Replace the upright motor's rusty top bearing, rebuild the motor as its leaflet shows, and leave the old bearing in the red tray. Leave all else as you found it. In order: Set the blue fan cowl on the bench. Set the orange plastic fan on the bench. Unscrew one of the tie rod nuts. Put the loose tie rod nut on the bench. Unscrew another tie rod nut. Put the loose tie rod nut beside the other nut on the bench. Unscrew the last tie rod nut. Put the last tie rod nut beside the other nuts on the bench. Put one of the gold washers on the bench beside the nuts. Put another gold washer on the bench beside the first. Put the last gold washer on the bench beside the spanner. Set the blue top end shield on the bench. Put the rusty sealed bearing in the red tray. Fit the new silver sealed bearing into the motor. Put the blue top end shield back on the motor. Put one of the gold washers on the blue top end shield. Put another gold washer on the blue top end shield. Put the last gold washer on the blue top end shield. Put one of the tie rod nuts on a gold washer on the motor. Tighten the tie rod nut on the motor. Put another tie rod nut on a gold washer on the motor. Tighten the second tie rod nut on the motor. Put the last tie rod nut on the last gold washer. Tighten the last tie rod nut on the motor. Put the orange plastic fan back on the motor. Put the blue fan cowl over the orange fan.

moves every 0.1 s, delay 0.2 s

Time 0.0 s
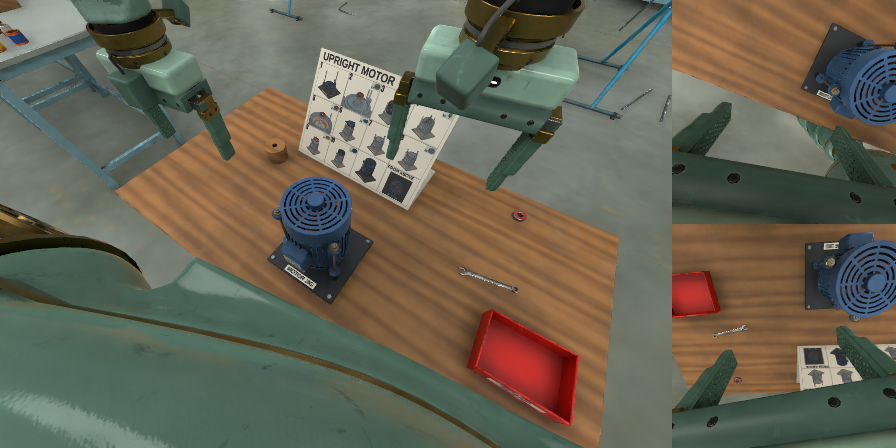C559 R530558300500600499409501542110e594509267 L444569327500600501591500458110e383500289 E525559

hold
B499501502
B495505508
B490509515
R497499499 B485514523
L497500498 B480518530
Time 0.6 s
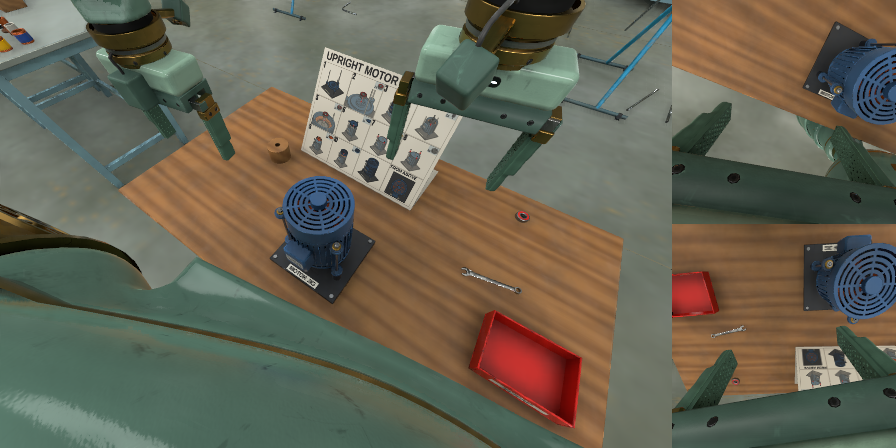C559 R530559300500600499409500542110e593509266 L444569327500600501591501458110e382499288 E525559

B475522536
B472524540
B469527545
B468528548
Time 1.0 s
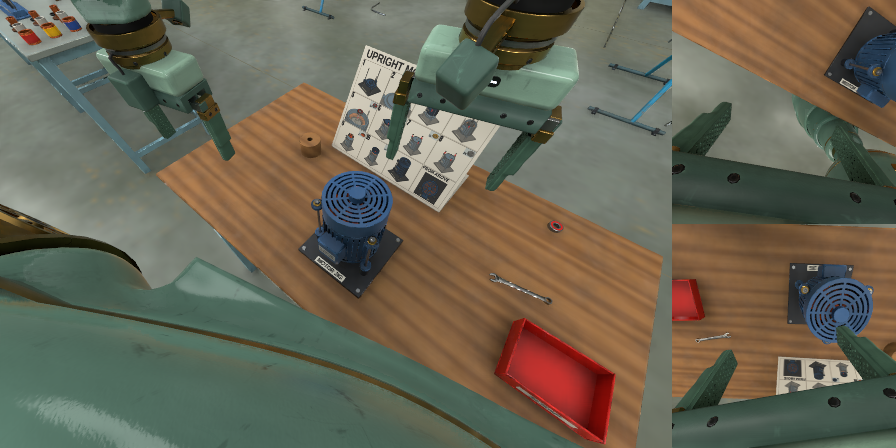C559 R530559301500600499409500542110e593509267 L444569327500600501591500458110e383500289 E525559

B466529549
B466529549
B467529548
B469527546
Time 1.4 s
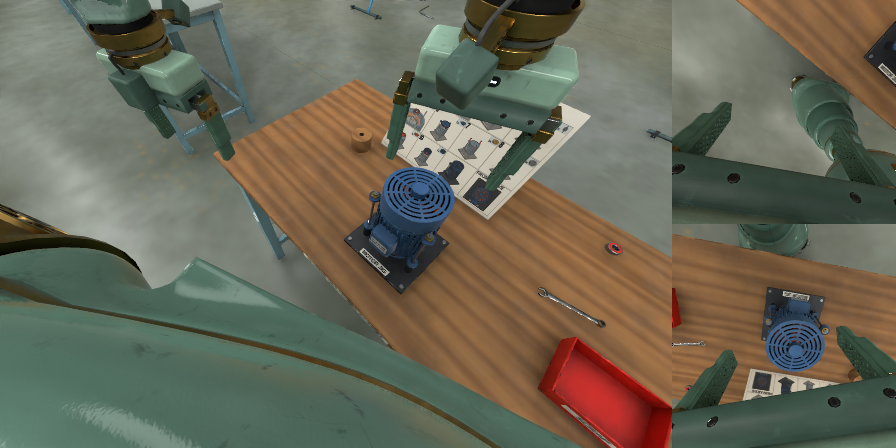C559 R530559301500600499409501542110e594509267 L444569327500600501591500458110e383500289 E525559

B472525542
B475522537
B479518531
B484514524
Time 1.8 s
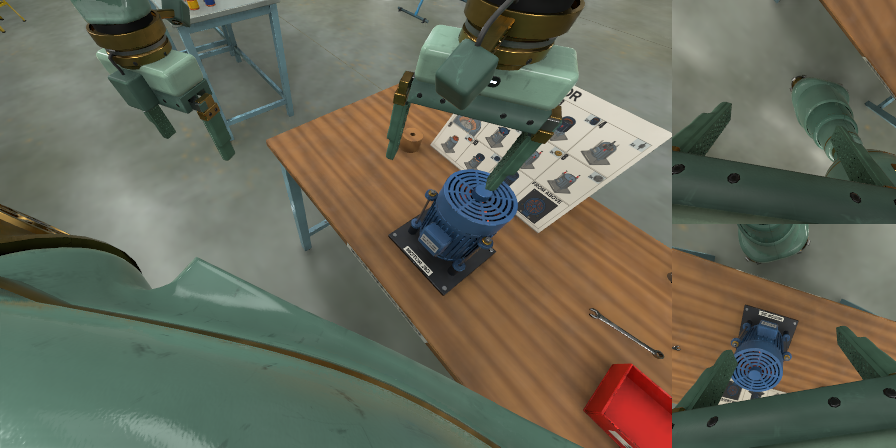C559 R530558301501600499409501542110e594509267 L444569327501600501591500458110e384500289 E525559

L502499500 B489510517
B494506509
hold
hold
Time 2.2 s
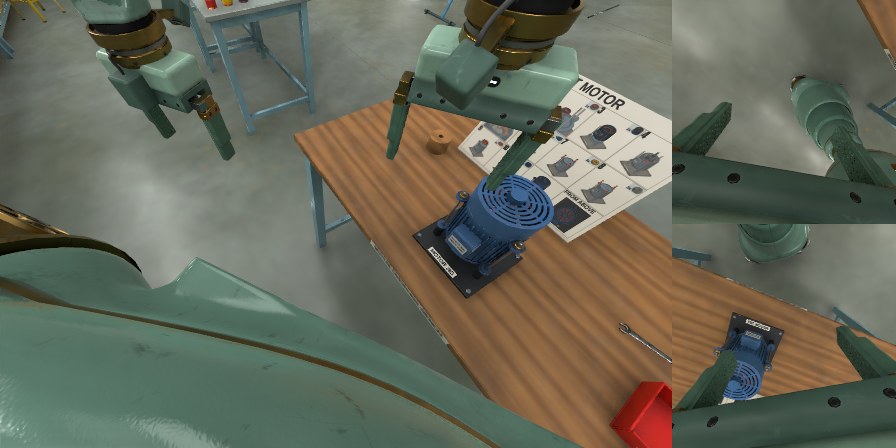C559 R530558301501600499409501542110e594509267 L444569327501600501591500458110e384500289 E525559

hold
hold
hold
hold
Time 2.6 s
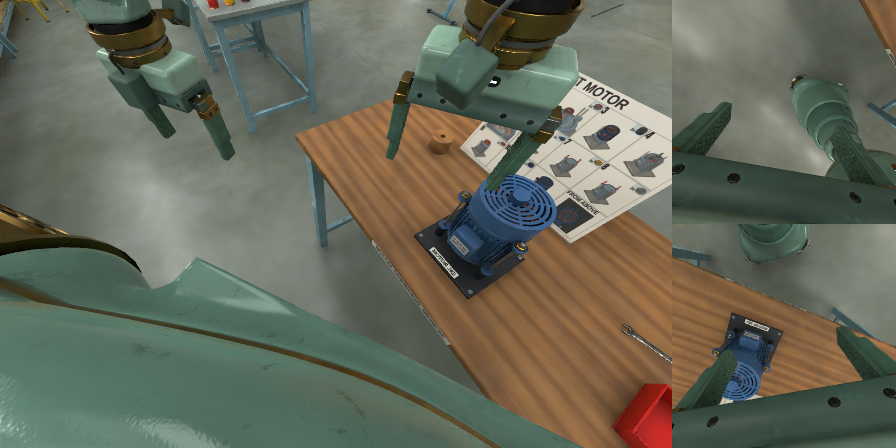C559 R530558301500600499409501542110e593509267 L444569327500600501591500458110e383500289 E525559

hold
hold
R500505500e500500499 L500505500e506493497
R500513500e500504499 L500513500e512491494
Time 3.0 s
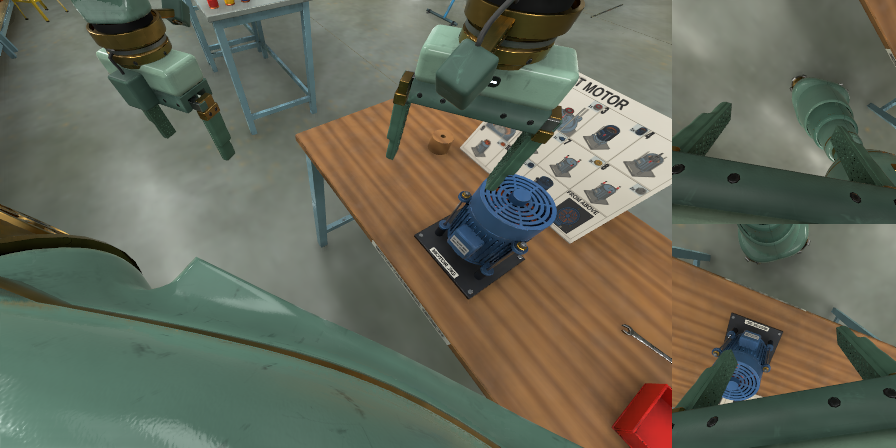C559 R530558301500600499409501542110e593509267 L444569327500600501591500458110e383500289 E525559

R500520500e500510499 L500520500e513497494
R501525500e501515501 L501525500e512504496
R500525500e502517502 L500525500500500500500e510509498
R500523500e502518502 L499522500e507511498
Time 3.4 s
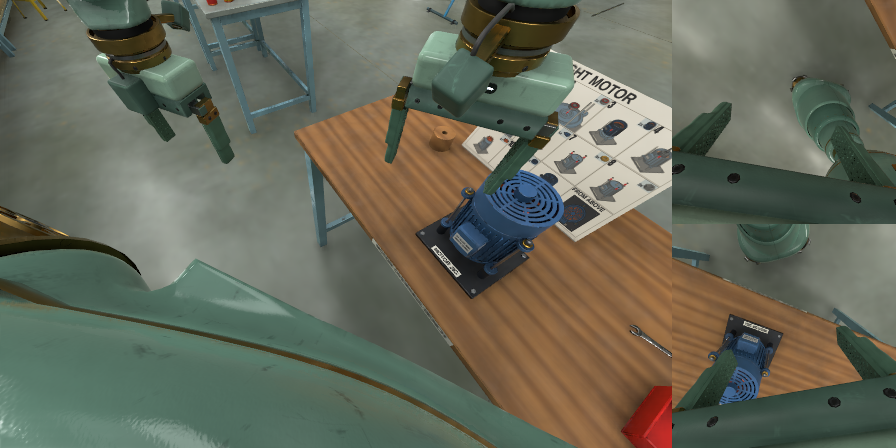C559 R530560299500600499409501542110e593506265 L443571325500600501591500458110e387492286 E525559

R500521500e502517503 L500520500e506512498
R500519500e502517503 L500519499e506513498
R500518499e502516503 L500519499e505513497
R500519499e502516503 L500519500e505513497
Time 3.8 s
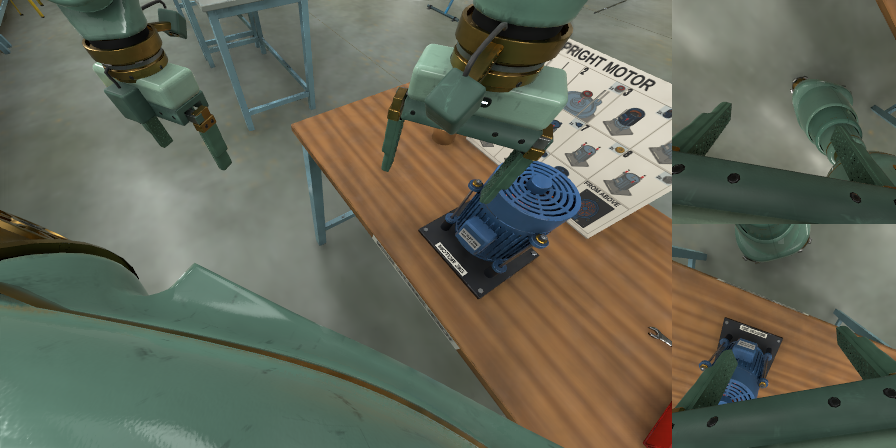C559 R529561297500600499409501542110e592505264 L442571323500600501591500458110e389488282 E525559

R500518499e501516503 L500518500e506513496
R499514499e501514502 L500514499e506513492
Le505506492
hold
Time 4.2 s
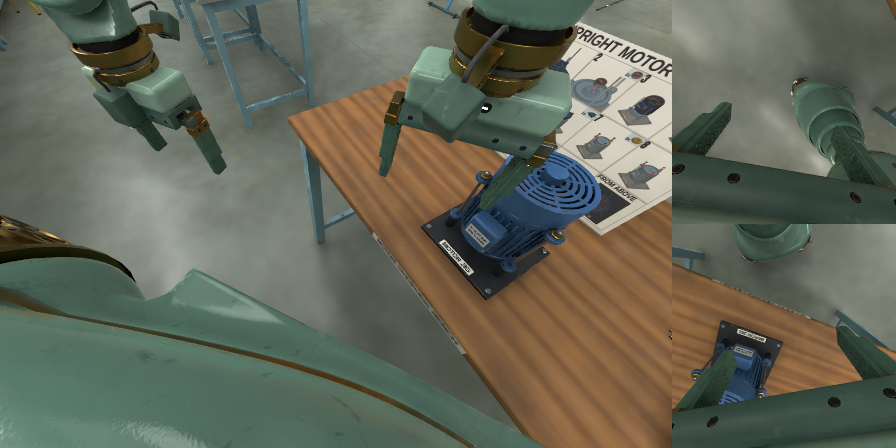C559 R527559294500600499409501542110e592503262 L441570320500600501591500458110e390485278 E525559

L499499499
hold
hold
hold
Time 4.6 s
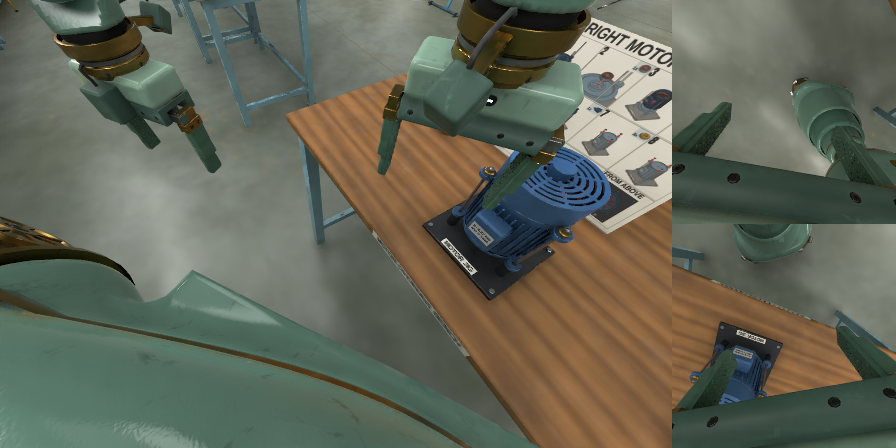C559 R527558294500600499409501542110e592502262 L441569320500600501591500457110e391483276 E525559

E488496
E463487
E429476
E395465
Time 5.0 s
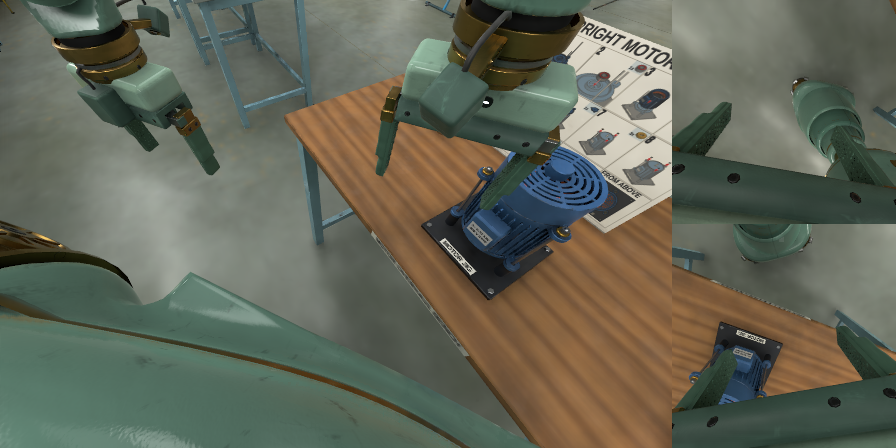C558 R524558295500600499407501538110e590502266 L437569317500600501592500462110e389484271 E522558

E370457
E357452
E356452
E370456
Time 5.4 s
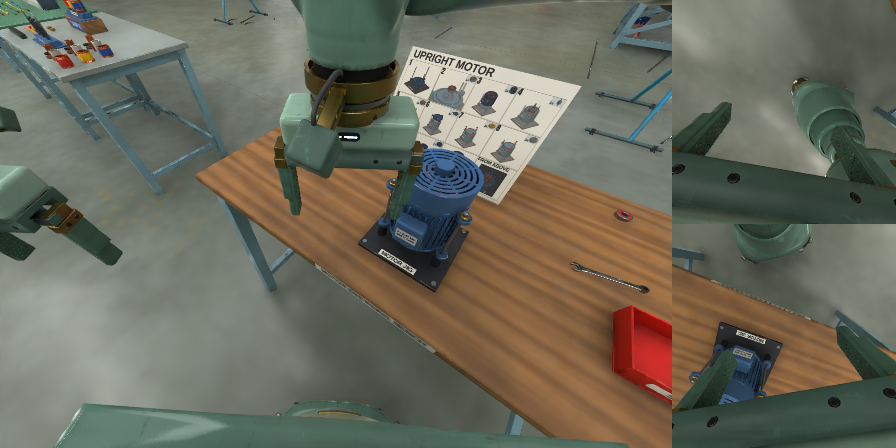C549 R491562297501600500400501490110e563505303 L404572276500600501600500509110e382487214 E494548

E396465
E432477
hold
hold
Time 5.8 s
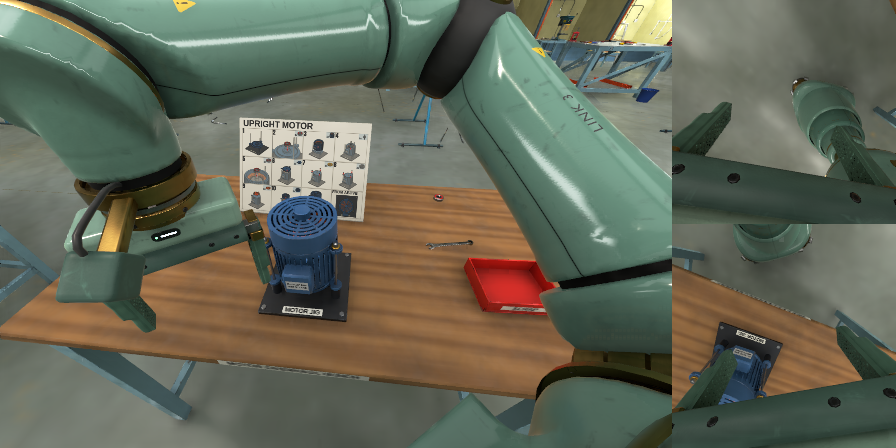C539 R460565285501600500417501445110e521509323 L392576225499600500584500554110e403491160 E467539

hold
hold
hold
hold
R504500513500505501460
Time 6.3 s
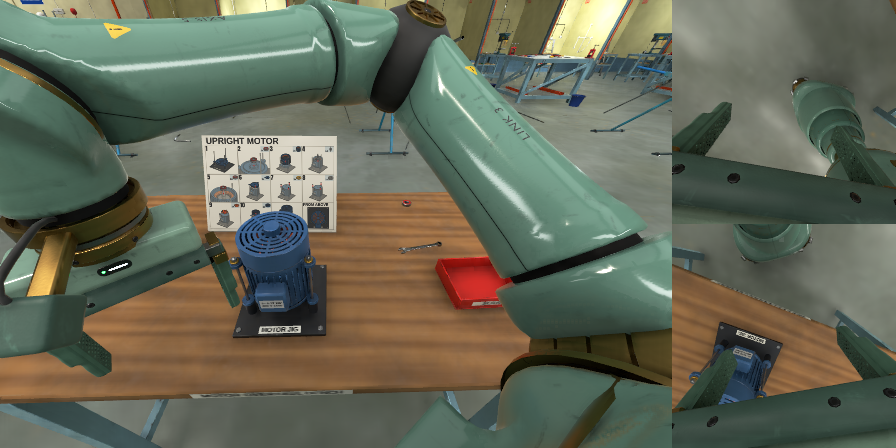C538 R457566283501600500420501441110e516509324 L392576220499600500581500559110e406491155 E464538

R507500527500510501460
R510500542500513501460
R512500552500513500469
R514499557500513500500
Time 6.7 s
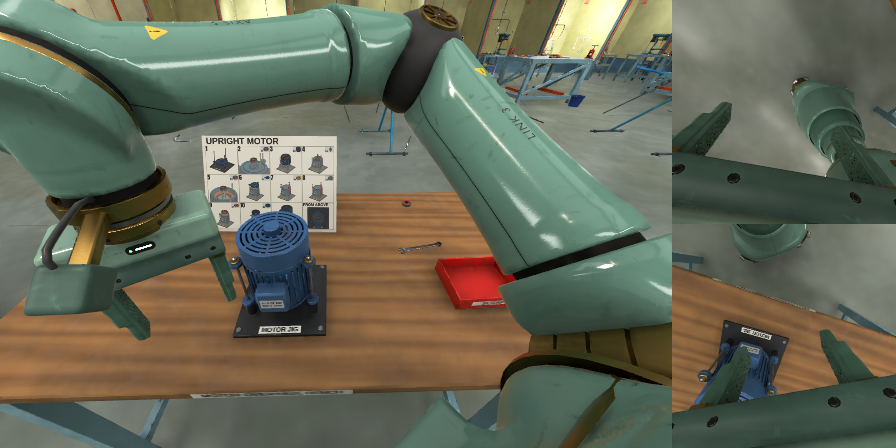C538 R459566293500600500413500451068e523511328 L392576220499600500581500559110e406491155 E464538

R514499558500513500500
R515499558501513500500
R514499558501513499500
R514500557501512499500
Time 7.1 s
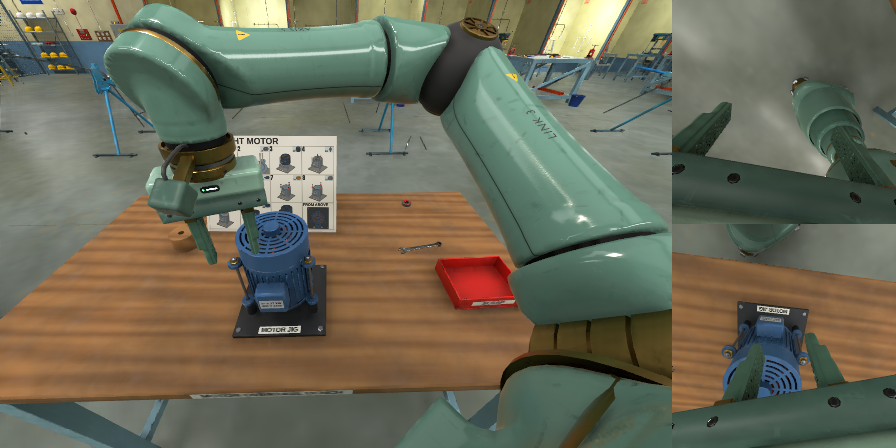C538 R465566317499600499405499468046e536513332 L392576220499600500581500559110e406491155 E464538

R513502554501512500500
R510508540501513500500
R506512524501512500500
R502510511501508500500
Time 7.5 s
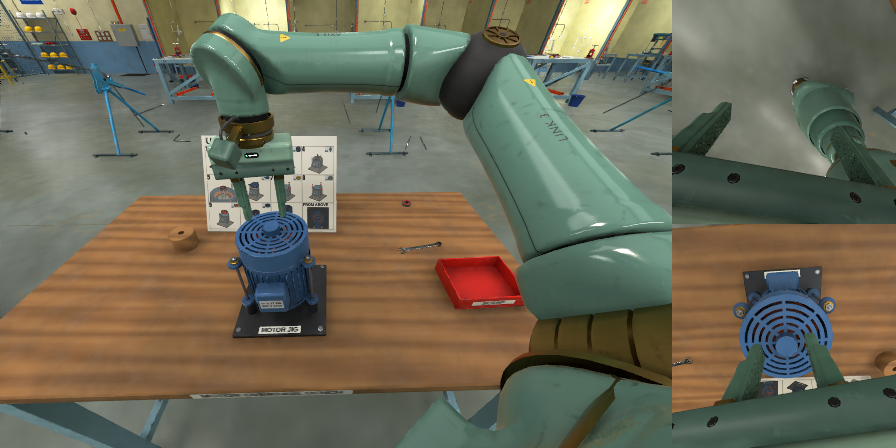C538 R470567337500600499401499486046e542515334 L392576220499600500581500559110e406491155 E464538

hold
hold
hold
hold
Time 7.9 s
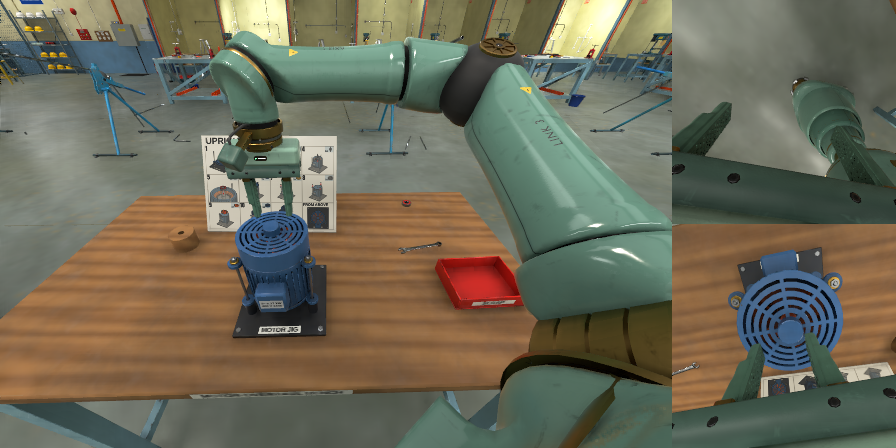C538 R471570340500600500400500493046e543516335 L392576220499600500581500559110e406491155 E464538

hold
R500499499
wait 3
R496509498
R493518496500499499500
R494521497
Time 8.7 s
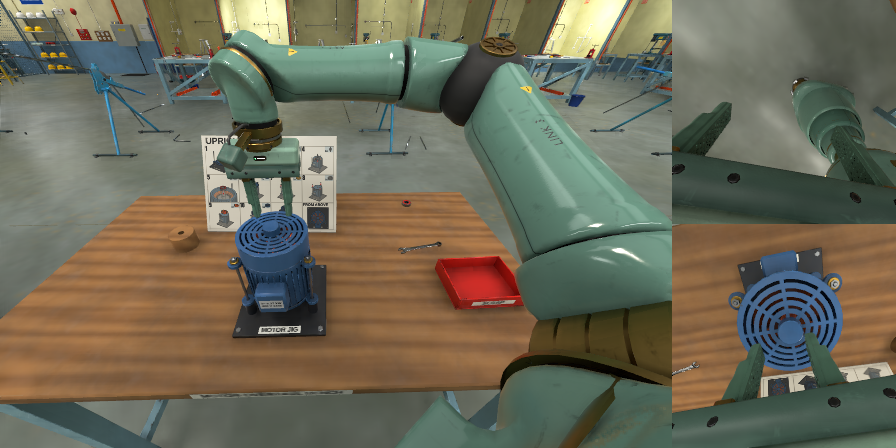C538 R470571340500600500400500493046e542517335 L392576220499600500581500559110e406491155 E464538

R497518499500500500500
R500512500
R501505500500500501460
R501501500500500500460
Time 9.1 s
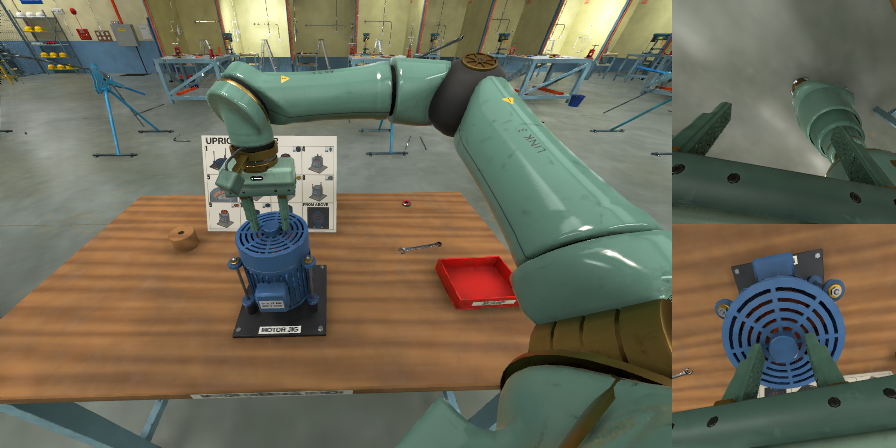C538 R468579339500600500400500492046e540521336 L392576220499600500581500559110e406491155 E464538

R500500499500500500467
hold
R500499499
R500497499
R500493499
R501484499
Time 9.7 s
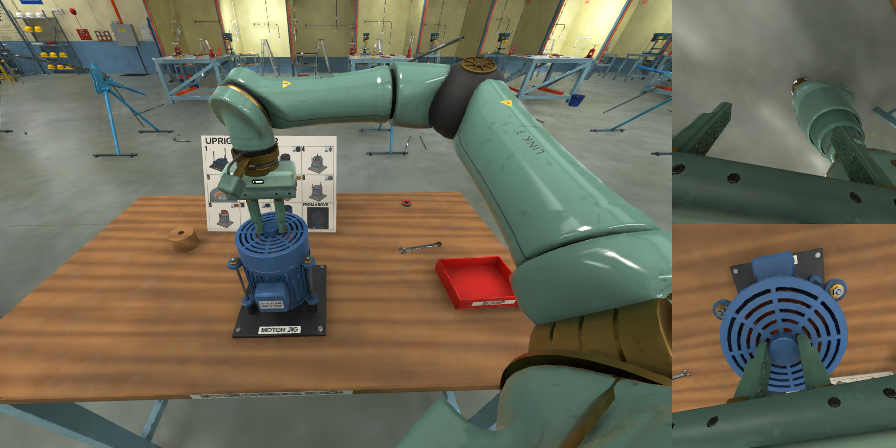C538 R468579339500600500400500492030e540521336 L392576220499600500581500559110e406491155 E464538

R501476499
R500475500
R500478500
R500487500
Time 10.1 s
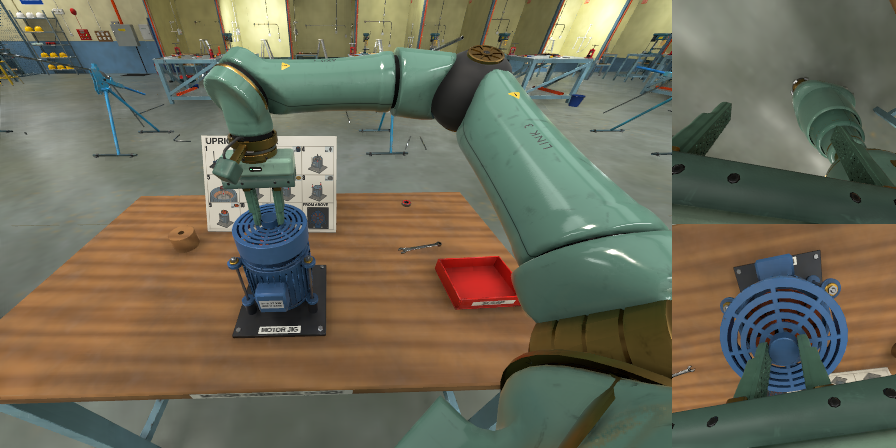C538 R468571339500600500400500492030e540517335 L392576220499600500581500559110e406491155 E464538

hold
hold
hold
R488499493
R475499486
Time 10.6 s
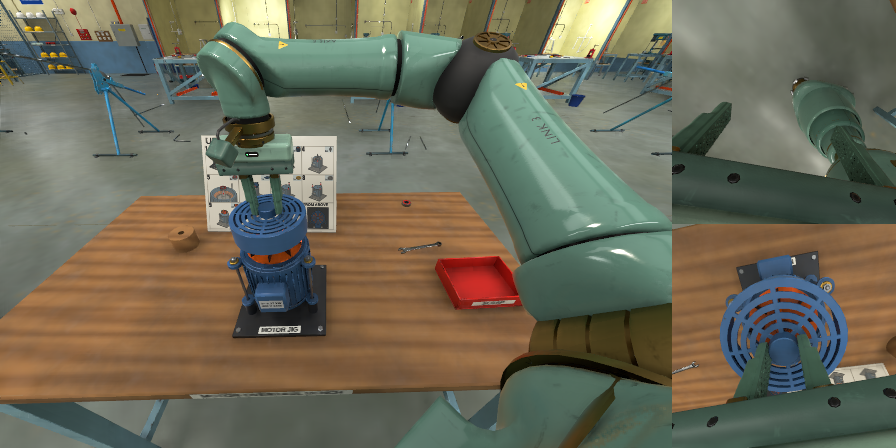C538 R468568339500600500400500492030e540515334 L392576220499600500581500559110e406491155 E464538

R460499479
R451499475
R446499473
R446500473
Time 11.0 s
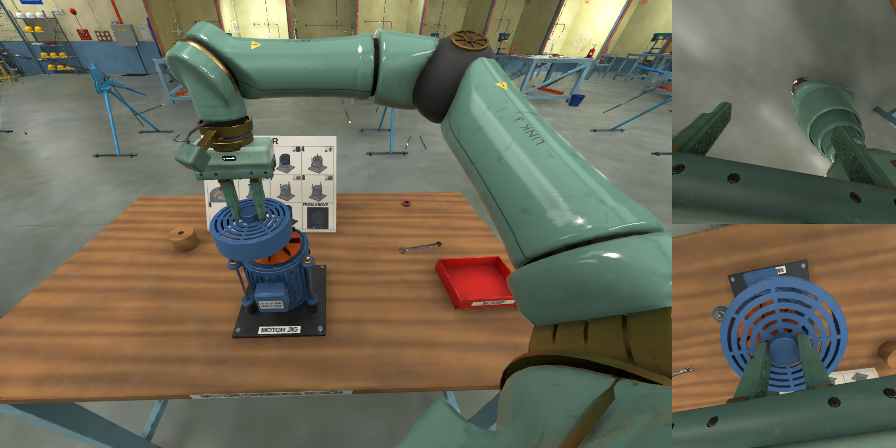C538 R456568333501600500400501492030e525515330 L392576220499600500581501559110e406491155 E464538

R448507473
R451516475
R463532481
R475547488
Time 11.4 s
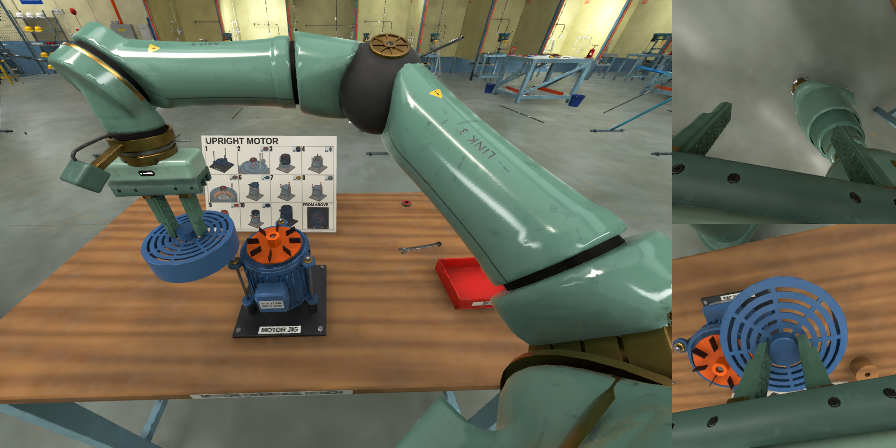C538 R434570322501600499400501492030e503518320 L392576220499600500581501559110e406491155 E464538

R485557493
R491560496
R495560498
R498559499
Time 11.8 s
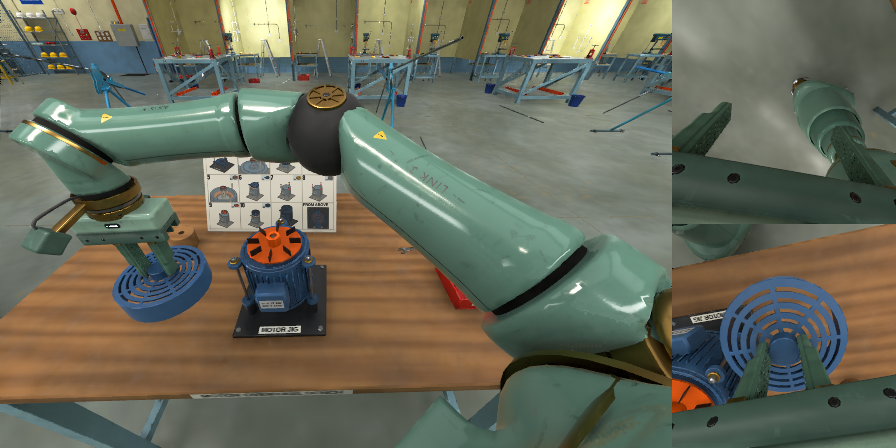C538 R424590317501600500400501492030e495531318 L392576220499600500581501559110e406491155 E464538

R499553500
R501544500
R501532500
R501523500
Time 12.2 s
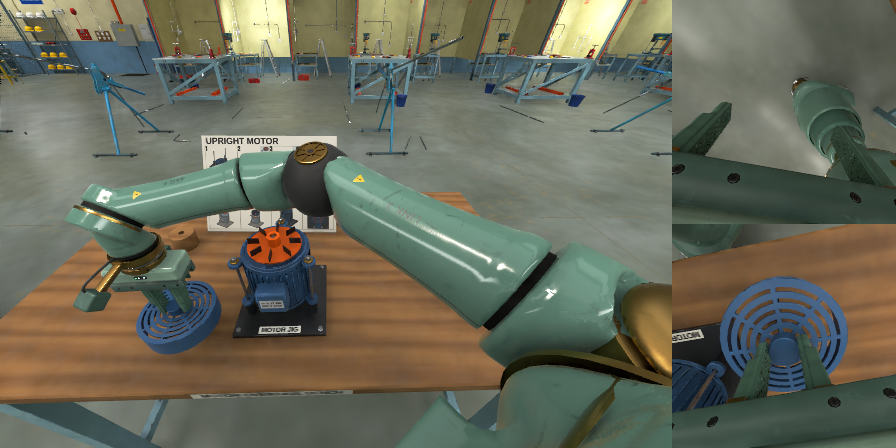C538 R423613317500600499400500492030e493544318 L392576220499600500581500559110e406491155 E464538

R501514500
R501509500
R501504500
hold
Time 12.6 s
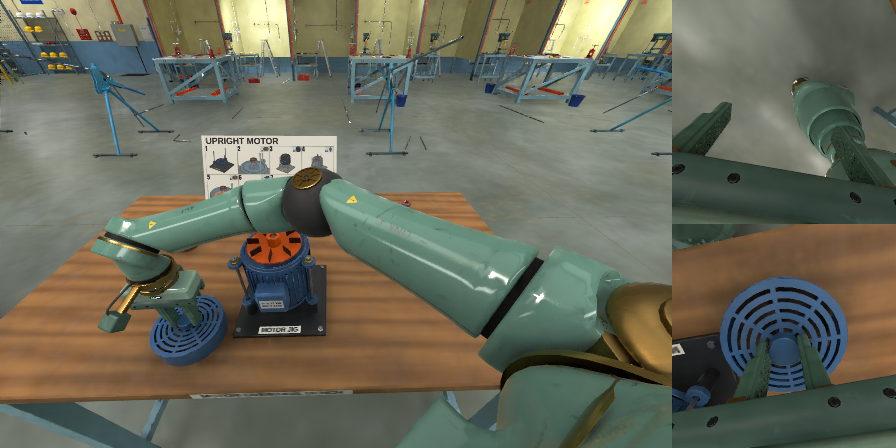C538 R423622317500600500400500492030e492549318 L392576220499600500581500559110e406491155 E464538

hold
R501501500
R501500500500500500516
hold
hold
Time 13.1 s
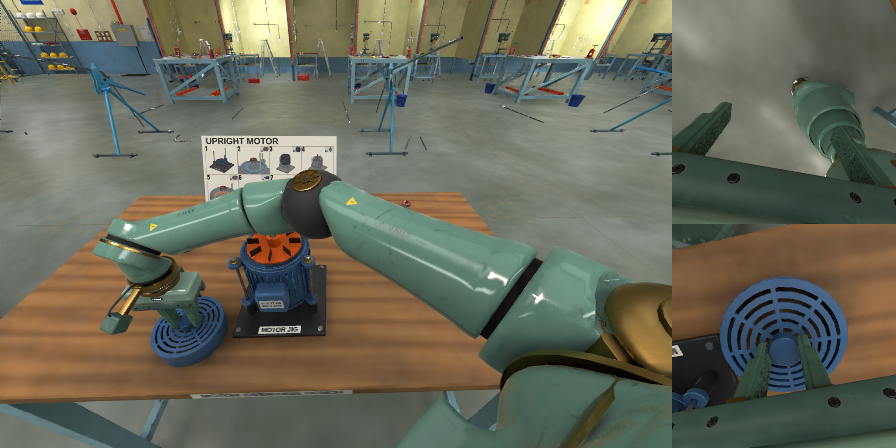C538 R423622317500600500400500492030e492549318 L392577220499600500581500559110e406491155 E464538

hold
R500498500
R500490500
R500481500500503500500
R501472500500518500500
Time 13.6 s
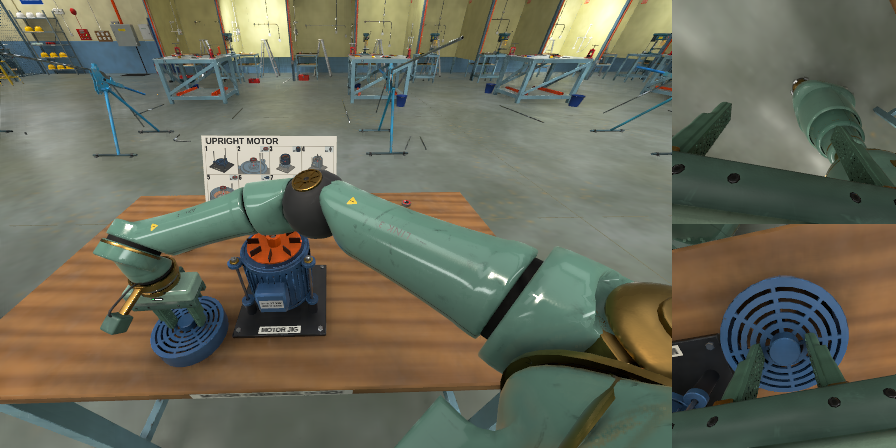C538 R423622317500600500400500492046e493548318 L392576220499600500581500559110e406491155 E464538

R501464500500534500500
R503452501500543500500
R507443502499544500486
R513438505499545501500e515468509
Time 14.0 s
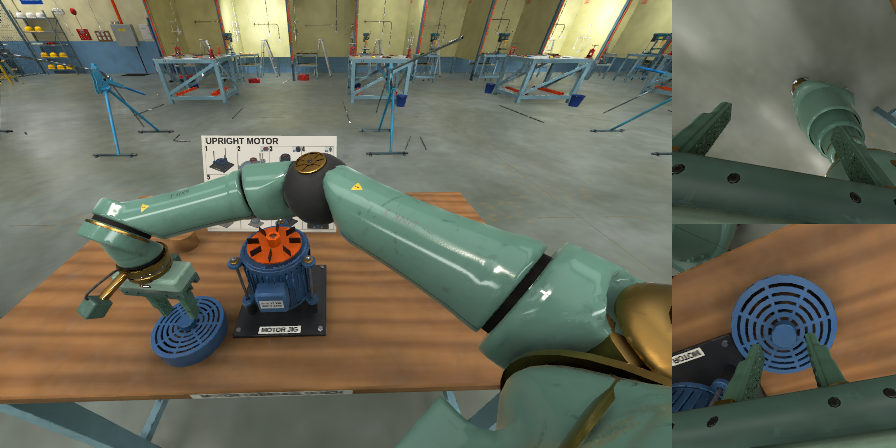C538 R423609317500600500403500524046e494539319 L392576220499600500581500559110e406491155 E464538

R521440510499545500500e521469511
R532449516499544500500e532473517
R543460521499544500500
R552478525499544499500
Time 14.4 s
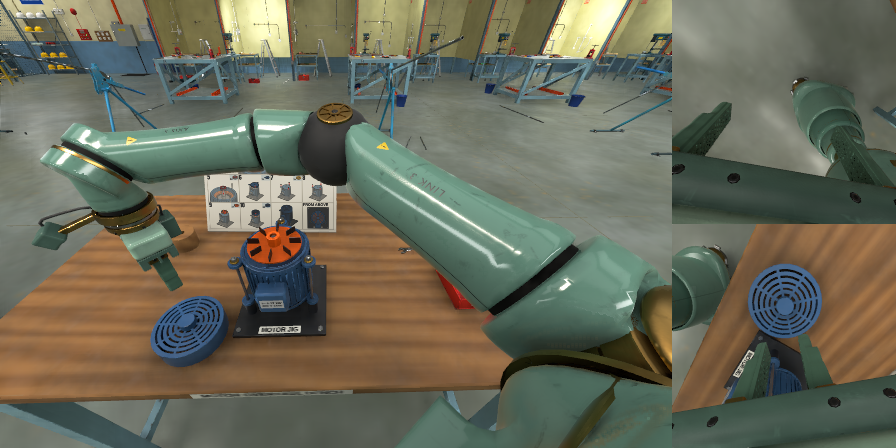C538 R429584320499600500438500578032e504526324 L392577220499600500581500559110e406491155 E464538

R556491527499544499500 L501499500
R558498529500545499500
R556500528500545499500
R547500523499545499500
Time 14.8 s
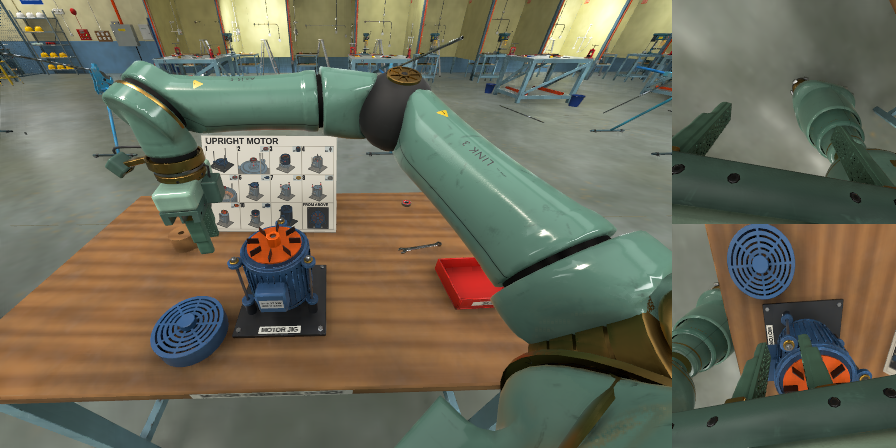C538 R450576330499600500497500600032e526523334 L392576220499600500581500559110e406491155 E464538

R535500516499542499500
R519501508500526499500
R507501503500510499500
hold
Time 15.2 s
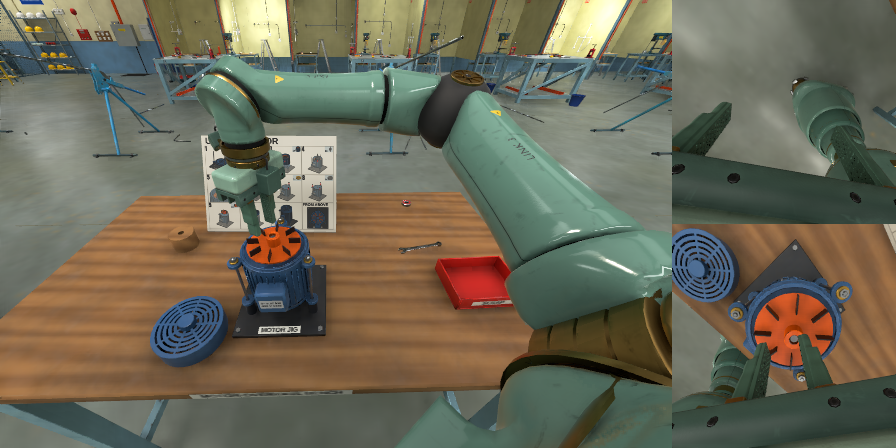C538 R468576339499600500555500583032e540525337 L392576220499600500581500559110e406491155 E464538

hold
hold
hold
R500509500
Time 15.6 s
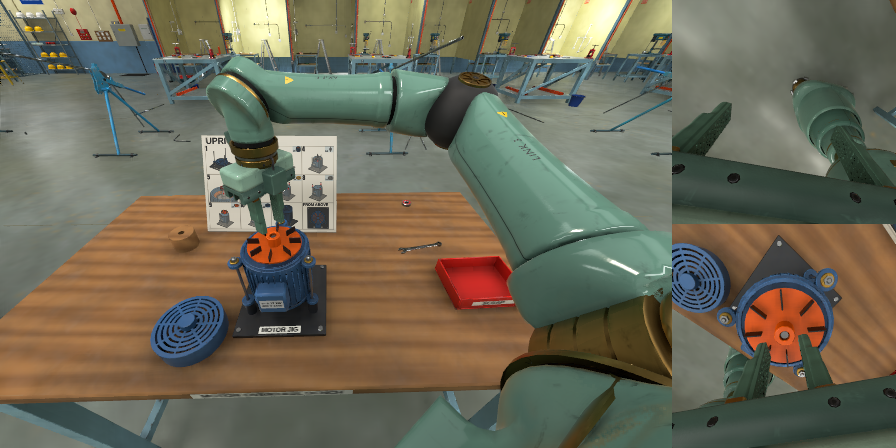C538 R468576339500600500558500582032e540525337 L392576220499600500581500559110e406491155 E464538

R500519500
R501523500
R500520501
R500513500
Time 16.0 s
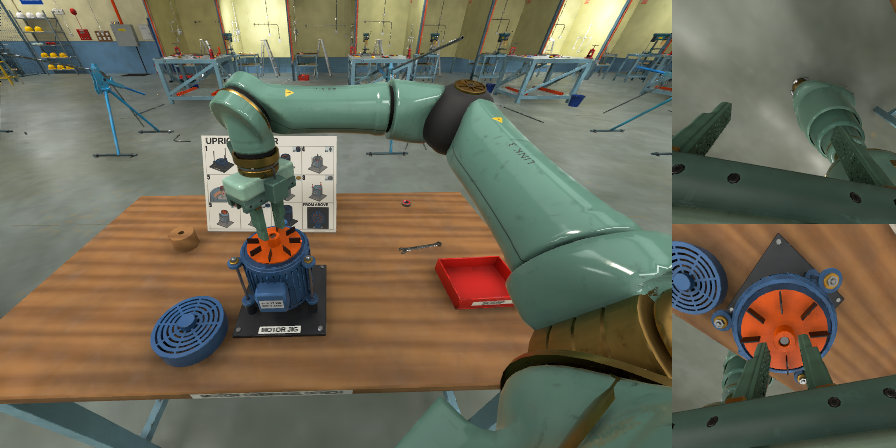C538 R468582339500600500558500582032e541528338 L392576220499600500581500559110e406491155 E464538

R500506500500500501468
hold
hold
hold
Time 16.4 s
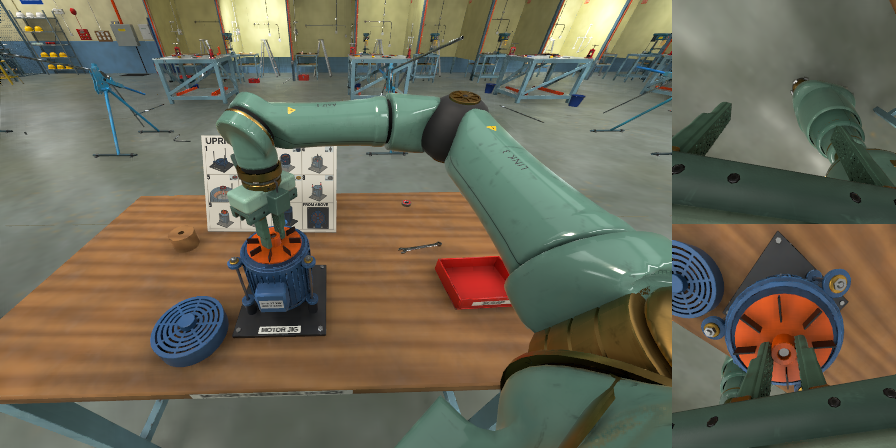C538 R468586340500600500558500582025e541530339 L392576220499600500581500559110e406491155 E464538

R500499499
R500497499
R501493499
R501486500500500500500
R501481499
R500483499
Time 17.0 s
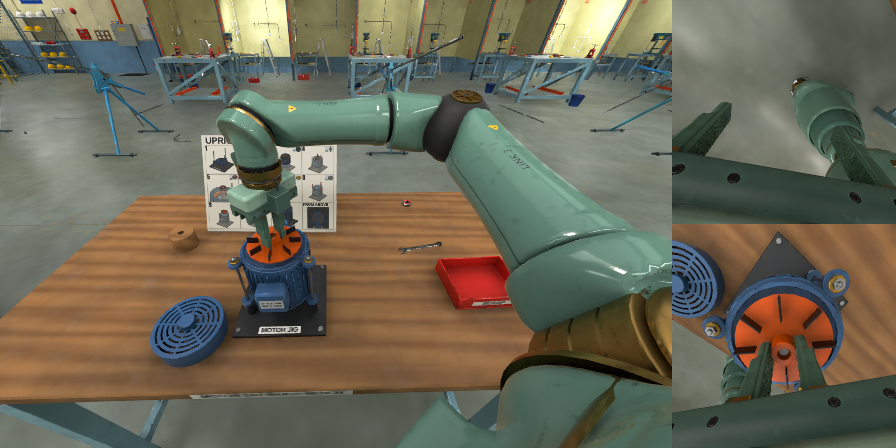C538 R469583339499600500558500582025e541529338 L392576220499600500581500559110e406491155 E464538

R500485500
R500491500
hold
R501499499
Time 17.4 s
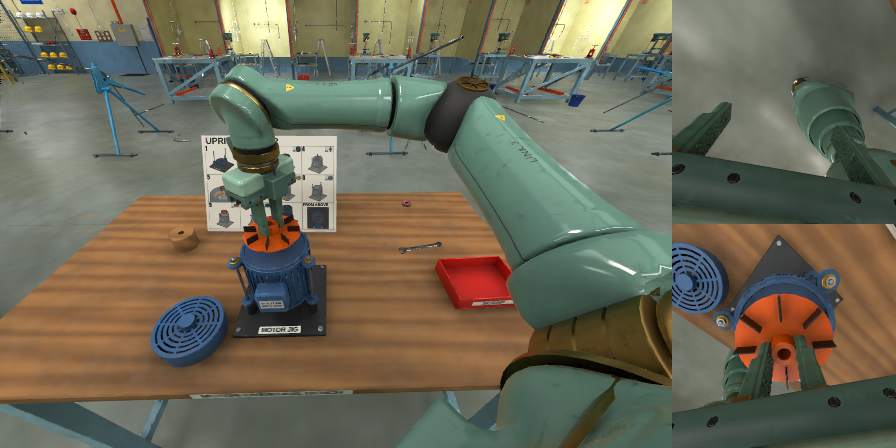C538 R468578339500600500558500582025e541526338 L392576220499600500581500559110e406491155 E464538

hold
R503499501
R514499505
R528500510
R544500515
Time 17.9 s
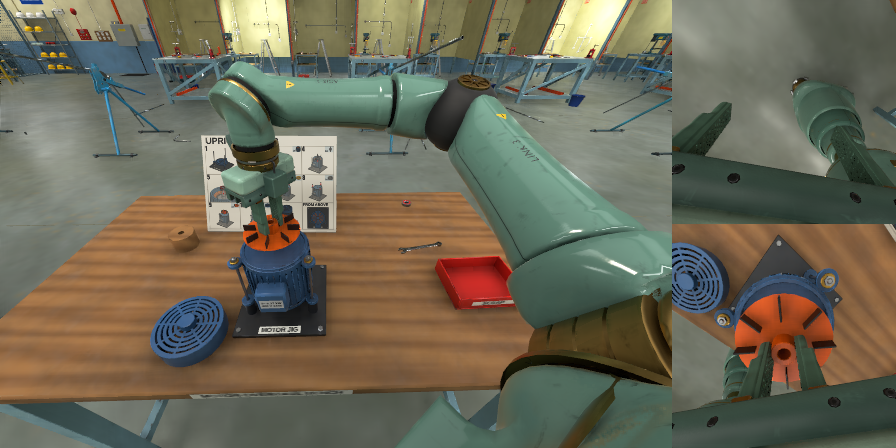C538 R469577340500600500558500582025e543526338 L392576220499600500581500559110e406491155 E464538

R554499519
R559499521
R560500522
R560500522
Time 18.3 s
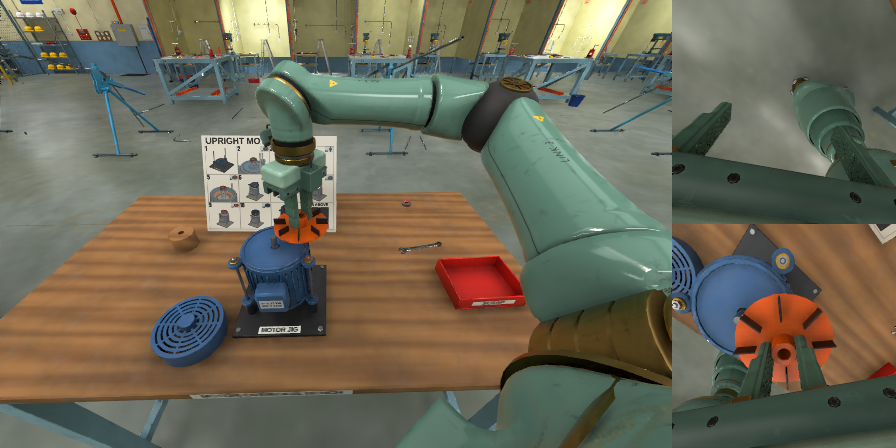C538 R488577346499600500558501582025e563527337 L392576220499600500581500559110e406491155 E464538

R561500521
R561501521
R561502521
R561504522
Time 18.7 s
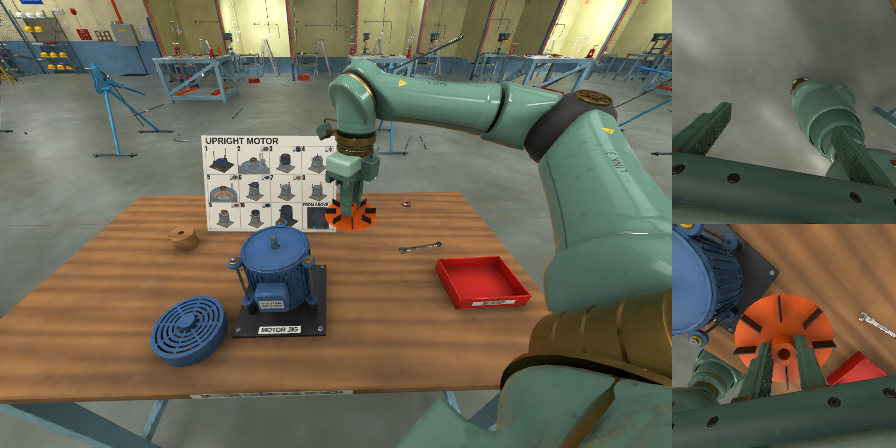C538 R513578355499600500558501582025e583531330 L392576220499600500581500559110e406491155 E464538

R561505522
R560506522
R561508522
R560511521
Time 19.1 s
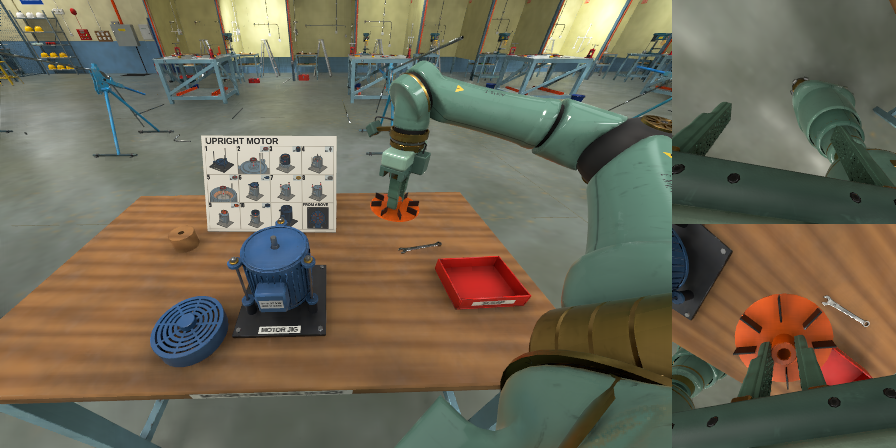C538 R538579364499600499558501582025e598537322 L392576220499600500581500559110e406491155 E464538

R560513521
R559516521
R558519521
R556524520501500498500
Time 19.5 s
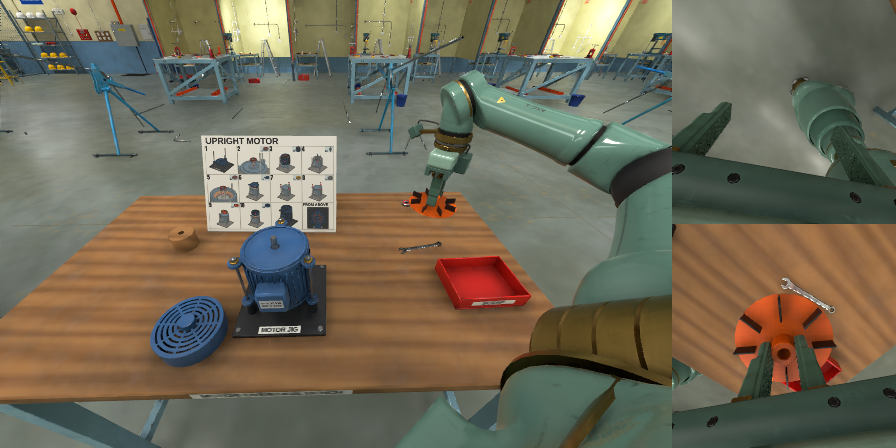C538 R562584373499600499558501582025e605543315 L392576220499600500581500559110e406491155 E464538

R554529519
R550536518
R544542516
R535549513
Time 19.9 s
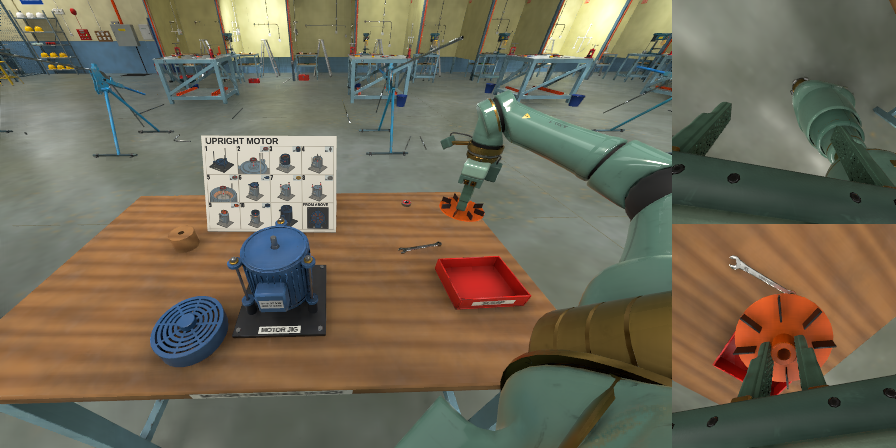C538 R585595381499600499558501582025e607546313 L392576220499600500581500559110e406491155 E464538

R526553510
R515551506
R507545503
R501534502
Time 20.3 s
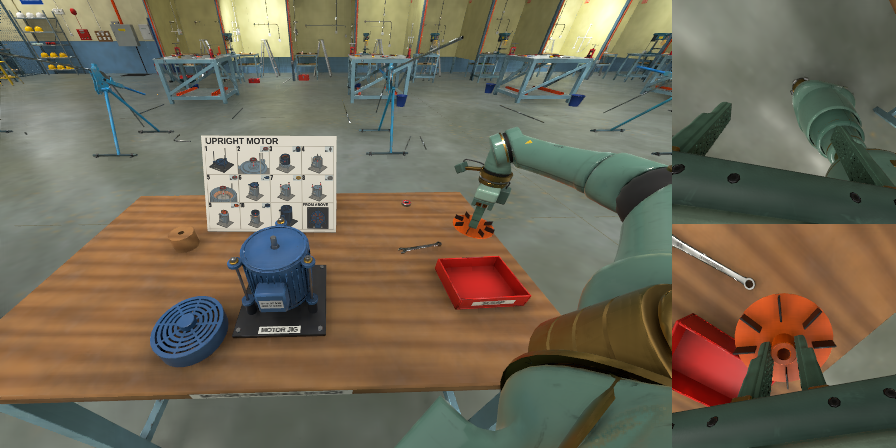C538 R598616385500600499558501582025e604547316 L392576220499600500581500559110e406491155 E464538

R500523501
R500515500
R500509500
hold
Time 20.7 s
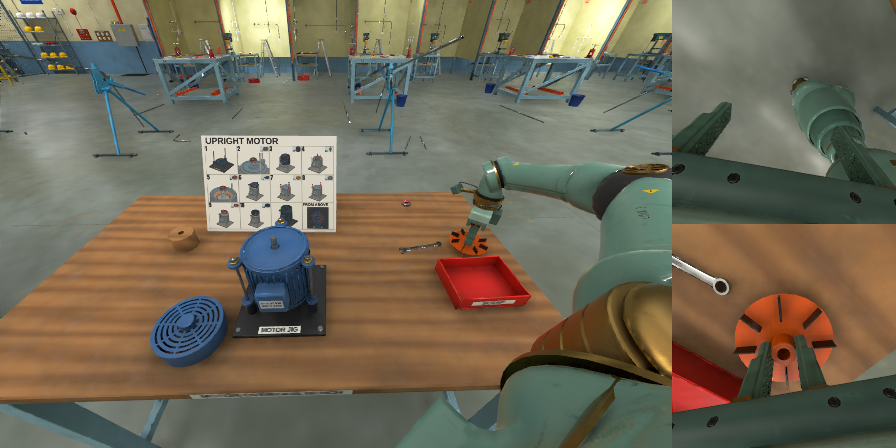C538 R599630386500600499558501582025e601548319 L392576220499600500581500559110e406491155 E464538

hold
hold
R500500501
R500499501501500499514
R500499500501500499508
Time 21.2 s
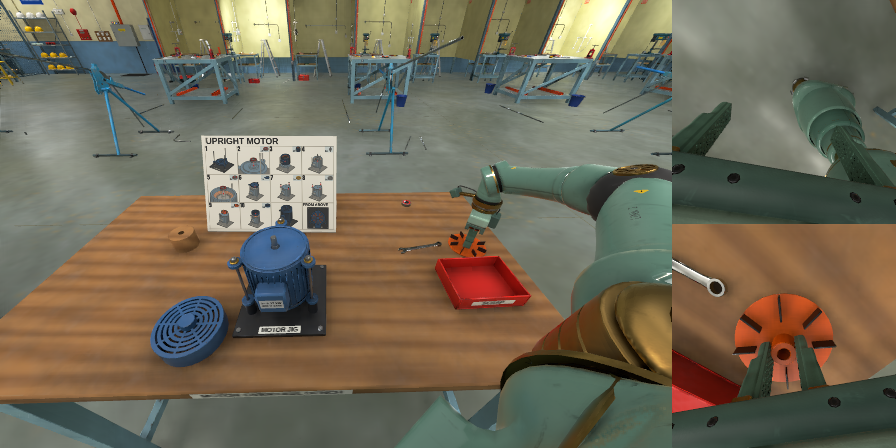C538 R599631386499600499558501582025e601548320 L392576220499600500581500559110e406491155 E464538

hold
hold
R500498500
R500489500
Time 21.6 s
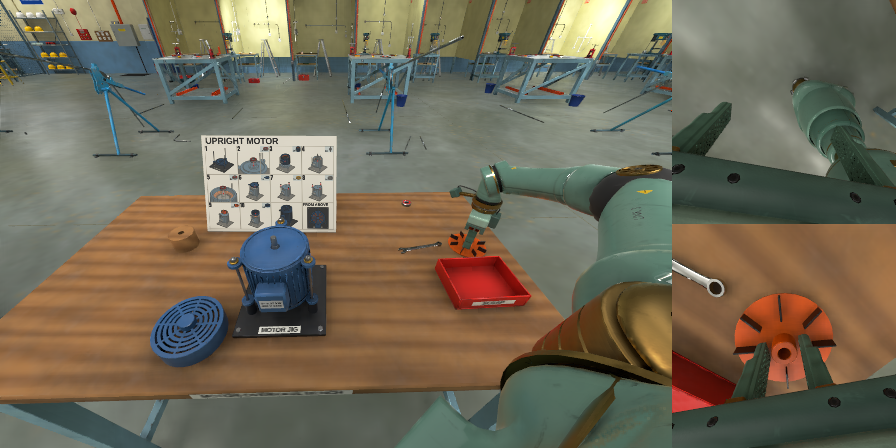C538 R599631386500600500558500582033e601548319 L392576220499600500581500559110e406491155 E464538

R500479500500502500500
R499471499500509501500
R497465498500517501500
R489457494499521500500
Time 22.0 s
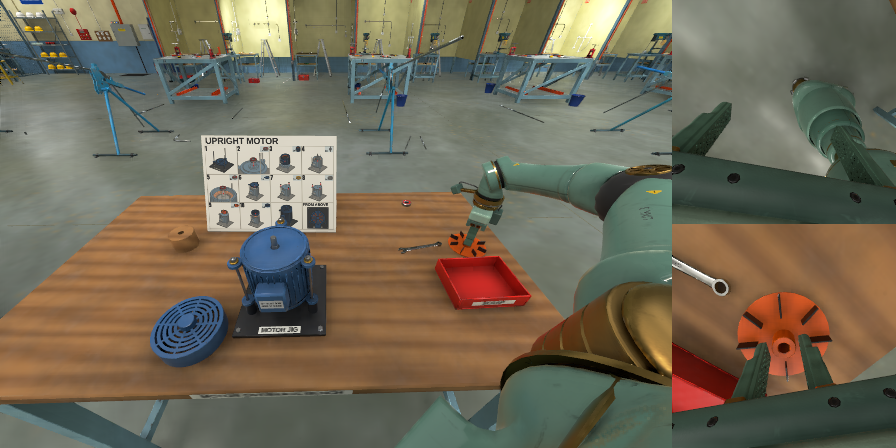C538 R599625386500600500560500580033e604547317 L392576220499600500581500559110e406491155 E464538

R480450489499522500485
R469451484499522500500
R460456480499523500500
R453463477499523500500
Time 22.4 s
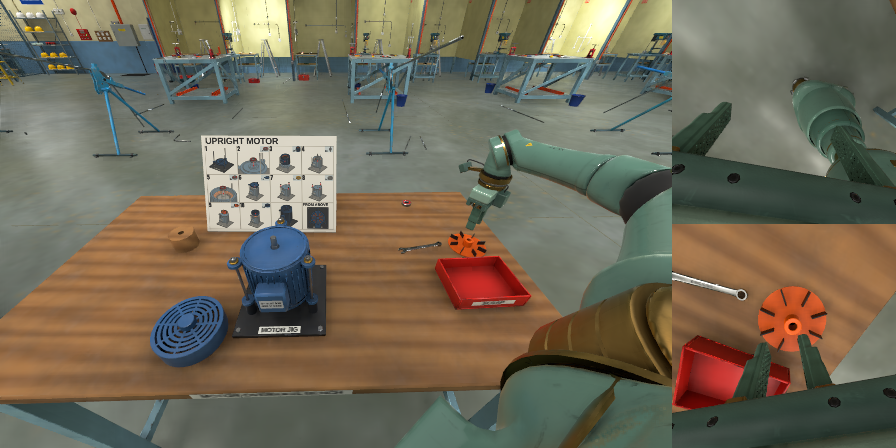C538 R593606383500600501580500559018e608547312 L392576220499600500581501559110e406491155 E464538

R450470474499522501500
R446475473499522501500
R445479472499522501500
R443483472499522500500
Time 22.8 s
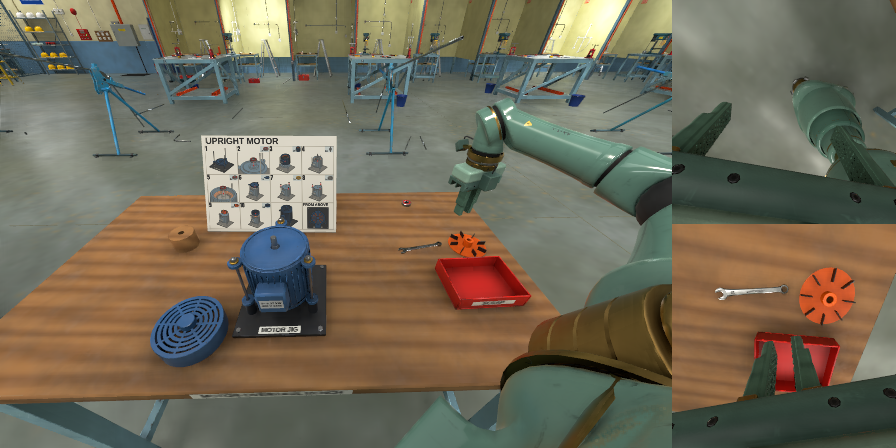C538 R574592373500600501595500531018e609546311 L392576220499600500581501559110e406491155 E464538

R443487471499522500500
R442489471499522501500
R442491470498522501500e480486519 Le500500500
R442492471498522501500
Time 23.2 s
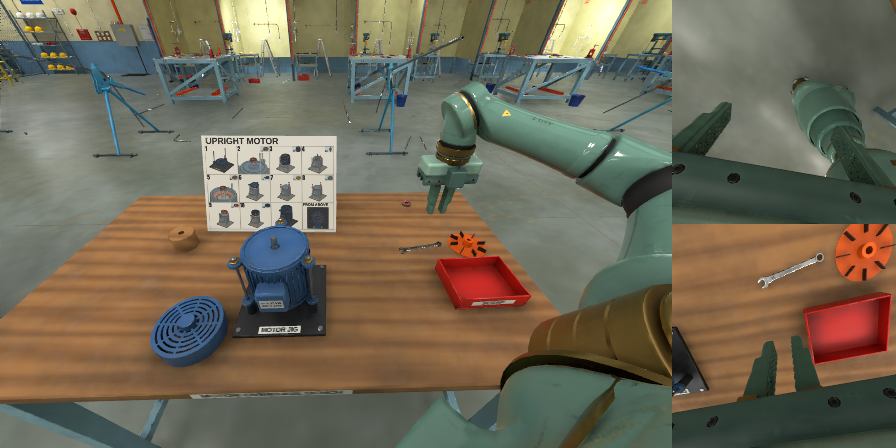C538 R551585362501600502600499499018e604543317 L392576220499600500581501559110e406491155 E464538

R442493471499522501500
R441496469499522501500
R441496469499521501500
R441497469499522501500
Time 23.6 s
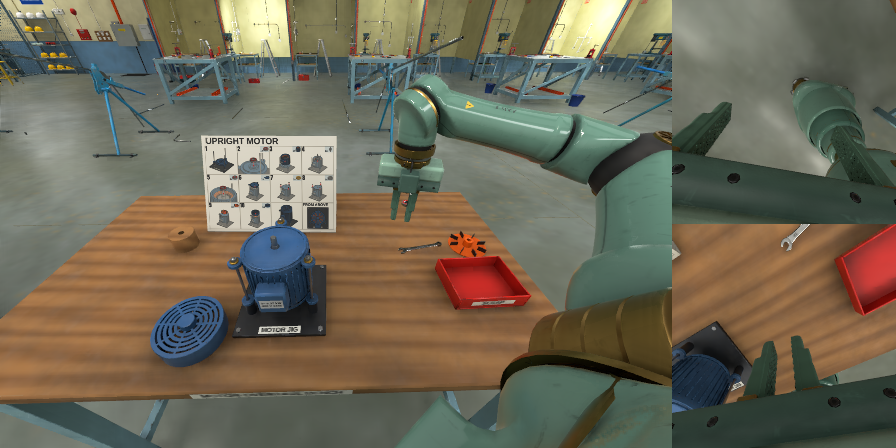C538 R527582351501600501595500468018e592537326 L392576220499600500581501559110e406491155 E464538

R441498470499522501500e452491523
R443500470499522501500e449491519
R445500471499522501500
R455500476499522501500
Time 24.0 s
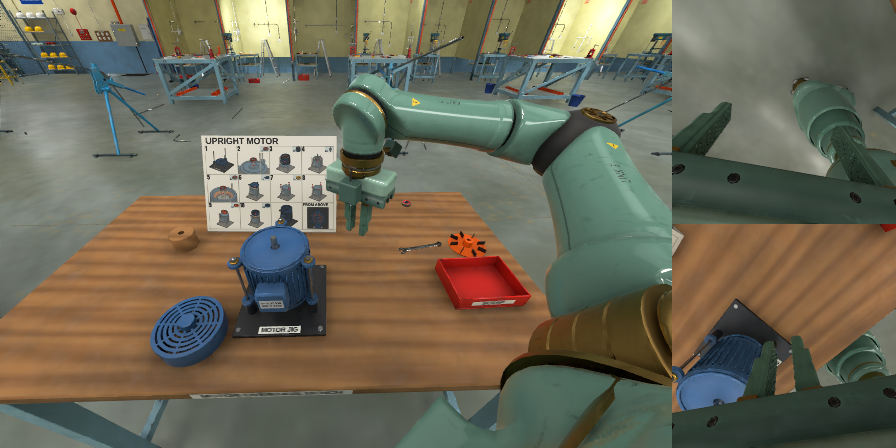C538 R504581339501600501580500440018e572532335 L392576220499600500581501559110e406491155 E464538

R467500482499520501500
R482501489499513501500
hold
R499500499
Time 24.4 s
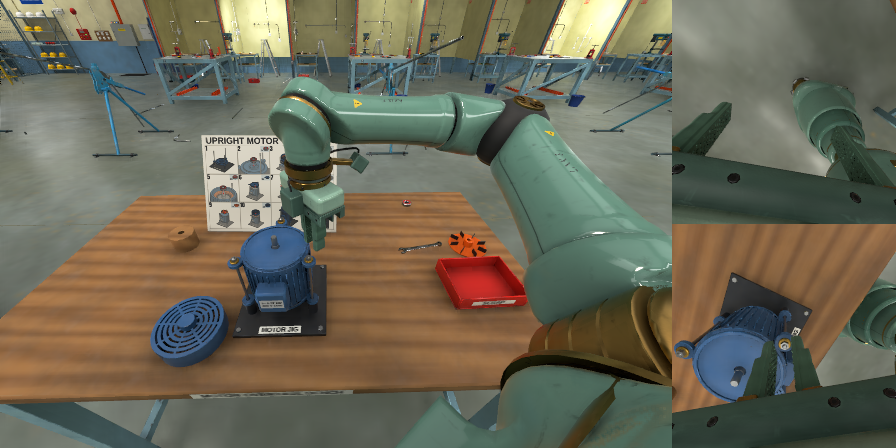C538 R487580330501600501559500419018e558532339 L393576220499600500581501559110e407491155 E464538

hold
R500501500
R500507500500501500500
R500514500500503500500
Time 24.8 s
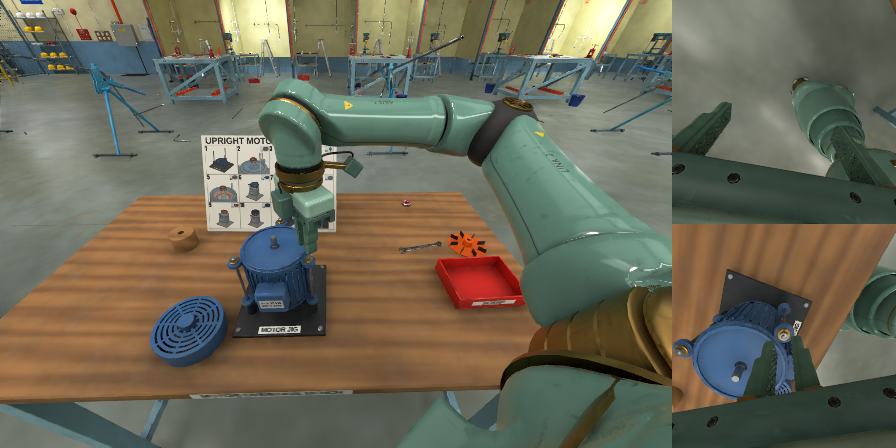C538 R486581330500600500557500418018e558532339 L392576220499600500581500559110e407491155 E464538

R500517499500504500500
R500515499500503500500
R501510499500502500500
R501504500500501500483
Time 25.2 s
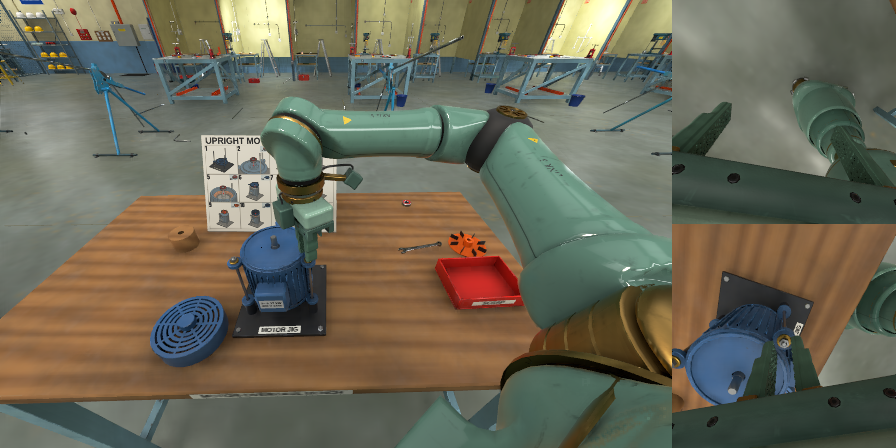C538 R486587330500600500554500416018e557536339 L392576220499600500581500559110e407491155 E464538

hold
hold
hold
R500500499500496500500
R500500500500476500500
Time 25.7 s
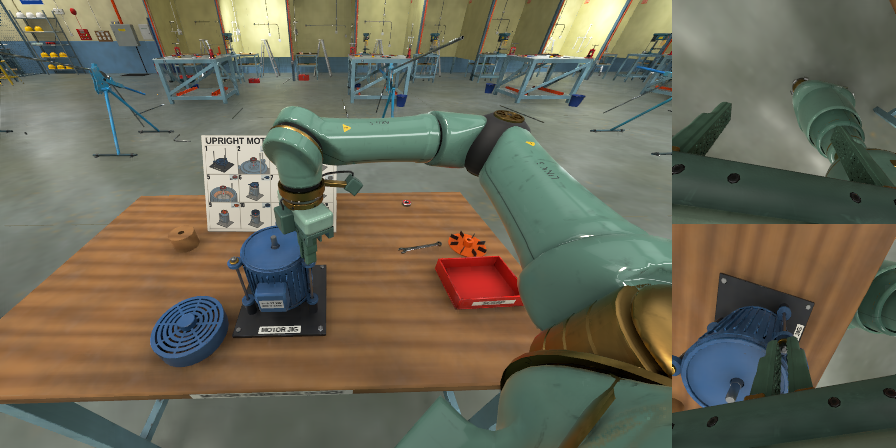C538 R486588330500600500553500415009e558537339 L392576220499600500581500559110e407491155 E464538

R500500500500454500500
R500500500501443500500
R500500500501440500500
R500500500501440500500
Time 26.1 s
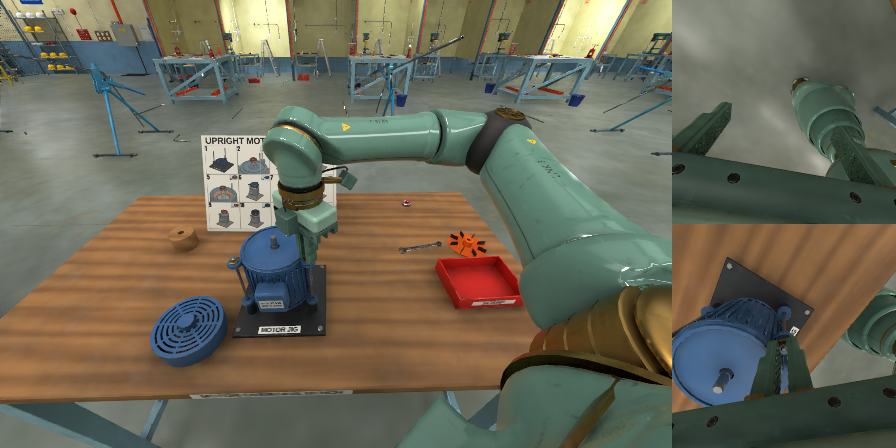C538 R486588330500600500584499446009e558534339 L392576220499600500581500559110e407491155 E464538

R500500499501440501500
R500500500500441500500
R501500500500441500500
R501500500500441500500
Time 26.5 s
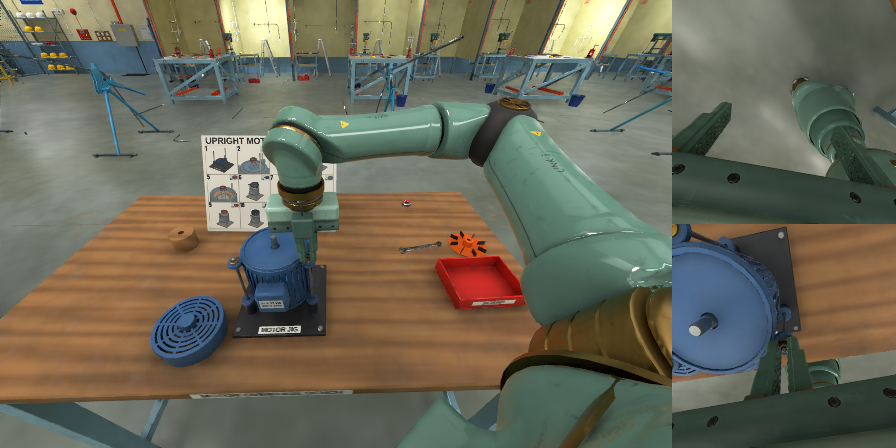C538 R486588330500600500596500529009e558531338 L392576220499600500581500559110e407491155 E464538

R501500500501440500500
R501500500501440500500e501491498
R501500500501441500500
R501500500500441500500
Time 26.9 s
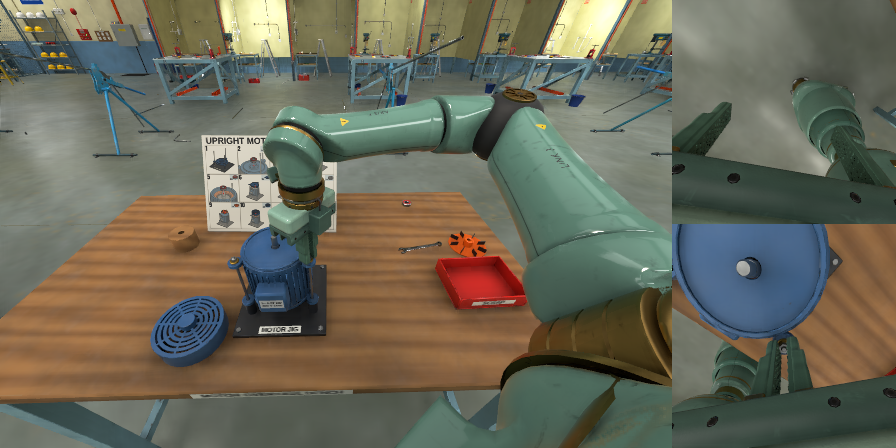C538 R486588330500600500540500592009e558528338 L392576220499600500581500559110e406491155 E464538

R501500500500440500500
R501500500501441499500
R501500500501441500500
R501500500501441500500
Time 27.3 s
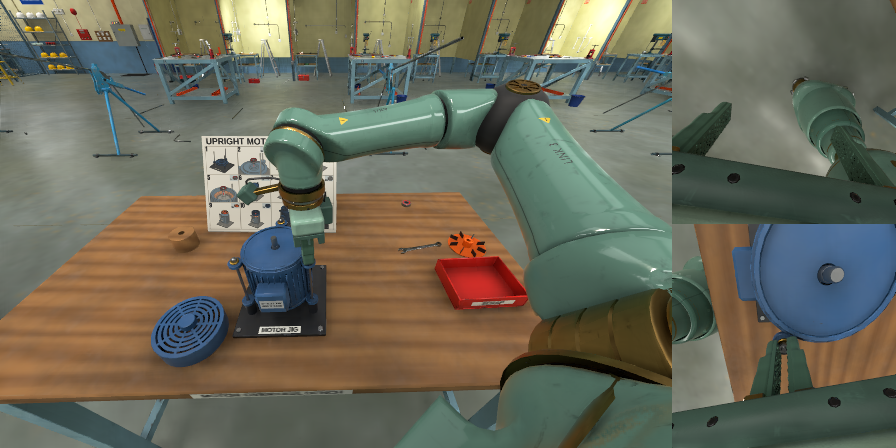C538 R486589330500600499456500590009e558526337 L392577220499600500581500559110e406491155 E464538

R501499500501440500500
R501499501501440500500e499490497
R500499501501440500500
R500499501501441500500
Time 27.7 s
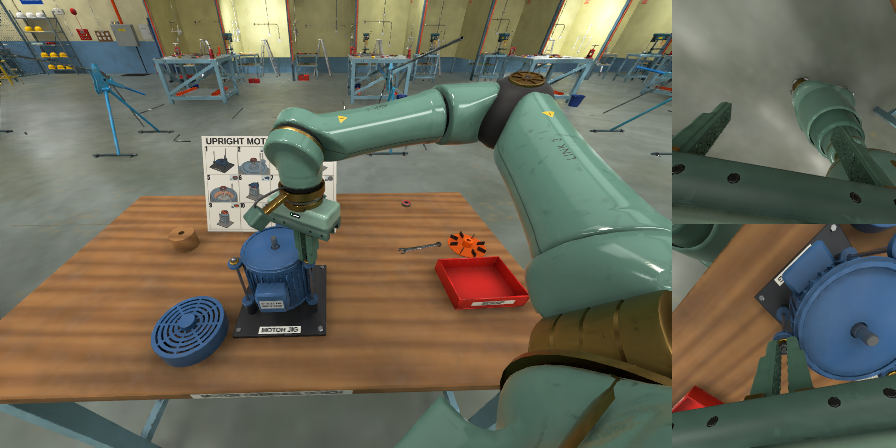C538 R486589330500600500403500526009e558523337 L392577220499600500581500559110e406491155 E464538

R500499501501445500500
R500499501501464500500
R500499501501486500500
hold
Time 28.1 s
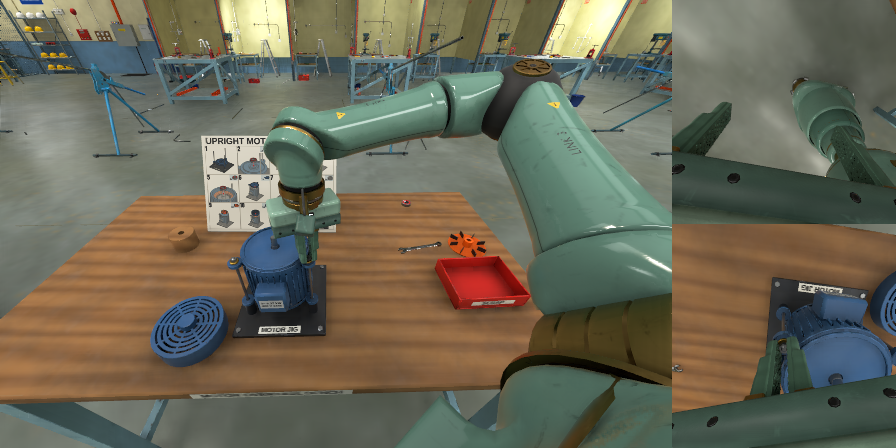C538 R486588330500600499415500448009e557521336 L392576220499600500581500559110e406491155 E464538

hold
R500499501501501500515
R500499501501501500509
hold
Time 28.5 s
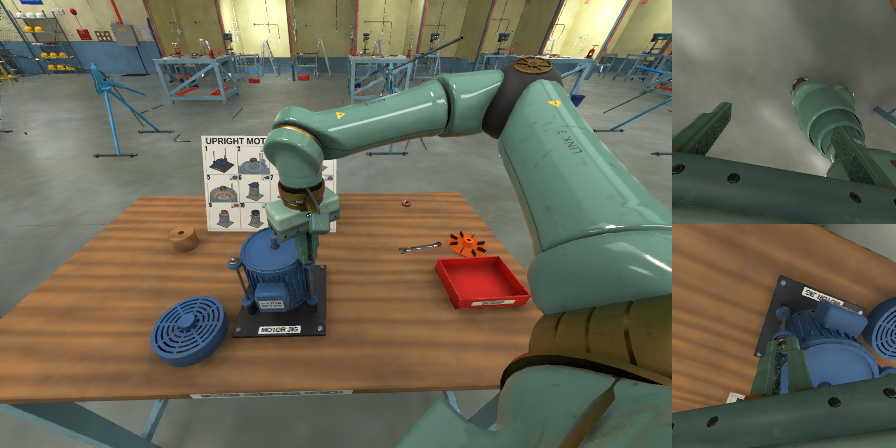C538 R486588330500600500418500443009e557521336 L392577220499600500581500559110e406491155 E464538

hold
R500500499500504500500
R500500499500524500500
R501500499499546500500
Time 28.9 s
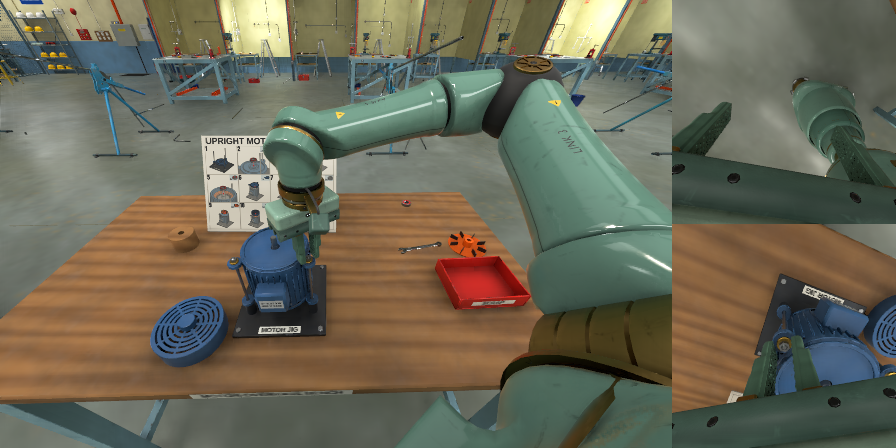C538 R486588330500600500417500444018e557521336 L392577220499600500581500559110e406491155 E464538

R501500500499558501500
R500499500500560501500
R500500500500561500500
R500500499500560500500
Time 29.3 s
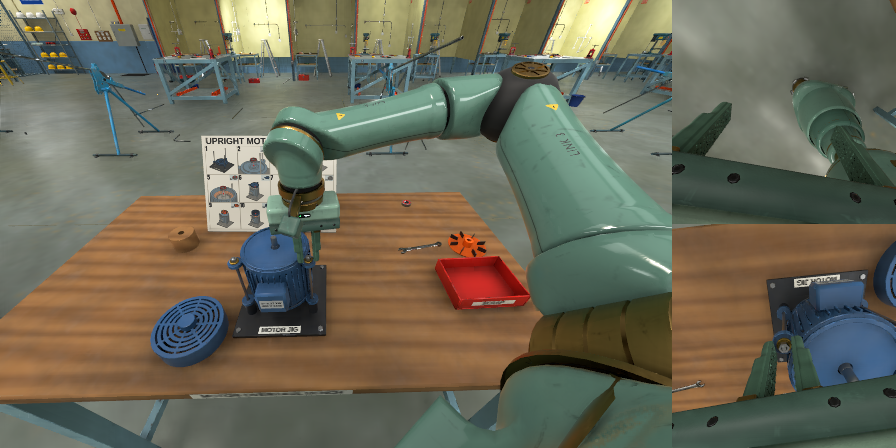C538 R486588330500600500400500506018e558523336 L392577220499600500581500559110e406491155 E464538

R500500499499560500500
R501499500499560501500e501502500
R501499500500560501500
R500499500500560500500
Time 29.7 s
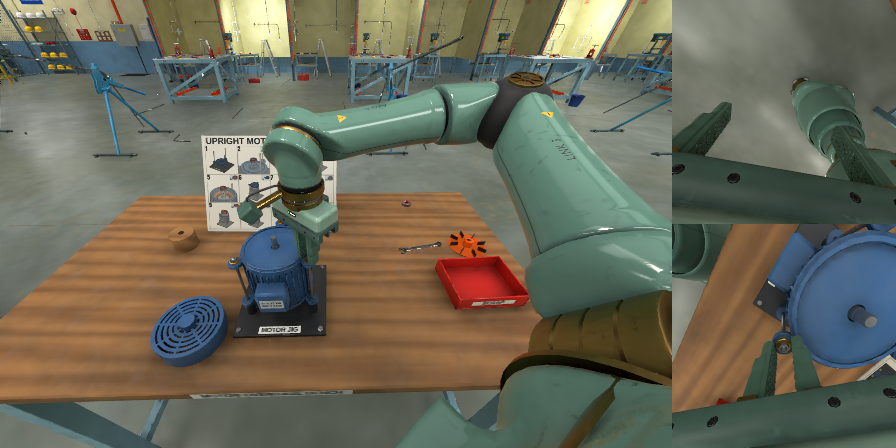C538 R486588330500600499441501580018e558525337 L392577220499600500581500559110e406491155 E464538

R500500499500560500500
R500500500500560500500
R501500500500560500500
R500500500499560500500
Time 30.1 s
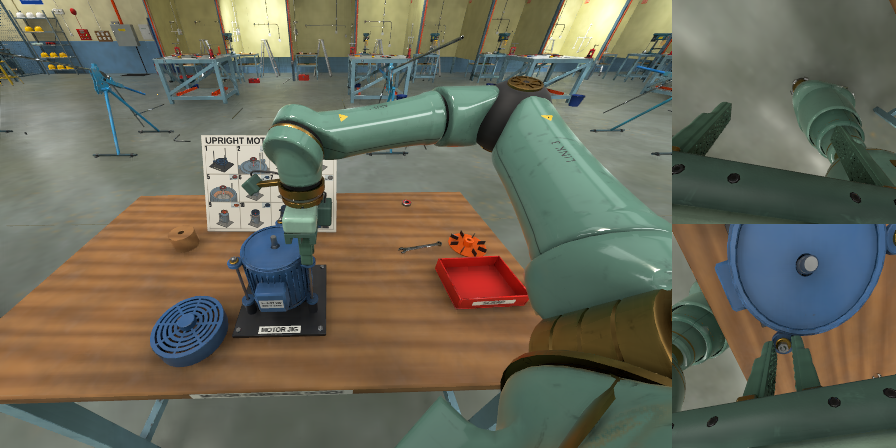C538 R486588330500600500523500597018e558527338 L393576220499600500581500559110e407491155 E464538

R500500499499560501500
R500500499500560500500
R501499499500560500500
R500500500500560500500
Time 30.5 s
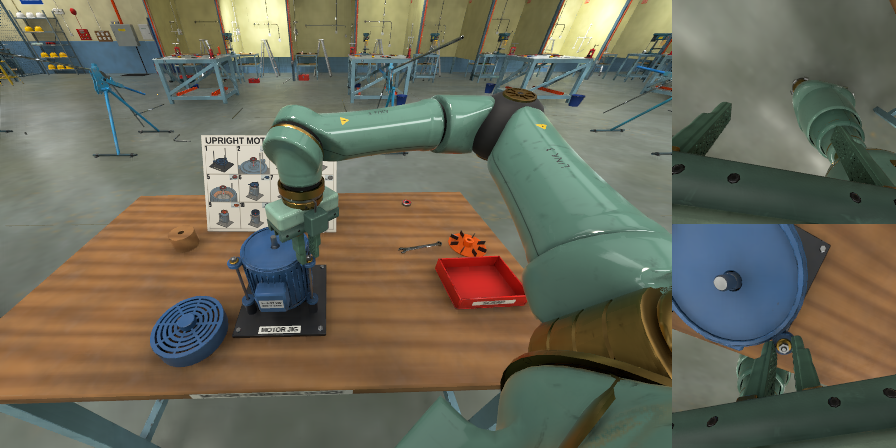C538 R486588330500600500589501545018e558531338 L393576220499600500581500559110e407491155 E464538

R500500500500560500500
R500500499499560500500
R500500499499560500500
R501500500500560500500
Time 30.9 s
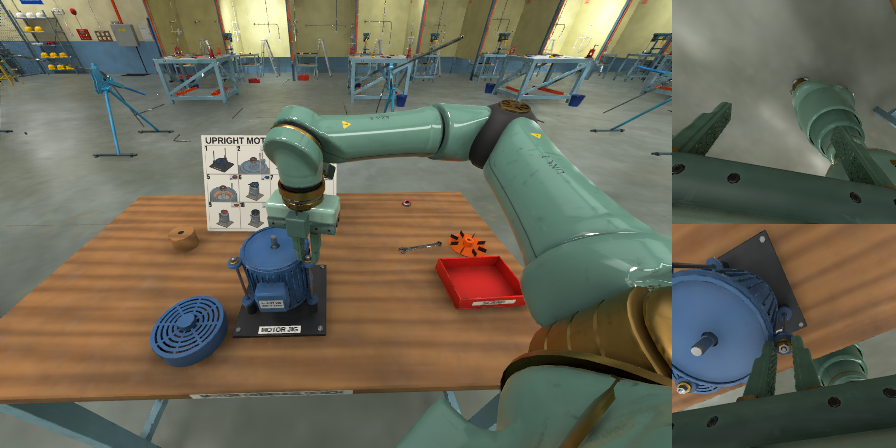C538 R486588330500600500592500460018e558535339 L393576220499600500581500559110e407491155 E464538

R501499500500560500500e500507501
R500499499500556500500
R500500499500535500500
R500500500500514500482
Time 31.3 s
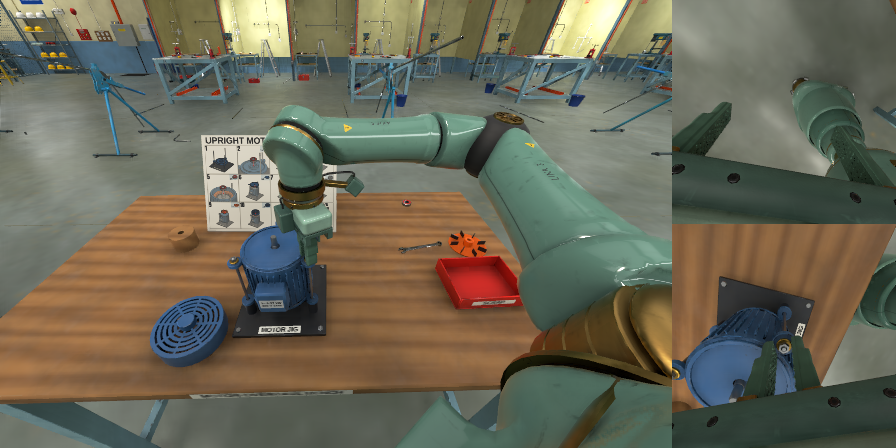C538 R486587330500600500529500404018e558538339 L393576220499600500581500559110e407491155 E464538

hold
hold
hold
R500500500500496500500
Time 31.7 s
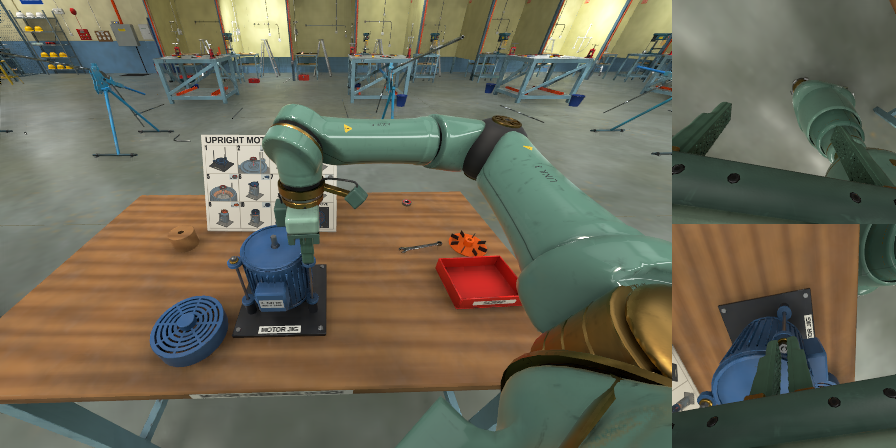C538 R486587330500600500507500400009e557538339 L393576220499600500581500559110e407491155 E464538

R500500500500476500500
R500500500500453500500
R501500500500442500500
R501500500500441500500
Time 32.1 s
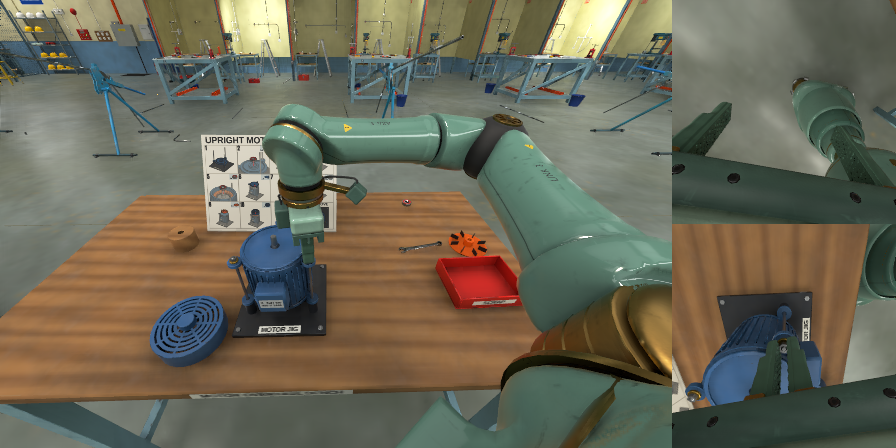C538 R486587330500600500541500409009e558537339 L393576220499600500581500559110e407491155 E464538

R500500500501441500500e500488498
R500500500501440500500
R500500500501440500500
R500500500501440500500
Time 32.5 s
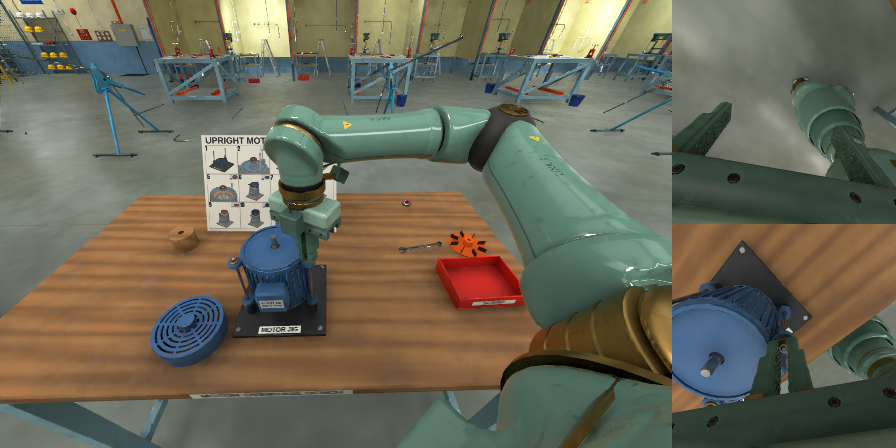C538 R486588330500600500596500471009e558534339 L392577220499600500581500559110e406491155 E464538

R501500500501440500500
R501500500501440500500
R500500500501440500500
R500500500501439500500
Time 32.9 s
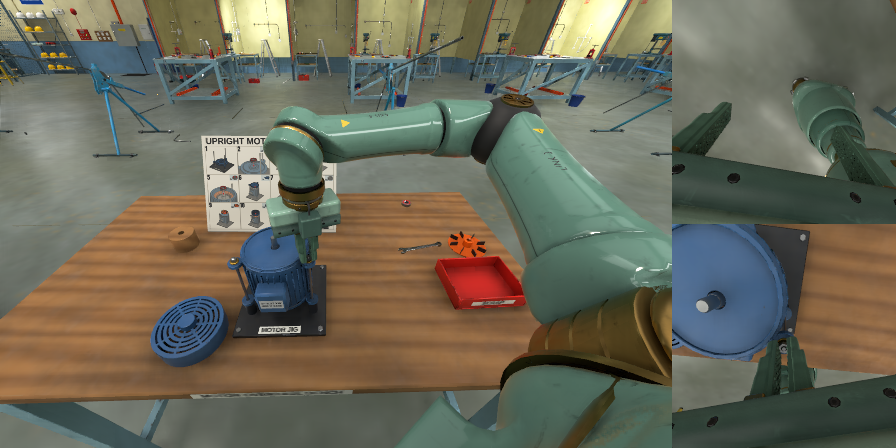C538 R486588330500600500584501555009e558531338 L392577220499600500581500559110e406491155 E464538

R500500500501440500500
R501500500501440500500
R501500500501440500500
R501500500501440500500e499489497
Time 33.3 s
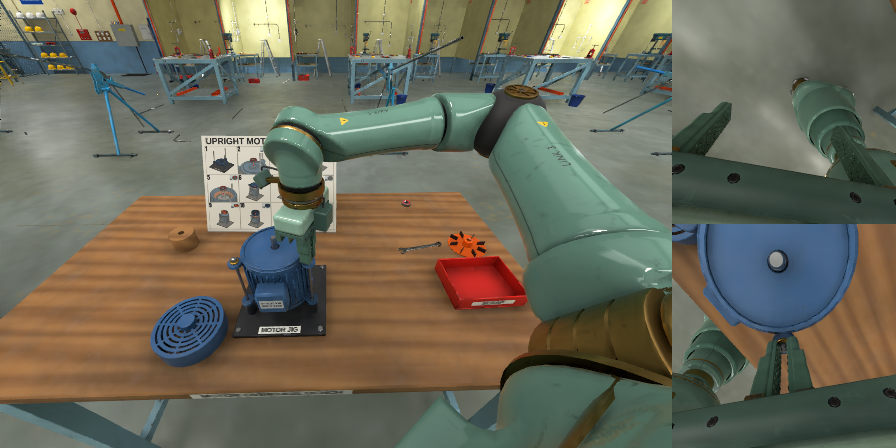C538 R486588330500600500511500599009e558528338 L392577220499600500581500559110e406491155 E464538

R500500500501440500500
R500500500501440499500
R500500500501440499500
R500499500501440500500
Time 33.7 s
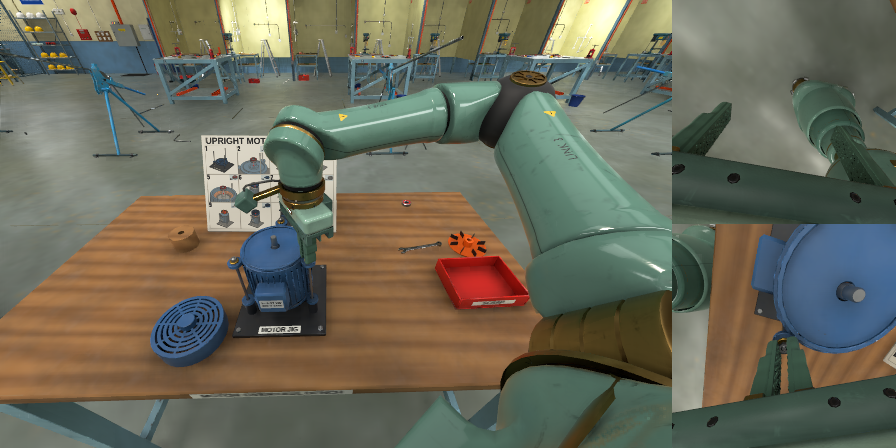C538 R486588330500600500431500573009e558524337 L392576220499600500581500559110e406491155 E464538

R501499500500440500500
R501499500500439500500
R500499500501440500500
R500499500501444500500
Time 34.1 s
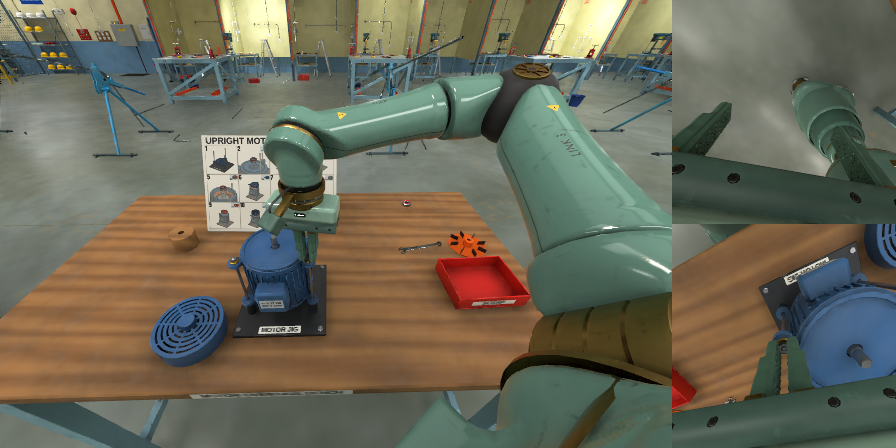C538 R486588330500600499400500494009e558522336 L392576220499600500581500559110e407491155 E464538

R500499500501465500500
R500499500501486500500
hold
hold
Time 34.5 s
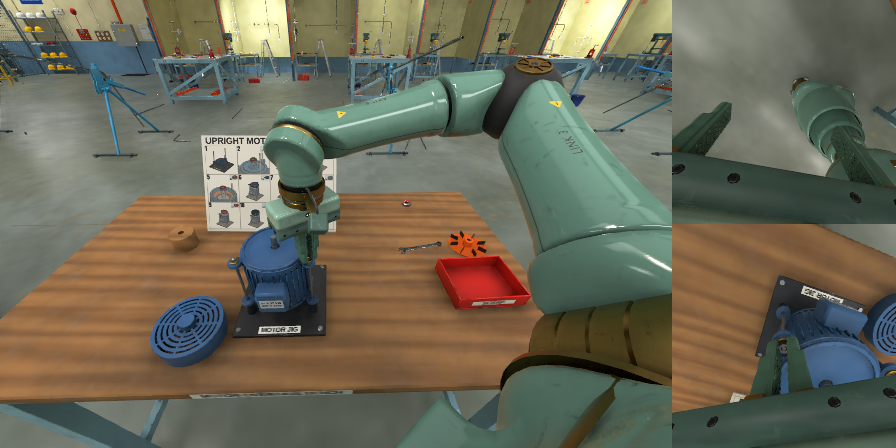C538 R486588330500600500417500444009e557521336 L392576220499600500581500559110e407491155 E464538

R500500500500500500514
R500500500500500500509
hold
R501499500
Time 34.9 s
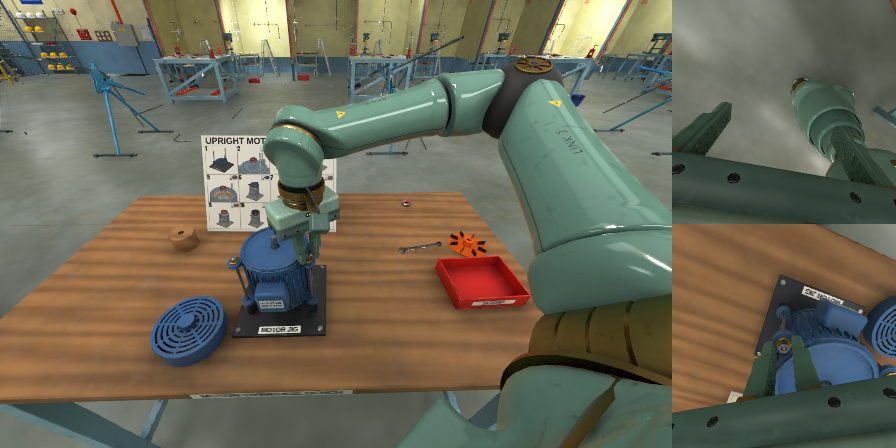C538 R486588330500600500418500443018e557521336 L392576220499600500581500559110e407491155 E464538

R501499500500504500500
R501500500500524500500
R500500500500546500500
R500500500499558500500
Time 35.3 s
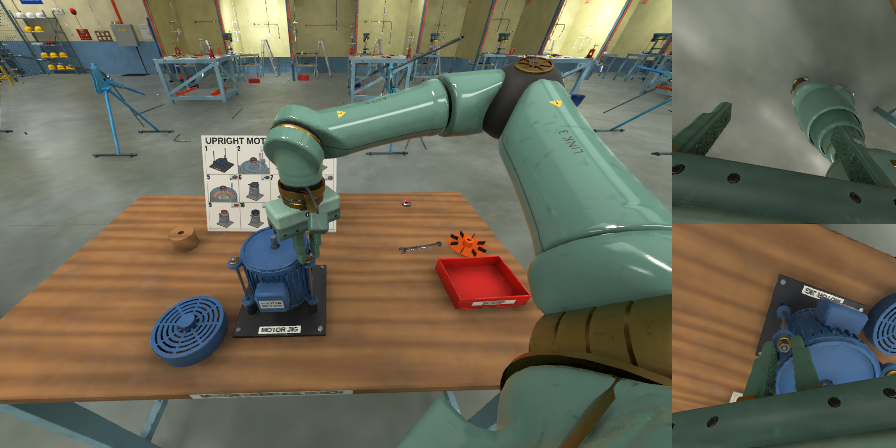C538 R486588330500600500411500455018e557521336 L392576220499600500581500559110e406491155 E464538

R500499499499560501500e501504501
R500500499500560501500
R500499499500560500500
R501500500499560500500
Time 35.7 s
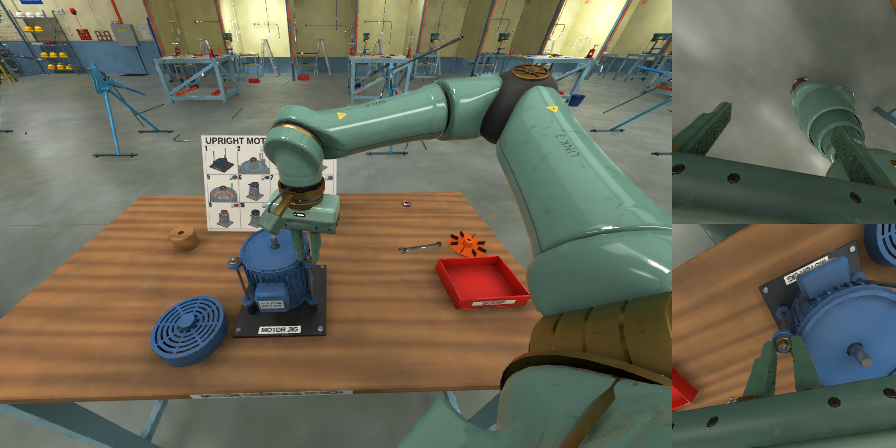C538 R486588330500600500407500538018e557523336 L392576220499600500581500559110e406491155 E464538

R500500500500561500500
R500500500500560500500
R500499500500560501500
R501500499500560501500e502505501
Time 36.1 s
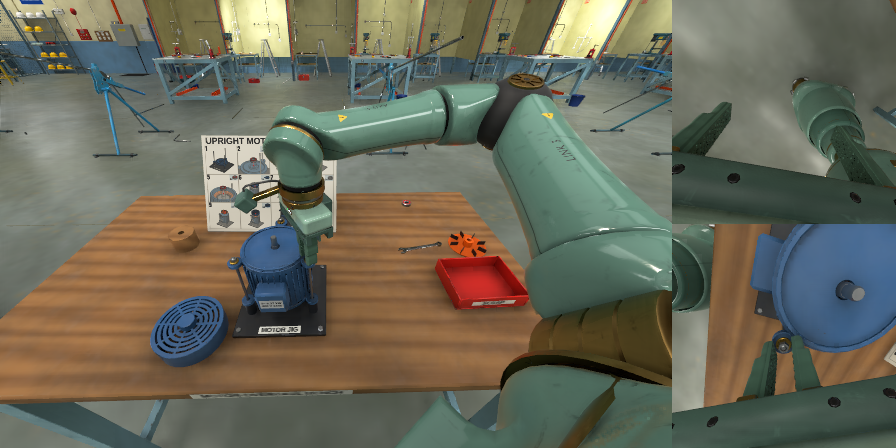C538 R486588330500600500469500595018e557526337 L392576220499600500581500559110e406491155 E464538

R501500499500561500500
R500500500499560500500
R500499500499560500500
R500499500500560500500
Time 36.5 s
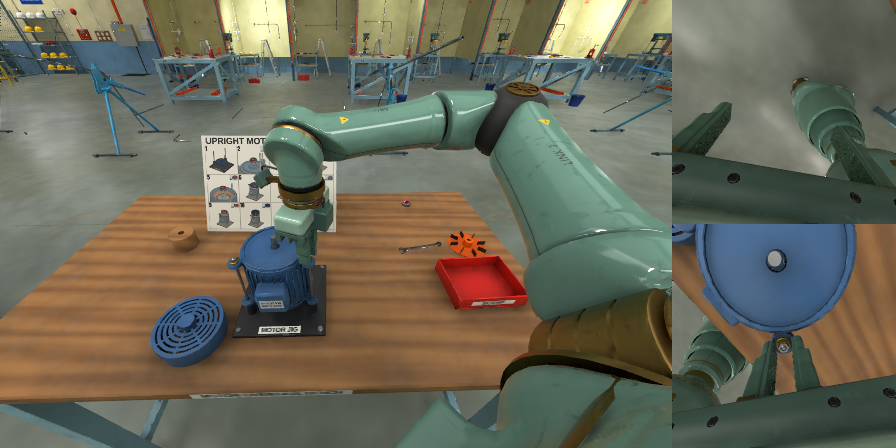C538 R486588330500600500553500585018e558529338 L392576220499600500581500559110e406491155 E464538

R501500499500560500500
R500500499500560500500
R500500500500560500500e501504501
R500500500500560500500
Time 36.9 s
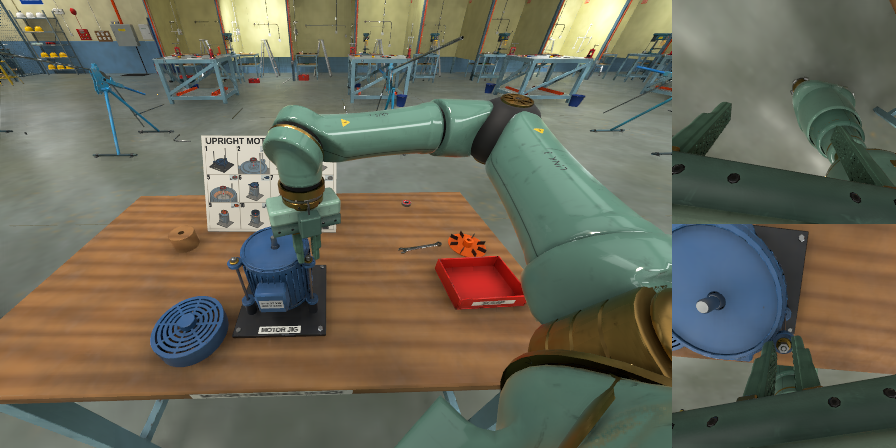C538 R486588330500600500599500513018e558532339 L392576220499600500581500559110e406491155 E464538

R501499499500560500500
R501499499499560500500
R500500500499560500500
R500500500500560500500
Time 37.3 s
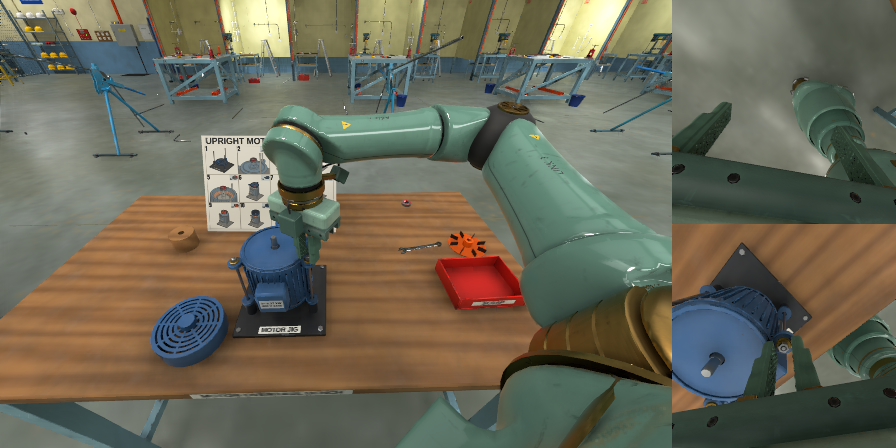C538 R486588330500600500574500433018e558535339 L392576220499600500581500559110e406491155 E464538

R500500500500556500500
R500500499500535500500
R500500499500514500482
hold
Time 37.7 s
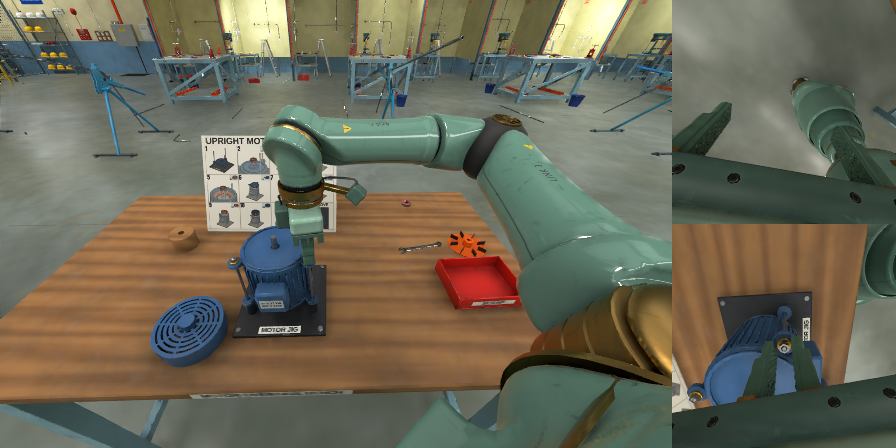C538 R486588330500600500510500400018e557539339 L392576220499600500581500559110e406491155 E464538

hold
hold
R500500500500495500500
R500500500500475500500
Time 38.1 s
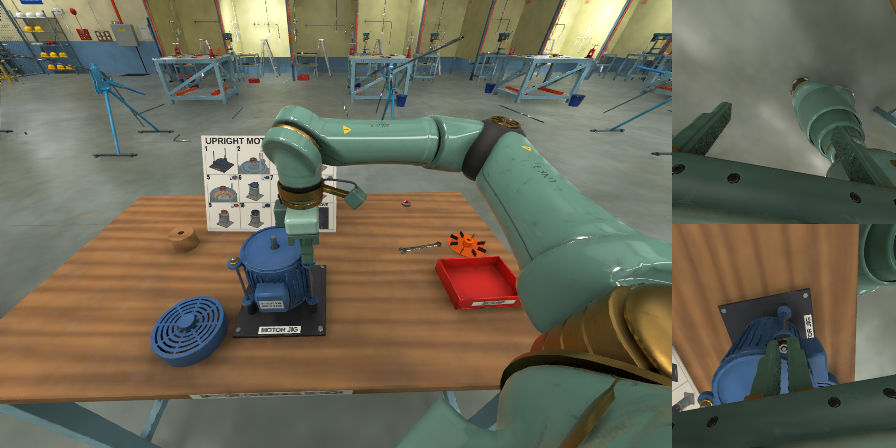C538 R486588330500600500507500400009e557539339 L392576220499600500581500559110e406491155 E464538

R500500500500454500500
R500500500500442500500
R500500500501440500500
R500500500501440500500
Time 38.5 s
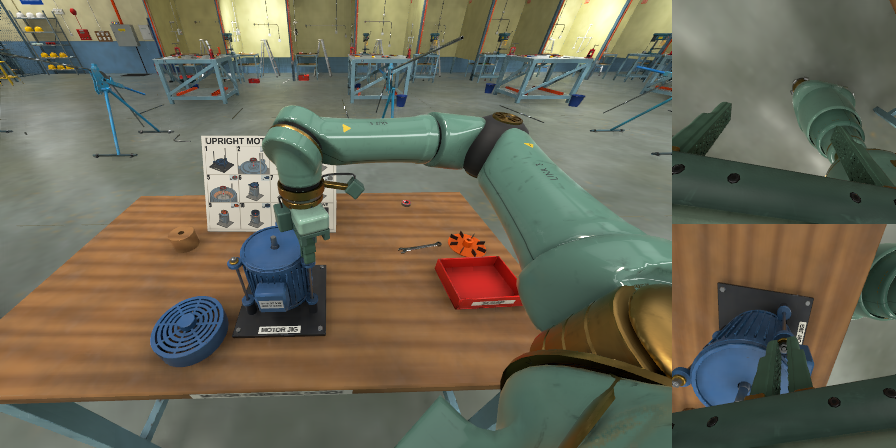C538 R486588330500600500559499419009e557536339 L392576220499600500581500559110e406491155 E464538

R500500500501440500500
R500500500501440500500e500488498
R500500500501440500500
R500500500500441500500
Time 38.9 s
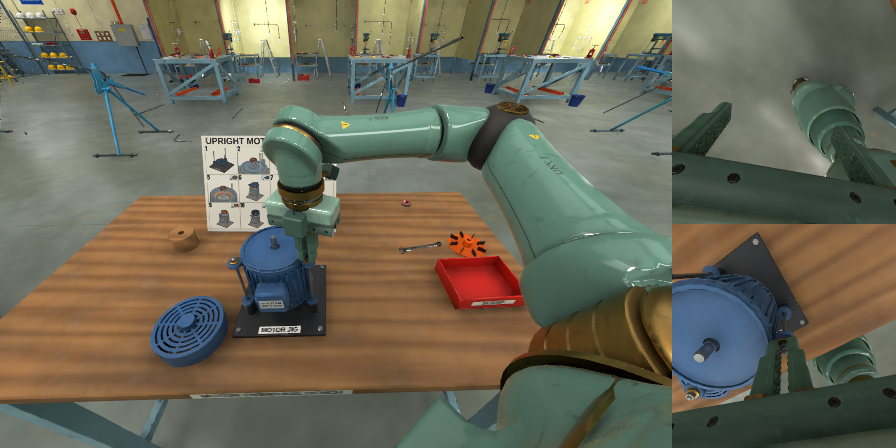C538 R486588330500600500600500494009e558532339 L392577220499600500581500559110e406491155 E464538

R501500500500440500500
R501500500501440500500
R501500500501440500500
R500500500501440500500
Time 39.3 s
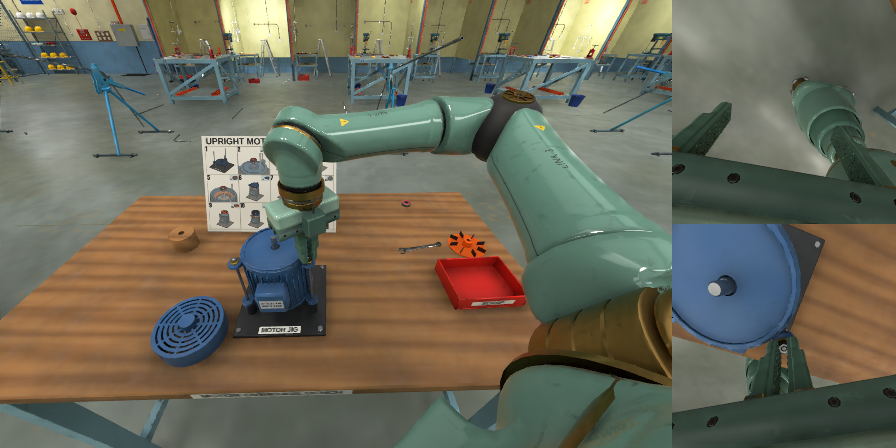C538 R486588330500600500570500572009e558529338 L392577220499600500581500559110e406491155 E464538

R500500500500440500500
R501500500500440500500
R501499500500440500500
R501499500501439500500
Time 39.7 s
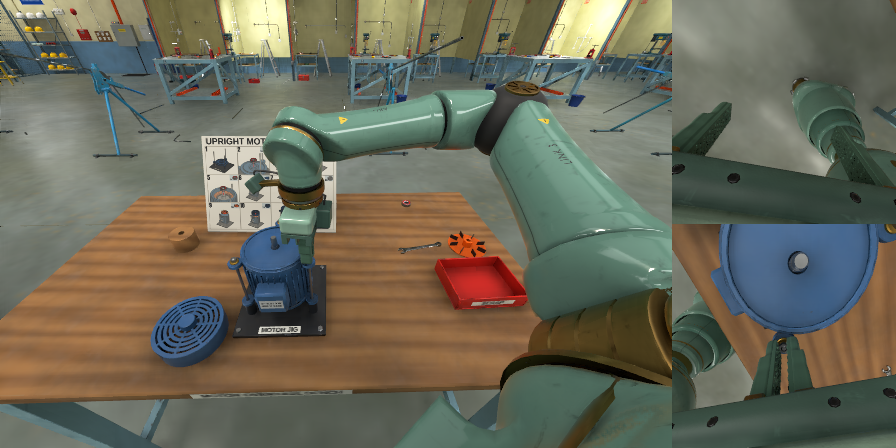C538 R486588330500600500490500599009e558527338 L392577220499600500581500559110e406491155 E464538

R501500500501439500500
R500499500501440499500e498491498
R500499500501441499500
R500499500501441500500
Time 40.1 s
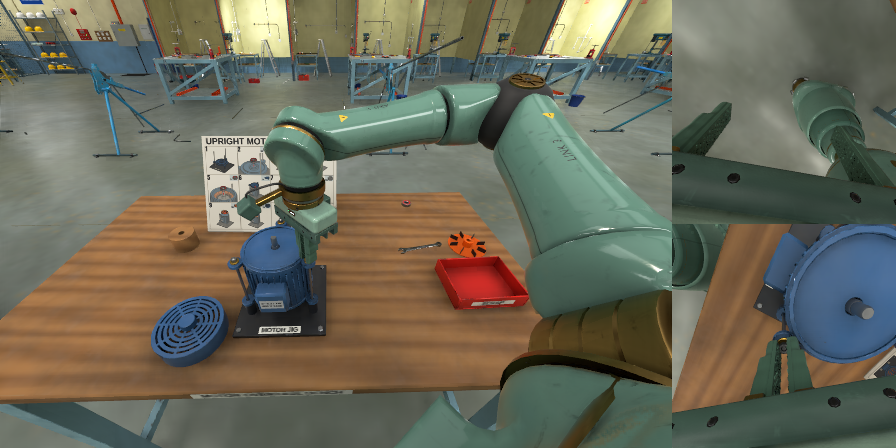C538 R486588330500600499417500555009e558524337 L392577220499600500581500559110e406491155 E464538

R501499500501439500500
R501499501501439500500
R500499500501444500500
R500499500500464500500
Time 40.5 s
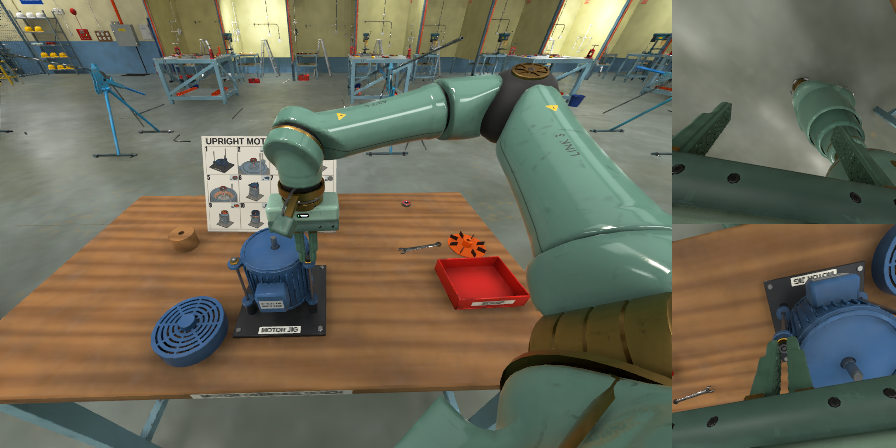C538 R486588330500600500404500472009e557522336 L392577220499600500581500559110e406491155 E464538

hold
hold
hold
R500499500501500500515
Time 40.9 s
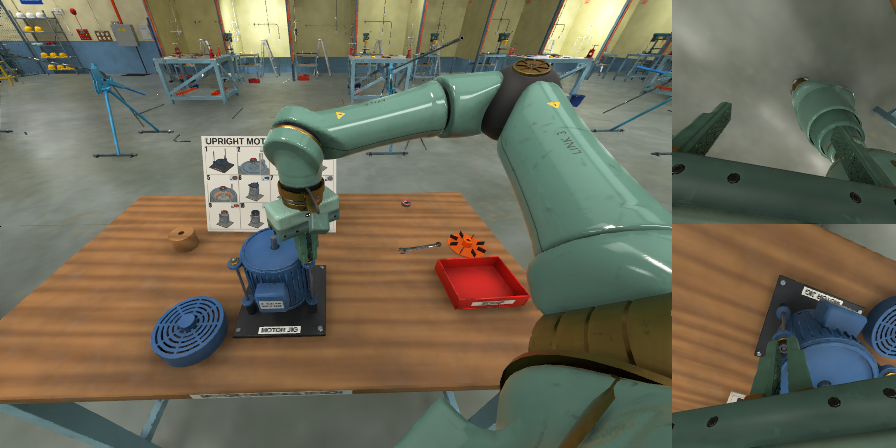C538 R486588330500600499417500444009e557521336 L392577220499600500581500559110e406491155 E464538

R500499500501500500509
R500500500500500500500
hold
R501500500500513500500
R501499500500536500500
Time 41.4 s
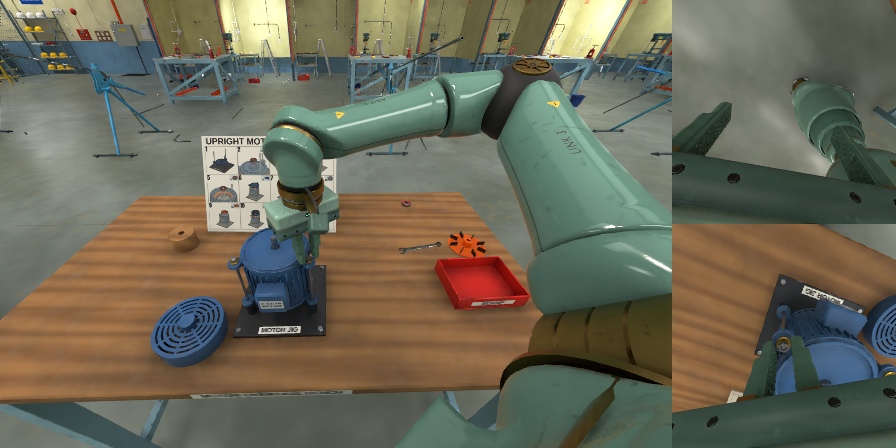C538 R486588330500600500418500443018e557521336 L392577220499600500581500559110e406491155 E464538

R501499500500553500500e502500500
R500500500499560501500
R500500499499560501500
R500500499500560500500
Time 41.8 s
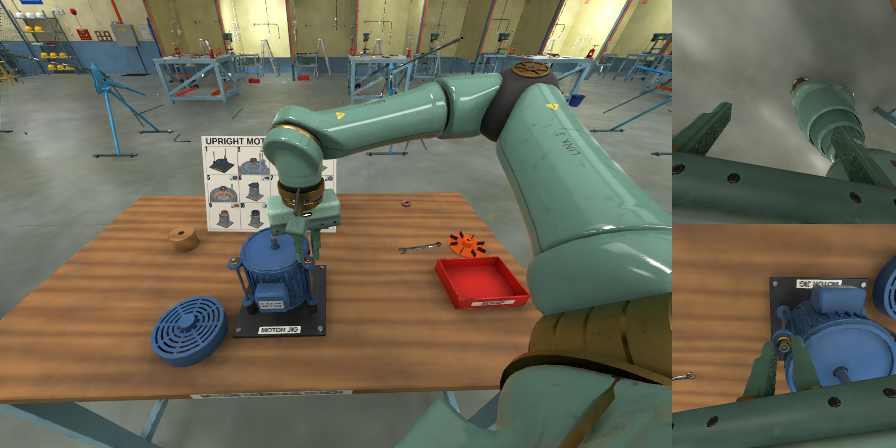C538 R486588330500600500400500495018e557522336 L392577220499600500581500559110e406491155 E464538

R500500499500560500500
R500499500500560500500
R501499500499560501500
R501500500500560501500
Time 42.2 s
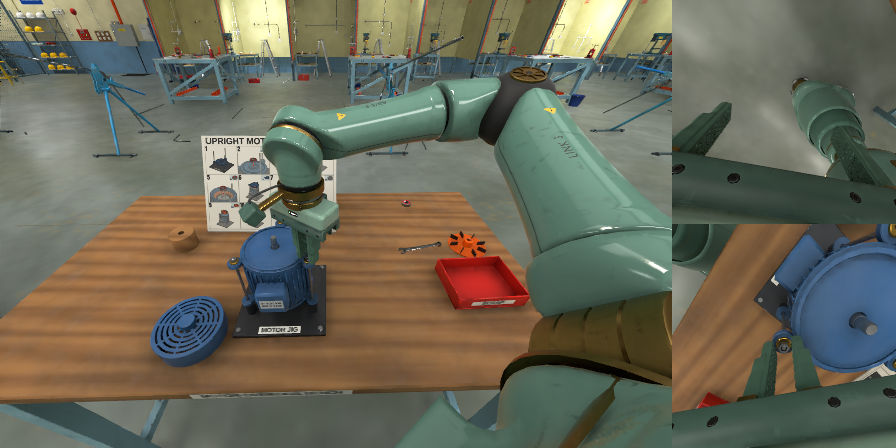C538 R486588330500600500432500573018e557524337 L392577220499600500581500559110e406491155 E464538

R500500500500560500500
R500500499499560500500
R500499499500561500500
R501500499500560500500e500504501
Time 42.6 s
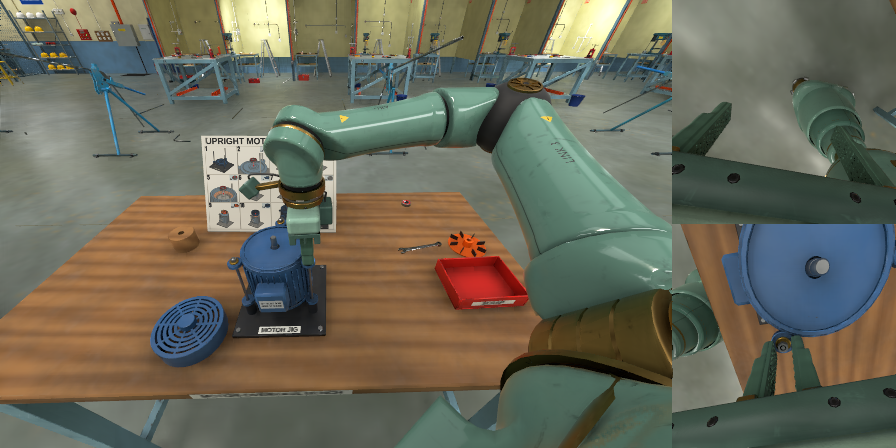C538 R486588330500600500513500599018e558528338 L392577220499600500581500559110e406491155 E464538

R500500500500560500500
R500500500499560500500
R500500500499560500500
R500500500500560500500
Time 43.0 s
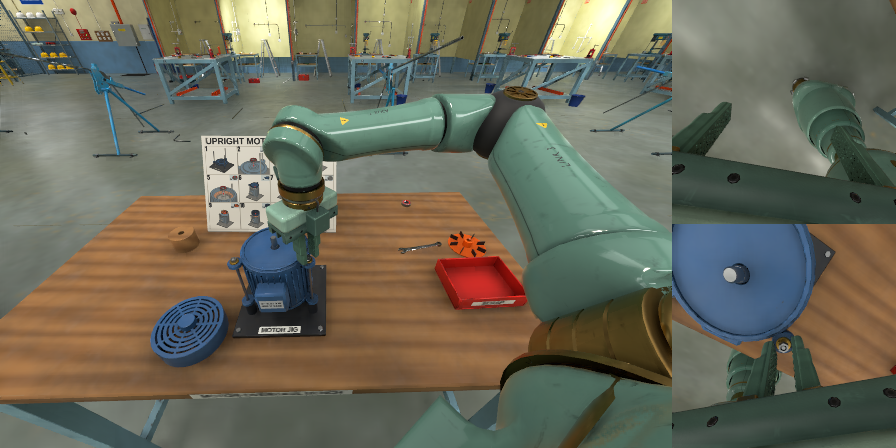C538 R486588330500600500584500554018e558530338 L392577220499600500581500559110e406491155 E464538

R501500499500560500500
R501499499500560500500
R500499500500560500500
R500500500500560500500e499505501
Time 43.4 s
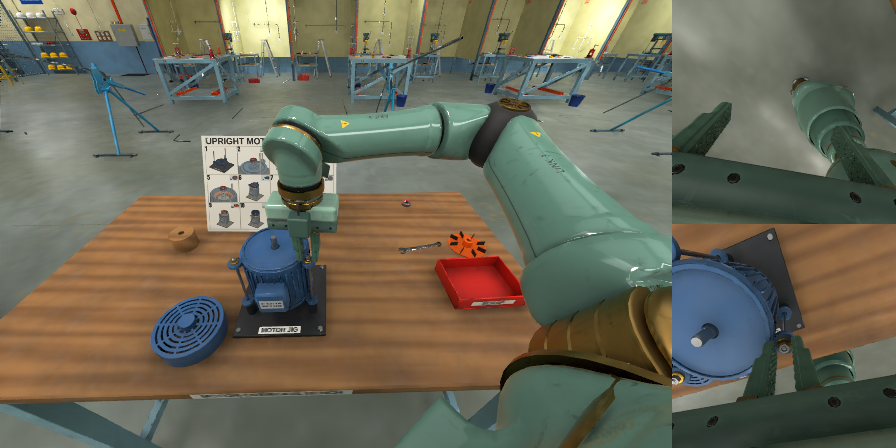C538 R486588330500600500596500471018e558534339 L392577220499600500581500559110e406491155 E464538

R500500499500561500500
R500499499500560500500
R500500499499546500500
R500501500499523500500
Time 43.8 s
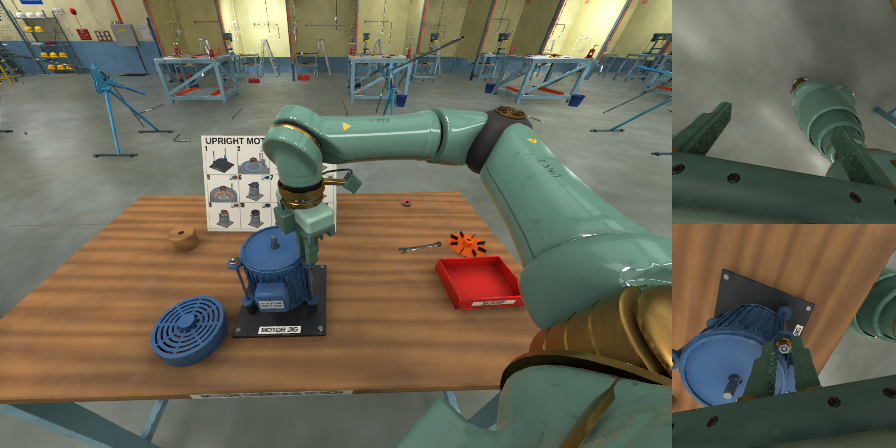C538 R486588330500600500538500408018e557537339 L392576220499600500581500559110e406491155 E464538

R501500500500507500482
hold
hold
hold
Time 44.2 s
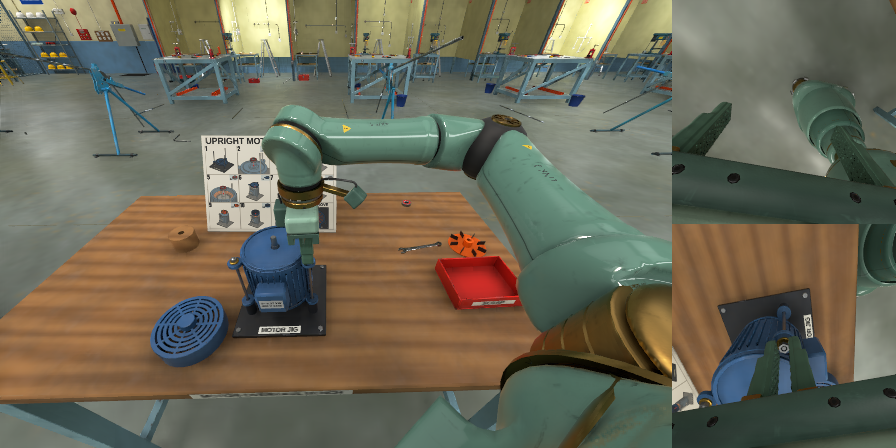C538 R486588330500600500507500400009e557538339 L392576220499600500581500559110e407491155 E464538

R501500500500487500500
R501500500500463500500
R501500500500446500500
R501500500500441500500
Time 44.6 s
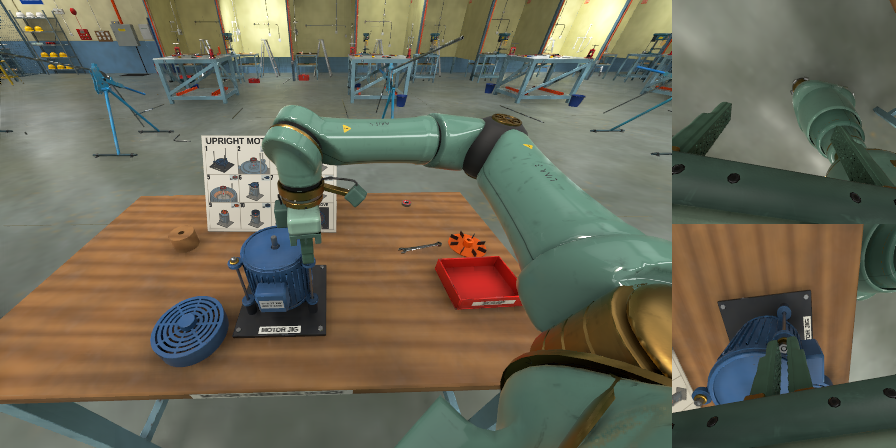C538 R486588330500600500530500405009e558537339 L392576220499600500581500559110e406491155 E464538

R501499500501440500500
R501499500501439500500
R501499500501440500500
R500499500501439500500
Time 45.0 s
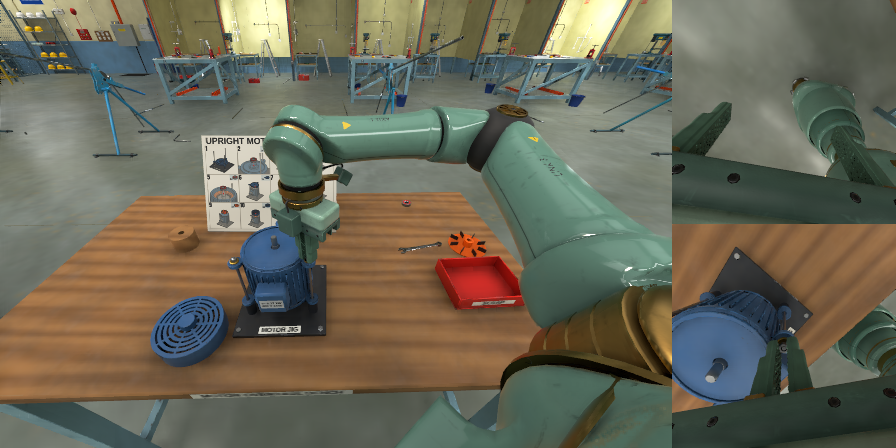C538 R486588330500600500592500461009e558534339 L392577220499600500581500559110e406491155 E464538

R500499500501440500500e499487498
R500499500501440500500
R501499500501440500500
R501499500501440500500
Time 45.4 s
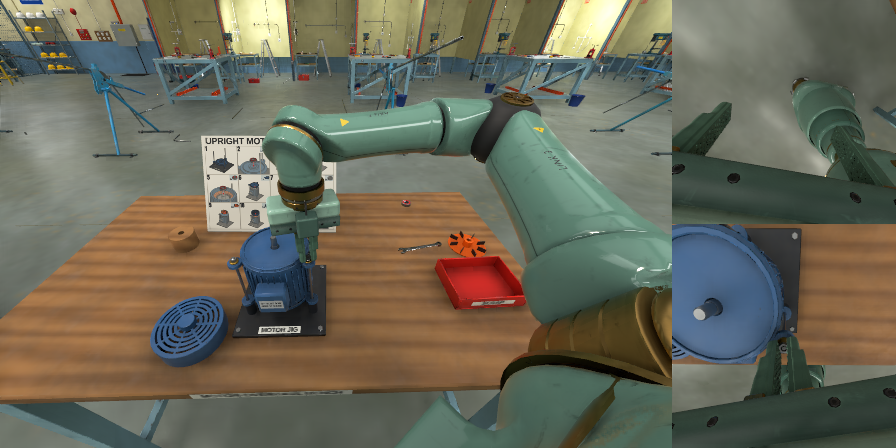C538 R486588330500600500589500546009e558530338 L392577220499600500581501559110e406491155 E464538

R500499500500440500500
R500499500500440500500
R500499500501439500500
R500499500501440500500
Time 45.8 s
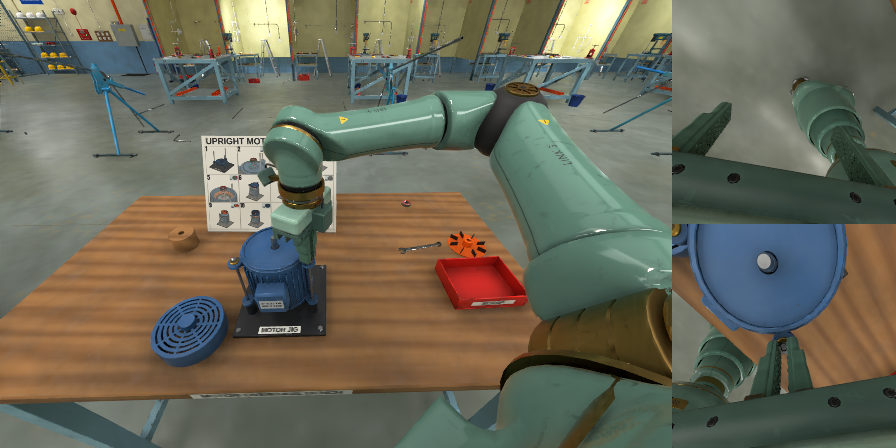C538 R486588330500600500522500598009e558527338 L392577220499600500581500559110e406491155 E464538

R500499500501440500500
R500499500501440500500
R500499500501440500500
R500499500501440500500
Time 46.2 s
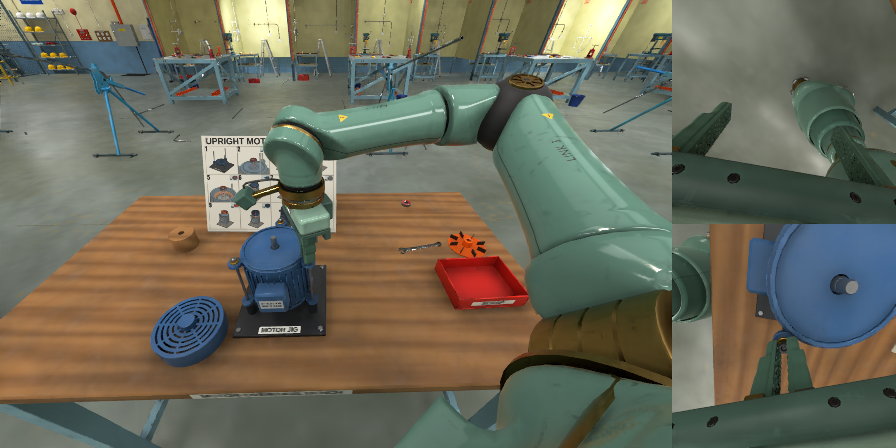C538 R486588330500600500439500579009e558525337 L392577220499600500581500559110e406491155 E464538

R500499500501440499500
R500499500501440500500
R500499500501440500500e499491497
R500499500501440500500
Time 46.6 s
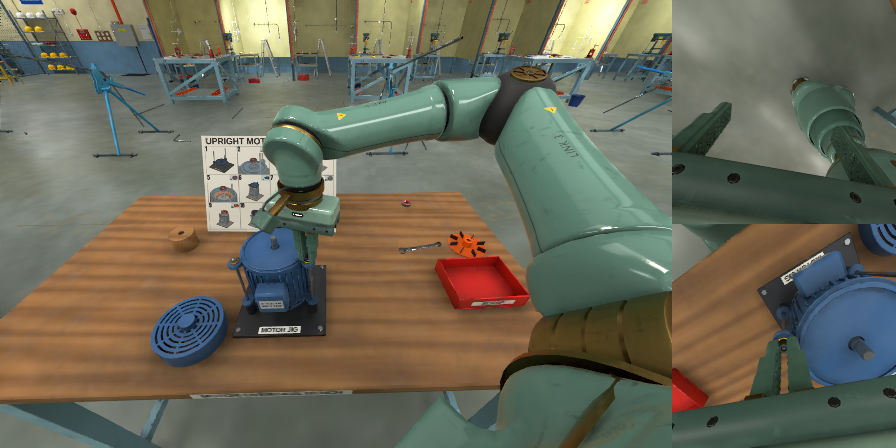C538 R486588330500600500400500505009e557523336 L392577220499600500581500559110e406491155 E464538

R500499500500453500500
R500499500500476500500
R500499500500493500500
hold
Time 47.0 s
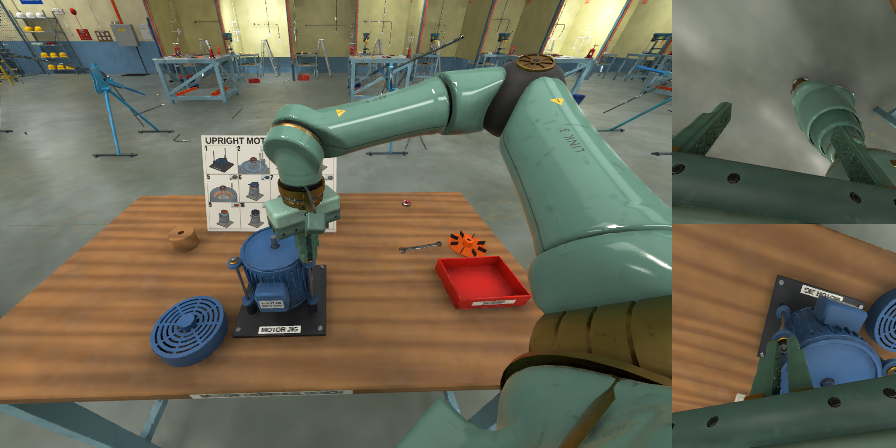C538 R486588330500600500417500444009e557520336 L392576220499600500581500559110e407491155 E464538

hold
R500499500500500500514
R500499500500500500509
hold
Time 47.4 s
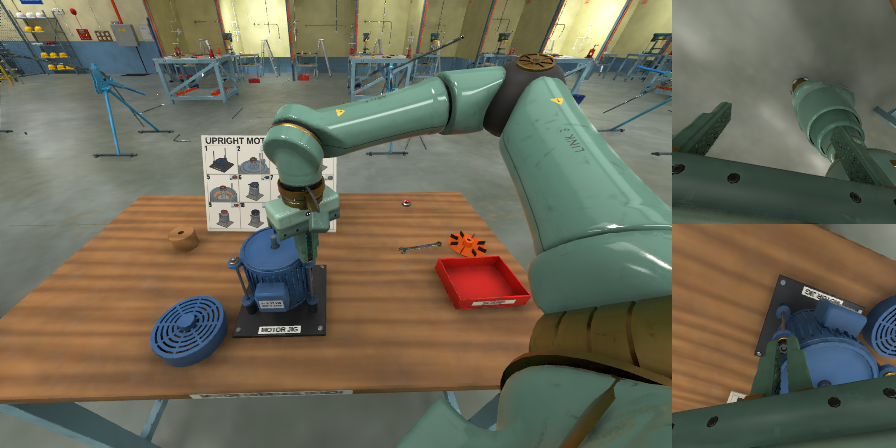C538 R486587330500600500418500443023e557520336 L392576220499600500581500559110e407491155 E464538

hold
R501500500500513500500
R501500500500536500500
R500500500500554500500
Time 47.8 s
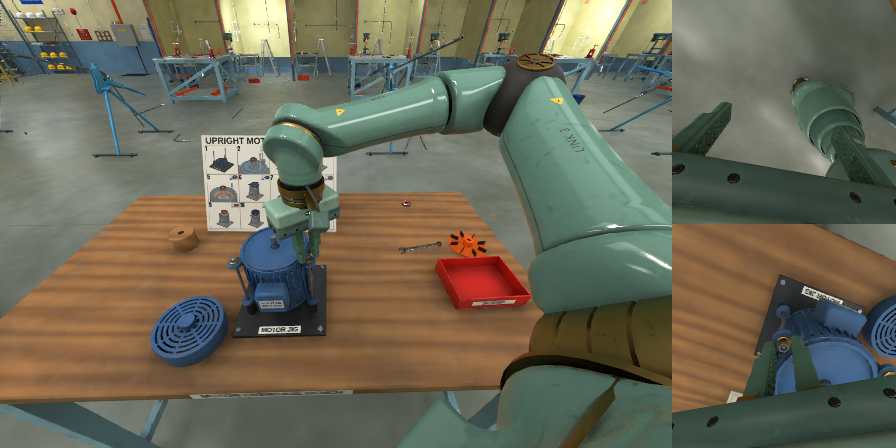C538 R486587330500600500414500449018e557520336 L392576220499600500581500559110e407491155 E464538

R500500499500560500500
R501500499500560500500
R501499500500559501500
R500499500499560501500
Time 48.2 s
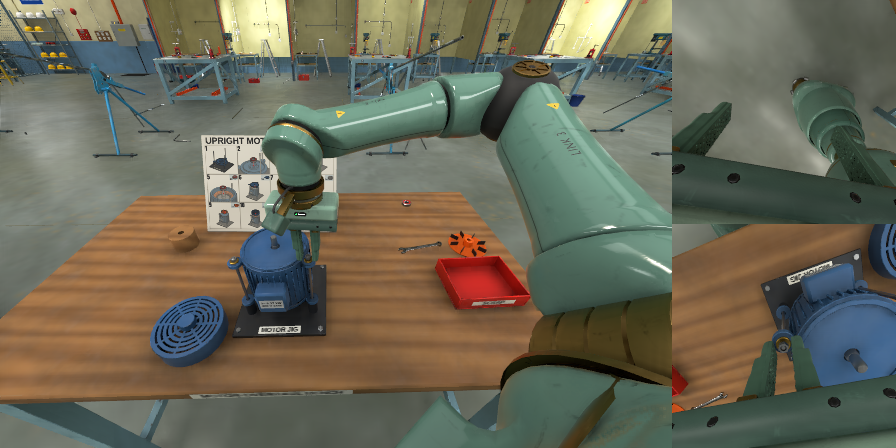C538 R486587330501600500404500528018e557522336 L393576220499600500581500559110e407491155 E464538

R500500500499560501500
R500500499500560500500e500503501
R501500499500560500500
R500499499500561500500
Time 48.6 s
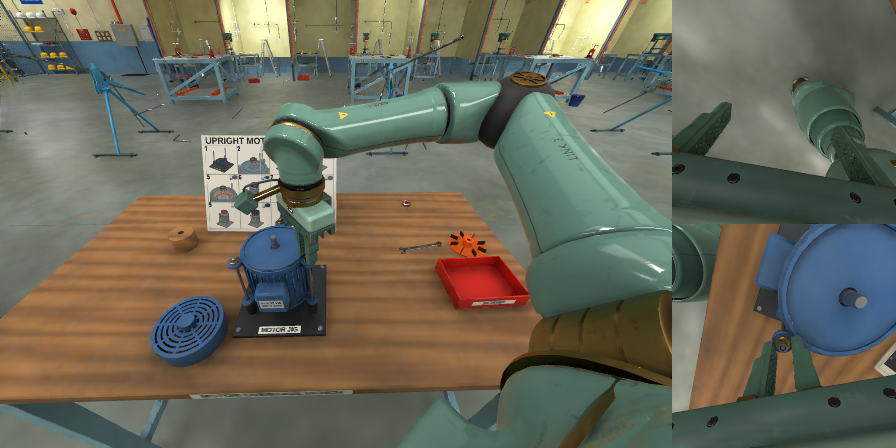C538 R486588330500600500459500591018e558525337 L392576220499600500581500559110e407491155 E464538

R500500500499560500500
R500500500499560500500
R500500500500560500500
R501500499500560500500
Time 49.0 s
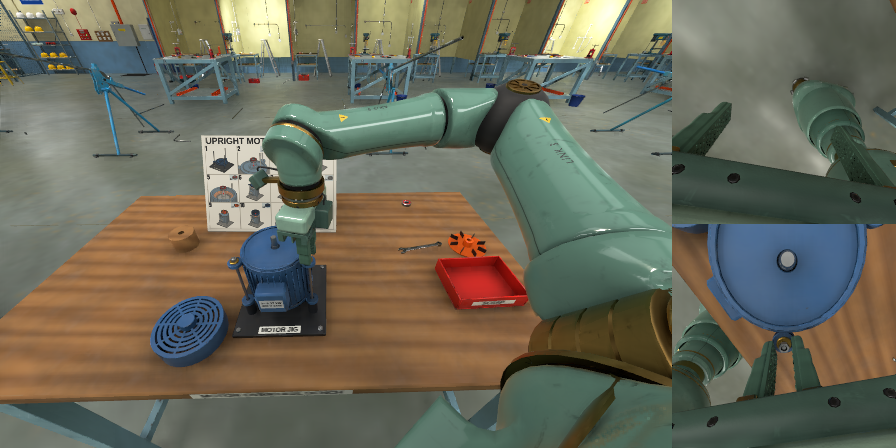C538 R486587330500600499544500590018e558528338 L392576220499600500581500559110e406491155 E464538

R501499500500560500500
R501499500500560500500e501505501
R500500500500560500500
R500500499500560500500
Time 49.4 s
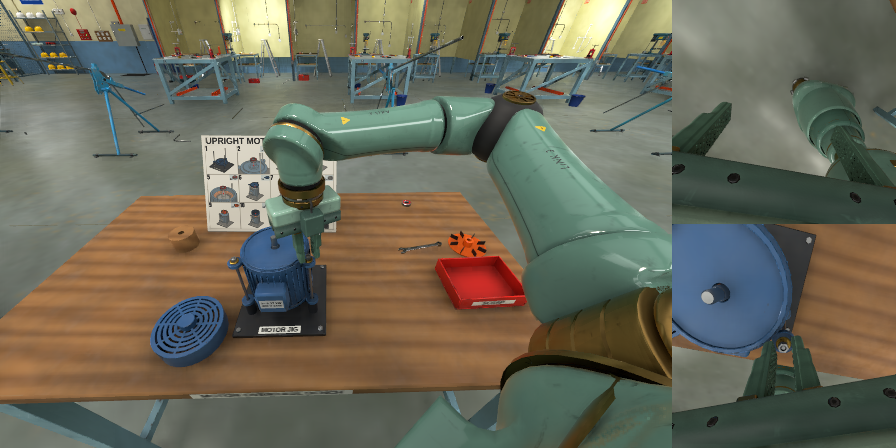C538 R486587330500600500597500524018e558531338 L392576220499600500581500559110e406491155 E464538

R500500499500560500500
R500500499500560500500
R500500500499560500500
R500499500499560500500e500506501
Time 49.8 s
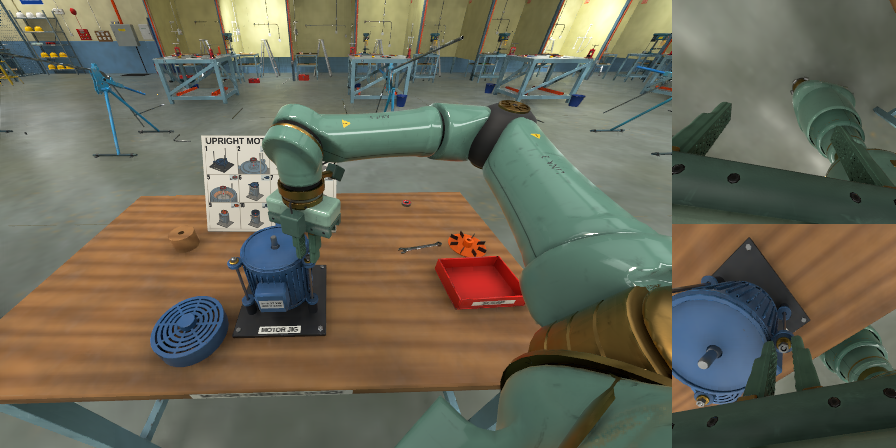C538 R486587330500600500581500441018e558534339 L392576220499600500581500559110e406491155 E464538

R501500500500560500500
R500500499500547500500
R500500499500524500500
R500500500500507500482
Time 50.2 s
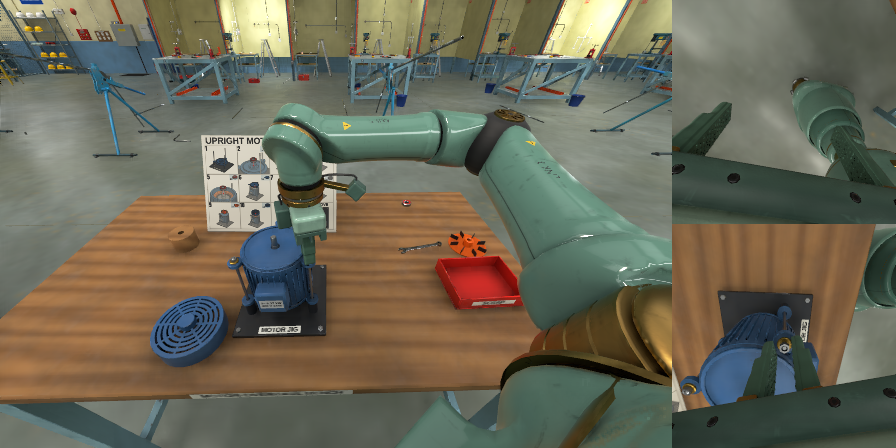C538 R486587330500600500514500401018e557537339 L392576220499600500581500559110e407491155 E464538

hold
hold
hold
R500500500500487500500
R500500500500464500500
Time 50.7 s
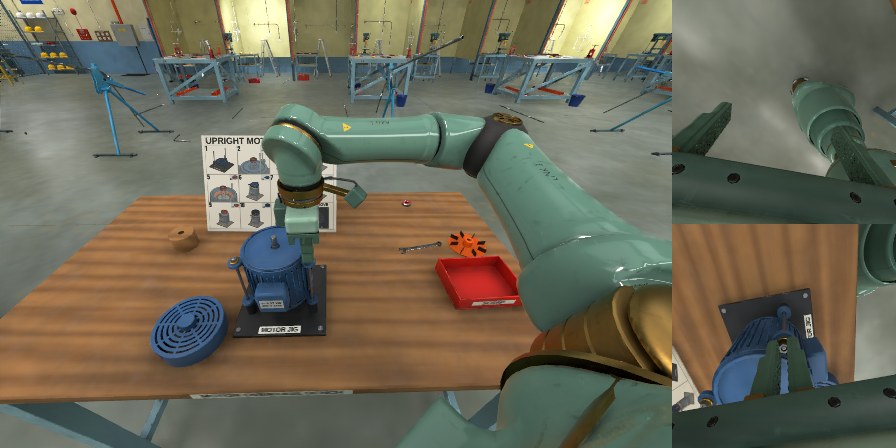C538 R486587330500600500507500400009e557537339 L392576220499600500581500559110e407491155 E464538

R500500500500447500500
R500500500500441500500
R500500500501440500500
R500500500501441500500
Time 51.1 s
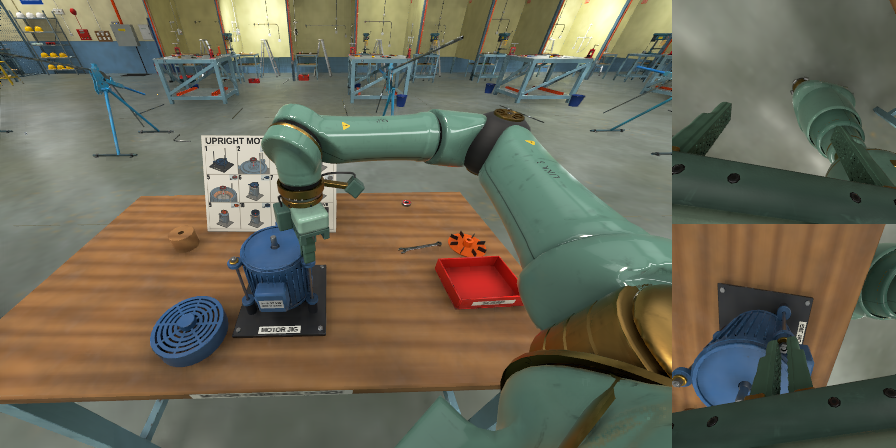C538 R486587330500600500558499419009e557535339 L392576220499600500581500559110e406491155 E464538

R500499500501440501500
R500499500501440501500
R500499500501440500500e501488499
R500499500501440500500
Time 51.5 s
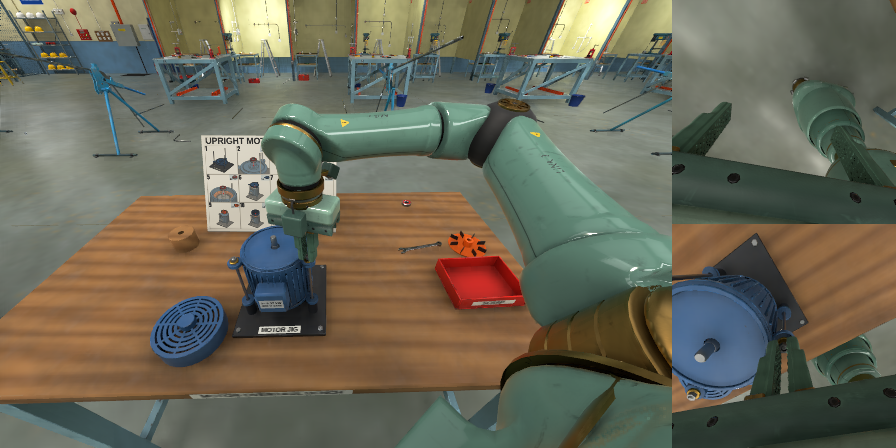C538 R486587330500600500600500492009e558532339 L392576220499600500581500559110e407491155 E464538

R500499500500440500500
R500499500500441500500
R501499500501441500500
R501499500501441500500
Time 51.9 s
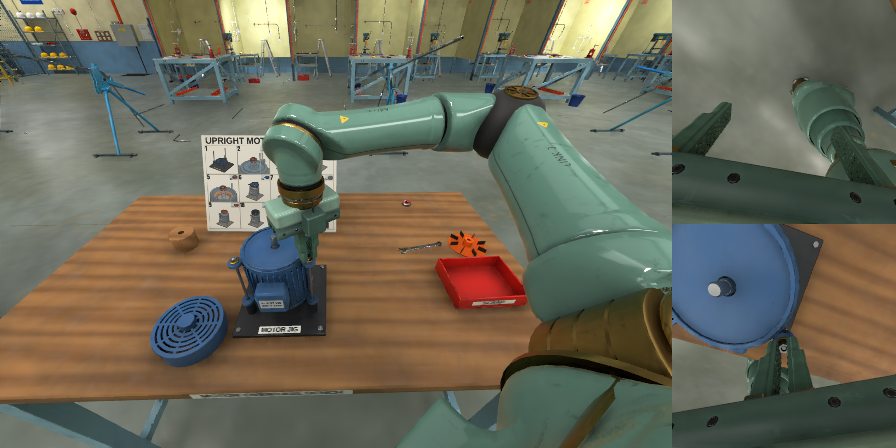C538 R486587330500600500571500571009e558528338 L392576220499600500581500559110e407491155 E464538

R501499500501440500500
R500499500501440500500
R500499500501440500500
R500499500500440499500
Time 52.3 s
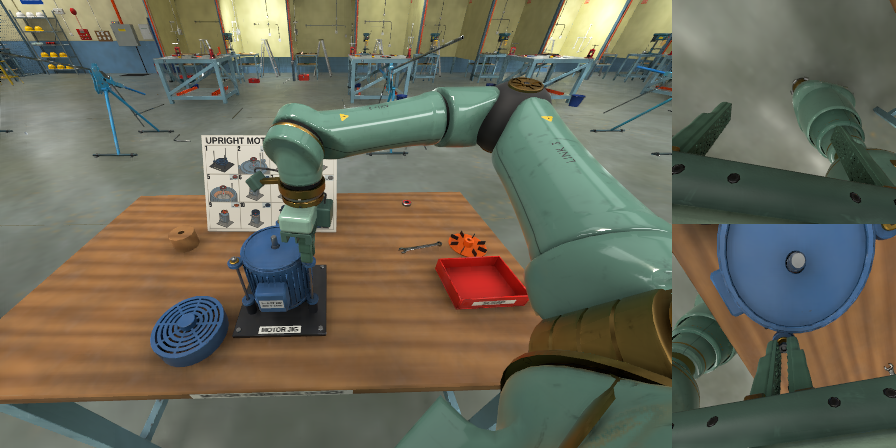C538 R486587330500600500492500600009e558526337 L393576220499600500581500559110e407491155 E464538

R500499500501441499500
R501499500501440500500e499490497
R501499500500440500500
R500499500500440500500
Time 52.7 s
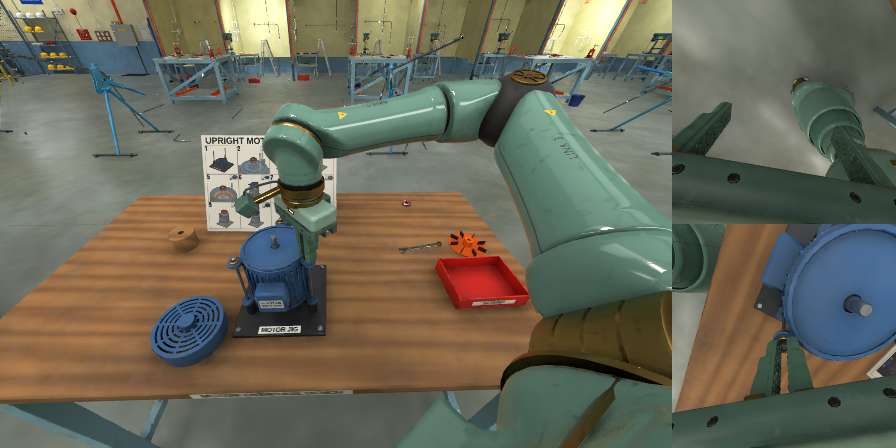C538 R486587330500600500419500559009e558523336 L392576220499600500581500559110e407491155 E464538

R500499500501441499500
R500499500501441500500
R500498500501453500500
R501496500500476500500
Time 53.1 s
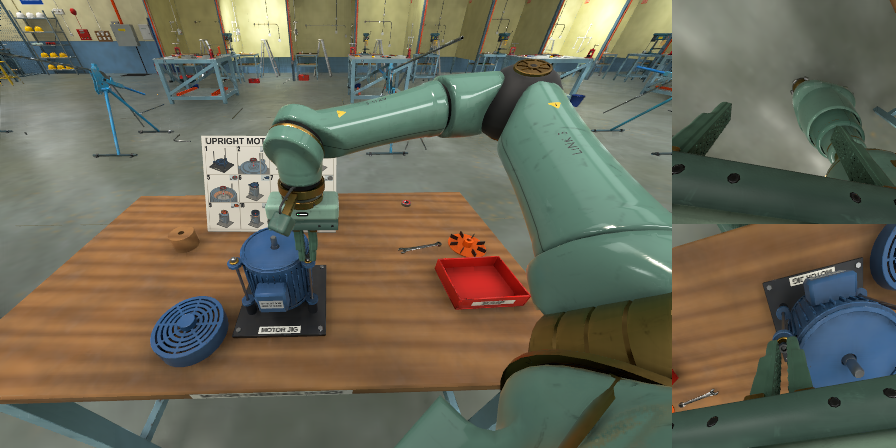C538 R486588330500600500403500476009e557521336 L392577220499600500581500559110e406491155 E464538

R501496500
hold
hold
hold
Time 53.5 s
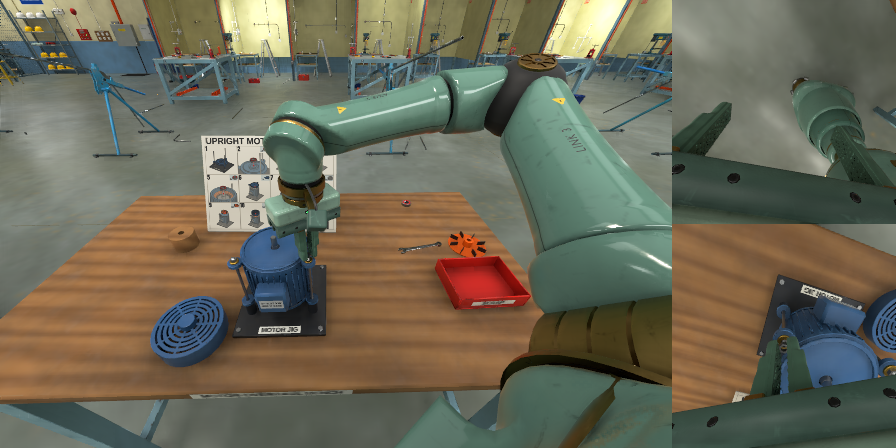C538 R486586330500600500415500447009e558520335 L392577220499600500581500559110e406491155 E464538

R513496502500519500500
R527493505500538500500
R544495508500547500500
R556500510499548500500
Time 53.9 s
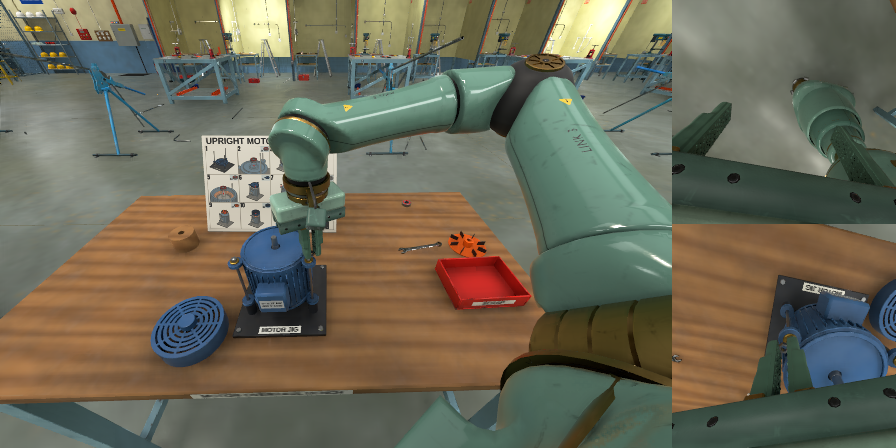C538 R491585331500600500404500471009e564521335 L392577220499600500581500559110e407491155 E464538

R561507511499548500500
R561513511499548499500
R558522510500548498500
R554531509500547498500
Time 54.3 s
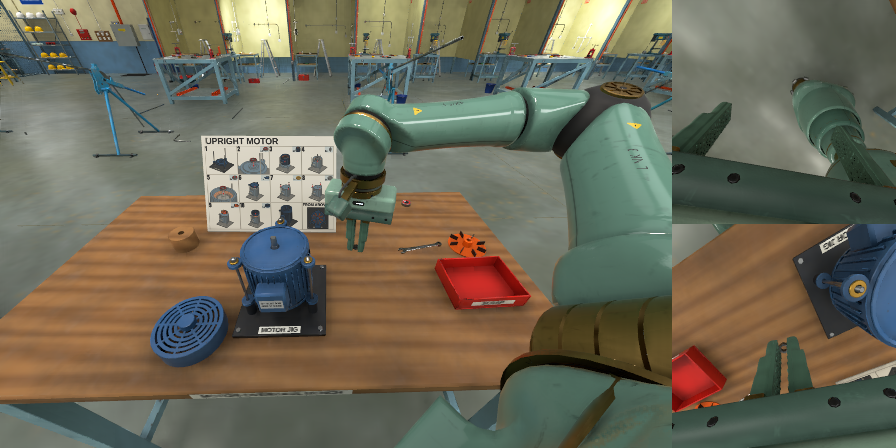C538 R515587335499600500408499540009e587530328 L392577220499600500581500559110e406491155 E464538

R546541508500547499500
R538550507500548500500
R527557505500548499500
R518558503500547499500
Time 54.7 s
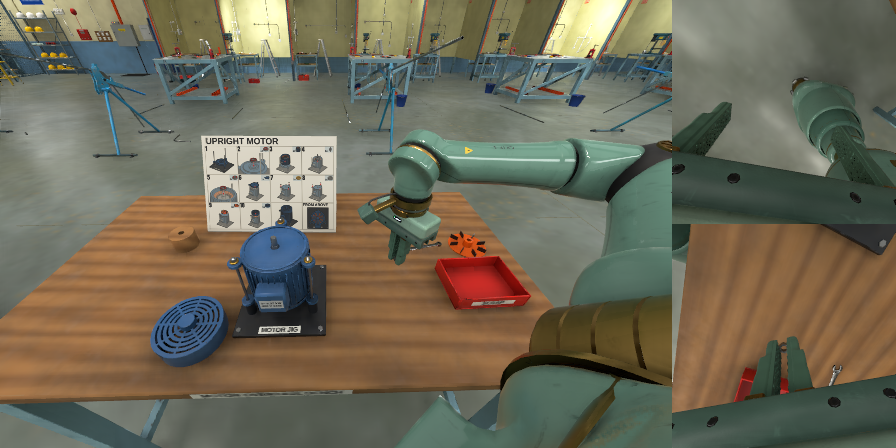C538 R534604339499600500455500589009e603544317 L392576220499600500581500559110e406491155 E464538

R509554502501547500500
R504547501501545500500
R501535500501531500500
R500524500501515501500
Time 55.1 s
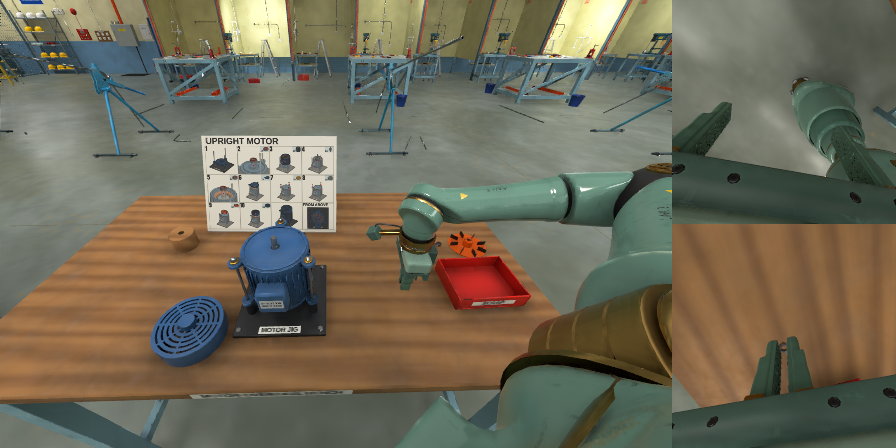C538 R539626339500600499521501598009e603547317 L392576220499600500581500559110e406491155 E464538

R500515500
R500509500
R500504500500500500500
hold
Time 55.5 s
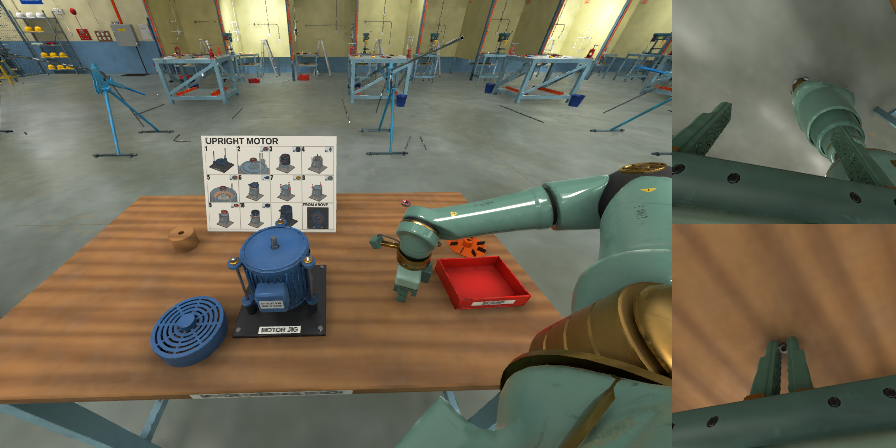C538 R539633340500600500534500594009e601548319 L392577220499600500581500559110e406491155 E464538

hold
R500502500
R500500500500500500514
R500500500500500500506
hold
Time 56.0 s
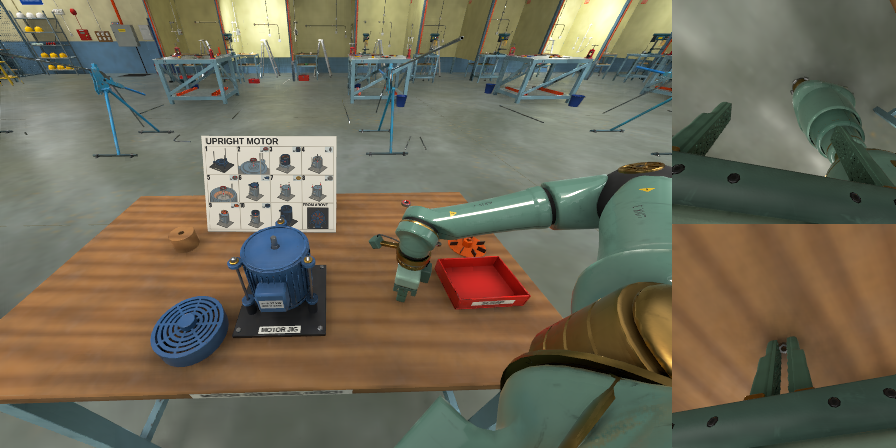C538 R539633340500600500534500594009e601547319 L392577220499600500581500559110e406491155 E464538

hold
R500499499
R500494499
R500488500500502500500
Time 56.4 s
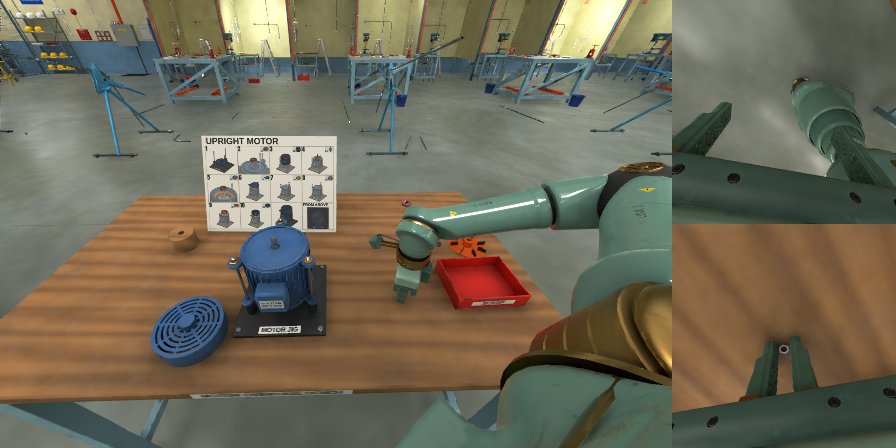C538 R539633339500600500534500594015e601547319 L392577220499600500581500559110e406491155 E464538

R499478500500512500500
R499467499500523500500
R496454499500529500500
R491443499500531500505
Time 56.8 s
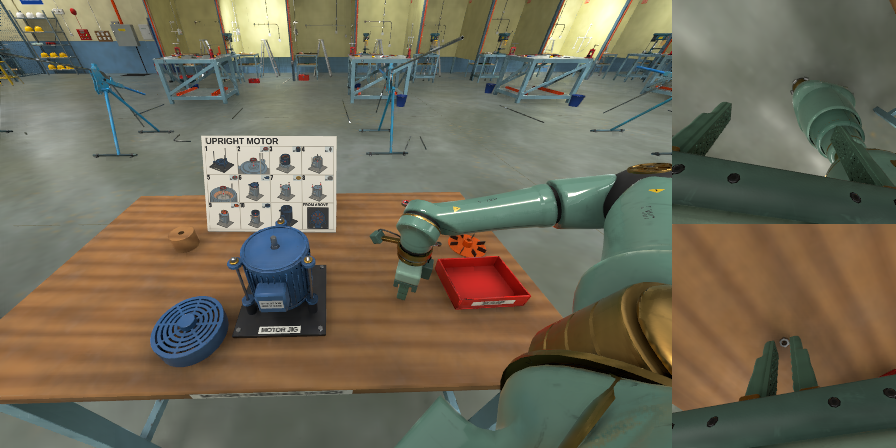C538 R539626339500600500545500589015e604547317 L392577220499600500581500559110e406491155 E464538

R484440498500531500500
R476441496499531500497
R467446495499531500500
R458453494499531500500
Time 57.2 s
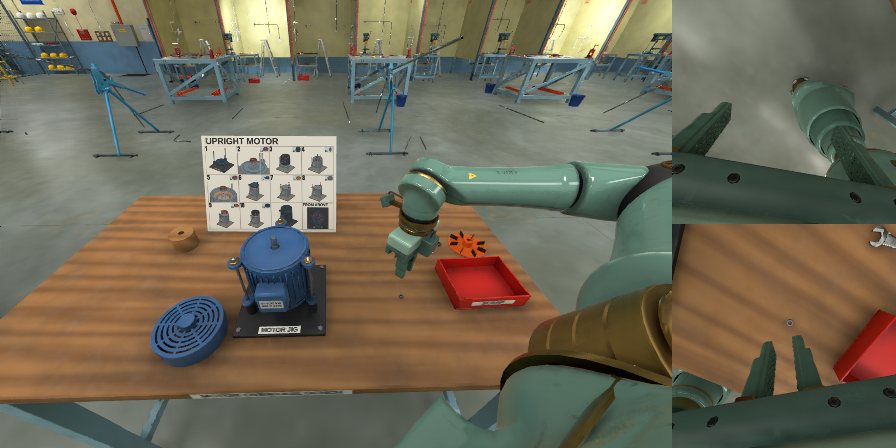C538 R534603339500600501579500561019e602543318 L392577220499600500581500559110e406491155 E464538

R449462493499531500500
R443471493499531500500
R439482492499530500500
R437490491500530501500
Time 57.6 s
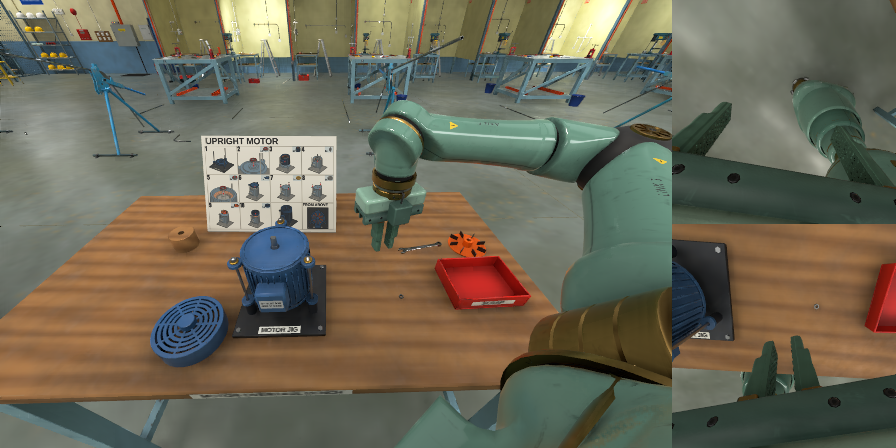C538 R516585337500600500598500521017e585534330 L392577220499600500581501559110e406491155 E464538

R436495491500530501500
R436498491500531501500e436493513
R436500492500531501500
R435501492500531501500
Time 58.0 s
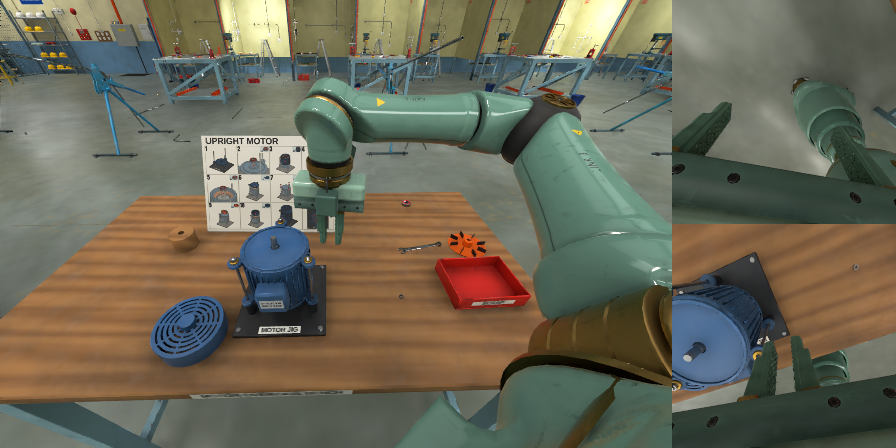C538 R490581334501600500597499477017e559530338 L392577220499600500581501559110e406491155 E464538

R437501492500530501500
R440500492500530501500
R451501493500530501500
R464501495501529501500
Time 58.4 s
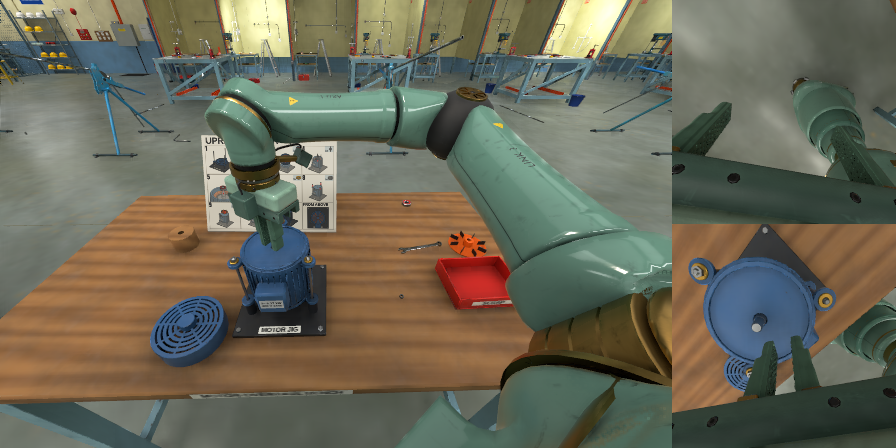C538 R464581330501600500578499437017e532530337 L392576220499600500581501559110e407491155 E464538

R481501498501519501500
R494500500
hold
hold
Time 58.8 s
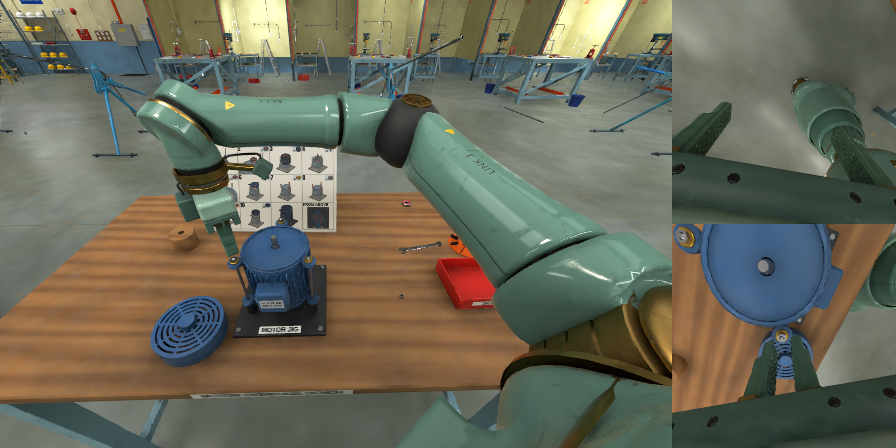C538 R451581329501600500553500415017e523531335 L393576220499600500581500559110e407491155 E464538

hold
hold
R500507500
R500514500
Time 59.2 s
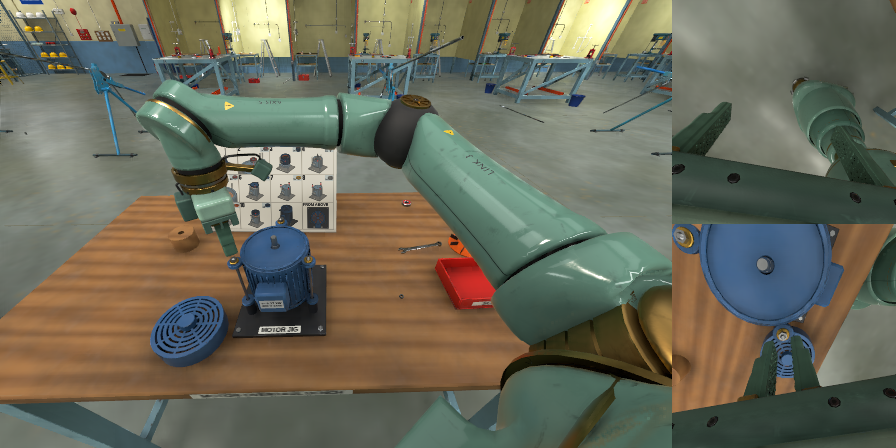C538 R451581329500600500553500415017e523531335 L392576220499600500581500559110e407491155 E464538

R500517500
R500515501
R500510500
R501505500500500500483
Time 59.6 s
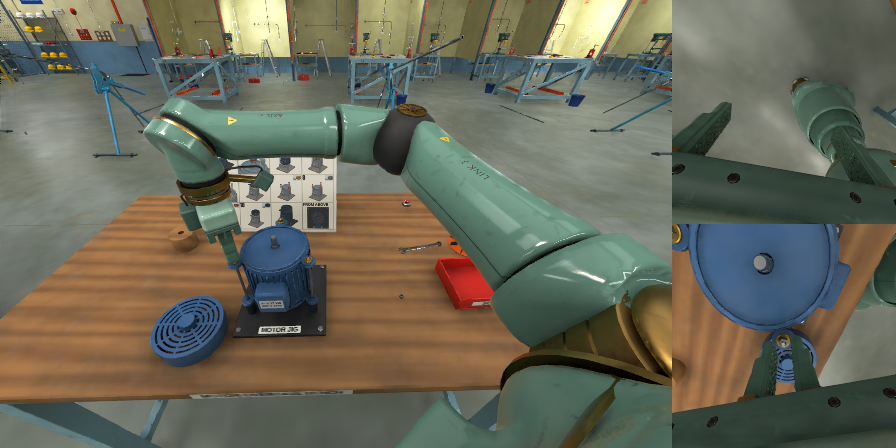C538 R451587329500600500553500415017e523535335 L392576220499600500581500559110e407491155 E464538

hold
hold
hold
R500500500500496500500
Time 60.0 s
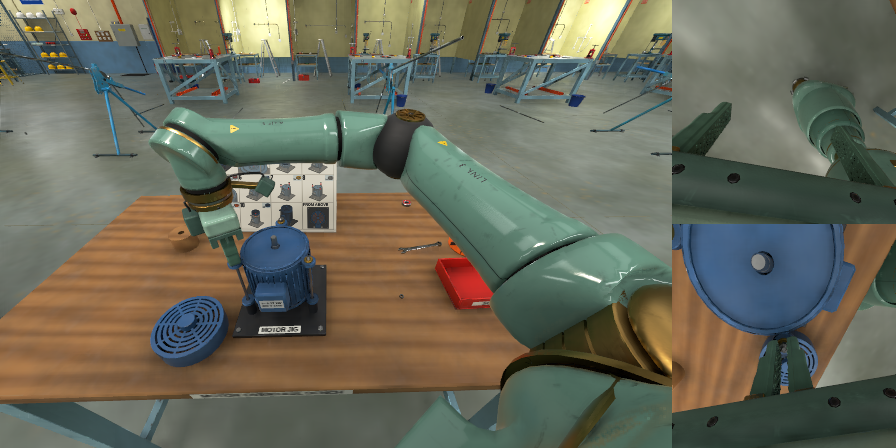C538 R451588329500600500553500415009e523535336 L392576220499600500581500559110e407491155 E464538

R500500500500476500500
R500500500500455500500
R500500500501443500500
R500500500501441500500
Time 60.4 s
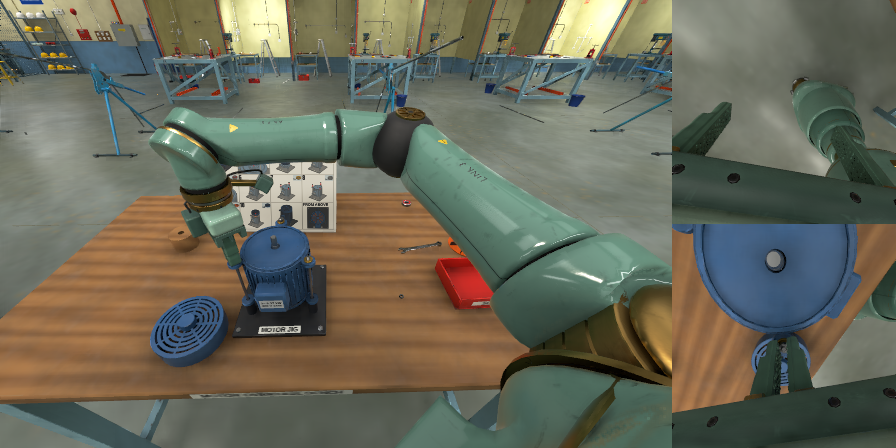C538 R451588329500600500578499437009e523534335 L392576220499600500581500559110e406491155 E464538

R500500500501440501500
R500500500500441500500
R500500500501441500500
R500499500501441500500
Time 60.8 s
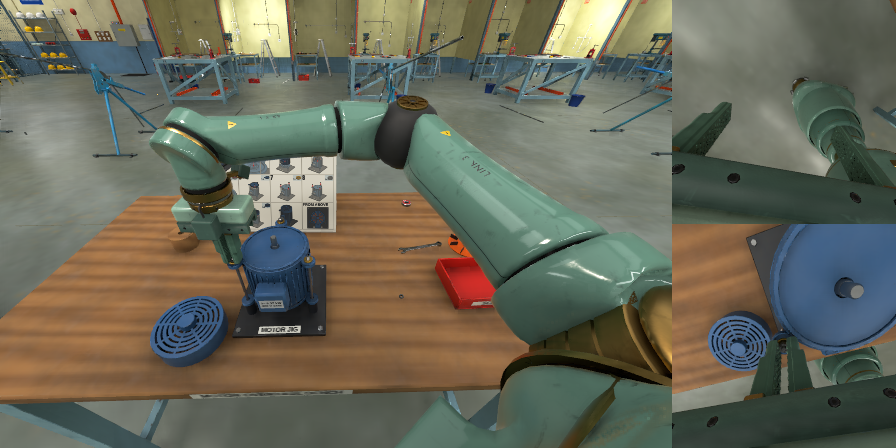C538 R451588329500600500598500517009e523530335 L392576220499600500581500559110e406491155 E464538

R500499500501441500500
R500499500500440500500
R500499500500441500500
R500499500500440500500
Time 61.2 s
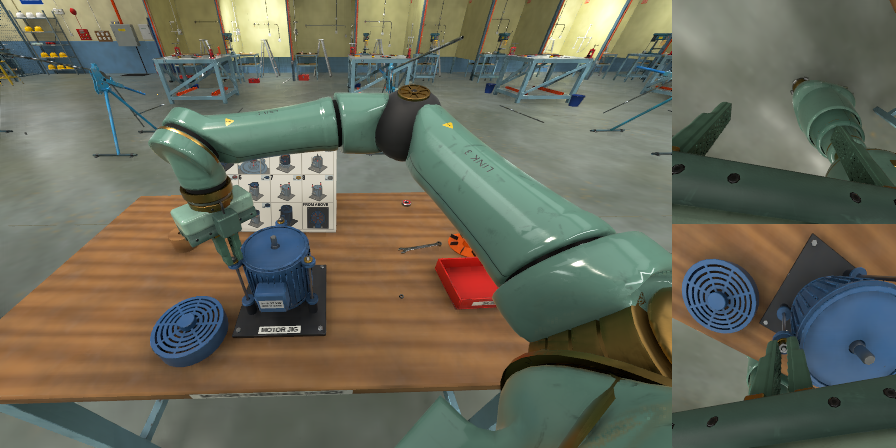C538 R451588329500600500551500586009e523527334 L392576220499600500581500559110e407491155 E464538

R500499500500440500500
R500499500501441500500
R500499500501441500500
R500499500501440500500
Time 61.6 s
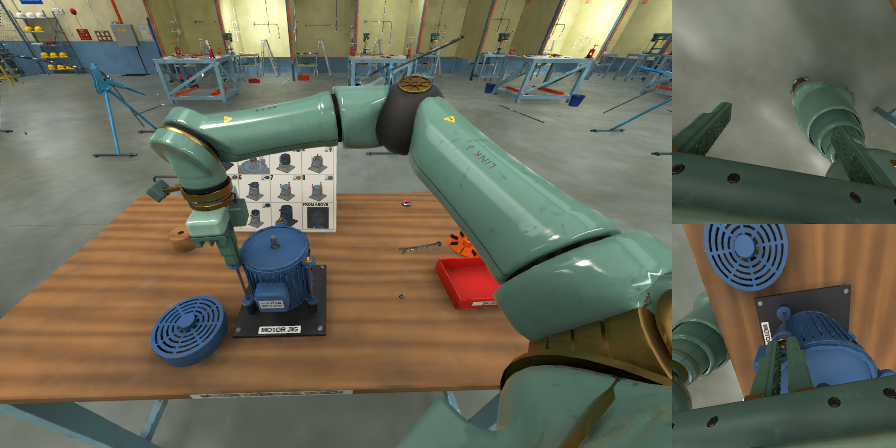C538 R451588329500600500468500595009e523525333 L392576220499600500581500559110e406491155 E464538

R500499500500441500500
R500499500501441500500
R500499500501441500500
R500499500501441500500
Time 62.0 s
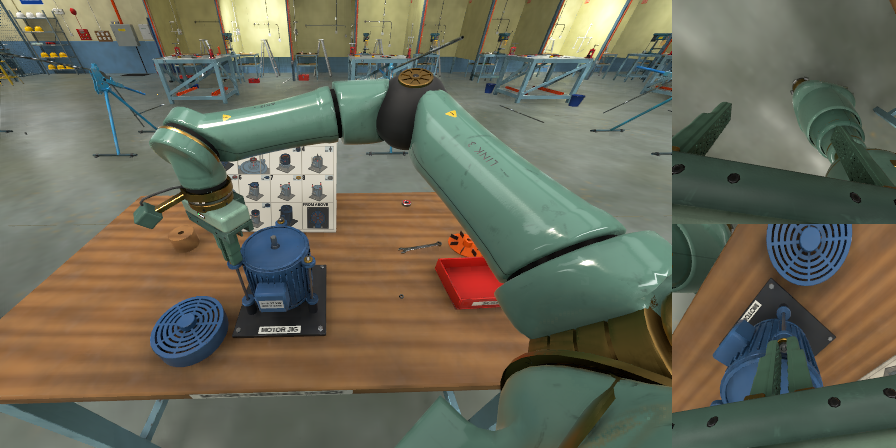C538 R451588329500600500407500537009e523523333 L392576220499600500581500559110e407491155 E464538

R500499500500441500500
R500499500500445500500
R500499500501465500500
R500499500501486500500
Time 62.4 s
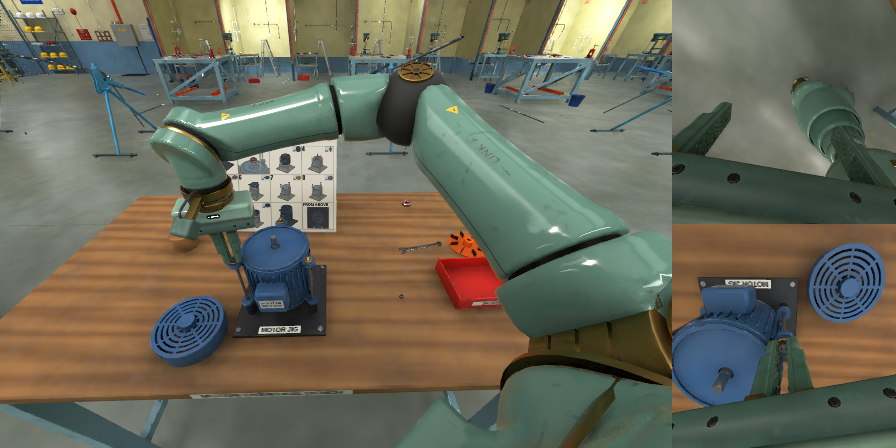C538 R451588329500600500410500456009e522522332 L392576220499600500581500559110e407491155 E464538

hold
hold
R500499500500500500515
R500499500500500500509
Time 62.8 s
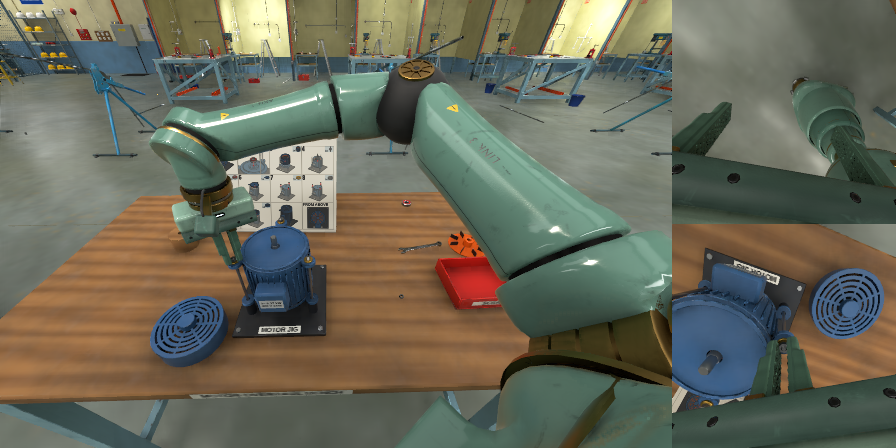C538 R451588329500600500416500445009e522521332 L392576220499600500581500559110e407491155 E464538

R500500500500504500500
R501500499500524500500
R501500499500546500500
R500499500500558500500
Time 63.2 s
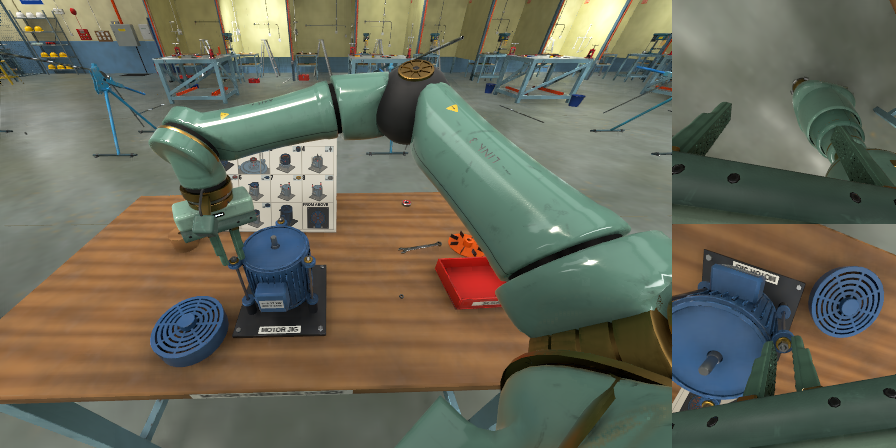C538 R451588329500600500409500457018e522521332 L392576220499600500581500559110e407491155 E464538

R500499500499560501500
R501500499499560501500
R501500500500560500500
R500500500500560500500
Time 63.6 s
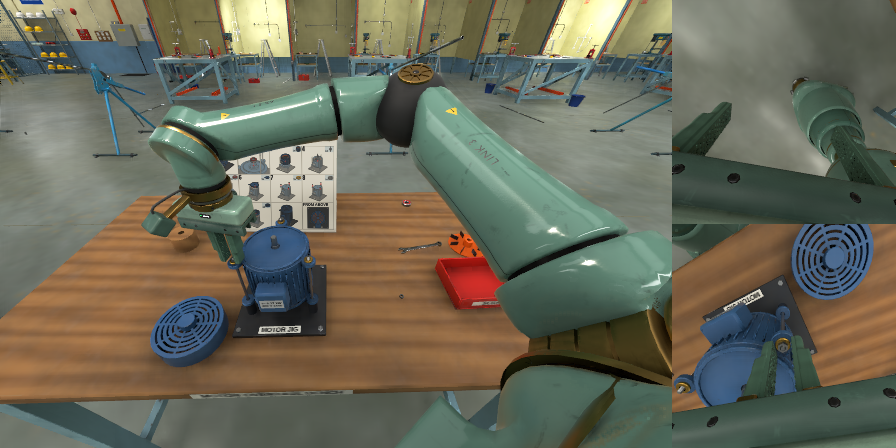C538 R451588329500600500408500540018e523523333 L392576220499600500581500559110e407491155 E464538

R500499499500560500500
R501500499499560501500
R501500500499560501500
R500500500500560500500
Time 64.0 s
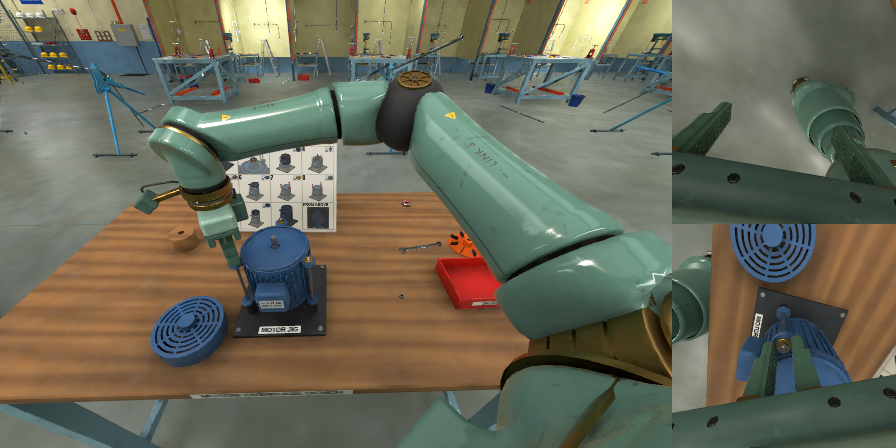C538 R451588329500600500472500596018e523525333 L392576220499600500581500559110e407491155 E464538

R500499500500560500500
R500500499500560500500
R501500499500560500500
R501500499499560500500
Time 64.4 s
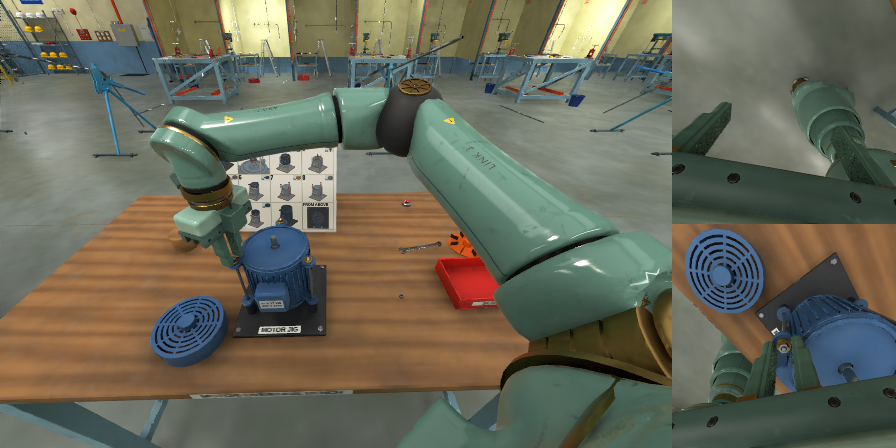C538 R451588329500600500555500583018e523527334 L392576220499600500581500559110e407491155 E464538

R500499500500560501500
R500499500500560500500e499510502
R500499500500560500500
R501500500499560500500
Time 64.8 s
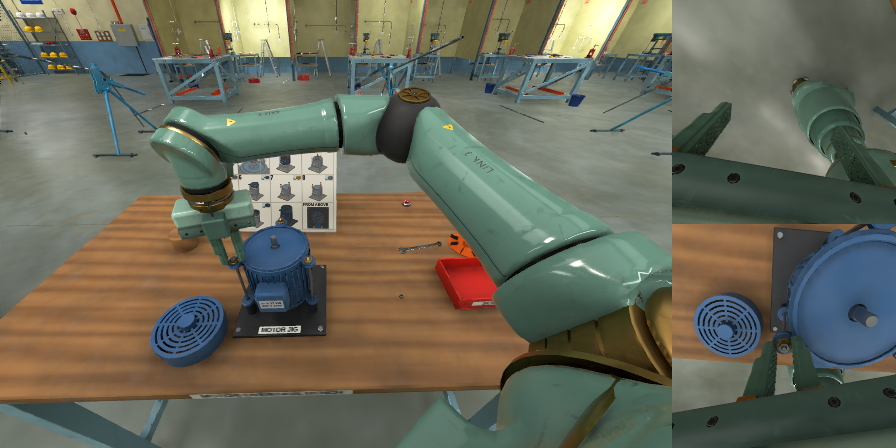C538 R451588329500600500599500511018e523530335 L392576220499600500581500559110e407491155 E464538

R501500500499560500500
R500500500500560500500
R500500499500560500500
R500500499500560500500
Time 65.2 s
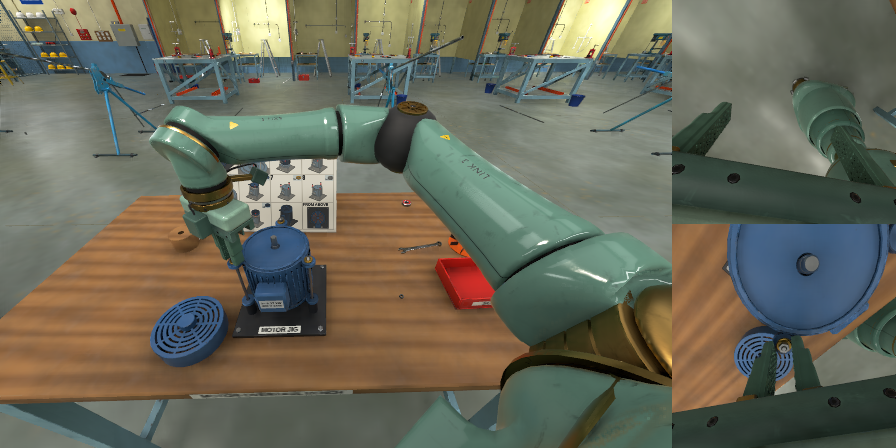C538 R451588329500600500572500431018e523534335 L392576220499600500581500559110e407491155 E464538

R501500500500556500500
R501500500500536500500
R501500499500514500482
hold
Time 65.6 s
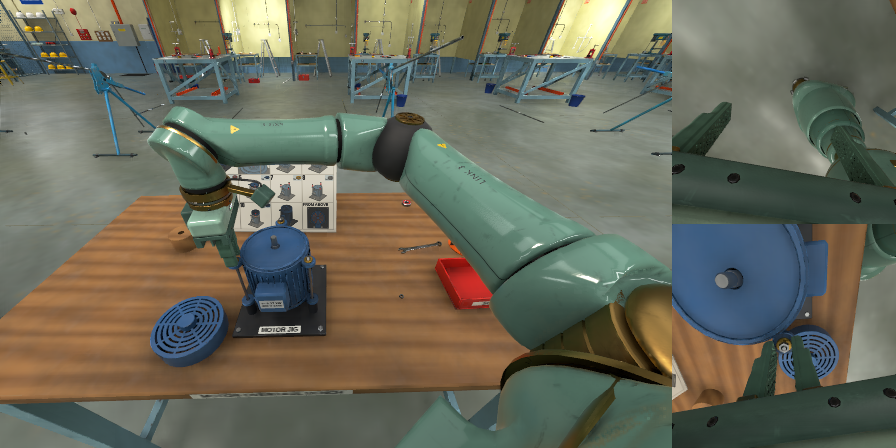C538 R451588329500600500507500400018e523537336 L392576220499600500581500559110e407491155 E464538

R500500500
hold
R500500500500495500500
R500500500500475500500
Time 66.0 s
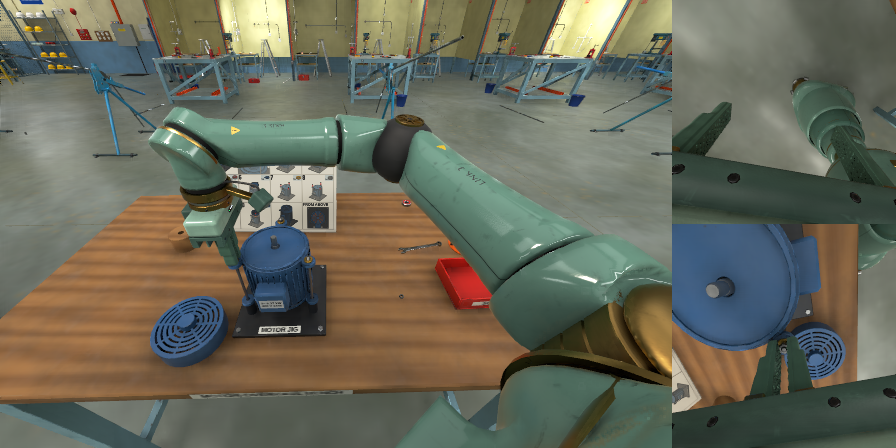C538 R451588329500600500505500400009e523537336 L392576220499600500581500559110e406491155 E464538

R500499500500454500500
R500499500500443500500
R500499499501441500500
R500499499501440500500
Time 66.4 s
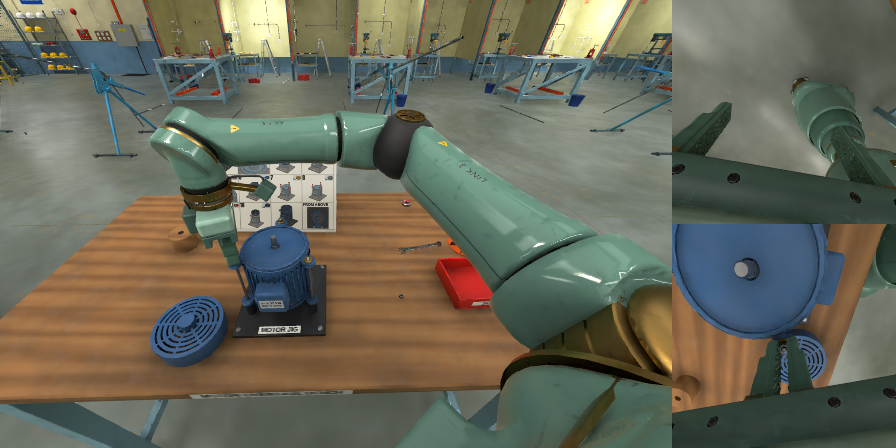C538 R451588329500600500557500418009e523535336 L392576220499600500581500559110e406491155 E464538

R500499499501439500500
R500499499500440500500
R500499499500440500500
R500499499500440500500
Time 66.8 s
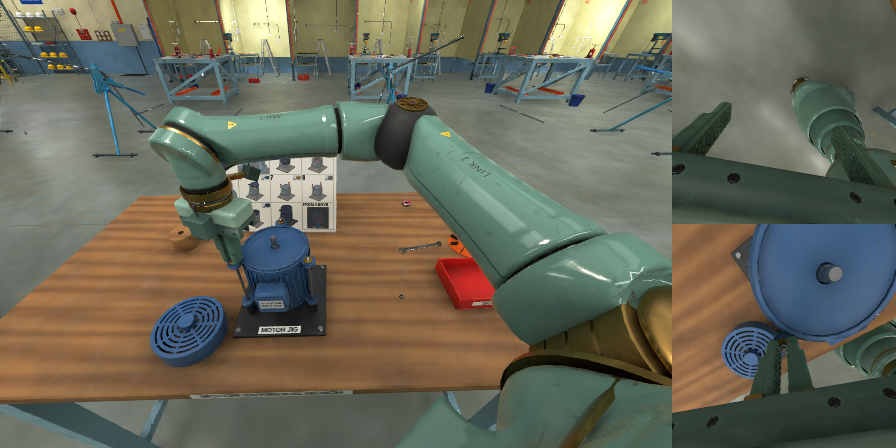C538 R451588329500600500600500491009e523531335 L392576220499600500581500559110e407491155 E464538

R500499499500440500500
R500499499501440500500
R500499499501440500500
R500499500501440500500
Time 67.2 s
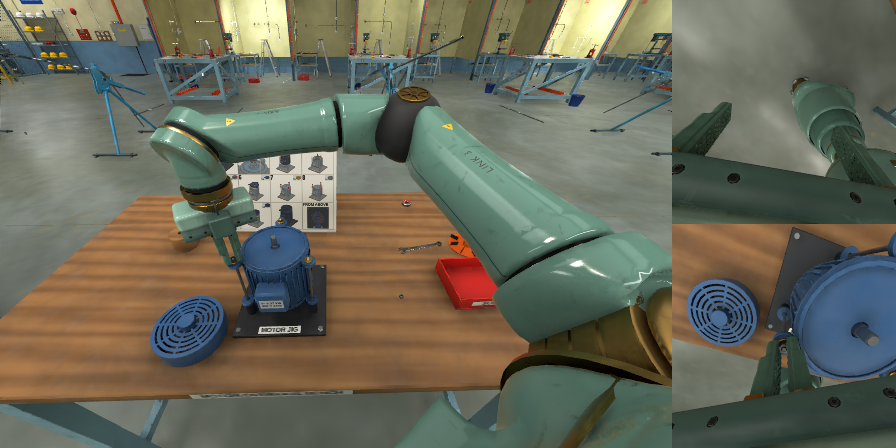C538 R451588329500600500571500570009e523528334 L392576220499600500581500559110e407491155 E464538

R500499500500440500500
R500499500500440500500
R500499500501440500500
R500499500501440500500
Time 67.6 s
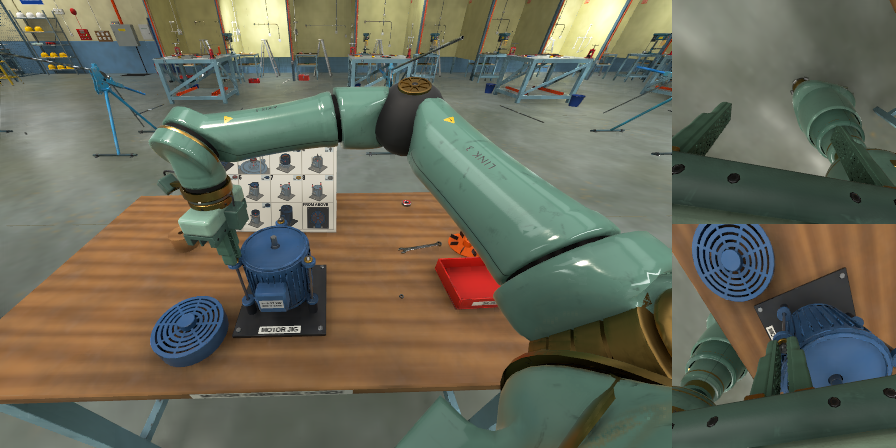C538 R451588329500600499492501600009e523525334 L392576220499600500581500559110e407491155 E464538

R500499500501440500500
R500499500501441500500
R500499500501440500500
R500499500501440500500
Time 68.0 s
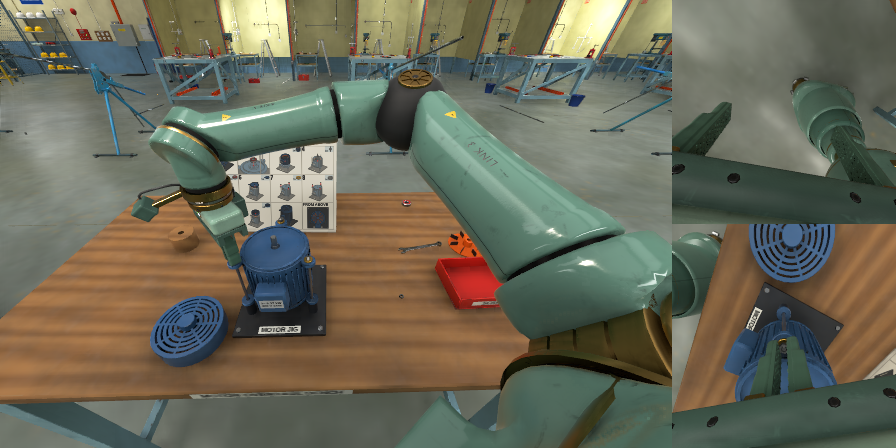C538 R451588329500600500418500558009e522523333 L392576220499600500581500559110e407491155 E464538

R500499500501440500500
R500499500501440500500
R500499500501444500500
R500499500501464499500
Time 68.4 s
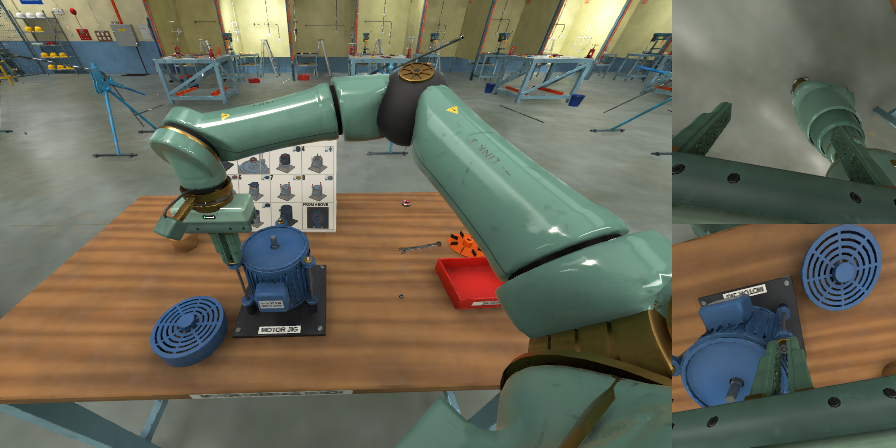C538 R451588329500600500403500474009e523522332 L392576220499600500581500559110e406491155 E464538

hold
R500499500500498500500
hold
R500499500500500500514
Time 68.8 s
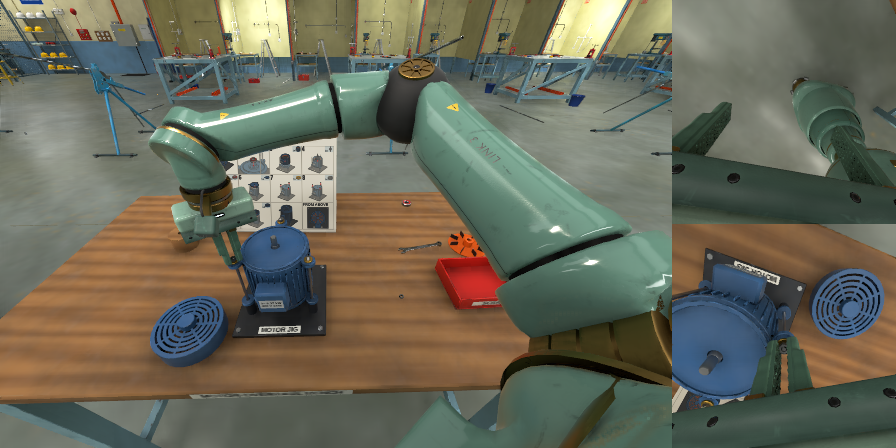C538 R451588329500600500416500445009e522521332 L392576220499600500581500559110e407491155 E464538

R500499500500500500509
hold
hold
R500500500500504500500
R500500500500524500500
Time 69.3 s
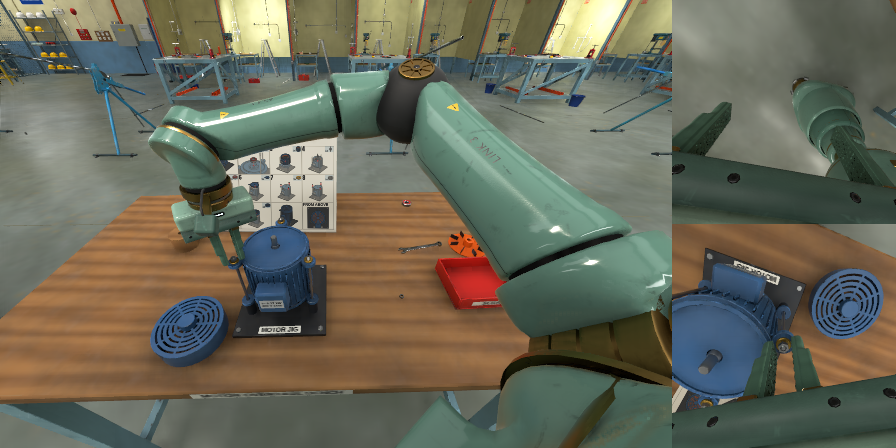C538 R451588329500600500416500445018e522521332 L392576220499600500581500559110e407491155 E464538

R500499500500547500500
R501499500500558500500
R501500499499560501500
R501500499499560501500
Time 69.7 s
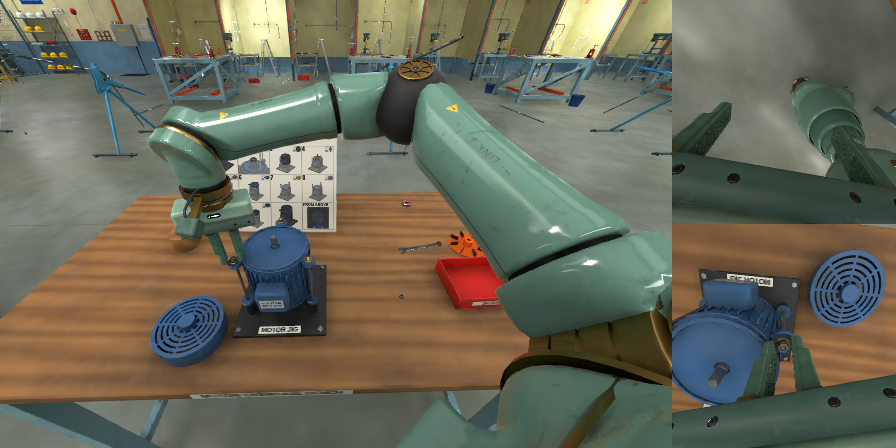C538 R451588329500600500401500487018e522522332 L392576220499600500581500559110e407491155 E464538

R500500500500560500500
R500499500500560500500
R500499499500560500500
R501499500500560501500
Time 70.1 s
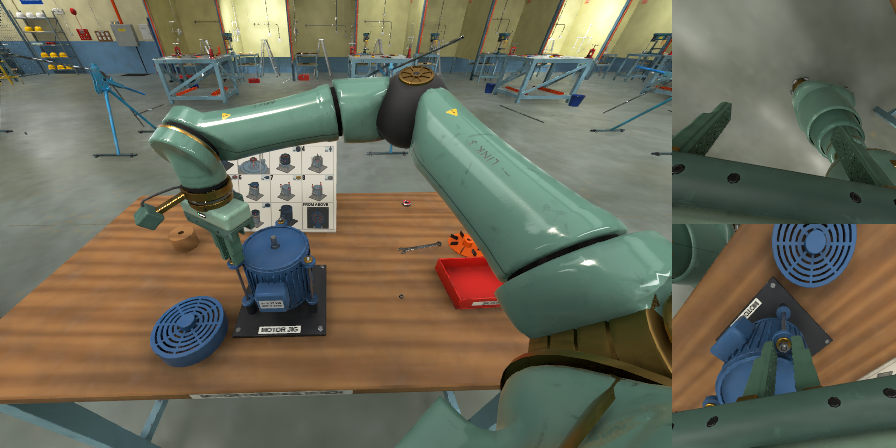C538 R451588329501600500426500567018e522523333 L392576220499600500581500559110e407491155 E464538

R501500500500560501500
R500500499499560500500
R500500499499560500500
R500500499500561500500
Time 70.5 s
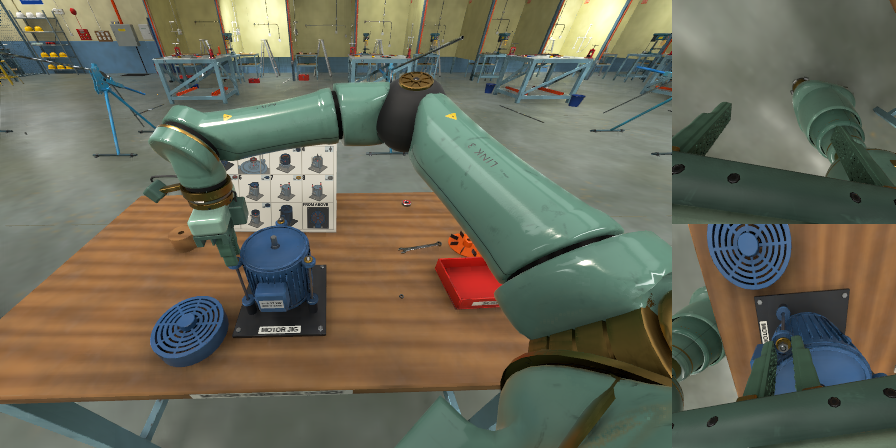C538 R451588329500600500504500600018e523525334 L392576220499600500581500559110e407491155 E464538

R501500500500560500500
R501499500500560500500
R500499500500560500500e501509502
R500500499500560501500
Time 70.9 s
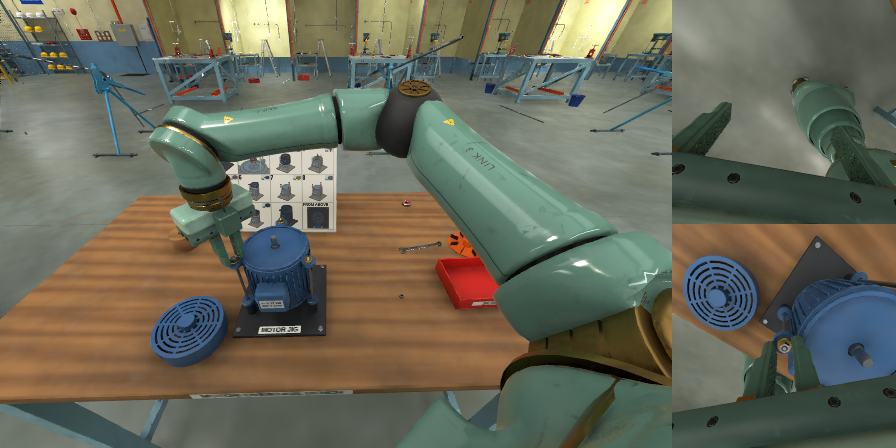C538 R451588329500600500579500561018e523528334 L392576220499600500581500559110e407491155 E464538

R500500500500560501500
R501500500499560500500
R500500500499560500500
R501500499500560500500
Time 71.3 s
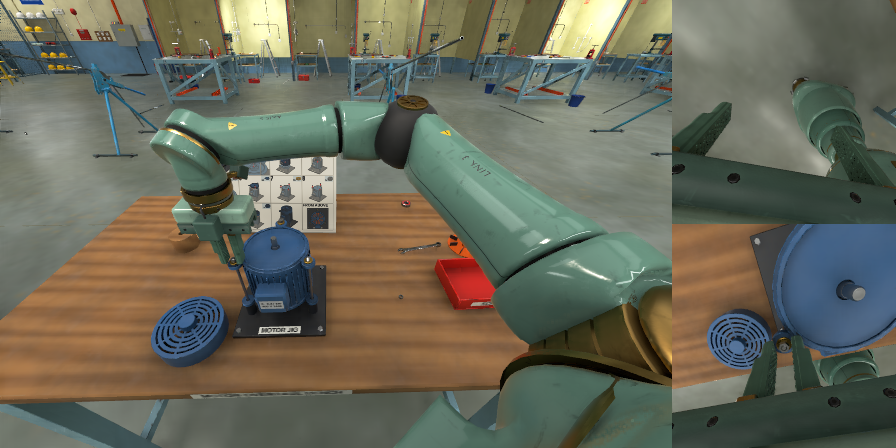C538 R451588329499600500598501478018e523532335 L392577220499600500581500559110e406491155 E464538

R501500499500560500500
R500499500499560500500
R500500500499556500500
R500500500500536500500
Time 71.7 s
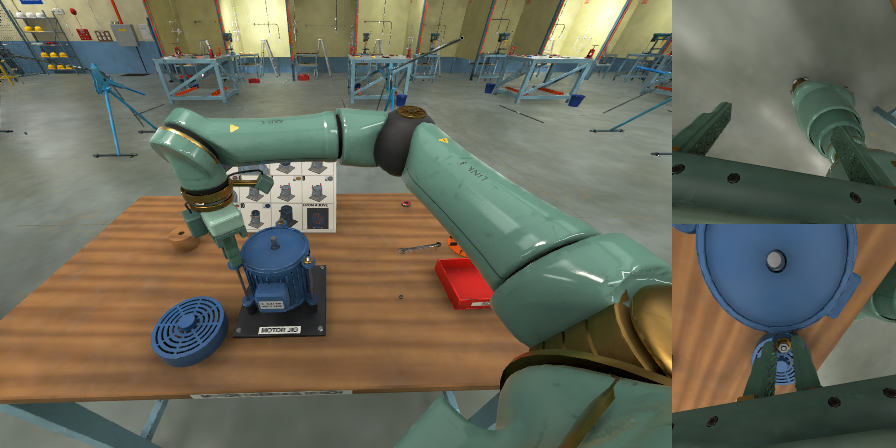C538 R451589329500600500546500411018e523536336 L392577220499600500581500559110e406491155 E464538

R501500499500514500482
R501500499
hold
hold
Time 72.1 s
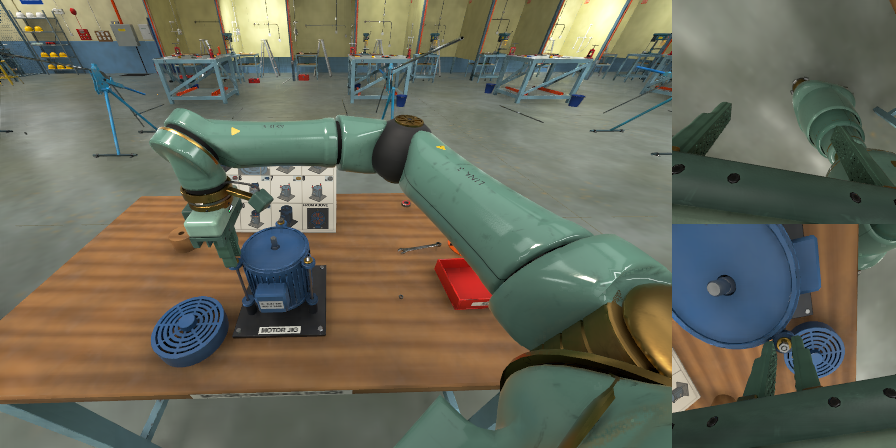C538 R451589329500600500505500400009e523537336 L392577220499600500581500559110e406491155 E464538

R501500500500496500500
R501500500500476500500
R501500500501454500500
R500500500501442500500
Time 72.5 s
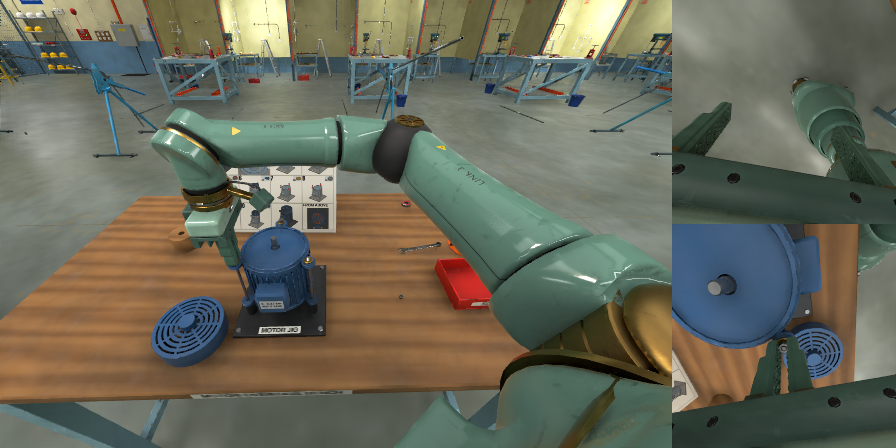C538 R451589329500600500519500402009e523537336 L392577220499600500581500559110e406491155 E464538

R500500500501440499500
R500500500501440500500
R500500500501440500500
R500500500501440500500
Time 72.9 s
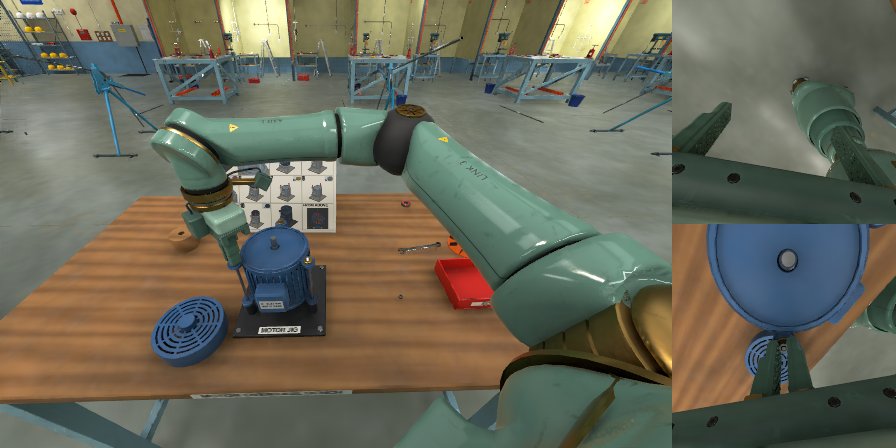C538 R451589329500600500586500449009e523533335 L392577220499600500581500559110e406491156 E464538

R500500500501440500500
R500500500501440500500
R500500500501440500500
R500500500501440500500
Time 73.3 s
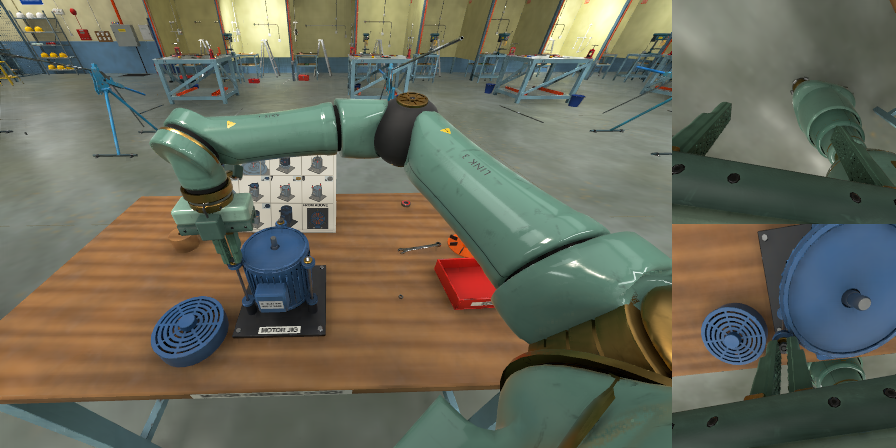C538 R451589329500600500594500533009e523529335 L392577220499600500581500559110e406491156 E464538

R500499500501440500500
R500499500500440500500
R500499500500440500500
R500499500501440500500
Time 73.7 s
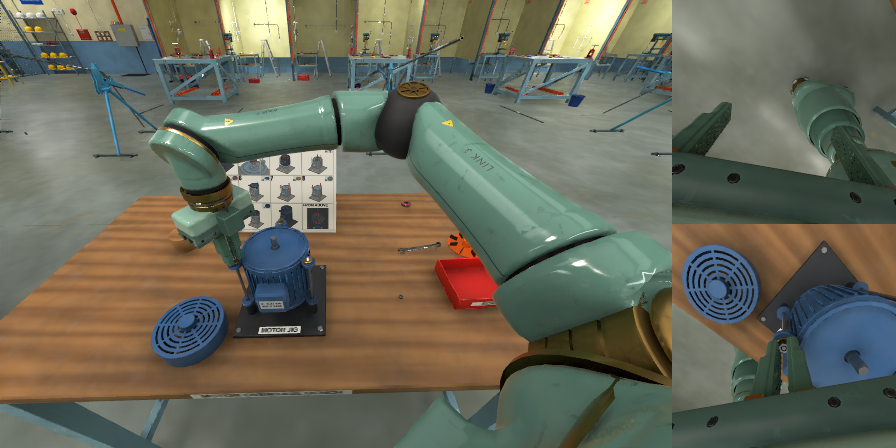C538 R451589329500600500535500594009e523526334 L392577220499600500581500559110e406491155 E464538

R500499500501439500500
R500499500501439500500
R500499500500440500500
R500499500500440500500
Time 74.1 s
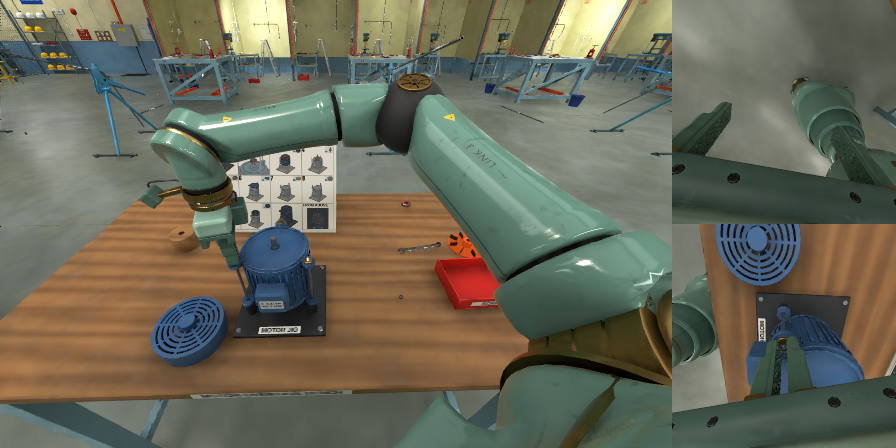C538 R451589329500600500450500587009e522524333 L392577220499600500581500559110e406491155 E464538

R500499500501440500500
R500499500501440500500
R500499500501440500500
R500499500501440500500
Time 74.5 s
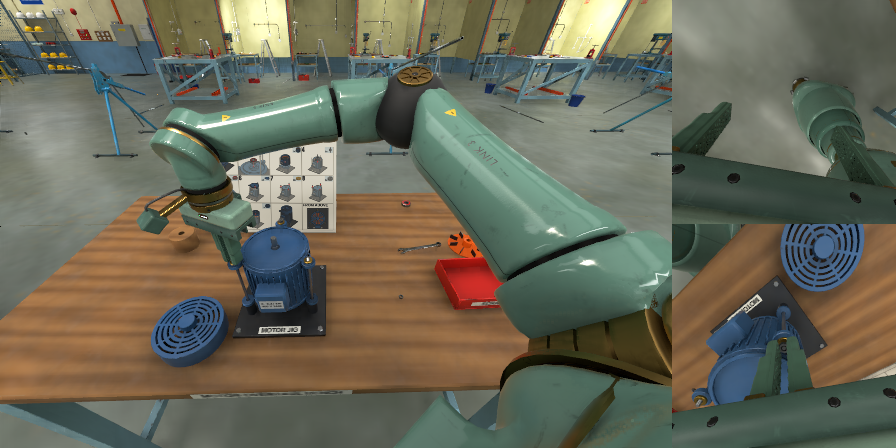C538 R451589329500600500402500518009e522522333 L392577220499600500581500559110e406491155 E464538

R500499500501445500500
R500499500500465500500
R500499500500486500500
hold
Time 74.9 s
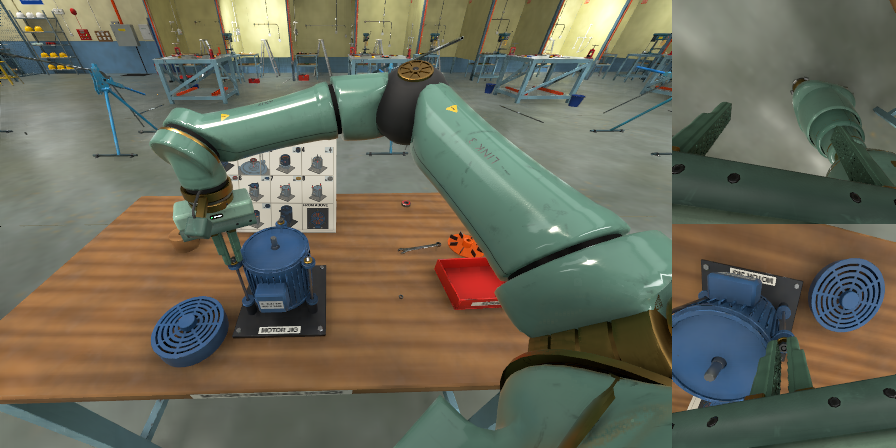C538 R451589329500600500415500447009e522521332 L392577220499600500581500559110e406491155 E464538

hold
R500499500500500500514
R500499500500500500509
hold
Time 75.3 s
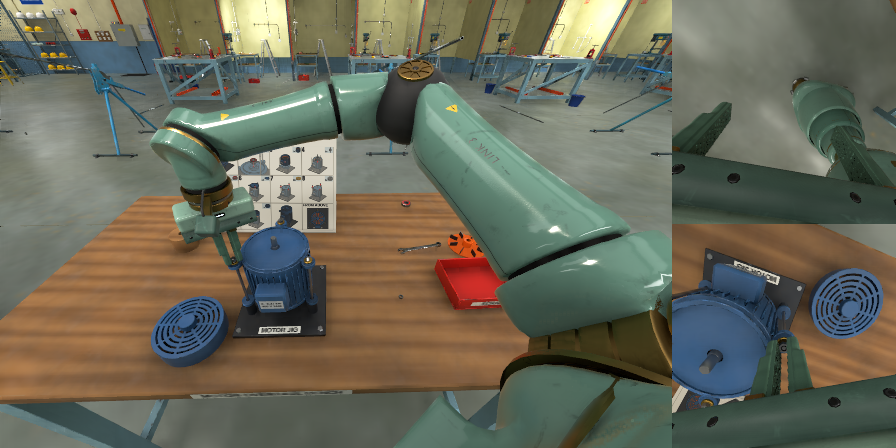C538 R451589329500600500416500445009e522521332 L392577220499600500581500559110e406491155 E464538

hold
R501500499500504500500
R501500499500524500500
R500500500500546500500
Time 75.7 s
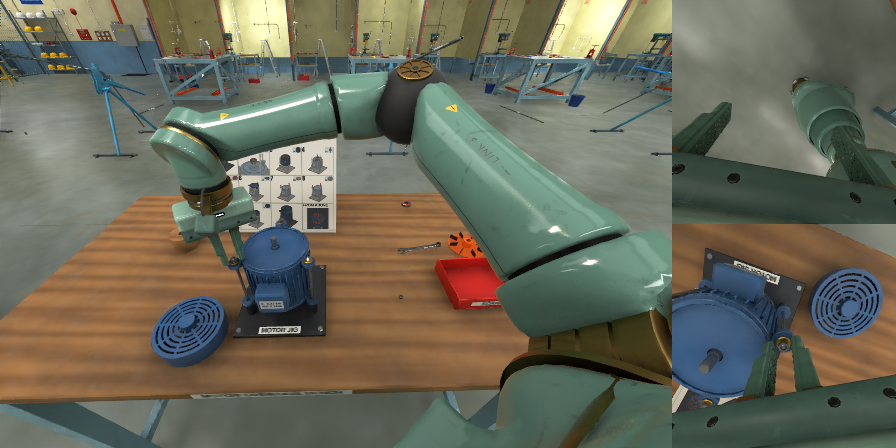C538 R451588329500600500415500447018e522521332 L392577220499600500581500559110e406491155 E464538

R500500500500558500500
R500500500500560500500
R501499499499560501500
R501499499500560501500
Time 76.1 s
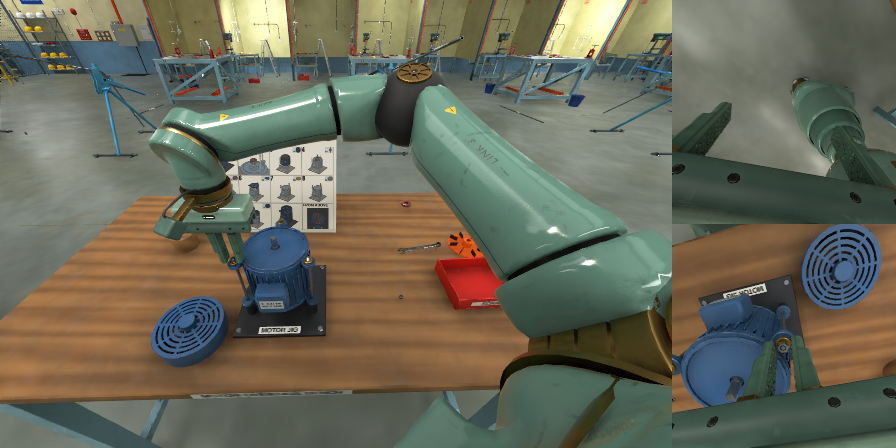C538 R451589329501600500402501519018e522522332 L392577220499600500581500559110e406491155 E464538

R501500500500561500500
R500500500499560500500
R500500500499560501500
R500500500500561501500
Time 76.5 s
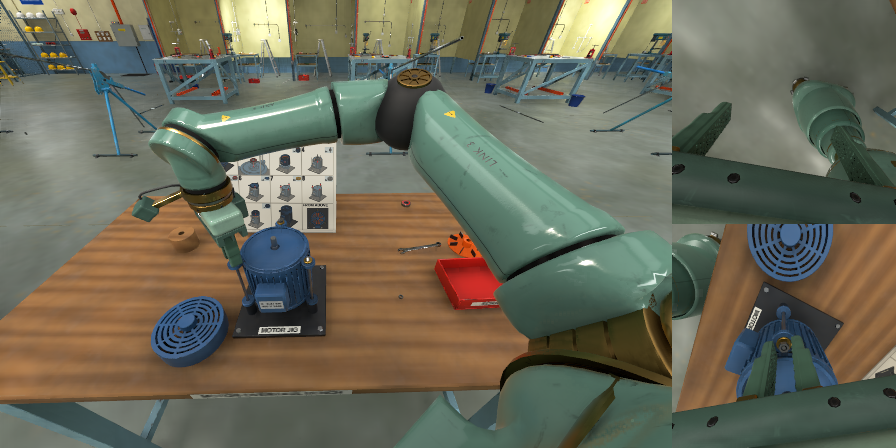C538 R451588329500600500451501587018e522524333 L392577220499600500581500559110e406491155 E464538

R500499499500560500500
R500499499500560500500
R501500499500560500500
R501500500500560500500e500511503
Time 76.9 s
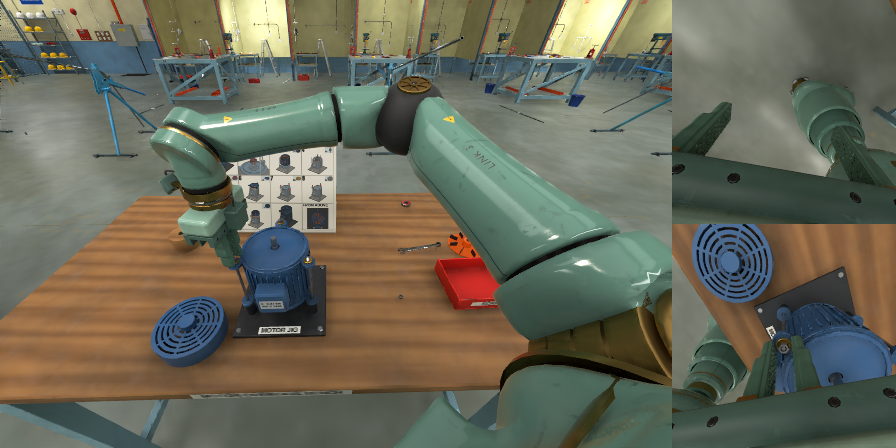C538 R451588329500600500536500593018e523526334 L392577220499600500581500559110e406491155 E464538

R500499500499560500500
R500500500499561501500
R500499500500560500500
R501500499500560500500
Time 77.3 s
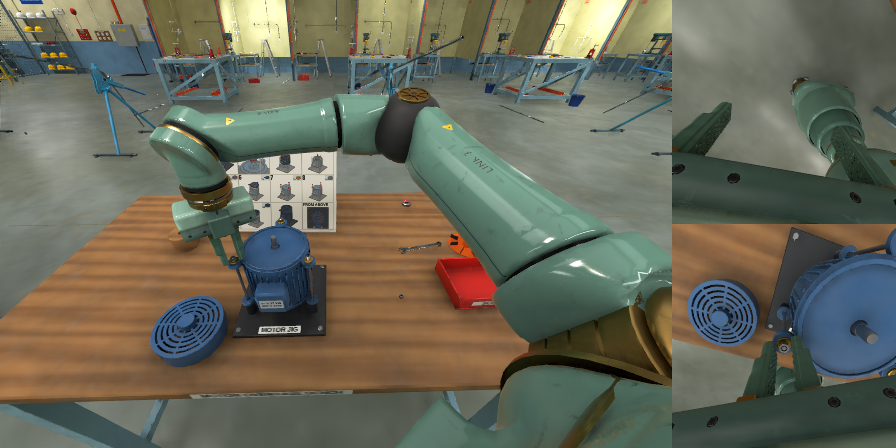C538 R451588329500600500595500533018e523529335 L392576220499600500581500559110e407491155 E464538

R500500499500560500500
R501500500500561500500
R501499500499560500500
R501500500499560500500
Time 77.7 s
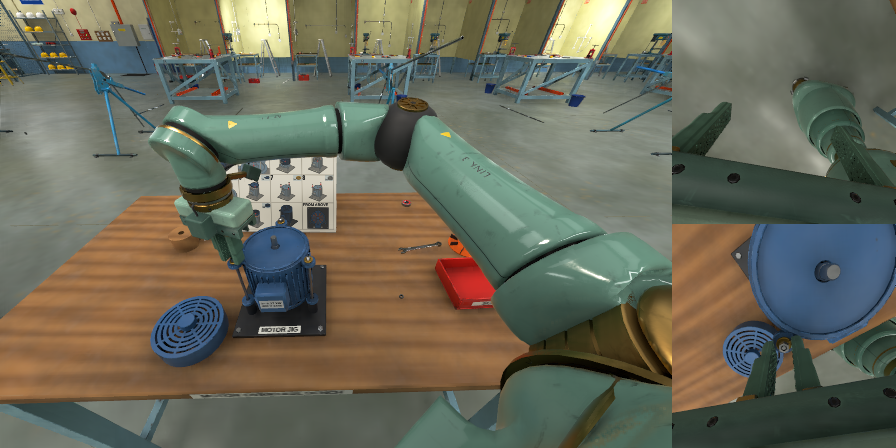C538 R451588329500600500586500448018e523532335 L392576220499600500581500559110e406491155 E464538

R500500500500560500500
R500500499500556500500
R500500499500536500500
R501500500500514500482
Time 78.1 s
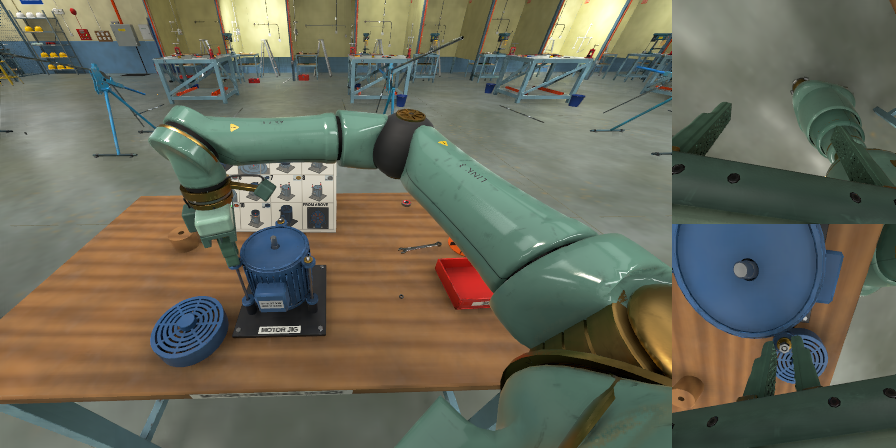C538 R451588329500600500517500402018e523536336 L392576220499600500581500559110e406491155 E464538

R501500500
hold
hold
R501500500500496500500
R501500500500476500500
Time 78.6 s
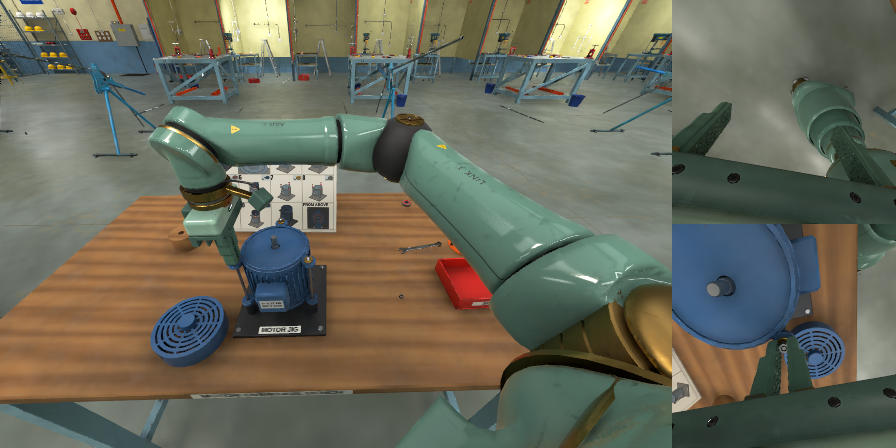C538 R451588329500600500505500400009e523537336 L392577220499600500581500559110e406491155 E464538

R500500500500453500500
R500500500501442500500
R500500500501440500500
R500499500501440500500
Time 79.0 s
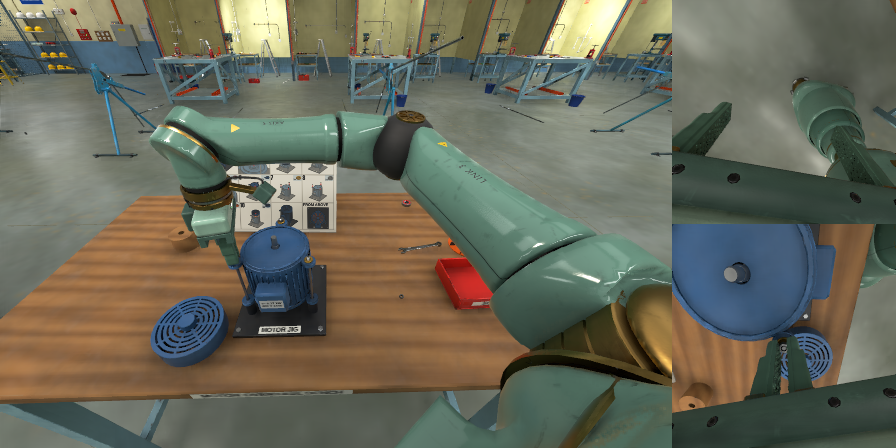C538 R451588329500600500548500412009e523534336 L392576220499600500581500559110e406491155 E464538

R500499500501440500500
R500499500501439500500
R500499500501440500500
R500499500501440500500
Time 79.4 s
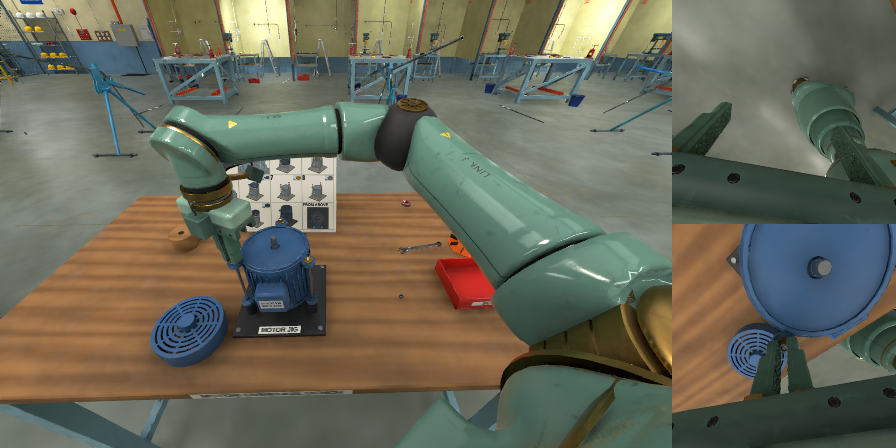C538 R451588329500600500598500480009e523531335 L392577220499600500581500559110e406491155 E464538

R500499500501440500500
R500499500500440500500
R500499500500440500500
R500499500501440500500
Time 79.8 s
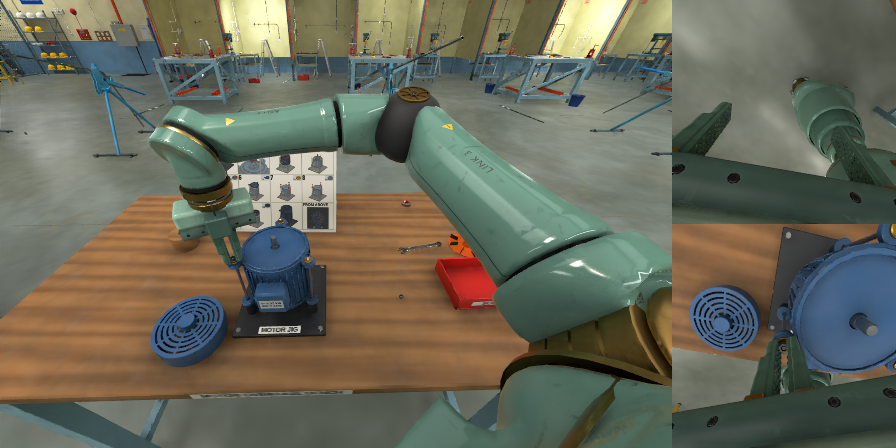C538 R451588329500600500578500562009e523527334 L392576220499600500581500559110e406491155 E464538

R500499500501440500500
R500499500501440500500
R500499500501440500500
R500499500500440500500
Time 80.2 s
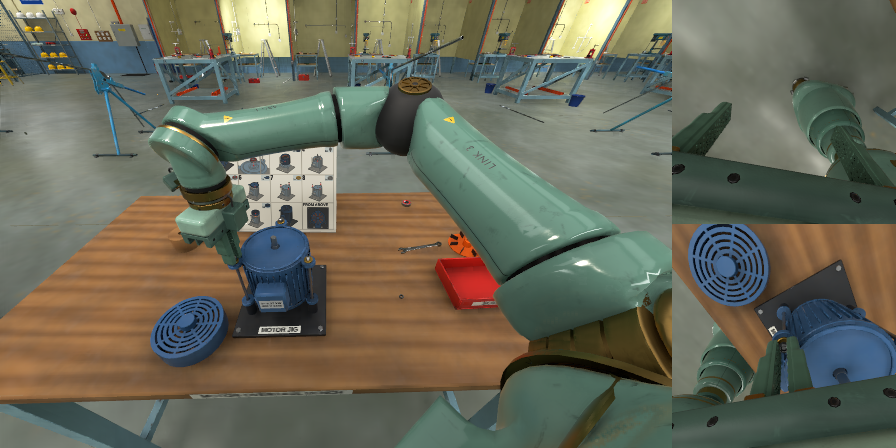C538 R451588329500600500502500600009e523525333 L392576220499600500581500559110e406491155 E464538

R500499500500440500500
R500499500501440500500
R500499500501440500500
R500499500501440500500
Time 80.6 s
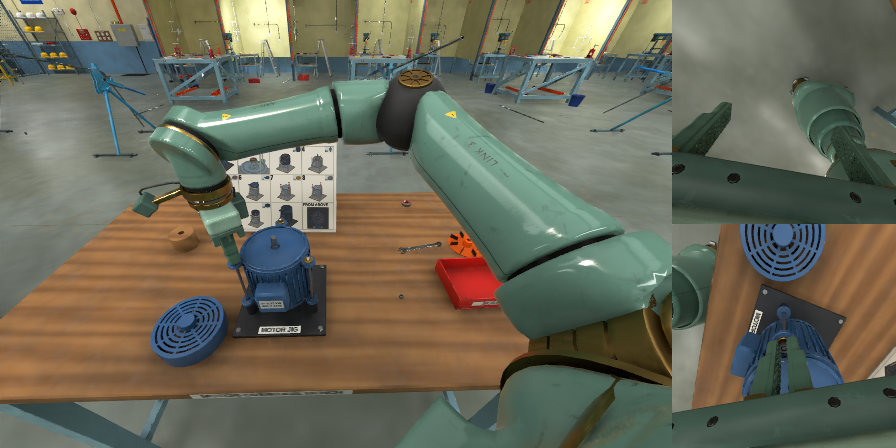C538 R451588329500600500425500566009e522523333 L392576220499600500581500559110e406491155 E464538

R500499500500439500500
R500499500500440500500
R500499500501445500500
R500499500501464500500
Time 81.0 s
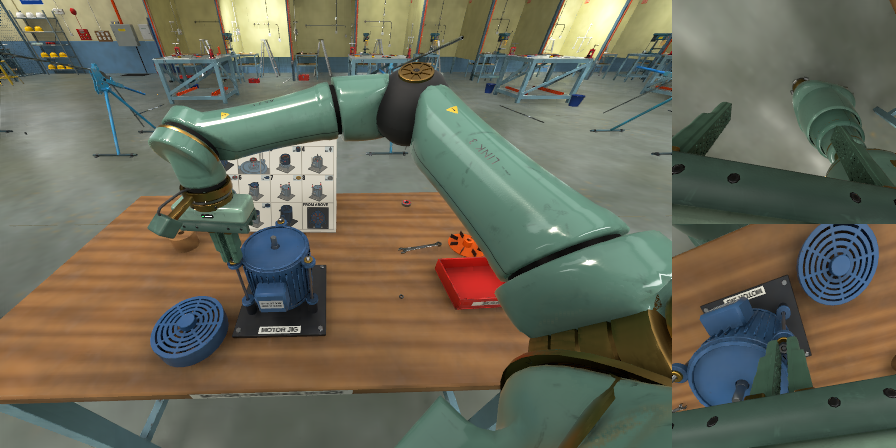C538 R451588329500600500401500485009e522521332 L392576220499600500581500559110e406491155 E464538

hold
R500499500500498500500
hold
hold
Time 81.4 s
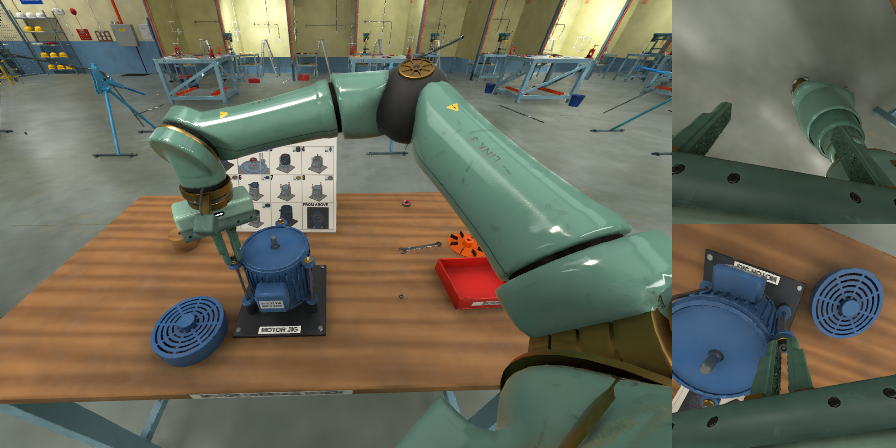C538 R451588329500600500416500446009e522521332 L392576220499600500581500559110e406491155 E464538

R500499500500500500514
R500499500500500500509
hold
hold
R501500499500504500500
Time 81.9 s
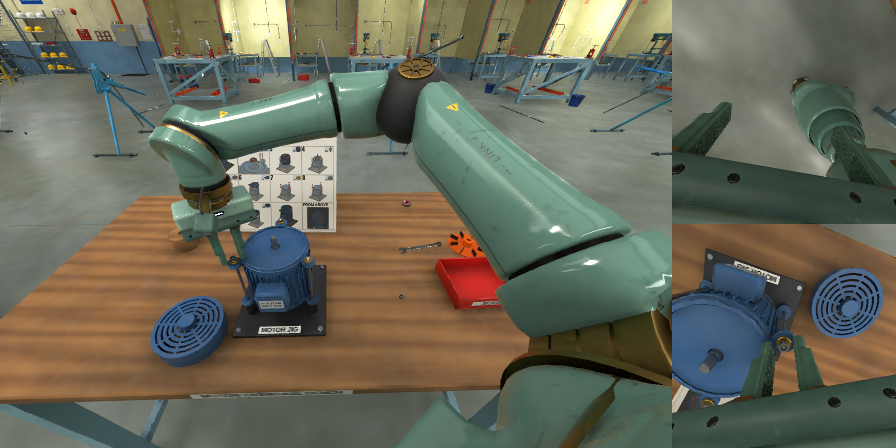C538 R451588329500600500416500446018e522521332 L392576220499600500581500559110e406491155 E464538

R500500499500524500500
R500499500500546501500
R500499500500557501500
R501500500500560500500
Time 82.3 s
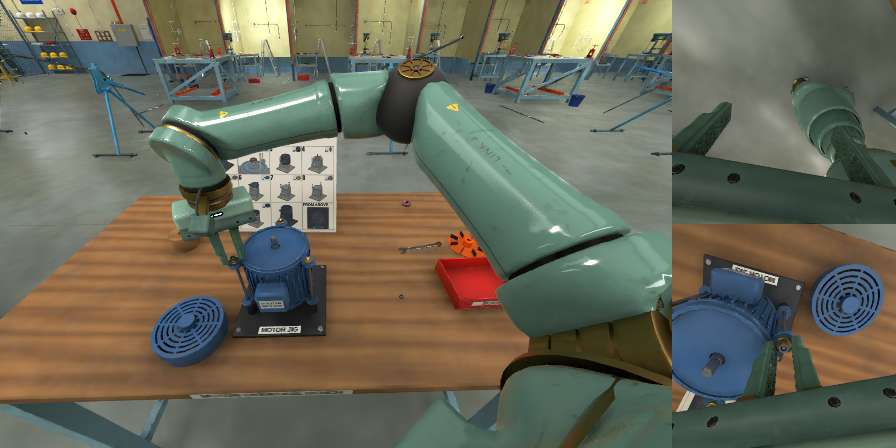C538 R451588329500600500406500466018e522521332 L392576220499600500581500559110e406491155 E464538

R501500499499561500500
R500500499499561500500
R501500500500560501500
R501499500500560501500
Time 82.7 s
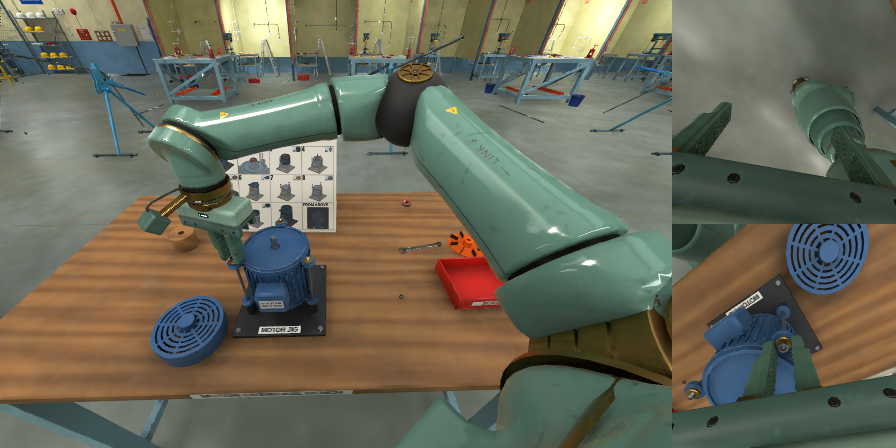C538 R451588329500600500413500550018e522523333 L392577220499600500581500559110e406491155 E464538

R501499500500560500500
R500500500499560500500
R500500499499560500500
R500500499500560500500
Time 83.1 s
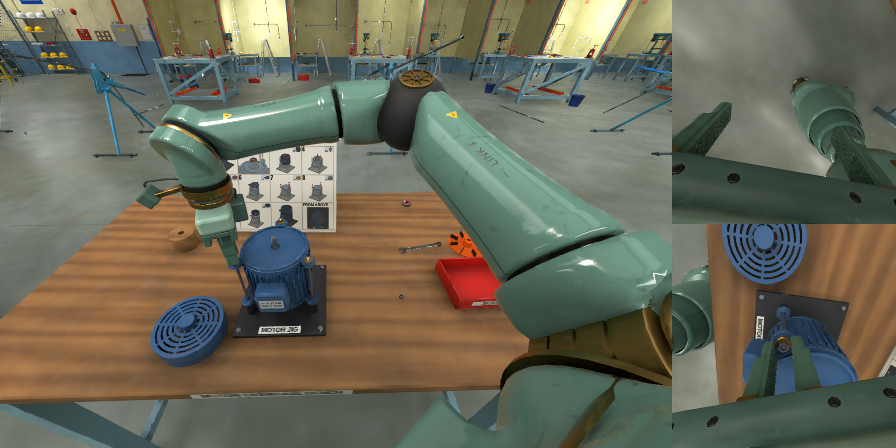C538 R451588329500600500483500598018e523525333 L392576220499600500581500559110e406491155 E464538

R500499499500560500500
R500499499500560501500
R501500500500560500500
R501500500500560500500
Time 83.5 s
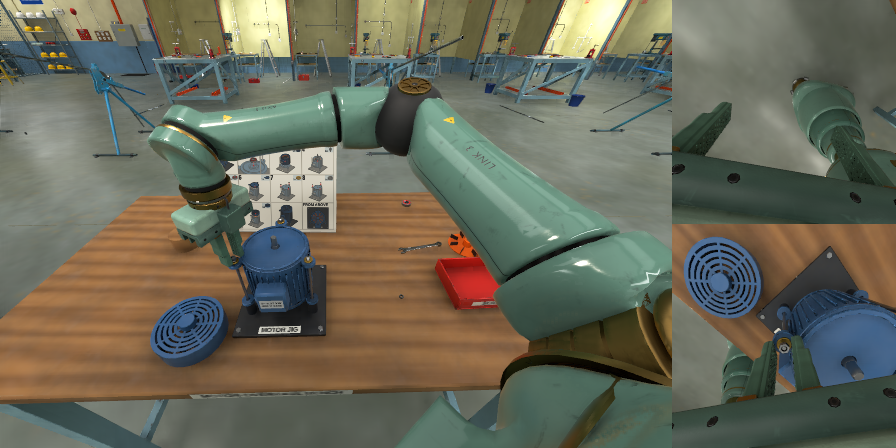C538 R451587329500600500564500577018e523527334 L392576220499600500581500559110e406491155 E464538

R500499500500561500500
R500500500499560500500
R500500500499560500500
R501500500500561500500
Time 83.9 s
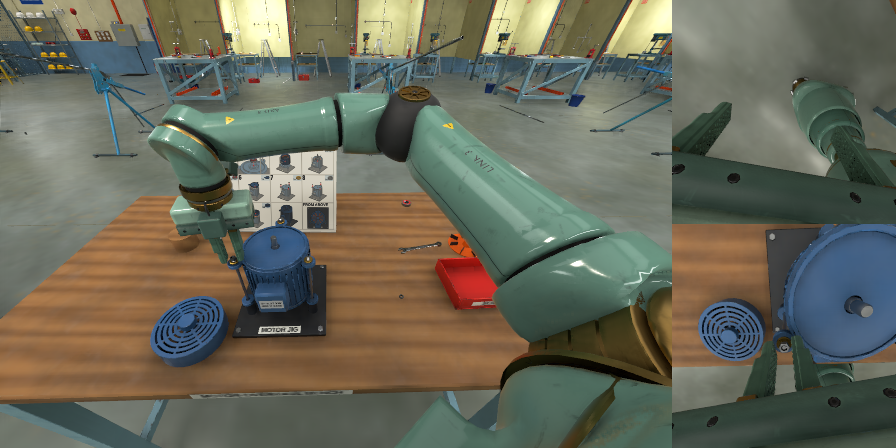C538 R451587329500600500600500500018e523529335 L392576220499600500581500559110e406491155 E464538

R501500499500560500500
R501500499500560500500
R500499500500560500500
R500500500500556500500
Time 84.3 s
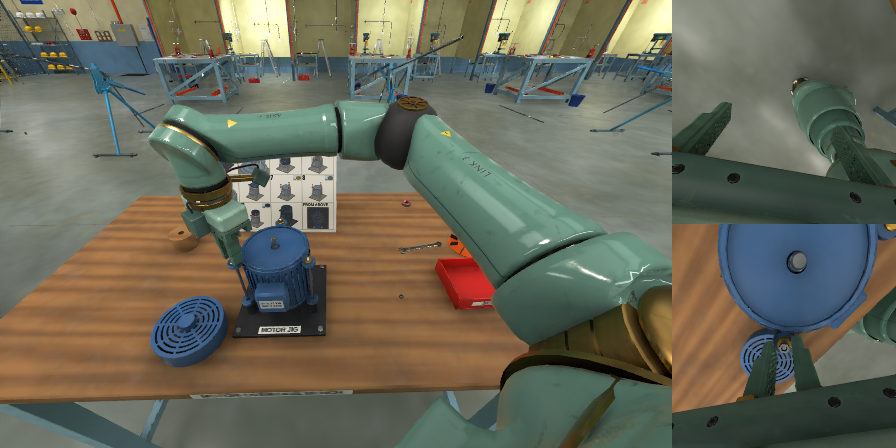C538 R451588329500600500565500424018e523533335 L392576220499600500581500559110e406491155 E464538

R500500500500536500500e499509501
R501500499500514500482
hold
hold
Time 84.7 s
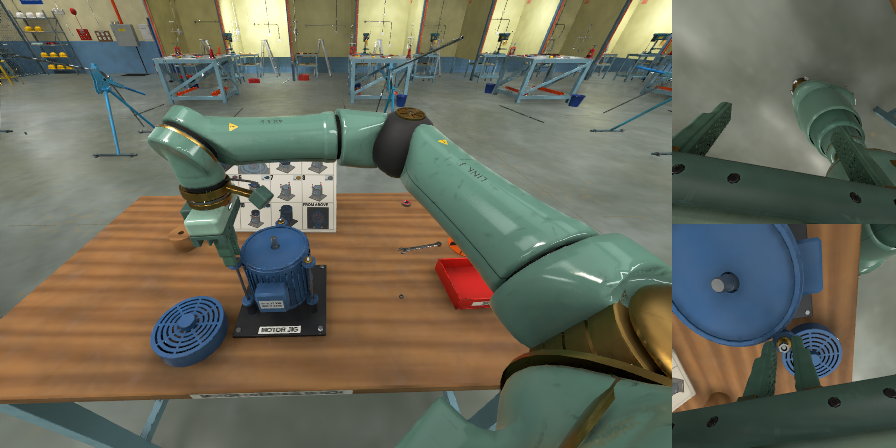C538 R451588329500600500506500400017e523536336 L392576220499600500581500559110e407491155 E464538

hold
R500500500500496500500
R500500500500476500500
R500500500500454500500
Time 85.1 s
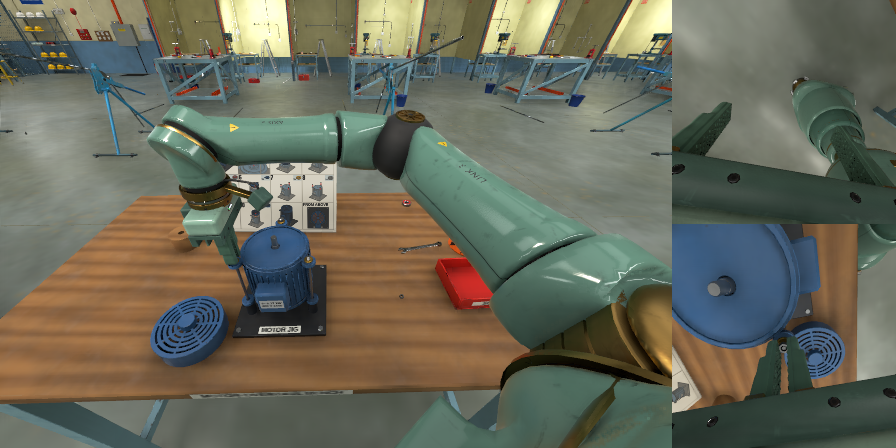C538 R451588329500600500507500400009e523536336 L392576220499600500581500559110e407491155 E464538

R501500500500442500500
R500500500500440500500
R500499500501440500500
R500499500501440500500
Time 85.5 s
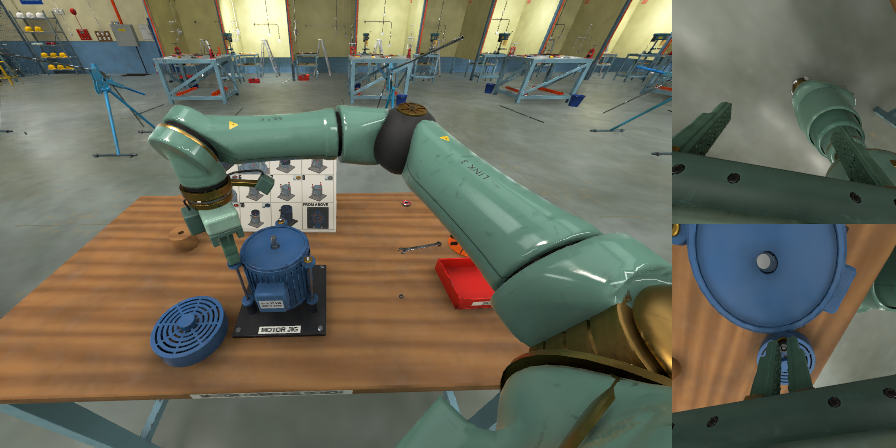C538 R451588329500600500573500432009e523532335 L392576220499600500581500559110e407491155 E464538

R500499500501440500500
R500499500501440500500
R500499500501440500500
R500499500501440500500
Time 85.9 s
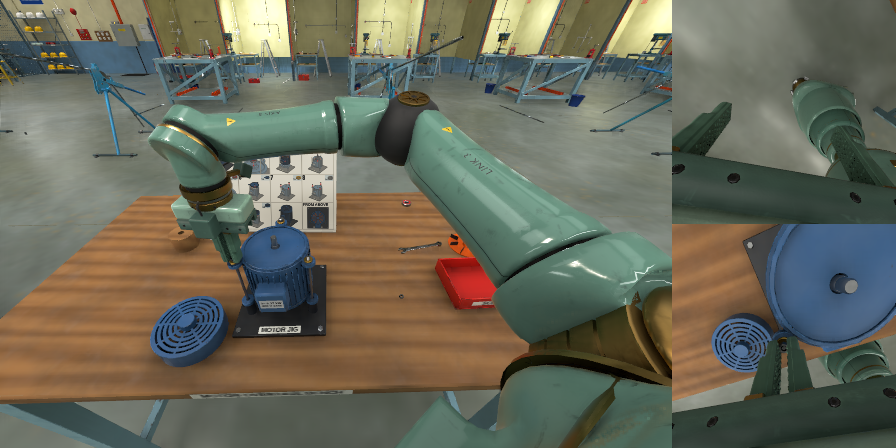C538 R451588329500600500599500512009e523529335 L392576220499600500581500559110e406491155 E464538

R500499500501440500500
R500499500500440500500
R500499500500440500500
R500499500501440500500
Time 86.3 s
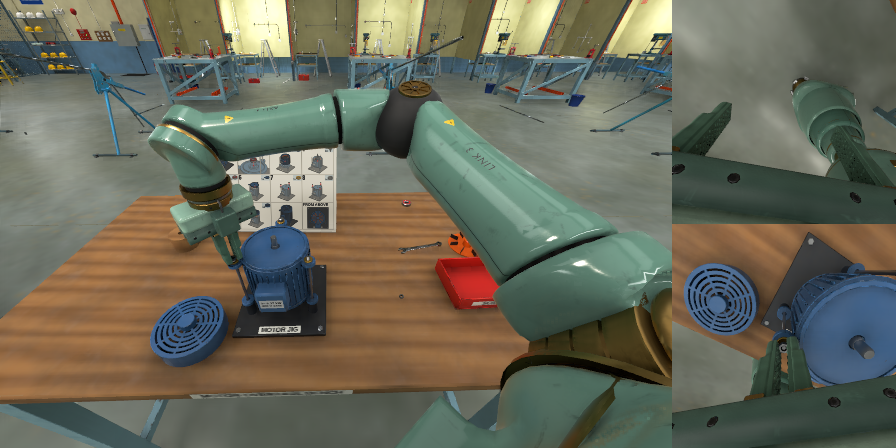C538 R451588329500600500555500583009e523526334 L392576220499600500581500559110e406491155 E464538

R500499500501440500500
R500499500501440500500
R500499500500440500500
R500499500500440500500
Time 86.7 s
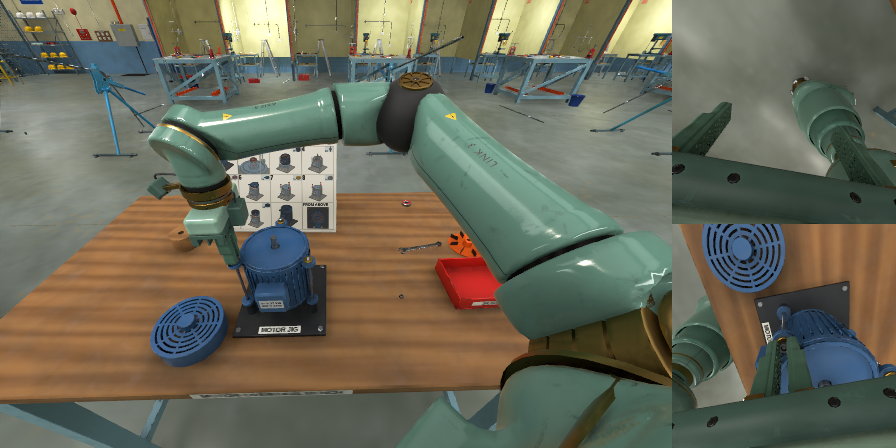C538 R451588329500600500472500596009e523524333 L392576220499600500581500559110e406491155 E464538

R500499500501441500500
R500499500501440500500
R500499500500439500500
R500499500500440500500
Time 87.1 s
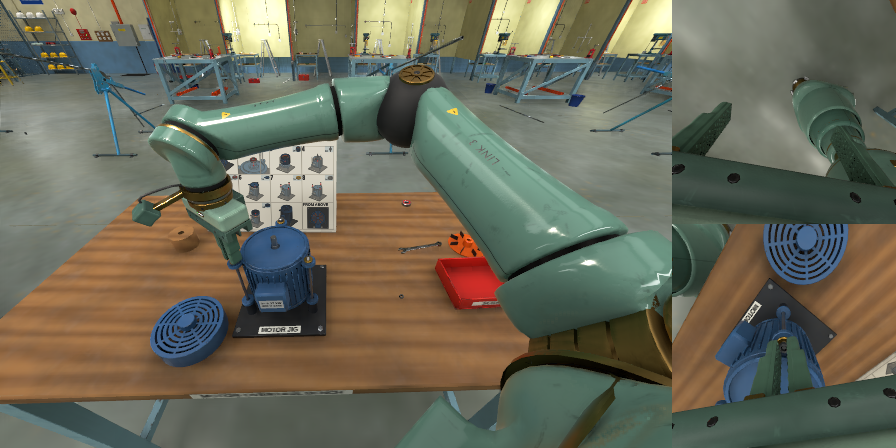C538 R451588329500600500409500540009e523522332 L392576220499600500581500559110e406491155 E464538

R500499500501441500500
R500499500501444500500
R500497500501464500500
R500495500500486500500
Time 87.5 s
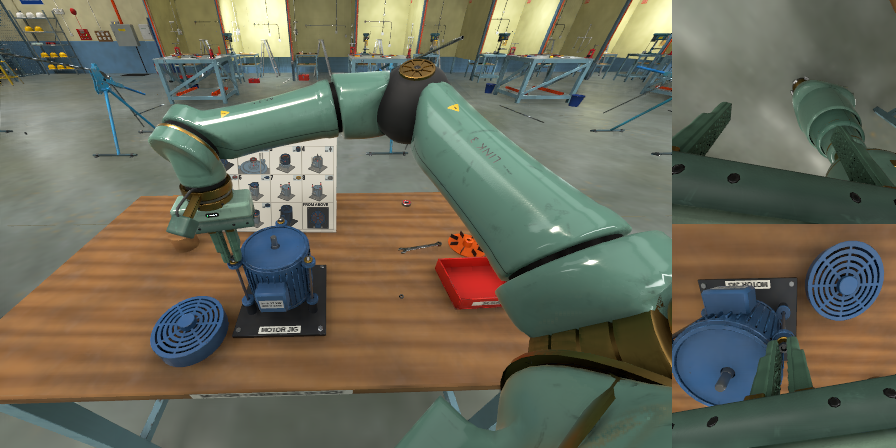C538 R451587329500600500409500458009e522521332 L392576220499600500581500559110e407491155 E464538

hold
hold
hold
R510489501500514500500
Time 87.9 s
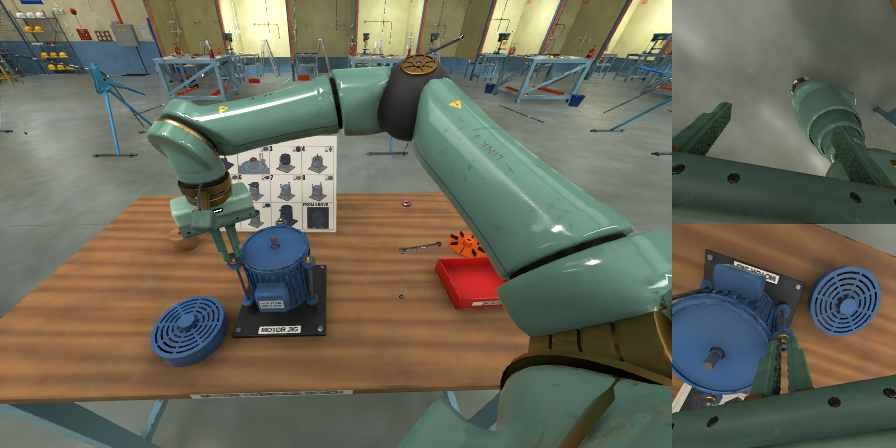C538 R451586329500600500415500447009e522520332 L392576220499600500581500559110e407491155 E464538

R522480503500527500500
R541483507500533500500
R557494510499534500500
R565499512499534500500
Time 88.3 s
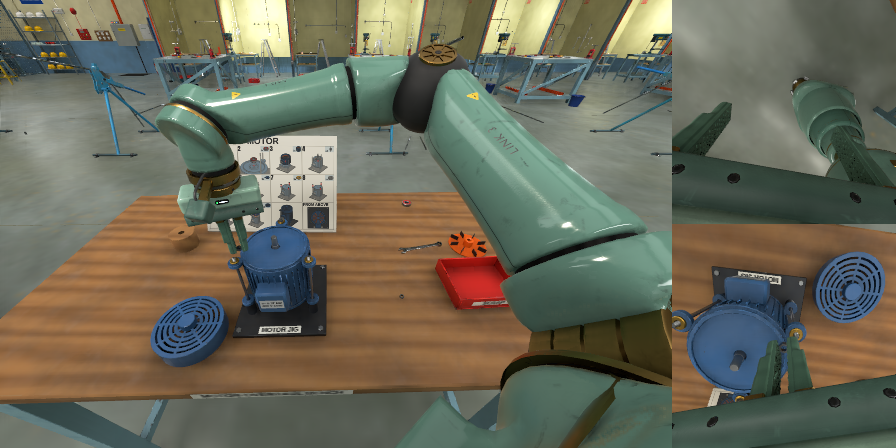C538 R460581331500600501403500475009e532517333 L392576220499600500581500559110e407491155 E464538

R567500511499533499500
R568500511499533499500
R568500511499534499500
R568502512499534499500
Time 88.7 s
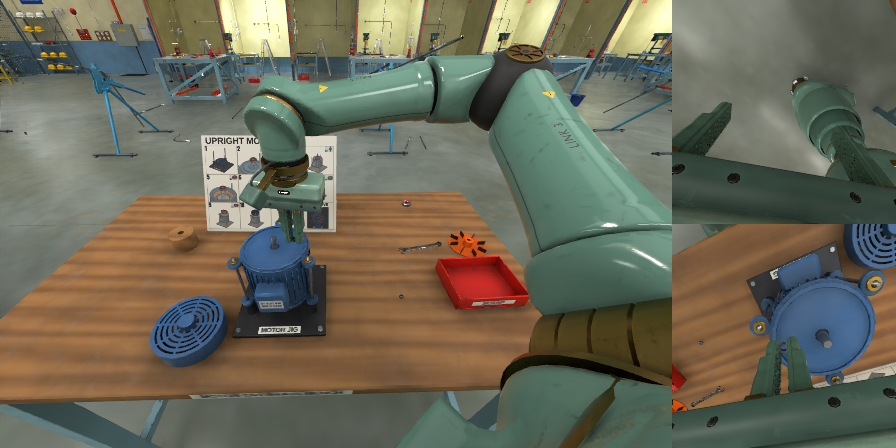C538 R487581335499600500403499523009e559519335 L392576220499600500581500559110e406491155 E464538

R567504512500534499500
R567509511500534498500
R566515511499533498500
R563523511499533499500
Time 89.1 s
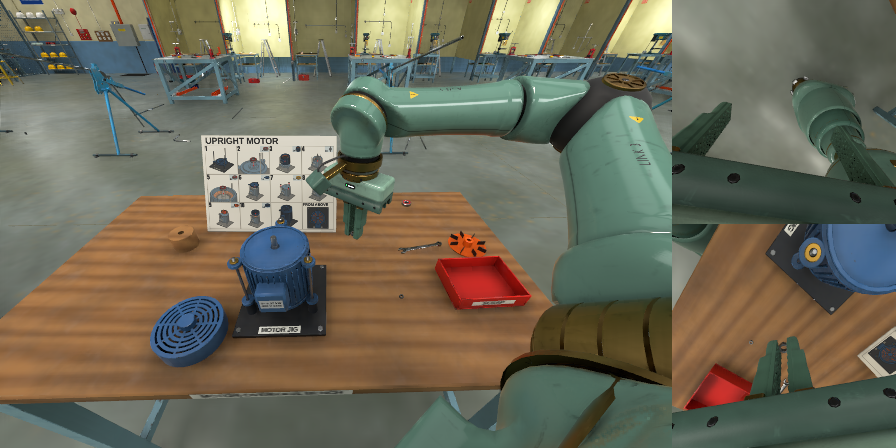C538 R514582340499600500426499567009e586527328 L392576220499600500581500559110e406491155 E464538

R559531510500534499500
R552542508500534499500
R543551507500533498500
R532558506500533498500
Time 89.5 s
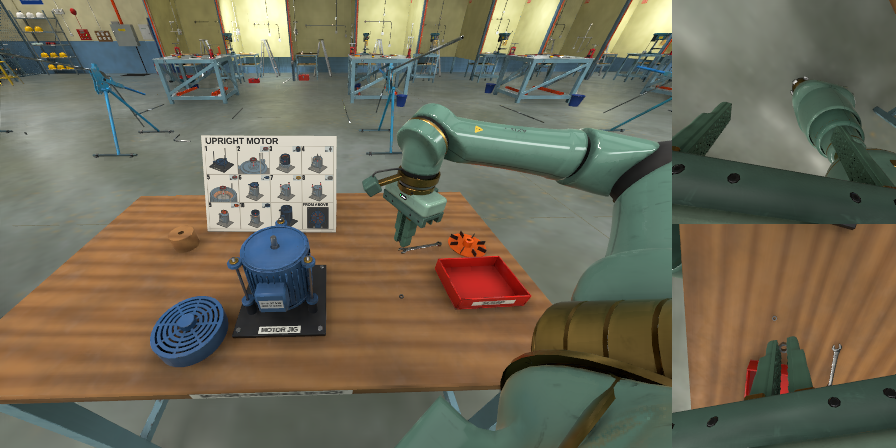C538 R538595344499600499466500594009e605544315 L392576220499600500581500559110e406491155 E464538

R522563504501534499500
R513560502501534500500
R506552501501532500500
R502539501501523500500
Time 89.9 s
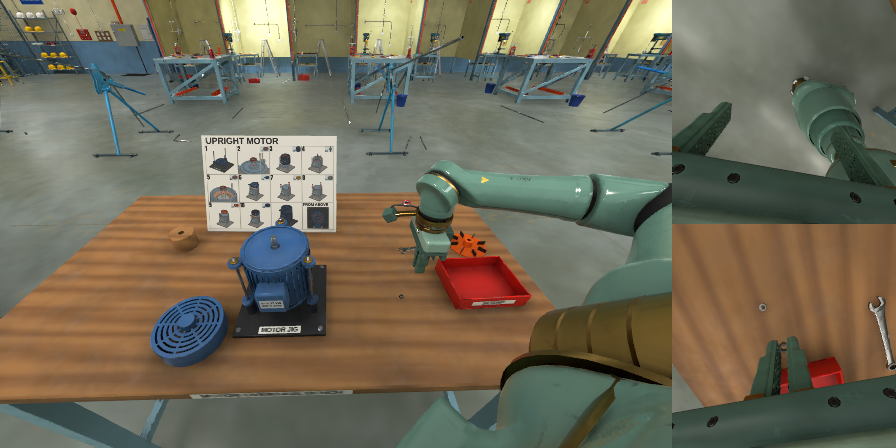C538 R548620345500600499513501599009e609549311 L392576220499600500581500559110e406491155 E464538

R501527500501512500500
R500516500
R500508500
hold
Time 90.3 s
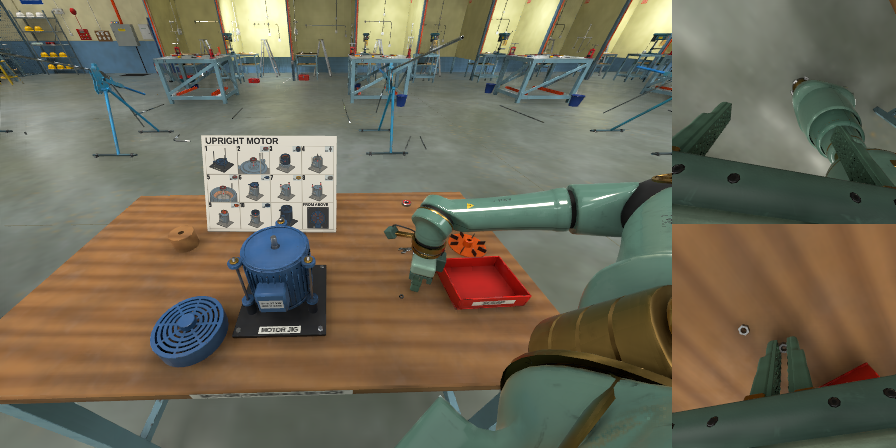C538 R548632346500600500535500594009e606548314 L392576220499600500581500559110e406491155 E464538

hold
hold
R500500500500500500515
R500500500500500500506
hold
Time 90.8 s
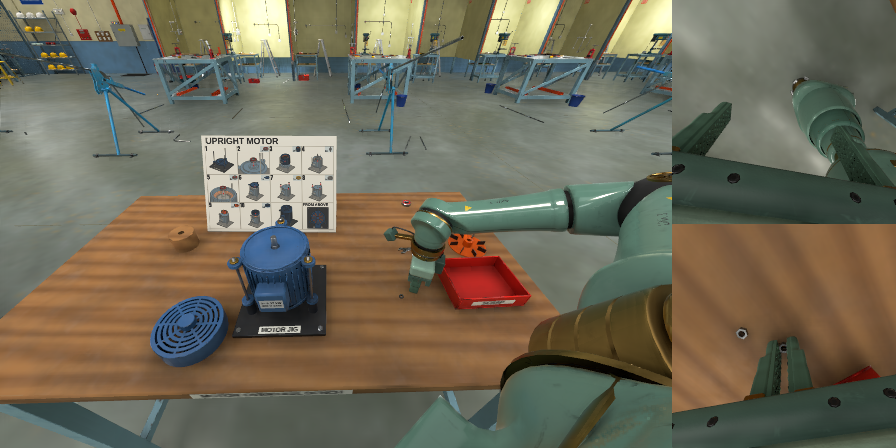C538 R548633346500600500535500594010e606548314 L392576220499600500581500559110e406491155 E464538

hold
R501499500
R501495500
R500488500500503500500
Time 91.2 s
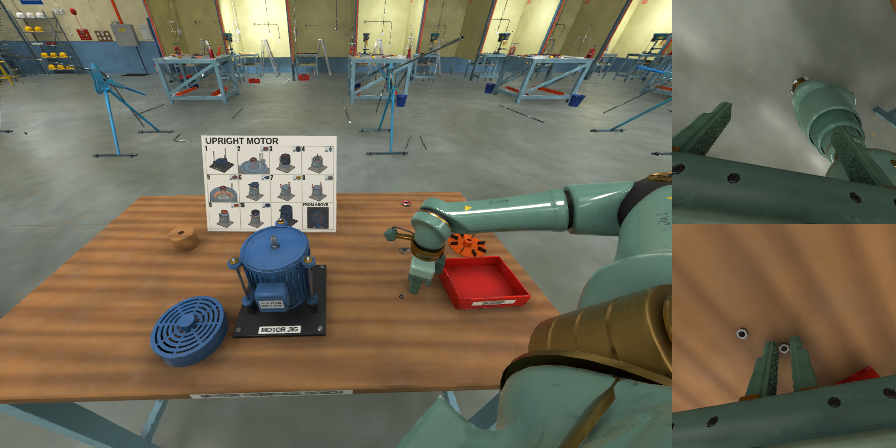C538 R548632346500600500535500594015e606548314 L392576220499600500581500559110e406491155 E464538

R499477499500520501500
R498466499500538501500
R494452501500548500500
R488442502499550500505
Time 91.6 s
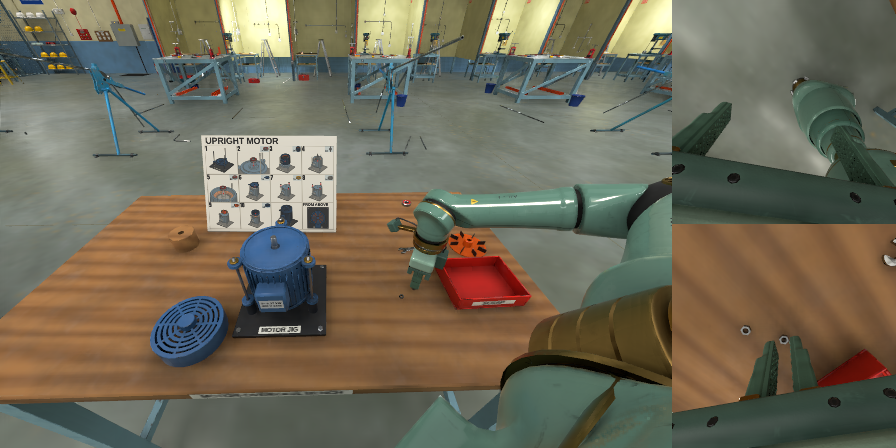C538 R548624346499600500559500581015e609549311 L392576220499600500581500559110e406491155 E464538

R478439503499550500500
R469443505499550500500
R458449507499550500497
R450456508499550500500
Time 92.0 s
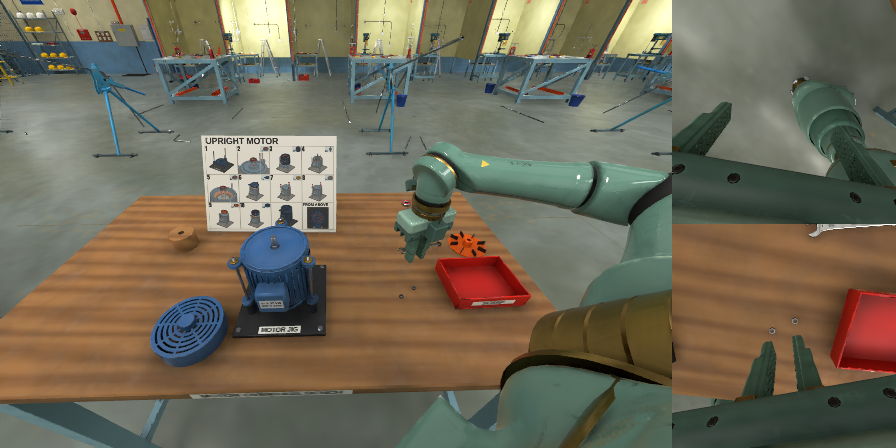C538 R540600347500600500598500522020e605545315 L392576220499600500581501559110e406491155 E464538

R444465509500550500500e454477535
R440473509500550500500e448480532
R437482509499550501500
R436487510500550501500
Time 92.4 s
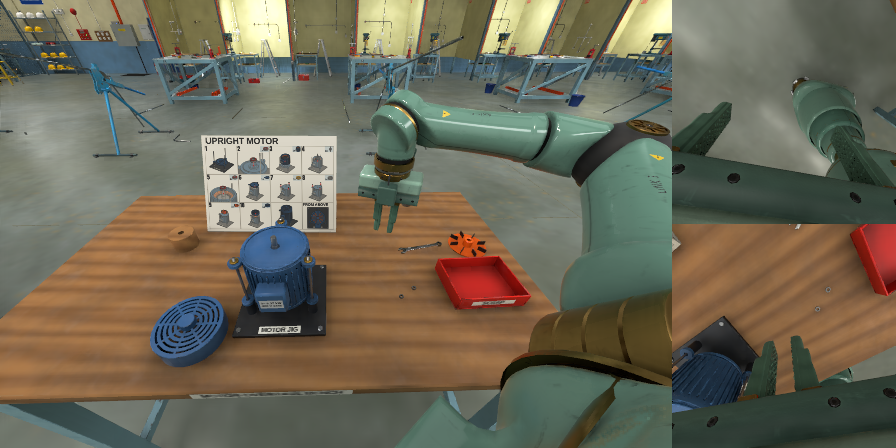C538 R518585351501600500587500451017e586534329 L392576220499600500581501559110e406491155 E464538

R435493511500550501500
R434496511500550501500
R435499511500549501500
R439500510501549501500
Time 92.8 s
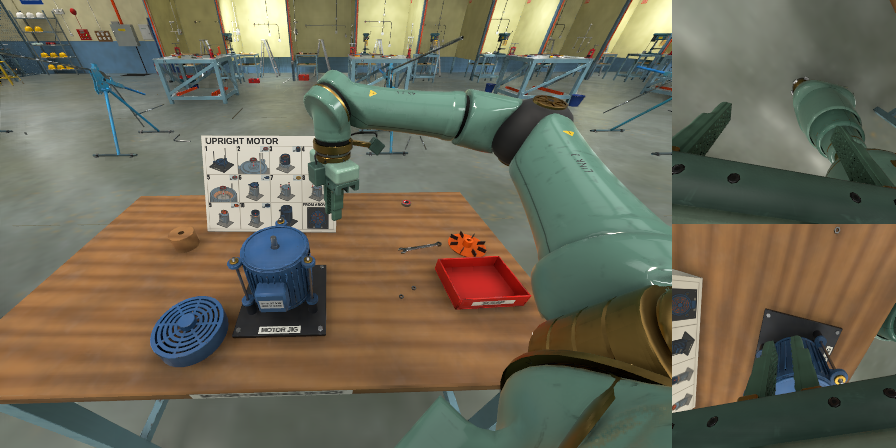C538 R491581356501600499533499406017e560531338 L392576220499600500581501559110e406491155 E464538

R450500508501550501500
R463500506501547501500
R481500505501530500500
hold
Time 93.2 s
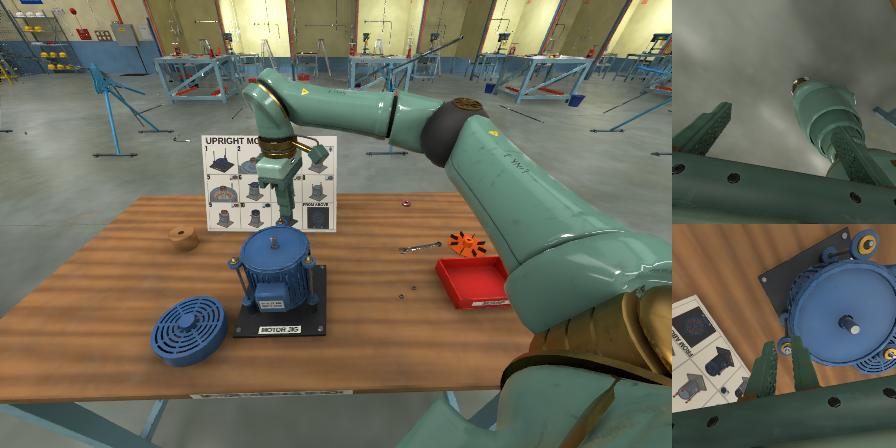C538 R469581359500600499464500407017e538533339 L392577220499600500581501559110e407491155 E464538

R501500501501502501500
hold
R500499500
R500500501
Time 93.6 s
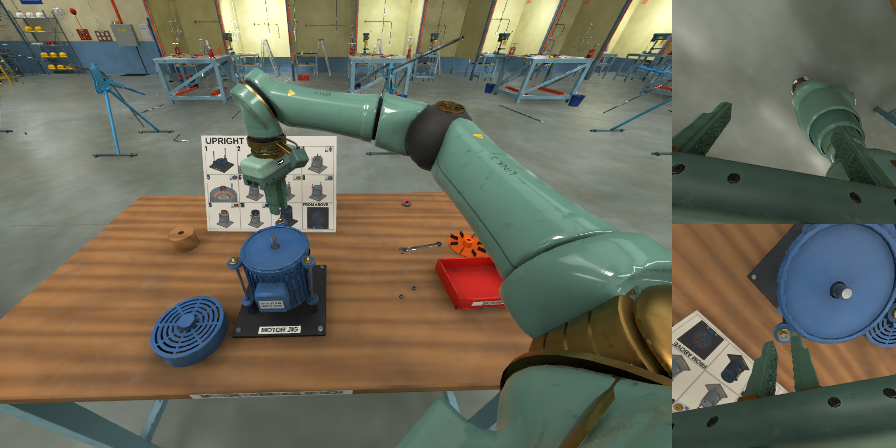C538 R468581360500600500454500411017e536534339 L392576220499600500581500559110e406491155 E464538

R500506500
R501513500
R500517500500501500500
R500516500
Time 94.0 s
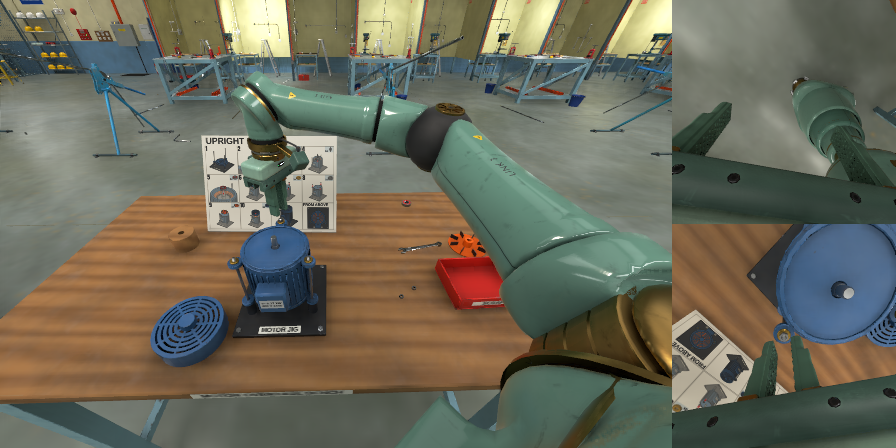C538 R468584360500600500454500411017e537535339 L392576220499600500581500559110e406491155 E464538

R500510499500501500500
R501504499500500500483
hold
R500500500500500500500
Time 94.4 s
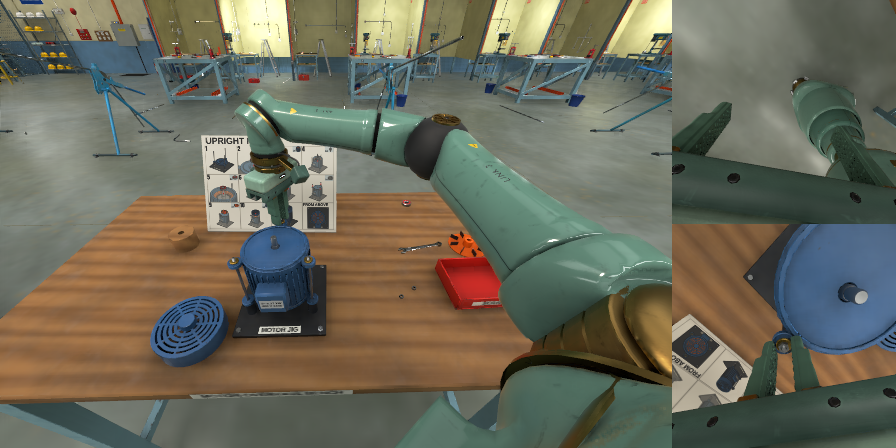C538 R468588360500600500453500412010e537538339 L392576220499600500581500559110e406491155 E464538

hold
R500500500500496500500
R500500500500475500500
R500500500500453500500
R500500500500441500500
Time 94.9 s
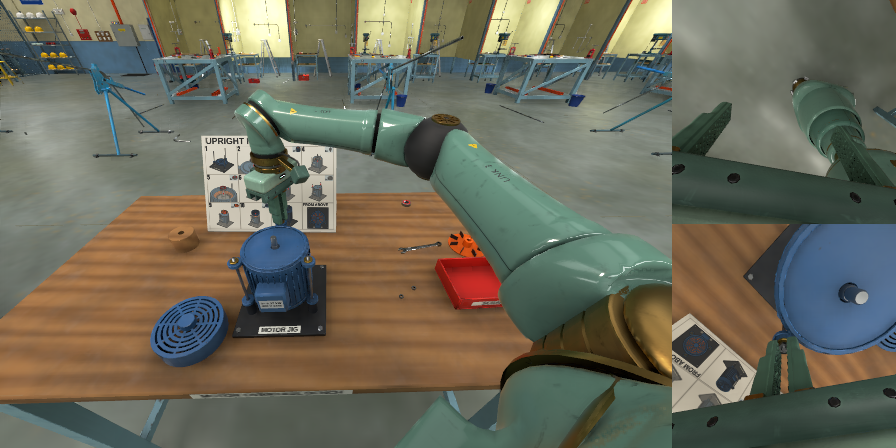C538 R468588360500600500458500409009e537537339 L392576220499600500581500559110e406491155 E464538

R500500500501439500500
R500500500501439500500
R500500500501439500500
R500500500501439500500
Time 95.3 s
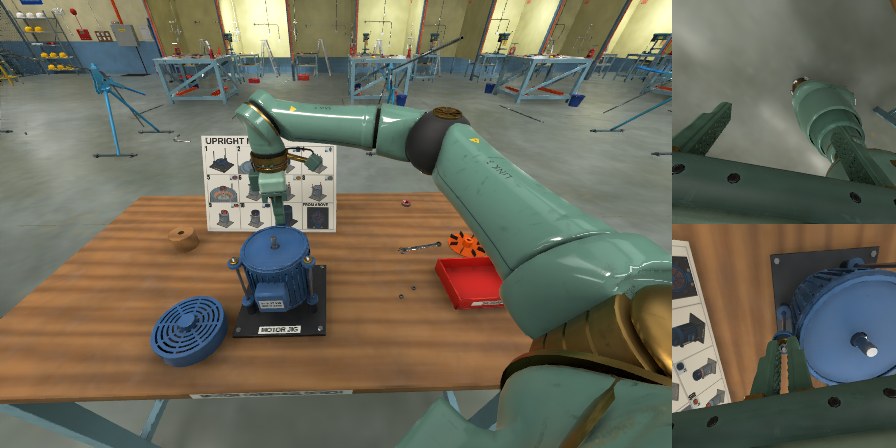C538 R468588360500600500540500408009e537534339 L392576220499600500581500559110e406491155 E464538

R500499500501439500500
R500499500501438500500
R500499500501439500500
R500499501501439500500
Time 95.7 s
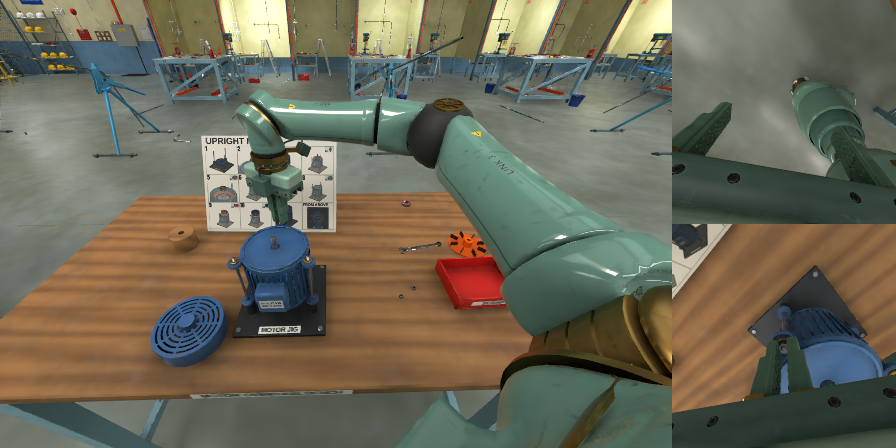C538 R468588360500600499596500473009e537532338 L392576220499600500581500559110e406491155 E464538

R500499501501439500500
R500499501501439500500
R500499500501439500500
R499499500501438500500
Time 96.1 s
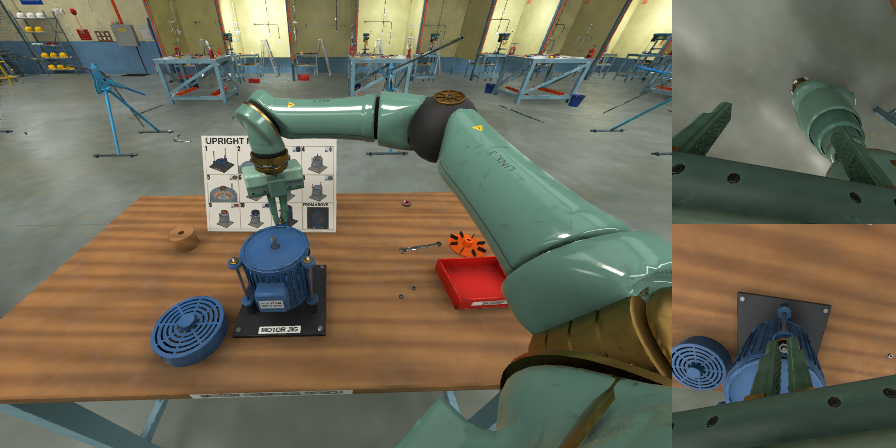C538 R468588360500600499582500558009e536529338 L392576220499600500581500559110e406491155 E464538

R499499500501438500500
R499499500501438500500
R499499500500439500500
R499499500500439500500
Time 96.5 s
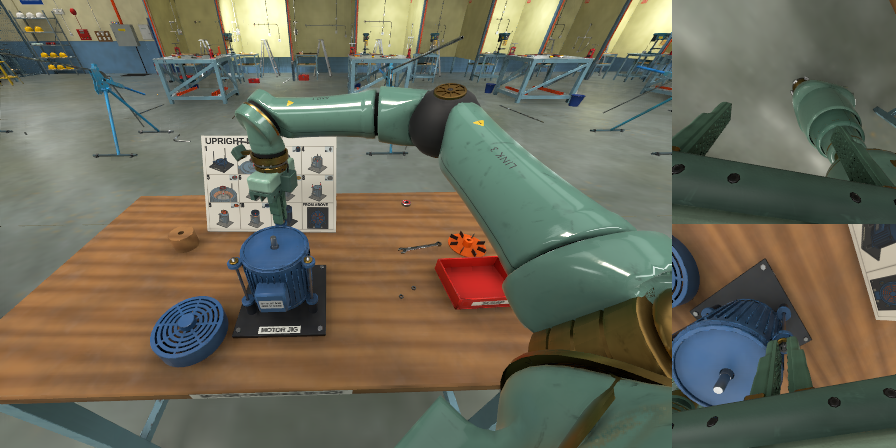C538 R468588360500600500506500600009e536527337 L392576220499600500581500559110e406491155 E464538

R500499500501439500500
R499499500501438500500
R499499500501439500500
R499499500501439500500
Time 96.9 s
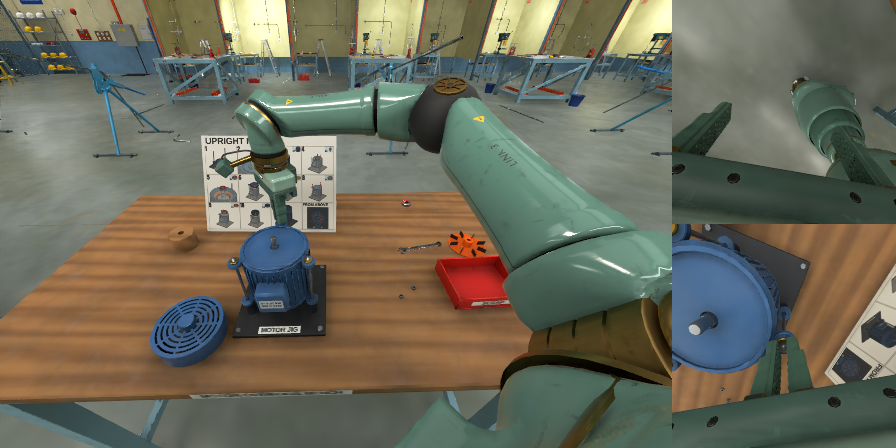C538 R468588360500600500426500568009e536526337 L392576220499600500581500559110e406491155 E464538

R500499500501443500500
R500499500500463500500
hold
R500499500500498500500
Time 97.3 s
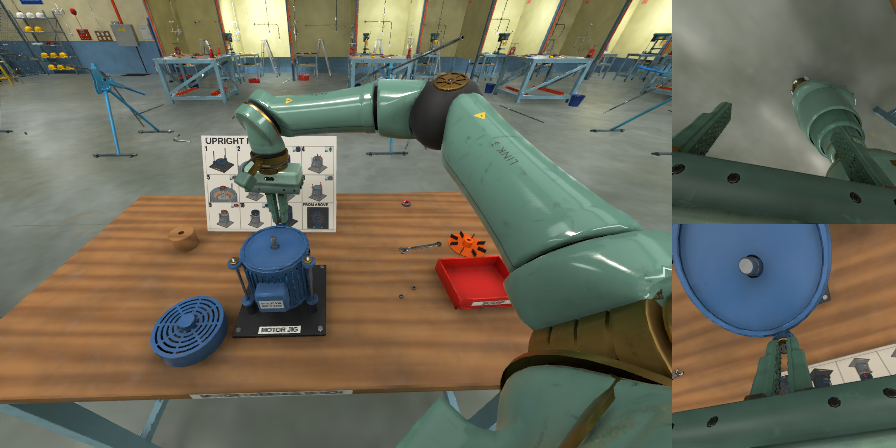C538 R468588360500600500400500491009e536525337 L392576220499600500581500559110e406491155 E464538

hold
R500499500501500500514
R500499500501500500509
hold
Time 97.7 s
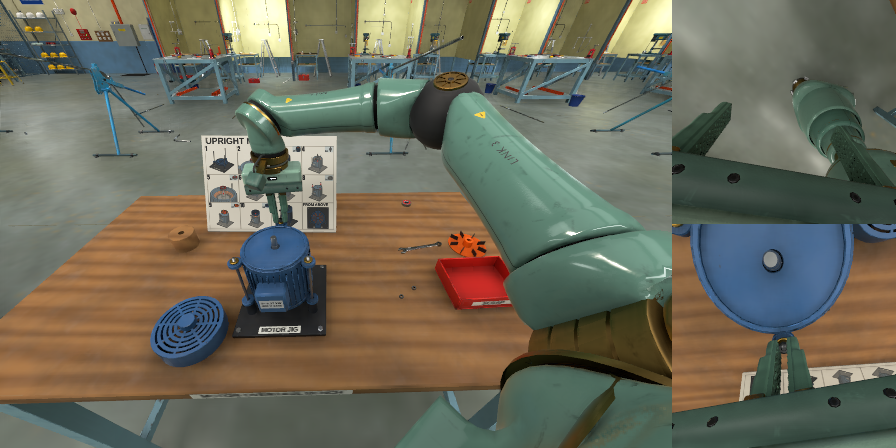C538 R468588360500600500401500486012e536525337 L392576220499600500581500559110e406491155 E464538

hold
R500500499500504500500
R500500499499524500500
R500500500499546500500
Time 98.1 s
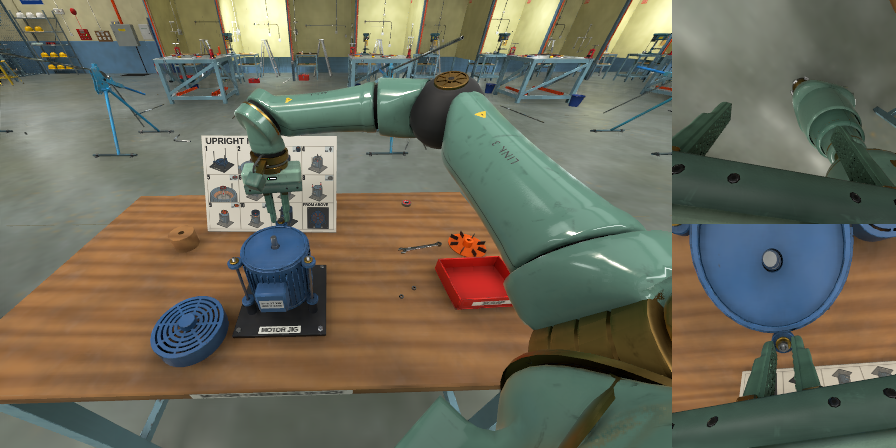C538 R468588360500600500401500488018e536525337 L392576220499600500581500559110e406491155 E464538

R500499500500558500500
R500499499500560501500
R501499499500560501500
R501500500500560501500
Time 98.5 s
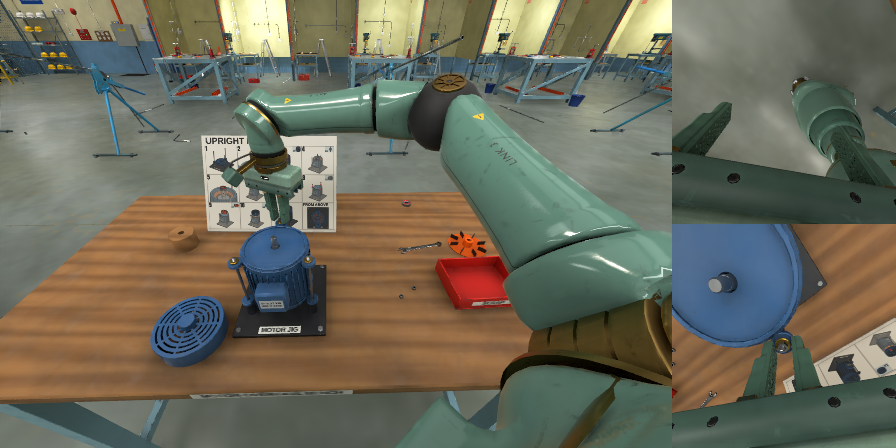C538 R467588360500600500419500559018e536526337 L392576220499600500581500559110e406491155 E464538

R500500500500560500500
R500500500499560500500
R500499499499560501500
R501499500500560501500
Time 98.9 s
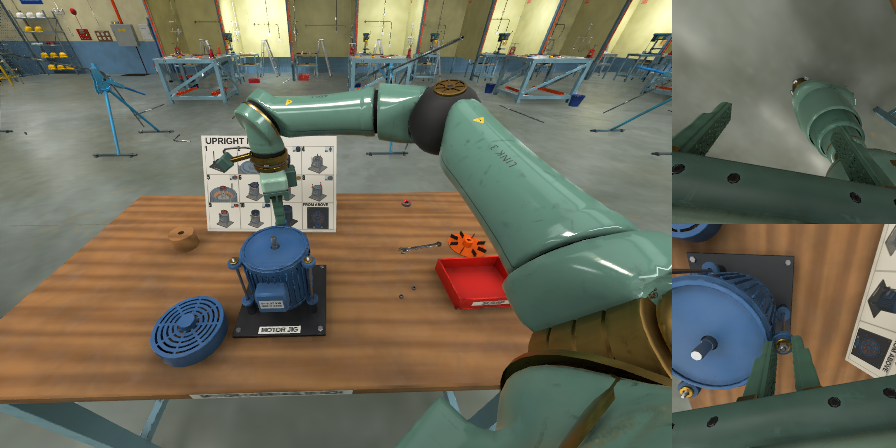C538 R468588360501600500493500600018e536527337 L392576220499600500581500559110e406491155 E464538

R501500500500560500500
R500500499500561500500
R500500499500560500500
R500499500500560501500
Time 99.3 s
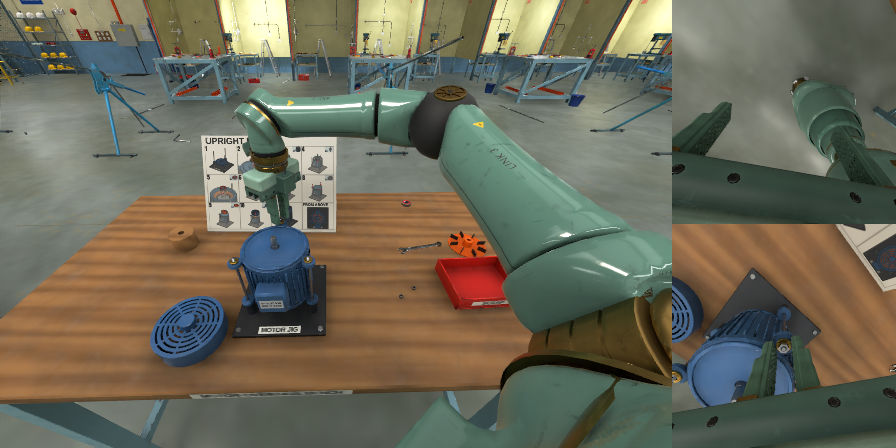C538 R468588360500600500572500569018e536529338 L392576220499600500581500559110e406491155 E464538

R501499500500560501500
R501500499499560500500
R500500500499560500500
R500500500499560500500
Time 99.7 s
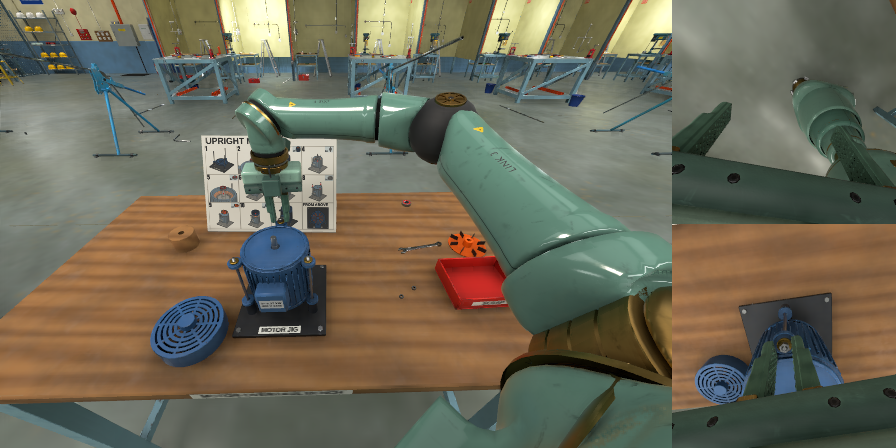C538 R468588360500600500599500490018e537531338 L392576220499600500581500559110e406491155 E464538

R501500500500560500500
R501499499500560500500
R500500499500561500500
R500500500500560500500
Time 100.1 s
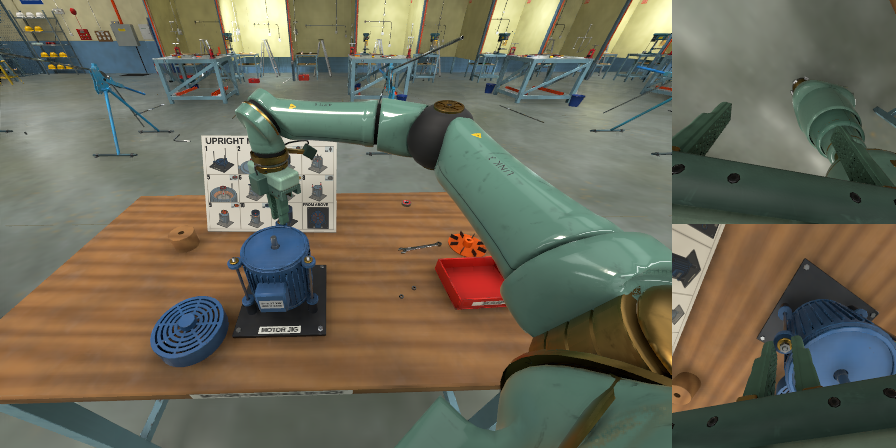C538 R468588360500600500556500417018e537534339 L392576220499600500581500559110e406491155 E464538

R500500500500560501500
R501500499499556501500
R501500499499536500500
R500500500500514500482
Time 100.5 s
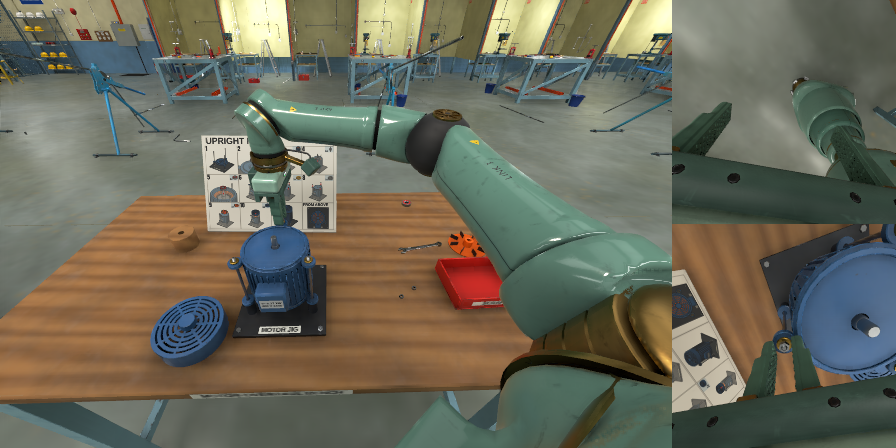C538 R468588360500600500474500403018e537537339 L392576220499600500581500559110e406491155 E464538

hold
hold
hold
R500500500500495500500
R500499500500475500500
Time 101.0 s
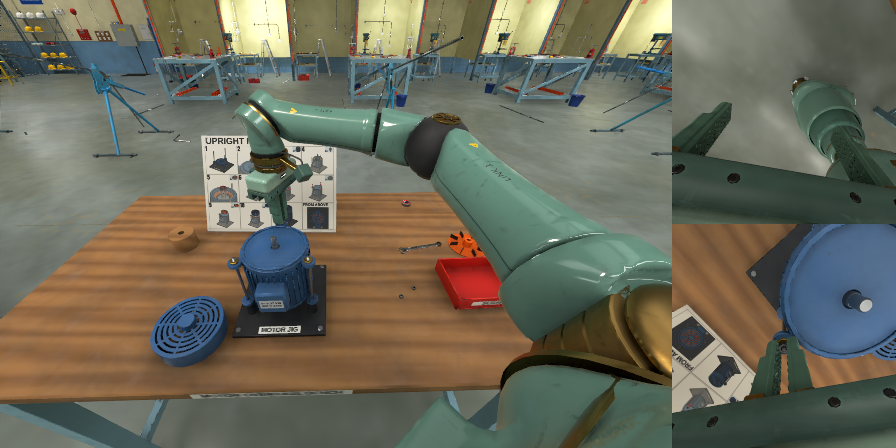C538 R468588360500600500462500407009e537537339 L392576220499600500581500559110e406491155 E464538

R500499500500454500500
R500499500501442500500
R500499500501440500500
R500499500501440500500
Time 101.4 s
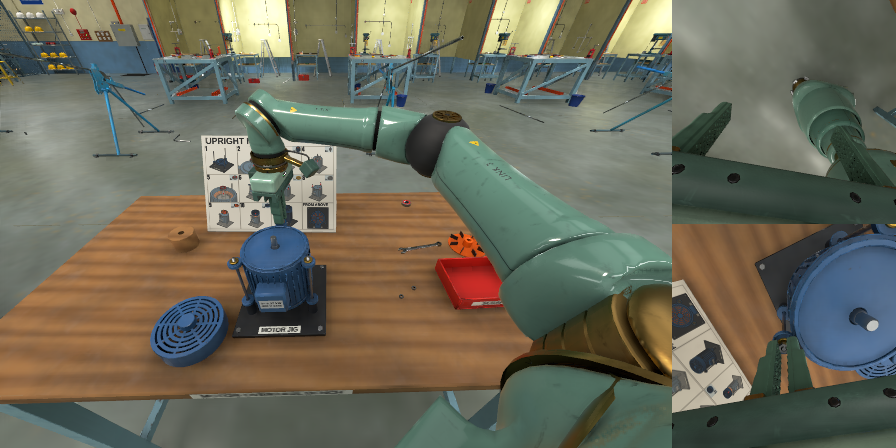C538 R468588360500600500506500400009e537536339 L392576220499600500581500559110e406491155 E464538

R500499500501439500500
R500499500501440500500
R500499500501439500500
R500499500501440500500
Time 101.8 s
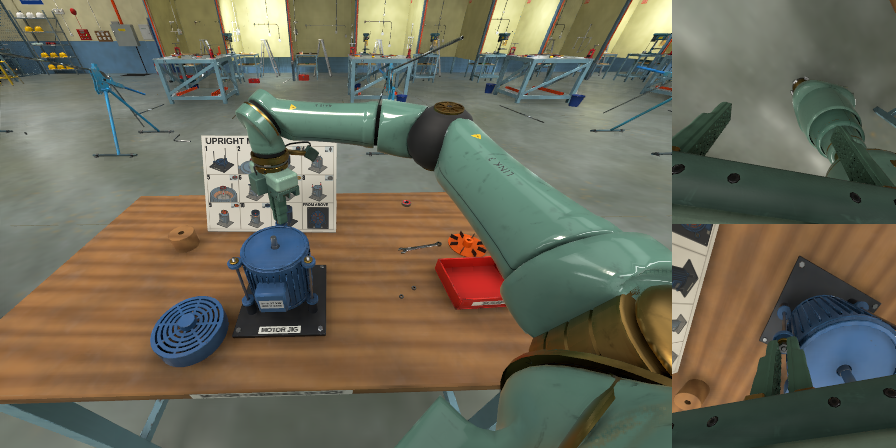C538 R468588360500600500581500441009e537533339 L392576220499600500581500559110e406491155 E464538

R500499500501440500500
R500499500501440500500
R500499500501439500500
R500499500501439500500
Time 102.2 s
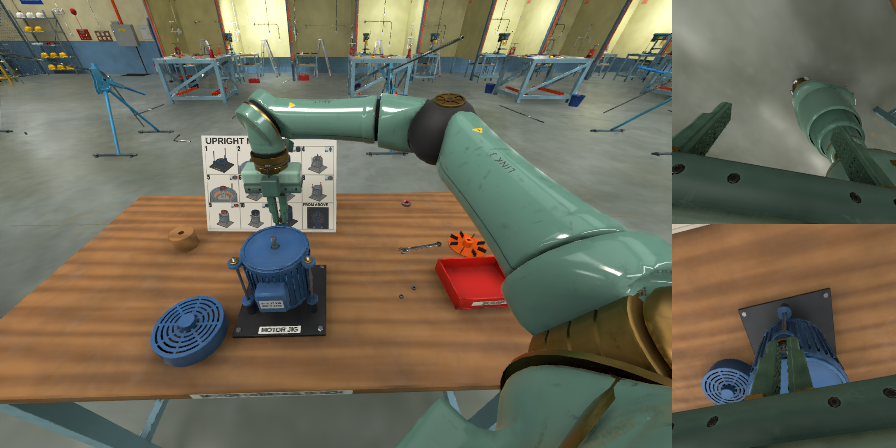C538 R468588360500600499597500524009e537530338 L392576220499600500581500559110e406491155 E464538

R500499500501439500500
R500499500501439500500
R500499500501440500500
R500499500501440499500
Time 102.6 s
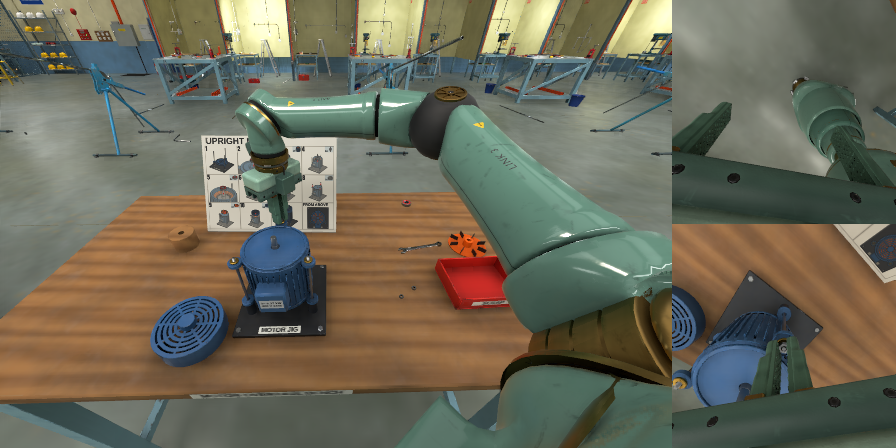C538 R468588360500600500543500590009e536528338 L392576220499600500581500559110e406491155 E464538

R500499500500440499500
R500499500500439500500
R500499500501440500500
R500499500501440500500
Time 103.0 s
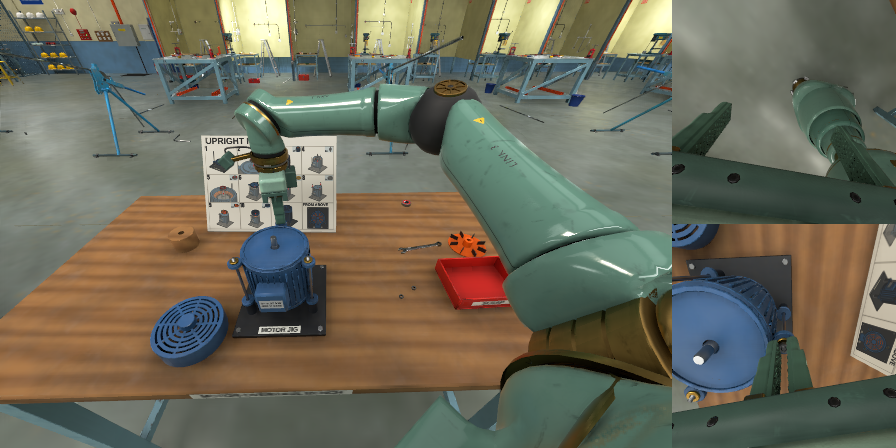C538 R468588360500600500458501591009e536526337 L392576220499600500581500559110e406491155 E464538

R500499500501439500500
R500499500501439500500
R500499500501443500500
R500499500501464500500
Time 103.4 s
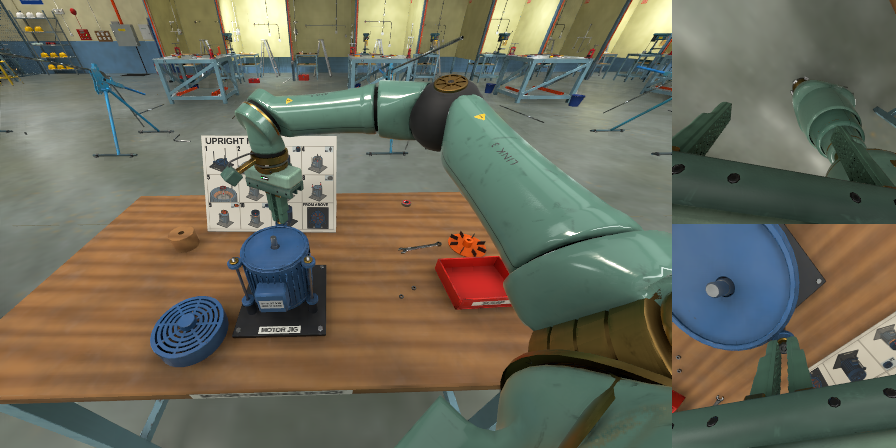C538 R468588360500600500403500525009e536525337 L392576220499600500581500559110e406491155 E464538

R500499500500486500500
hold
hold
R500499500500501500514
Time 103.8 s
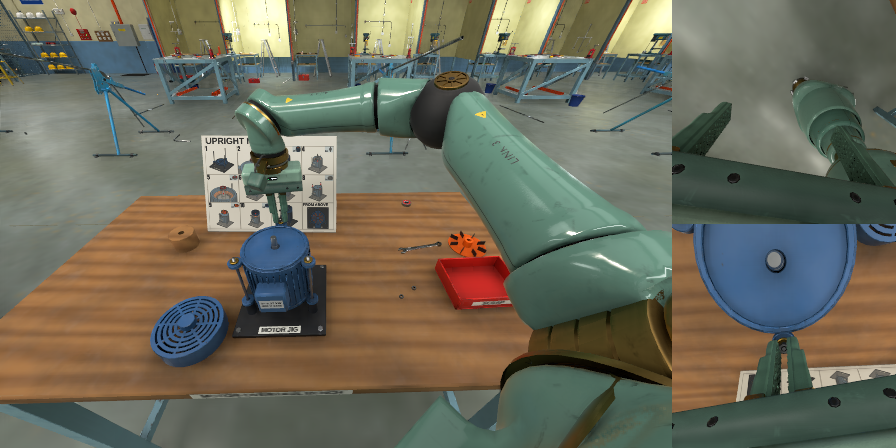C538 R468588360500600500402500482009e536525337 L392576220499600500581500559110e406491155 E464538

R500499500500500500509
R500499500
hold
R500500500500504500500
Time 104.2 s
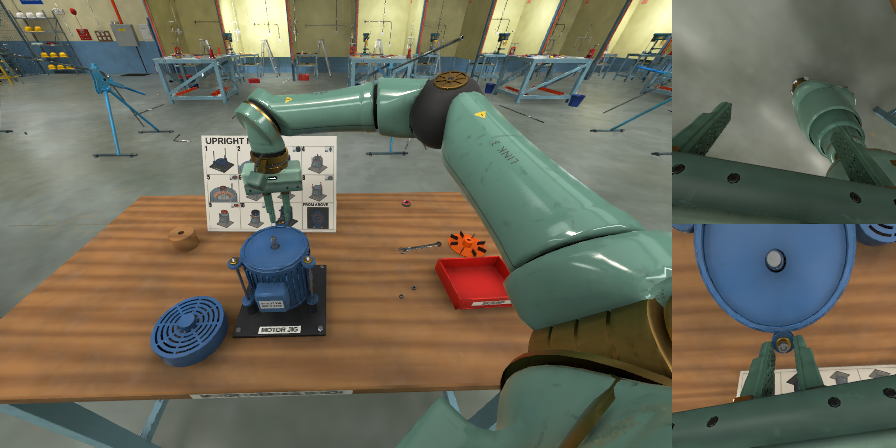C538 R468588360500600500402500482018e536524337 L392576220499600500581500559110e406491155 E464538

R500500500500525500500
R500499499500547500500
R501499499500558500500
R501499499500559501500
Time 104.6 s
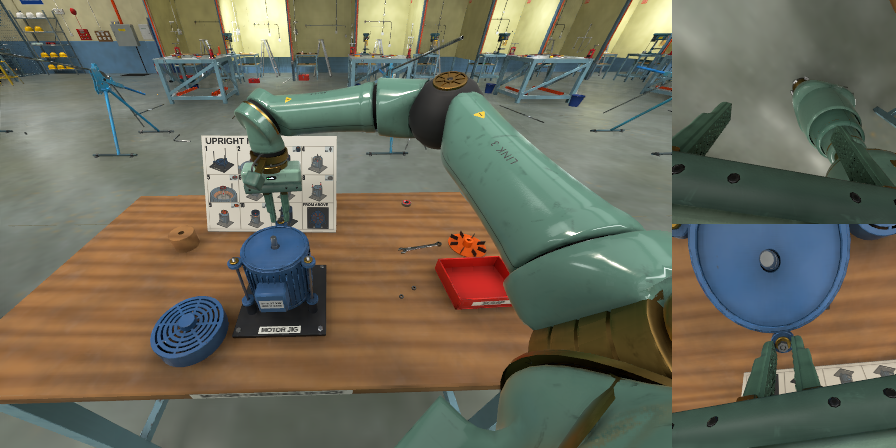C538 R468588360500600500400500506018e535525337 L392576220499600500581500559110e406491155 E464538

R500500500500560501500
R500500500500561501500
R500500500499560500500
R501499500499560500500
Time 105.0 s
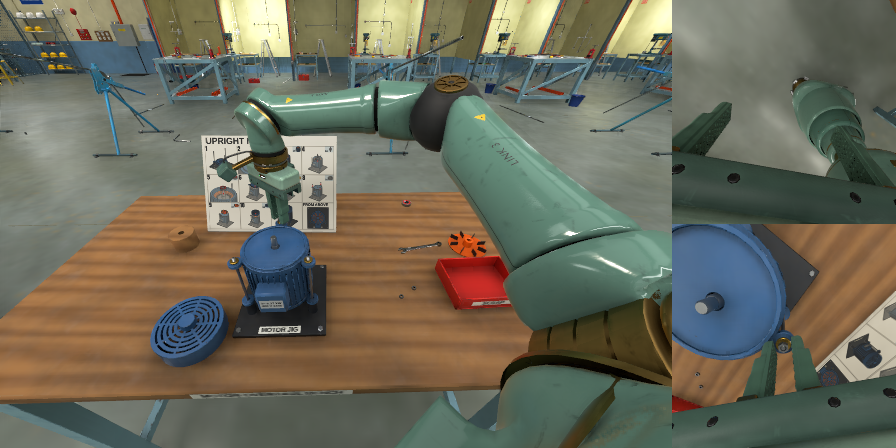C538 R468588360500600500439500580018e536526337 L392576220499600500581500559110e406491155 E464538

R501499499500560500500
R500499499500560501500
R500500500500560501500
R501500500500560500500
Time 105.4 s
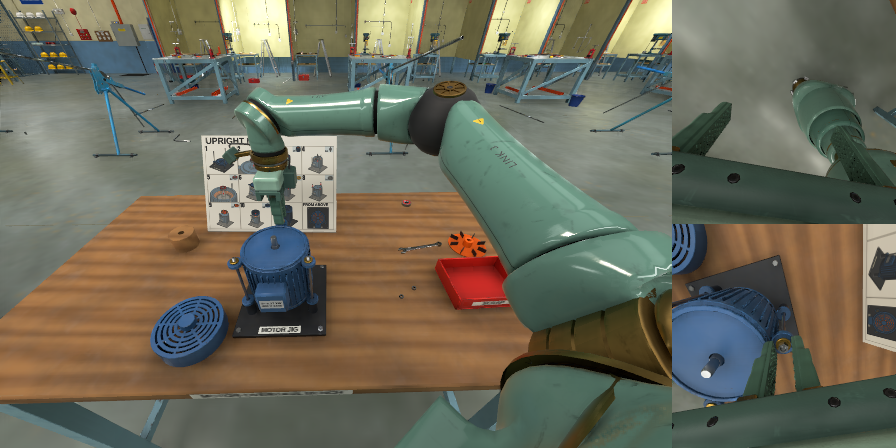C538 R468588360500600500522500598018e536528338 L392576220499600500581500559110e406491155 E464538

R501500500500561500500
R500500499500560500500
R500500499500560500500
R500500499499560501500
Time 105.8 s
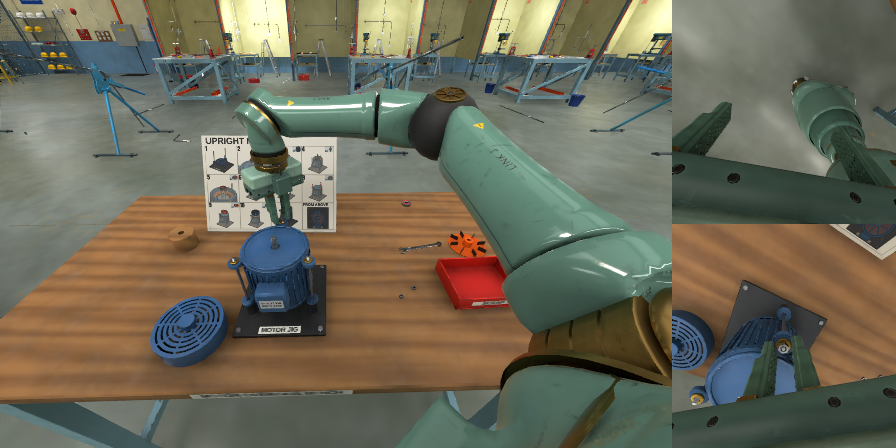C538 R468588360500600500589500545018e537530338 L392576220499600500581500559110e406491155 E464538

R500499500500561501500
R501499500500560500500
R501500499499560500500
R500500499499560500500
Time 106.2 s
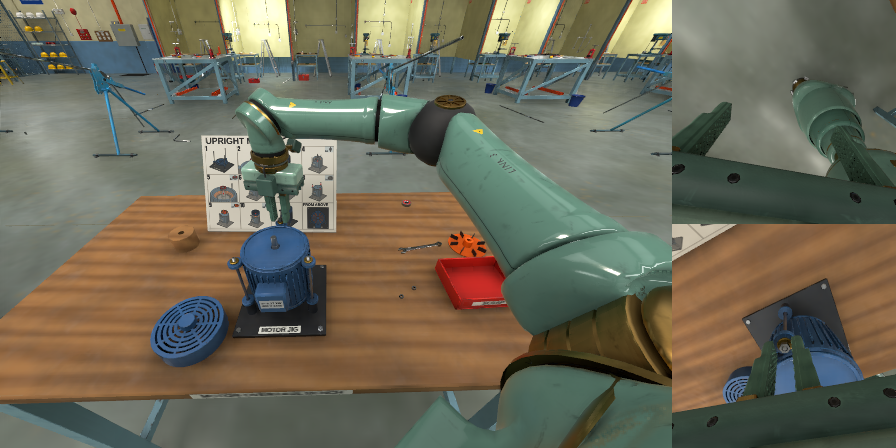C538 R468588360500600500592500461018e537532338 L392576220499600500581500559110e406491155 E464538

R500500500500559500500
R500499500500560500500
R501499499500560501500
R501500499500556500500e501503500
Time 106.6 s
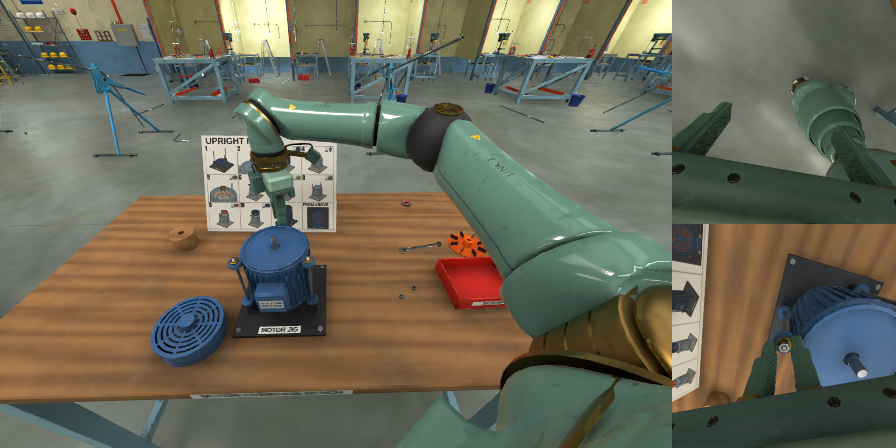C538 R468588360500600500530500404018e537535339 L392576220499600500581500559110e406491155 E464538

R500500500500536500500
R500500500500514500482
hold
hold
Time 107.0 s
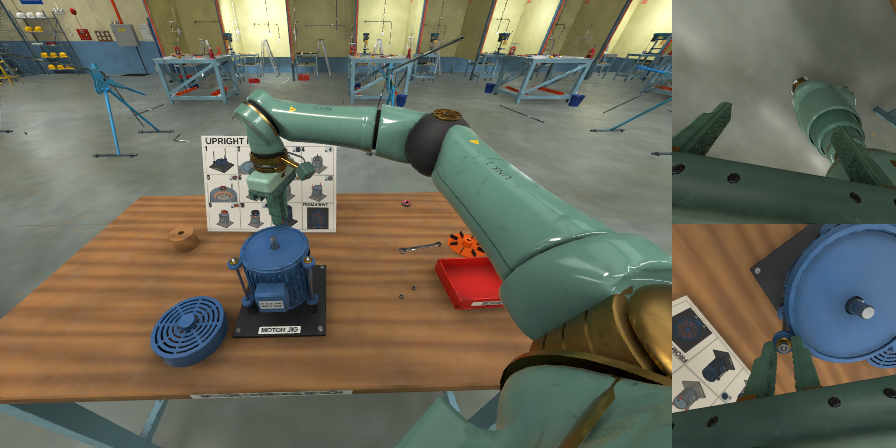C538 R467588360500600501466501406018e537536339 L392577220499600500581500559110e406491155 E464538

hold
R500500500500496500500
R500500500500476500500
R500500500500454500500
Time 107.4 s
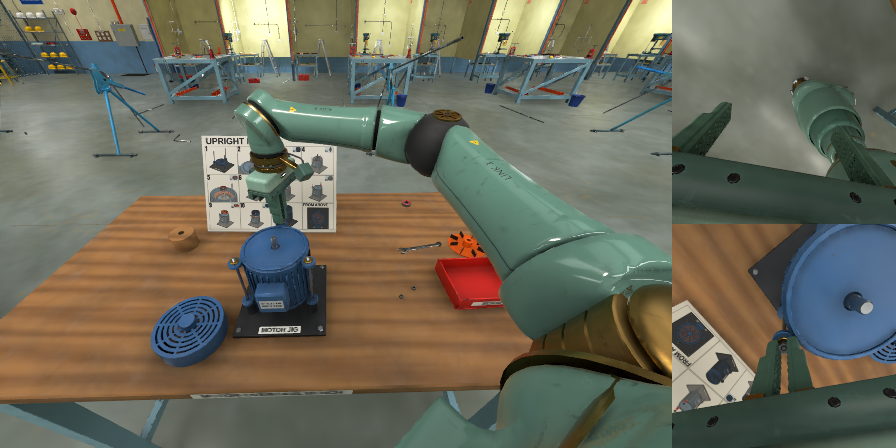C538 R468588360500600500468501405009e537536339 L392577220499600500581500559110e406491155 E464538

R501500500500443500500
R501500500500440500500
R500500500501440500500
R500500500501440499500
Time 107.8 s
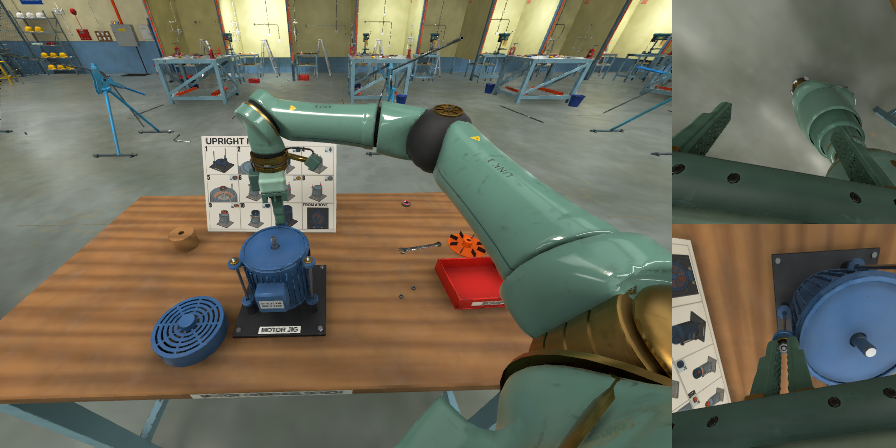C538 R468588360499600500541500409009e537534339 L392577220499600500581500559110e406491155 E464538

R500500500501440499500
R500500500501440500500
R500499501501440500500
R500499501501440500500
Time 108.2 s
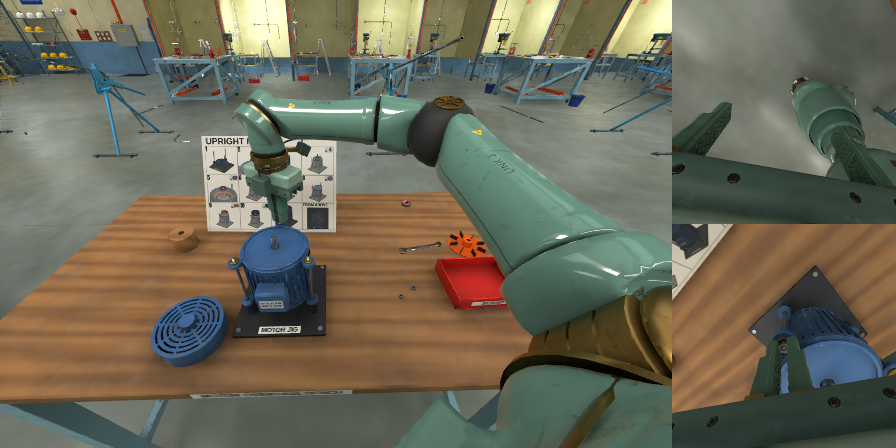C538 R468588360500600500596500472009e537531338 L392577220499600500581500559110e406491155 E464538

R500499501501440500500
R500499501501439500500
R500499501501439500500
R499499501501440500500
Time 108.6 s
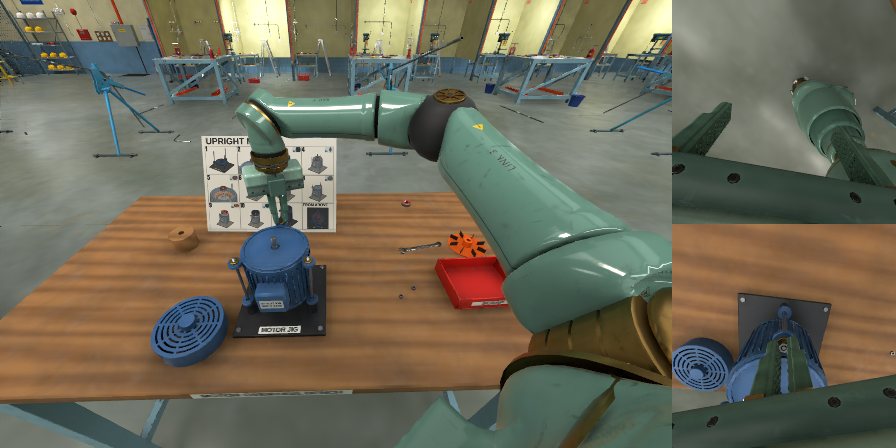C538 R468588360500600499583500556009e536529338 L392577220499600500581500559110e406491155 E464538

R499499501501440500500
R499499500501440500500
R499499500501439500500
R499499500501440500500
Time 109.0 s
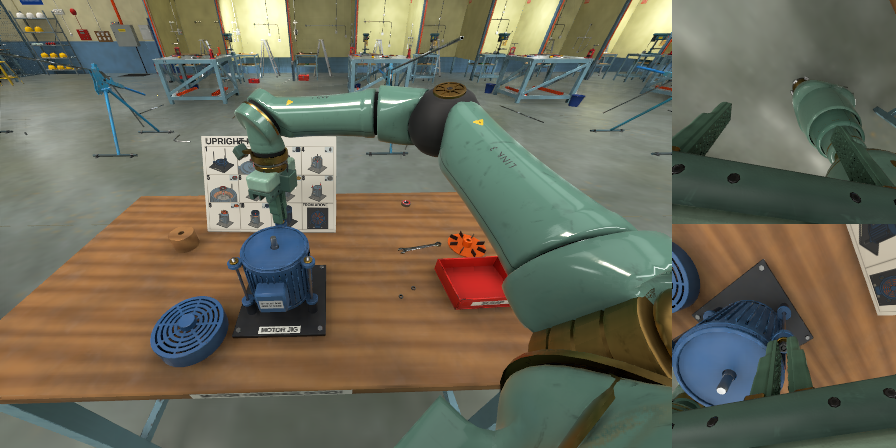C538 R468588360500600499510500599009e536527337 L392577220499600500581500559110e406491155 E464538

R499499500500440500500
R499499500501440500500
R499499500501440500500
R499499500501440500500
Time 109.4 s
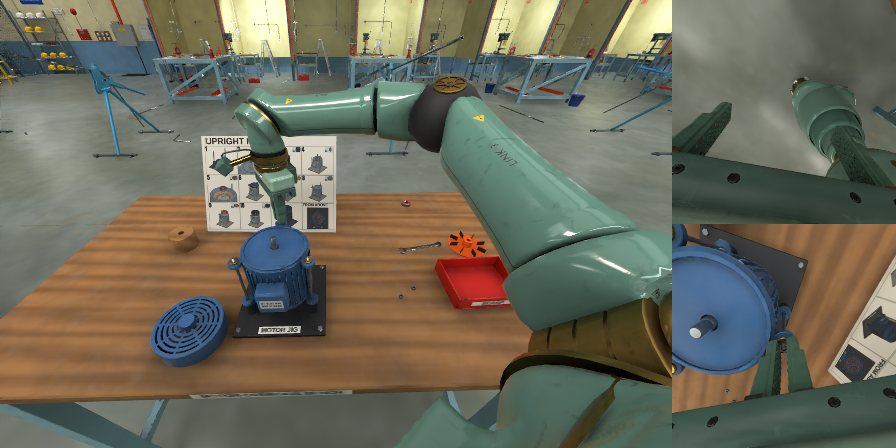C538 R468588360500600500431501572009e535526337 L392577220499600500581500559110e406491155 E464538

R499499500500440500500
R499499500500443500500
R500499500501464500500
R500499500501486500500
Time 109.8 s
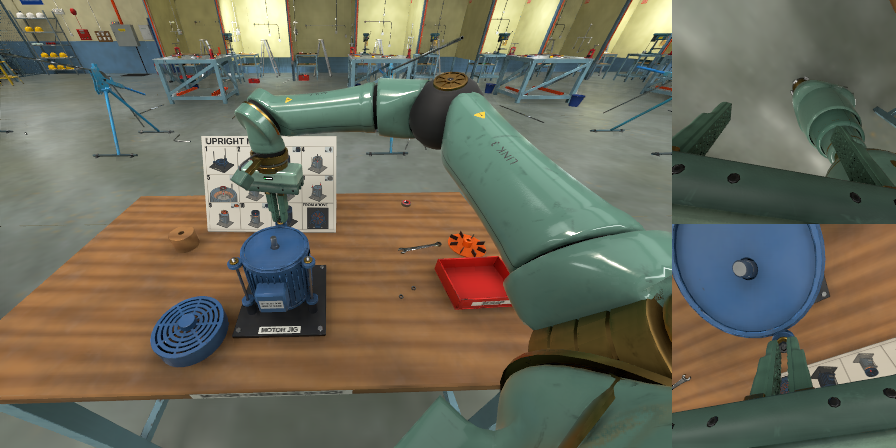C538 R468588360500600499400500495009e535525337 L392577220499600500581500559110e406491155 E464538

hold
hold
R500499500500500500514
R500499500500500500509
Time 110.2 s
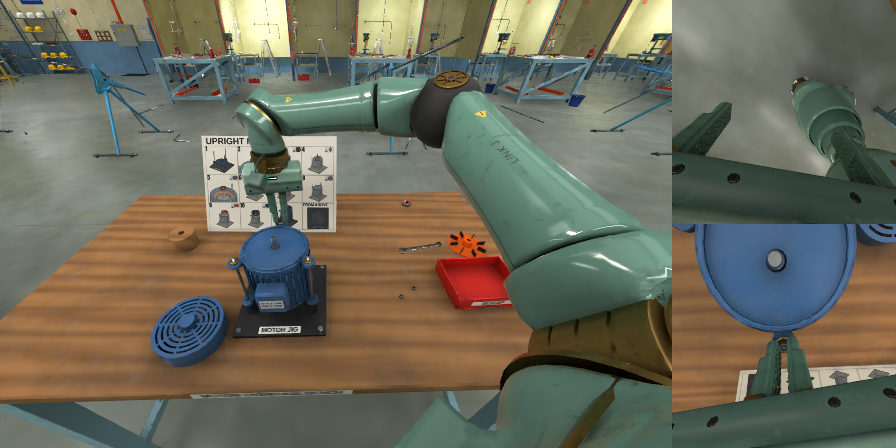C538 R468588360500600500402500482009e536524337 L392577220499600500581500559110e406491155 E464538

hold
hold
R500500499500504500500
R500500499500524500500
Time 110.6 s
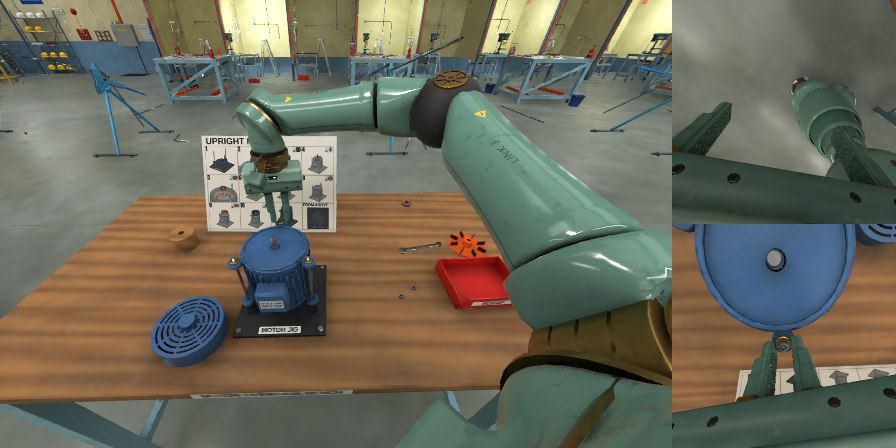C538 R468588360500600500402500482018e536524337 L392577220499600500581500559110e406491155 E464538

R500500500500546500500
R501499500500558500500
R500499499500560501500
R500499499500560501500
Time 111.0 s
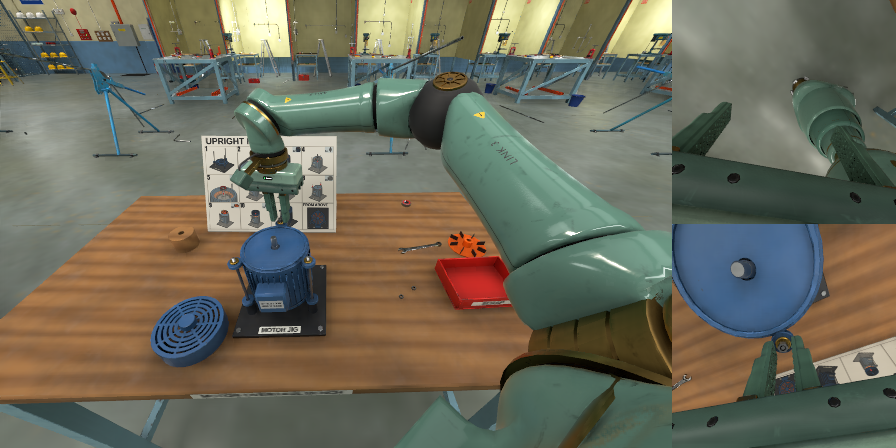C538 R468588360501600500407500537018e535525337 L392577220499600500581500559110e406491155 E464538

R501500500499560501500
R501500500499560501500
R500500500500560500500
R500500500500560500500
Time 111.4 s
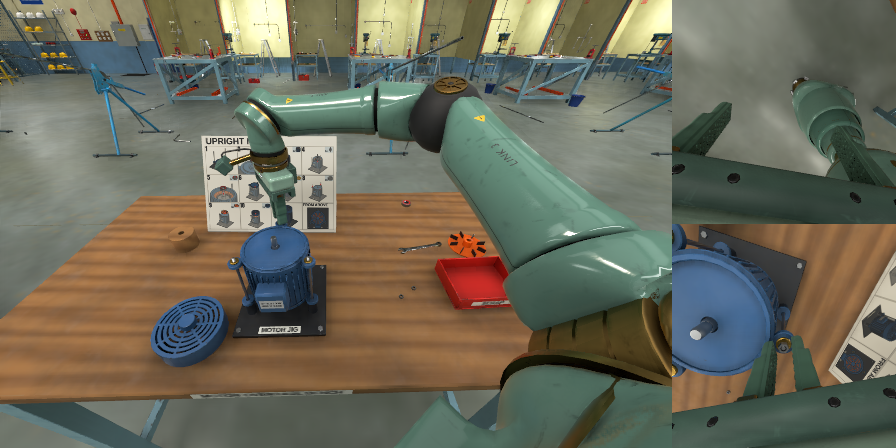C538 R468588360500600500469500595018e536527337 L392577220499600500581500559110e406491155 E464538

R500499499500561500500
R501499500500560501500
R501500500500560501500
R500500499499560501500
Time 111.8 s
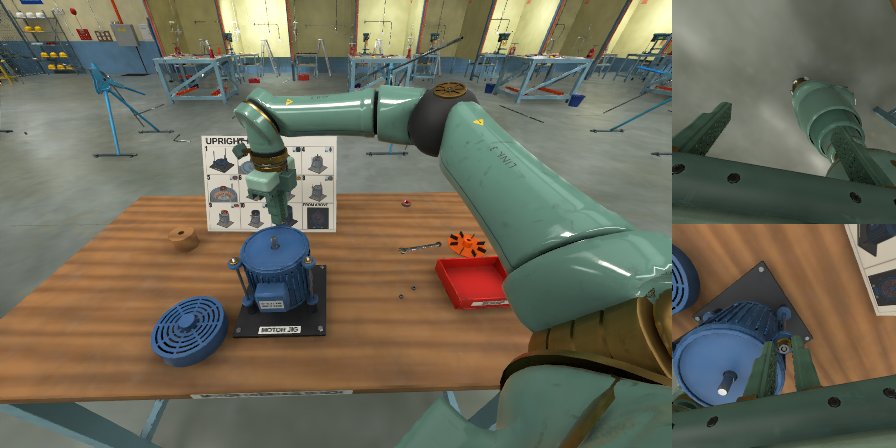C538 R468588360500600500553500585018e536528338 L392577220499600500581500559110e406491155 E464538

R500500499499560500500
R500499500500560500500
R500500500500560500500
R500499499500560500500
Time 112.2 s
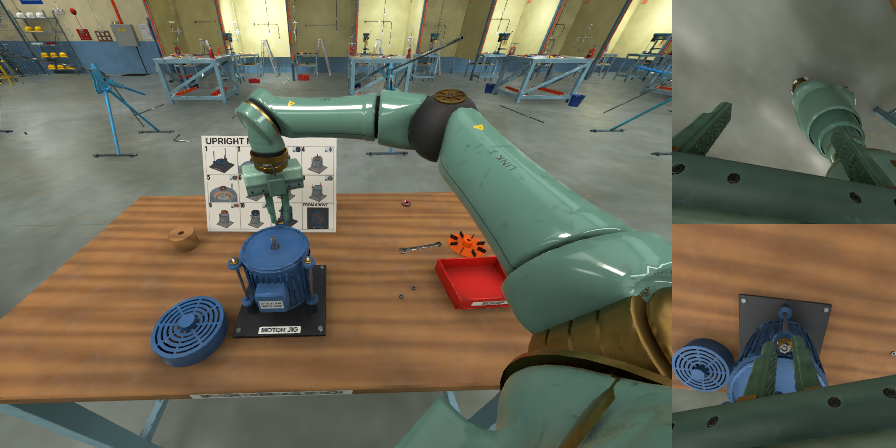C538 R468588360500600500599500515018e536530338 L392577220499600500581500559110e406491155 E464538

R501500499499560500500
R501500499499560501500
R501500500500561500500
R500499500500560500500
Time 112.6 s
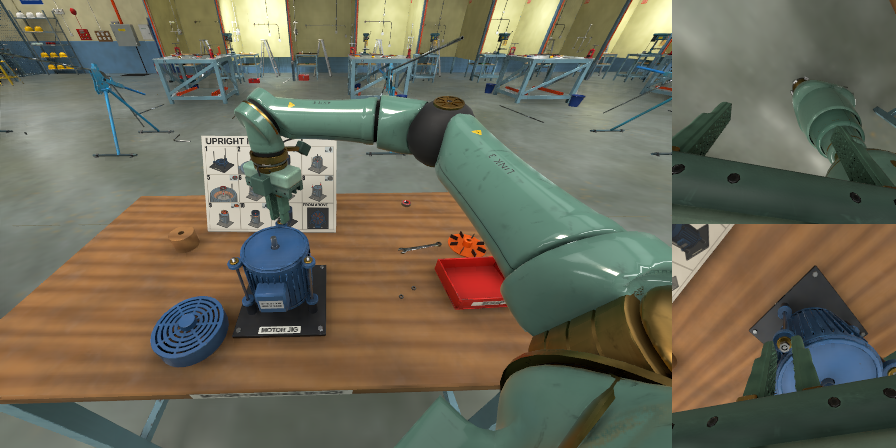C538 R468588360500600500575500434018e537533339 L392577220499600500581500559110e406491155 E464538

R500500499500560500500
R501500499500560500500
R501499500500557501500
R500500500499536501500
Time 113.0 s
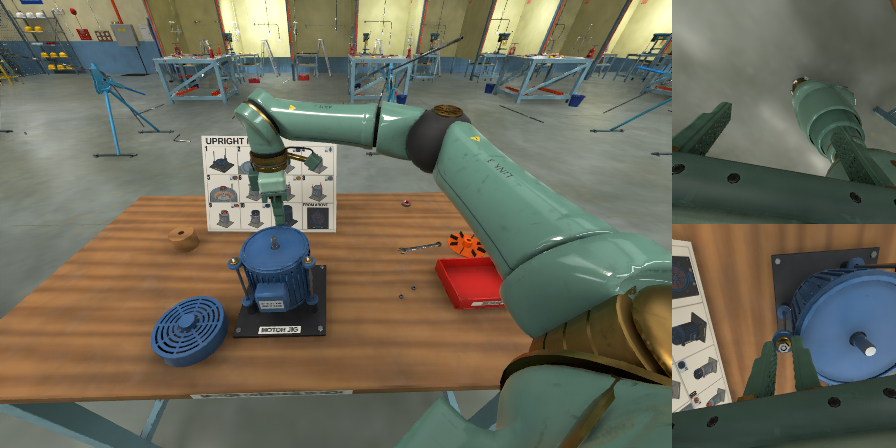C538 R468588360500600501497501400018e537535339 L392577220499600500581500559110e406491155 E464538

R500500500499514500482
hold
hold
hold
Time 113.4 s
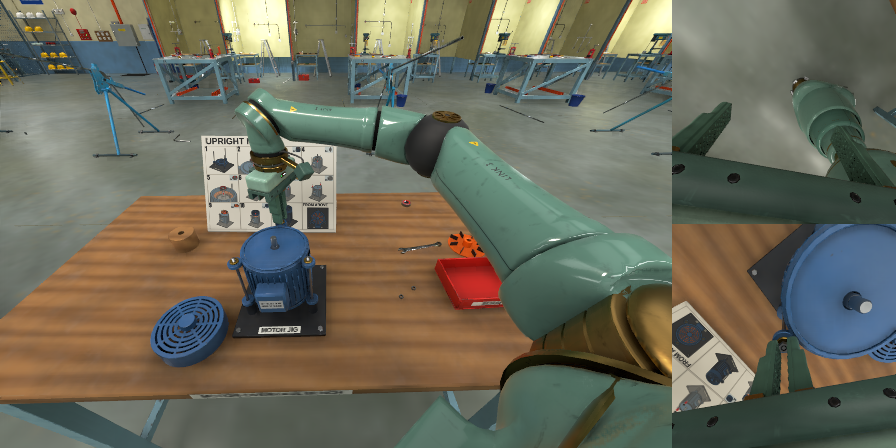C538 R468588360500600500465500406009e537537339 L392577220499600500581500559110e406491155 E464538

R500500500501495500500
R500500500501475500500
R500500500501454500500
R500500500500443500500
R500500500501441500500
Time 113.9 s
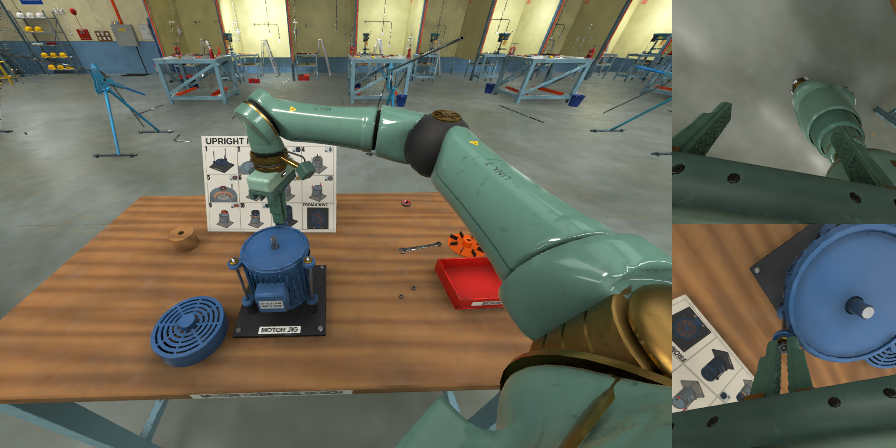C538 R467588360500600500489500401009e537536339 L392577220499600500581500559110e406491155 E464538

R500500500501440500500
R500500500501440500500
R500500500501440500500
R500500500501439500500
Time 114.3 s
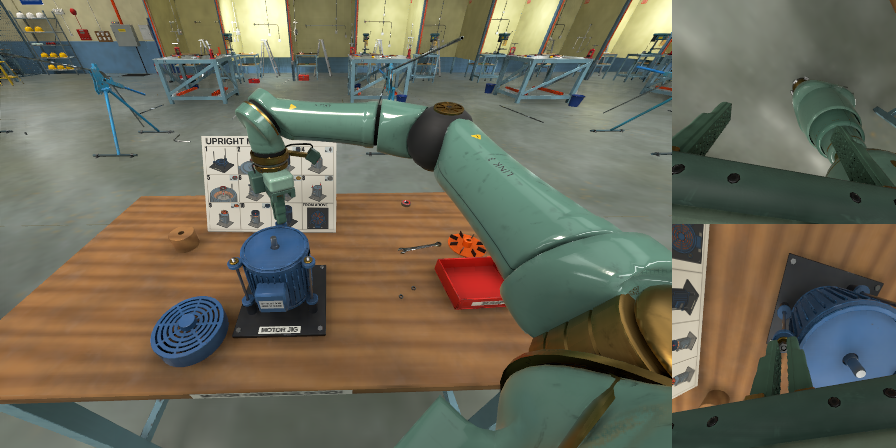C538 R467588360500600500568500426009e537533339 L392577220499600500581500559110e406491155 E464538

R500499500501439500500
R500499501501440500500
R500499501501440500500
R500499501501440500500
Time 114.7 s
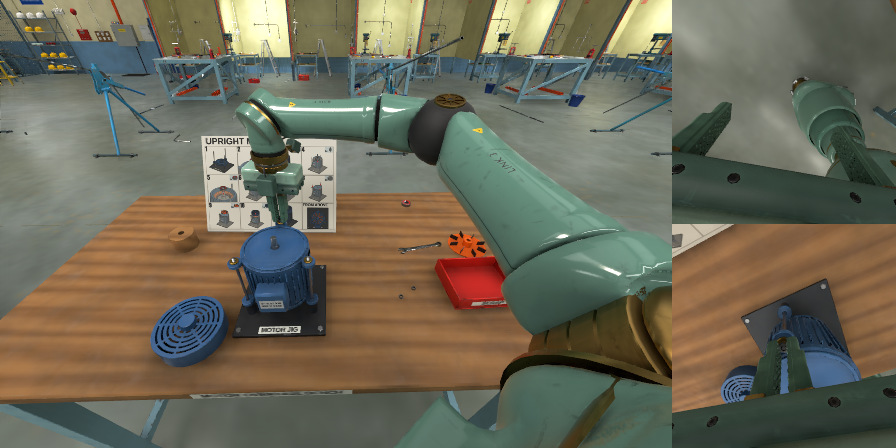C538 R468588360500600499600500505009e536530338 L392577220499600500581500559110e406491155 E464538

R500499501501440500500
R499499500501440500500
R499499500501440500500
R499499500501439500500
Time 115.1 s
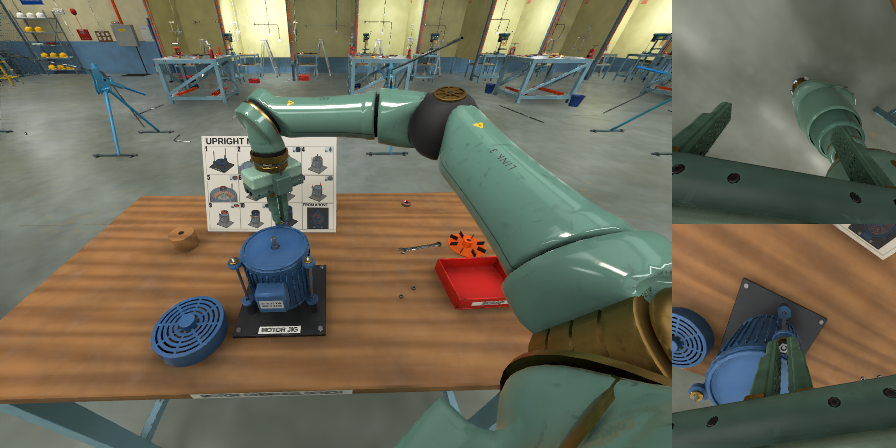C538 R468588360500600499561501580009e536528338 L392577220499600500581500559110e406491155 E464538

R499499500501440500500
R499499500501440500500
R499499500500441500500
R499499500500440500500
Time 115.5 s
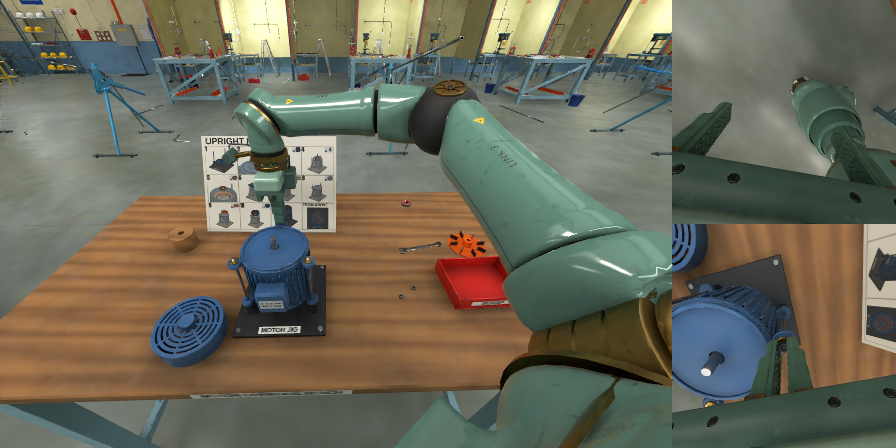C538 R468588360501600500477500597009e536526337 L392577220499600500581500559110e406491155 E464538

R499499500500440500500
R499499500501440500500
R499499500501440500500
R500499500500444500500
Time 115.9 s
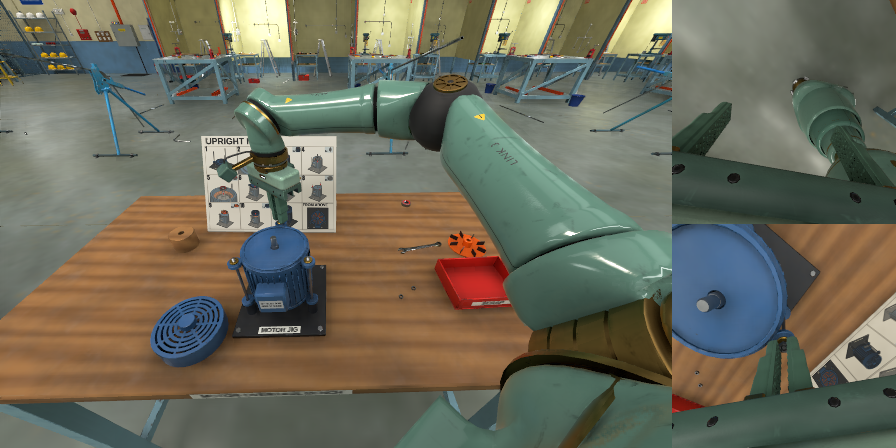C538 R468588360500600500411500546009e535525337 L392577220499600500581500559110e406491155 E464538

R500499500500464500500
R500499500500486500500
hold
hold
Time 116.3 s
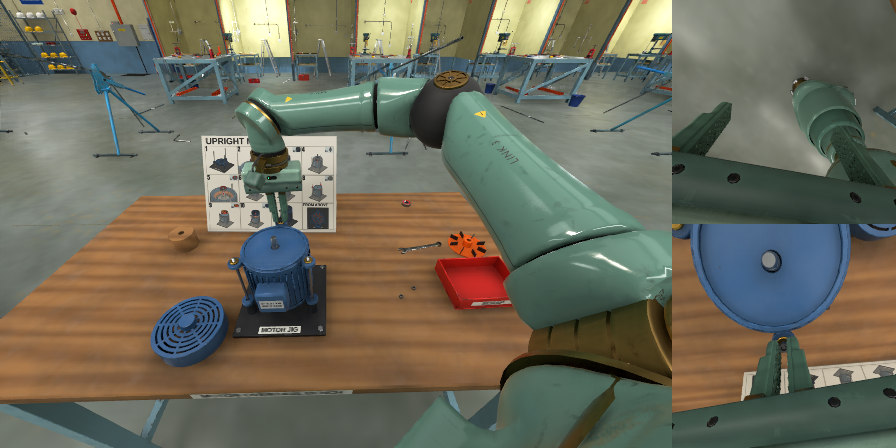C538 R468588360500600500401500483009e536524337 L392577220499600500581500559110e406491155 E464538

R500499500500500500514
R500499500500500500509
R500500499500504500500
R500500499500525500500
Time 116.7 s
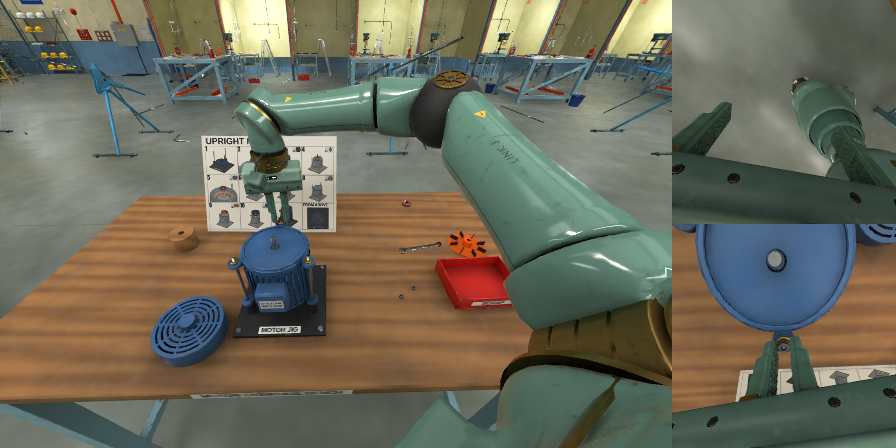C538 R468588360500600500402500482023e535524336 L392577220499600500581500559110e406491155 E464538

R500500500500547500500
R500499500500557500500
R500499499500560501500
R501499499500561501500
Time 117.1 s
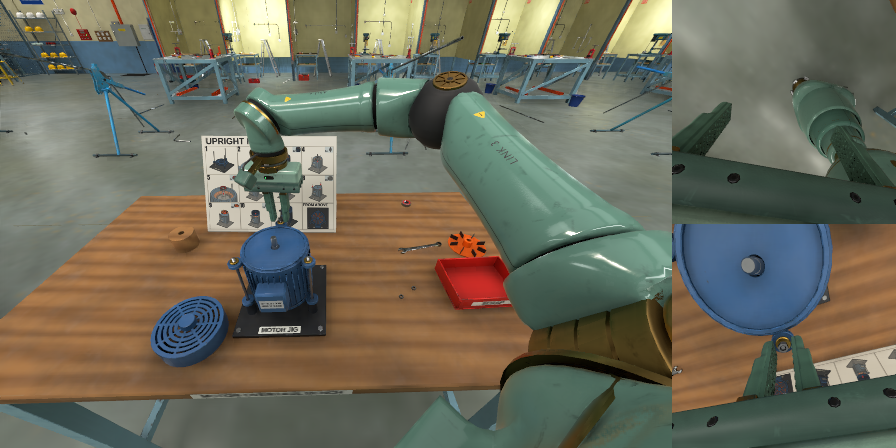C538 R468588360501600500404501527018e535525337 L392577220499600500581500559110e406491155 E464538

R501500500500561501500
R501500500499560500500
R500500500499559500500
R500500500500560500500
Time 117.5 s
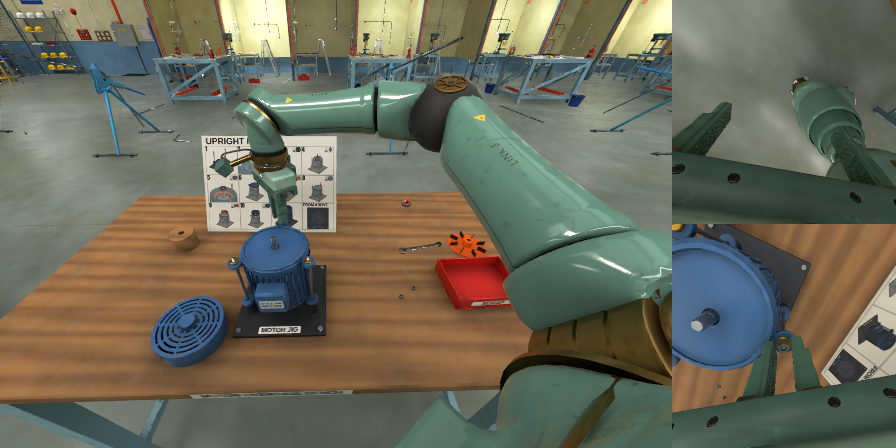C538 R468588360500600500459500591018e536527337 L392577220499600500581500559110e406491155 E464538

R500499500500560501500
R501499499500560501500
R501500499500560500500
R500500499500560500500
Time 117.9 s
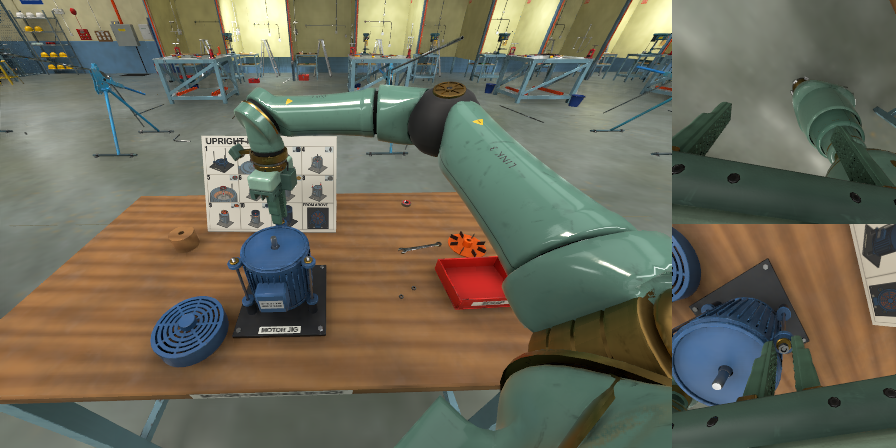C538 R468588360500600500543500590018e536528338 L392577220499600500581500559110e406491155 E464538

R500499500500560500500
R500499500500560501500
R501500500499560501500
R500500499499560500500
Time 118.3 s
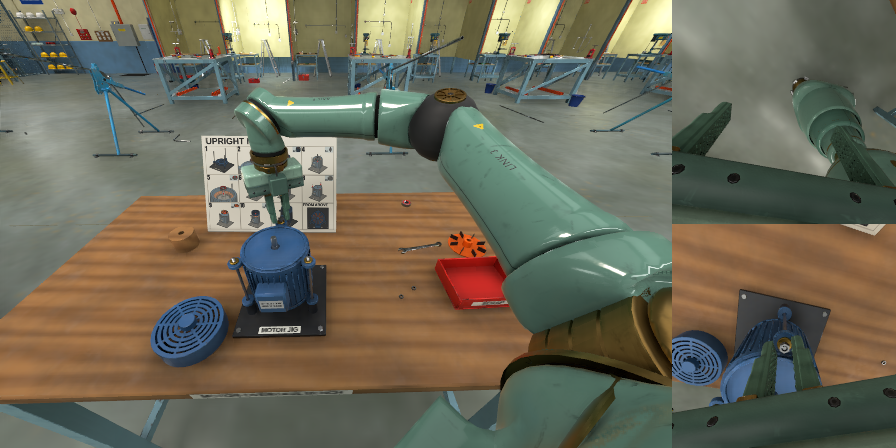C538 R468588360500600500597500525018e537530338 L392577220499600500581500559110e406491155 E464538

R500500499499560500500
R500500499500560500500
R501500500500560500500
R501499500500560500500
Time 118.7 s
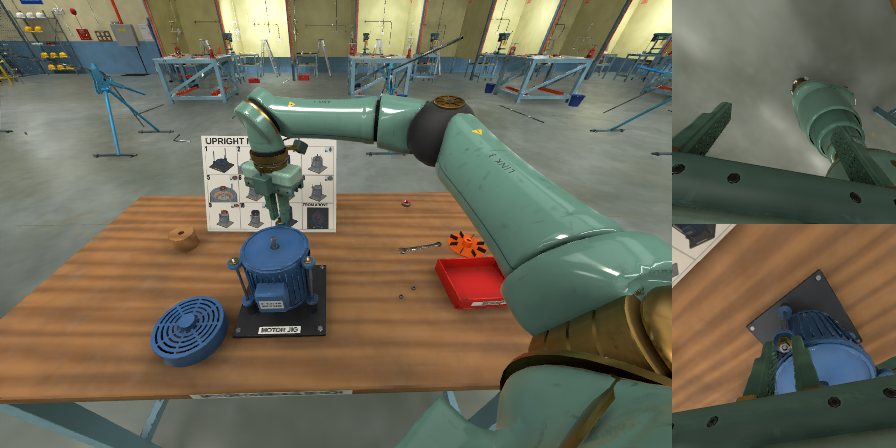C538 R468588360500600500581500442018e537533339 L392577220499600500581500559110e406491155 E464538

R500500500500560500500e500502500
R500500499499560500500
R500499499499557501500
R501500500500536500500
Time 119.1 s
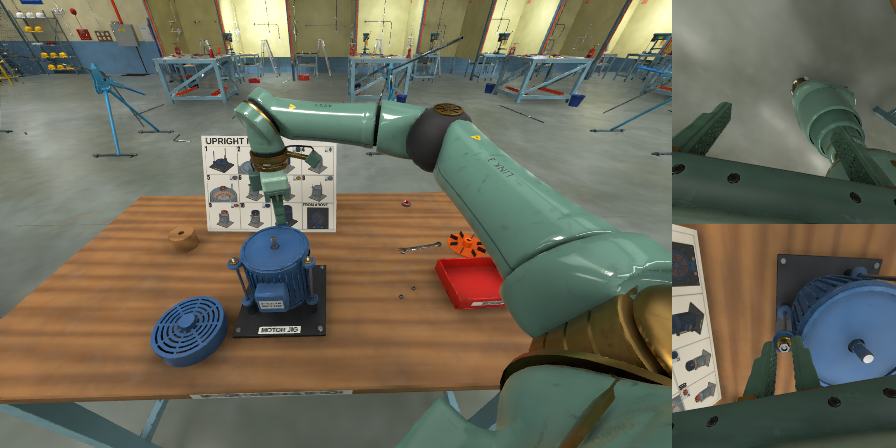C538 R468588360500600501508501400018e537534339 L392576220499600500581500559110e406491155 E464538

R501500500500514500482
hold
hold
hold
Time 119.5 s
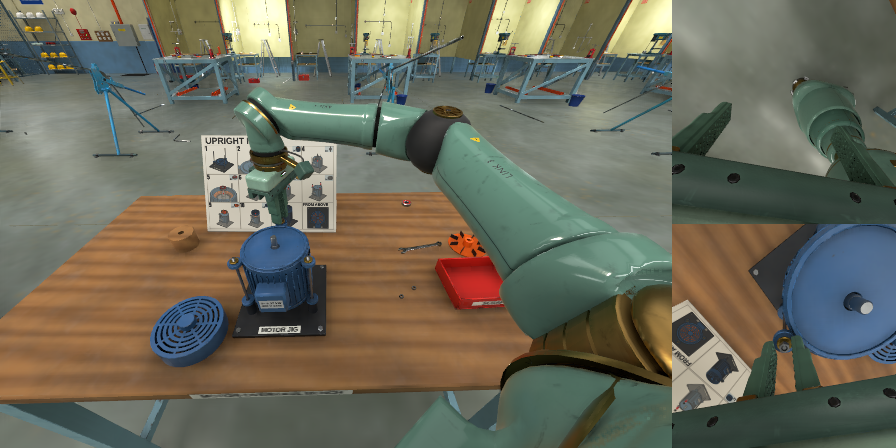C538 R468588360500600500465500406009e537535339 L392576220499600500581500559110e407491155 E464538

R500500500500496500500
R500500500500477500500
R500500500500456500500
R500500500501445500500
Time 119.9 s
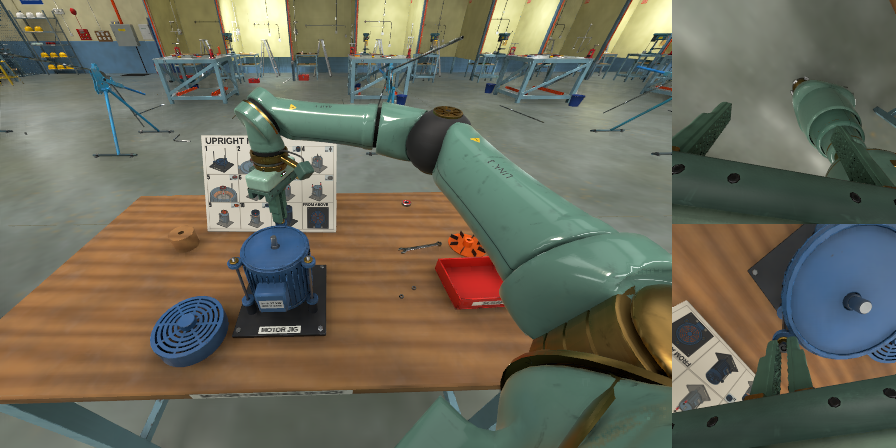C538 R468588360500600500470500404009e537535339 L392576220499600500581500559110e406491155 E464538

R500500500501442500500
R500499500501442500500
R500499500501442500500
R500499500501443500500
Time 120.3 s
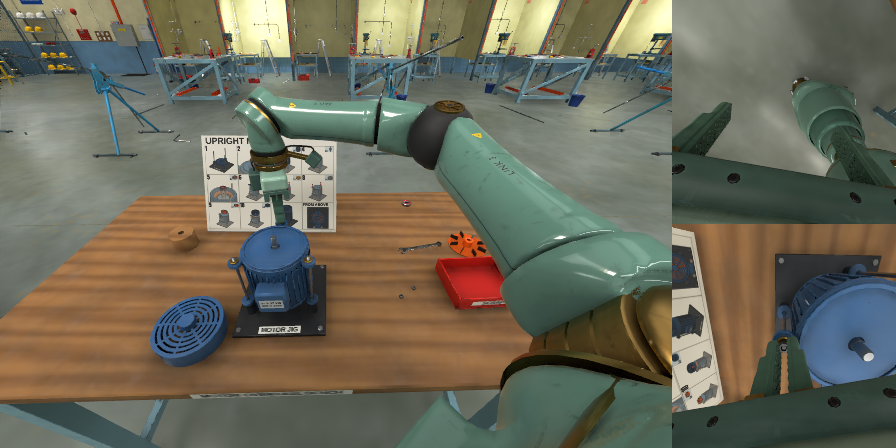C538 R468588360500600500547500412009e537532339 L392576220499600500581500559110e406491155 E464538

R500499500501443500500
R500499500501443500500
R500499500501442500500
R500499500501443500500
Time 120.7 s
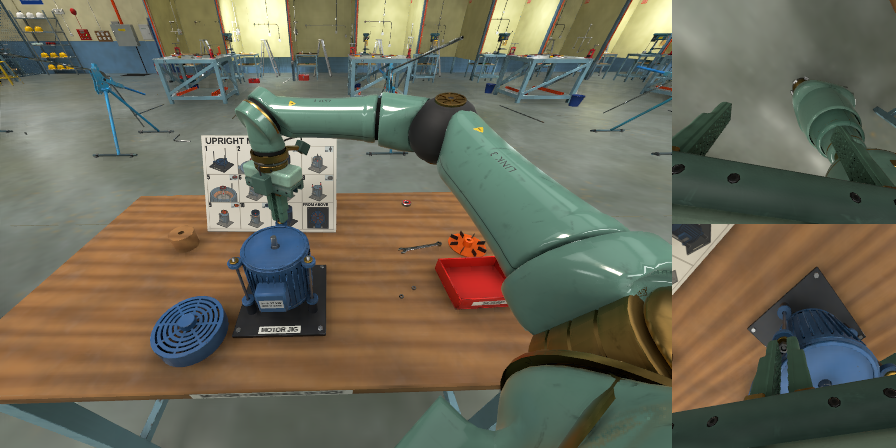C538 R468588360500600499597500475009e537530338 L392576220499600500581500559110e406491155 E464538

R500499500501443500500
R500499500501442500500
R500499500501443500500
R500499500501443500500
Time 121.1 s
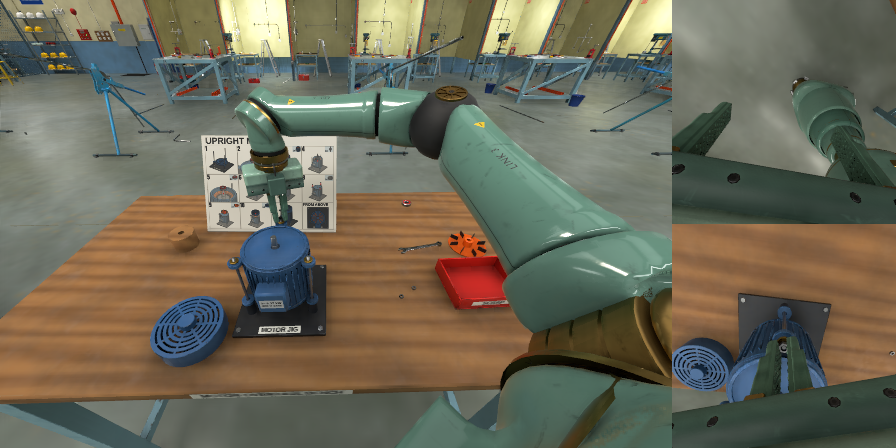C538 R468588360500600500584500555009e537528338 L392576220499600500581500559110e406491155 E464538

R499499500501443500500
R499499500501442500500
R499499500501443500500
R500499500500443499500
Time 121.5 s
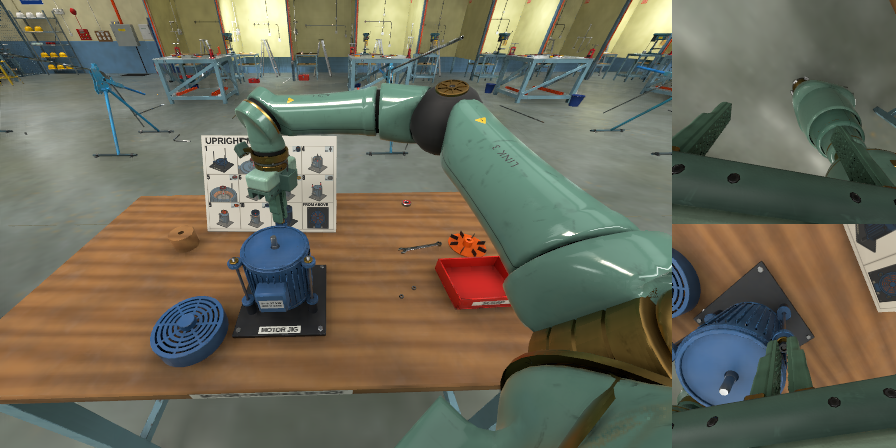C538 R468588360500600500516500599009e536526337 L392576220499600500581500559110e406491155 E464538

R500499500501442499500
R499499500501442500500
R499499500500447500500
R500497500500466500500
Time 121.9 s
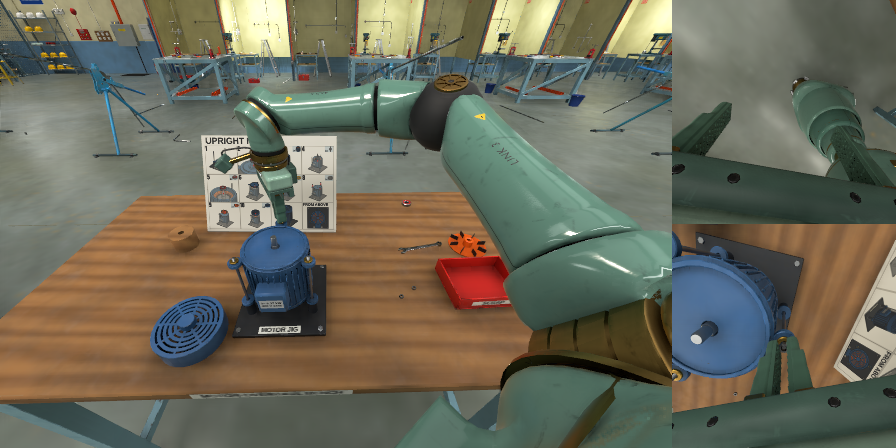C538 R468588360501600500438500578009e536525337 L392576220499600500581500559110e407491155 E464538

R500495500500487500500
hold
R500499499500500500500
hold
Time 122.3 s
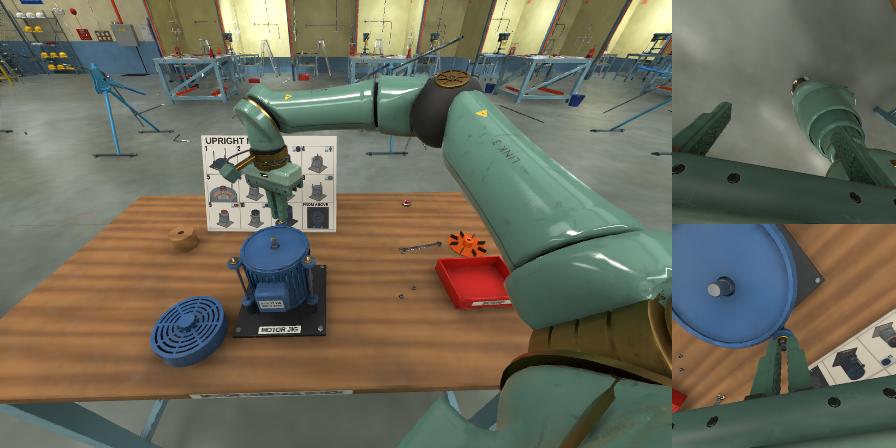C538 R468586360500600500412500547009e536524336 L392576220499600500581500559110e407491155 E464538

hold
R513496497500507500500
R527493495500514500500
R543494492500518500500
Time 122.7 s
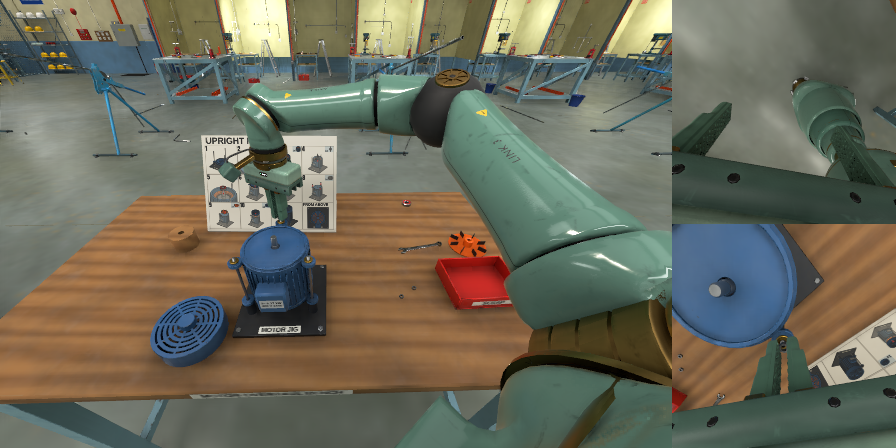C538 R469586359500600500413500550009e538524337 L393576220499600500581500559110e407491155 E464538

R554497489499518500500
R560499488499518500500
R561502488499518500500
R561507487499518499500
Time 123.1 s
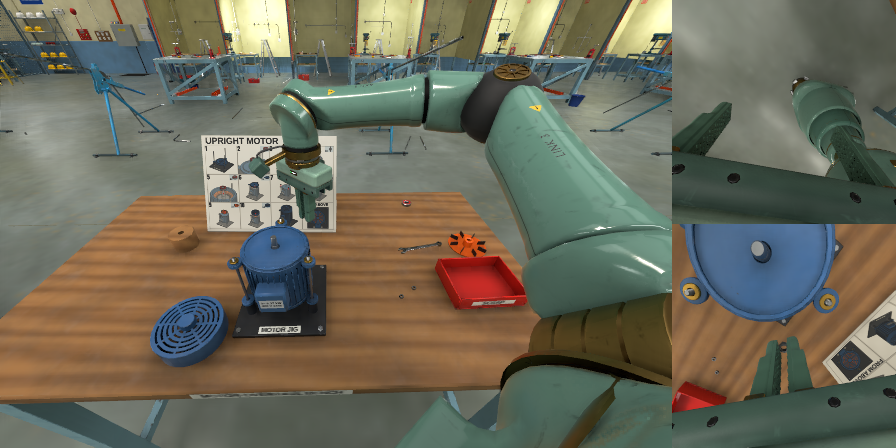C538 R490584355499600501429499570009e559523336 L392576220499600500581500559110e406491155 E464538

R560512488499518499500
R556522489499518499500
R551532490499518499500
R542543491499518499500
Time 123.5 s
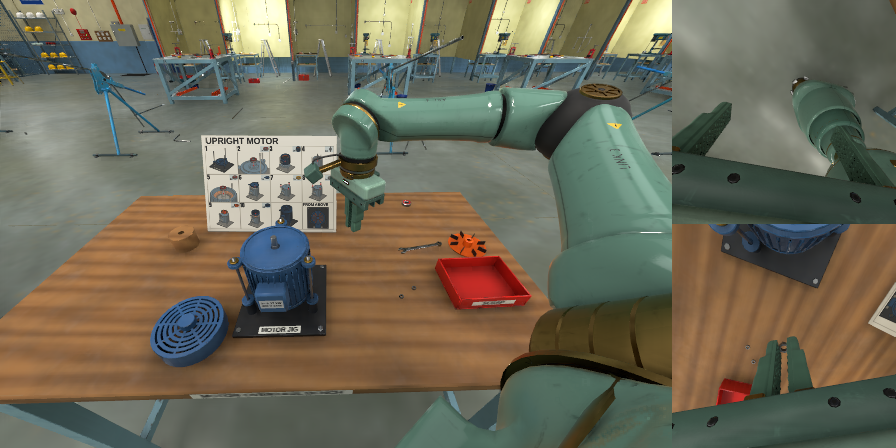C538 R514590350499600500449499586009e583530330 L392576220499600500581500559110e406491155 E464538

R533551493500518499500
R523557496500518499500
R515558497500518500500
R507552498501517500500
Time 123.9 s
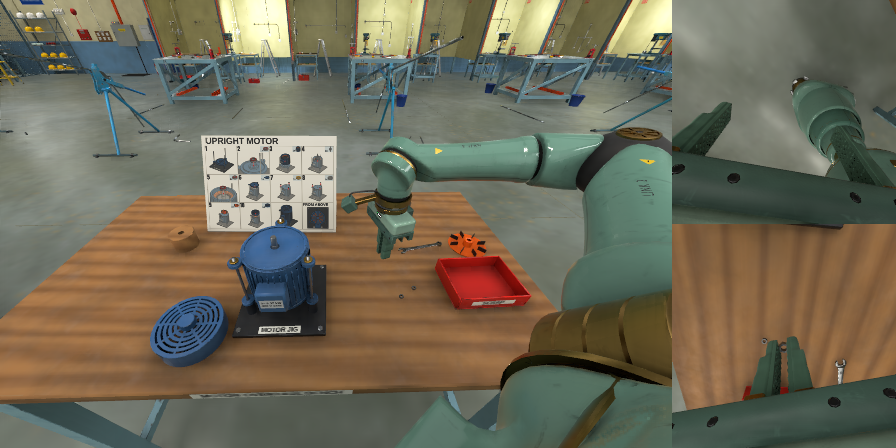C538 R528610347501600499473501596009e594541325 L392576220499600500581500559110e406491155 E464538

R503544500501516501500
R501532500501511501500
R500523500500506501500
R500513500
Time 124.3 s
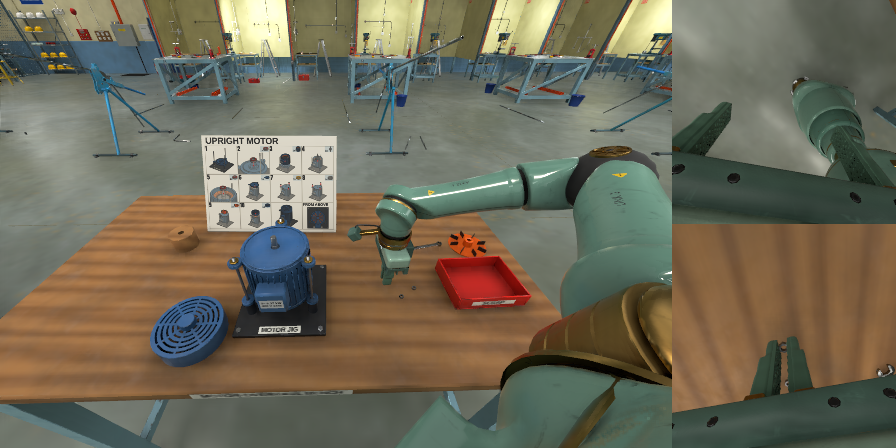C538 R530629347500600500495500600009e593545326 L392576220499600500581500559110e407491155 E464538

R500507500500500500500
R500503500
hold
hold
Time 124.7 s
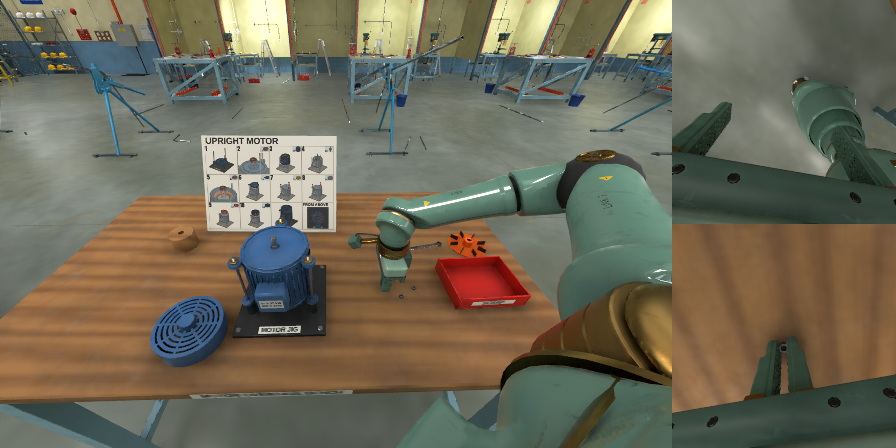C538 R530633347500600500497500600009e592546327 L392576220499600500581500559110e406491155 E464538

R500501500
R500500500500500500515
R500500500500500500506
R500499500
R500494500
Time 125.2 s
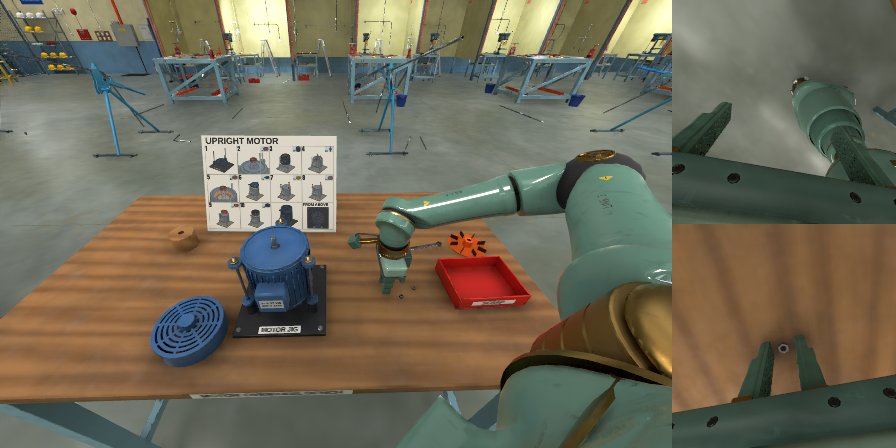C538 R530633347500600500497500600015e592546327 L392576220499600500581500559110e406491155 E464538

R500488500
R499477499500501500500
R498466499500502500500
R495452498500503500500
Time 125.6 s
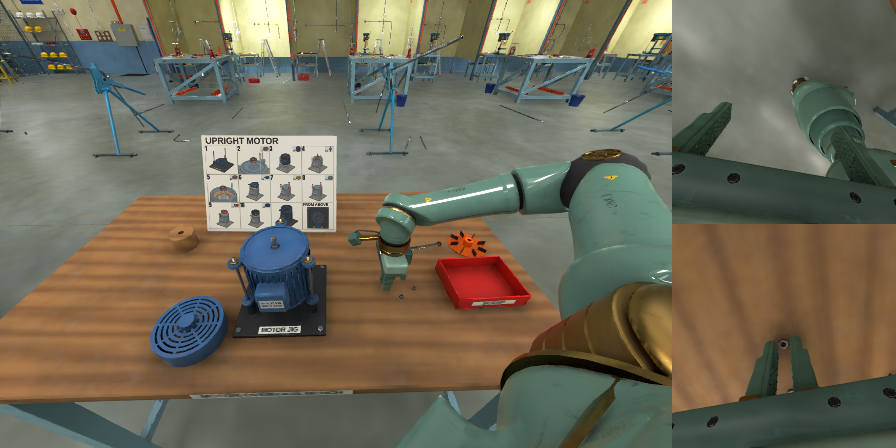C538 R530628347500600500497500600015e593545326 L392576220499600500581500559110e406491155 E464538

R491442496500504500509
R484438493500503500500
R476440490499503500500e485478509 Le500500499
R465448486499503500500
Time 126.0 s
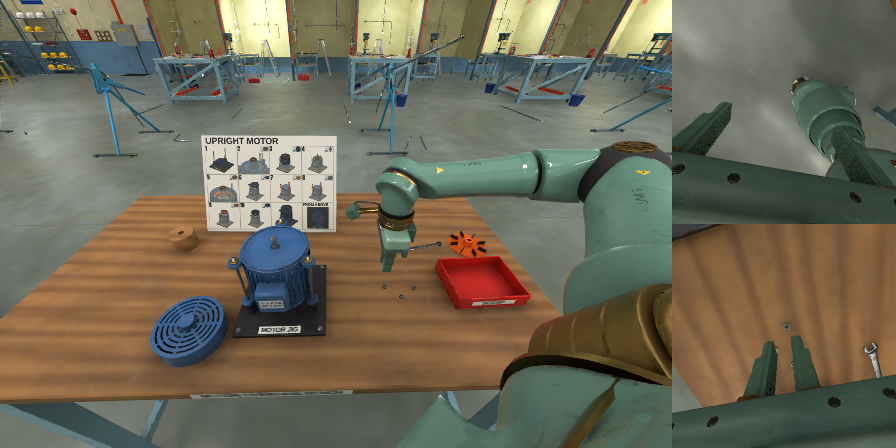C538 R526605345499600501502499600024e595541324 L392576220499600500581500559110e406491155 E464538

R455456483499503499500
R447468478499503499500
R442479477500503500500
R443490477500503501500
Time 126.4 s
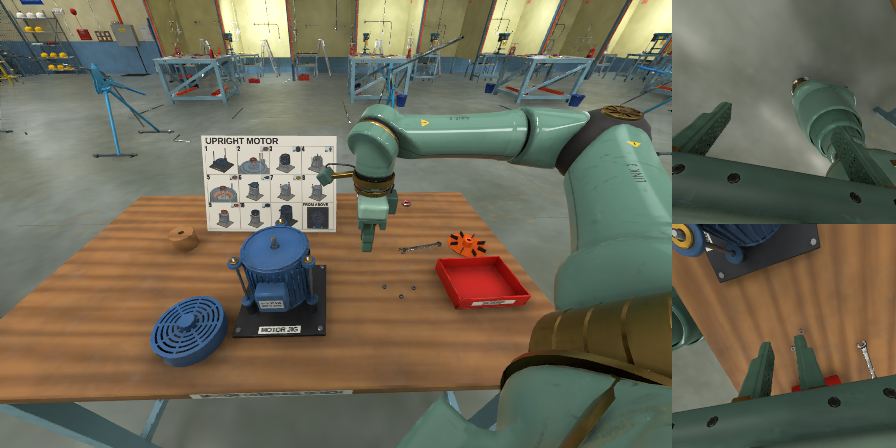C538 R509587339501600500506500600024e580530332 L392576220499600500581501559110e406491155 E464538

R448497478499503501500
R462502484499503501500
R478507491500502501500
R491511497
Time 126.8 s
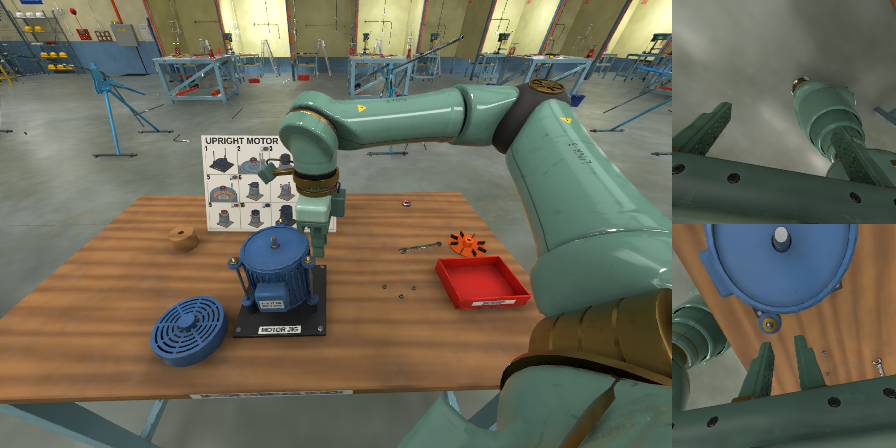C538 R488585331501600500510500599024e560526337 L393576220499600500581501559110e407491155 E464538

R498513499
R500510500
R500505500500500500476
hold
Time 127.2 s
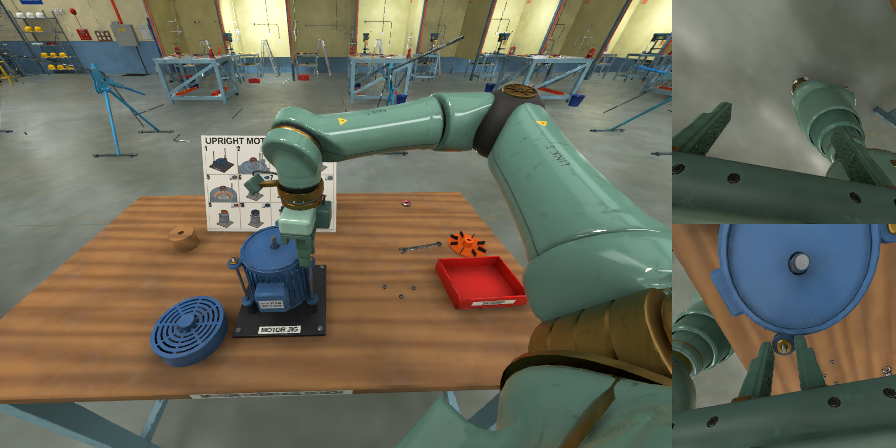C538 R486589330500600500511500599024e557529338 L392576220499600500581500559110e406491155 E464538

hold
hold
hold
R500498500
R500494500
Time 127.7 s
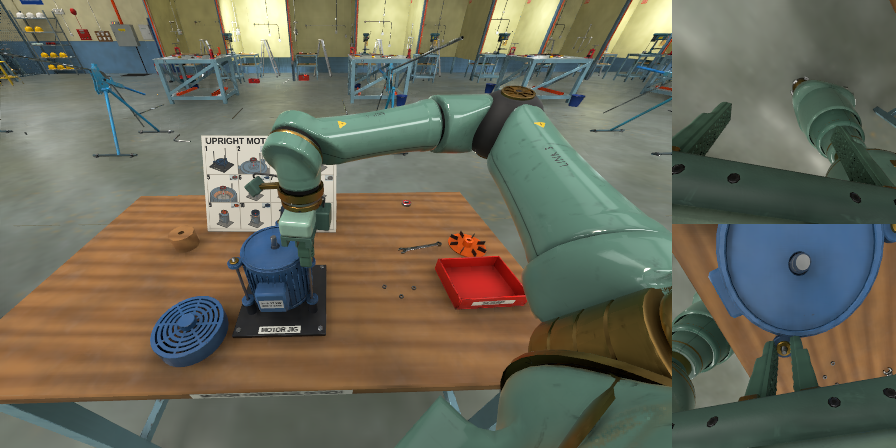C538 R486589330500600500511500599016e557529338 L392576220499600500581500559110e406491155 E464538

R500489500
R501487500
R501491499
R500496499
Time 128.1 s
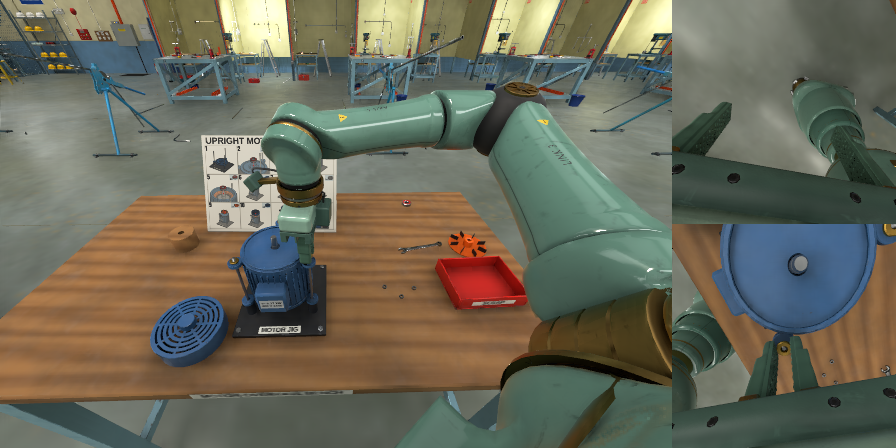C538 R486586330500600500511500599016e558527338 L392576220499600500581500559110e406491155 E464538

R500499500
hold
hold
hold
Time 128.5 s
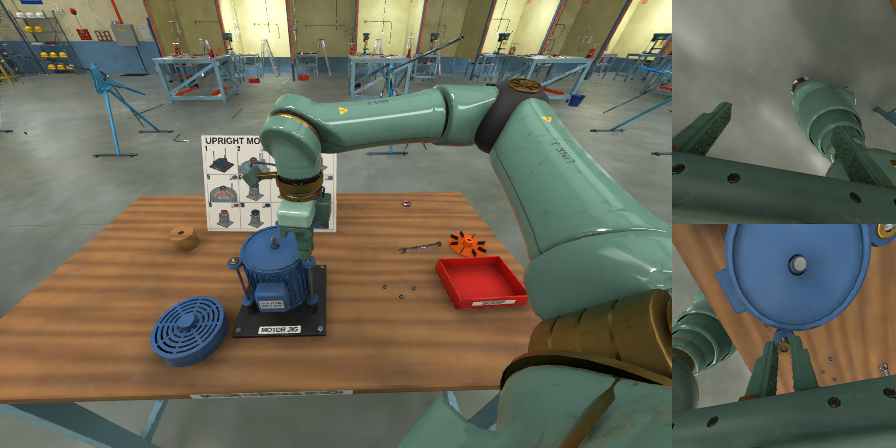C538 R486585330500600500511500599016e557527337 L392576220499600500581500559110e406491155 E464538

R514500506e514497497
R529500512
R545499519
R555501524
R559506526
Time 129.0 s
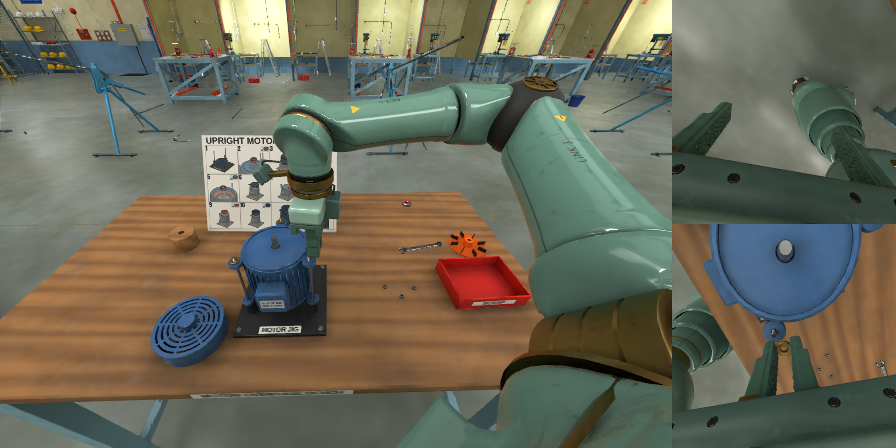C538 R494585333500600500511500599016e569527335 L393576220499600500581500559110e407491155 E464538

R559511526
R557519524
R554528523
R548539520
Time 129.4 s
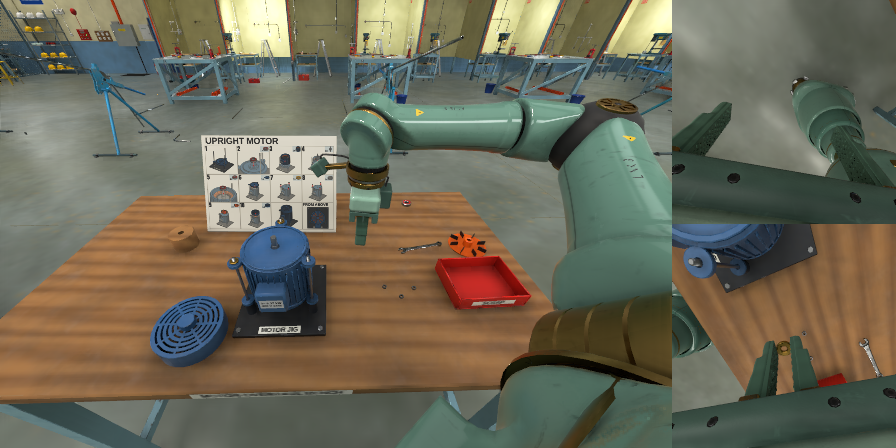C538 R517588344499600499511501599016e590535327 L392576220499600500581500559110e406491155 E464538

R540548517
R529555513
R519559509
R510556505
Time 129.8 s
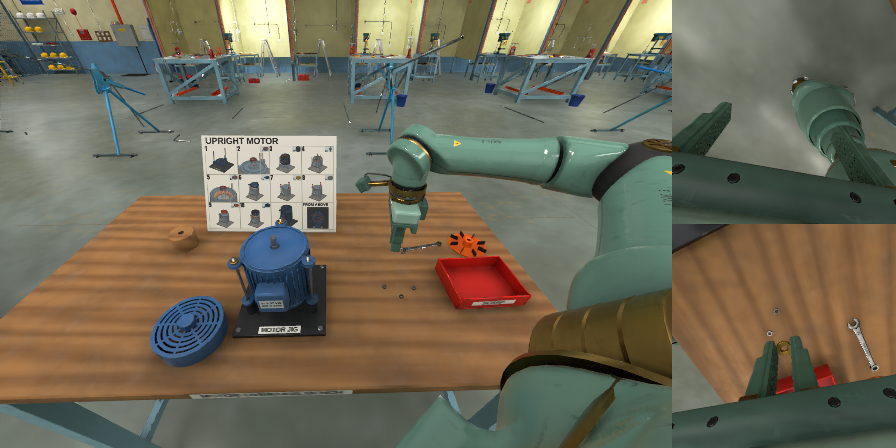C538 R536605351500600499511501599016e600543320 L392576220499600500581500559110e406491155 E464538

R504549502
R501536500501500500500
R500524500
R500515499
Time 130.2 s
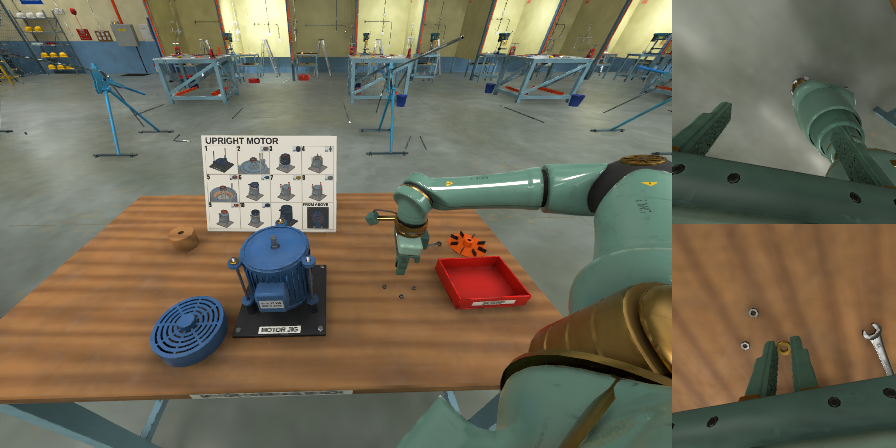C538 R540627353500600499511501599016e598547322 L392576220499600500581500559110e406491155 E464538

R500509499
hold
hold
hold
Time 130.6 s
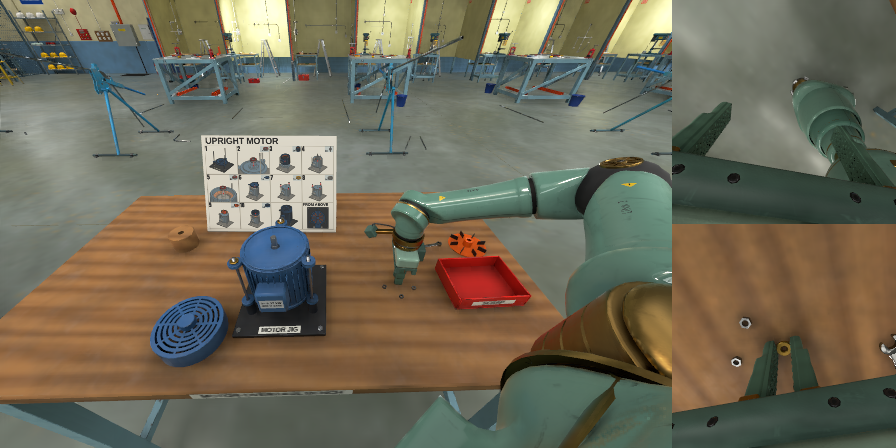C538 R539633353500600500511500599016e597547323 L392576220499600500581500559110e406491155 E464538

R500501500
R500500500500500500515
R499500500500500500507
hold
hold
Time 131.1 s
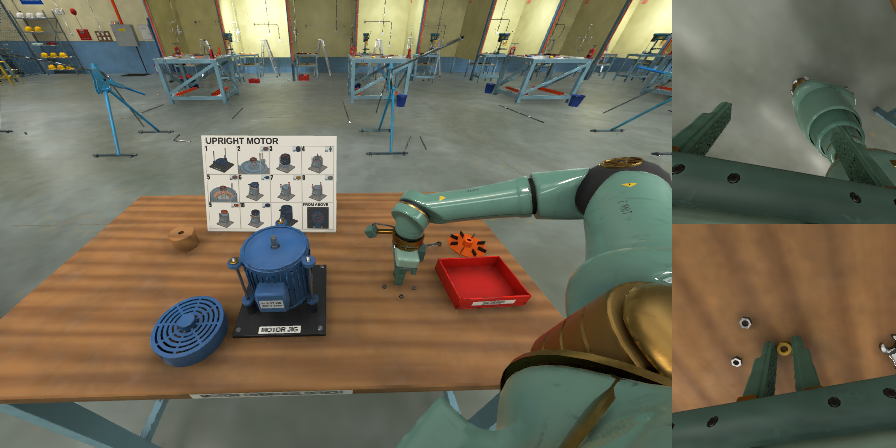C538 R539633353500600499511501599023e597547323 L392576220499600500581500559110e406491155 E464538

R500499500
R500494500
R500488500
R500478500500499500500
R499468500500497500500
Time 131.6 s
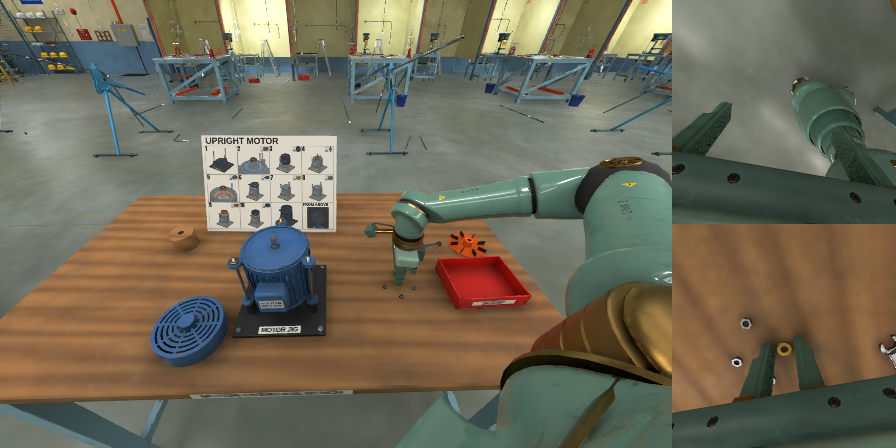C538 R539631353500600500511500599023e598547322 L392576220499600500581500559110e406491155 E464538

R496455498500496500500
R492445497500496500505
R485441495500497500500
R478442493499497500497
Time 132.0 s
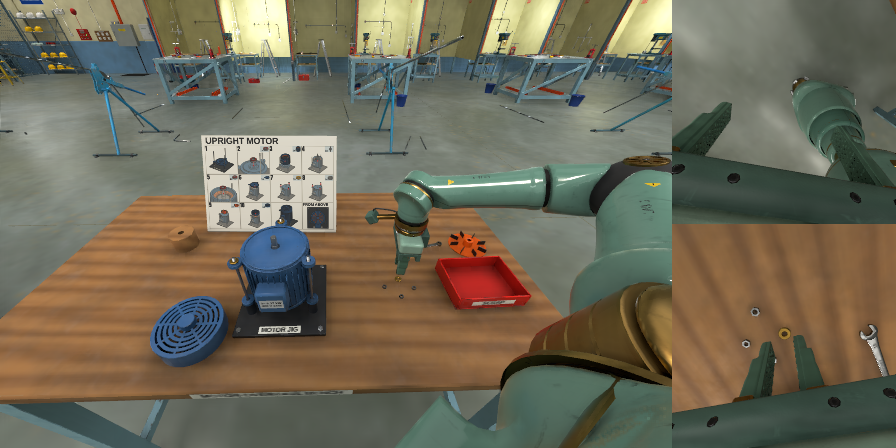C538 R538616353500600500507500600023e601545319 L392576220499600500581500559110e406491155 E464538

R469447491499496500500e480479515 Le500500499
R460453489499496499500
R452461487500496499500
R447471484500496500500
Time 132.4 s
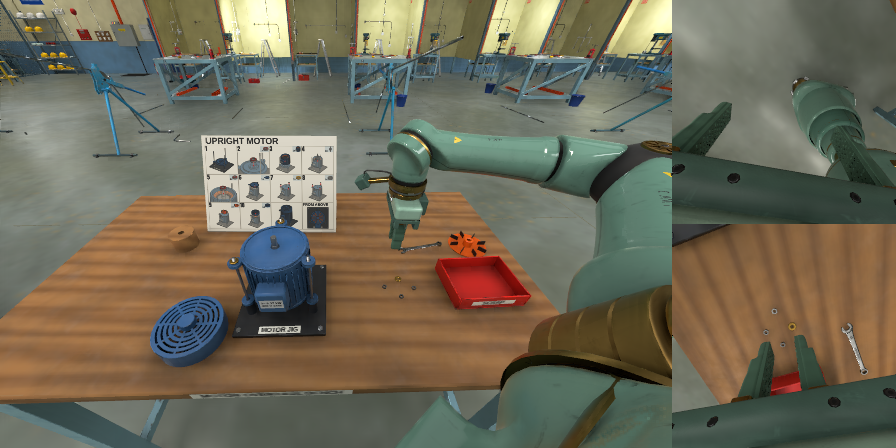C538 R528593350499600500502500600025e594537325 L392576220499600500581501559110e406491155 E464538

R443480484500496500500
R441487483499497500500
R439494483499497501500
R439498482500496501500
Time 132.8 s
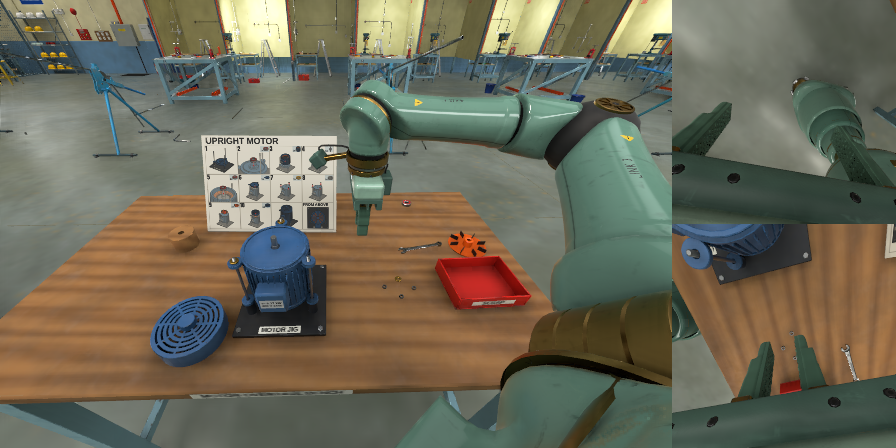C538 R506582344501600500496500600025e574528334 L392576220499600500581501559110e406491155 E464538

R439500482500496501500
R439500482500496501500
R438500483500496501500
R439501483500496501500
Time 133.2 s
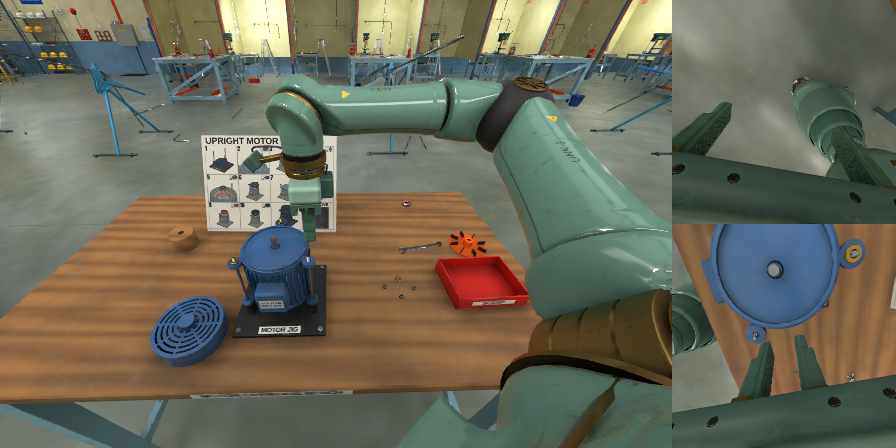C538 R481581337501600500491500600025e549526338 L392576220499600500581501559110e406491155 E464538

R444503484500497502500
R452506486500497502500
R470511492501497501500
R487517497
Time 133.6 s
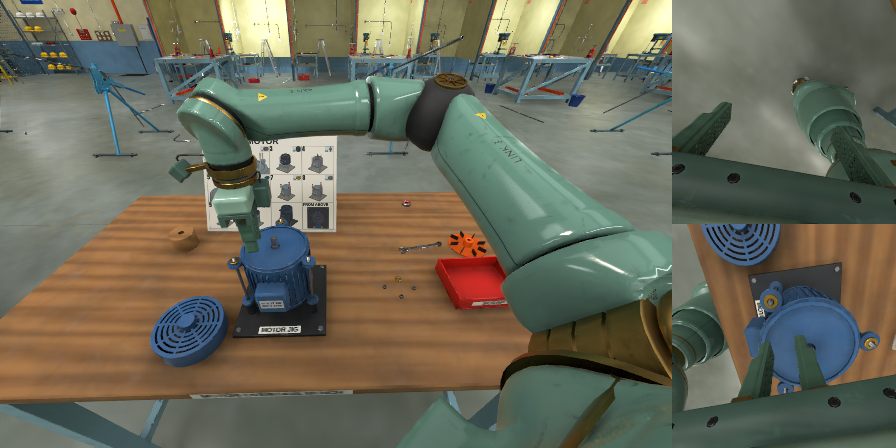C538 R457581330501600499486501599025e526526335 L393576220499600500581501559110e407491155 E464538

R497518501500499501500
R500516501
R500509500
R500504499500500500476
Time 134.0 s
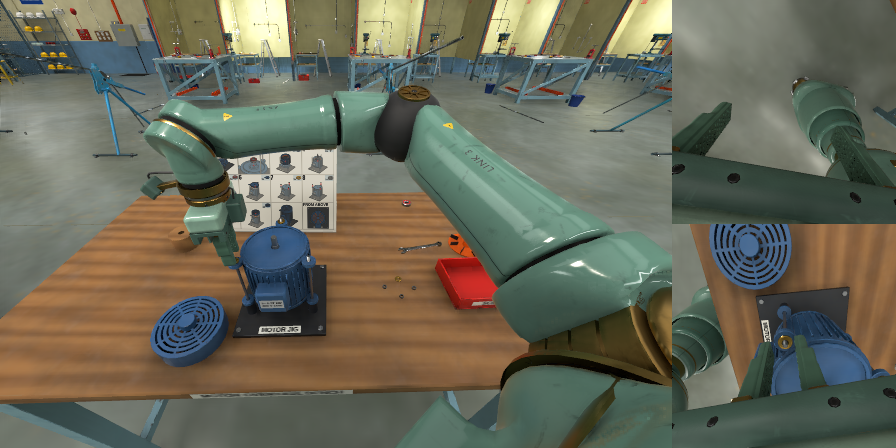C538 R451588329500600500484501599025e522530335 L392576220499600500581501559110e406491155 E464538

hold
hold
hold
R501500500
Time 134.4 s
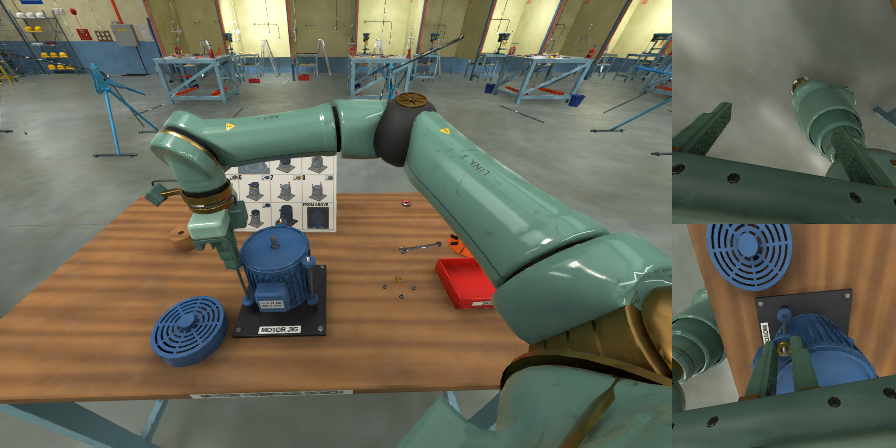C538 R451589329500600500484501599016e522530335 L392576220499600500581500559110e406491155 E464538

R501498500
R501494500
R500489500
R500486499
R501490499
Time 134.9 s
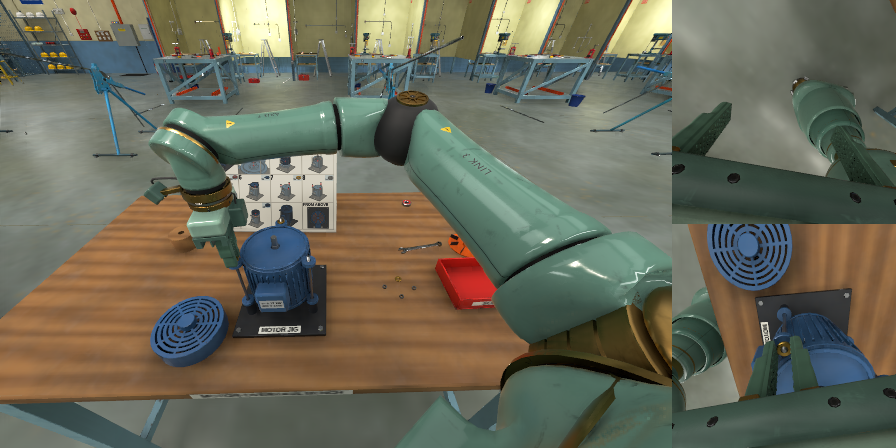C538 R451587329500600499484501599016e523529334 L392576220499600500581500559110e406491155 E464538

hold
hold
hold
hold
R511492504
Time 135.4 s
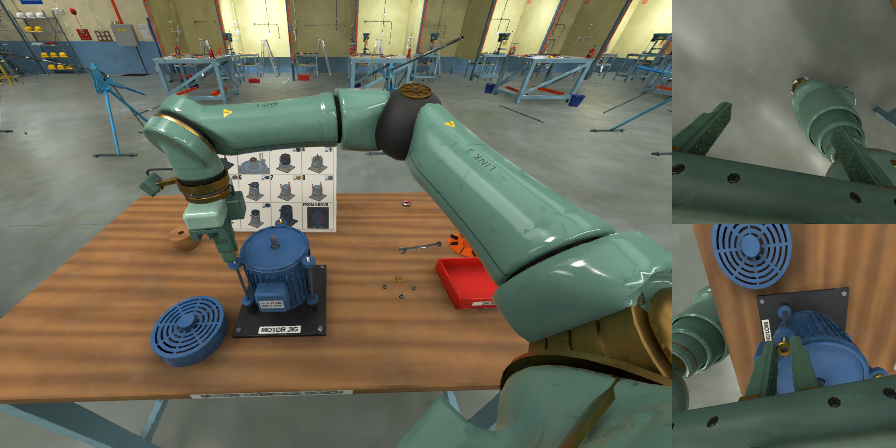C538 R451585329500600499483501599016e523528334 L392576220499600500581500559110e406491155 E464538

R524485509
R543487515
R557495519500500500500
R564499522
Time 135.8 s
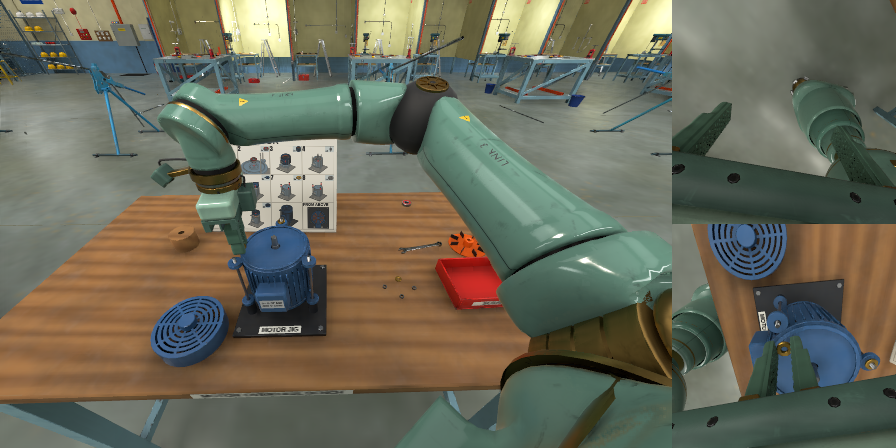C538 R460581332500600500483500599016e533525336 L392576220499600500581500559110e407491155 E464538

R565500523
R565500523
R565500522
R565501522
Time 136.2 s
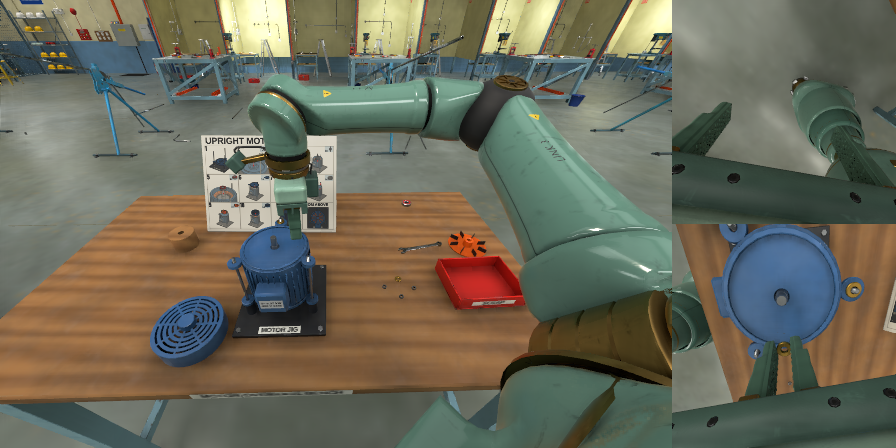C538 R487581341499600500483500599016e559526337 L392576220499600500581500559110e406491155 E464538

R565504523
R565509523
R564514522
R561522521
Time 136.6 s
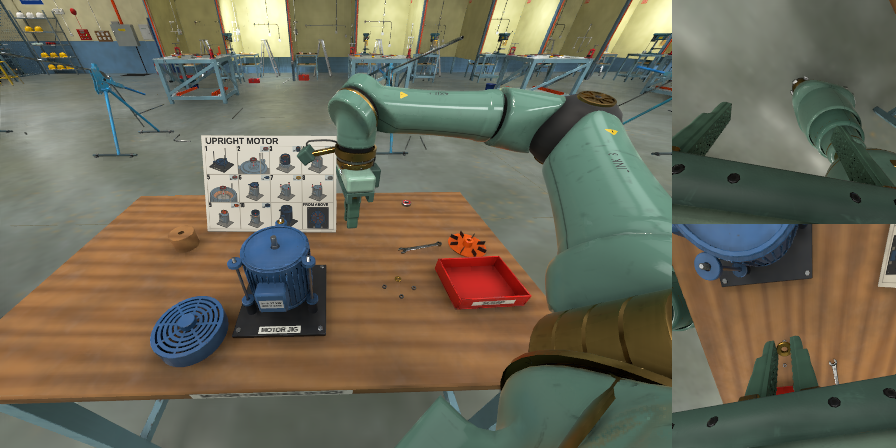C538 R513583351499600499483500599016e583531330 L392576220499600500581500559110e406491155 E464538

R557530520
R550541518
R543550515501500499500
R532558511
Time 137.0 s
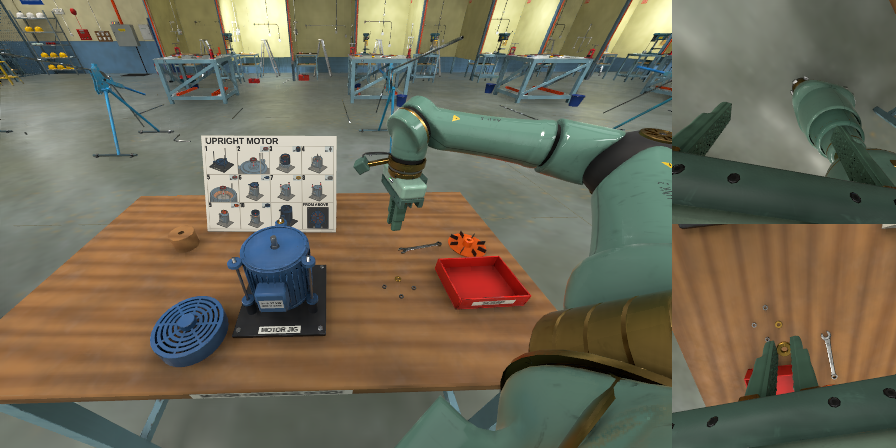C538 R536595359499600499483501599016e598540321 L392576220499600500581500559110e406491155 E464538

R522562508501500499500
R512559505
R505553502
R502539501e493502507
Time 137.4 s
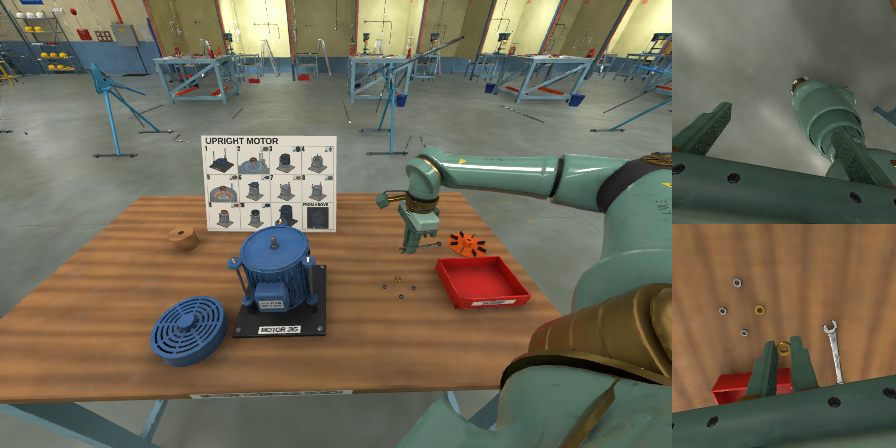C538 R546620362500600499483501599016e601546319 L392576220499600500581500559110e406491155 E464538

R501527500
R500515500
R500509499
hold
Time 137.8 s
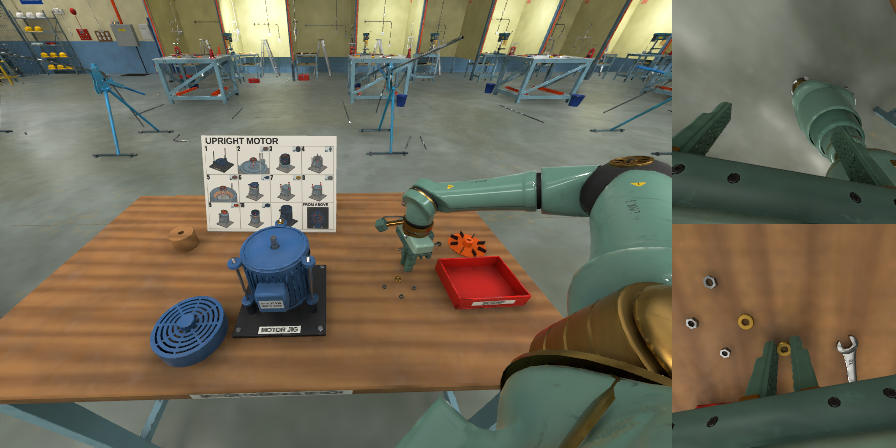C538 R547632362500600500483500599016e598547322 L392576220499600500581500559110e406491155 E464538

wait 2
R500500500
R500500500500500500515
R500499500500500500507
hold
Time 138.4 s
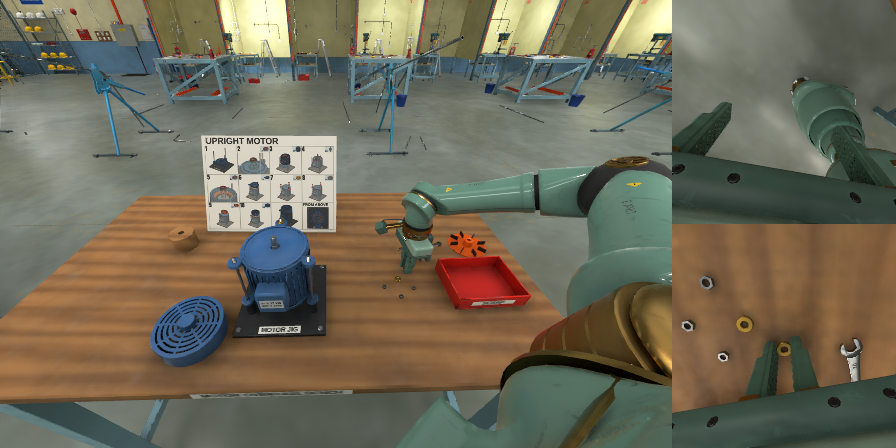C538 R547633362500600500484500599028e598547322 L392576220499600500581500559110e406491155 E464538

hold
R500499500
R500495500
R500488500500499500500
R499477500500493500500
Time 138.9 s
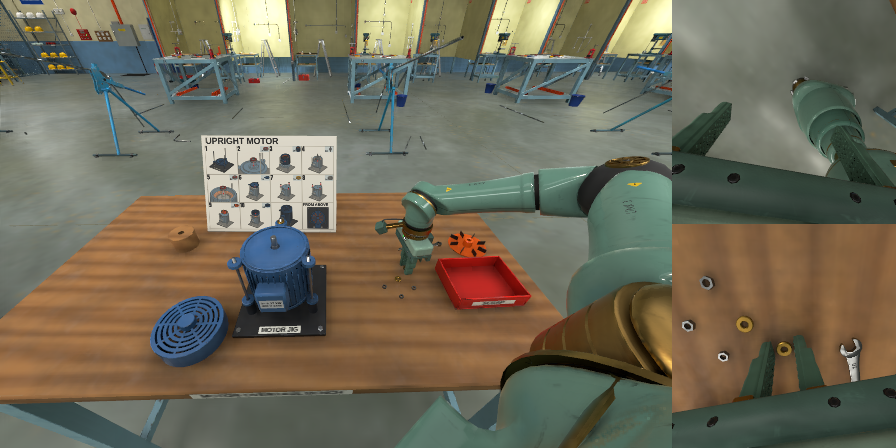C538 R547632362500600500484500599023e598547322 L392576220499600500581500559110e406491155 E464538

R498466499500487500500
R493452499500484500500
R486442499500483500505
R474441499500483500500
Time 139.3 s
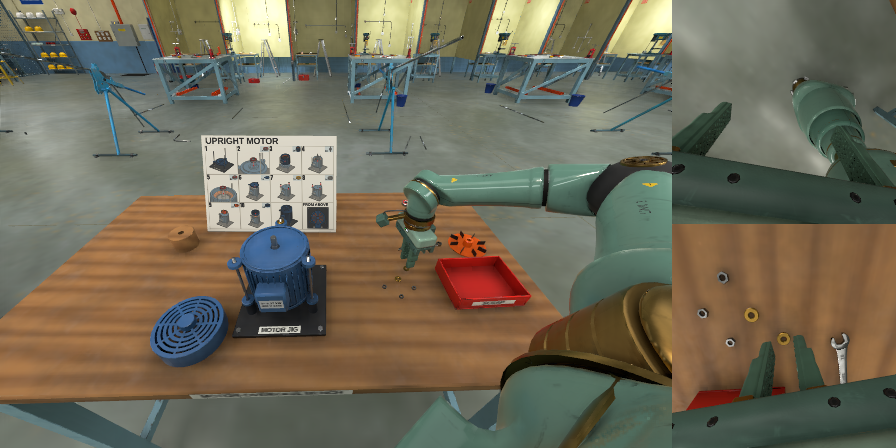C538 R546621362500600500471500596023e601545319 L392576220499600500581500559110e406491155 E464538

R464446498499483499496
R454453498499483499500
R447461498500483500500
R441470497500483500500
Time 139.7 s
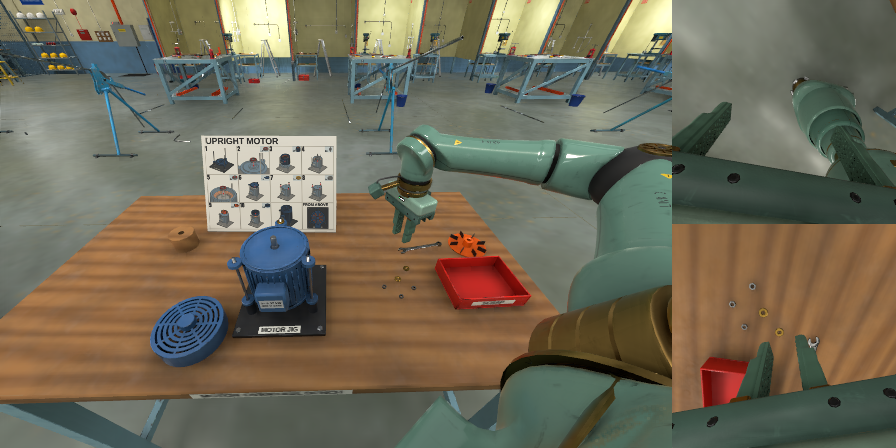C538 R535598362500600500449500586024e594539325 L392576220499600500581501559110e406491155 E464538

R438477497500484500500
R436485497500484500500
R434490497500483501500
R435495497500483501500
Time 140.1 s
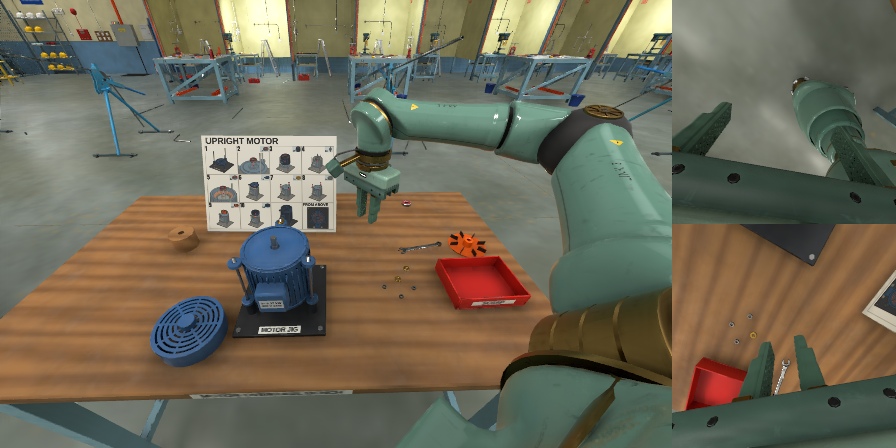C538 R510586361500600500430500571024e573531334 L392576220499600500581501559110e406491155 E464538

R434497497500483501500
R437499497500483500500
R443500498501484501500
R460503499501486501500
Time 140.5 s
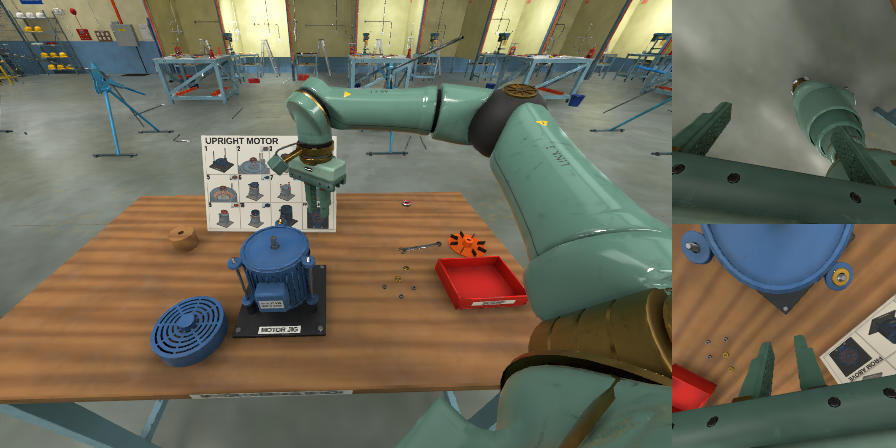C538 R483584360501600499414501552024e548527338 L392576220499600500581501559110e406491155 E464538

R477507500501490501500
R492511500501495501500
R498513500500498501500
R500510500
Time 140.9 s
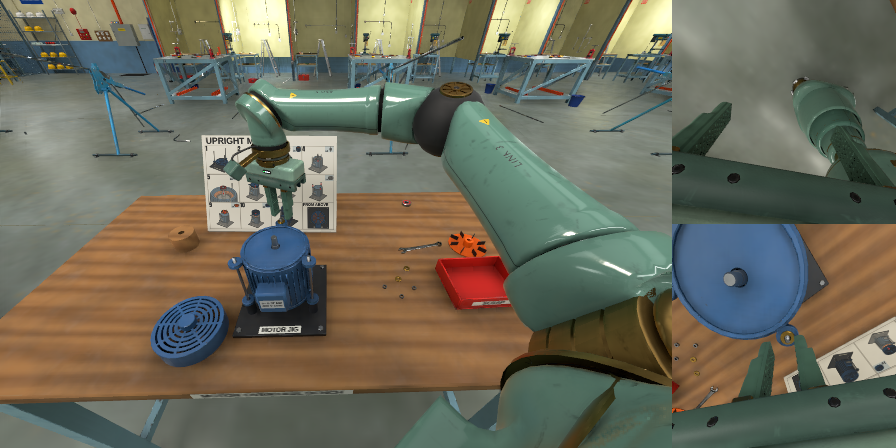C538 R468586360500600500407501536024e536529338 L392576220499600500581501559110e407491155 E464538

R500505500500500500476
hold
hold
hold
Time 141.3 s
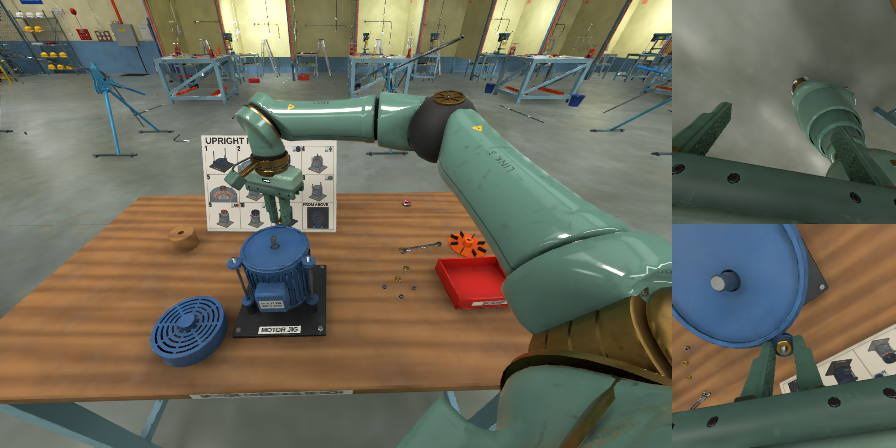C538 R468589360500600500406500535016e536530338 L392576220499600500581500559110e406491155 E464538

hold
R501497500
R501494500
R500489500
R500486500
R500490500
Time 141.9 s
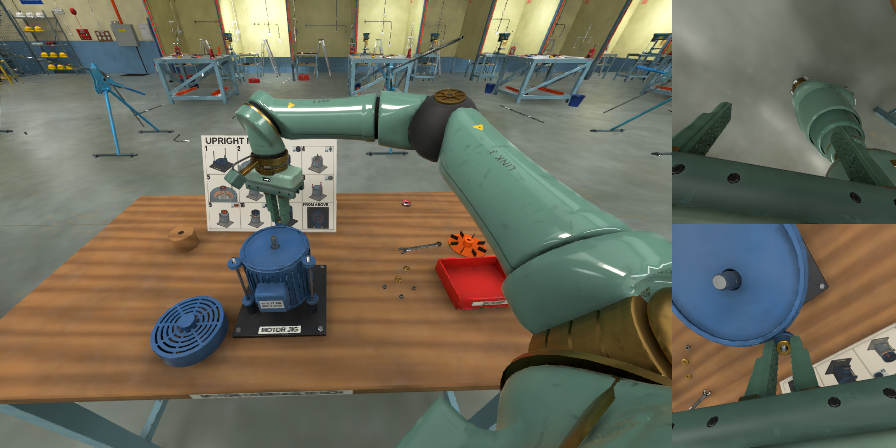C538 R468588360500600500406500535016e536529338 L392576220499600500581500559110e406491155 E464538

hold
hold
hold
R500499499
R507499502
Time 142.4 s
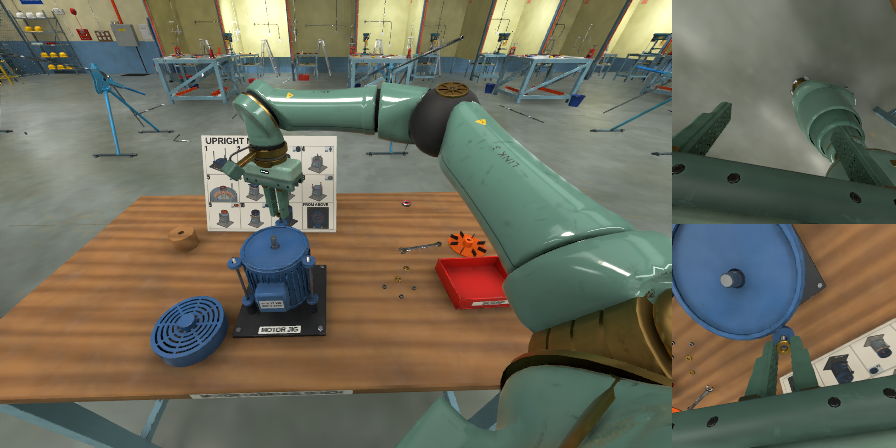C538 R468585360500600500406500535016e536528337 L392576220499600500581500559110e406491155 E464538

R519499508
R535499516
R548499522500501500500
R554500525
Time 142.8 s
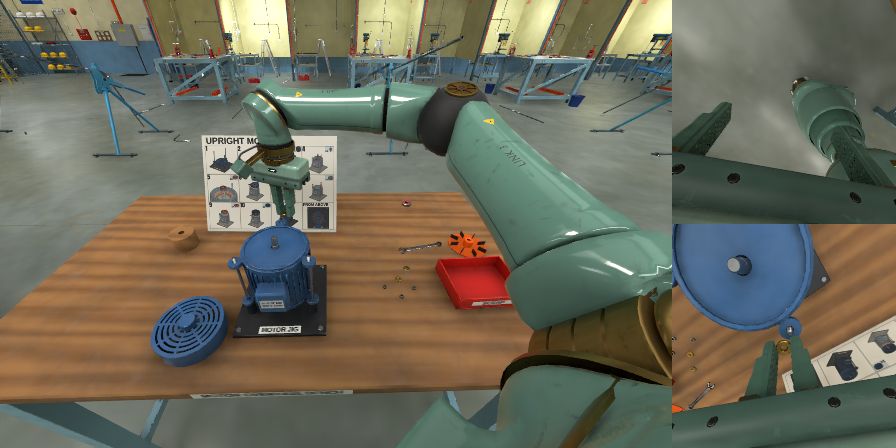C538 R475585363500600500406500535016e543528338 L392576220499600500581500559110e407491155 E464538

R556502526
R557504527
R557507527500501500500
R557510526
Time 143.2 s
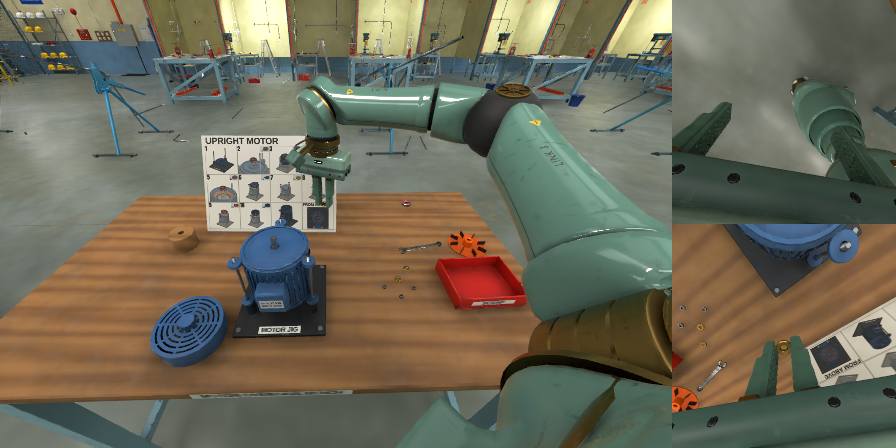C538 R498586374499600500407500536016e561529337 L392576220499600500581500559110e406491155 E464538

R556513526501501499500
R554518525
R551524524
R548531522
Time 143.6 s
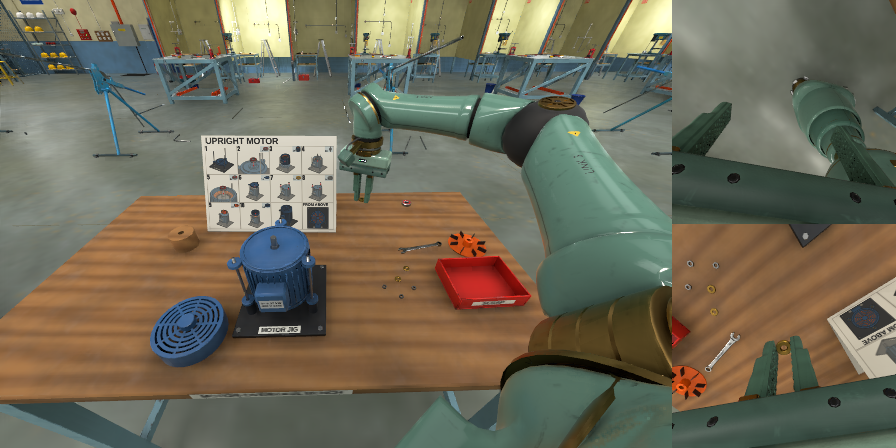C538 R521591385499600500407500537016e573533335 L392576220499600500581500559110e406491155 E464538

R544538520500501500500
R535546516
R526553512
R516554508501501499500
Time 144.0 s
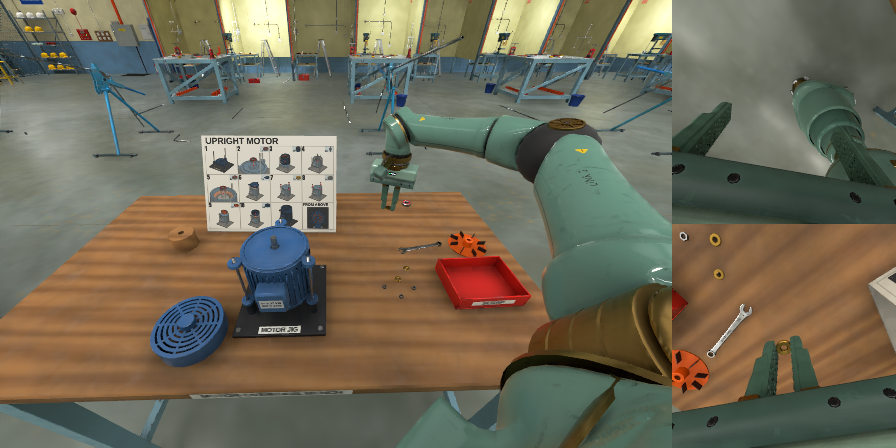C538 R539607393499600499407500538016e578540334 L392576220499600500581500559110e406491155 E464538

R507549504
R501539501
R499528499
R499518499
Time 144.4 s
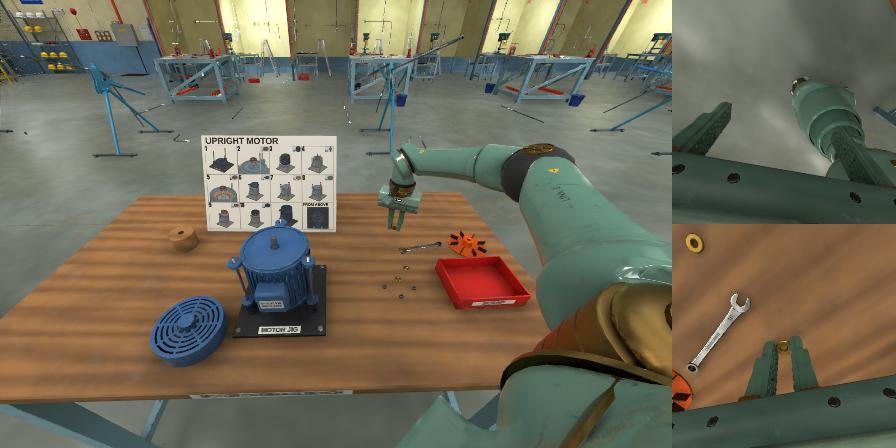C538 R544627395500600499408501539016e576549335 L392576220499600500581500559110e406491155 E464538

R499511500
R499506500
hold
hold
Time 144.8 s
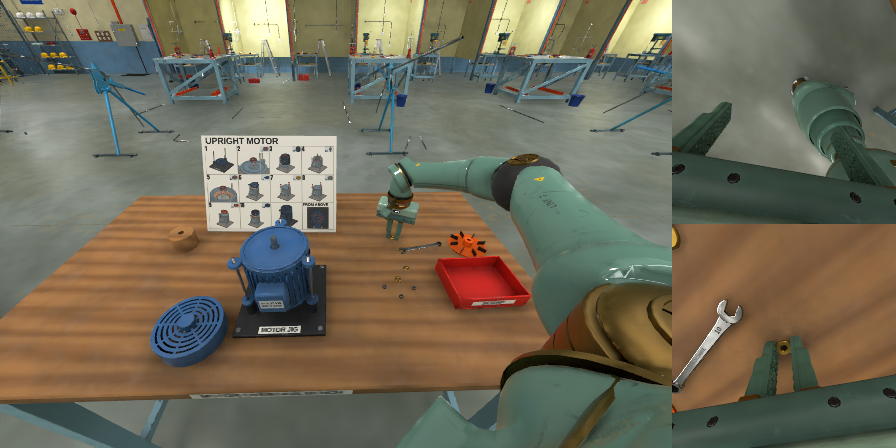C538 R544633395500600500408500539016e574551336 L392576220499600500581500559110e406491155 E464538

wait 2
R499499500500500500514
R499499500500500500507
hold
R500499499
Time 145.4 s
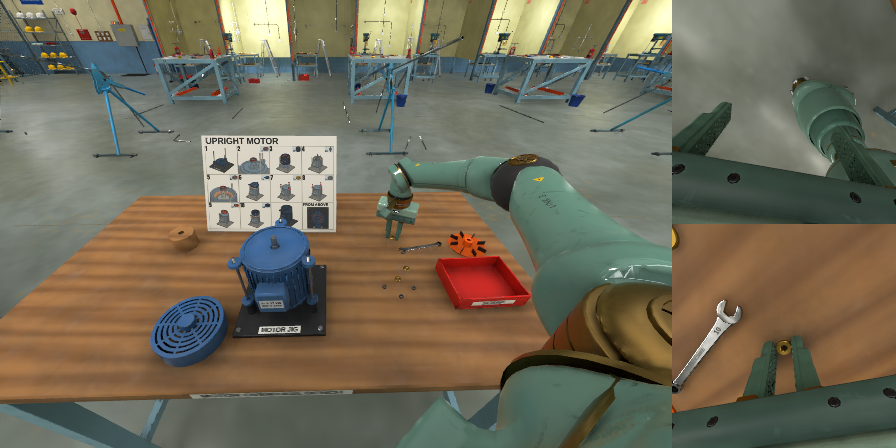C538 R544633395500600500408500539023e574551335 L392576220499600500581500559110e406491155 E464538

hold
R500494500
R500488500500503500500
R500476499500520500500e505486499
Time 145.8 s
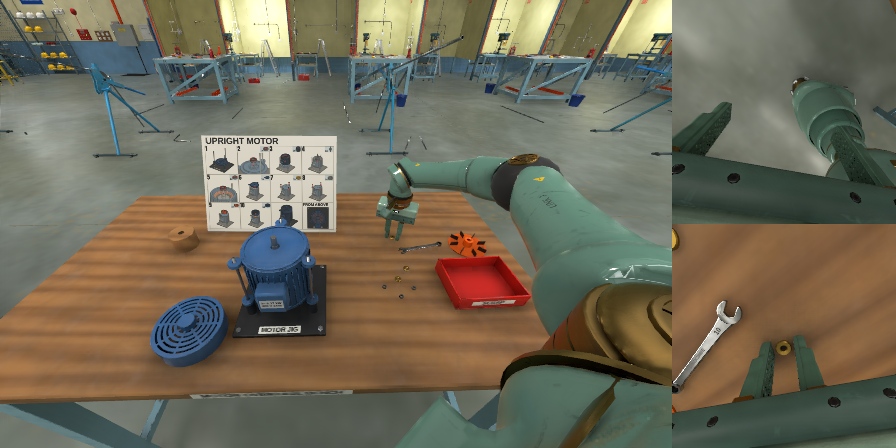C538 R543632395500600500408500539023e574551335 L392576220499600500581500559110e406491155 E464538

R499465497499538499500
R495451492498548499500
R491442486497550499523
R483441478497549499500
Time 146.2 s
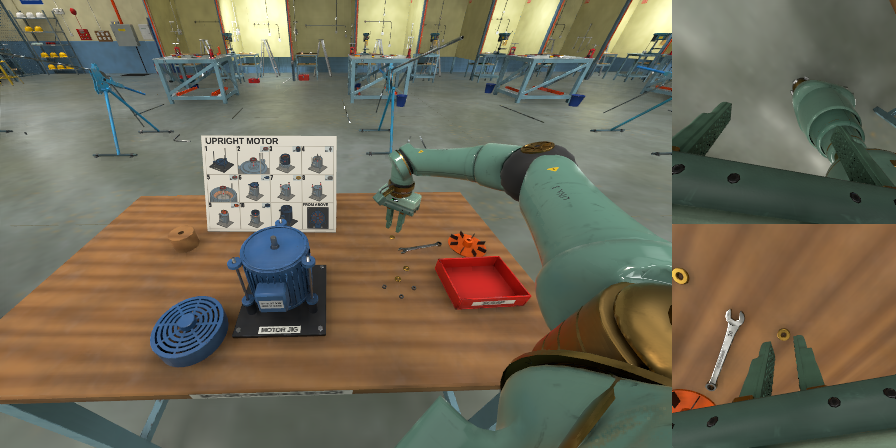C538 R543618394501600499434502575023e577544334 L392576220499600500581500559110e406491155 E464538

R476444470496550499500
R469452463496550500500
R464461458496550501500
R460469453496550501500
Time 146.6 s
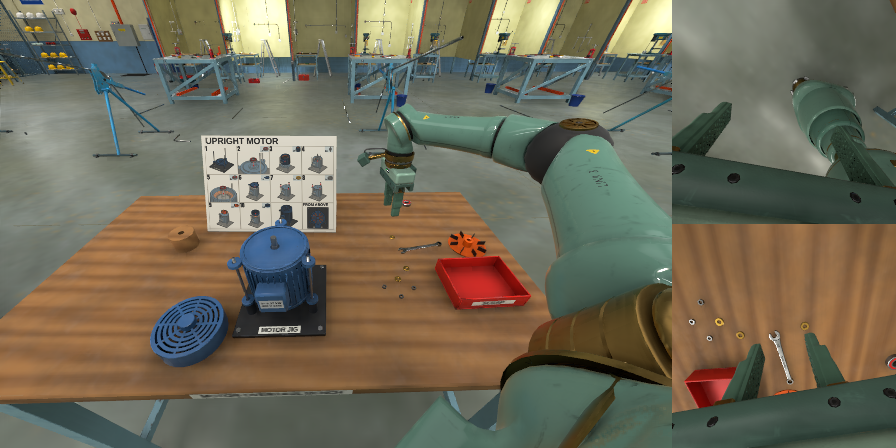C538 R533595383500600495500505600046e582536332 L392576220499600500581500559110e406491155 E464538

R458475450496550501500
R456481449497549502500
R455486448497550503500e494499502
R454491448497550503500e491497504
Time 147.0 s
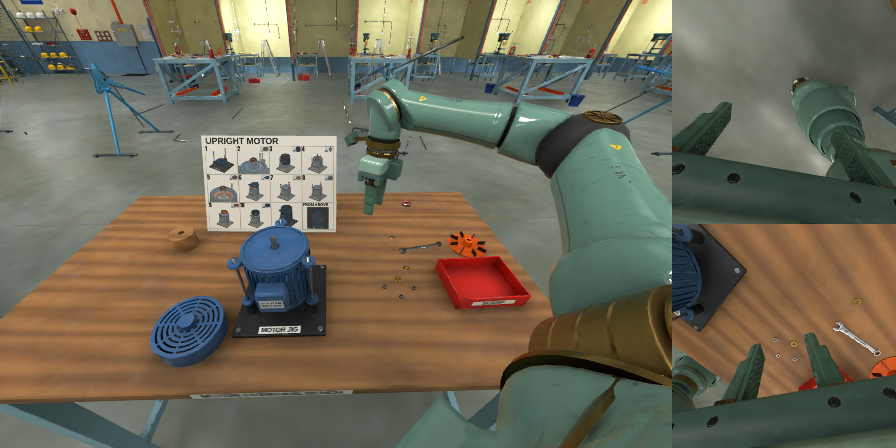C538 R516584363494600494566509575046e583535331 L392576220499600500581500559110e406491155 E464538

R454494448497549504500e484498508
R455496449498549504500e478501510 Le500501499
R457498450498549504500
R464499458499550504500
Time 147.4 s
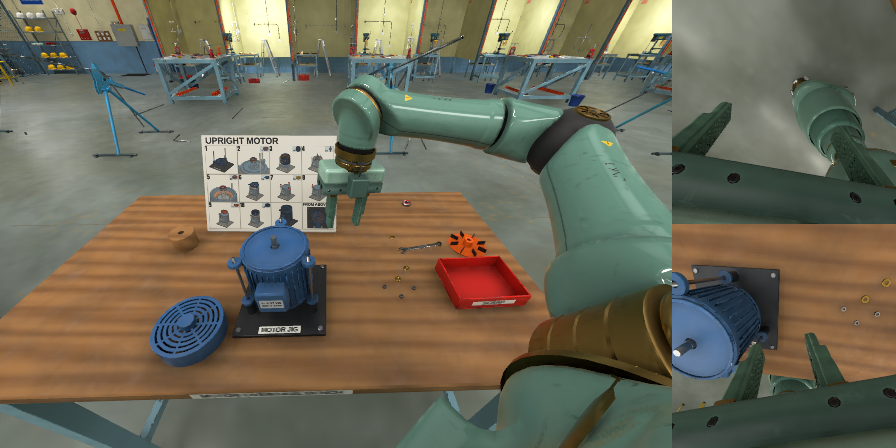C538 R498581342487599499598513513046e577534334 L393576220499600500581501559110e407491155 E464538

R473500470499546503500
R485500484499529502500
hold
hold
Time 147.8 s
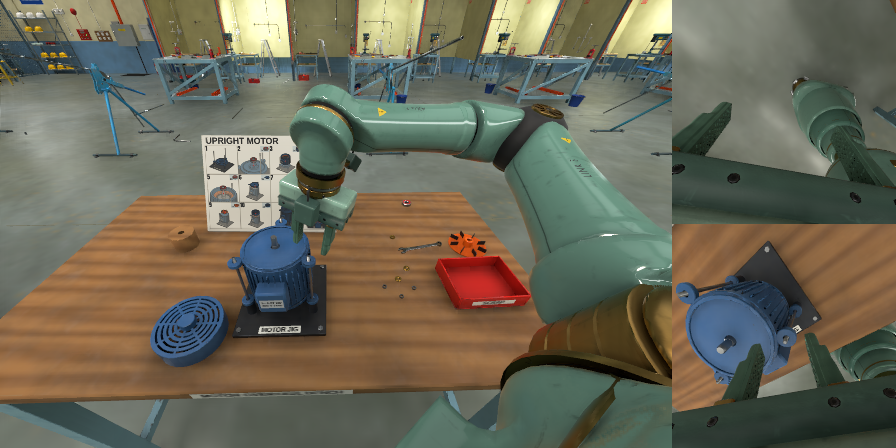C538 R487581330485599508587517454046e566534338 L393576220499600500581500559110e407491155 E464538

R501500499500500501500
hold
hold
R499509500
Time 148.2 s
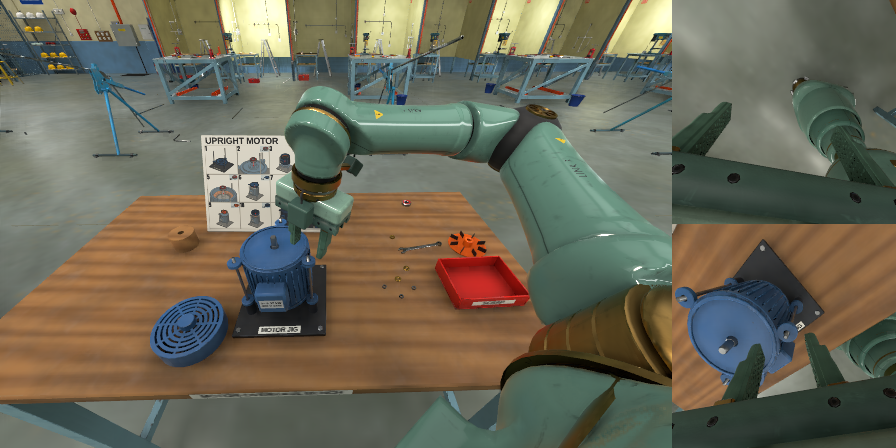C538 R487581329485598508586518453046e566534337 L392576220499600500581500559110e406491155 E464538

R498517501
R497521502
R497519501
R498512500
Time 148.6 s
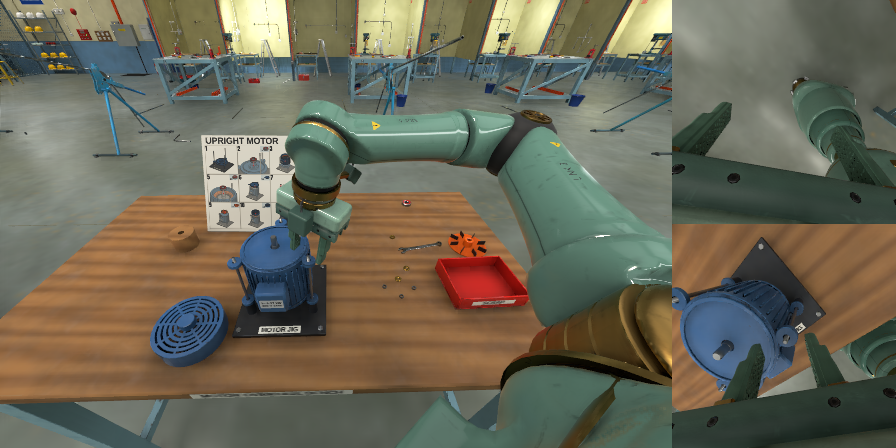C538 R486587330485598508586517453046e565537338 L392576220499600500581500559110e406491155 E464538

R500505500500500500460
R501501500500500500460
R501500500500500499460
hold
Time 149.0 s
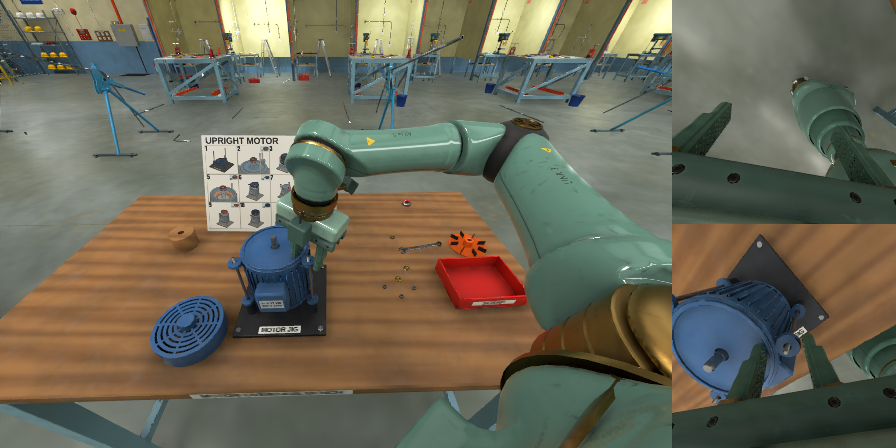C538 R485590330485598508586518453035e565539338 L392576220499600500581500559110e406491155 E464538

hold
R500498500
R500493500
R500482499
R500472499
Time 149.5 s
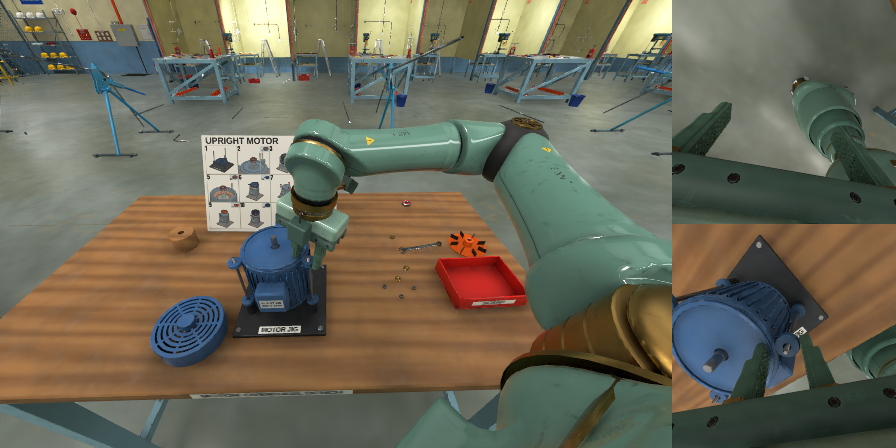C538 R485590330486599508587516453035e564538338 L393576220499600500581500559110e406491155 E464538

R500467499501500502500
R500470500
R500481500
R500492500
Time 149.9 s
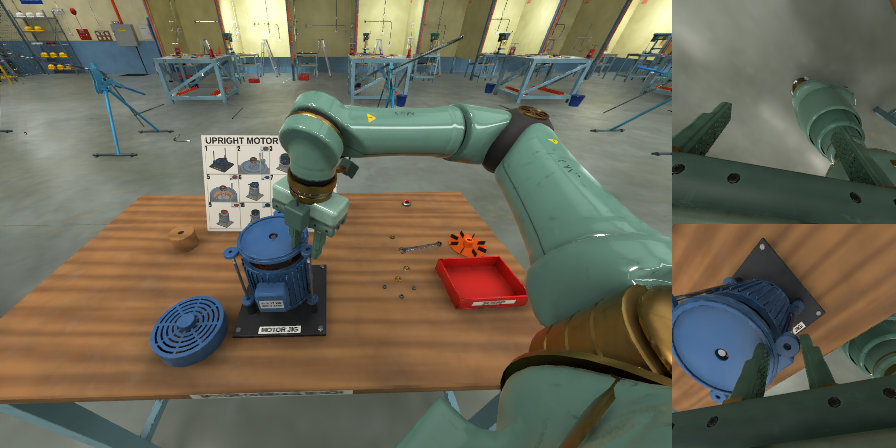C538 R485579330486599508587516453035e564533338 L392576220499600500581500559110e406491155 E464538

hold
hold
R512499509
R526499519501500502500
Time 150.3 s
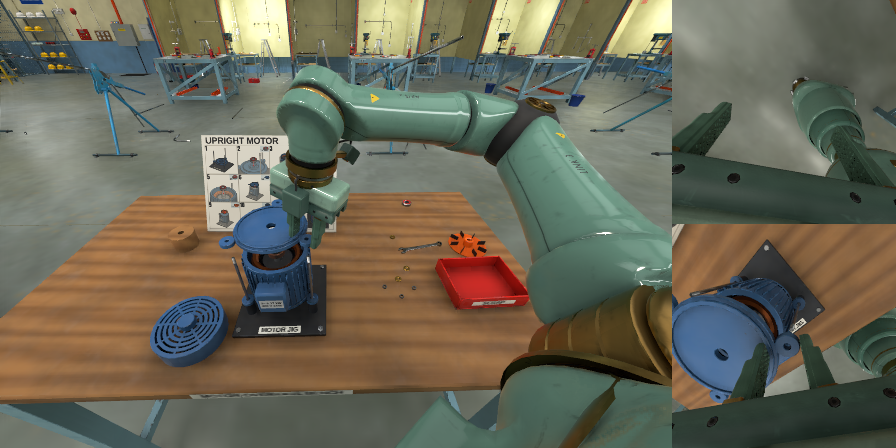C538 R485576330486599508587516453035e564532337 L393576220499600500581500559110e406491155 E464538

R540498529
R549498535
R553498538e546506481
R553499539e542507479
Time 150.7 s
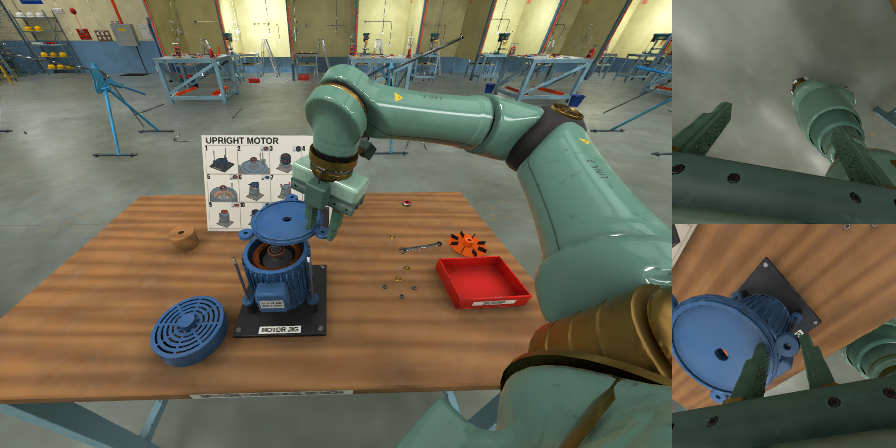C538 R497576339484598508587517453035e579535333 L392576220499600500581500559110e406491155 E464538

R553501539e536508480
R552506538e531511481
R547519534e525513483
R540536529e520513485
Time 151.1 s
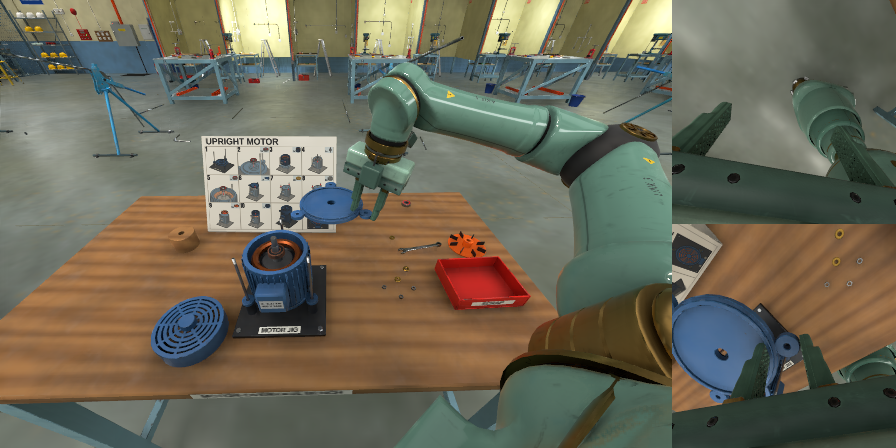C538 R519578355484598507587517453035e595539324 L392577220499600500581500559110e406492155 E464538

R529550521
R520557514
R512562508502500500500
R507562505
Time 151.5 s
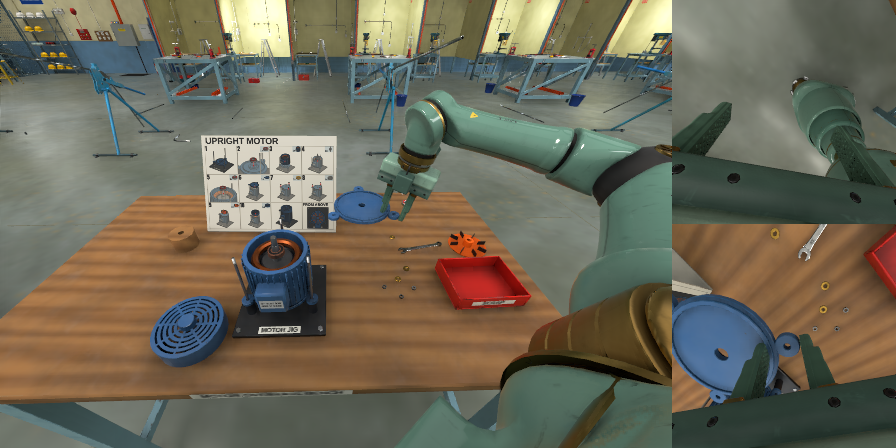C538 R534594366484599507586517453035e601544319 L392576220499600500581500559110e406491155 E464538

R503556502
R501548500
R499535499
R499524499
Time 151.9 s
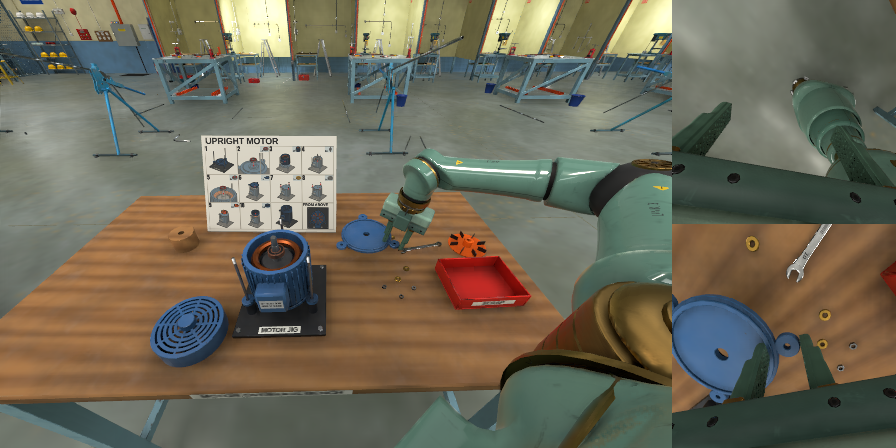C538 R537619368485599508586517453035e600548320 L392576220499600500581500559110e406491155 E464538

R499514499
R499508499
hold
hold
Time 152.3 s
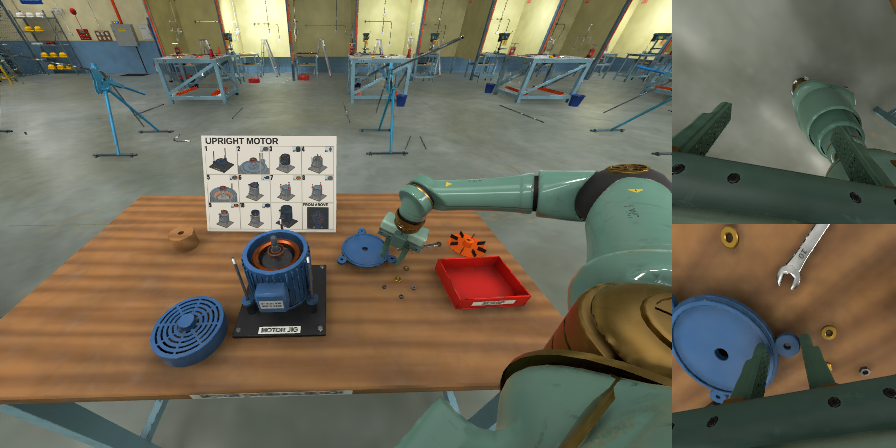C538 R537629368485598508586518453035e599549321 L392576220499600500581500559110e406491155 E464538

hold
R500500499
R500500500499500499514
R500500500499500499511
hold
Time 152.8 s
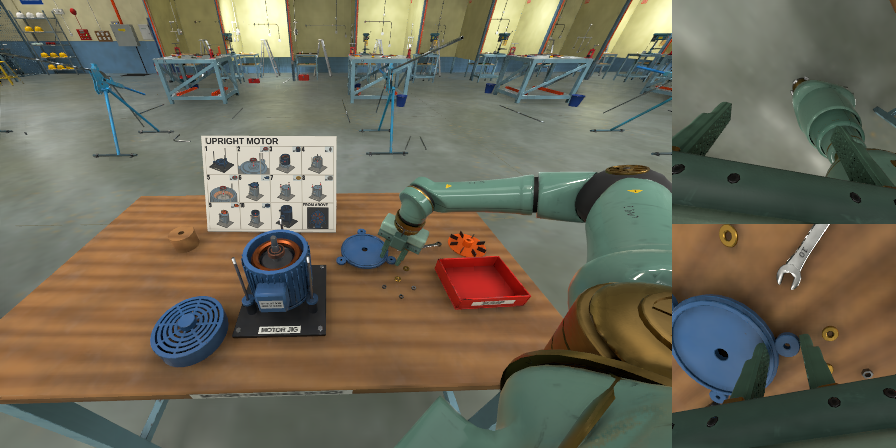C538 R536629368484598509586518453035e598549322 L392577220499600500581500559110e406491155 E464538

hold
R500499499
R500493499
R500485500
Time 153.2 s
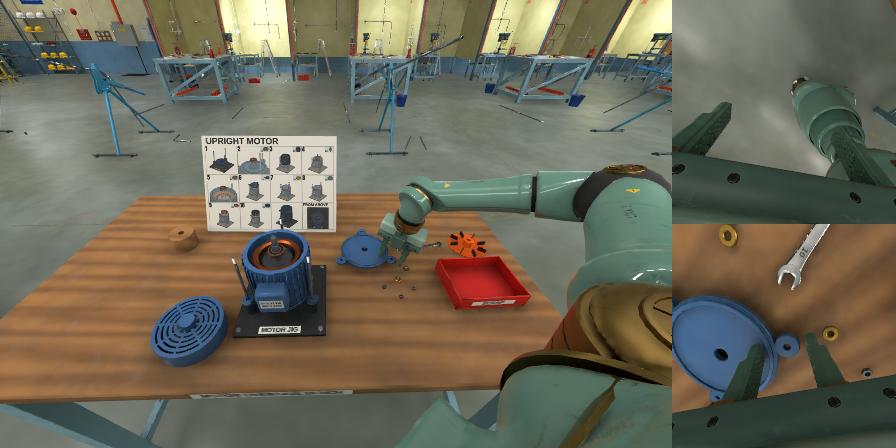C538 R536629368485599508586517453046e598550322 L392577220499600500581500559110e406491155 E464538

R500476500500500499500
R499468499499500498500
R496456497
R491446495498500498500
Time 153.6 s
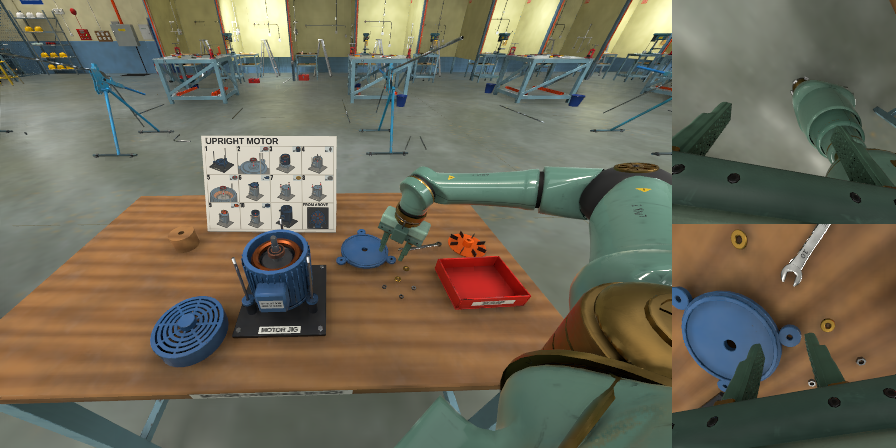C538 R536620368486599508587516453046e599548321 L392577220499600500581500559110e406491155 E464538

R483443492498500497500e492486507 Le500501500
R475446490
R466451486498499498500
R459459482498499497500
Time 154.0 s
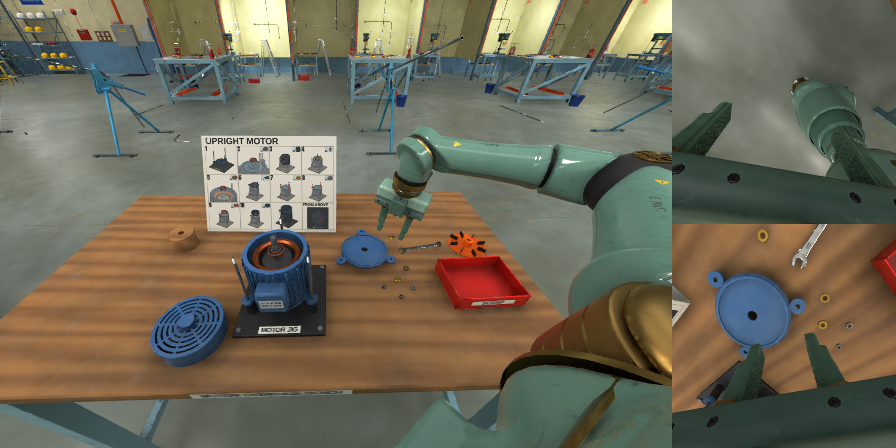C538 R530597365489599507587513452046e597543323 L392576220499600500581501559110e406491155 E464538

R452467480498500497500
R448476478498500497500
R445484477498500498500
R444490476499500498500
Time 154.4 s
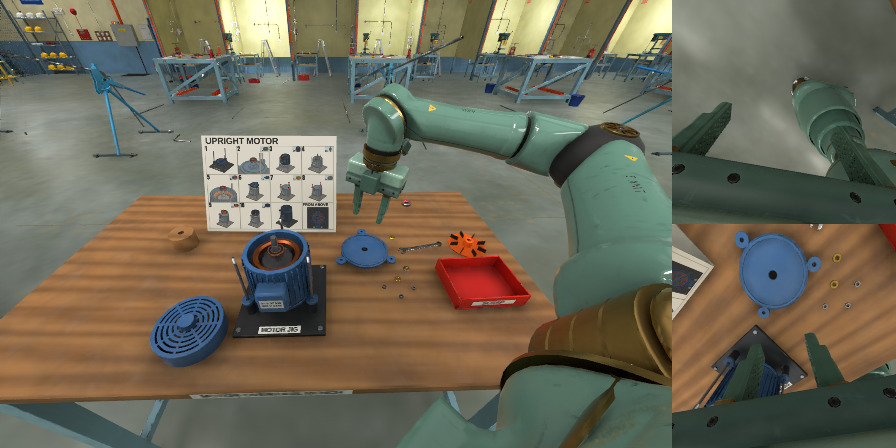C538 R511583357493600504588508452046e583536331 L392576220499600500581501559110e406491155 E464538

R443495476498500498500e448488515
R443498476
R444499476499500499500
R448500477499500498500
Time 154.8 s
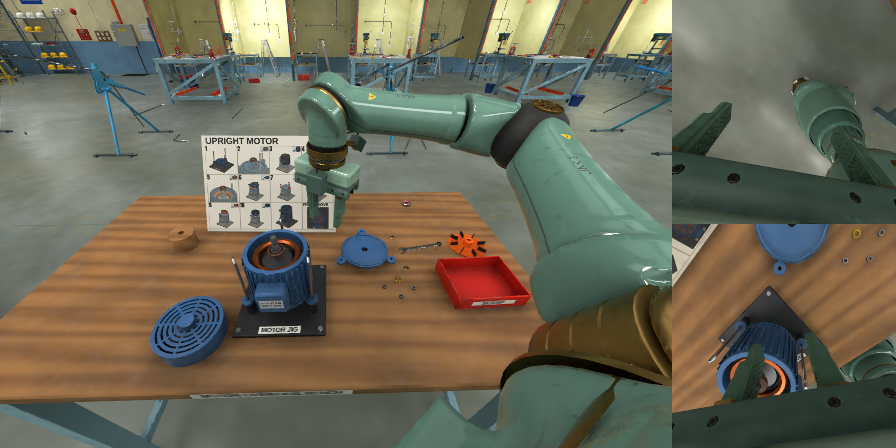C538 R488581347497600502588504452046e561532338 L392576220499600500581501559110e406491155 E464538

R458500482498500498500
R470500487
R484500493499500500500
hold
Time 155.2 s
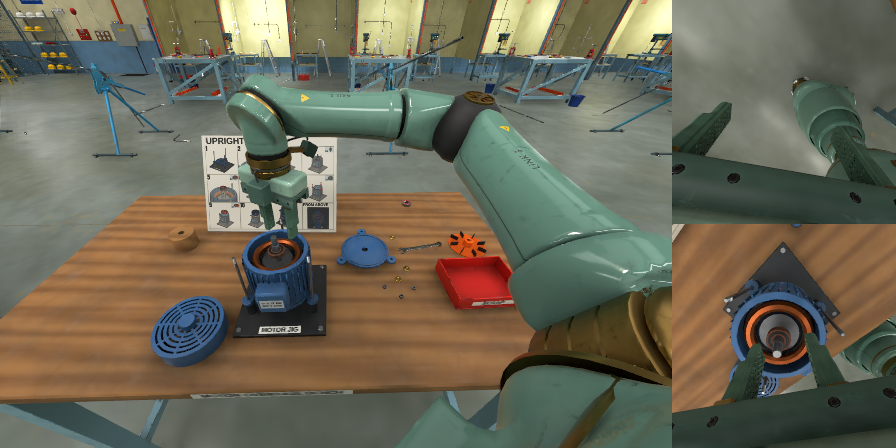C538 R470581340500600500588500452046e542530339 L392577220499600500581501559110e406491155 E464538

hold
hold
hold
hold
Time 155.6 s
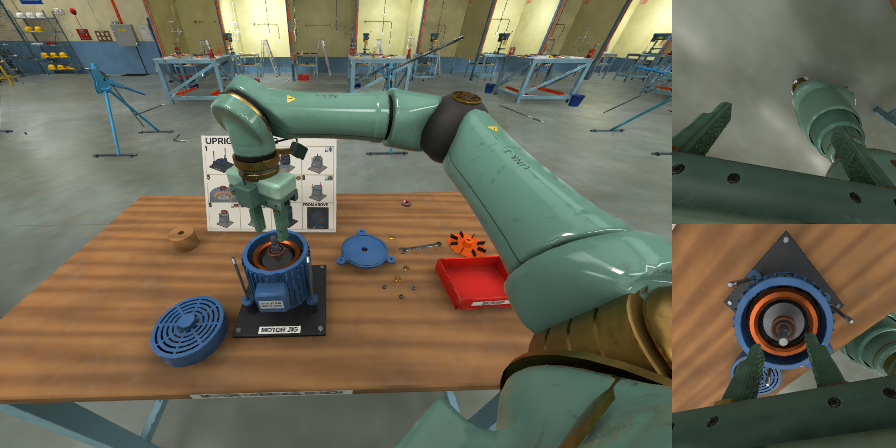C538 R468581339500600500588500452046e540531339 L392576220499600500581500559110e406491155 E464538

R500508500
R500516500
R501521500
R501521500
R500520500
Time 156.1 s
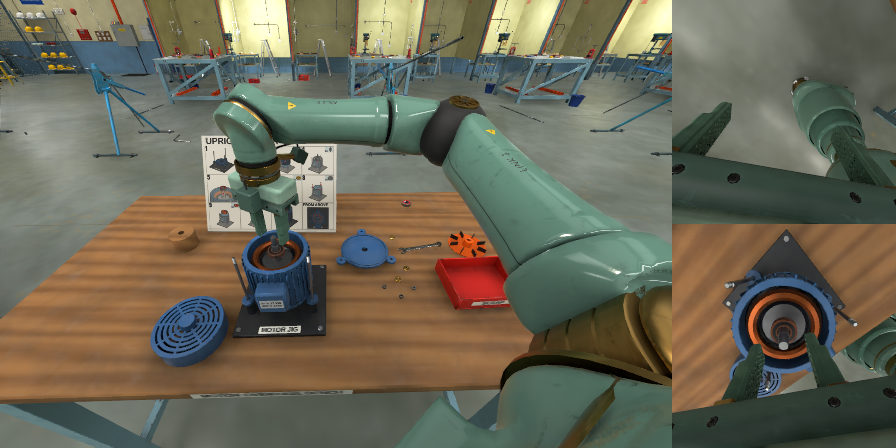C538 R468585339500600500588500452046e541534339 L392577220499600500581500559110e406491155 E464538

R500518500
R500511500501500500500
R500505500501500500460
R500501499500500500460
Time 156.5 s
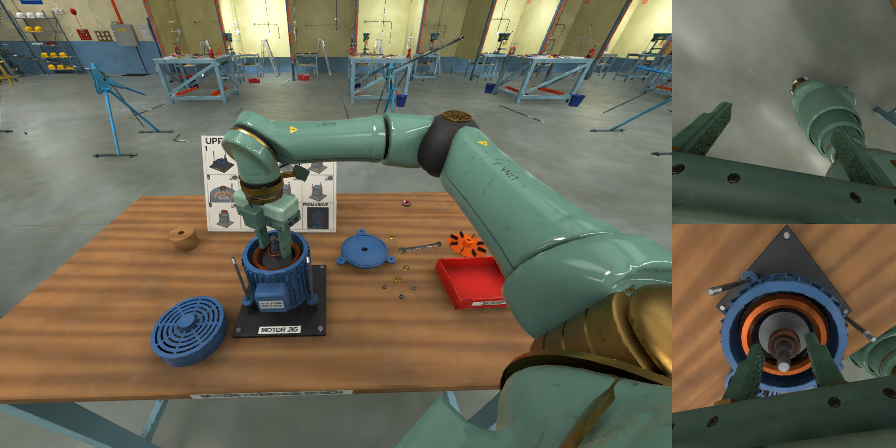C538 R468594339500600500588500452046e541538340 L392576220499600500581500559110e406491155 E464538

R500500499500500500460
hold
hold
R501499500500500500466
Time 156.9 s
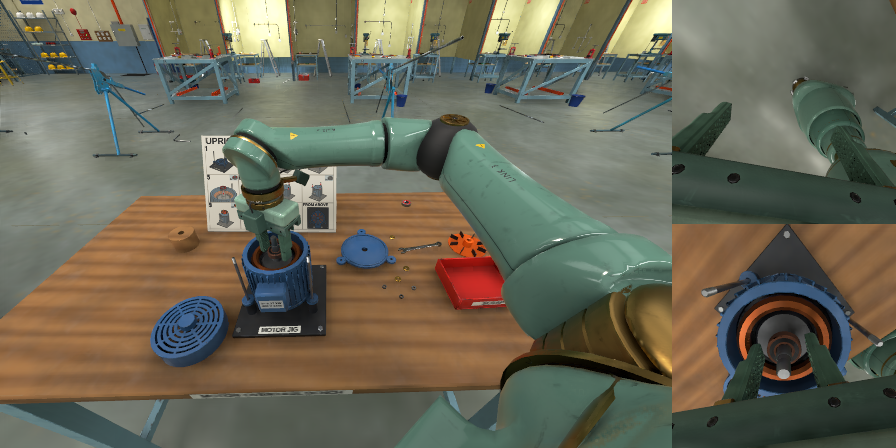C538 R468594339500600500588500452046e540538340 L392576220499600500581500559110e406491155 E464538

hold
R500496500
R500492500
R500483499
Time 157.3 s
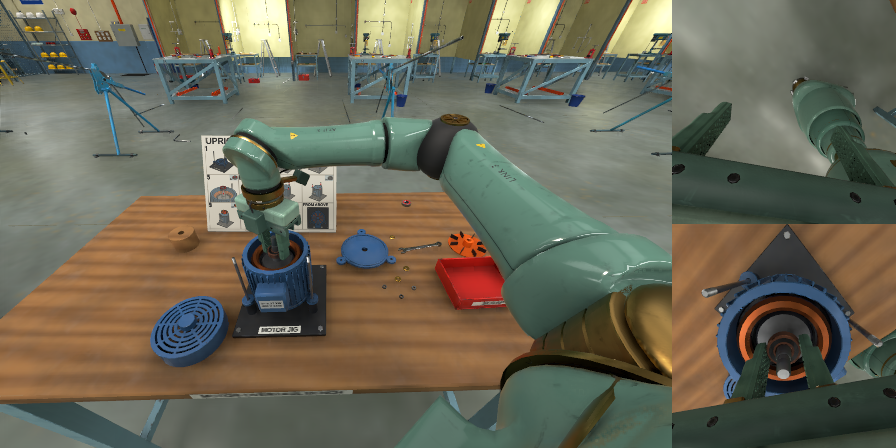C538 R468594339500600500588500452034e540538340 L392576220499600500581500559110e406491155 E464538

R501475499
R500471500
R500474500
R500484499
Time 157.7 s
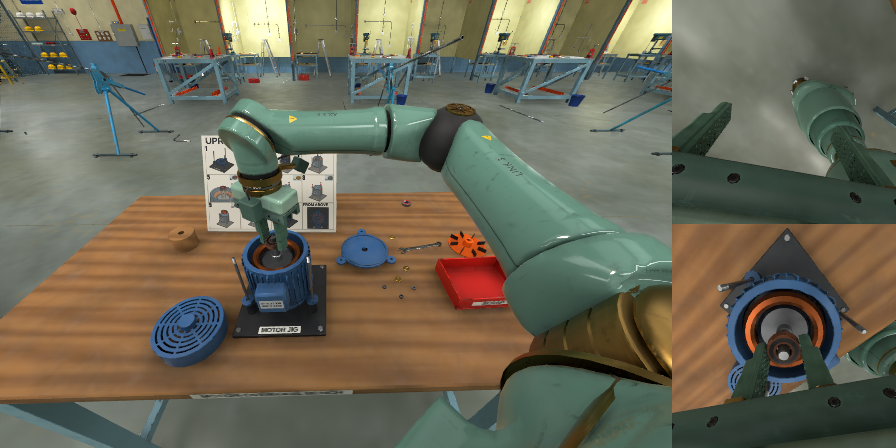C538 R468585339500600500588501452034e541533339 L392576220499600500581500559110e406491155 E464538

hold
R501499500
hold
R503499500
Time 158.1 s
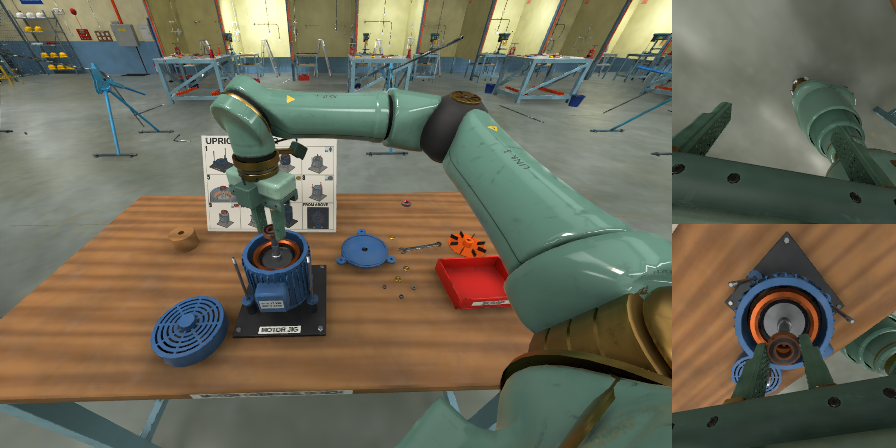C538 R468581339500600500588500452034e540530339 L392577220499600500581500559110e406491155 E464538

R516499501
R532499503
R549499505
R560500505
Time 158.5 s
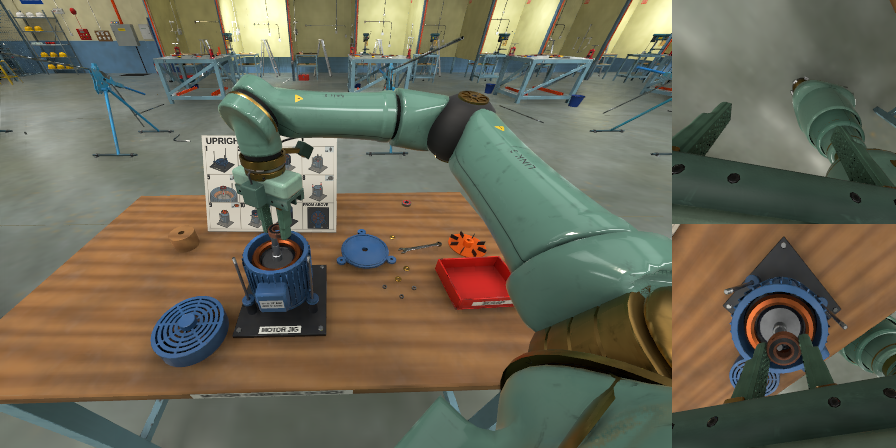C538 R475581340500600501588501452034e547531339 L392577220499600500581500559110e406491155 E464538

R566500505
R567500505
R567500505
R568501505
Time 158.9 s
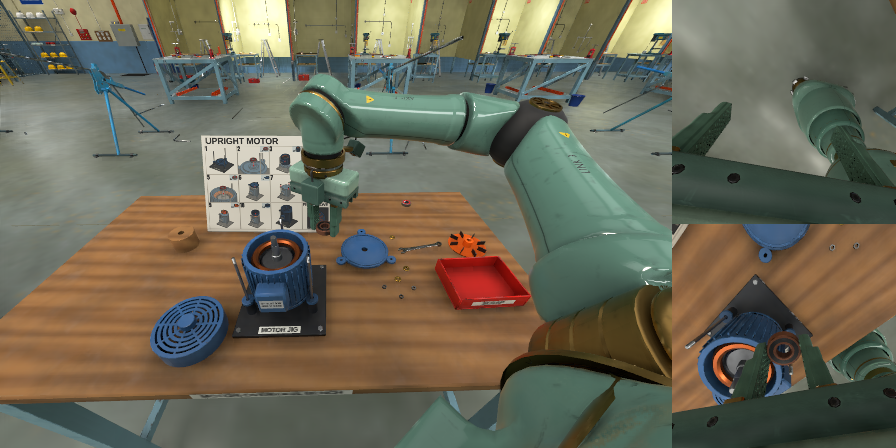C538 R500581342499600501588501452034e573533335 L392576220499600500581500559110e406491155 E464538

R567502506
R567504506
R567506505
R567507505
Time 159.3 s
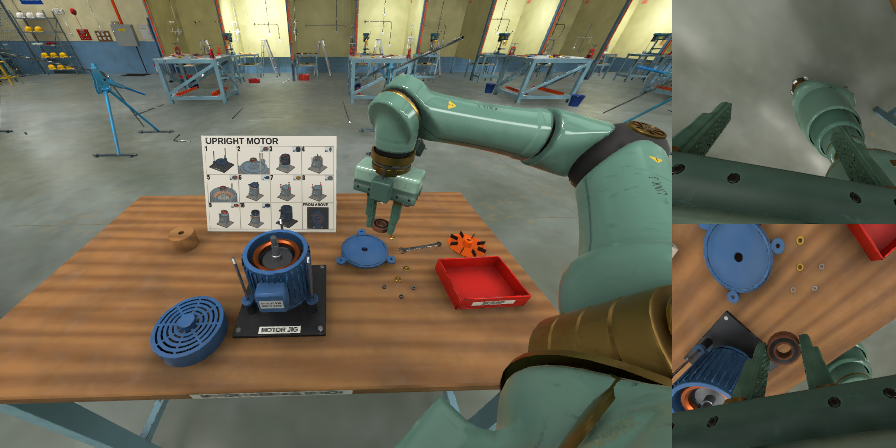C538 R528582344499600500588501452034e597539323 L392576220499600500581500559110e406491155 E464538

R567509506
R567512506e530524458
R565516505e525522460
R564521505e521517461
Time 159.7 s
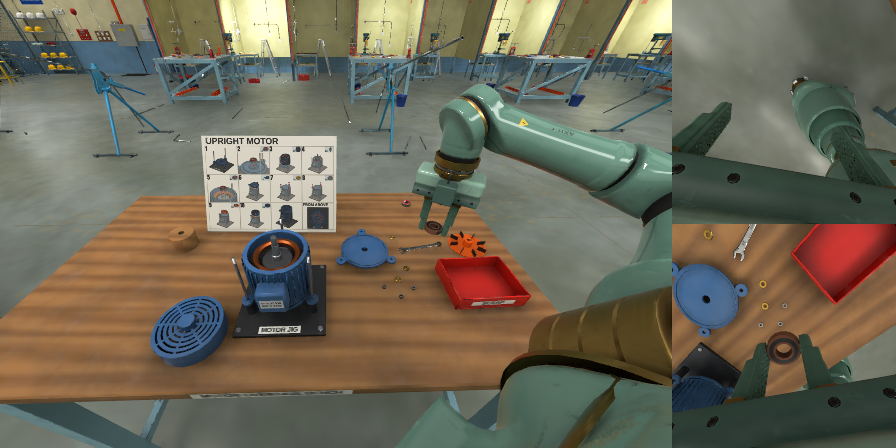C538 R556586347499600500588501452034e613548305 L392576220499600500581500559110e406491155 E464538

R562527505e517514462
R557533505e513511467
R547543504e508512474
R536550503e504515481
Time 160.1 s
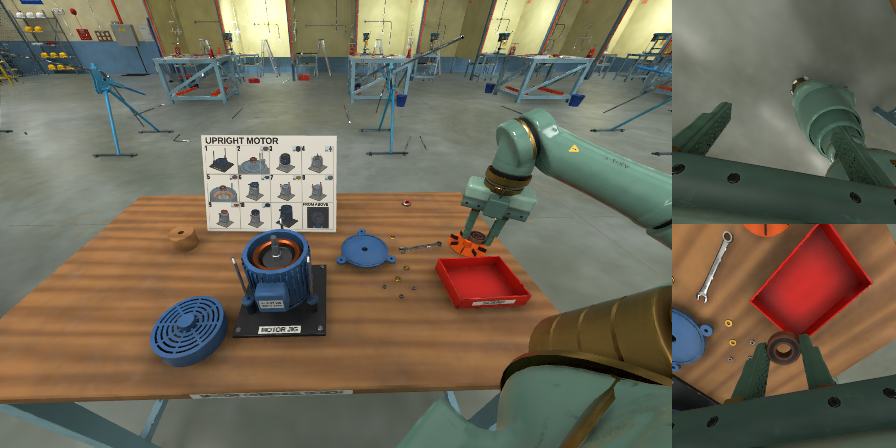C538 R580596349499600500588501452034e620555290 L392576220499600500581500559110e406491155 E464538

R520546502e501514489
R508536501e499511496
R502520500
R501507500500500499500
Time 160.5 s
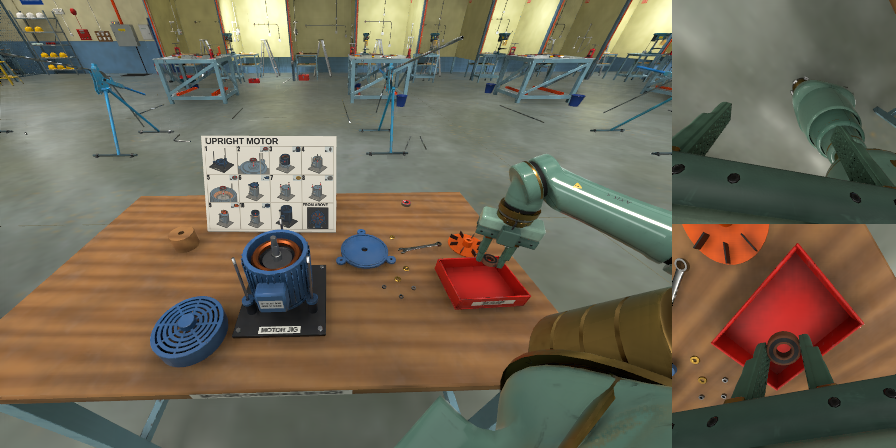C538 R590615349499600500588501452034e621560284 L392576220499600500581500559110e406491155 E464538

hold
hold
R500513500
R500527500
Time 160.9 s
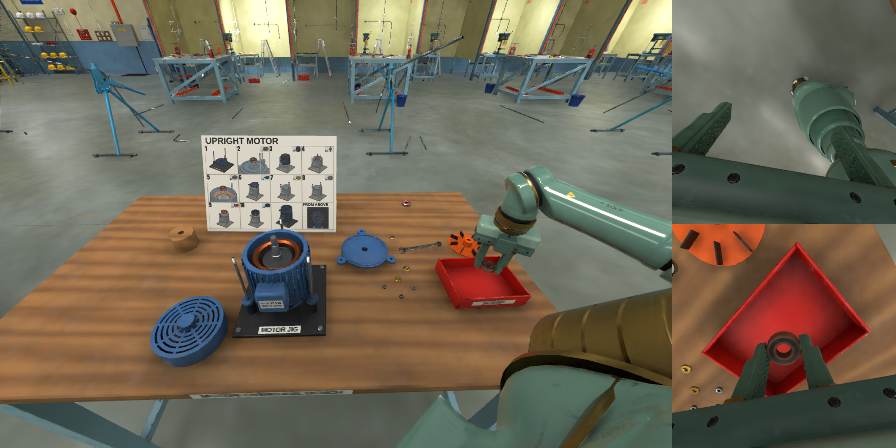C538 R590617349500600500588500452034e621561284 L392576220499600500581500559110e406491155 E464538

R500532501
R500529500
R500521500e499501502
R500511499501500500500
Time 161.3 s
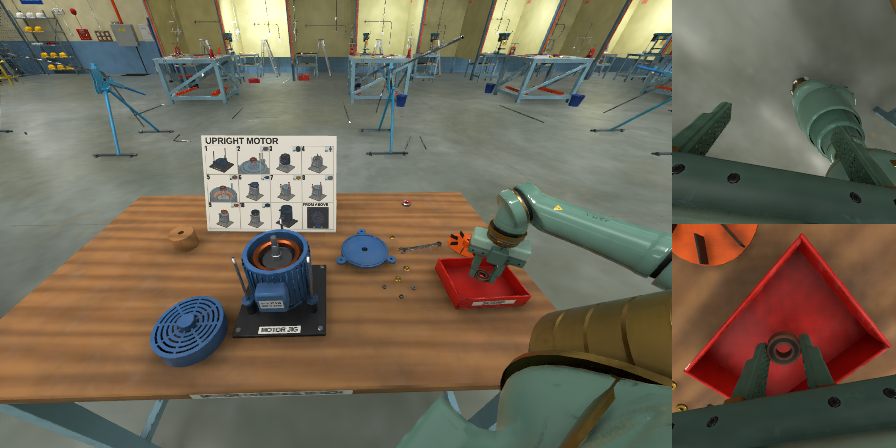C538 R590629349500600499588500452034e620563285 L392576220499600500581500559110e406491155 E464538

R500504499
R500502499
hold
hold
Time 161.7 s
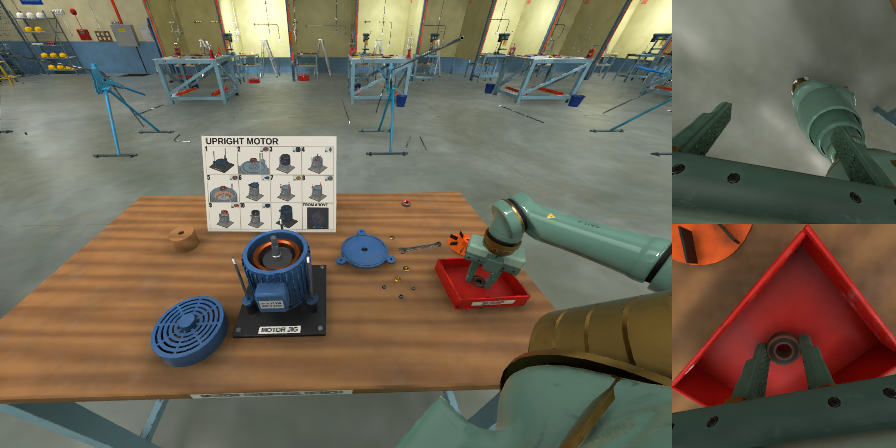C538 R590632350500600500588500452034e620563286 L392577220499600500581500559110e406491155 E464538

R500501499
R500500499500500500514
R500500499500500500513
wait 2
R501498500
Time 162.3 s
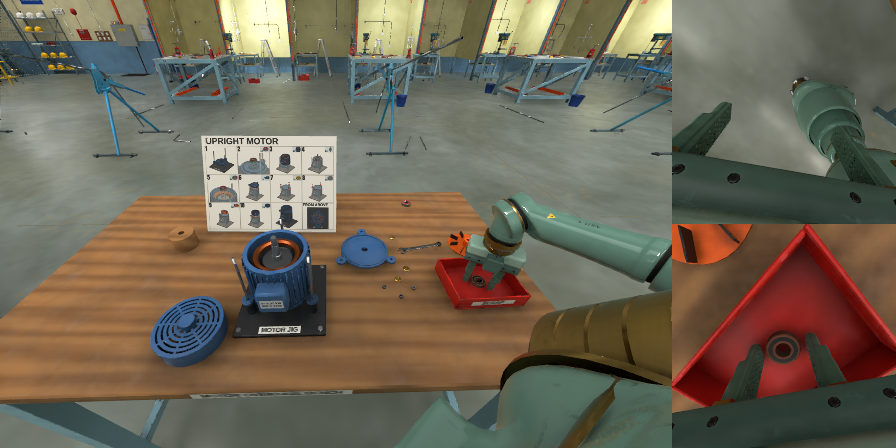C538 R590632349500600500588500452047e620563285 L392577220499600500581500559110e406491155 E464538

R500489500
R500479500
R500474499
R500473499
R500474500
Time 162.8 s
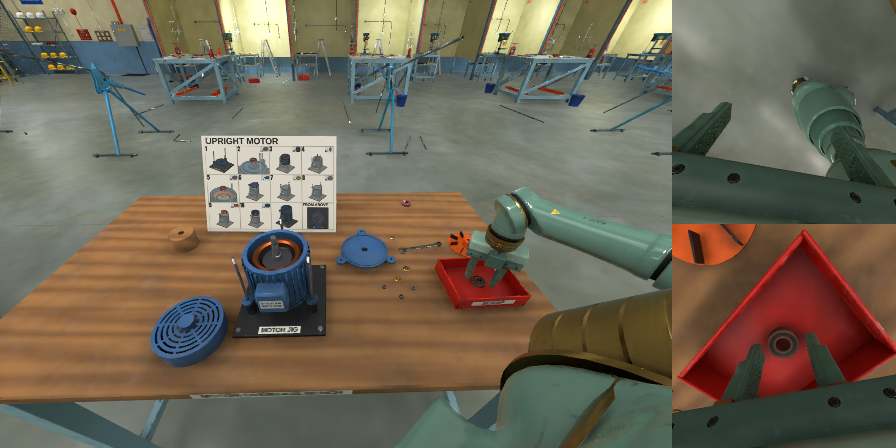C538 R590626349500600500588500452047e621560285 L392577220499600500581500559110e406491155 E464538

R499472500e501495500
R499465500e501493501
R500459500e501491502
R500463500
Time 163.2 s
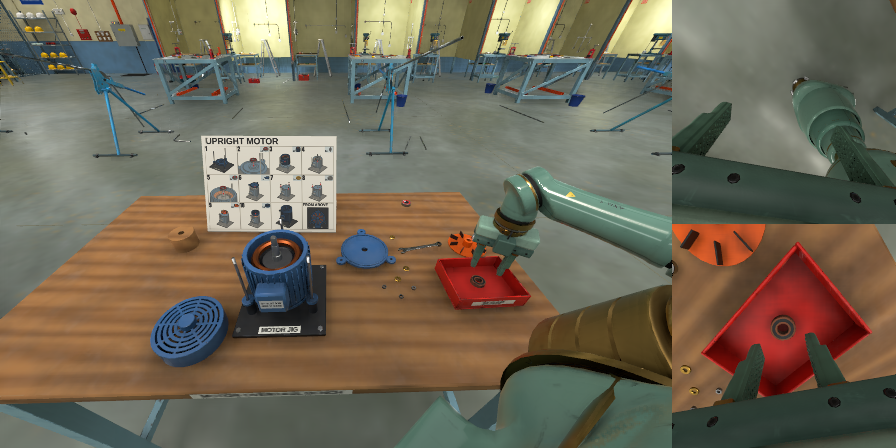C538 R590614349500600501588500452047e622557284 L392576220499600500581500559110e406491155 E464538

R499473500499500501500
R499486500
R500495500
hold
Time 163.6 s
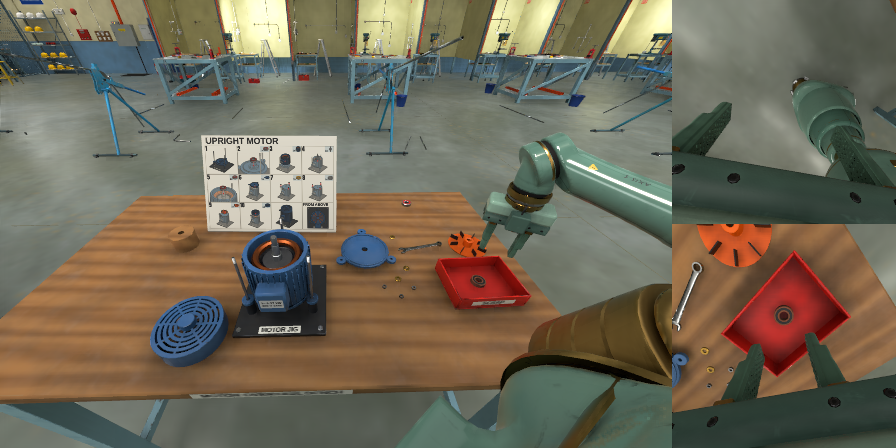C538 R590600349500600500588501452047e622554285 L392576220499600500581500559110e406491155 E464538

hold
hold
B500494505
B502483512
B504471520
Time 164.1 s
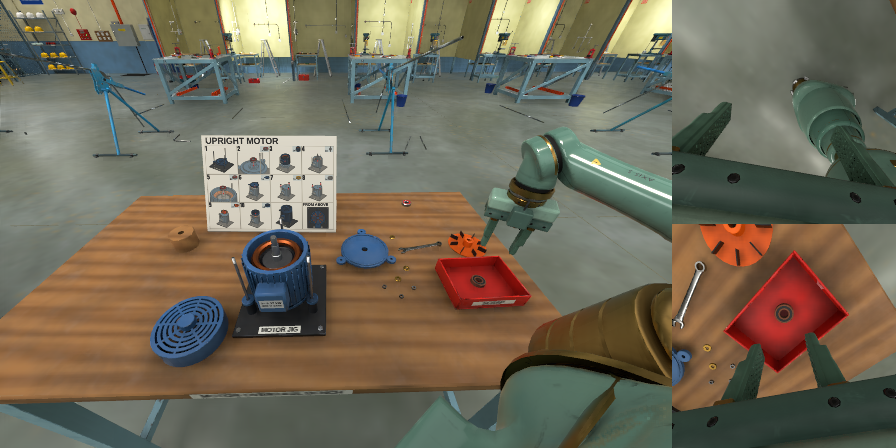C538 R590600349500600500588500452047e622554286 L392576220499600500581500559110e407491155 E464538

B505462527
B505456532
B506453534
B506453533
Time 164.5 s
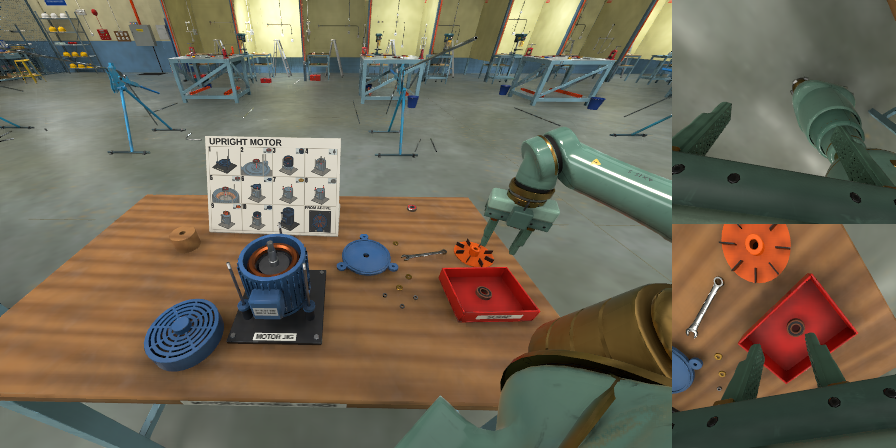C538 R590600349500600500588500452047e623554288 L392576220499600500581500559110e409491155 E464538

B506457530
B505464525
B503475518
B501487510
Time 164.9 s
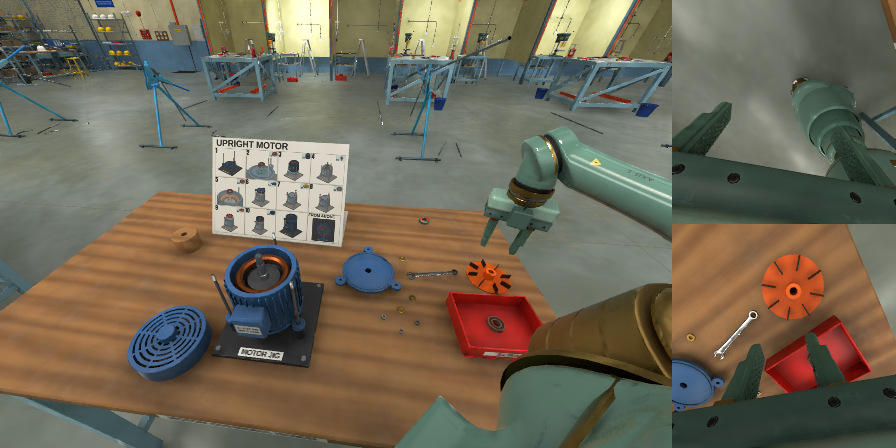C539 R590600349499600500588500452047e622554287 L392576220499600500581501559110e407491155 E464538

hold
hold
hold
hold
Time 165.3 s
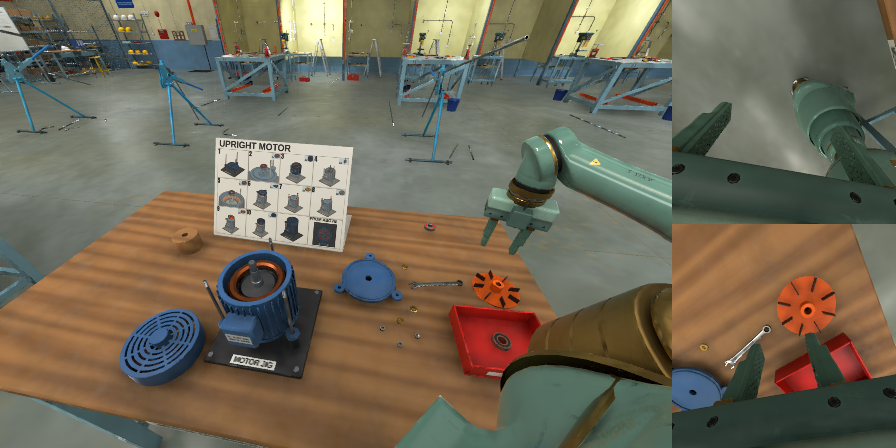C538 R590600349500600500588500452047e622554285 L392576220499600500581500559110e406491155 E464538

hold
hold
R497499513503497498500
R494500530506495497500
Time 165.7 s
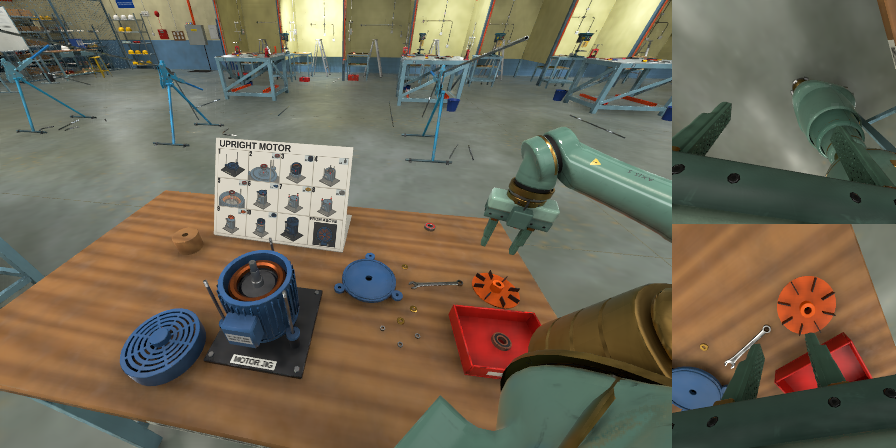C538 R590600349500600500588500452047e622554285 L392576220499600500581500559110e406491155 E464538

R490502546507494496500
R488503555508493496500
R486505560508493497500
R486508561508494497500
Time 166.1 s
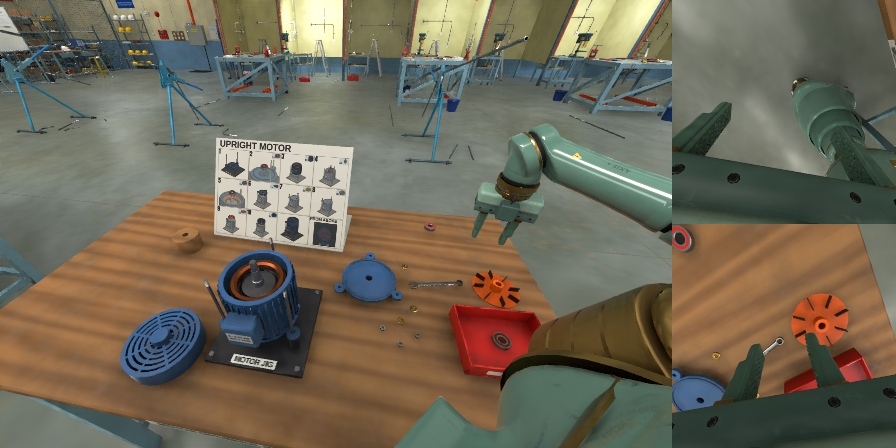C538 R587601363504600507591500458047e617551297 L392576220499600500581500559110e406491155 E464538

R486513560509494497500
R487519558510493497500
R489529550509493497500
R491537540509493497500
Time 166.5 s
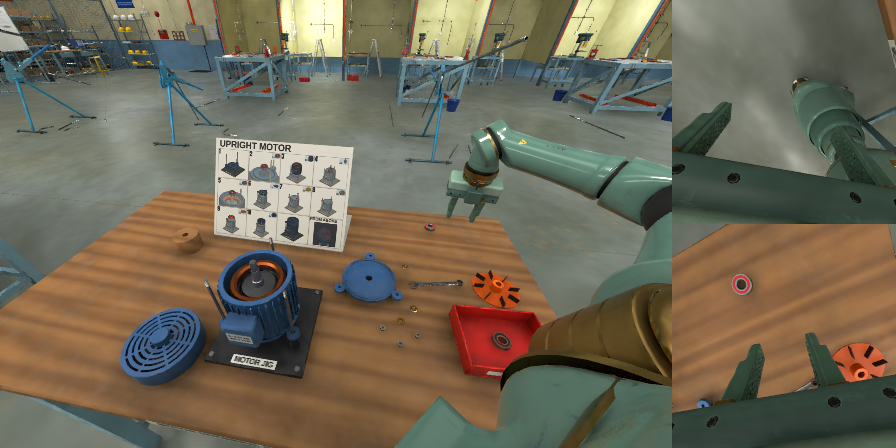C538 R581605388506598518594500467047e606546314 L392576220499600500581500559110e406491155 E464538

R495536524510494498500
R499530511509494498500
R501517503506496499500
hold
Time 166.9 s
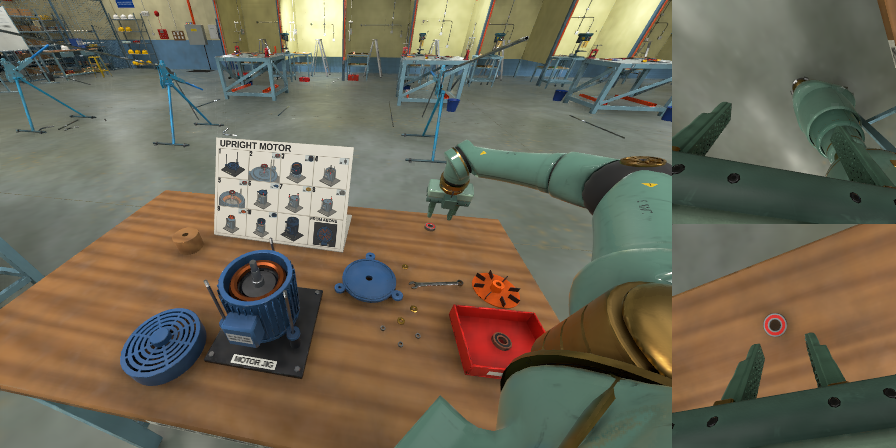C539 R578620402508595530597500476047e599547321 L393576220499600500581500559110e406491155 E464538

R500500500
hold
hold
hold
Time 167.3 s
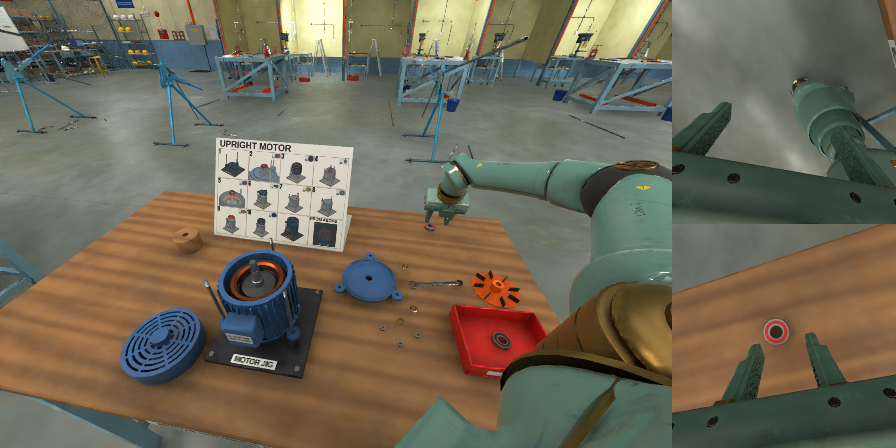C538 R578622403507594533598500479047e599548321 L392576220499600500581500559110e406491155 E464538

R501500500
hold
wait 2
R497508506e491498508
R494517512500499500500
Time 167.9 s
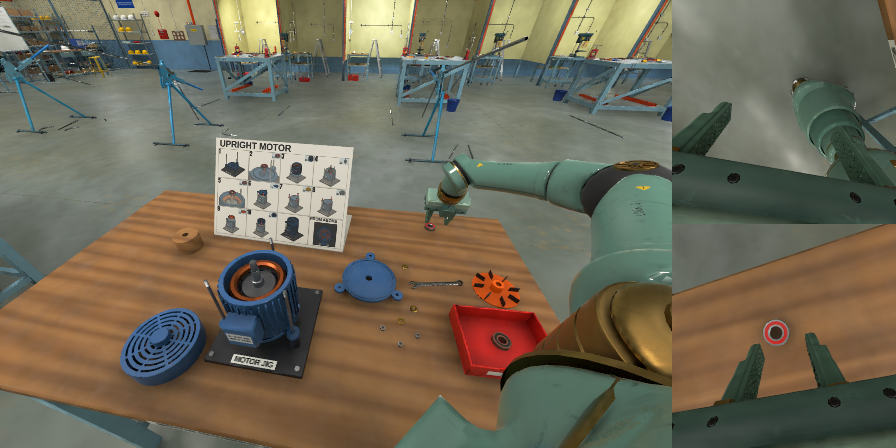C538 R578623403507594533598500479047e599548321 L392576220499600500581500559110e406491155 E464538

R495520514
R499519509
R501511504
R501504501501500500460
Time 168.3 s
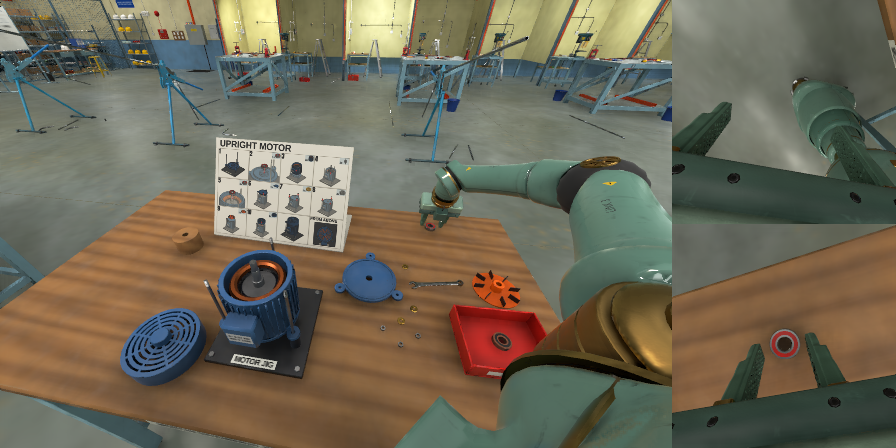C539 R577630407507594533598500479047e592549326 L393576220499600500581500559110e406491155 E464538

R500500500501500500460
R500500500500500500460
hold
R501499499
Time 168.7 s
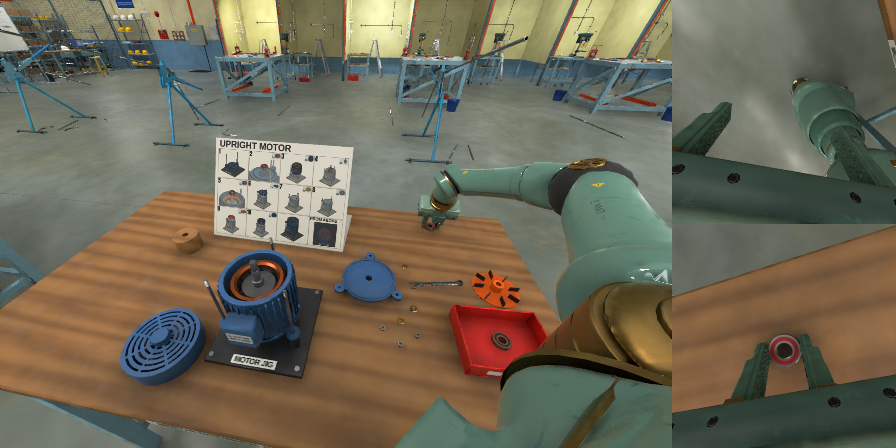C538 R577632408507594534598500479034e592549327 L392576220499600500581500559110e406491155 E464538

R501494499
R501487500
R499478499
R499471497
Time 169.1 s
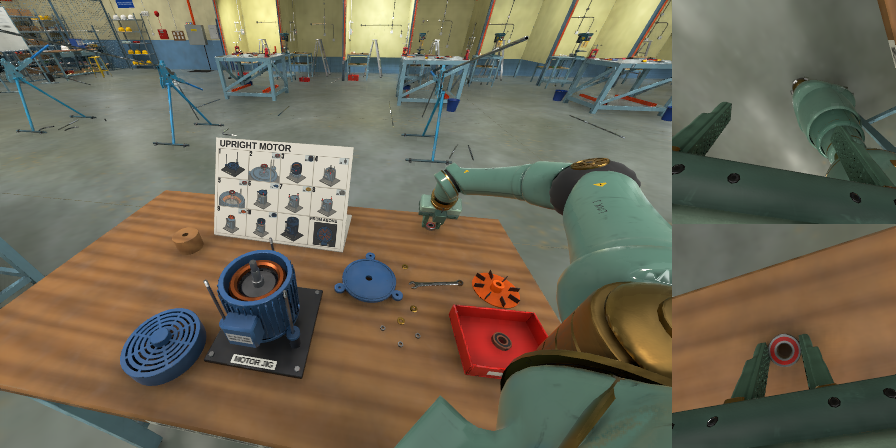C538 R577629408507594534598500479034e593549326 L392576220499600500581500559110e406491155 E464538

R499460492
R498452486
R495453474
R493459464
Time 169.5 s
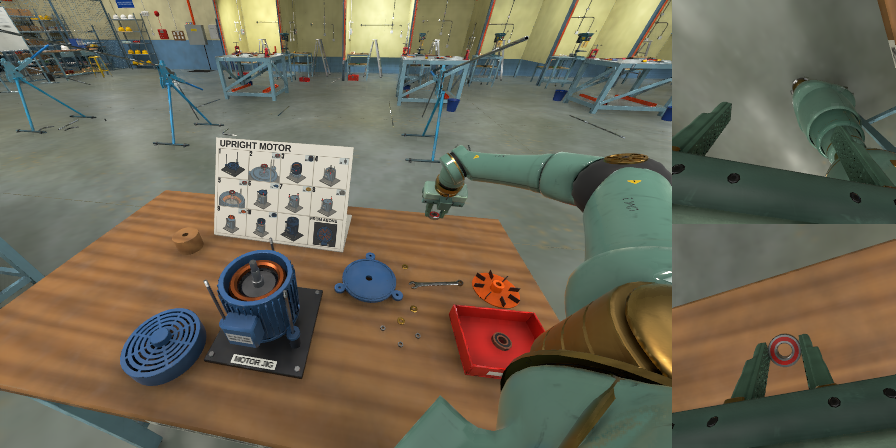C538 R576614405507594534598500480034e599545321 L392576220499600500581500559110e406491155 E464538

R491471455
R490482452
R492491459
R494496470
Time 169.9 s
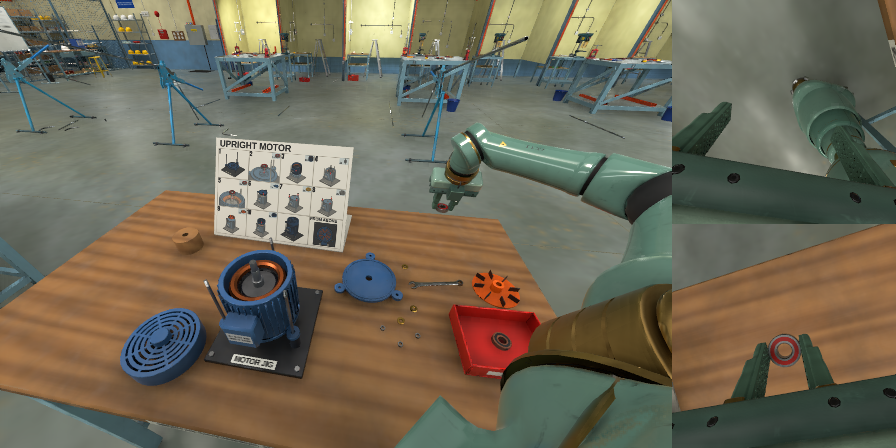C538 R573600388507593535598500480034e610547309 L392576220499600500581500559110e406491155 E464538

R497500483
hold
hold
hold
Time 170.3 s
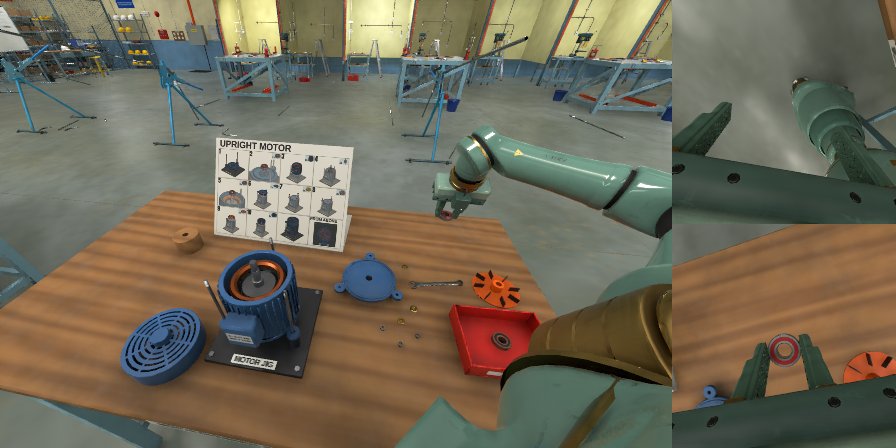C538 R572599380507594534598500479034e613549305 L392576220499600500581500559110e406491155 E464538

hold
B500506495
B499517487
B498529478
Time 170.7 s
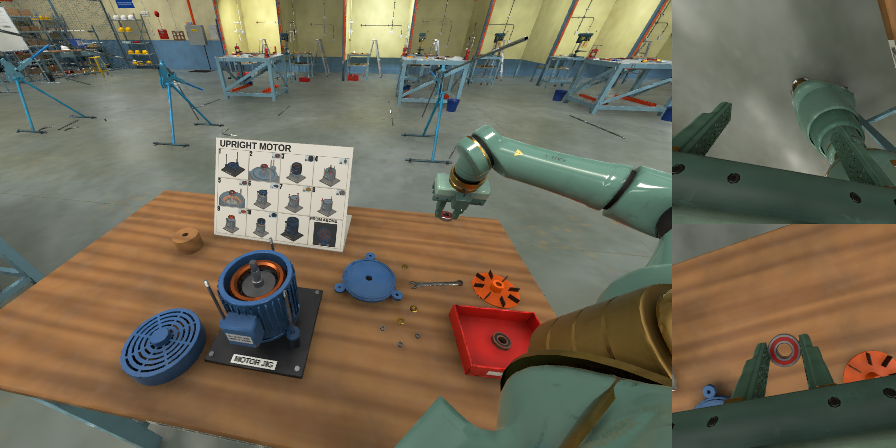C539 R571600380507594534598500480034e612549305 L392576220499600500581501559110e406491154 E464538

B498539471
B498546466
B497548464
B497547464
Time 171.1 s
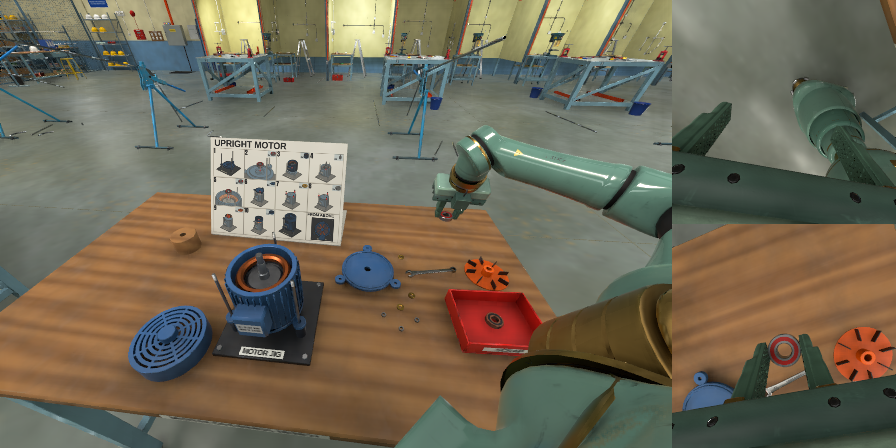C538 R571599380507594534598500480034e613549305 L392576220499600500581501559110e406491155 E464538

B498543468
B498534475
B499523483
hold
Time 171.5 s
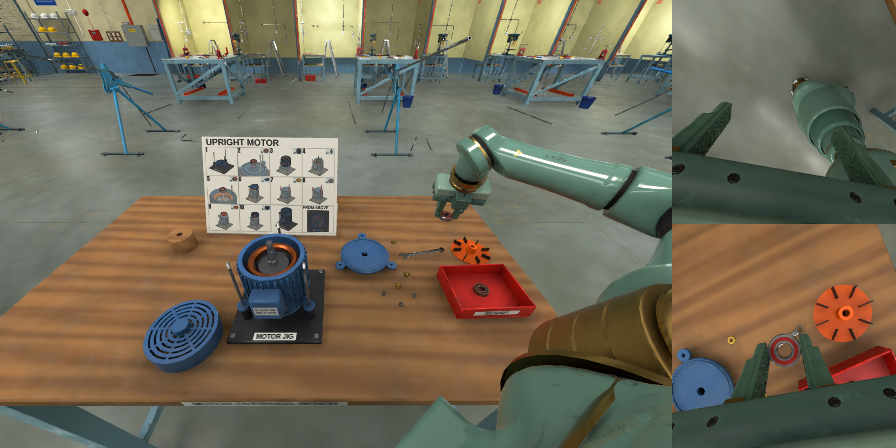C538 R572599380507594534598500480034e614549306 L393577220499600500581500559110e407491155 E464538

hold
hold
hold
hold
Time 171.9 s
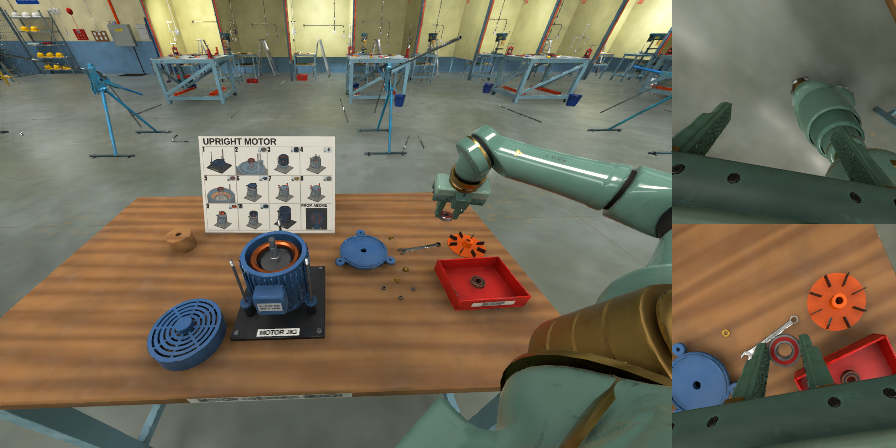C539 R571600380507594534598500480034e613549305 L392576220499600500581501559110e406491154 E464538

hold
hold
hold
hold
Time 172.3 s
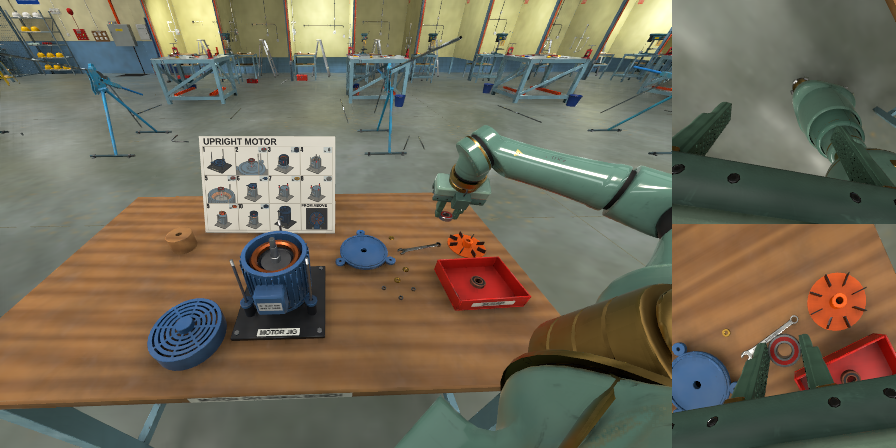C538 R571600380507594534598500480034e613549305 L392576220499600500581500559110e406491155 E464538

hold
R496487498500494500500
R490474496500489500500
R476466489500486500500
R461467482500486500500
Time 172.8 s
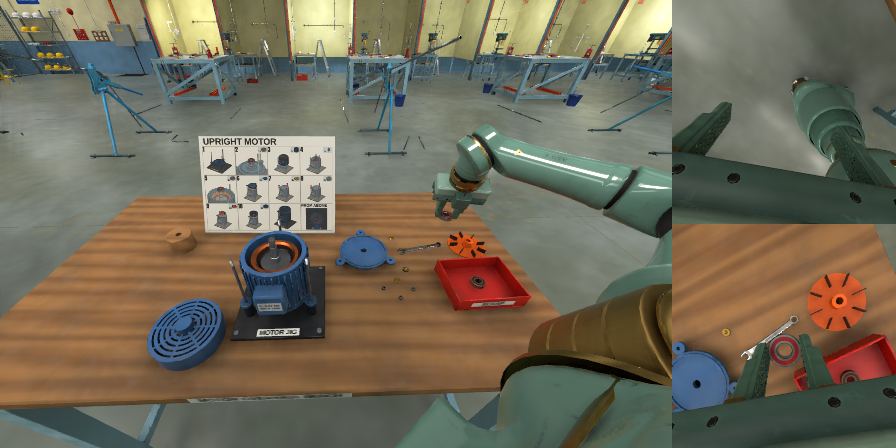C538 R570596379505594534599500485034e613549305 L392576220499600500581500559110e406491155 E464538

R450473478500486500500
R445480476499486500500
R444486475499486500500
R444490474499486500500
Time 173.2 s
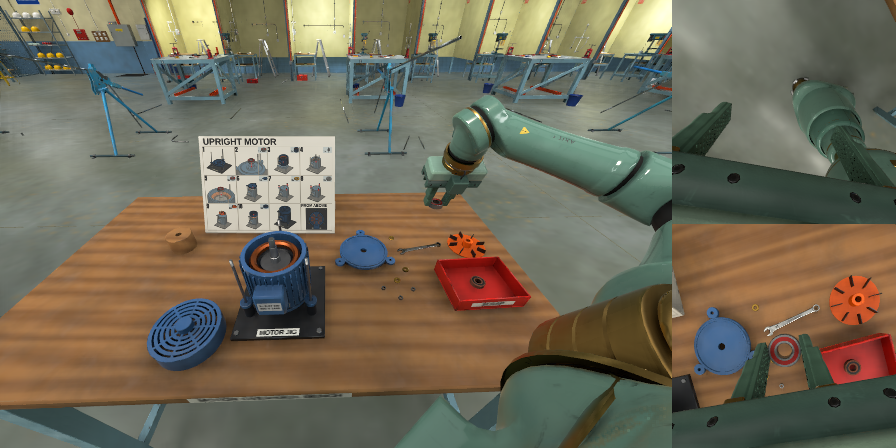C538 R554584372499594535600500505034e609546310 L392576220499600500581500559110e406491155 E464538

R443492473499486501500
R442493473500486501500e473487526
R441495473500486501500e469484526 Le500499500
R441496473500486500500e464483526
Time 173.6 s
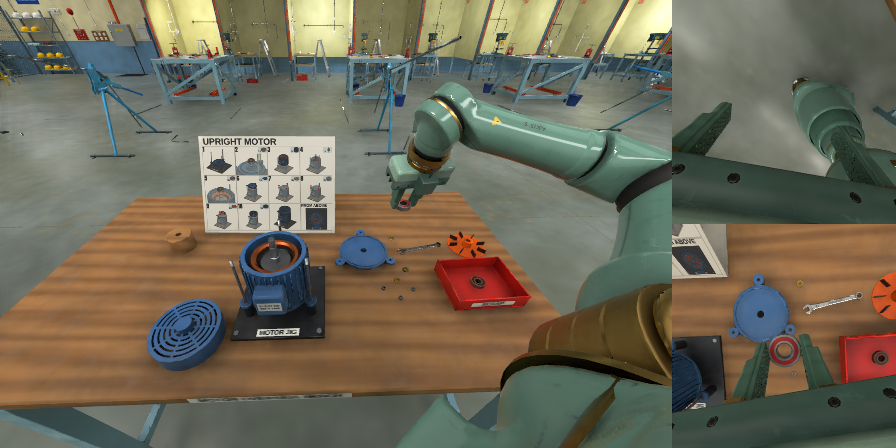C538 R530580361492594533597500525034e600541320 L392576220499600500581501559110e406491155 E464538

R442497473499486500500e461484525
R442498473499486501500
R441499472500485501500
R442500472500486501500
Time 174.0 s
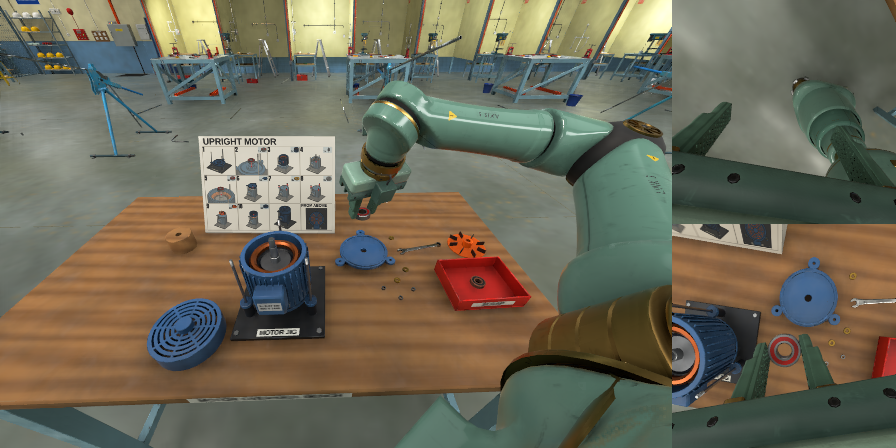C538 R507578350486594531590499544034e584534331 L393576220499600500581501559110e407491155 E464538

R443500473499486501500
R446500474499486501500
R456500479500486501500
R468500485500487501500
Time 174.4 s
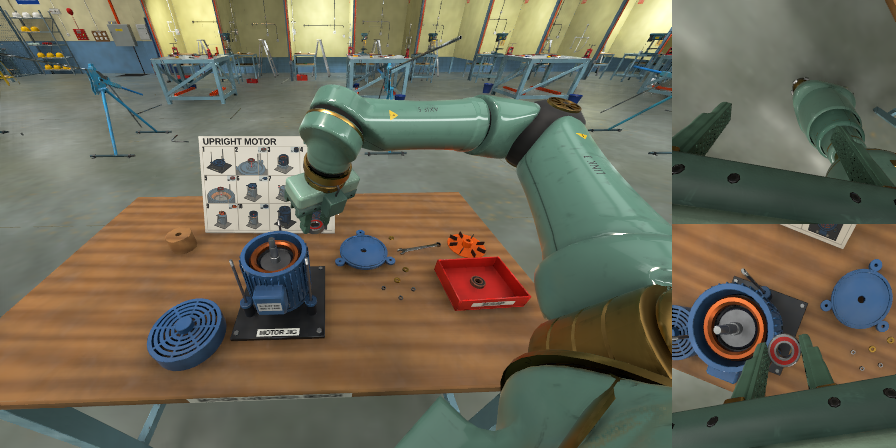C538 R483578339480594527579500561034e562531338 L393576220499600500581501559110e407491155 E464538

R482499491500491501500
hold
hold
hold
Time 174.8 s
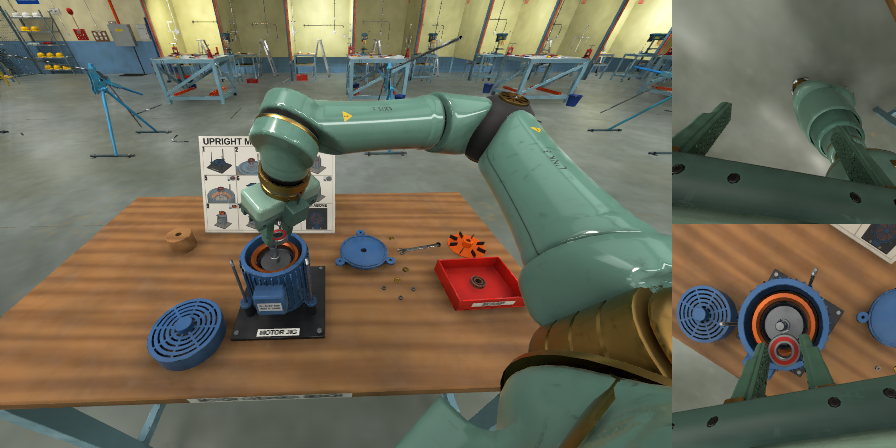C538 R471578334475594524569500573034e555531339 L393576220499600500581500559110e407491155 E464538

R494504508
R488508514
R489510512
R493509507
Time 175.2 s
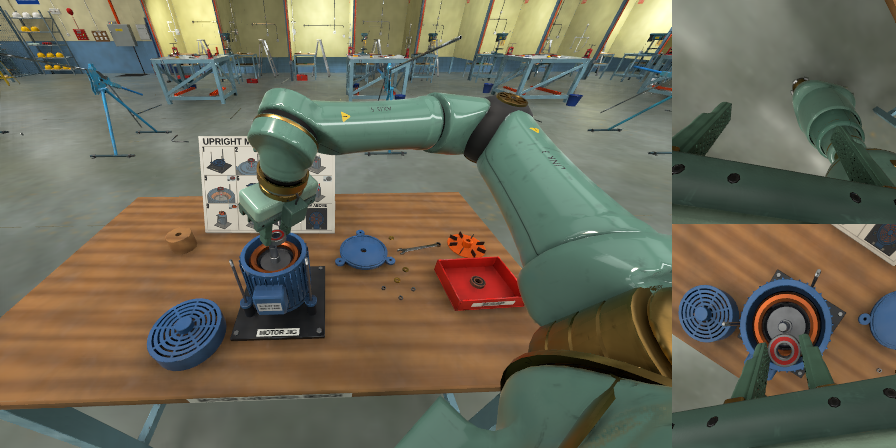C538 R470579336475594523569500573034e553532339 L392576220499600500581500559110e406491155 E464538

R498510503
R500512500
R500515499
R500517500
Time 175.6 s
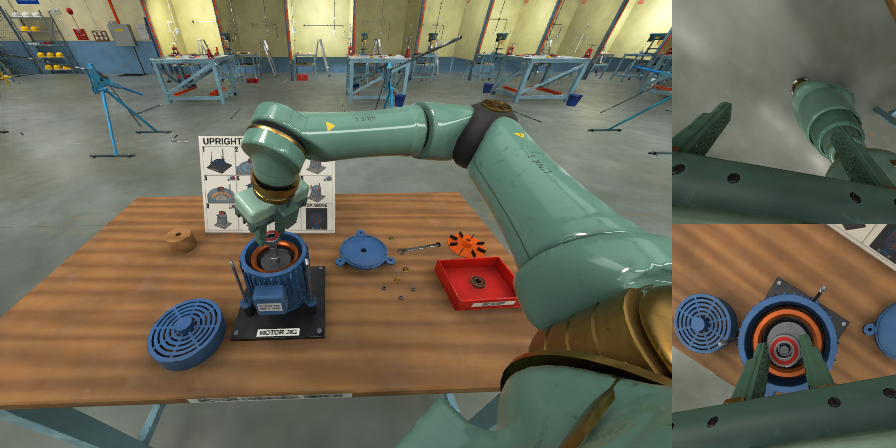C538 R467584339475594523569500573034e552534340 L392576220499600500581500559110e406491155 E464538

R500517500
R501516500
R501512500
R501507500
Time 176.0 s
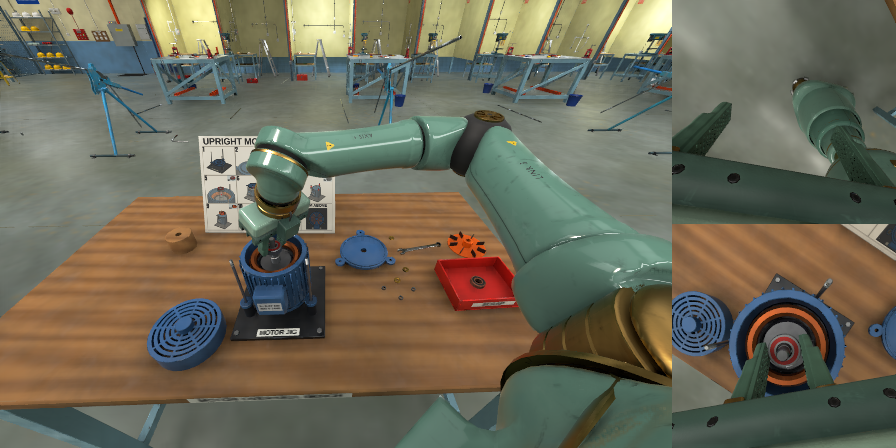C538 R467591339475594523569500573034e552538340 L392576220499600500581500559110e406491155 E464538

hold
hold
hold
R500501500
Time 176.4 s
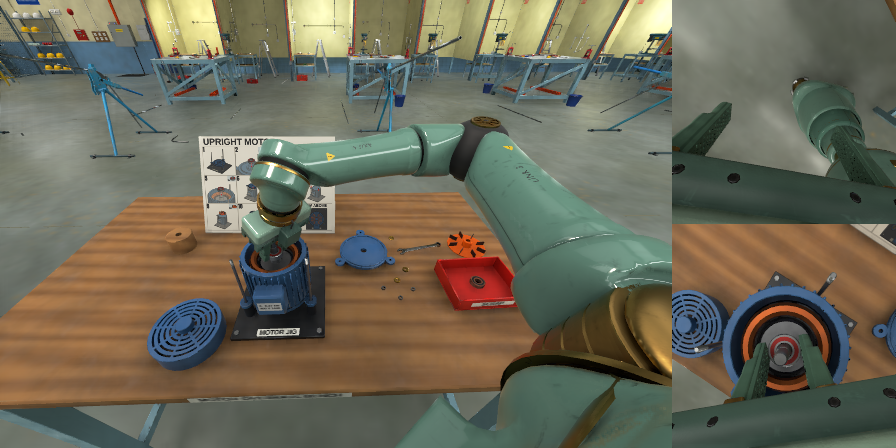C538 R467593339474594524569500573034e552539340 L392576220499600500581500559110e406491155 E464538

R500500500499500499514
R500500500500500499513
hold
hold
R501497499
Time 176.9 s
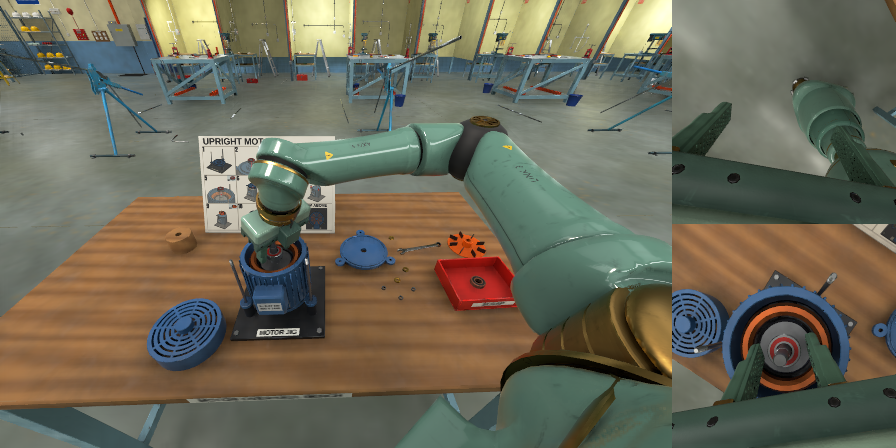C538 R467593339475594524569500573047e551539340 L393576220499600500581500559110e407491155 E464538

R501491500
R500483500
R500479500
R500479499
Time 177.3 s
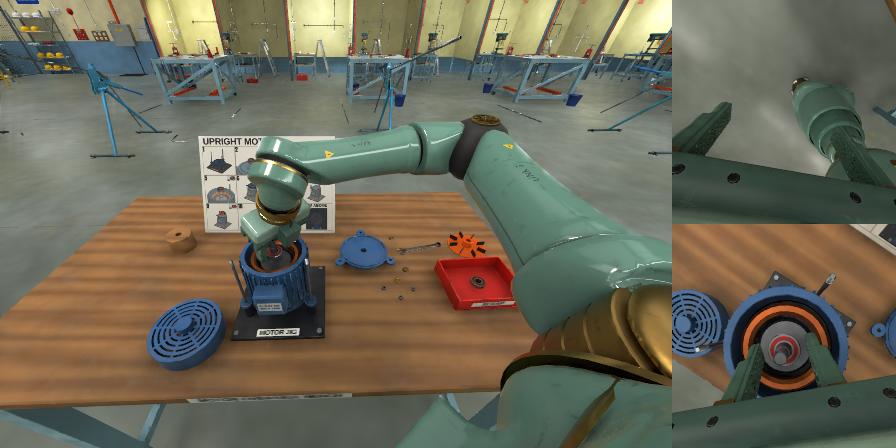C538 R467591339475594524569500573047e551537340 L392576220499600500581500559110e406491155 E464538

R501479499
R503480501499502500500
R515487506497509500500
R531496512495517499500
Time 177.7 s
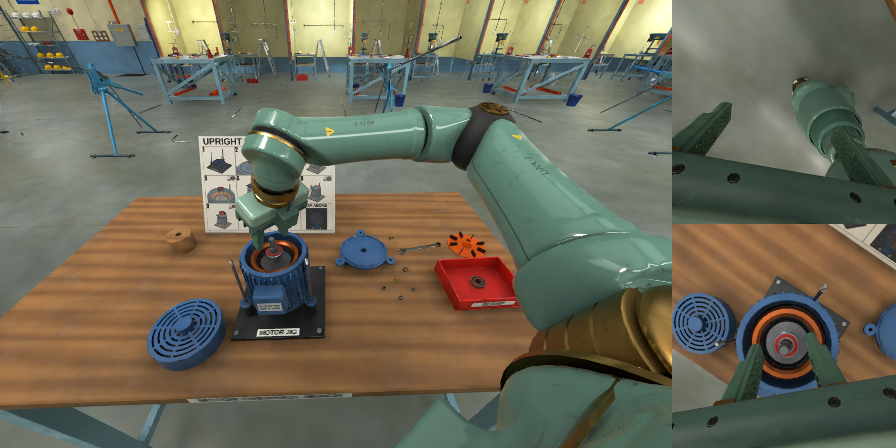C538 R467582339475594524569500573047e552533339 L392576220499600500581500559110e406491155 E464538

R548500518493521498500e538499495
R558500522493522499500
R563500524494522500500
R564503524493522500500
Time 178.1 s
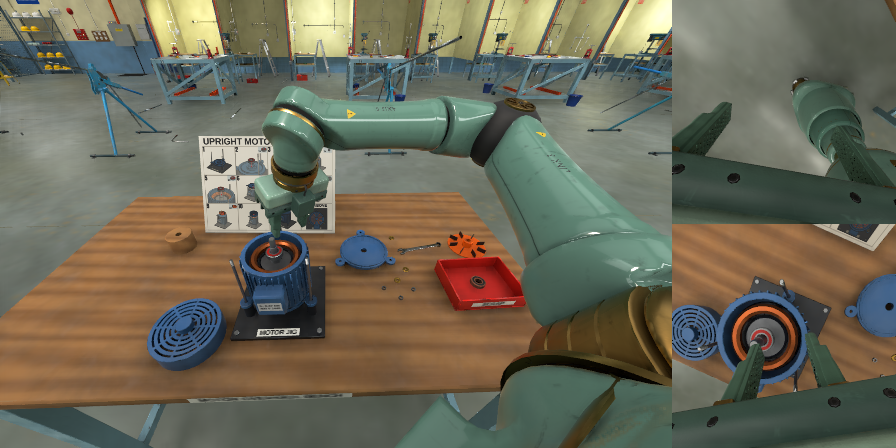C538 R482580345482596521584504554047e567533337 L392576220499600500581500559110e406491155 E464538

R563506525493522500500
R563511525493522500500
R561519524493522501500
R558527522494522501500
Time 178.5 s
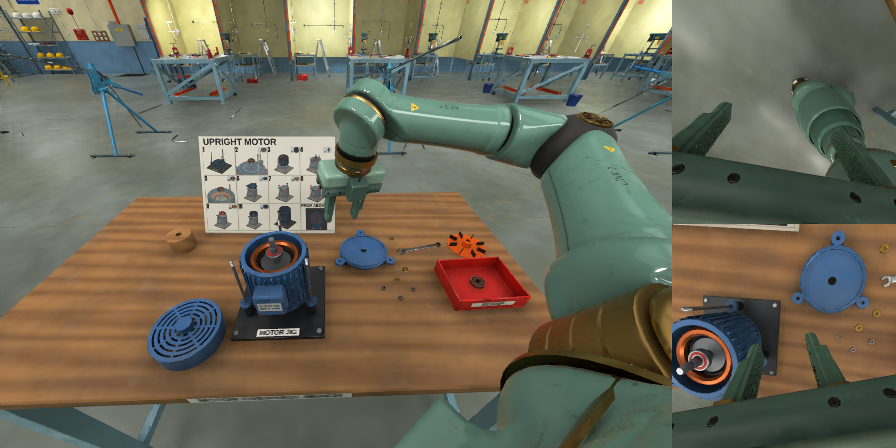C538 R508582355487598517597509524047e587538329 L392576220499600500581500559110e406491155 E464538

R551538520494522502500
R542547516495521503500
R530556512495522503500
R519558507495522503500
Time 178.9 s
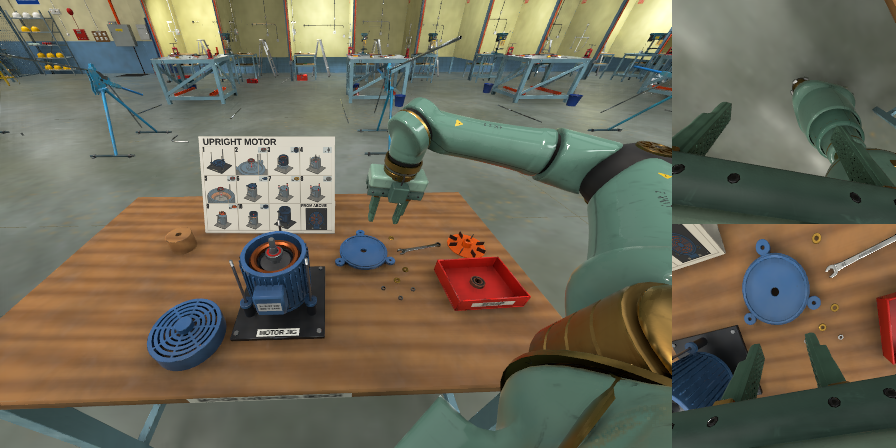C538 R530595363488599511599513492047e600544320 L392576220499600500581500559110e406491155 E464538

R508551503496522504500
R502537501497520505500
R500520499498513503500
hold
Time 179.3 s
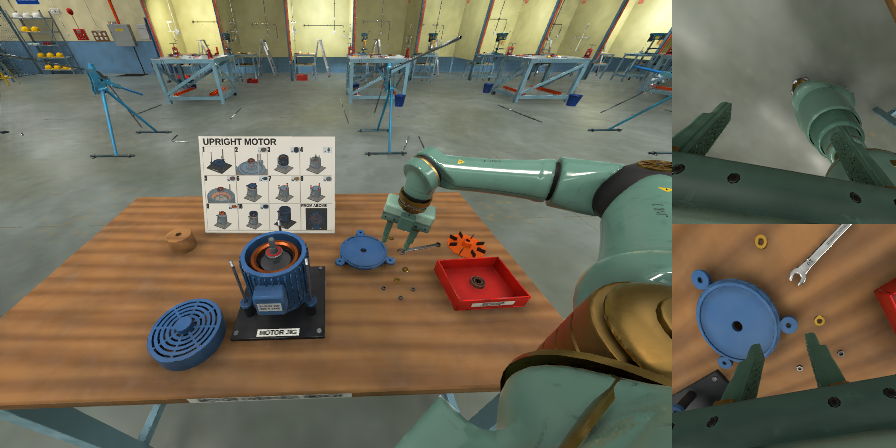C538 R537617366486599508590516460047e601548319 L392576220499600500581500559110e406491155 E464538

hold
R499500500
R499501500
R498509501
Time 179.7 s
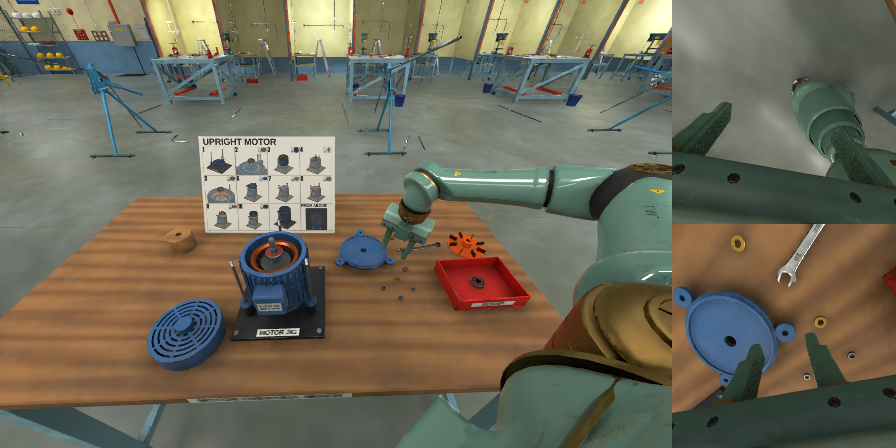C538 R537620366485599508587517453047e601548319 L392576220499600500581500559110e406491155 E464538

R497516502
R497520502
R497519502
R498512501501500501500
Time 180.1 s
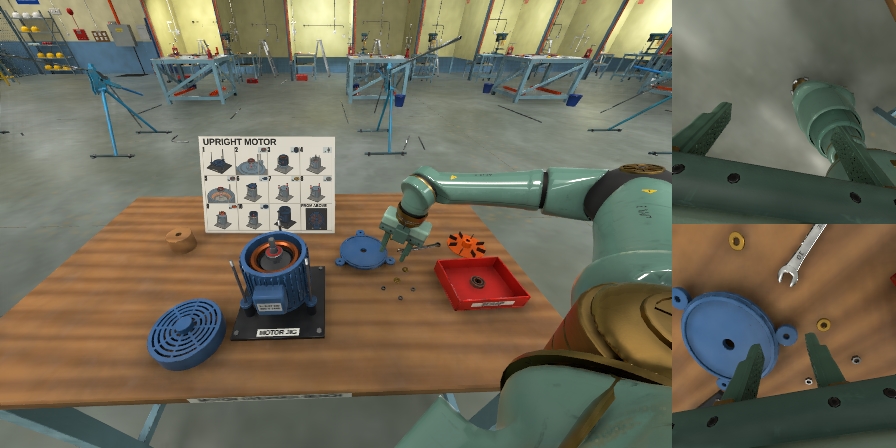C538 R536625367485599508587517453047e599549321 L392576220499600500581500559110e406491155 E464538

R500504500501500501460
R500500500500500500460
R500500500500500500460
hold
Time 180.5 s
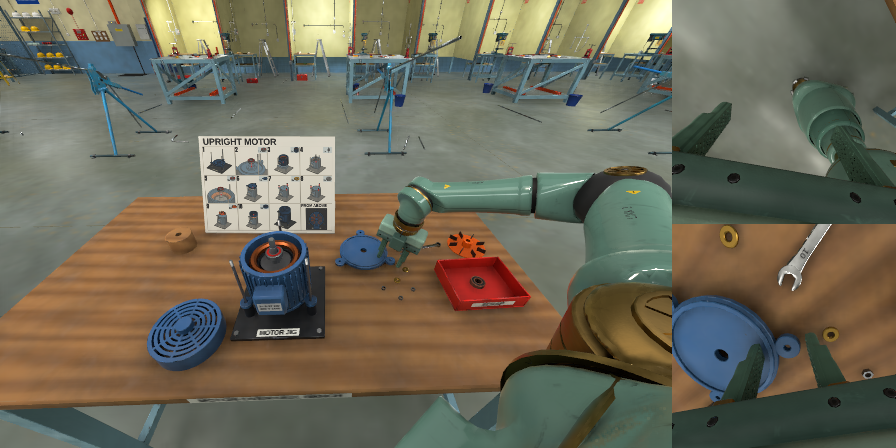C538 R536629367484598508587518453035e598550322 L392576220499600500581500559110e406491155 E464538

R500500500
R500495500
R500487500
R499476500
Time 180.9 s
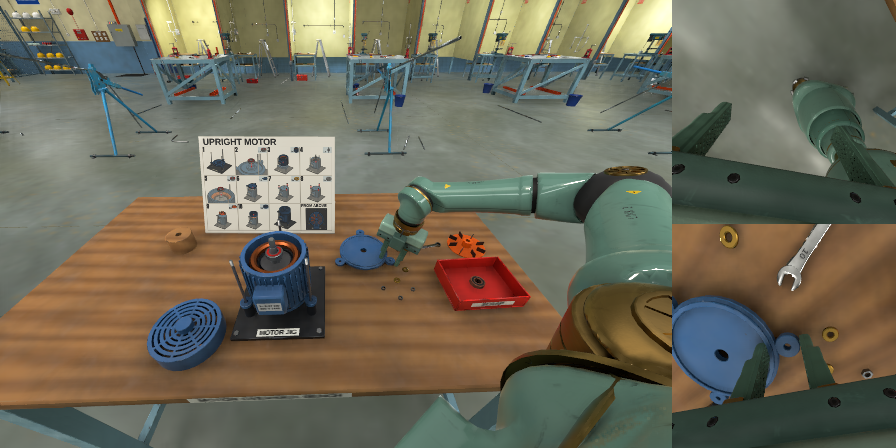C538 R536629367484598508587518453035e598550322 L392576220499600500581500559110e406491155 E464538

R499466499
R498453499
R496443498
R494439496
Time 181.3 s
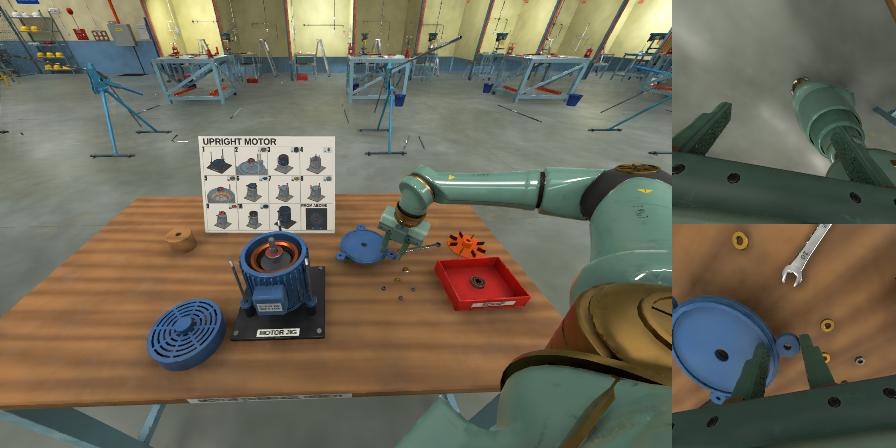C538 R536618367485599508587517453035e600548320 L392576220499600500581500559110e406491155 E464538

R491439493
R485439489500500501500e495487505 Le500501500
R478443484e490485508
R469453478e485486512
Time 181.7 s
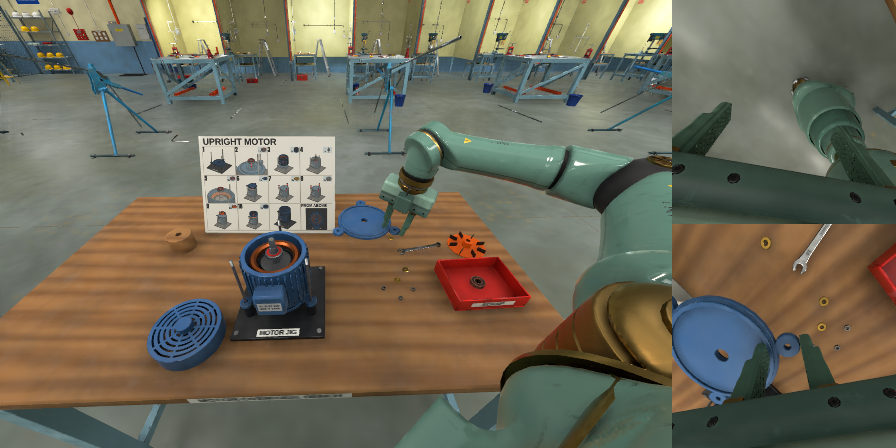C538 R533594365485599508587517453035e600544320 L392576220499600500581501559110e406491155 E464538

R461466471e480488515
R454481466e476489518
R451492464e472490518
R450497463e467491518
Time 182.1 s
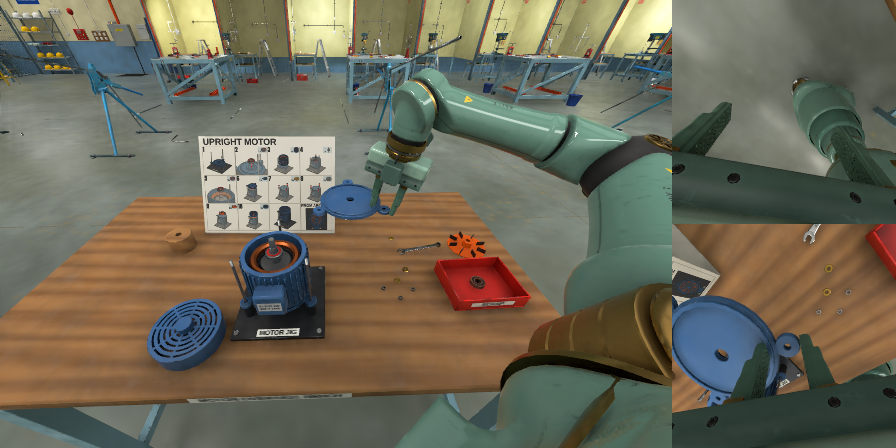C538 R520577355486599508587516453035e592538326 L392576220499600500581501559110e406491155 E464538

R451498463e463492518
R451499463e460492517
R454499465
R462498471
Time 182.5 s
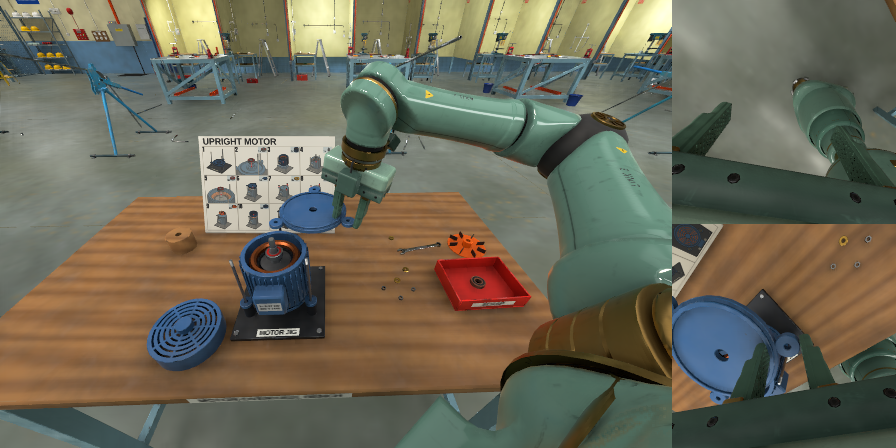C538 R499577340486599508587516453035e576534334 L393576220499600500581501559110e406491155 E464538

R472498479
R485498489
R495498496
hold
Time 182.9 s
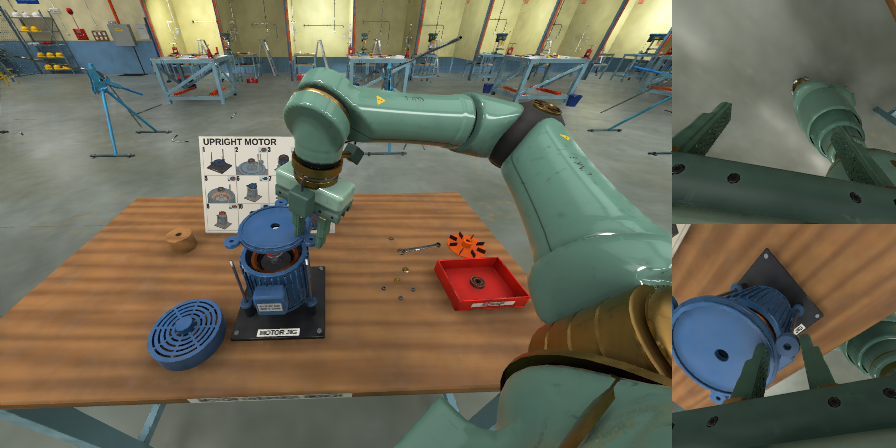C538 R485577329486599508587516453035e563533338 L392577220499600500581501559110e406491155 E464538

hold
R500504500500500502500
R500509500499501502500
R500511499
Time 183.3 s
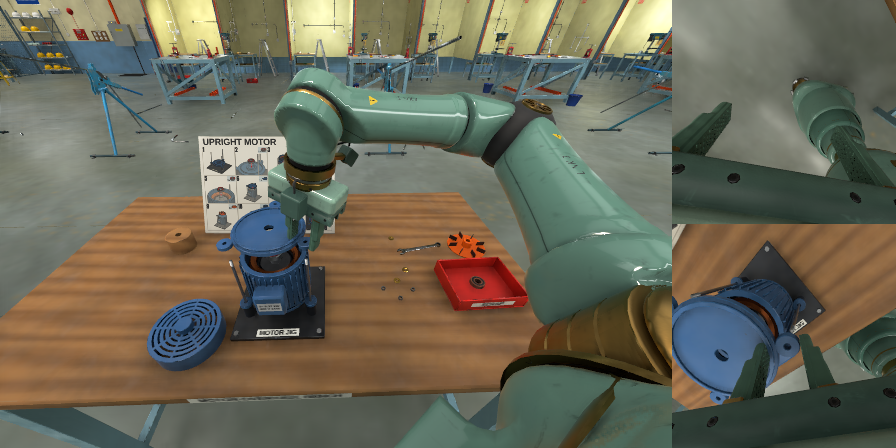C538 R485577329485599508587517453035e563533338 L392577220499600500581500559110e406491155 E464538

R500511499
R500514499
R500516500501500501500
R501516501
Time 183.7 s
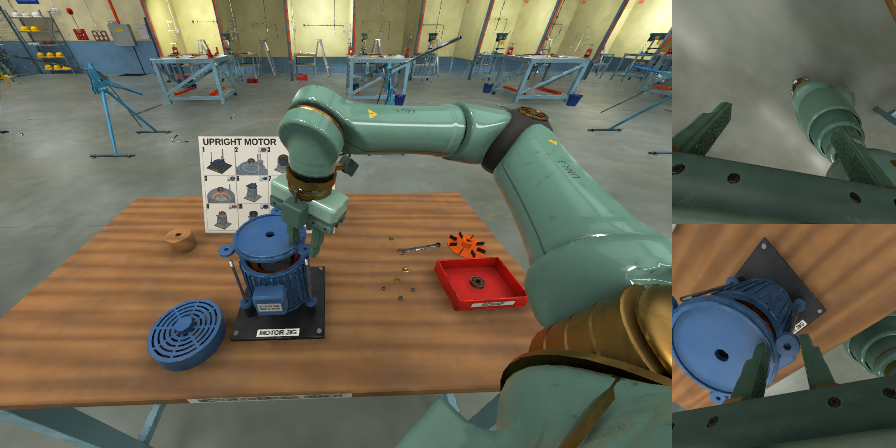C538 R485582329485599507586517452035e564536338 L392577220499600500581500559110e406491155 E464538

R501515500
R500511500
R500505500
R501502501
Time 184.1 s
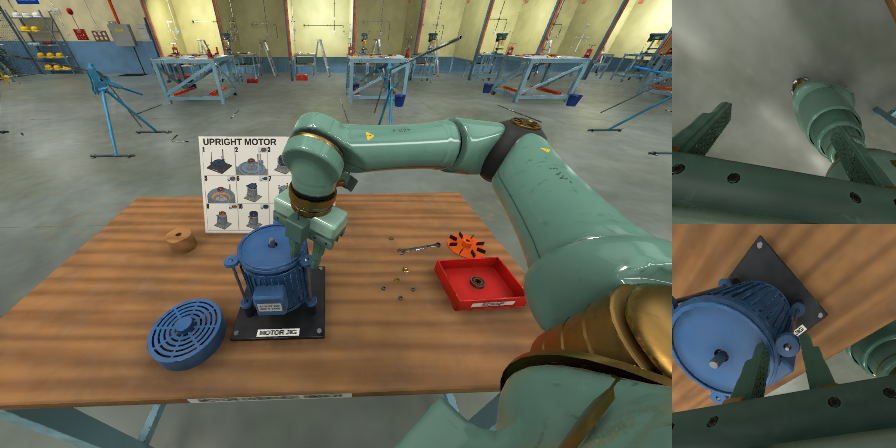C538 R485589329484598507586517453035e564540339 L392577220499600500581500559110e406491155 E464538

hold
hold
hold
R500500500
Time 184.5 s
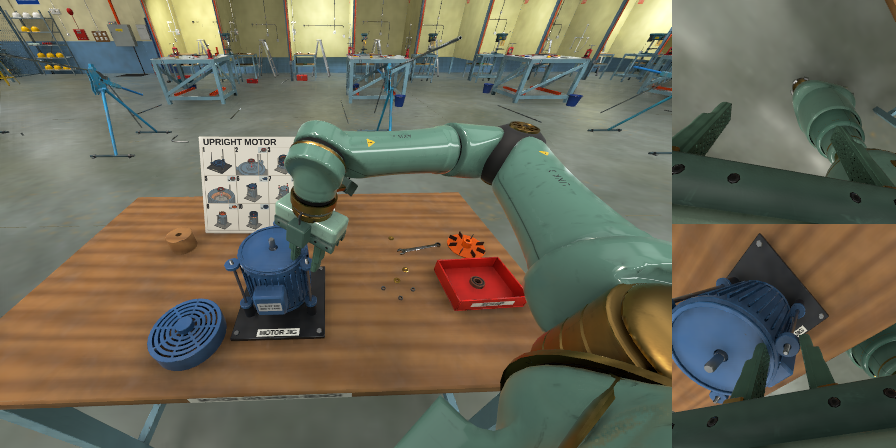C538 R485590329484598507586517453035e564540339 L392577220499600500581500559110e406491155 E464538

R500500500500501499514
R500500500500501499512
hold
hold
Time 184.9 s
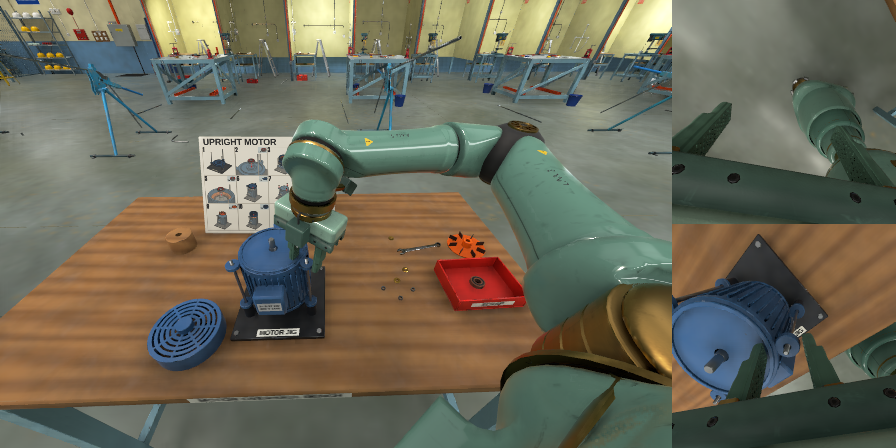C538 R485590329485599507586516452047e564540339 L392577220499600500581500559110e406491155 E464538

R501497500
R501488500
R503479501
R514483506500500499500
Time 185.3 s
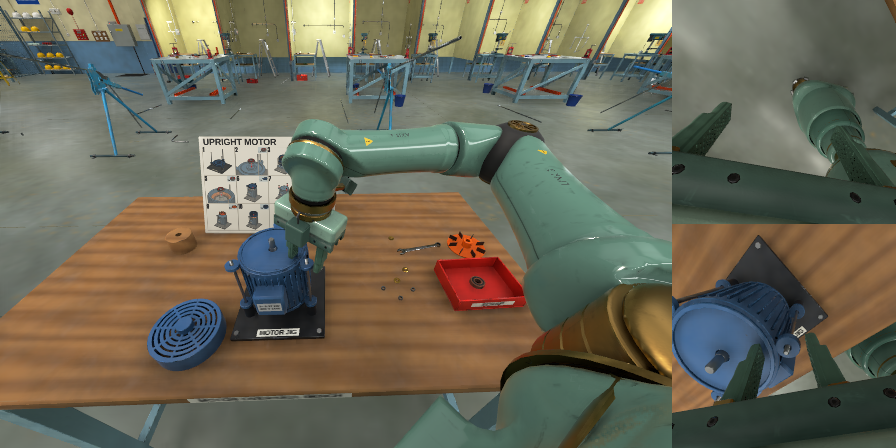C538 R485588329485599507586517452047e564539338 L392577220499600500581500559110e406491155 E464538

R529494512499500498500
R545500519498500497500
R556503524499500497478
R560507526499500497500
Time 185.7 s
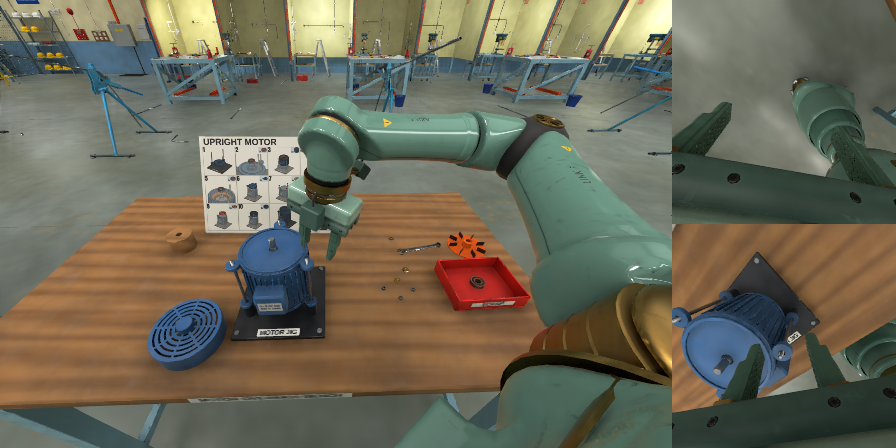C538 R496584334487599506587514452047e574538335 L392577220499600500581500559110e406491155 E464538

R560512526499500497500
R558520525499500496500
R555529524499500496500
R548540521499500496500
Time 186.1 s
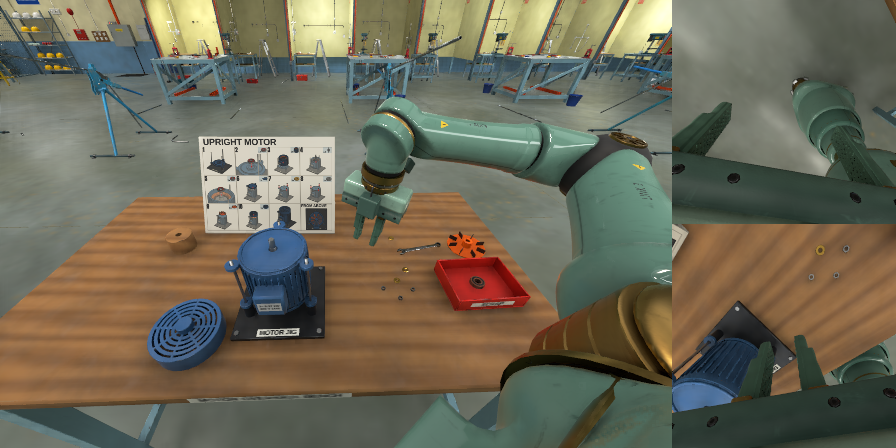C538 R520589344491600504587510452025e595542325 L392577220499600500581500559110e406491155 E464538

R539550517499500496500
R527557512499500496500
R517558507499500496500
R509550503499500497500
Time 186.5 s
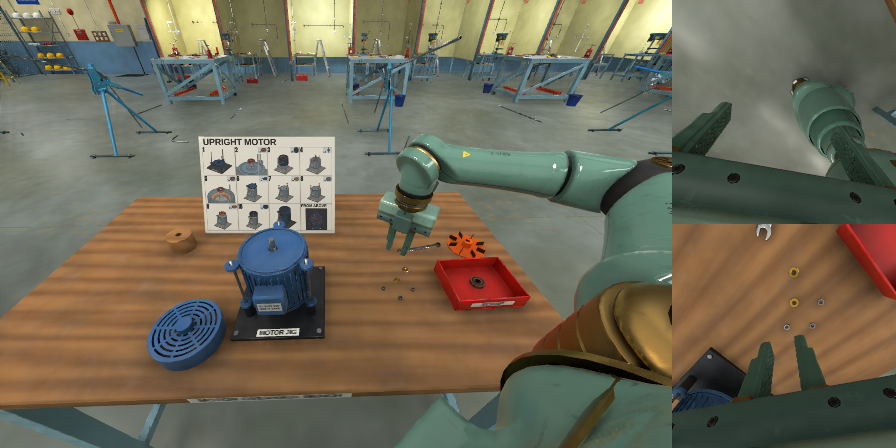C538 R536609351496600501588504452025e602546318 L392577220499600500581500559110e406491155 E464538

R504537501500500497500
R501520500
R500507499
hold
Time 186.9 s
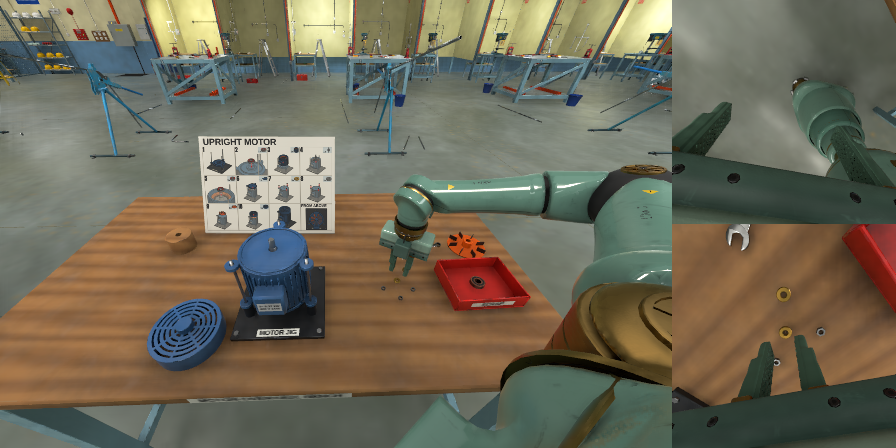C538 R539625352500600500588500452025e600549320 L392577220499600500581500559110e406491155 E464538

R500500500
R500501500
R500508500
R501514500
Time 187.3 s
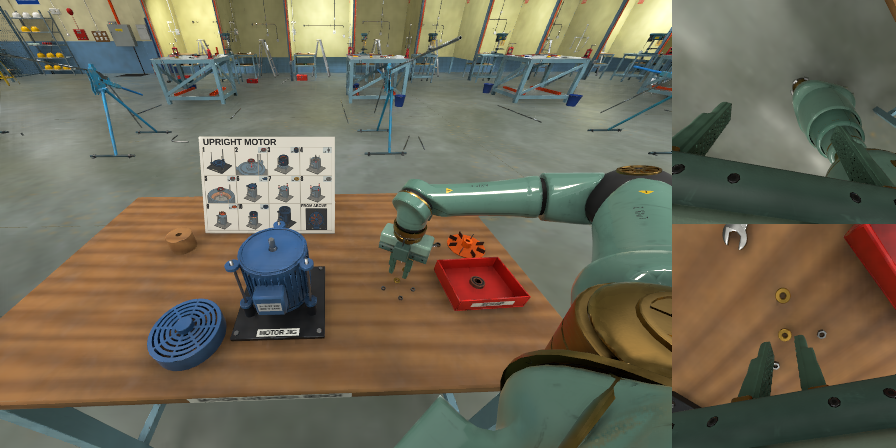C538 R539625352500600500588500452025e600549320 L392577220499600500581500559110e406491155 E464538

R502517500
R501514500e496500504
R500509499
R500503500500500500476
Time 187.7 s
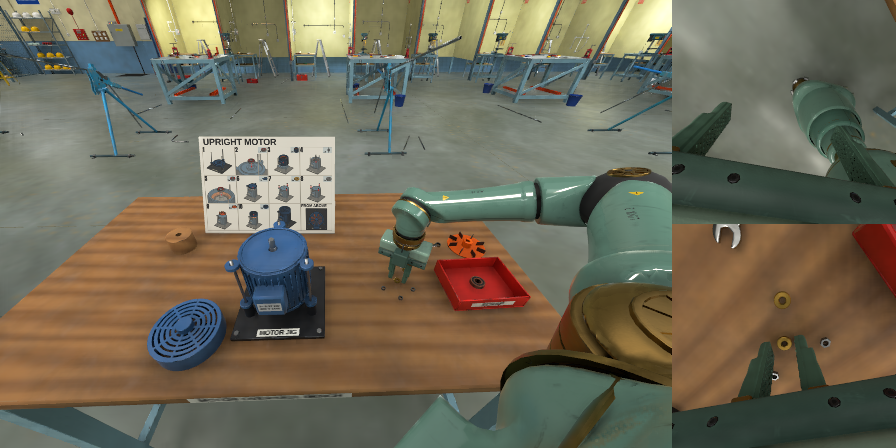C538 R539632352500600500588500452025e599550321 L392576220499600500581500559110e406491155 E464538

hold
hold
hold
R500499500
R500494500
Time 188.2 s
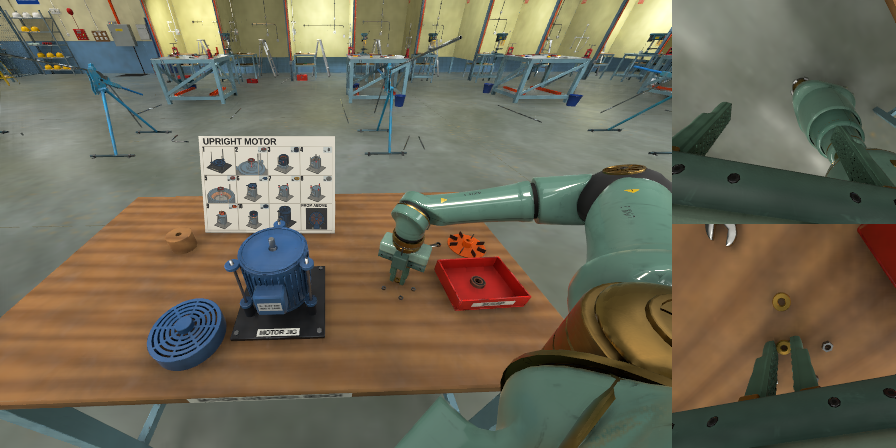C538 R539632352500600500588500452016e598549321 L392576220499600500581500559110e406491155 E464538

R500487500500499500500
R500477500500492500500
R499468499500484500500
R496456498500480500500
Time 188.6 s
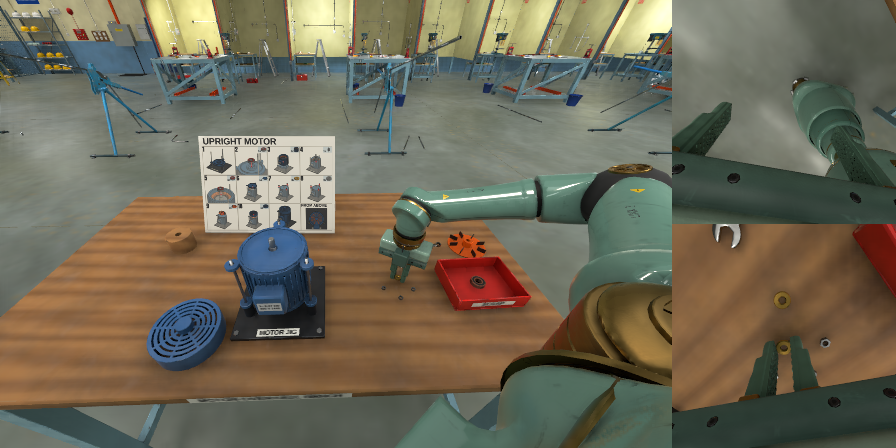C538 R539627352500600500590500456016e600548320 L393576220499600500581500559110e406491155 E464538

R493446496500480500500
R487441493499480500500
R480442491499479499500
R471447487499479499500
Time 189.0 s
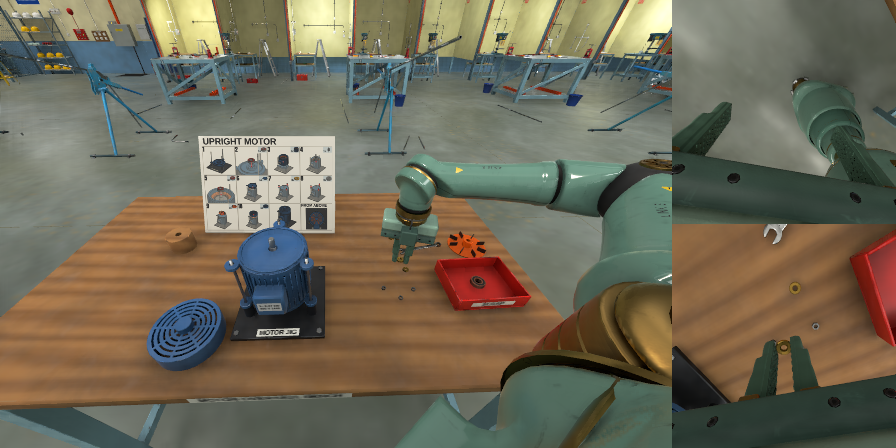C538 R536606351499600501599501483016e601545319 L392576220499600500581500559110e406491155 E464538

R463453484499479500500
R456461480499479500500e468481523
R451469478500479500500e461478524
R446478476500480500500
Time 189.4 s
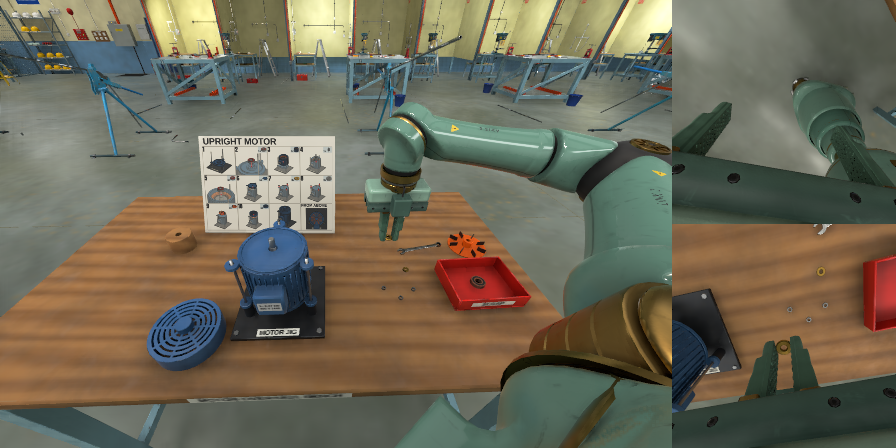C538 R522587345500600500599500514016e592540327 L392576220499600500581501559110e406491155 E464538

R444486475499480500500
R444493474499480501500
R447497475500479501500
R456500479500479501500
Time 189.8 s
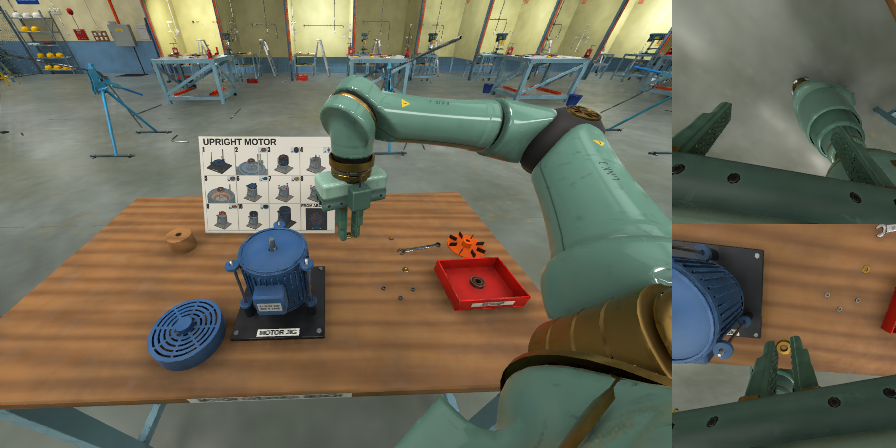C538 R500580335501600500591499542016e571533336 L392577220499600500581501559110e406491155 E464538

R468500485500481501500
R483500492500488501500
hold
R500500500
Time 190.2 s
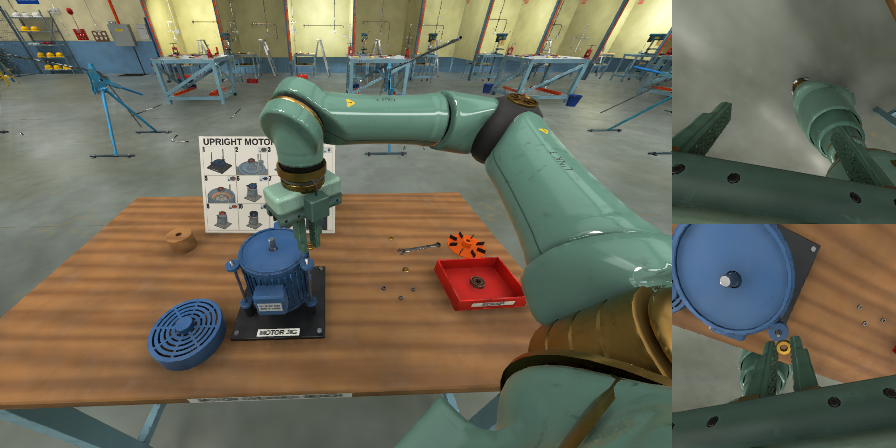C538 R486580328501600500577500564016e557531338 L392577220499600500581501559110e406491155 E464538

hold
R500501500
R500507500
R500514500
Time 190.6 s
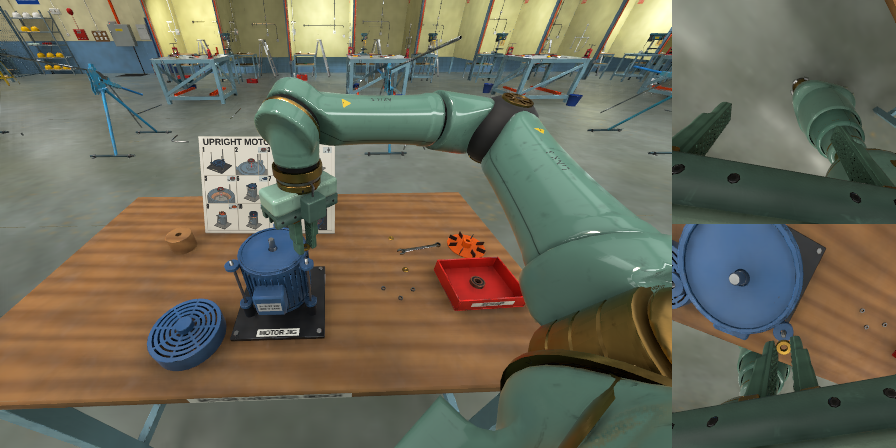C538 R486580328500600500577500564016e557531339 L392577220499600500581500559110e406491155 E464538

R501516500
R501514500
R500512499
R500511499
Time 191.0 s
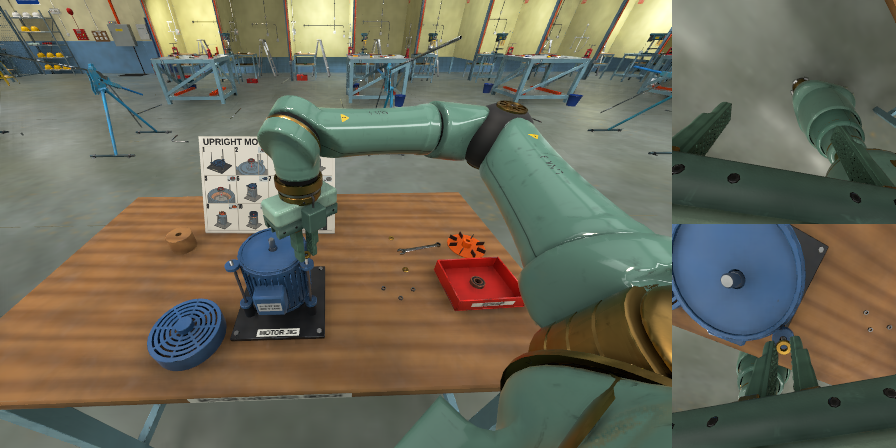C538 R486586329500600500577500564016e557534339 L392576220499600500581500559110e406491155 E464538

R500508500
R500505501
hold
hold
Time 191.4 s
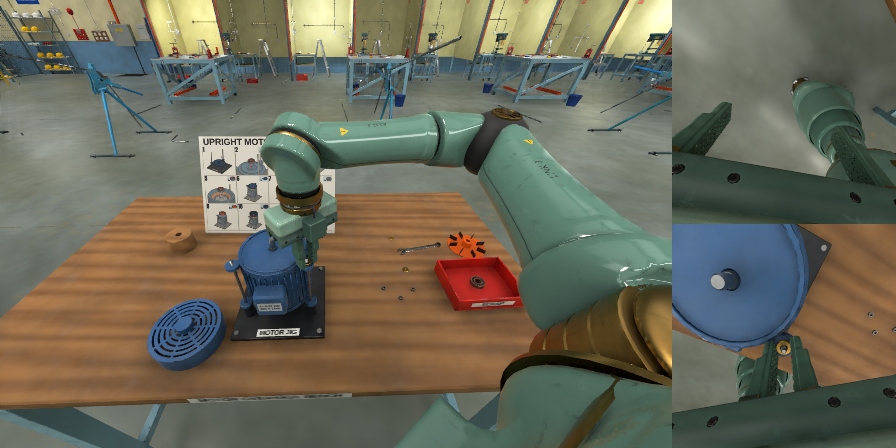C538 R486589329500600500577500564016e557536339 L392576220499600500581500559110e406491155 E464538

hold
R500501500
R500500500500500500514
R500500500500500500507
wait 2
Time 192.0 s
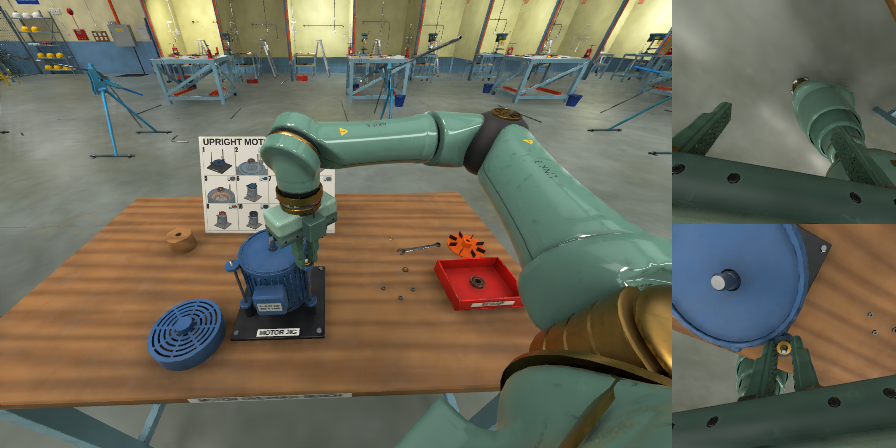C538 R486589328500600500577500564030e557536339 L392577220499600500581500559110e406491155 E464538

R501499500
R501492500
R502485501
R512486506
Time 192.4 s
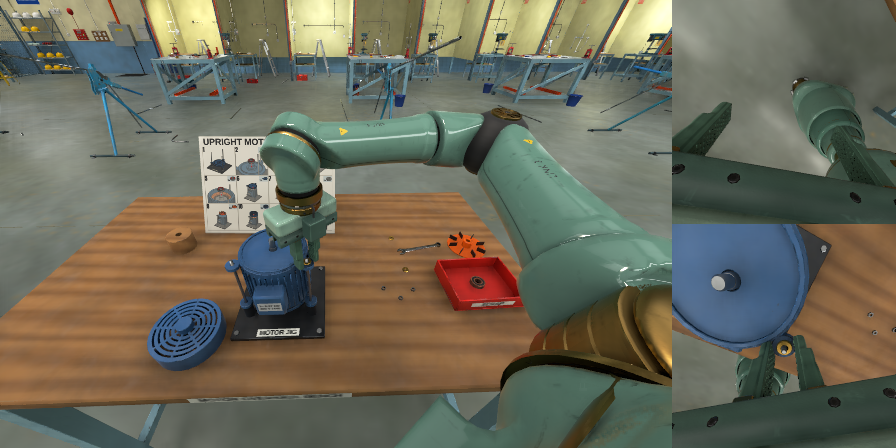C538 R486589328500600500577500564023e557535339 L392576220499600500581500559110e406491155 E464538

R526493513
R541498521
R550500527500500500505
R555503530
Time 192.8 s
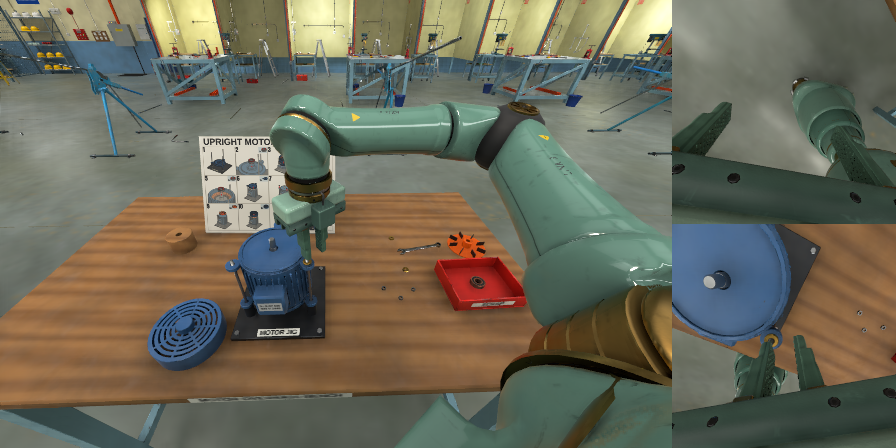C538 R493585332500600500577500564023e567534337 L392577220499600500581500559110e406491155 E464538

R556506530500500500497
R555510530
R555515530
R553522529
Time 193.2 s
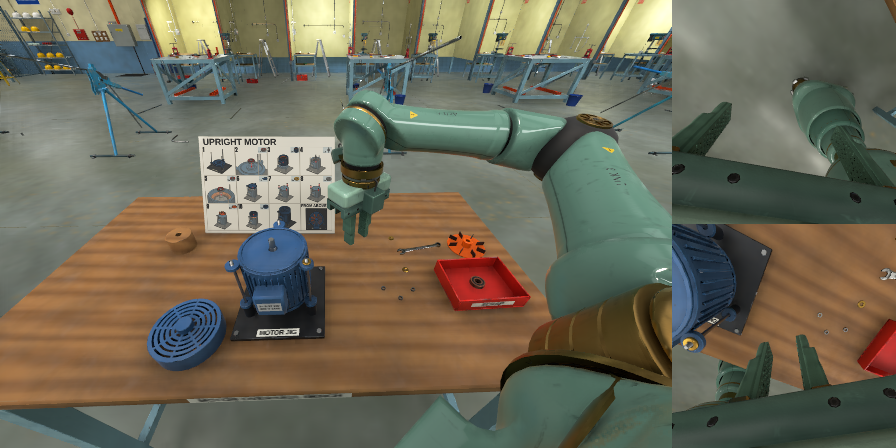C538 R515587344499600499577501564025e588538329 L392577220499600500581500559110e406491155 E464538

R550529527
R544538523
R536546519
R526553514
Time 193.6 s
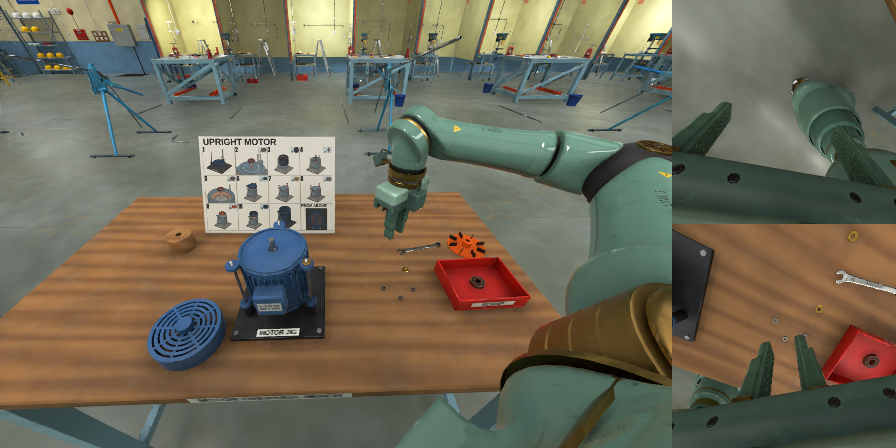C538 R536597356499600499577501564025e600544320 L392576220499600500581500559110e406491155 E464538

R516555510501500499500
R508548505
R503535501
R500519499
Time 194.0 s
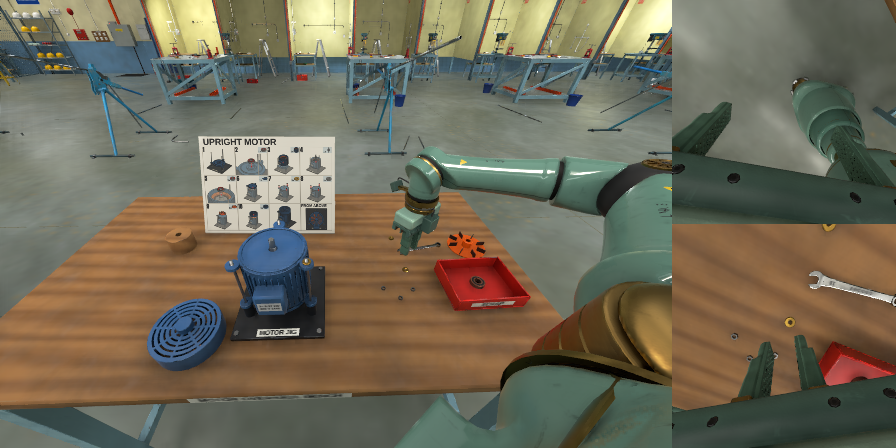C538 R546618361500600499577501564025e601547319 L392576220499600500581500559110e406491155 E464538

hold
R500501500
hold
R500501500
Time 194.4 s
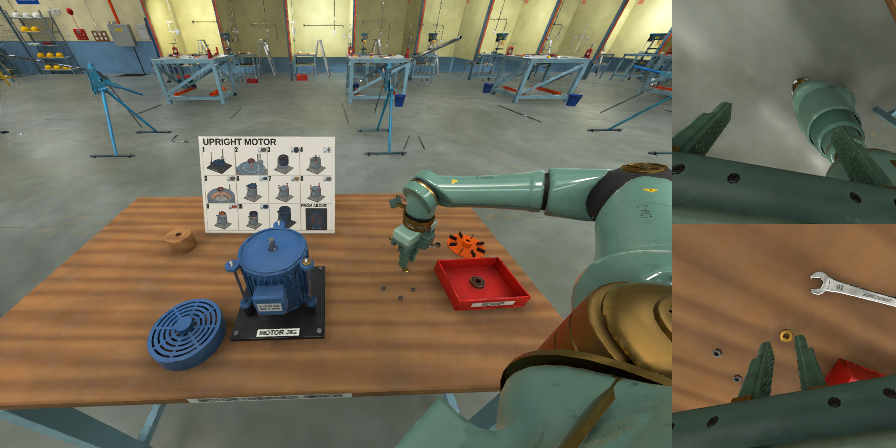C538 R546625361500600500577500564025e601548320 L392576220499600500581500559110e406491155 E464538

R501507501
R502514501
R502517501
R501515500
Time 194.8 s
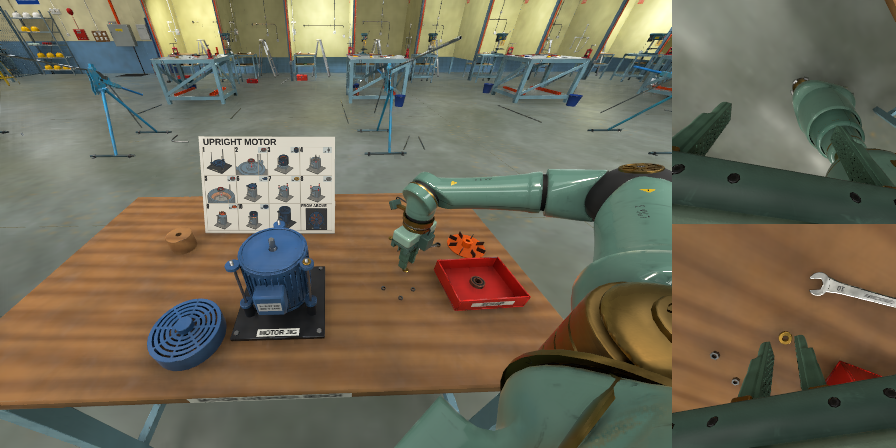C538 R546628361500600499577500564025e600549320 L392576220499600500581500559110e406491155 E464538

R500509500
R500503499500500500476
hold
hold
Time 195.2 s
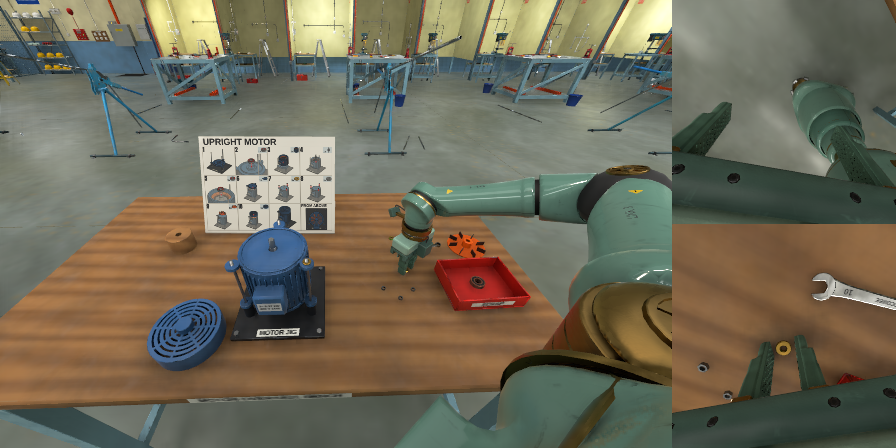C538 R547633362500600499577500564016e599549321 L392576220499600500581500559110e406491155 E464538

R500500500
R500499500
R500494500
R500487500500499500500
R500477499500495500500
R499468499500490500500
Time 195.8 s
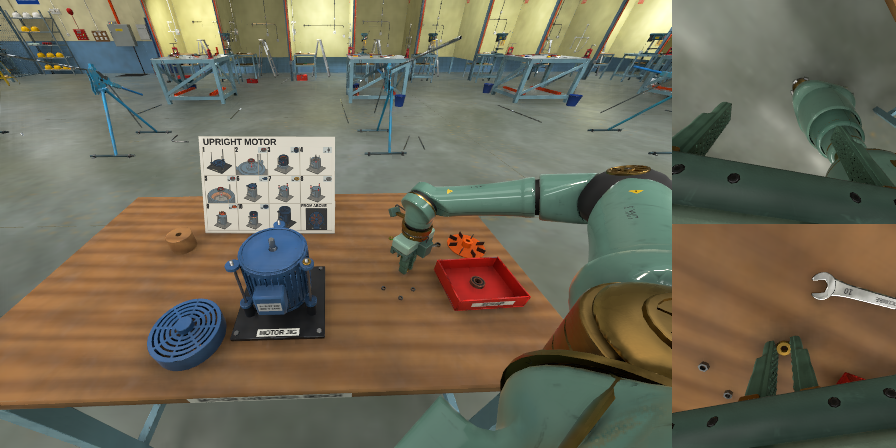C538 R547631362500600500577500564016e600549320 L392576220499600500581500559110e406491155 E464538

R495454498500487500500
R490445496500487500500
R483441494500487499500
R476443491499487499500e490486509 Le501500500
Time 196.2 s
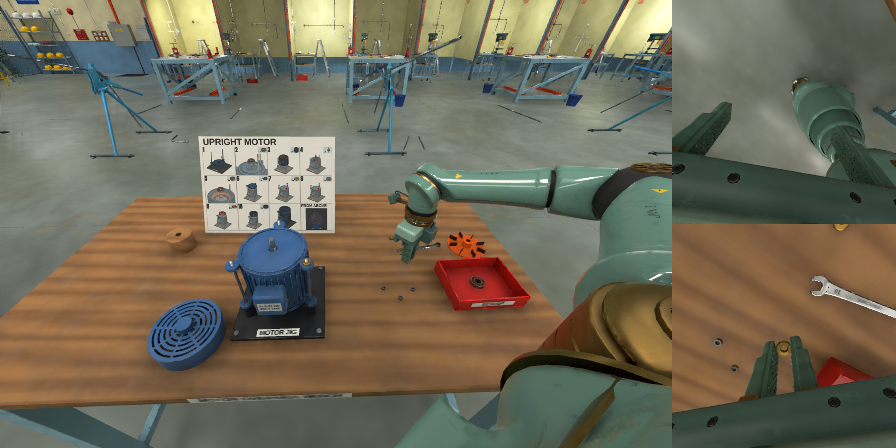C538 R545615361499600500567500574016e602546318 L392576220499600500581500559110e406491155 E464538

R467448488499487500500
R459454485499487500500
R452463482499487499500
R446470481500486500500
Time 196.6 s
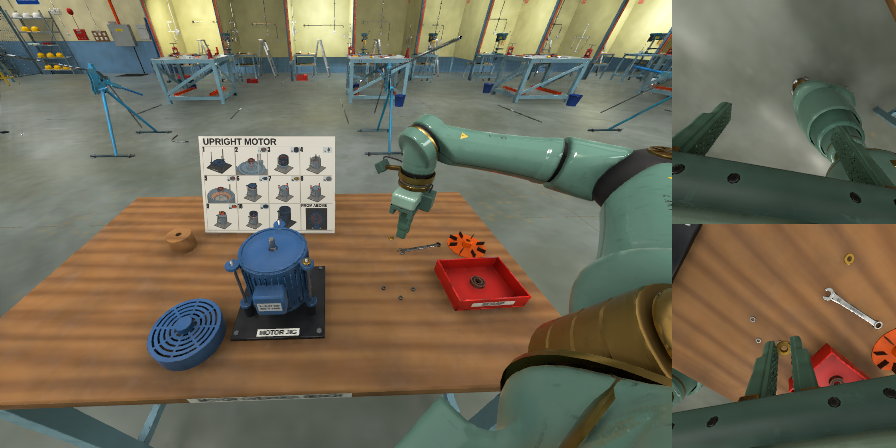C538 R534593357499600500552500585016e596540323 L392576220499600500581501559110e406491155 E464538

R443479480500486500500
R442485479499487501500
R440491478499487501500
R441496478500487501500
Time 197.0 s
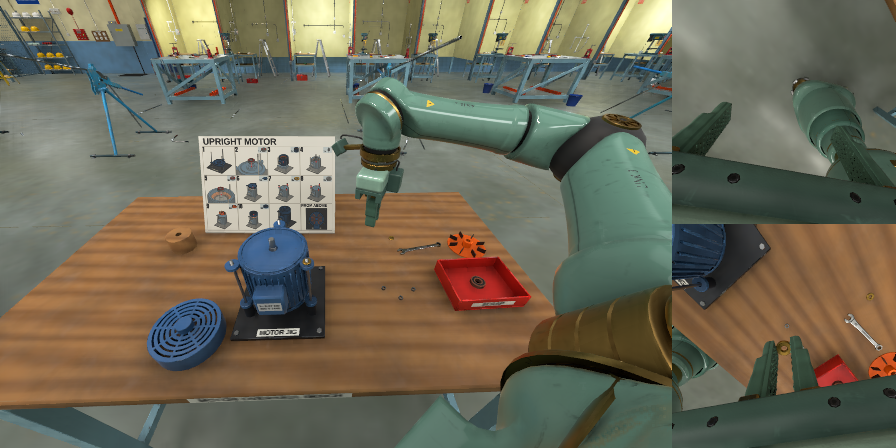C538 R512582349501600500534500594016e579533333 L392576220499600500581501559110e406491155 E464538

R440499478500487501500
R440500478500488501500
R439500478500487501500
R440500478500487501500
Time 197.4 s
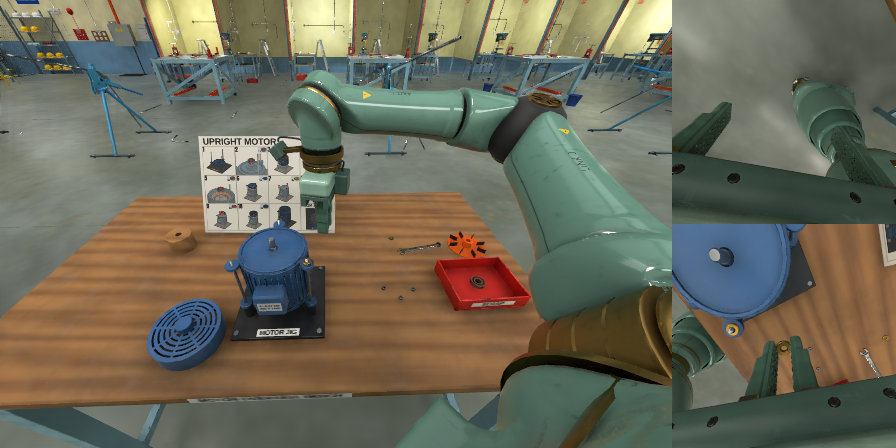C538 R487580340501600500516500599016e556530338 L392576220499600500581501559110e406491155 E464538

R441500479500487501500
R444500480500487501500
R454500483501487501500
R466500488501488501500
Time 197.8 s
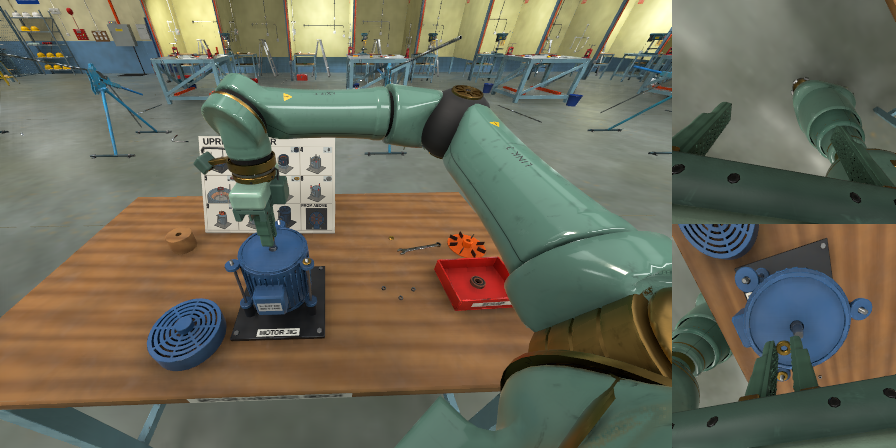C538 R463580332501600499497501600016e531528337 L393576220499600500581501559110e407491155 E464538

R482500494500492501500
hold
R500500500500500501500
hold
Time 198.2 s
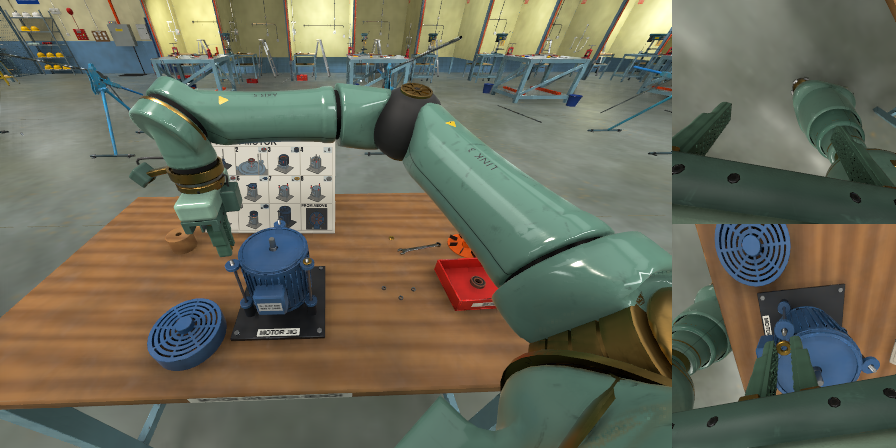C538 R451580327501600500483501599016e522528334 L393576220499600500581500559110e407491155 E464538

hold
R500507501
R500514501
R500516501
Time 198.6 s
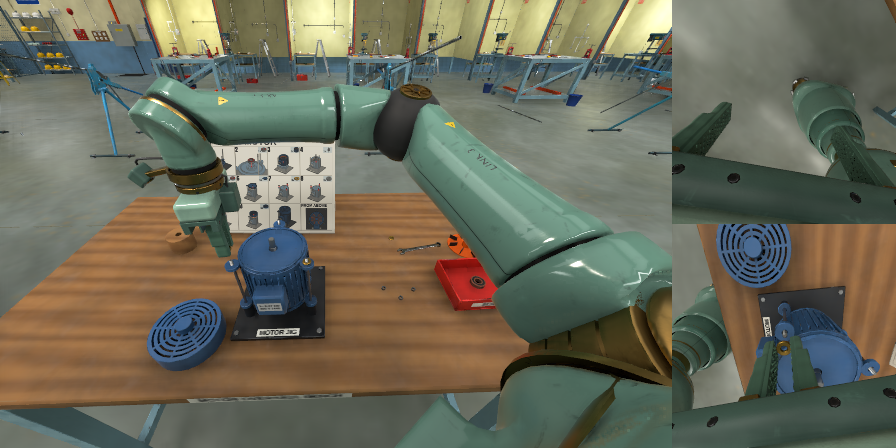C538 R450580327500600500483500599016e522528334 L392576220499600500581500559110e407491155 E464538

R500514500
R500512500
R500510500
R500508500
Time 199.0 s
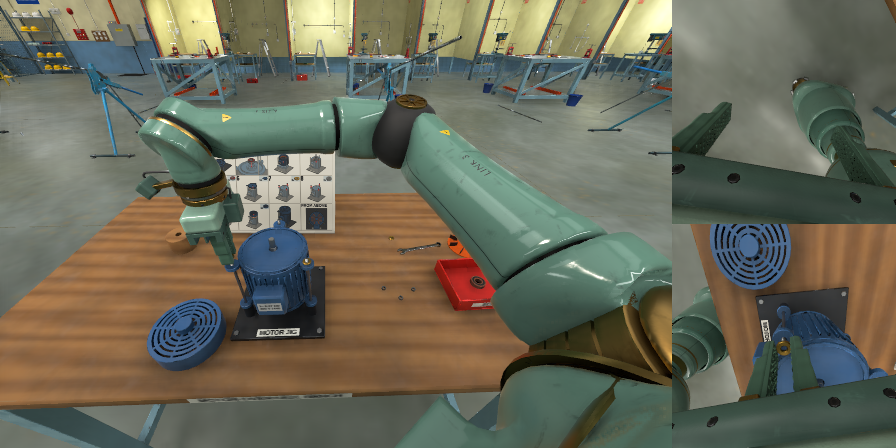C538 R450587327500600500483500599016e522532335 L392576220499600500581500559110e407491155 E464538

R500506500
hold
hold
R500501500
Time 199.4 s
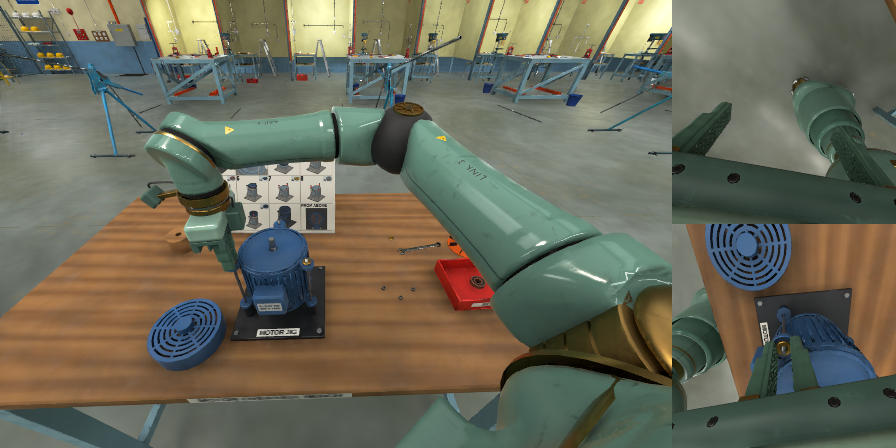C538 R450589328500600500483500599016e522533335 L392576220499600500581500559110e406491155 E464538

R500500500500500500514
R500500500500500500507
hold
hold
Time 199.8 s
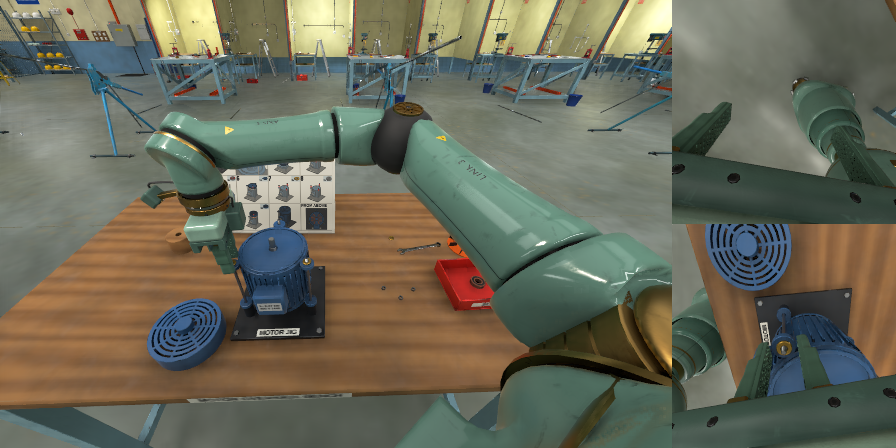C538 R450589328500600500483500599024e522533335 L392576220499600500581500559110e406491155 E464538

R500498500
R500492500
R502484501
R510479505
R520479513
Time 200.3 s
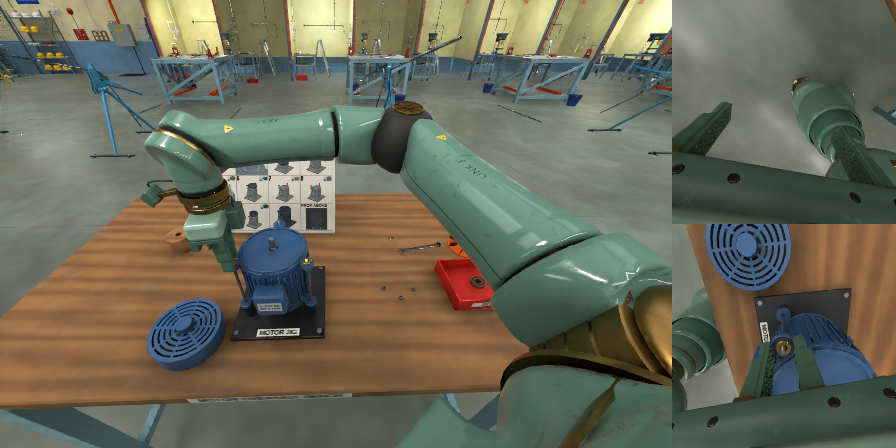C538 R450587328500600500483500599023e522531335 L393576220499600500581500559110e407491155 E464538

R535487525
R548495535500500500505
R554499540
R556499540500500500497
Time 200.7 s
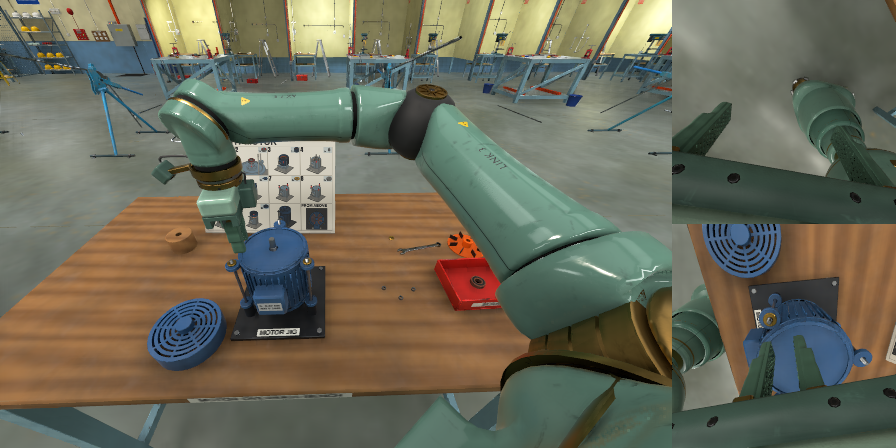C538 R461581335500600500483500599023e536528338 L393576220499600500581500559110e407491155 E464538

R556500539
R555500540
R555500540
R556502540
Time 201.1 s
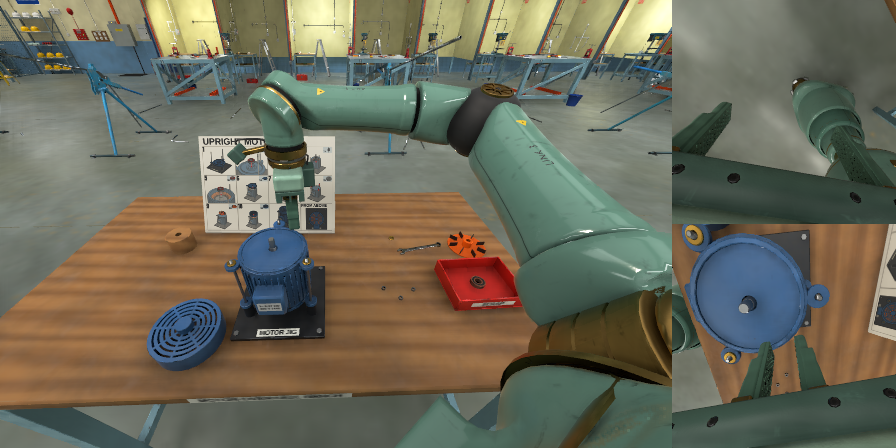C538 R484581352499600500483500599025e557529338 L392576220499600500581500559110e406491155 E464538

R556505540
R556508540
R555512540
R554517539501500499500
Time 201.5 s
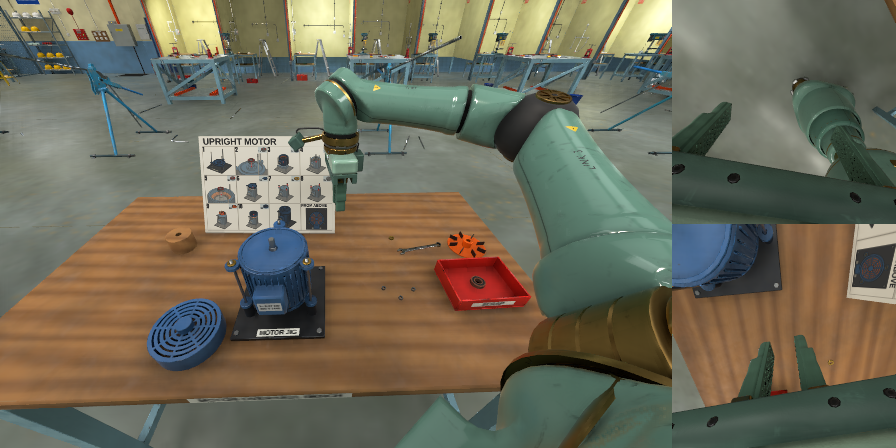C538 R506582368499600499483501599025e572531335 L392576220499600500581500559110e406491155 E464538

R552524537
R549531535
R543541531
R536549526
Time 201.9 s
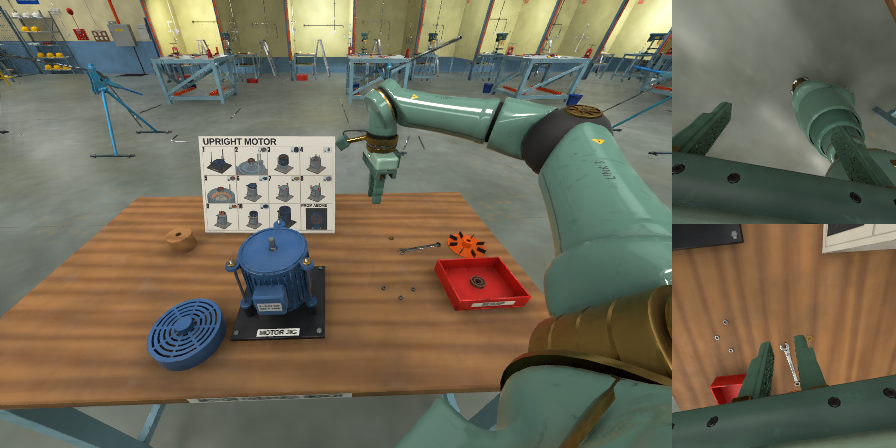C538 R528590384499600499483501599025e580536333 L392576220499600500581500559110e406491155 E464538

R526557519
R517560513
R508552506
R502538502
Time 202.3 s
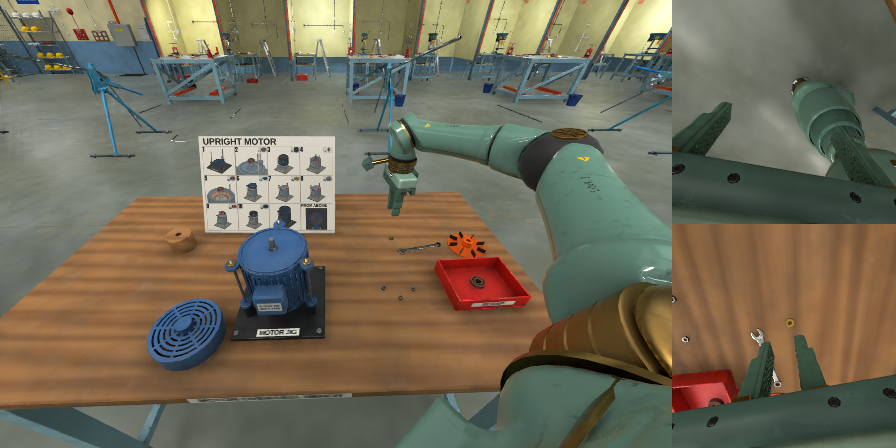C538 R542612393500600499483501599025e579545334 L392576220499600500581500559110e406491155 E464538

R499521500
hold
hold
hold
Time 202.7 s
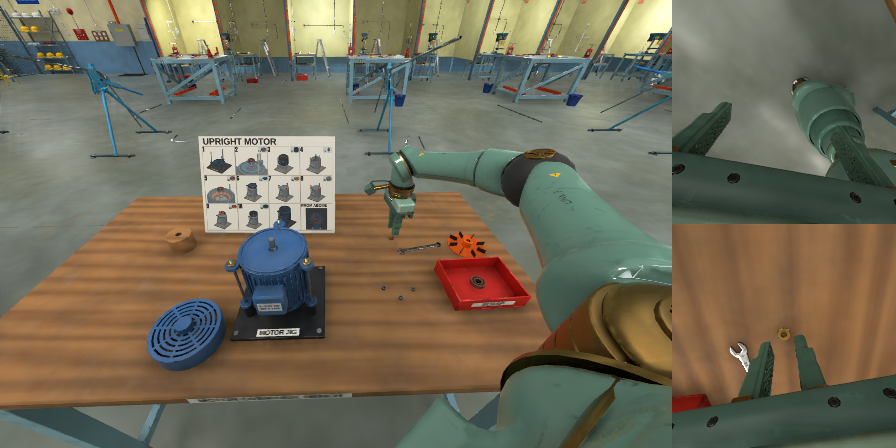C538 R543625394500600499483501599025e577549334 L392576220499600500581500559110e406491155 E464538

hold
hold
R500507500
R500514500
R500517500
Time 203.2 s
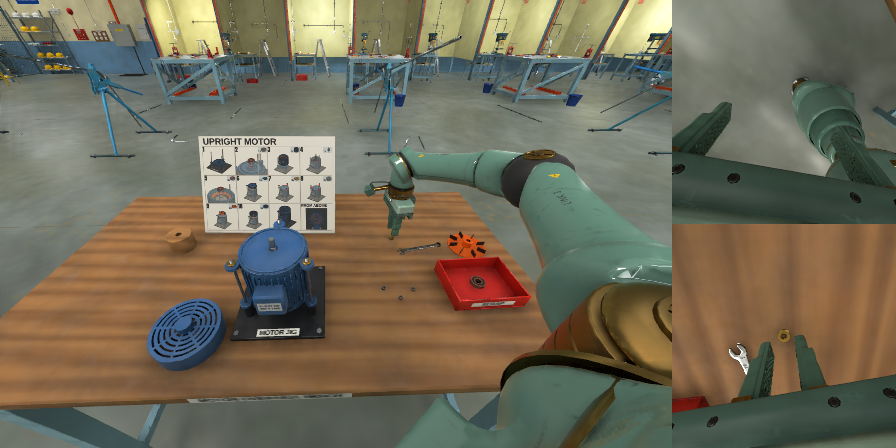C538 R543626394500600500483500599025e577550335 L392576220499600500581500559110e406491155 E464538

R500515500
R500510500
R500504499501500499476
hold
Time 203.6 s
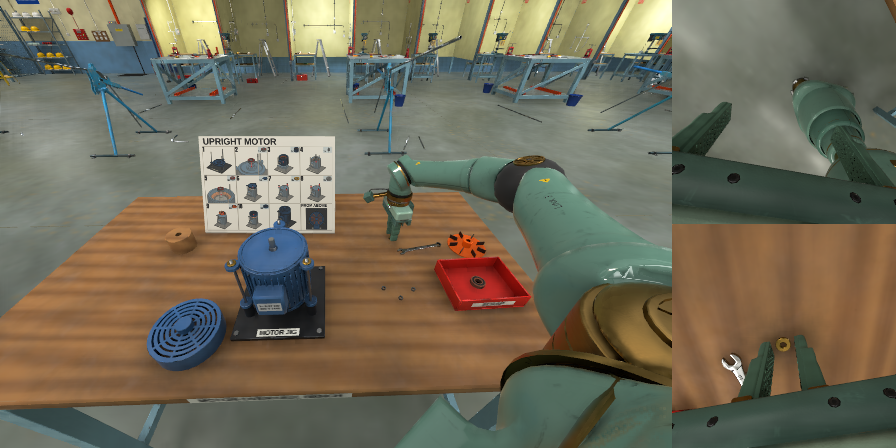C538 R543632394500600499483500599025e575553335 L392576220499600500581500559110e406491155 E464538

hold
hold
R500499500
R500494500
R500487500500499501500
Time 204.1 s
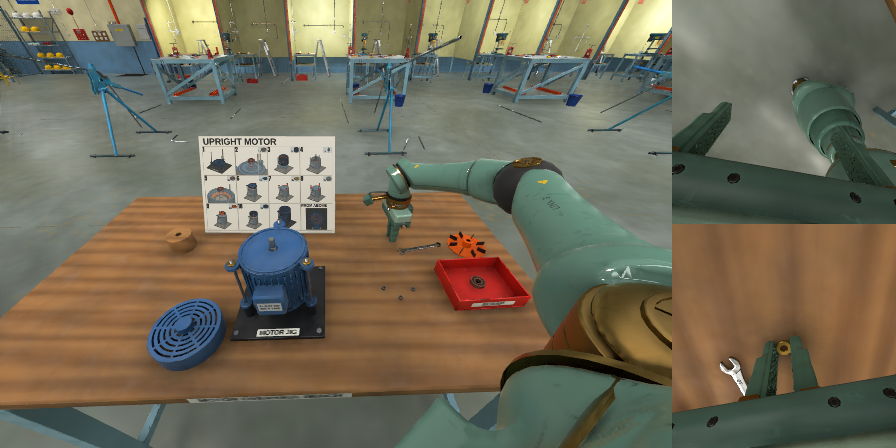C538 R543633394501600500483500599016e575552335 L392576220499600500581500559110e406491155 E464538

R500475500500493501500
R499465499499488500500
R494451496499485499500e505475498
R488442493499484499500
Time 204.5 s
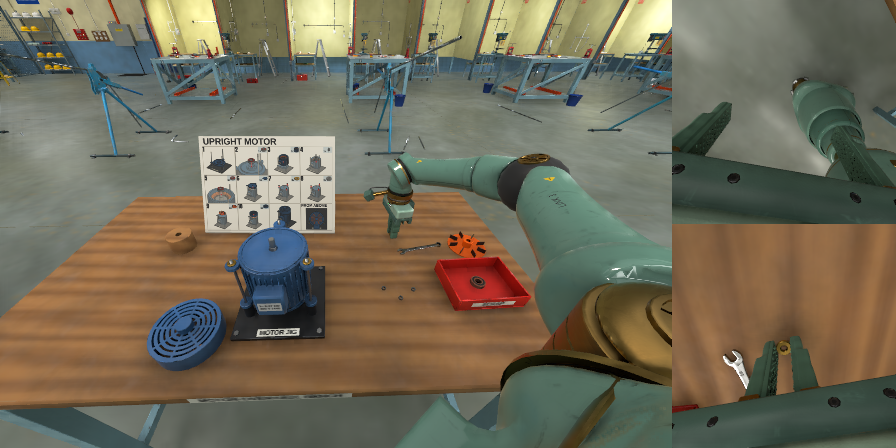C538 R542625394500600501477499597016e578548334 L392576220499600500581500559110e406491155 E464538

R478440489500484500500
R469444485500484500500
R460450481499484500500
R453458478499484500500
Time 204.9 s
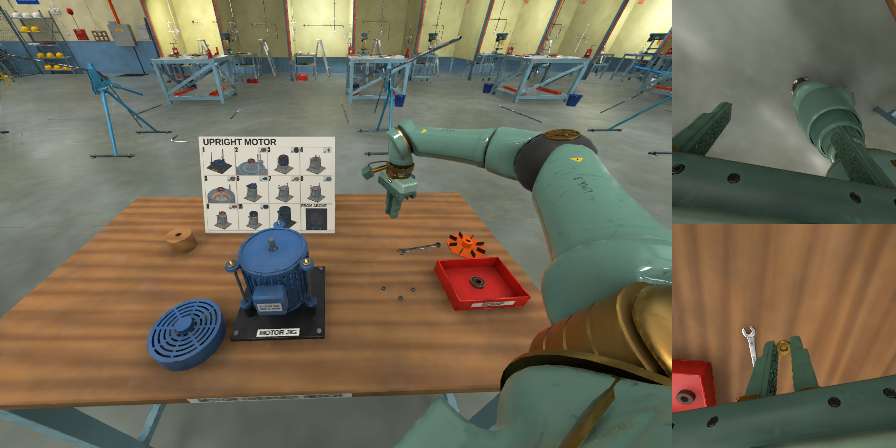C538 R536603391500600501455499590016e579538334 L392577220499600500581501559110e406491155 E464538

R448466475499484500500
R444473473500484500500
R442480472500484500500
R441485471500484500500
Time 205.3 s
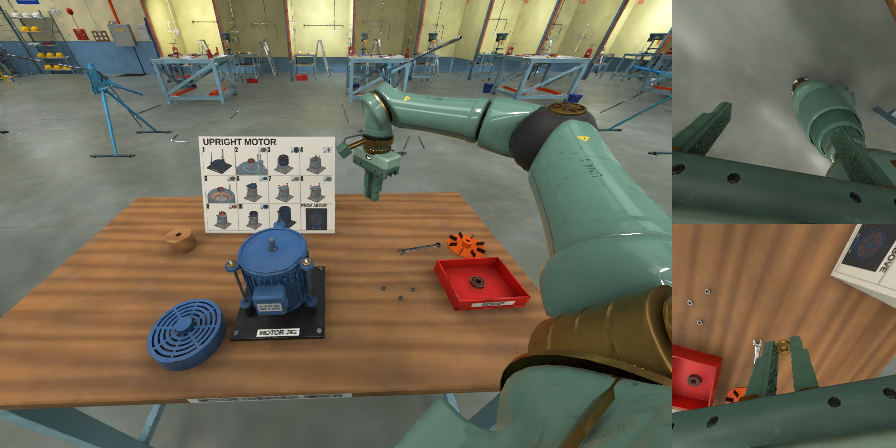C538 R516586382500600500436500577016e570531336 L392577220499600500581501559110e406491155 E464538

R440489471499484500500
R440493471500484500500
R441496471500484501500
R443498472500484501500
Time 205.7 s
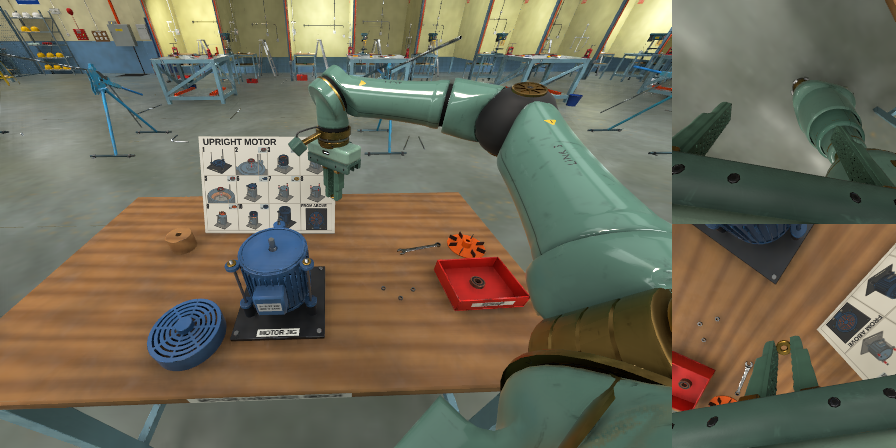C538 R491581370501600500420501560016e553526338 L392577220499600500581501559110e406491155 E464538

R453500477500484501500
R466500484500485501500
R483500492500491501500
R495500497
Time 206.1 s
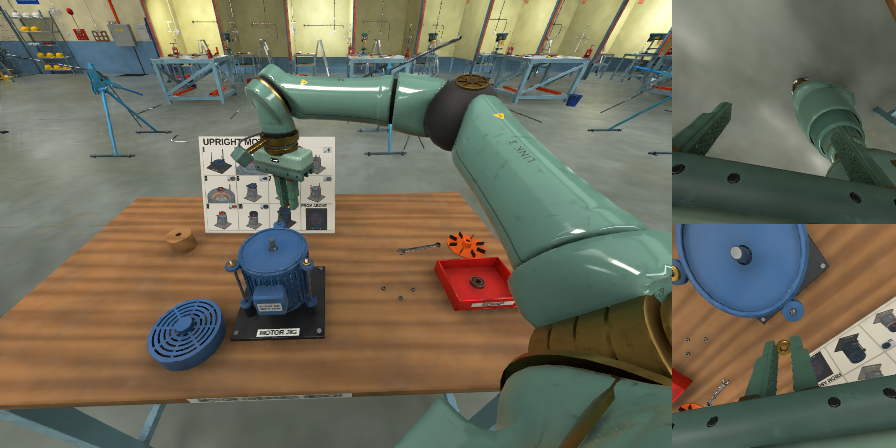C538 R470580360500600500408500540016e537525337 L392577220499600500581501559110e407491155 E464538

R501500500500500500500
R501499500
hold
hold
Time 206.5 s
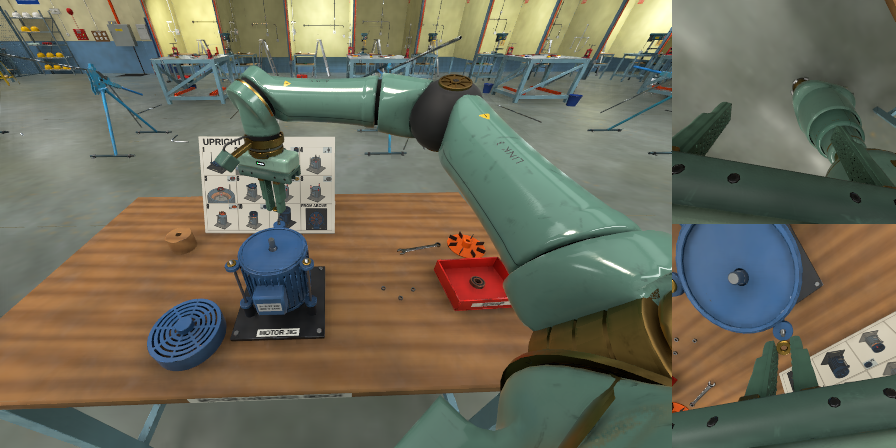C538 R467580359500600500406500535016e536525337 L392577220499600500581500559110e406491155 E464538

hold
R501507499
R500514499
R500517499
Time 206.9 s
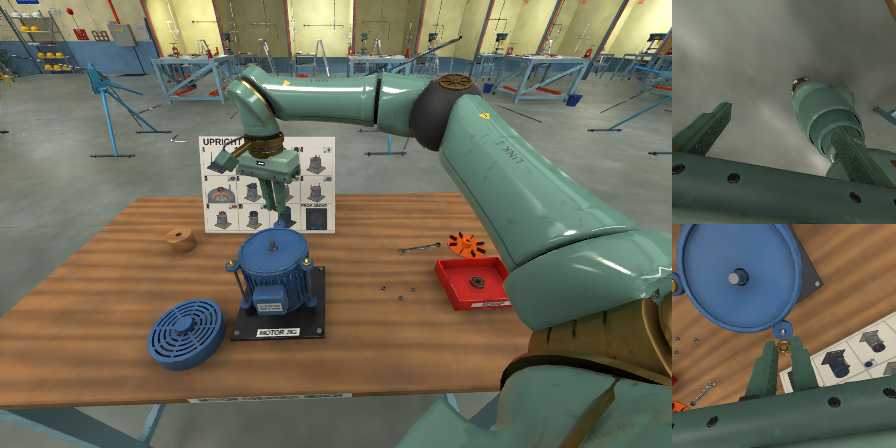C538 R467580359500600500406500535016e536526337 L392577220499600500581500559110e406491155 E464538

R500514499
R501512499
R500510499
R500508499
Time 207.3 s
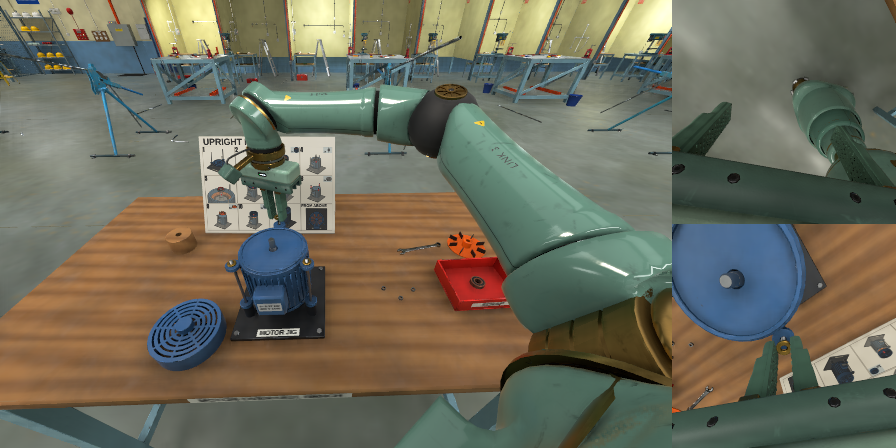C538 R467587358500600500406500535016e536529338 L392577220499600500581500559110e406491155 E464538

R500505500
R500502500
hold
hold
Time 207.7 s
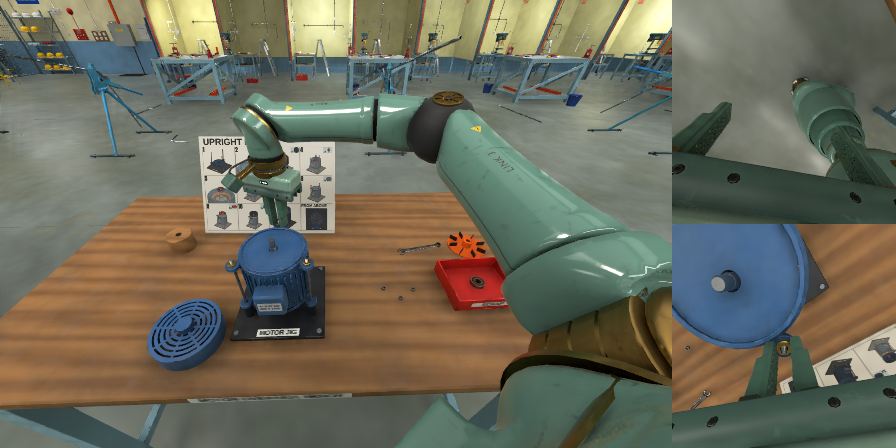C538 R467590358500600500406500535016e536531338 L392577220499600500581500559110e406491155 E464538

R500501500500500500514
R500501500500500500507
hold
hold
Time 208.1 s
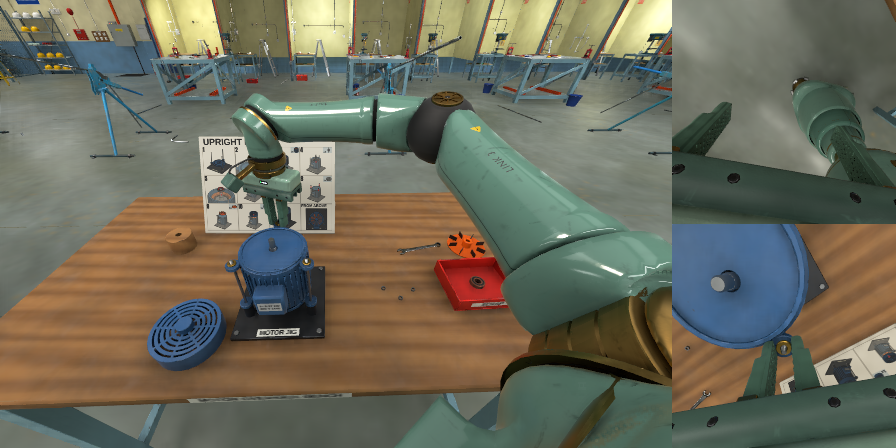C538 R467590358500600500406501535023e536530338 L392577220499600500581500559110e406491155 E464538

R501499500
R501492500
R503485499
R515485495500496500500
R530492491500492500500
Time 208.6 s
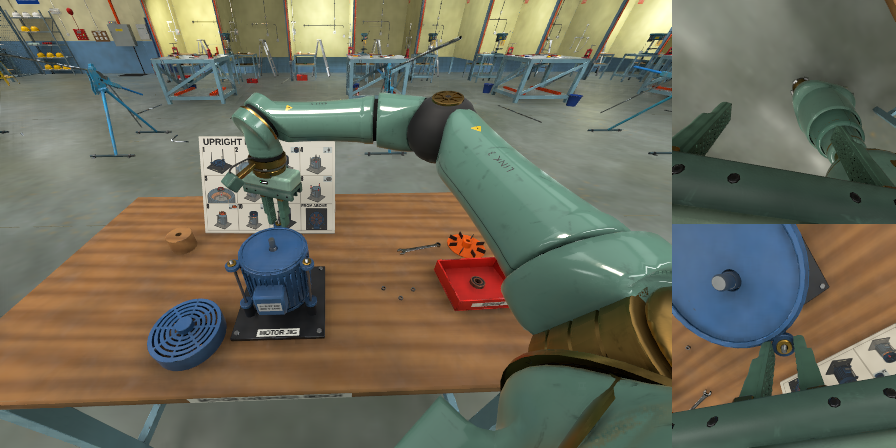C538 R467588358500600500406500535023e536529338 L392577220499600500581500559110e406491155 E464538

R547497488500491500500
R559499485500491500495
R566500483500491500500
R567502482499491500500
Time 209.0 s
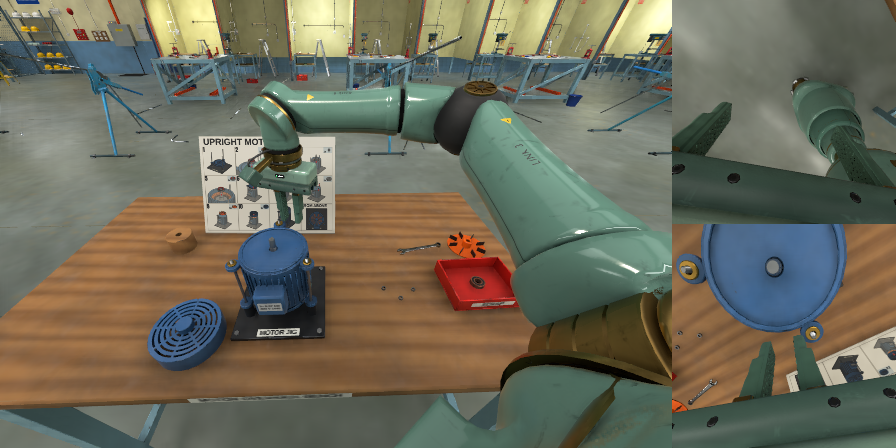C538 R481585354500600501403500525023e555527338 L392577220499600500581500559110e406491155 E464538

R565506482499491499500
R564511482499491499500
R563519483499491499500
R560528484500490499500
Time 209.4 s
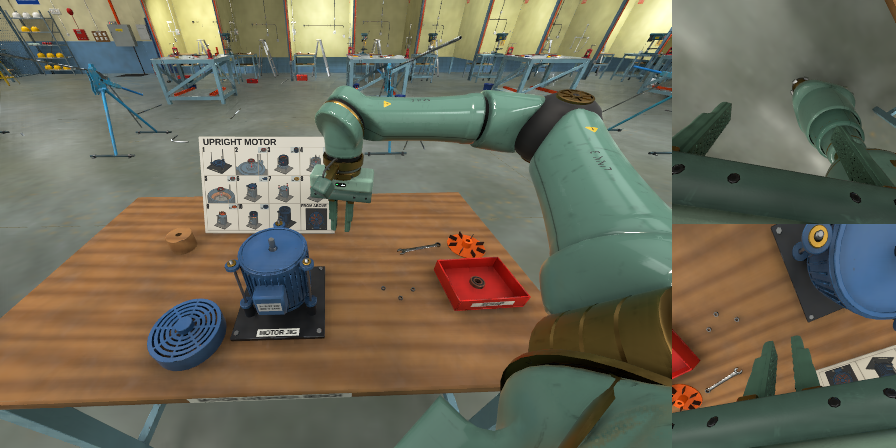C538 R508586347499600501401499512018e583532331 L392577220499600500581500559110e406491155 E464538

R553539486500490499500
R544548488499491499500
R531557491499491498500
R520559494500491499500
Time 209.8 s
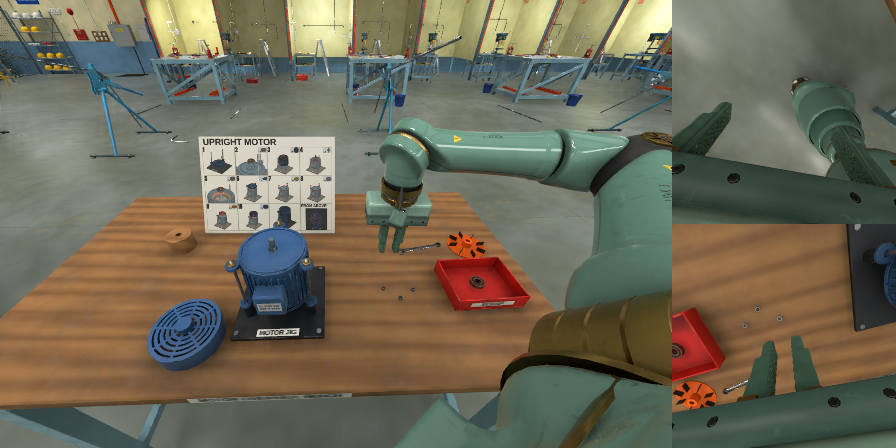C538 R531600341499600501400499498018e602543318 L392577220499600500581500559110e406491155 E464538

R510551497501491499500
R504537499501491500500
R500520500
R500507500500498500500
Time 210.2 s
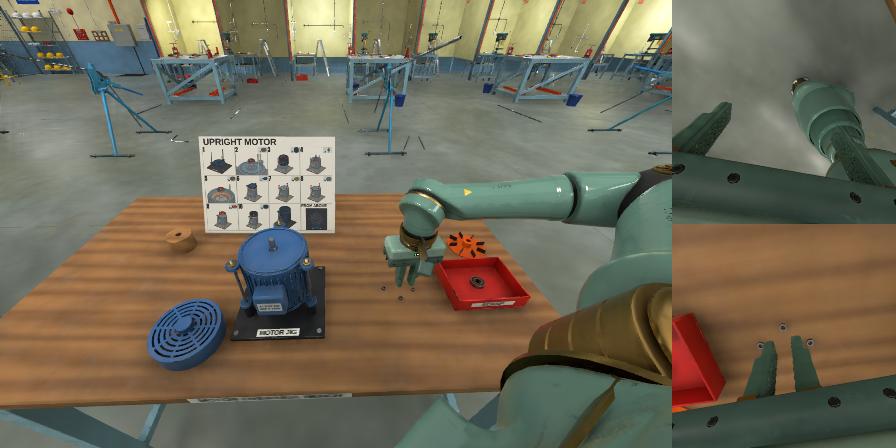C538 R538622338500600500401500485018e604547316 L392576220499600500581500559110e406491155 E464538

hold
hold
hold
hold
R500507499
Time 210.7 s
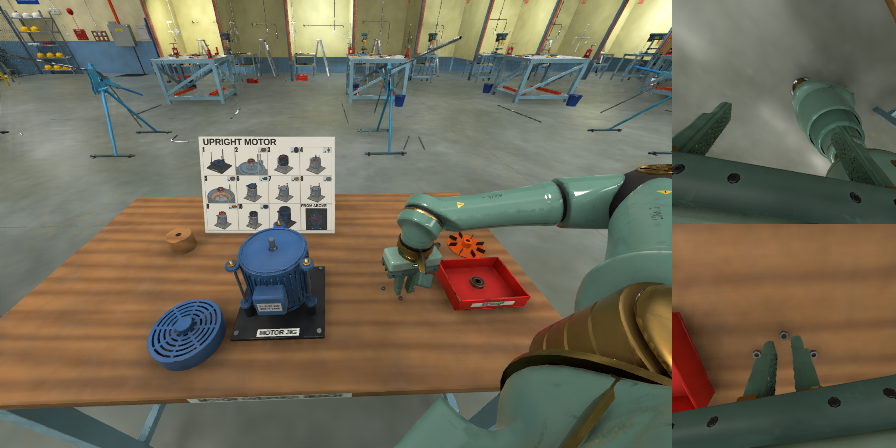C538 R538625338500600500402500482018e603547317 L392577220499600500581500559110e406491155 E464538

R500514499
R500517500
R501515500500501500500
R501510500
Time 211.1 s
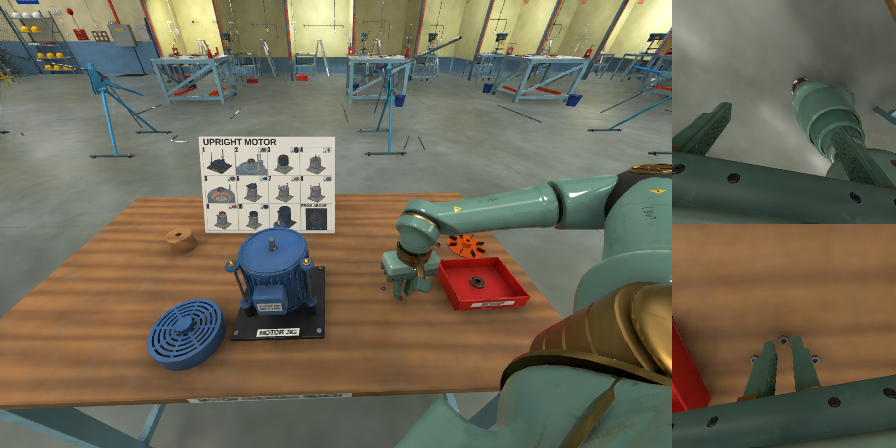C538 R538630338500600500402500482018e602548318 L392577220499600500581500559110e406491155 E464538

R500504500500500500483
hold
hold
hold
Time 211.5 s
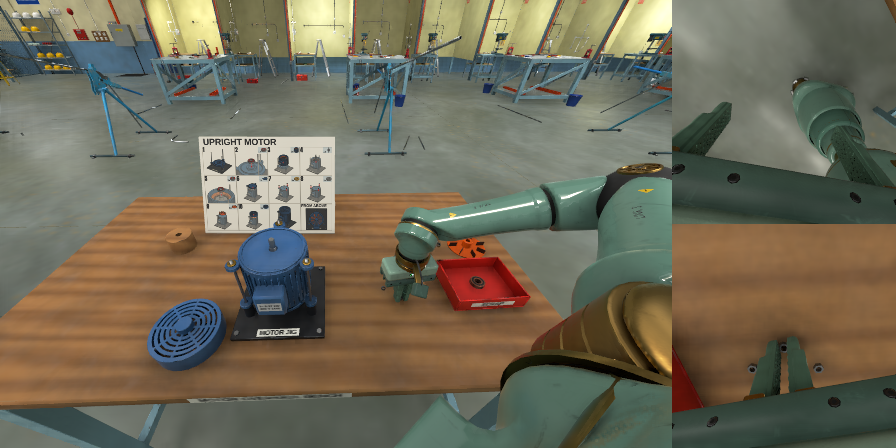C538 R538633338500600500402500482009e601548319 L392577220499600500581500559110e406491155 E464538

R500499500
R500494499
R500487499
R500476499500497500500
R499465499500495500500
R495450499500494500500
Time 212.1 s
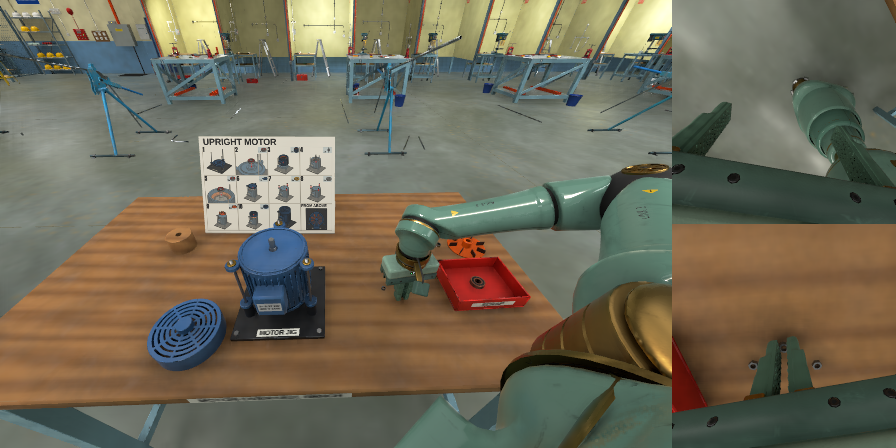C538 R538629338500600500402500482009e603548317 L392577220499600500581500559110e406491155 E464538

R489440498499494500500
R480437496499493500500
R471440495499493500500
R460447493500493499500e467474527 Le501500500
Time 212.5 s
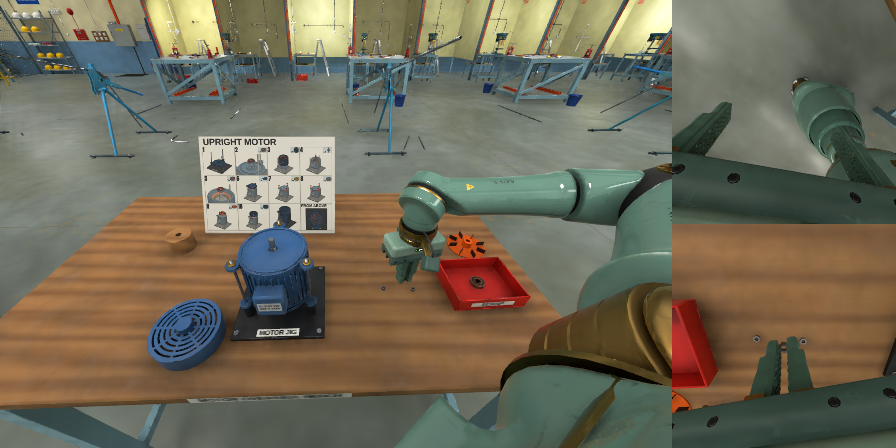C538 R535608338499600500404499473009e603545317 L392577220499600500581500559110e406491155 E464538

R450455491500494499500
R442466490500494500500
R437478489499493501500
R435488488499493501500
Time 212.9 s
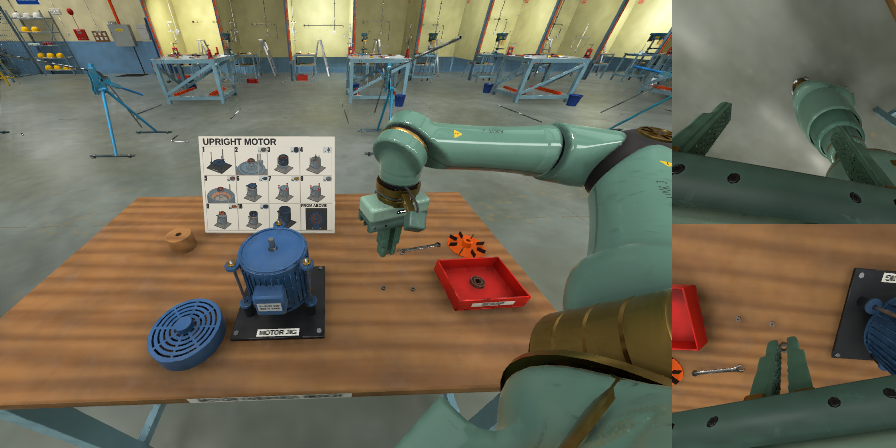C538 R518587335501600501406501465009e587533329 L392576220499600500581501559110e407491155 E464538

R436494488500493501500
R446498490500494501500
R460500493500494501500
R479500496
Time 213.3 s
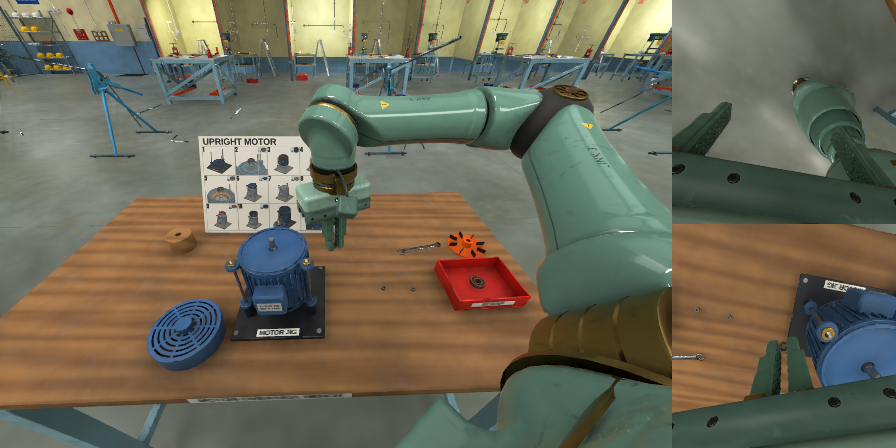C538 R492582331501600500411501455009e562527337 L393576220499600500581501559110e407491155 E464538

R493500499
hold
hold
R502505498
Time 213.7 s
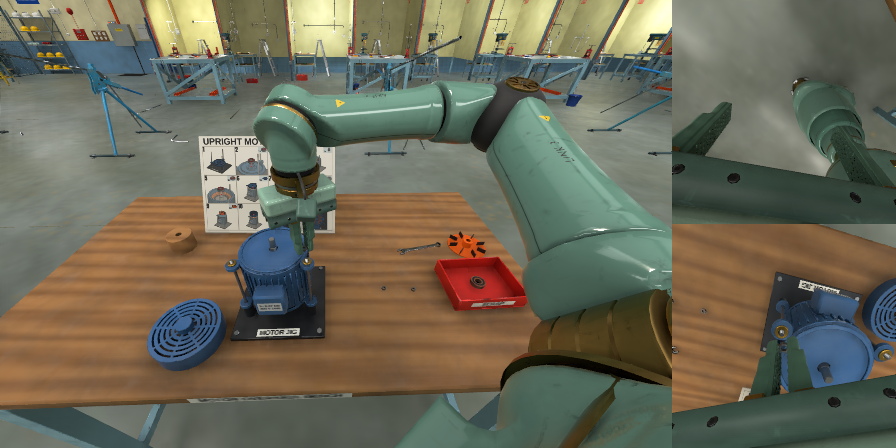C538 R485582330500600500412500452009e556526338 L392576220499600500581501559110e407491155 E464538

R503510496500499500500
R503511496
R502509498
R501507499
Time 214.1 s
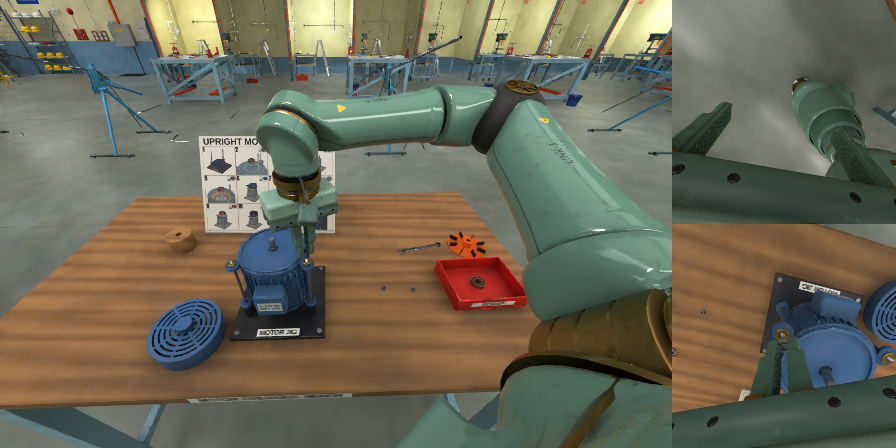C538 R485585329500600500413500451009e557528338 L392576220499600500581500559110e407491155 E464538

R500506500
hold
R500502500
hold
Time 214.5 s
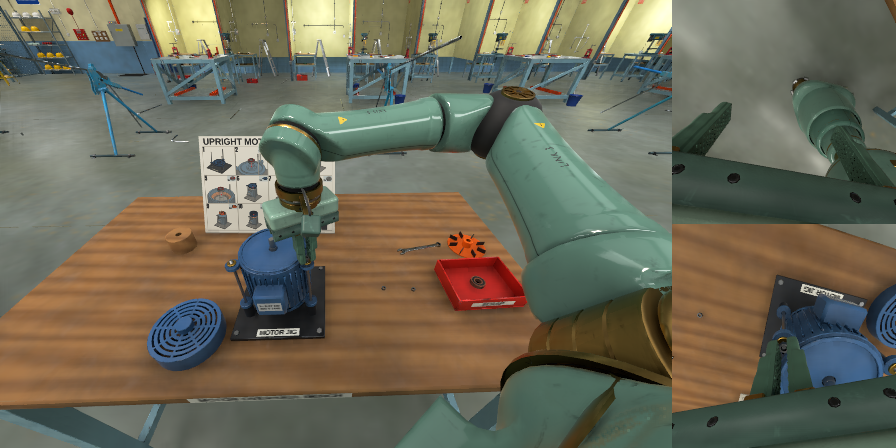C538 R485587329500600500413500451009e557529338 L392576220499600500581500559110e406491155 E464538

hold
R500502500500524500500
R500501500499547501500
R500501500499557501500
R500501500500559500500
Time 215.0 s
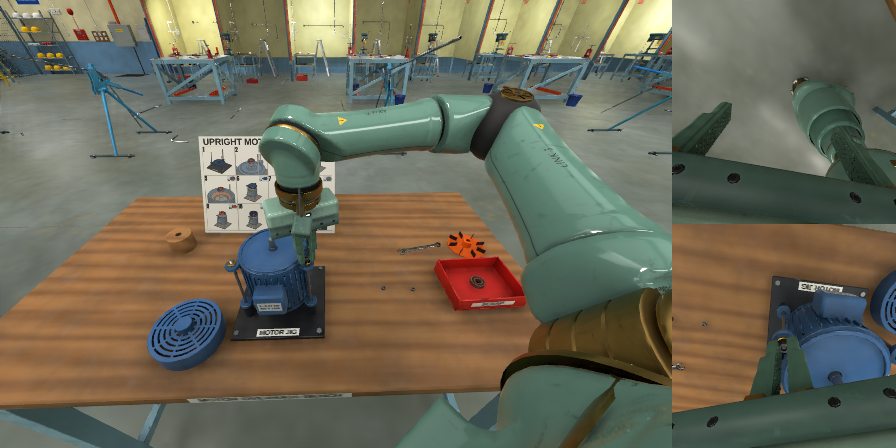C538 R486587328500600500402500481009e557530338 L392576220499600500581500559110e406491155 E464538

R500501500500559500500
R500501500500559501500
R501501500500559501500
R501501499499559501500
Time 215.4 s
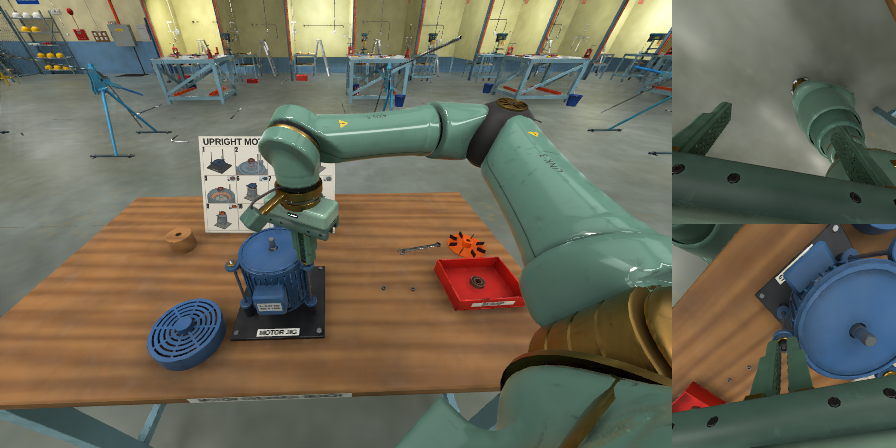C538 R486587328500600500421500561009e557533339 L392576220499600500581500559110e407491155 E464538

R500501499499559501500
R500501499500559500500
R500501499500559500500
R500502499499559500500
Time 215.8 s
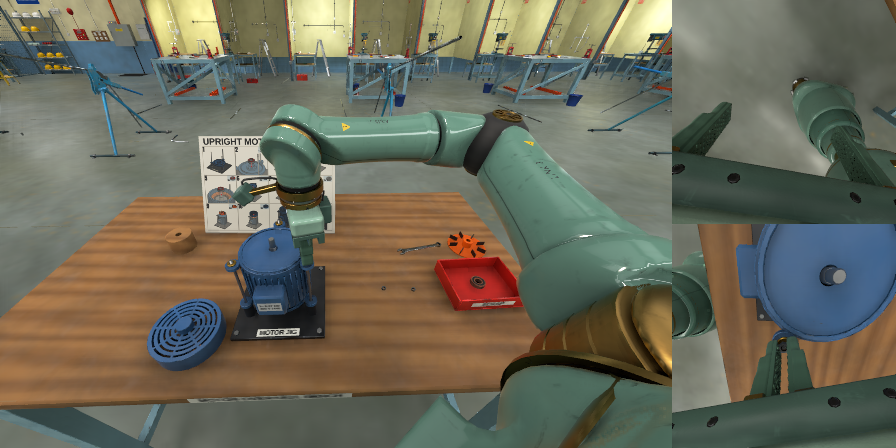C538 R485587328500600500493500600009e556537339 L392576220499600500581500559110e406491155 E464538

R500502499499559500500
R500502499499559500500
R500502499499559500500
R500502499499559500500
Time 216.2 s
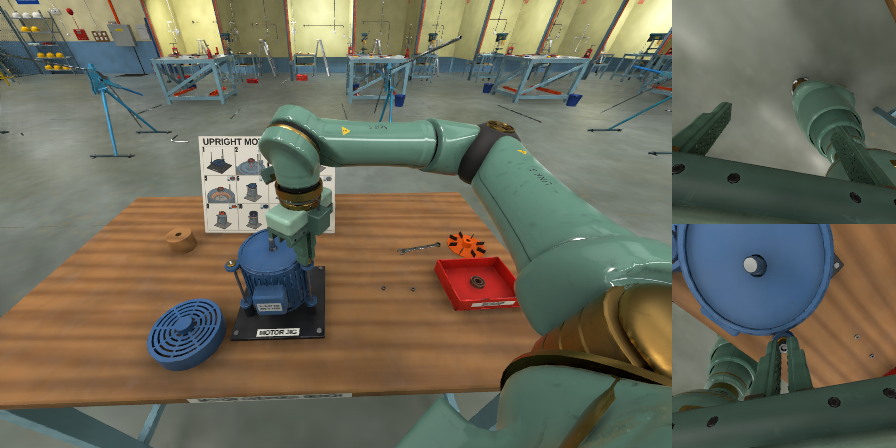C538 R485587328500600500570500571009e556541340 L392576220499600500581500559110e406491155 E464538

R500502499500559500500
R500502499500558500500
R500502499499558500500
R500502499499558500500
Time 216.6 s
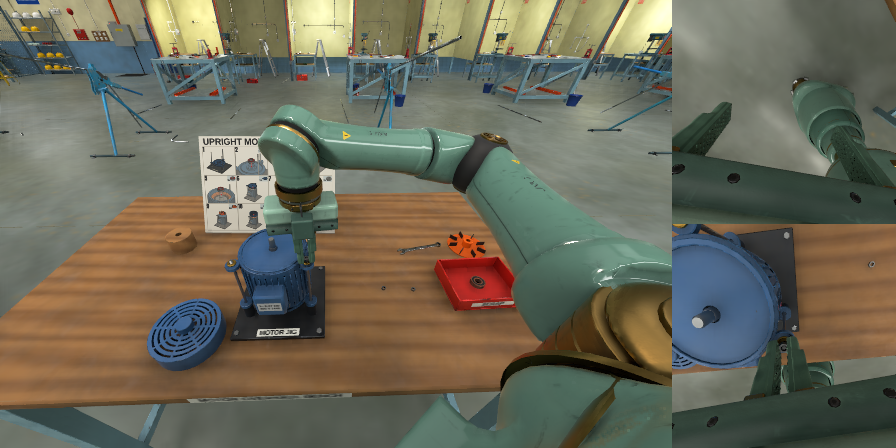C538 R486587328500600501600500495009e555546340 L392576220499600500581500559110e407491155 E464538

R500502499499559500500
R500502499499559500500
R500500499499559500500e499509500
R500498499500555500500
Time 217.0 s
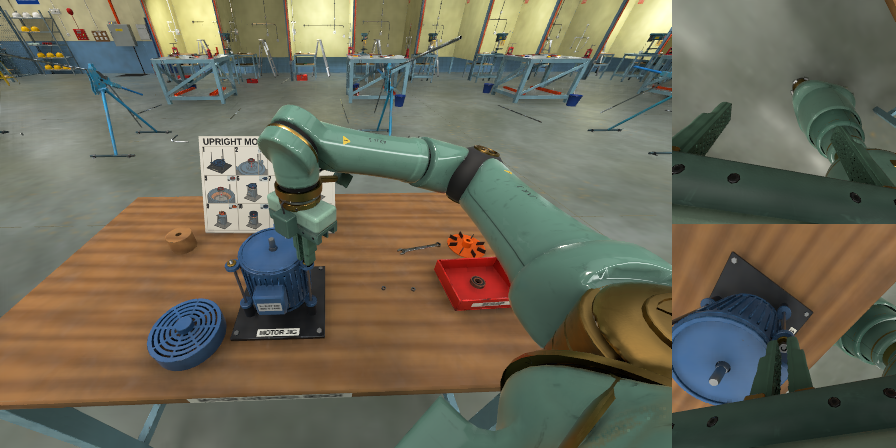C538 R485587328500600500562500422009e554551340 L392576220499600500581500559110e407491155 E464538

R500498499500536500500
hold
hold
hold
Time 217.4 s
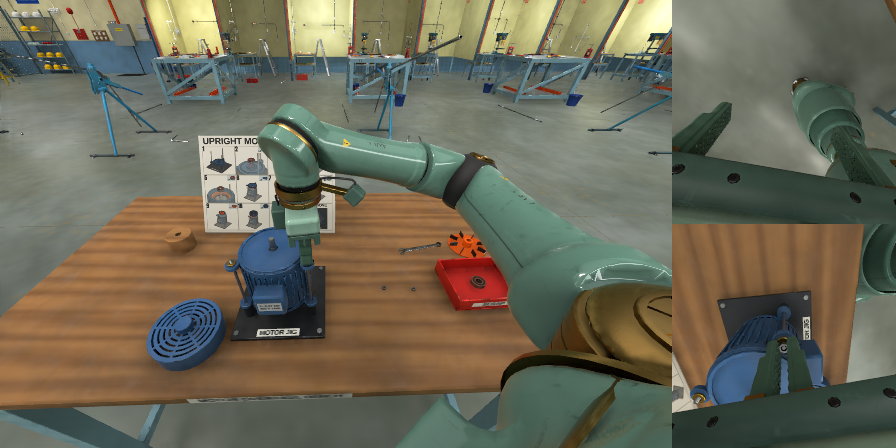C538 R486587328500600500515500401009e553553340 L393576220499600500581500559110e407491155 E464538

R500498499500500501515
R500498499500500501509
hold
hold
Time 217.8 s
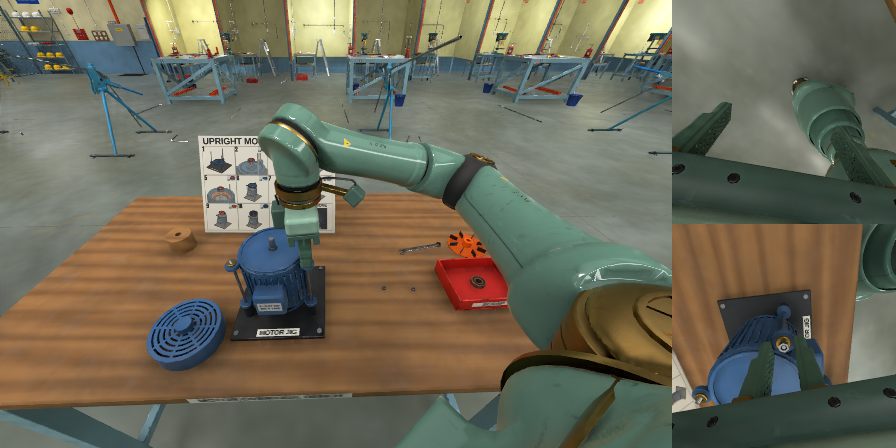C538 R485587328500600500515500401018e554553340 L393576220499600500581500559110e407491155 E464538

R501500500500487500500
R501500500500464500500
R500499500500447500500
R500500500500441500500
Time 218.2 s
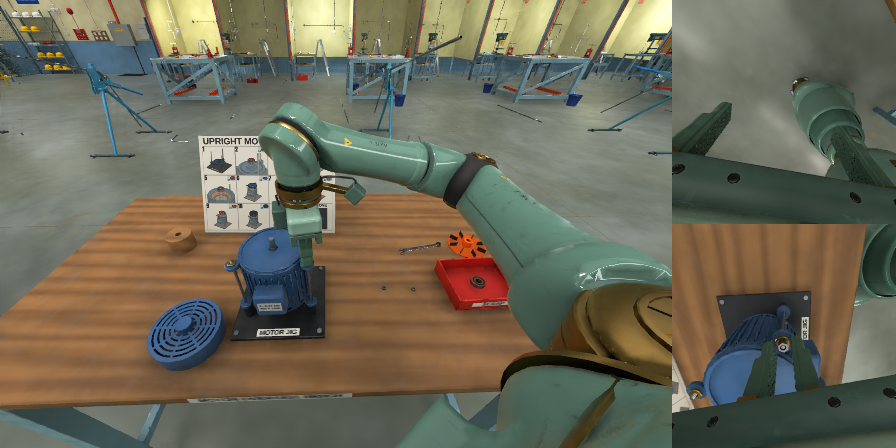C538 R486587328500600500537500407018e554551340 L393576220499600500581500559110e407491155 E464538

R500500500501440500500
R501500500501440500500
R501499500500440500500
R500499500500440500500
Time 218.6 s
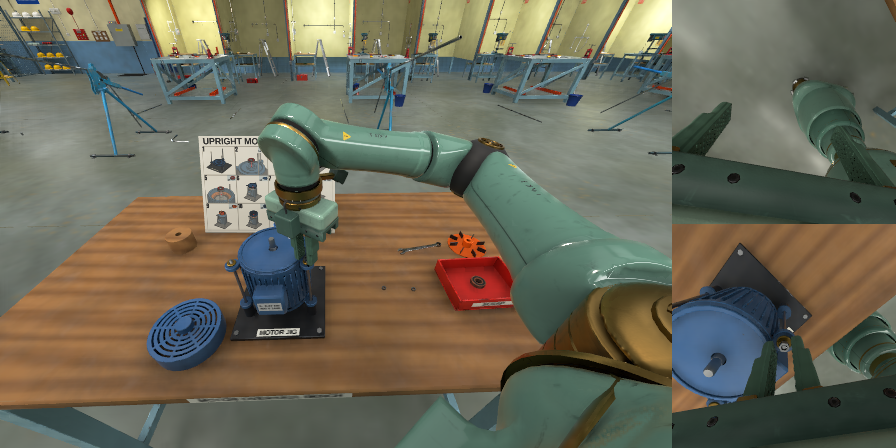C538 R486587328500600500595500468018e555545340 L393576220499600500581500559110e407491155 E464538

R500499500500440500500
R500500499501440500500
R501500500501440501500
R501499500500440500500
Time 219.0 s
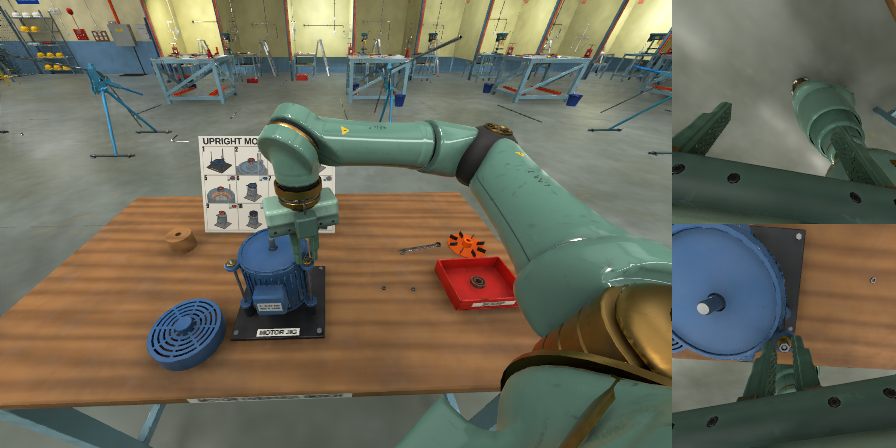C538 R485587328501600500585499552018e556540340 L393576220499600500581500559110e407491155 E464538

R500499500500440500500
R499499500500440500500
R500500500500440500500
R501500500500440500500
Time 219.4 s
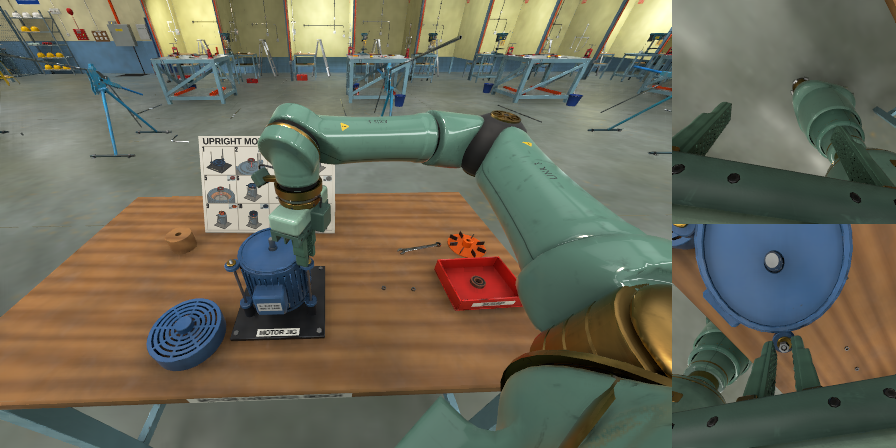C538 R485587328500600500515500599018e557536339 L393576220499600500581500559110e407491155 E464538

R501500500500440500500
R500499499500440500500
R500499499500440500500
R500499500501440500500
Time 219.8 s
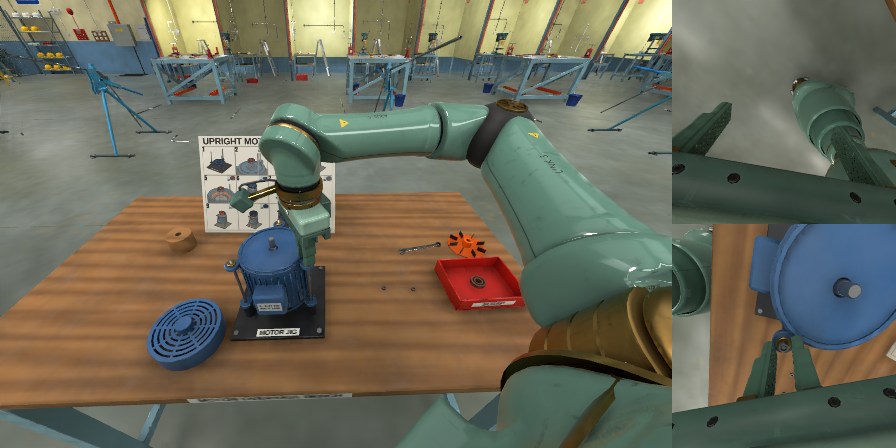C538 R486587328500600500434500575018e557532339 L393576220499600500581500559110e407491155 E464538

R501500500501440500500
R500500500500440500500
R500500500500440500500
R500500500500440500500
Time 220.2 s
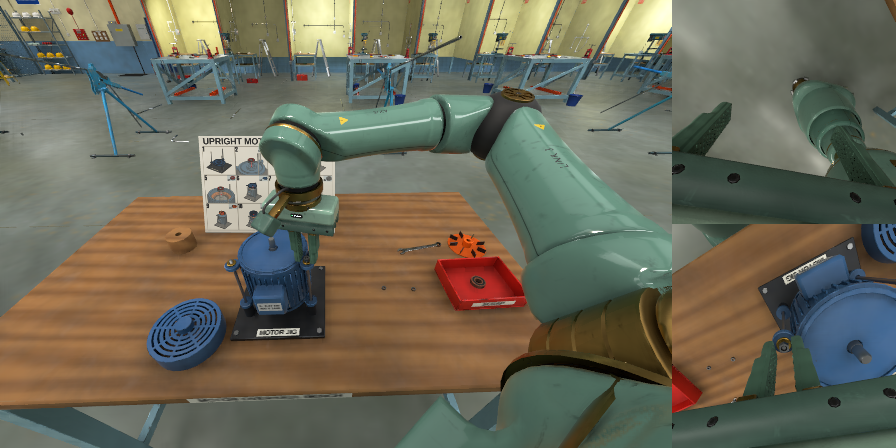C538 R486587328500600500400500498018e557529338 L393576220499600500581500559110e407491155 E464538

R500500500500453500500
R501500499500477500500
R501500499500493500482
hold
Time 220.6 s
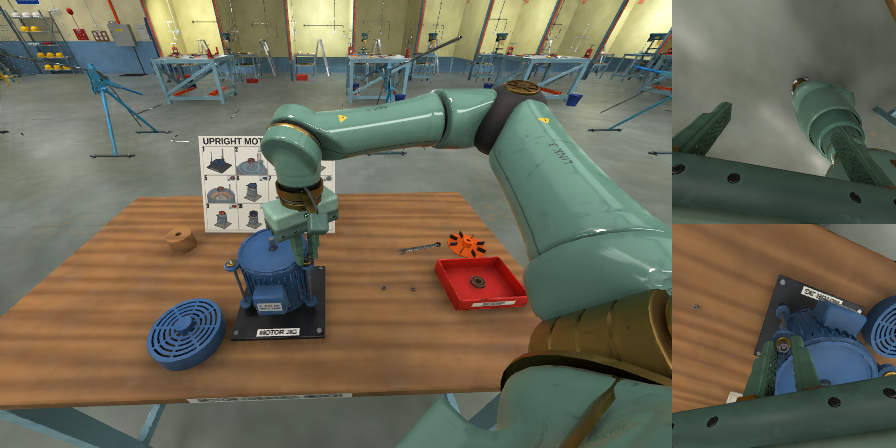C538 R486587328500600500421499438018e557527338 L393576220499600500581500559110e407491155 E464538

hold
hold
R500499500500514500500
R500499500500537500500
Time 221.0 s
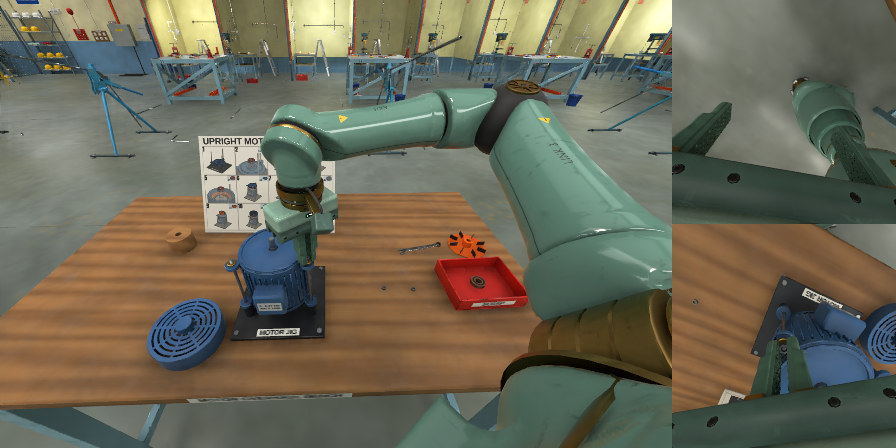C538 R486587328500600500422499438009e557527338 L393576220499600500581500559110e407491155 E464538

R500499500500554500500
R500499500500559500500
R500500500500559500500
R500500500500560501500
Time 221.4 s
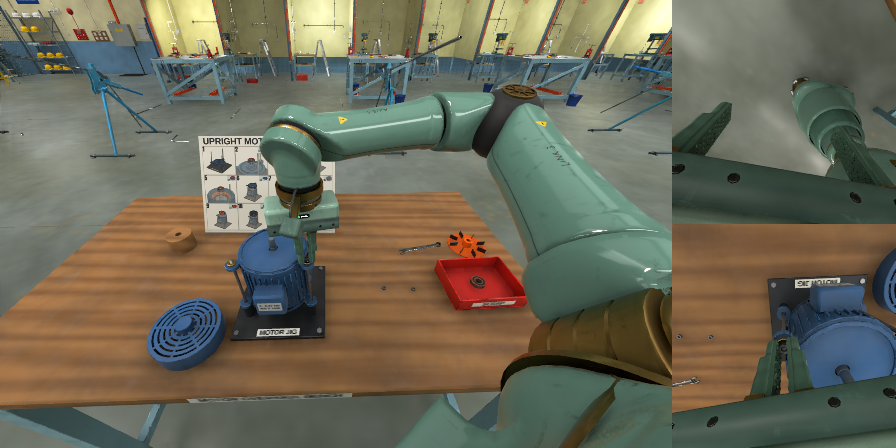C538 R486587328500600500400500499009e557529338 L393576220499600500581500559110e407491155 E464538

R500500500500560501500
R500500500499560501500
R501500500499560500500
R501500500500560500500
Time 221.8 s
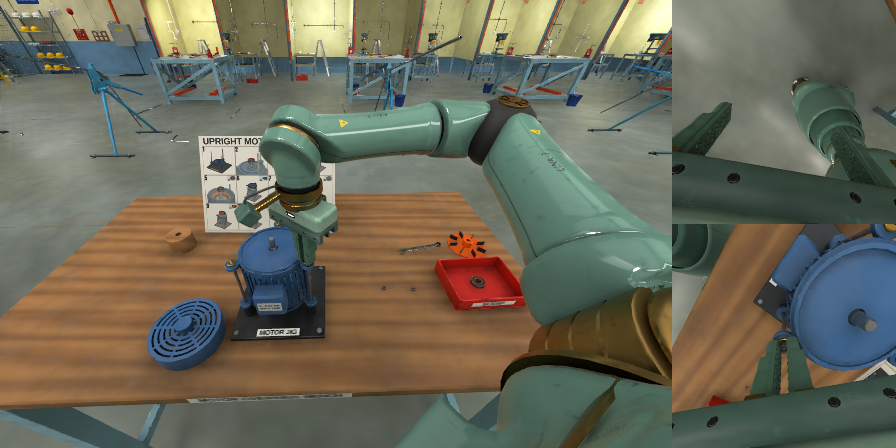C538 R486587328500600500435500576009e557533339 L393576220499600500581500559110e407491155 E464538

R501500500500560500500
R501500500500561500500
R501500499500561500500
R501500499499560500500
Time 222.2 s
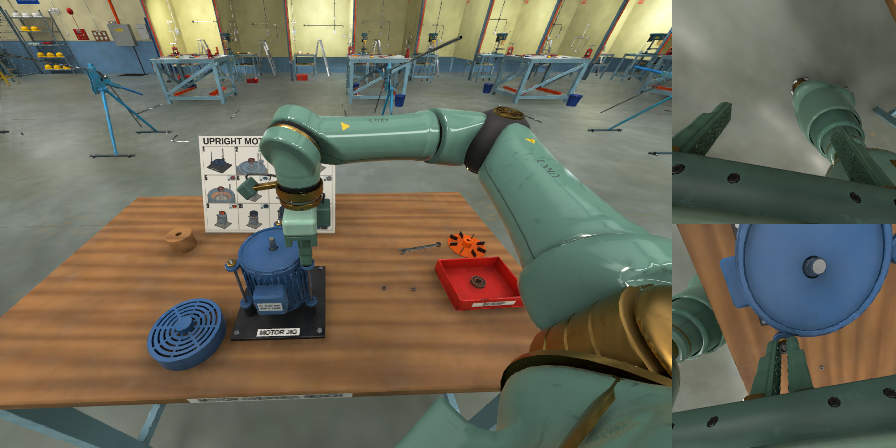C538 R486587328500600500517500599009e557536339 L393576220499600500581500559110e407491155 E464538

R501500499499559500500
R501500499499560500500
R501500499499560500500
R501500499500560500500
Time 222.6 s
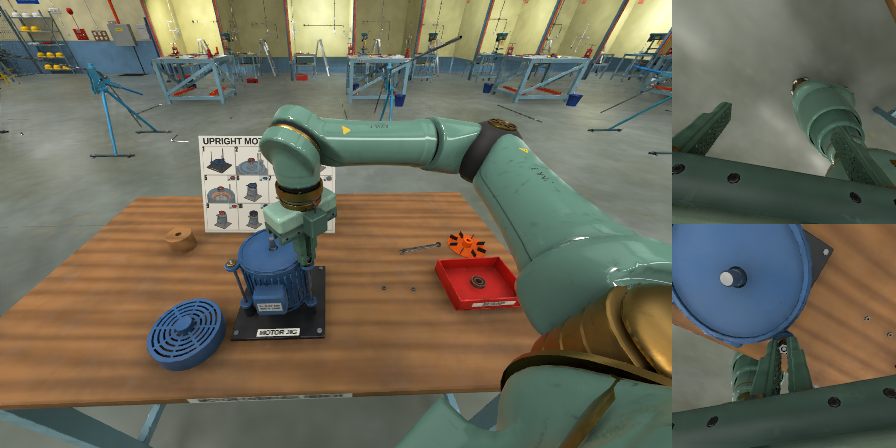C538 R486587328500600500586500551009e556541340 L393576220499600500581500559110e407491155 E464538

R501500499500560500500
R501500499499560500500
R500500499499560500500
R500500499499560500500
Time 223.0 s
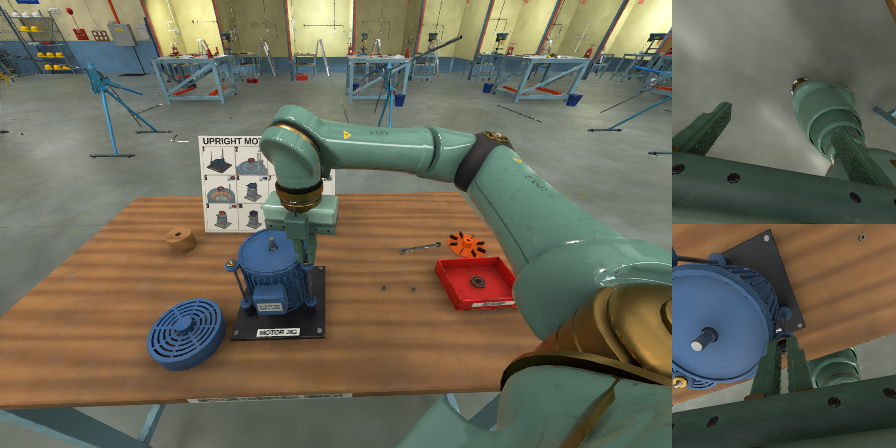C538 R486587328500600500594500466009e556545340 L393576220499600500581500559110e407491155 E464538

R500500499499560500500
R500500499499560500500
R500500499500546500500
R500500499500524500500
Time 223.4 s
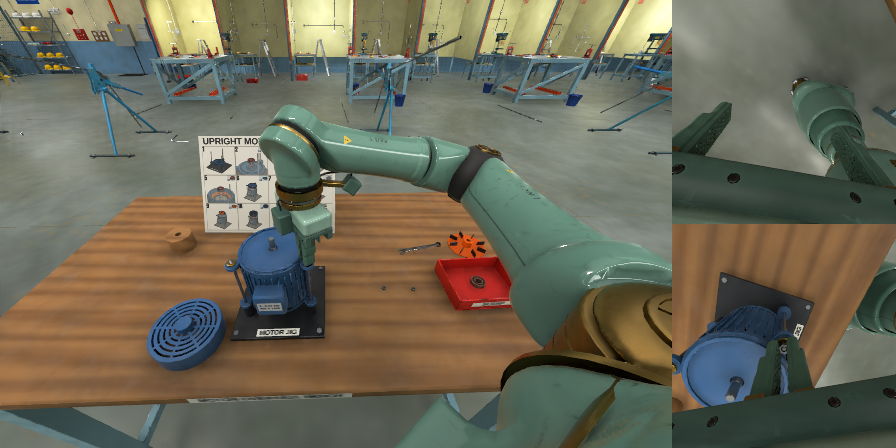C538 R486587328500600500535500406009e554551340 L393576220499600500581500559110e407491155 E464538

hold
hold
hold
R500500499500500500514
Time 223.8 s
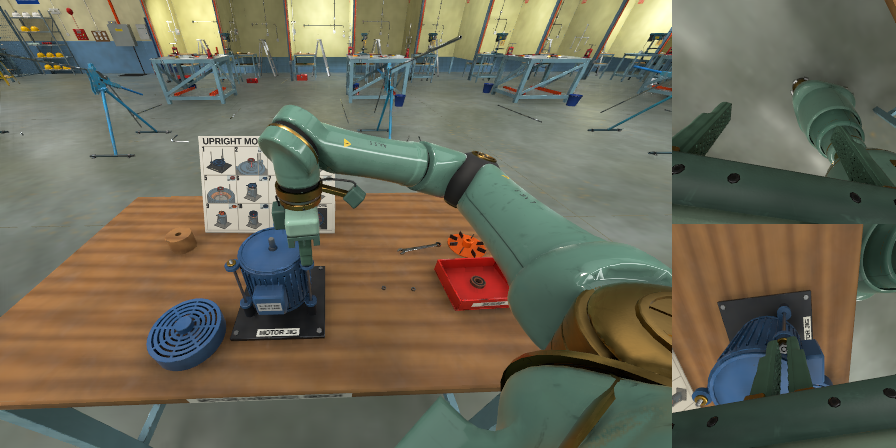C538 R486587328500600500514500401009e554552340 L393576220499600500581500559110e407491155 E464538

R500500499500500500509
hold
hold
R501500500500487500500
R500500500500464500500
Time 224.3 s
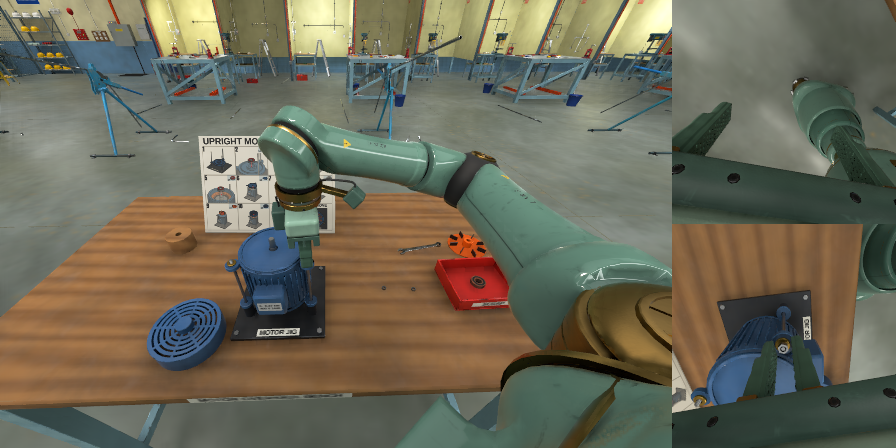C538 R486587328500600500514500401018e554552340 L393576220499600500581500559110e407491155 E464538

R500499500500446500500
R500499500500440500500
R501499500500440500500
R500499500500441501500
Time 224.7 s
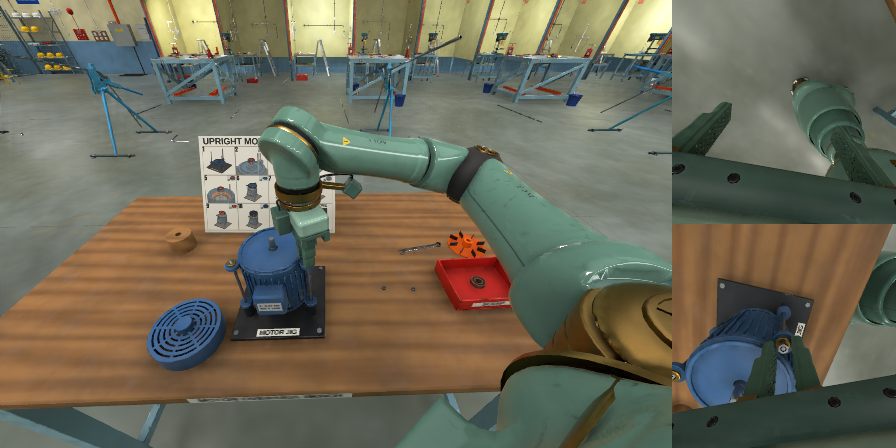C538 R486588328501600500565500424018e555547340 L393576220499600500581500559110e407491155 E464538

R500499499500440501500
R500499499500440500500
R501499500501440500500
R500499500501441500500
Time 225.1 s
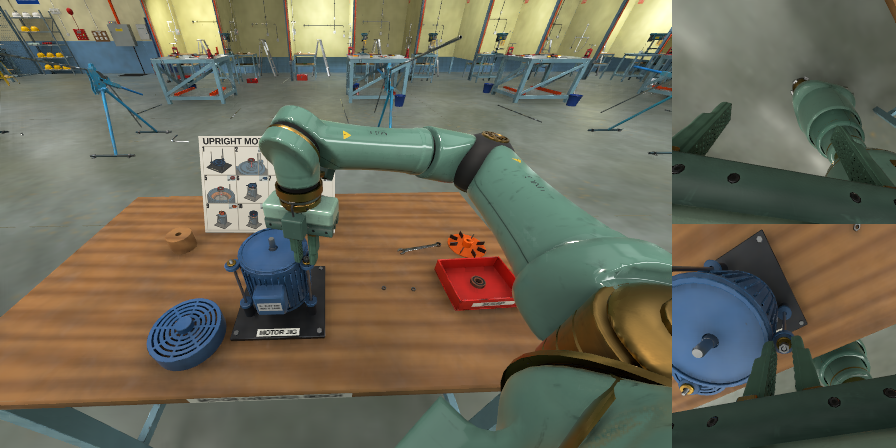C538 R486588328500600500600500500018e556542340 L393576220499600500581500559110e407491155 E464538

R500499500500440500500
R500499500500439500500
R500499500500440500500
R501499500500440500500
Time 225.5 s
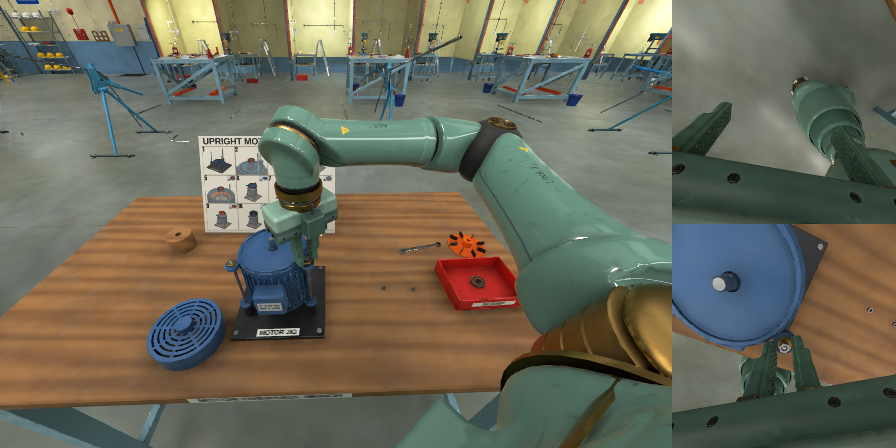C538 R486587328500600500564500577018e556537339 L393576220499600500581500559110e407491155 E464538

R501499500500440500500
R500500500500440500500
R500500499500440500500
R500499500500440501500
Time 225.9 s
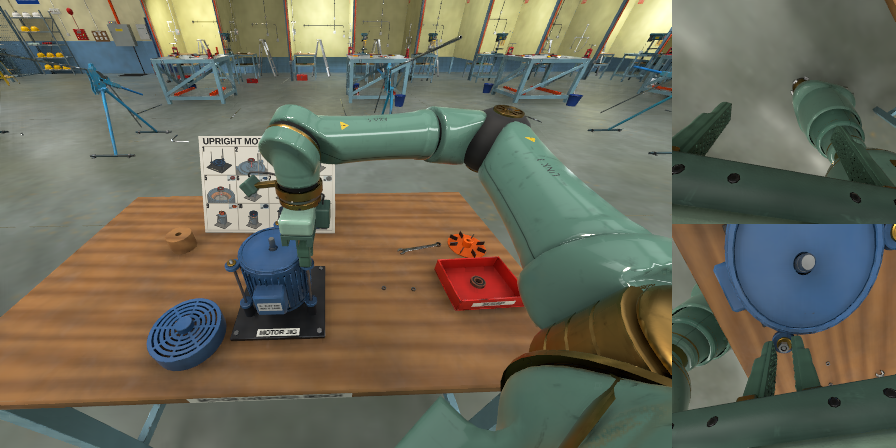C538 R486587328501600500482500598018e557533339 L393576220499600500581500559110e407491155 E464538

R500499500500440501500
R501499500501440500500
R500499500501440500500
R500500500501440500500
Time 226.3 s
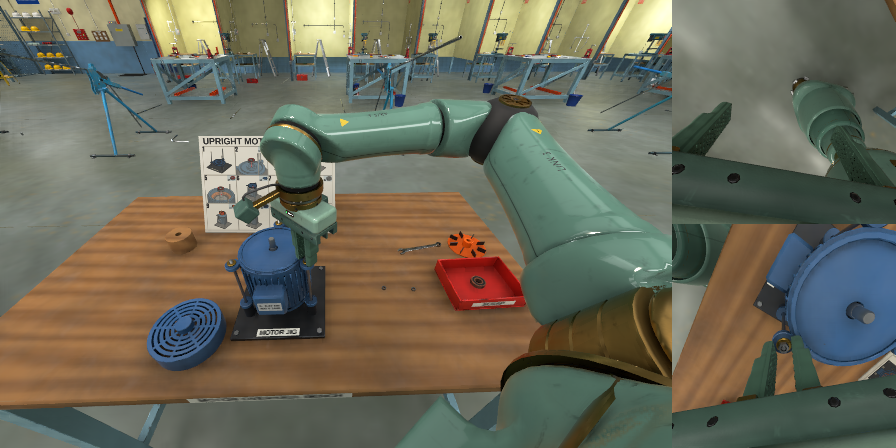C538 R486587328500600500413500550018e557530338 L393576220499600500581500559110e407491155 E464538

R500499500500440500500
R501499499500440499500
R500499500501453499500
R500500499500476500500
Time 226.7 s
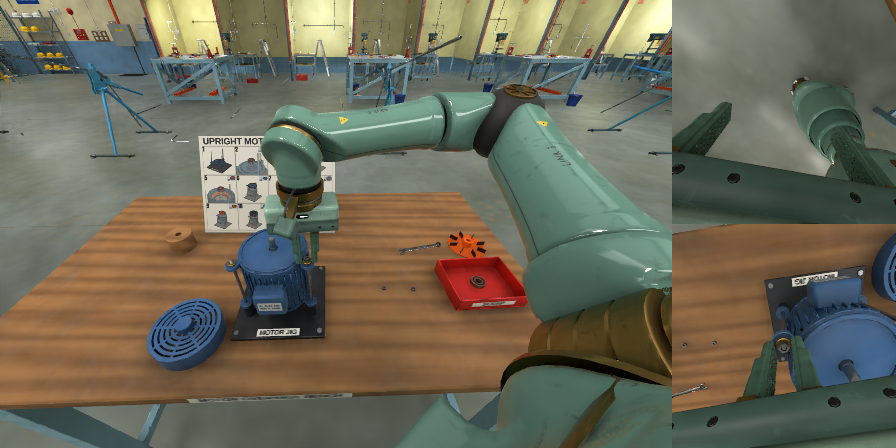C538 R486587328499600500406499466018e557527338 L393576220499600500581500559110e407491155 E464538

R500501500500493500482
hold
R500500500
hold
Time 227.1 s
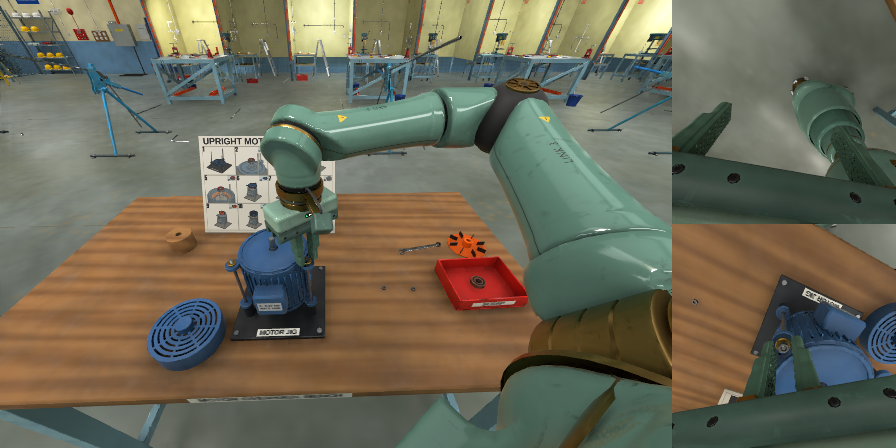C538 R486587328500600500422500438009e557527338 L393576220499600500581500559110e407491155 E464538

R500500500500513500500
R500500500500536500500
R500500500500554500500
R500500500500560500500
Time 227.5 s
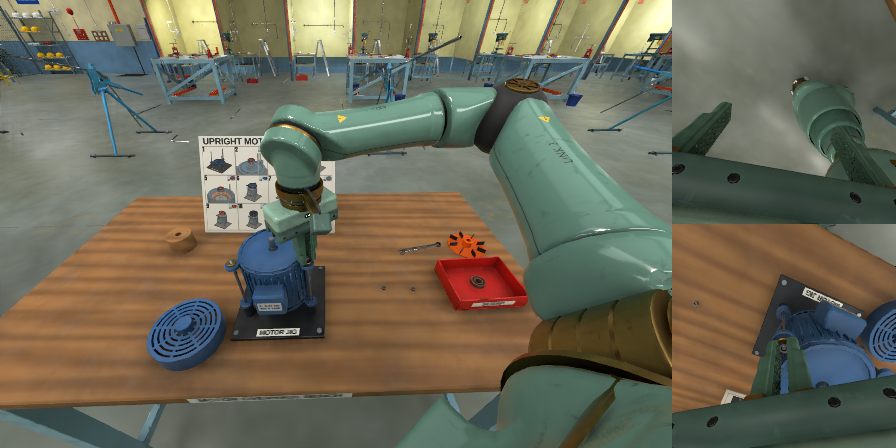C538 R486587328500600500414500449009e557527338 L393576220499600500581500559110e407491155 E464538

R500500500500560501500
R500500500500560501500
R500500500499560501500
R500500500499560501500
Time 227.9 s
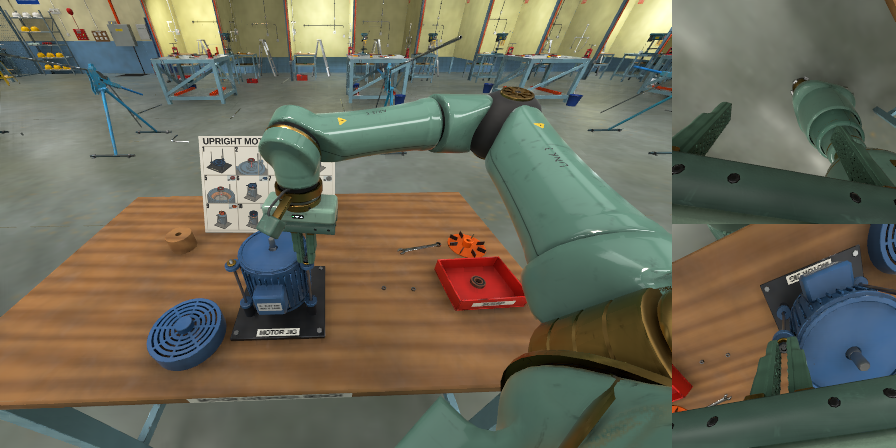C538 R486587328500600500405500531009e557530338 L393576220499600500581500559110e407491155 E464538

R500500500500560501500
R500500500500561500500
R500500499500560500500
R500500499500560501500
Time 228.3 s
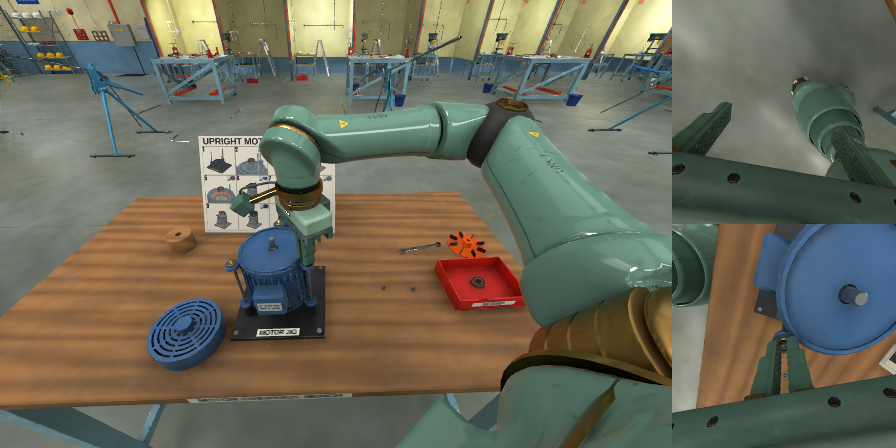C538 R486587328500600500463500593009e557534339 L393576220499600500581500559110e407491155 E464538

R500500499500560501500
R500500499499560500500
R500500499499560500500
R500500499499560500500
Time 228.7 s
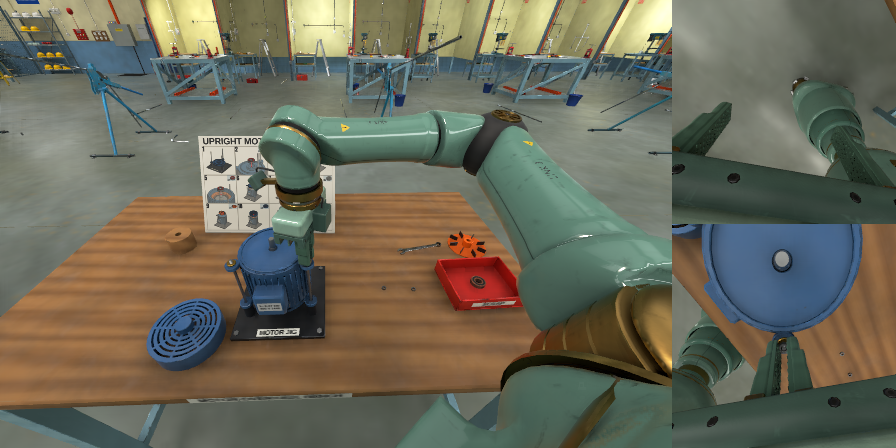C538 R486587328500600501548499588009e556538339 L393576220499600500581500559110e407491155 E464538

R500500499500560500500
R500500499500560500500
R500500499500560500500
R500500499499560500500
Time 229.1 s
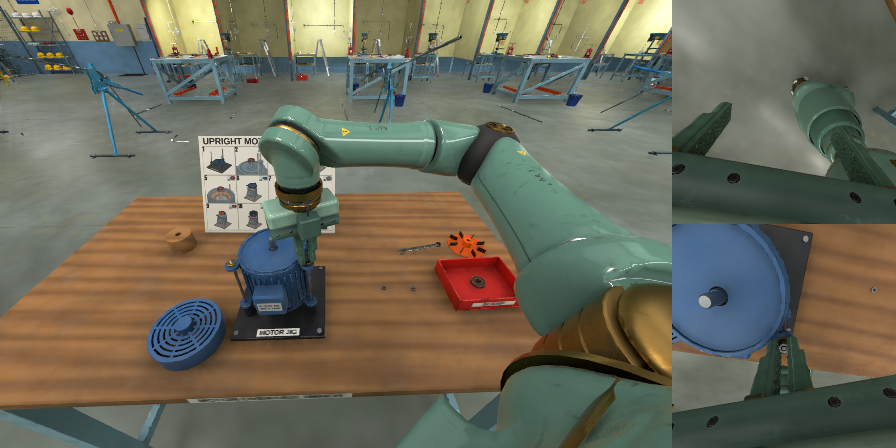C538 R486587328500600500598499520009e556542340 L393576220499600500581500559110e407491155 E464538

R500501499499560501500
R501501499499560501500
R501501499500560500500
R501501499499560500500
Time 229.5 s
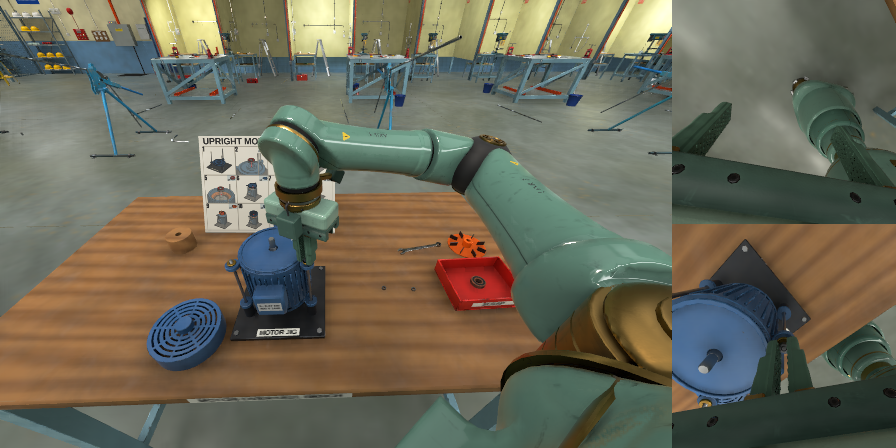C538 R486587328500600500578500438009e555548340 L393576220499600500581500559110e407491155 E464538

R500501499499547500500
R501501499499524500500
hold
hold
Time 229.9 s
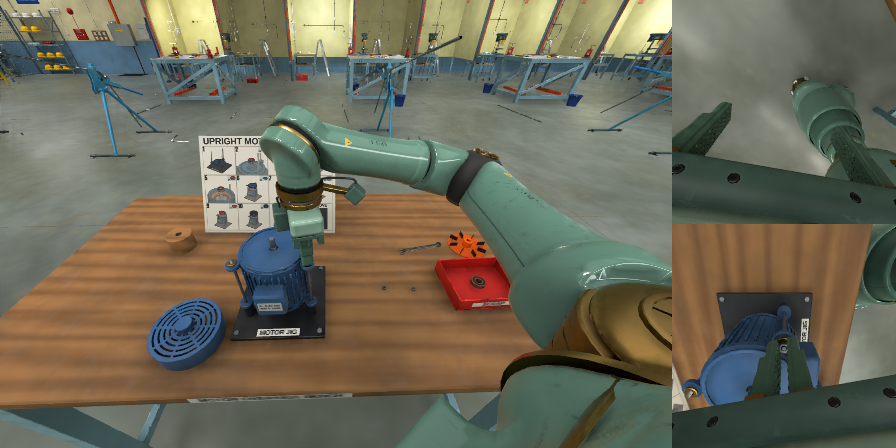C538 R486587328500600500516500401009e554551340 L393576220499600500581500559110e407491155 E464538

hold
R501501499500499500515
R501501499500499500509
hold
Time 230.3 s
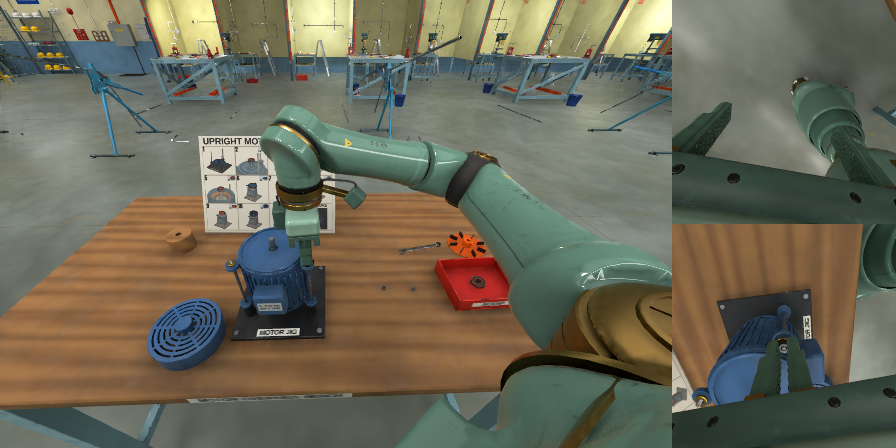C538 R486588328500600500514500401021e554552340 L393576220499600500581500559110e407491155 E464538

hold
R500499500500487500500
R500499500500464500500
R500499500500446500500
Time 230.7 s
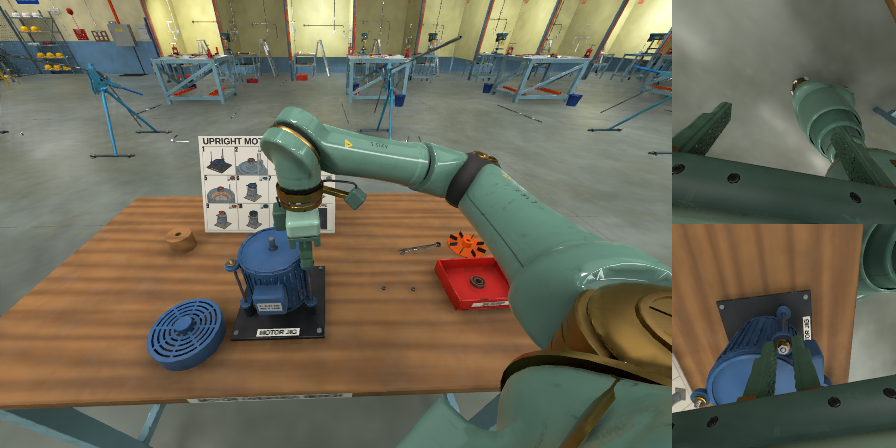C538 R486588328500600500521500402018e555551340 L393576220499600500581500559110e407491155 E464538

R500499500500440500500
R500499500501440500500
R500499500501440500500
R500499499501440500500
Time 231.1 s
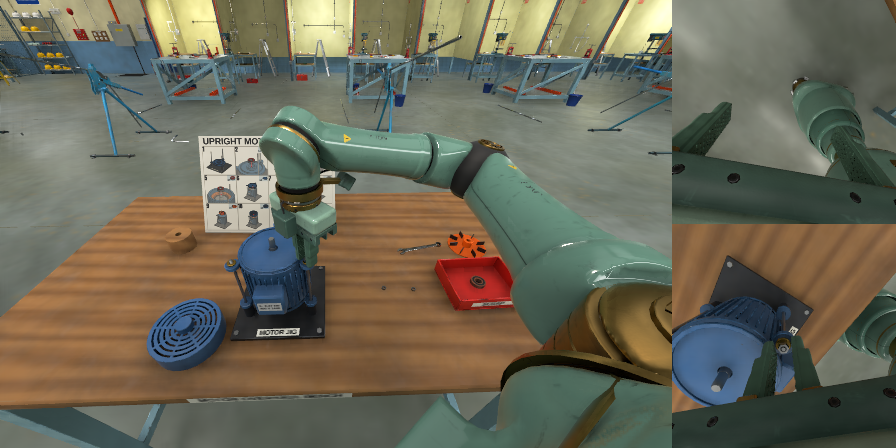C538 R486588328500600500585500448018e555546340 L393576220499600500581500559110e407491155 E464538

R500499500500441500500
R501499500500440500500
R501500500500440500500
R500500499500440500500
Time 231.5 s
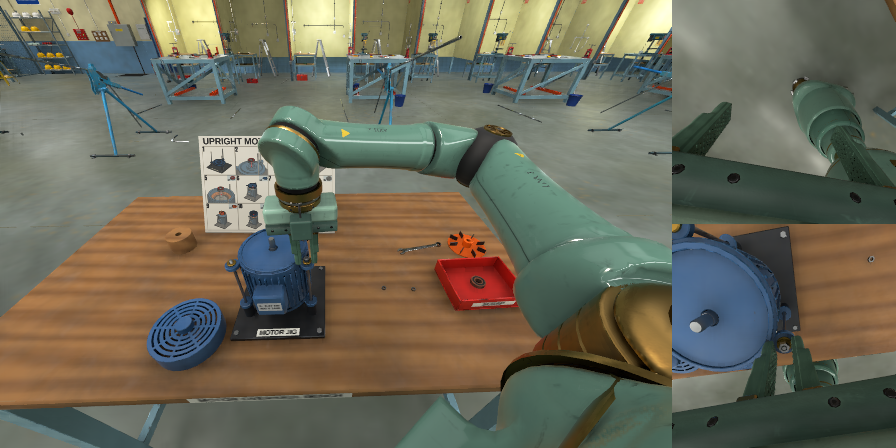C538 R486588328501600500595500532018e556541340 L393576220499600500581500559110e407491155 E464538

R500499500500440500500
R500499500500440501500
R500499500500440501500
R501499500501440500500
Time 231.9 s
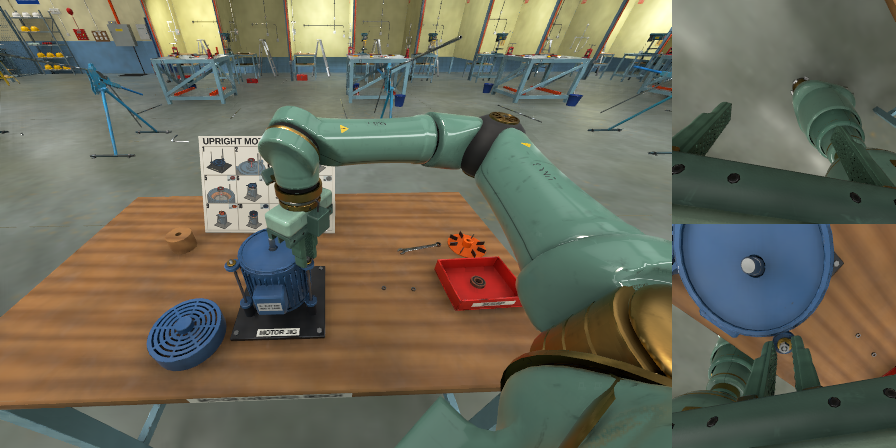C538 R486588328500600500536500593018e557536339 L393576220499600500581500559110e407491155 E464538

R500499500501440500500
R500500499500440500500
R500499500500440500500
R500499500500440500500
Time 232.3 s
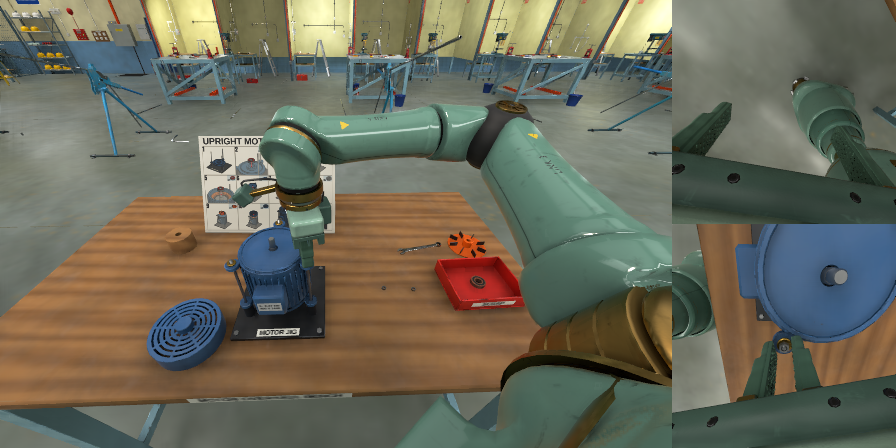C538 R486588328500600500452500588018e557533339 L393576220499600500581500559110e407491155 E464538

R500499500501440500500
R500499500501440500500
R501500500500440500500
R501500500500440499500
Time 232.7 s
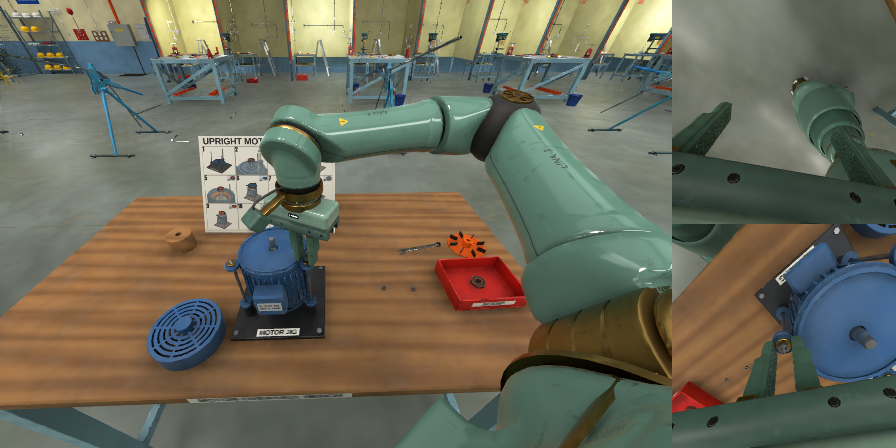C538 R485587328500600501402499520018e557529338 L393576220499600500581500559110e407491155 E464538

R500499500501440500500
R500499499500453500500
R500500499500476500500
R500500500500493500482
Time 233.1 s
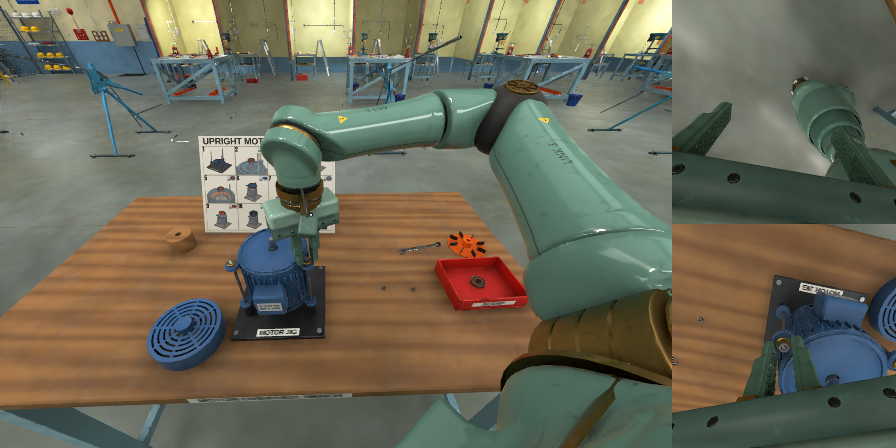C538 R486587328499600500418499443018e557527338 L393576220499600500581500559110e407491155 E464538

hold
hold
hold
R500500500500513500500
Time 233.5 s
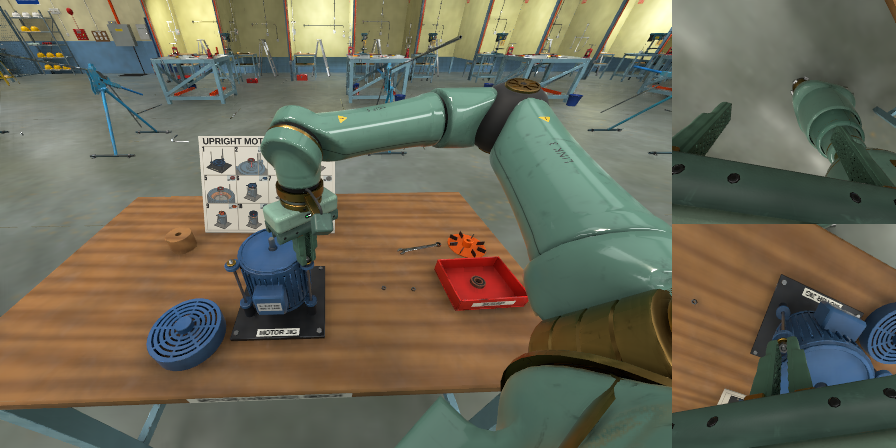C538 R486588328500600500422499438009e557527337 L393576220499600500581500559110e407491155 E464538

R500500500500536500500
R500500500500554500500
R500500499500560500500
R500500499500560501500
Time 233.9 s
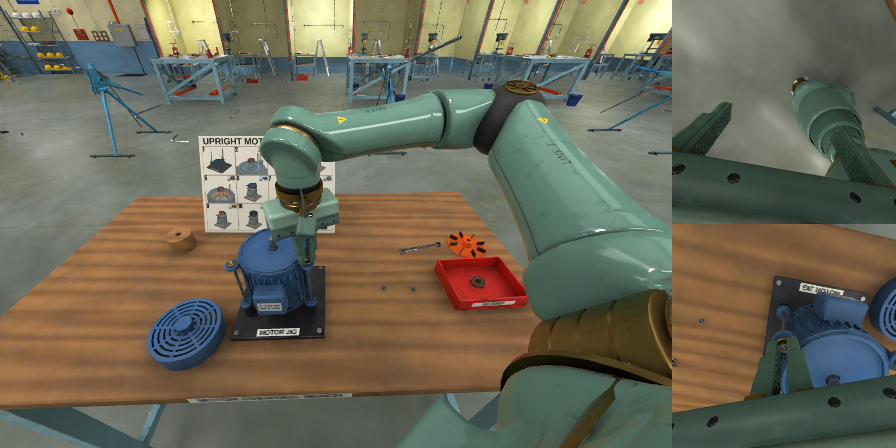C538 R486588328500600500403500478009e557528338 L393576220499600500581500559110e407491155 E464538

R500500499500560501500
R500500499499560501500
R500500499499560501500
R500500499500560501500
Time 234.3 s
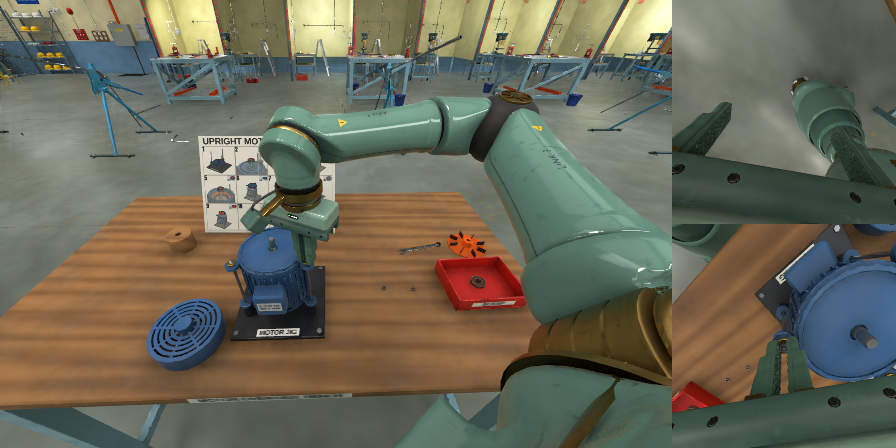C538 R486588328500600500420500560009e557531338 L393576220499600500581500559110e407491155 E464538

R500500499500560501500
R500500499500560501500
R500500499499561501500
R500500499500560500500
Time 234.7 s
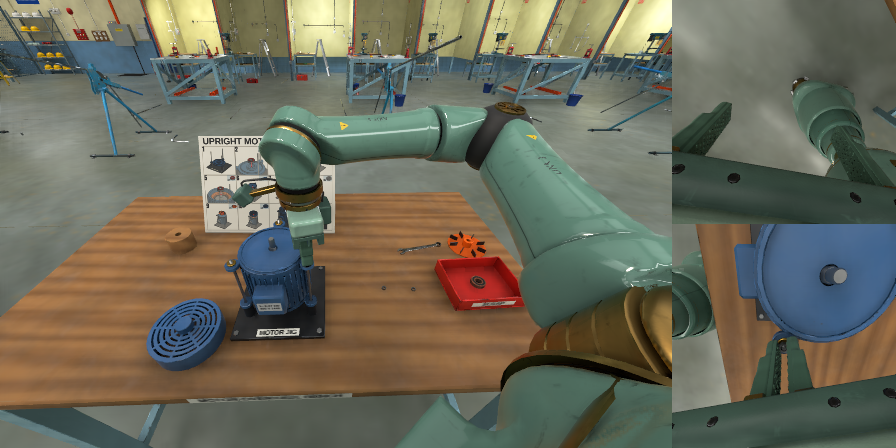C538 R486588328500600500495500600009e557535339 L393576220499600500581500559110e407491155 E464538

R500500499499560500500
R500500499500560500500
R500500499500560500500
R500500499499560500500
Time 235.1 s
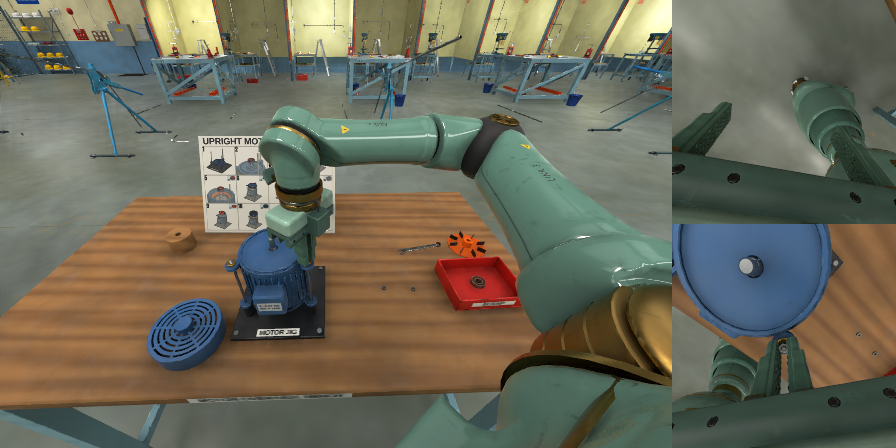C538 R486588328500600500573499568009e556539340 L393576220499600500581500559110e407491155 E464538

R500500499499560501500
R500500499500560501500
R500500499500560500500
R500500499499560500500
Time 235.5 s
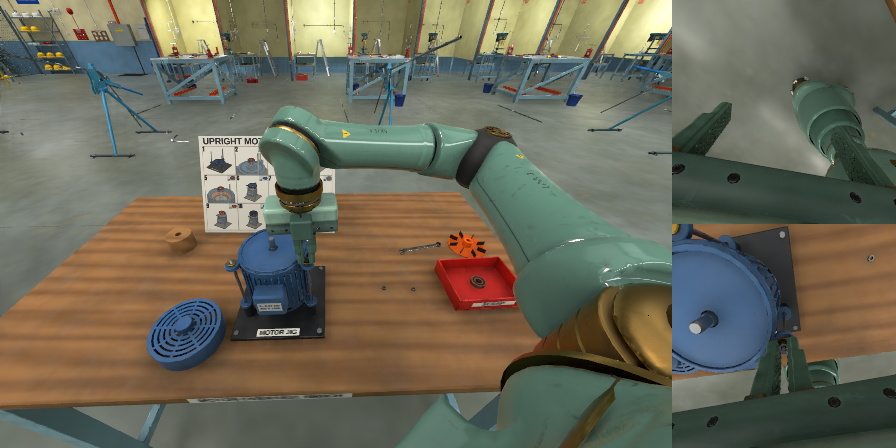C538 R486588328500600500599500488009e556544340 L393576220499600500581500559110e407491155 E464538

R501501499499560500500
R501501499499561500500
R501501499499560500500
R501501499499547500500
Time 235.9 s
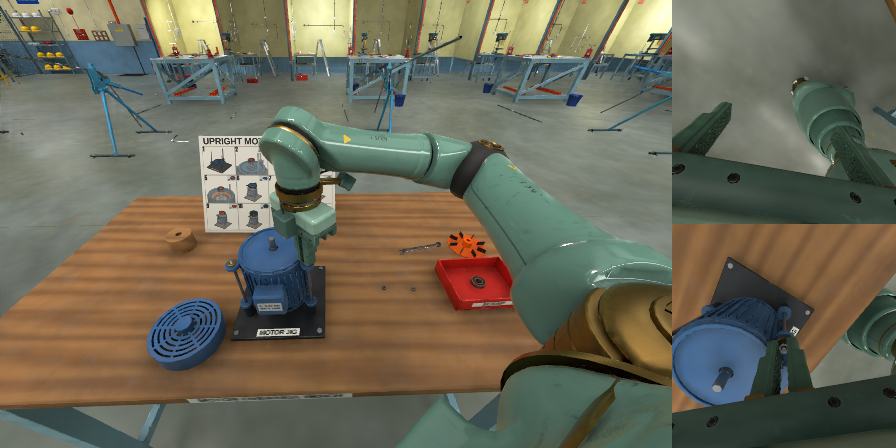C538 R486588328500600500554500416009e555549340 L393576220499600500581500559110e407491155 E464538

R501501499500524500500
hold
hold
hold
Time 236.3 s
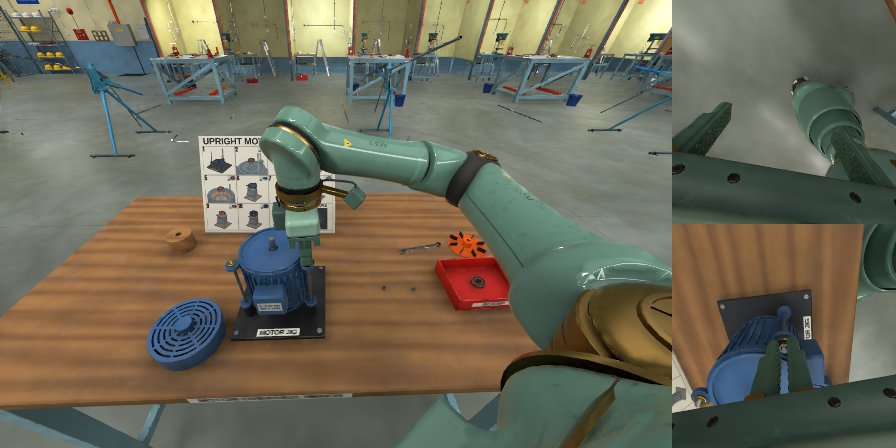C538 R486588328500600500514500401009e554551340 L393576220499600500581500559110e407491155 E464538

R501500499499499500514
R501500499499499500509
hold
R500500500
R500500500500487500500
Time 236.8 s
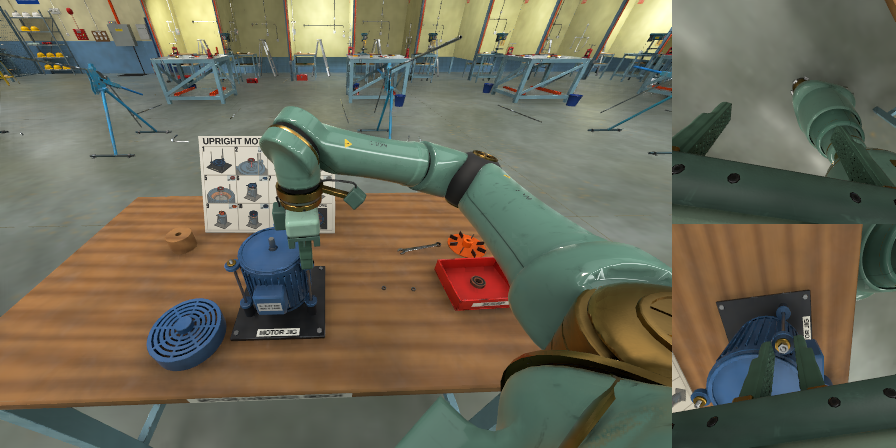C538 R486588328500600500514500401018e554552340 L393576220499600500581500559110e407491155 E464538

R500500500501464500500
R500499500501446500500
R500499499500440500500
R500499500500440500500
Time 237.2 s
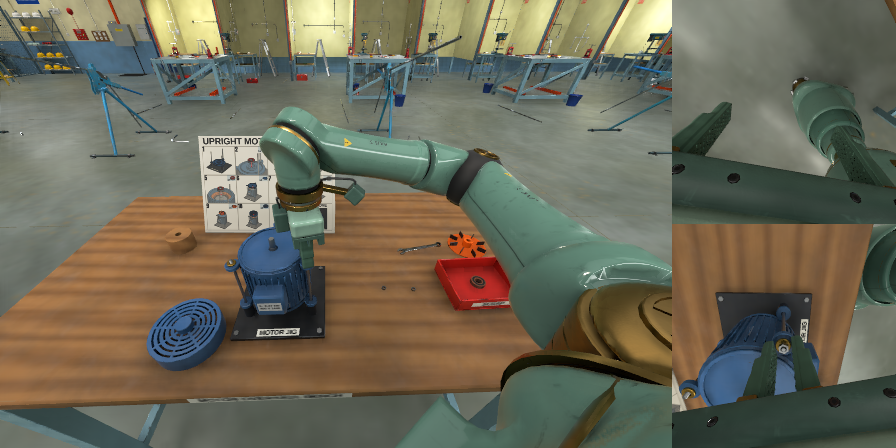C538 R486588328500600500546500411018e555548340 L393576220499600500581500559110e407491155 E464538

R500500500500440500500
R500499500501440500500
R501499500501440500500
R501499500500440500500
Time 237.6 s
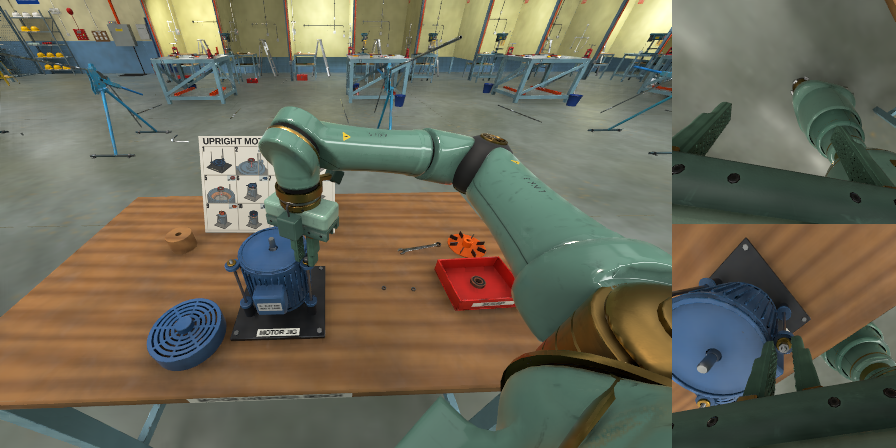C538 R485588328500600500598499478018e556543340 L393576220499600500581500559110e407491155 E464538

R500500500500440500500
R500500500500441500500
R500499499500440500500
R500499500500440501500
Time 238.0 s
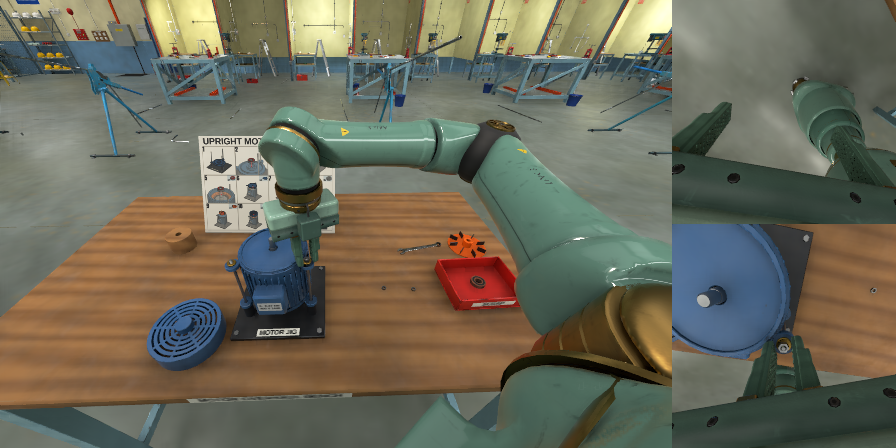C538 R486588328501600500579499561018e556538340 L393576220499600500581500559110e407491155 E464538

R500499500500439501500
R501499500500439500500
R501499500501440500500
R500500500501441500500
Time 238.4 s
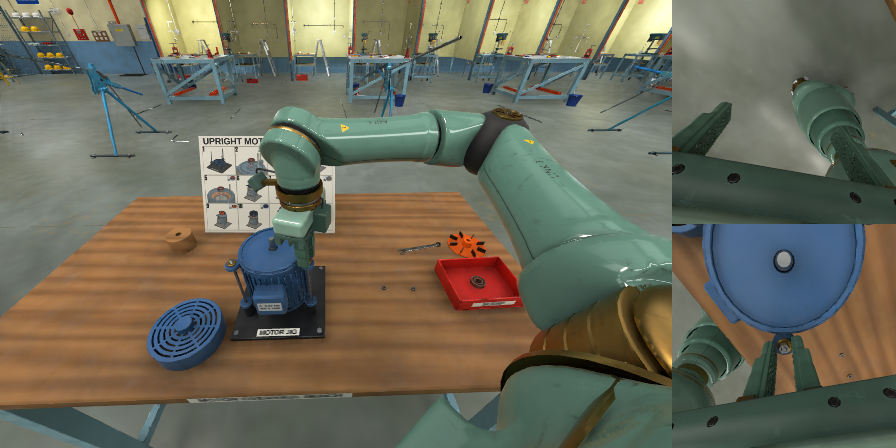C538 R486588328500600500504500600018e557534339 L393576220499600500581500559110e407491155 E464538

R500499500500441500500
R500499499500440500500
R500500500500440500500
R500499500501440500500
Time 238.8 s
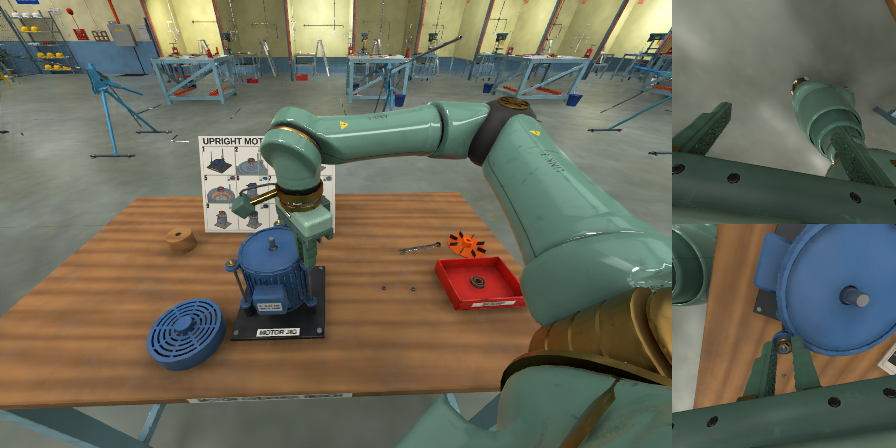C538 R486588328500600500427500568018e557531338 L393576220499600500581500559110e407491155 E464538

R500499500501439500500
R501499499500440499500
R500500500500440499500
R500500500500453500500
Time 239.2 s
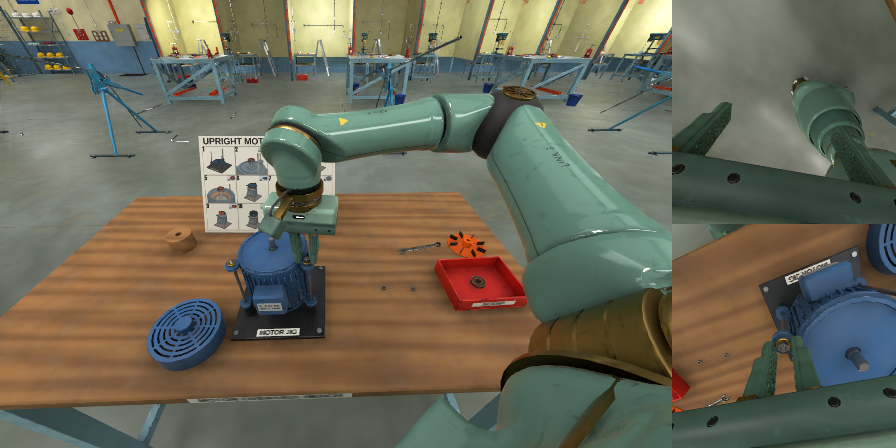C538 R486588328500600500401500487018e557528338 L393576220499600500581500559110e407491155 E464538

R500500500500476500500
R501500500500493500482
hold
hold
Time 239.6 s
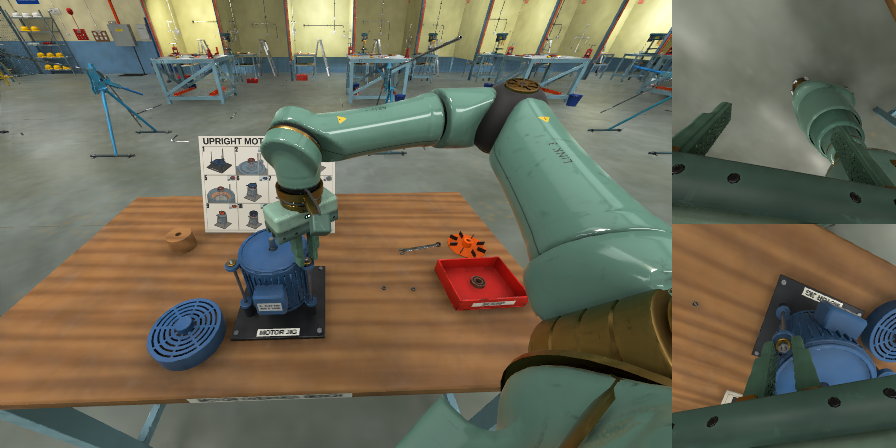C538 R486588328500600500422500438018e557527337 L393576220499600500581500559110e407491155 E464538

hold
R500499499500513500500
R500499499500535500500
R500499499500552500500
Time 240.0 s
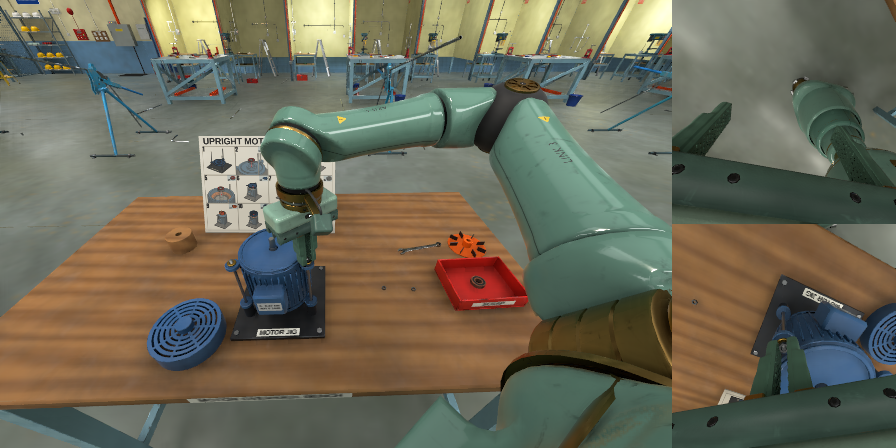C538 R486588328500600500421500439009e557527338 L393576220499600500581500559110e407491155 E464538

R500499499500557500500
R500500499500558501500
R500500499500558501500
R500500499499558501500
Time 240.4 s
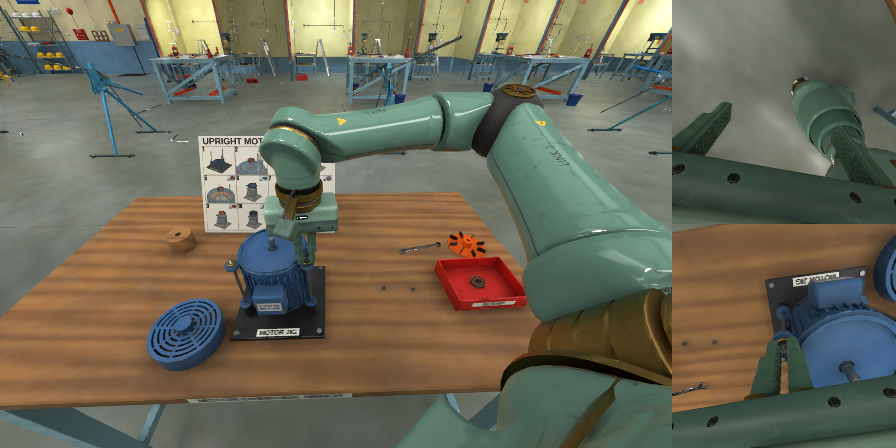C538 R486588328500600500400500508009e557529338 L393576220499600500581500559110e407491155 E464538

R500500499499558501500
R500500499500558501500
R500500499500558500500
R500500499500558500500
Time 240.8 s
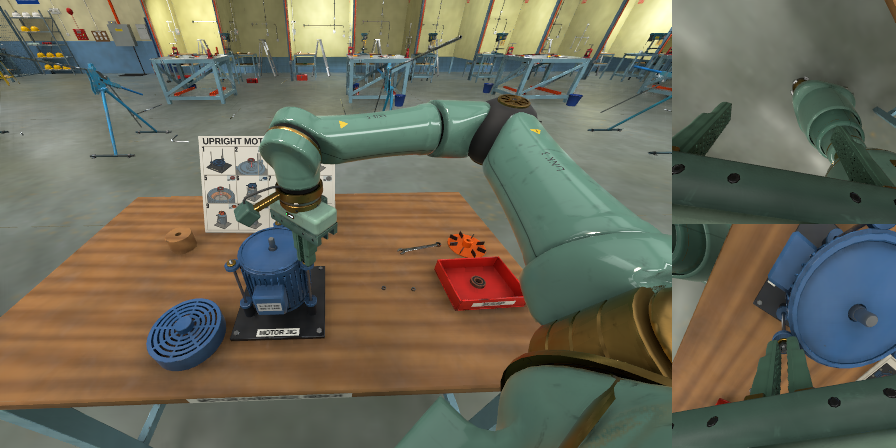C538 R486588328500600500439500579009e557533339 L393576220499600500581500559110e407491155 E464538

R500500499500558501500
R500500499500557501500
R500500499500558501500
R500500500499558500500
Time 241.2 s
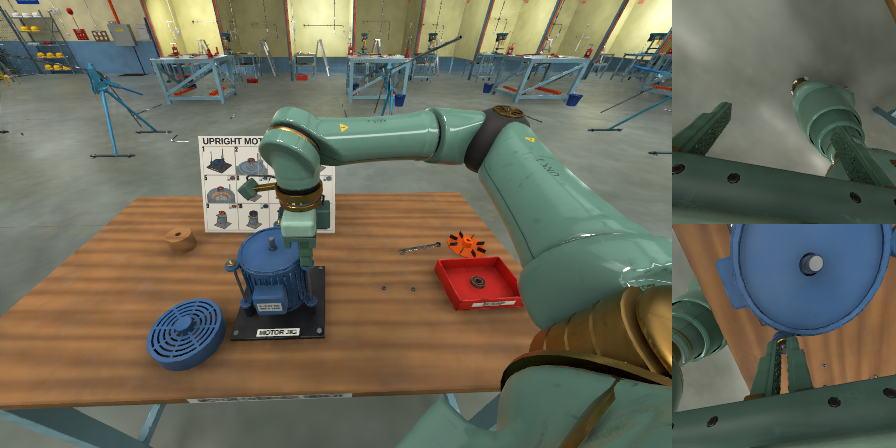C538 R486588328500600500519500598009e557536339 L393576220499600500581500559110e407491155 E464538

R500500500499558500500
R500500500500558500500
R500500500500558500500
R500500500500558500500
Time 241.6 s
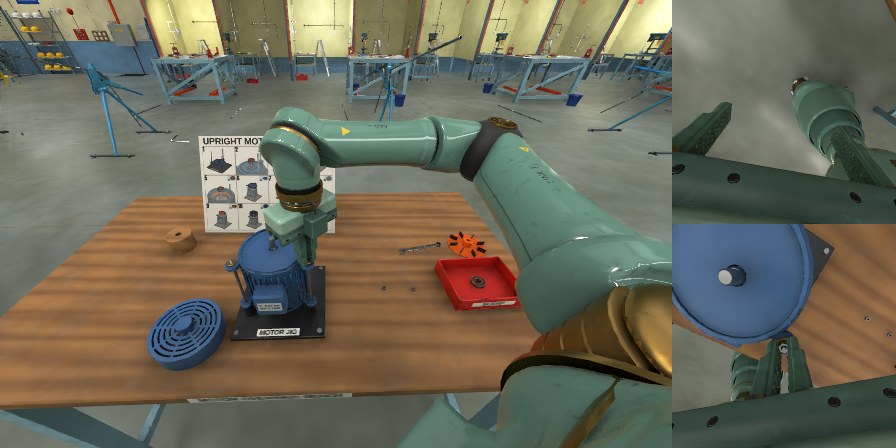C538 R486588328500600500586500552009e556541340 L393576220499600500581500559110e407491155 E464538

R500500500500558500500
R500500500500558500500
R501500500499558500500
R501500500500558500500
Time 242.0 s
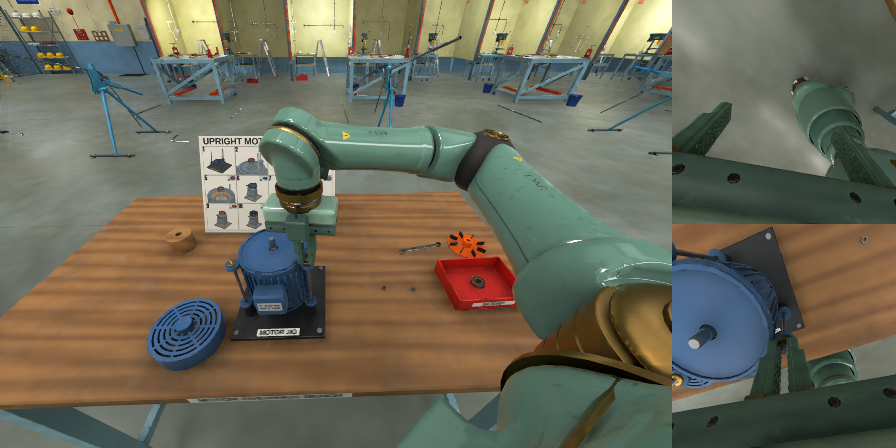C538 R486588328500600500596500471009e555545340 L393576220499600500581500559110e407491155 E464538

R501500499500558500500
R501500499500546500500
R501500499500523500500
hold
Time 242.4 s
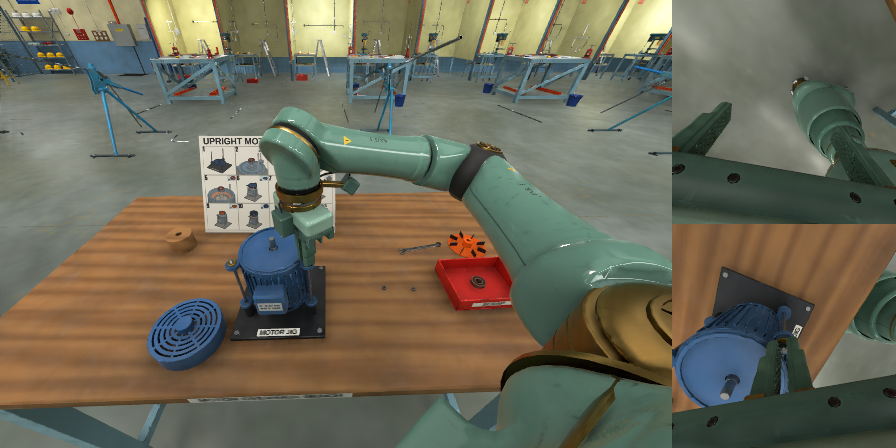C538 R486588328500600500543500410009e555550340 L393576220499600500581500559110e407491155 E464538

hold
R501500499500499500514
R501500499499499500506
hold
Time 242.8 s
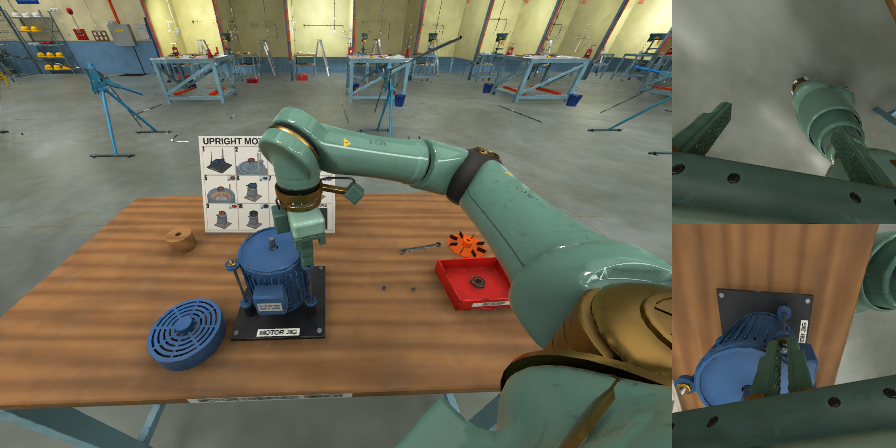C538 R486588328500600500532500405009e555550340 L393576220499600500581500559110e407491155 E464538

hold
R500499500
R500494500
R502489500501497500500
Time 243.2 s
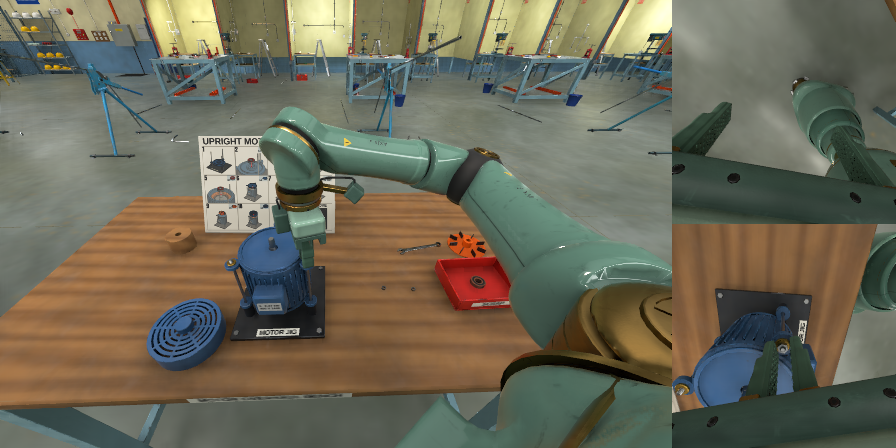C538 R486588328500600499533499405015e555550340 L393576220499600500581500559110e407491155 E464538

R513489503501483500500
R527494507500467500500
R542498512500459500500
R552501514500458500505
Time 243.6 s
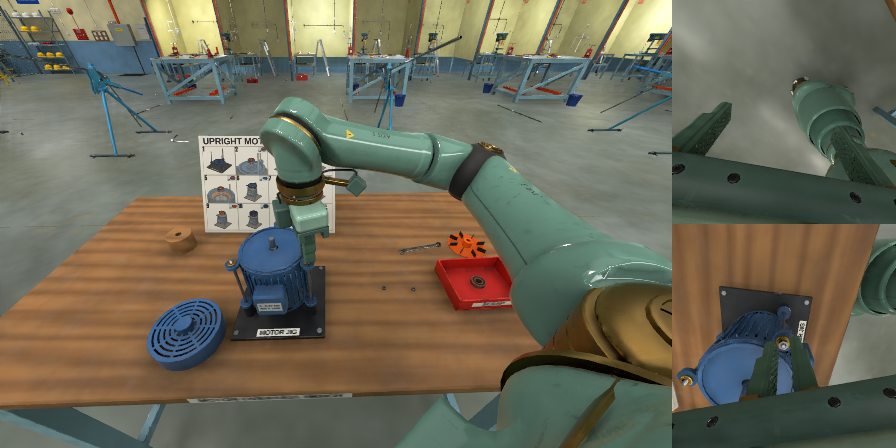C538 R489584329500600500548500412015e561546339 L393576220499600500581500559110e407491155 E464538

R557503515500458500500
R558506515500458500497
R558511515501458500500
R557516515501458499500
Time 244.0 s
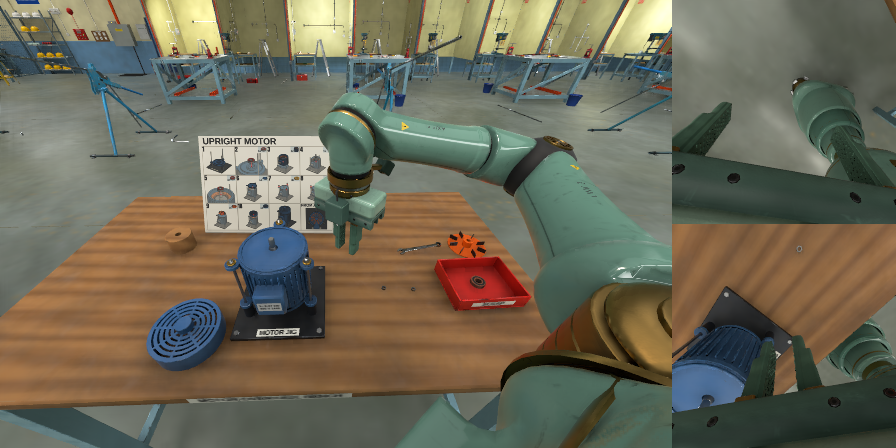C538 R510585335500600500590500455019e584544331 L393576220499600500581500559110e407491155 E464538

R554523514501458499500
R551530514500458499500
R544539512500458499500
R536546510501457499500
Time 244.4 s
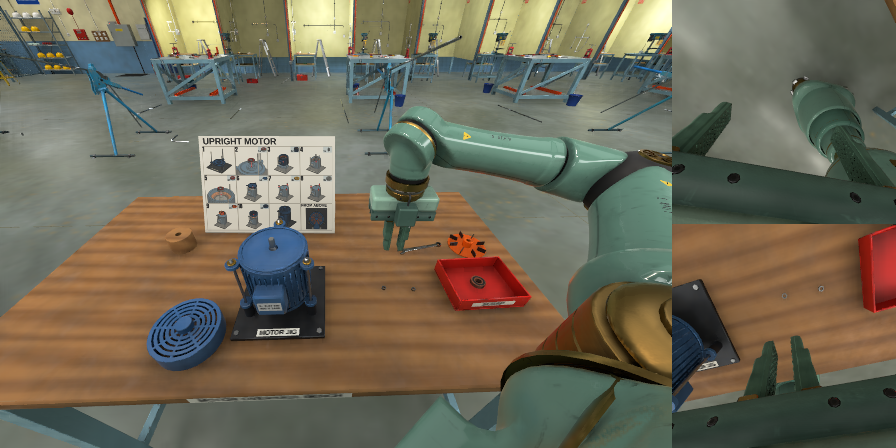C538 R533594341500600500599500515017e604545317 L393576220499600500581500559110e407491155 E464538

R525551506501458500500
R515552504501458500500
R507544502501457500500
R502533501501460500500
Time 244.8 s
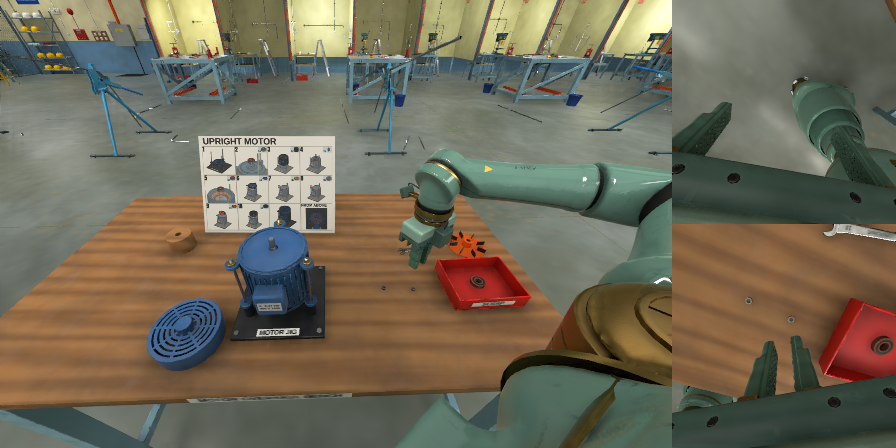C538 R547613344500600499573500569017e609546311 L393576220499600500581500559110e407491155 E464538

R500517500501475500500
R499506499
R499500499
R500500500500500500500
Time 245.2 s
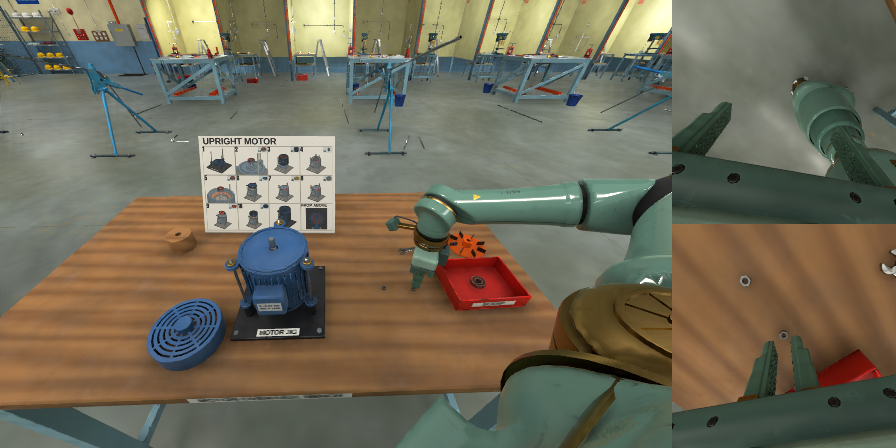C538 R548625345500600500535500594017e608547312 L393576220499600500581500559110e407491155 E464538

R500499500
hold
R500501499
R500507500
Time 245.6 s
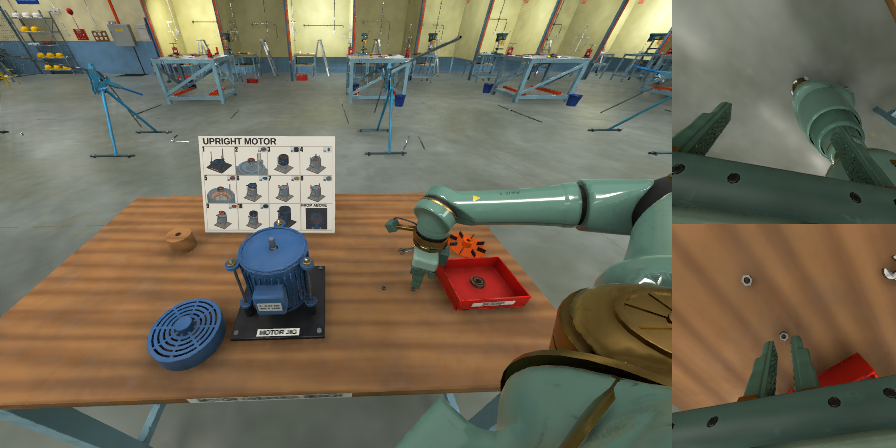C538 R548625345500600500534500594017e608547312 L393576220499600500581500559110e407491155 E464538

R500514500
R500516500500501500500
R501515500
R501510500
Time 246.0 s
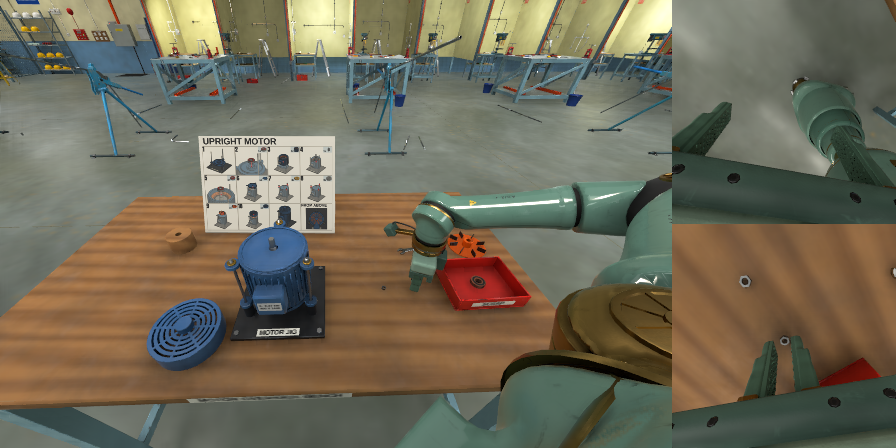C538 R548629345500600500535500594017e607548313 L393576220499600500581500559110e407491155 E464538

R500504500500500500483
hold
hold
hold
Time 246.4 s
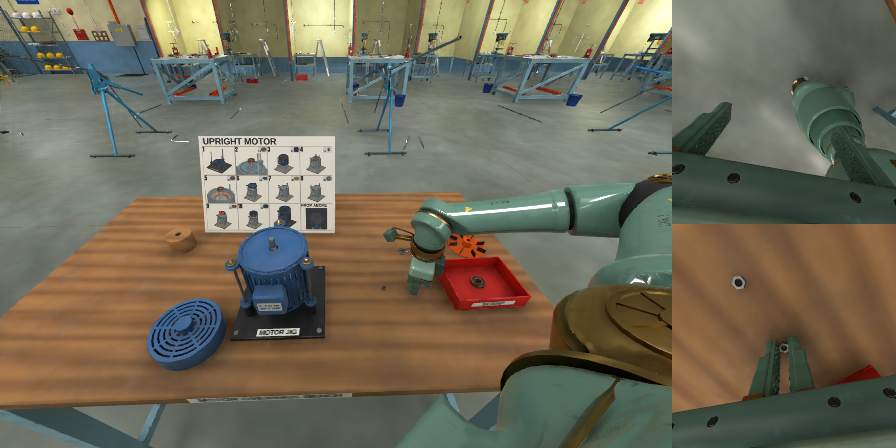C538 R548632345500600500535500594009e606549314 L393576220499600500581500559110e407491155 E464538

R500499500
R500494500
R500487500500498500500
R500477499500489500500
R499468499500479500500
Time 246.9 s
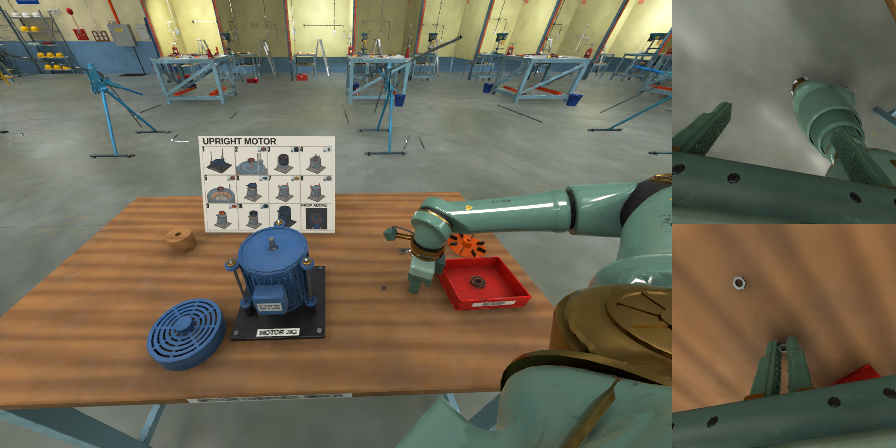C538 R548630345500600500535500594009e607548313 L393576220499600500581500559110e407491155 E464538

R496456499500474500500
R490446499500473500500
R483442497500473500500
R475443495499472499500
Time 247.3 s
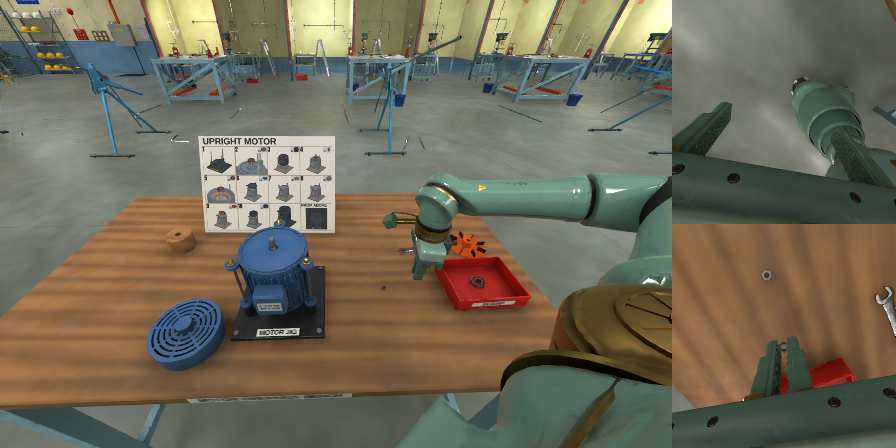C538 R546612344500600501501499600009e609546311 L393576220499600500581500559110e407491155 E464538

R466449494499472499500
R458455493499473500500e469496532
R451463491499473500500e460491535
R445470490500472500500
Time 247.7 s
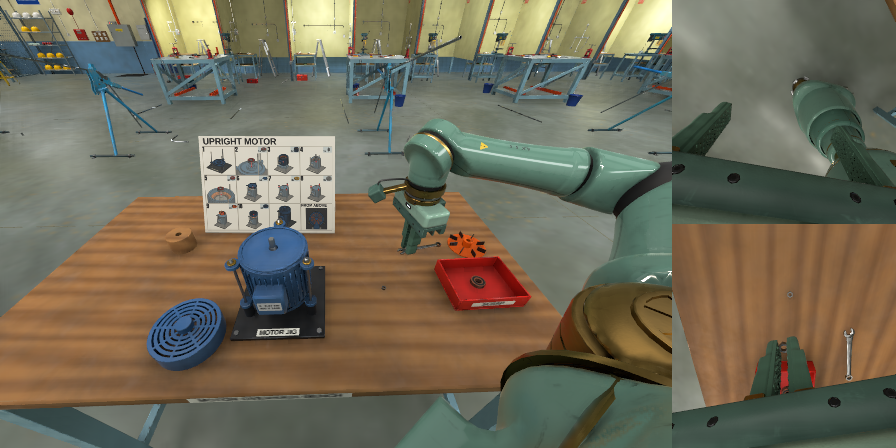C538 R533591342500600500463500593009e601545319 L392576220499600500581501559110e407491155 E464538

R441479489500472500500
R440486490500473500500
R439492489500473501500
R439496489500473501500
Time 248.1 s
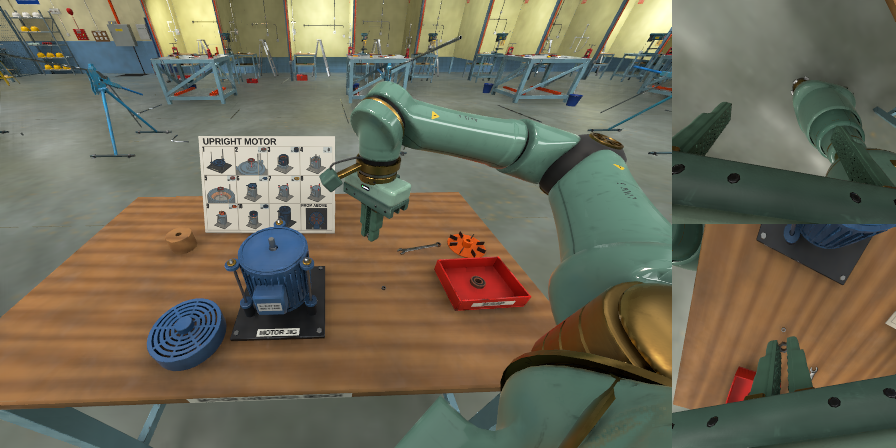C538 R509581338501600500429501571009e580541333 L393576220499600500581501559110e407491155 E464538

R439498489500473501500
R437499489500473501500
R438500489501473501500
R439501489501473501500
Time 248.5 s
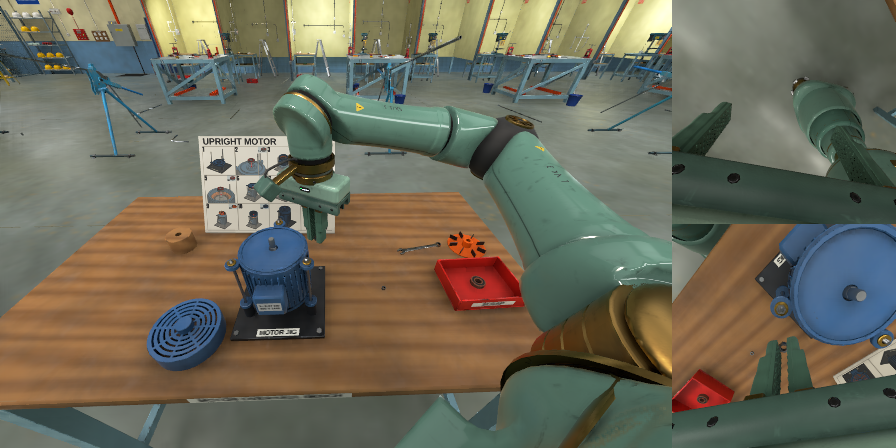C538 R484580334501600499407501538009e554537340 L393576220499600500581501559110e407491155 E464538

R440500490500473501500
R442501491500473501500
R454504492501473501500
R468506495501475502500
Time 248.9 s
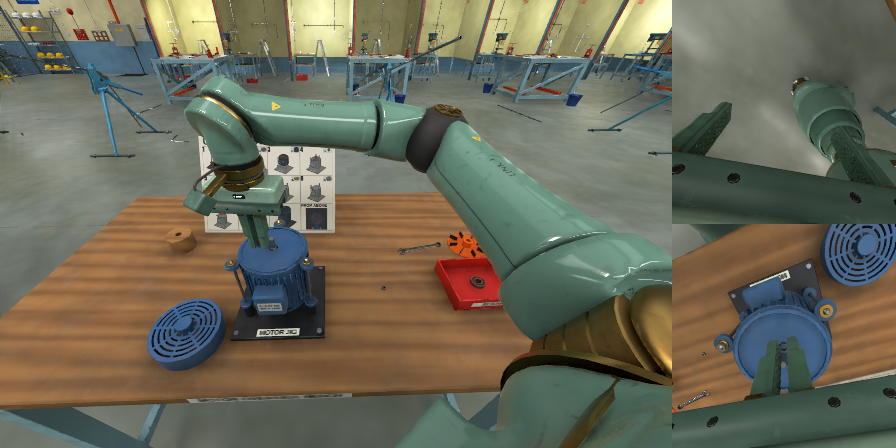C538 R459580330501600499400501499009e529534337 L393576220499600500581501559110e407491155 E464538

R484505498500484502500
hold
hold
hold
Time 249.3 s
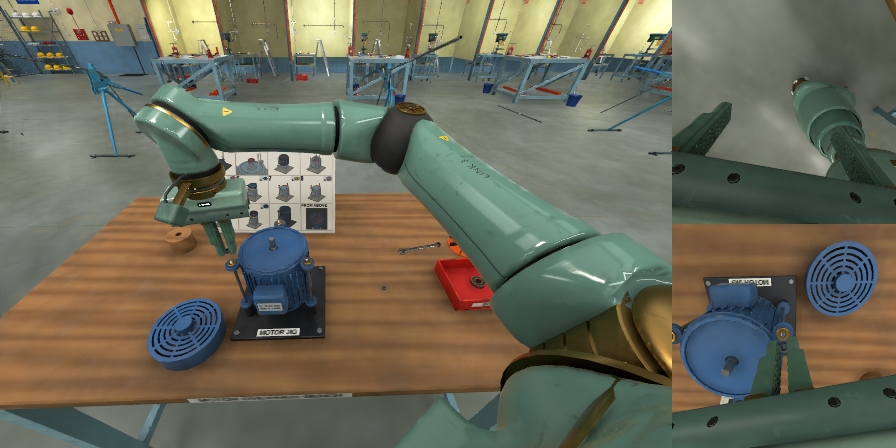C538 R450582328500600500403500475009e522533335 L393576220499600500581501559110e407491155 E464538

R501505498
R501510497
R501511498
R501508499
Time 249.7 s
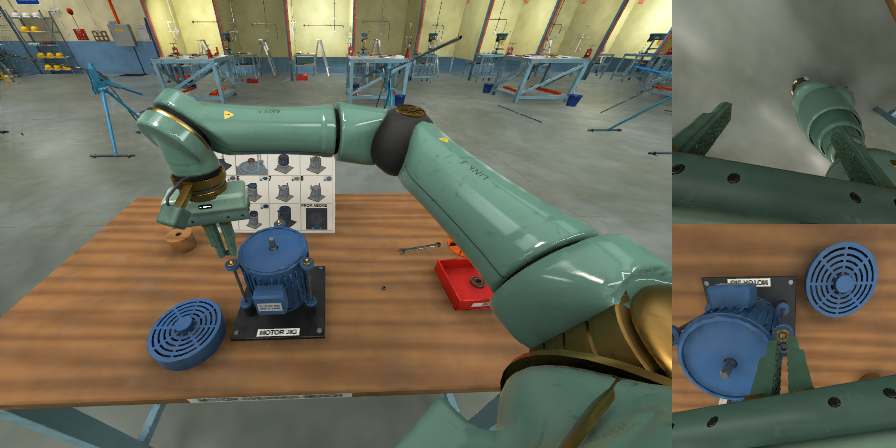C538 R450584328500600500403500475009e522535335 L392576220499600500581500559110e407491155 E464538

R501507500
R501506500
hold
hold
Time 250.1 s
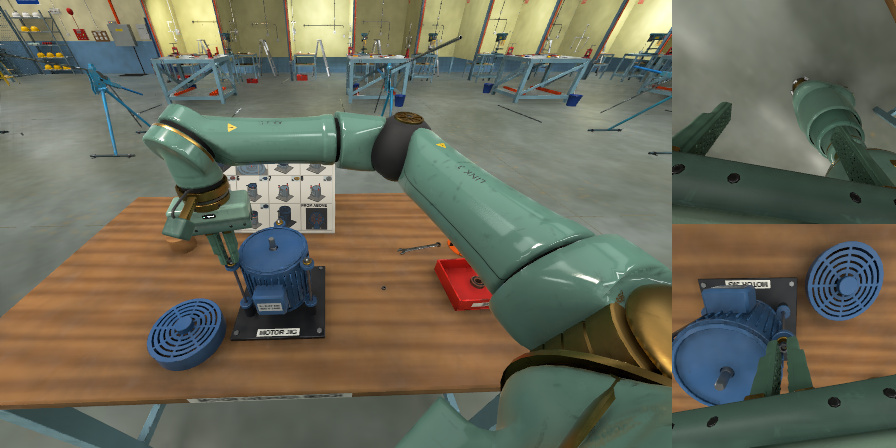C538 R450587328500600500403500475009e522536336 L392576220499600500581500559110e407491155 E464538

R500502500500522500500e500510501
R501501500500545500500
R501501500500556500500
R501502500499557500500
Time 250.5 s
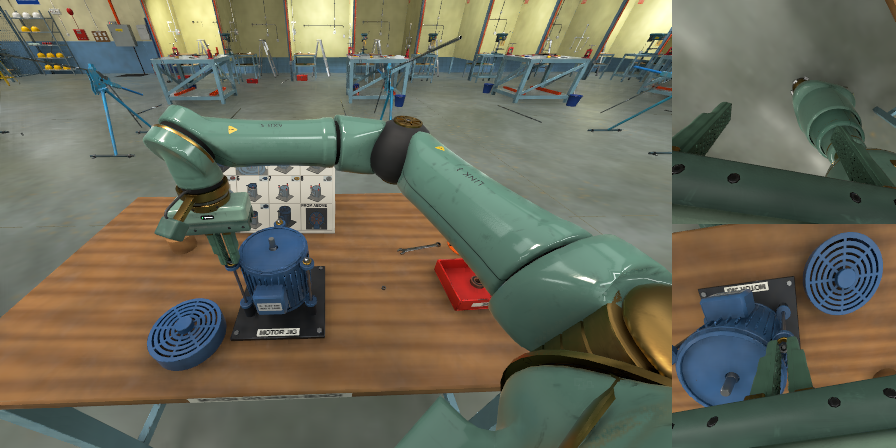C538 R451587328500600500400500505009e522539336 L393576220499600500581500559110e407491155 E464538

R501502499499557500500
R501502499499557500500e498515500
R501502499500557500500
R501502499500557500500
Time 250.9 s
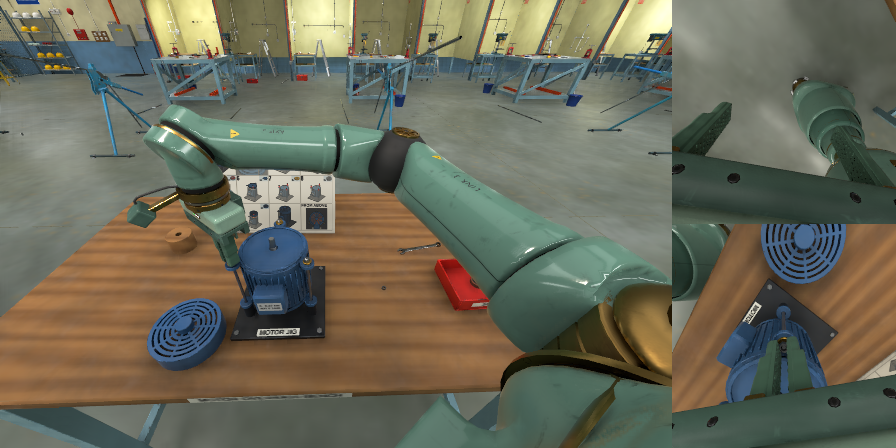C538 R451587328500600500436500577009e522543336 L393576220499600500581500559110e407491155 E464538

R501502499499557500500
R501502499499557500500
R501502499499557500500e498507499
R500502499500557500500e498503499
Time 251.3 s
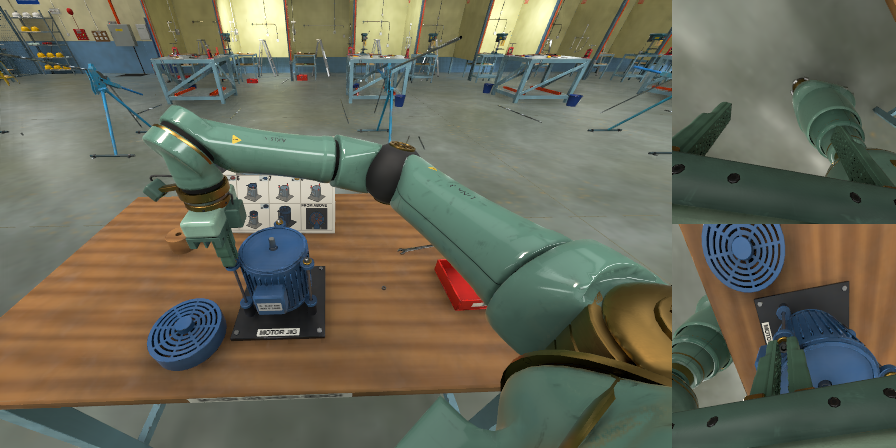C538 R451587328500600500512500599009e521547336 L393576220499600500581500559110e407491155 E464538

R500502499500557500500e499500500
R500502499499557500500
R500502499499557500500e500501500
R500502499499557500500
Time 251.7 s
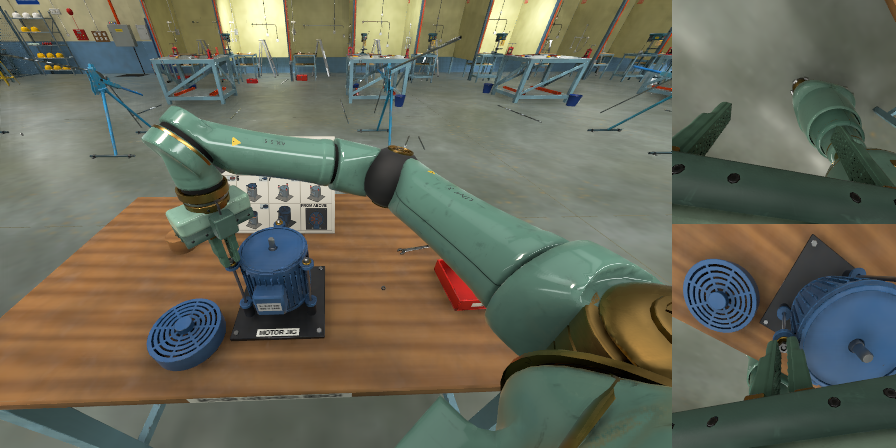C538 R450587327500600500581500559009e520548336 L393576220499600500581500559110e407491155 E464538

R500502499499557500500e500499500
R500502499499557500500
R500502499500557499500e498501499
R500502499499557499500e499499500
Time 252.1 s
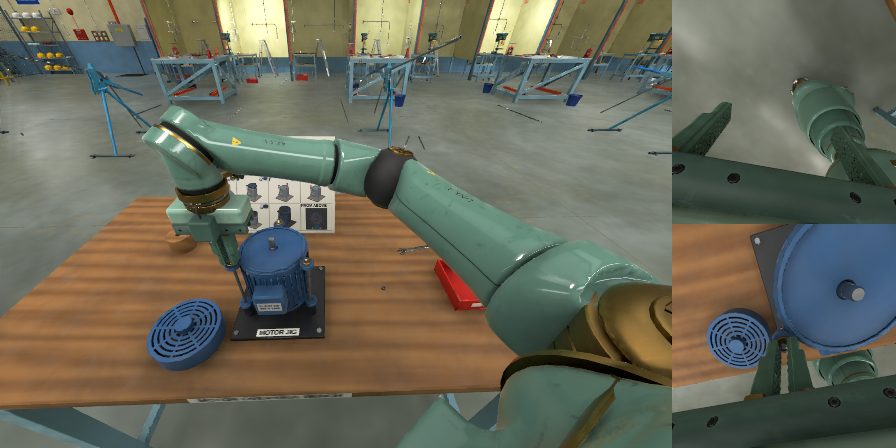C538 R450587327499600500598501481009e520548335 L392576220499600500581500559110e407491155 E464538

R500502499499557500500
R500502500500557500500e500502500
R500500500499557500500e500498500
R500498500499553500500
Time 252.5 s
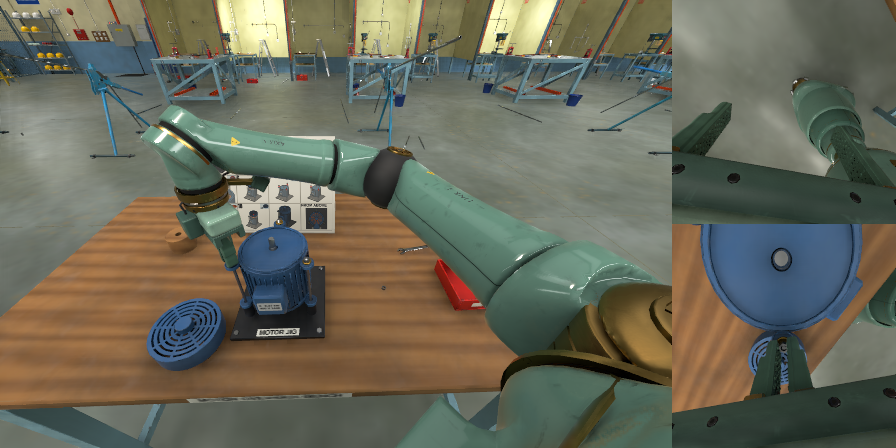C538 R450587327500600500553500415009e520548335 L393576220499600500581500559110e407491155 E464538

R500498500500534500500
hold
R500498499500502500500
hold
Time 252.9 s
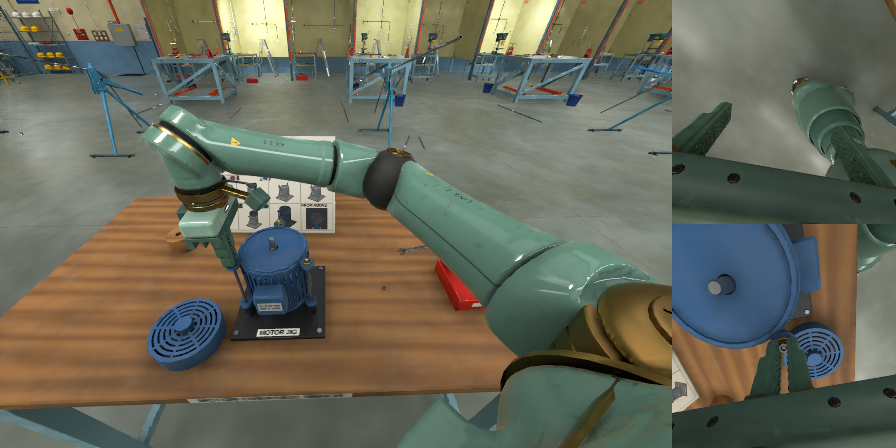C538 R450587327500600500505500400009e520549335 L393576220499600500581500559110e407491155 E464538

R500498499500500500515
R500498499500500500509
hold
hold
R501500500500496500500
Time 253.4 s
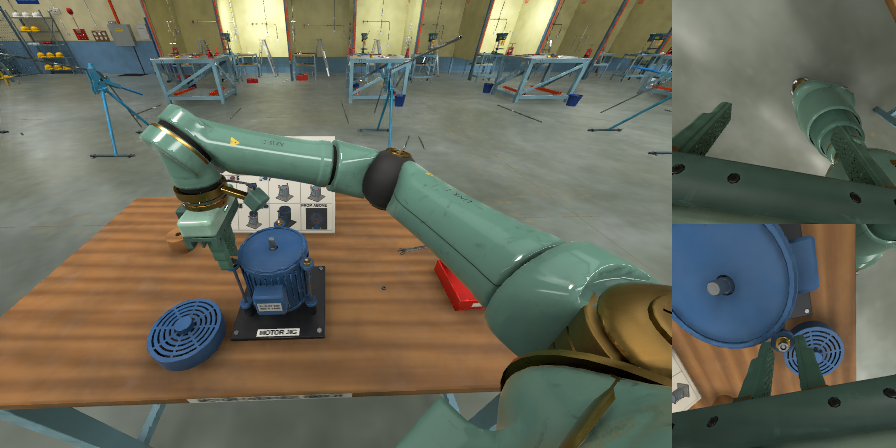C538 R450587327500600500505500400018e520549335 L393576220499600500581500559110e407491155 E464538

R501500500500476500500
R500499500500454500500
R500499500500442501500
R500499500500440501500
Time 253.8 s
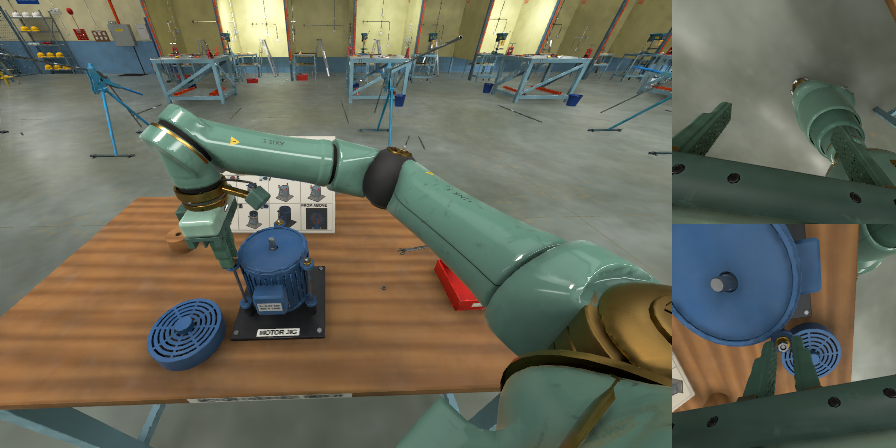C538 R450587327500600500528500404018e520546335 L393576220499600500581500559110e407491155 E464538

R501500500501440500500
R500500500501440500500
R500499500500440500500
R500499500500440500500
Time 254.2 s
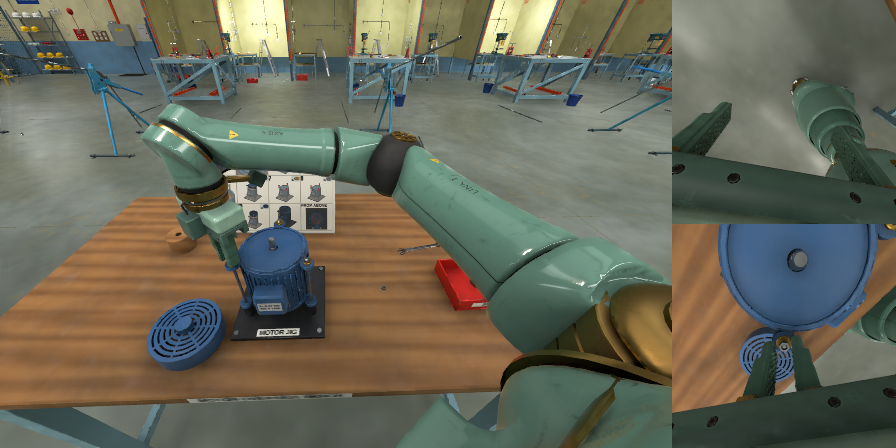C538 R450587327500600500591500459018e521541336 L393576220499600500581500559110e407491155 E464538

R501499500500440500500
R501499499500440500500
R500499500500440500500
R500500500500439500500
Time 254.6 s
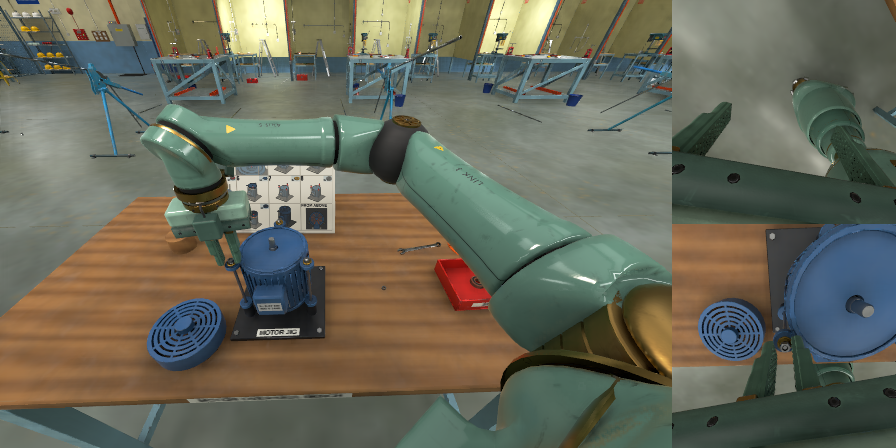C538 R450587327501600500590500543018e522535335 L393576220499600500581500559110e407491155 E464538

R500500500500440500500
R501500499500440501500
R500499499500440501500e502496500
R501499500501440500500
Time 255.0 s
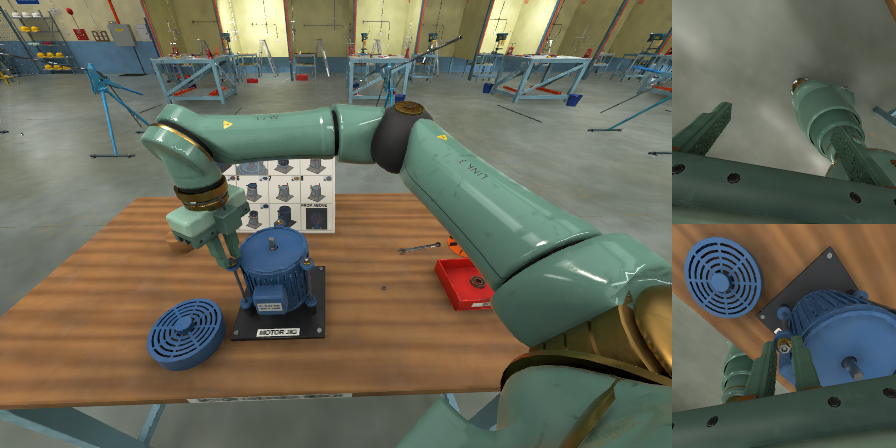C538 R450587327501600500525500597018e522531335 L393576220499600500581500559110e407491155 E464538

R500499500501440500500
R500499500500440500500
R500500500500440500500
R501499500501440500500
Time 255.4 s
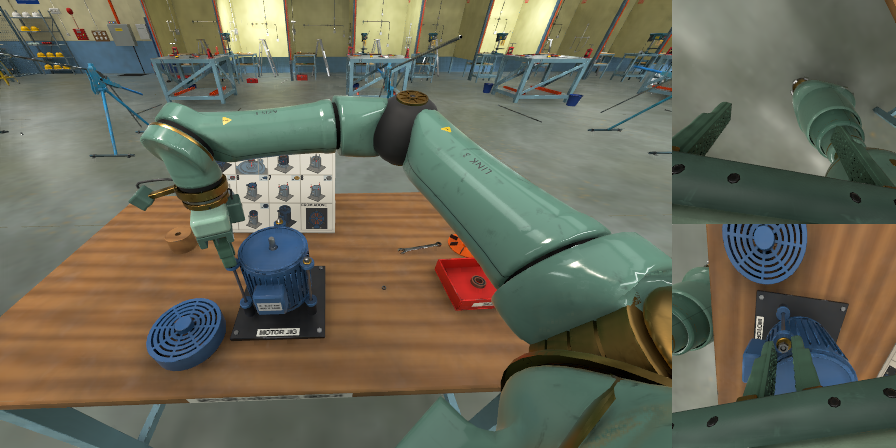C538 R450587327500600500442500581018e522528334 L393576220499600500581500559110e407491155 E464538

R500499500501440500500
R500499499500440499500
R500500499500439499500
R501500500500444500500
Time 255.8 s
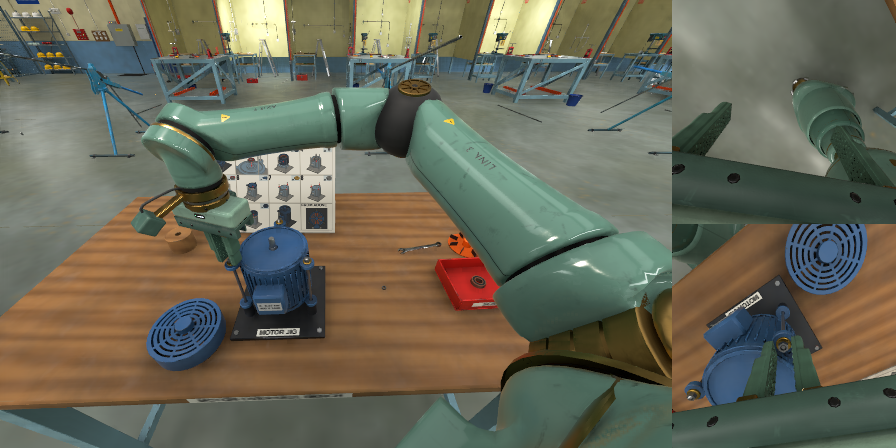C538 R450587327500600500400500507018e522525333 L393576220499600500581500559110e407491155 E464538

R501500500500464500500
R501500500500486500482
R500500500
hold
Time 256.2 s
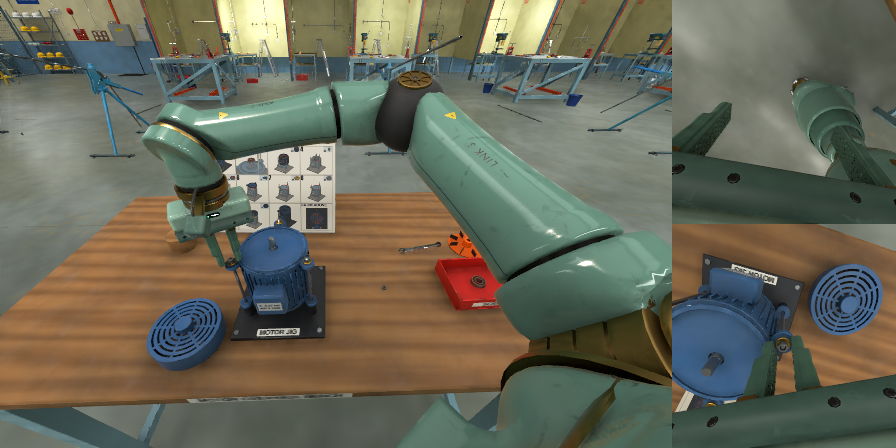C538 R451587327500600500416500446018e522524333 L393576220499600500581500559110e407491155 E464538

hold
R500500500500505500500
R500500500500525500500
R500500500500546500500
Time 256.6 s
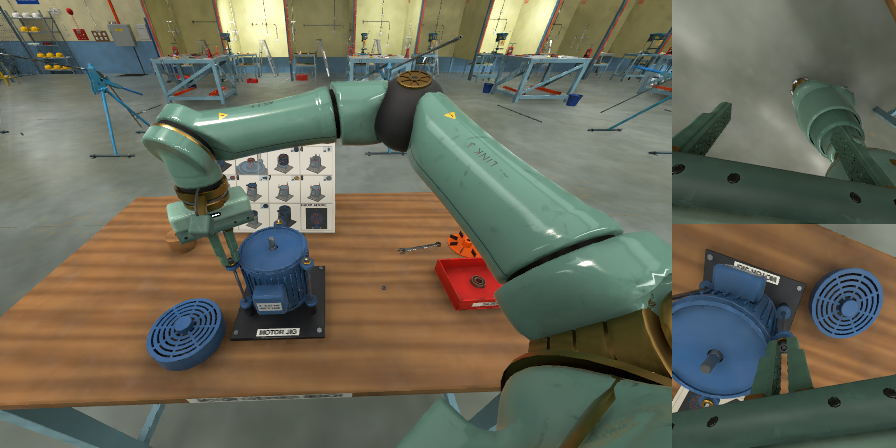C538 R451587327500600500416500446009e522524333 L393576220499600500581500559110e407491155 E464538

R500500500500558501500
R500500500500560501500
R500500500500560501500e500511503
R500500500500560501500
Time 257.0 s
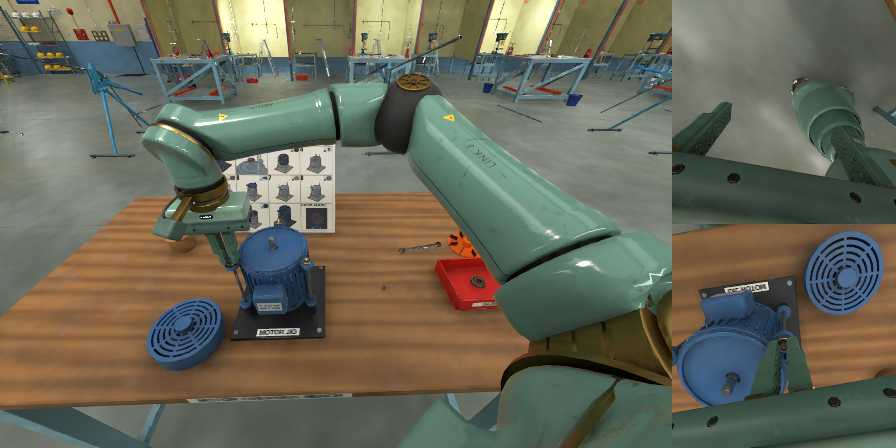C538 R451587327500600500400500509009e522526333 L393576220499600500581500559110e407491155 E464538

R500500500500560501500
R500500500500560501500
R499500500500560501500
R499500500500560501500
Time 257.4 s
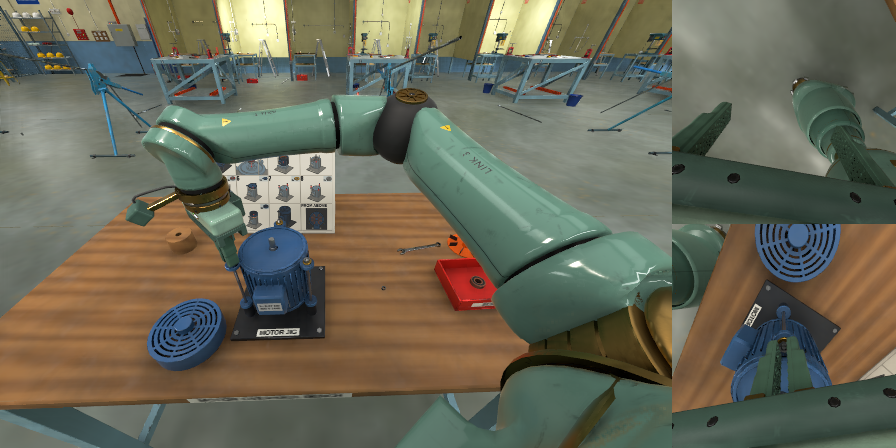C538 R451587328501600500443500582009e522530335 L392576220499600500581500559110e407491155 E464538

R500500500500560501500
R500500500500560501500
R500500500500560500500
R500500500500560500500
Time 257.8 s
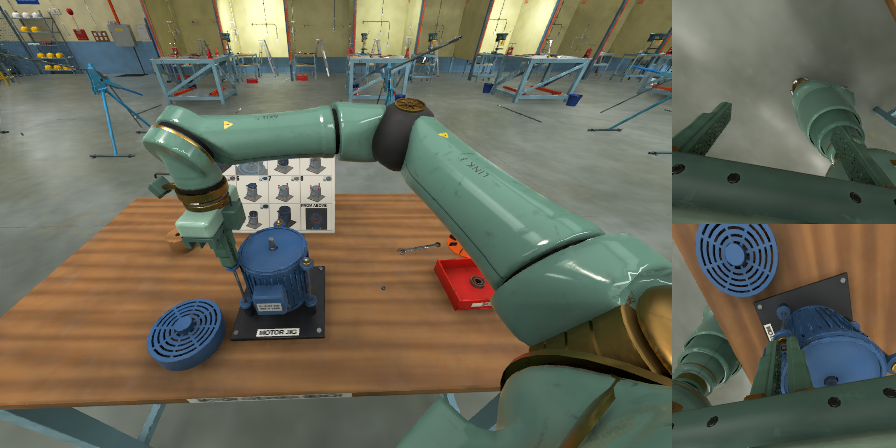C538 R451587327500600500526500597009e522533335 L393576220499600500581500559110e407491155 E464538

R500500500500560500500
R500500500500560501500
R500501500500560501500e498514501
R500501500499560500500
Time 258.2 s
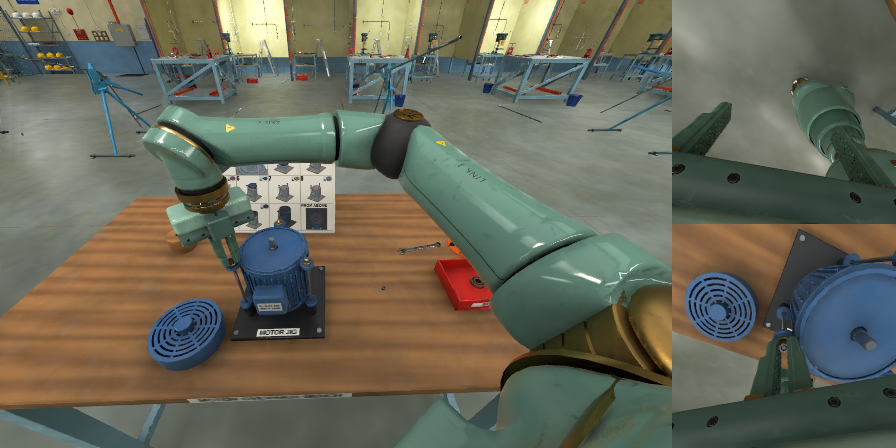C538 R451587327501600500591499542009e522537336 L392576220499600500581500559110e407491155 E464538

R500501500499561500500
R500501500499560500500
R500501500500560500500
R500501500500560500500
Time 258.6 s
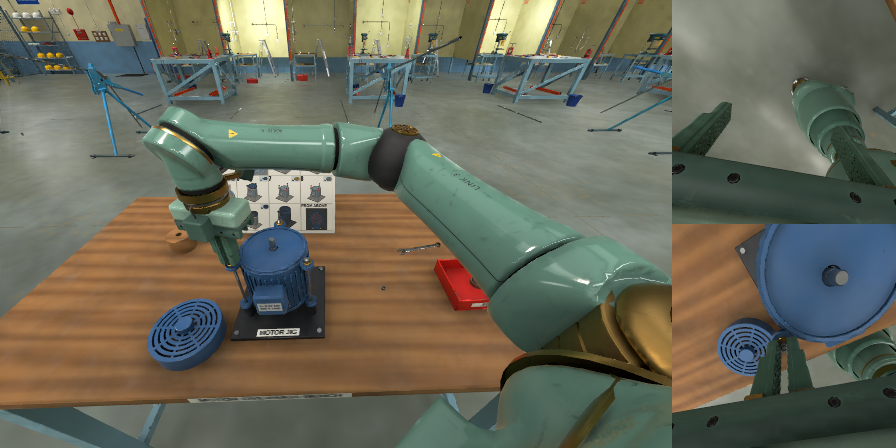C538 R450588328500600500590500457009e521542336 L392577220499600500581500559110e406491155 E464538

R501501500500560500500
R501501499500556500500e498517499
R501501499500536500500
R501501499500514501500
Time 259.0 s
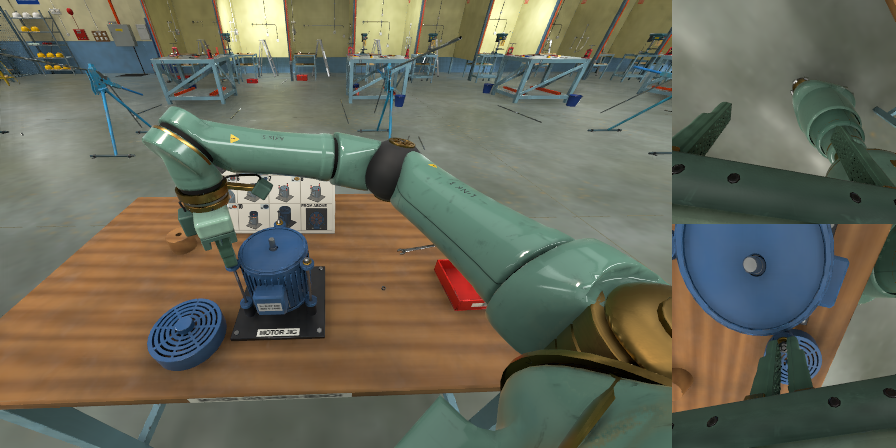C538 R450588328500600500527500404009e520547336 L392577220499600500581500559110e407491155 E464538

hold
hold
R501501499500499499514
R501501499499499499509
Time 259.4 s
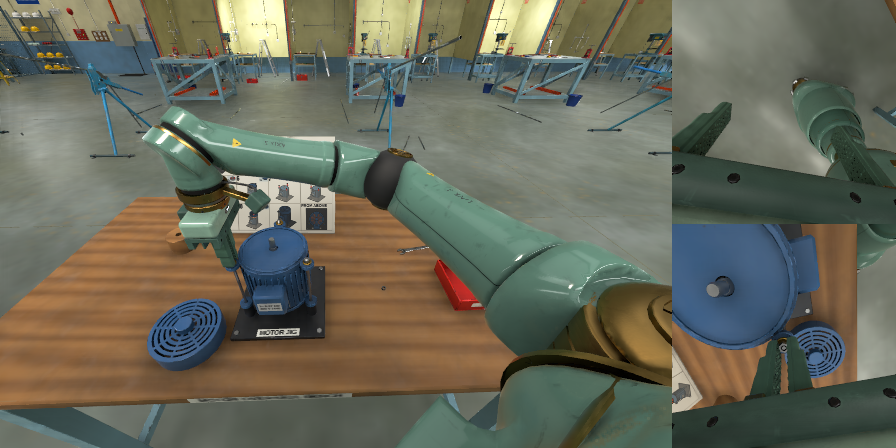C538 R450587328499600500504500400009e520549335 L392576220499600500581500559110e407491155 E464538

hold
hold
R500499500500496500500
R500499500501476500500
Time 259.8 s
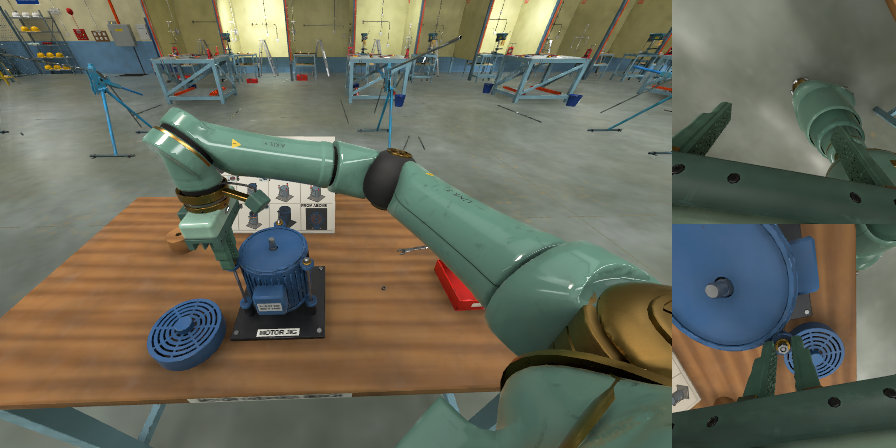C538 R450588327500600499505499400018e520549335 L392576220499600500581500559110e407491155 E464538

R500499500501454501500
R501499500500442500500
R501499500500440500500
R500499499500439500500
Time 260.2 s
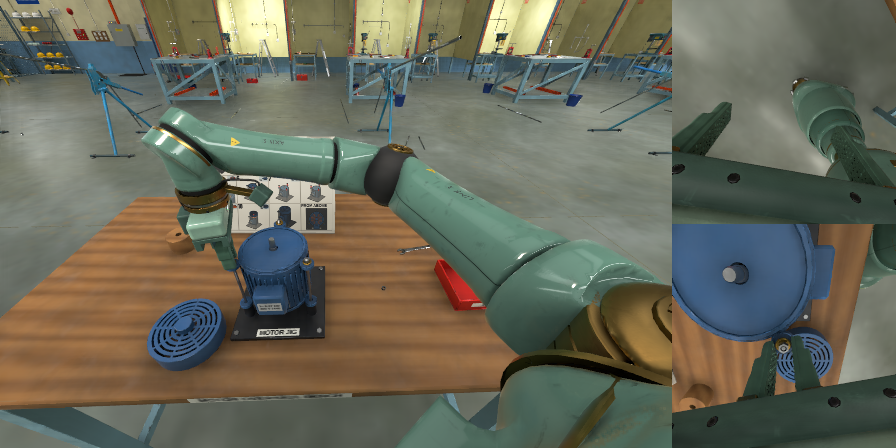C538 R450588328500600500547500412018e521545336 L392576220499600500581500559110e407491155 E464538

R500500499500440500500
R500499500500440500500
R500499500500440500500
R500499500500440500500
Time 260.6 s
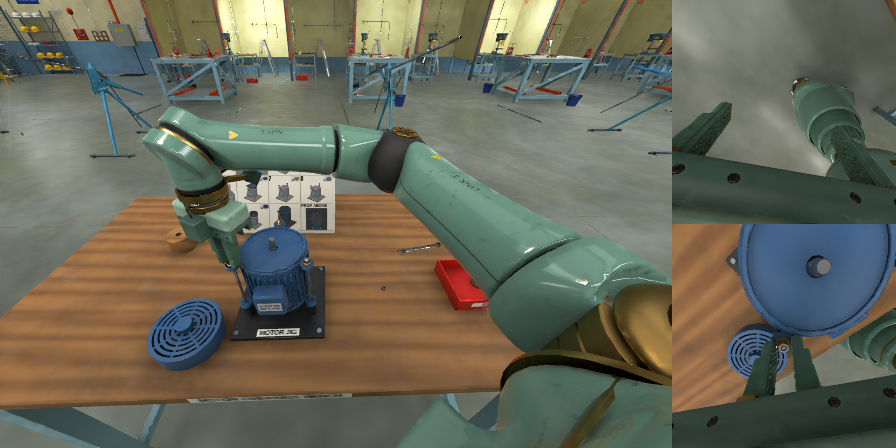C538 R450588327500600500598500479018e522539336 L392576220499600500581500559110e407491155 E464538

R500499500500440501500
R500499500500440501500
R501499500501440500500
R500499500501440500500e500494499
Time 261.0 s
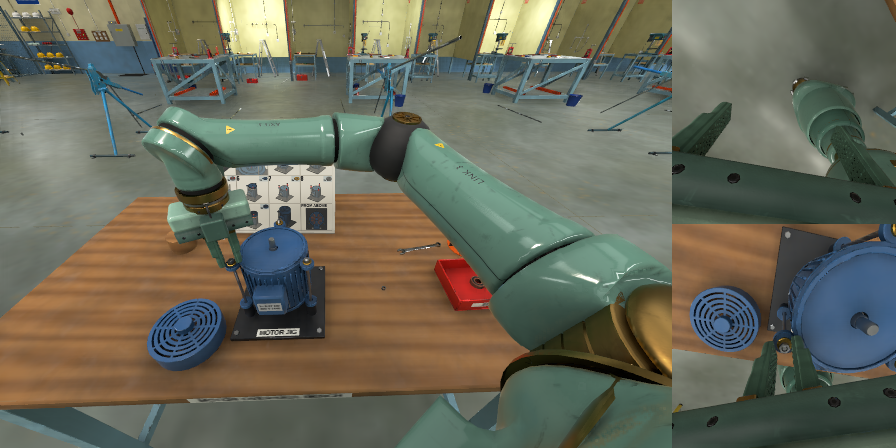C538 R450588328500600500578500562018e522535335 L392576220499600500581500559110e407491155 E464538

R500499499500440500500
R500499500500440500500
R500499500500440500500
R500500500500440500500
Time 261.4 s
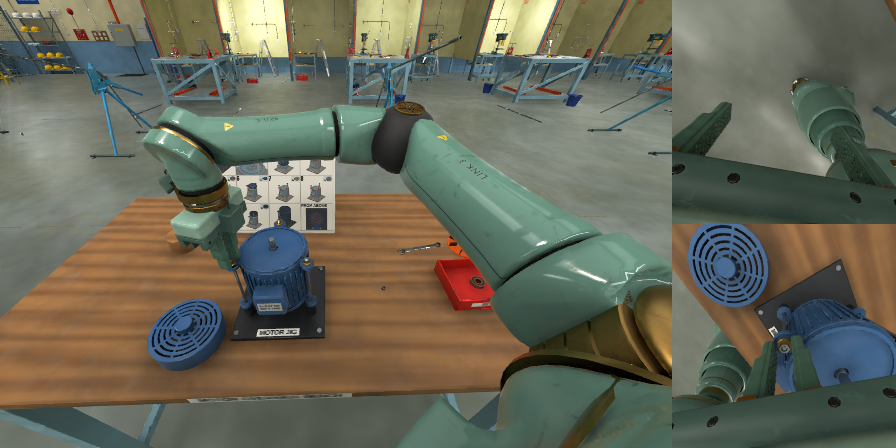C538 R450588327500600500503500600018e522531335 L392576220499600500581500559110e407491155 E464538

R500499500501440500500
R501499500501439500500
R501499499500439500500
R500500500500441500500
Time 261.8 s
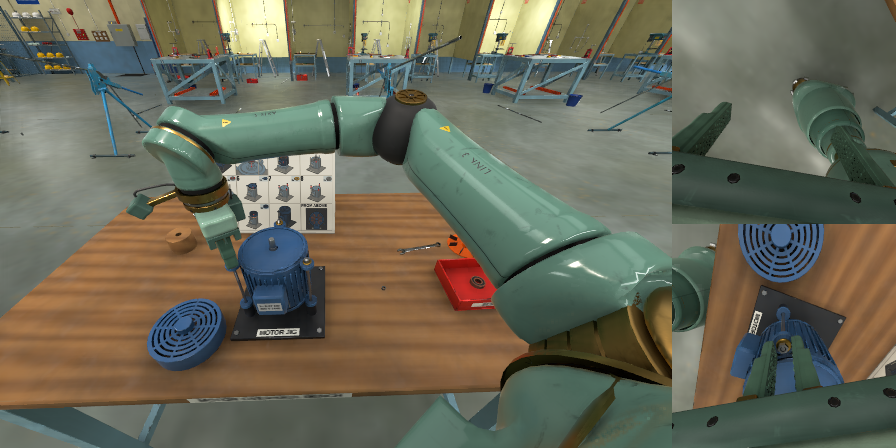C538 R450588328500600501425500566018e522528334 L392576220499600500581500559110e407491155 E464538

R500499500500441500500
R500499500500440499500
R500499500501443500500
R500500499500464500500
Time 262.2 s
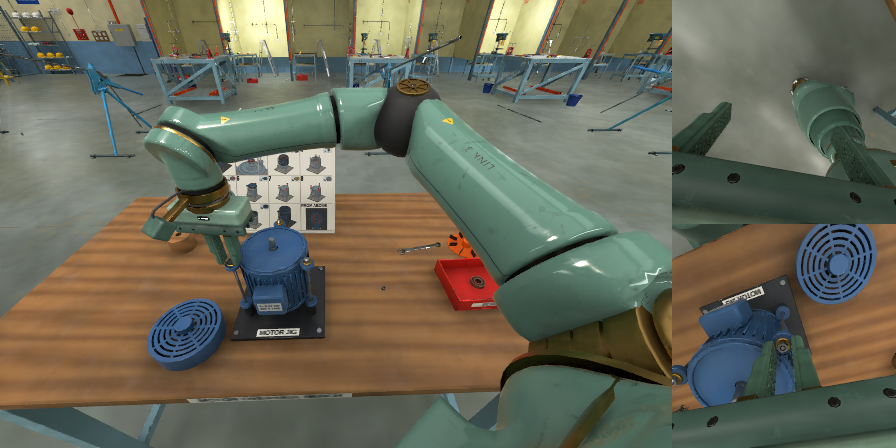C538 R450588328500600500401500486018e522525333 L392576220499600500581500559110e407491155 E464538

R501500500500486500482
hold
hold
hold
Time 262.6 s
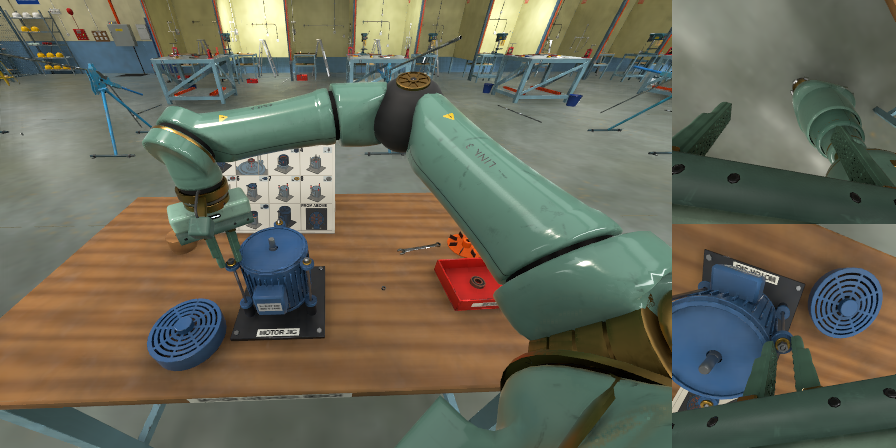C538 R450588328500600500416500445009e522524333 L392576220499600500581500559110e406491155 E464538

R500500500500505500500
R500500500500525500500
R500500499500546500500
R500500499500557501500
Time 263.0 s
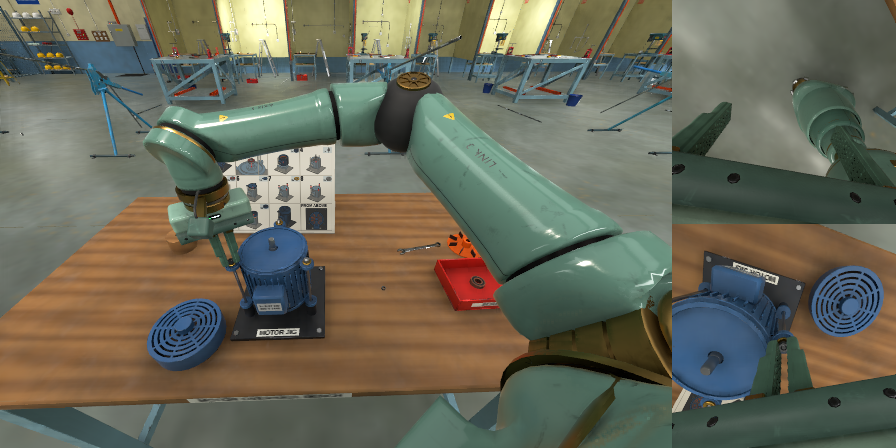C538 R450588328500600500409500458009e522525333 L392576220499600500581500559110e406491155 E464538

R500500499499560501500e500510503
R500500499499561501500
R500500499499560501500
R499500499499560501500
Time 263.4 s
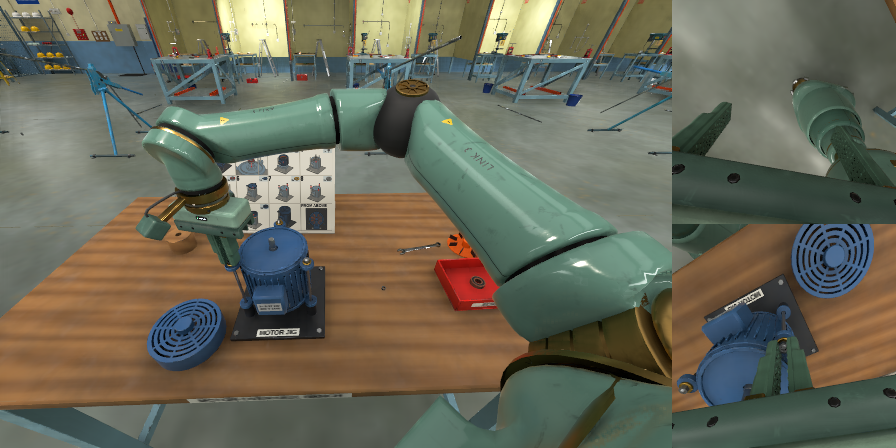C538 R451588328500600500409500541009e522527334 L392576220499600500581500559110e406491155 E464538

R499500499500559501500
R499500499500559501500
R499500500500561500500
R499500500499560501500
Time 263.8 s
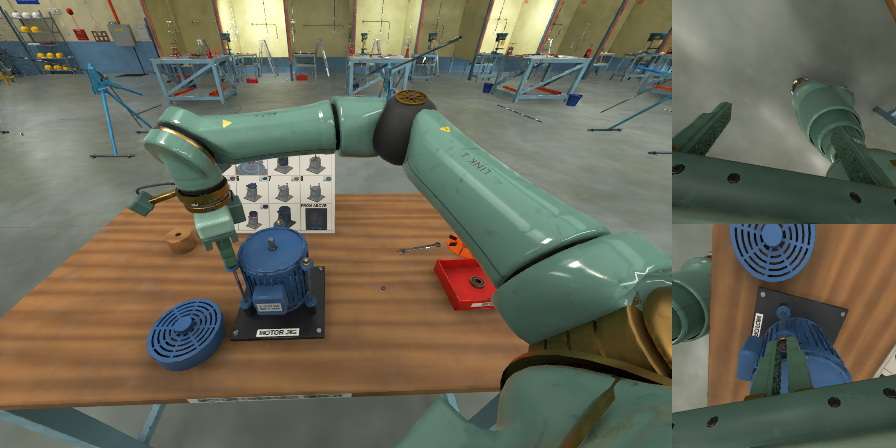C538 R450588327500600500472500596009e522530334 L392576220499600500581500559110e406491155 E464538

R499500500500560501500
R499500500500560501500e499512502
R499500500500561500500
R499500500500560501500
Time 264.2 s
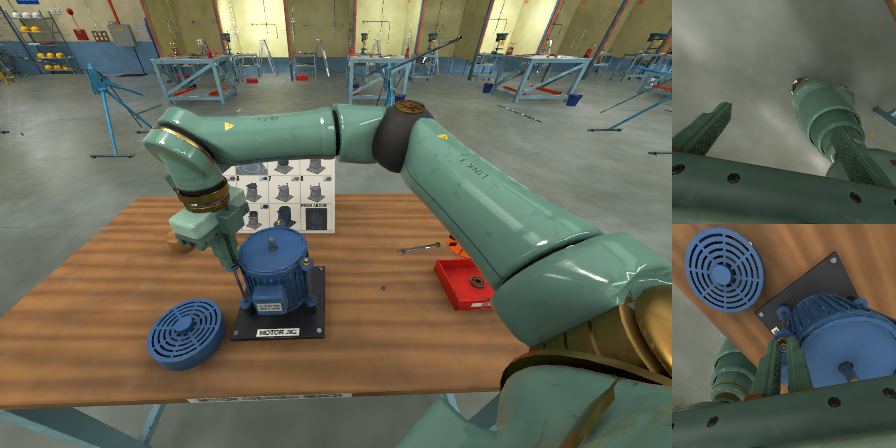C538 R450588327500600500556500583009e522534335 L392576220499600500581500559110e406491155 E464538

R500501500500560501500
R500501500500560501500
R500501500499560500500
R500501500499561500500
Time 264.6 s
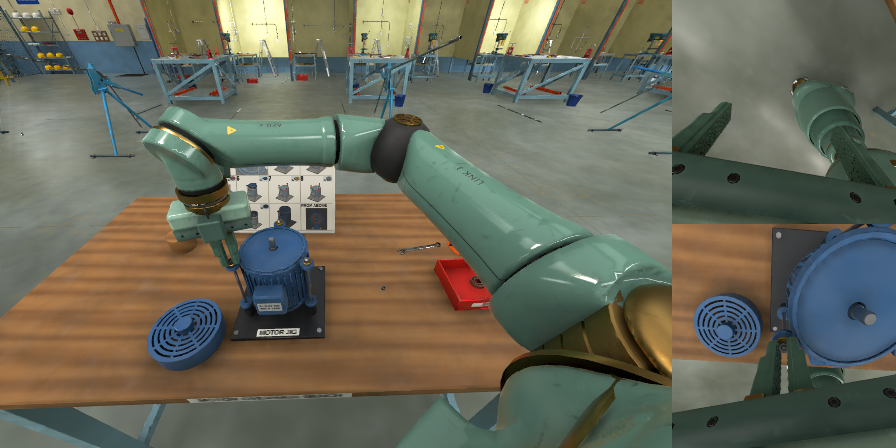C538 R451588327500600500599500511009e522538336 L392576220499600500581500559110e407491155 E464538

R500501500500560500500e498516500
R500501500500560500500
R500501500500560500500
R501501500499560500500
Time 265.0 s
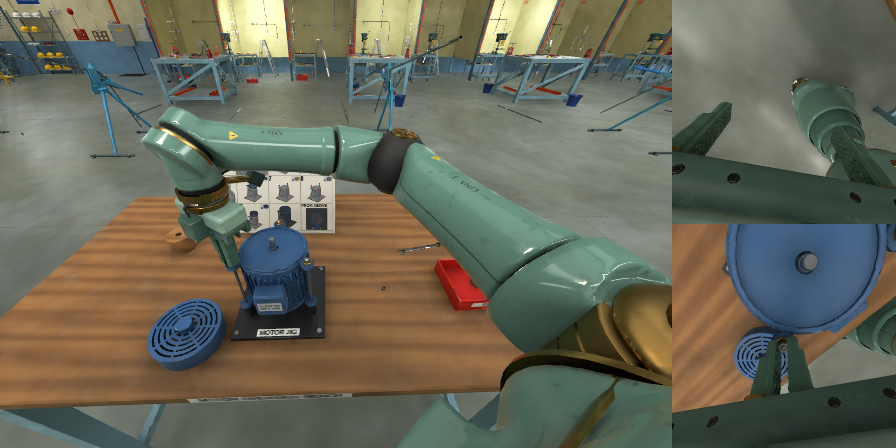C538 R450588328500600500572500431009e521544336 L392576220499600500581500559110e407491155 E464538

R501501500500556501500
R501501499500536501500
R501501499500514500500
hold
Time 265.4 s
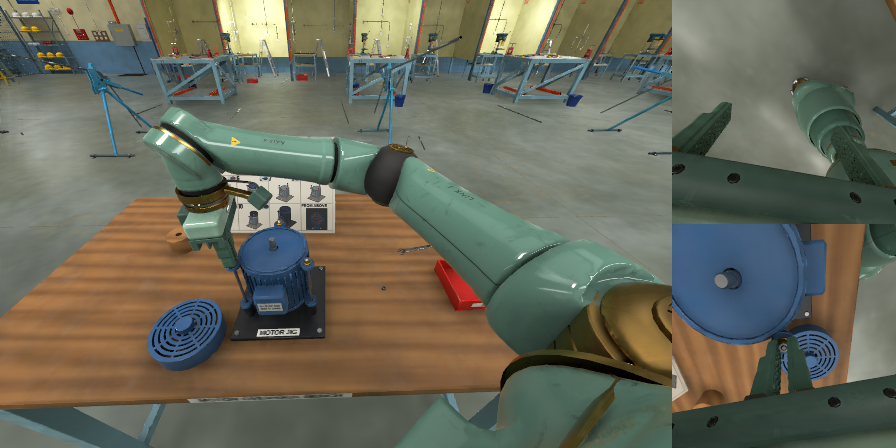C538 R450588328500600500507500400009e521548335 L392577220499600500581500559110e407491155 E464538

hold
R501501499499499500514
R501501499499499500509
hold
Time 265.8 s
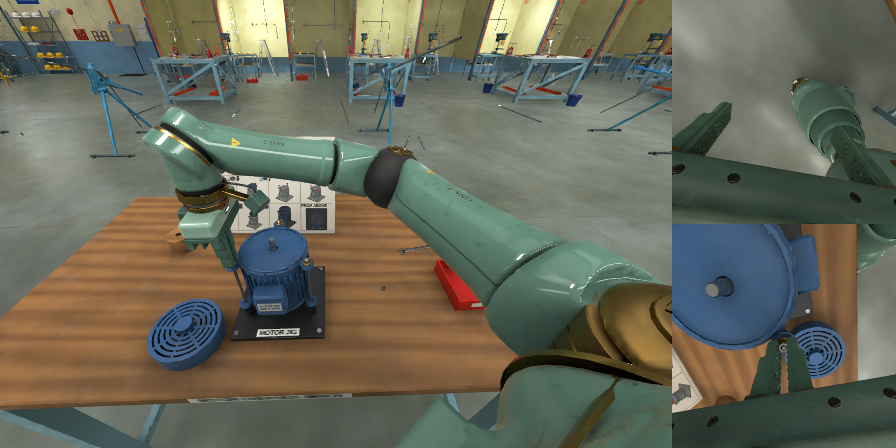C538 R450588327500600500504500400021e520548335 L392576220499600500581500559110e407491155 E464538

hold
R500499500501496500500
R500499500501476500500
R500499500500454500500
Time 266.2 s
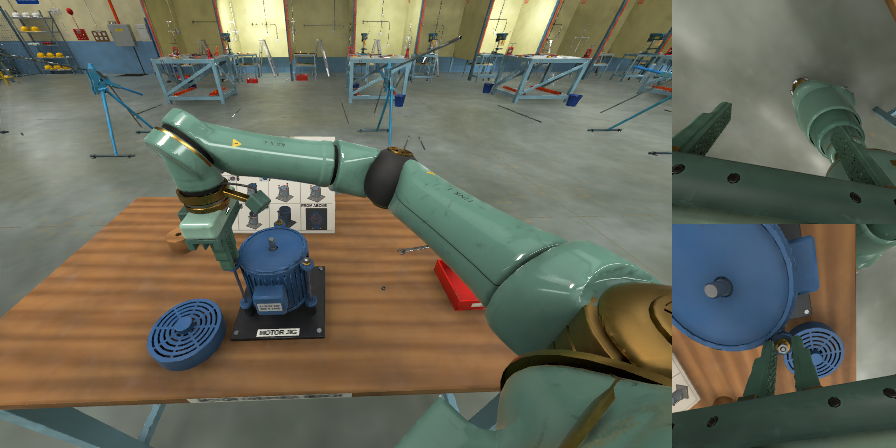C538 R450588327500600500507500400018e520548335 L392576220499600500581500559110e406491155 E464538

R501499500500442500500
R501499500500440500500
R500499500500439500500
R500499500500440500500
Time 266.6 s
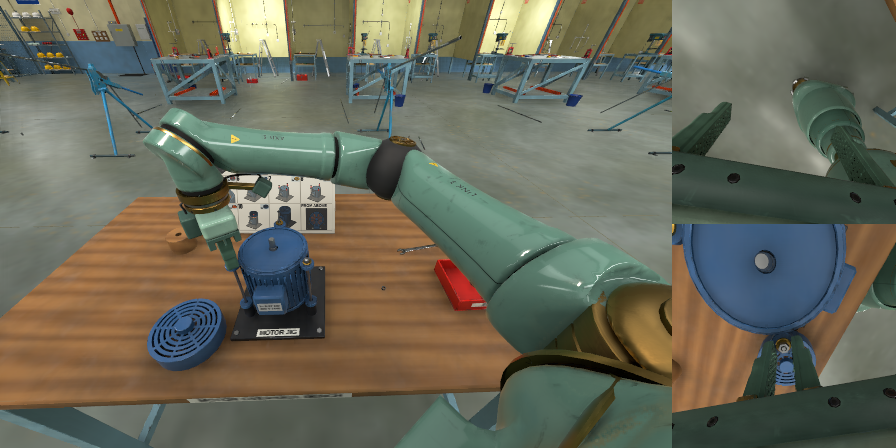C538 R450588328500600500573500432018e521543336 L392576220499600500581500559110e406491155 E464538

R500500499501440500500
R500499500501440500500e502493500
R500499500500440500500
R501499500500440500500
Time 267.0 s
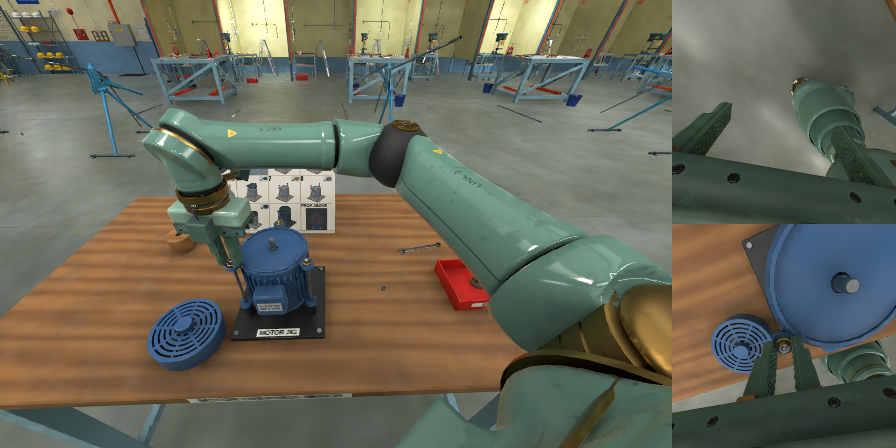C538 R450588328500600500599500512018e522538336 L392576220499600500581500559110e407491155 E464538

R501499500500440500500
R501499499500440500500
R500499500500440500500
R500499500500440500500
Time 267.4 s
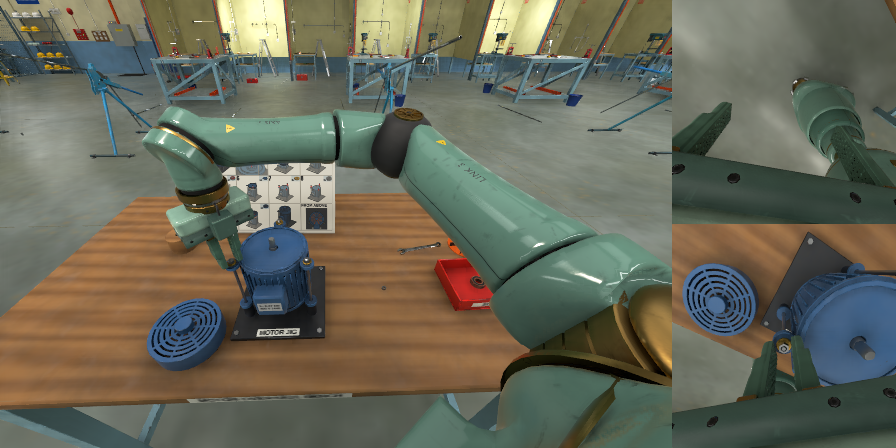C538 R451588327501600500555500584018e522534335 L392576220499600500581500559110e407491155 E464538

R500499500500439500500
R500500499500440500500
R500499500500440501500
R500499500500440500500
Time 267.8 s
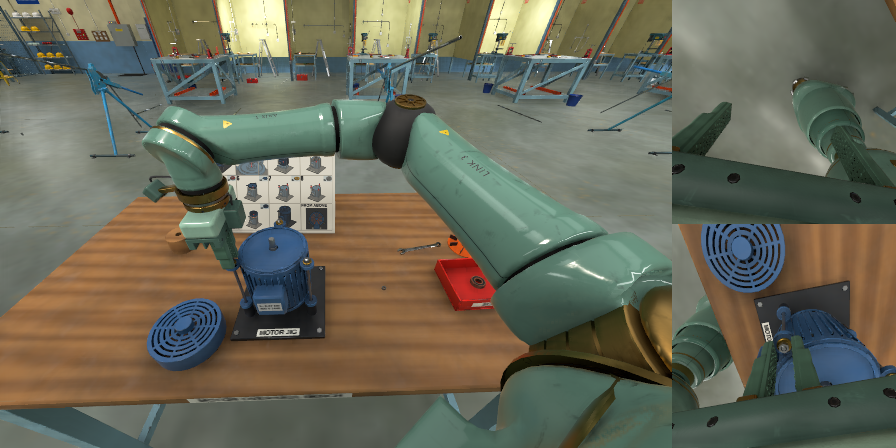C538 R450588327501600500471500596018e522530334 L393576220499600500581500559110e407491155 E464538

R501499500501440500500
R500499500501440500500
R500500500500439500500
R500499500500439500500
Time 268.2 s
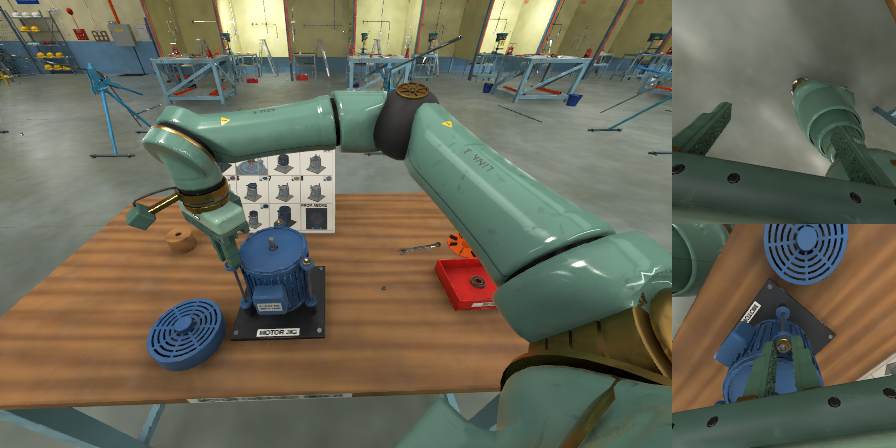C538 R451588327500600500408500540018e522527334 L393576220499600500581500559110e407491155 E464538

R501500500500440500500
R500499499501444500500
R500500499501465500500
R500500500500486500482
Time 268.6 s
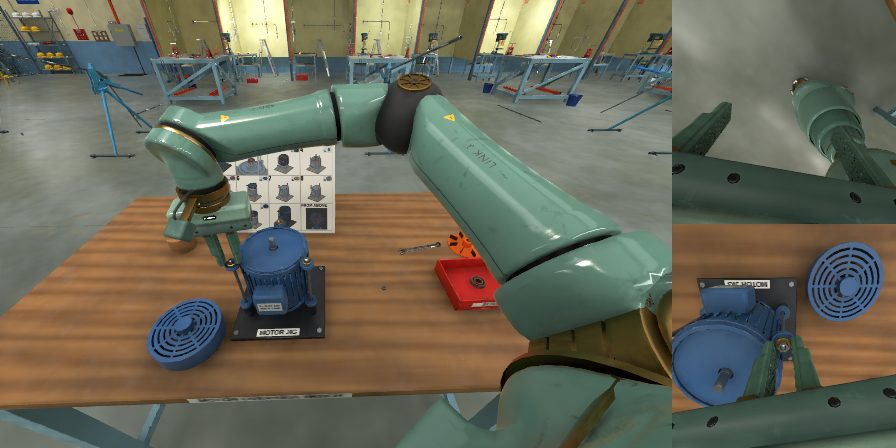C538 R450588327500600500410500456018e522524333 L393576220499600500581500559110e407491155 E464538

R501500500
hold
hold
R500500499500505500500
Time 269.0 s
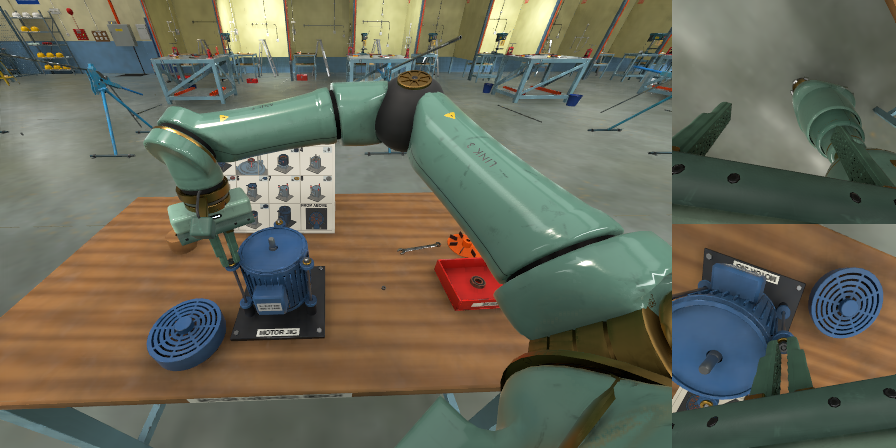C538 R450588327500600500416500445009e522524333 L393576220499600500581500559110e407491155 E464538

R500500499500525500500
R500500499500546500500
R500500499499557500500e500508502
R500500499499560501500
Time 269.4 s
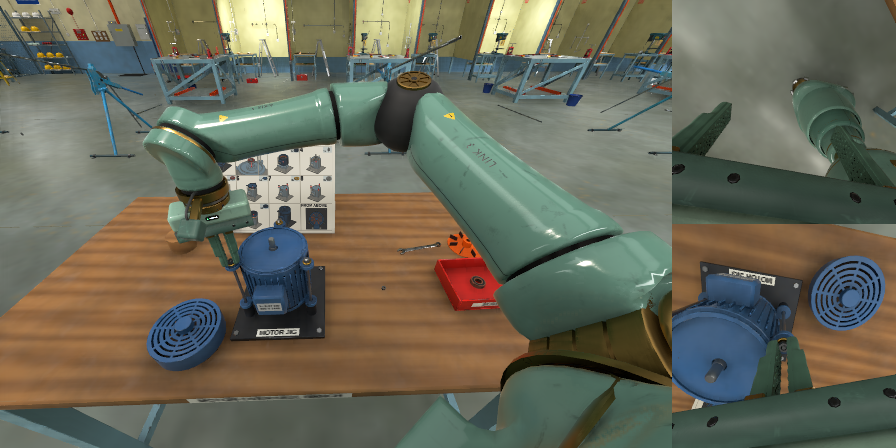C538 R450588327500600500403500477009e522524333 L392576220499600500581500559110e407491155 E464538

R500500499499560501500
R500500499500560501500
R499500499500560501500
R499500499500560501500
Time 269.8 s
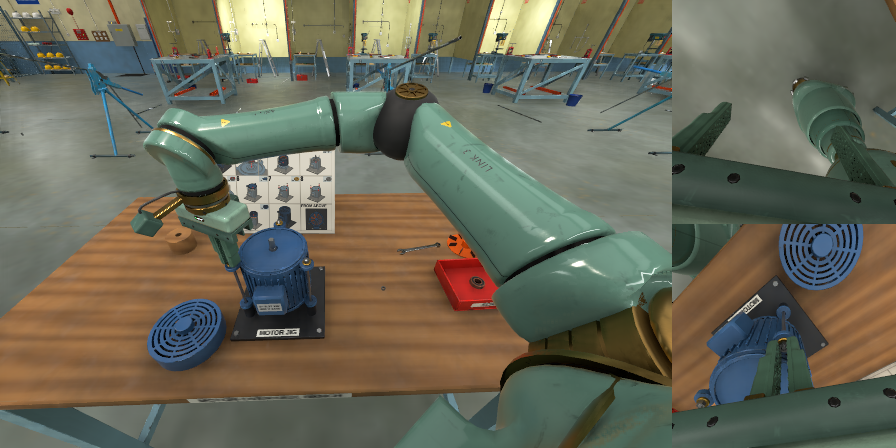C538 R451588328500600500419500559009e522528334 L392577220499600500581500559110e406491155 E464538

R499500499499561501500
R499500499499561501500e501512503
R499500500500560501500
R499500500500560501500
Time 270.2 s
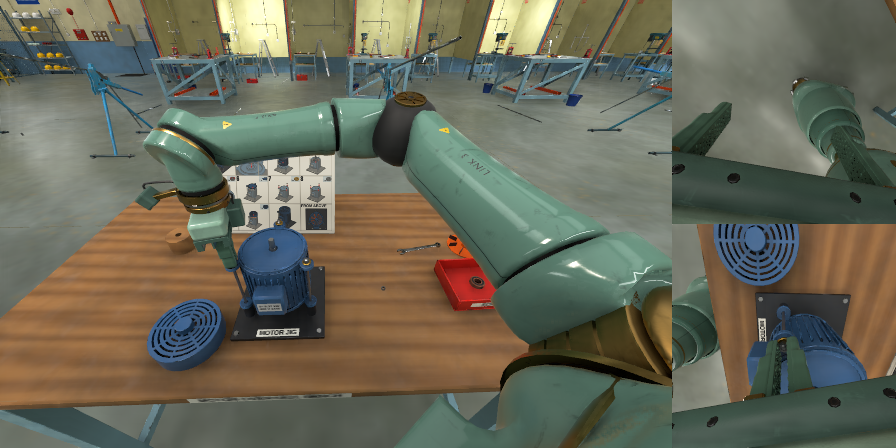C538 R451588328500600500494500600009e522531335 L392576220499600500581500559110e406491155 E464538

R499500500500560501500
R499500500500560500500
R499500500500561500500
R499500500500561500500
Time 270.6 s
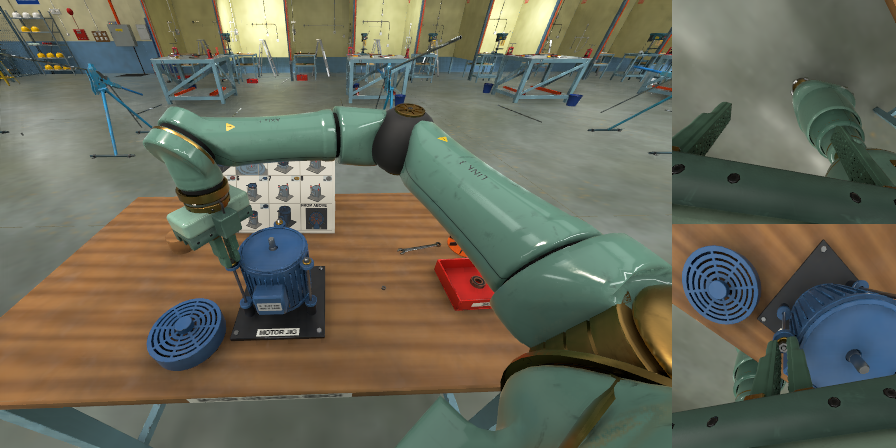C538 R451588327500600500572500569009e522534335 L392576220499600500581500559110e407491155 E464538

R500500500500560501500
R500500500500560501500e499514501
R500500500500560500500
R500501500499561500500
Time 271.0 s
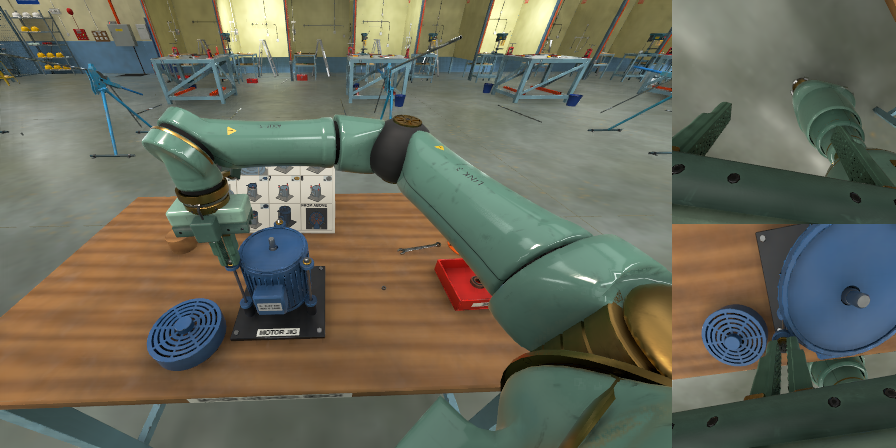C538 R451588327500600500599500489009e522539336 L393576220499600500581500559110e407491155 E464538

R500501500499560501500
R500501500500560501500
R501501500500560500500
R501501500500556500500
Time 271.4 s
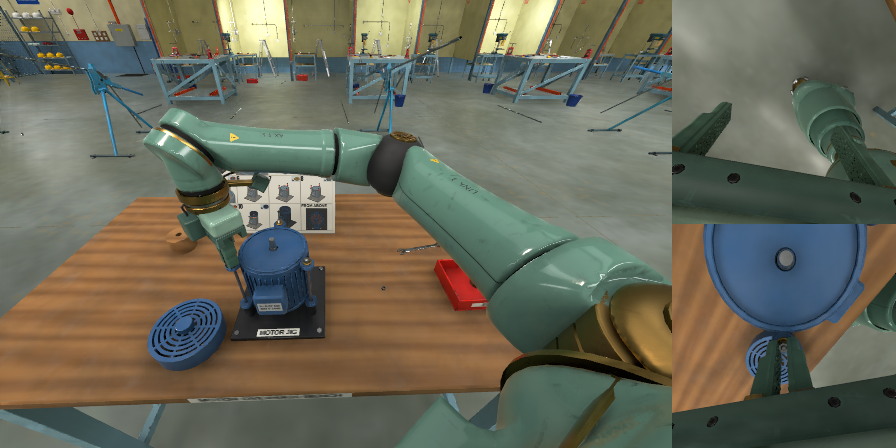C538 R450588328500600500555500417009e521544336 L392577220499600500581500559110e406491155 E464538

R501501499500536500500
hold
hold
hold
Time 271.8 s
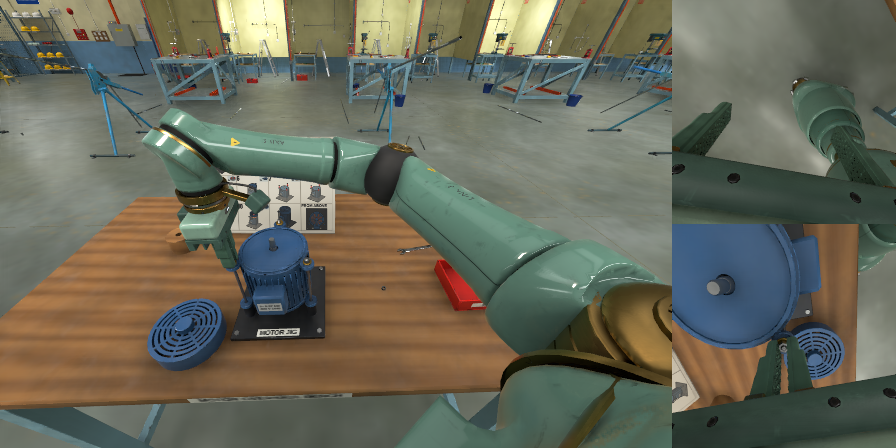C538 R450588328500600500505500400009e520547335 L392577220499600500581500559110e406491155 E464538

R501501499499500500514
R501501499500500500509
hold
R501499500500499500500
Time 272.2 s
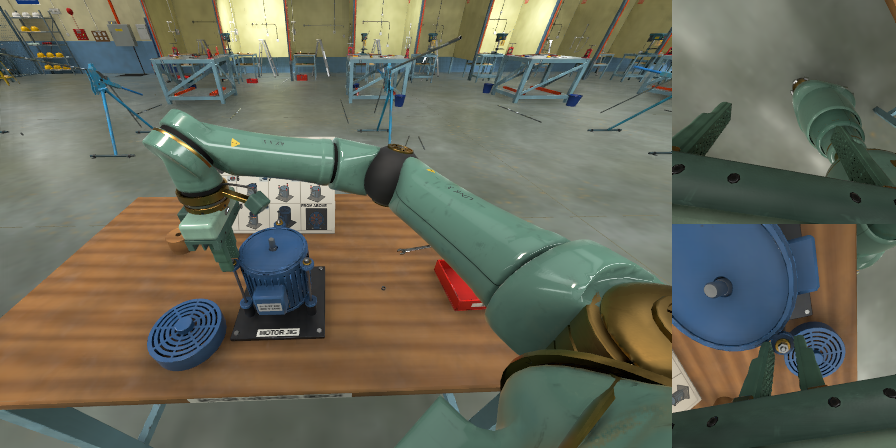C538 R450588327500600500504500400018e520547336 L392577220499600500581500559110e406491155 E464538

R500499500500486500500
R500499500500464500500e502496501
R500499500500447500500
R501499500500441500500
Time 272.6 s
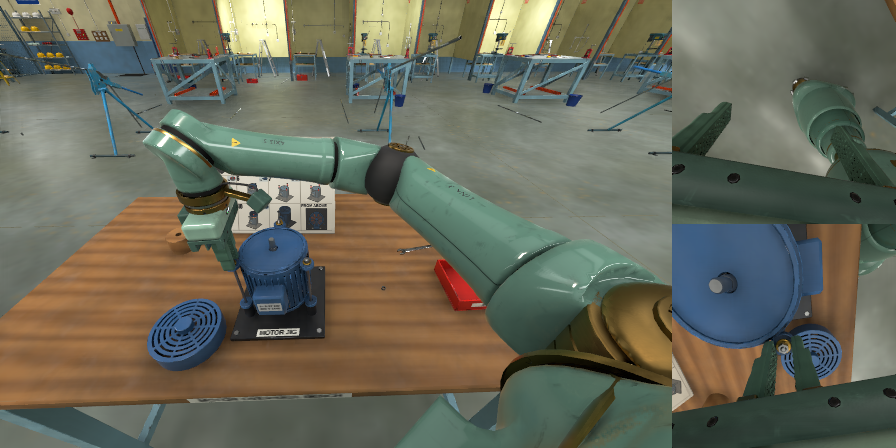C538 R450588328500600500528500404018e521546336 L392576220499600500581500559110e407491155 E464538

R500499500500439500500
R500500499500439500500
R500499499500440500500
R500499500500440500500
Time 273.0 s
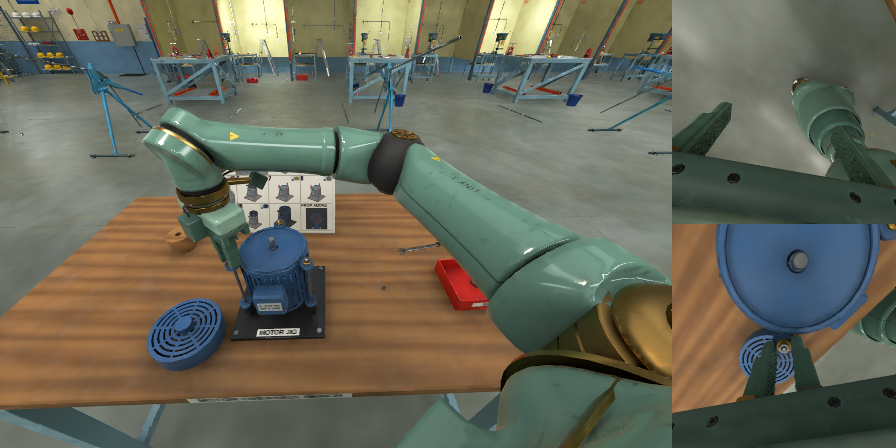C538 R450588327500600500591500459018e521541336 L392576220499600500581500559110e407491155 E464538

R501499501500440500500
R501499500501440501500
R500499500501440501500
R500500500500440500500
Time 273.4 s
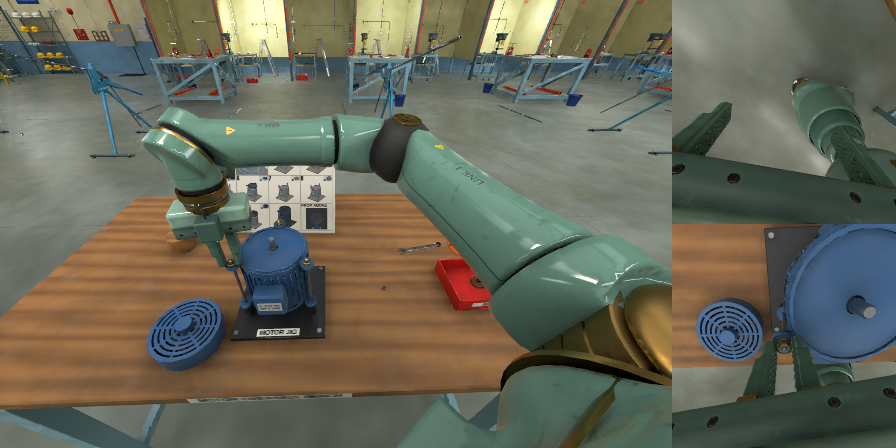C538 R451588327500600500590500543018e522536335 L393576220499600500581500559110e407491155 E464538

R500499500500440500500
R500499500500440500500
R500499500500440500500
R500499500501440500500
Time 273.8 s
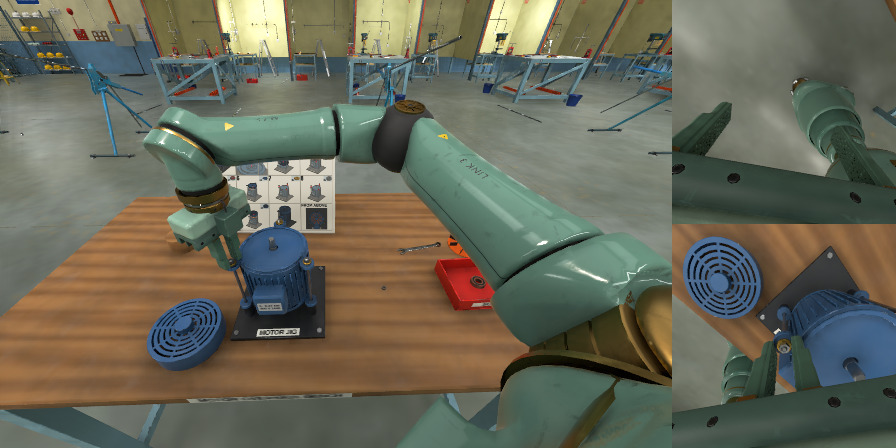C538 R450588327500600500525500597018e522531335 L393576220499600500581500559110e407491155 E464538

R501499500501439500500
R501499499500440500500e499496499
R500499499500440500500
R500500500500440500500
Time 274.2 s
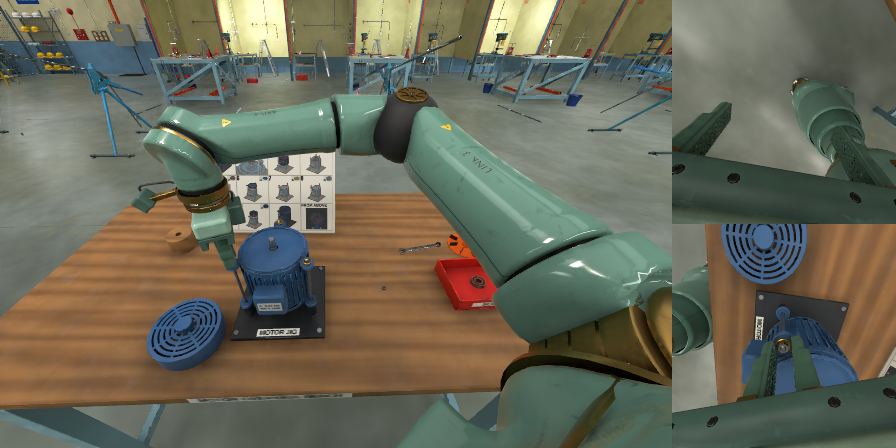C538 R451588327500600500442500581018e522528334 L392576220499600500581500559110e407491155 E464538

R500500500501440500500
R500500500500440500500
R500499500500440500500
R501499500501440500500
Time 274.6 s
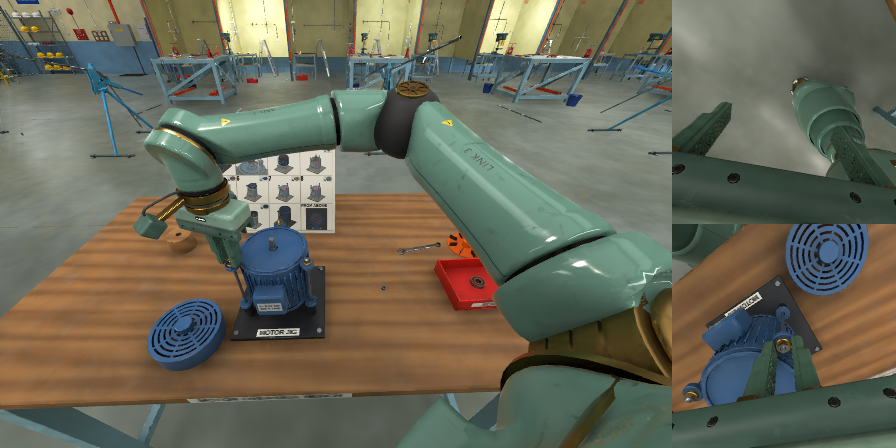C538 R450588328500600500400500508018e522526334 L392576220499600500581500559110e407491155 E464538

R501499499501453500500
R500500500500476499500
R500500500500494499482
hold
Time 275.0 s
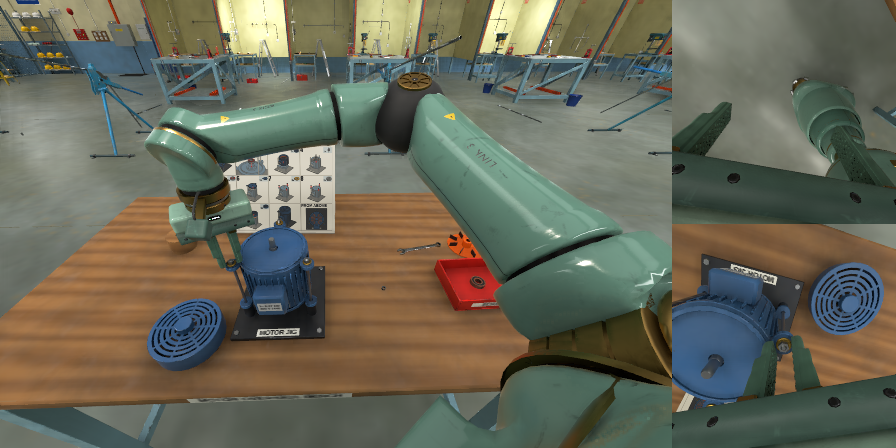C538 R450588328500600500416500446018e522524333 L392576220499600500581500559110e406491155 E464538

hold
hold
R500499499500513501500
R500500499500536501500
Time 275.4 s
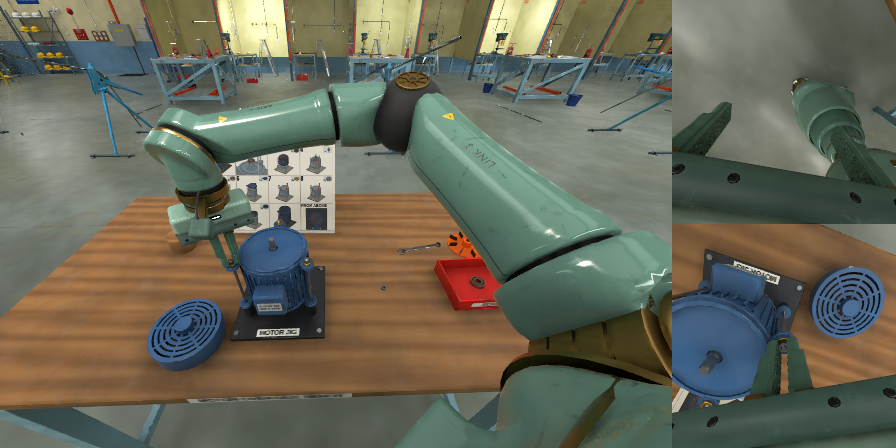C538 R450588328500600500416500446009e522524333 L392576220499600500581500559110e407491155 E464538

R500500499500553500500
R500500499499559500500
R500500499499559501500
R500500499499560501500e500510503
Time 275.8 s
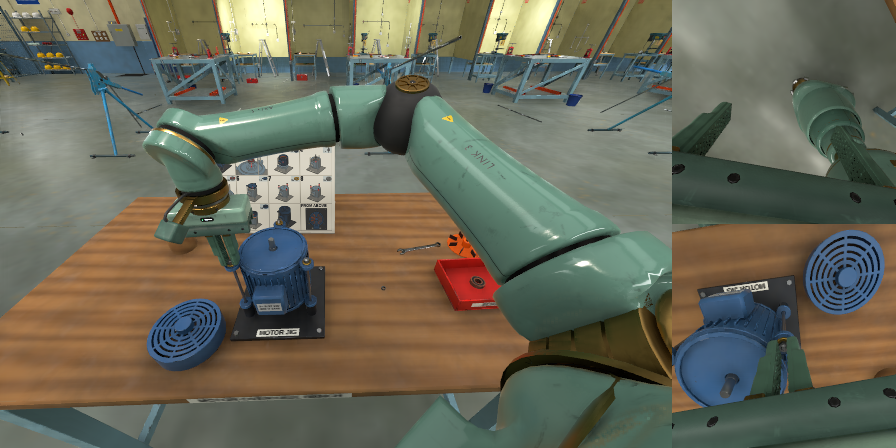C538 R450588328501600500400500509009e522526333 L392576220499600500581500559110e406491155 E464538

R499500499499560501500
R499500499499560501500
R499500499500560501500
R499500499500560500500
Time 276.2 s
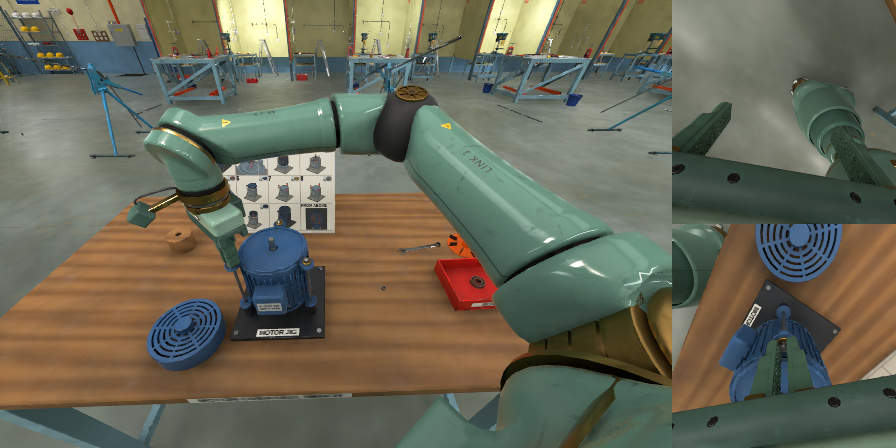C538 R451588328500600500442500582009e522529334 L392576220499600500581500559110e406491155 E464538

R499500499500559500500
R499500500500559501500
R499500500500560501500
R499500500500560501500e499513502
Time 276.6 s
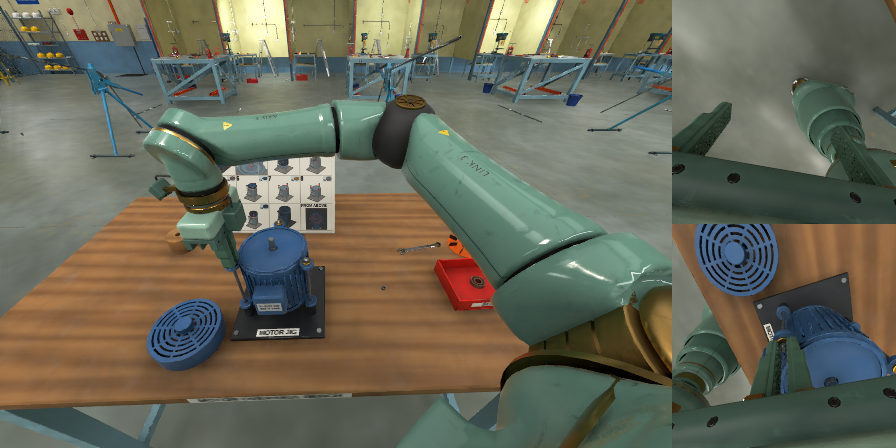C538 R451588327501600500524500597009e522532335 L392576220499600500581500559110e406491155 E464538

R499500500500560501500
R499500500499560501500
R499500500499560501500
R500500500500561501500
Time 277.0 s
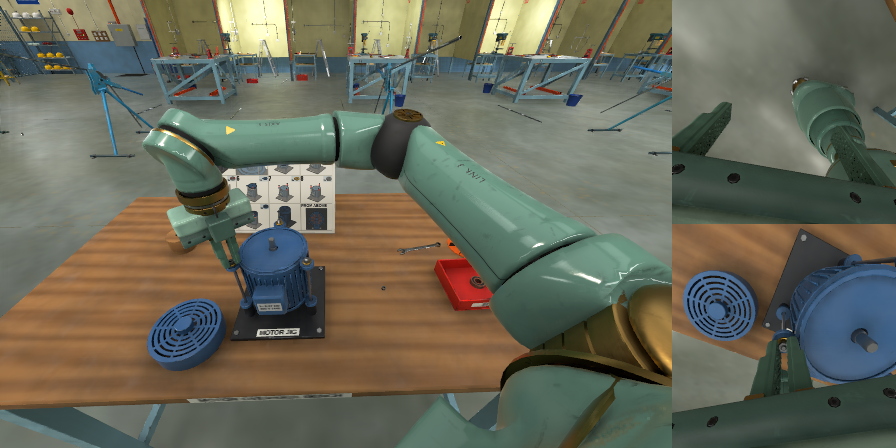C538 R451588327500600500590500544009e522536336 L392576220499600500581500559110e406491155 E464538

R500500500500560500500
R500500500500560500500
R500500500500560500500
R500500500500560501500
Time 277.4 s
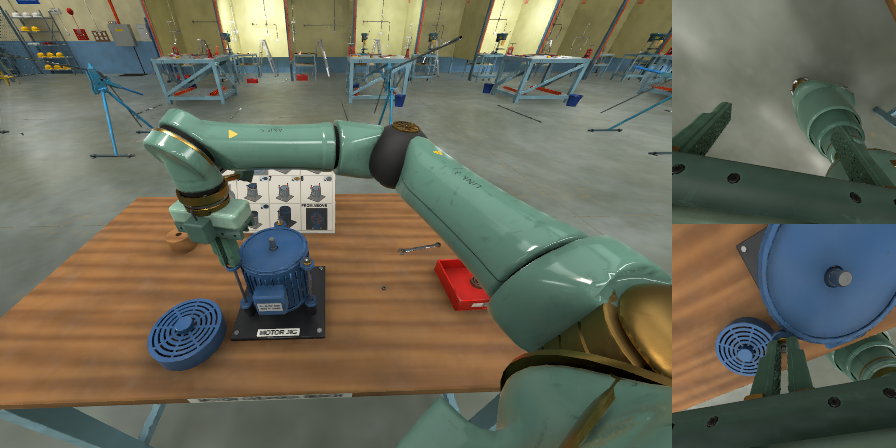C538 R450588327500600500592500460009e522540336 L392576220499600500581500559110e407491155 E464538

R501501500499560501500
R501501500499561500500e499517500
R501501500499548500500
R501501500499525500500
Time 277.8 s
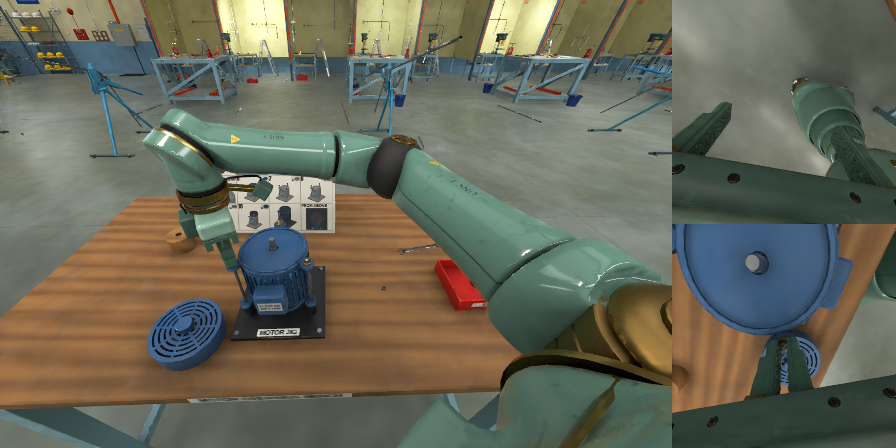C538 R450588328500600500529500404009e521546336 L393576220499600500581500559110e407491155 E464538

hold
hold
R501501499500500500514
R501501499500500500506
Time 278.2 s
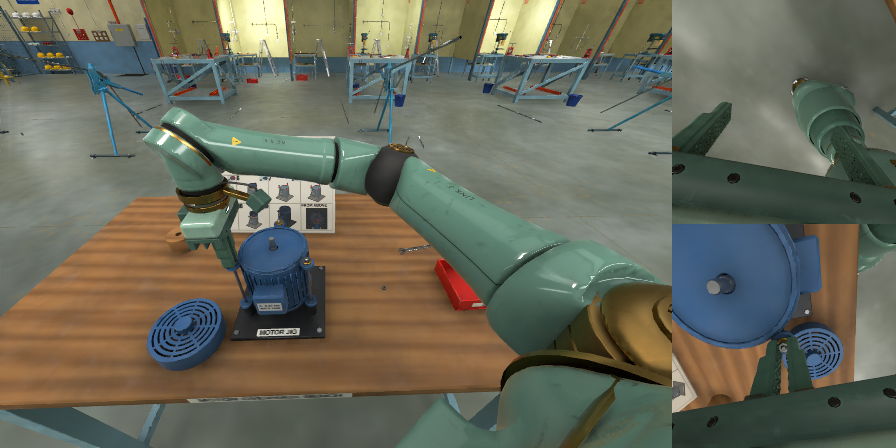C538 R450588328500600500508500400009e521547336 L393576220499600500581500559110e407491155 E464538

hold
R501499500
R500498499
R500493499
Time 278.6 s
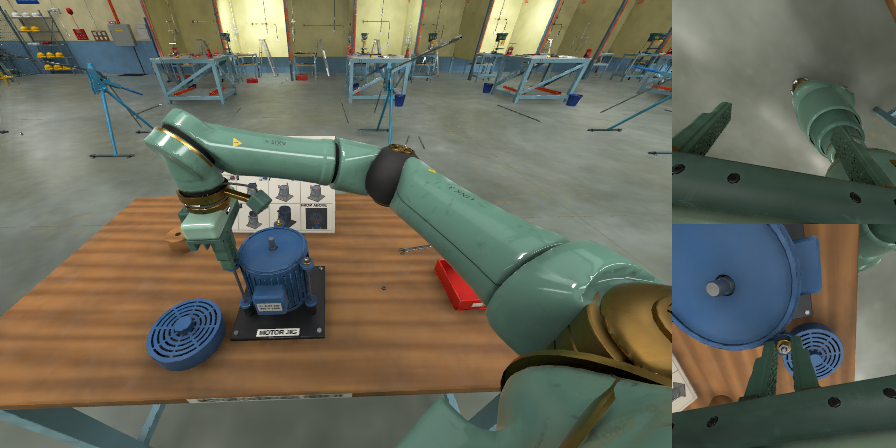C538 R450588327500600500508500400017e521547336 L393576220499600500581500559110e407491155 E464538

R502487500500498500500
R511482503500487500500
R524482505500476500500
R542487509500470500500
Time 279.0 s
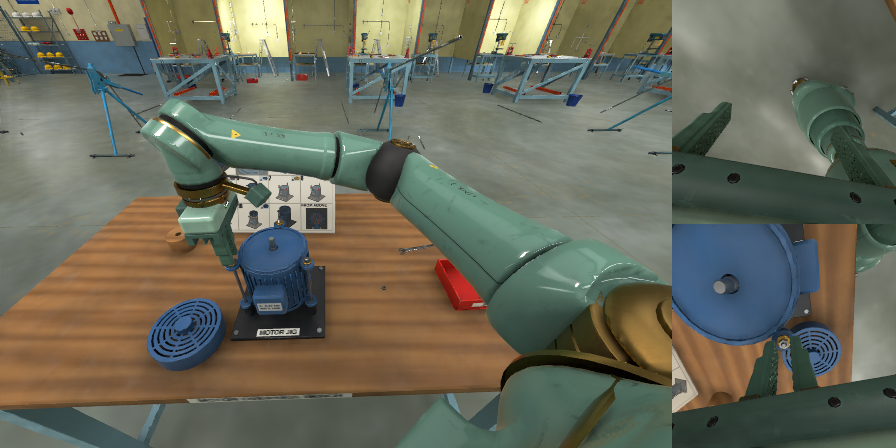C538 R452584328500600500515500401015e522544336 L393576220499600500581500559110e407491155 E464538

R558495513500469500505
R566499516500468499500
R567500516500468499497
R567500515500468499500
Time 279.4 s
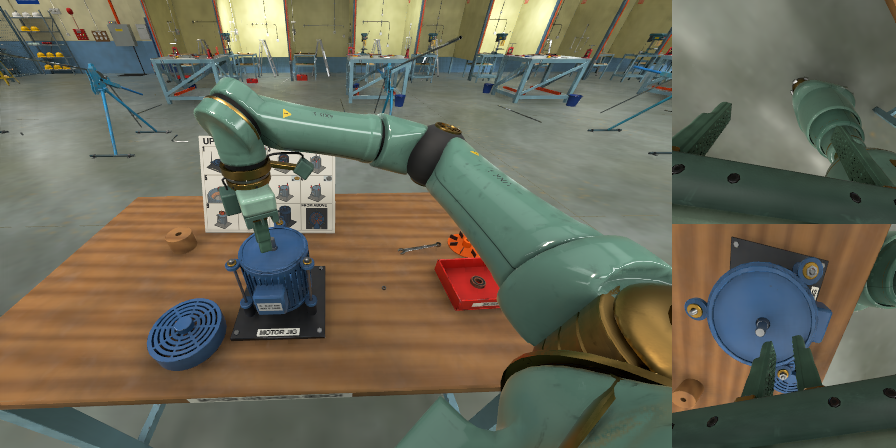C538 R473580333499600500556500417020e544540340 L393576220499600500581500559110e407491155 E464538

R567501515500468499500
R567504515500469499500
R566511515500469499500
R560523514500469499500
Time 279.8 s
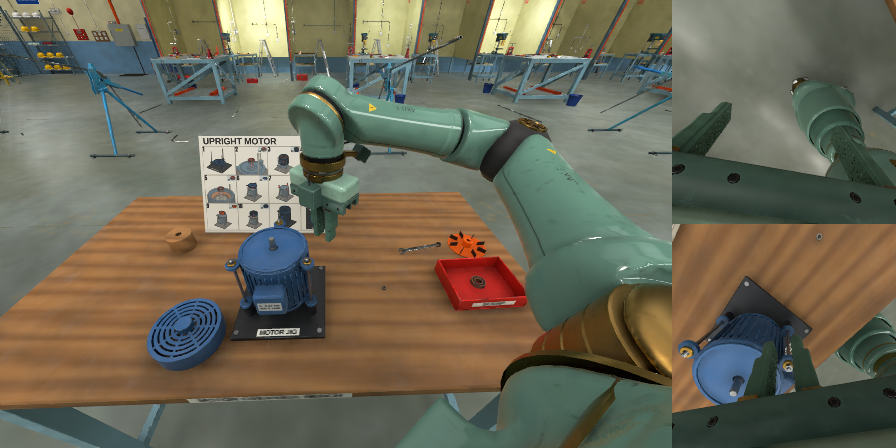C538 R501581339500600500587500450017e572539336 L393576220499600500581500559110e407491155 E464538

R555535513500468499500
R544547510500468499500
R533556508501469499500
R521562505501469500500
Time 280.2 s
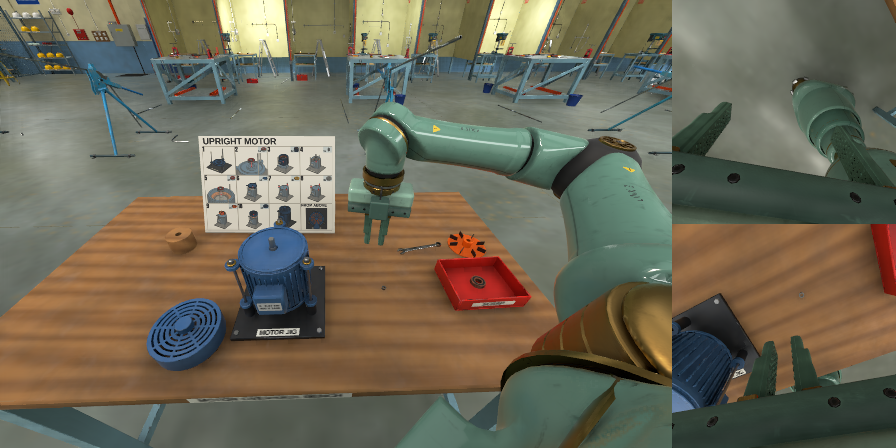C538 R523595344500600499600500494017e593544326 L392576220499600500581500559110e407491155 E464538

R512561503501469500500
R506552501501469500500
R502538500501471500500
R500520500500481500500
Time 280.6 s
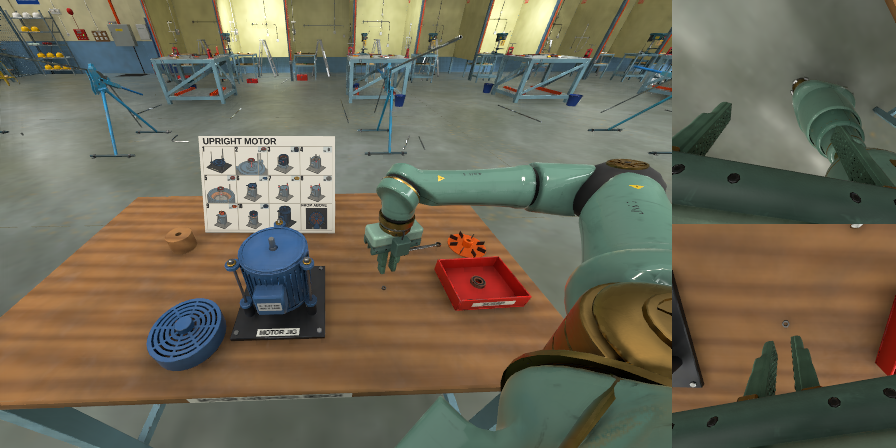C538 R529619345500600500592500539017e596549323 L393576220499600500581500559110e407491155 E464538

hold
R500500500
hold
R500501500
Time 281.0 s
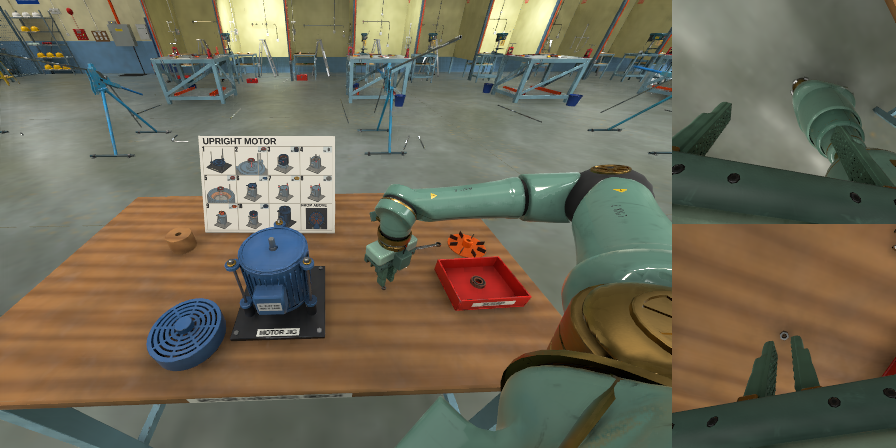C538 R529625345500600499584500554017e595551324 L393576220499600500581500559110e407491155 E464538

R500507500
R500513500501500500500
R500516500
R501516499
R501510499
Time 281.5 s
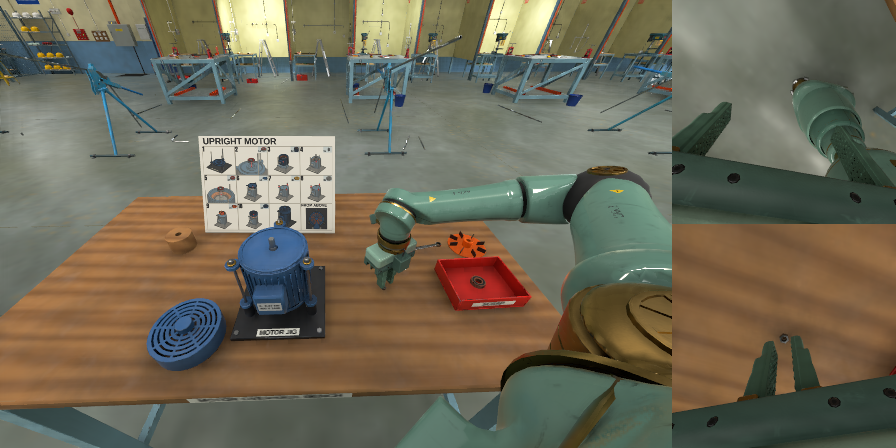C538 R529628346500600500584500554017e595552324 L393576220499600500581500559110e407491155 E464538

R500504500500500500483
hold
R500500500
hold
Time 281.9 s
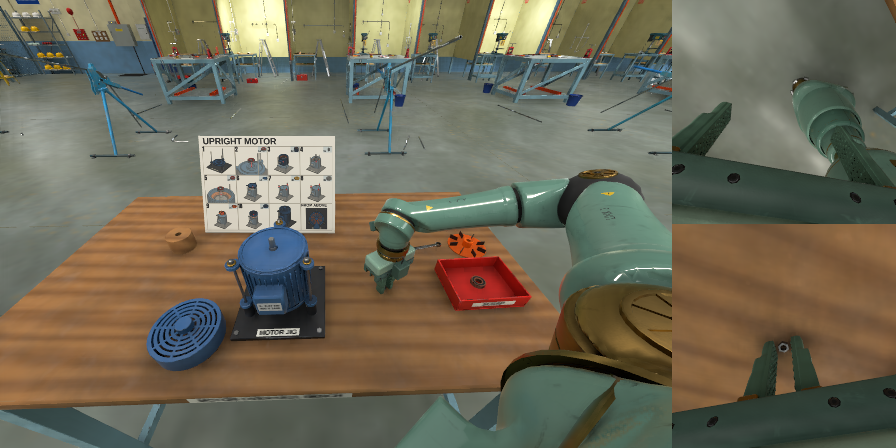C538 R529632346500600500584500554009e594553325 L393576220499600500581500559110e407491155 E464538

R500499500
R500494500
R500487500500498500500
R500477499500483500500
R499466499500467500500
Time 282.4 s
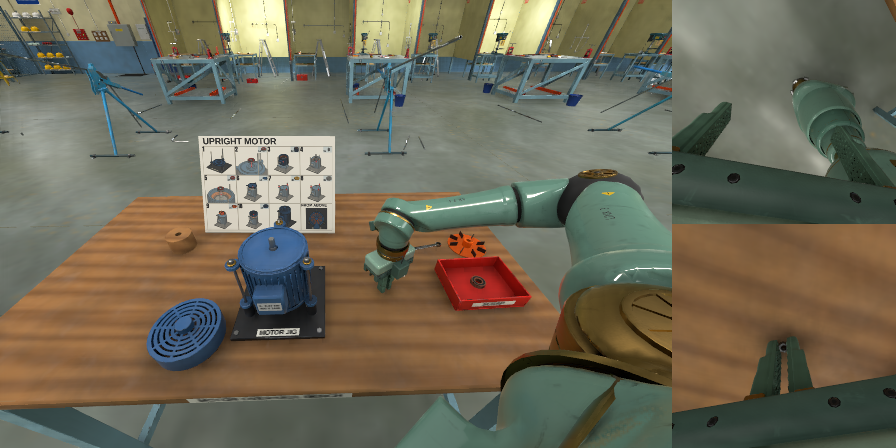C538 R529630346500600500584500554009e595552324 L393576220499600500581500559110e407491155 E464538

R496452501500459500500
R491442502500457500500e498483502
R484439503499457499500
R477440504499457499500
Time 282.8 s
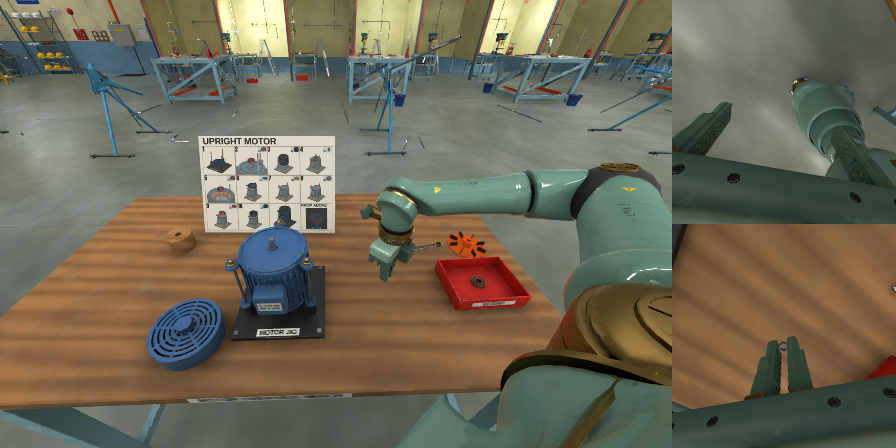C538 R528614346499600501551500586009e596547323 L393576220499600500581500559110e407491155 E464538

R466446507500457499500
R456454509500457500500
R447464511500456500500
R442475512500457500500
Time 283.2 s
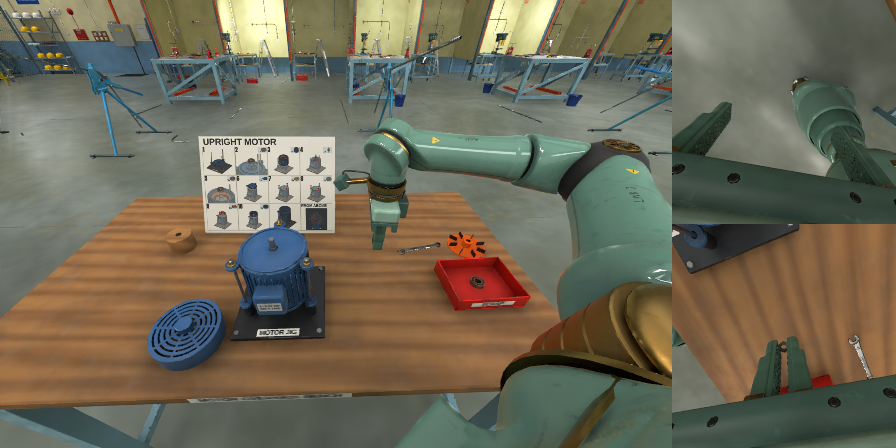C538 R517591349500600500491500600009e584540331 L392576220499600500581501559110e406491155 E464538

R439486514501457500500
R437494514501457500500
R437498514501457501500
R440500513501457501500
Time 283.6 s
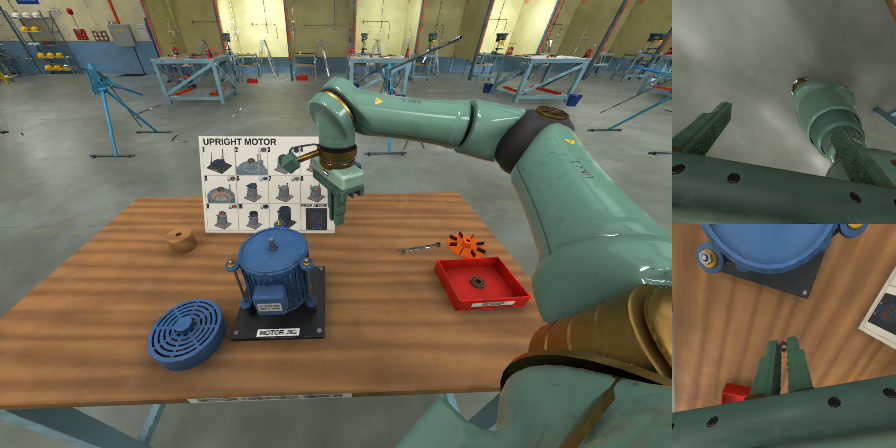C538 R493582354501600499434501575009e559533338 L392576220499600500581501559110e406491155 E464538

R451500511501457501500
R464500508501460501500
R481500505501475501500
R494501502501490501500
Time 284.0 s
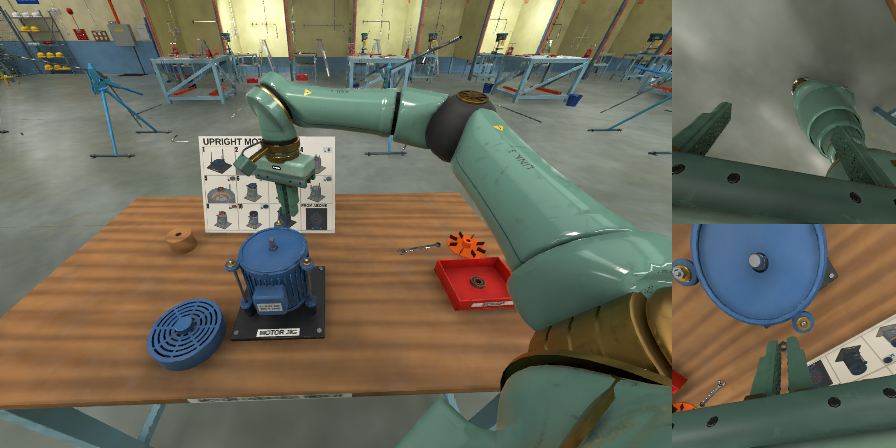C538 R470582359501600499403501523009e538529338 L393576220499600500581501559110e407491155 E464538

hold
hold
R500505498
R500510496
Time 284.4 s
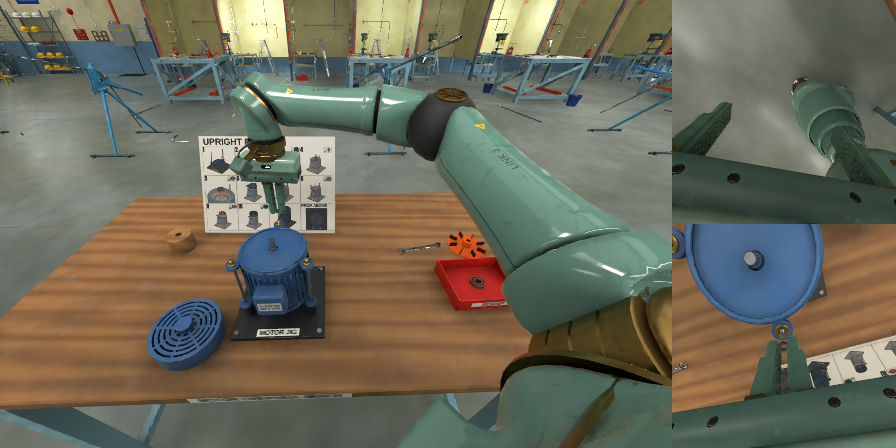C538 R467582360500600500400500508009e536529338 L392576220499600500581500559110e406491155 E464538

R500511496
R500508497
R500507498
R500506499
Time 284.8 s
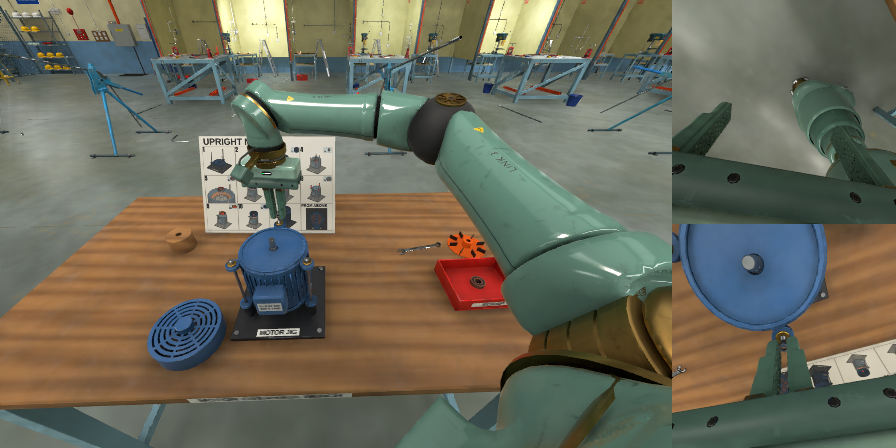C538 R467586359500600500400500508009e536532338 L392576220499600500581500559110e406491155 E464538

hold
R500502500
hold
hold
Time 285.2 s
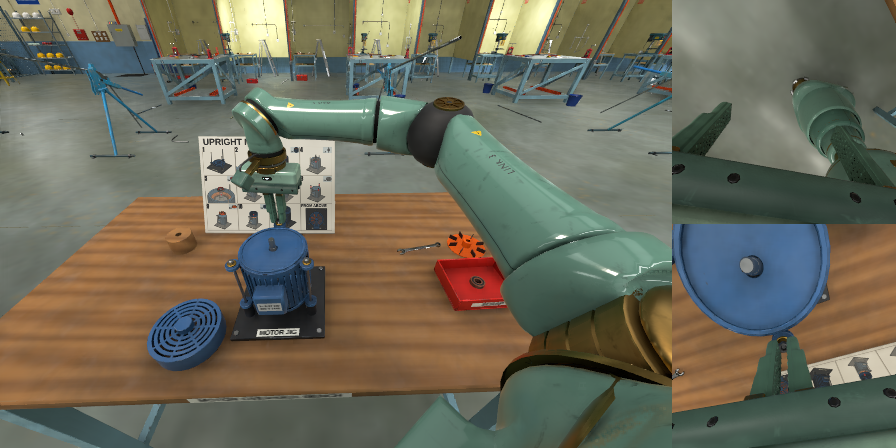C538 R467588359500600500400500508009e536532339 L392576220499600500581500559110e406491155 E464538

R501502500500523500500
R501501500499546500500
R501501499499556500500
R501501499500556500500
R501501499500558501500
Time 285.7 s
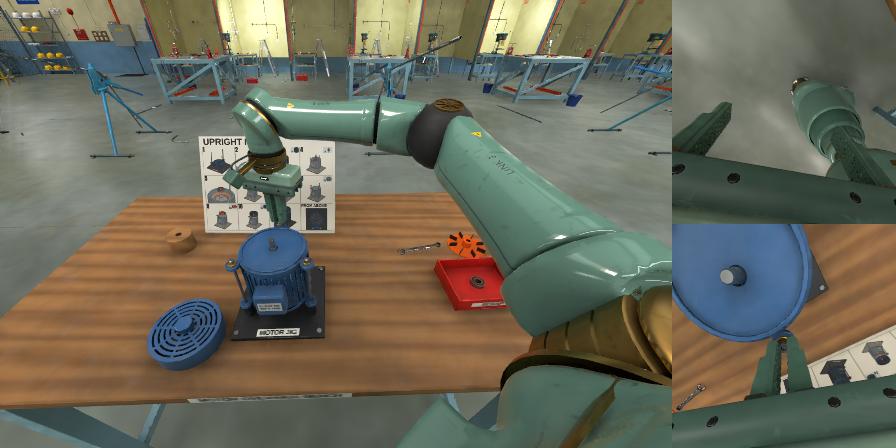C538 R467587358500600500412500547009e537533339 L392576220499600500581500559110e407491155 E464538

R501501499500558501500
R501501499499558500500
R501501498499557500500
R501501498500557500500
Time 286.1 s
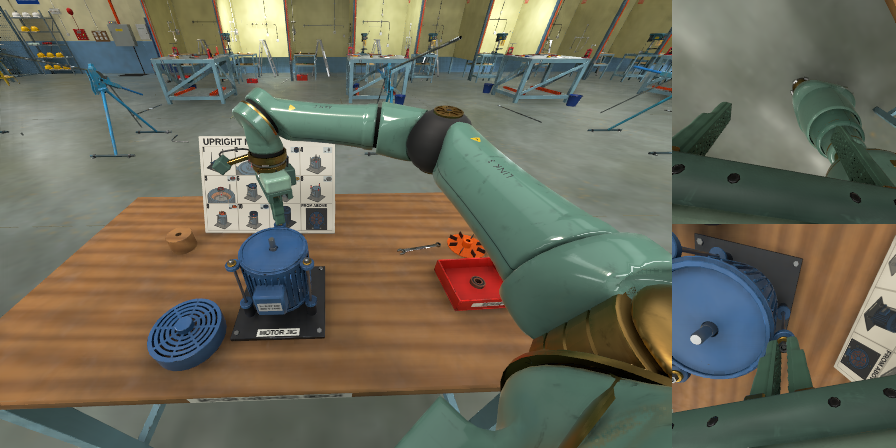C538 R467587358500600500475500597009e537536339 L392576220499600500581500559110e407491155 E464538

R501501498499557500500
R500502498499557501500
R500502498499558500500e498513501
R500502498499558500500
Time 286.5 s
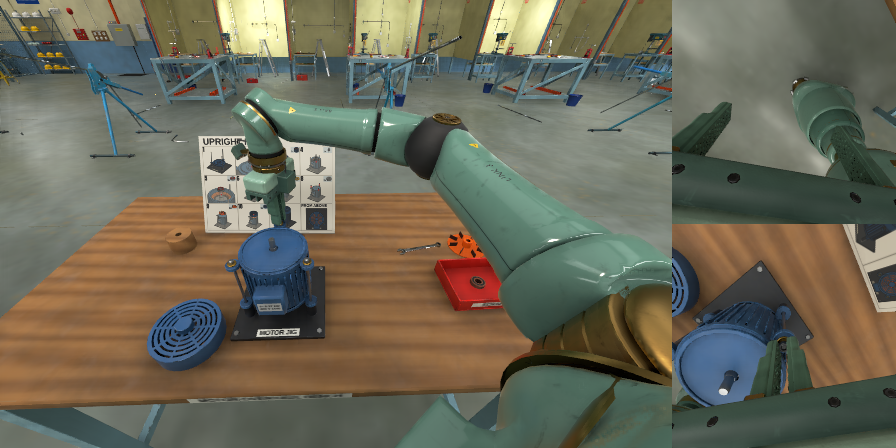C538 R467587358500600500553500585009e537539339 L392576220499600500581500559110e407491155 E464538

R500502498499558500500
R500502498499557500500
R500502498499557501500
R500502498499558501500
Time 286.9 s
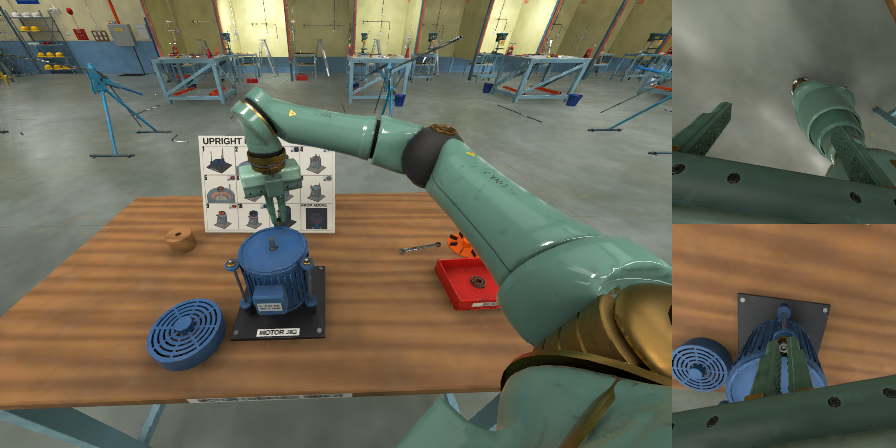C538 R467587358500600501598500518009e536543339 L393576220499600500581500559110e407491155 E464538

R500502498499557500500
R500502498499558500500
R500502499499558500500
R500502499499557500500e499504499
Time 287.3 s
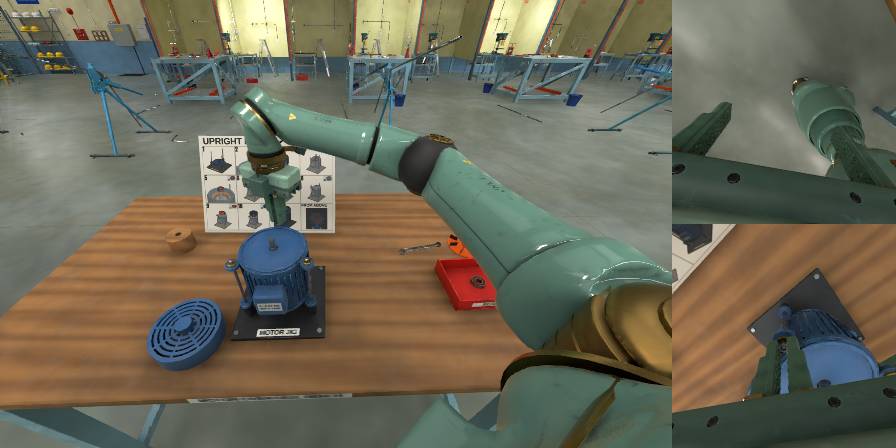C538 R467587358500600501580500440009e535546339 L393576220499600500581500559110e407491155 E464538

R500502499499557500500e499498500
R500500499499557500500
R500499499499554500500
R500498499499535501500
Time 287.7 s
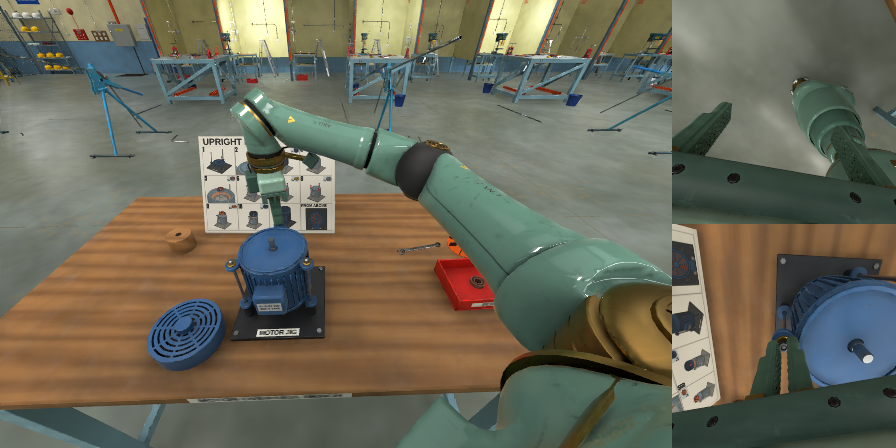C538 R466587358500600500510500401009e534547339 L392576220499600500581500559110e406491155 E464538

hold
R500498499500503500500
hold
R500498499500500500500
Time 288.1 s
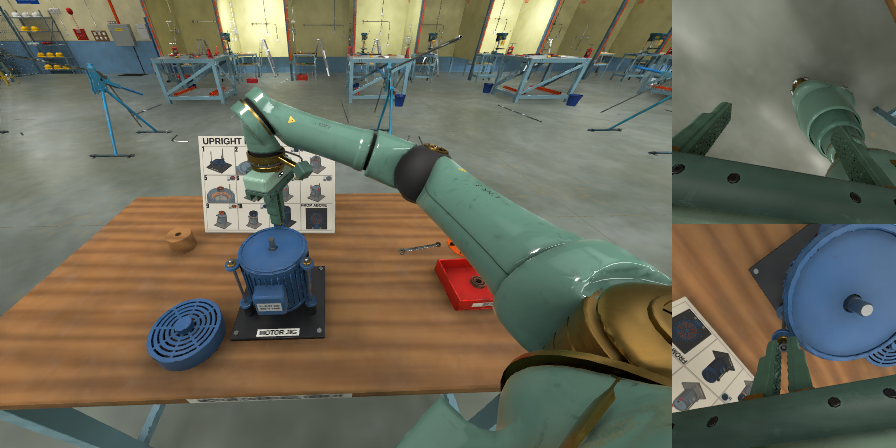C538 R467587358500600500470500405009e534548339 L393576220499600500581500559110e407491155 E464538

R500498499500500500515
R500498499500500500509
R500499499500496500500
R501500500500476500500
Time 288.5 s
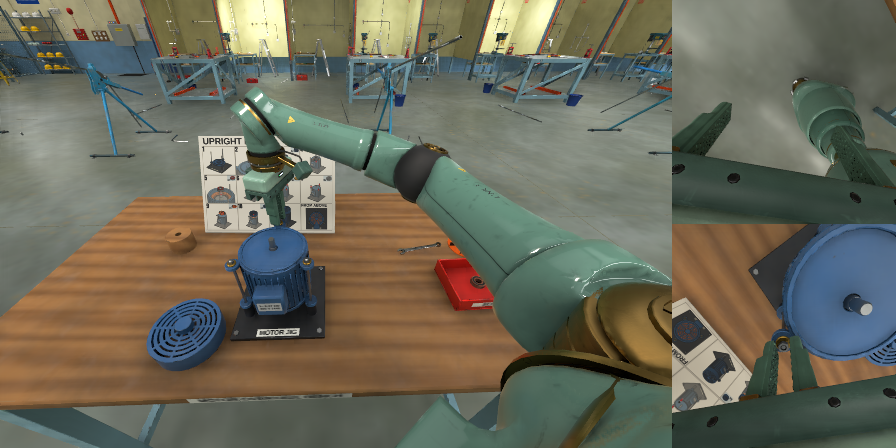C538 R467587358500600500469500405024e534548339 L393576220499600500581500559110e407491155 E464538

R501500500500453500500
R501500500500442500500
R500499500501440500500
R500499500501440500500
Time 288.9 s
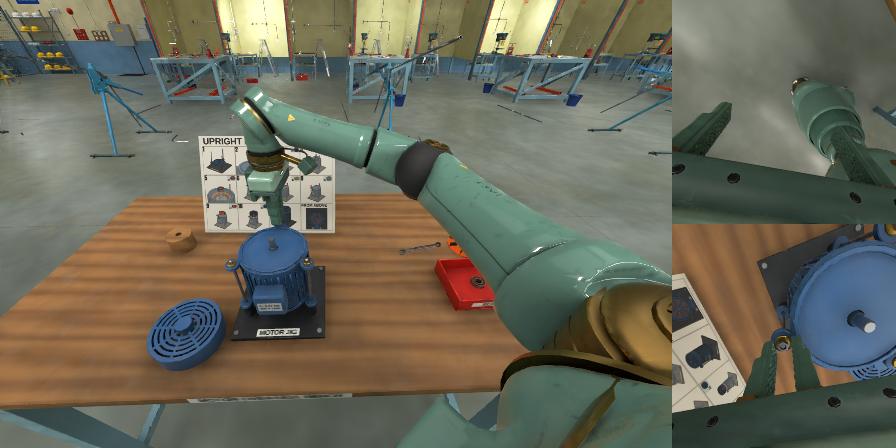C538 R467587358500600500513500401018e535545339 L393576220499600500581500559110e407491155 E464538

R500499500500440500500
R501499500500440500500
R501500500500440500500
R500500499500439500500
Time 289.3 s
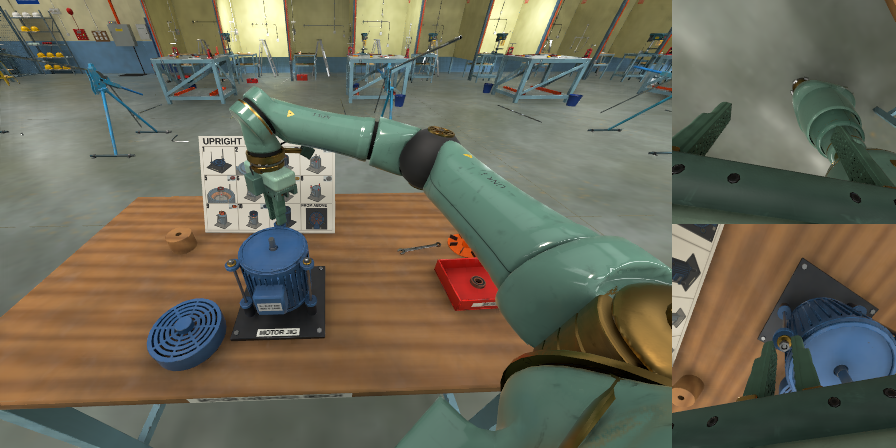C538 R467587358501600500584499446018e536540339 L393576220499600500581500559110e407491155 E464538

R500499499500440500500
R500499499500440500500
R501499500500440500500
R501500500500440500500
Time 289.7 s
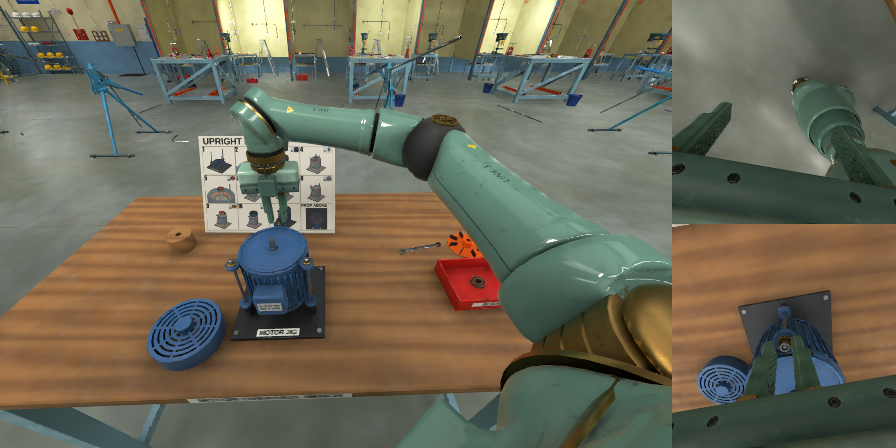C538 R467587358500600500595500530018e536537339 L393576220499600500581500559110e407491155 E464538

R500499500500440500500
R500499500500439500500
R500499500501440500500
R501500500500440500500
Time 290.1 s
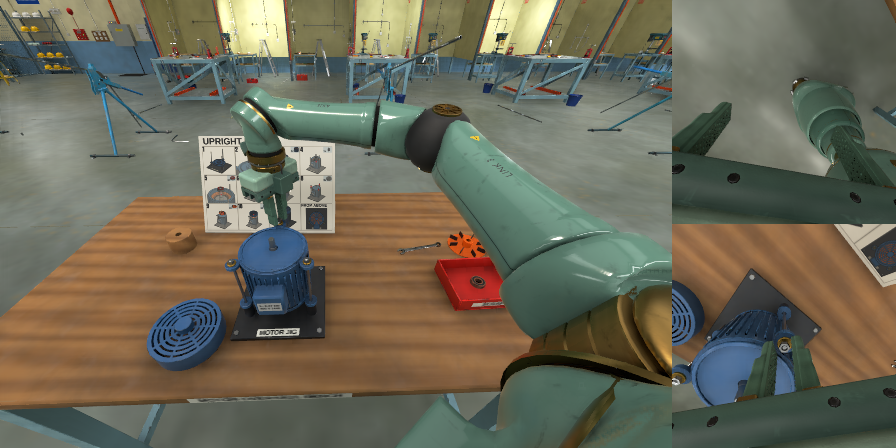C538 R467587358501600500538500592018e536533338 L393576220499600500581500559110e407491155 E464538

R501499500500440500500
R500499500500439500500
R500500499500440500500
R500499499500440500500
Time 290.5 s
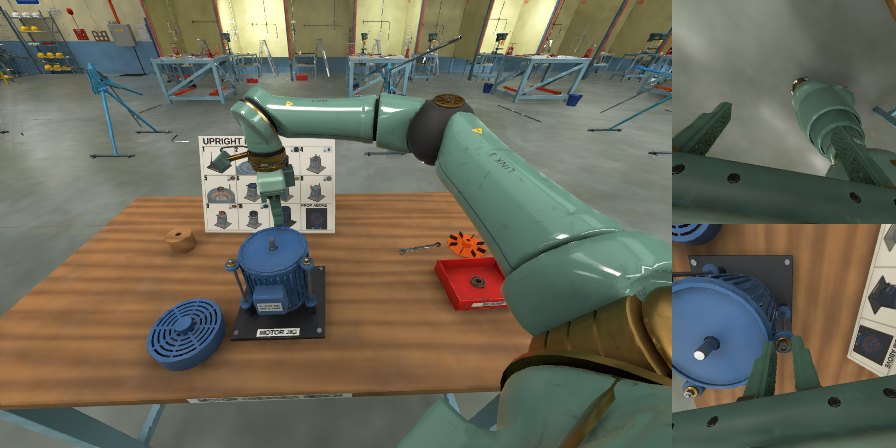C538 R467587358500600500454500589018e536530338 L393576220499600500581500559110e407491155 E464538

R501500500500440500500
R501500500501440500500
R500499500501444500500
R500499499500464500500
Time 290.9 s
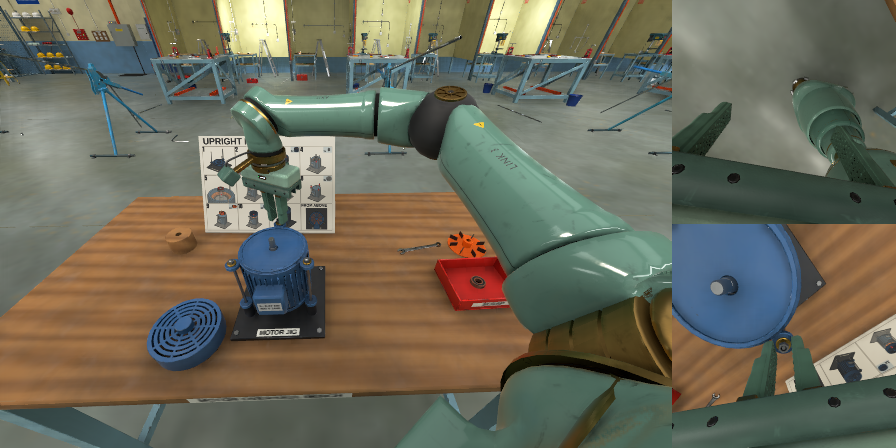C538 R467587358500600500402500522018e536528338 L393576220499600500581500559110e407491155 E464538

R500500499500486499482
hold
R500500500500500500500
hold
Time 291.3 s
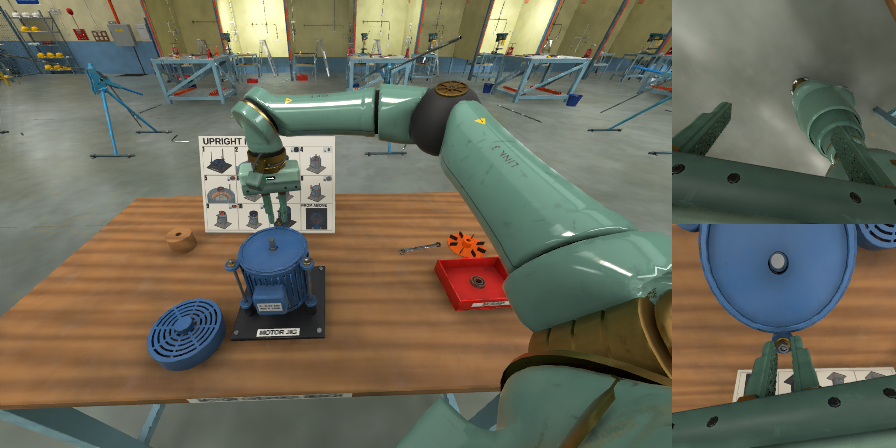C538 R467587358500600500402500478009e536527337 L392576220499600500581500559110e407491155 E464538

R500500500500504500500
R500500500500525500500
R500500500500547501500
R500500500500557501500e502508502
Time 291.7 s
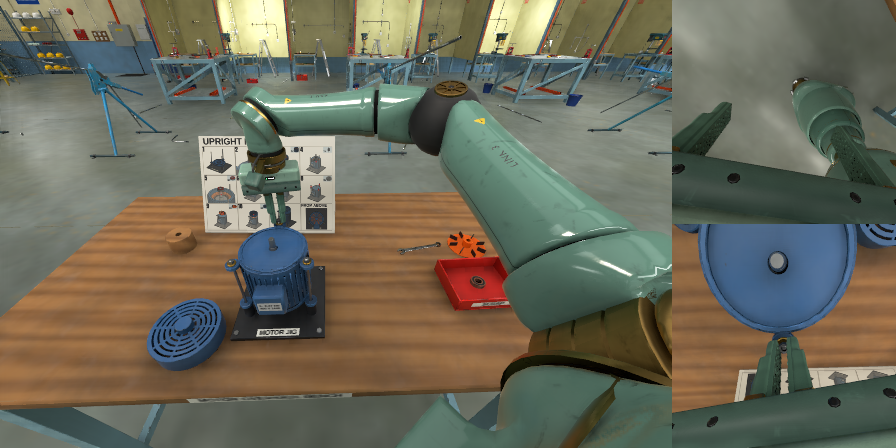C538 R467587358500600500400500492009e536527337 L392576220499600500581500559110e407491155 E464538

R500500500499559501500
R500500500499560501500
R500500500500561501500
R500500500500560500500
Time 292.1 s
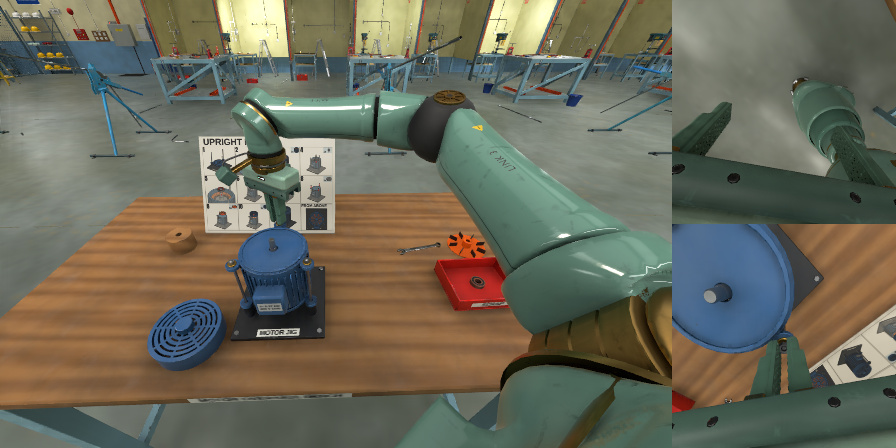C538 R467588358500600500428500570009e536531338 L392577220499600500581500559110e406491155 E464538

R501500500500560500500
R501500499500560501500
R501501499500561501500
R501501499499561500500
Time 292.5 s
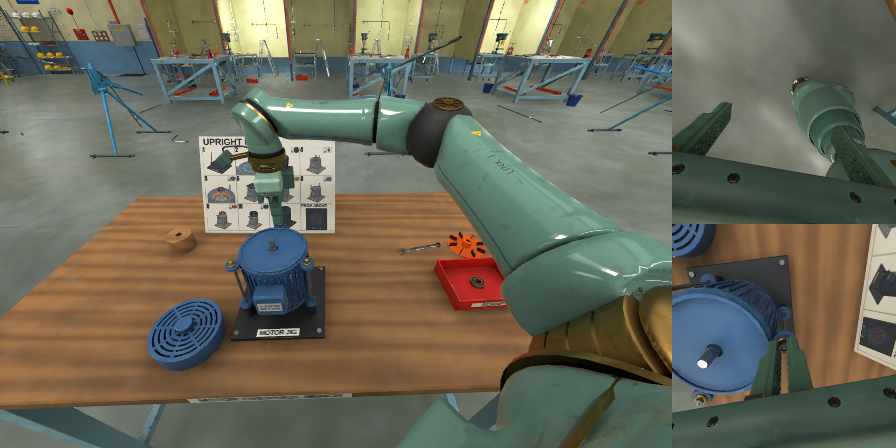C538 R467588358500600500507500600009e537533339 L392577220499600500581500559110e407491155 E464538

R501501499499560500500
R501501499499559500500e499512502
R501501499499560500500
R501501498499560500500
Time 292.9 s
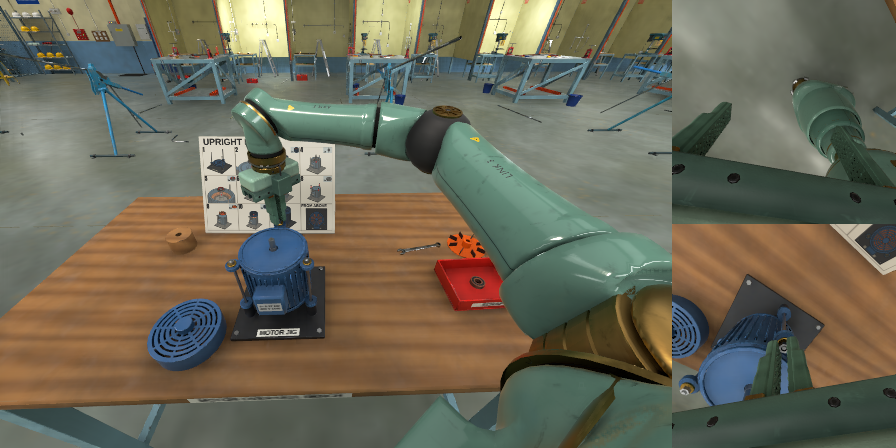C538 R467587358500600500581500558009e537536339 L393576220499600500581500559110e407491155 E464538

R501501498499560500500
R501501498499560500500
R500501498499560500500
R500501498499560500500
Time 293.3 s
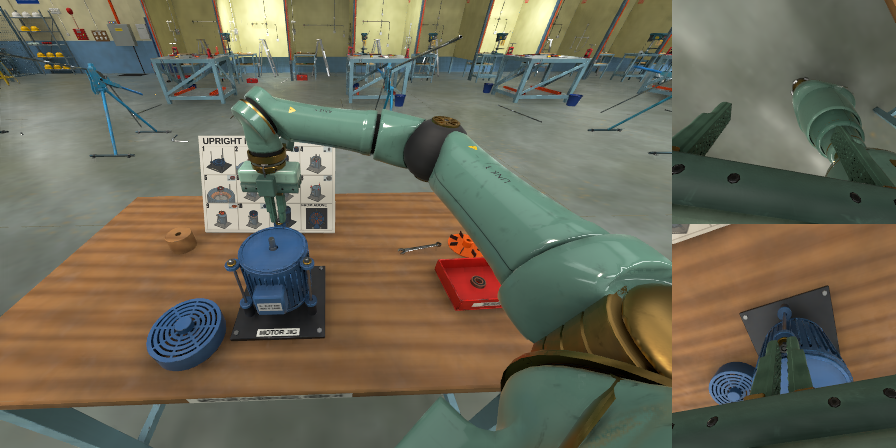C538 R467587358500600500597500475009e536539339 L393576220499600500581500559110e407491155 E464538

R500501498499560500500
R500501498499560500500
R500501498500560500500
R500501498500560500500
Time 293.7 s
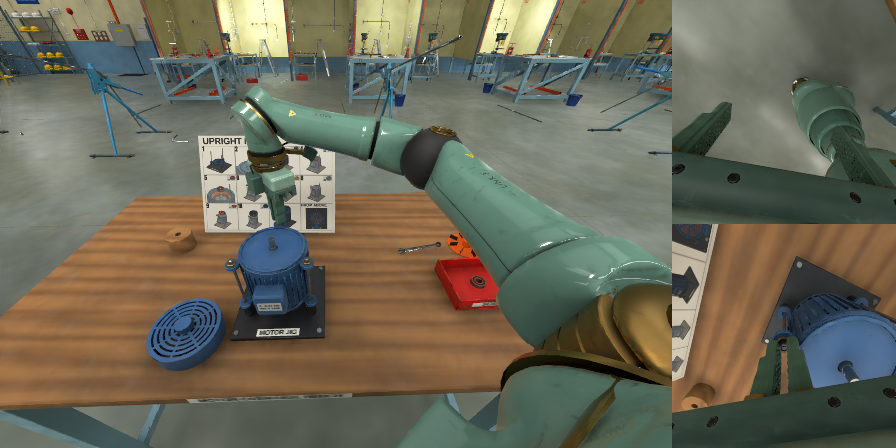C538 R467587358500600500543500410009e536543339 L393576220499600500581500559110e407491155 E464538

R500501498500556500500
R500501498499536501500
hold
hold
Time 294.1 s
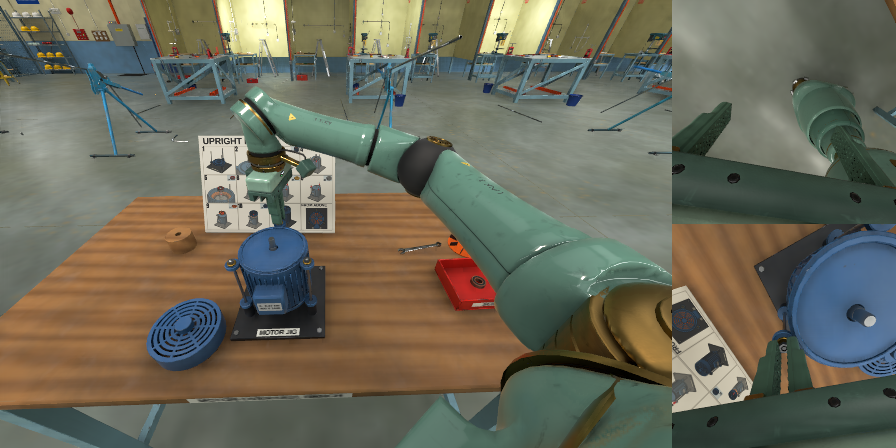C538 R467587358500600500471500404009e535546339 L393576220499600500581500559110e407491155 E464538

hold
R500501499500499500514
R500501499500499499509
hold
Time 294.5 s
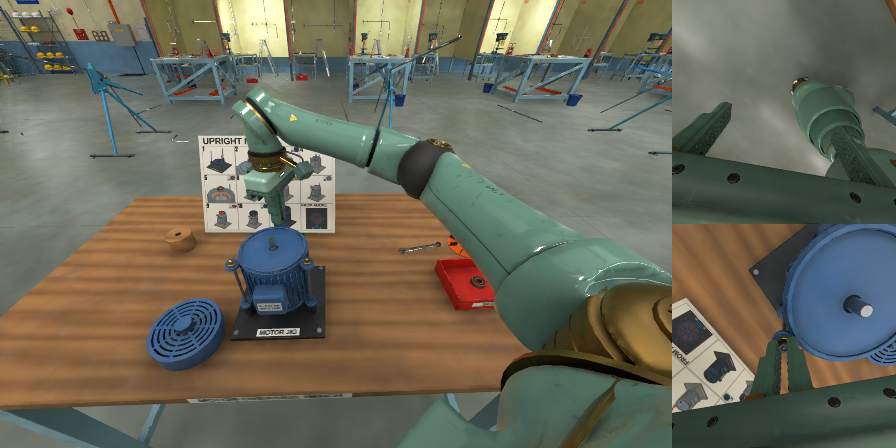C538 R467587358500600500469500405023e535547339 L393576220499600500581500559110e407491155 E464538

hold
R500500499500487501500
R500500499500464500500e500497500
R501499500500447500500
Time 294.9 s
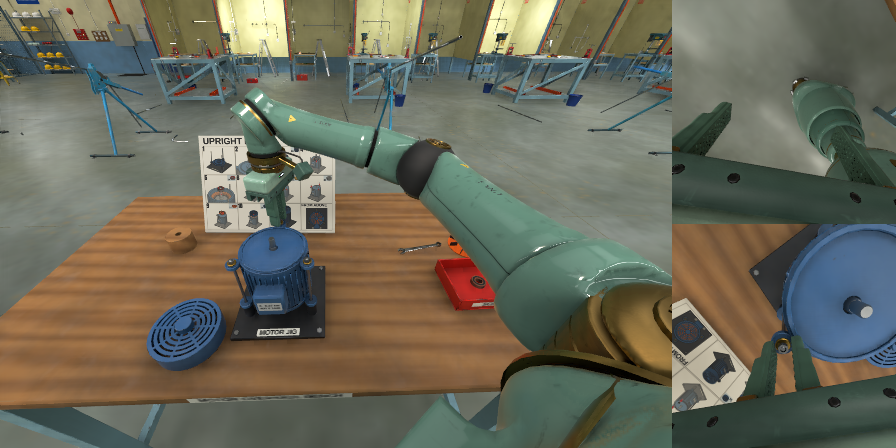C538 R467587358500600500476500403018e535546339 L393576220499600500581500559110e407491155 E464538

R500499500500440500500
R500499500500440500500
R500499500500440500500
R501499500500440500500
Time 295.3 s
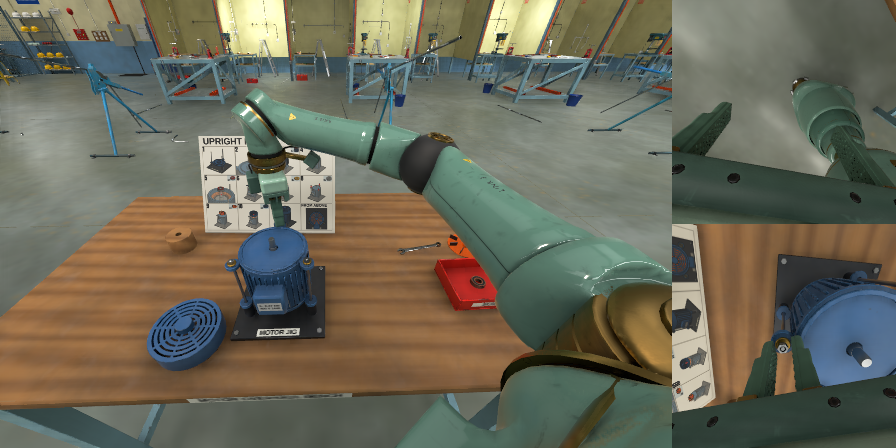C538 R467588358500600500554500416018e536543339 L393576220499600500581500559110e407491155 E464538

R501499500501439500500
R500499500501440500500
R500499500500441500500
R500499499500440500500
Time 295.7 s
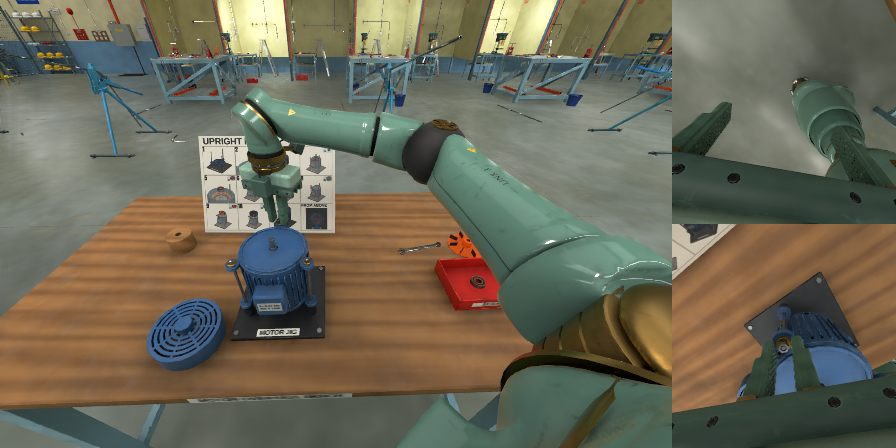C538 R467587358500600500599500487018e536539339 L393576220499600500581500559110e407491155 E464538

R500499500500440500500
R501500500500440500500
R500499500500440500500
R500499499501440500500
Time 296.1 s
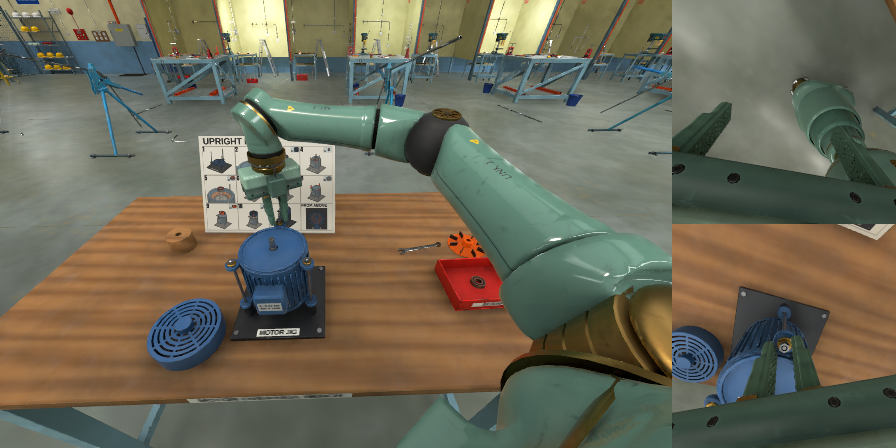C538 R467587358500600500574500568018e536535339 L393576220499600500581500559110e407491155 E464538

R500499500501440500500
R501499500500440500500
R500499500500439500500
R500499499500440500500
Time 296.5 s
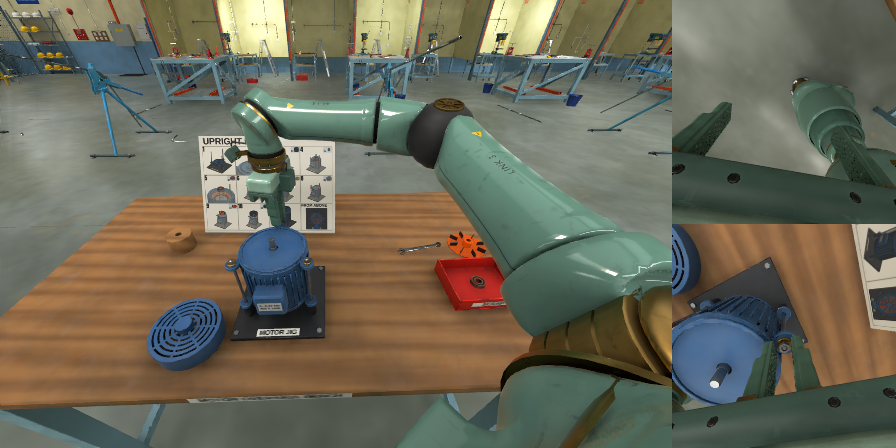C538 R467587358500600500496500600018e536532338 L393576220499600500581500559110e407491155 E464538

R500500499500440500500
R500499500500440500500
R500499500501440500500
R501499500501440500500
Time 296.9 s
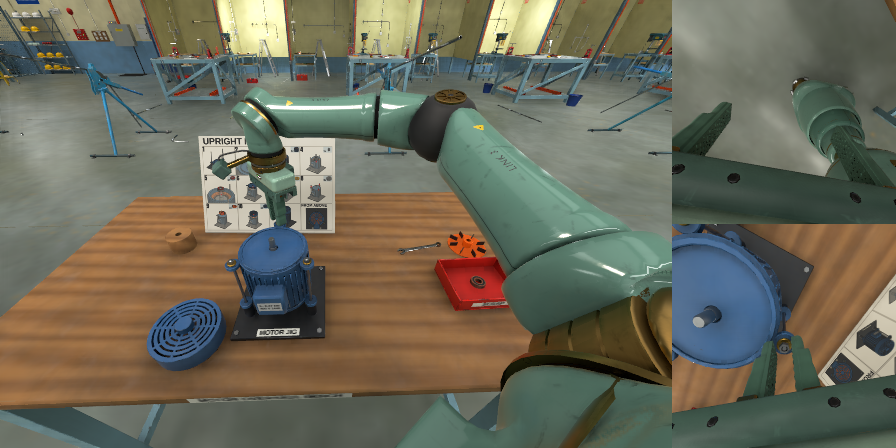C538 R467587358500600500421500561018e536529338 L393576220499600500581500559110e407491155 E464538

R501499499500440499500
R501500500500453499500
R500500500500476500500
R500500500500493500482
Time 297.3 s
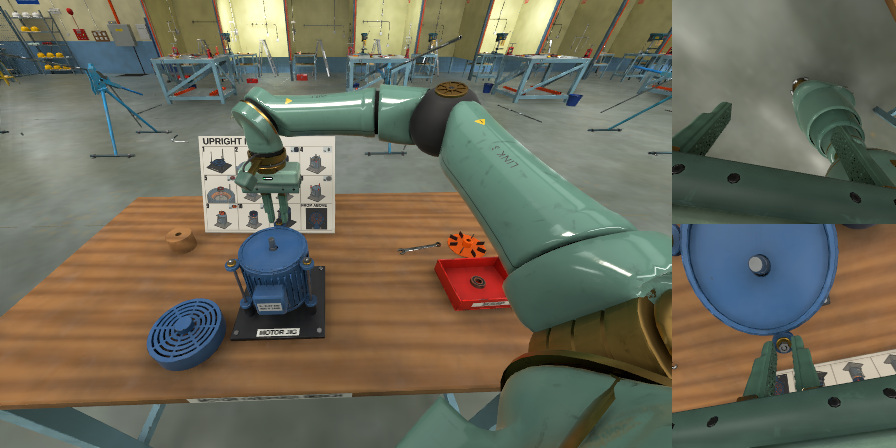C538 R467587358500600500401500485018e536527337 L393576220499600500581500559110e407491155 E464538

hold
hold
hold
R500500500500513500500
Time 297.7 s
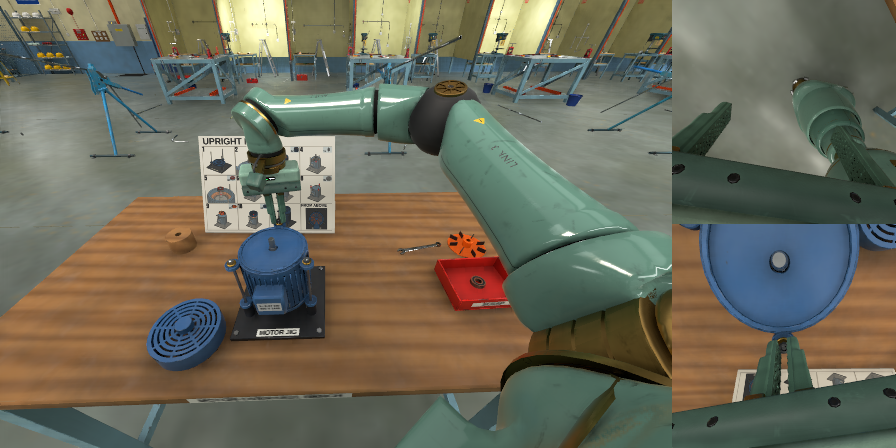C538 R467587358500600500402500478009e536527337 L393576220499600500581500559110e407491155 E464538

R500500500500536501500e503508502
R500500500500554501500
R500500500499560501500
R500500499499560501500
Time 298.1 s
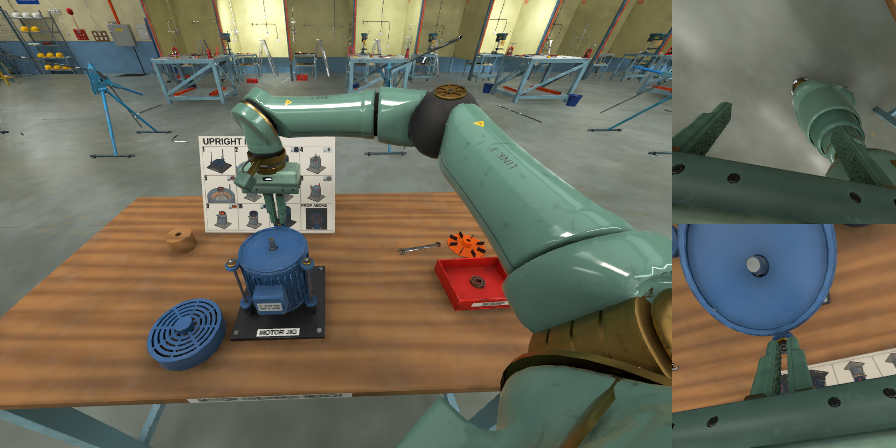C538 R467588358500600500403500523009e536529338 L392576220499600500581500559110e407491155 E464538

R500500499500560500500
R500500499500560500500
R500500499500560501500
R500500499500560501500
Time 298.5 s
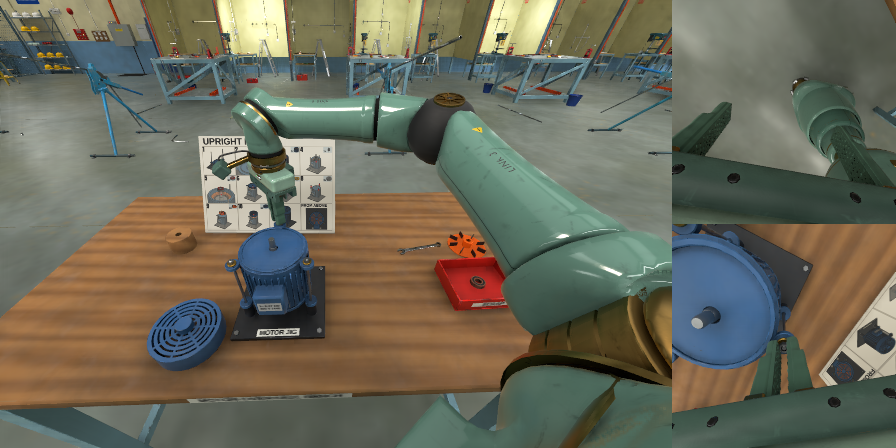C538 R467588358500600500455500589009e536531338 L393576220499600500581500559110e407491155 E464538

R500500499500560501500
R500500499500560501500
R500500499499560500500
R500500499499560500500
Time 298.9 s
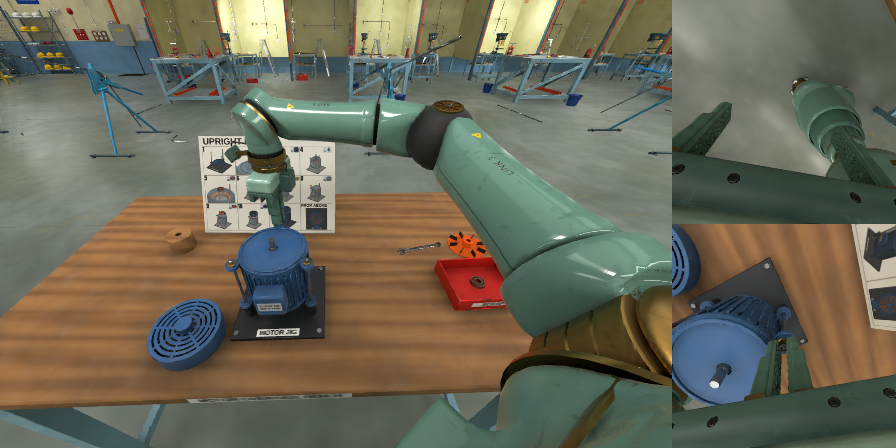C538 R467588358500600501539499592009e537534339 L392576220499600500581500559110e407491155 E464538

R500500499500560501500
R500500499500560501500
R500500499499560501500
R500500499499560500500
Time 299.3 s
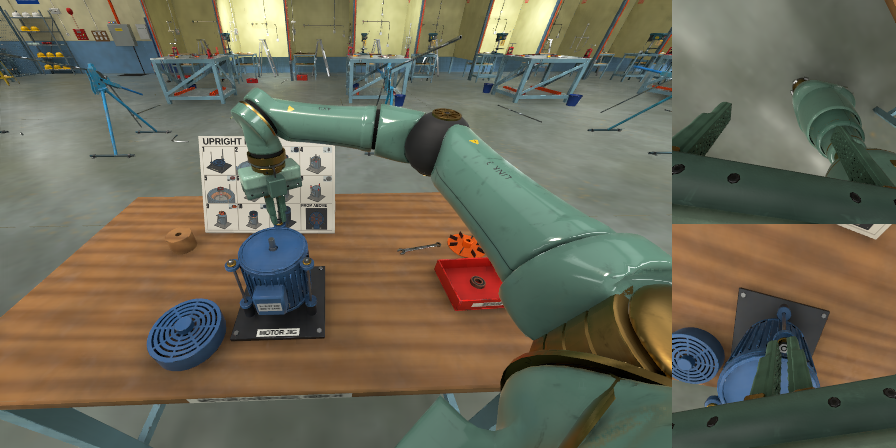C538 R467588358500600501596500529009e536537339 L392576220499600500581500559110e407491155 E464538

R500500499499560500500e500513500
R500501499499560501500
R500501499500560501500
R500501498500560500500
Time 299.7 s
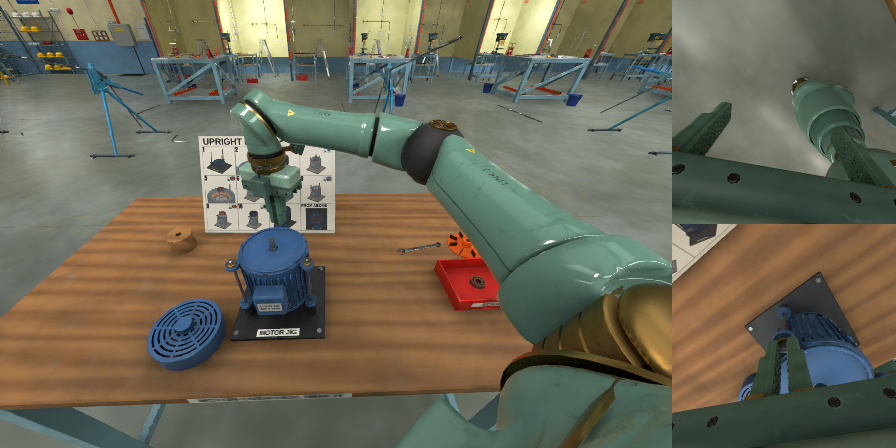C538 R467588358500600500584500445009e536541339 L392577220499600500581500559110e406491155 E464538

R500501498500560500500
R500501498499560501500
R500501498499561501500
R500501498499547501500
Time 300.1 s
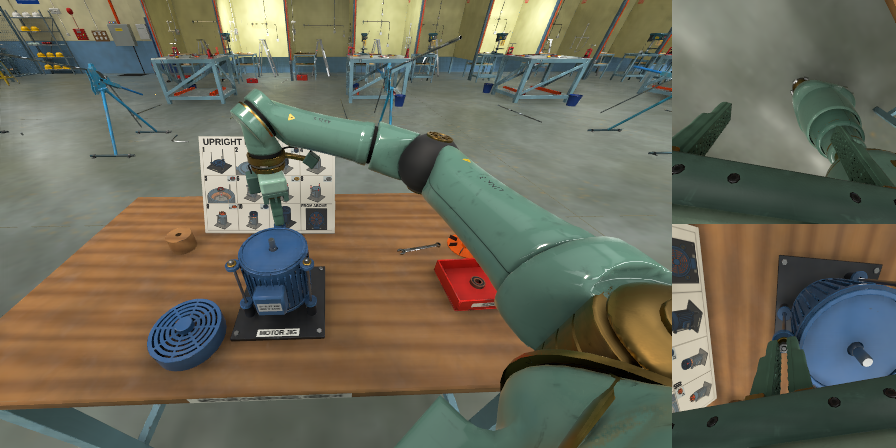C538 R467588358501600500512500401009e535545339 L392577220499600500581500559110e406491155 E464538

R500501498500524500500
hold
hold
R500501499499499500514
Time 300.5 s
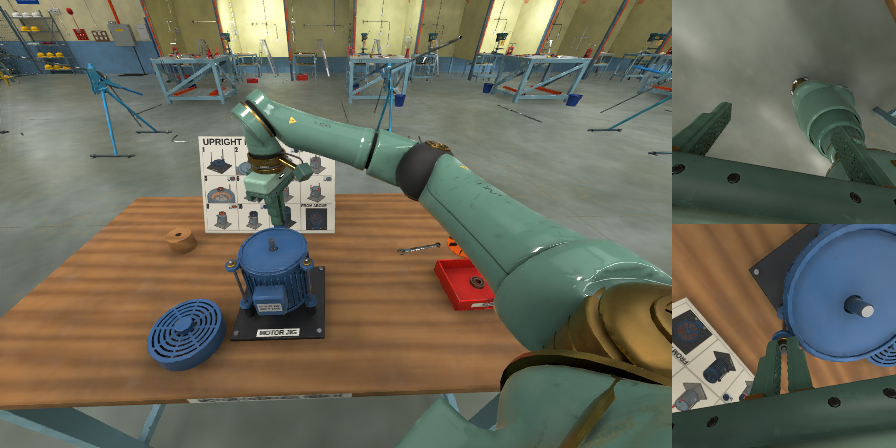C538 R467588358500600500469500405009e535547339 L392577220499600500581500559110e406491155 E464538

R500501499499499500509
hold
hold
R501499499500496500500
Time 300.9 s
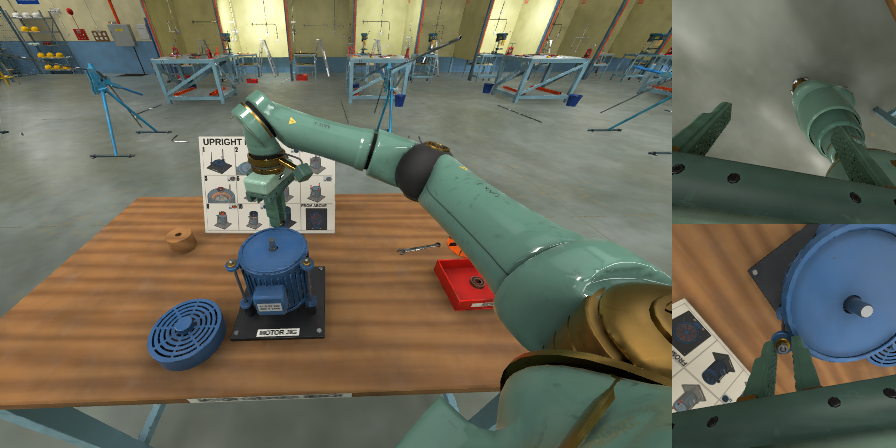C538 R467588358500600500469500405018e535548339 L392577220499600500581500559110e406491155 E464538

R501499499501476500500
R500499500501454500500
R500499500500442500500
R500499500500440500500
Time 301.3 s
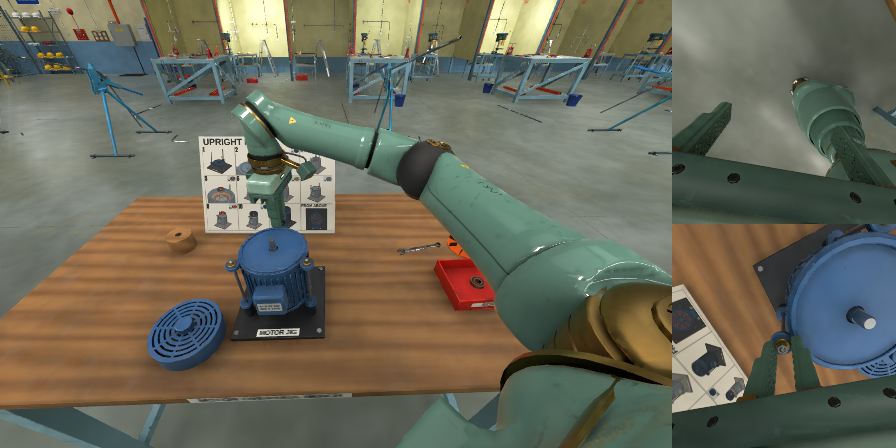C538 R467588358500600500503500400018e535546339 L392577220499600500581500559110e406491155 E464538

R501499500500439500500
R501499500500440500500
R500499500500441500500
R500499500501440500500
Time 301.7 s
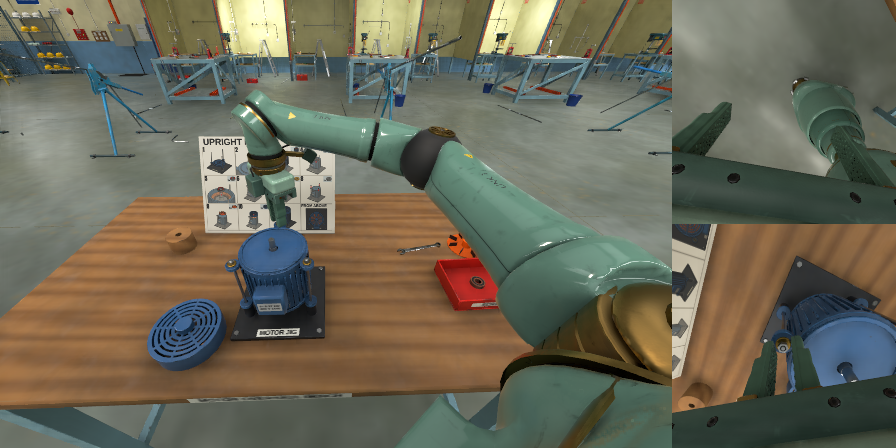C538 R467588358500600500578500438018e536541339 L392577220499600500581500559110e406491155 E464538

R500500500501440500500e501495500
R501499500500440500500
R501499500500440500500
R500498500500440500500
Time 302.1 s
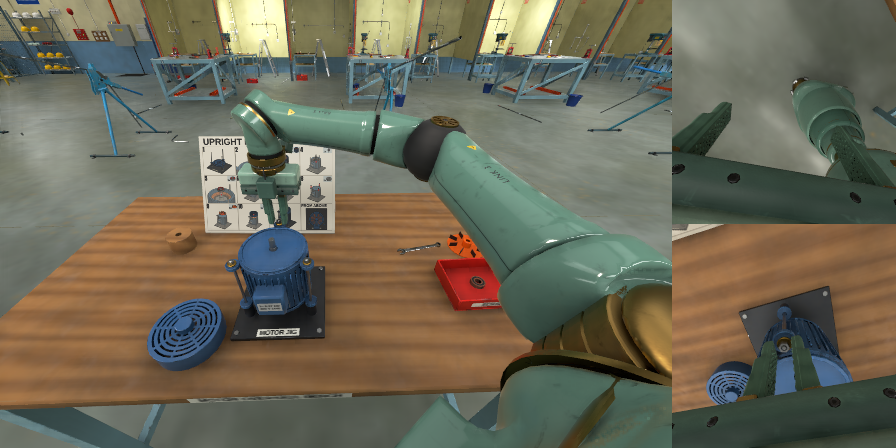C538 R467588358500600500598500520018e536538339 L393576220499600500581500559110e407491155 E464538

R500499499500440500500
R500499499500440500500
R500500500501440500500
R500499500501440500500
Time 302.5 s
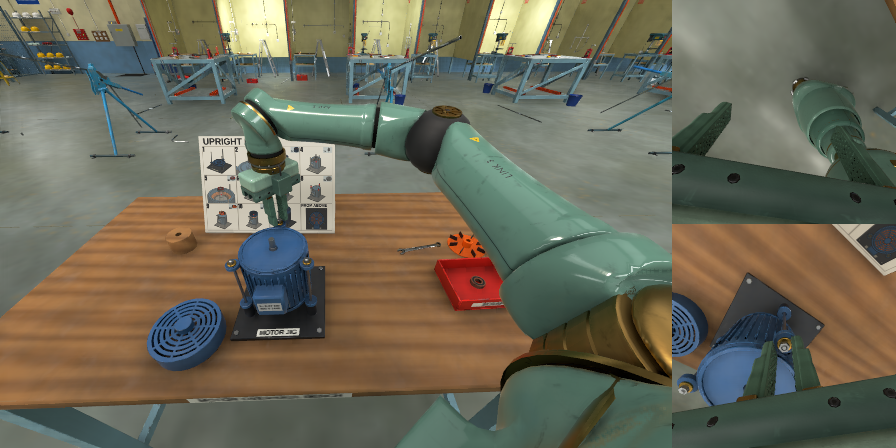C538 R467588358500600500548500588018e536534339 L392576220499600500581500559110e407491155 E464538

R500499499500440500500
R500499499500440500500
R500499500500440500500
R501500500500440500500
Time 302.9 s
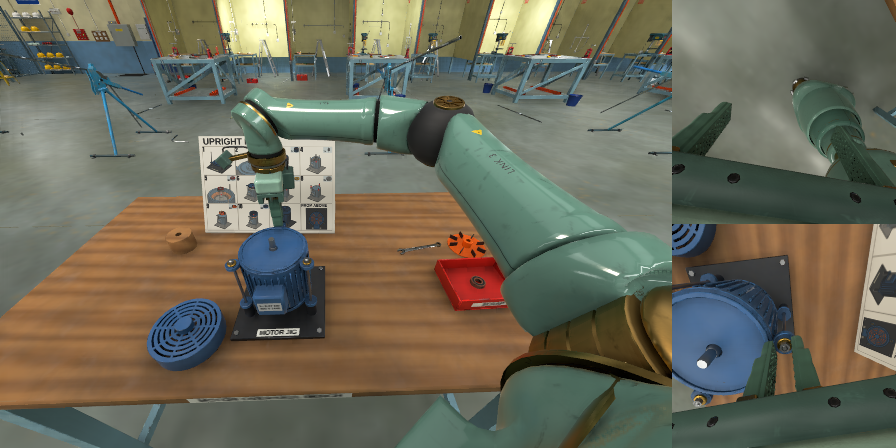C538 R467588358500600500463500593018e536531338 L392576220499600500581500559110e407491155 E464538

R500499500500440500500
R500499500501440500500
R500499500501440500500
R501499500500444499500
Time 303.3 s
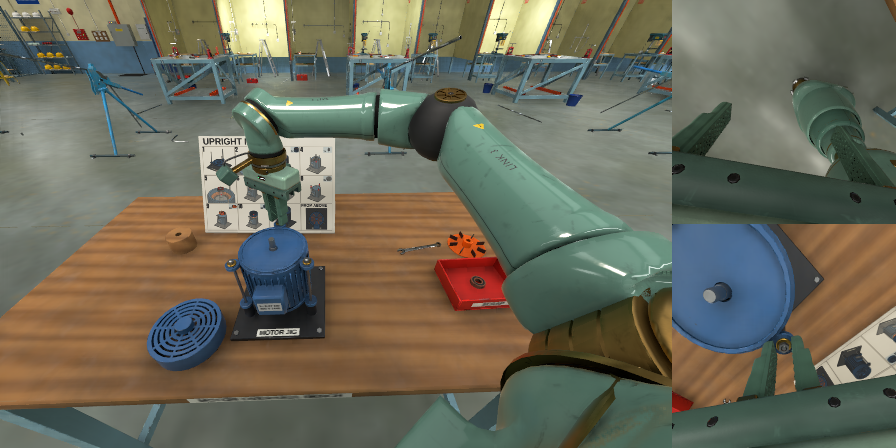C538 R467588358500600500405500532018e536529338 L392576220499600500581500559110e407491155 E464538

R501500500500464499500
R500501499500486500482
hold
hold
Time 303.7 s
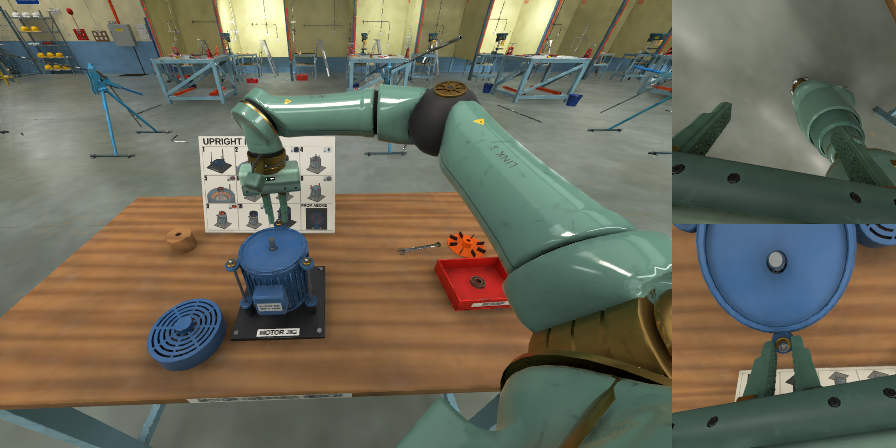C538 R467588358500600500402500479016e536527337 L393576220499600500581500559110e407491155 E464538

hold
R500499500500504500500
R500499500500524500500
R500500500500546500500
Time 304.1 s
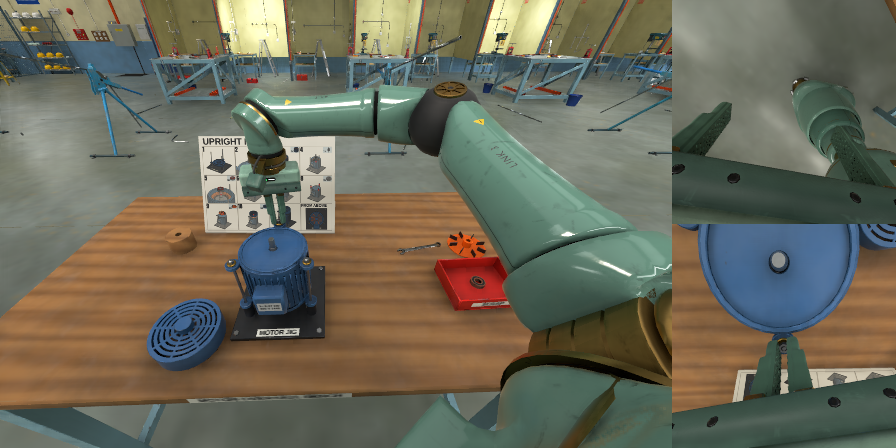C538 R467588358500600500402500481009e536528337 L392576220499600500581500559110e407491155 E464538

R500500500500558501500
R500500500500560501500
R500500500500561501500e503509502
R500500500500560501500
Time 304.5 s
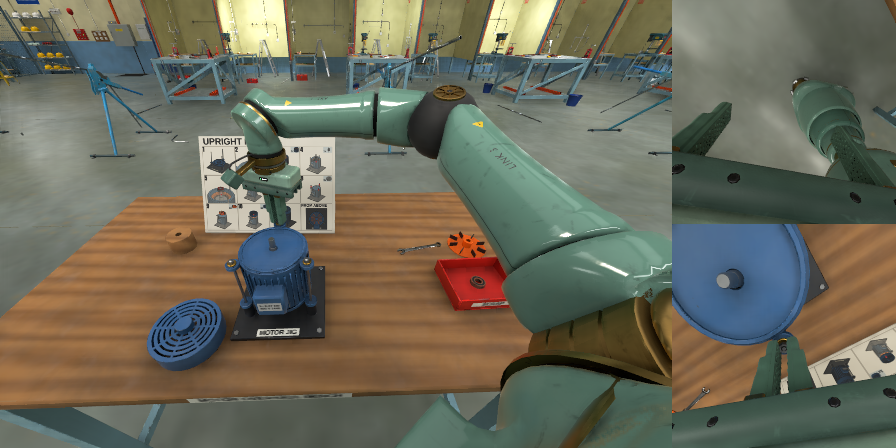C538 R467588358500600500415500553009e536529338 L392576220499600500581500559110e407491155 E464538

R500500499500560501500
R500500499500560501500
R500500499500560501500
R500500499500560501500
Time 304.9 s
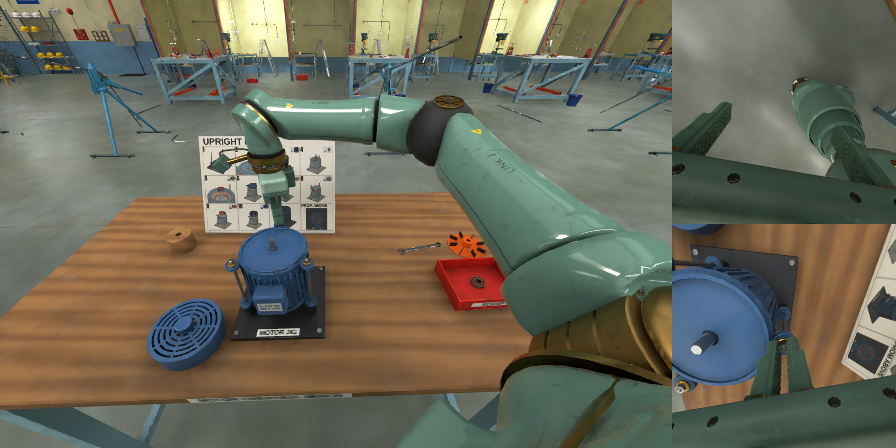C538 R467588358500600500486500599009e536532338 L392576220499600500581500559110e407491155 E464538

R500500499500561500500
R501500499499560500500
R501500499499560501500
R500500499500560501500
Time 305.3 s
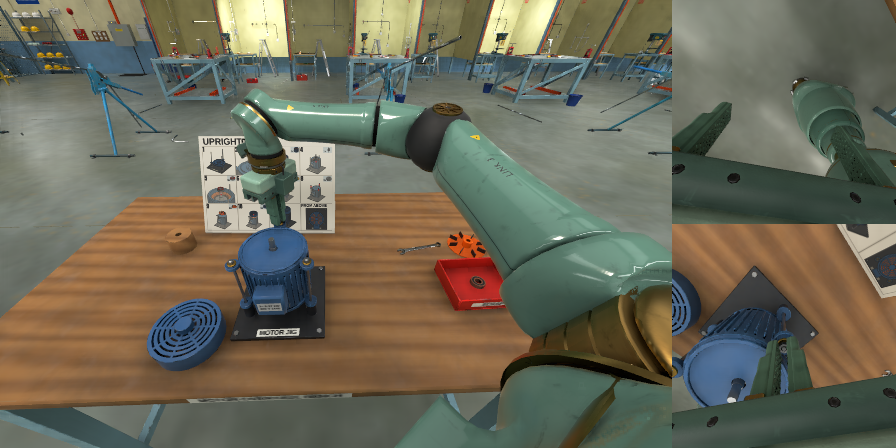C538 R467588358500600500567500574009e536535339 L392576220499600500581500559110e407491155 E464538

R500500499500561500500
R500500499499560500500e498513501
R500500499499560501500
R500500499499560501500
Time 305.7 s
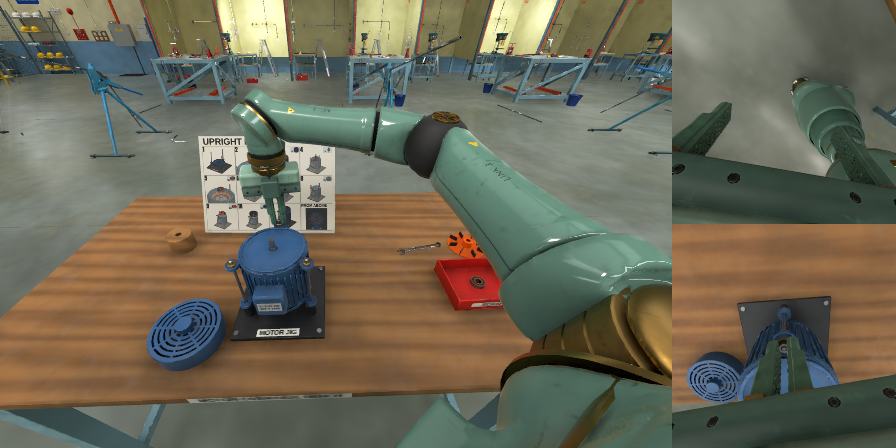C538 R467588358501600501600499497009e536538339 L392576220499600500581500559110e407491155 E464538

R500500498500561501500
R500501498500560500500
R500501498499560500500
R500501498499560501500
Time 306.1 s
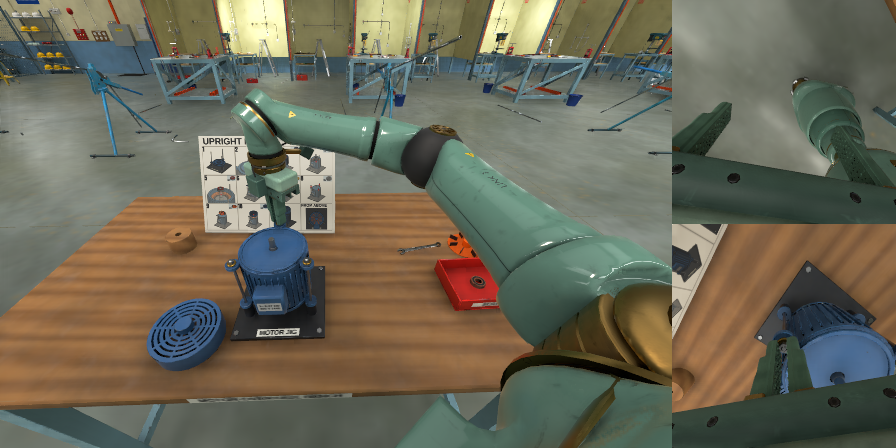C538 R467588358501600501562500421009e536542339 L392576220499600500581500559110e407491155 E464538

R500501498499560501500
R500501498499556501500
R500501498499536500500
hold
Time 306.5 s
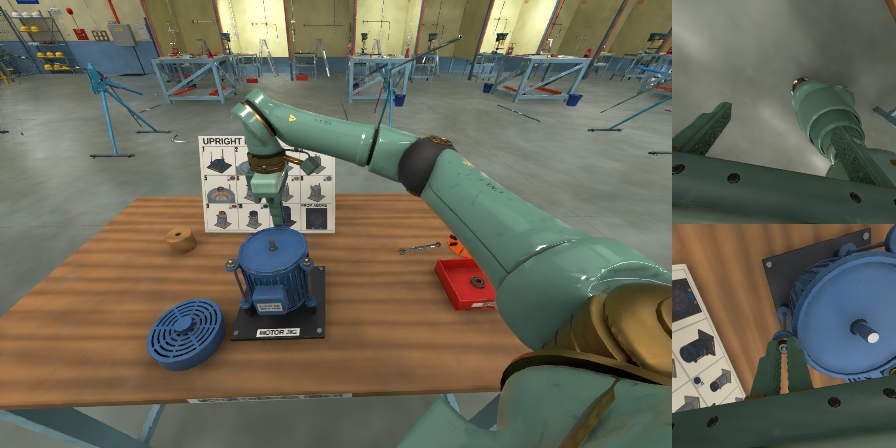C538 R467588358500600500481500402009e535546339 L393576220499600500581500559110e407491155 E464538

R500501499500502500500
hold
hold
R500501499500499500514
R500501499500499500509
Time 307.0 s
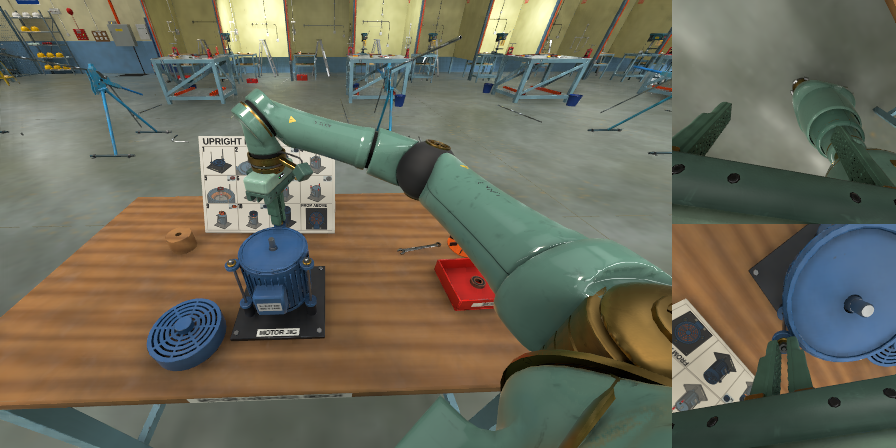C538 R467588358500600500469500405009e535547339 L392576220499600500581500559110e407491155 E464538

hold
hold
R501499499500495500500
R501499499500475500500
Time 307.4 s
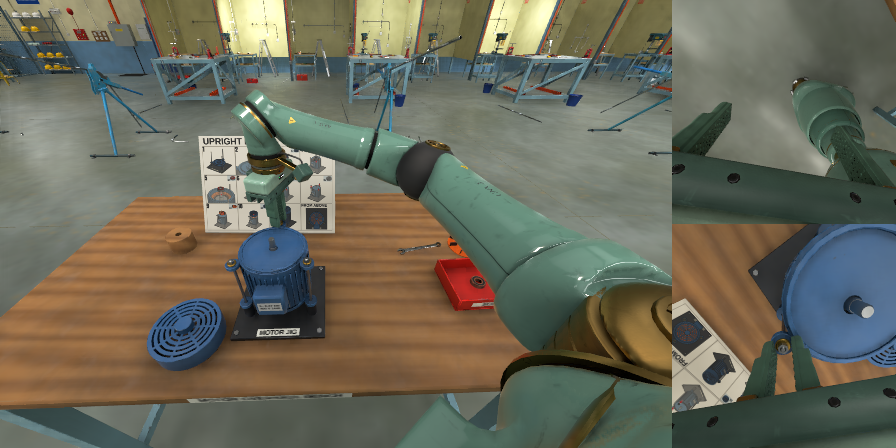C538 R467588358500600500469500405018e535547339 L393576220499600500581500559110e407491155 E464538

R500499500500454500500
R500499500500442500500
R500499500500441500500
R500499500500440500500
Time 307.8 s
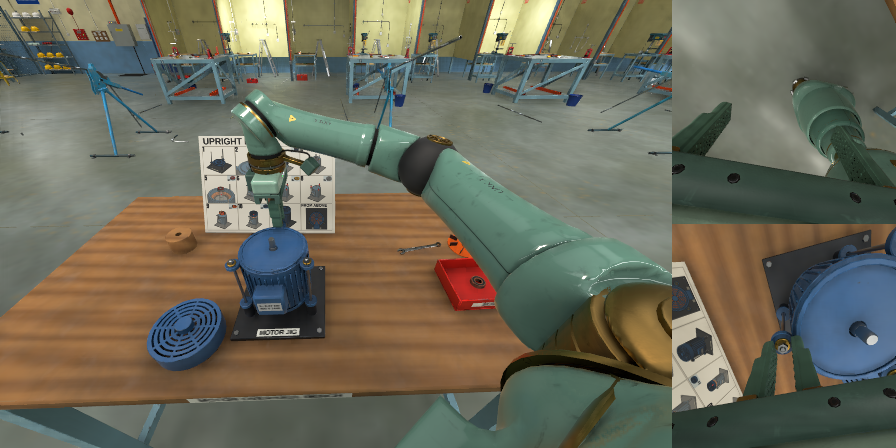C538 R467588358500600500524500403018e536544339 L393576220499600500581500559110e407491155 E464538

R500499500500440500500
R501499500500440500500
R501499500501440500500
R500499500501440500500
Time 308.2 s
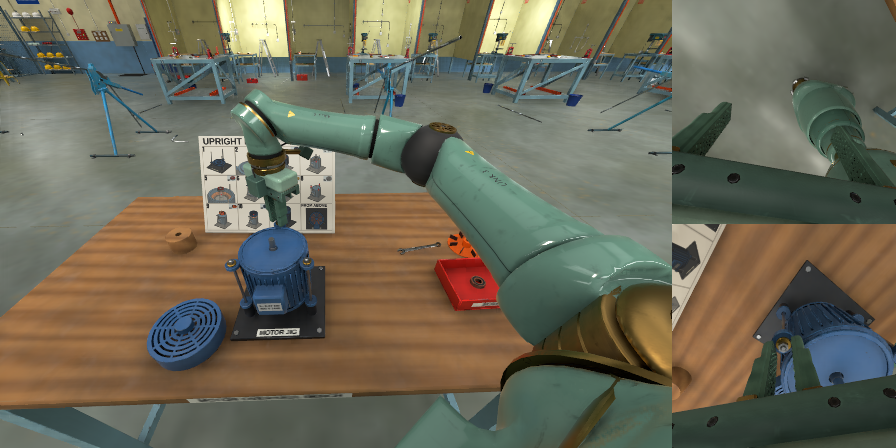C538 R467588358501600500590499456018e536540339 L393576220499600500581500559110e407491155 E464538

R500500500500440500500
R500499499500440500500
R500499499500439500500
R500499500500440500500
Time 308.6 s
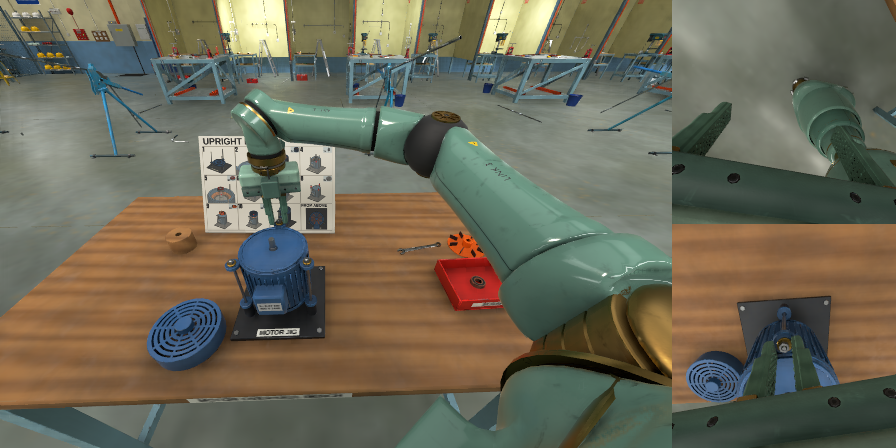C538 R467588358500600500592500540018e536536339 L393576220499600500581500559110e407491155 E464538

R500499500500440500500
R500499500500440500500
R501499500501439500500
R501499500501439500500
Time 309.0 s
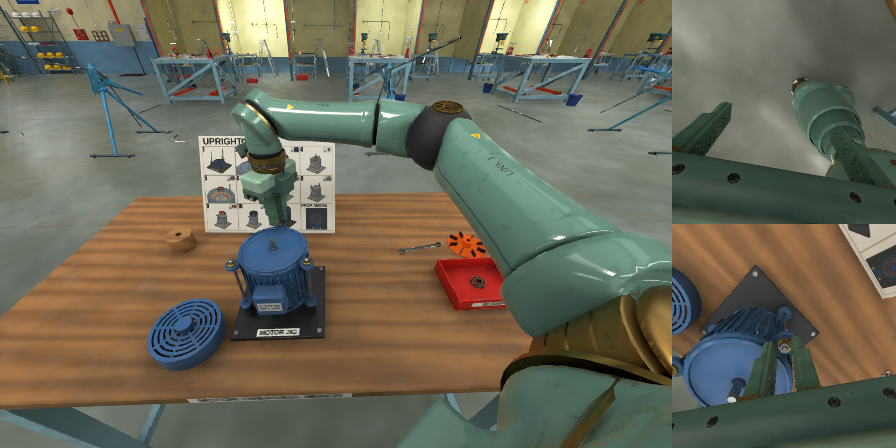C538 R467588358500600500528500596018e536533338 L393576220499600500581500559110e407491155 E464538

R500499499500440500500
R500500499500440500500
R500499500500440500500
R501499500500440499500
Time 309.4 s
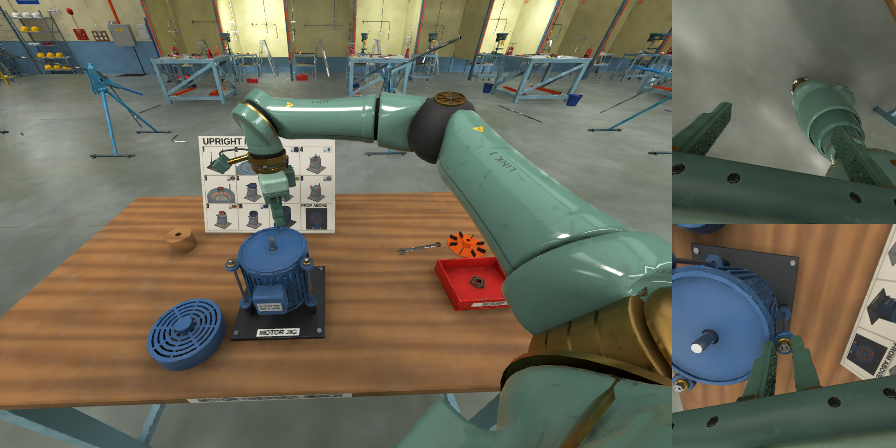C538 R467588358500600500444500583018e537530338 L393576220499600500581500559110e407491155 E464538

R500500500501440499500
R500499500500440500500
R500499500500444500500
R500500500500464500500
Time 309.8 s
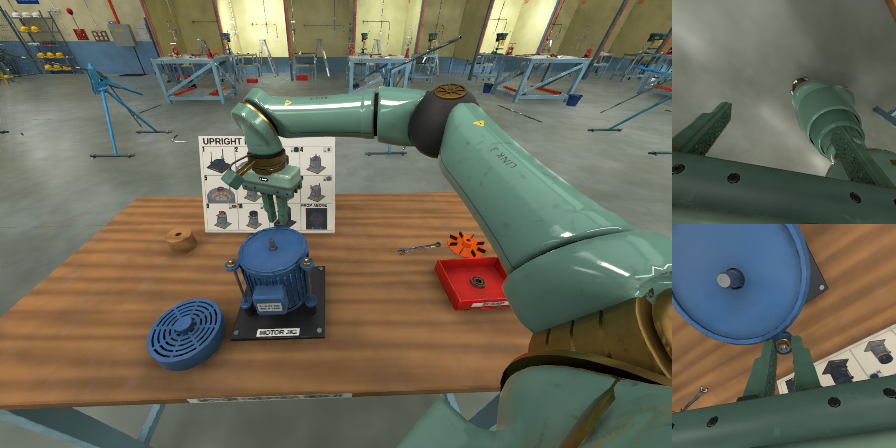C538 R467588358500600500401500510018e536528337 L393576220499600500581500559110e407491155 E464538

R501500500500486500482
R501500499
hold
hold
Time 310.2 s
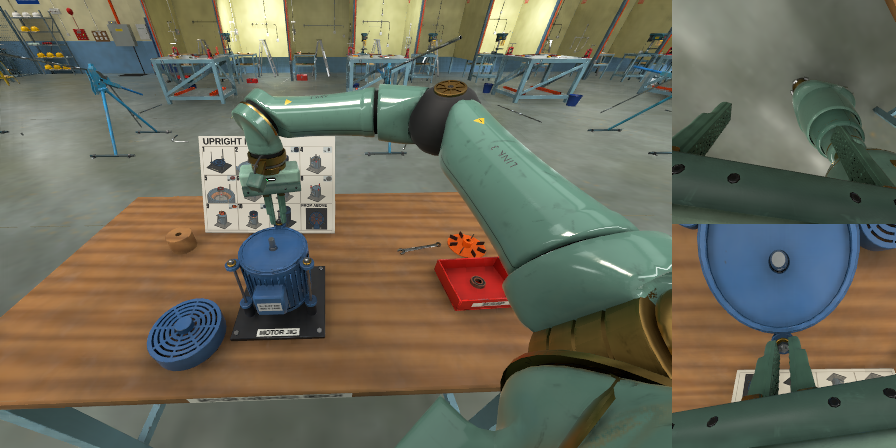C538 R467588358500600500402500478009e536527337 L393576220499600500581500559110e407491155 E464538

R500500499500505500500
R500500499500524500500e501505501
R500500499500546500500
R500500499500558500500
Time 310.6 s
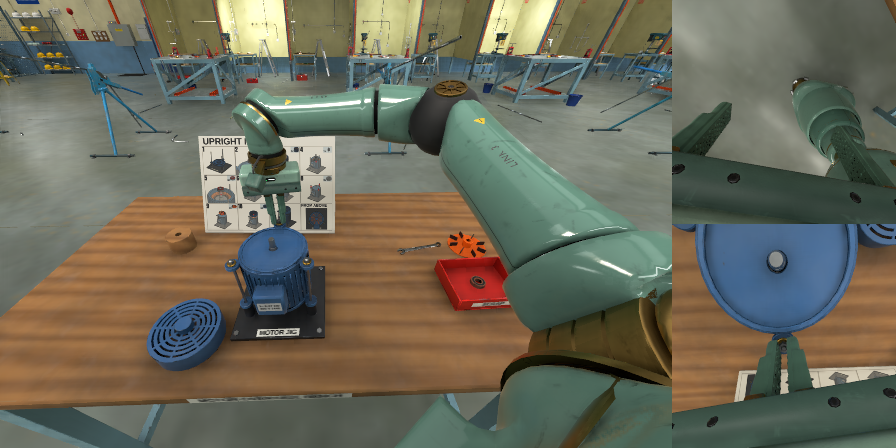C538 R467588358500600500400500492009e536528337 L392576220499600500581500559110e407491155 E464538

R500500499499559501500
R500500499499559501500
R500500499500559501500
R500500499500560501500
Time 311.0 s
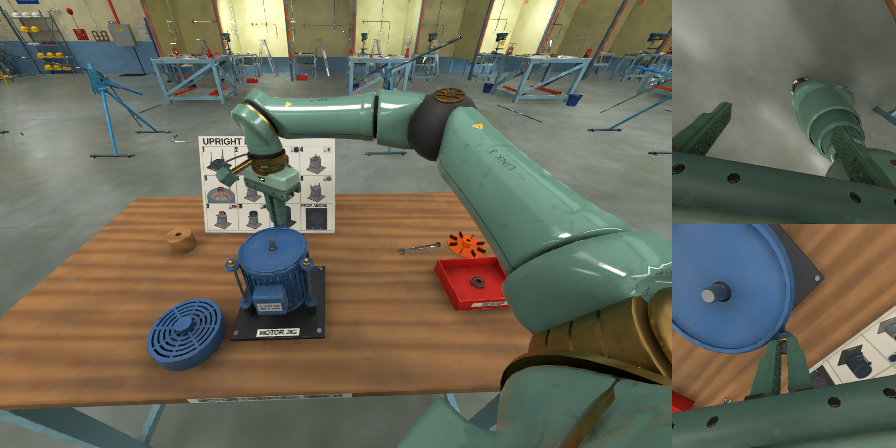C538 R467588358500600500427500569009e536530338 L392576220499600500581500559110e407491155 E464538

R500500499500559501500
R500500499499559501500
R500500499499559501500
R500500499500560500500
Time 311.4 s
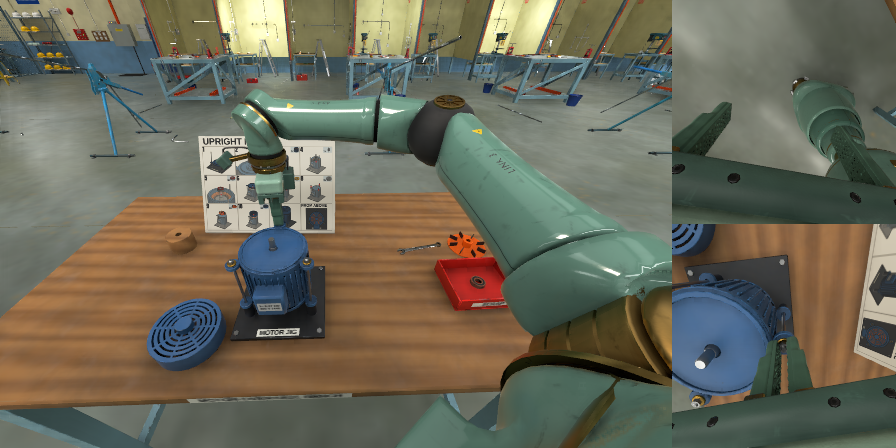C538 R467588358500600500505500600009e537532338 L392576220499600500581500559110e407491155 E464538

R500500499500560500500e501511501
R500500499500559500500
R500500499499559501500
R500500499499560501500
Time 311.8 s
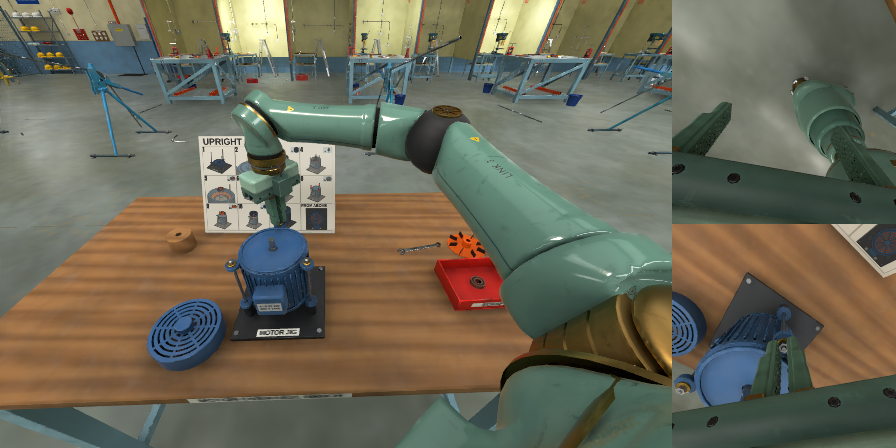C538 R467588358500600500579499561009e536536339 L392577220499600500581500559110e406491155 E464538

R500500499499559501500
R500500499499559500500
R500500499499560500500
R500501499500559500500
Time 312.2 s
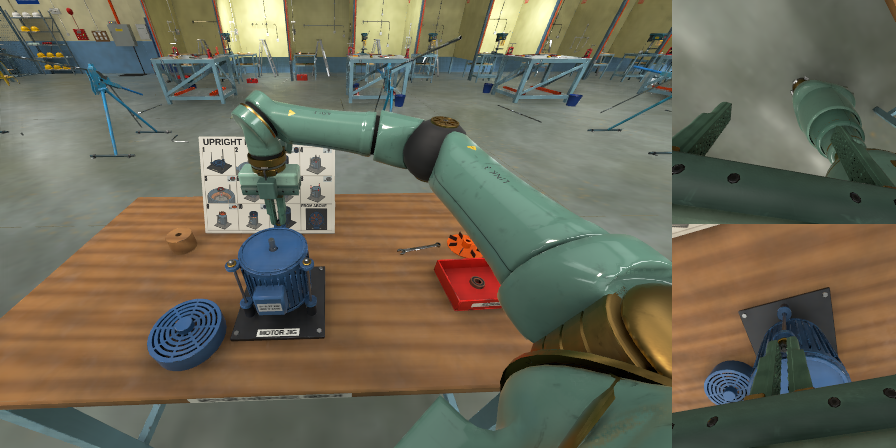C538 R467588358500600500598500479009e536539339 L392577220499600500581500559110e406491155 E464538

R500501499500560500500
R501501499500559501500
R501501499499559501500
R501501499499560501500
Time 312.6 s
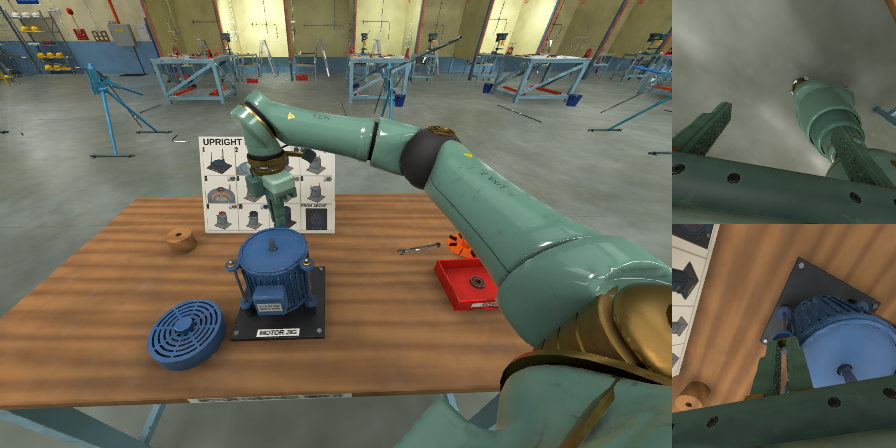C538 R467588358500600501548500412009e536543339 L392577220499600500581500559110e406491155 E464538

R501501498499556500500
R501501498499536500500
R500501498500515500500
hold
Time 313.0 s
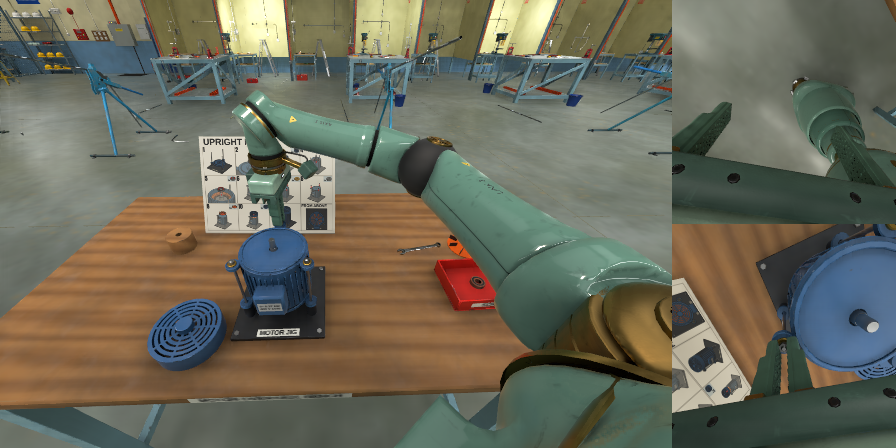C538 R467588358500600500478500402009e535546339 L392577220499600500581500559110e406491155 E464538

hold
R501501499499500500515
R501501499499500500506
hold
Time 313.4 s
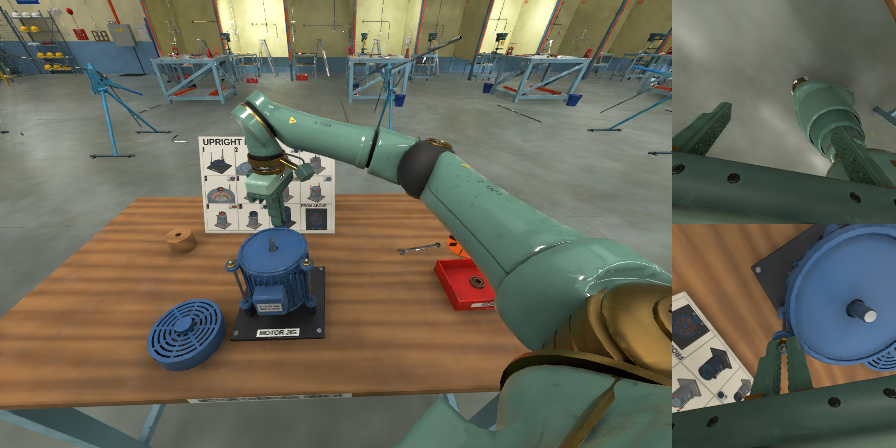C538 R467588358500600500475500403021e535547339 L392577220499600500581500559110e406491155 E464538

hold
R500499499
R500494499
R502488500
R514489503500498500500
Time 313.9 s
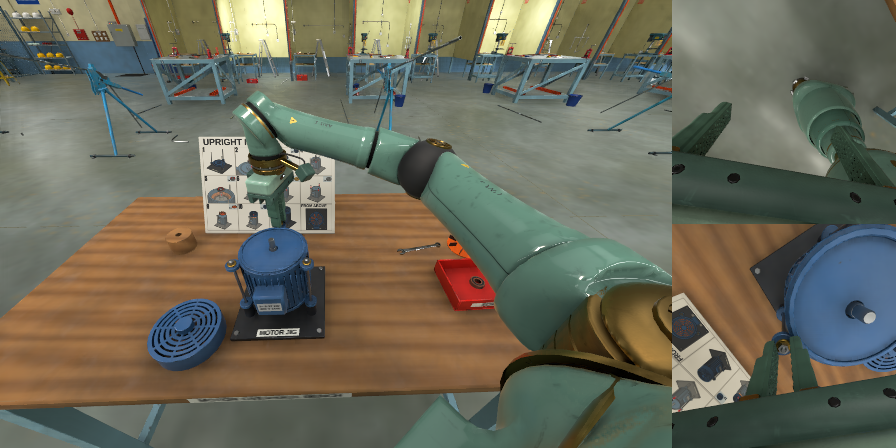C538 R467588358500600500475500403015e535546339 L392577220499600500581500559110e406491155 E464538

R530494506500497500500
R547498510500496500500
R558499512500497500517
R563500513500497500500
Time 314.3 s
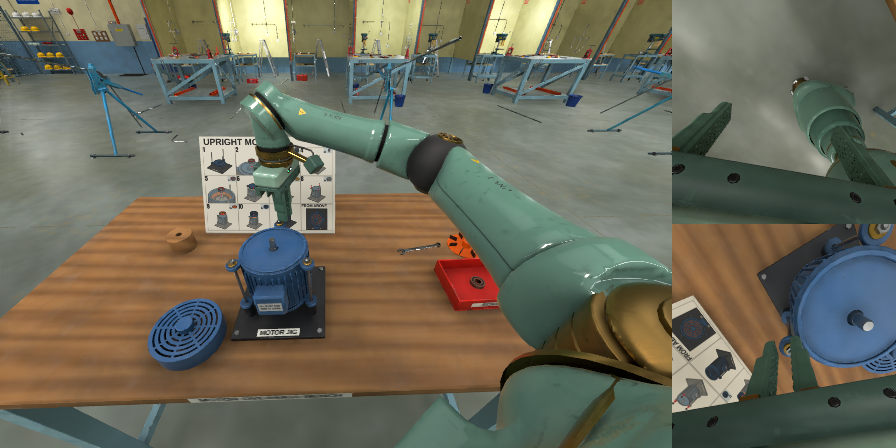C538 R475585360500600500478500403015e546545340 L392577220499600500581500559110e406491155 E464538

R564500513500496500500
R564501513500496499500
R565502513499496499500
R565503514499497499500
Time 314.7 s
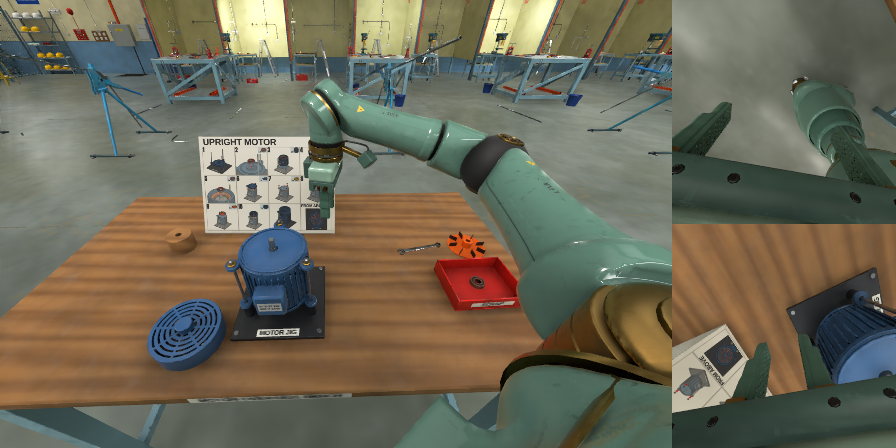C538 R501585365499600501483500401032e569545337 L392577220499600500581500559110e406491155 E464538

R564504514500497499500
R565505513500496499500
R564506513500496500500
R564507513500497500500
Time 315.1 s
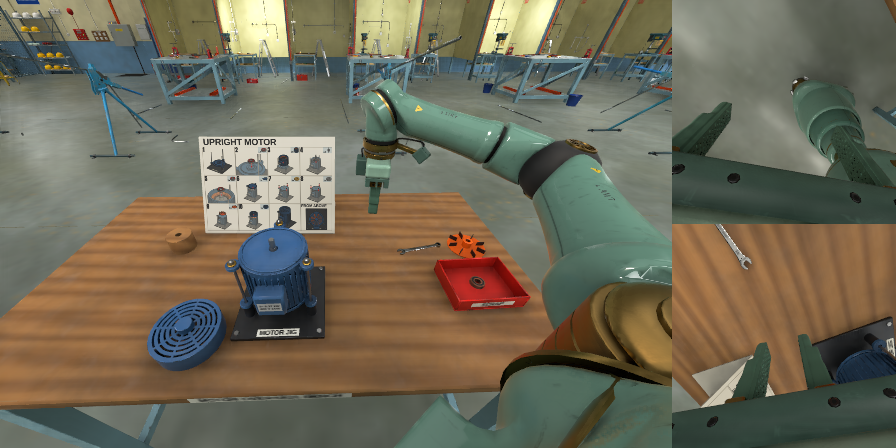C538 R528586371500600500488500401032e588545329 L392577220499600500581500559110e406491155 E464538

R564508513500497499500
R563510513500496499500
R562513512501496499500
R562516512501497499500
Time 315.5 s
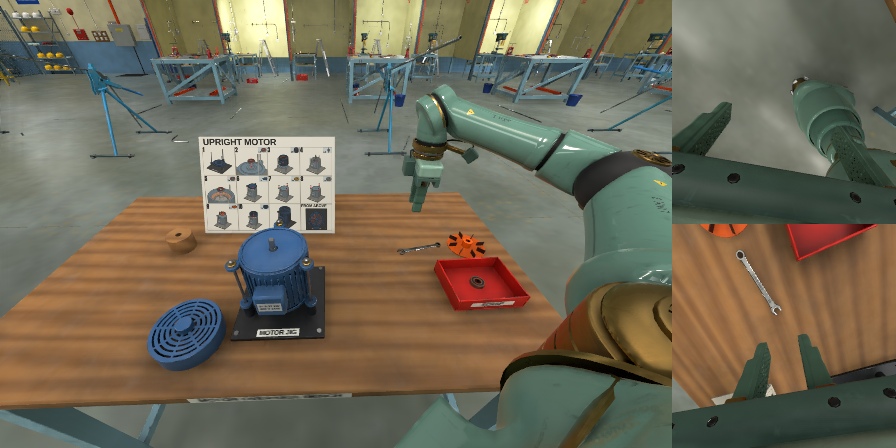C538 R554590376500600499493499400032e600545320 L392577220499600500581500559110e406491155 E464538

R561519512500497499500
R558525512500497500500
R554531511501497500500
R546540510501497499500
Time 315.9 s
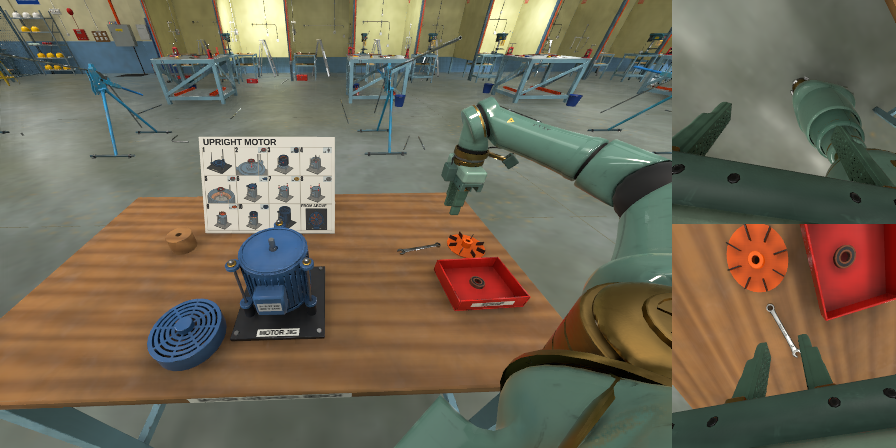C538 R580597381500600499499499400032e606545314 L392577220499600500581500559110e406491155 E464538

R535547508501496499500
R520544505501496499500
R507534502501497500500
R500519500501498500500
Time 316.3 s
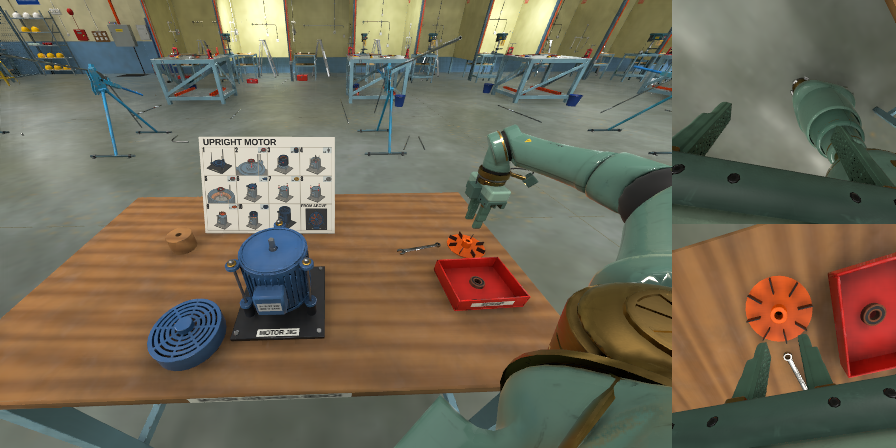C538 R597614385500600499504499400032e605547315 L392577220499600500581500559110e406491155 E464538

hold
hold
hold
hold
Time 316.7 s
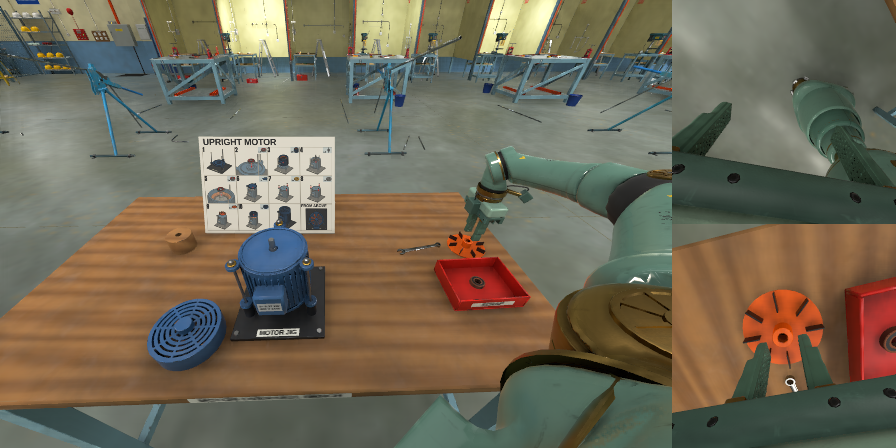C538 R598621385500600500506500400032e605548315 L392577220499600500581500559110e406491155 E464538

hold
hold
hold
R499500500
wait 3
R500509500
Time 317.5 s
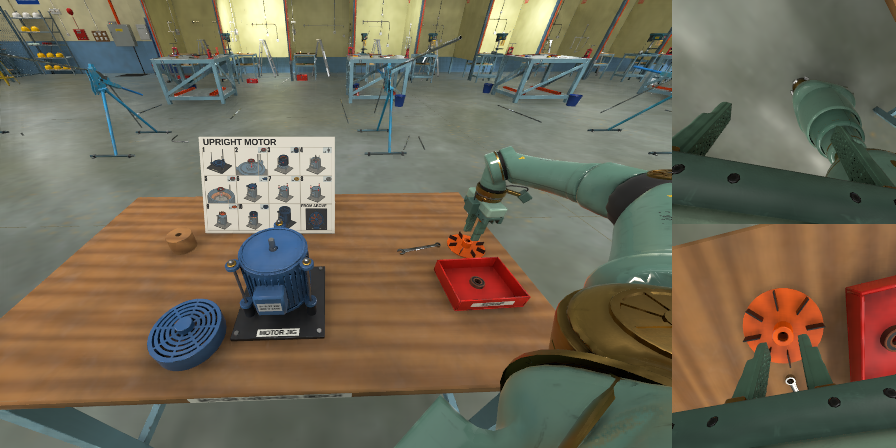C538 R598621385500600500506500400032e605548315 L392577220499600500581500559110e406491155 E464538

R500519501
R500523501
R501519501
R500512500
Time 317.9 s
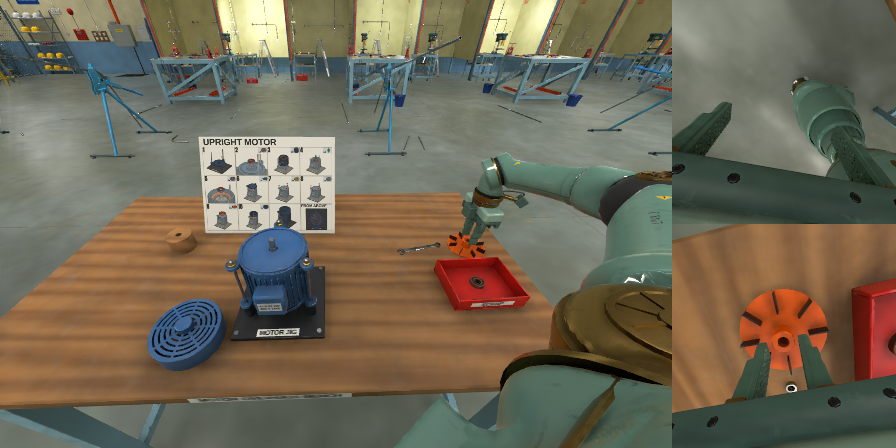C538 R598628386500600500506500400032e603550317 L392577220499600500581500559110e406491155 E464538

R500505499500500500468
hold
hold
hold
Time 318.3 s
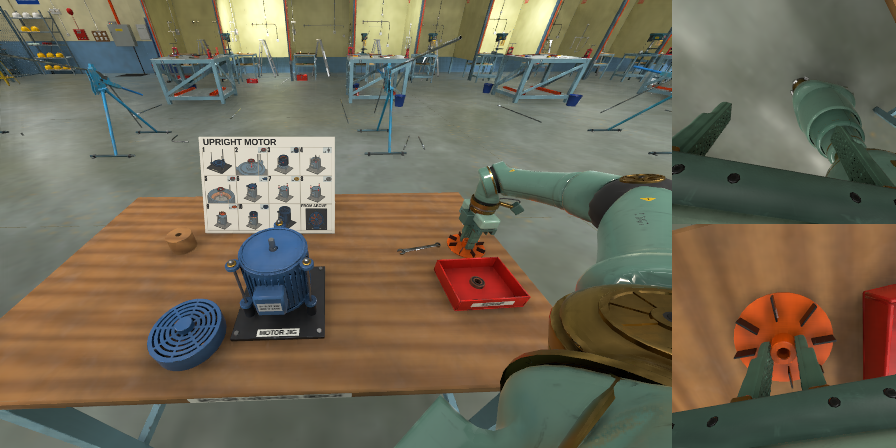C538 R598631386500600500506500400025e602551318 L392577220499600500581500559110e406491155 E464538

R500498500
R500494500
R500487500
R500476499
R498466498
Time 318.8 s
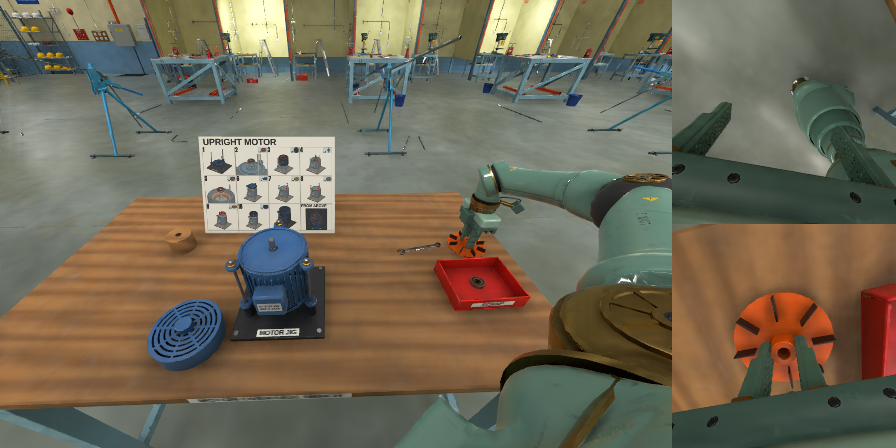C538 R598629386500600500506500400025e603550317 L392577220499600500581500559110e406491155 E464538

R491454496
R483445493
R473445490
R464450487
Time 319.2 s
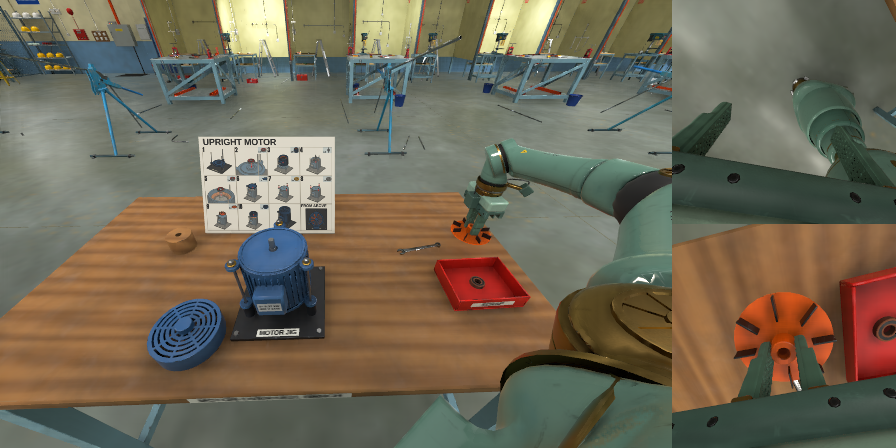C538 R594610384500600501506501400025e607546313 L392577220499600500581501559110e406491155 E464538

R455457484
R449463481
R444469479
R442474479
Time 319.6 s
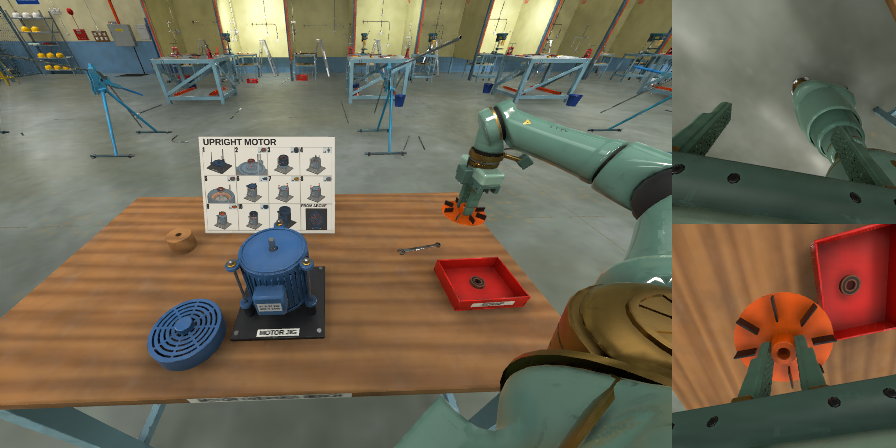C538 R577592378501600501506501400025e607544313 L392577220499600500581501559110e406491155 E464538

R441480479498500501500
R439483478
R438486477e477498521 Le501500500
R438488477e474496522
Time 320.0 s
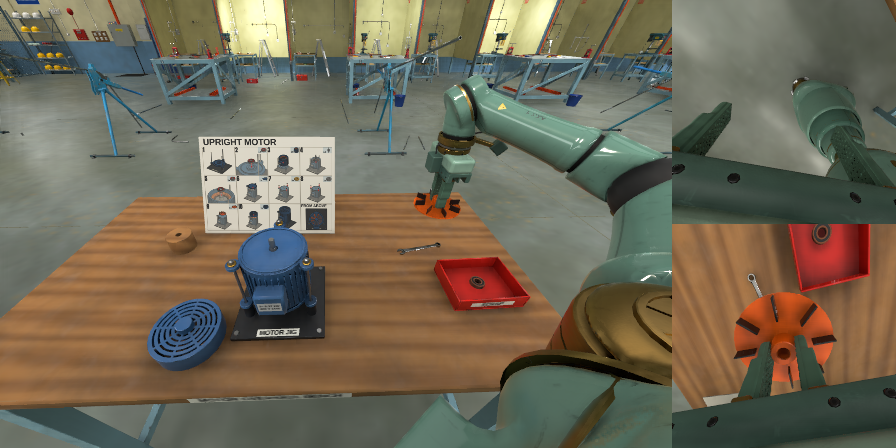C538 R553583369501600500506500400025e601545319 L392577220499600500581501559110e406491155 E464538

R438490477
R437493476
R438495477
R438496477
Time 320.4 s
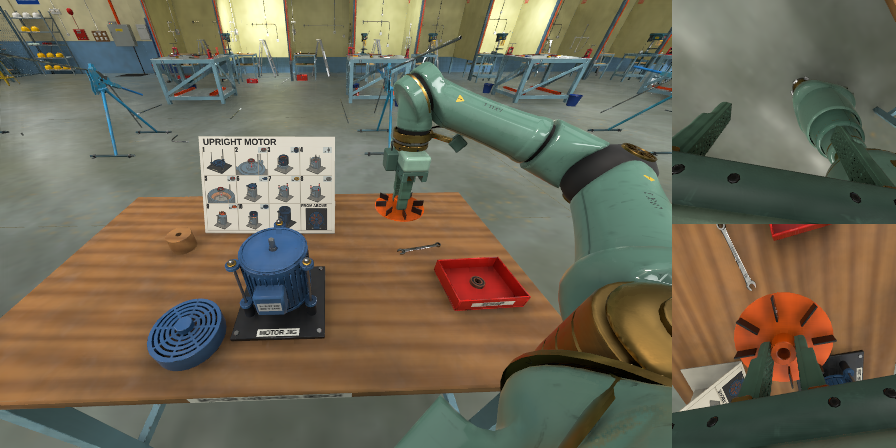C538 R528578360501600500506500400025e589544329 L392576220499600500581501559110e407491155 E464538

R437498476
R438499476
R438499476
R438499477
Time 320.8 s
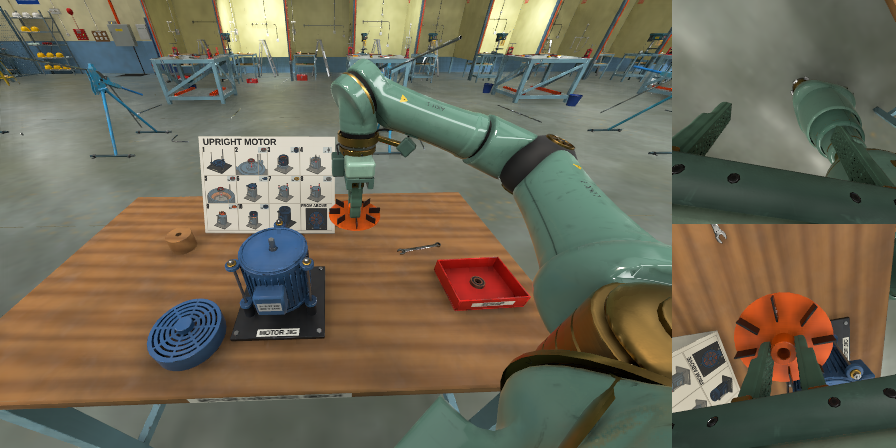C538 R502577351501600500506500400025e569544337 L392576220499600500581501559110e407491155 E464538

R438500476e442497506
R441500477e446493502 Le499503498
R452500481
R465500486
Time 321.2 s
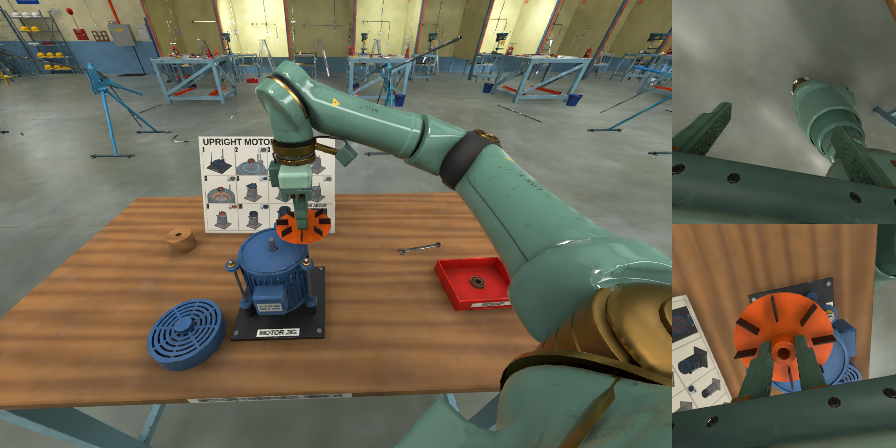C538 R477577341501600500506500400025e546542340 L392577220499600500581501559110e406491155 E464538

R480500493
hold
hold
hold
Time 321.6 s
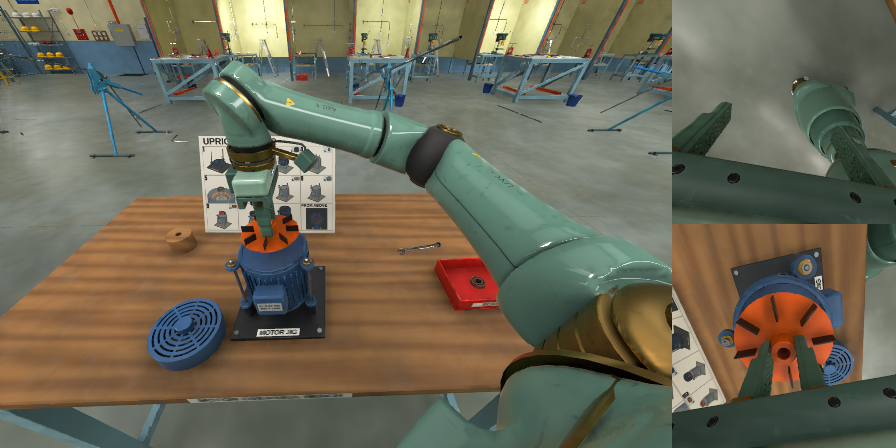C538 R467577338500600500506500400025e537542340 L393576220499600500581500559110e407491155 E464538

hold
R500505499
R500511499
R501512500
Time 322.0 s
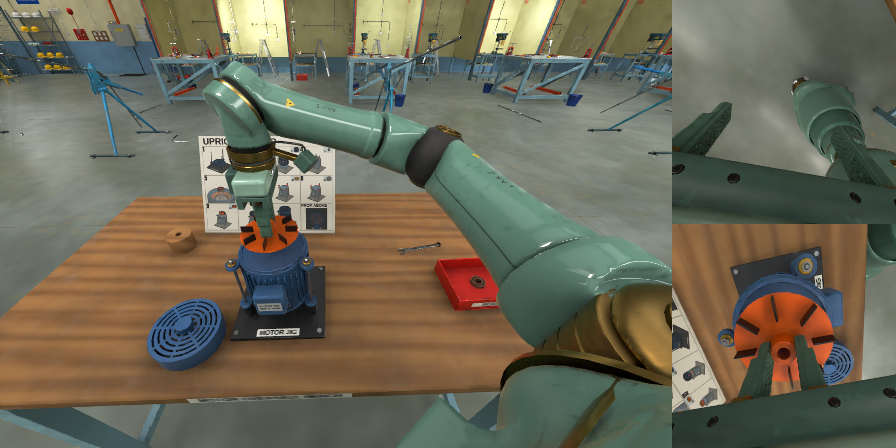C538 R467578338500600500506500400025e537542340 L392576220499600500581500559110e406491155 E464538

R501510500
R500511500
R500513500
R501512499
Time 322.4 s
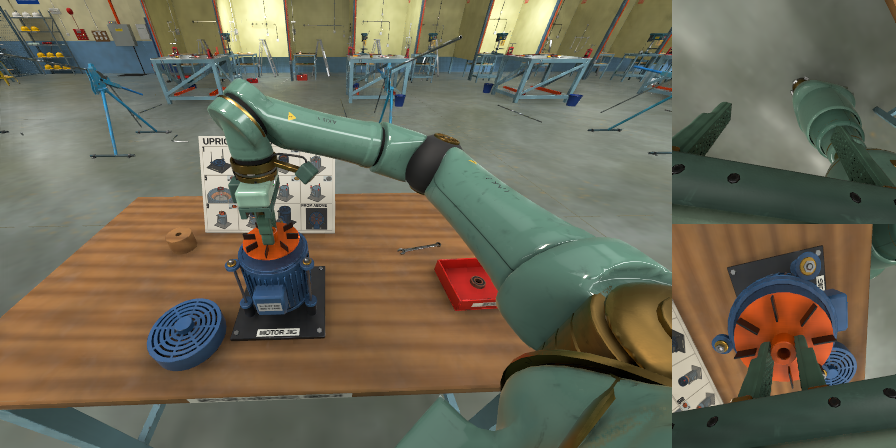C538 R467583338500600500506500400025e537546340 L392576220499600500581500559110e406491155 E464538

R501508499
R500504499
hold
hold
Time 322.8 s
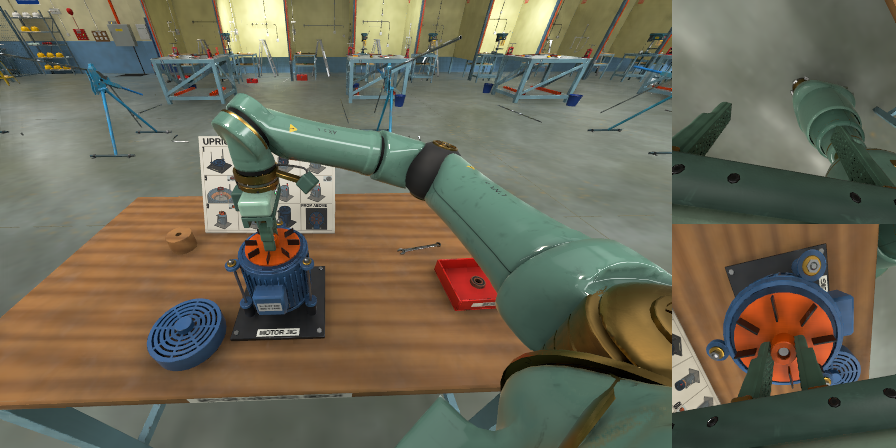C538 R467586338500600501506501400025e537547340 L392576220499600500581500559110e406491155 E464538

hold
R501501499
R501498499
hold
R500497499
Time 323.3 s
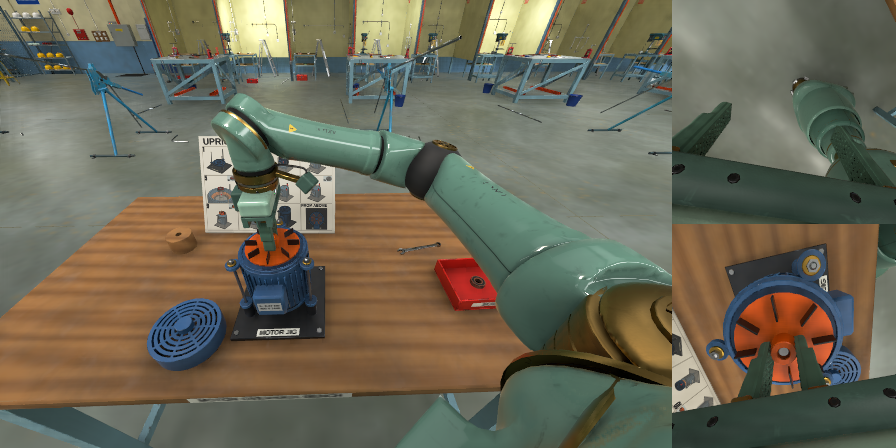C538 R468586338500600500506500400025e538547340 L393576220499600500581500559110e406491155 E464538

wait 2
R500497499500500500514
R501497499500500500508
R501498499
hold
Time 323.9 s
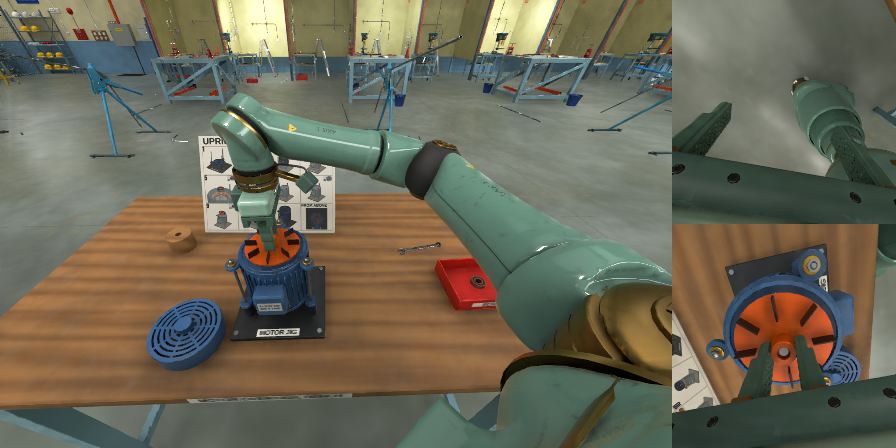C538 R467585338500600500506500400039e537547340 L393576220499600500581500559110e406491155 E464538

R500495500
R500485500
R494482496500495500500
R483489490500486500500
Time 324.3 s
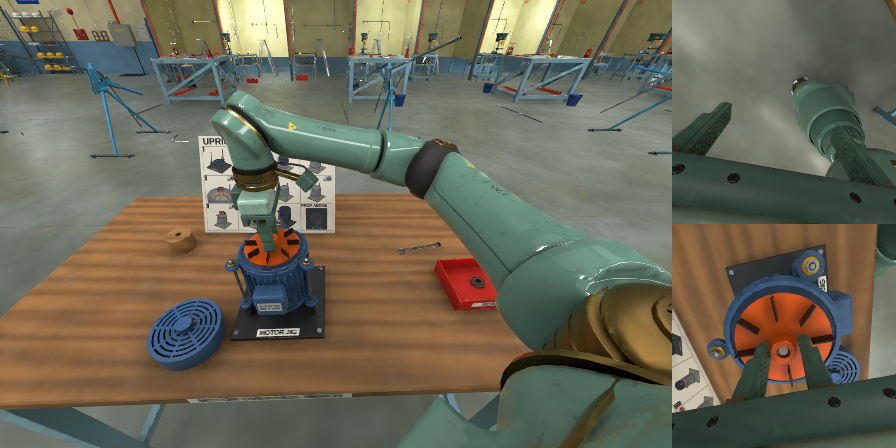C538 R467584338500600500506500400033e537545340 L393576220499600500581500559110e406491155 E464538

R469496484500479500500
R457499478500477500500
R450499474500477500514
R447500472500477500500
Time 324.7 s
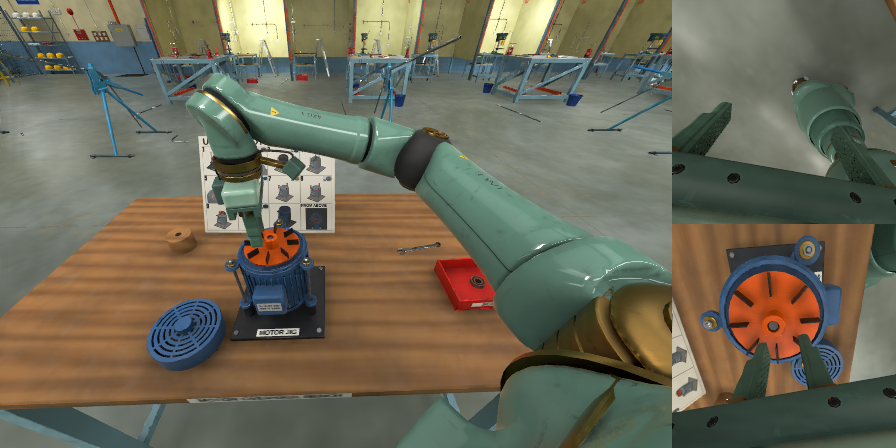C538 R458580333500600500528500404033e525541337 L392576220499600500581501559110e406491155 E464538

R448505472501477501500
R450514474501477501500
R456527477500477501500
R464541482500476501500
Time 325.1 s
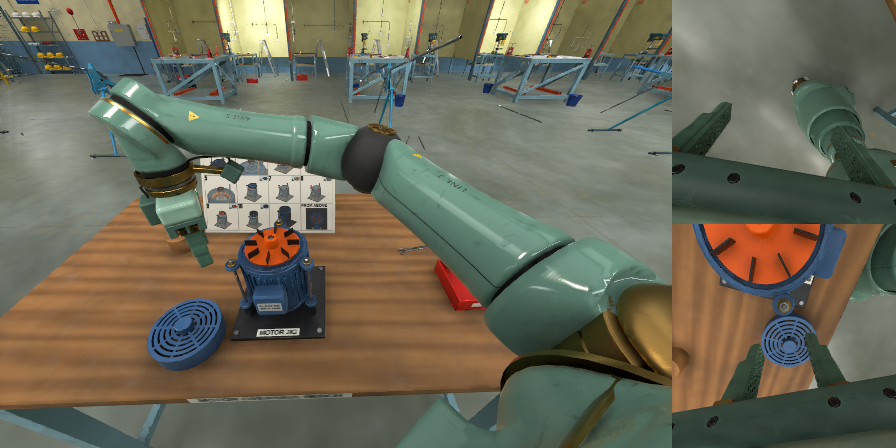C538 R437581322501600500558500418047e505539327 L393576220499600500581501559110e407491155 E464538

R476551488500476501500
R486556493501477501500
R493551496501477501500
R498540499500477501500
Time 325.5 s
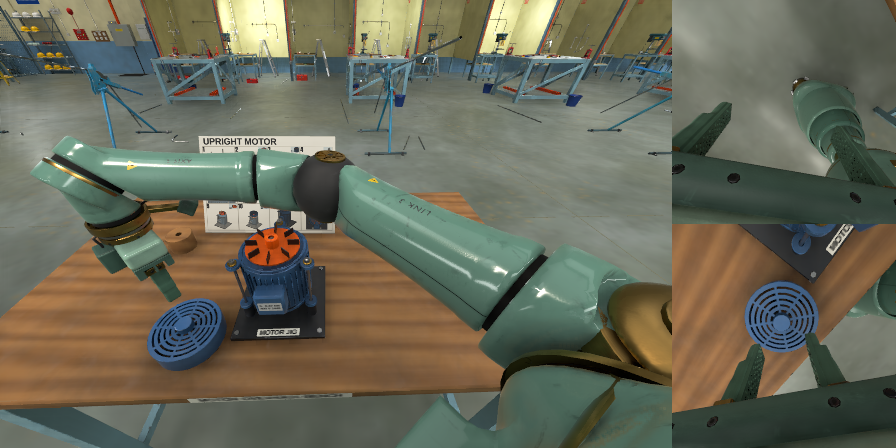C538 R423599316501600499582499443047e494549319 L393576220499600500581501559110e407491155 E464538

R500525500500482501500
R501511500500491501500
hold
hold
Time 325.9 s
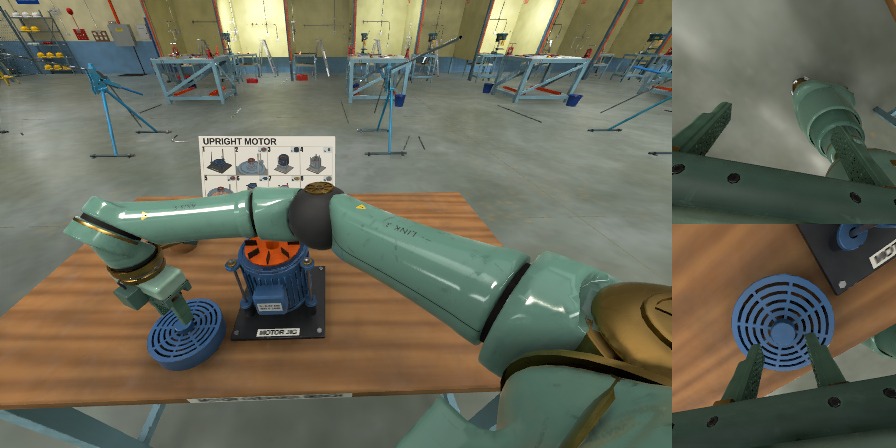C538 R422613315500600500595500468047e494555318 L393576220499600500581500559110e407491155 E464538

hold
R500508501
R500517501
R500521500
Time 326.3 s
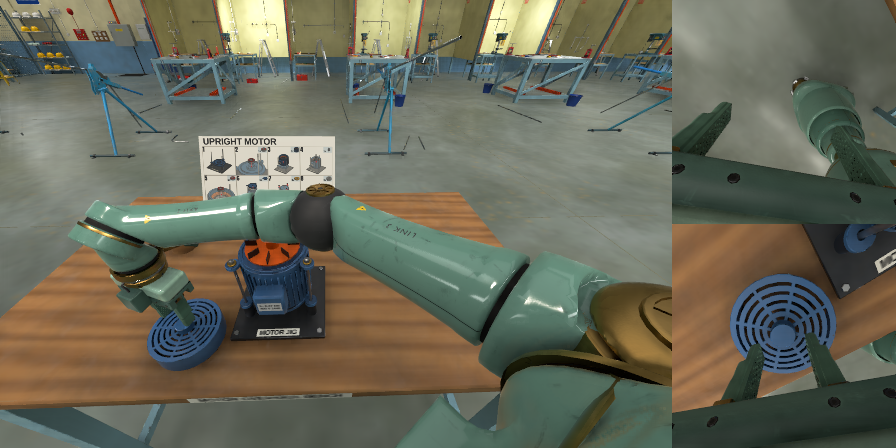C538 R422614315500600500595500469047e494556318 L393576220499600500581500559110e406491155 E464538

R501518501
R501512501
R501505500501500500460
R500501500501500500460
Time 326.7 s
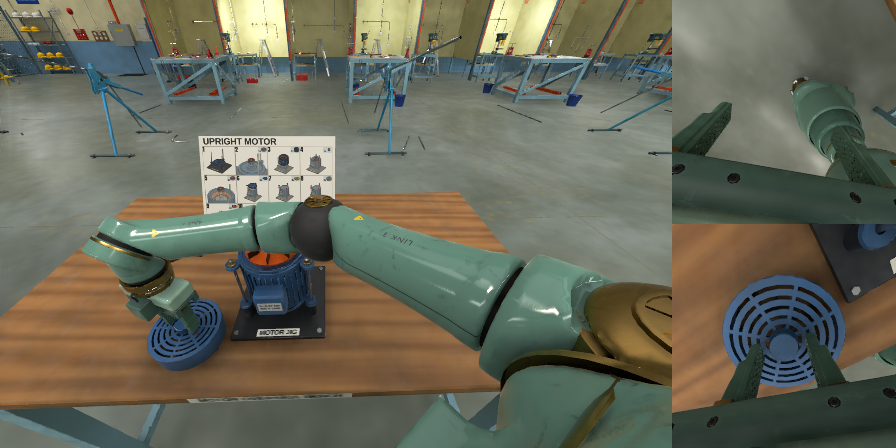C538 R422622315500600500595500468047e494560317 L393576220499600500581500559110e407491155 E464538

R500499500500500500466
hold
R500498500
R500493500
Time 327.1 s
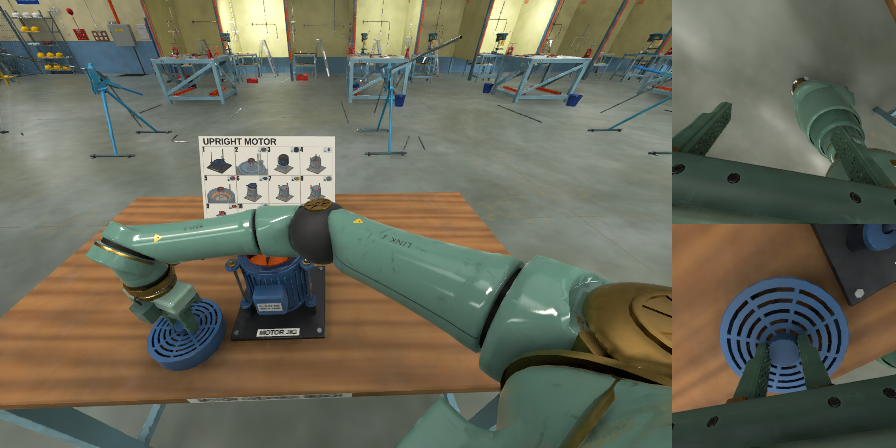C538 R422622315500600500595500468031e494560317 L393576220499600500581500559110e406491155 E464538

R500486499
R501476499
R501466500
R501453501e500476504
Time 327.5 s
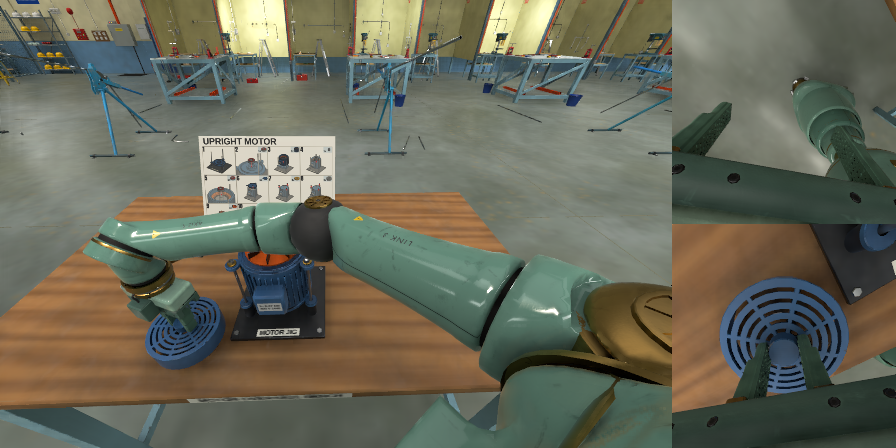C538 R422619315500600500595500468031e494557318 L393576220499600500581500559110e407491155 E464538

R502442500
R504436501
R507435502
R512436505
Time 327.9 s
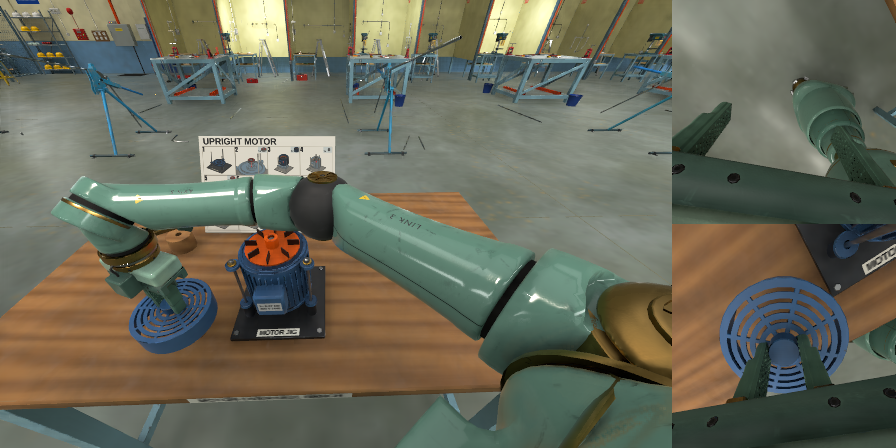C538 R423598316500600500595500469031e495544320 L393576220499600500581500559110e407491155 E464538

R519440509
R531453515
R544469521
R553485527
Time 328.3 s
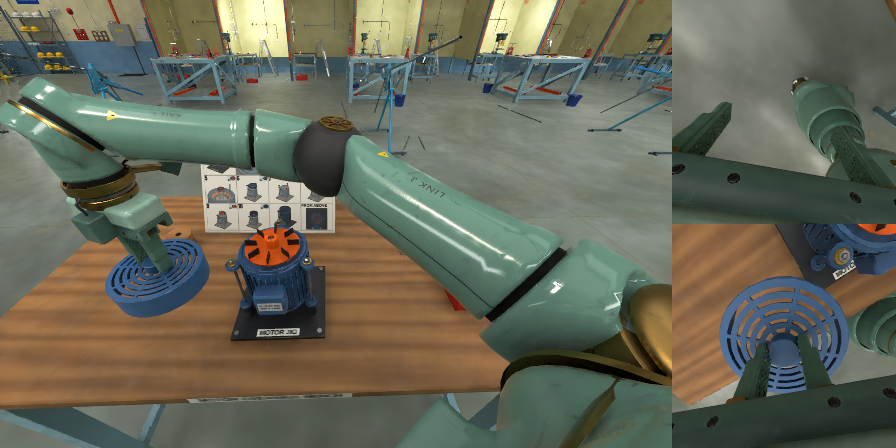C538 R429573319500600501595500469031e502529323 L393576220499600500581500559110e407491155 E464538

R557494529
R558499529
R555500527
R546500522
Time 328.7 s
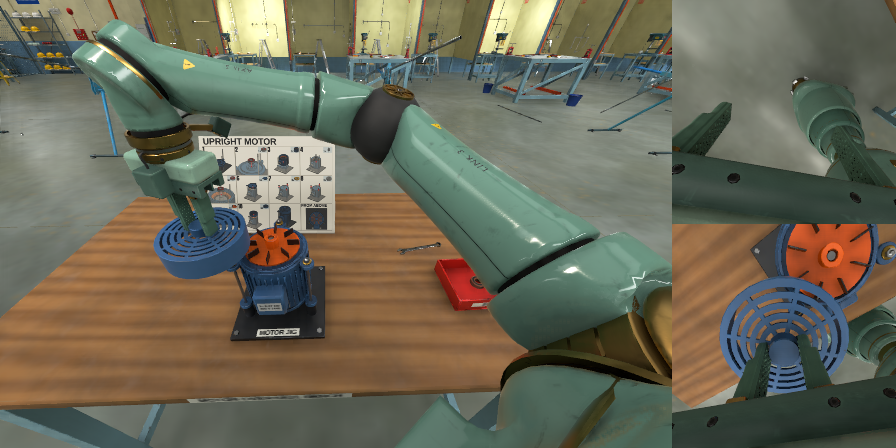C538 R450568329500600501595501469031e524527334 L392576220499600500581500559110e406491155 E464538

R534499516e532504507
R518499509
R506500503
hold
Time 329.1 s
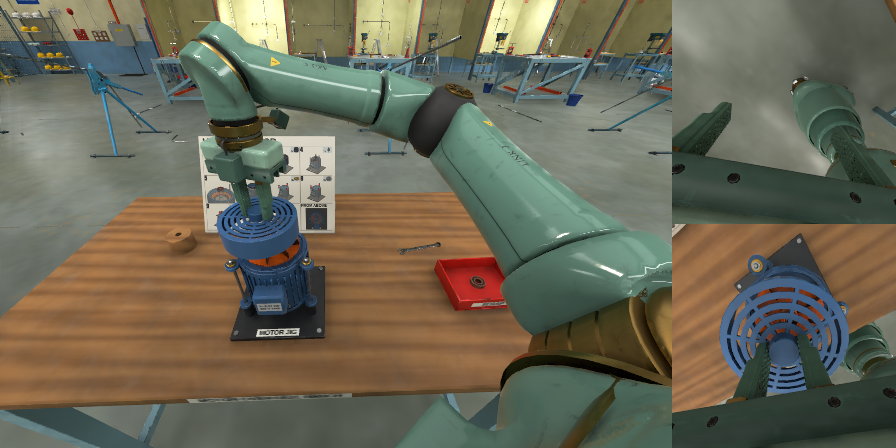C538 R467568338500600500595500468031e537529338 L392576220499600500581500559110e406491155 E464538

hold
hold
hold
R501499500
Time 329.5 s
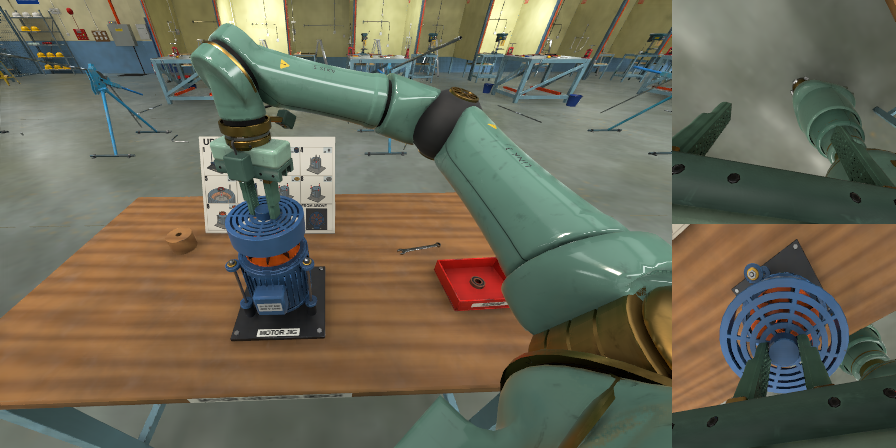C538 R467568338501600500595500468031e538529338 L392577220499600500581500559110e406491155 E464538

hold
hold
R501499499
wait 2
R501505500
R501510500
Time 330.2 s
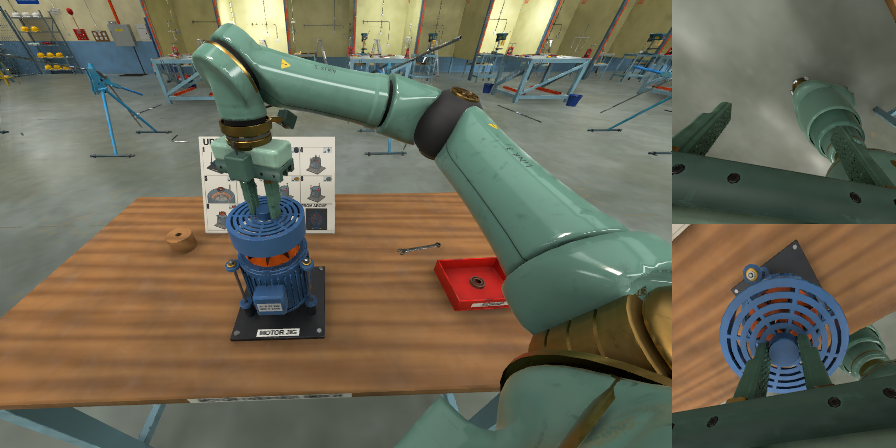C538 R468568338500600500595500468031e538529338 L392577220499600500581500559110e406491155 E464538

R500511500
R500508500500500501500
R500509499
R500511499
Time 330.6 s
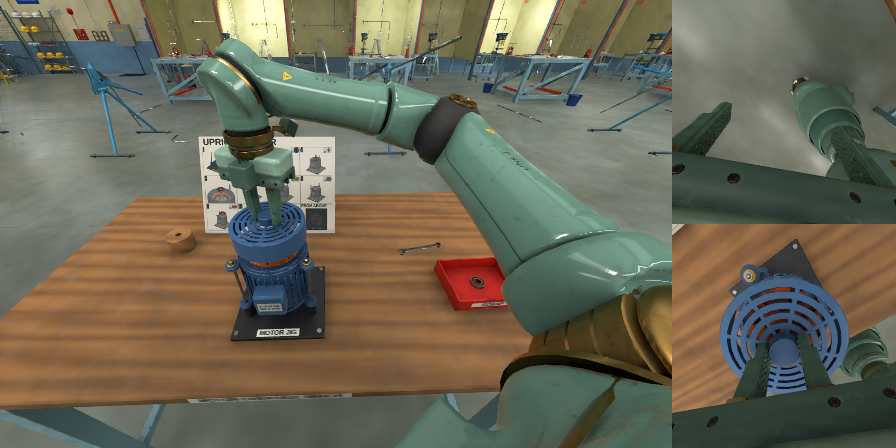C538 R468572338500600500595500468031e538532339 L392577220499600500581500559110e406491155 E464538

R500513500
R500513500
R501511500
R501507499
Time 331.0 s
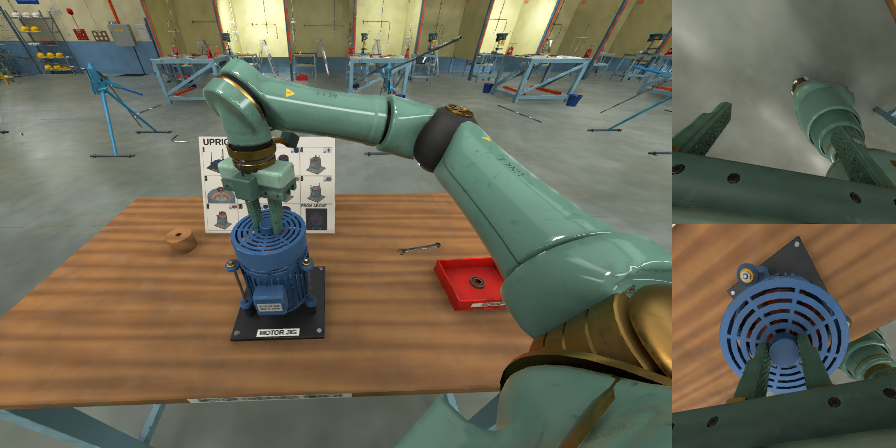C538 R468578338500600500595500468031e539536339 L392577220499600500581500559110e406491155 E464538

R501503499
hold
hold
R501500499
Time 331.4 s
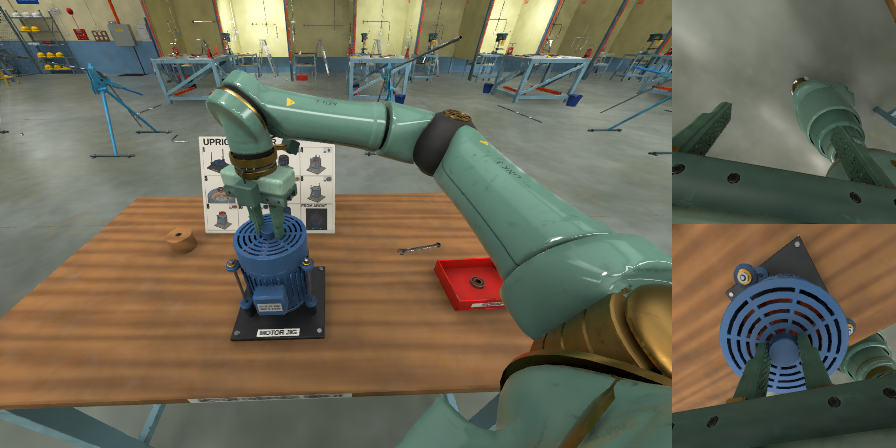C538 R468579338500600500595500468031e539536339 L392577220499600500581500559110e406491155 E464538

R501498499
R501497499
hold
hold
R501497499500500500515
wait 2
R500500499
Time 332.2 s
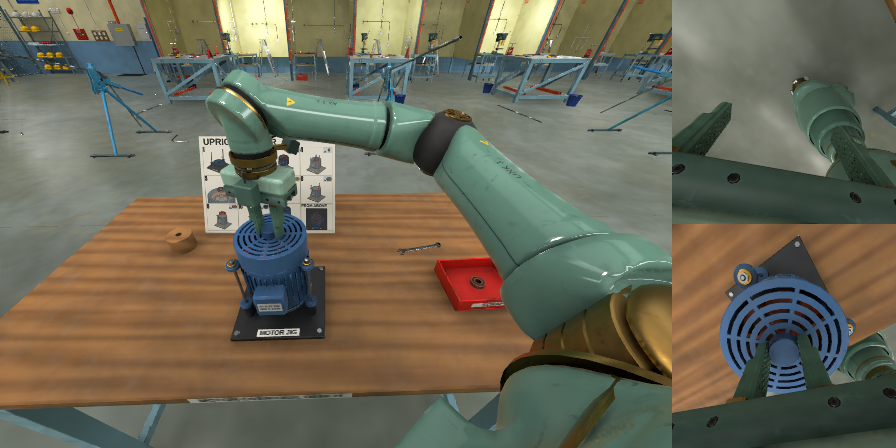C538 R468579338500600501595500468046e539536339 L392577220499600500581500559110e406491155 E464538

R500496500
R500488500
R501479499
R502474499
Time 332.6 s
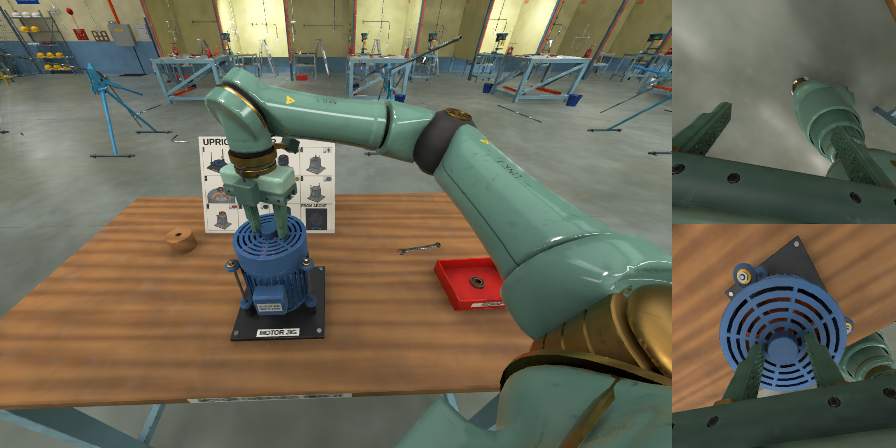C538 R468578338500600500595500468046e539535339 L392577220499600500581500559110e406491155 E464538

R512472499
R529473499
R544478499499500500540
R551486498499500500540
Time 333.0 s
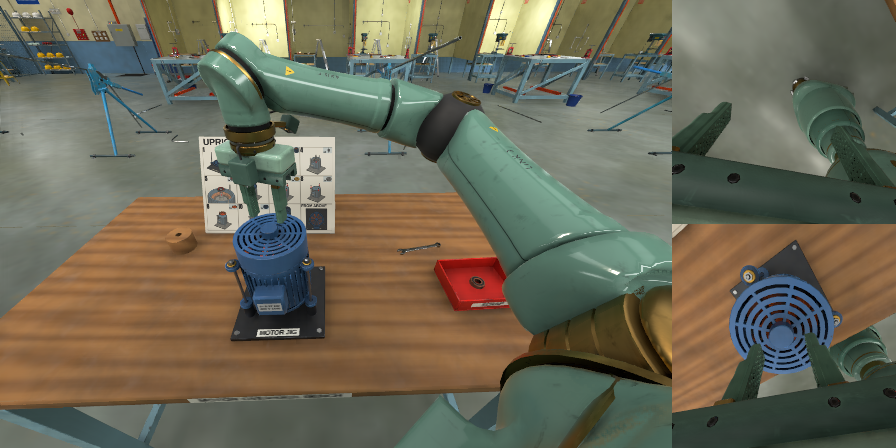C538 R471567338500600501595500468046e544528338 L392577220499600500581500559110e406491155 E464538

R547493498500500500540
R536496498500500500531
R523497499
hold
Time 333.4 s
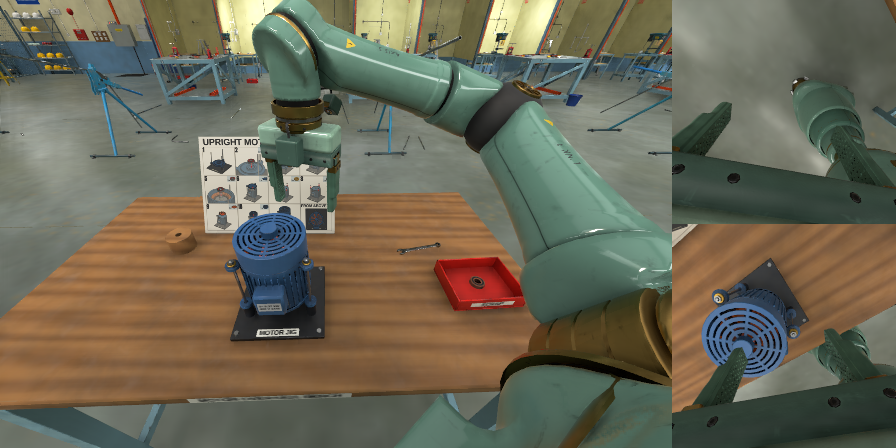C538 R490562337499600500595501468104e561527337 L392577220499600500581500559110e406491155 E464538

R503500500
hold
hold
hold
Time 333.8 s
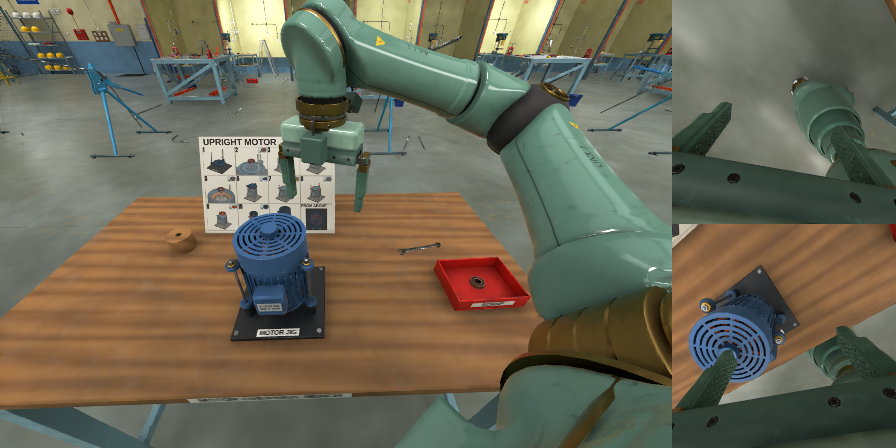C538 R494562337499600500595501468110e563527337 L392577220499600500581500559110e406491155 E464538

hold
hold
hold
hold
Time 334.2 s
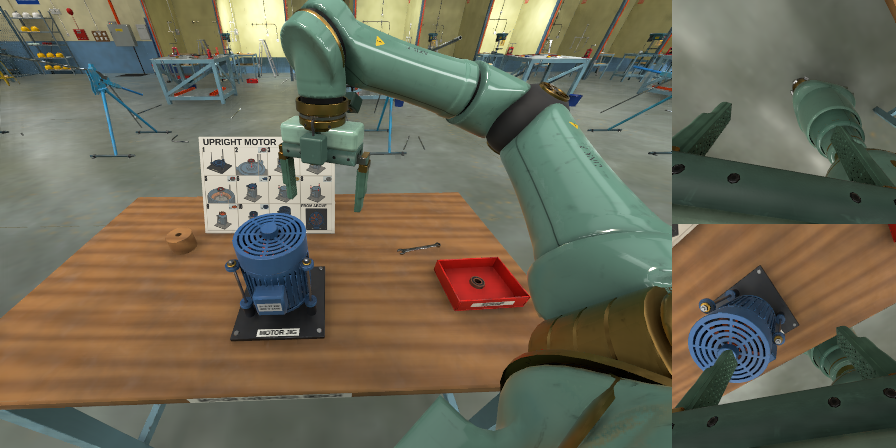C538 R494562337500600500595500468110e563527337 L392577220499600500581500559110e406491155 E464538

hold
hold
hold
hold
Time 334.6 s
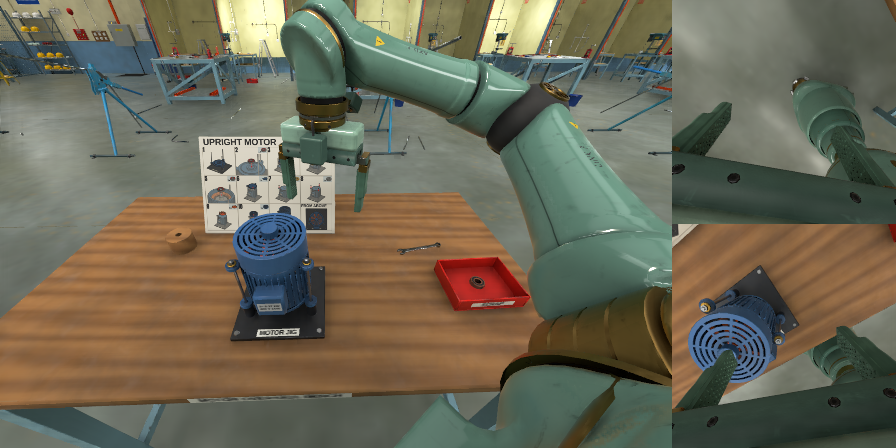C538 R494562337500600500595500468110e563527337 L392577220499600500581500559110e406491155 E464538

done
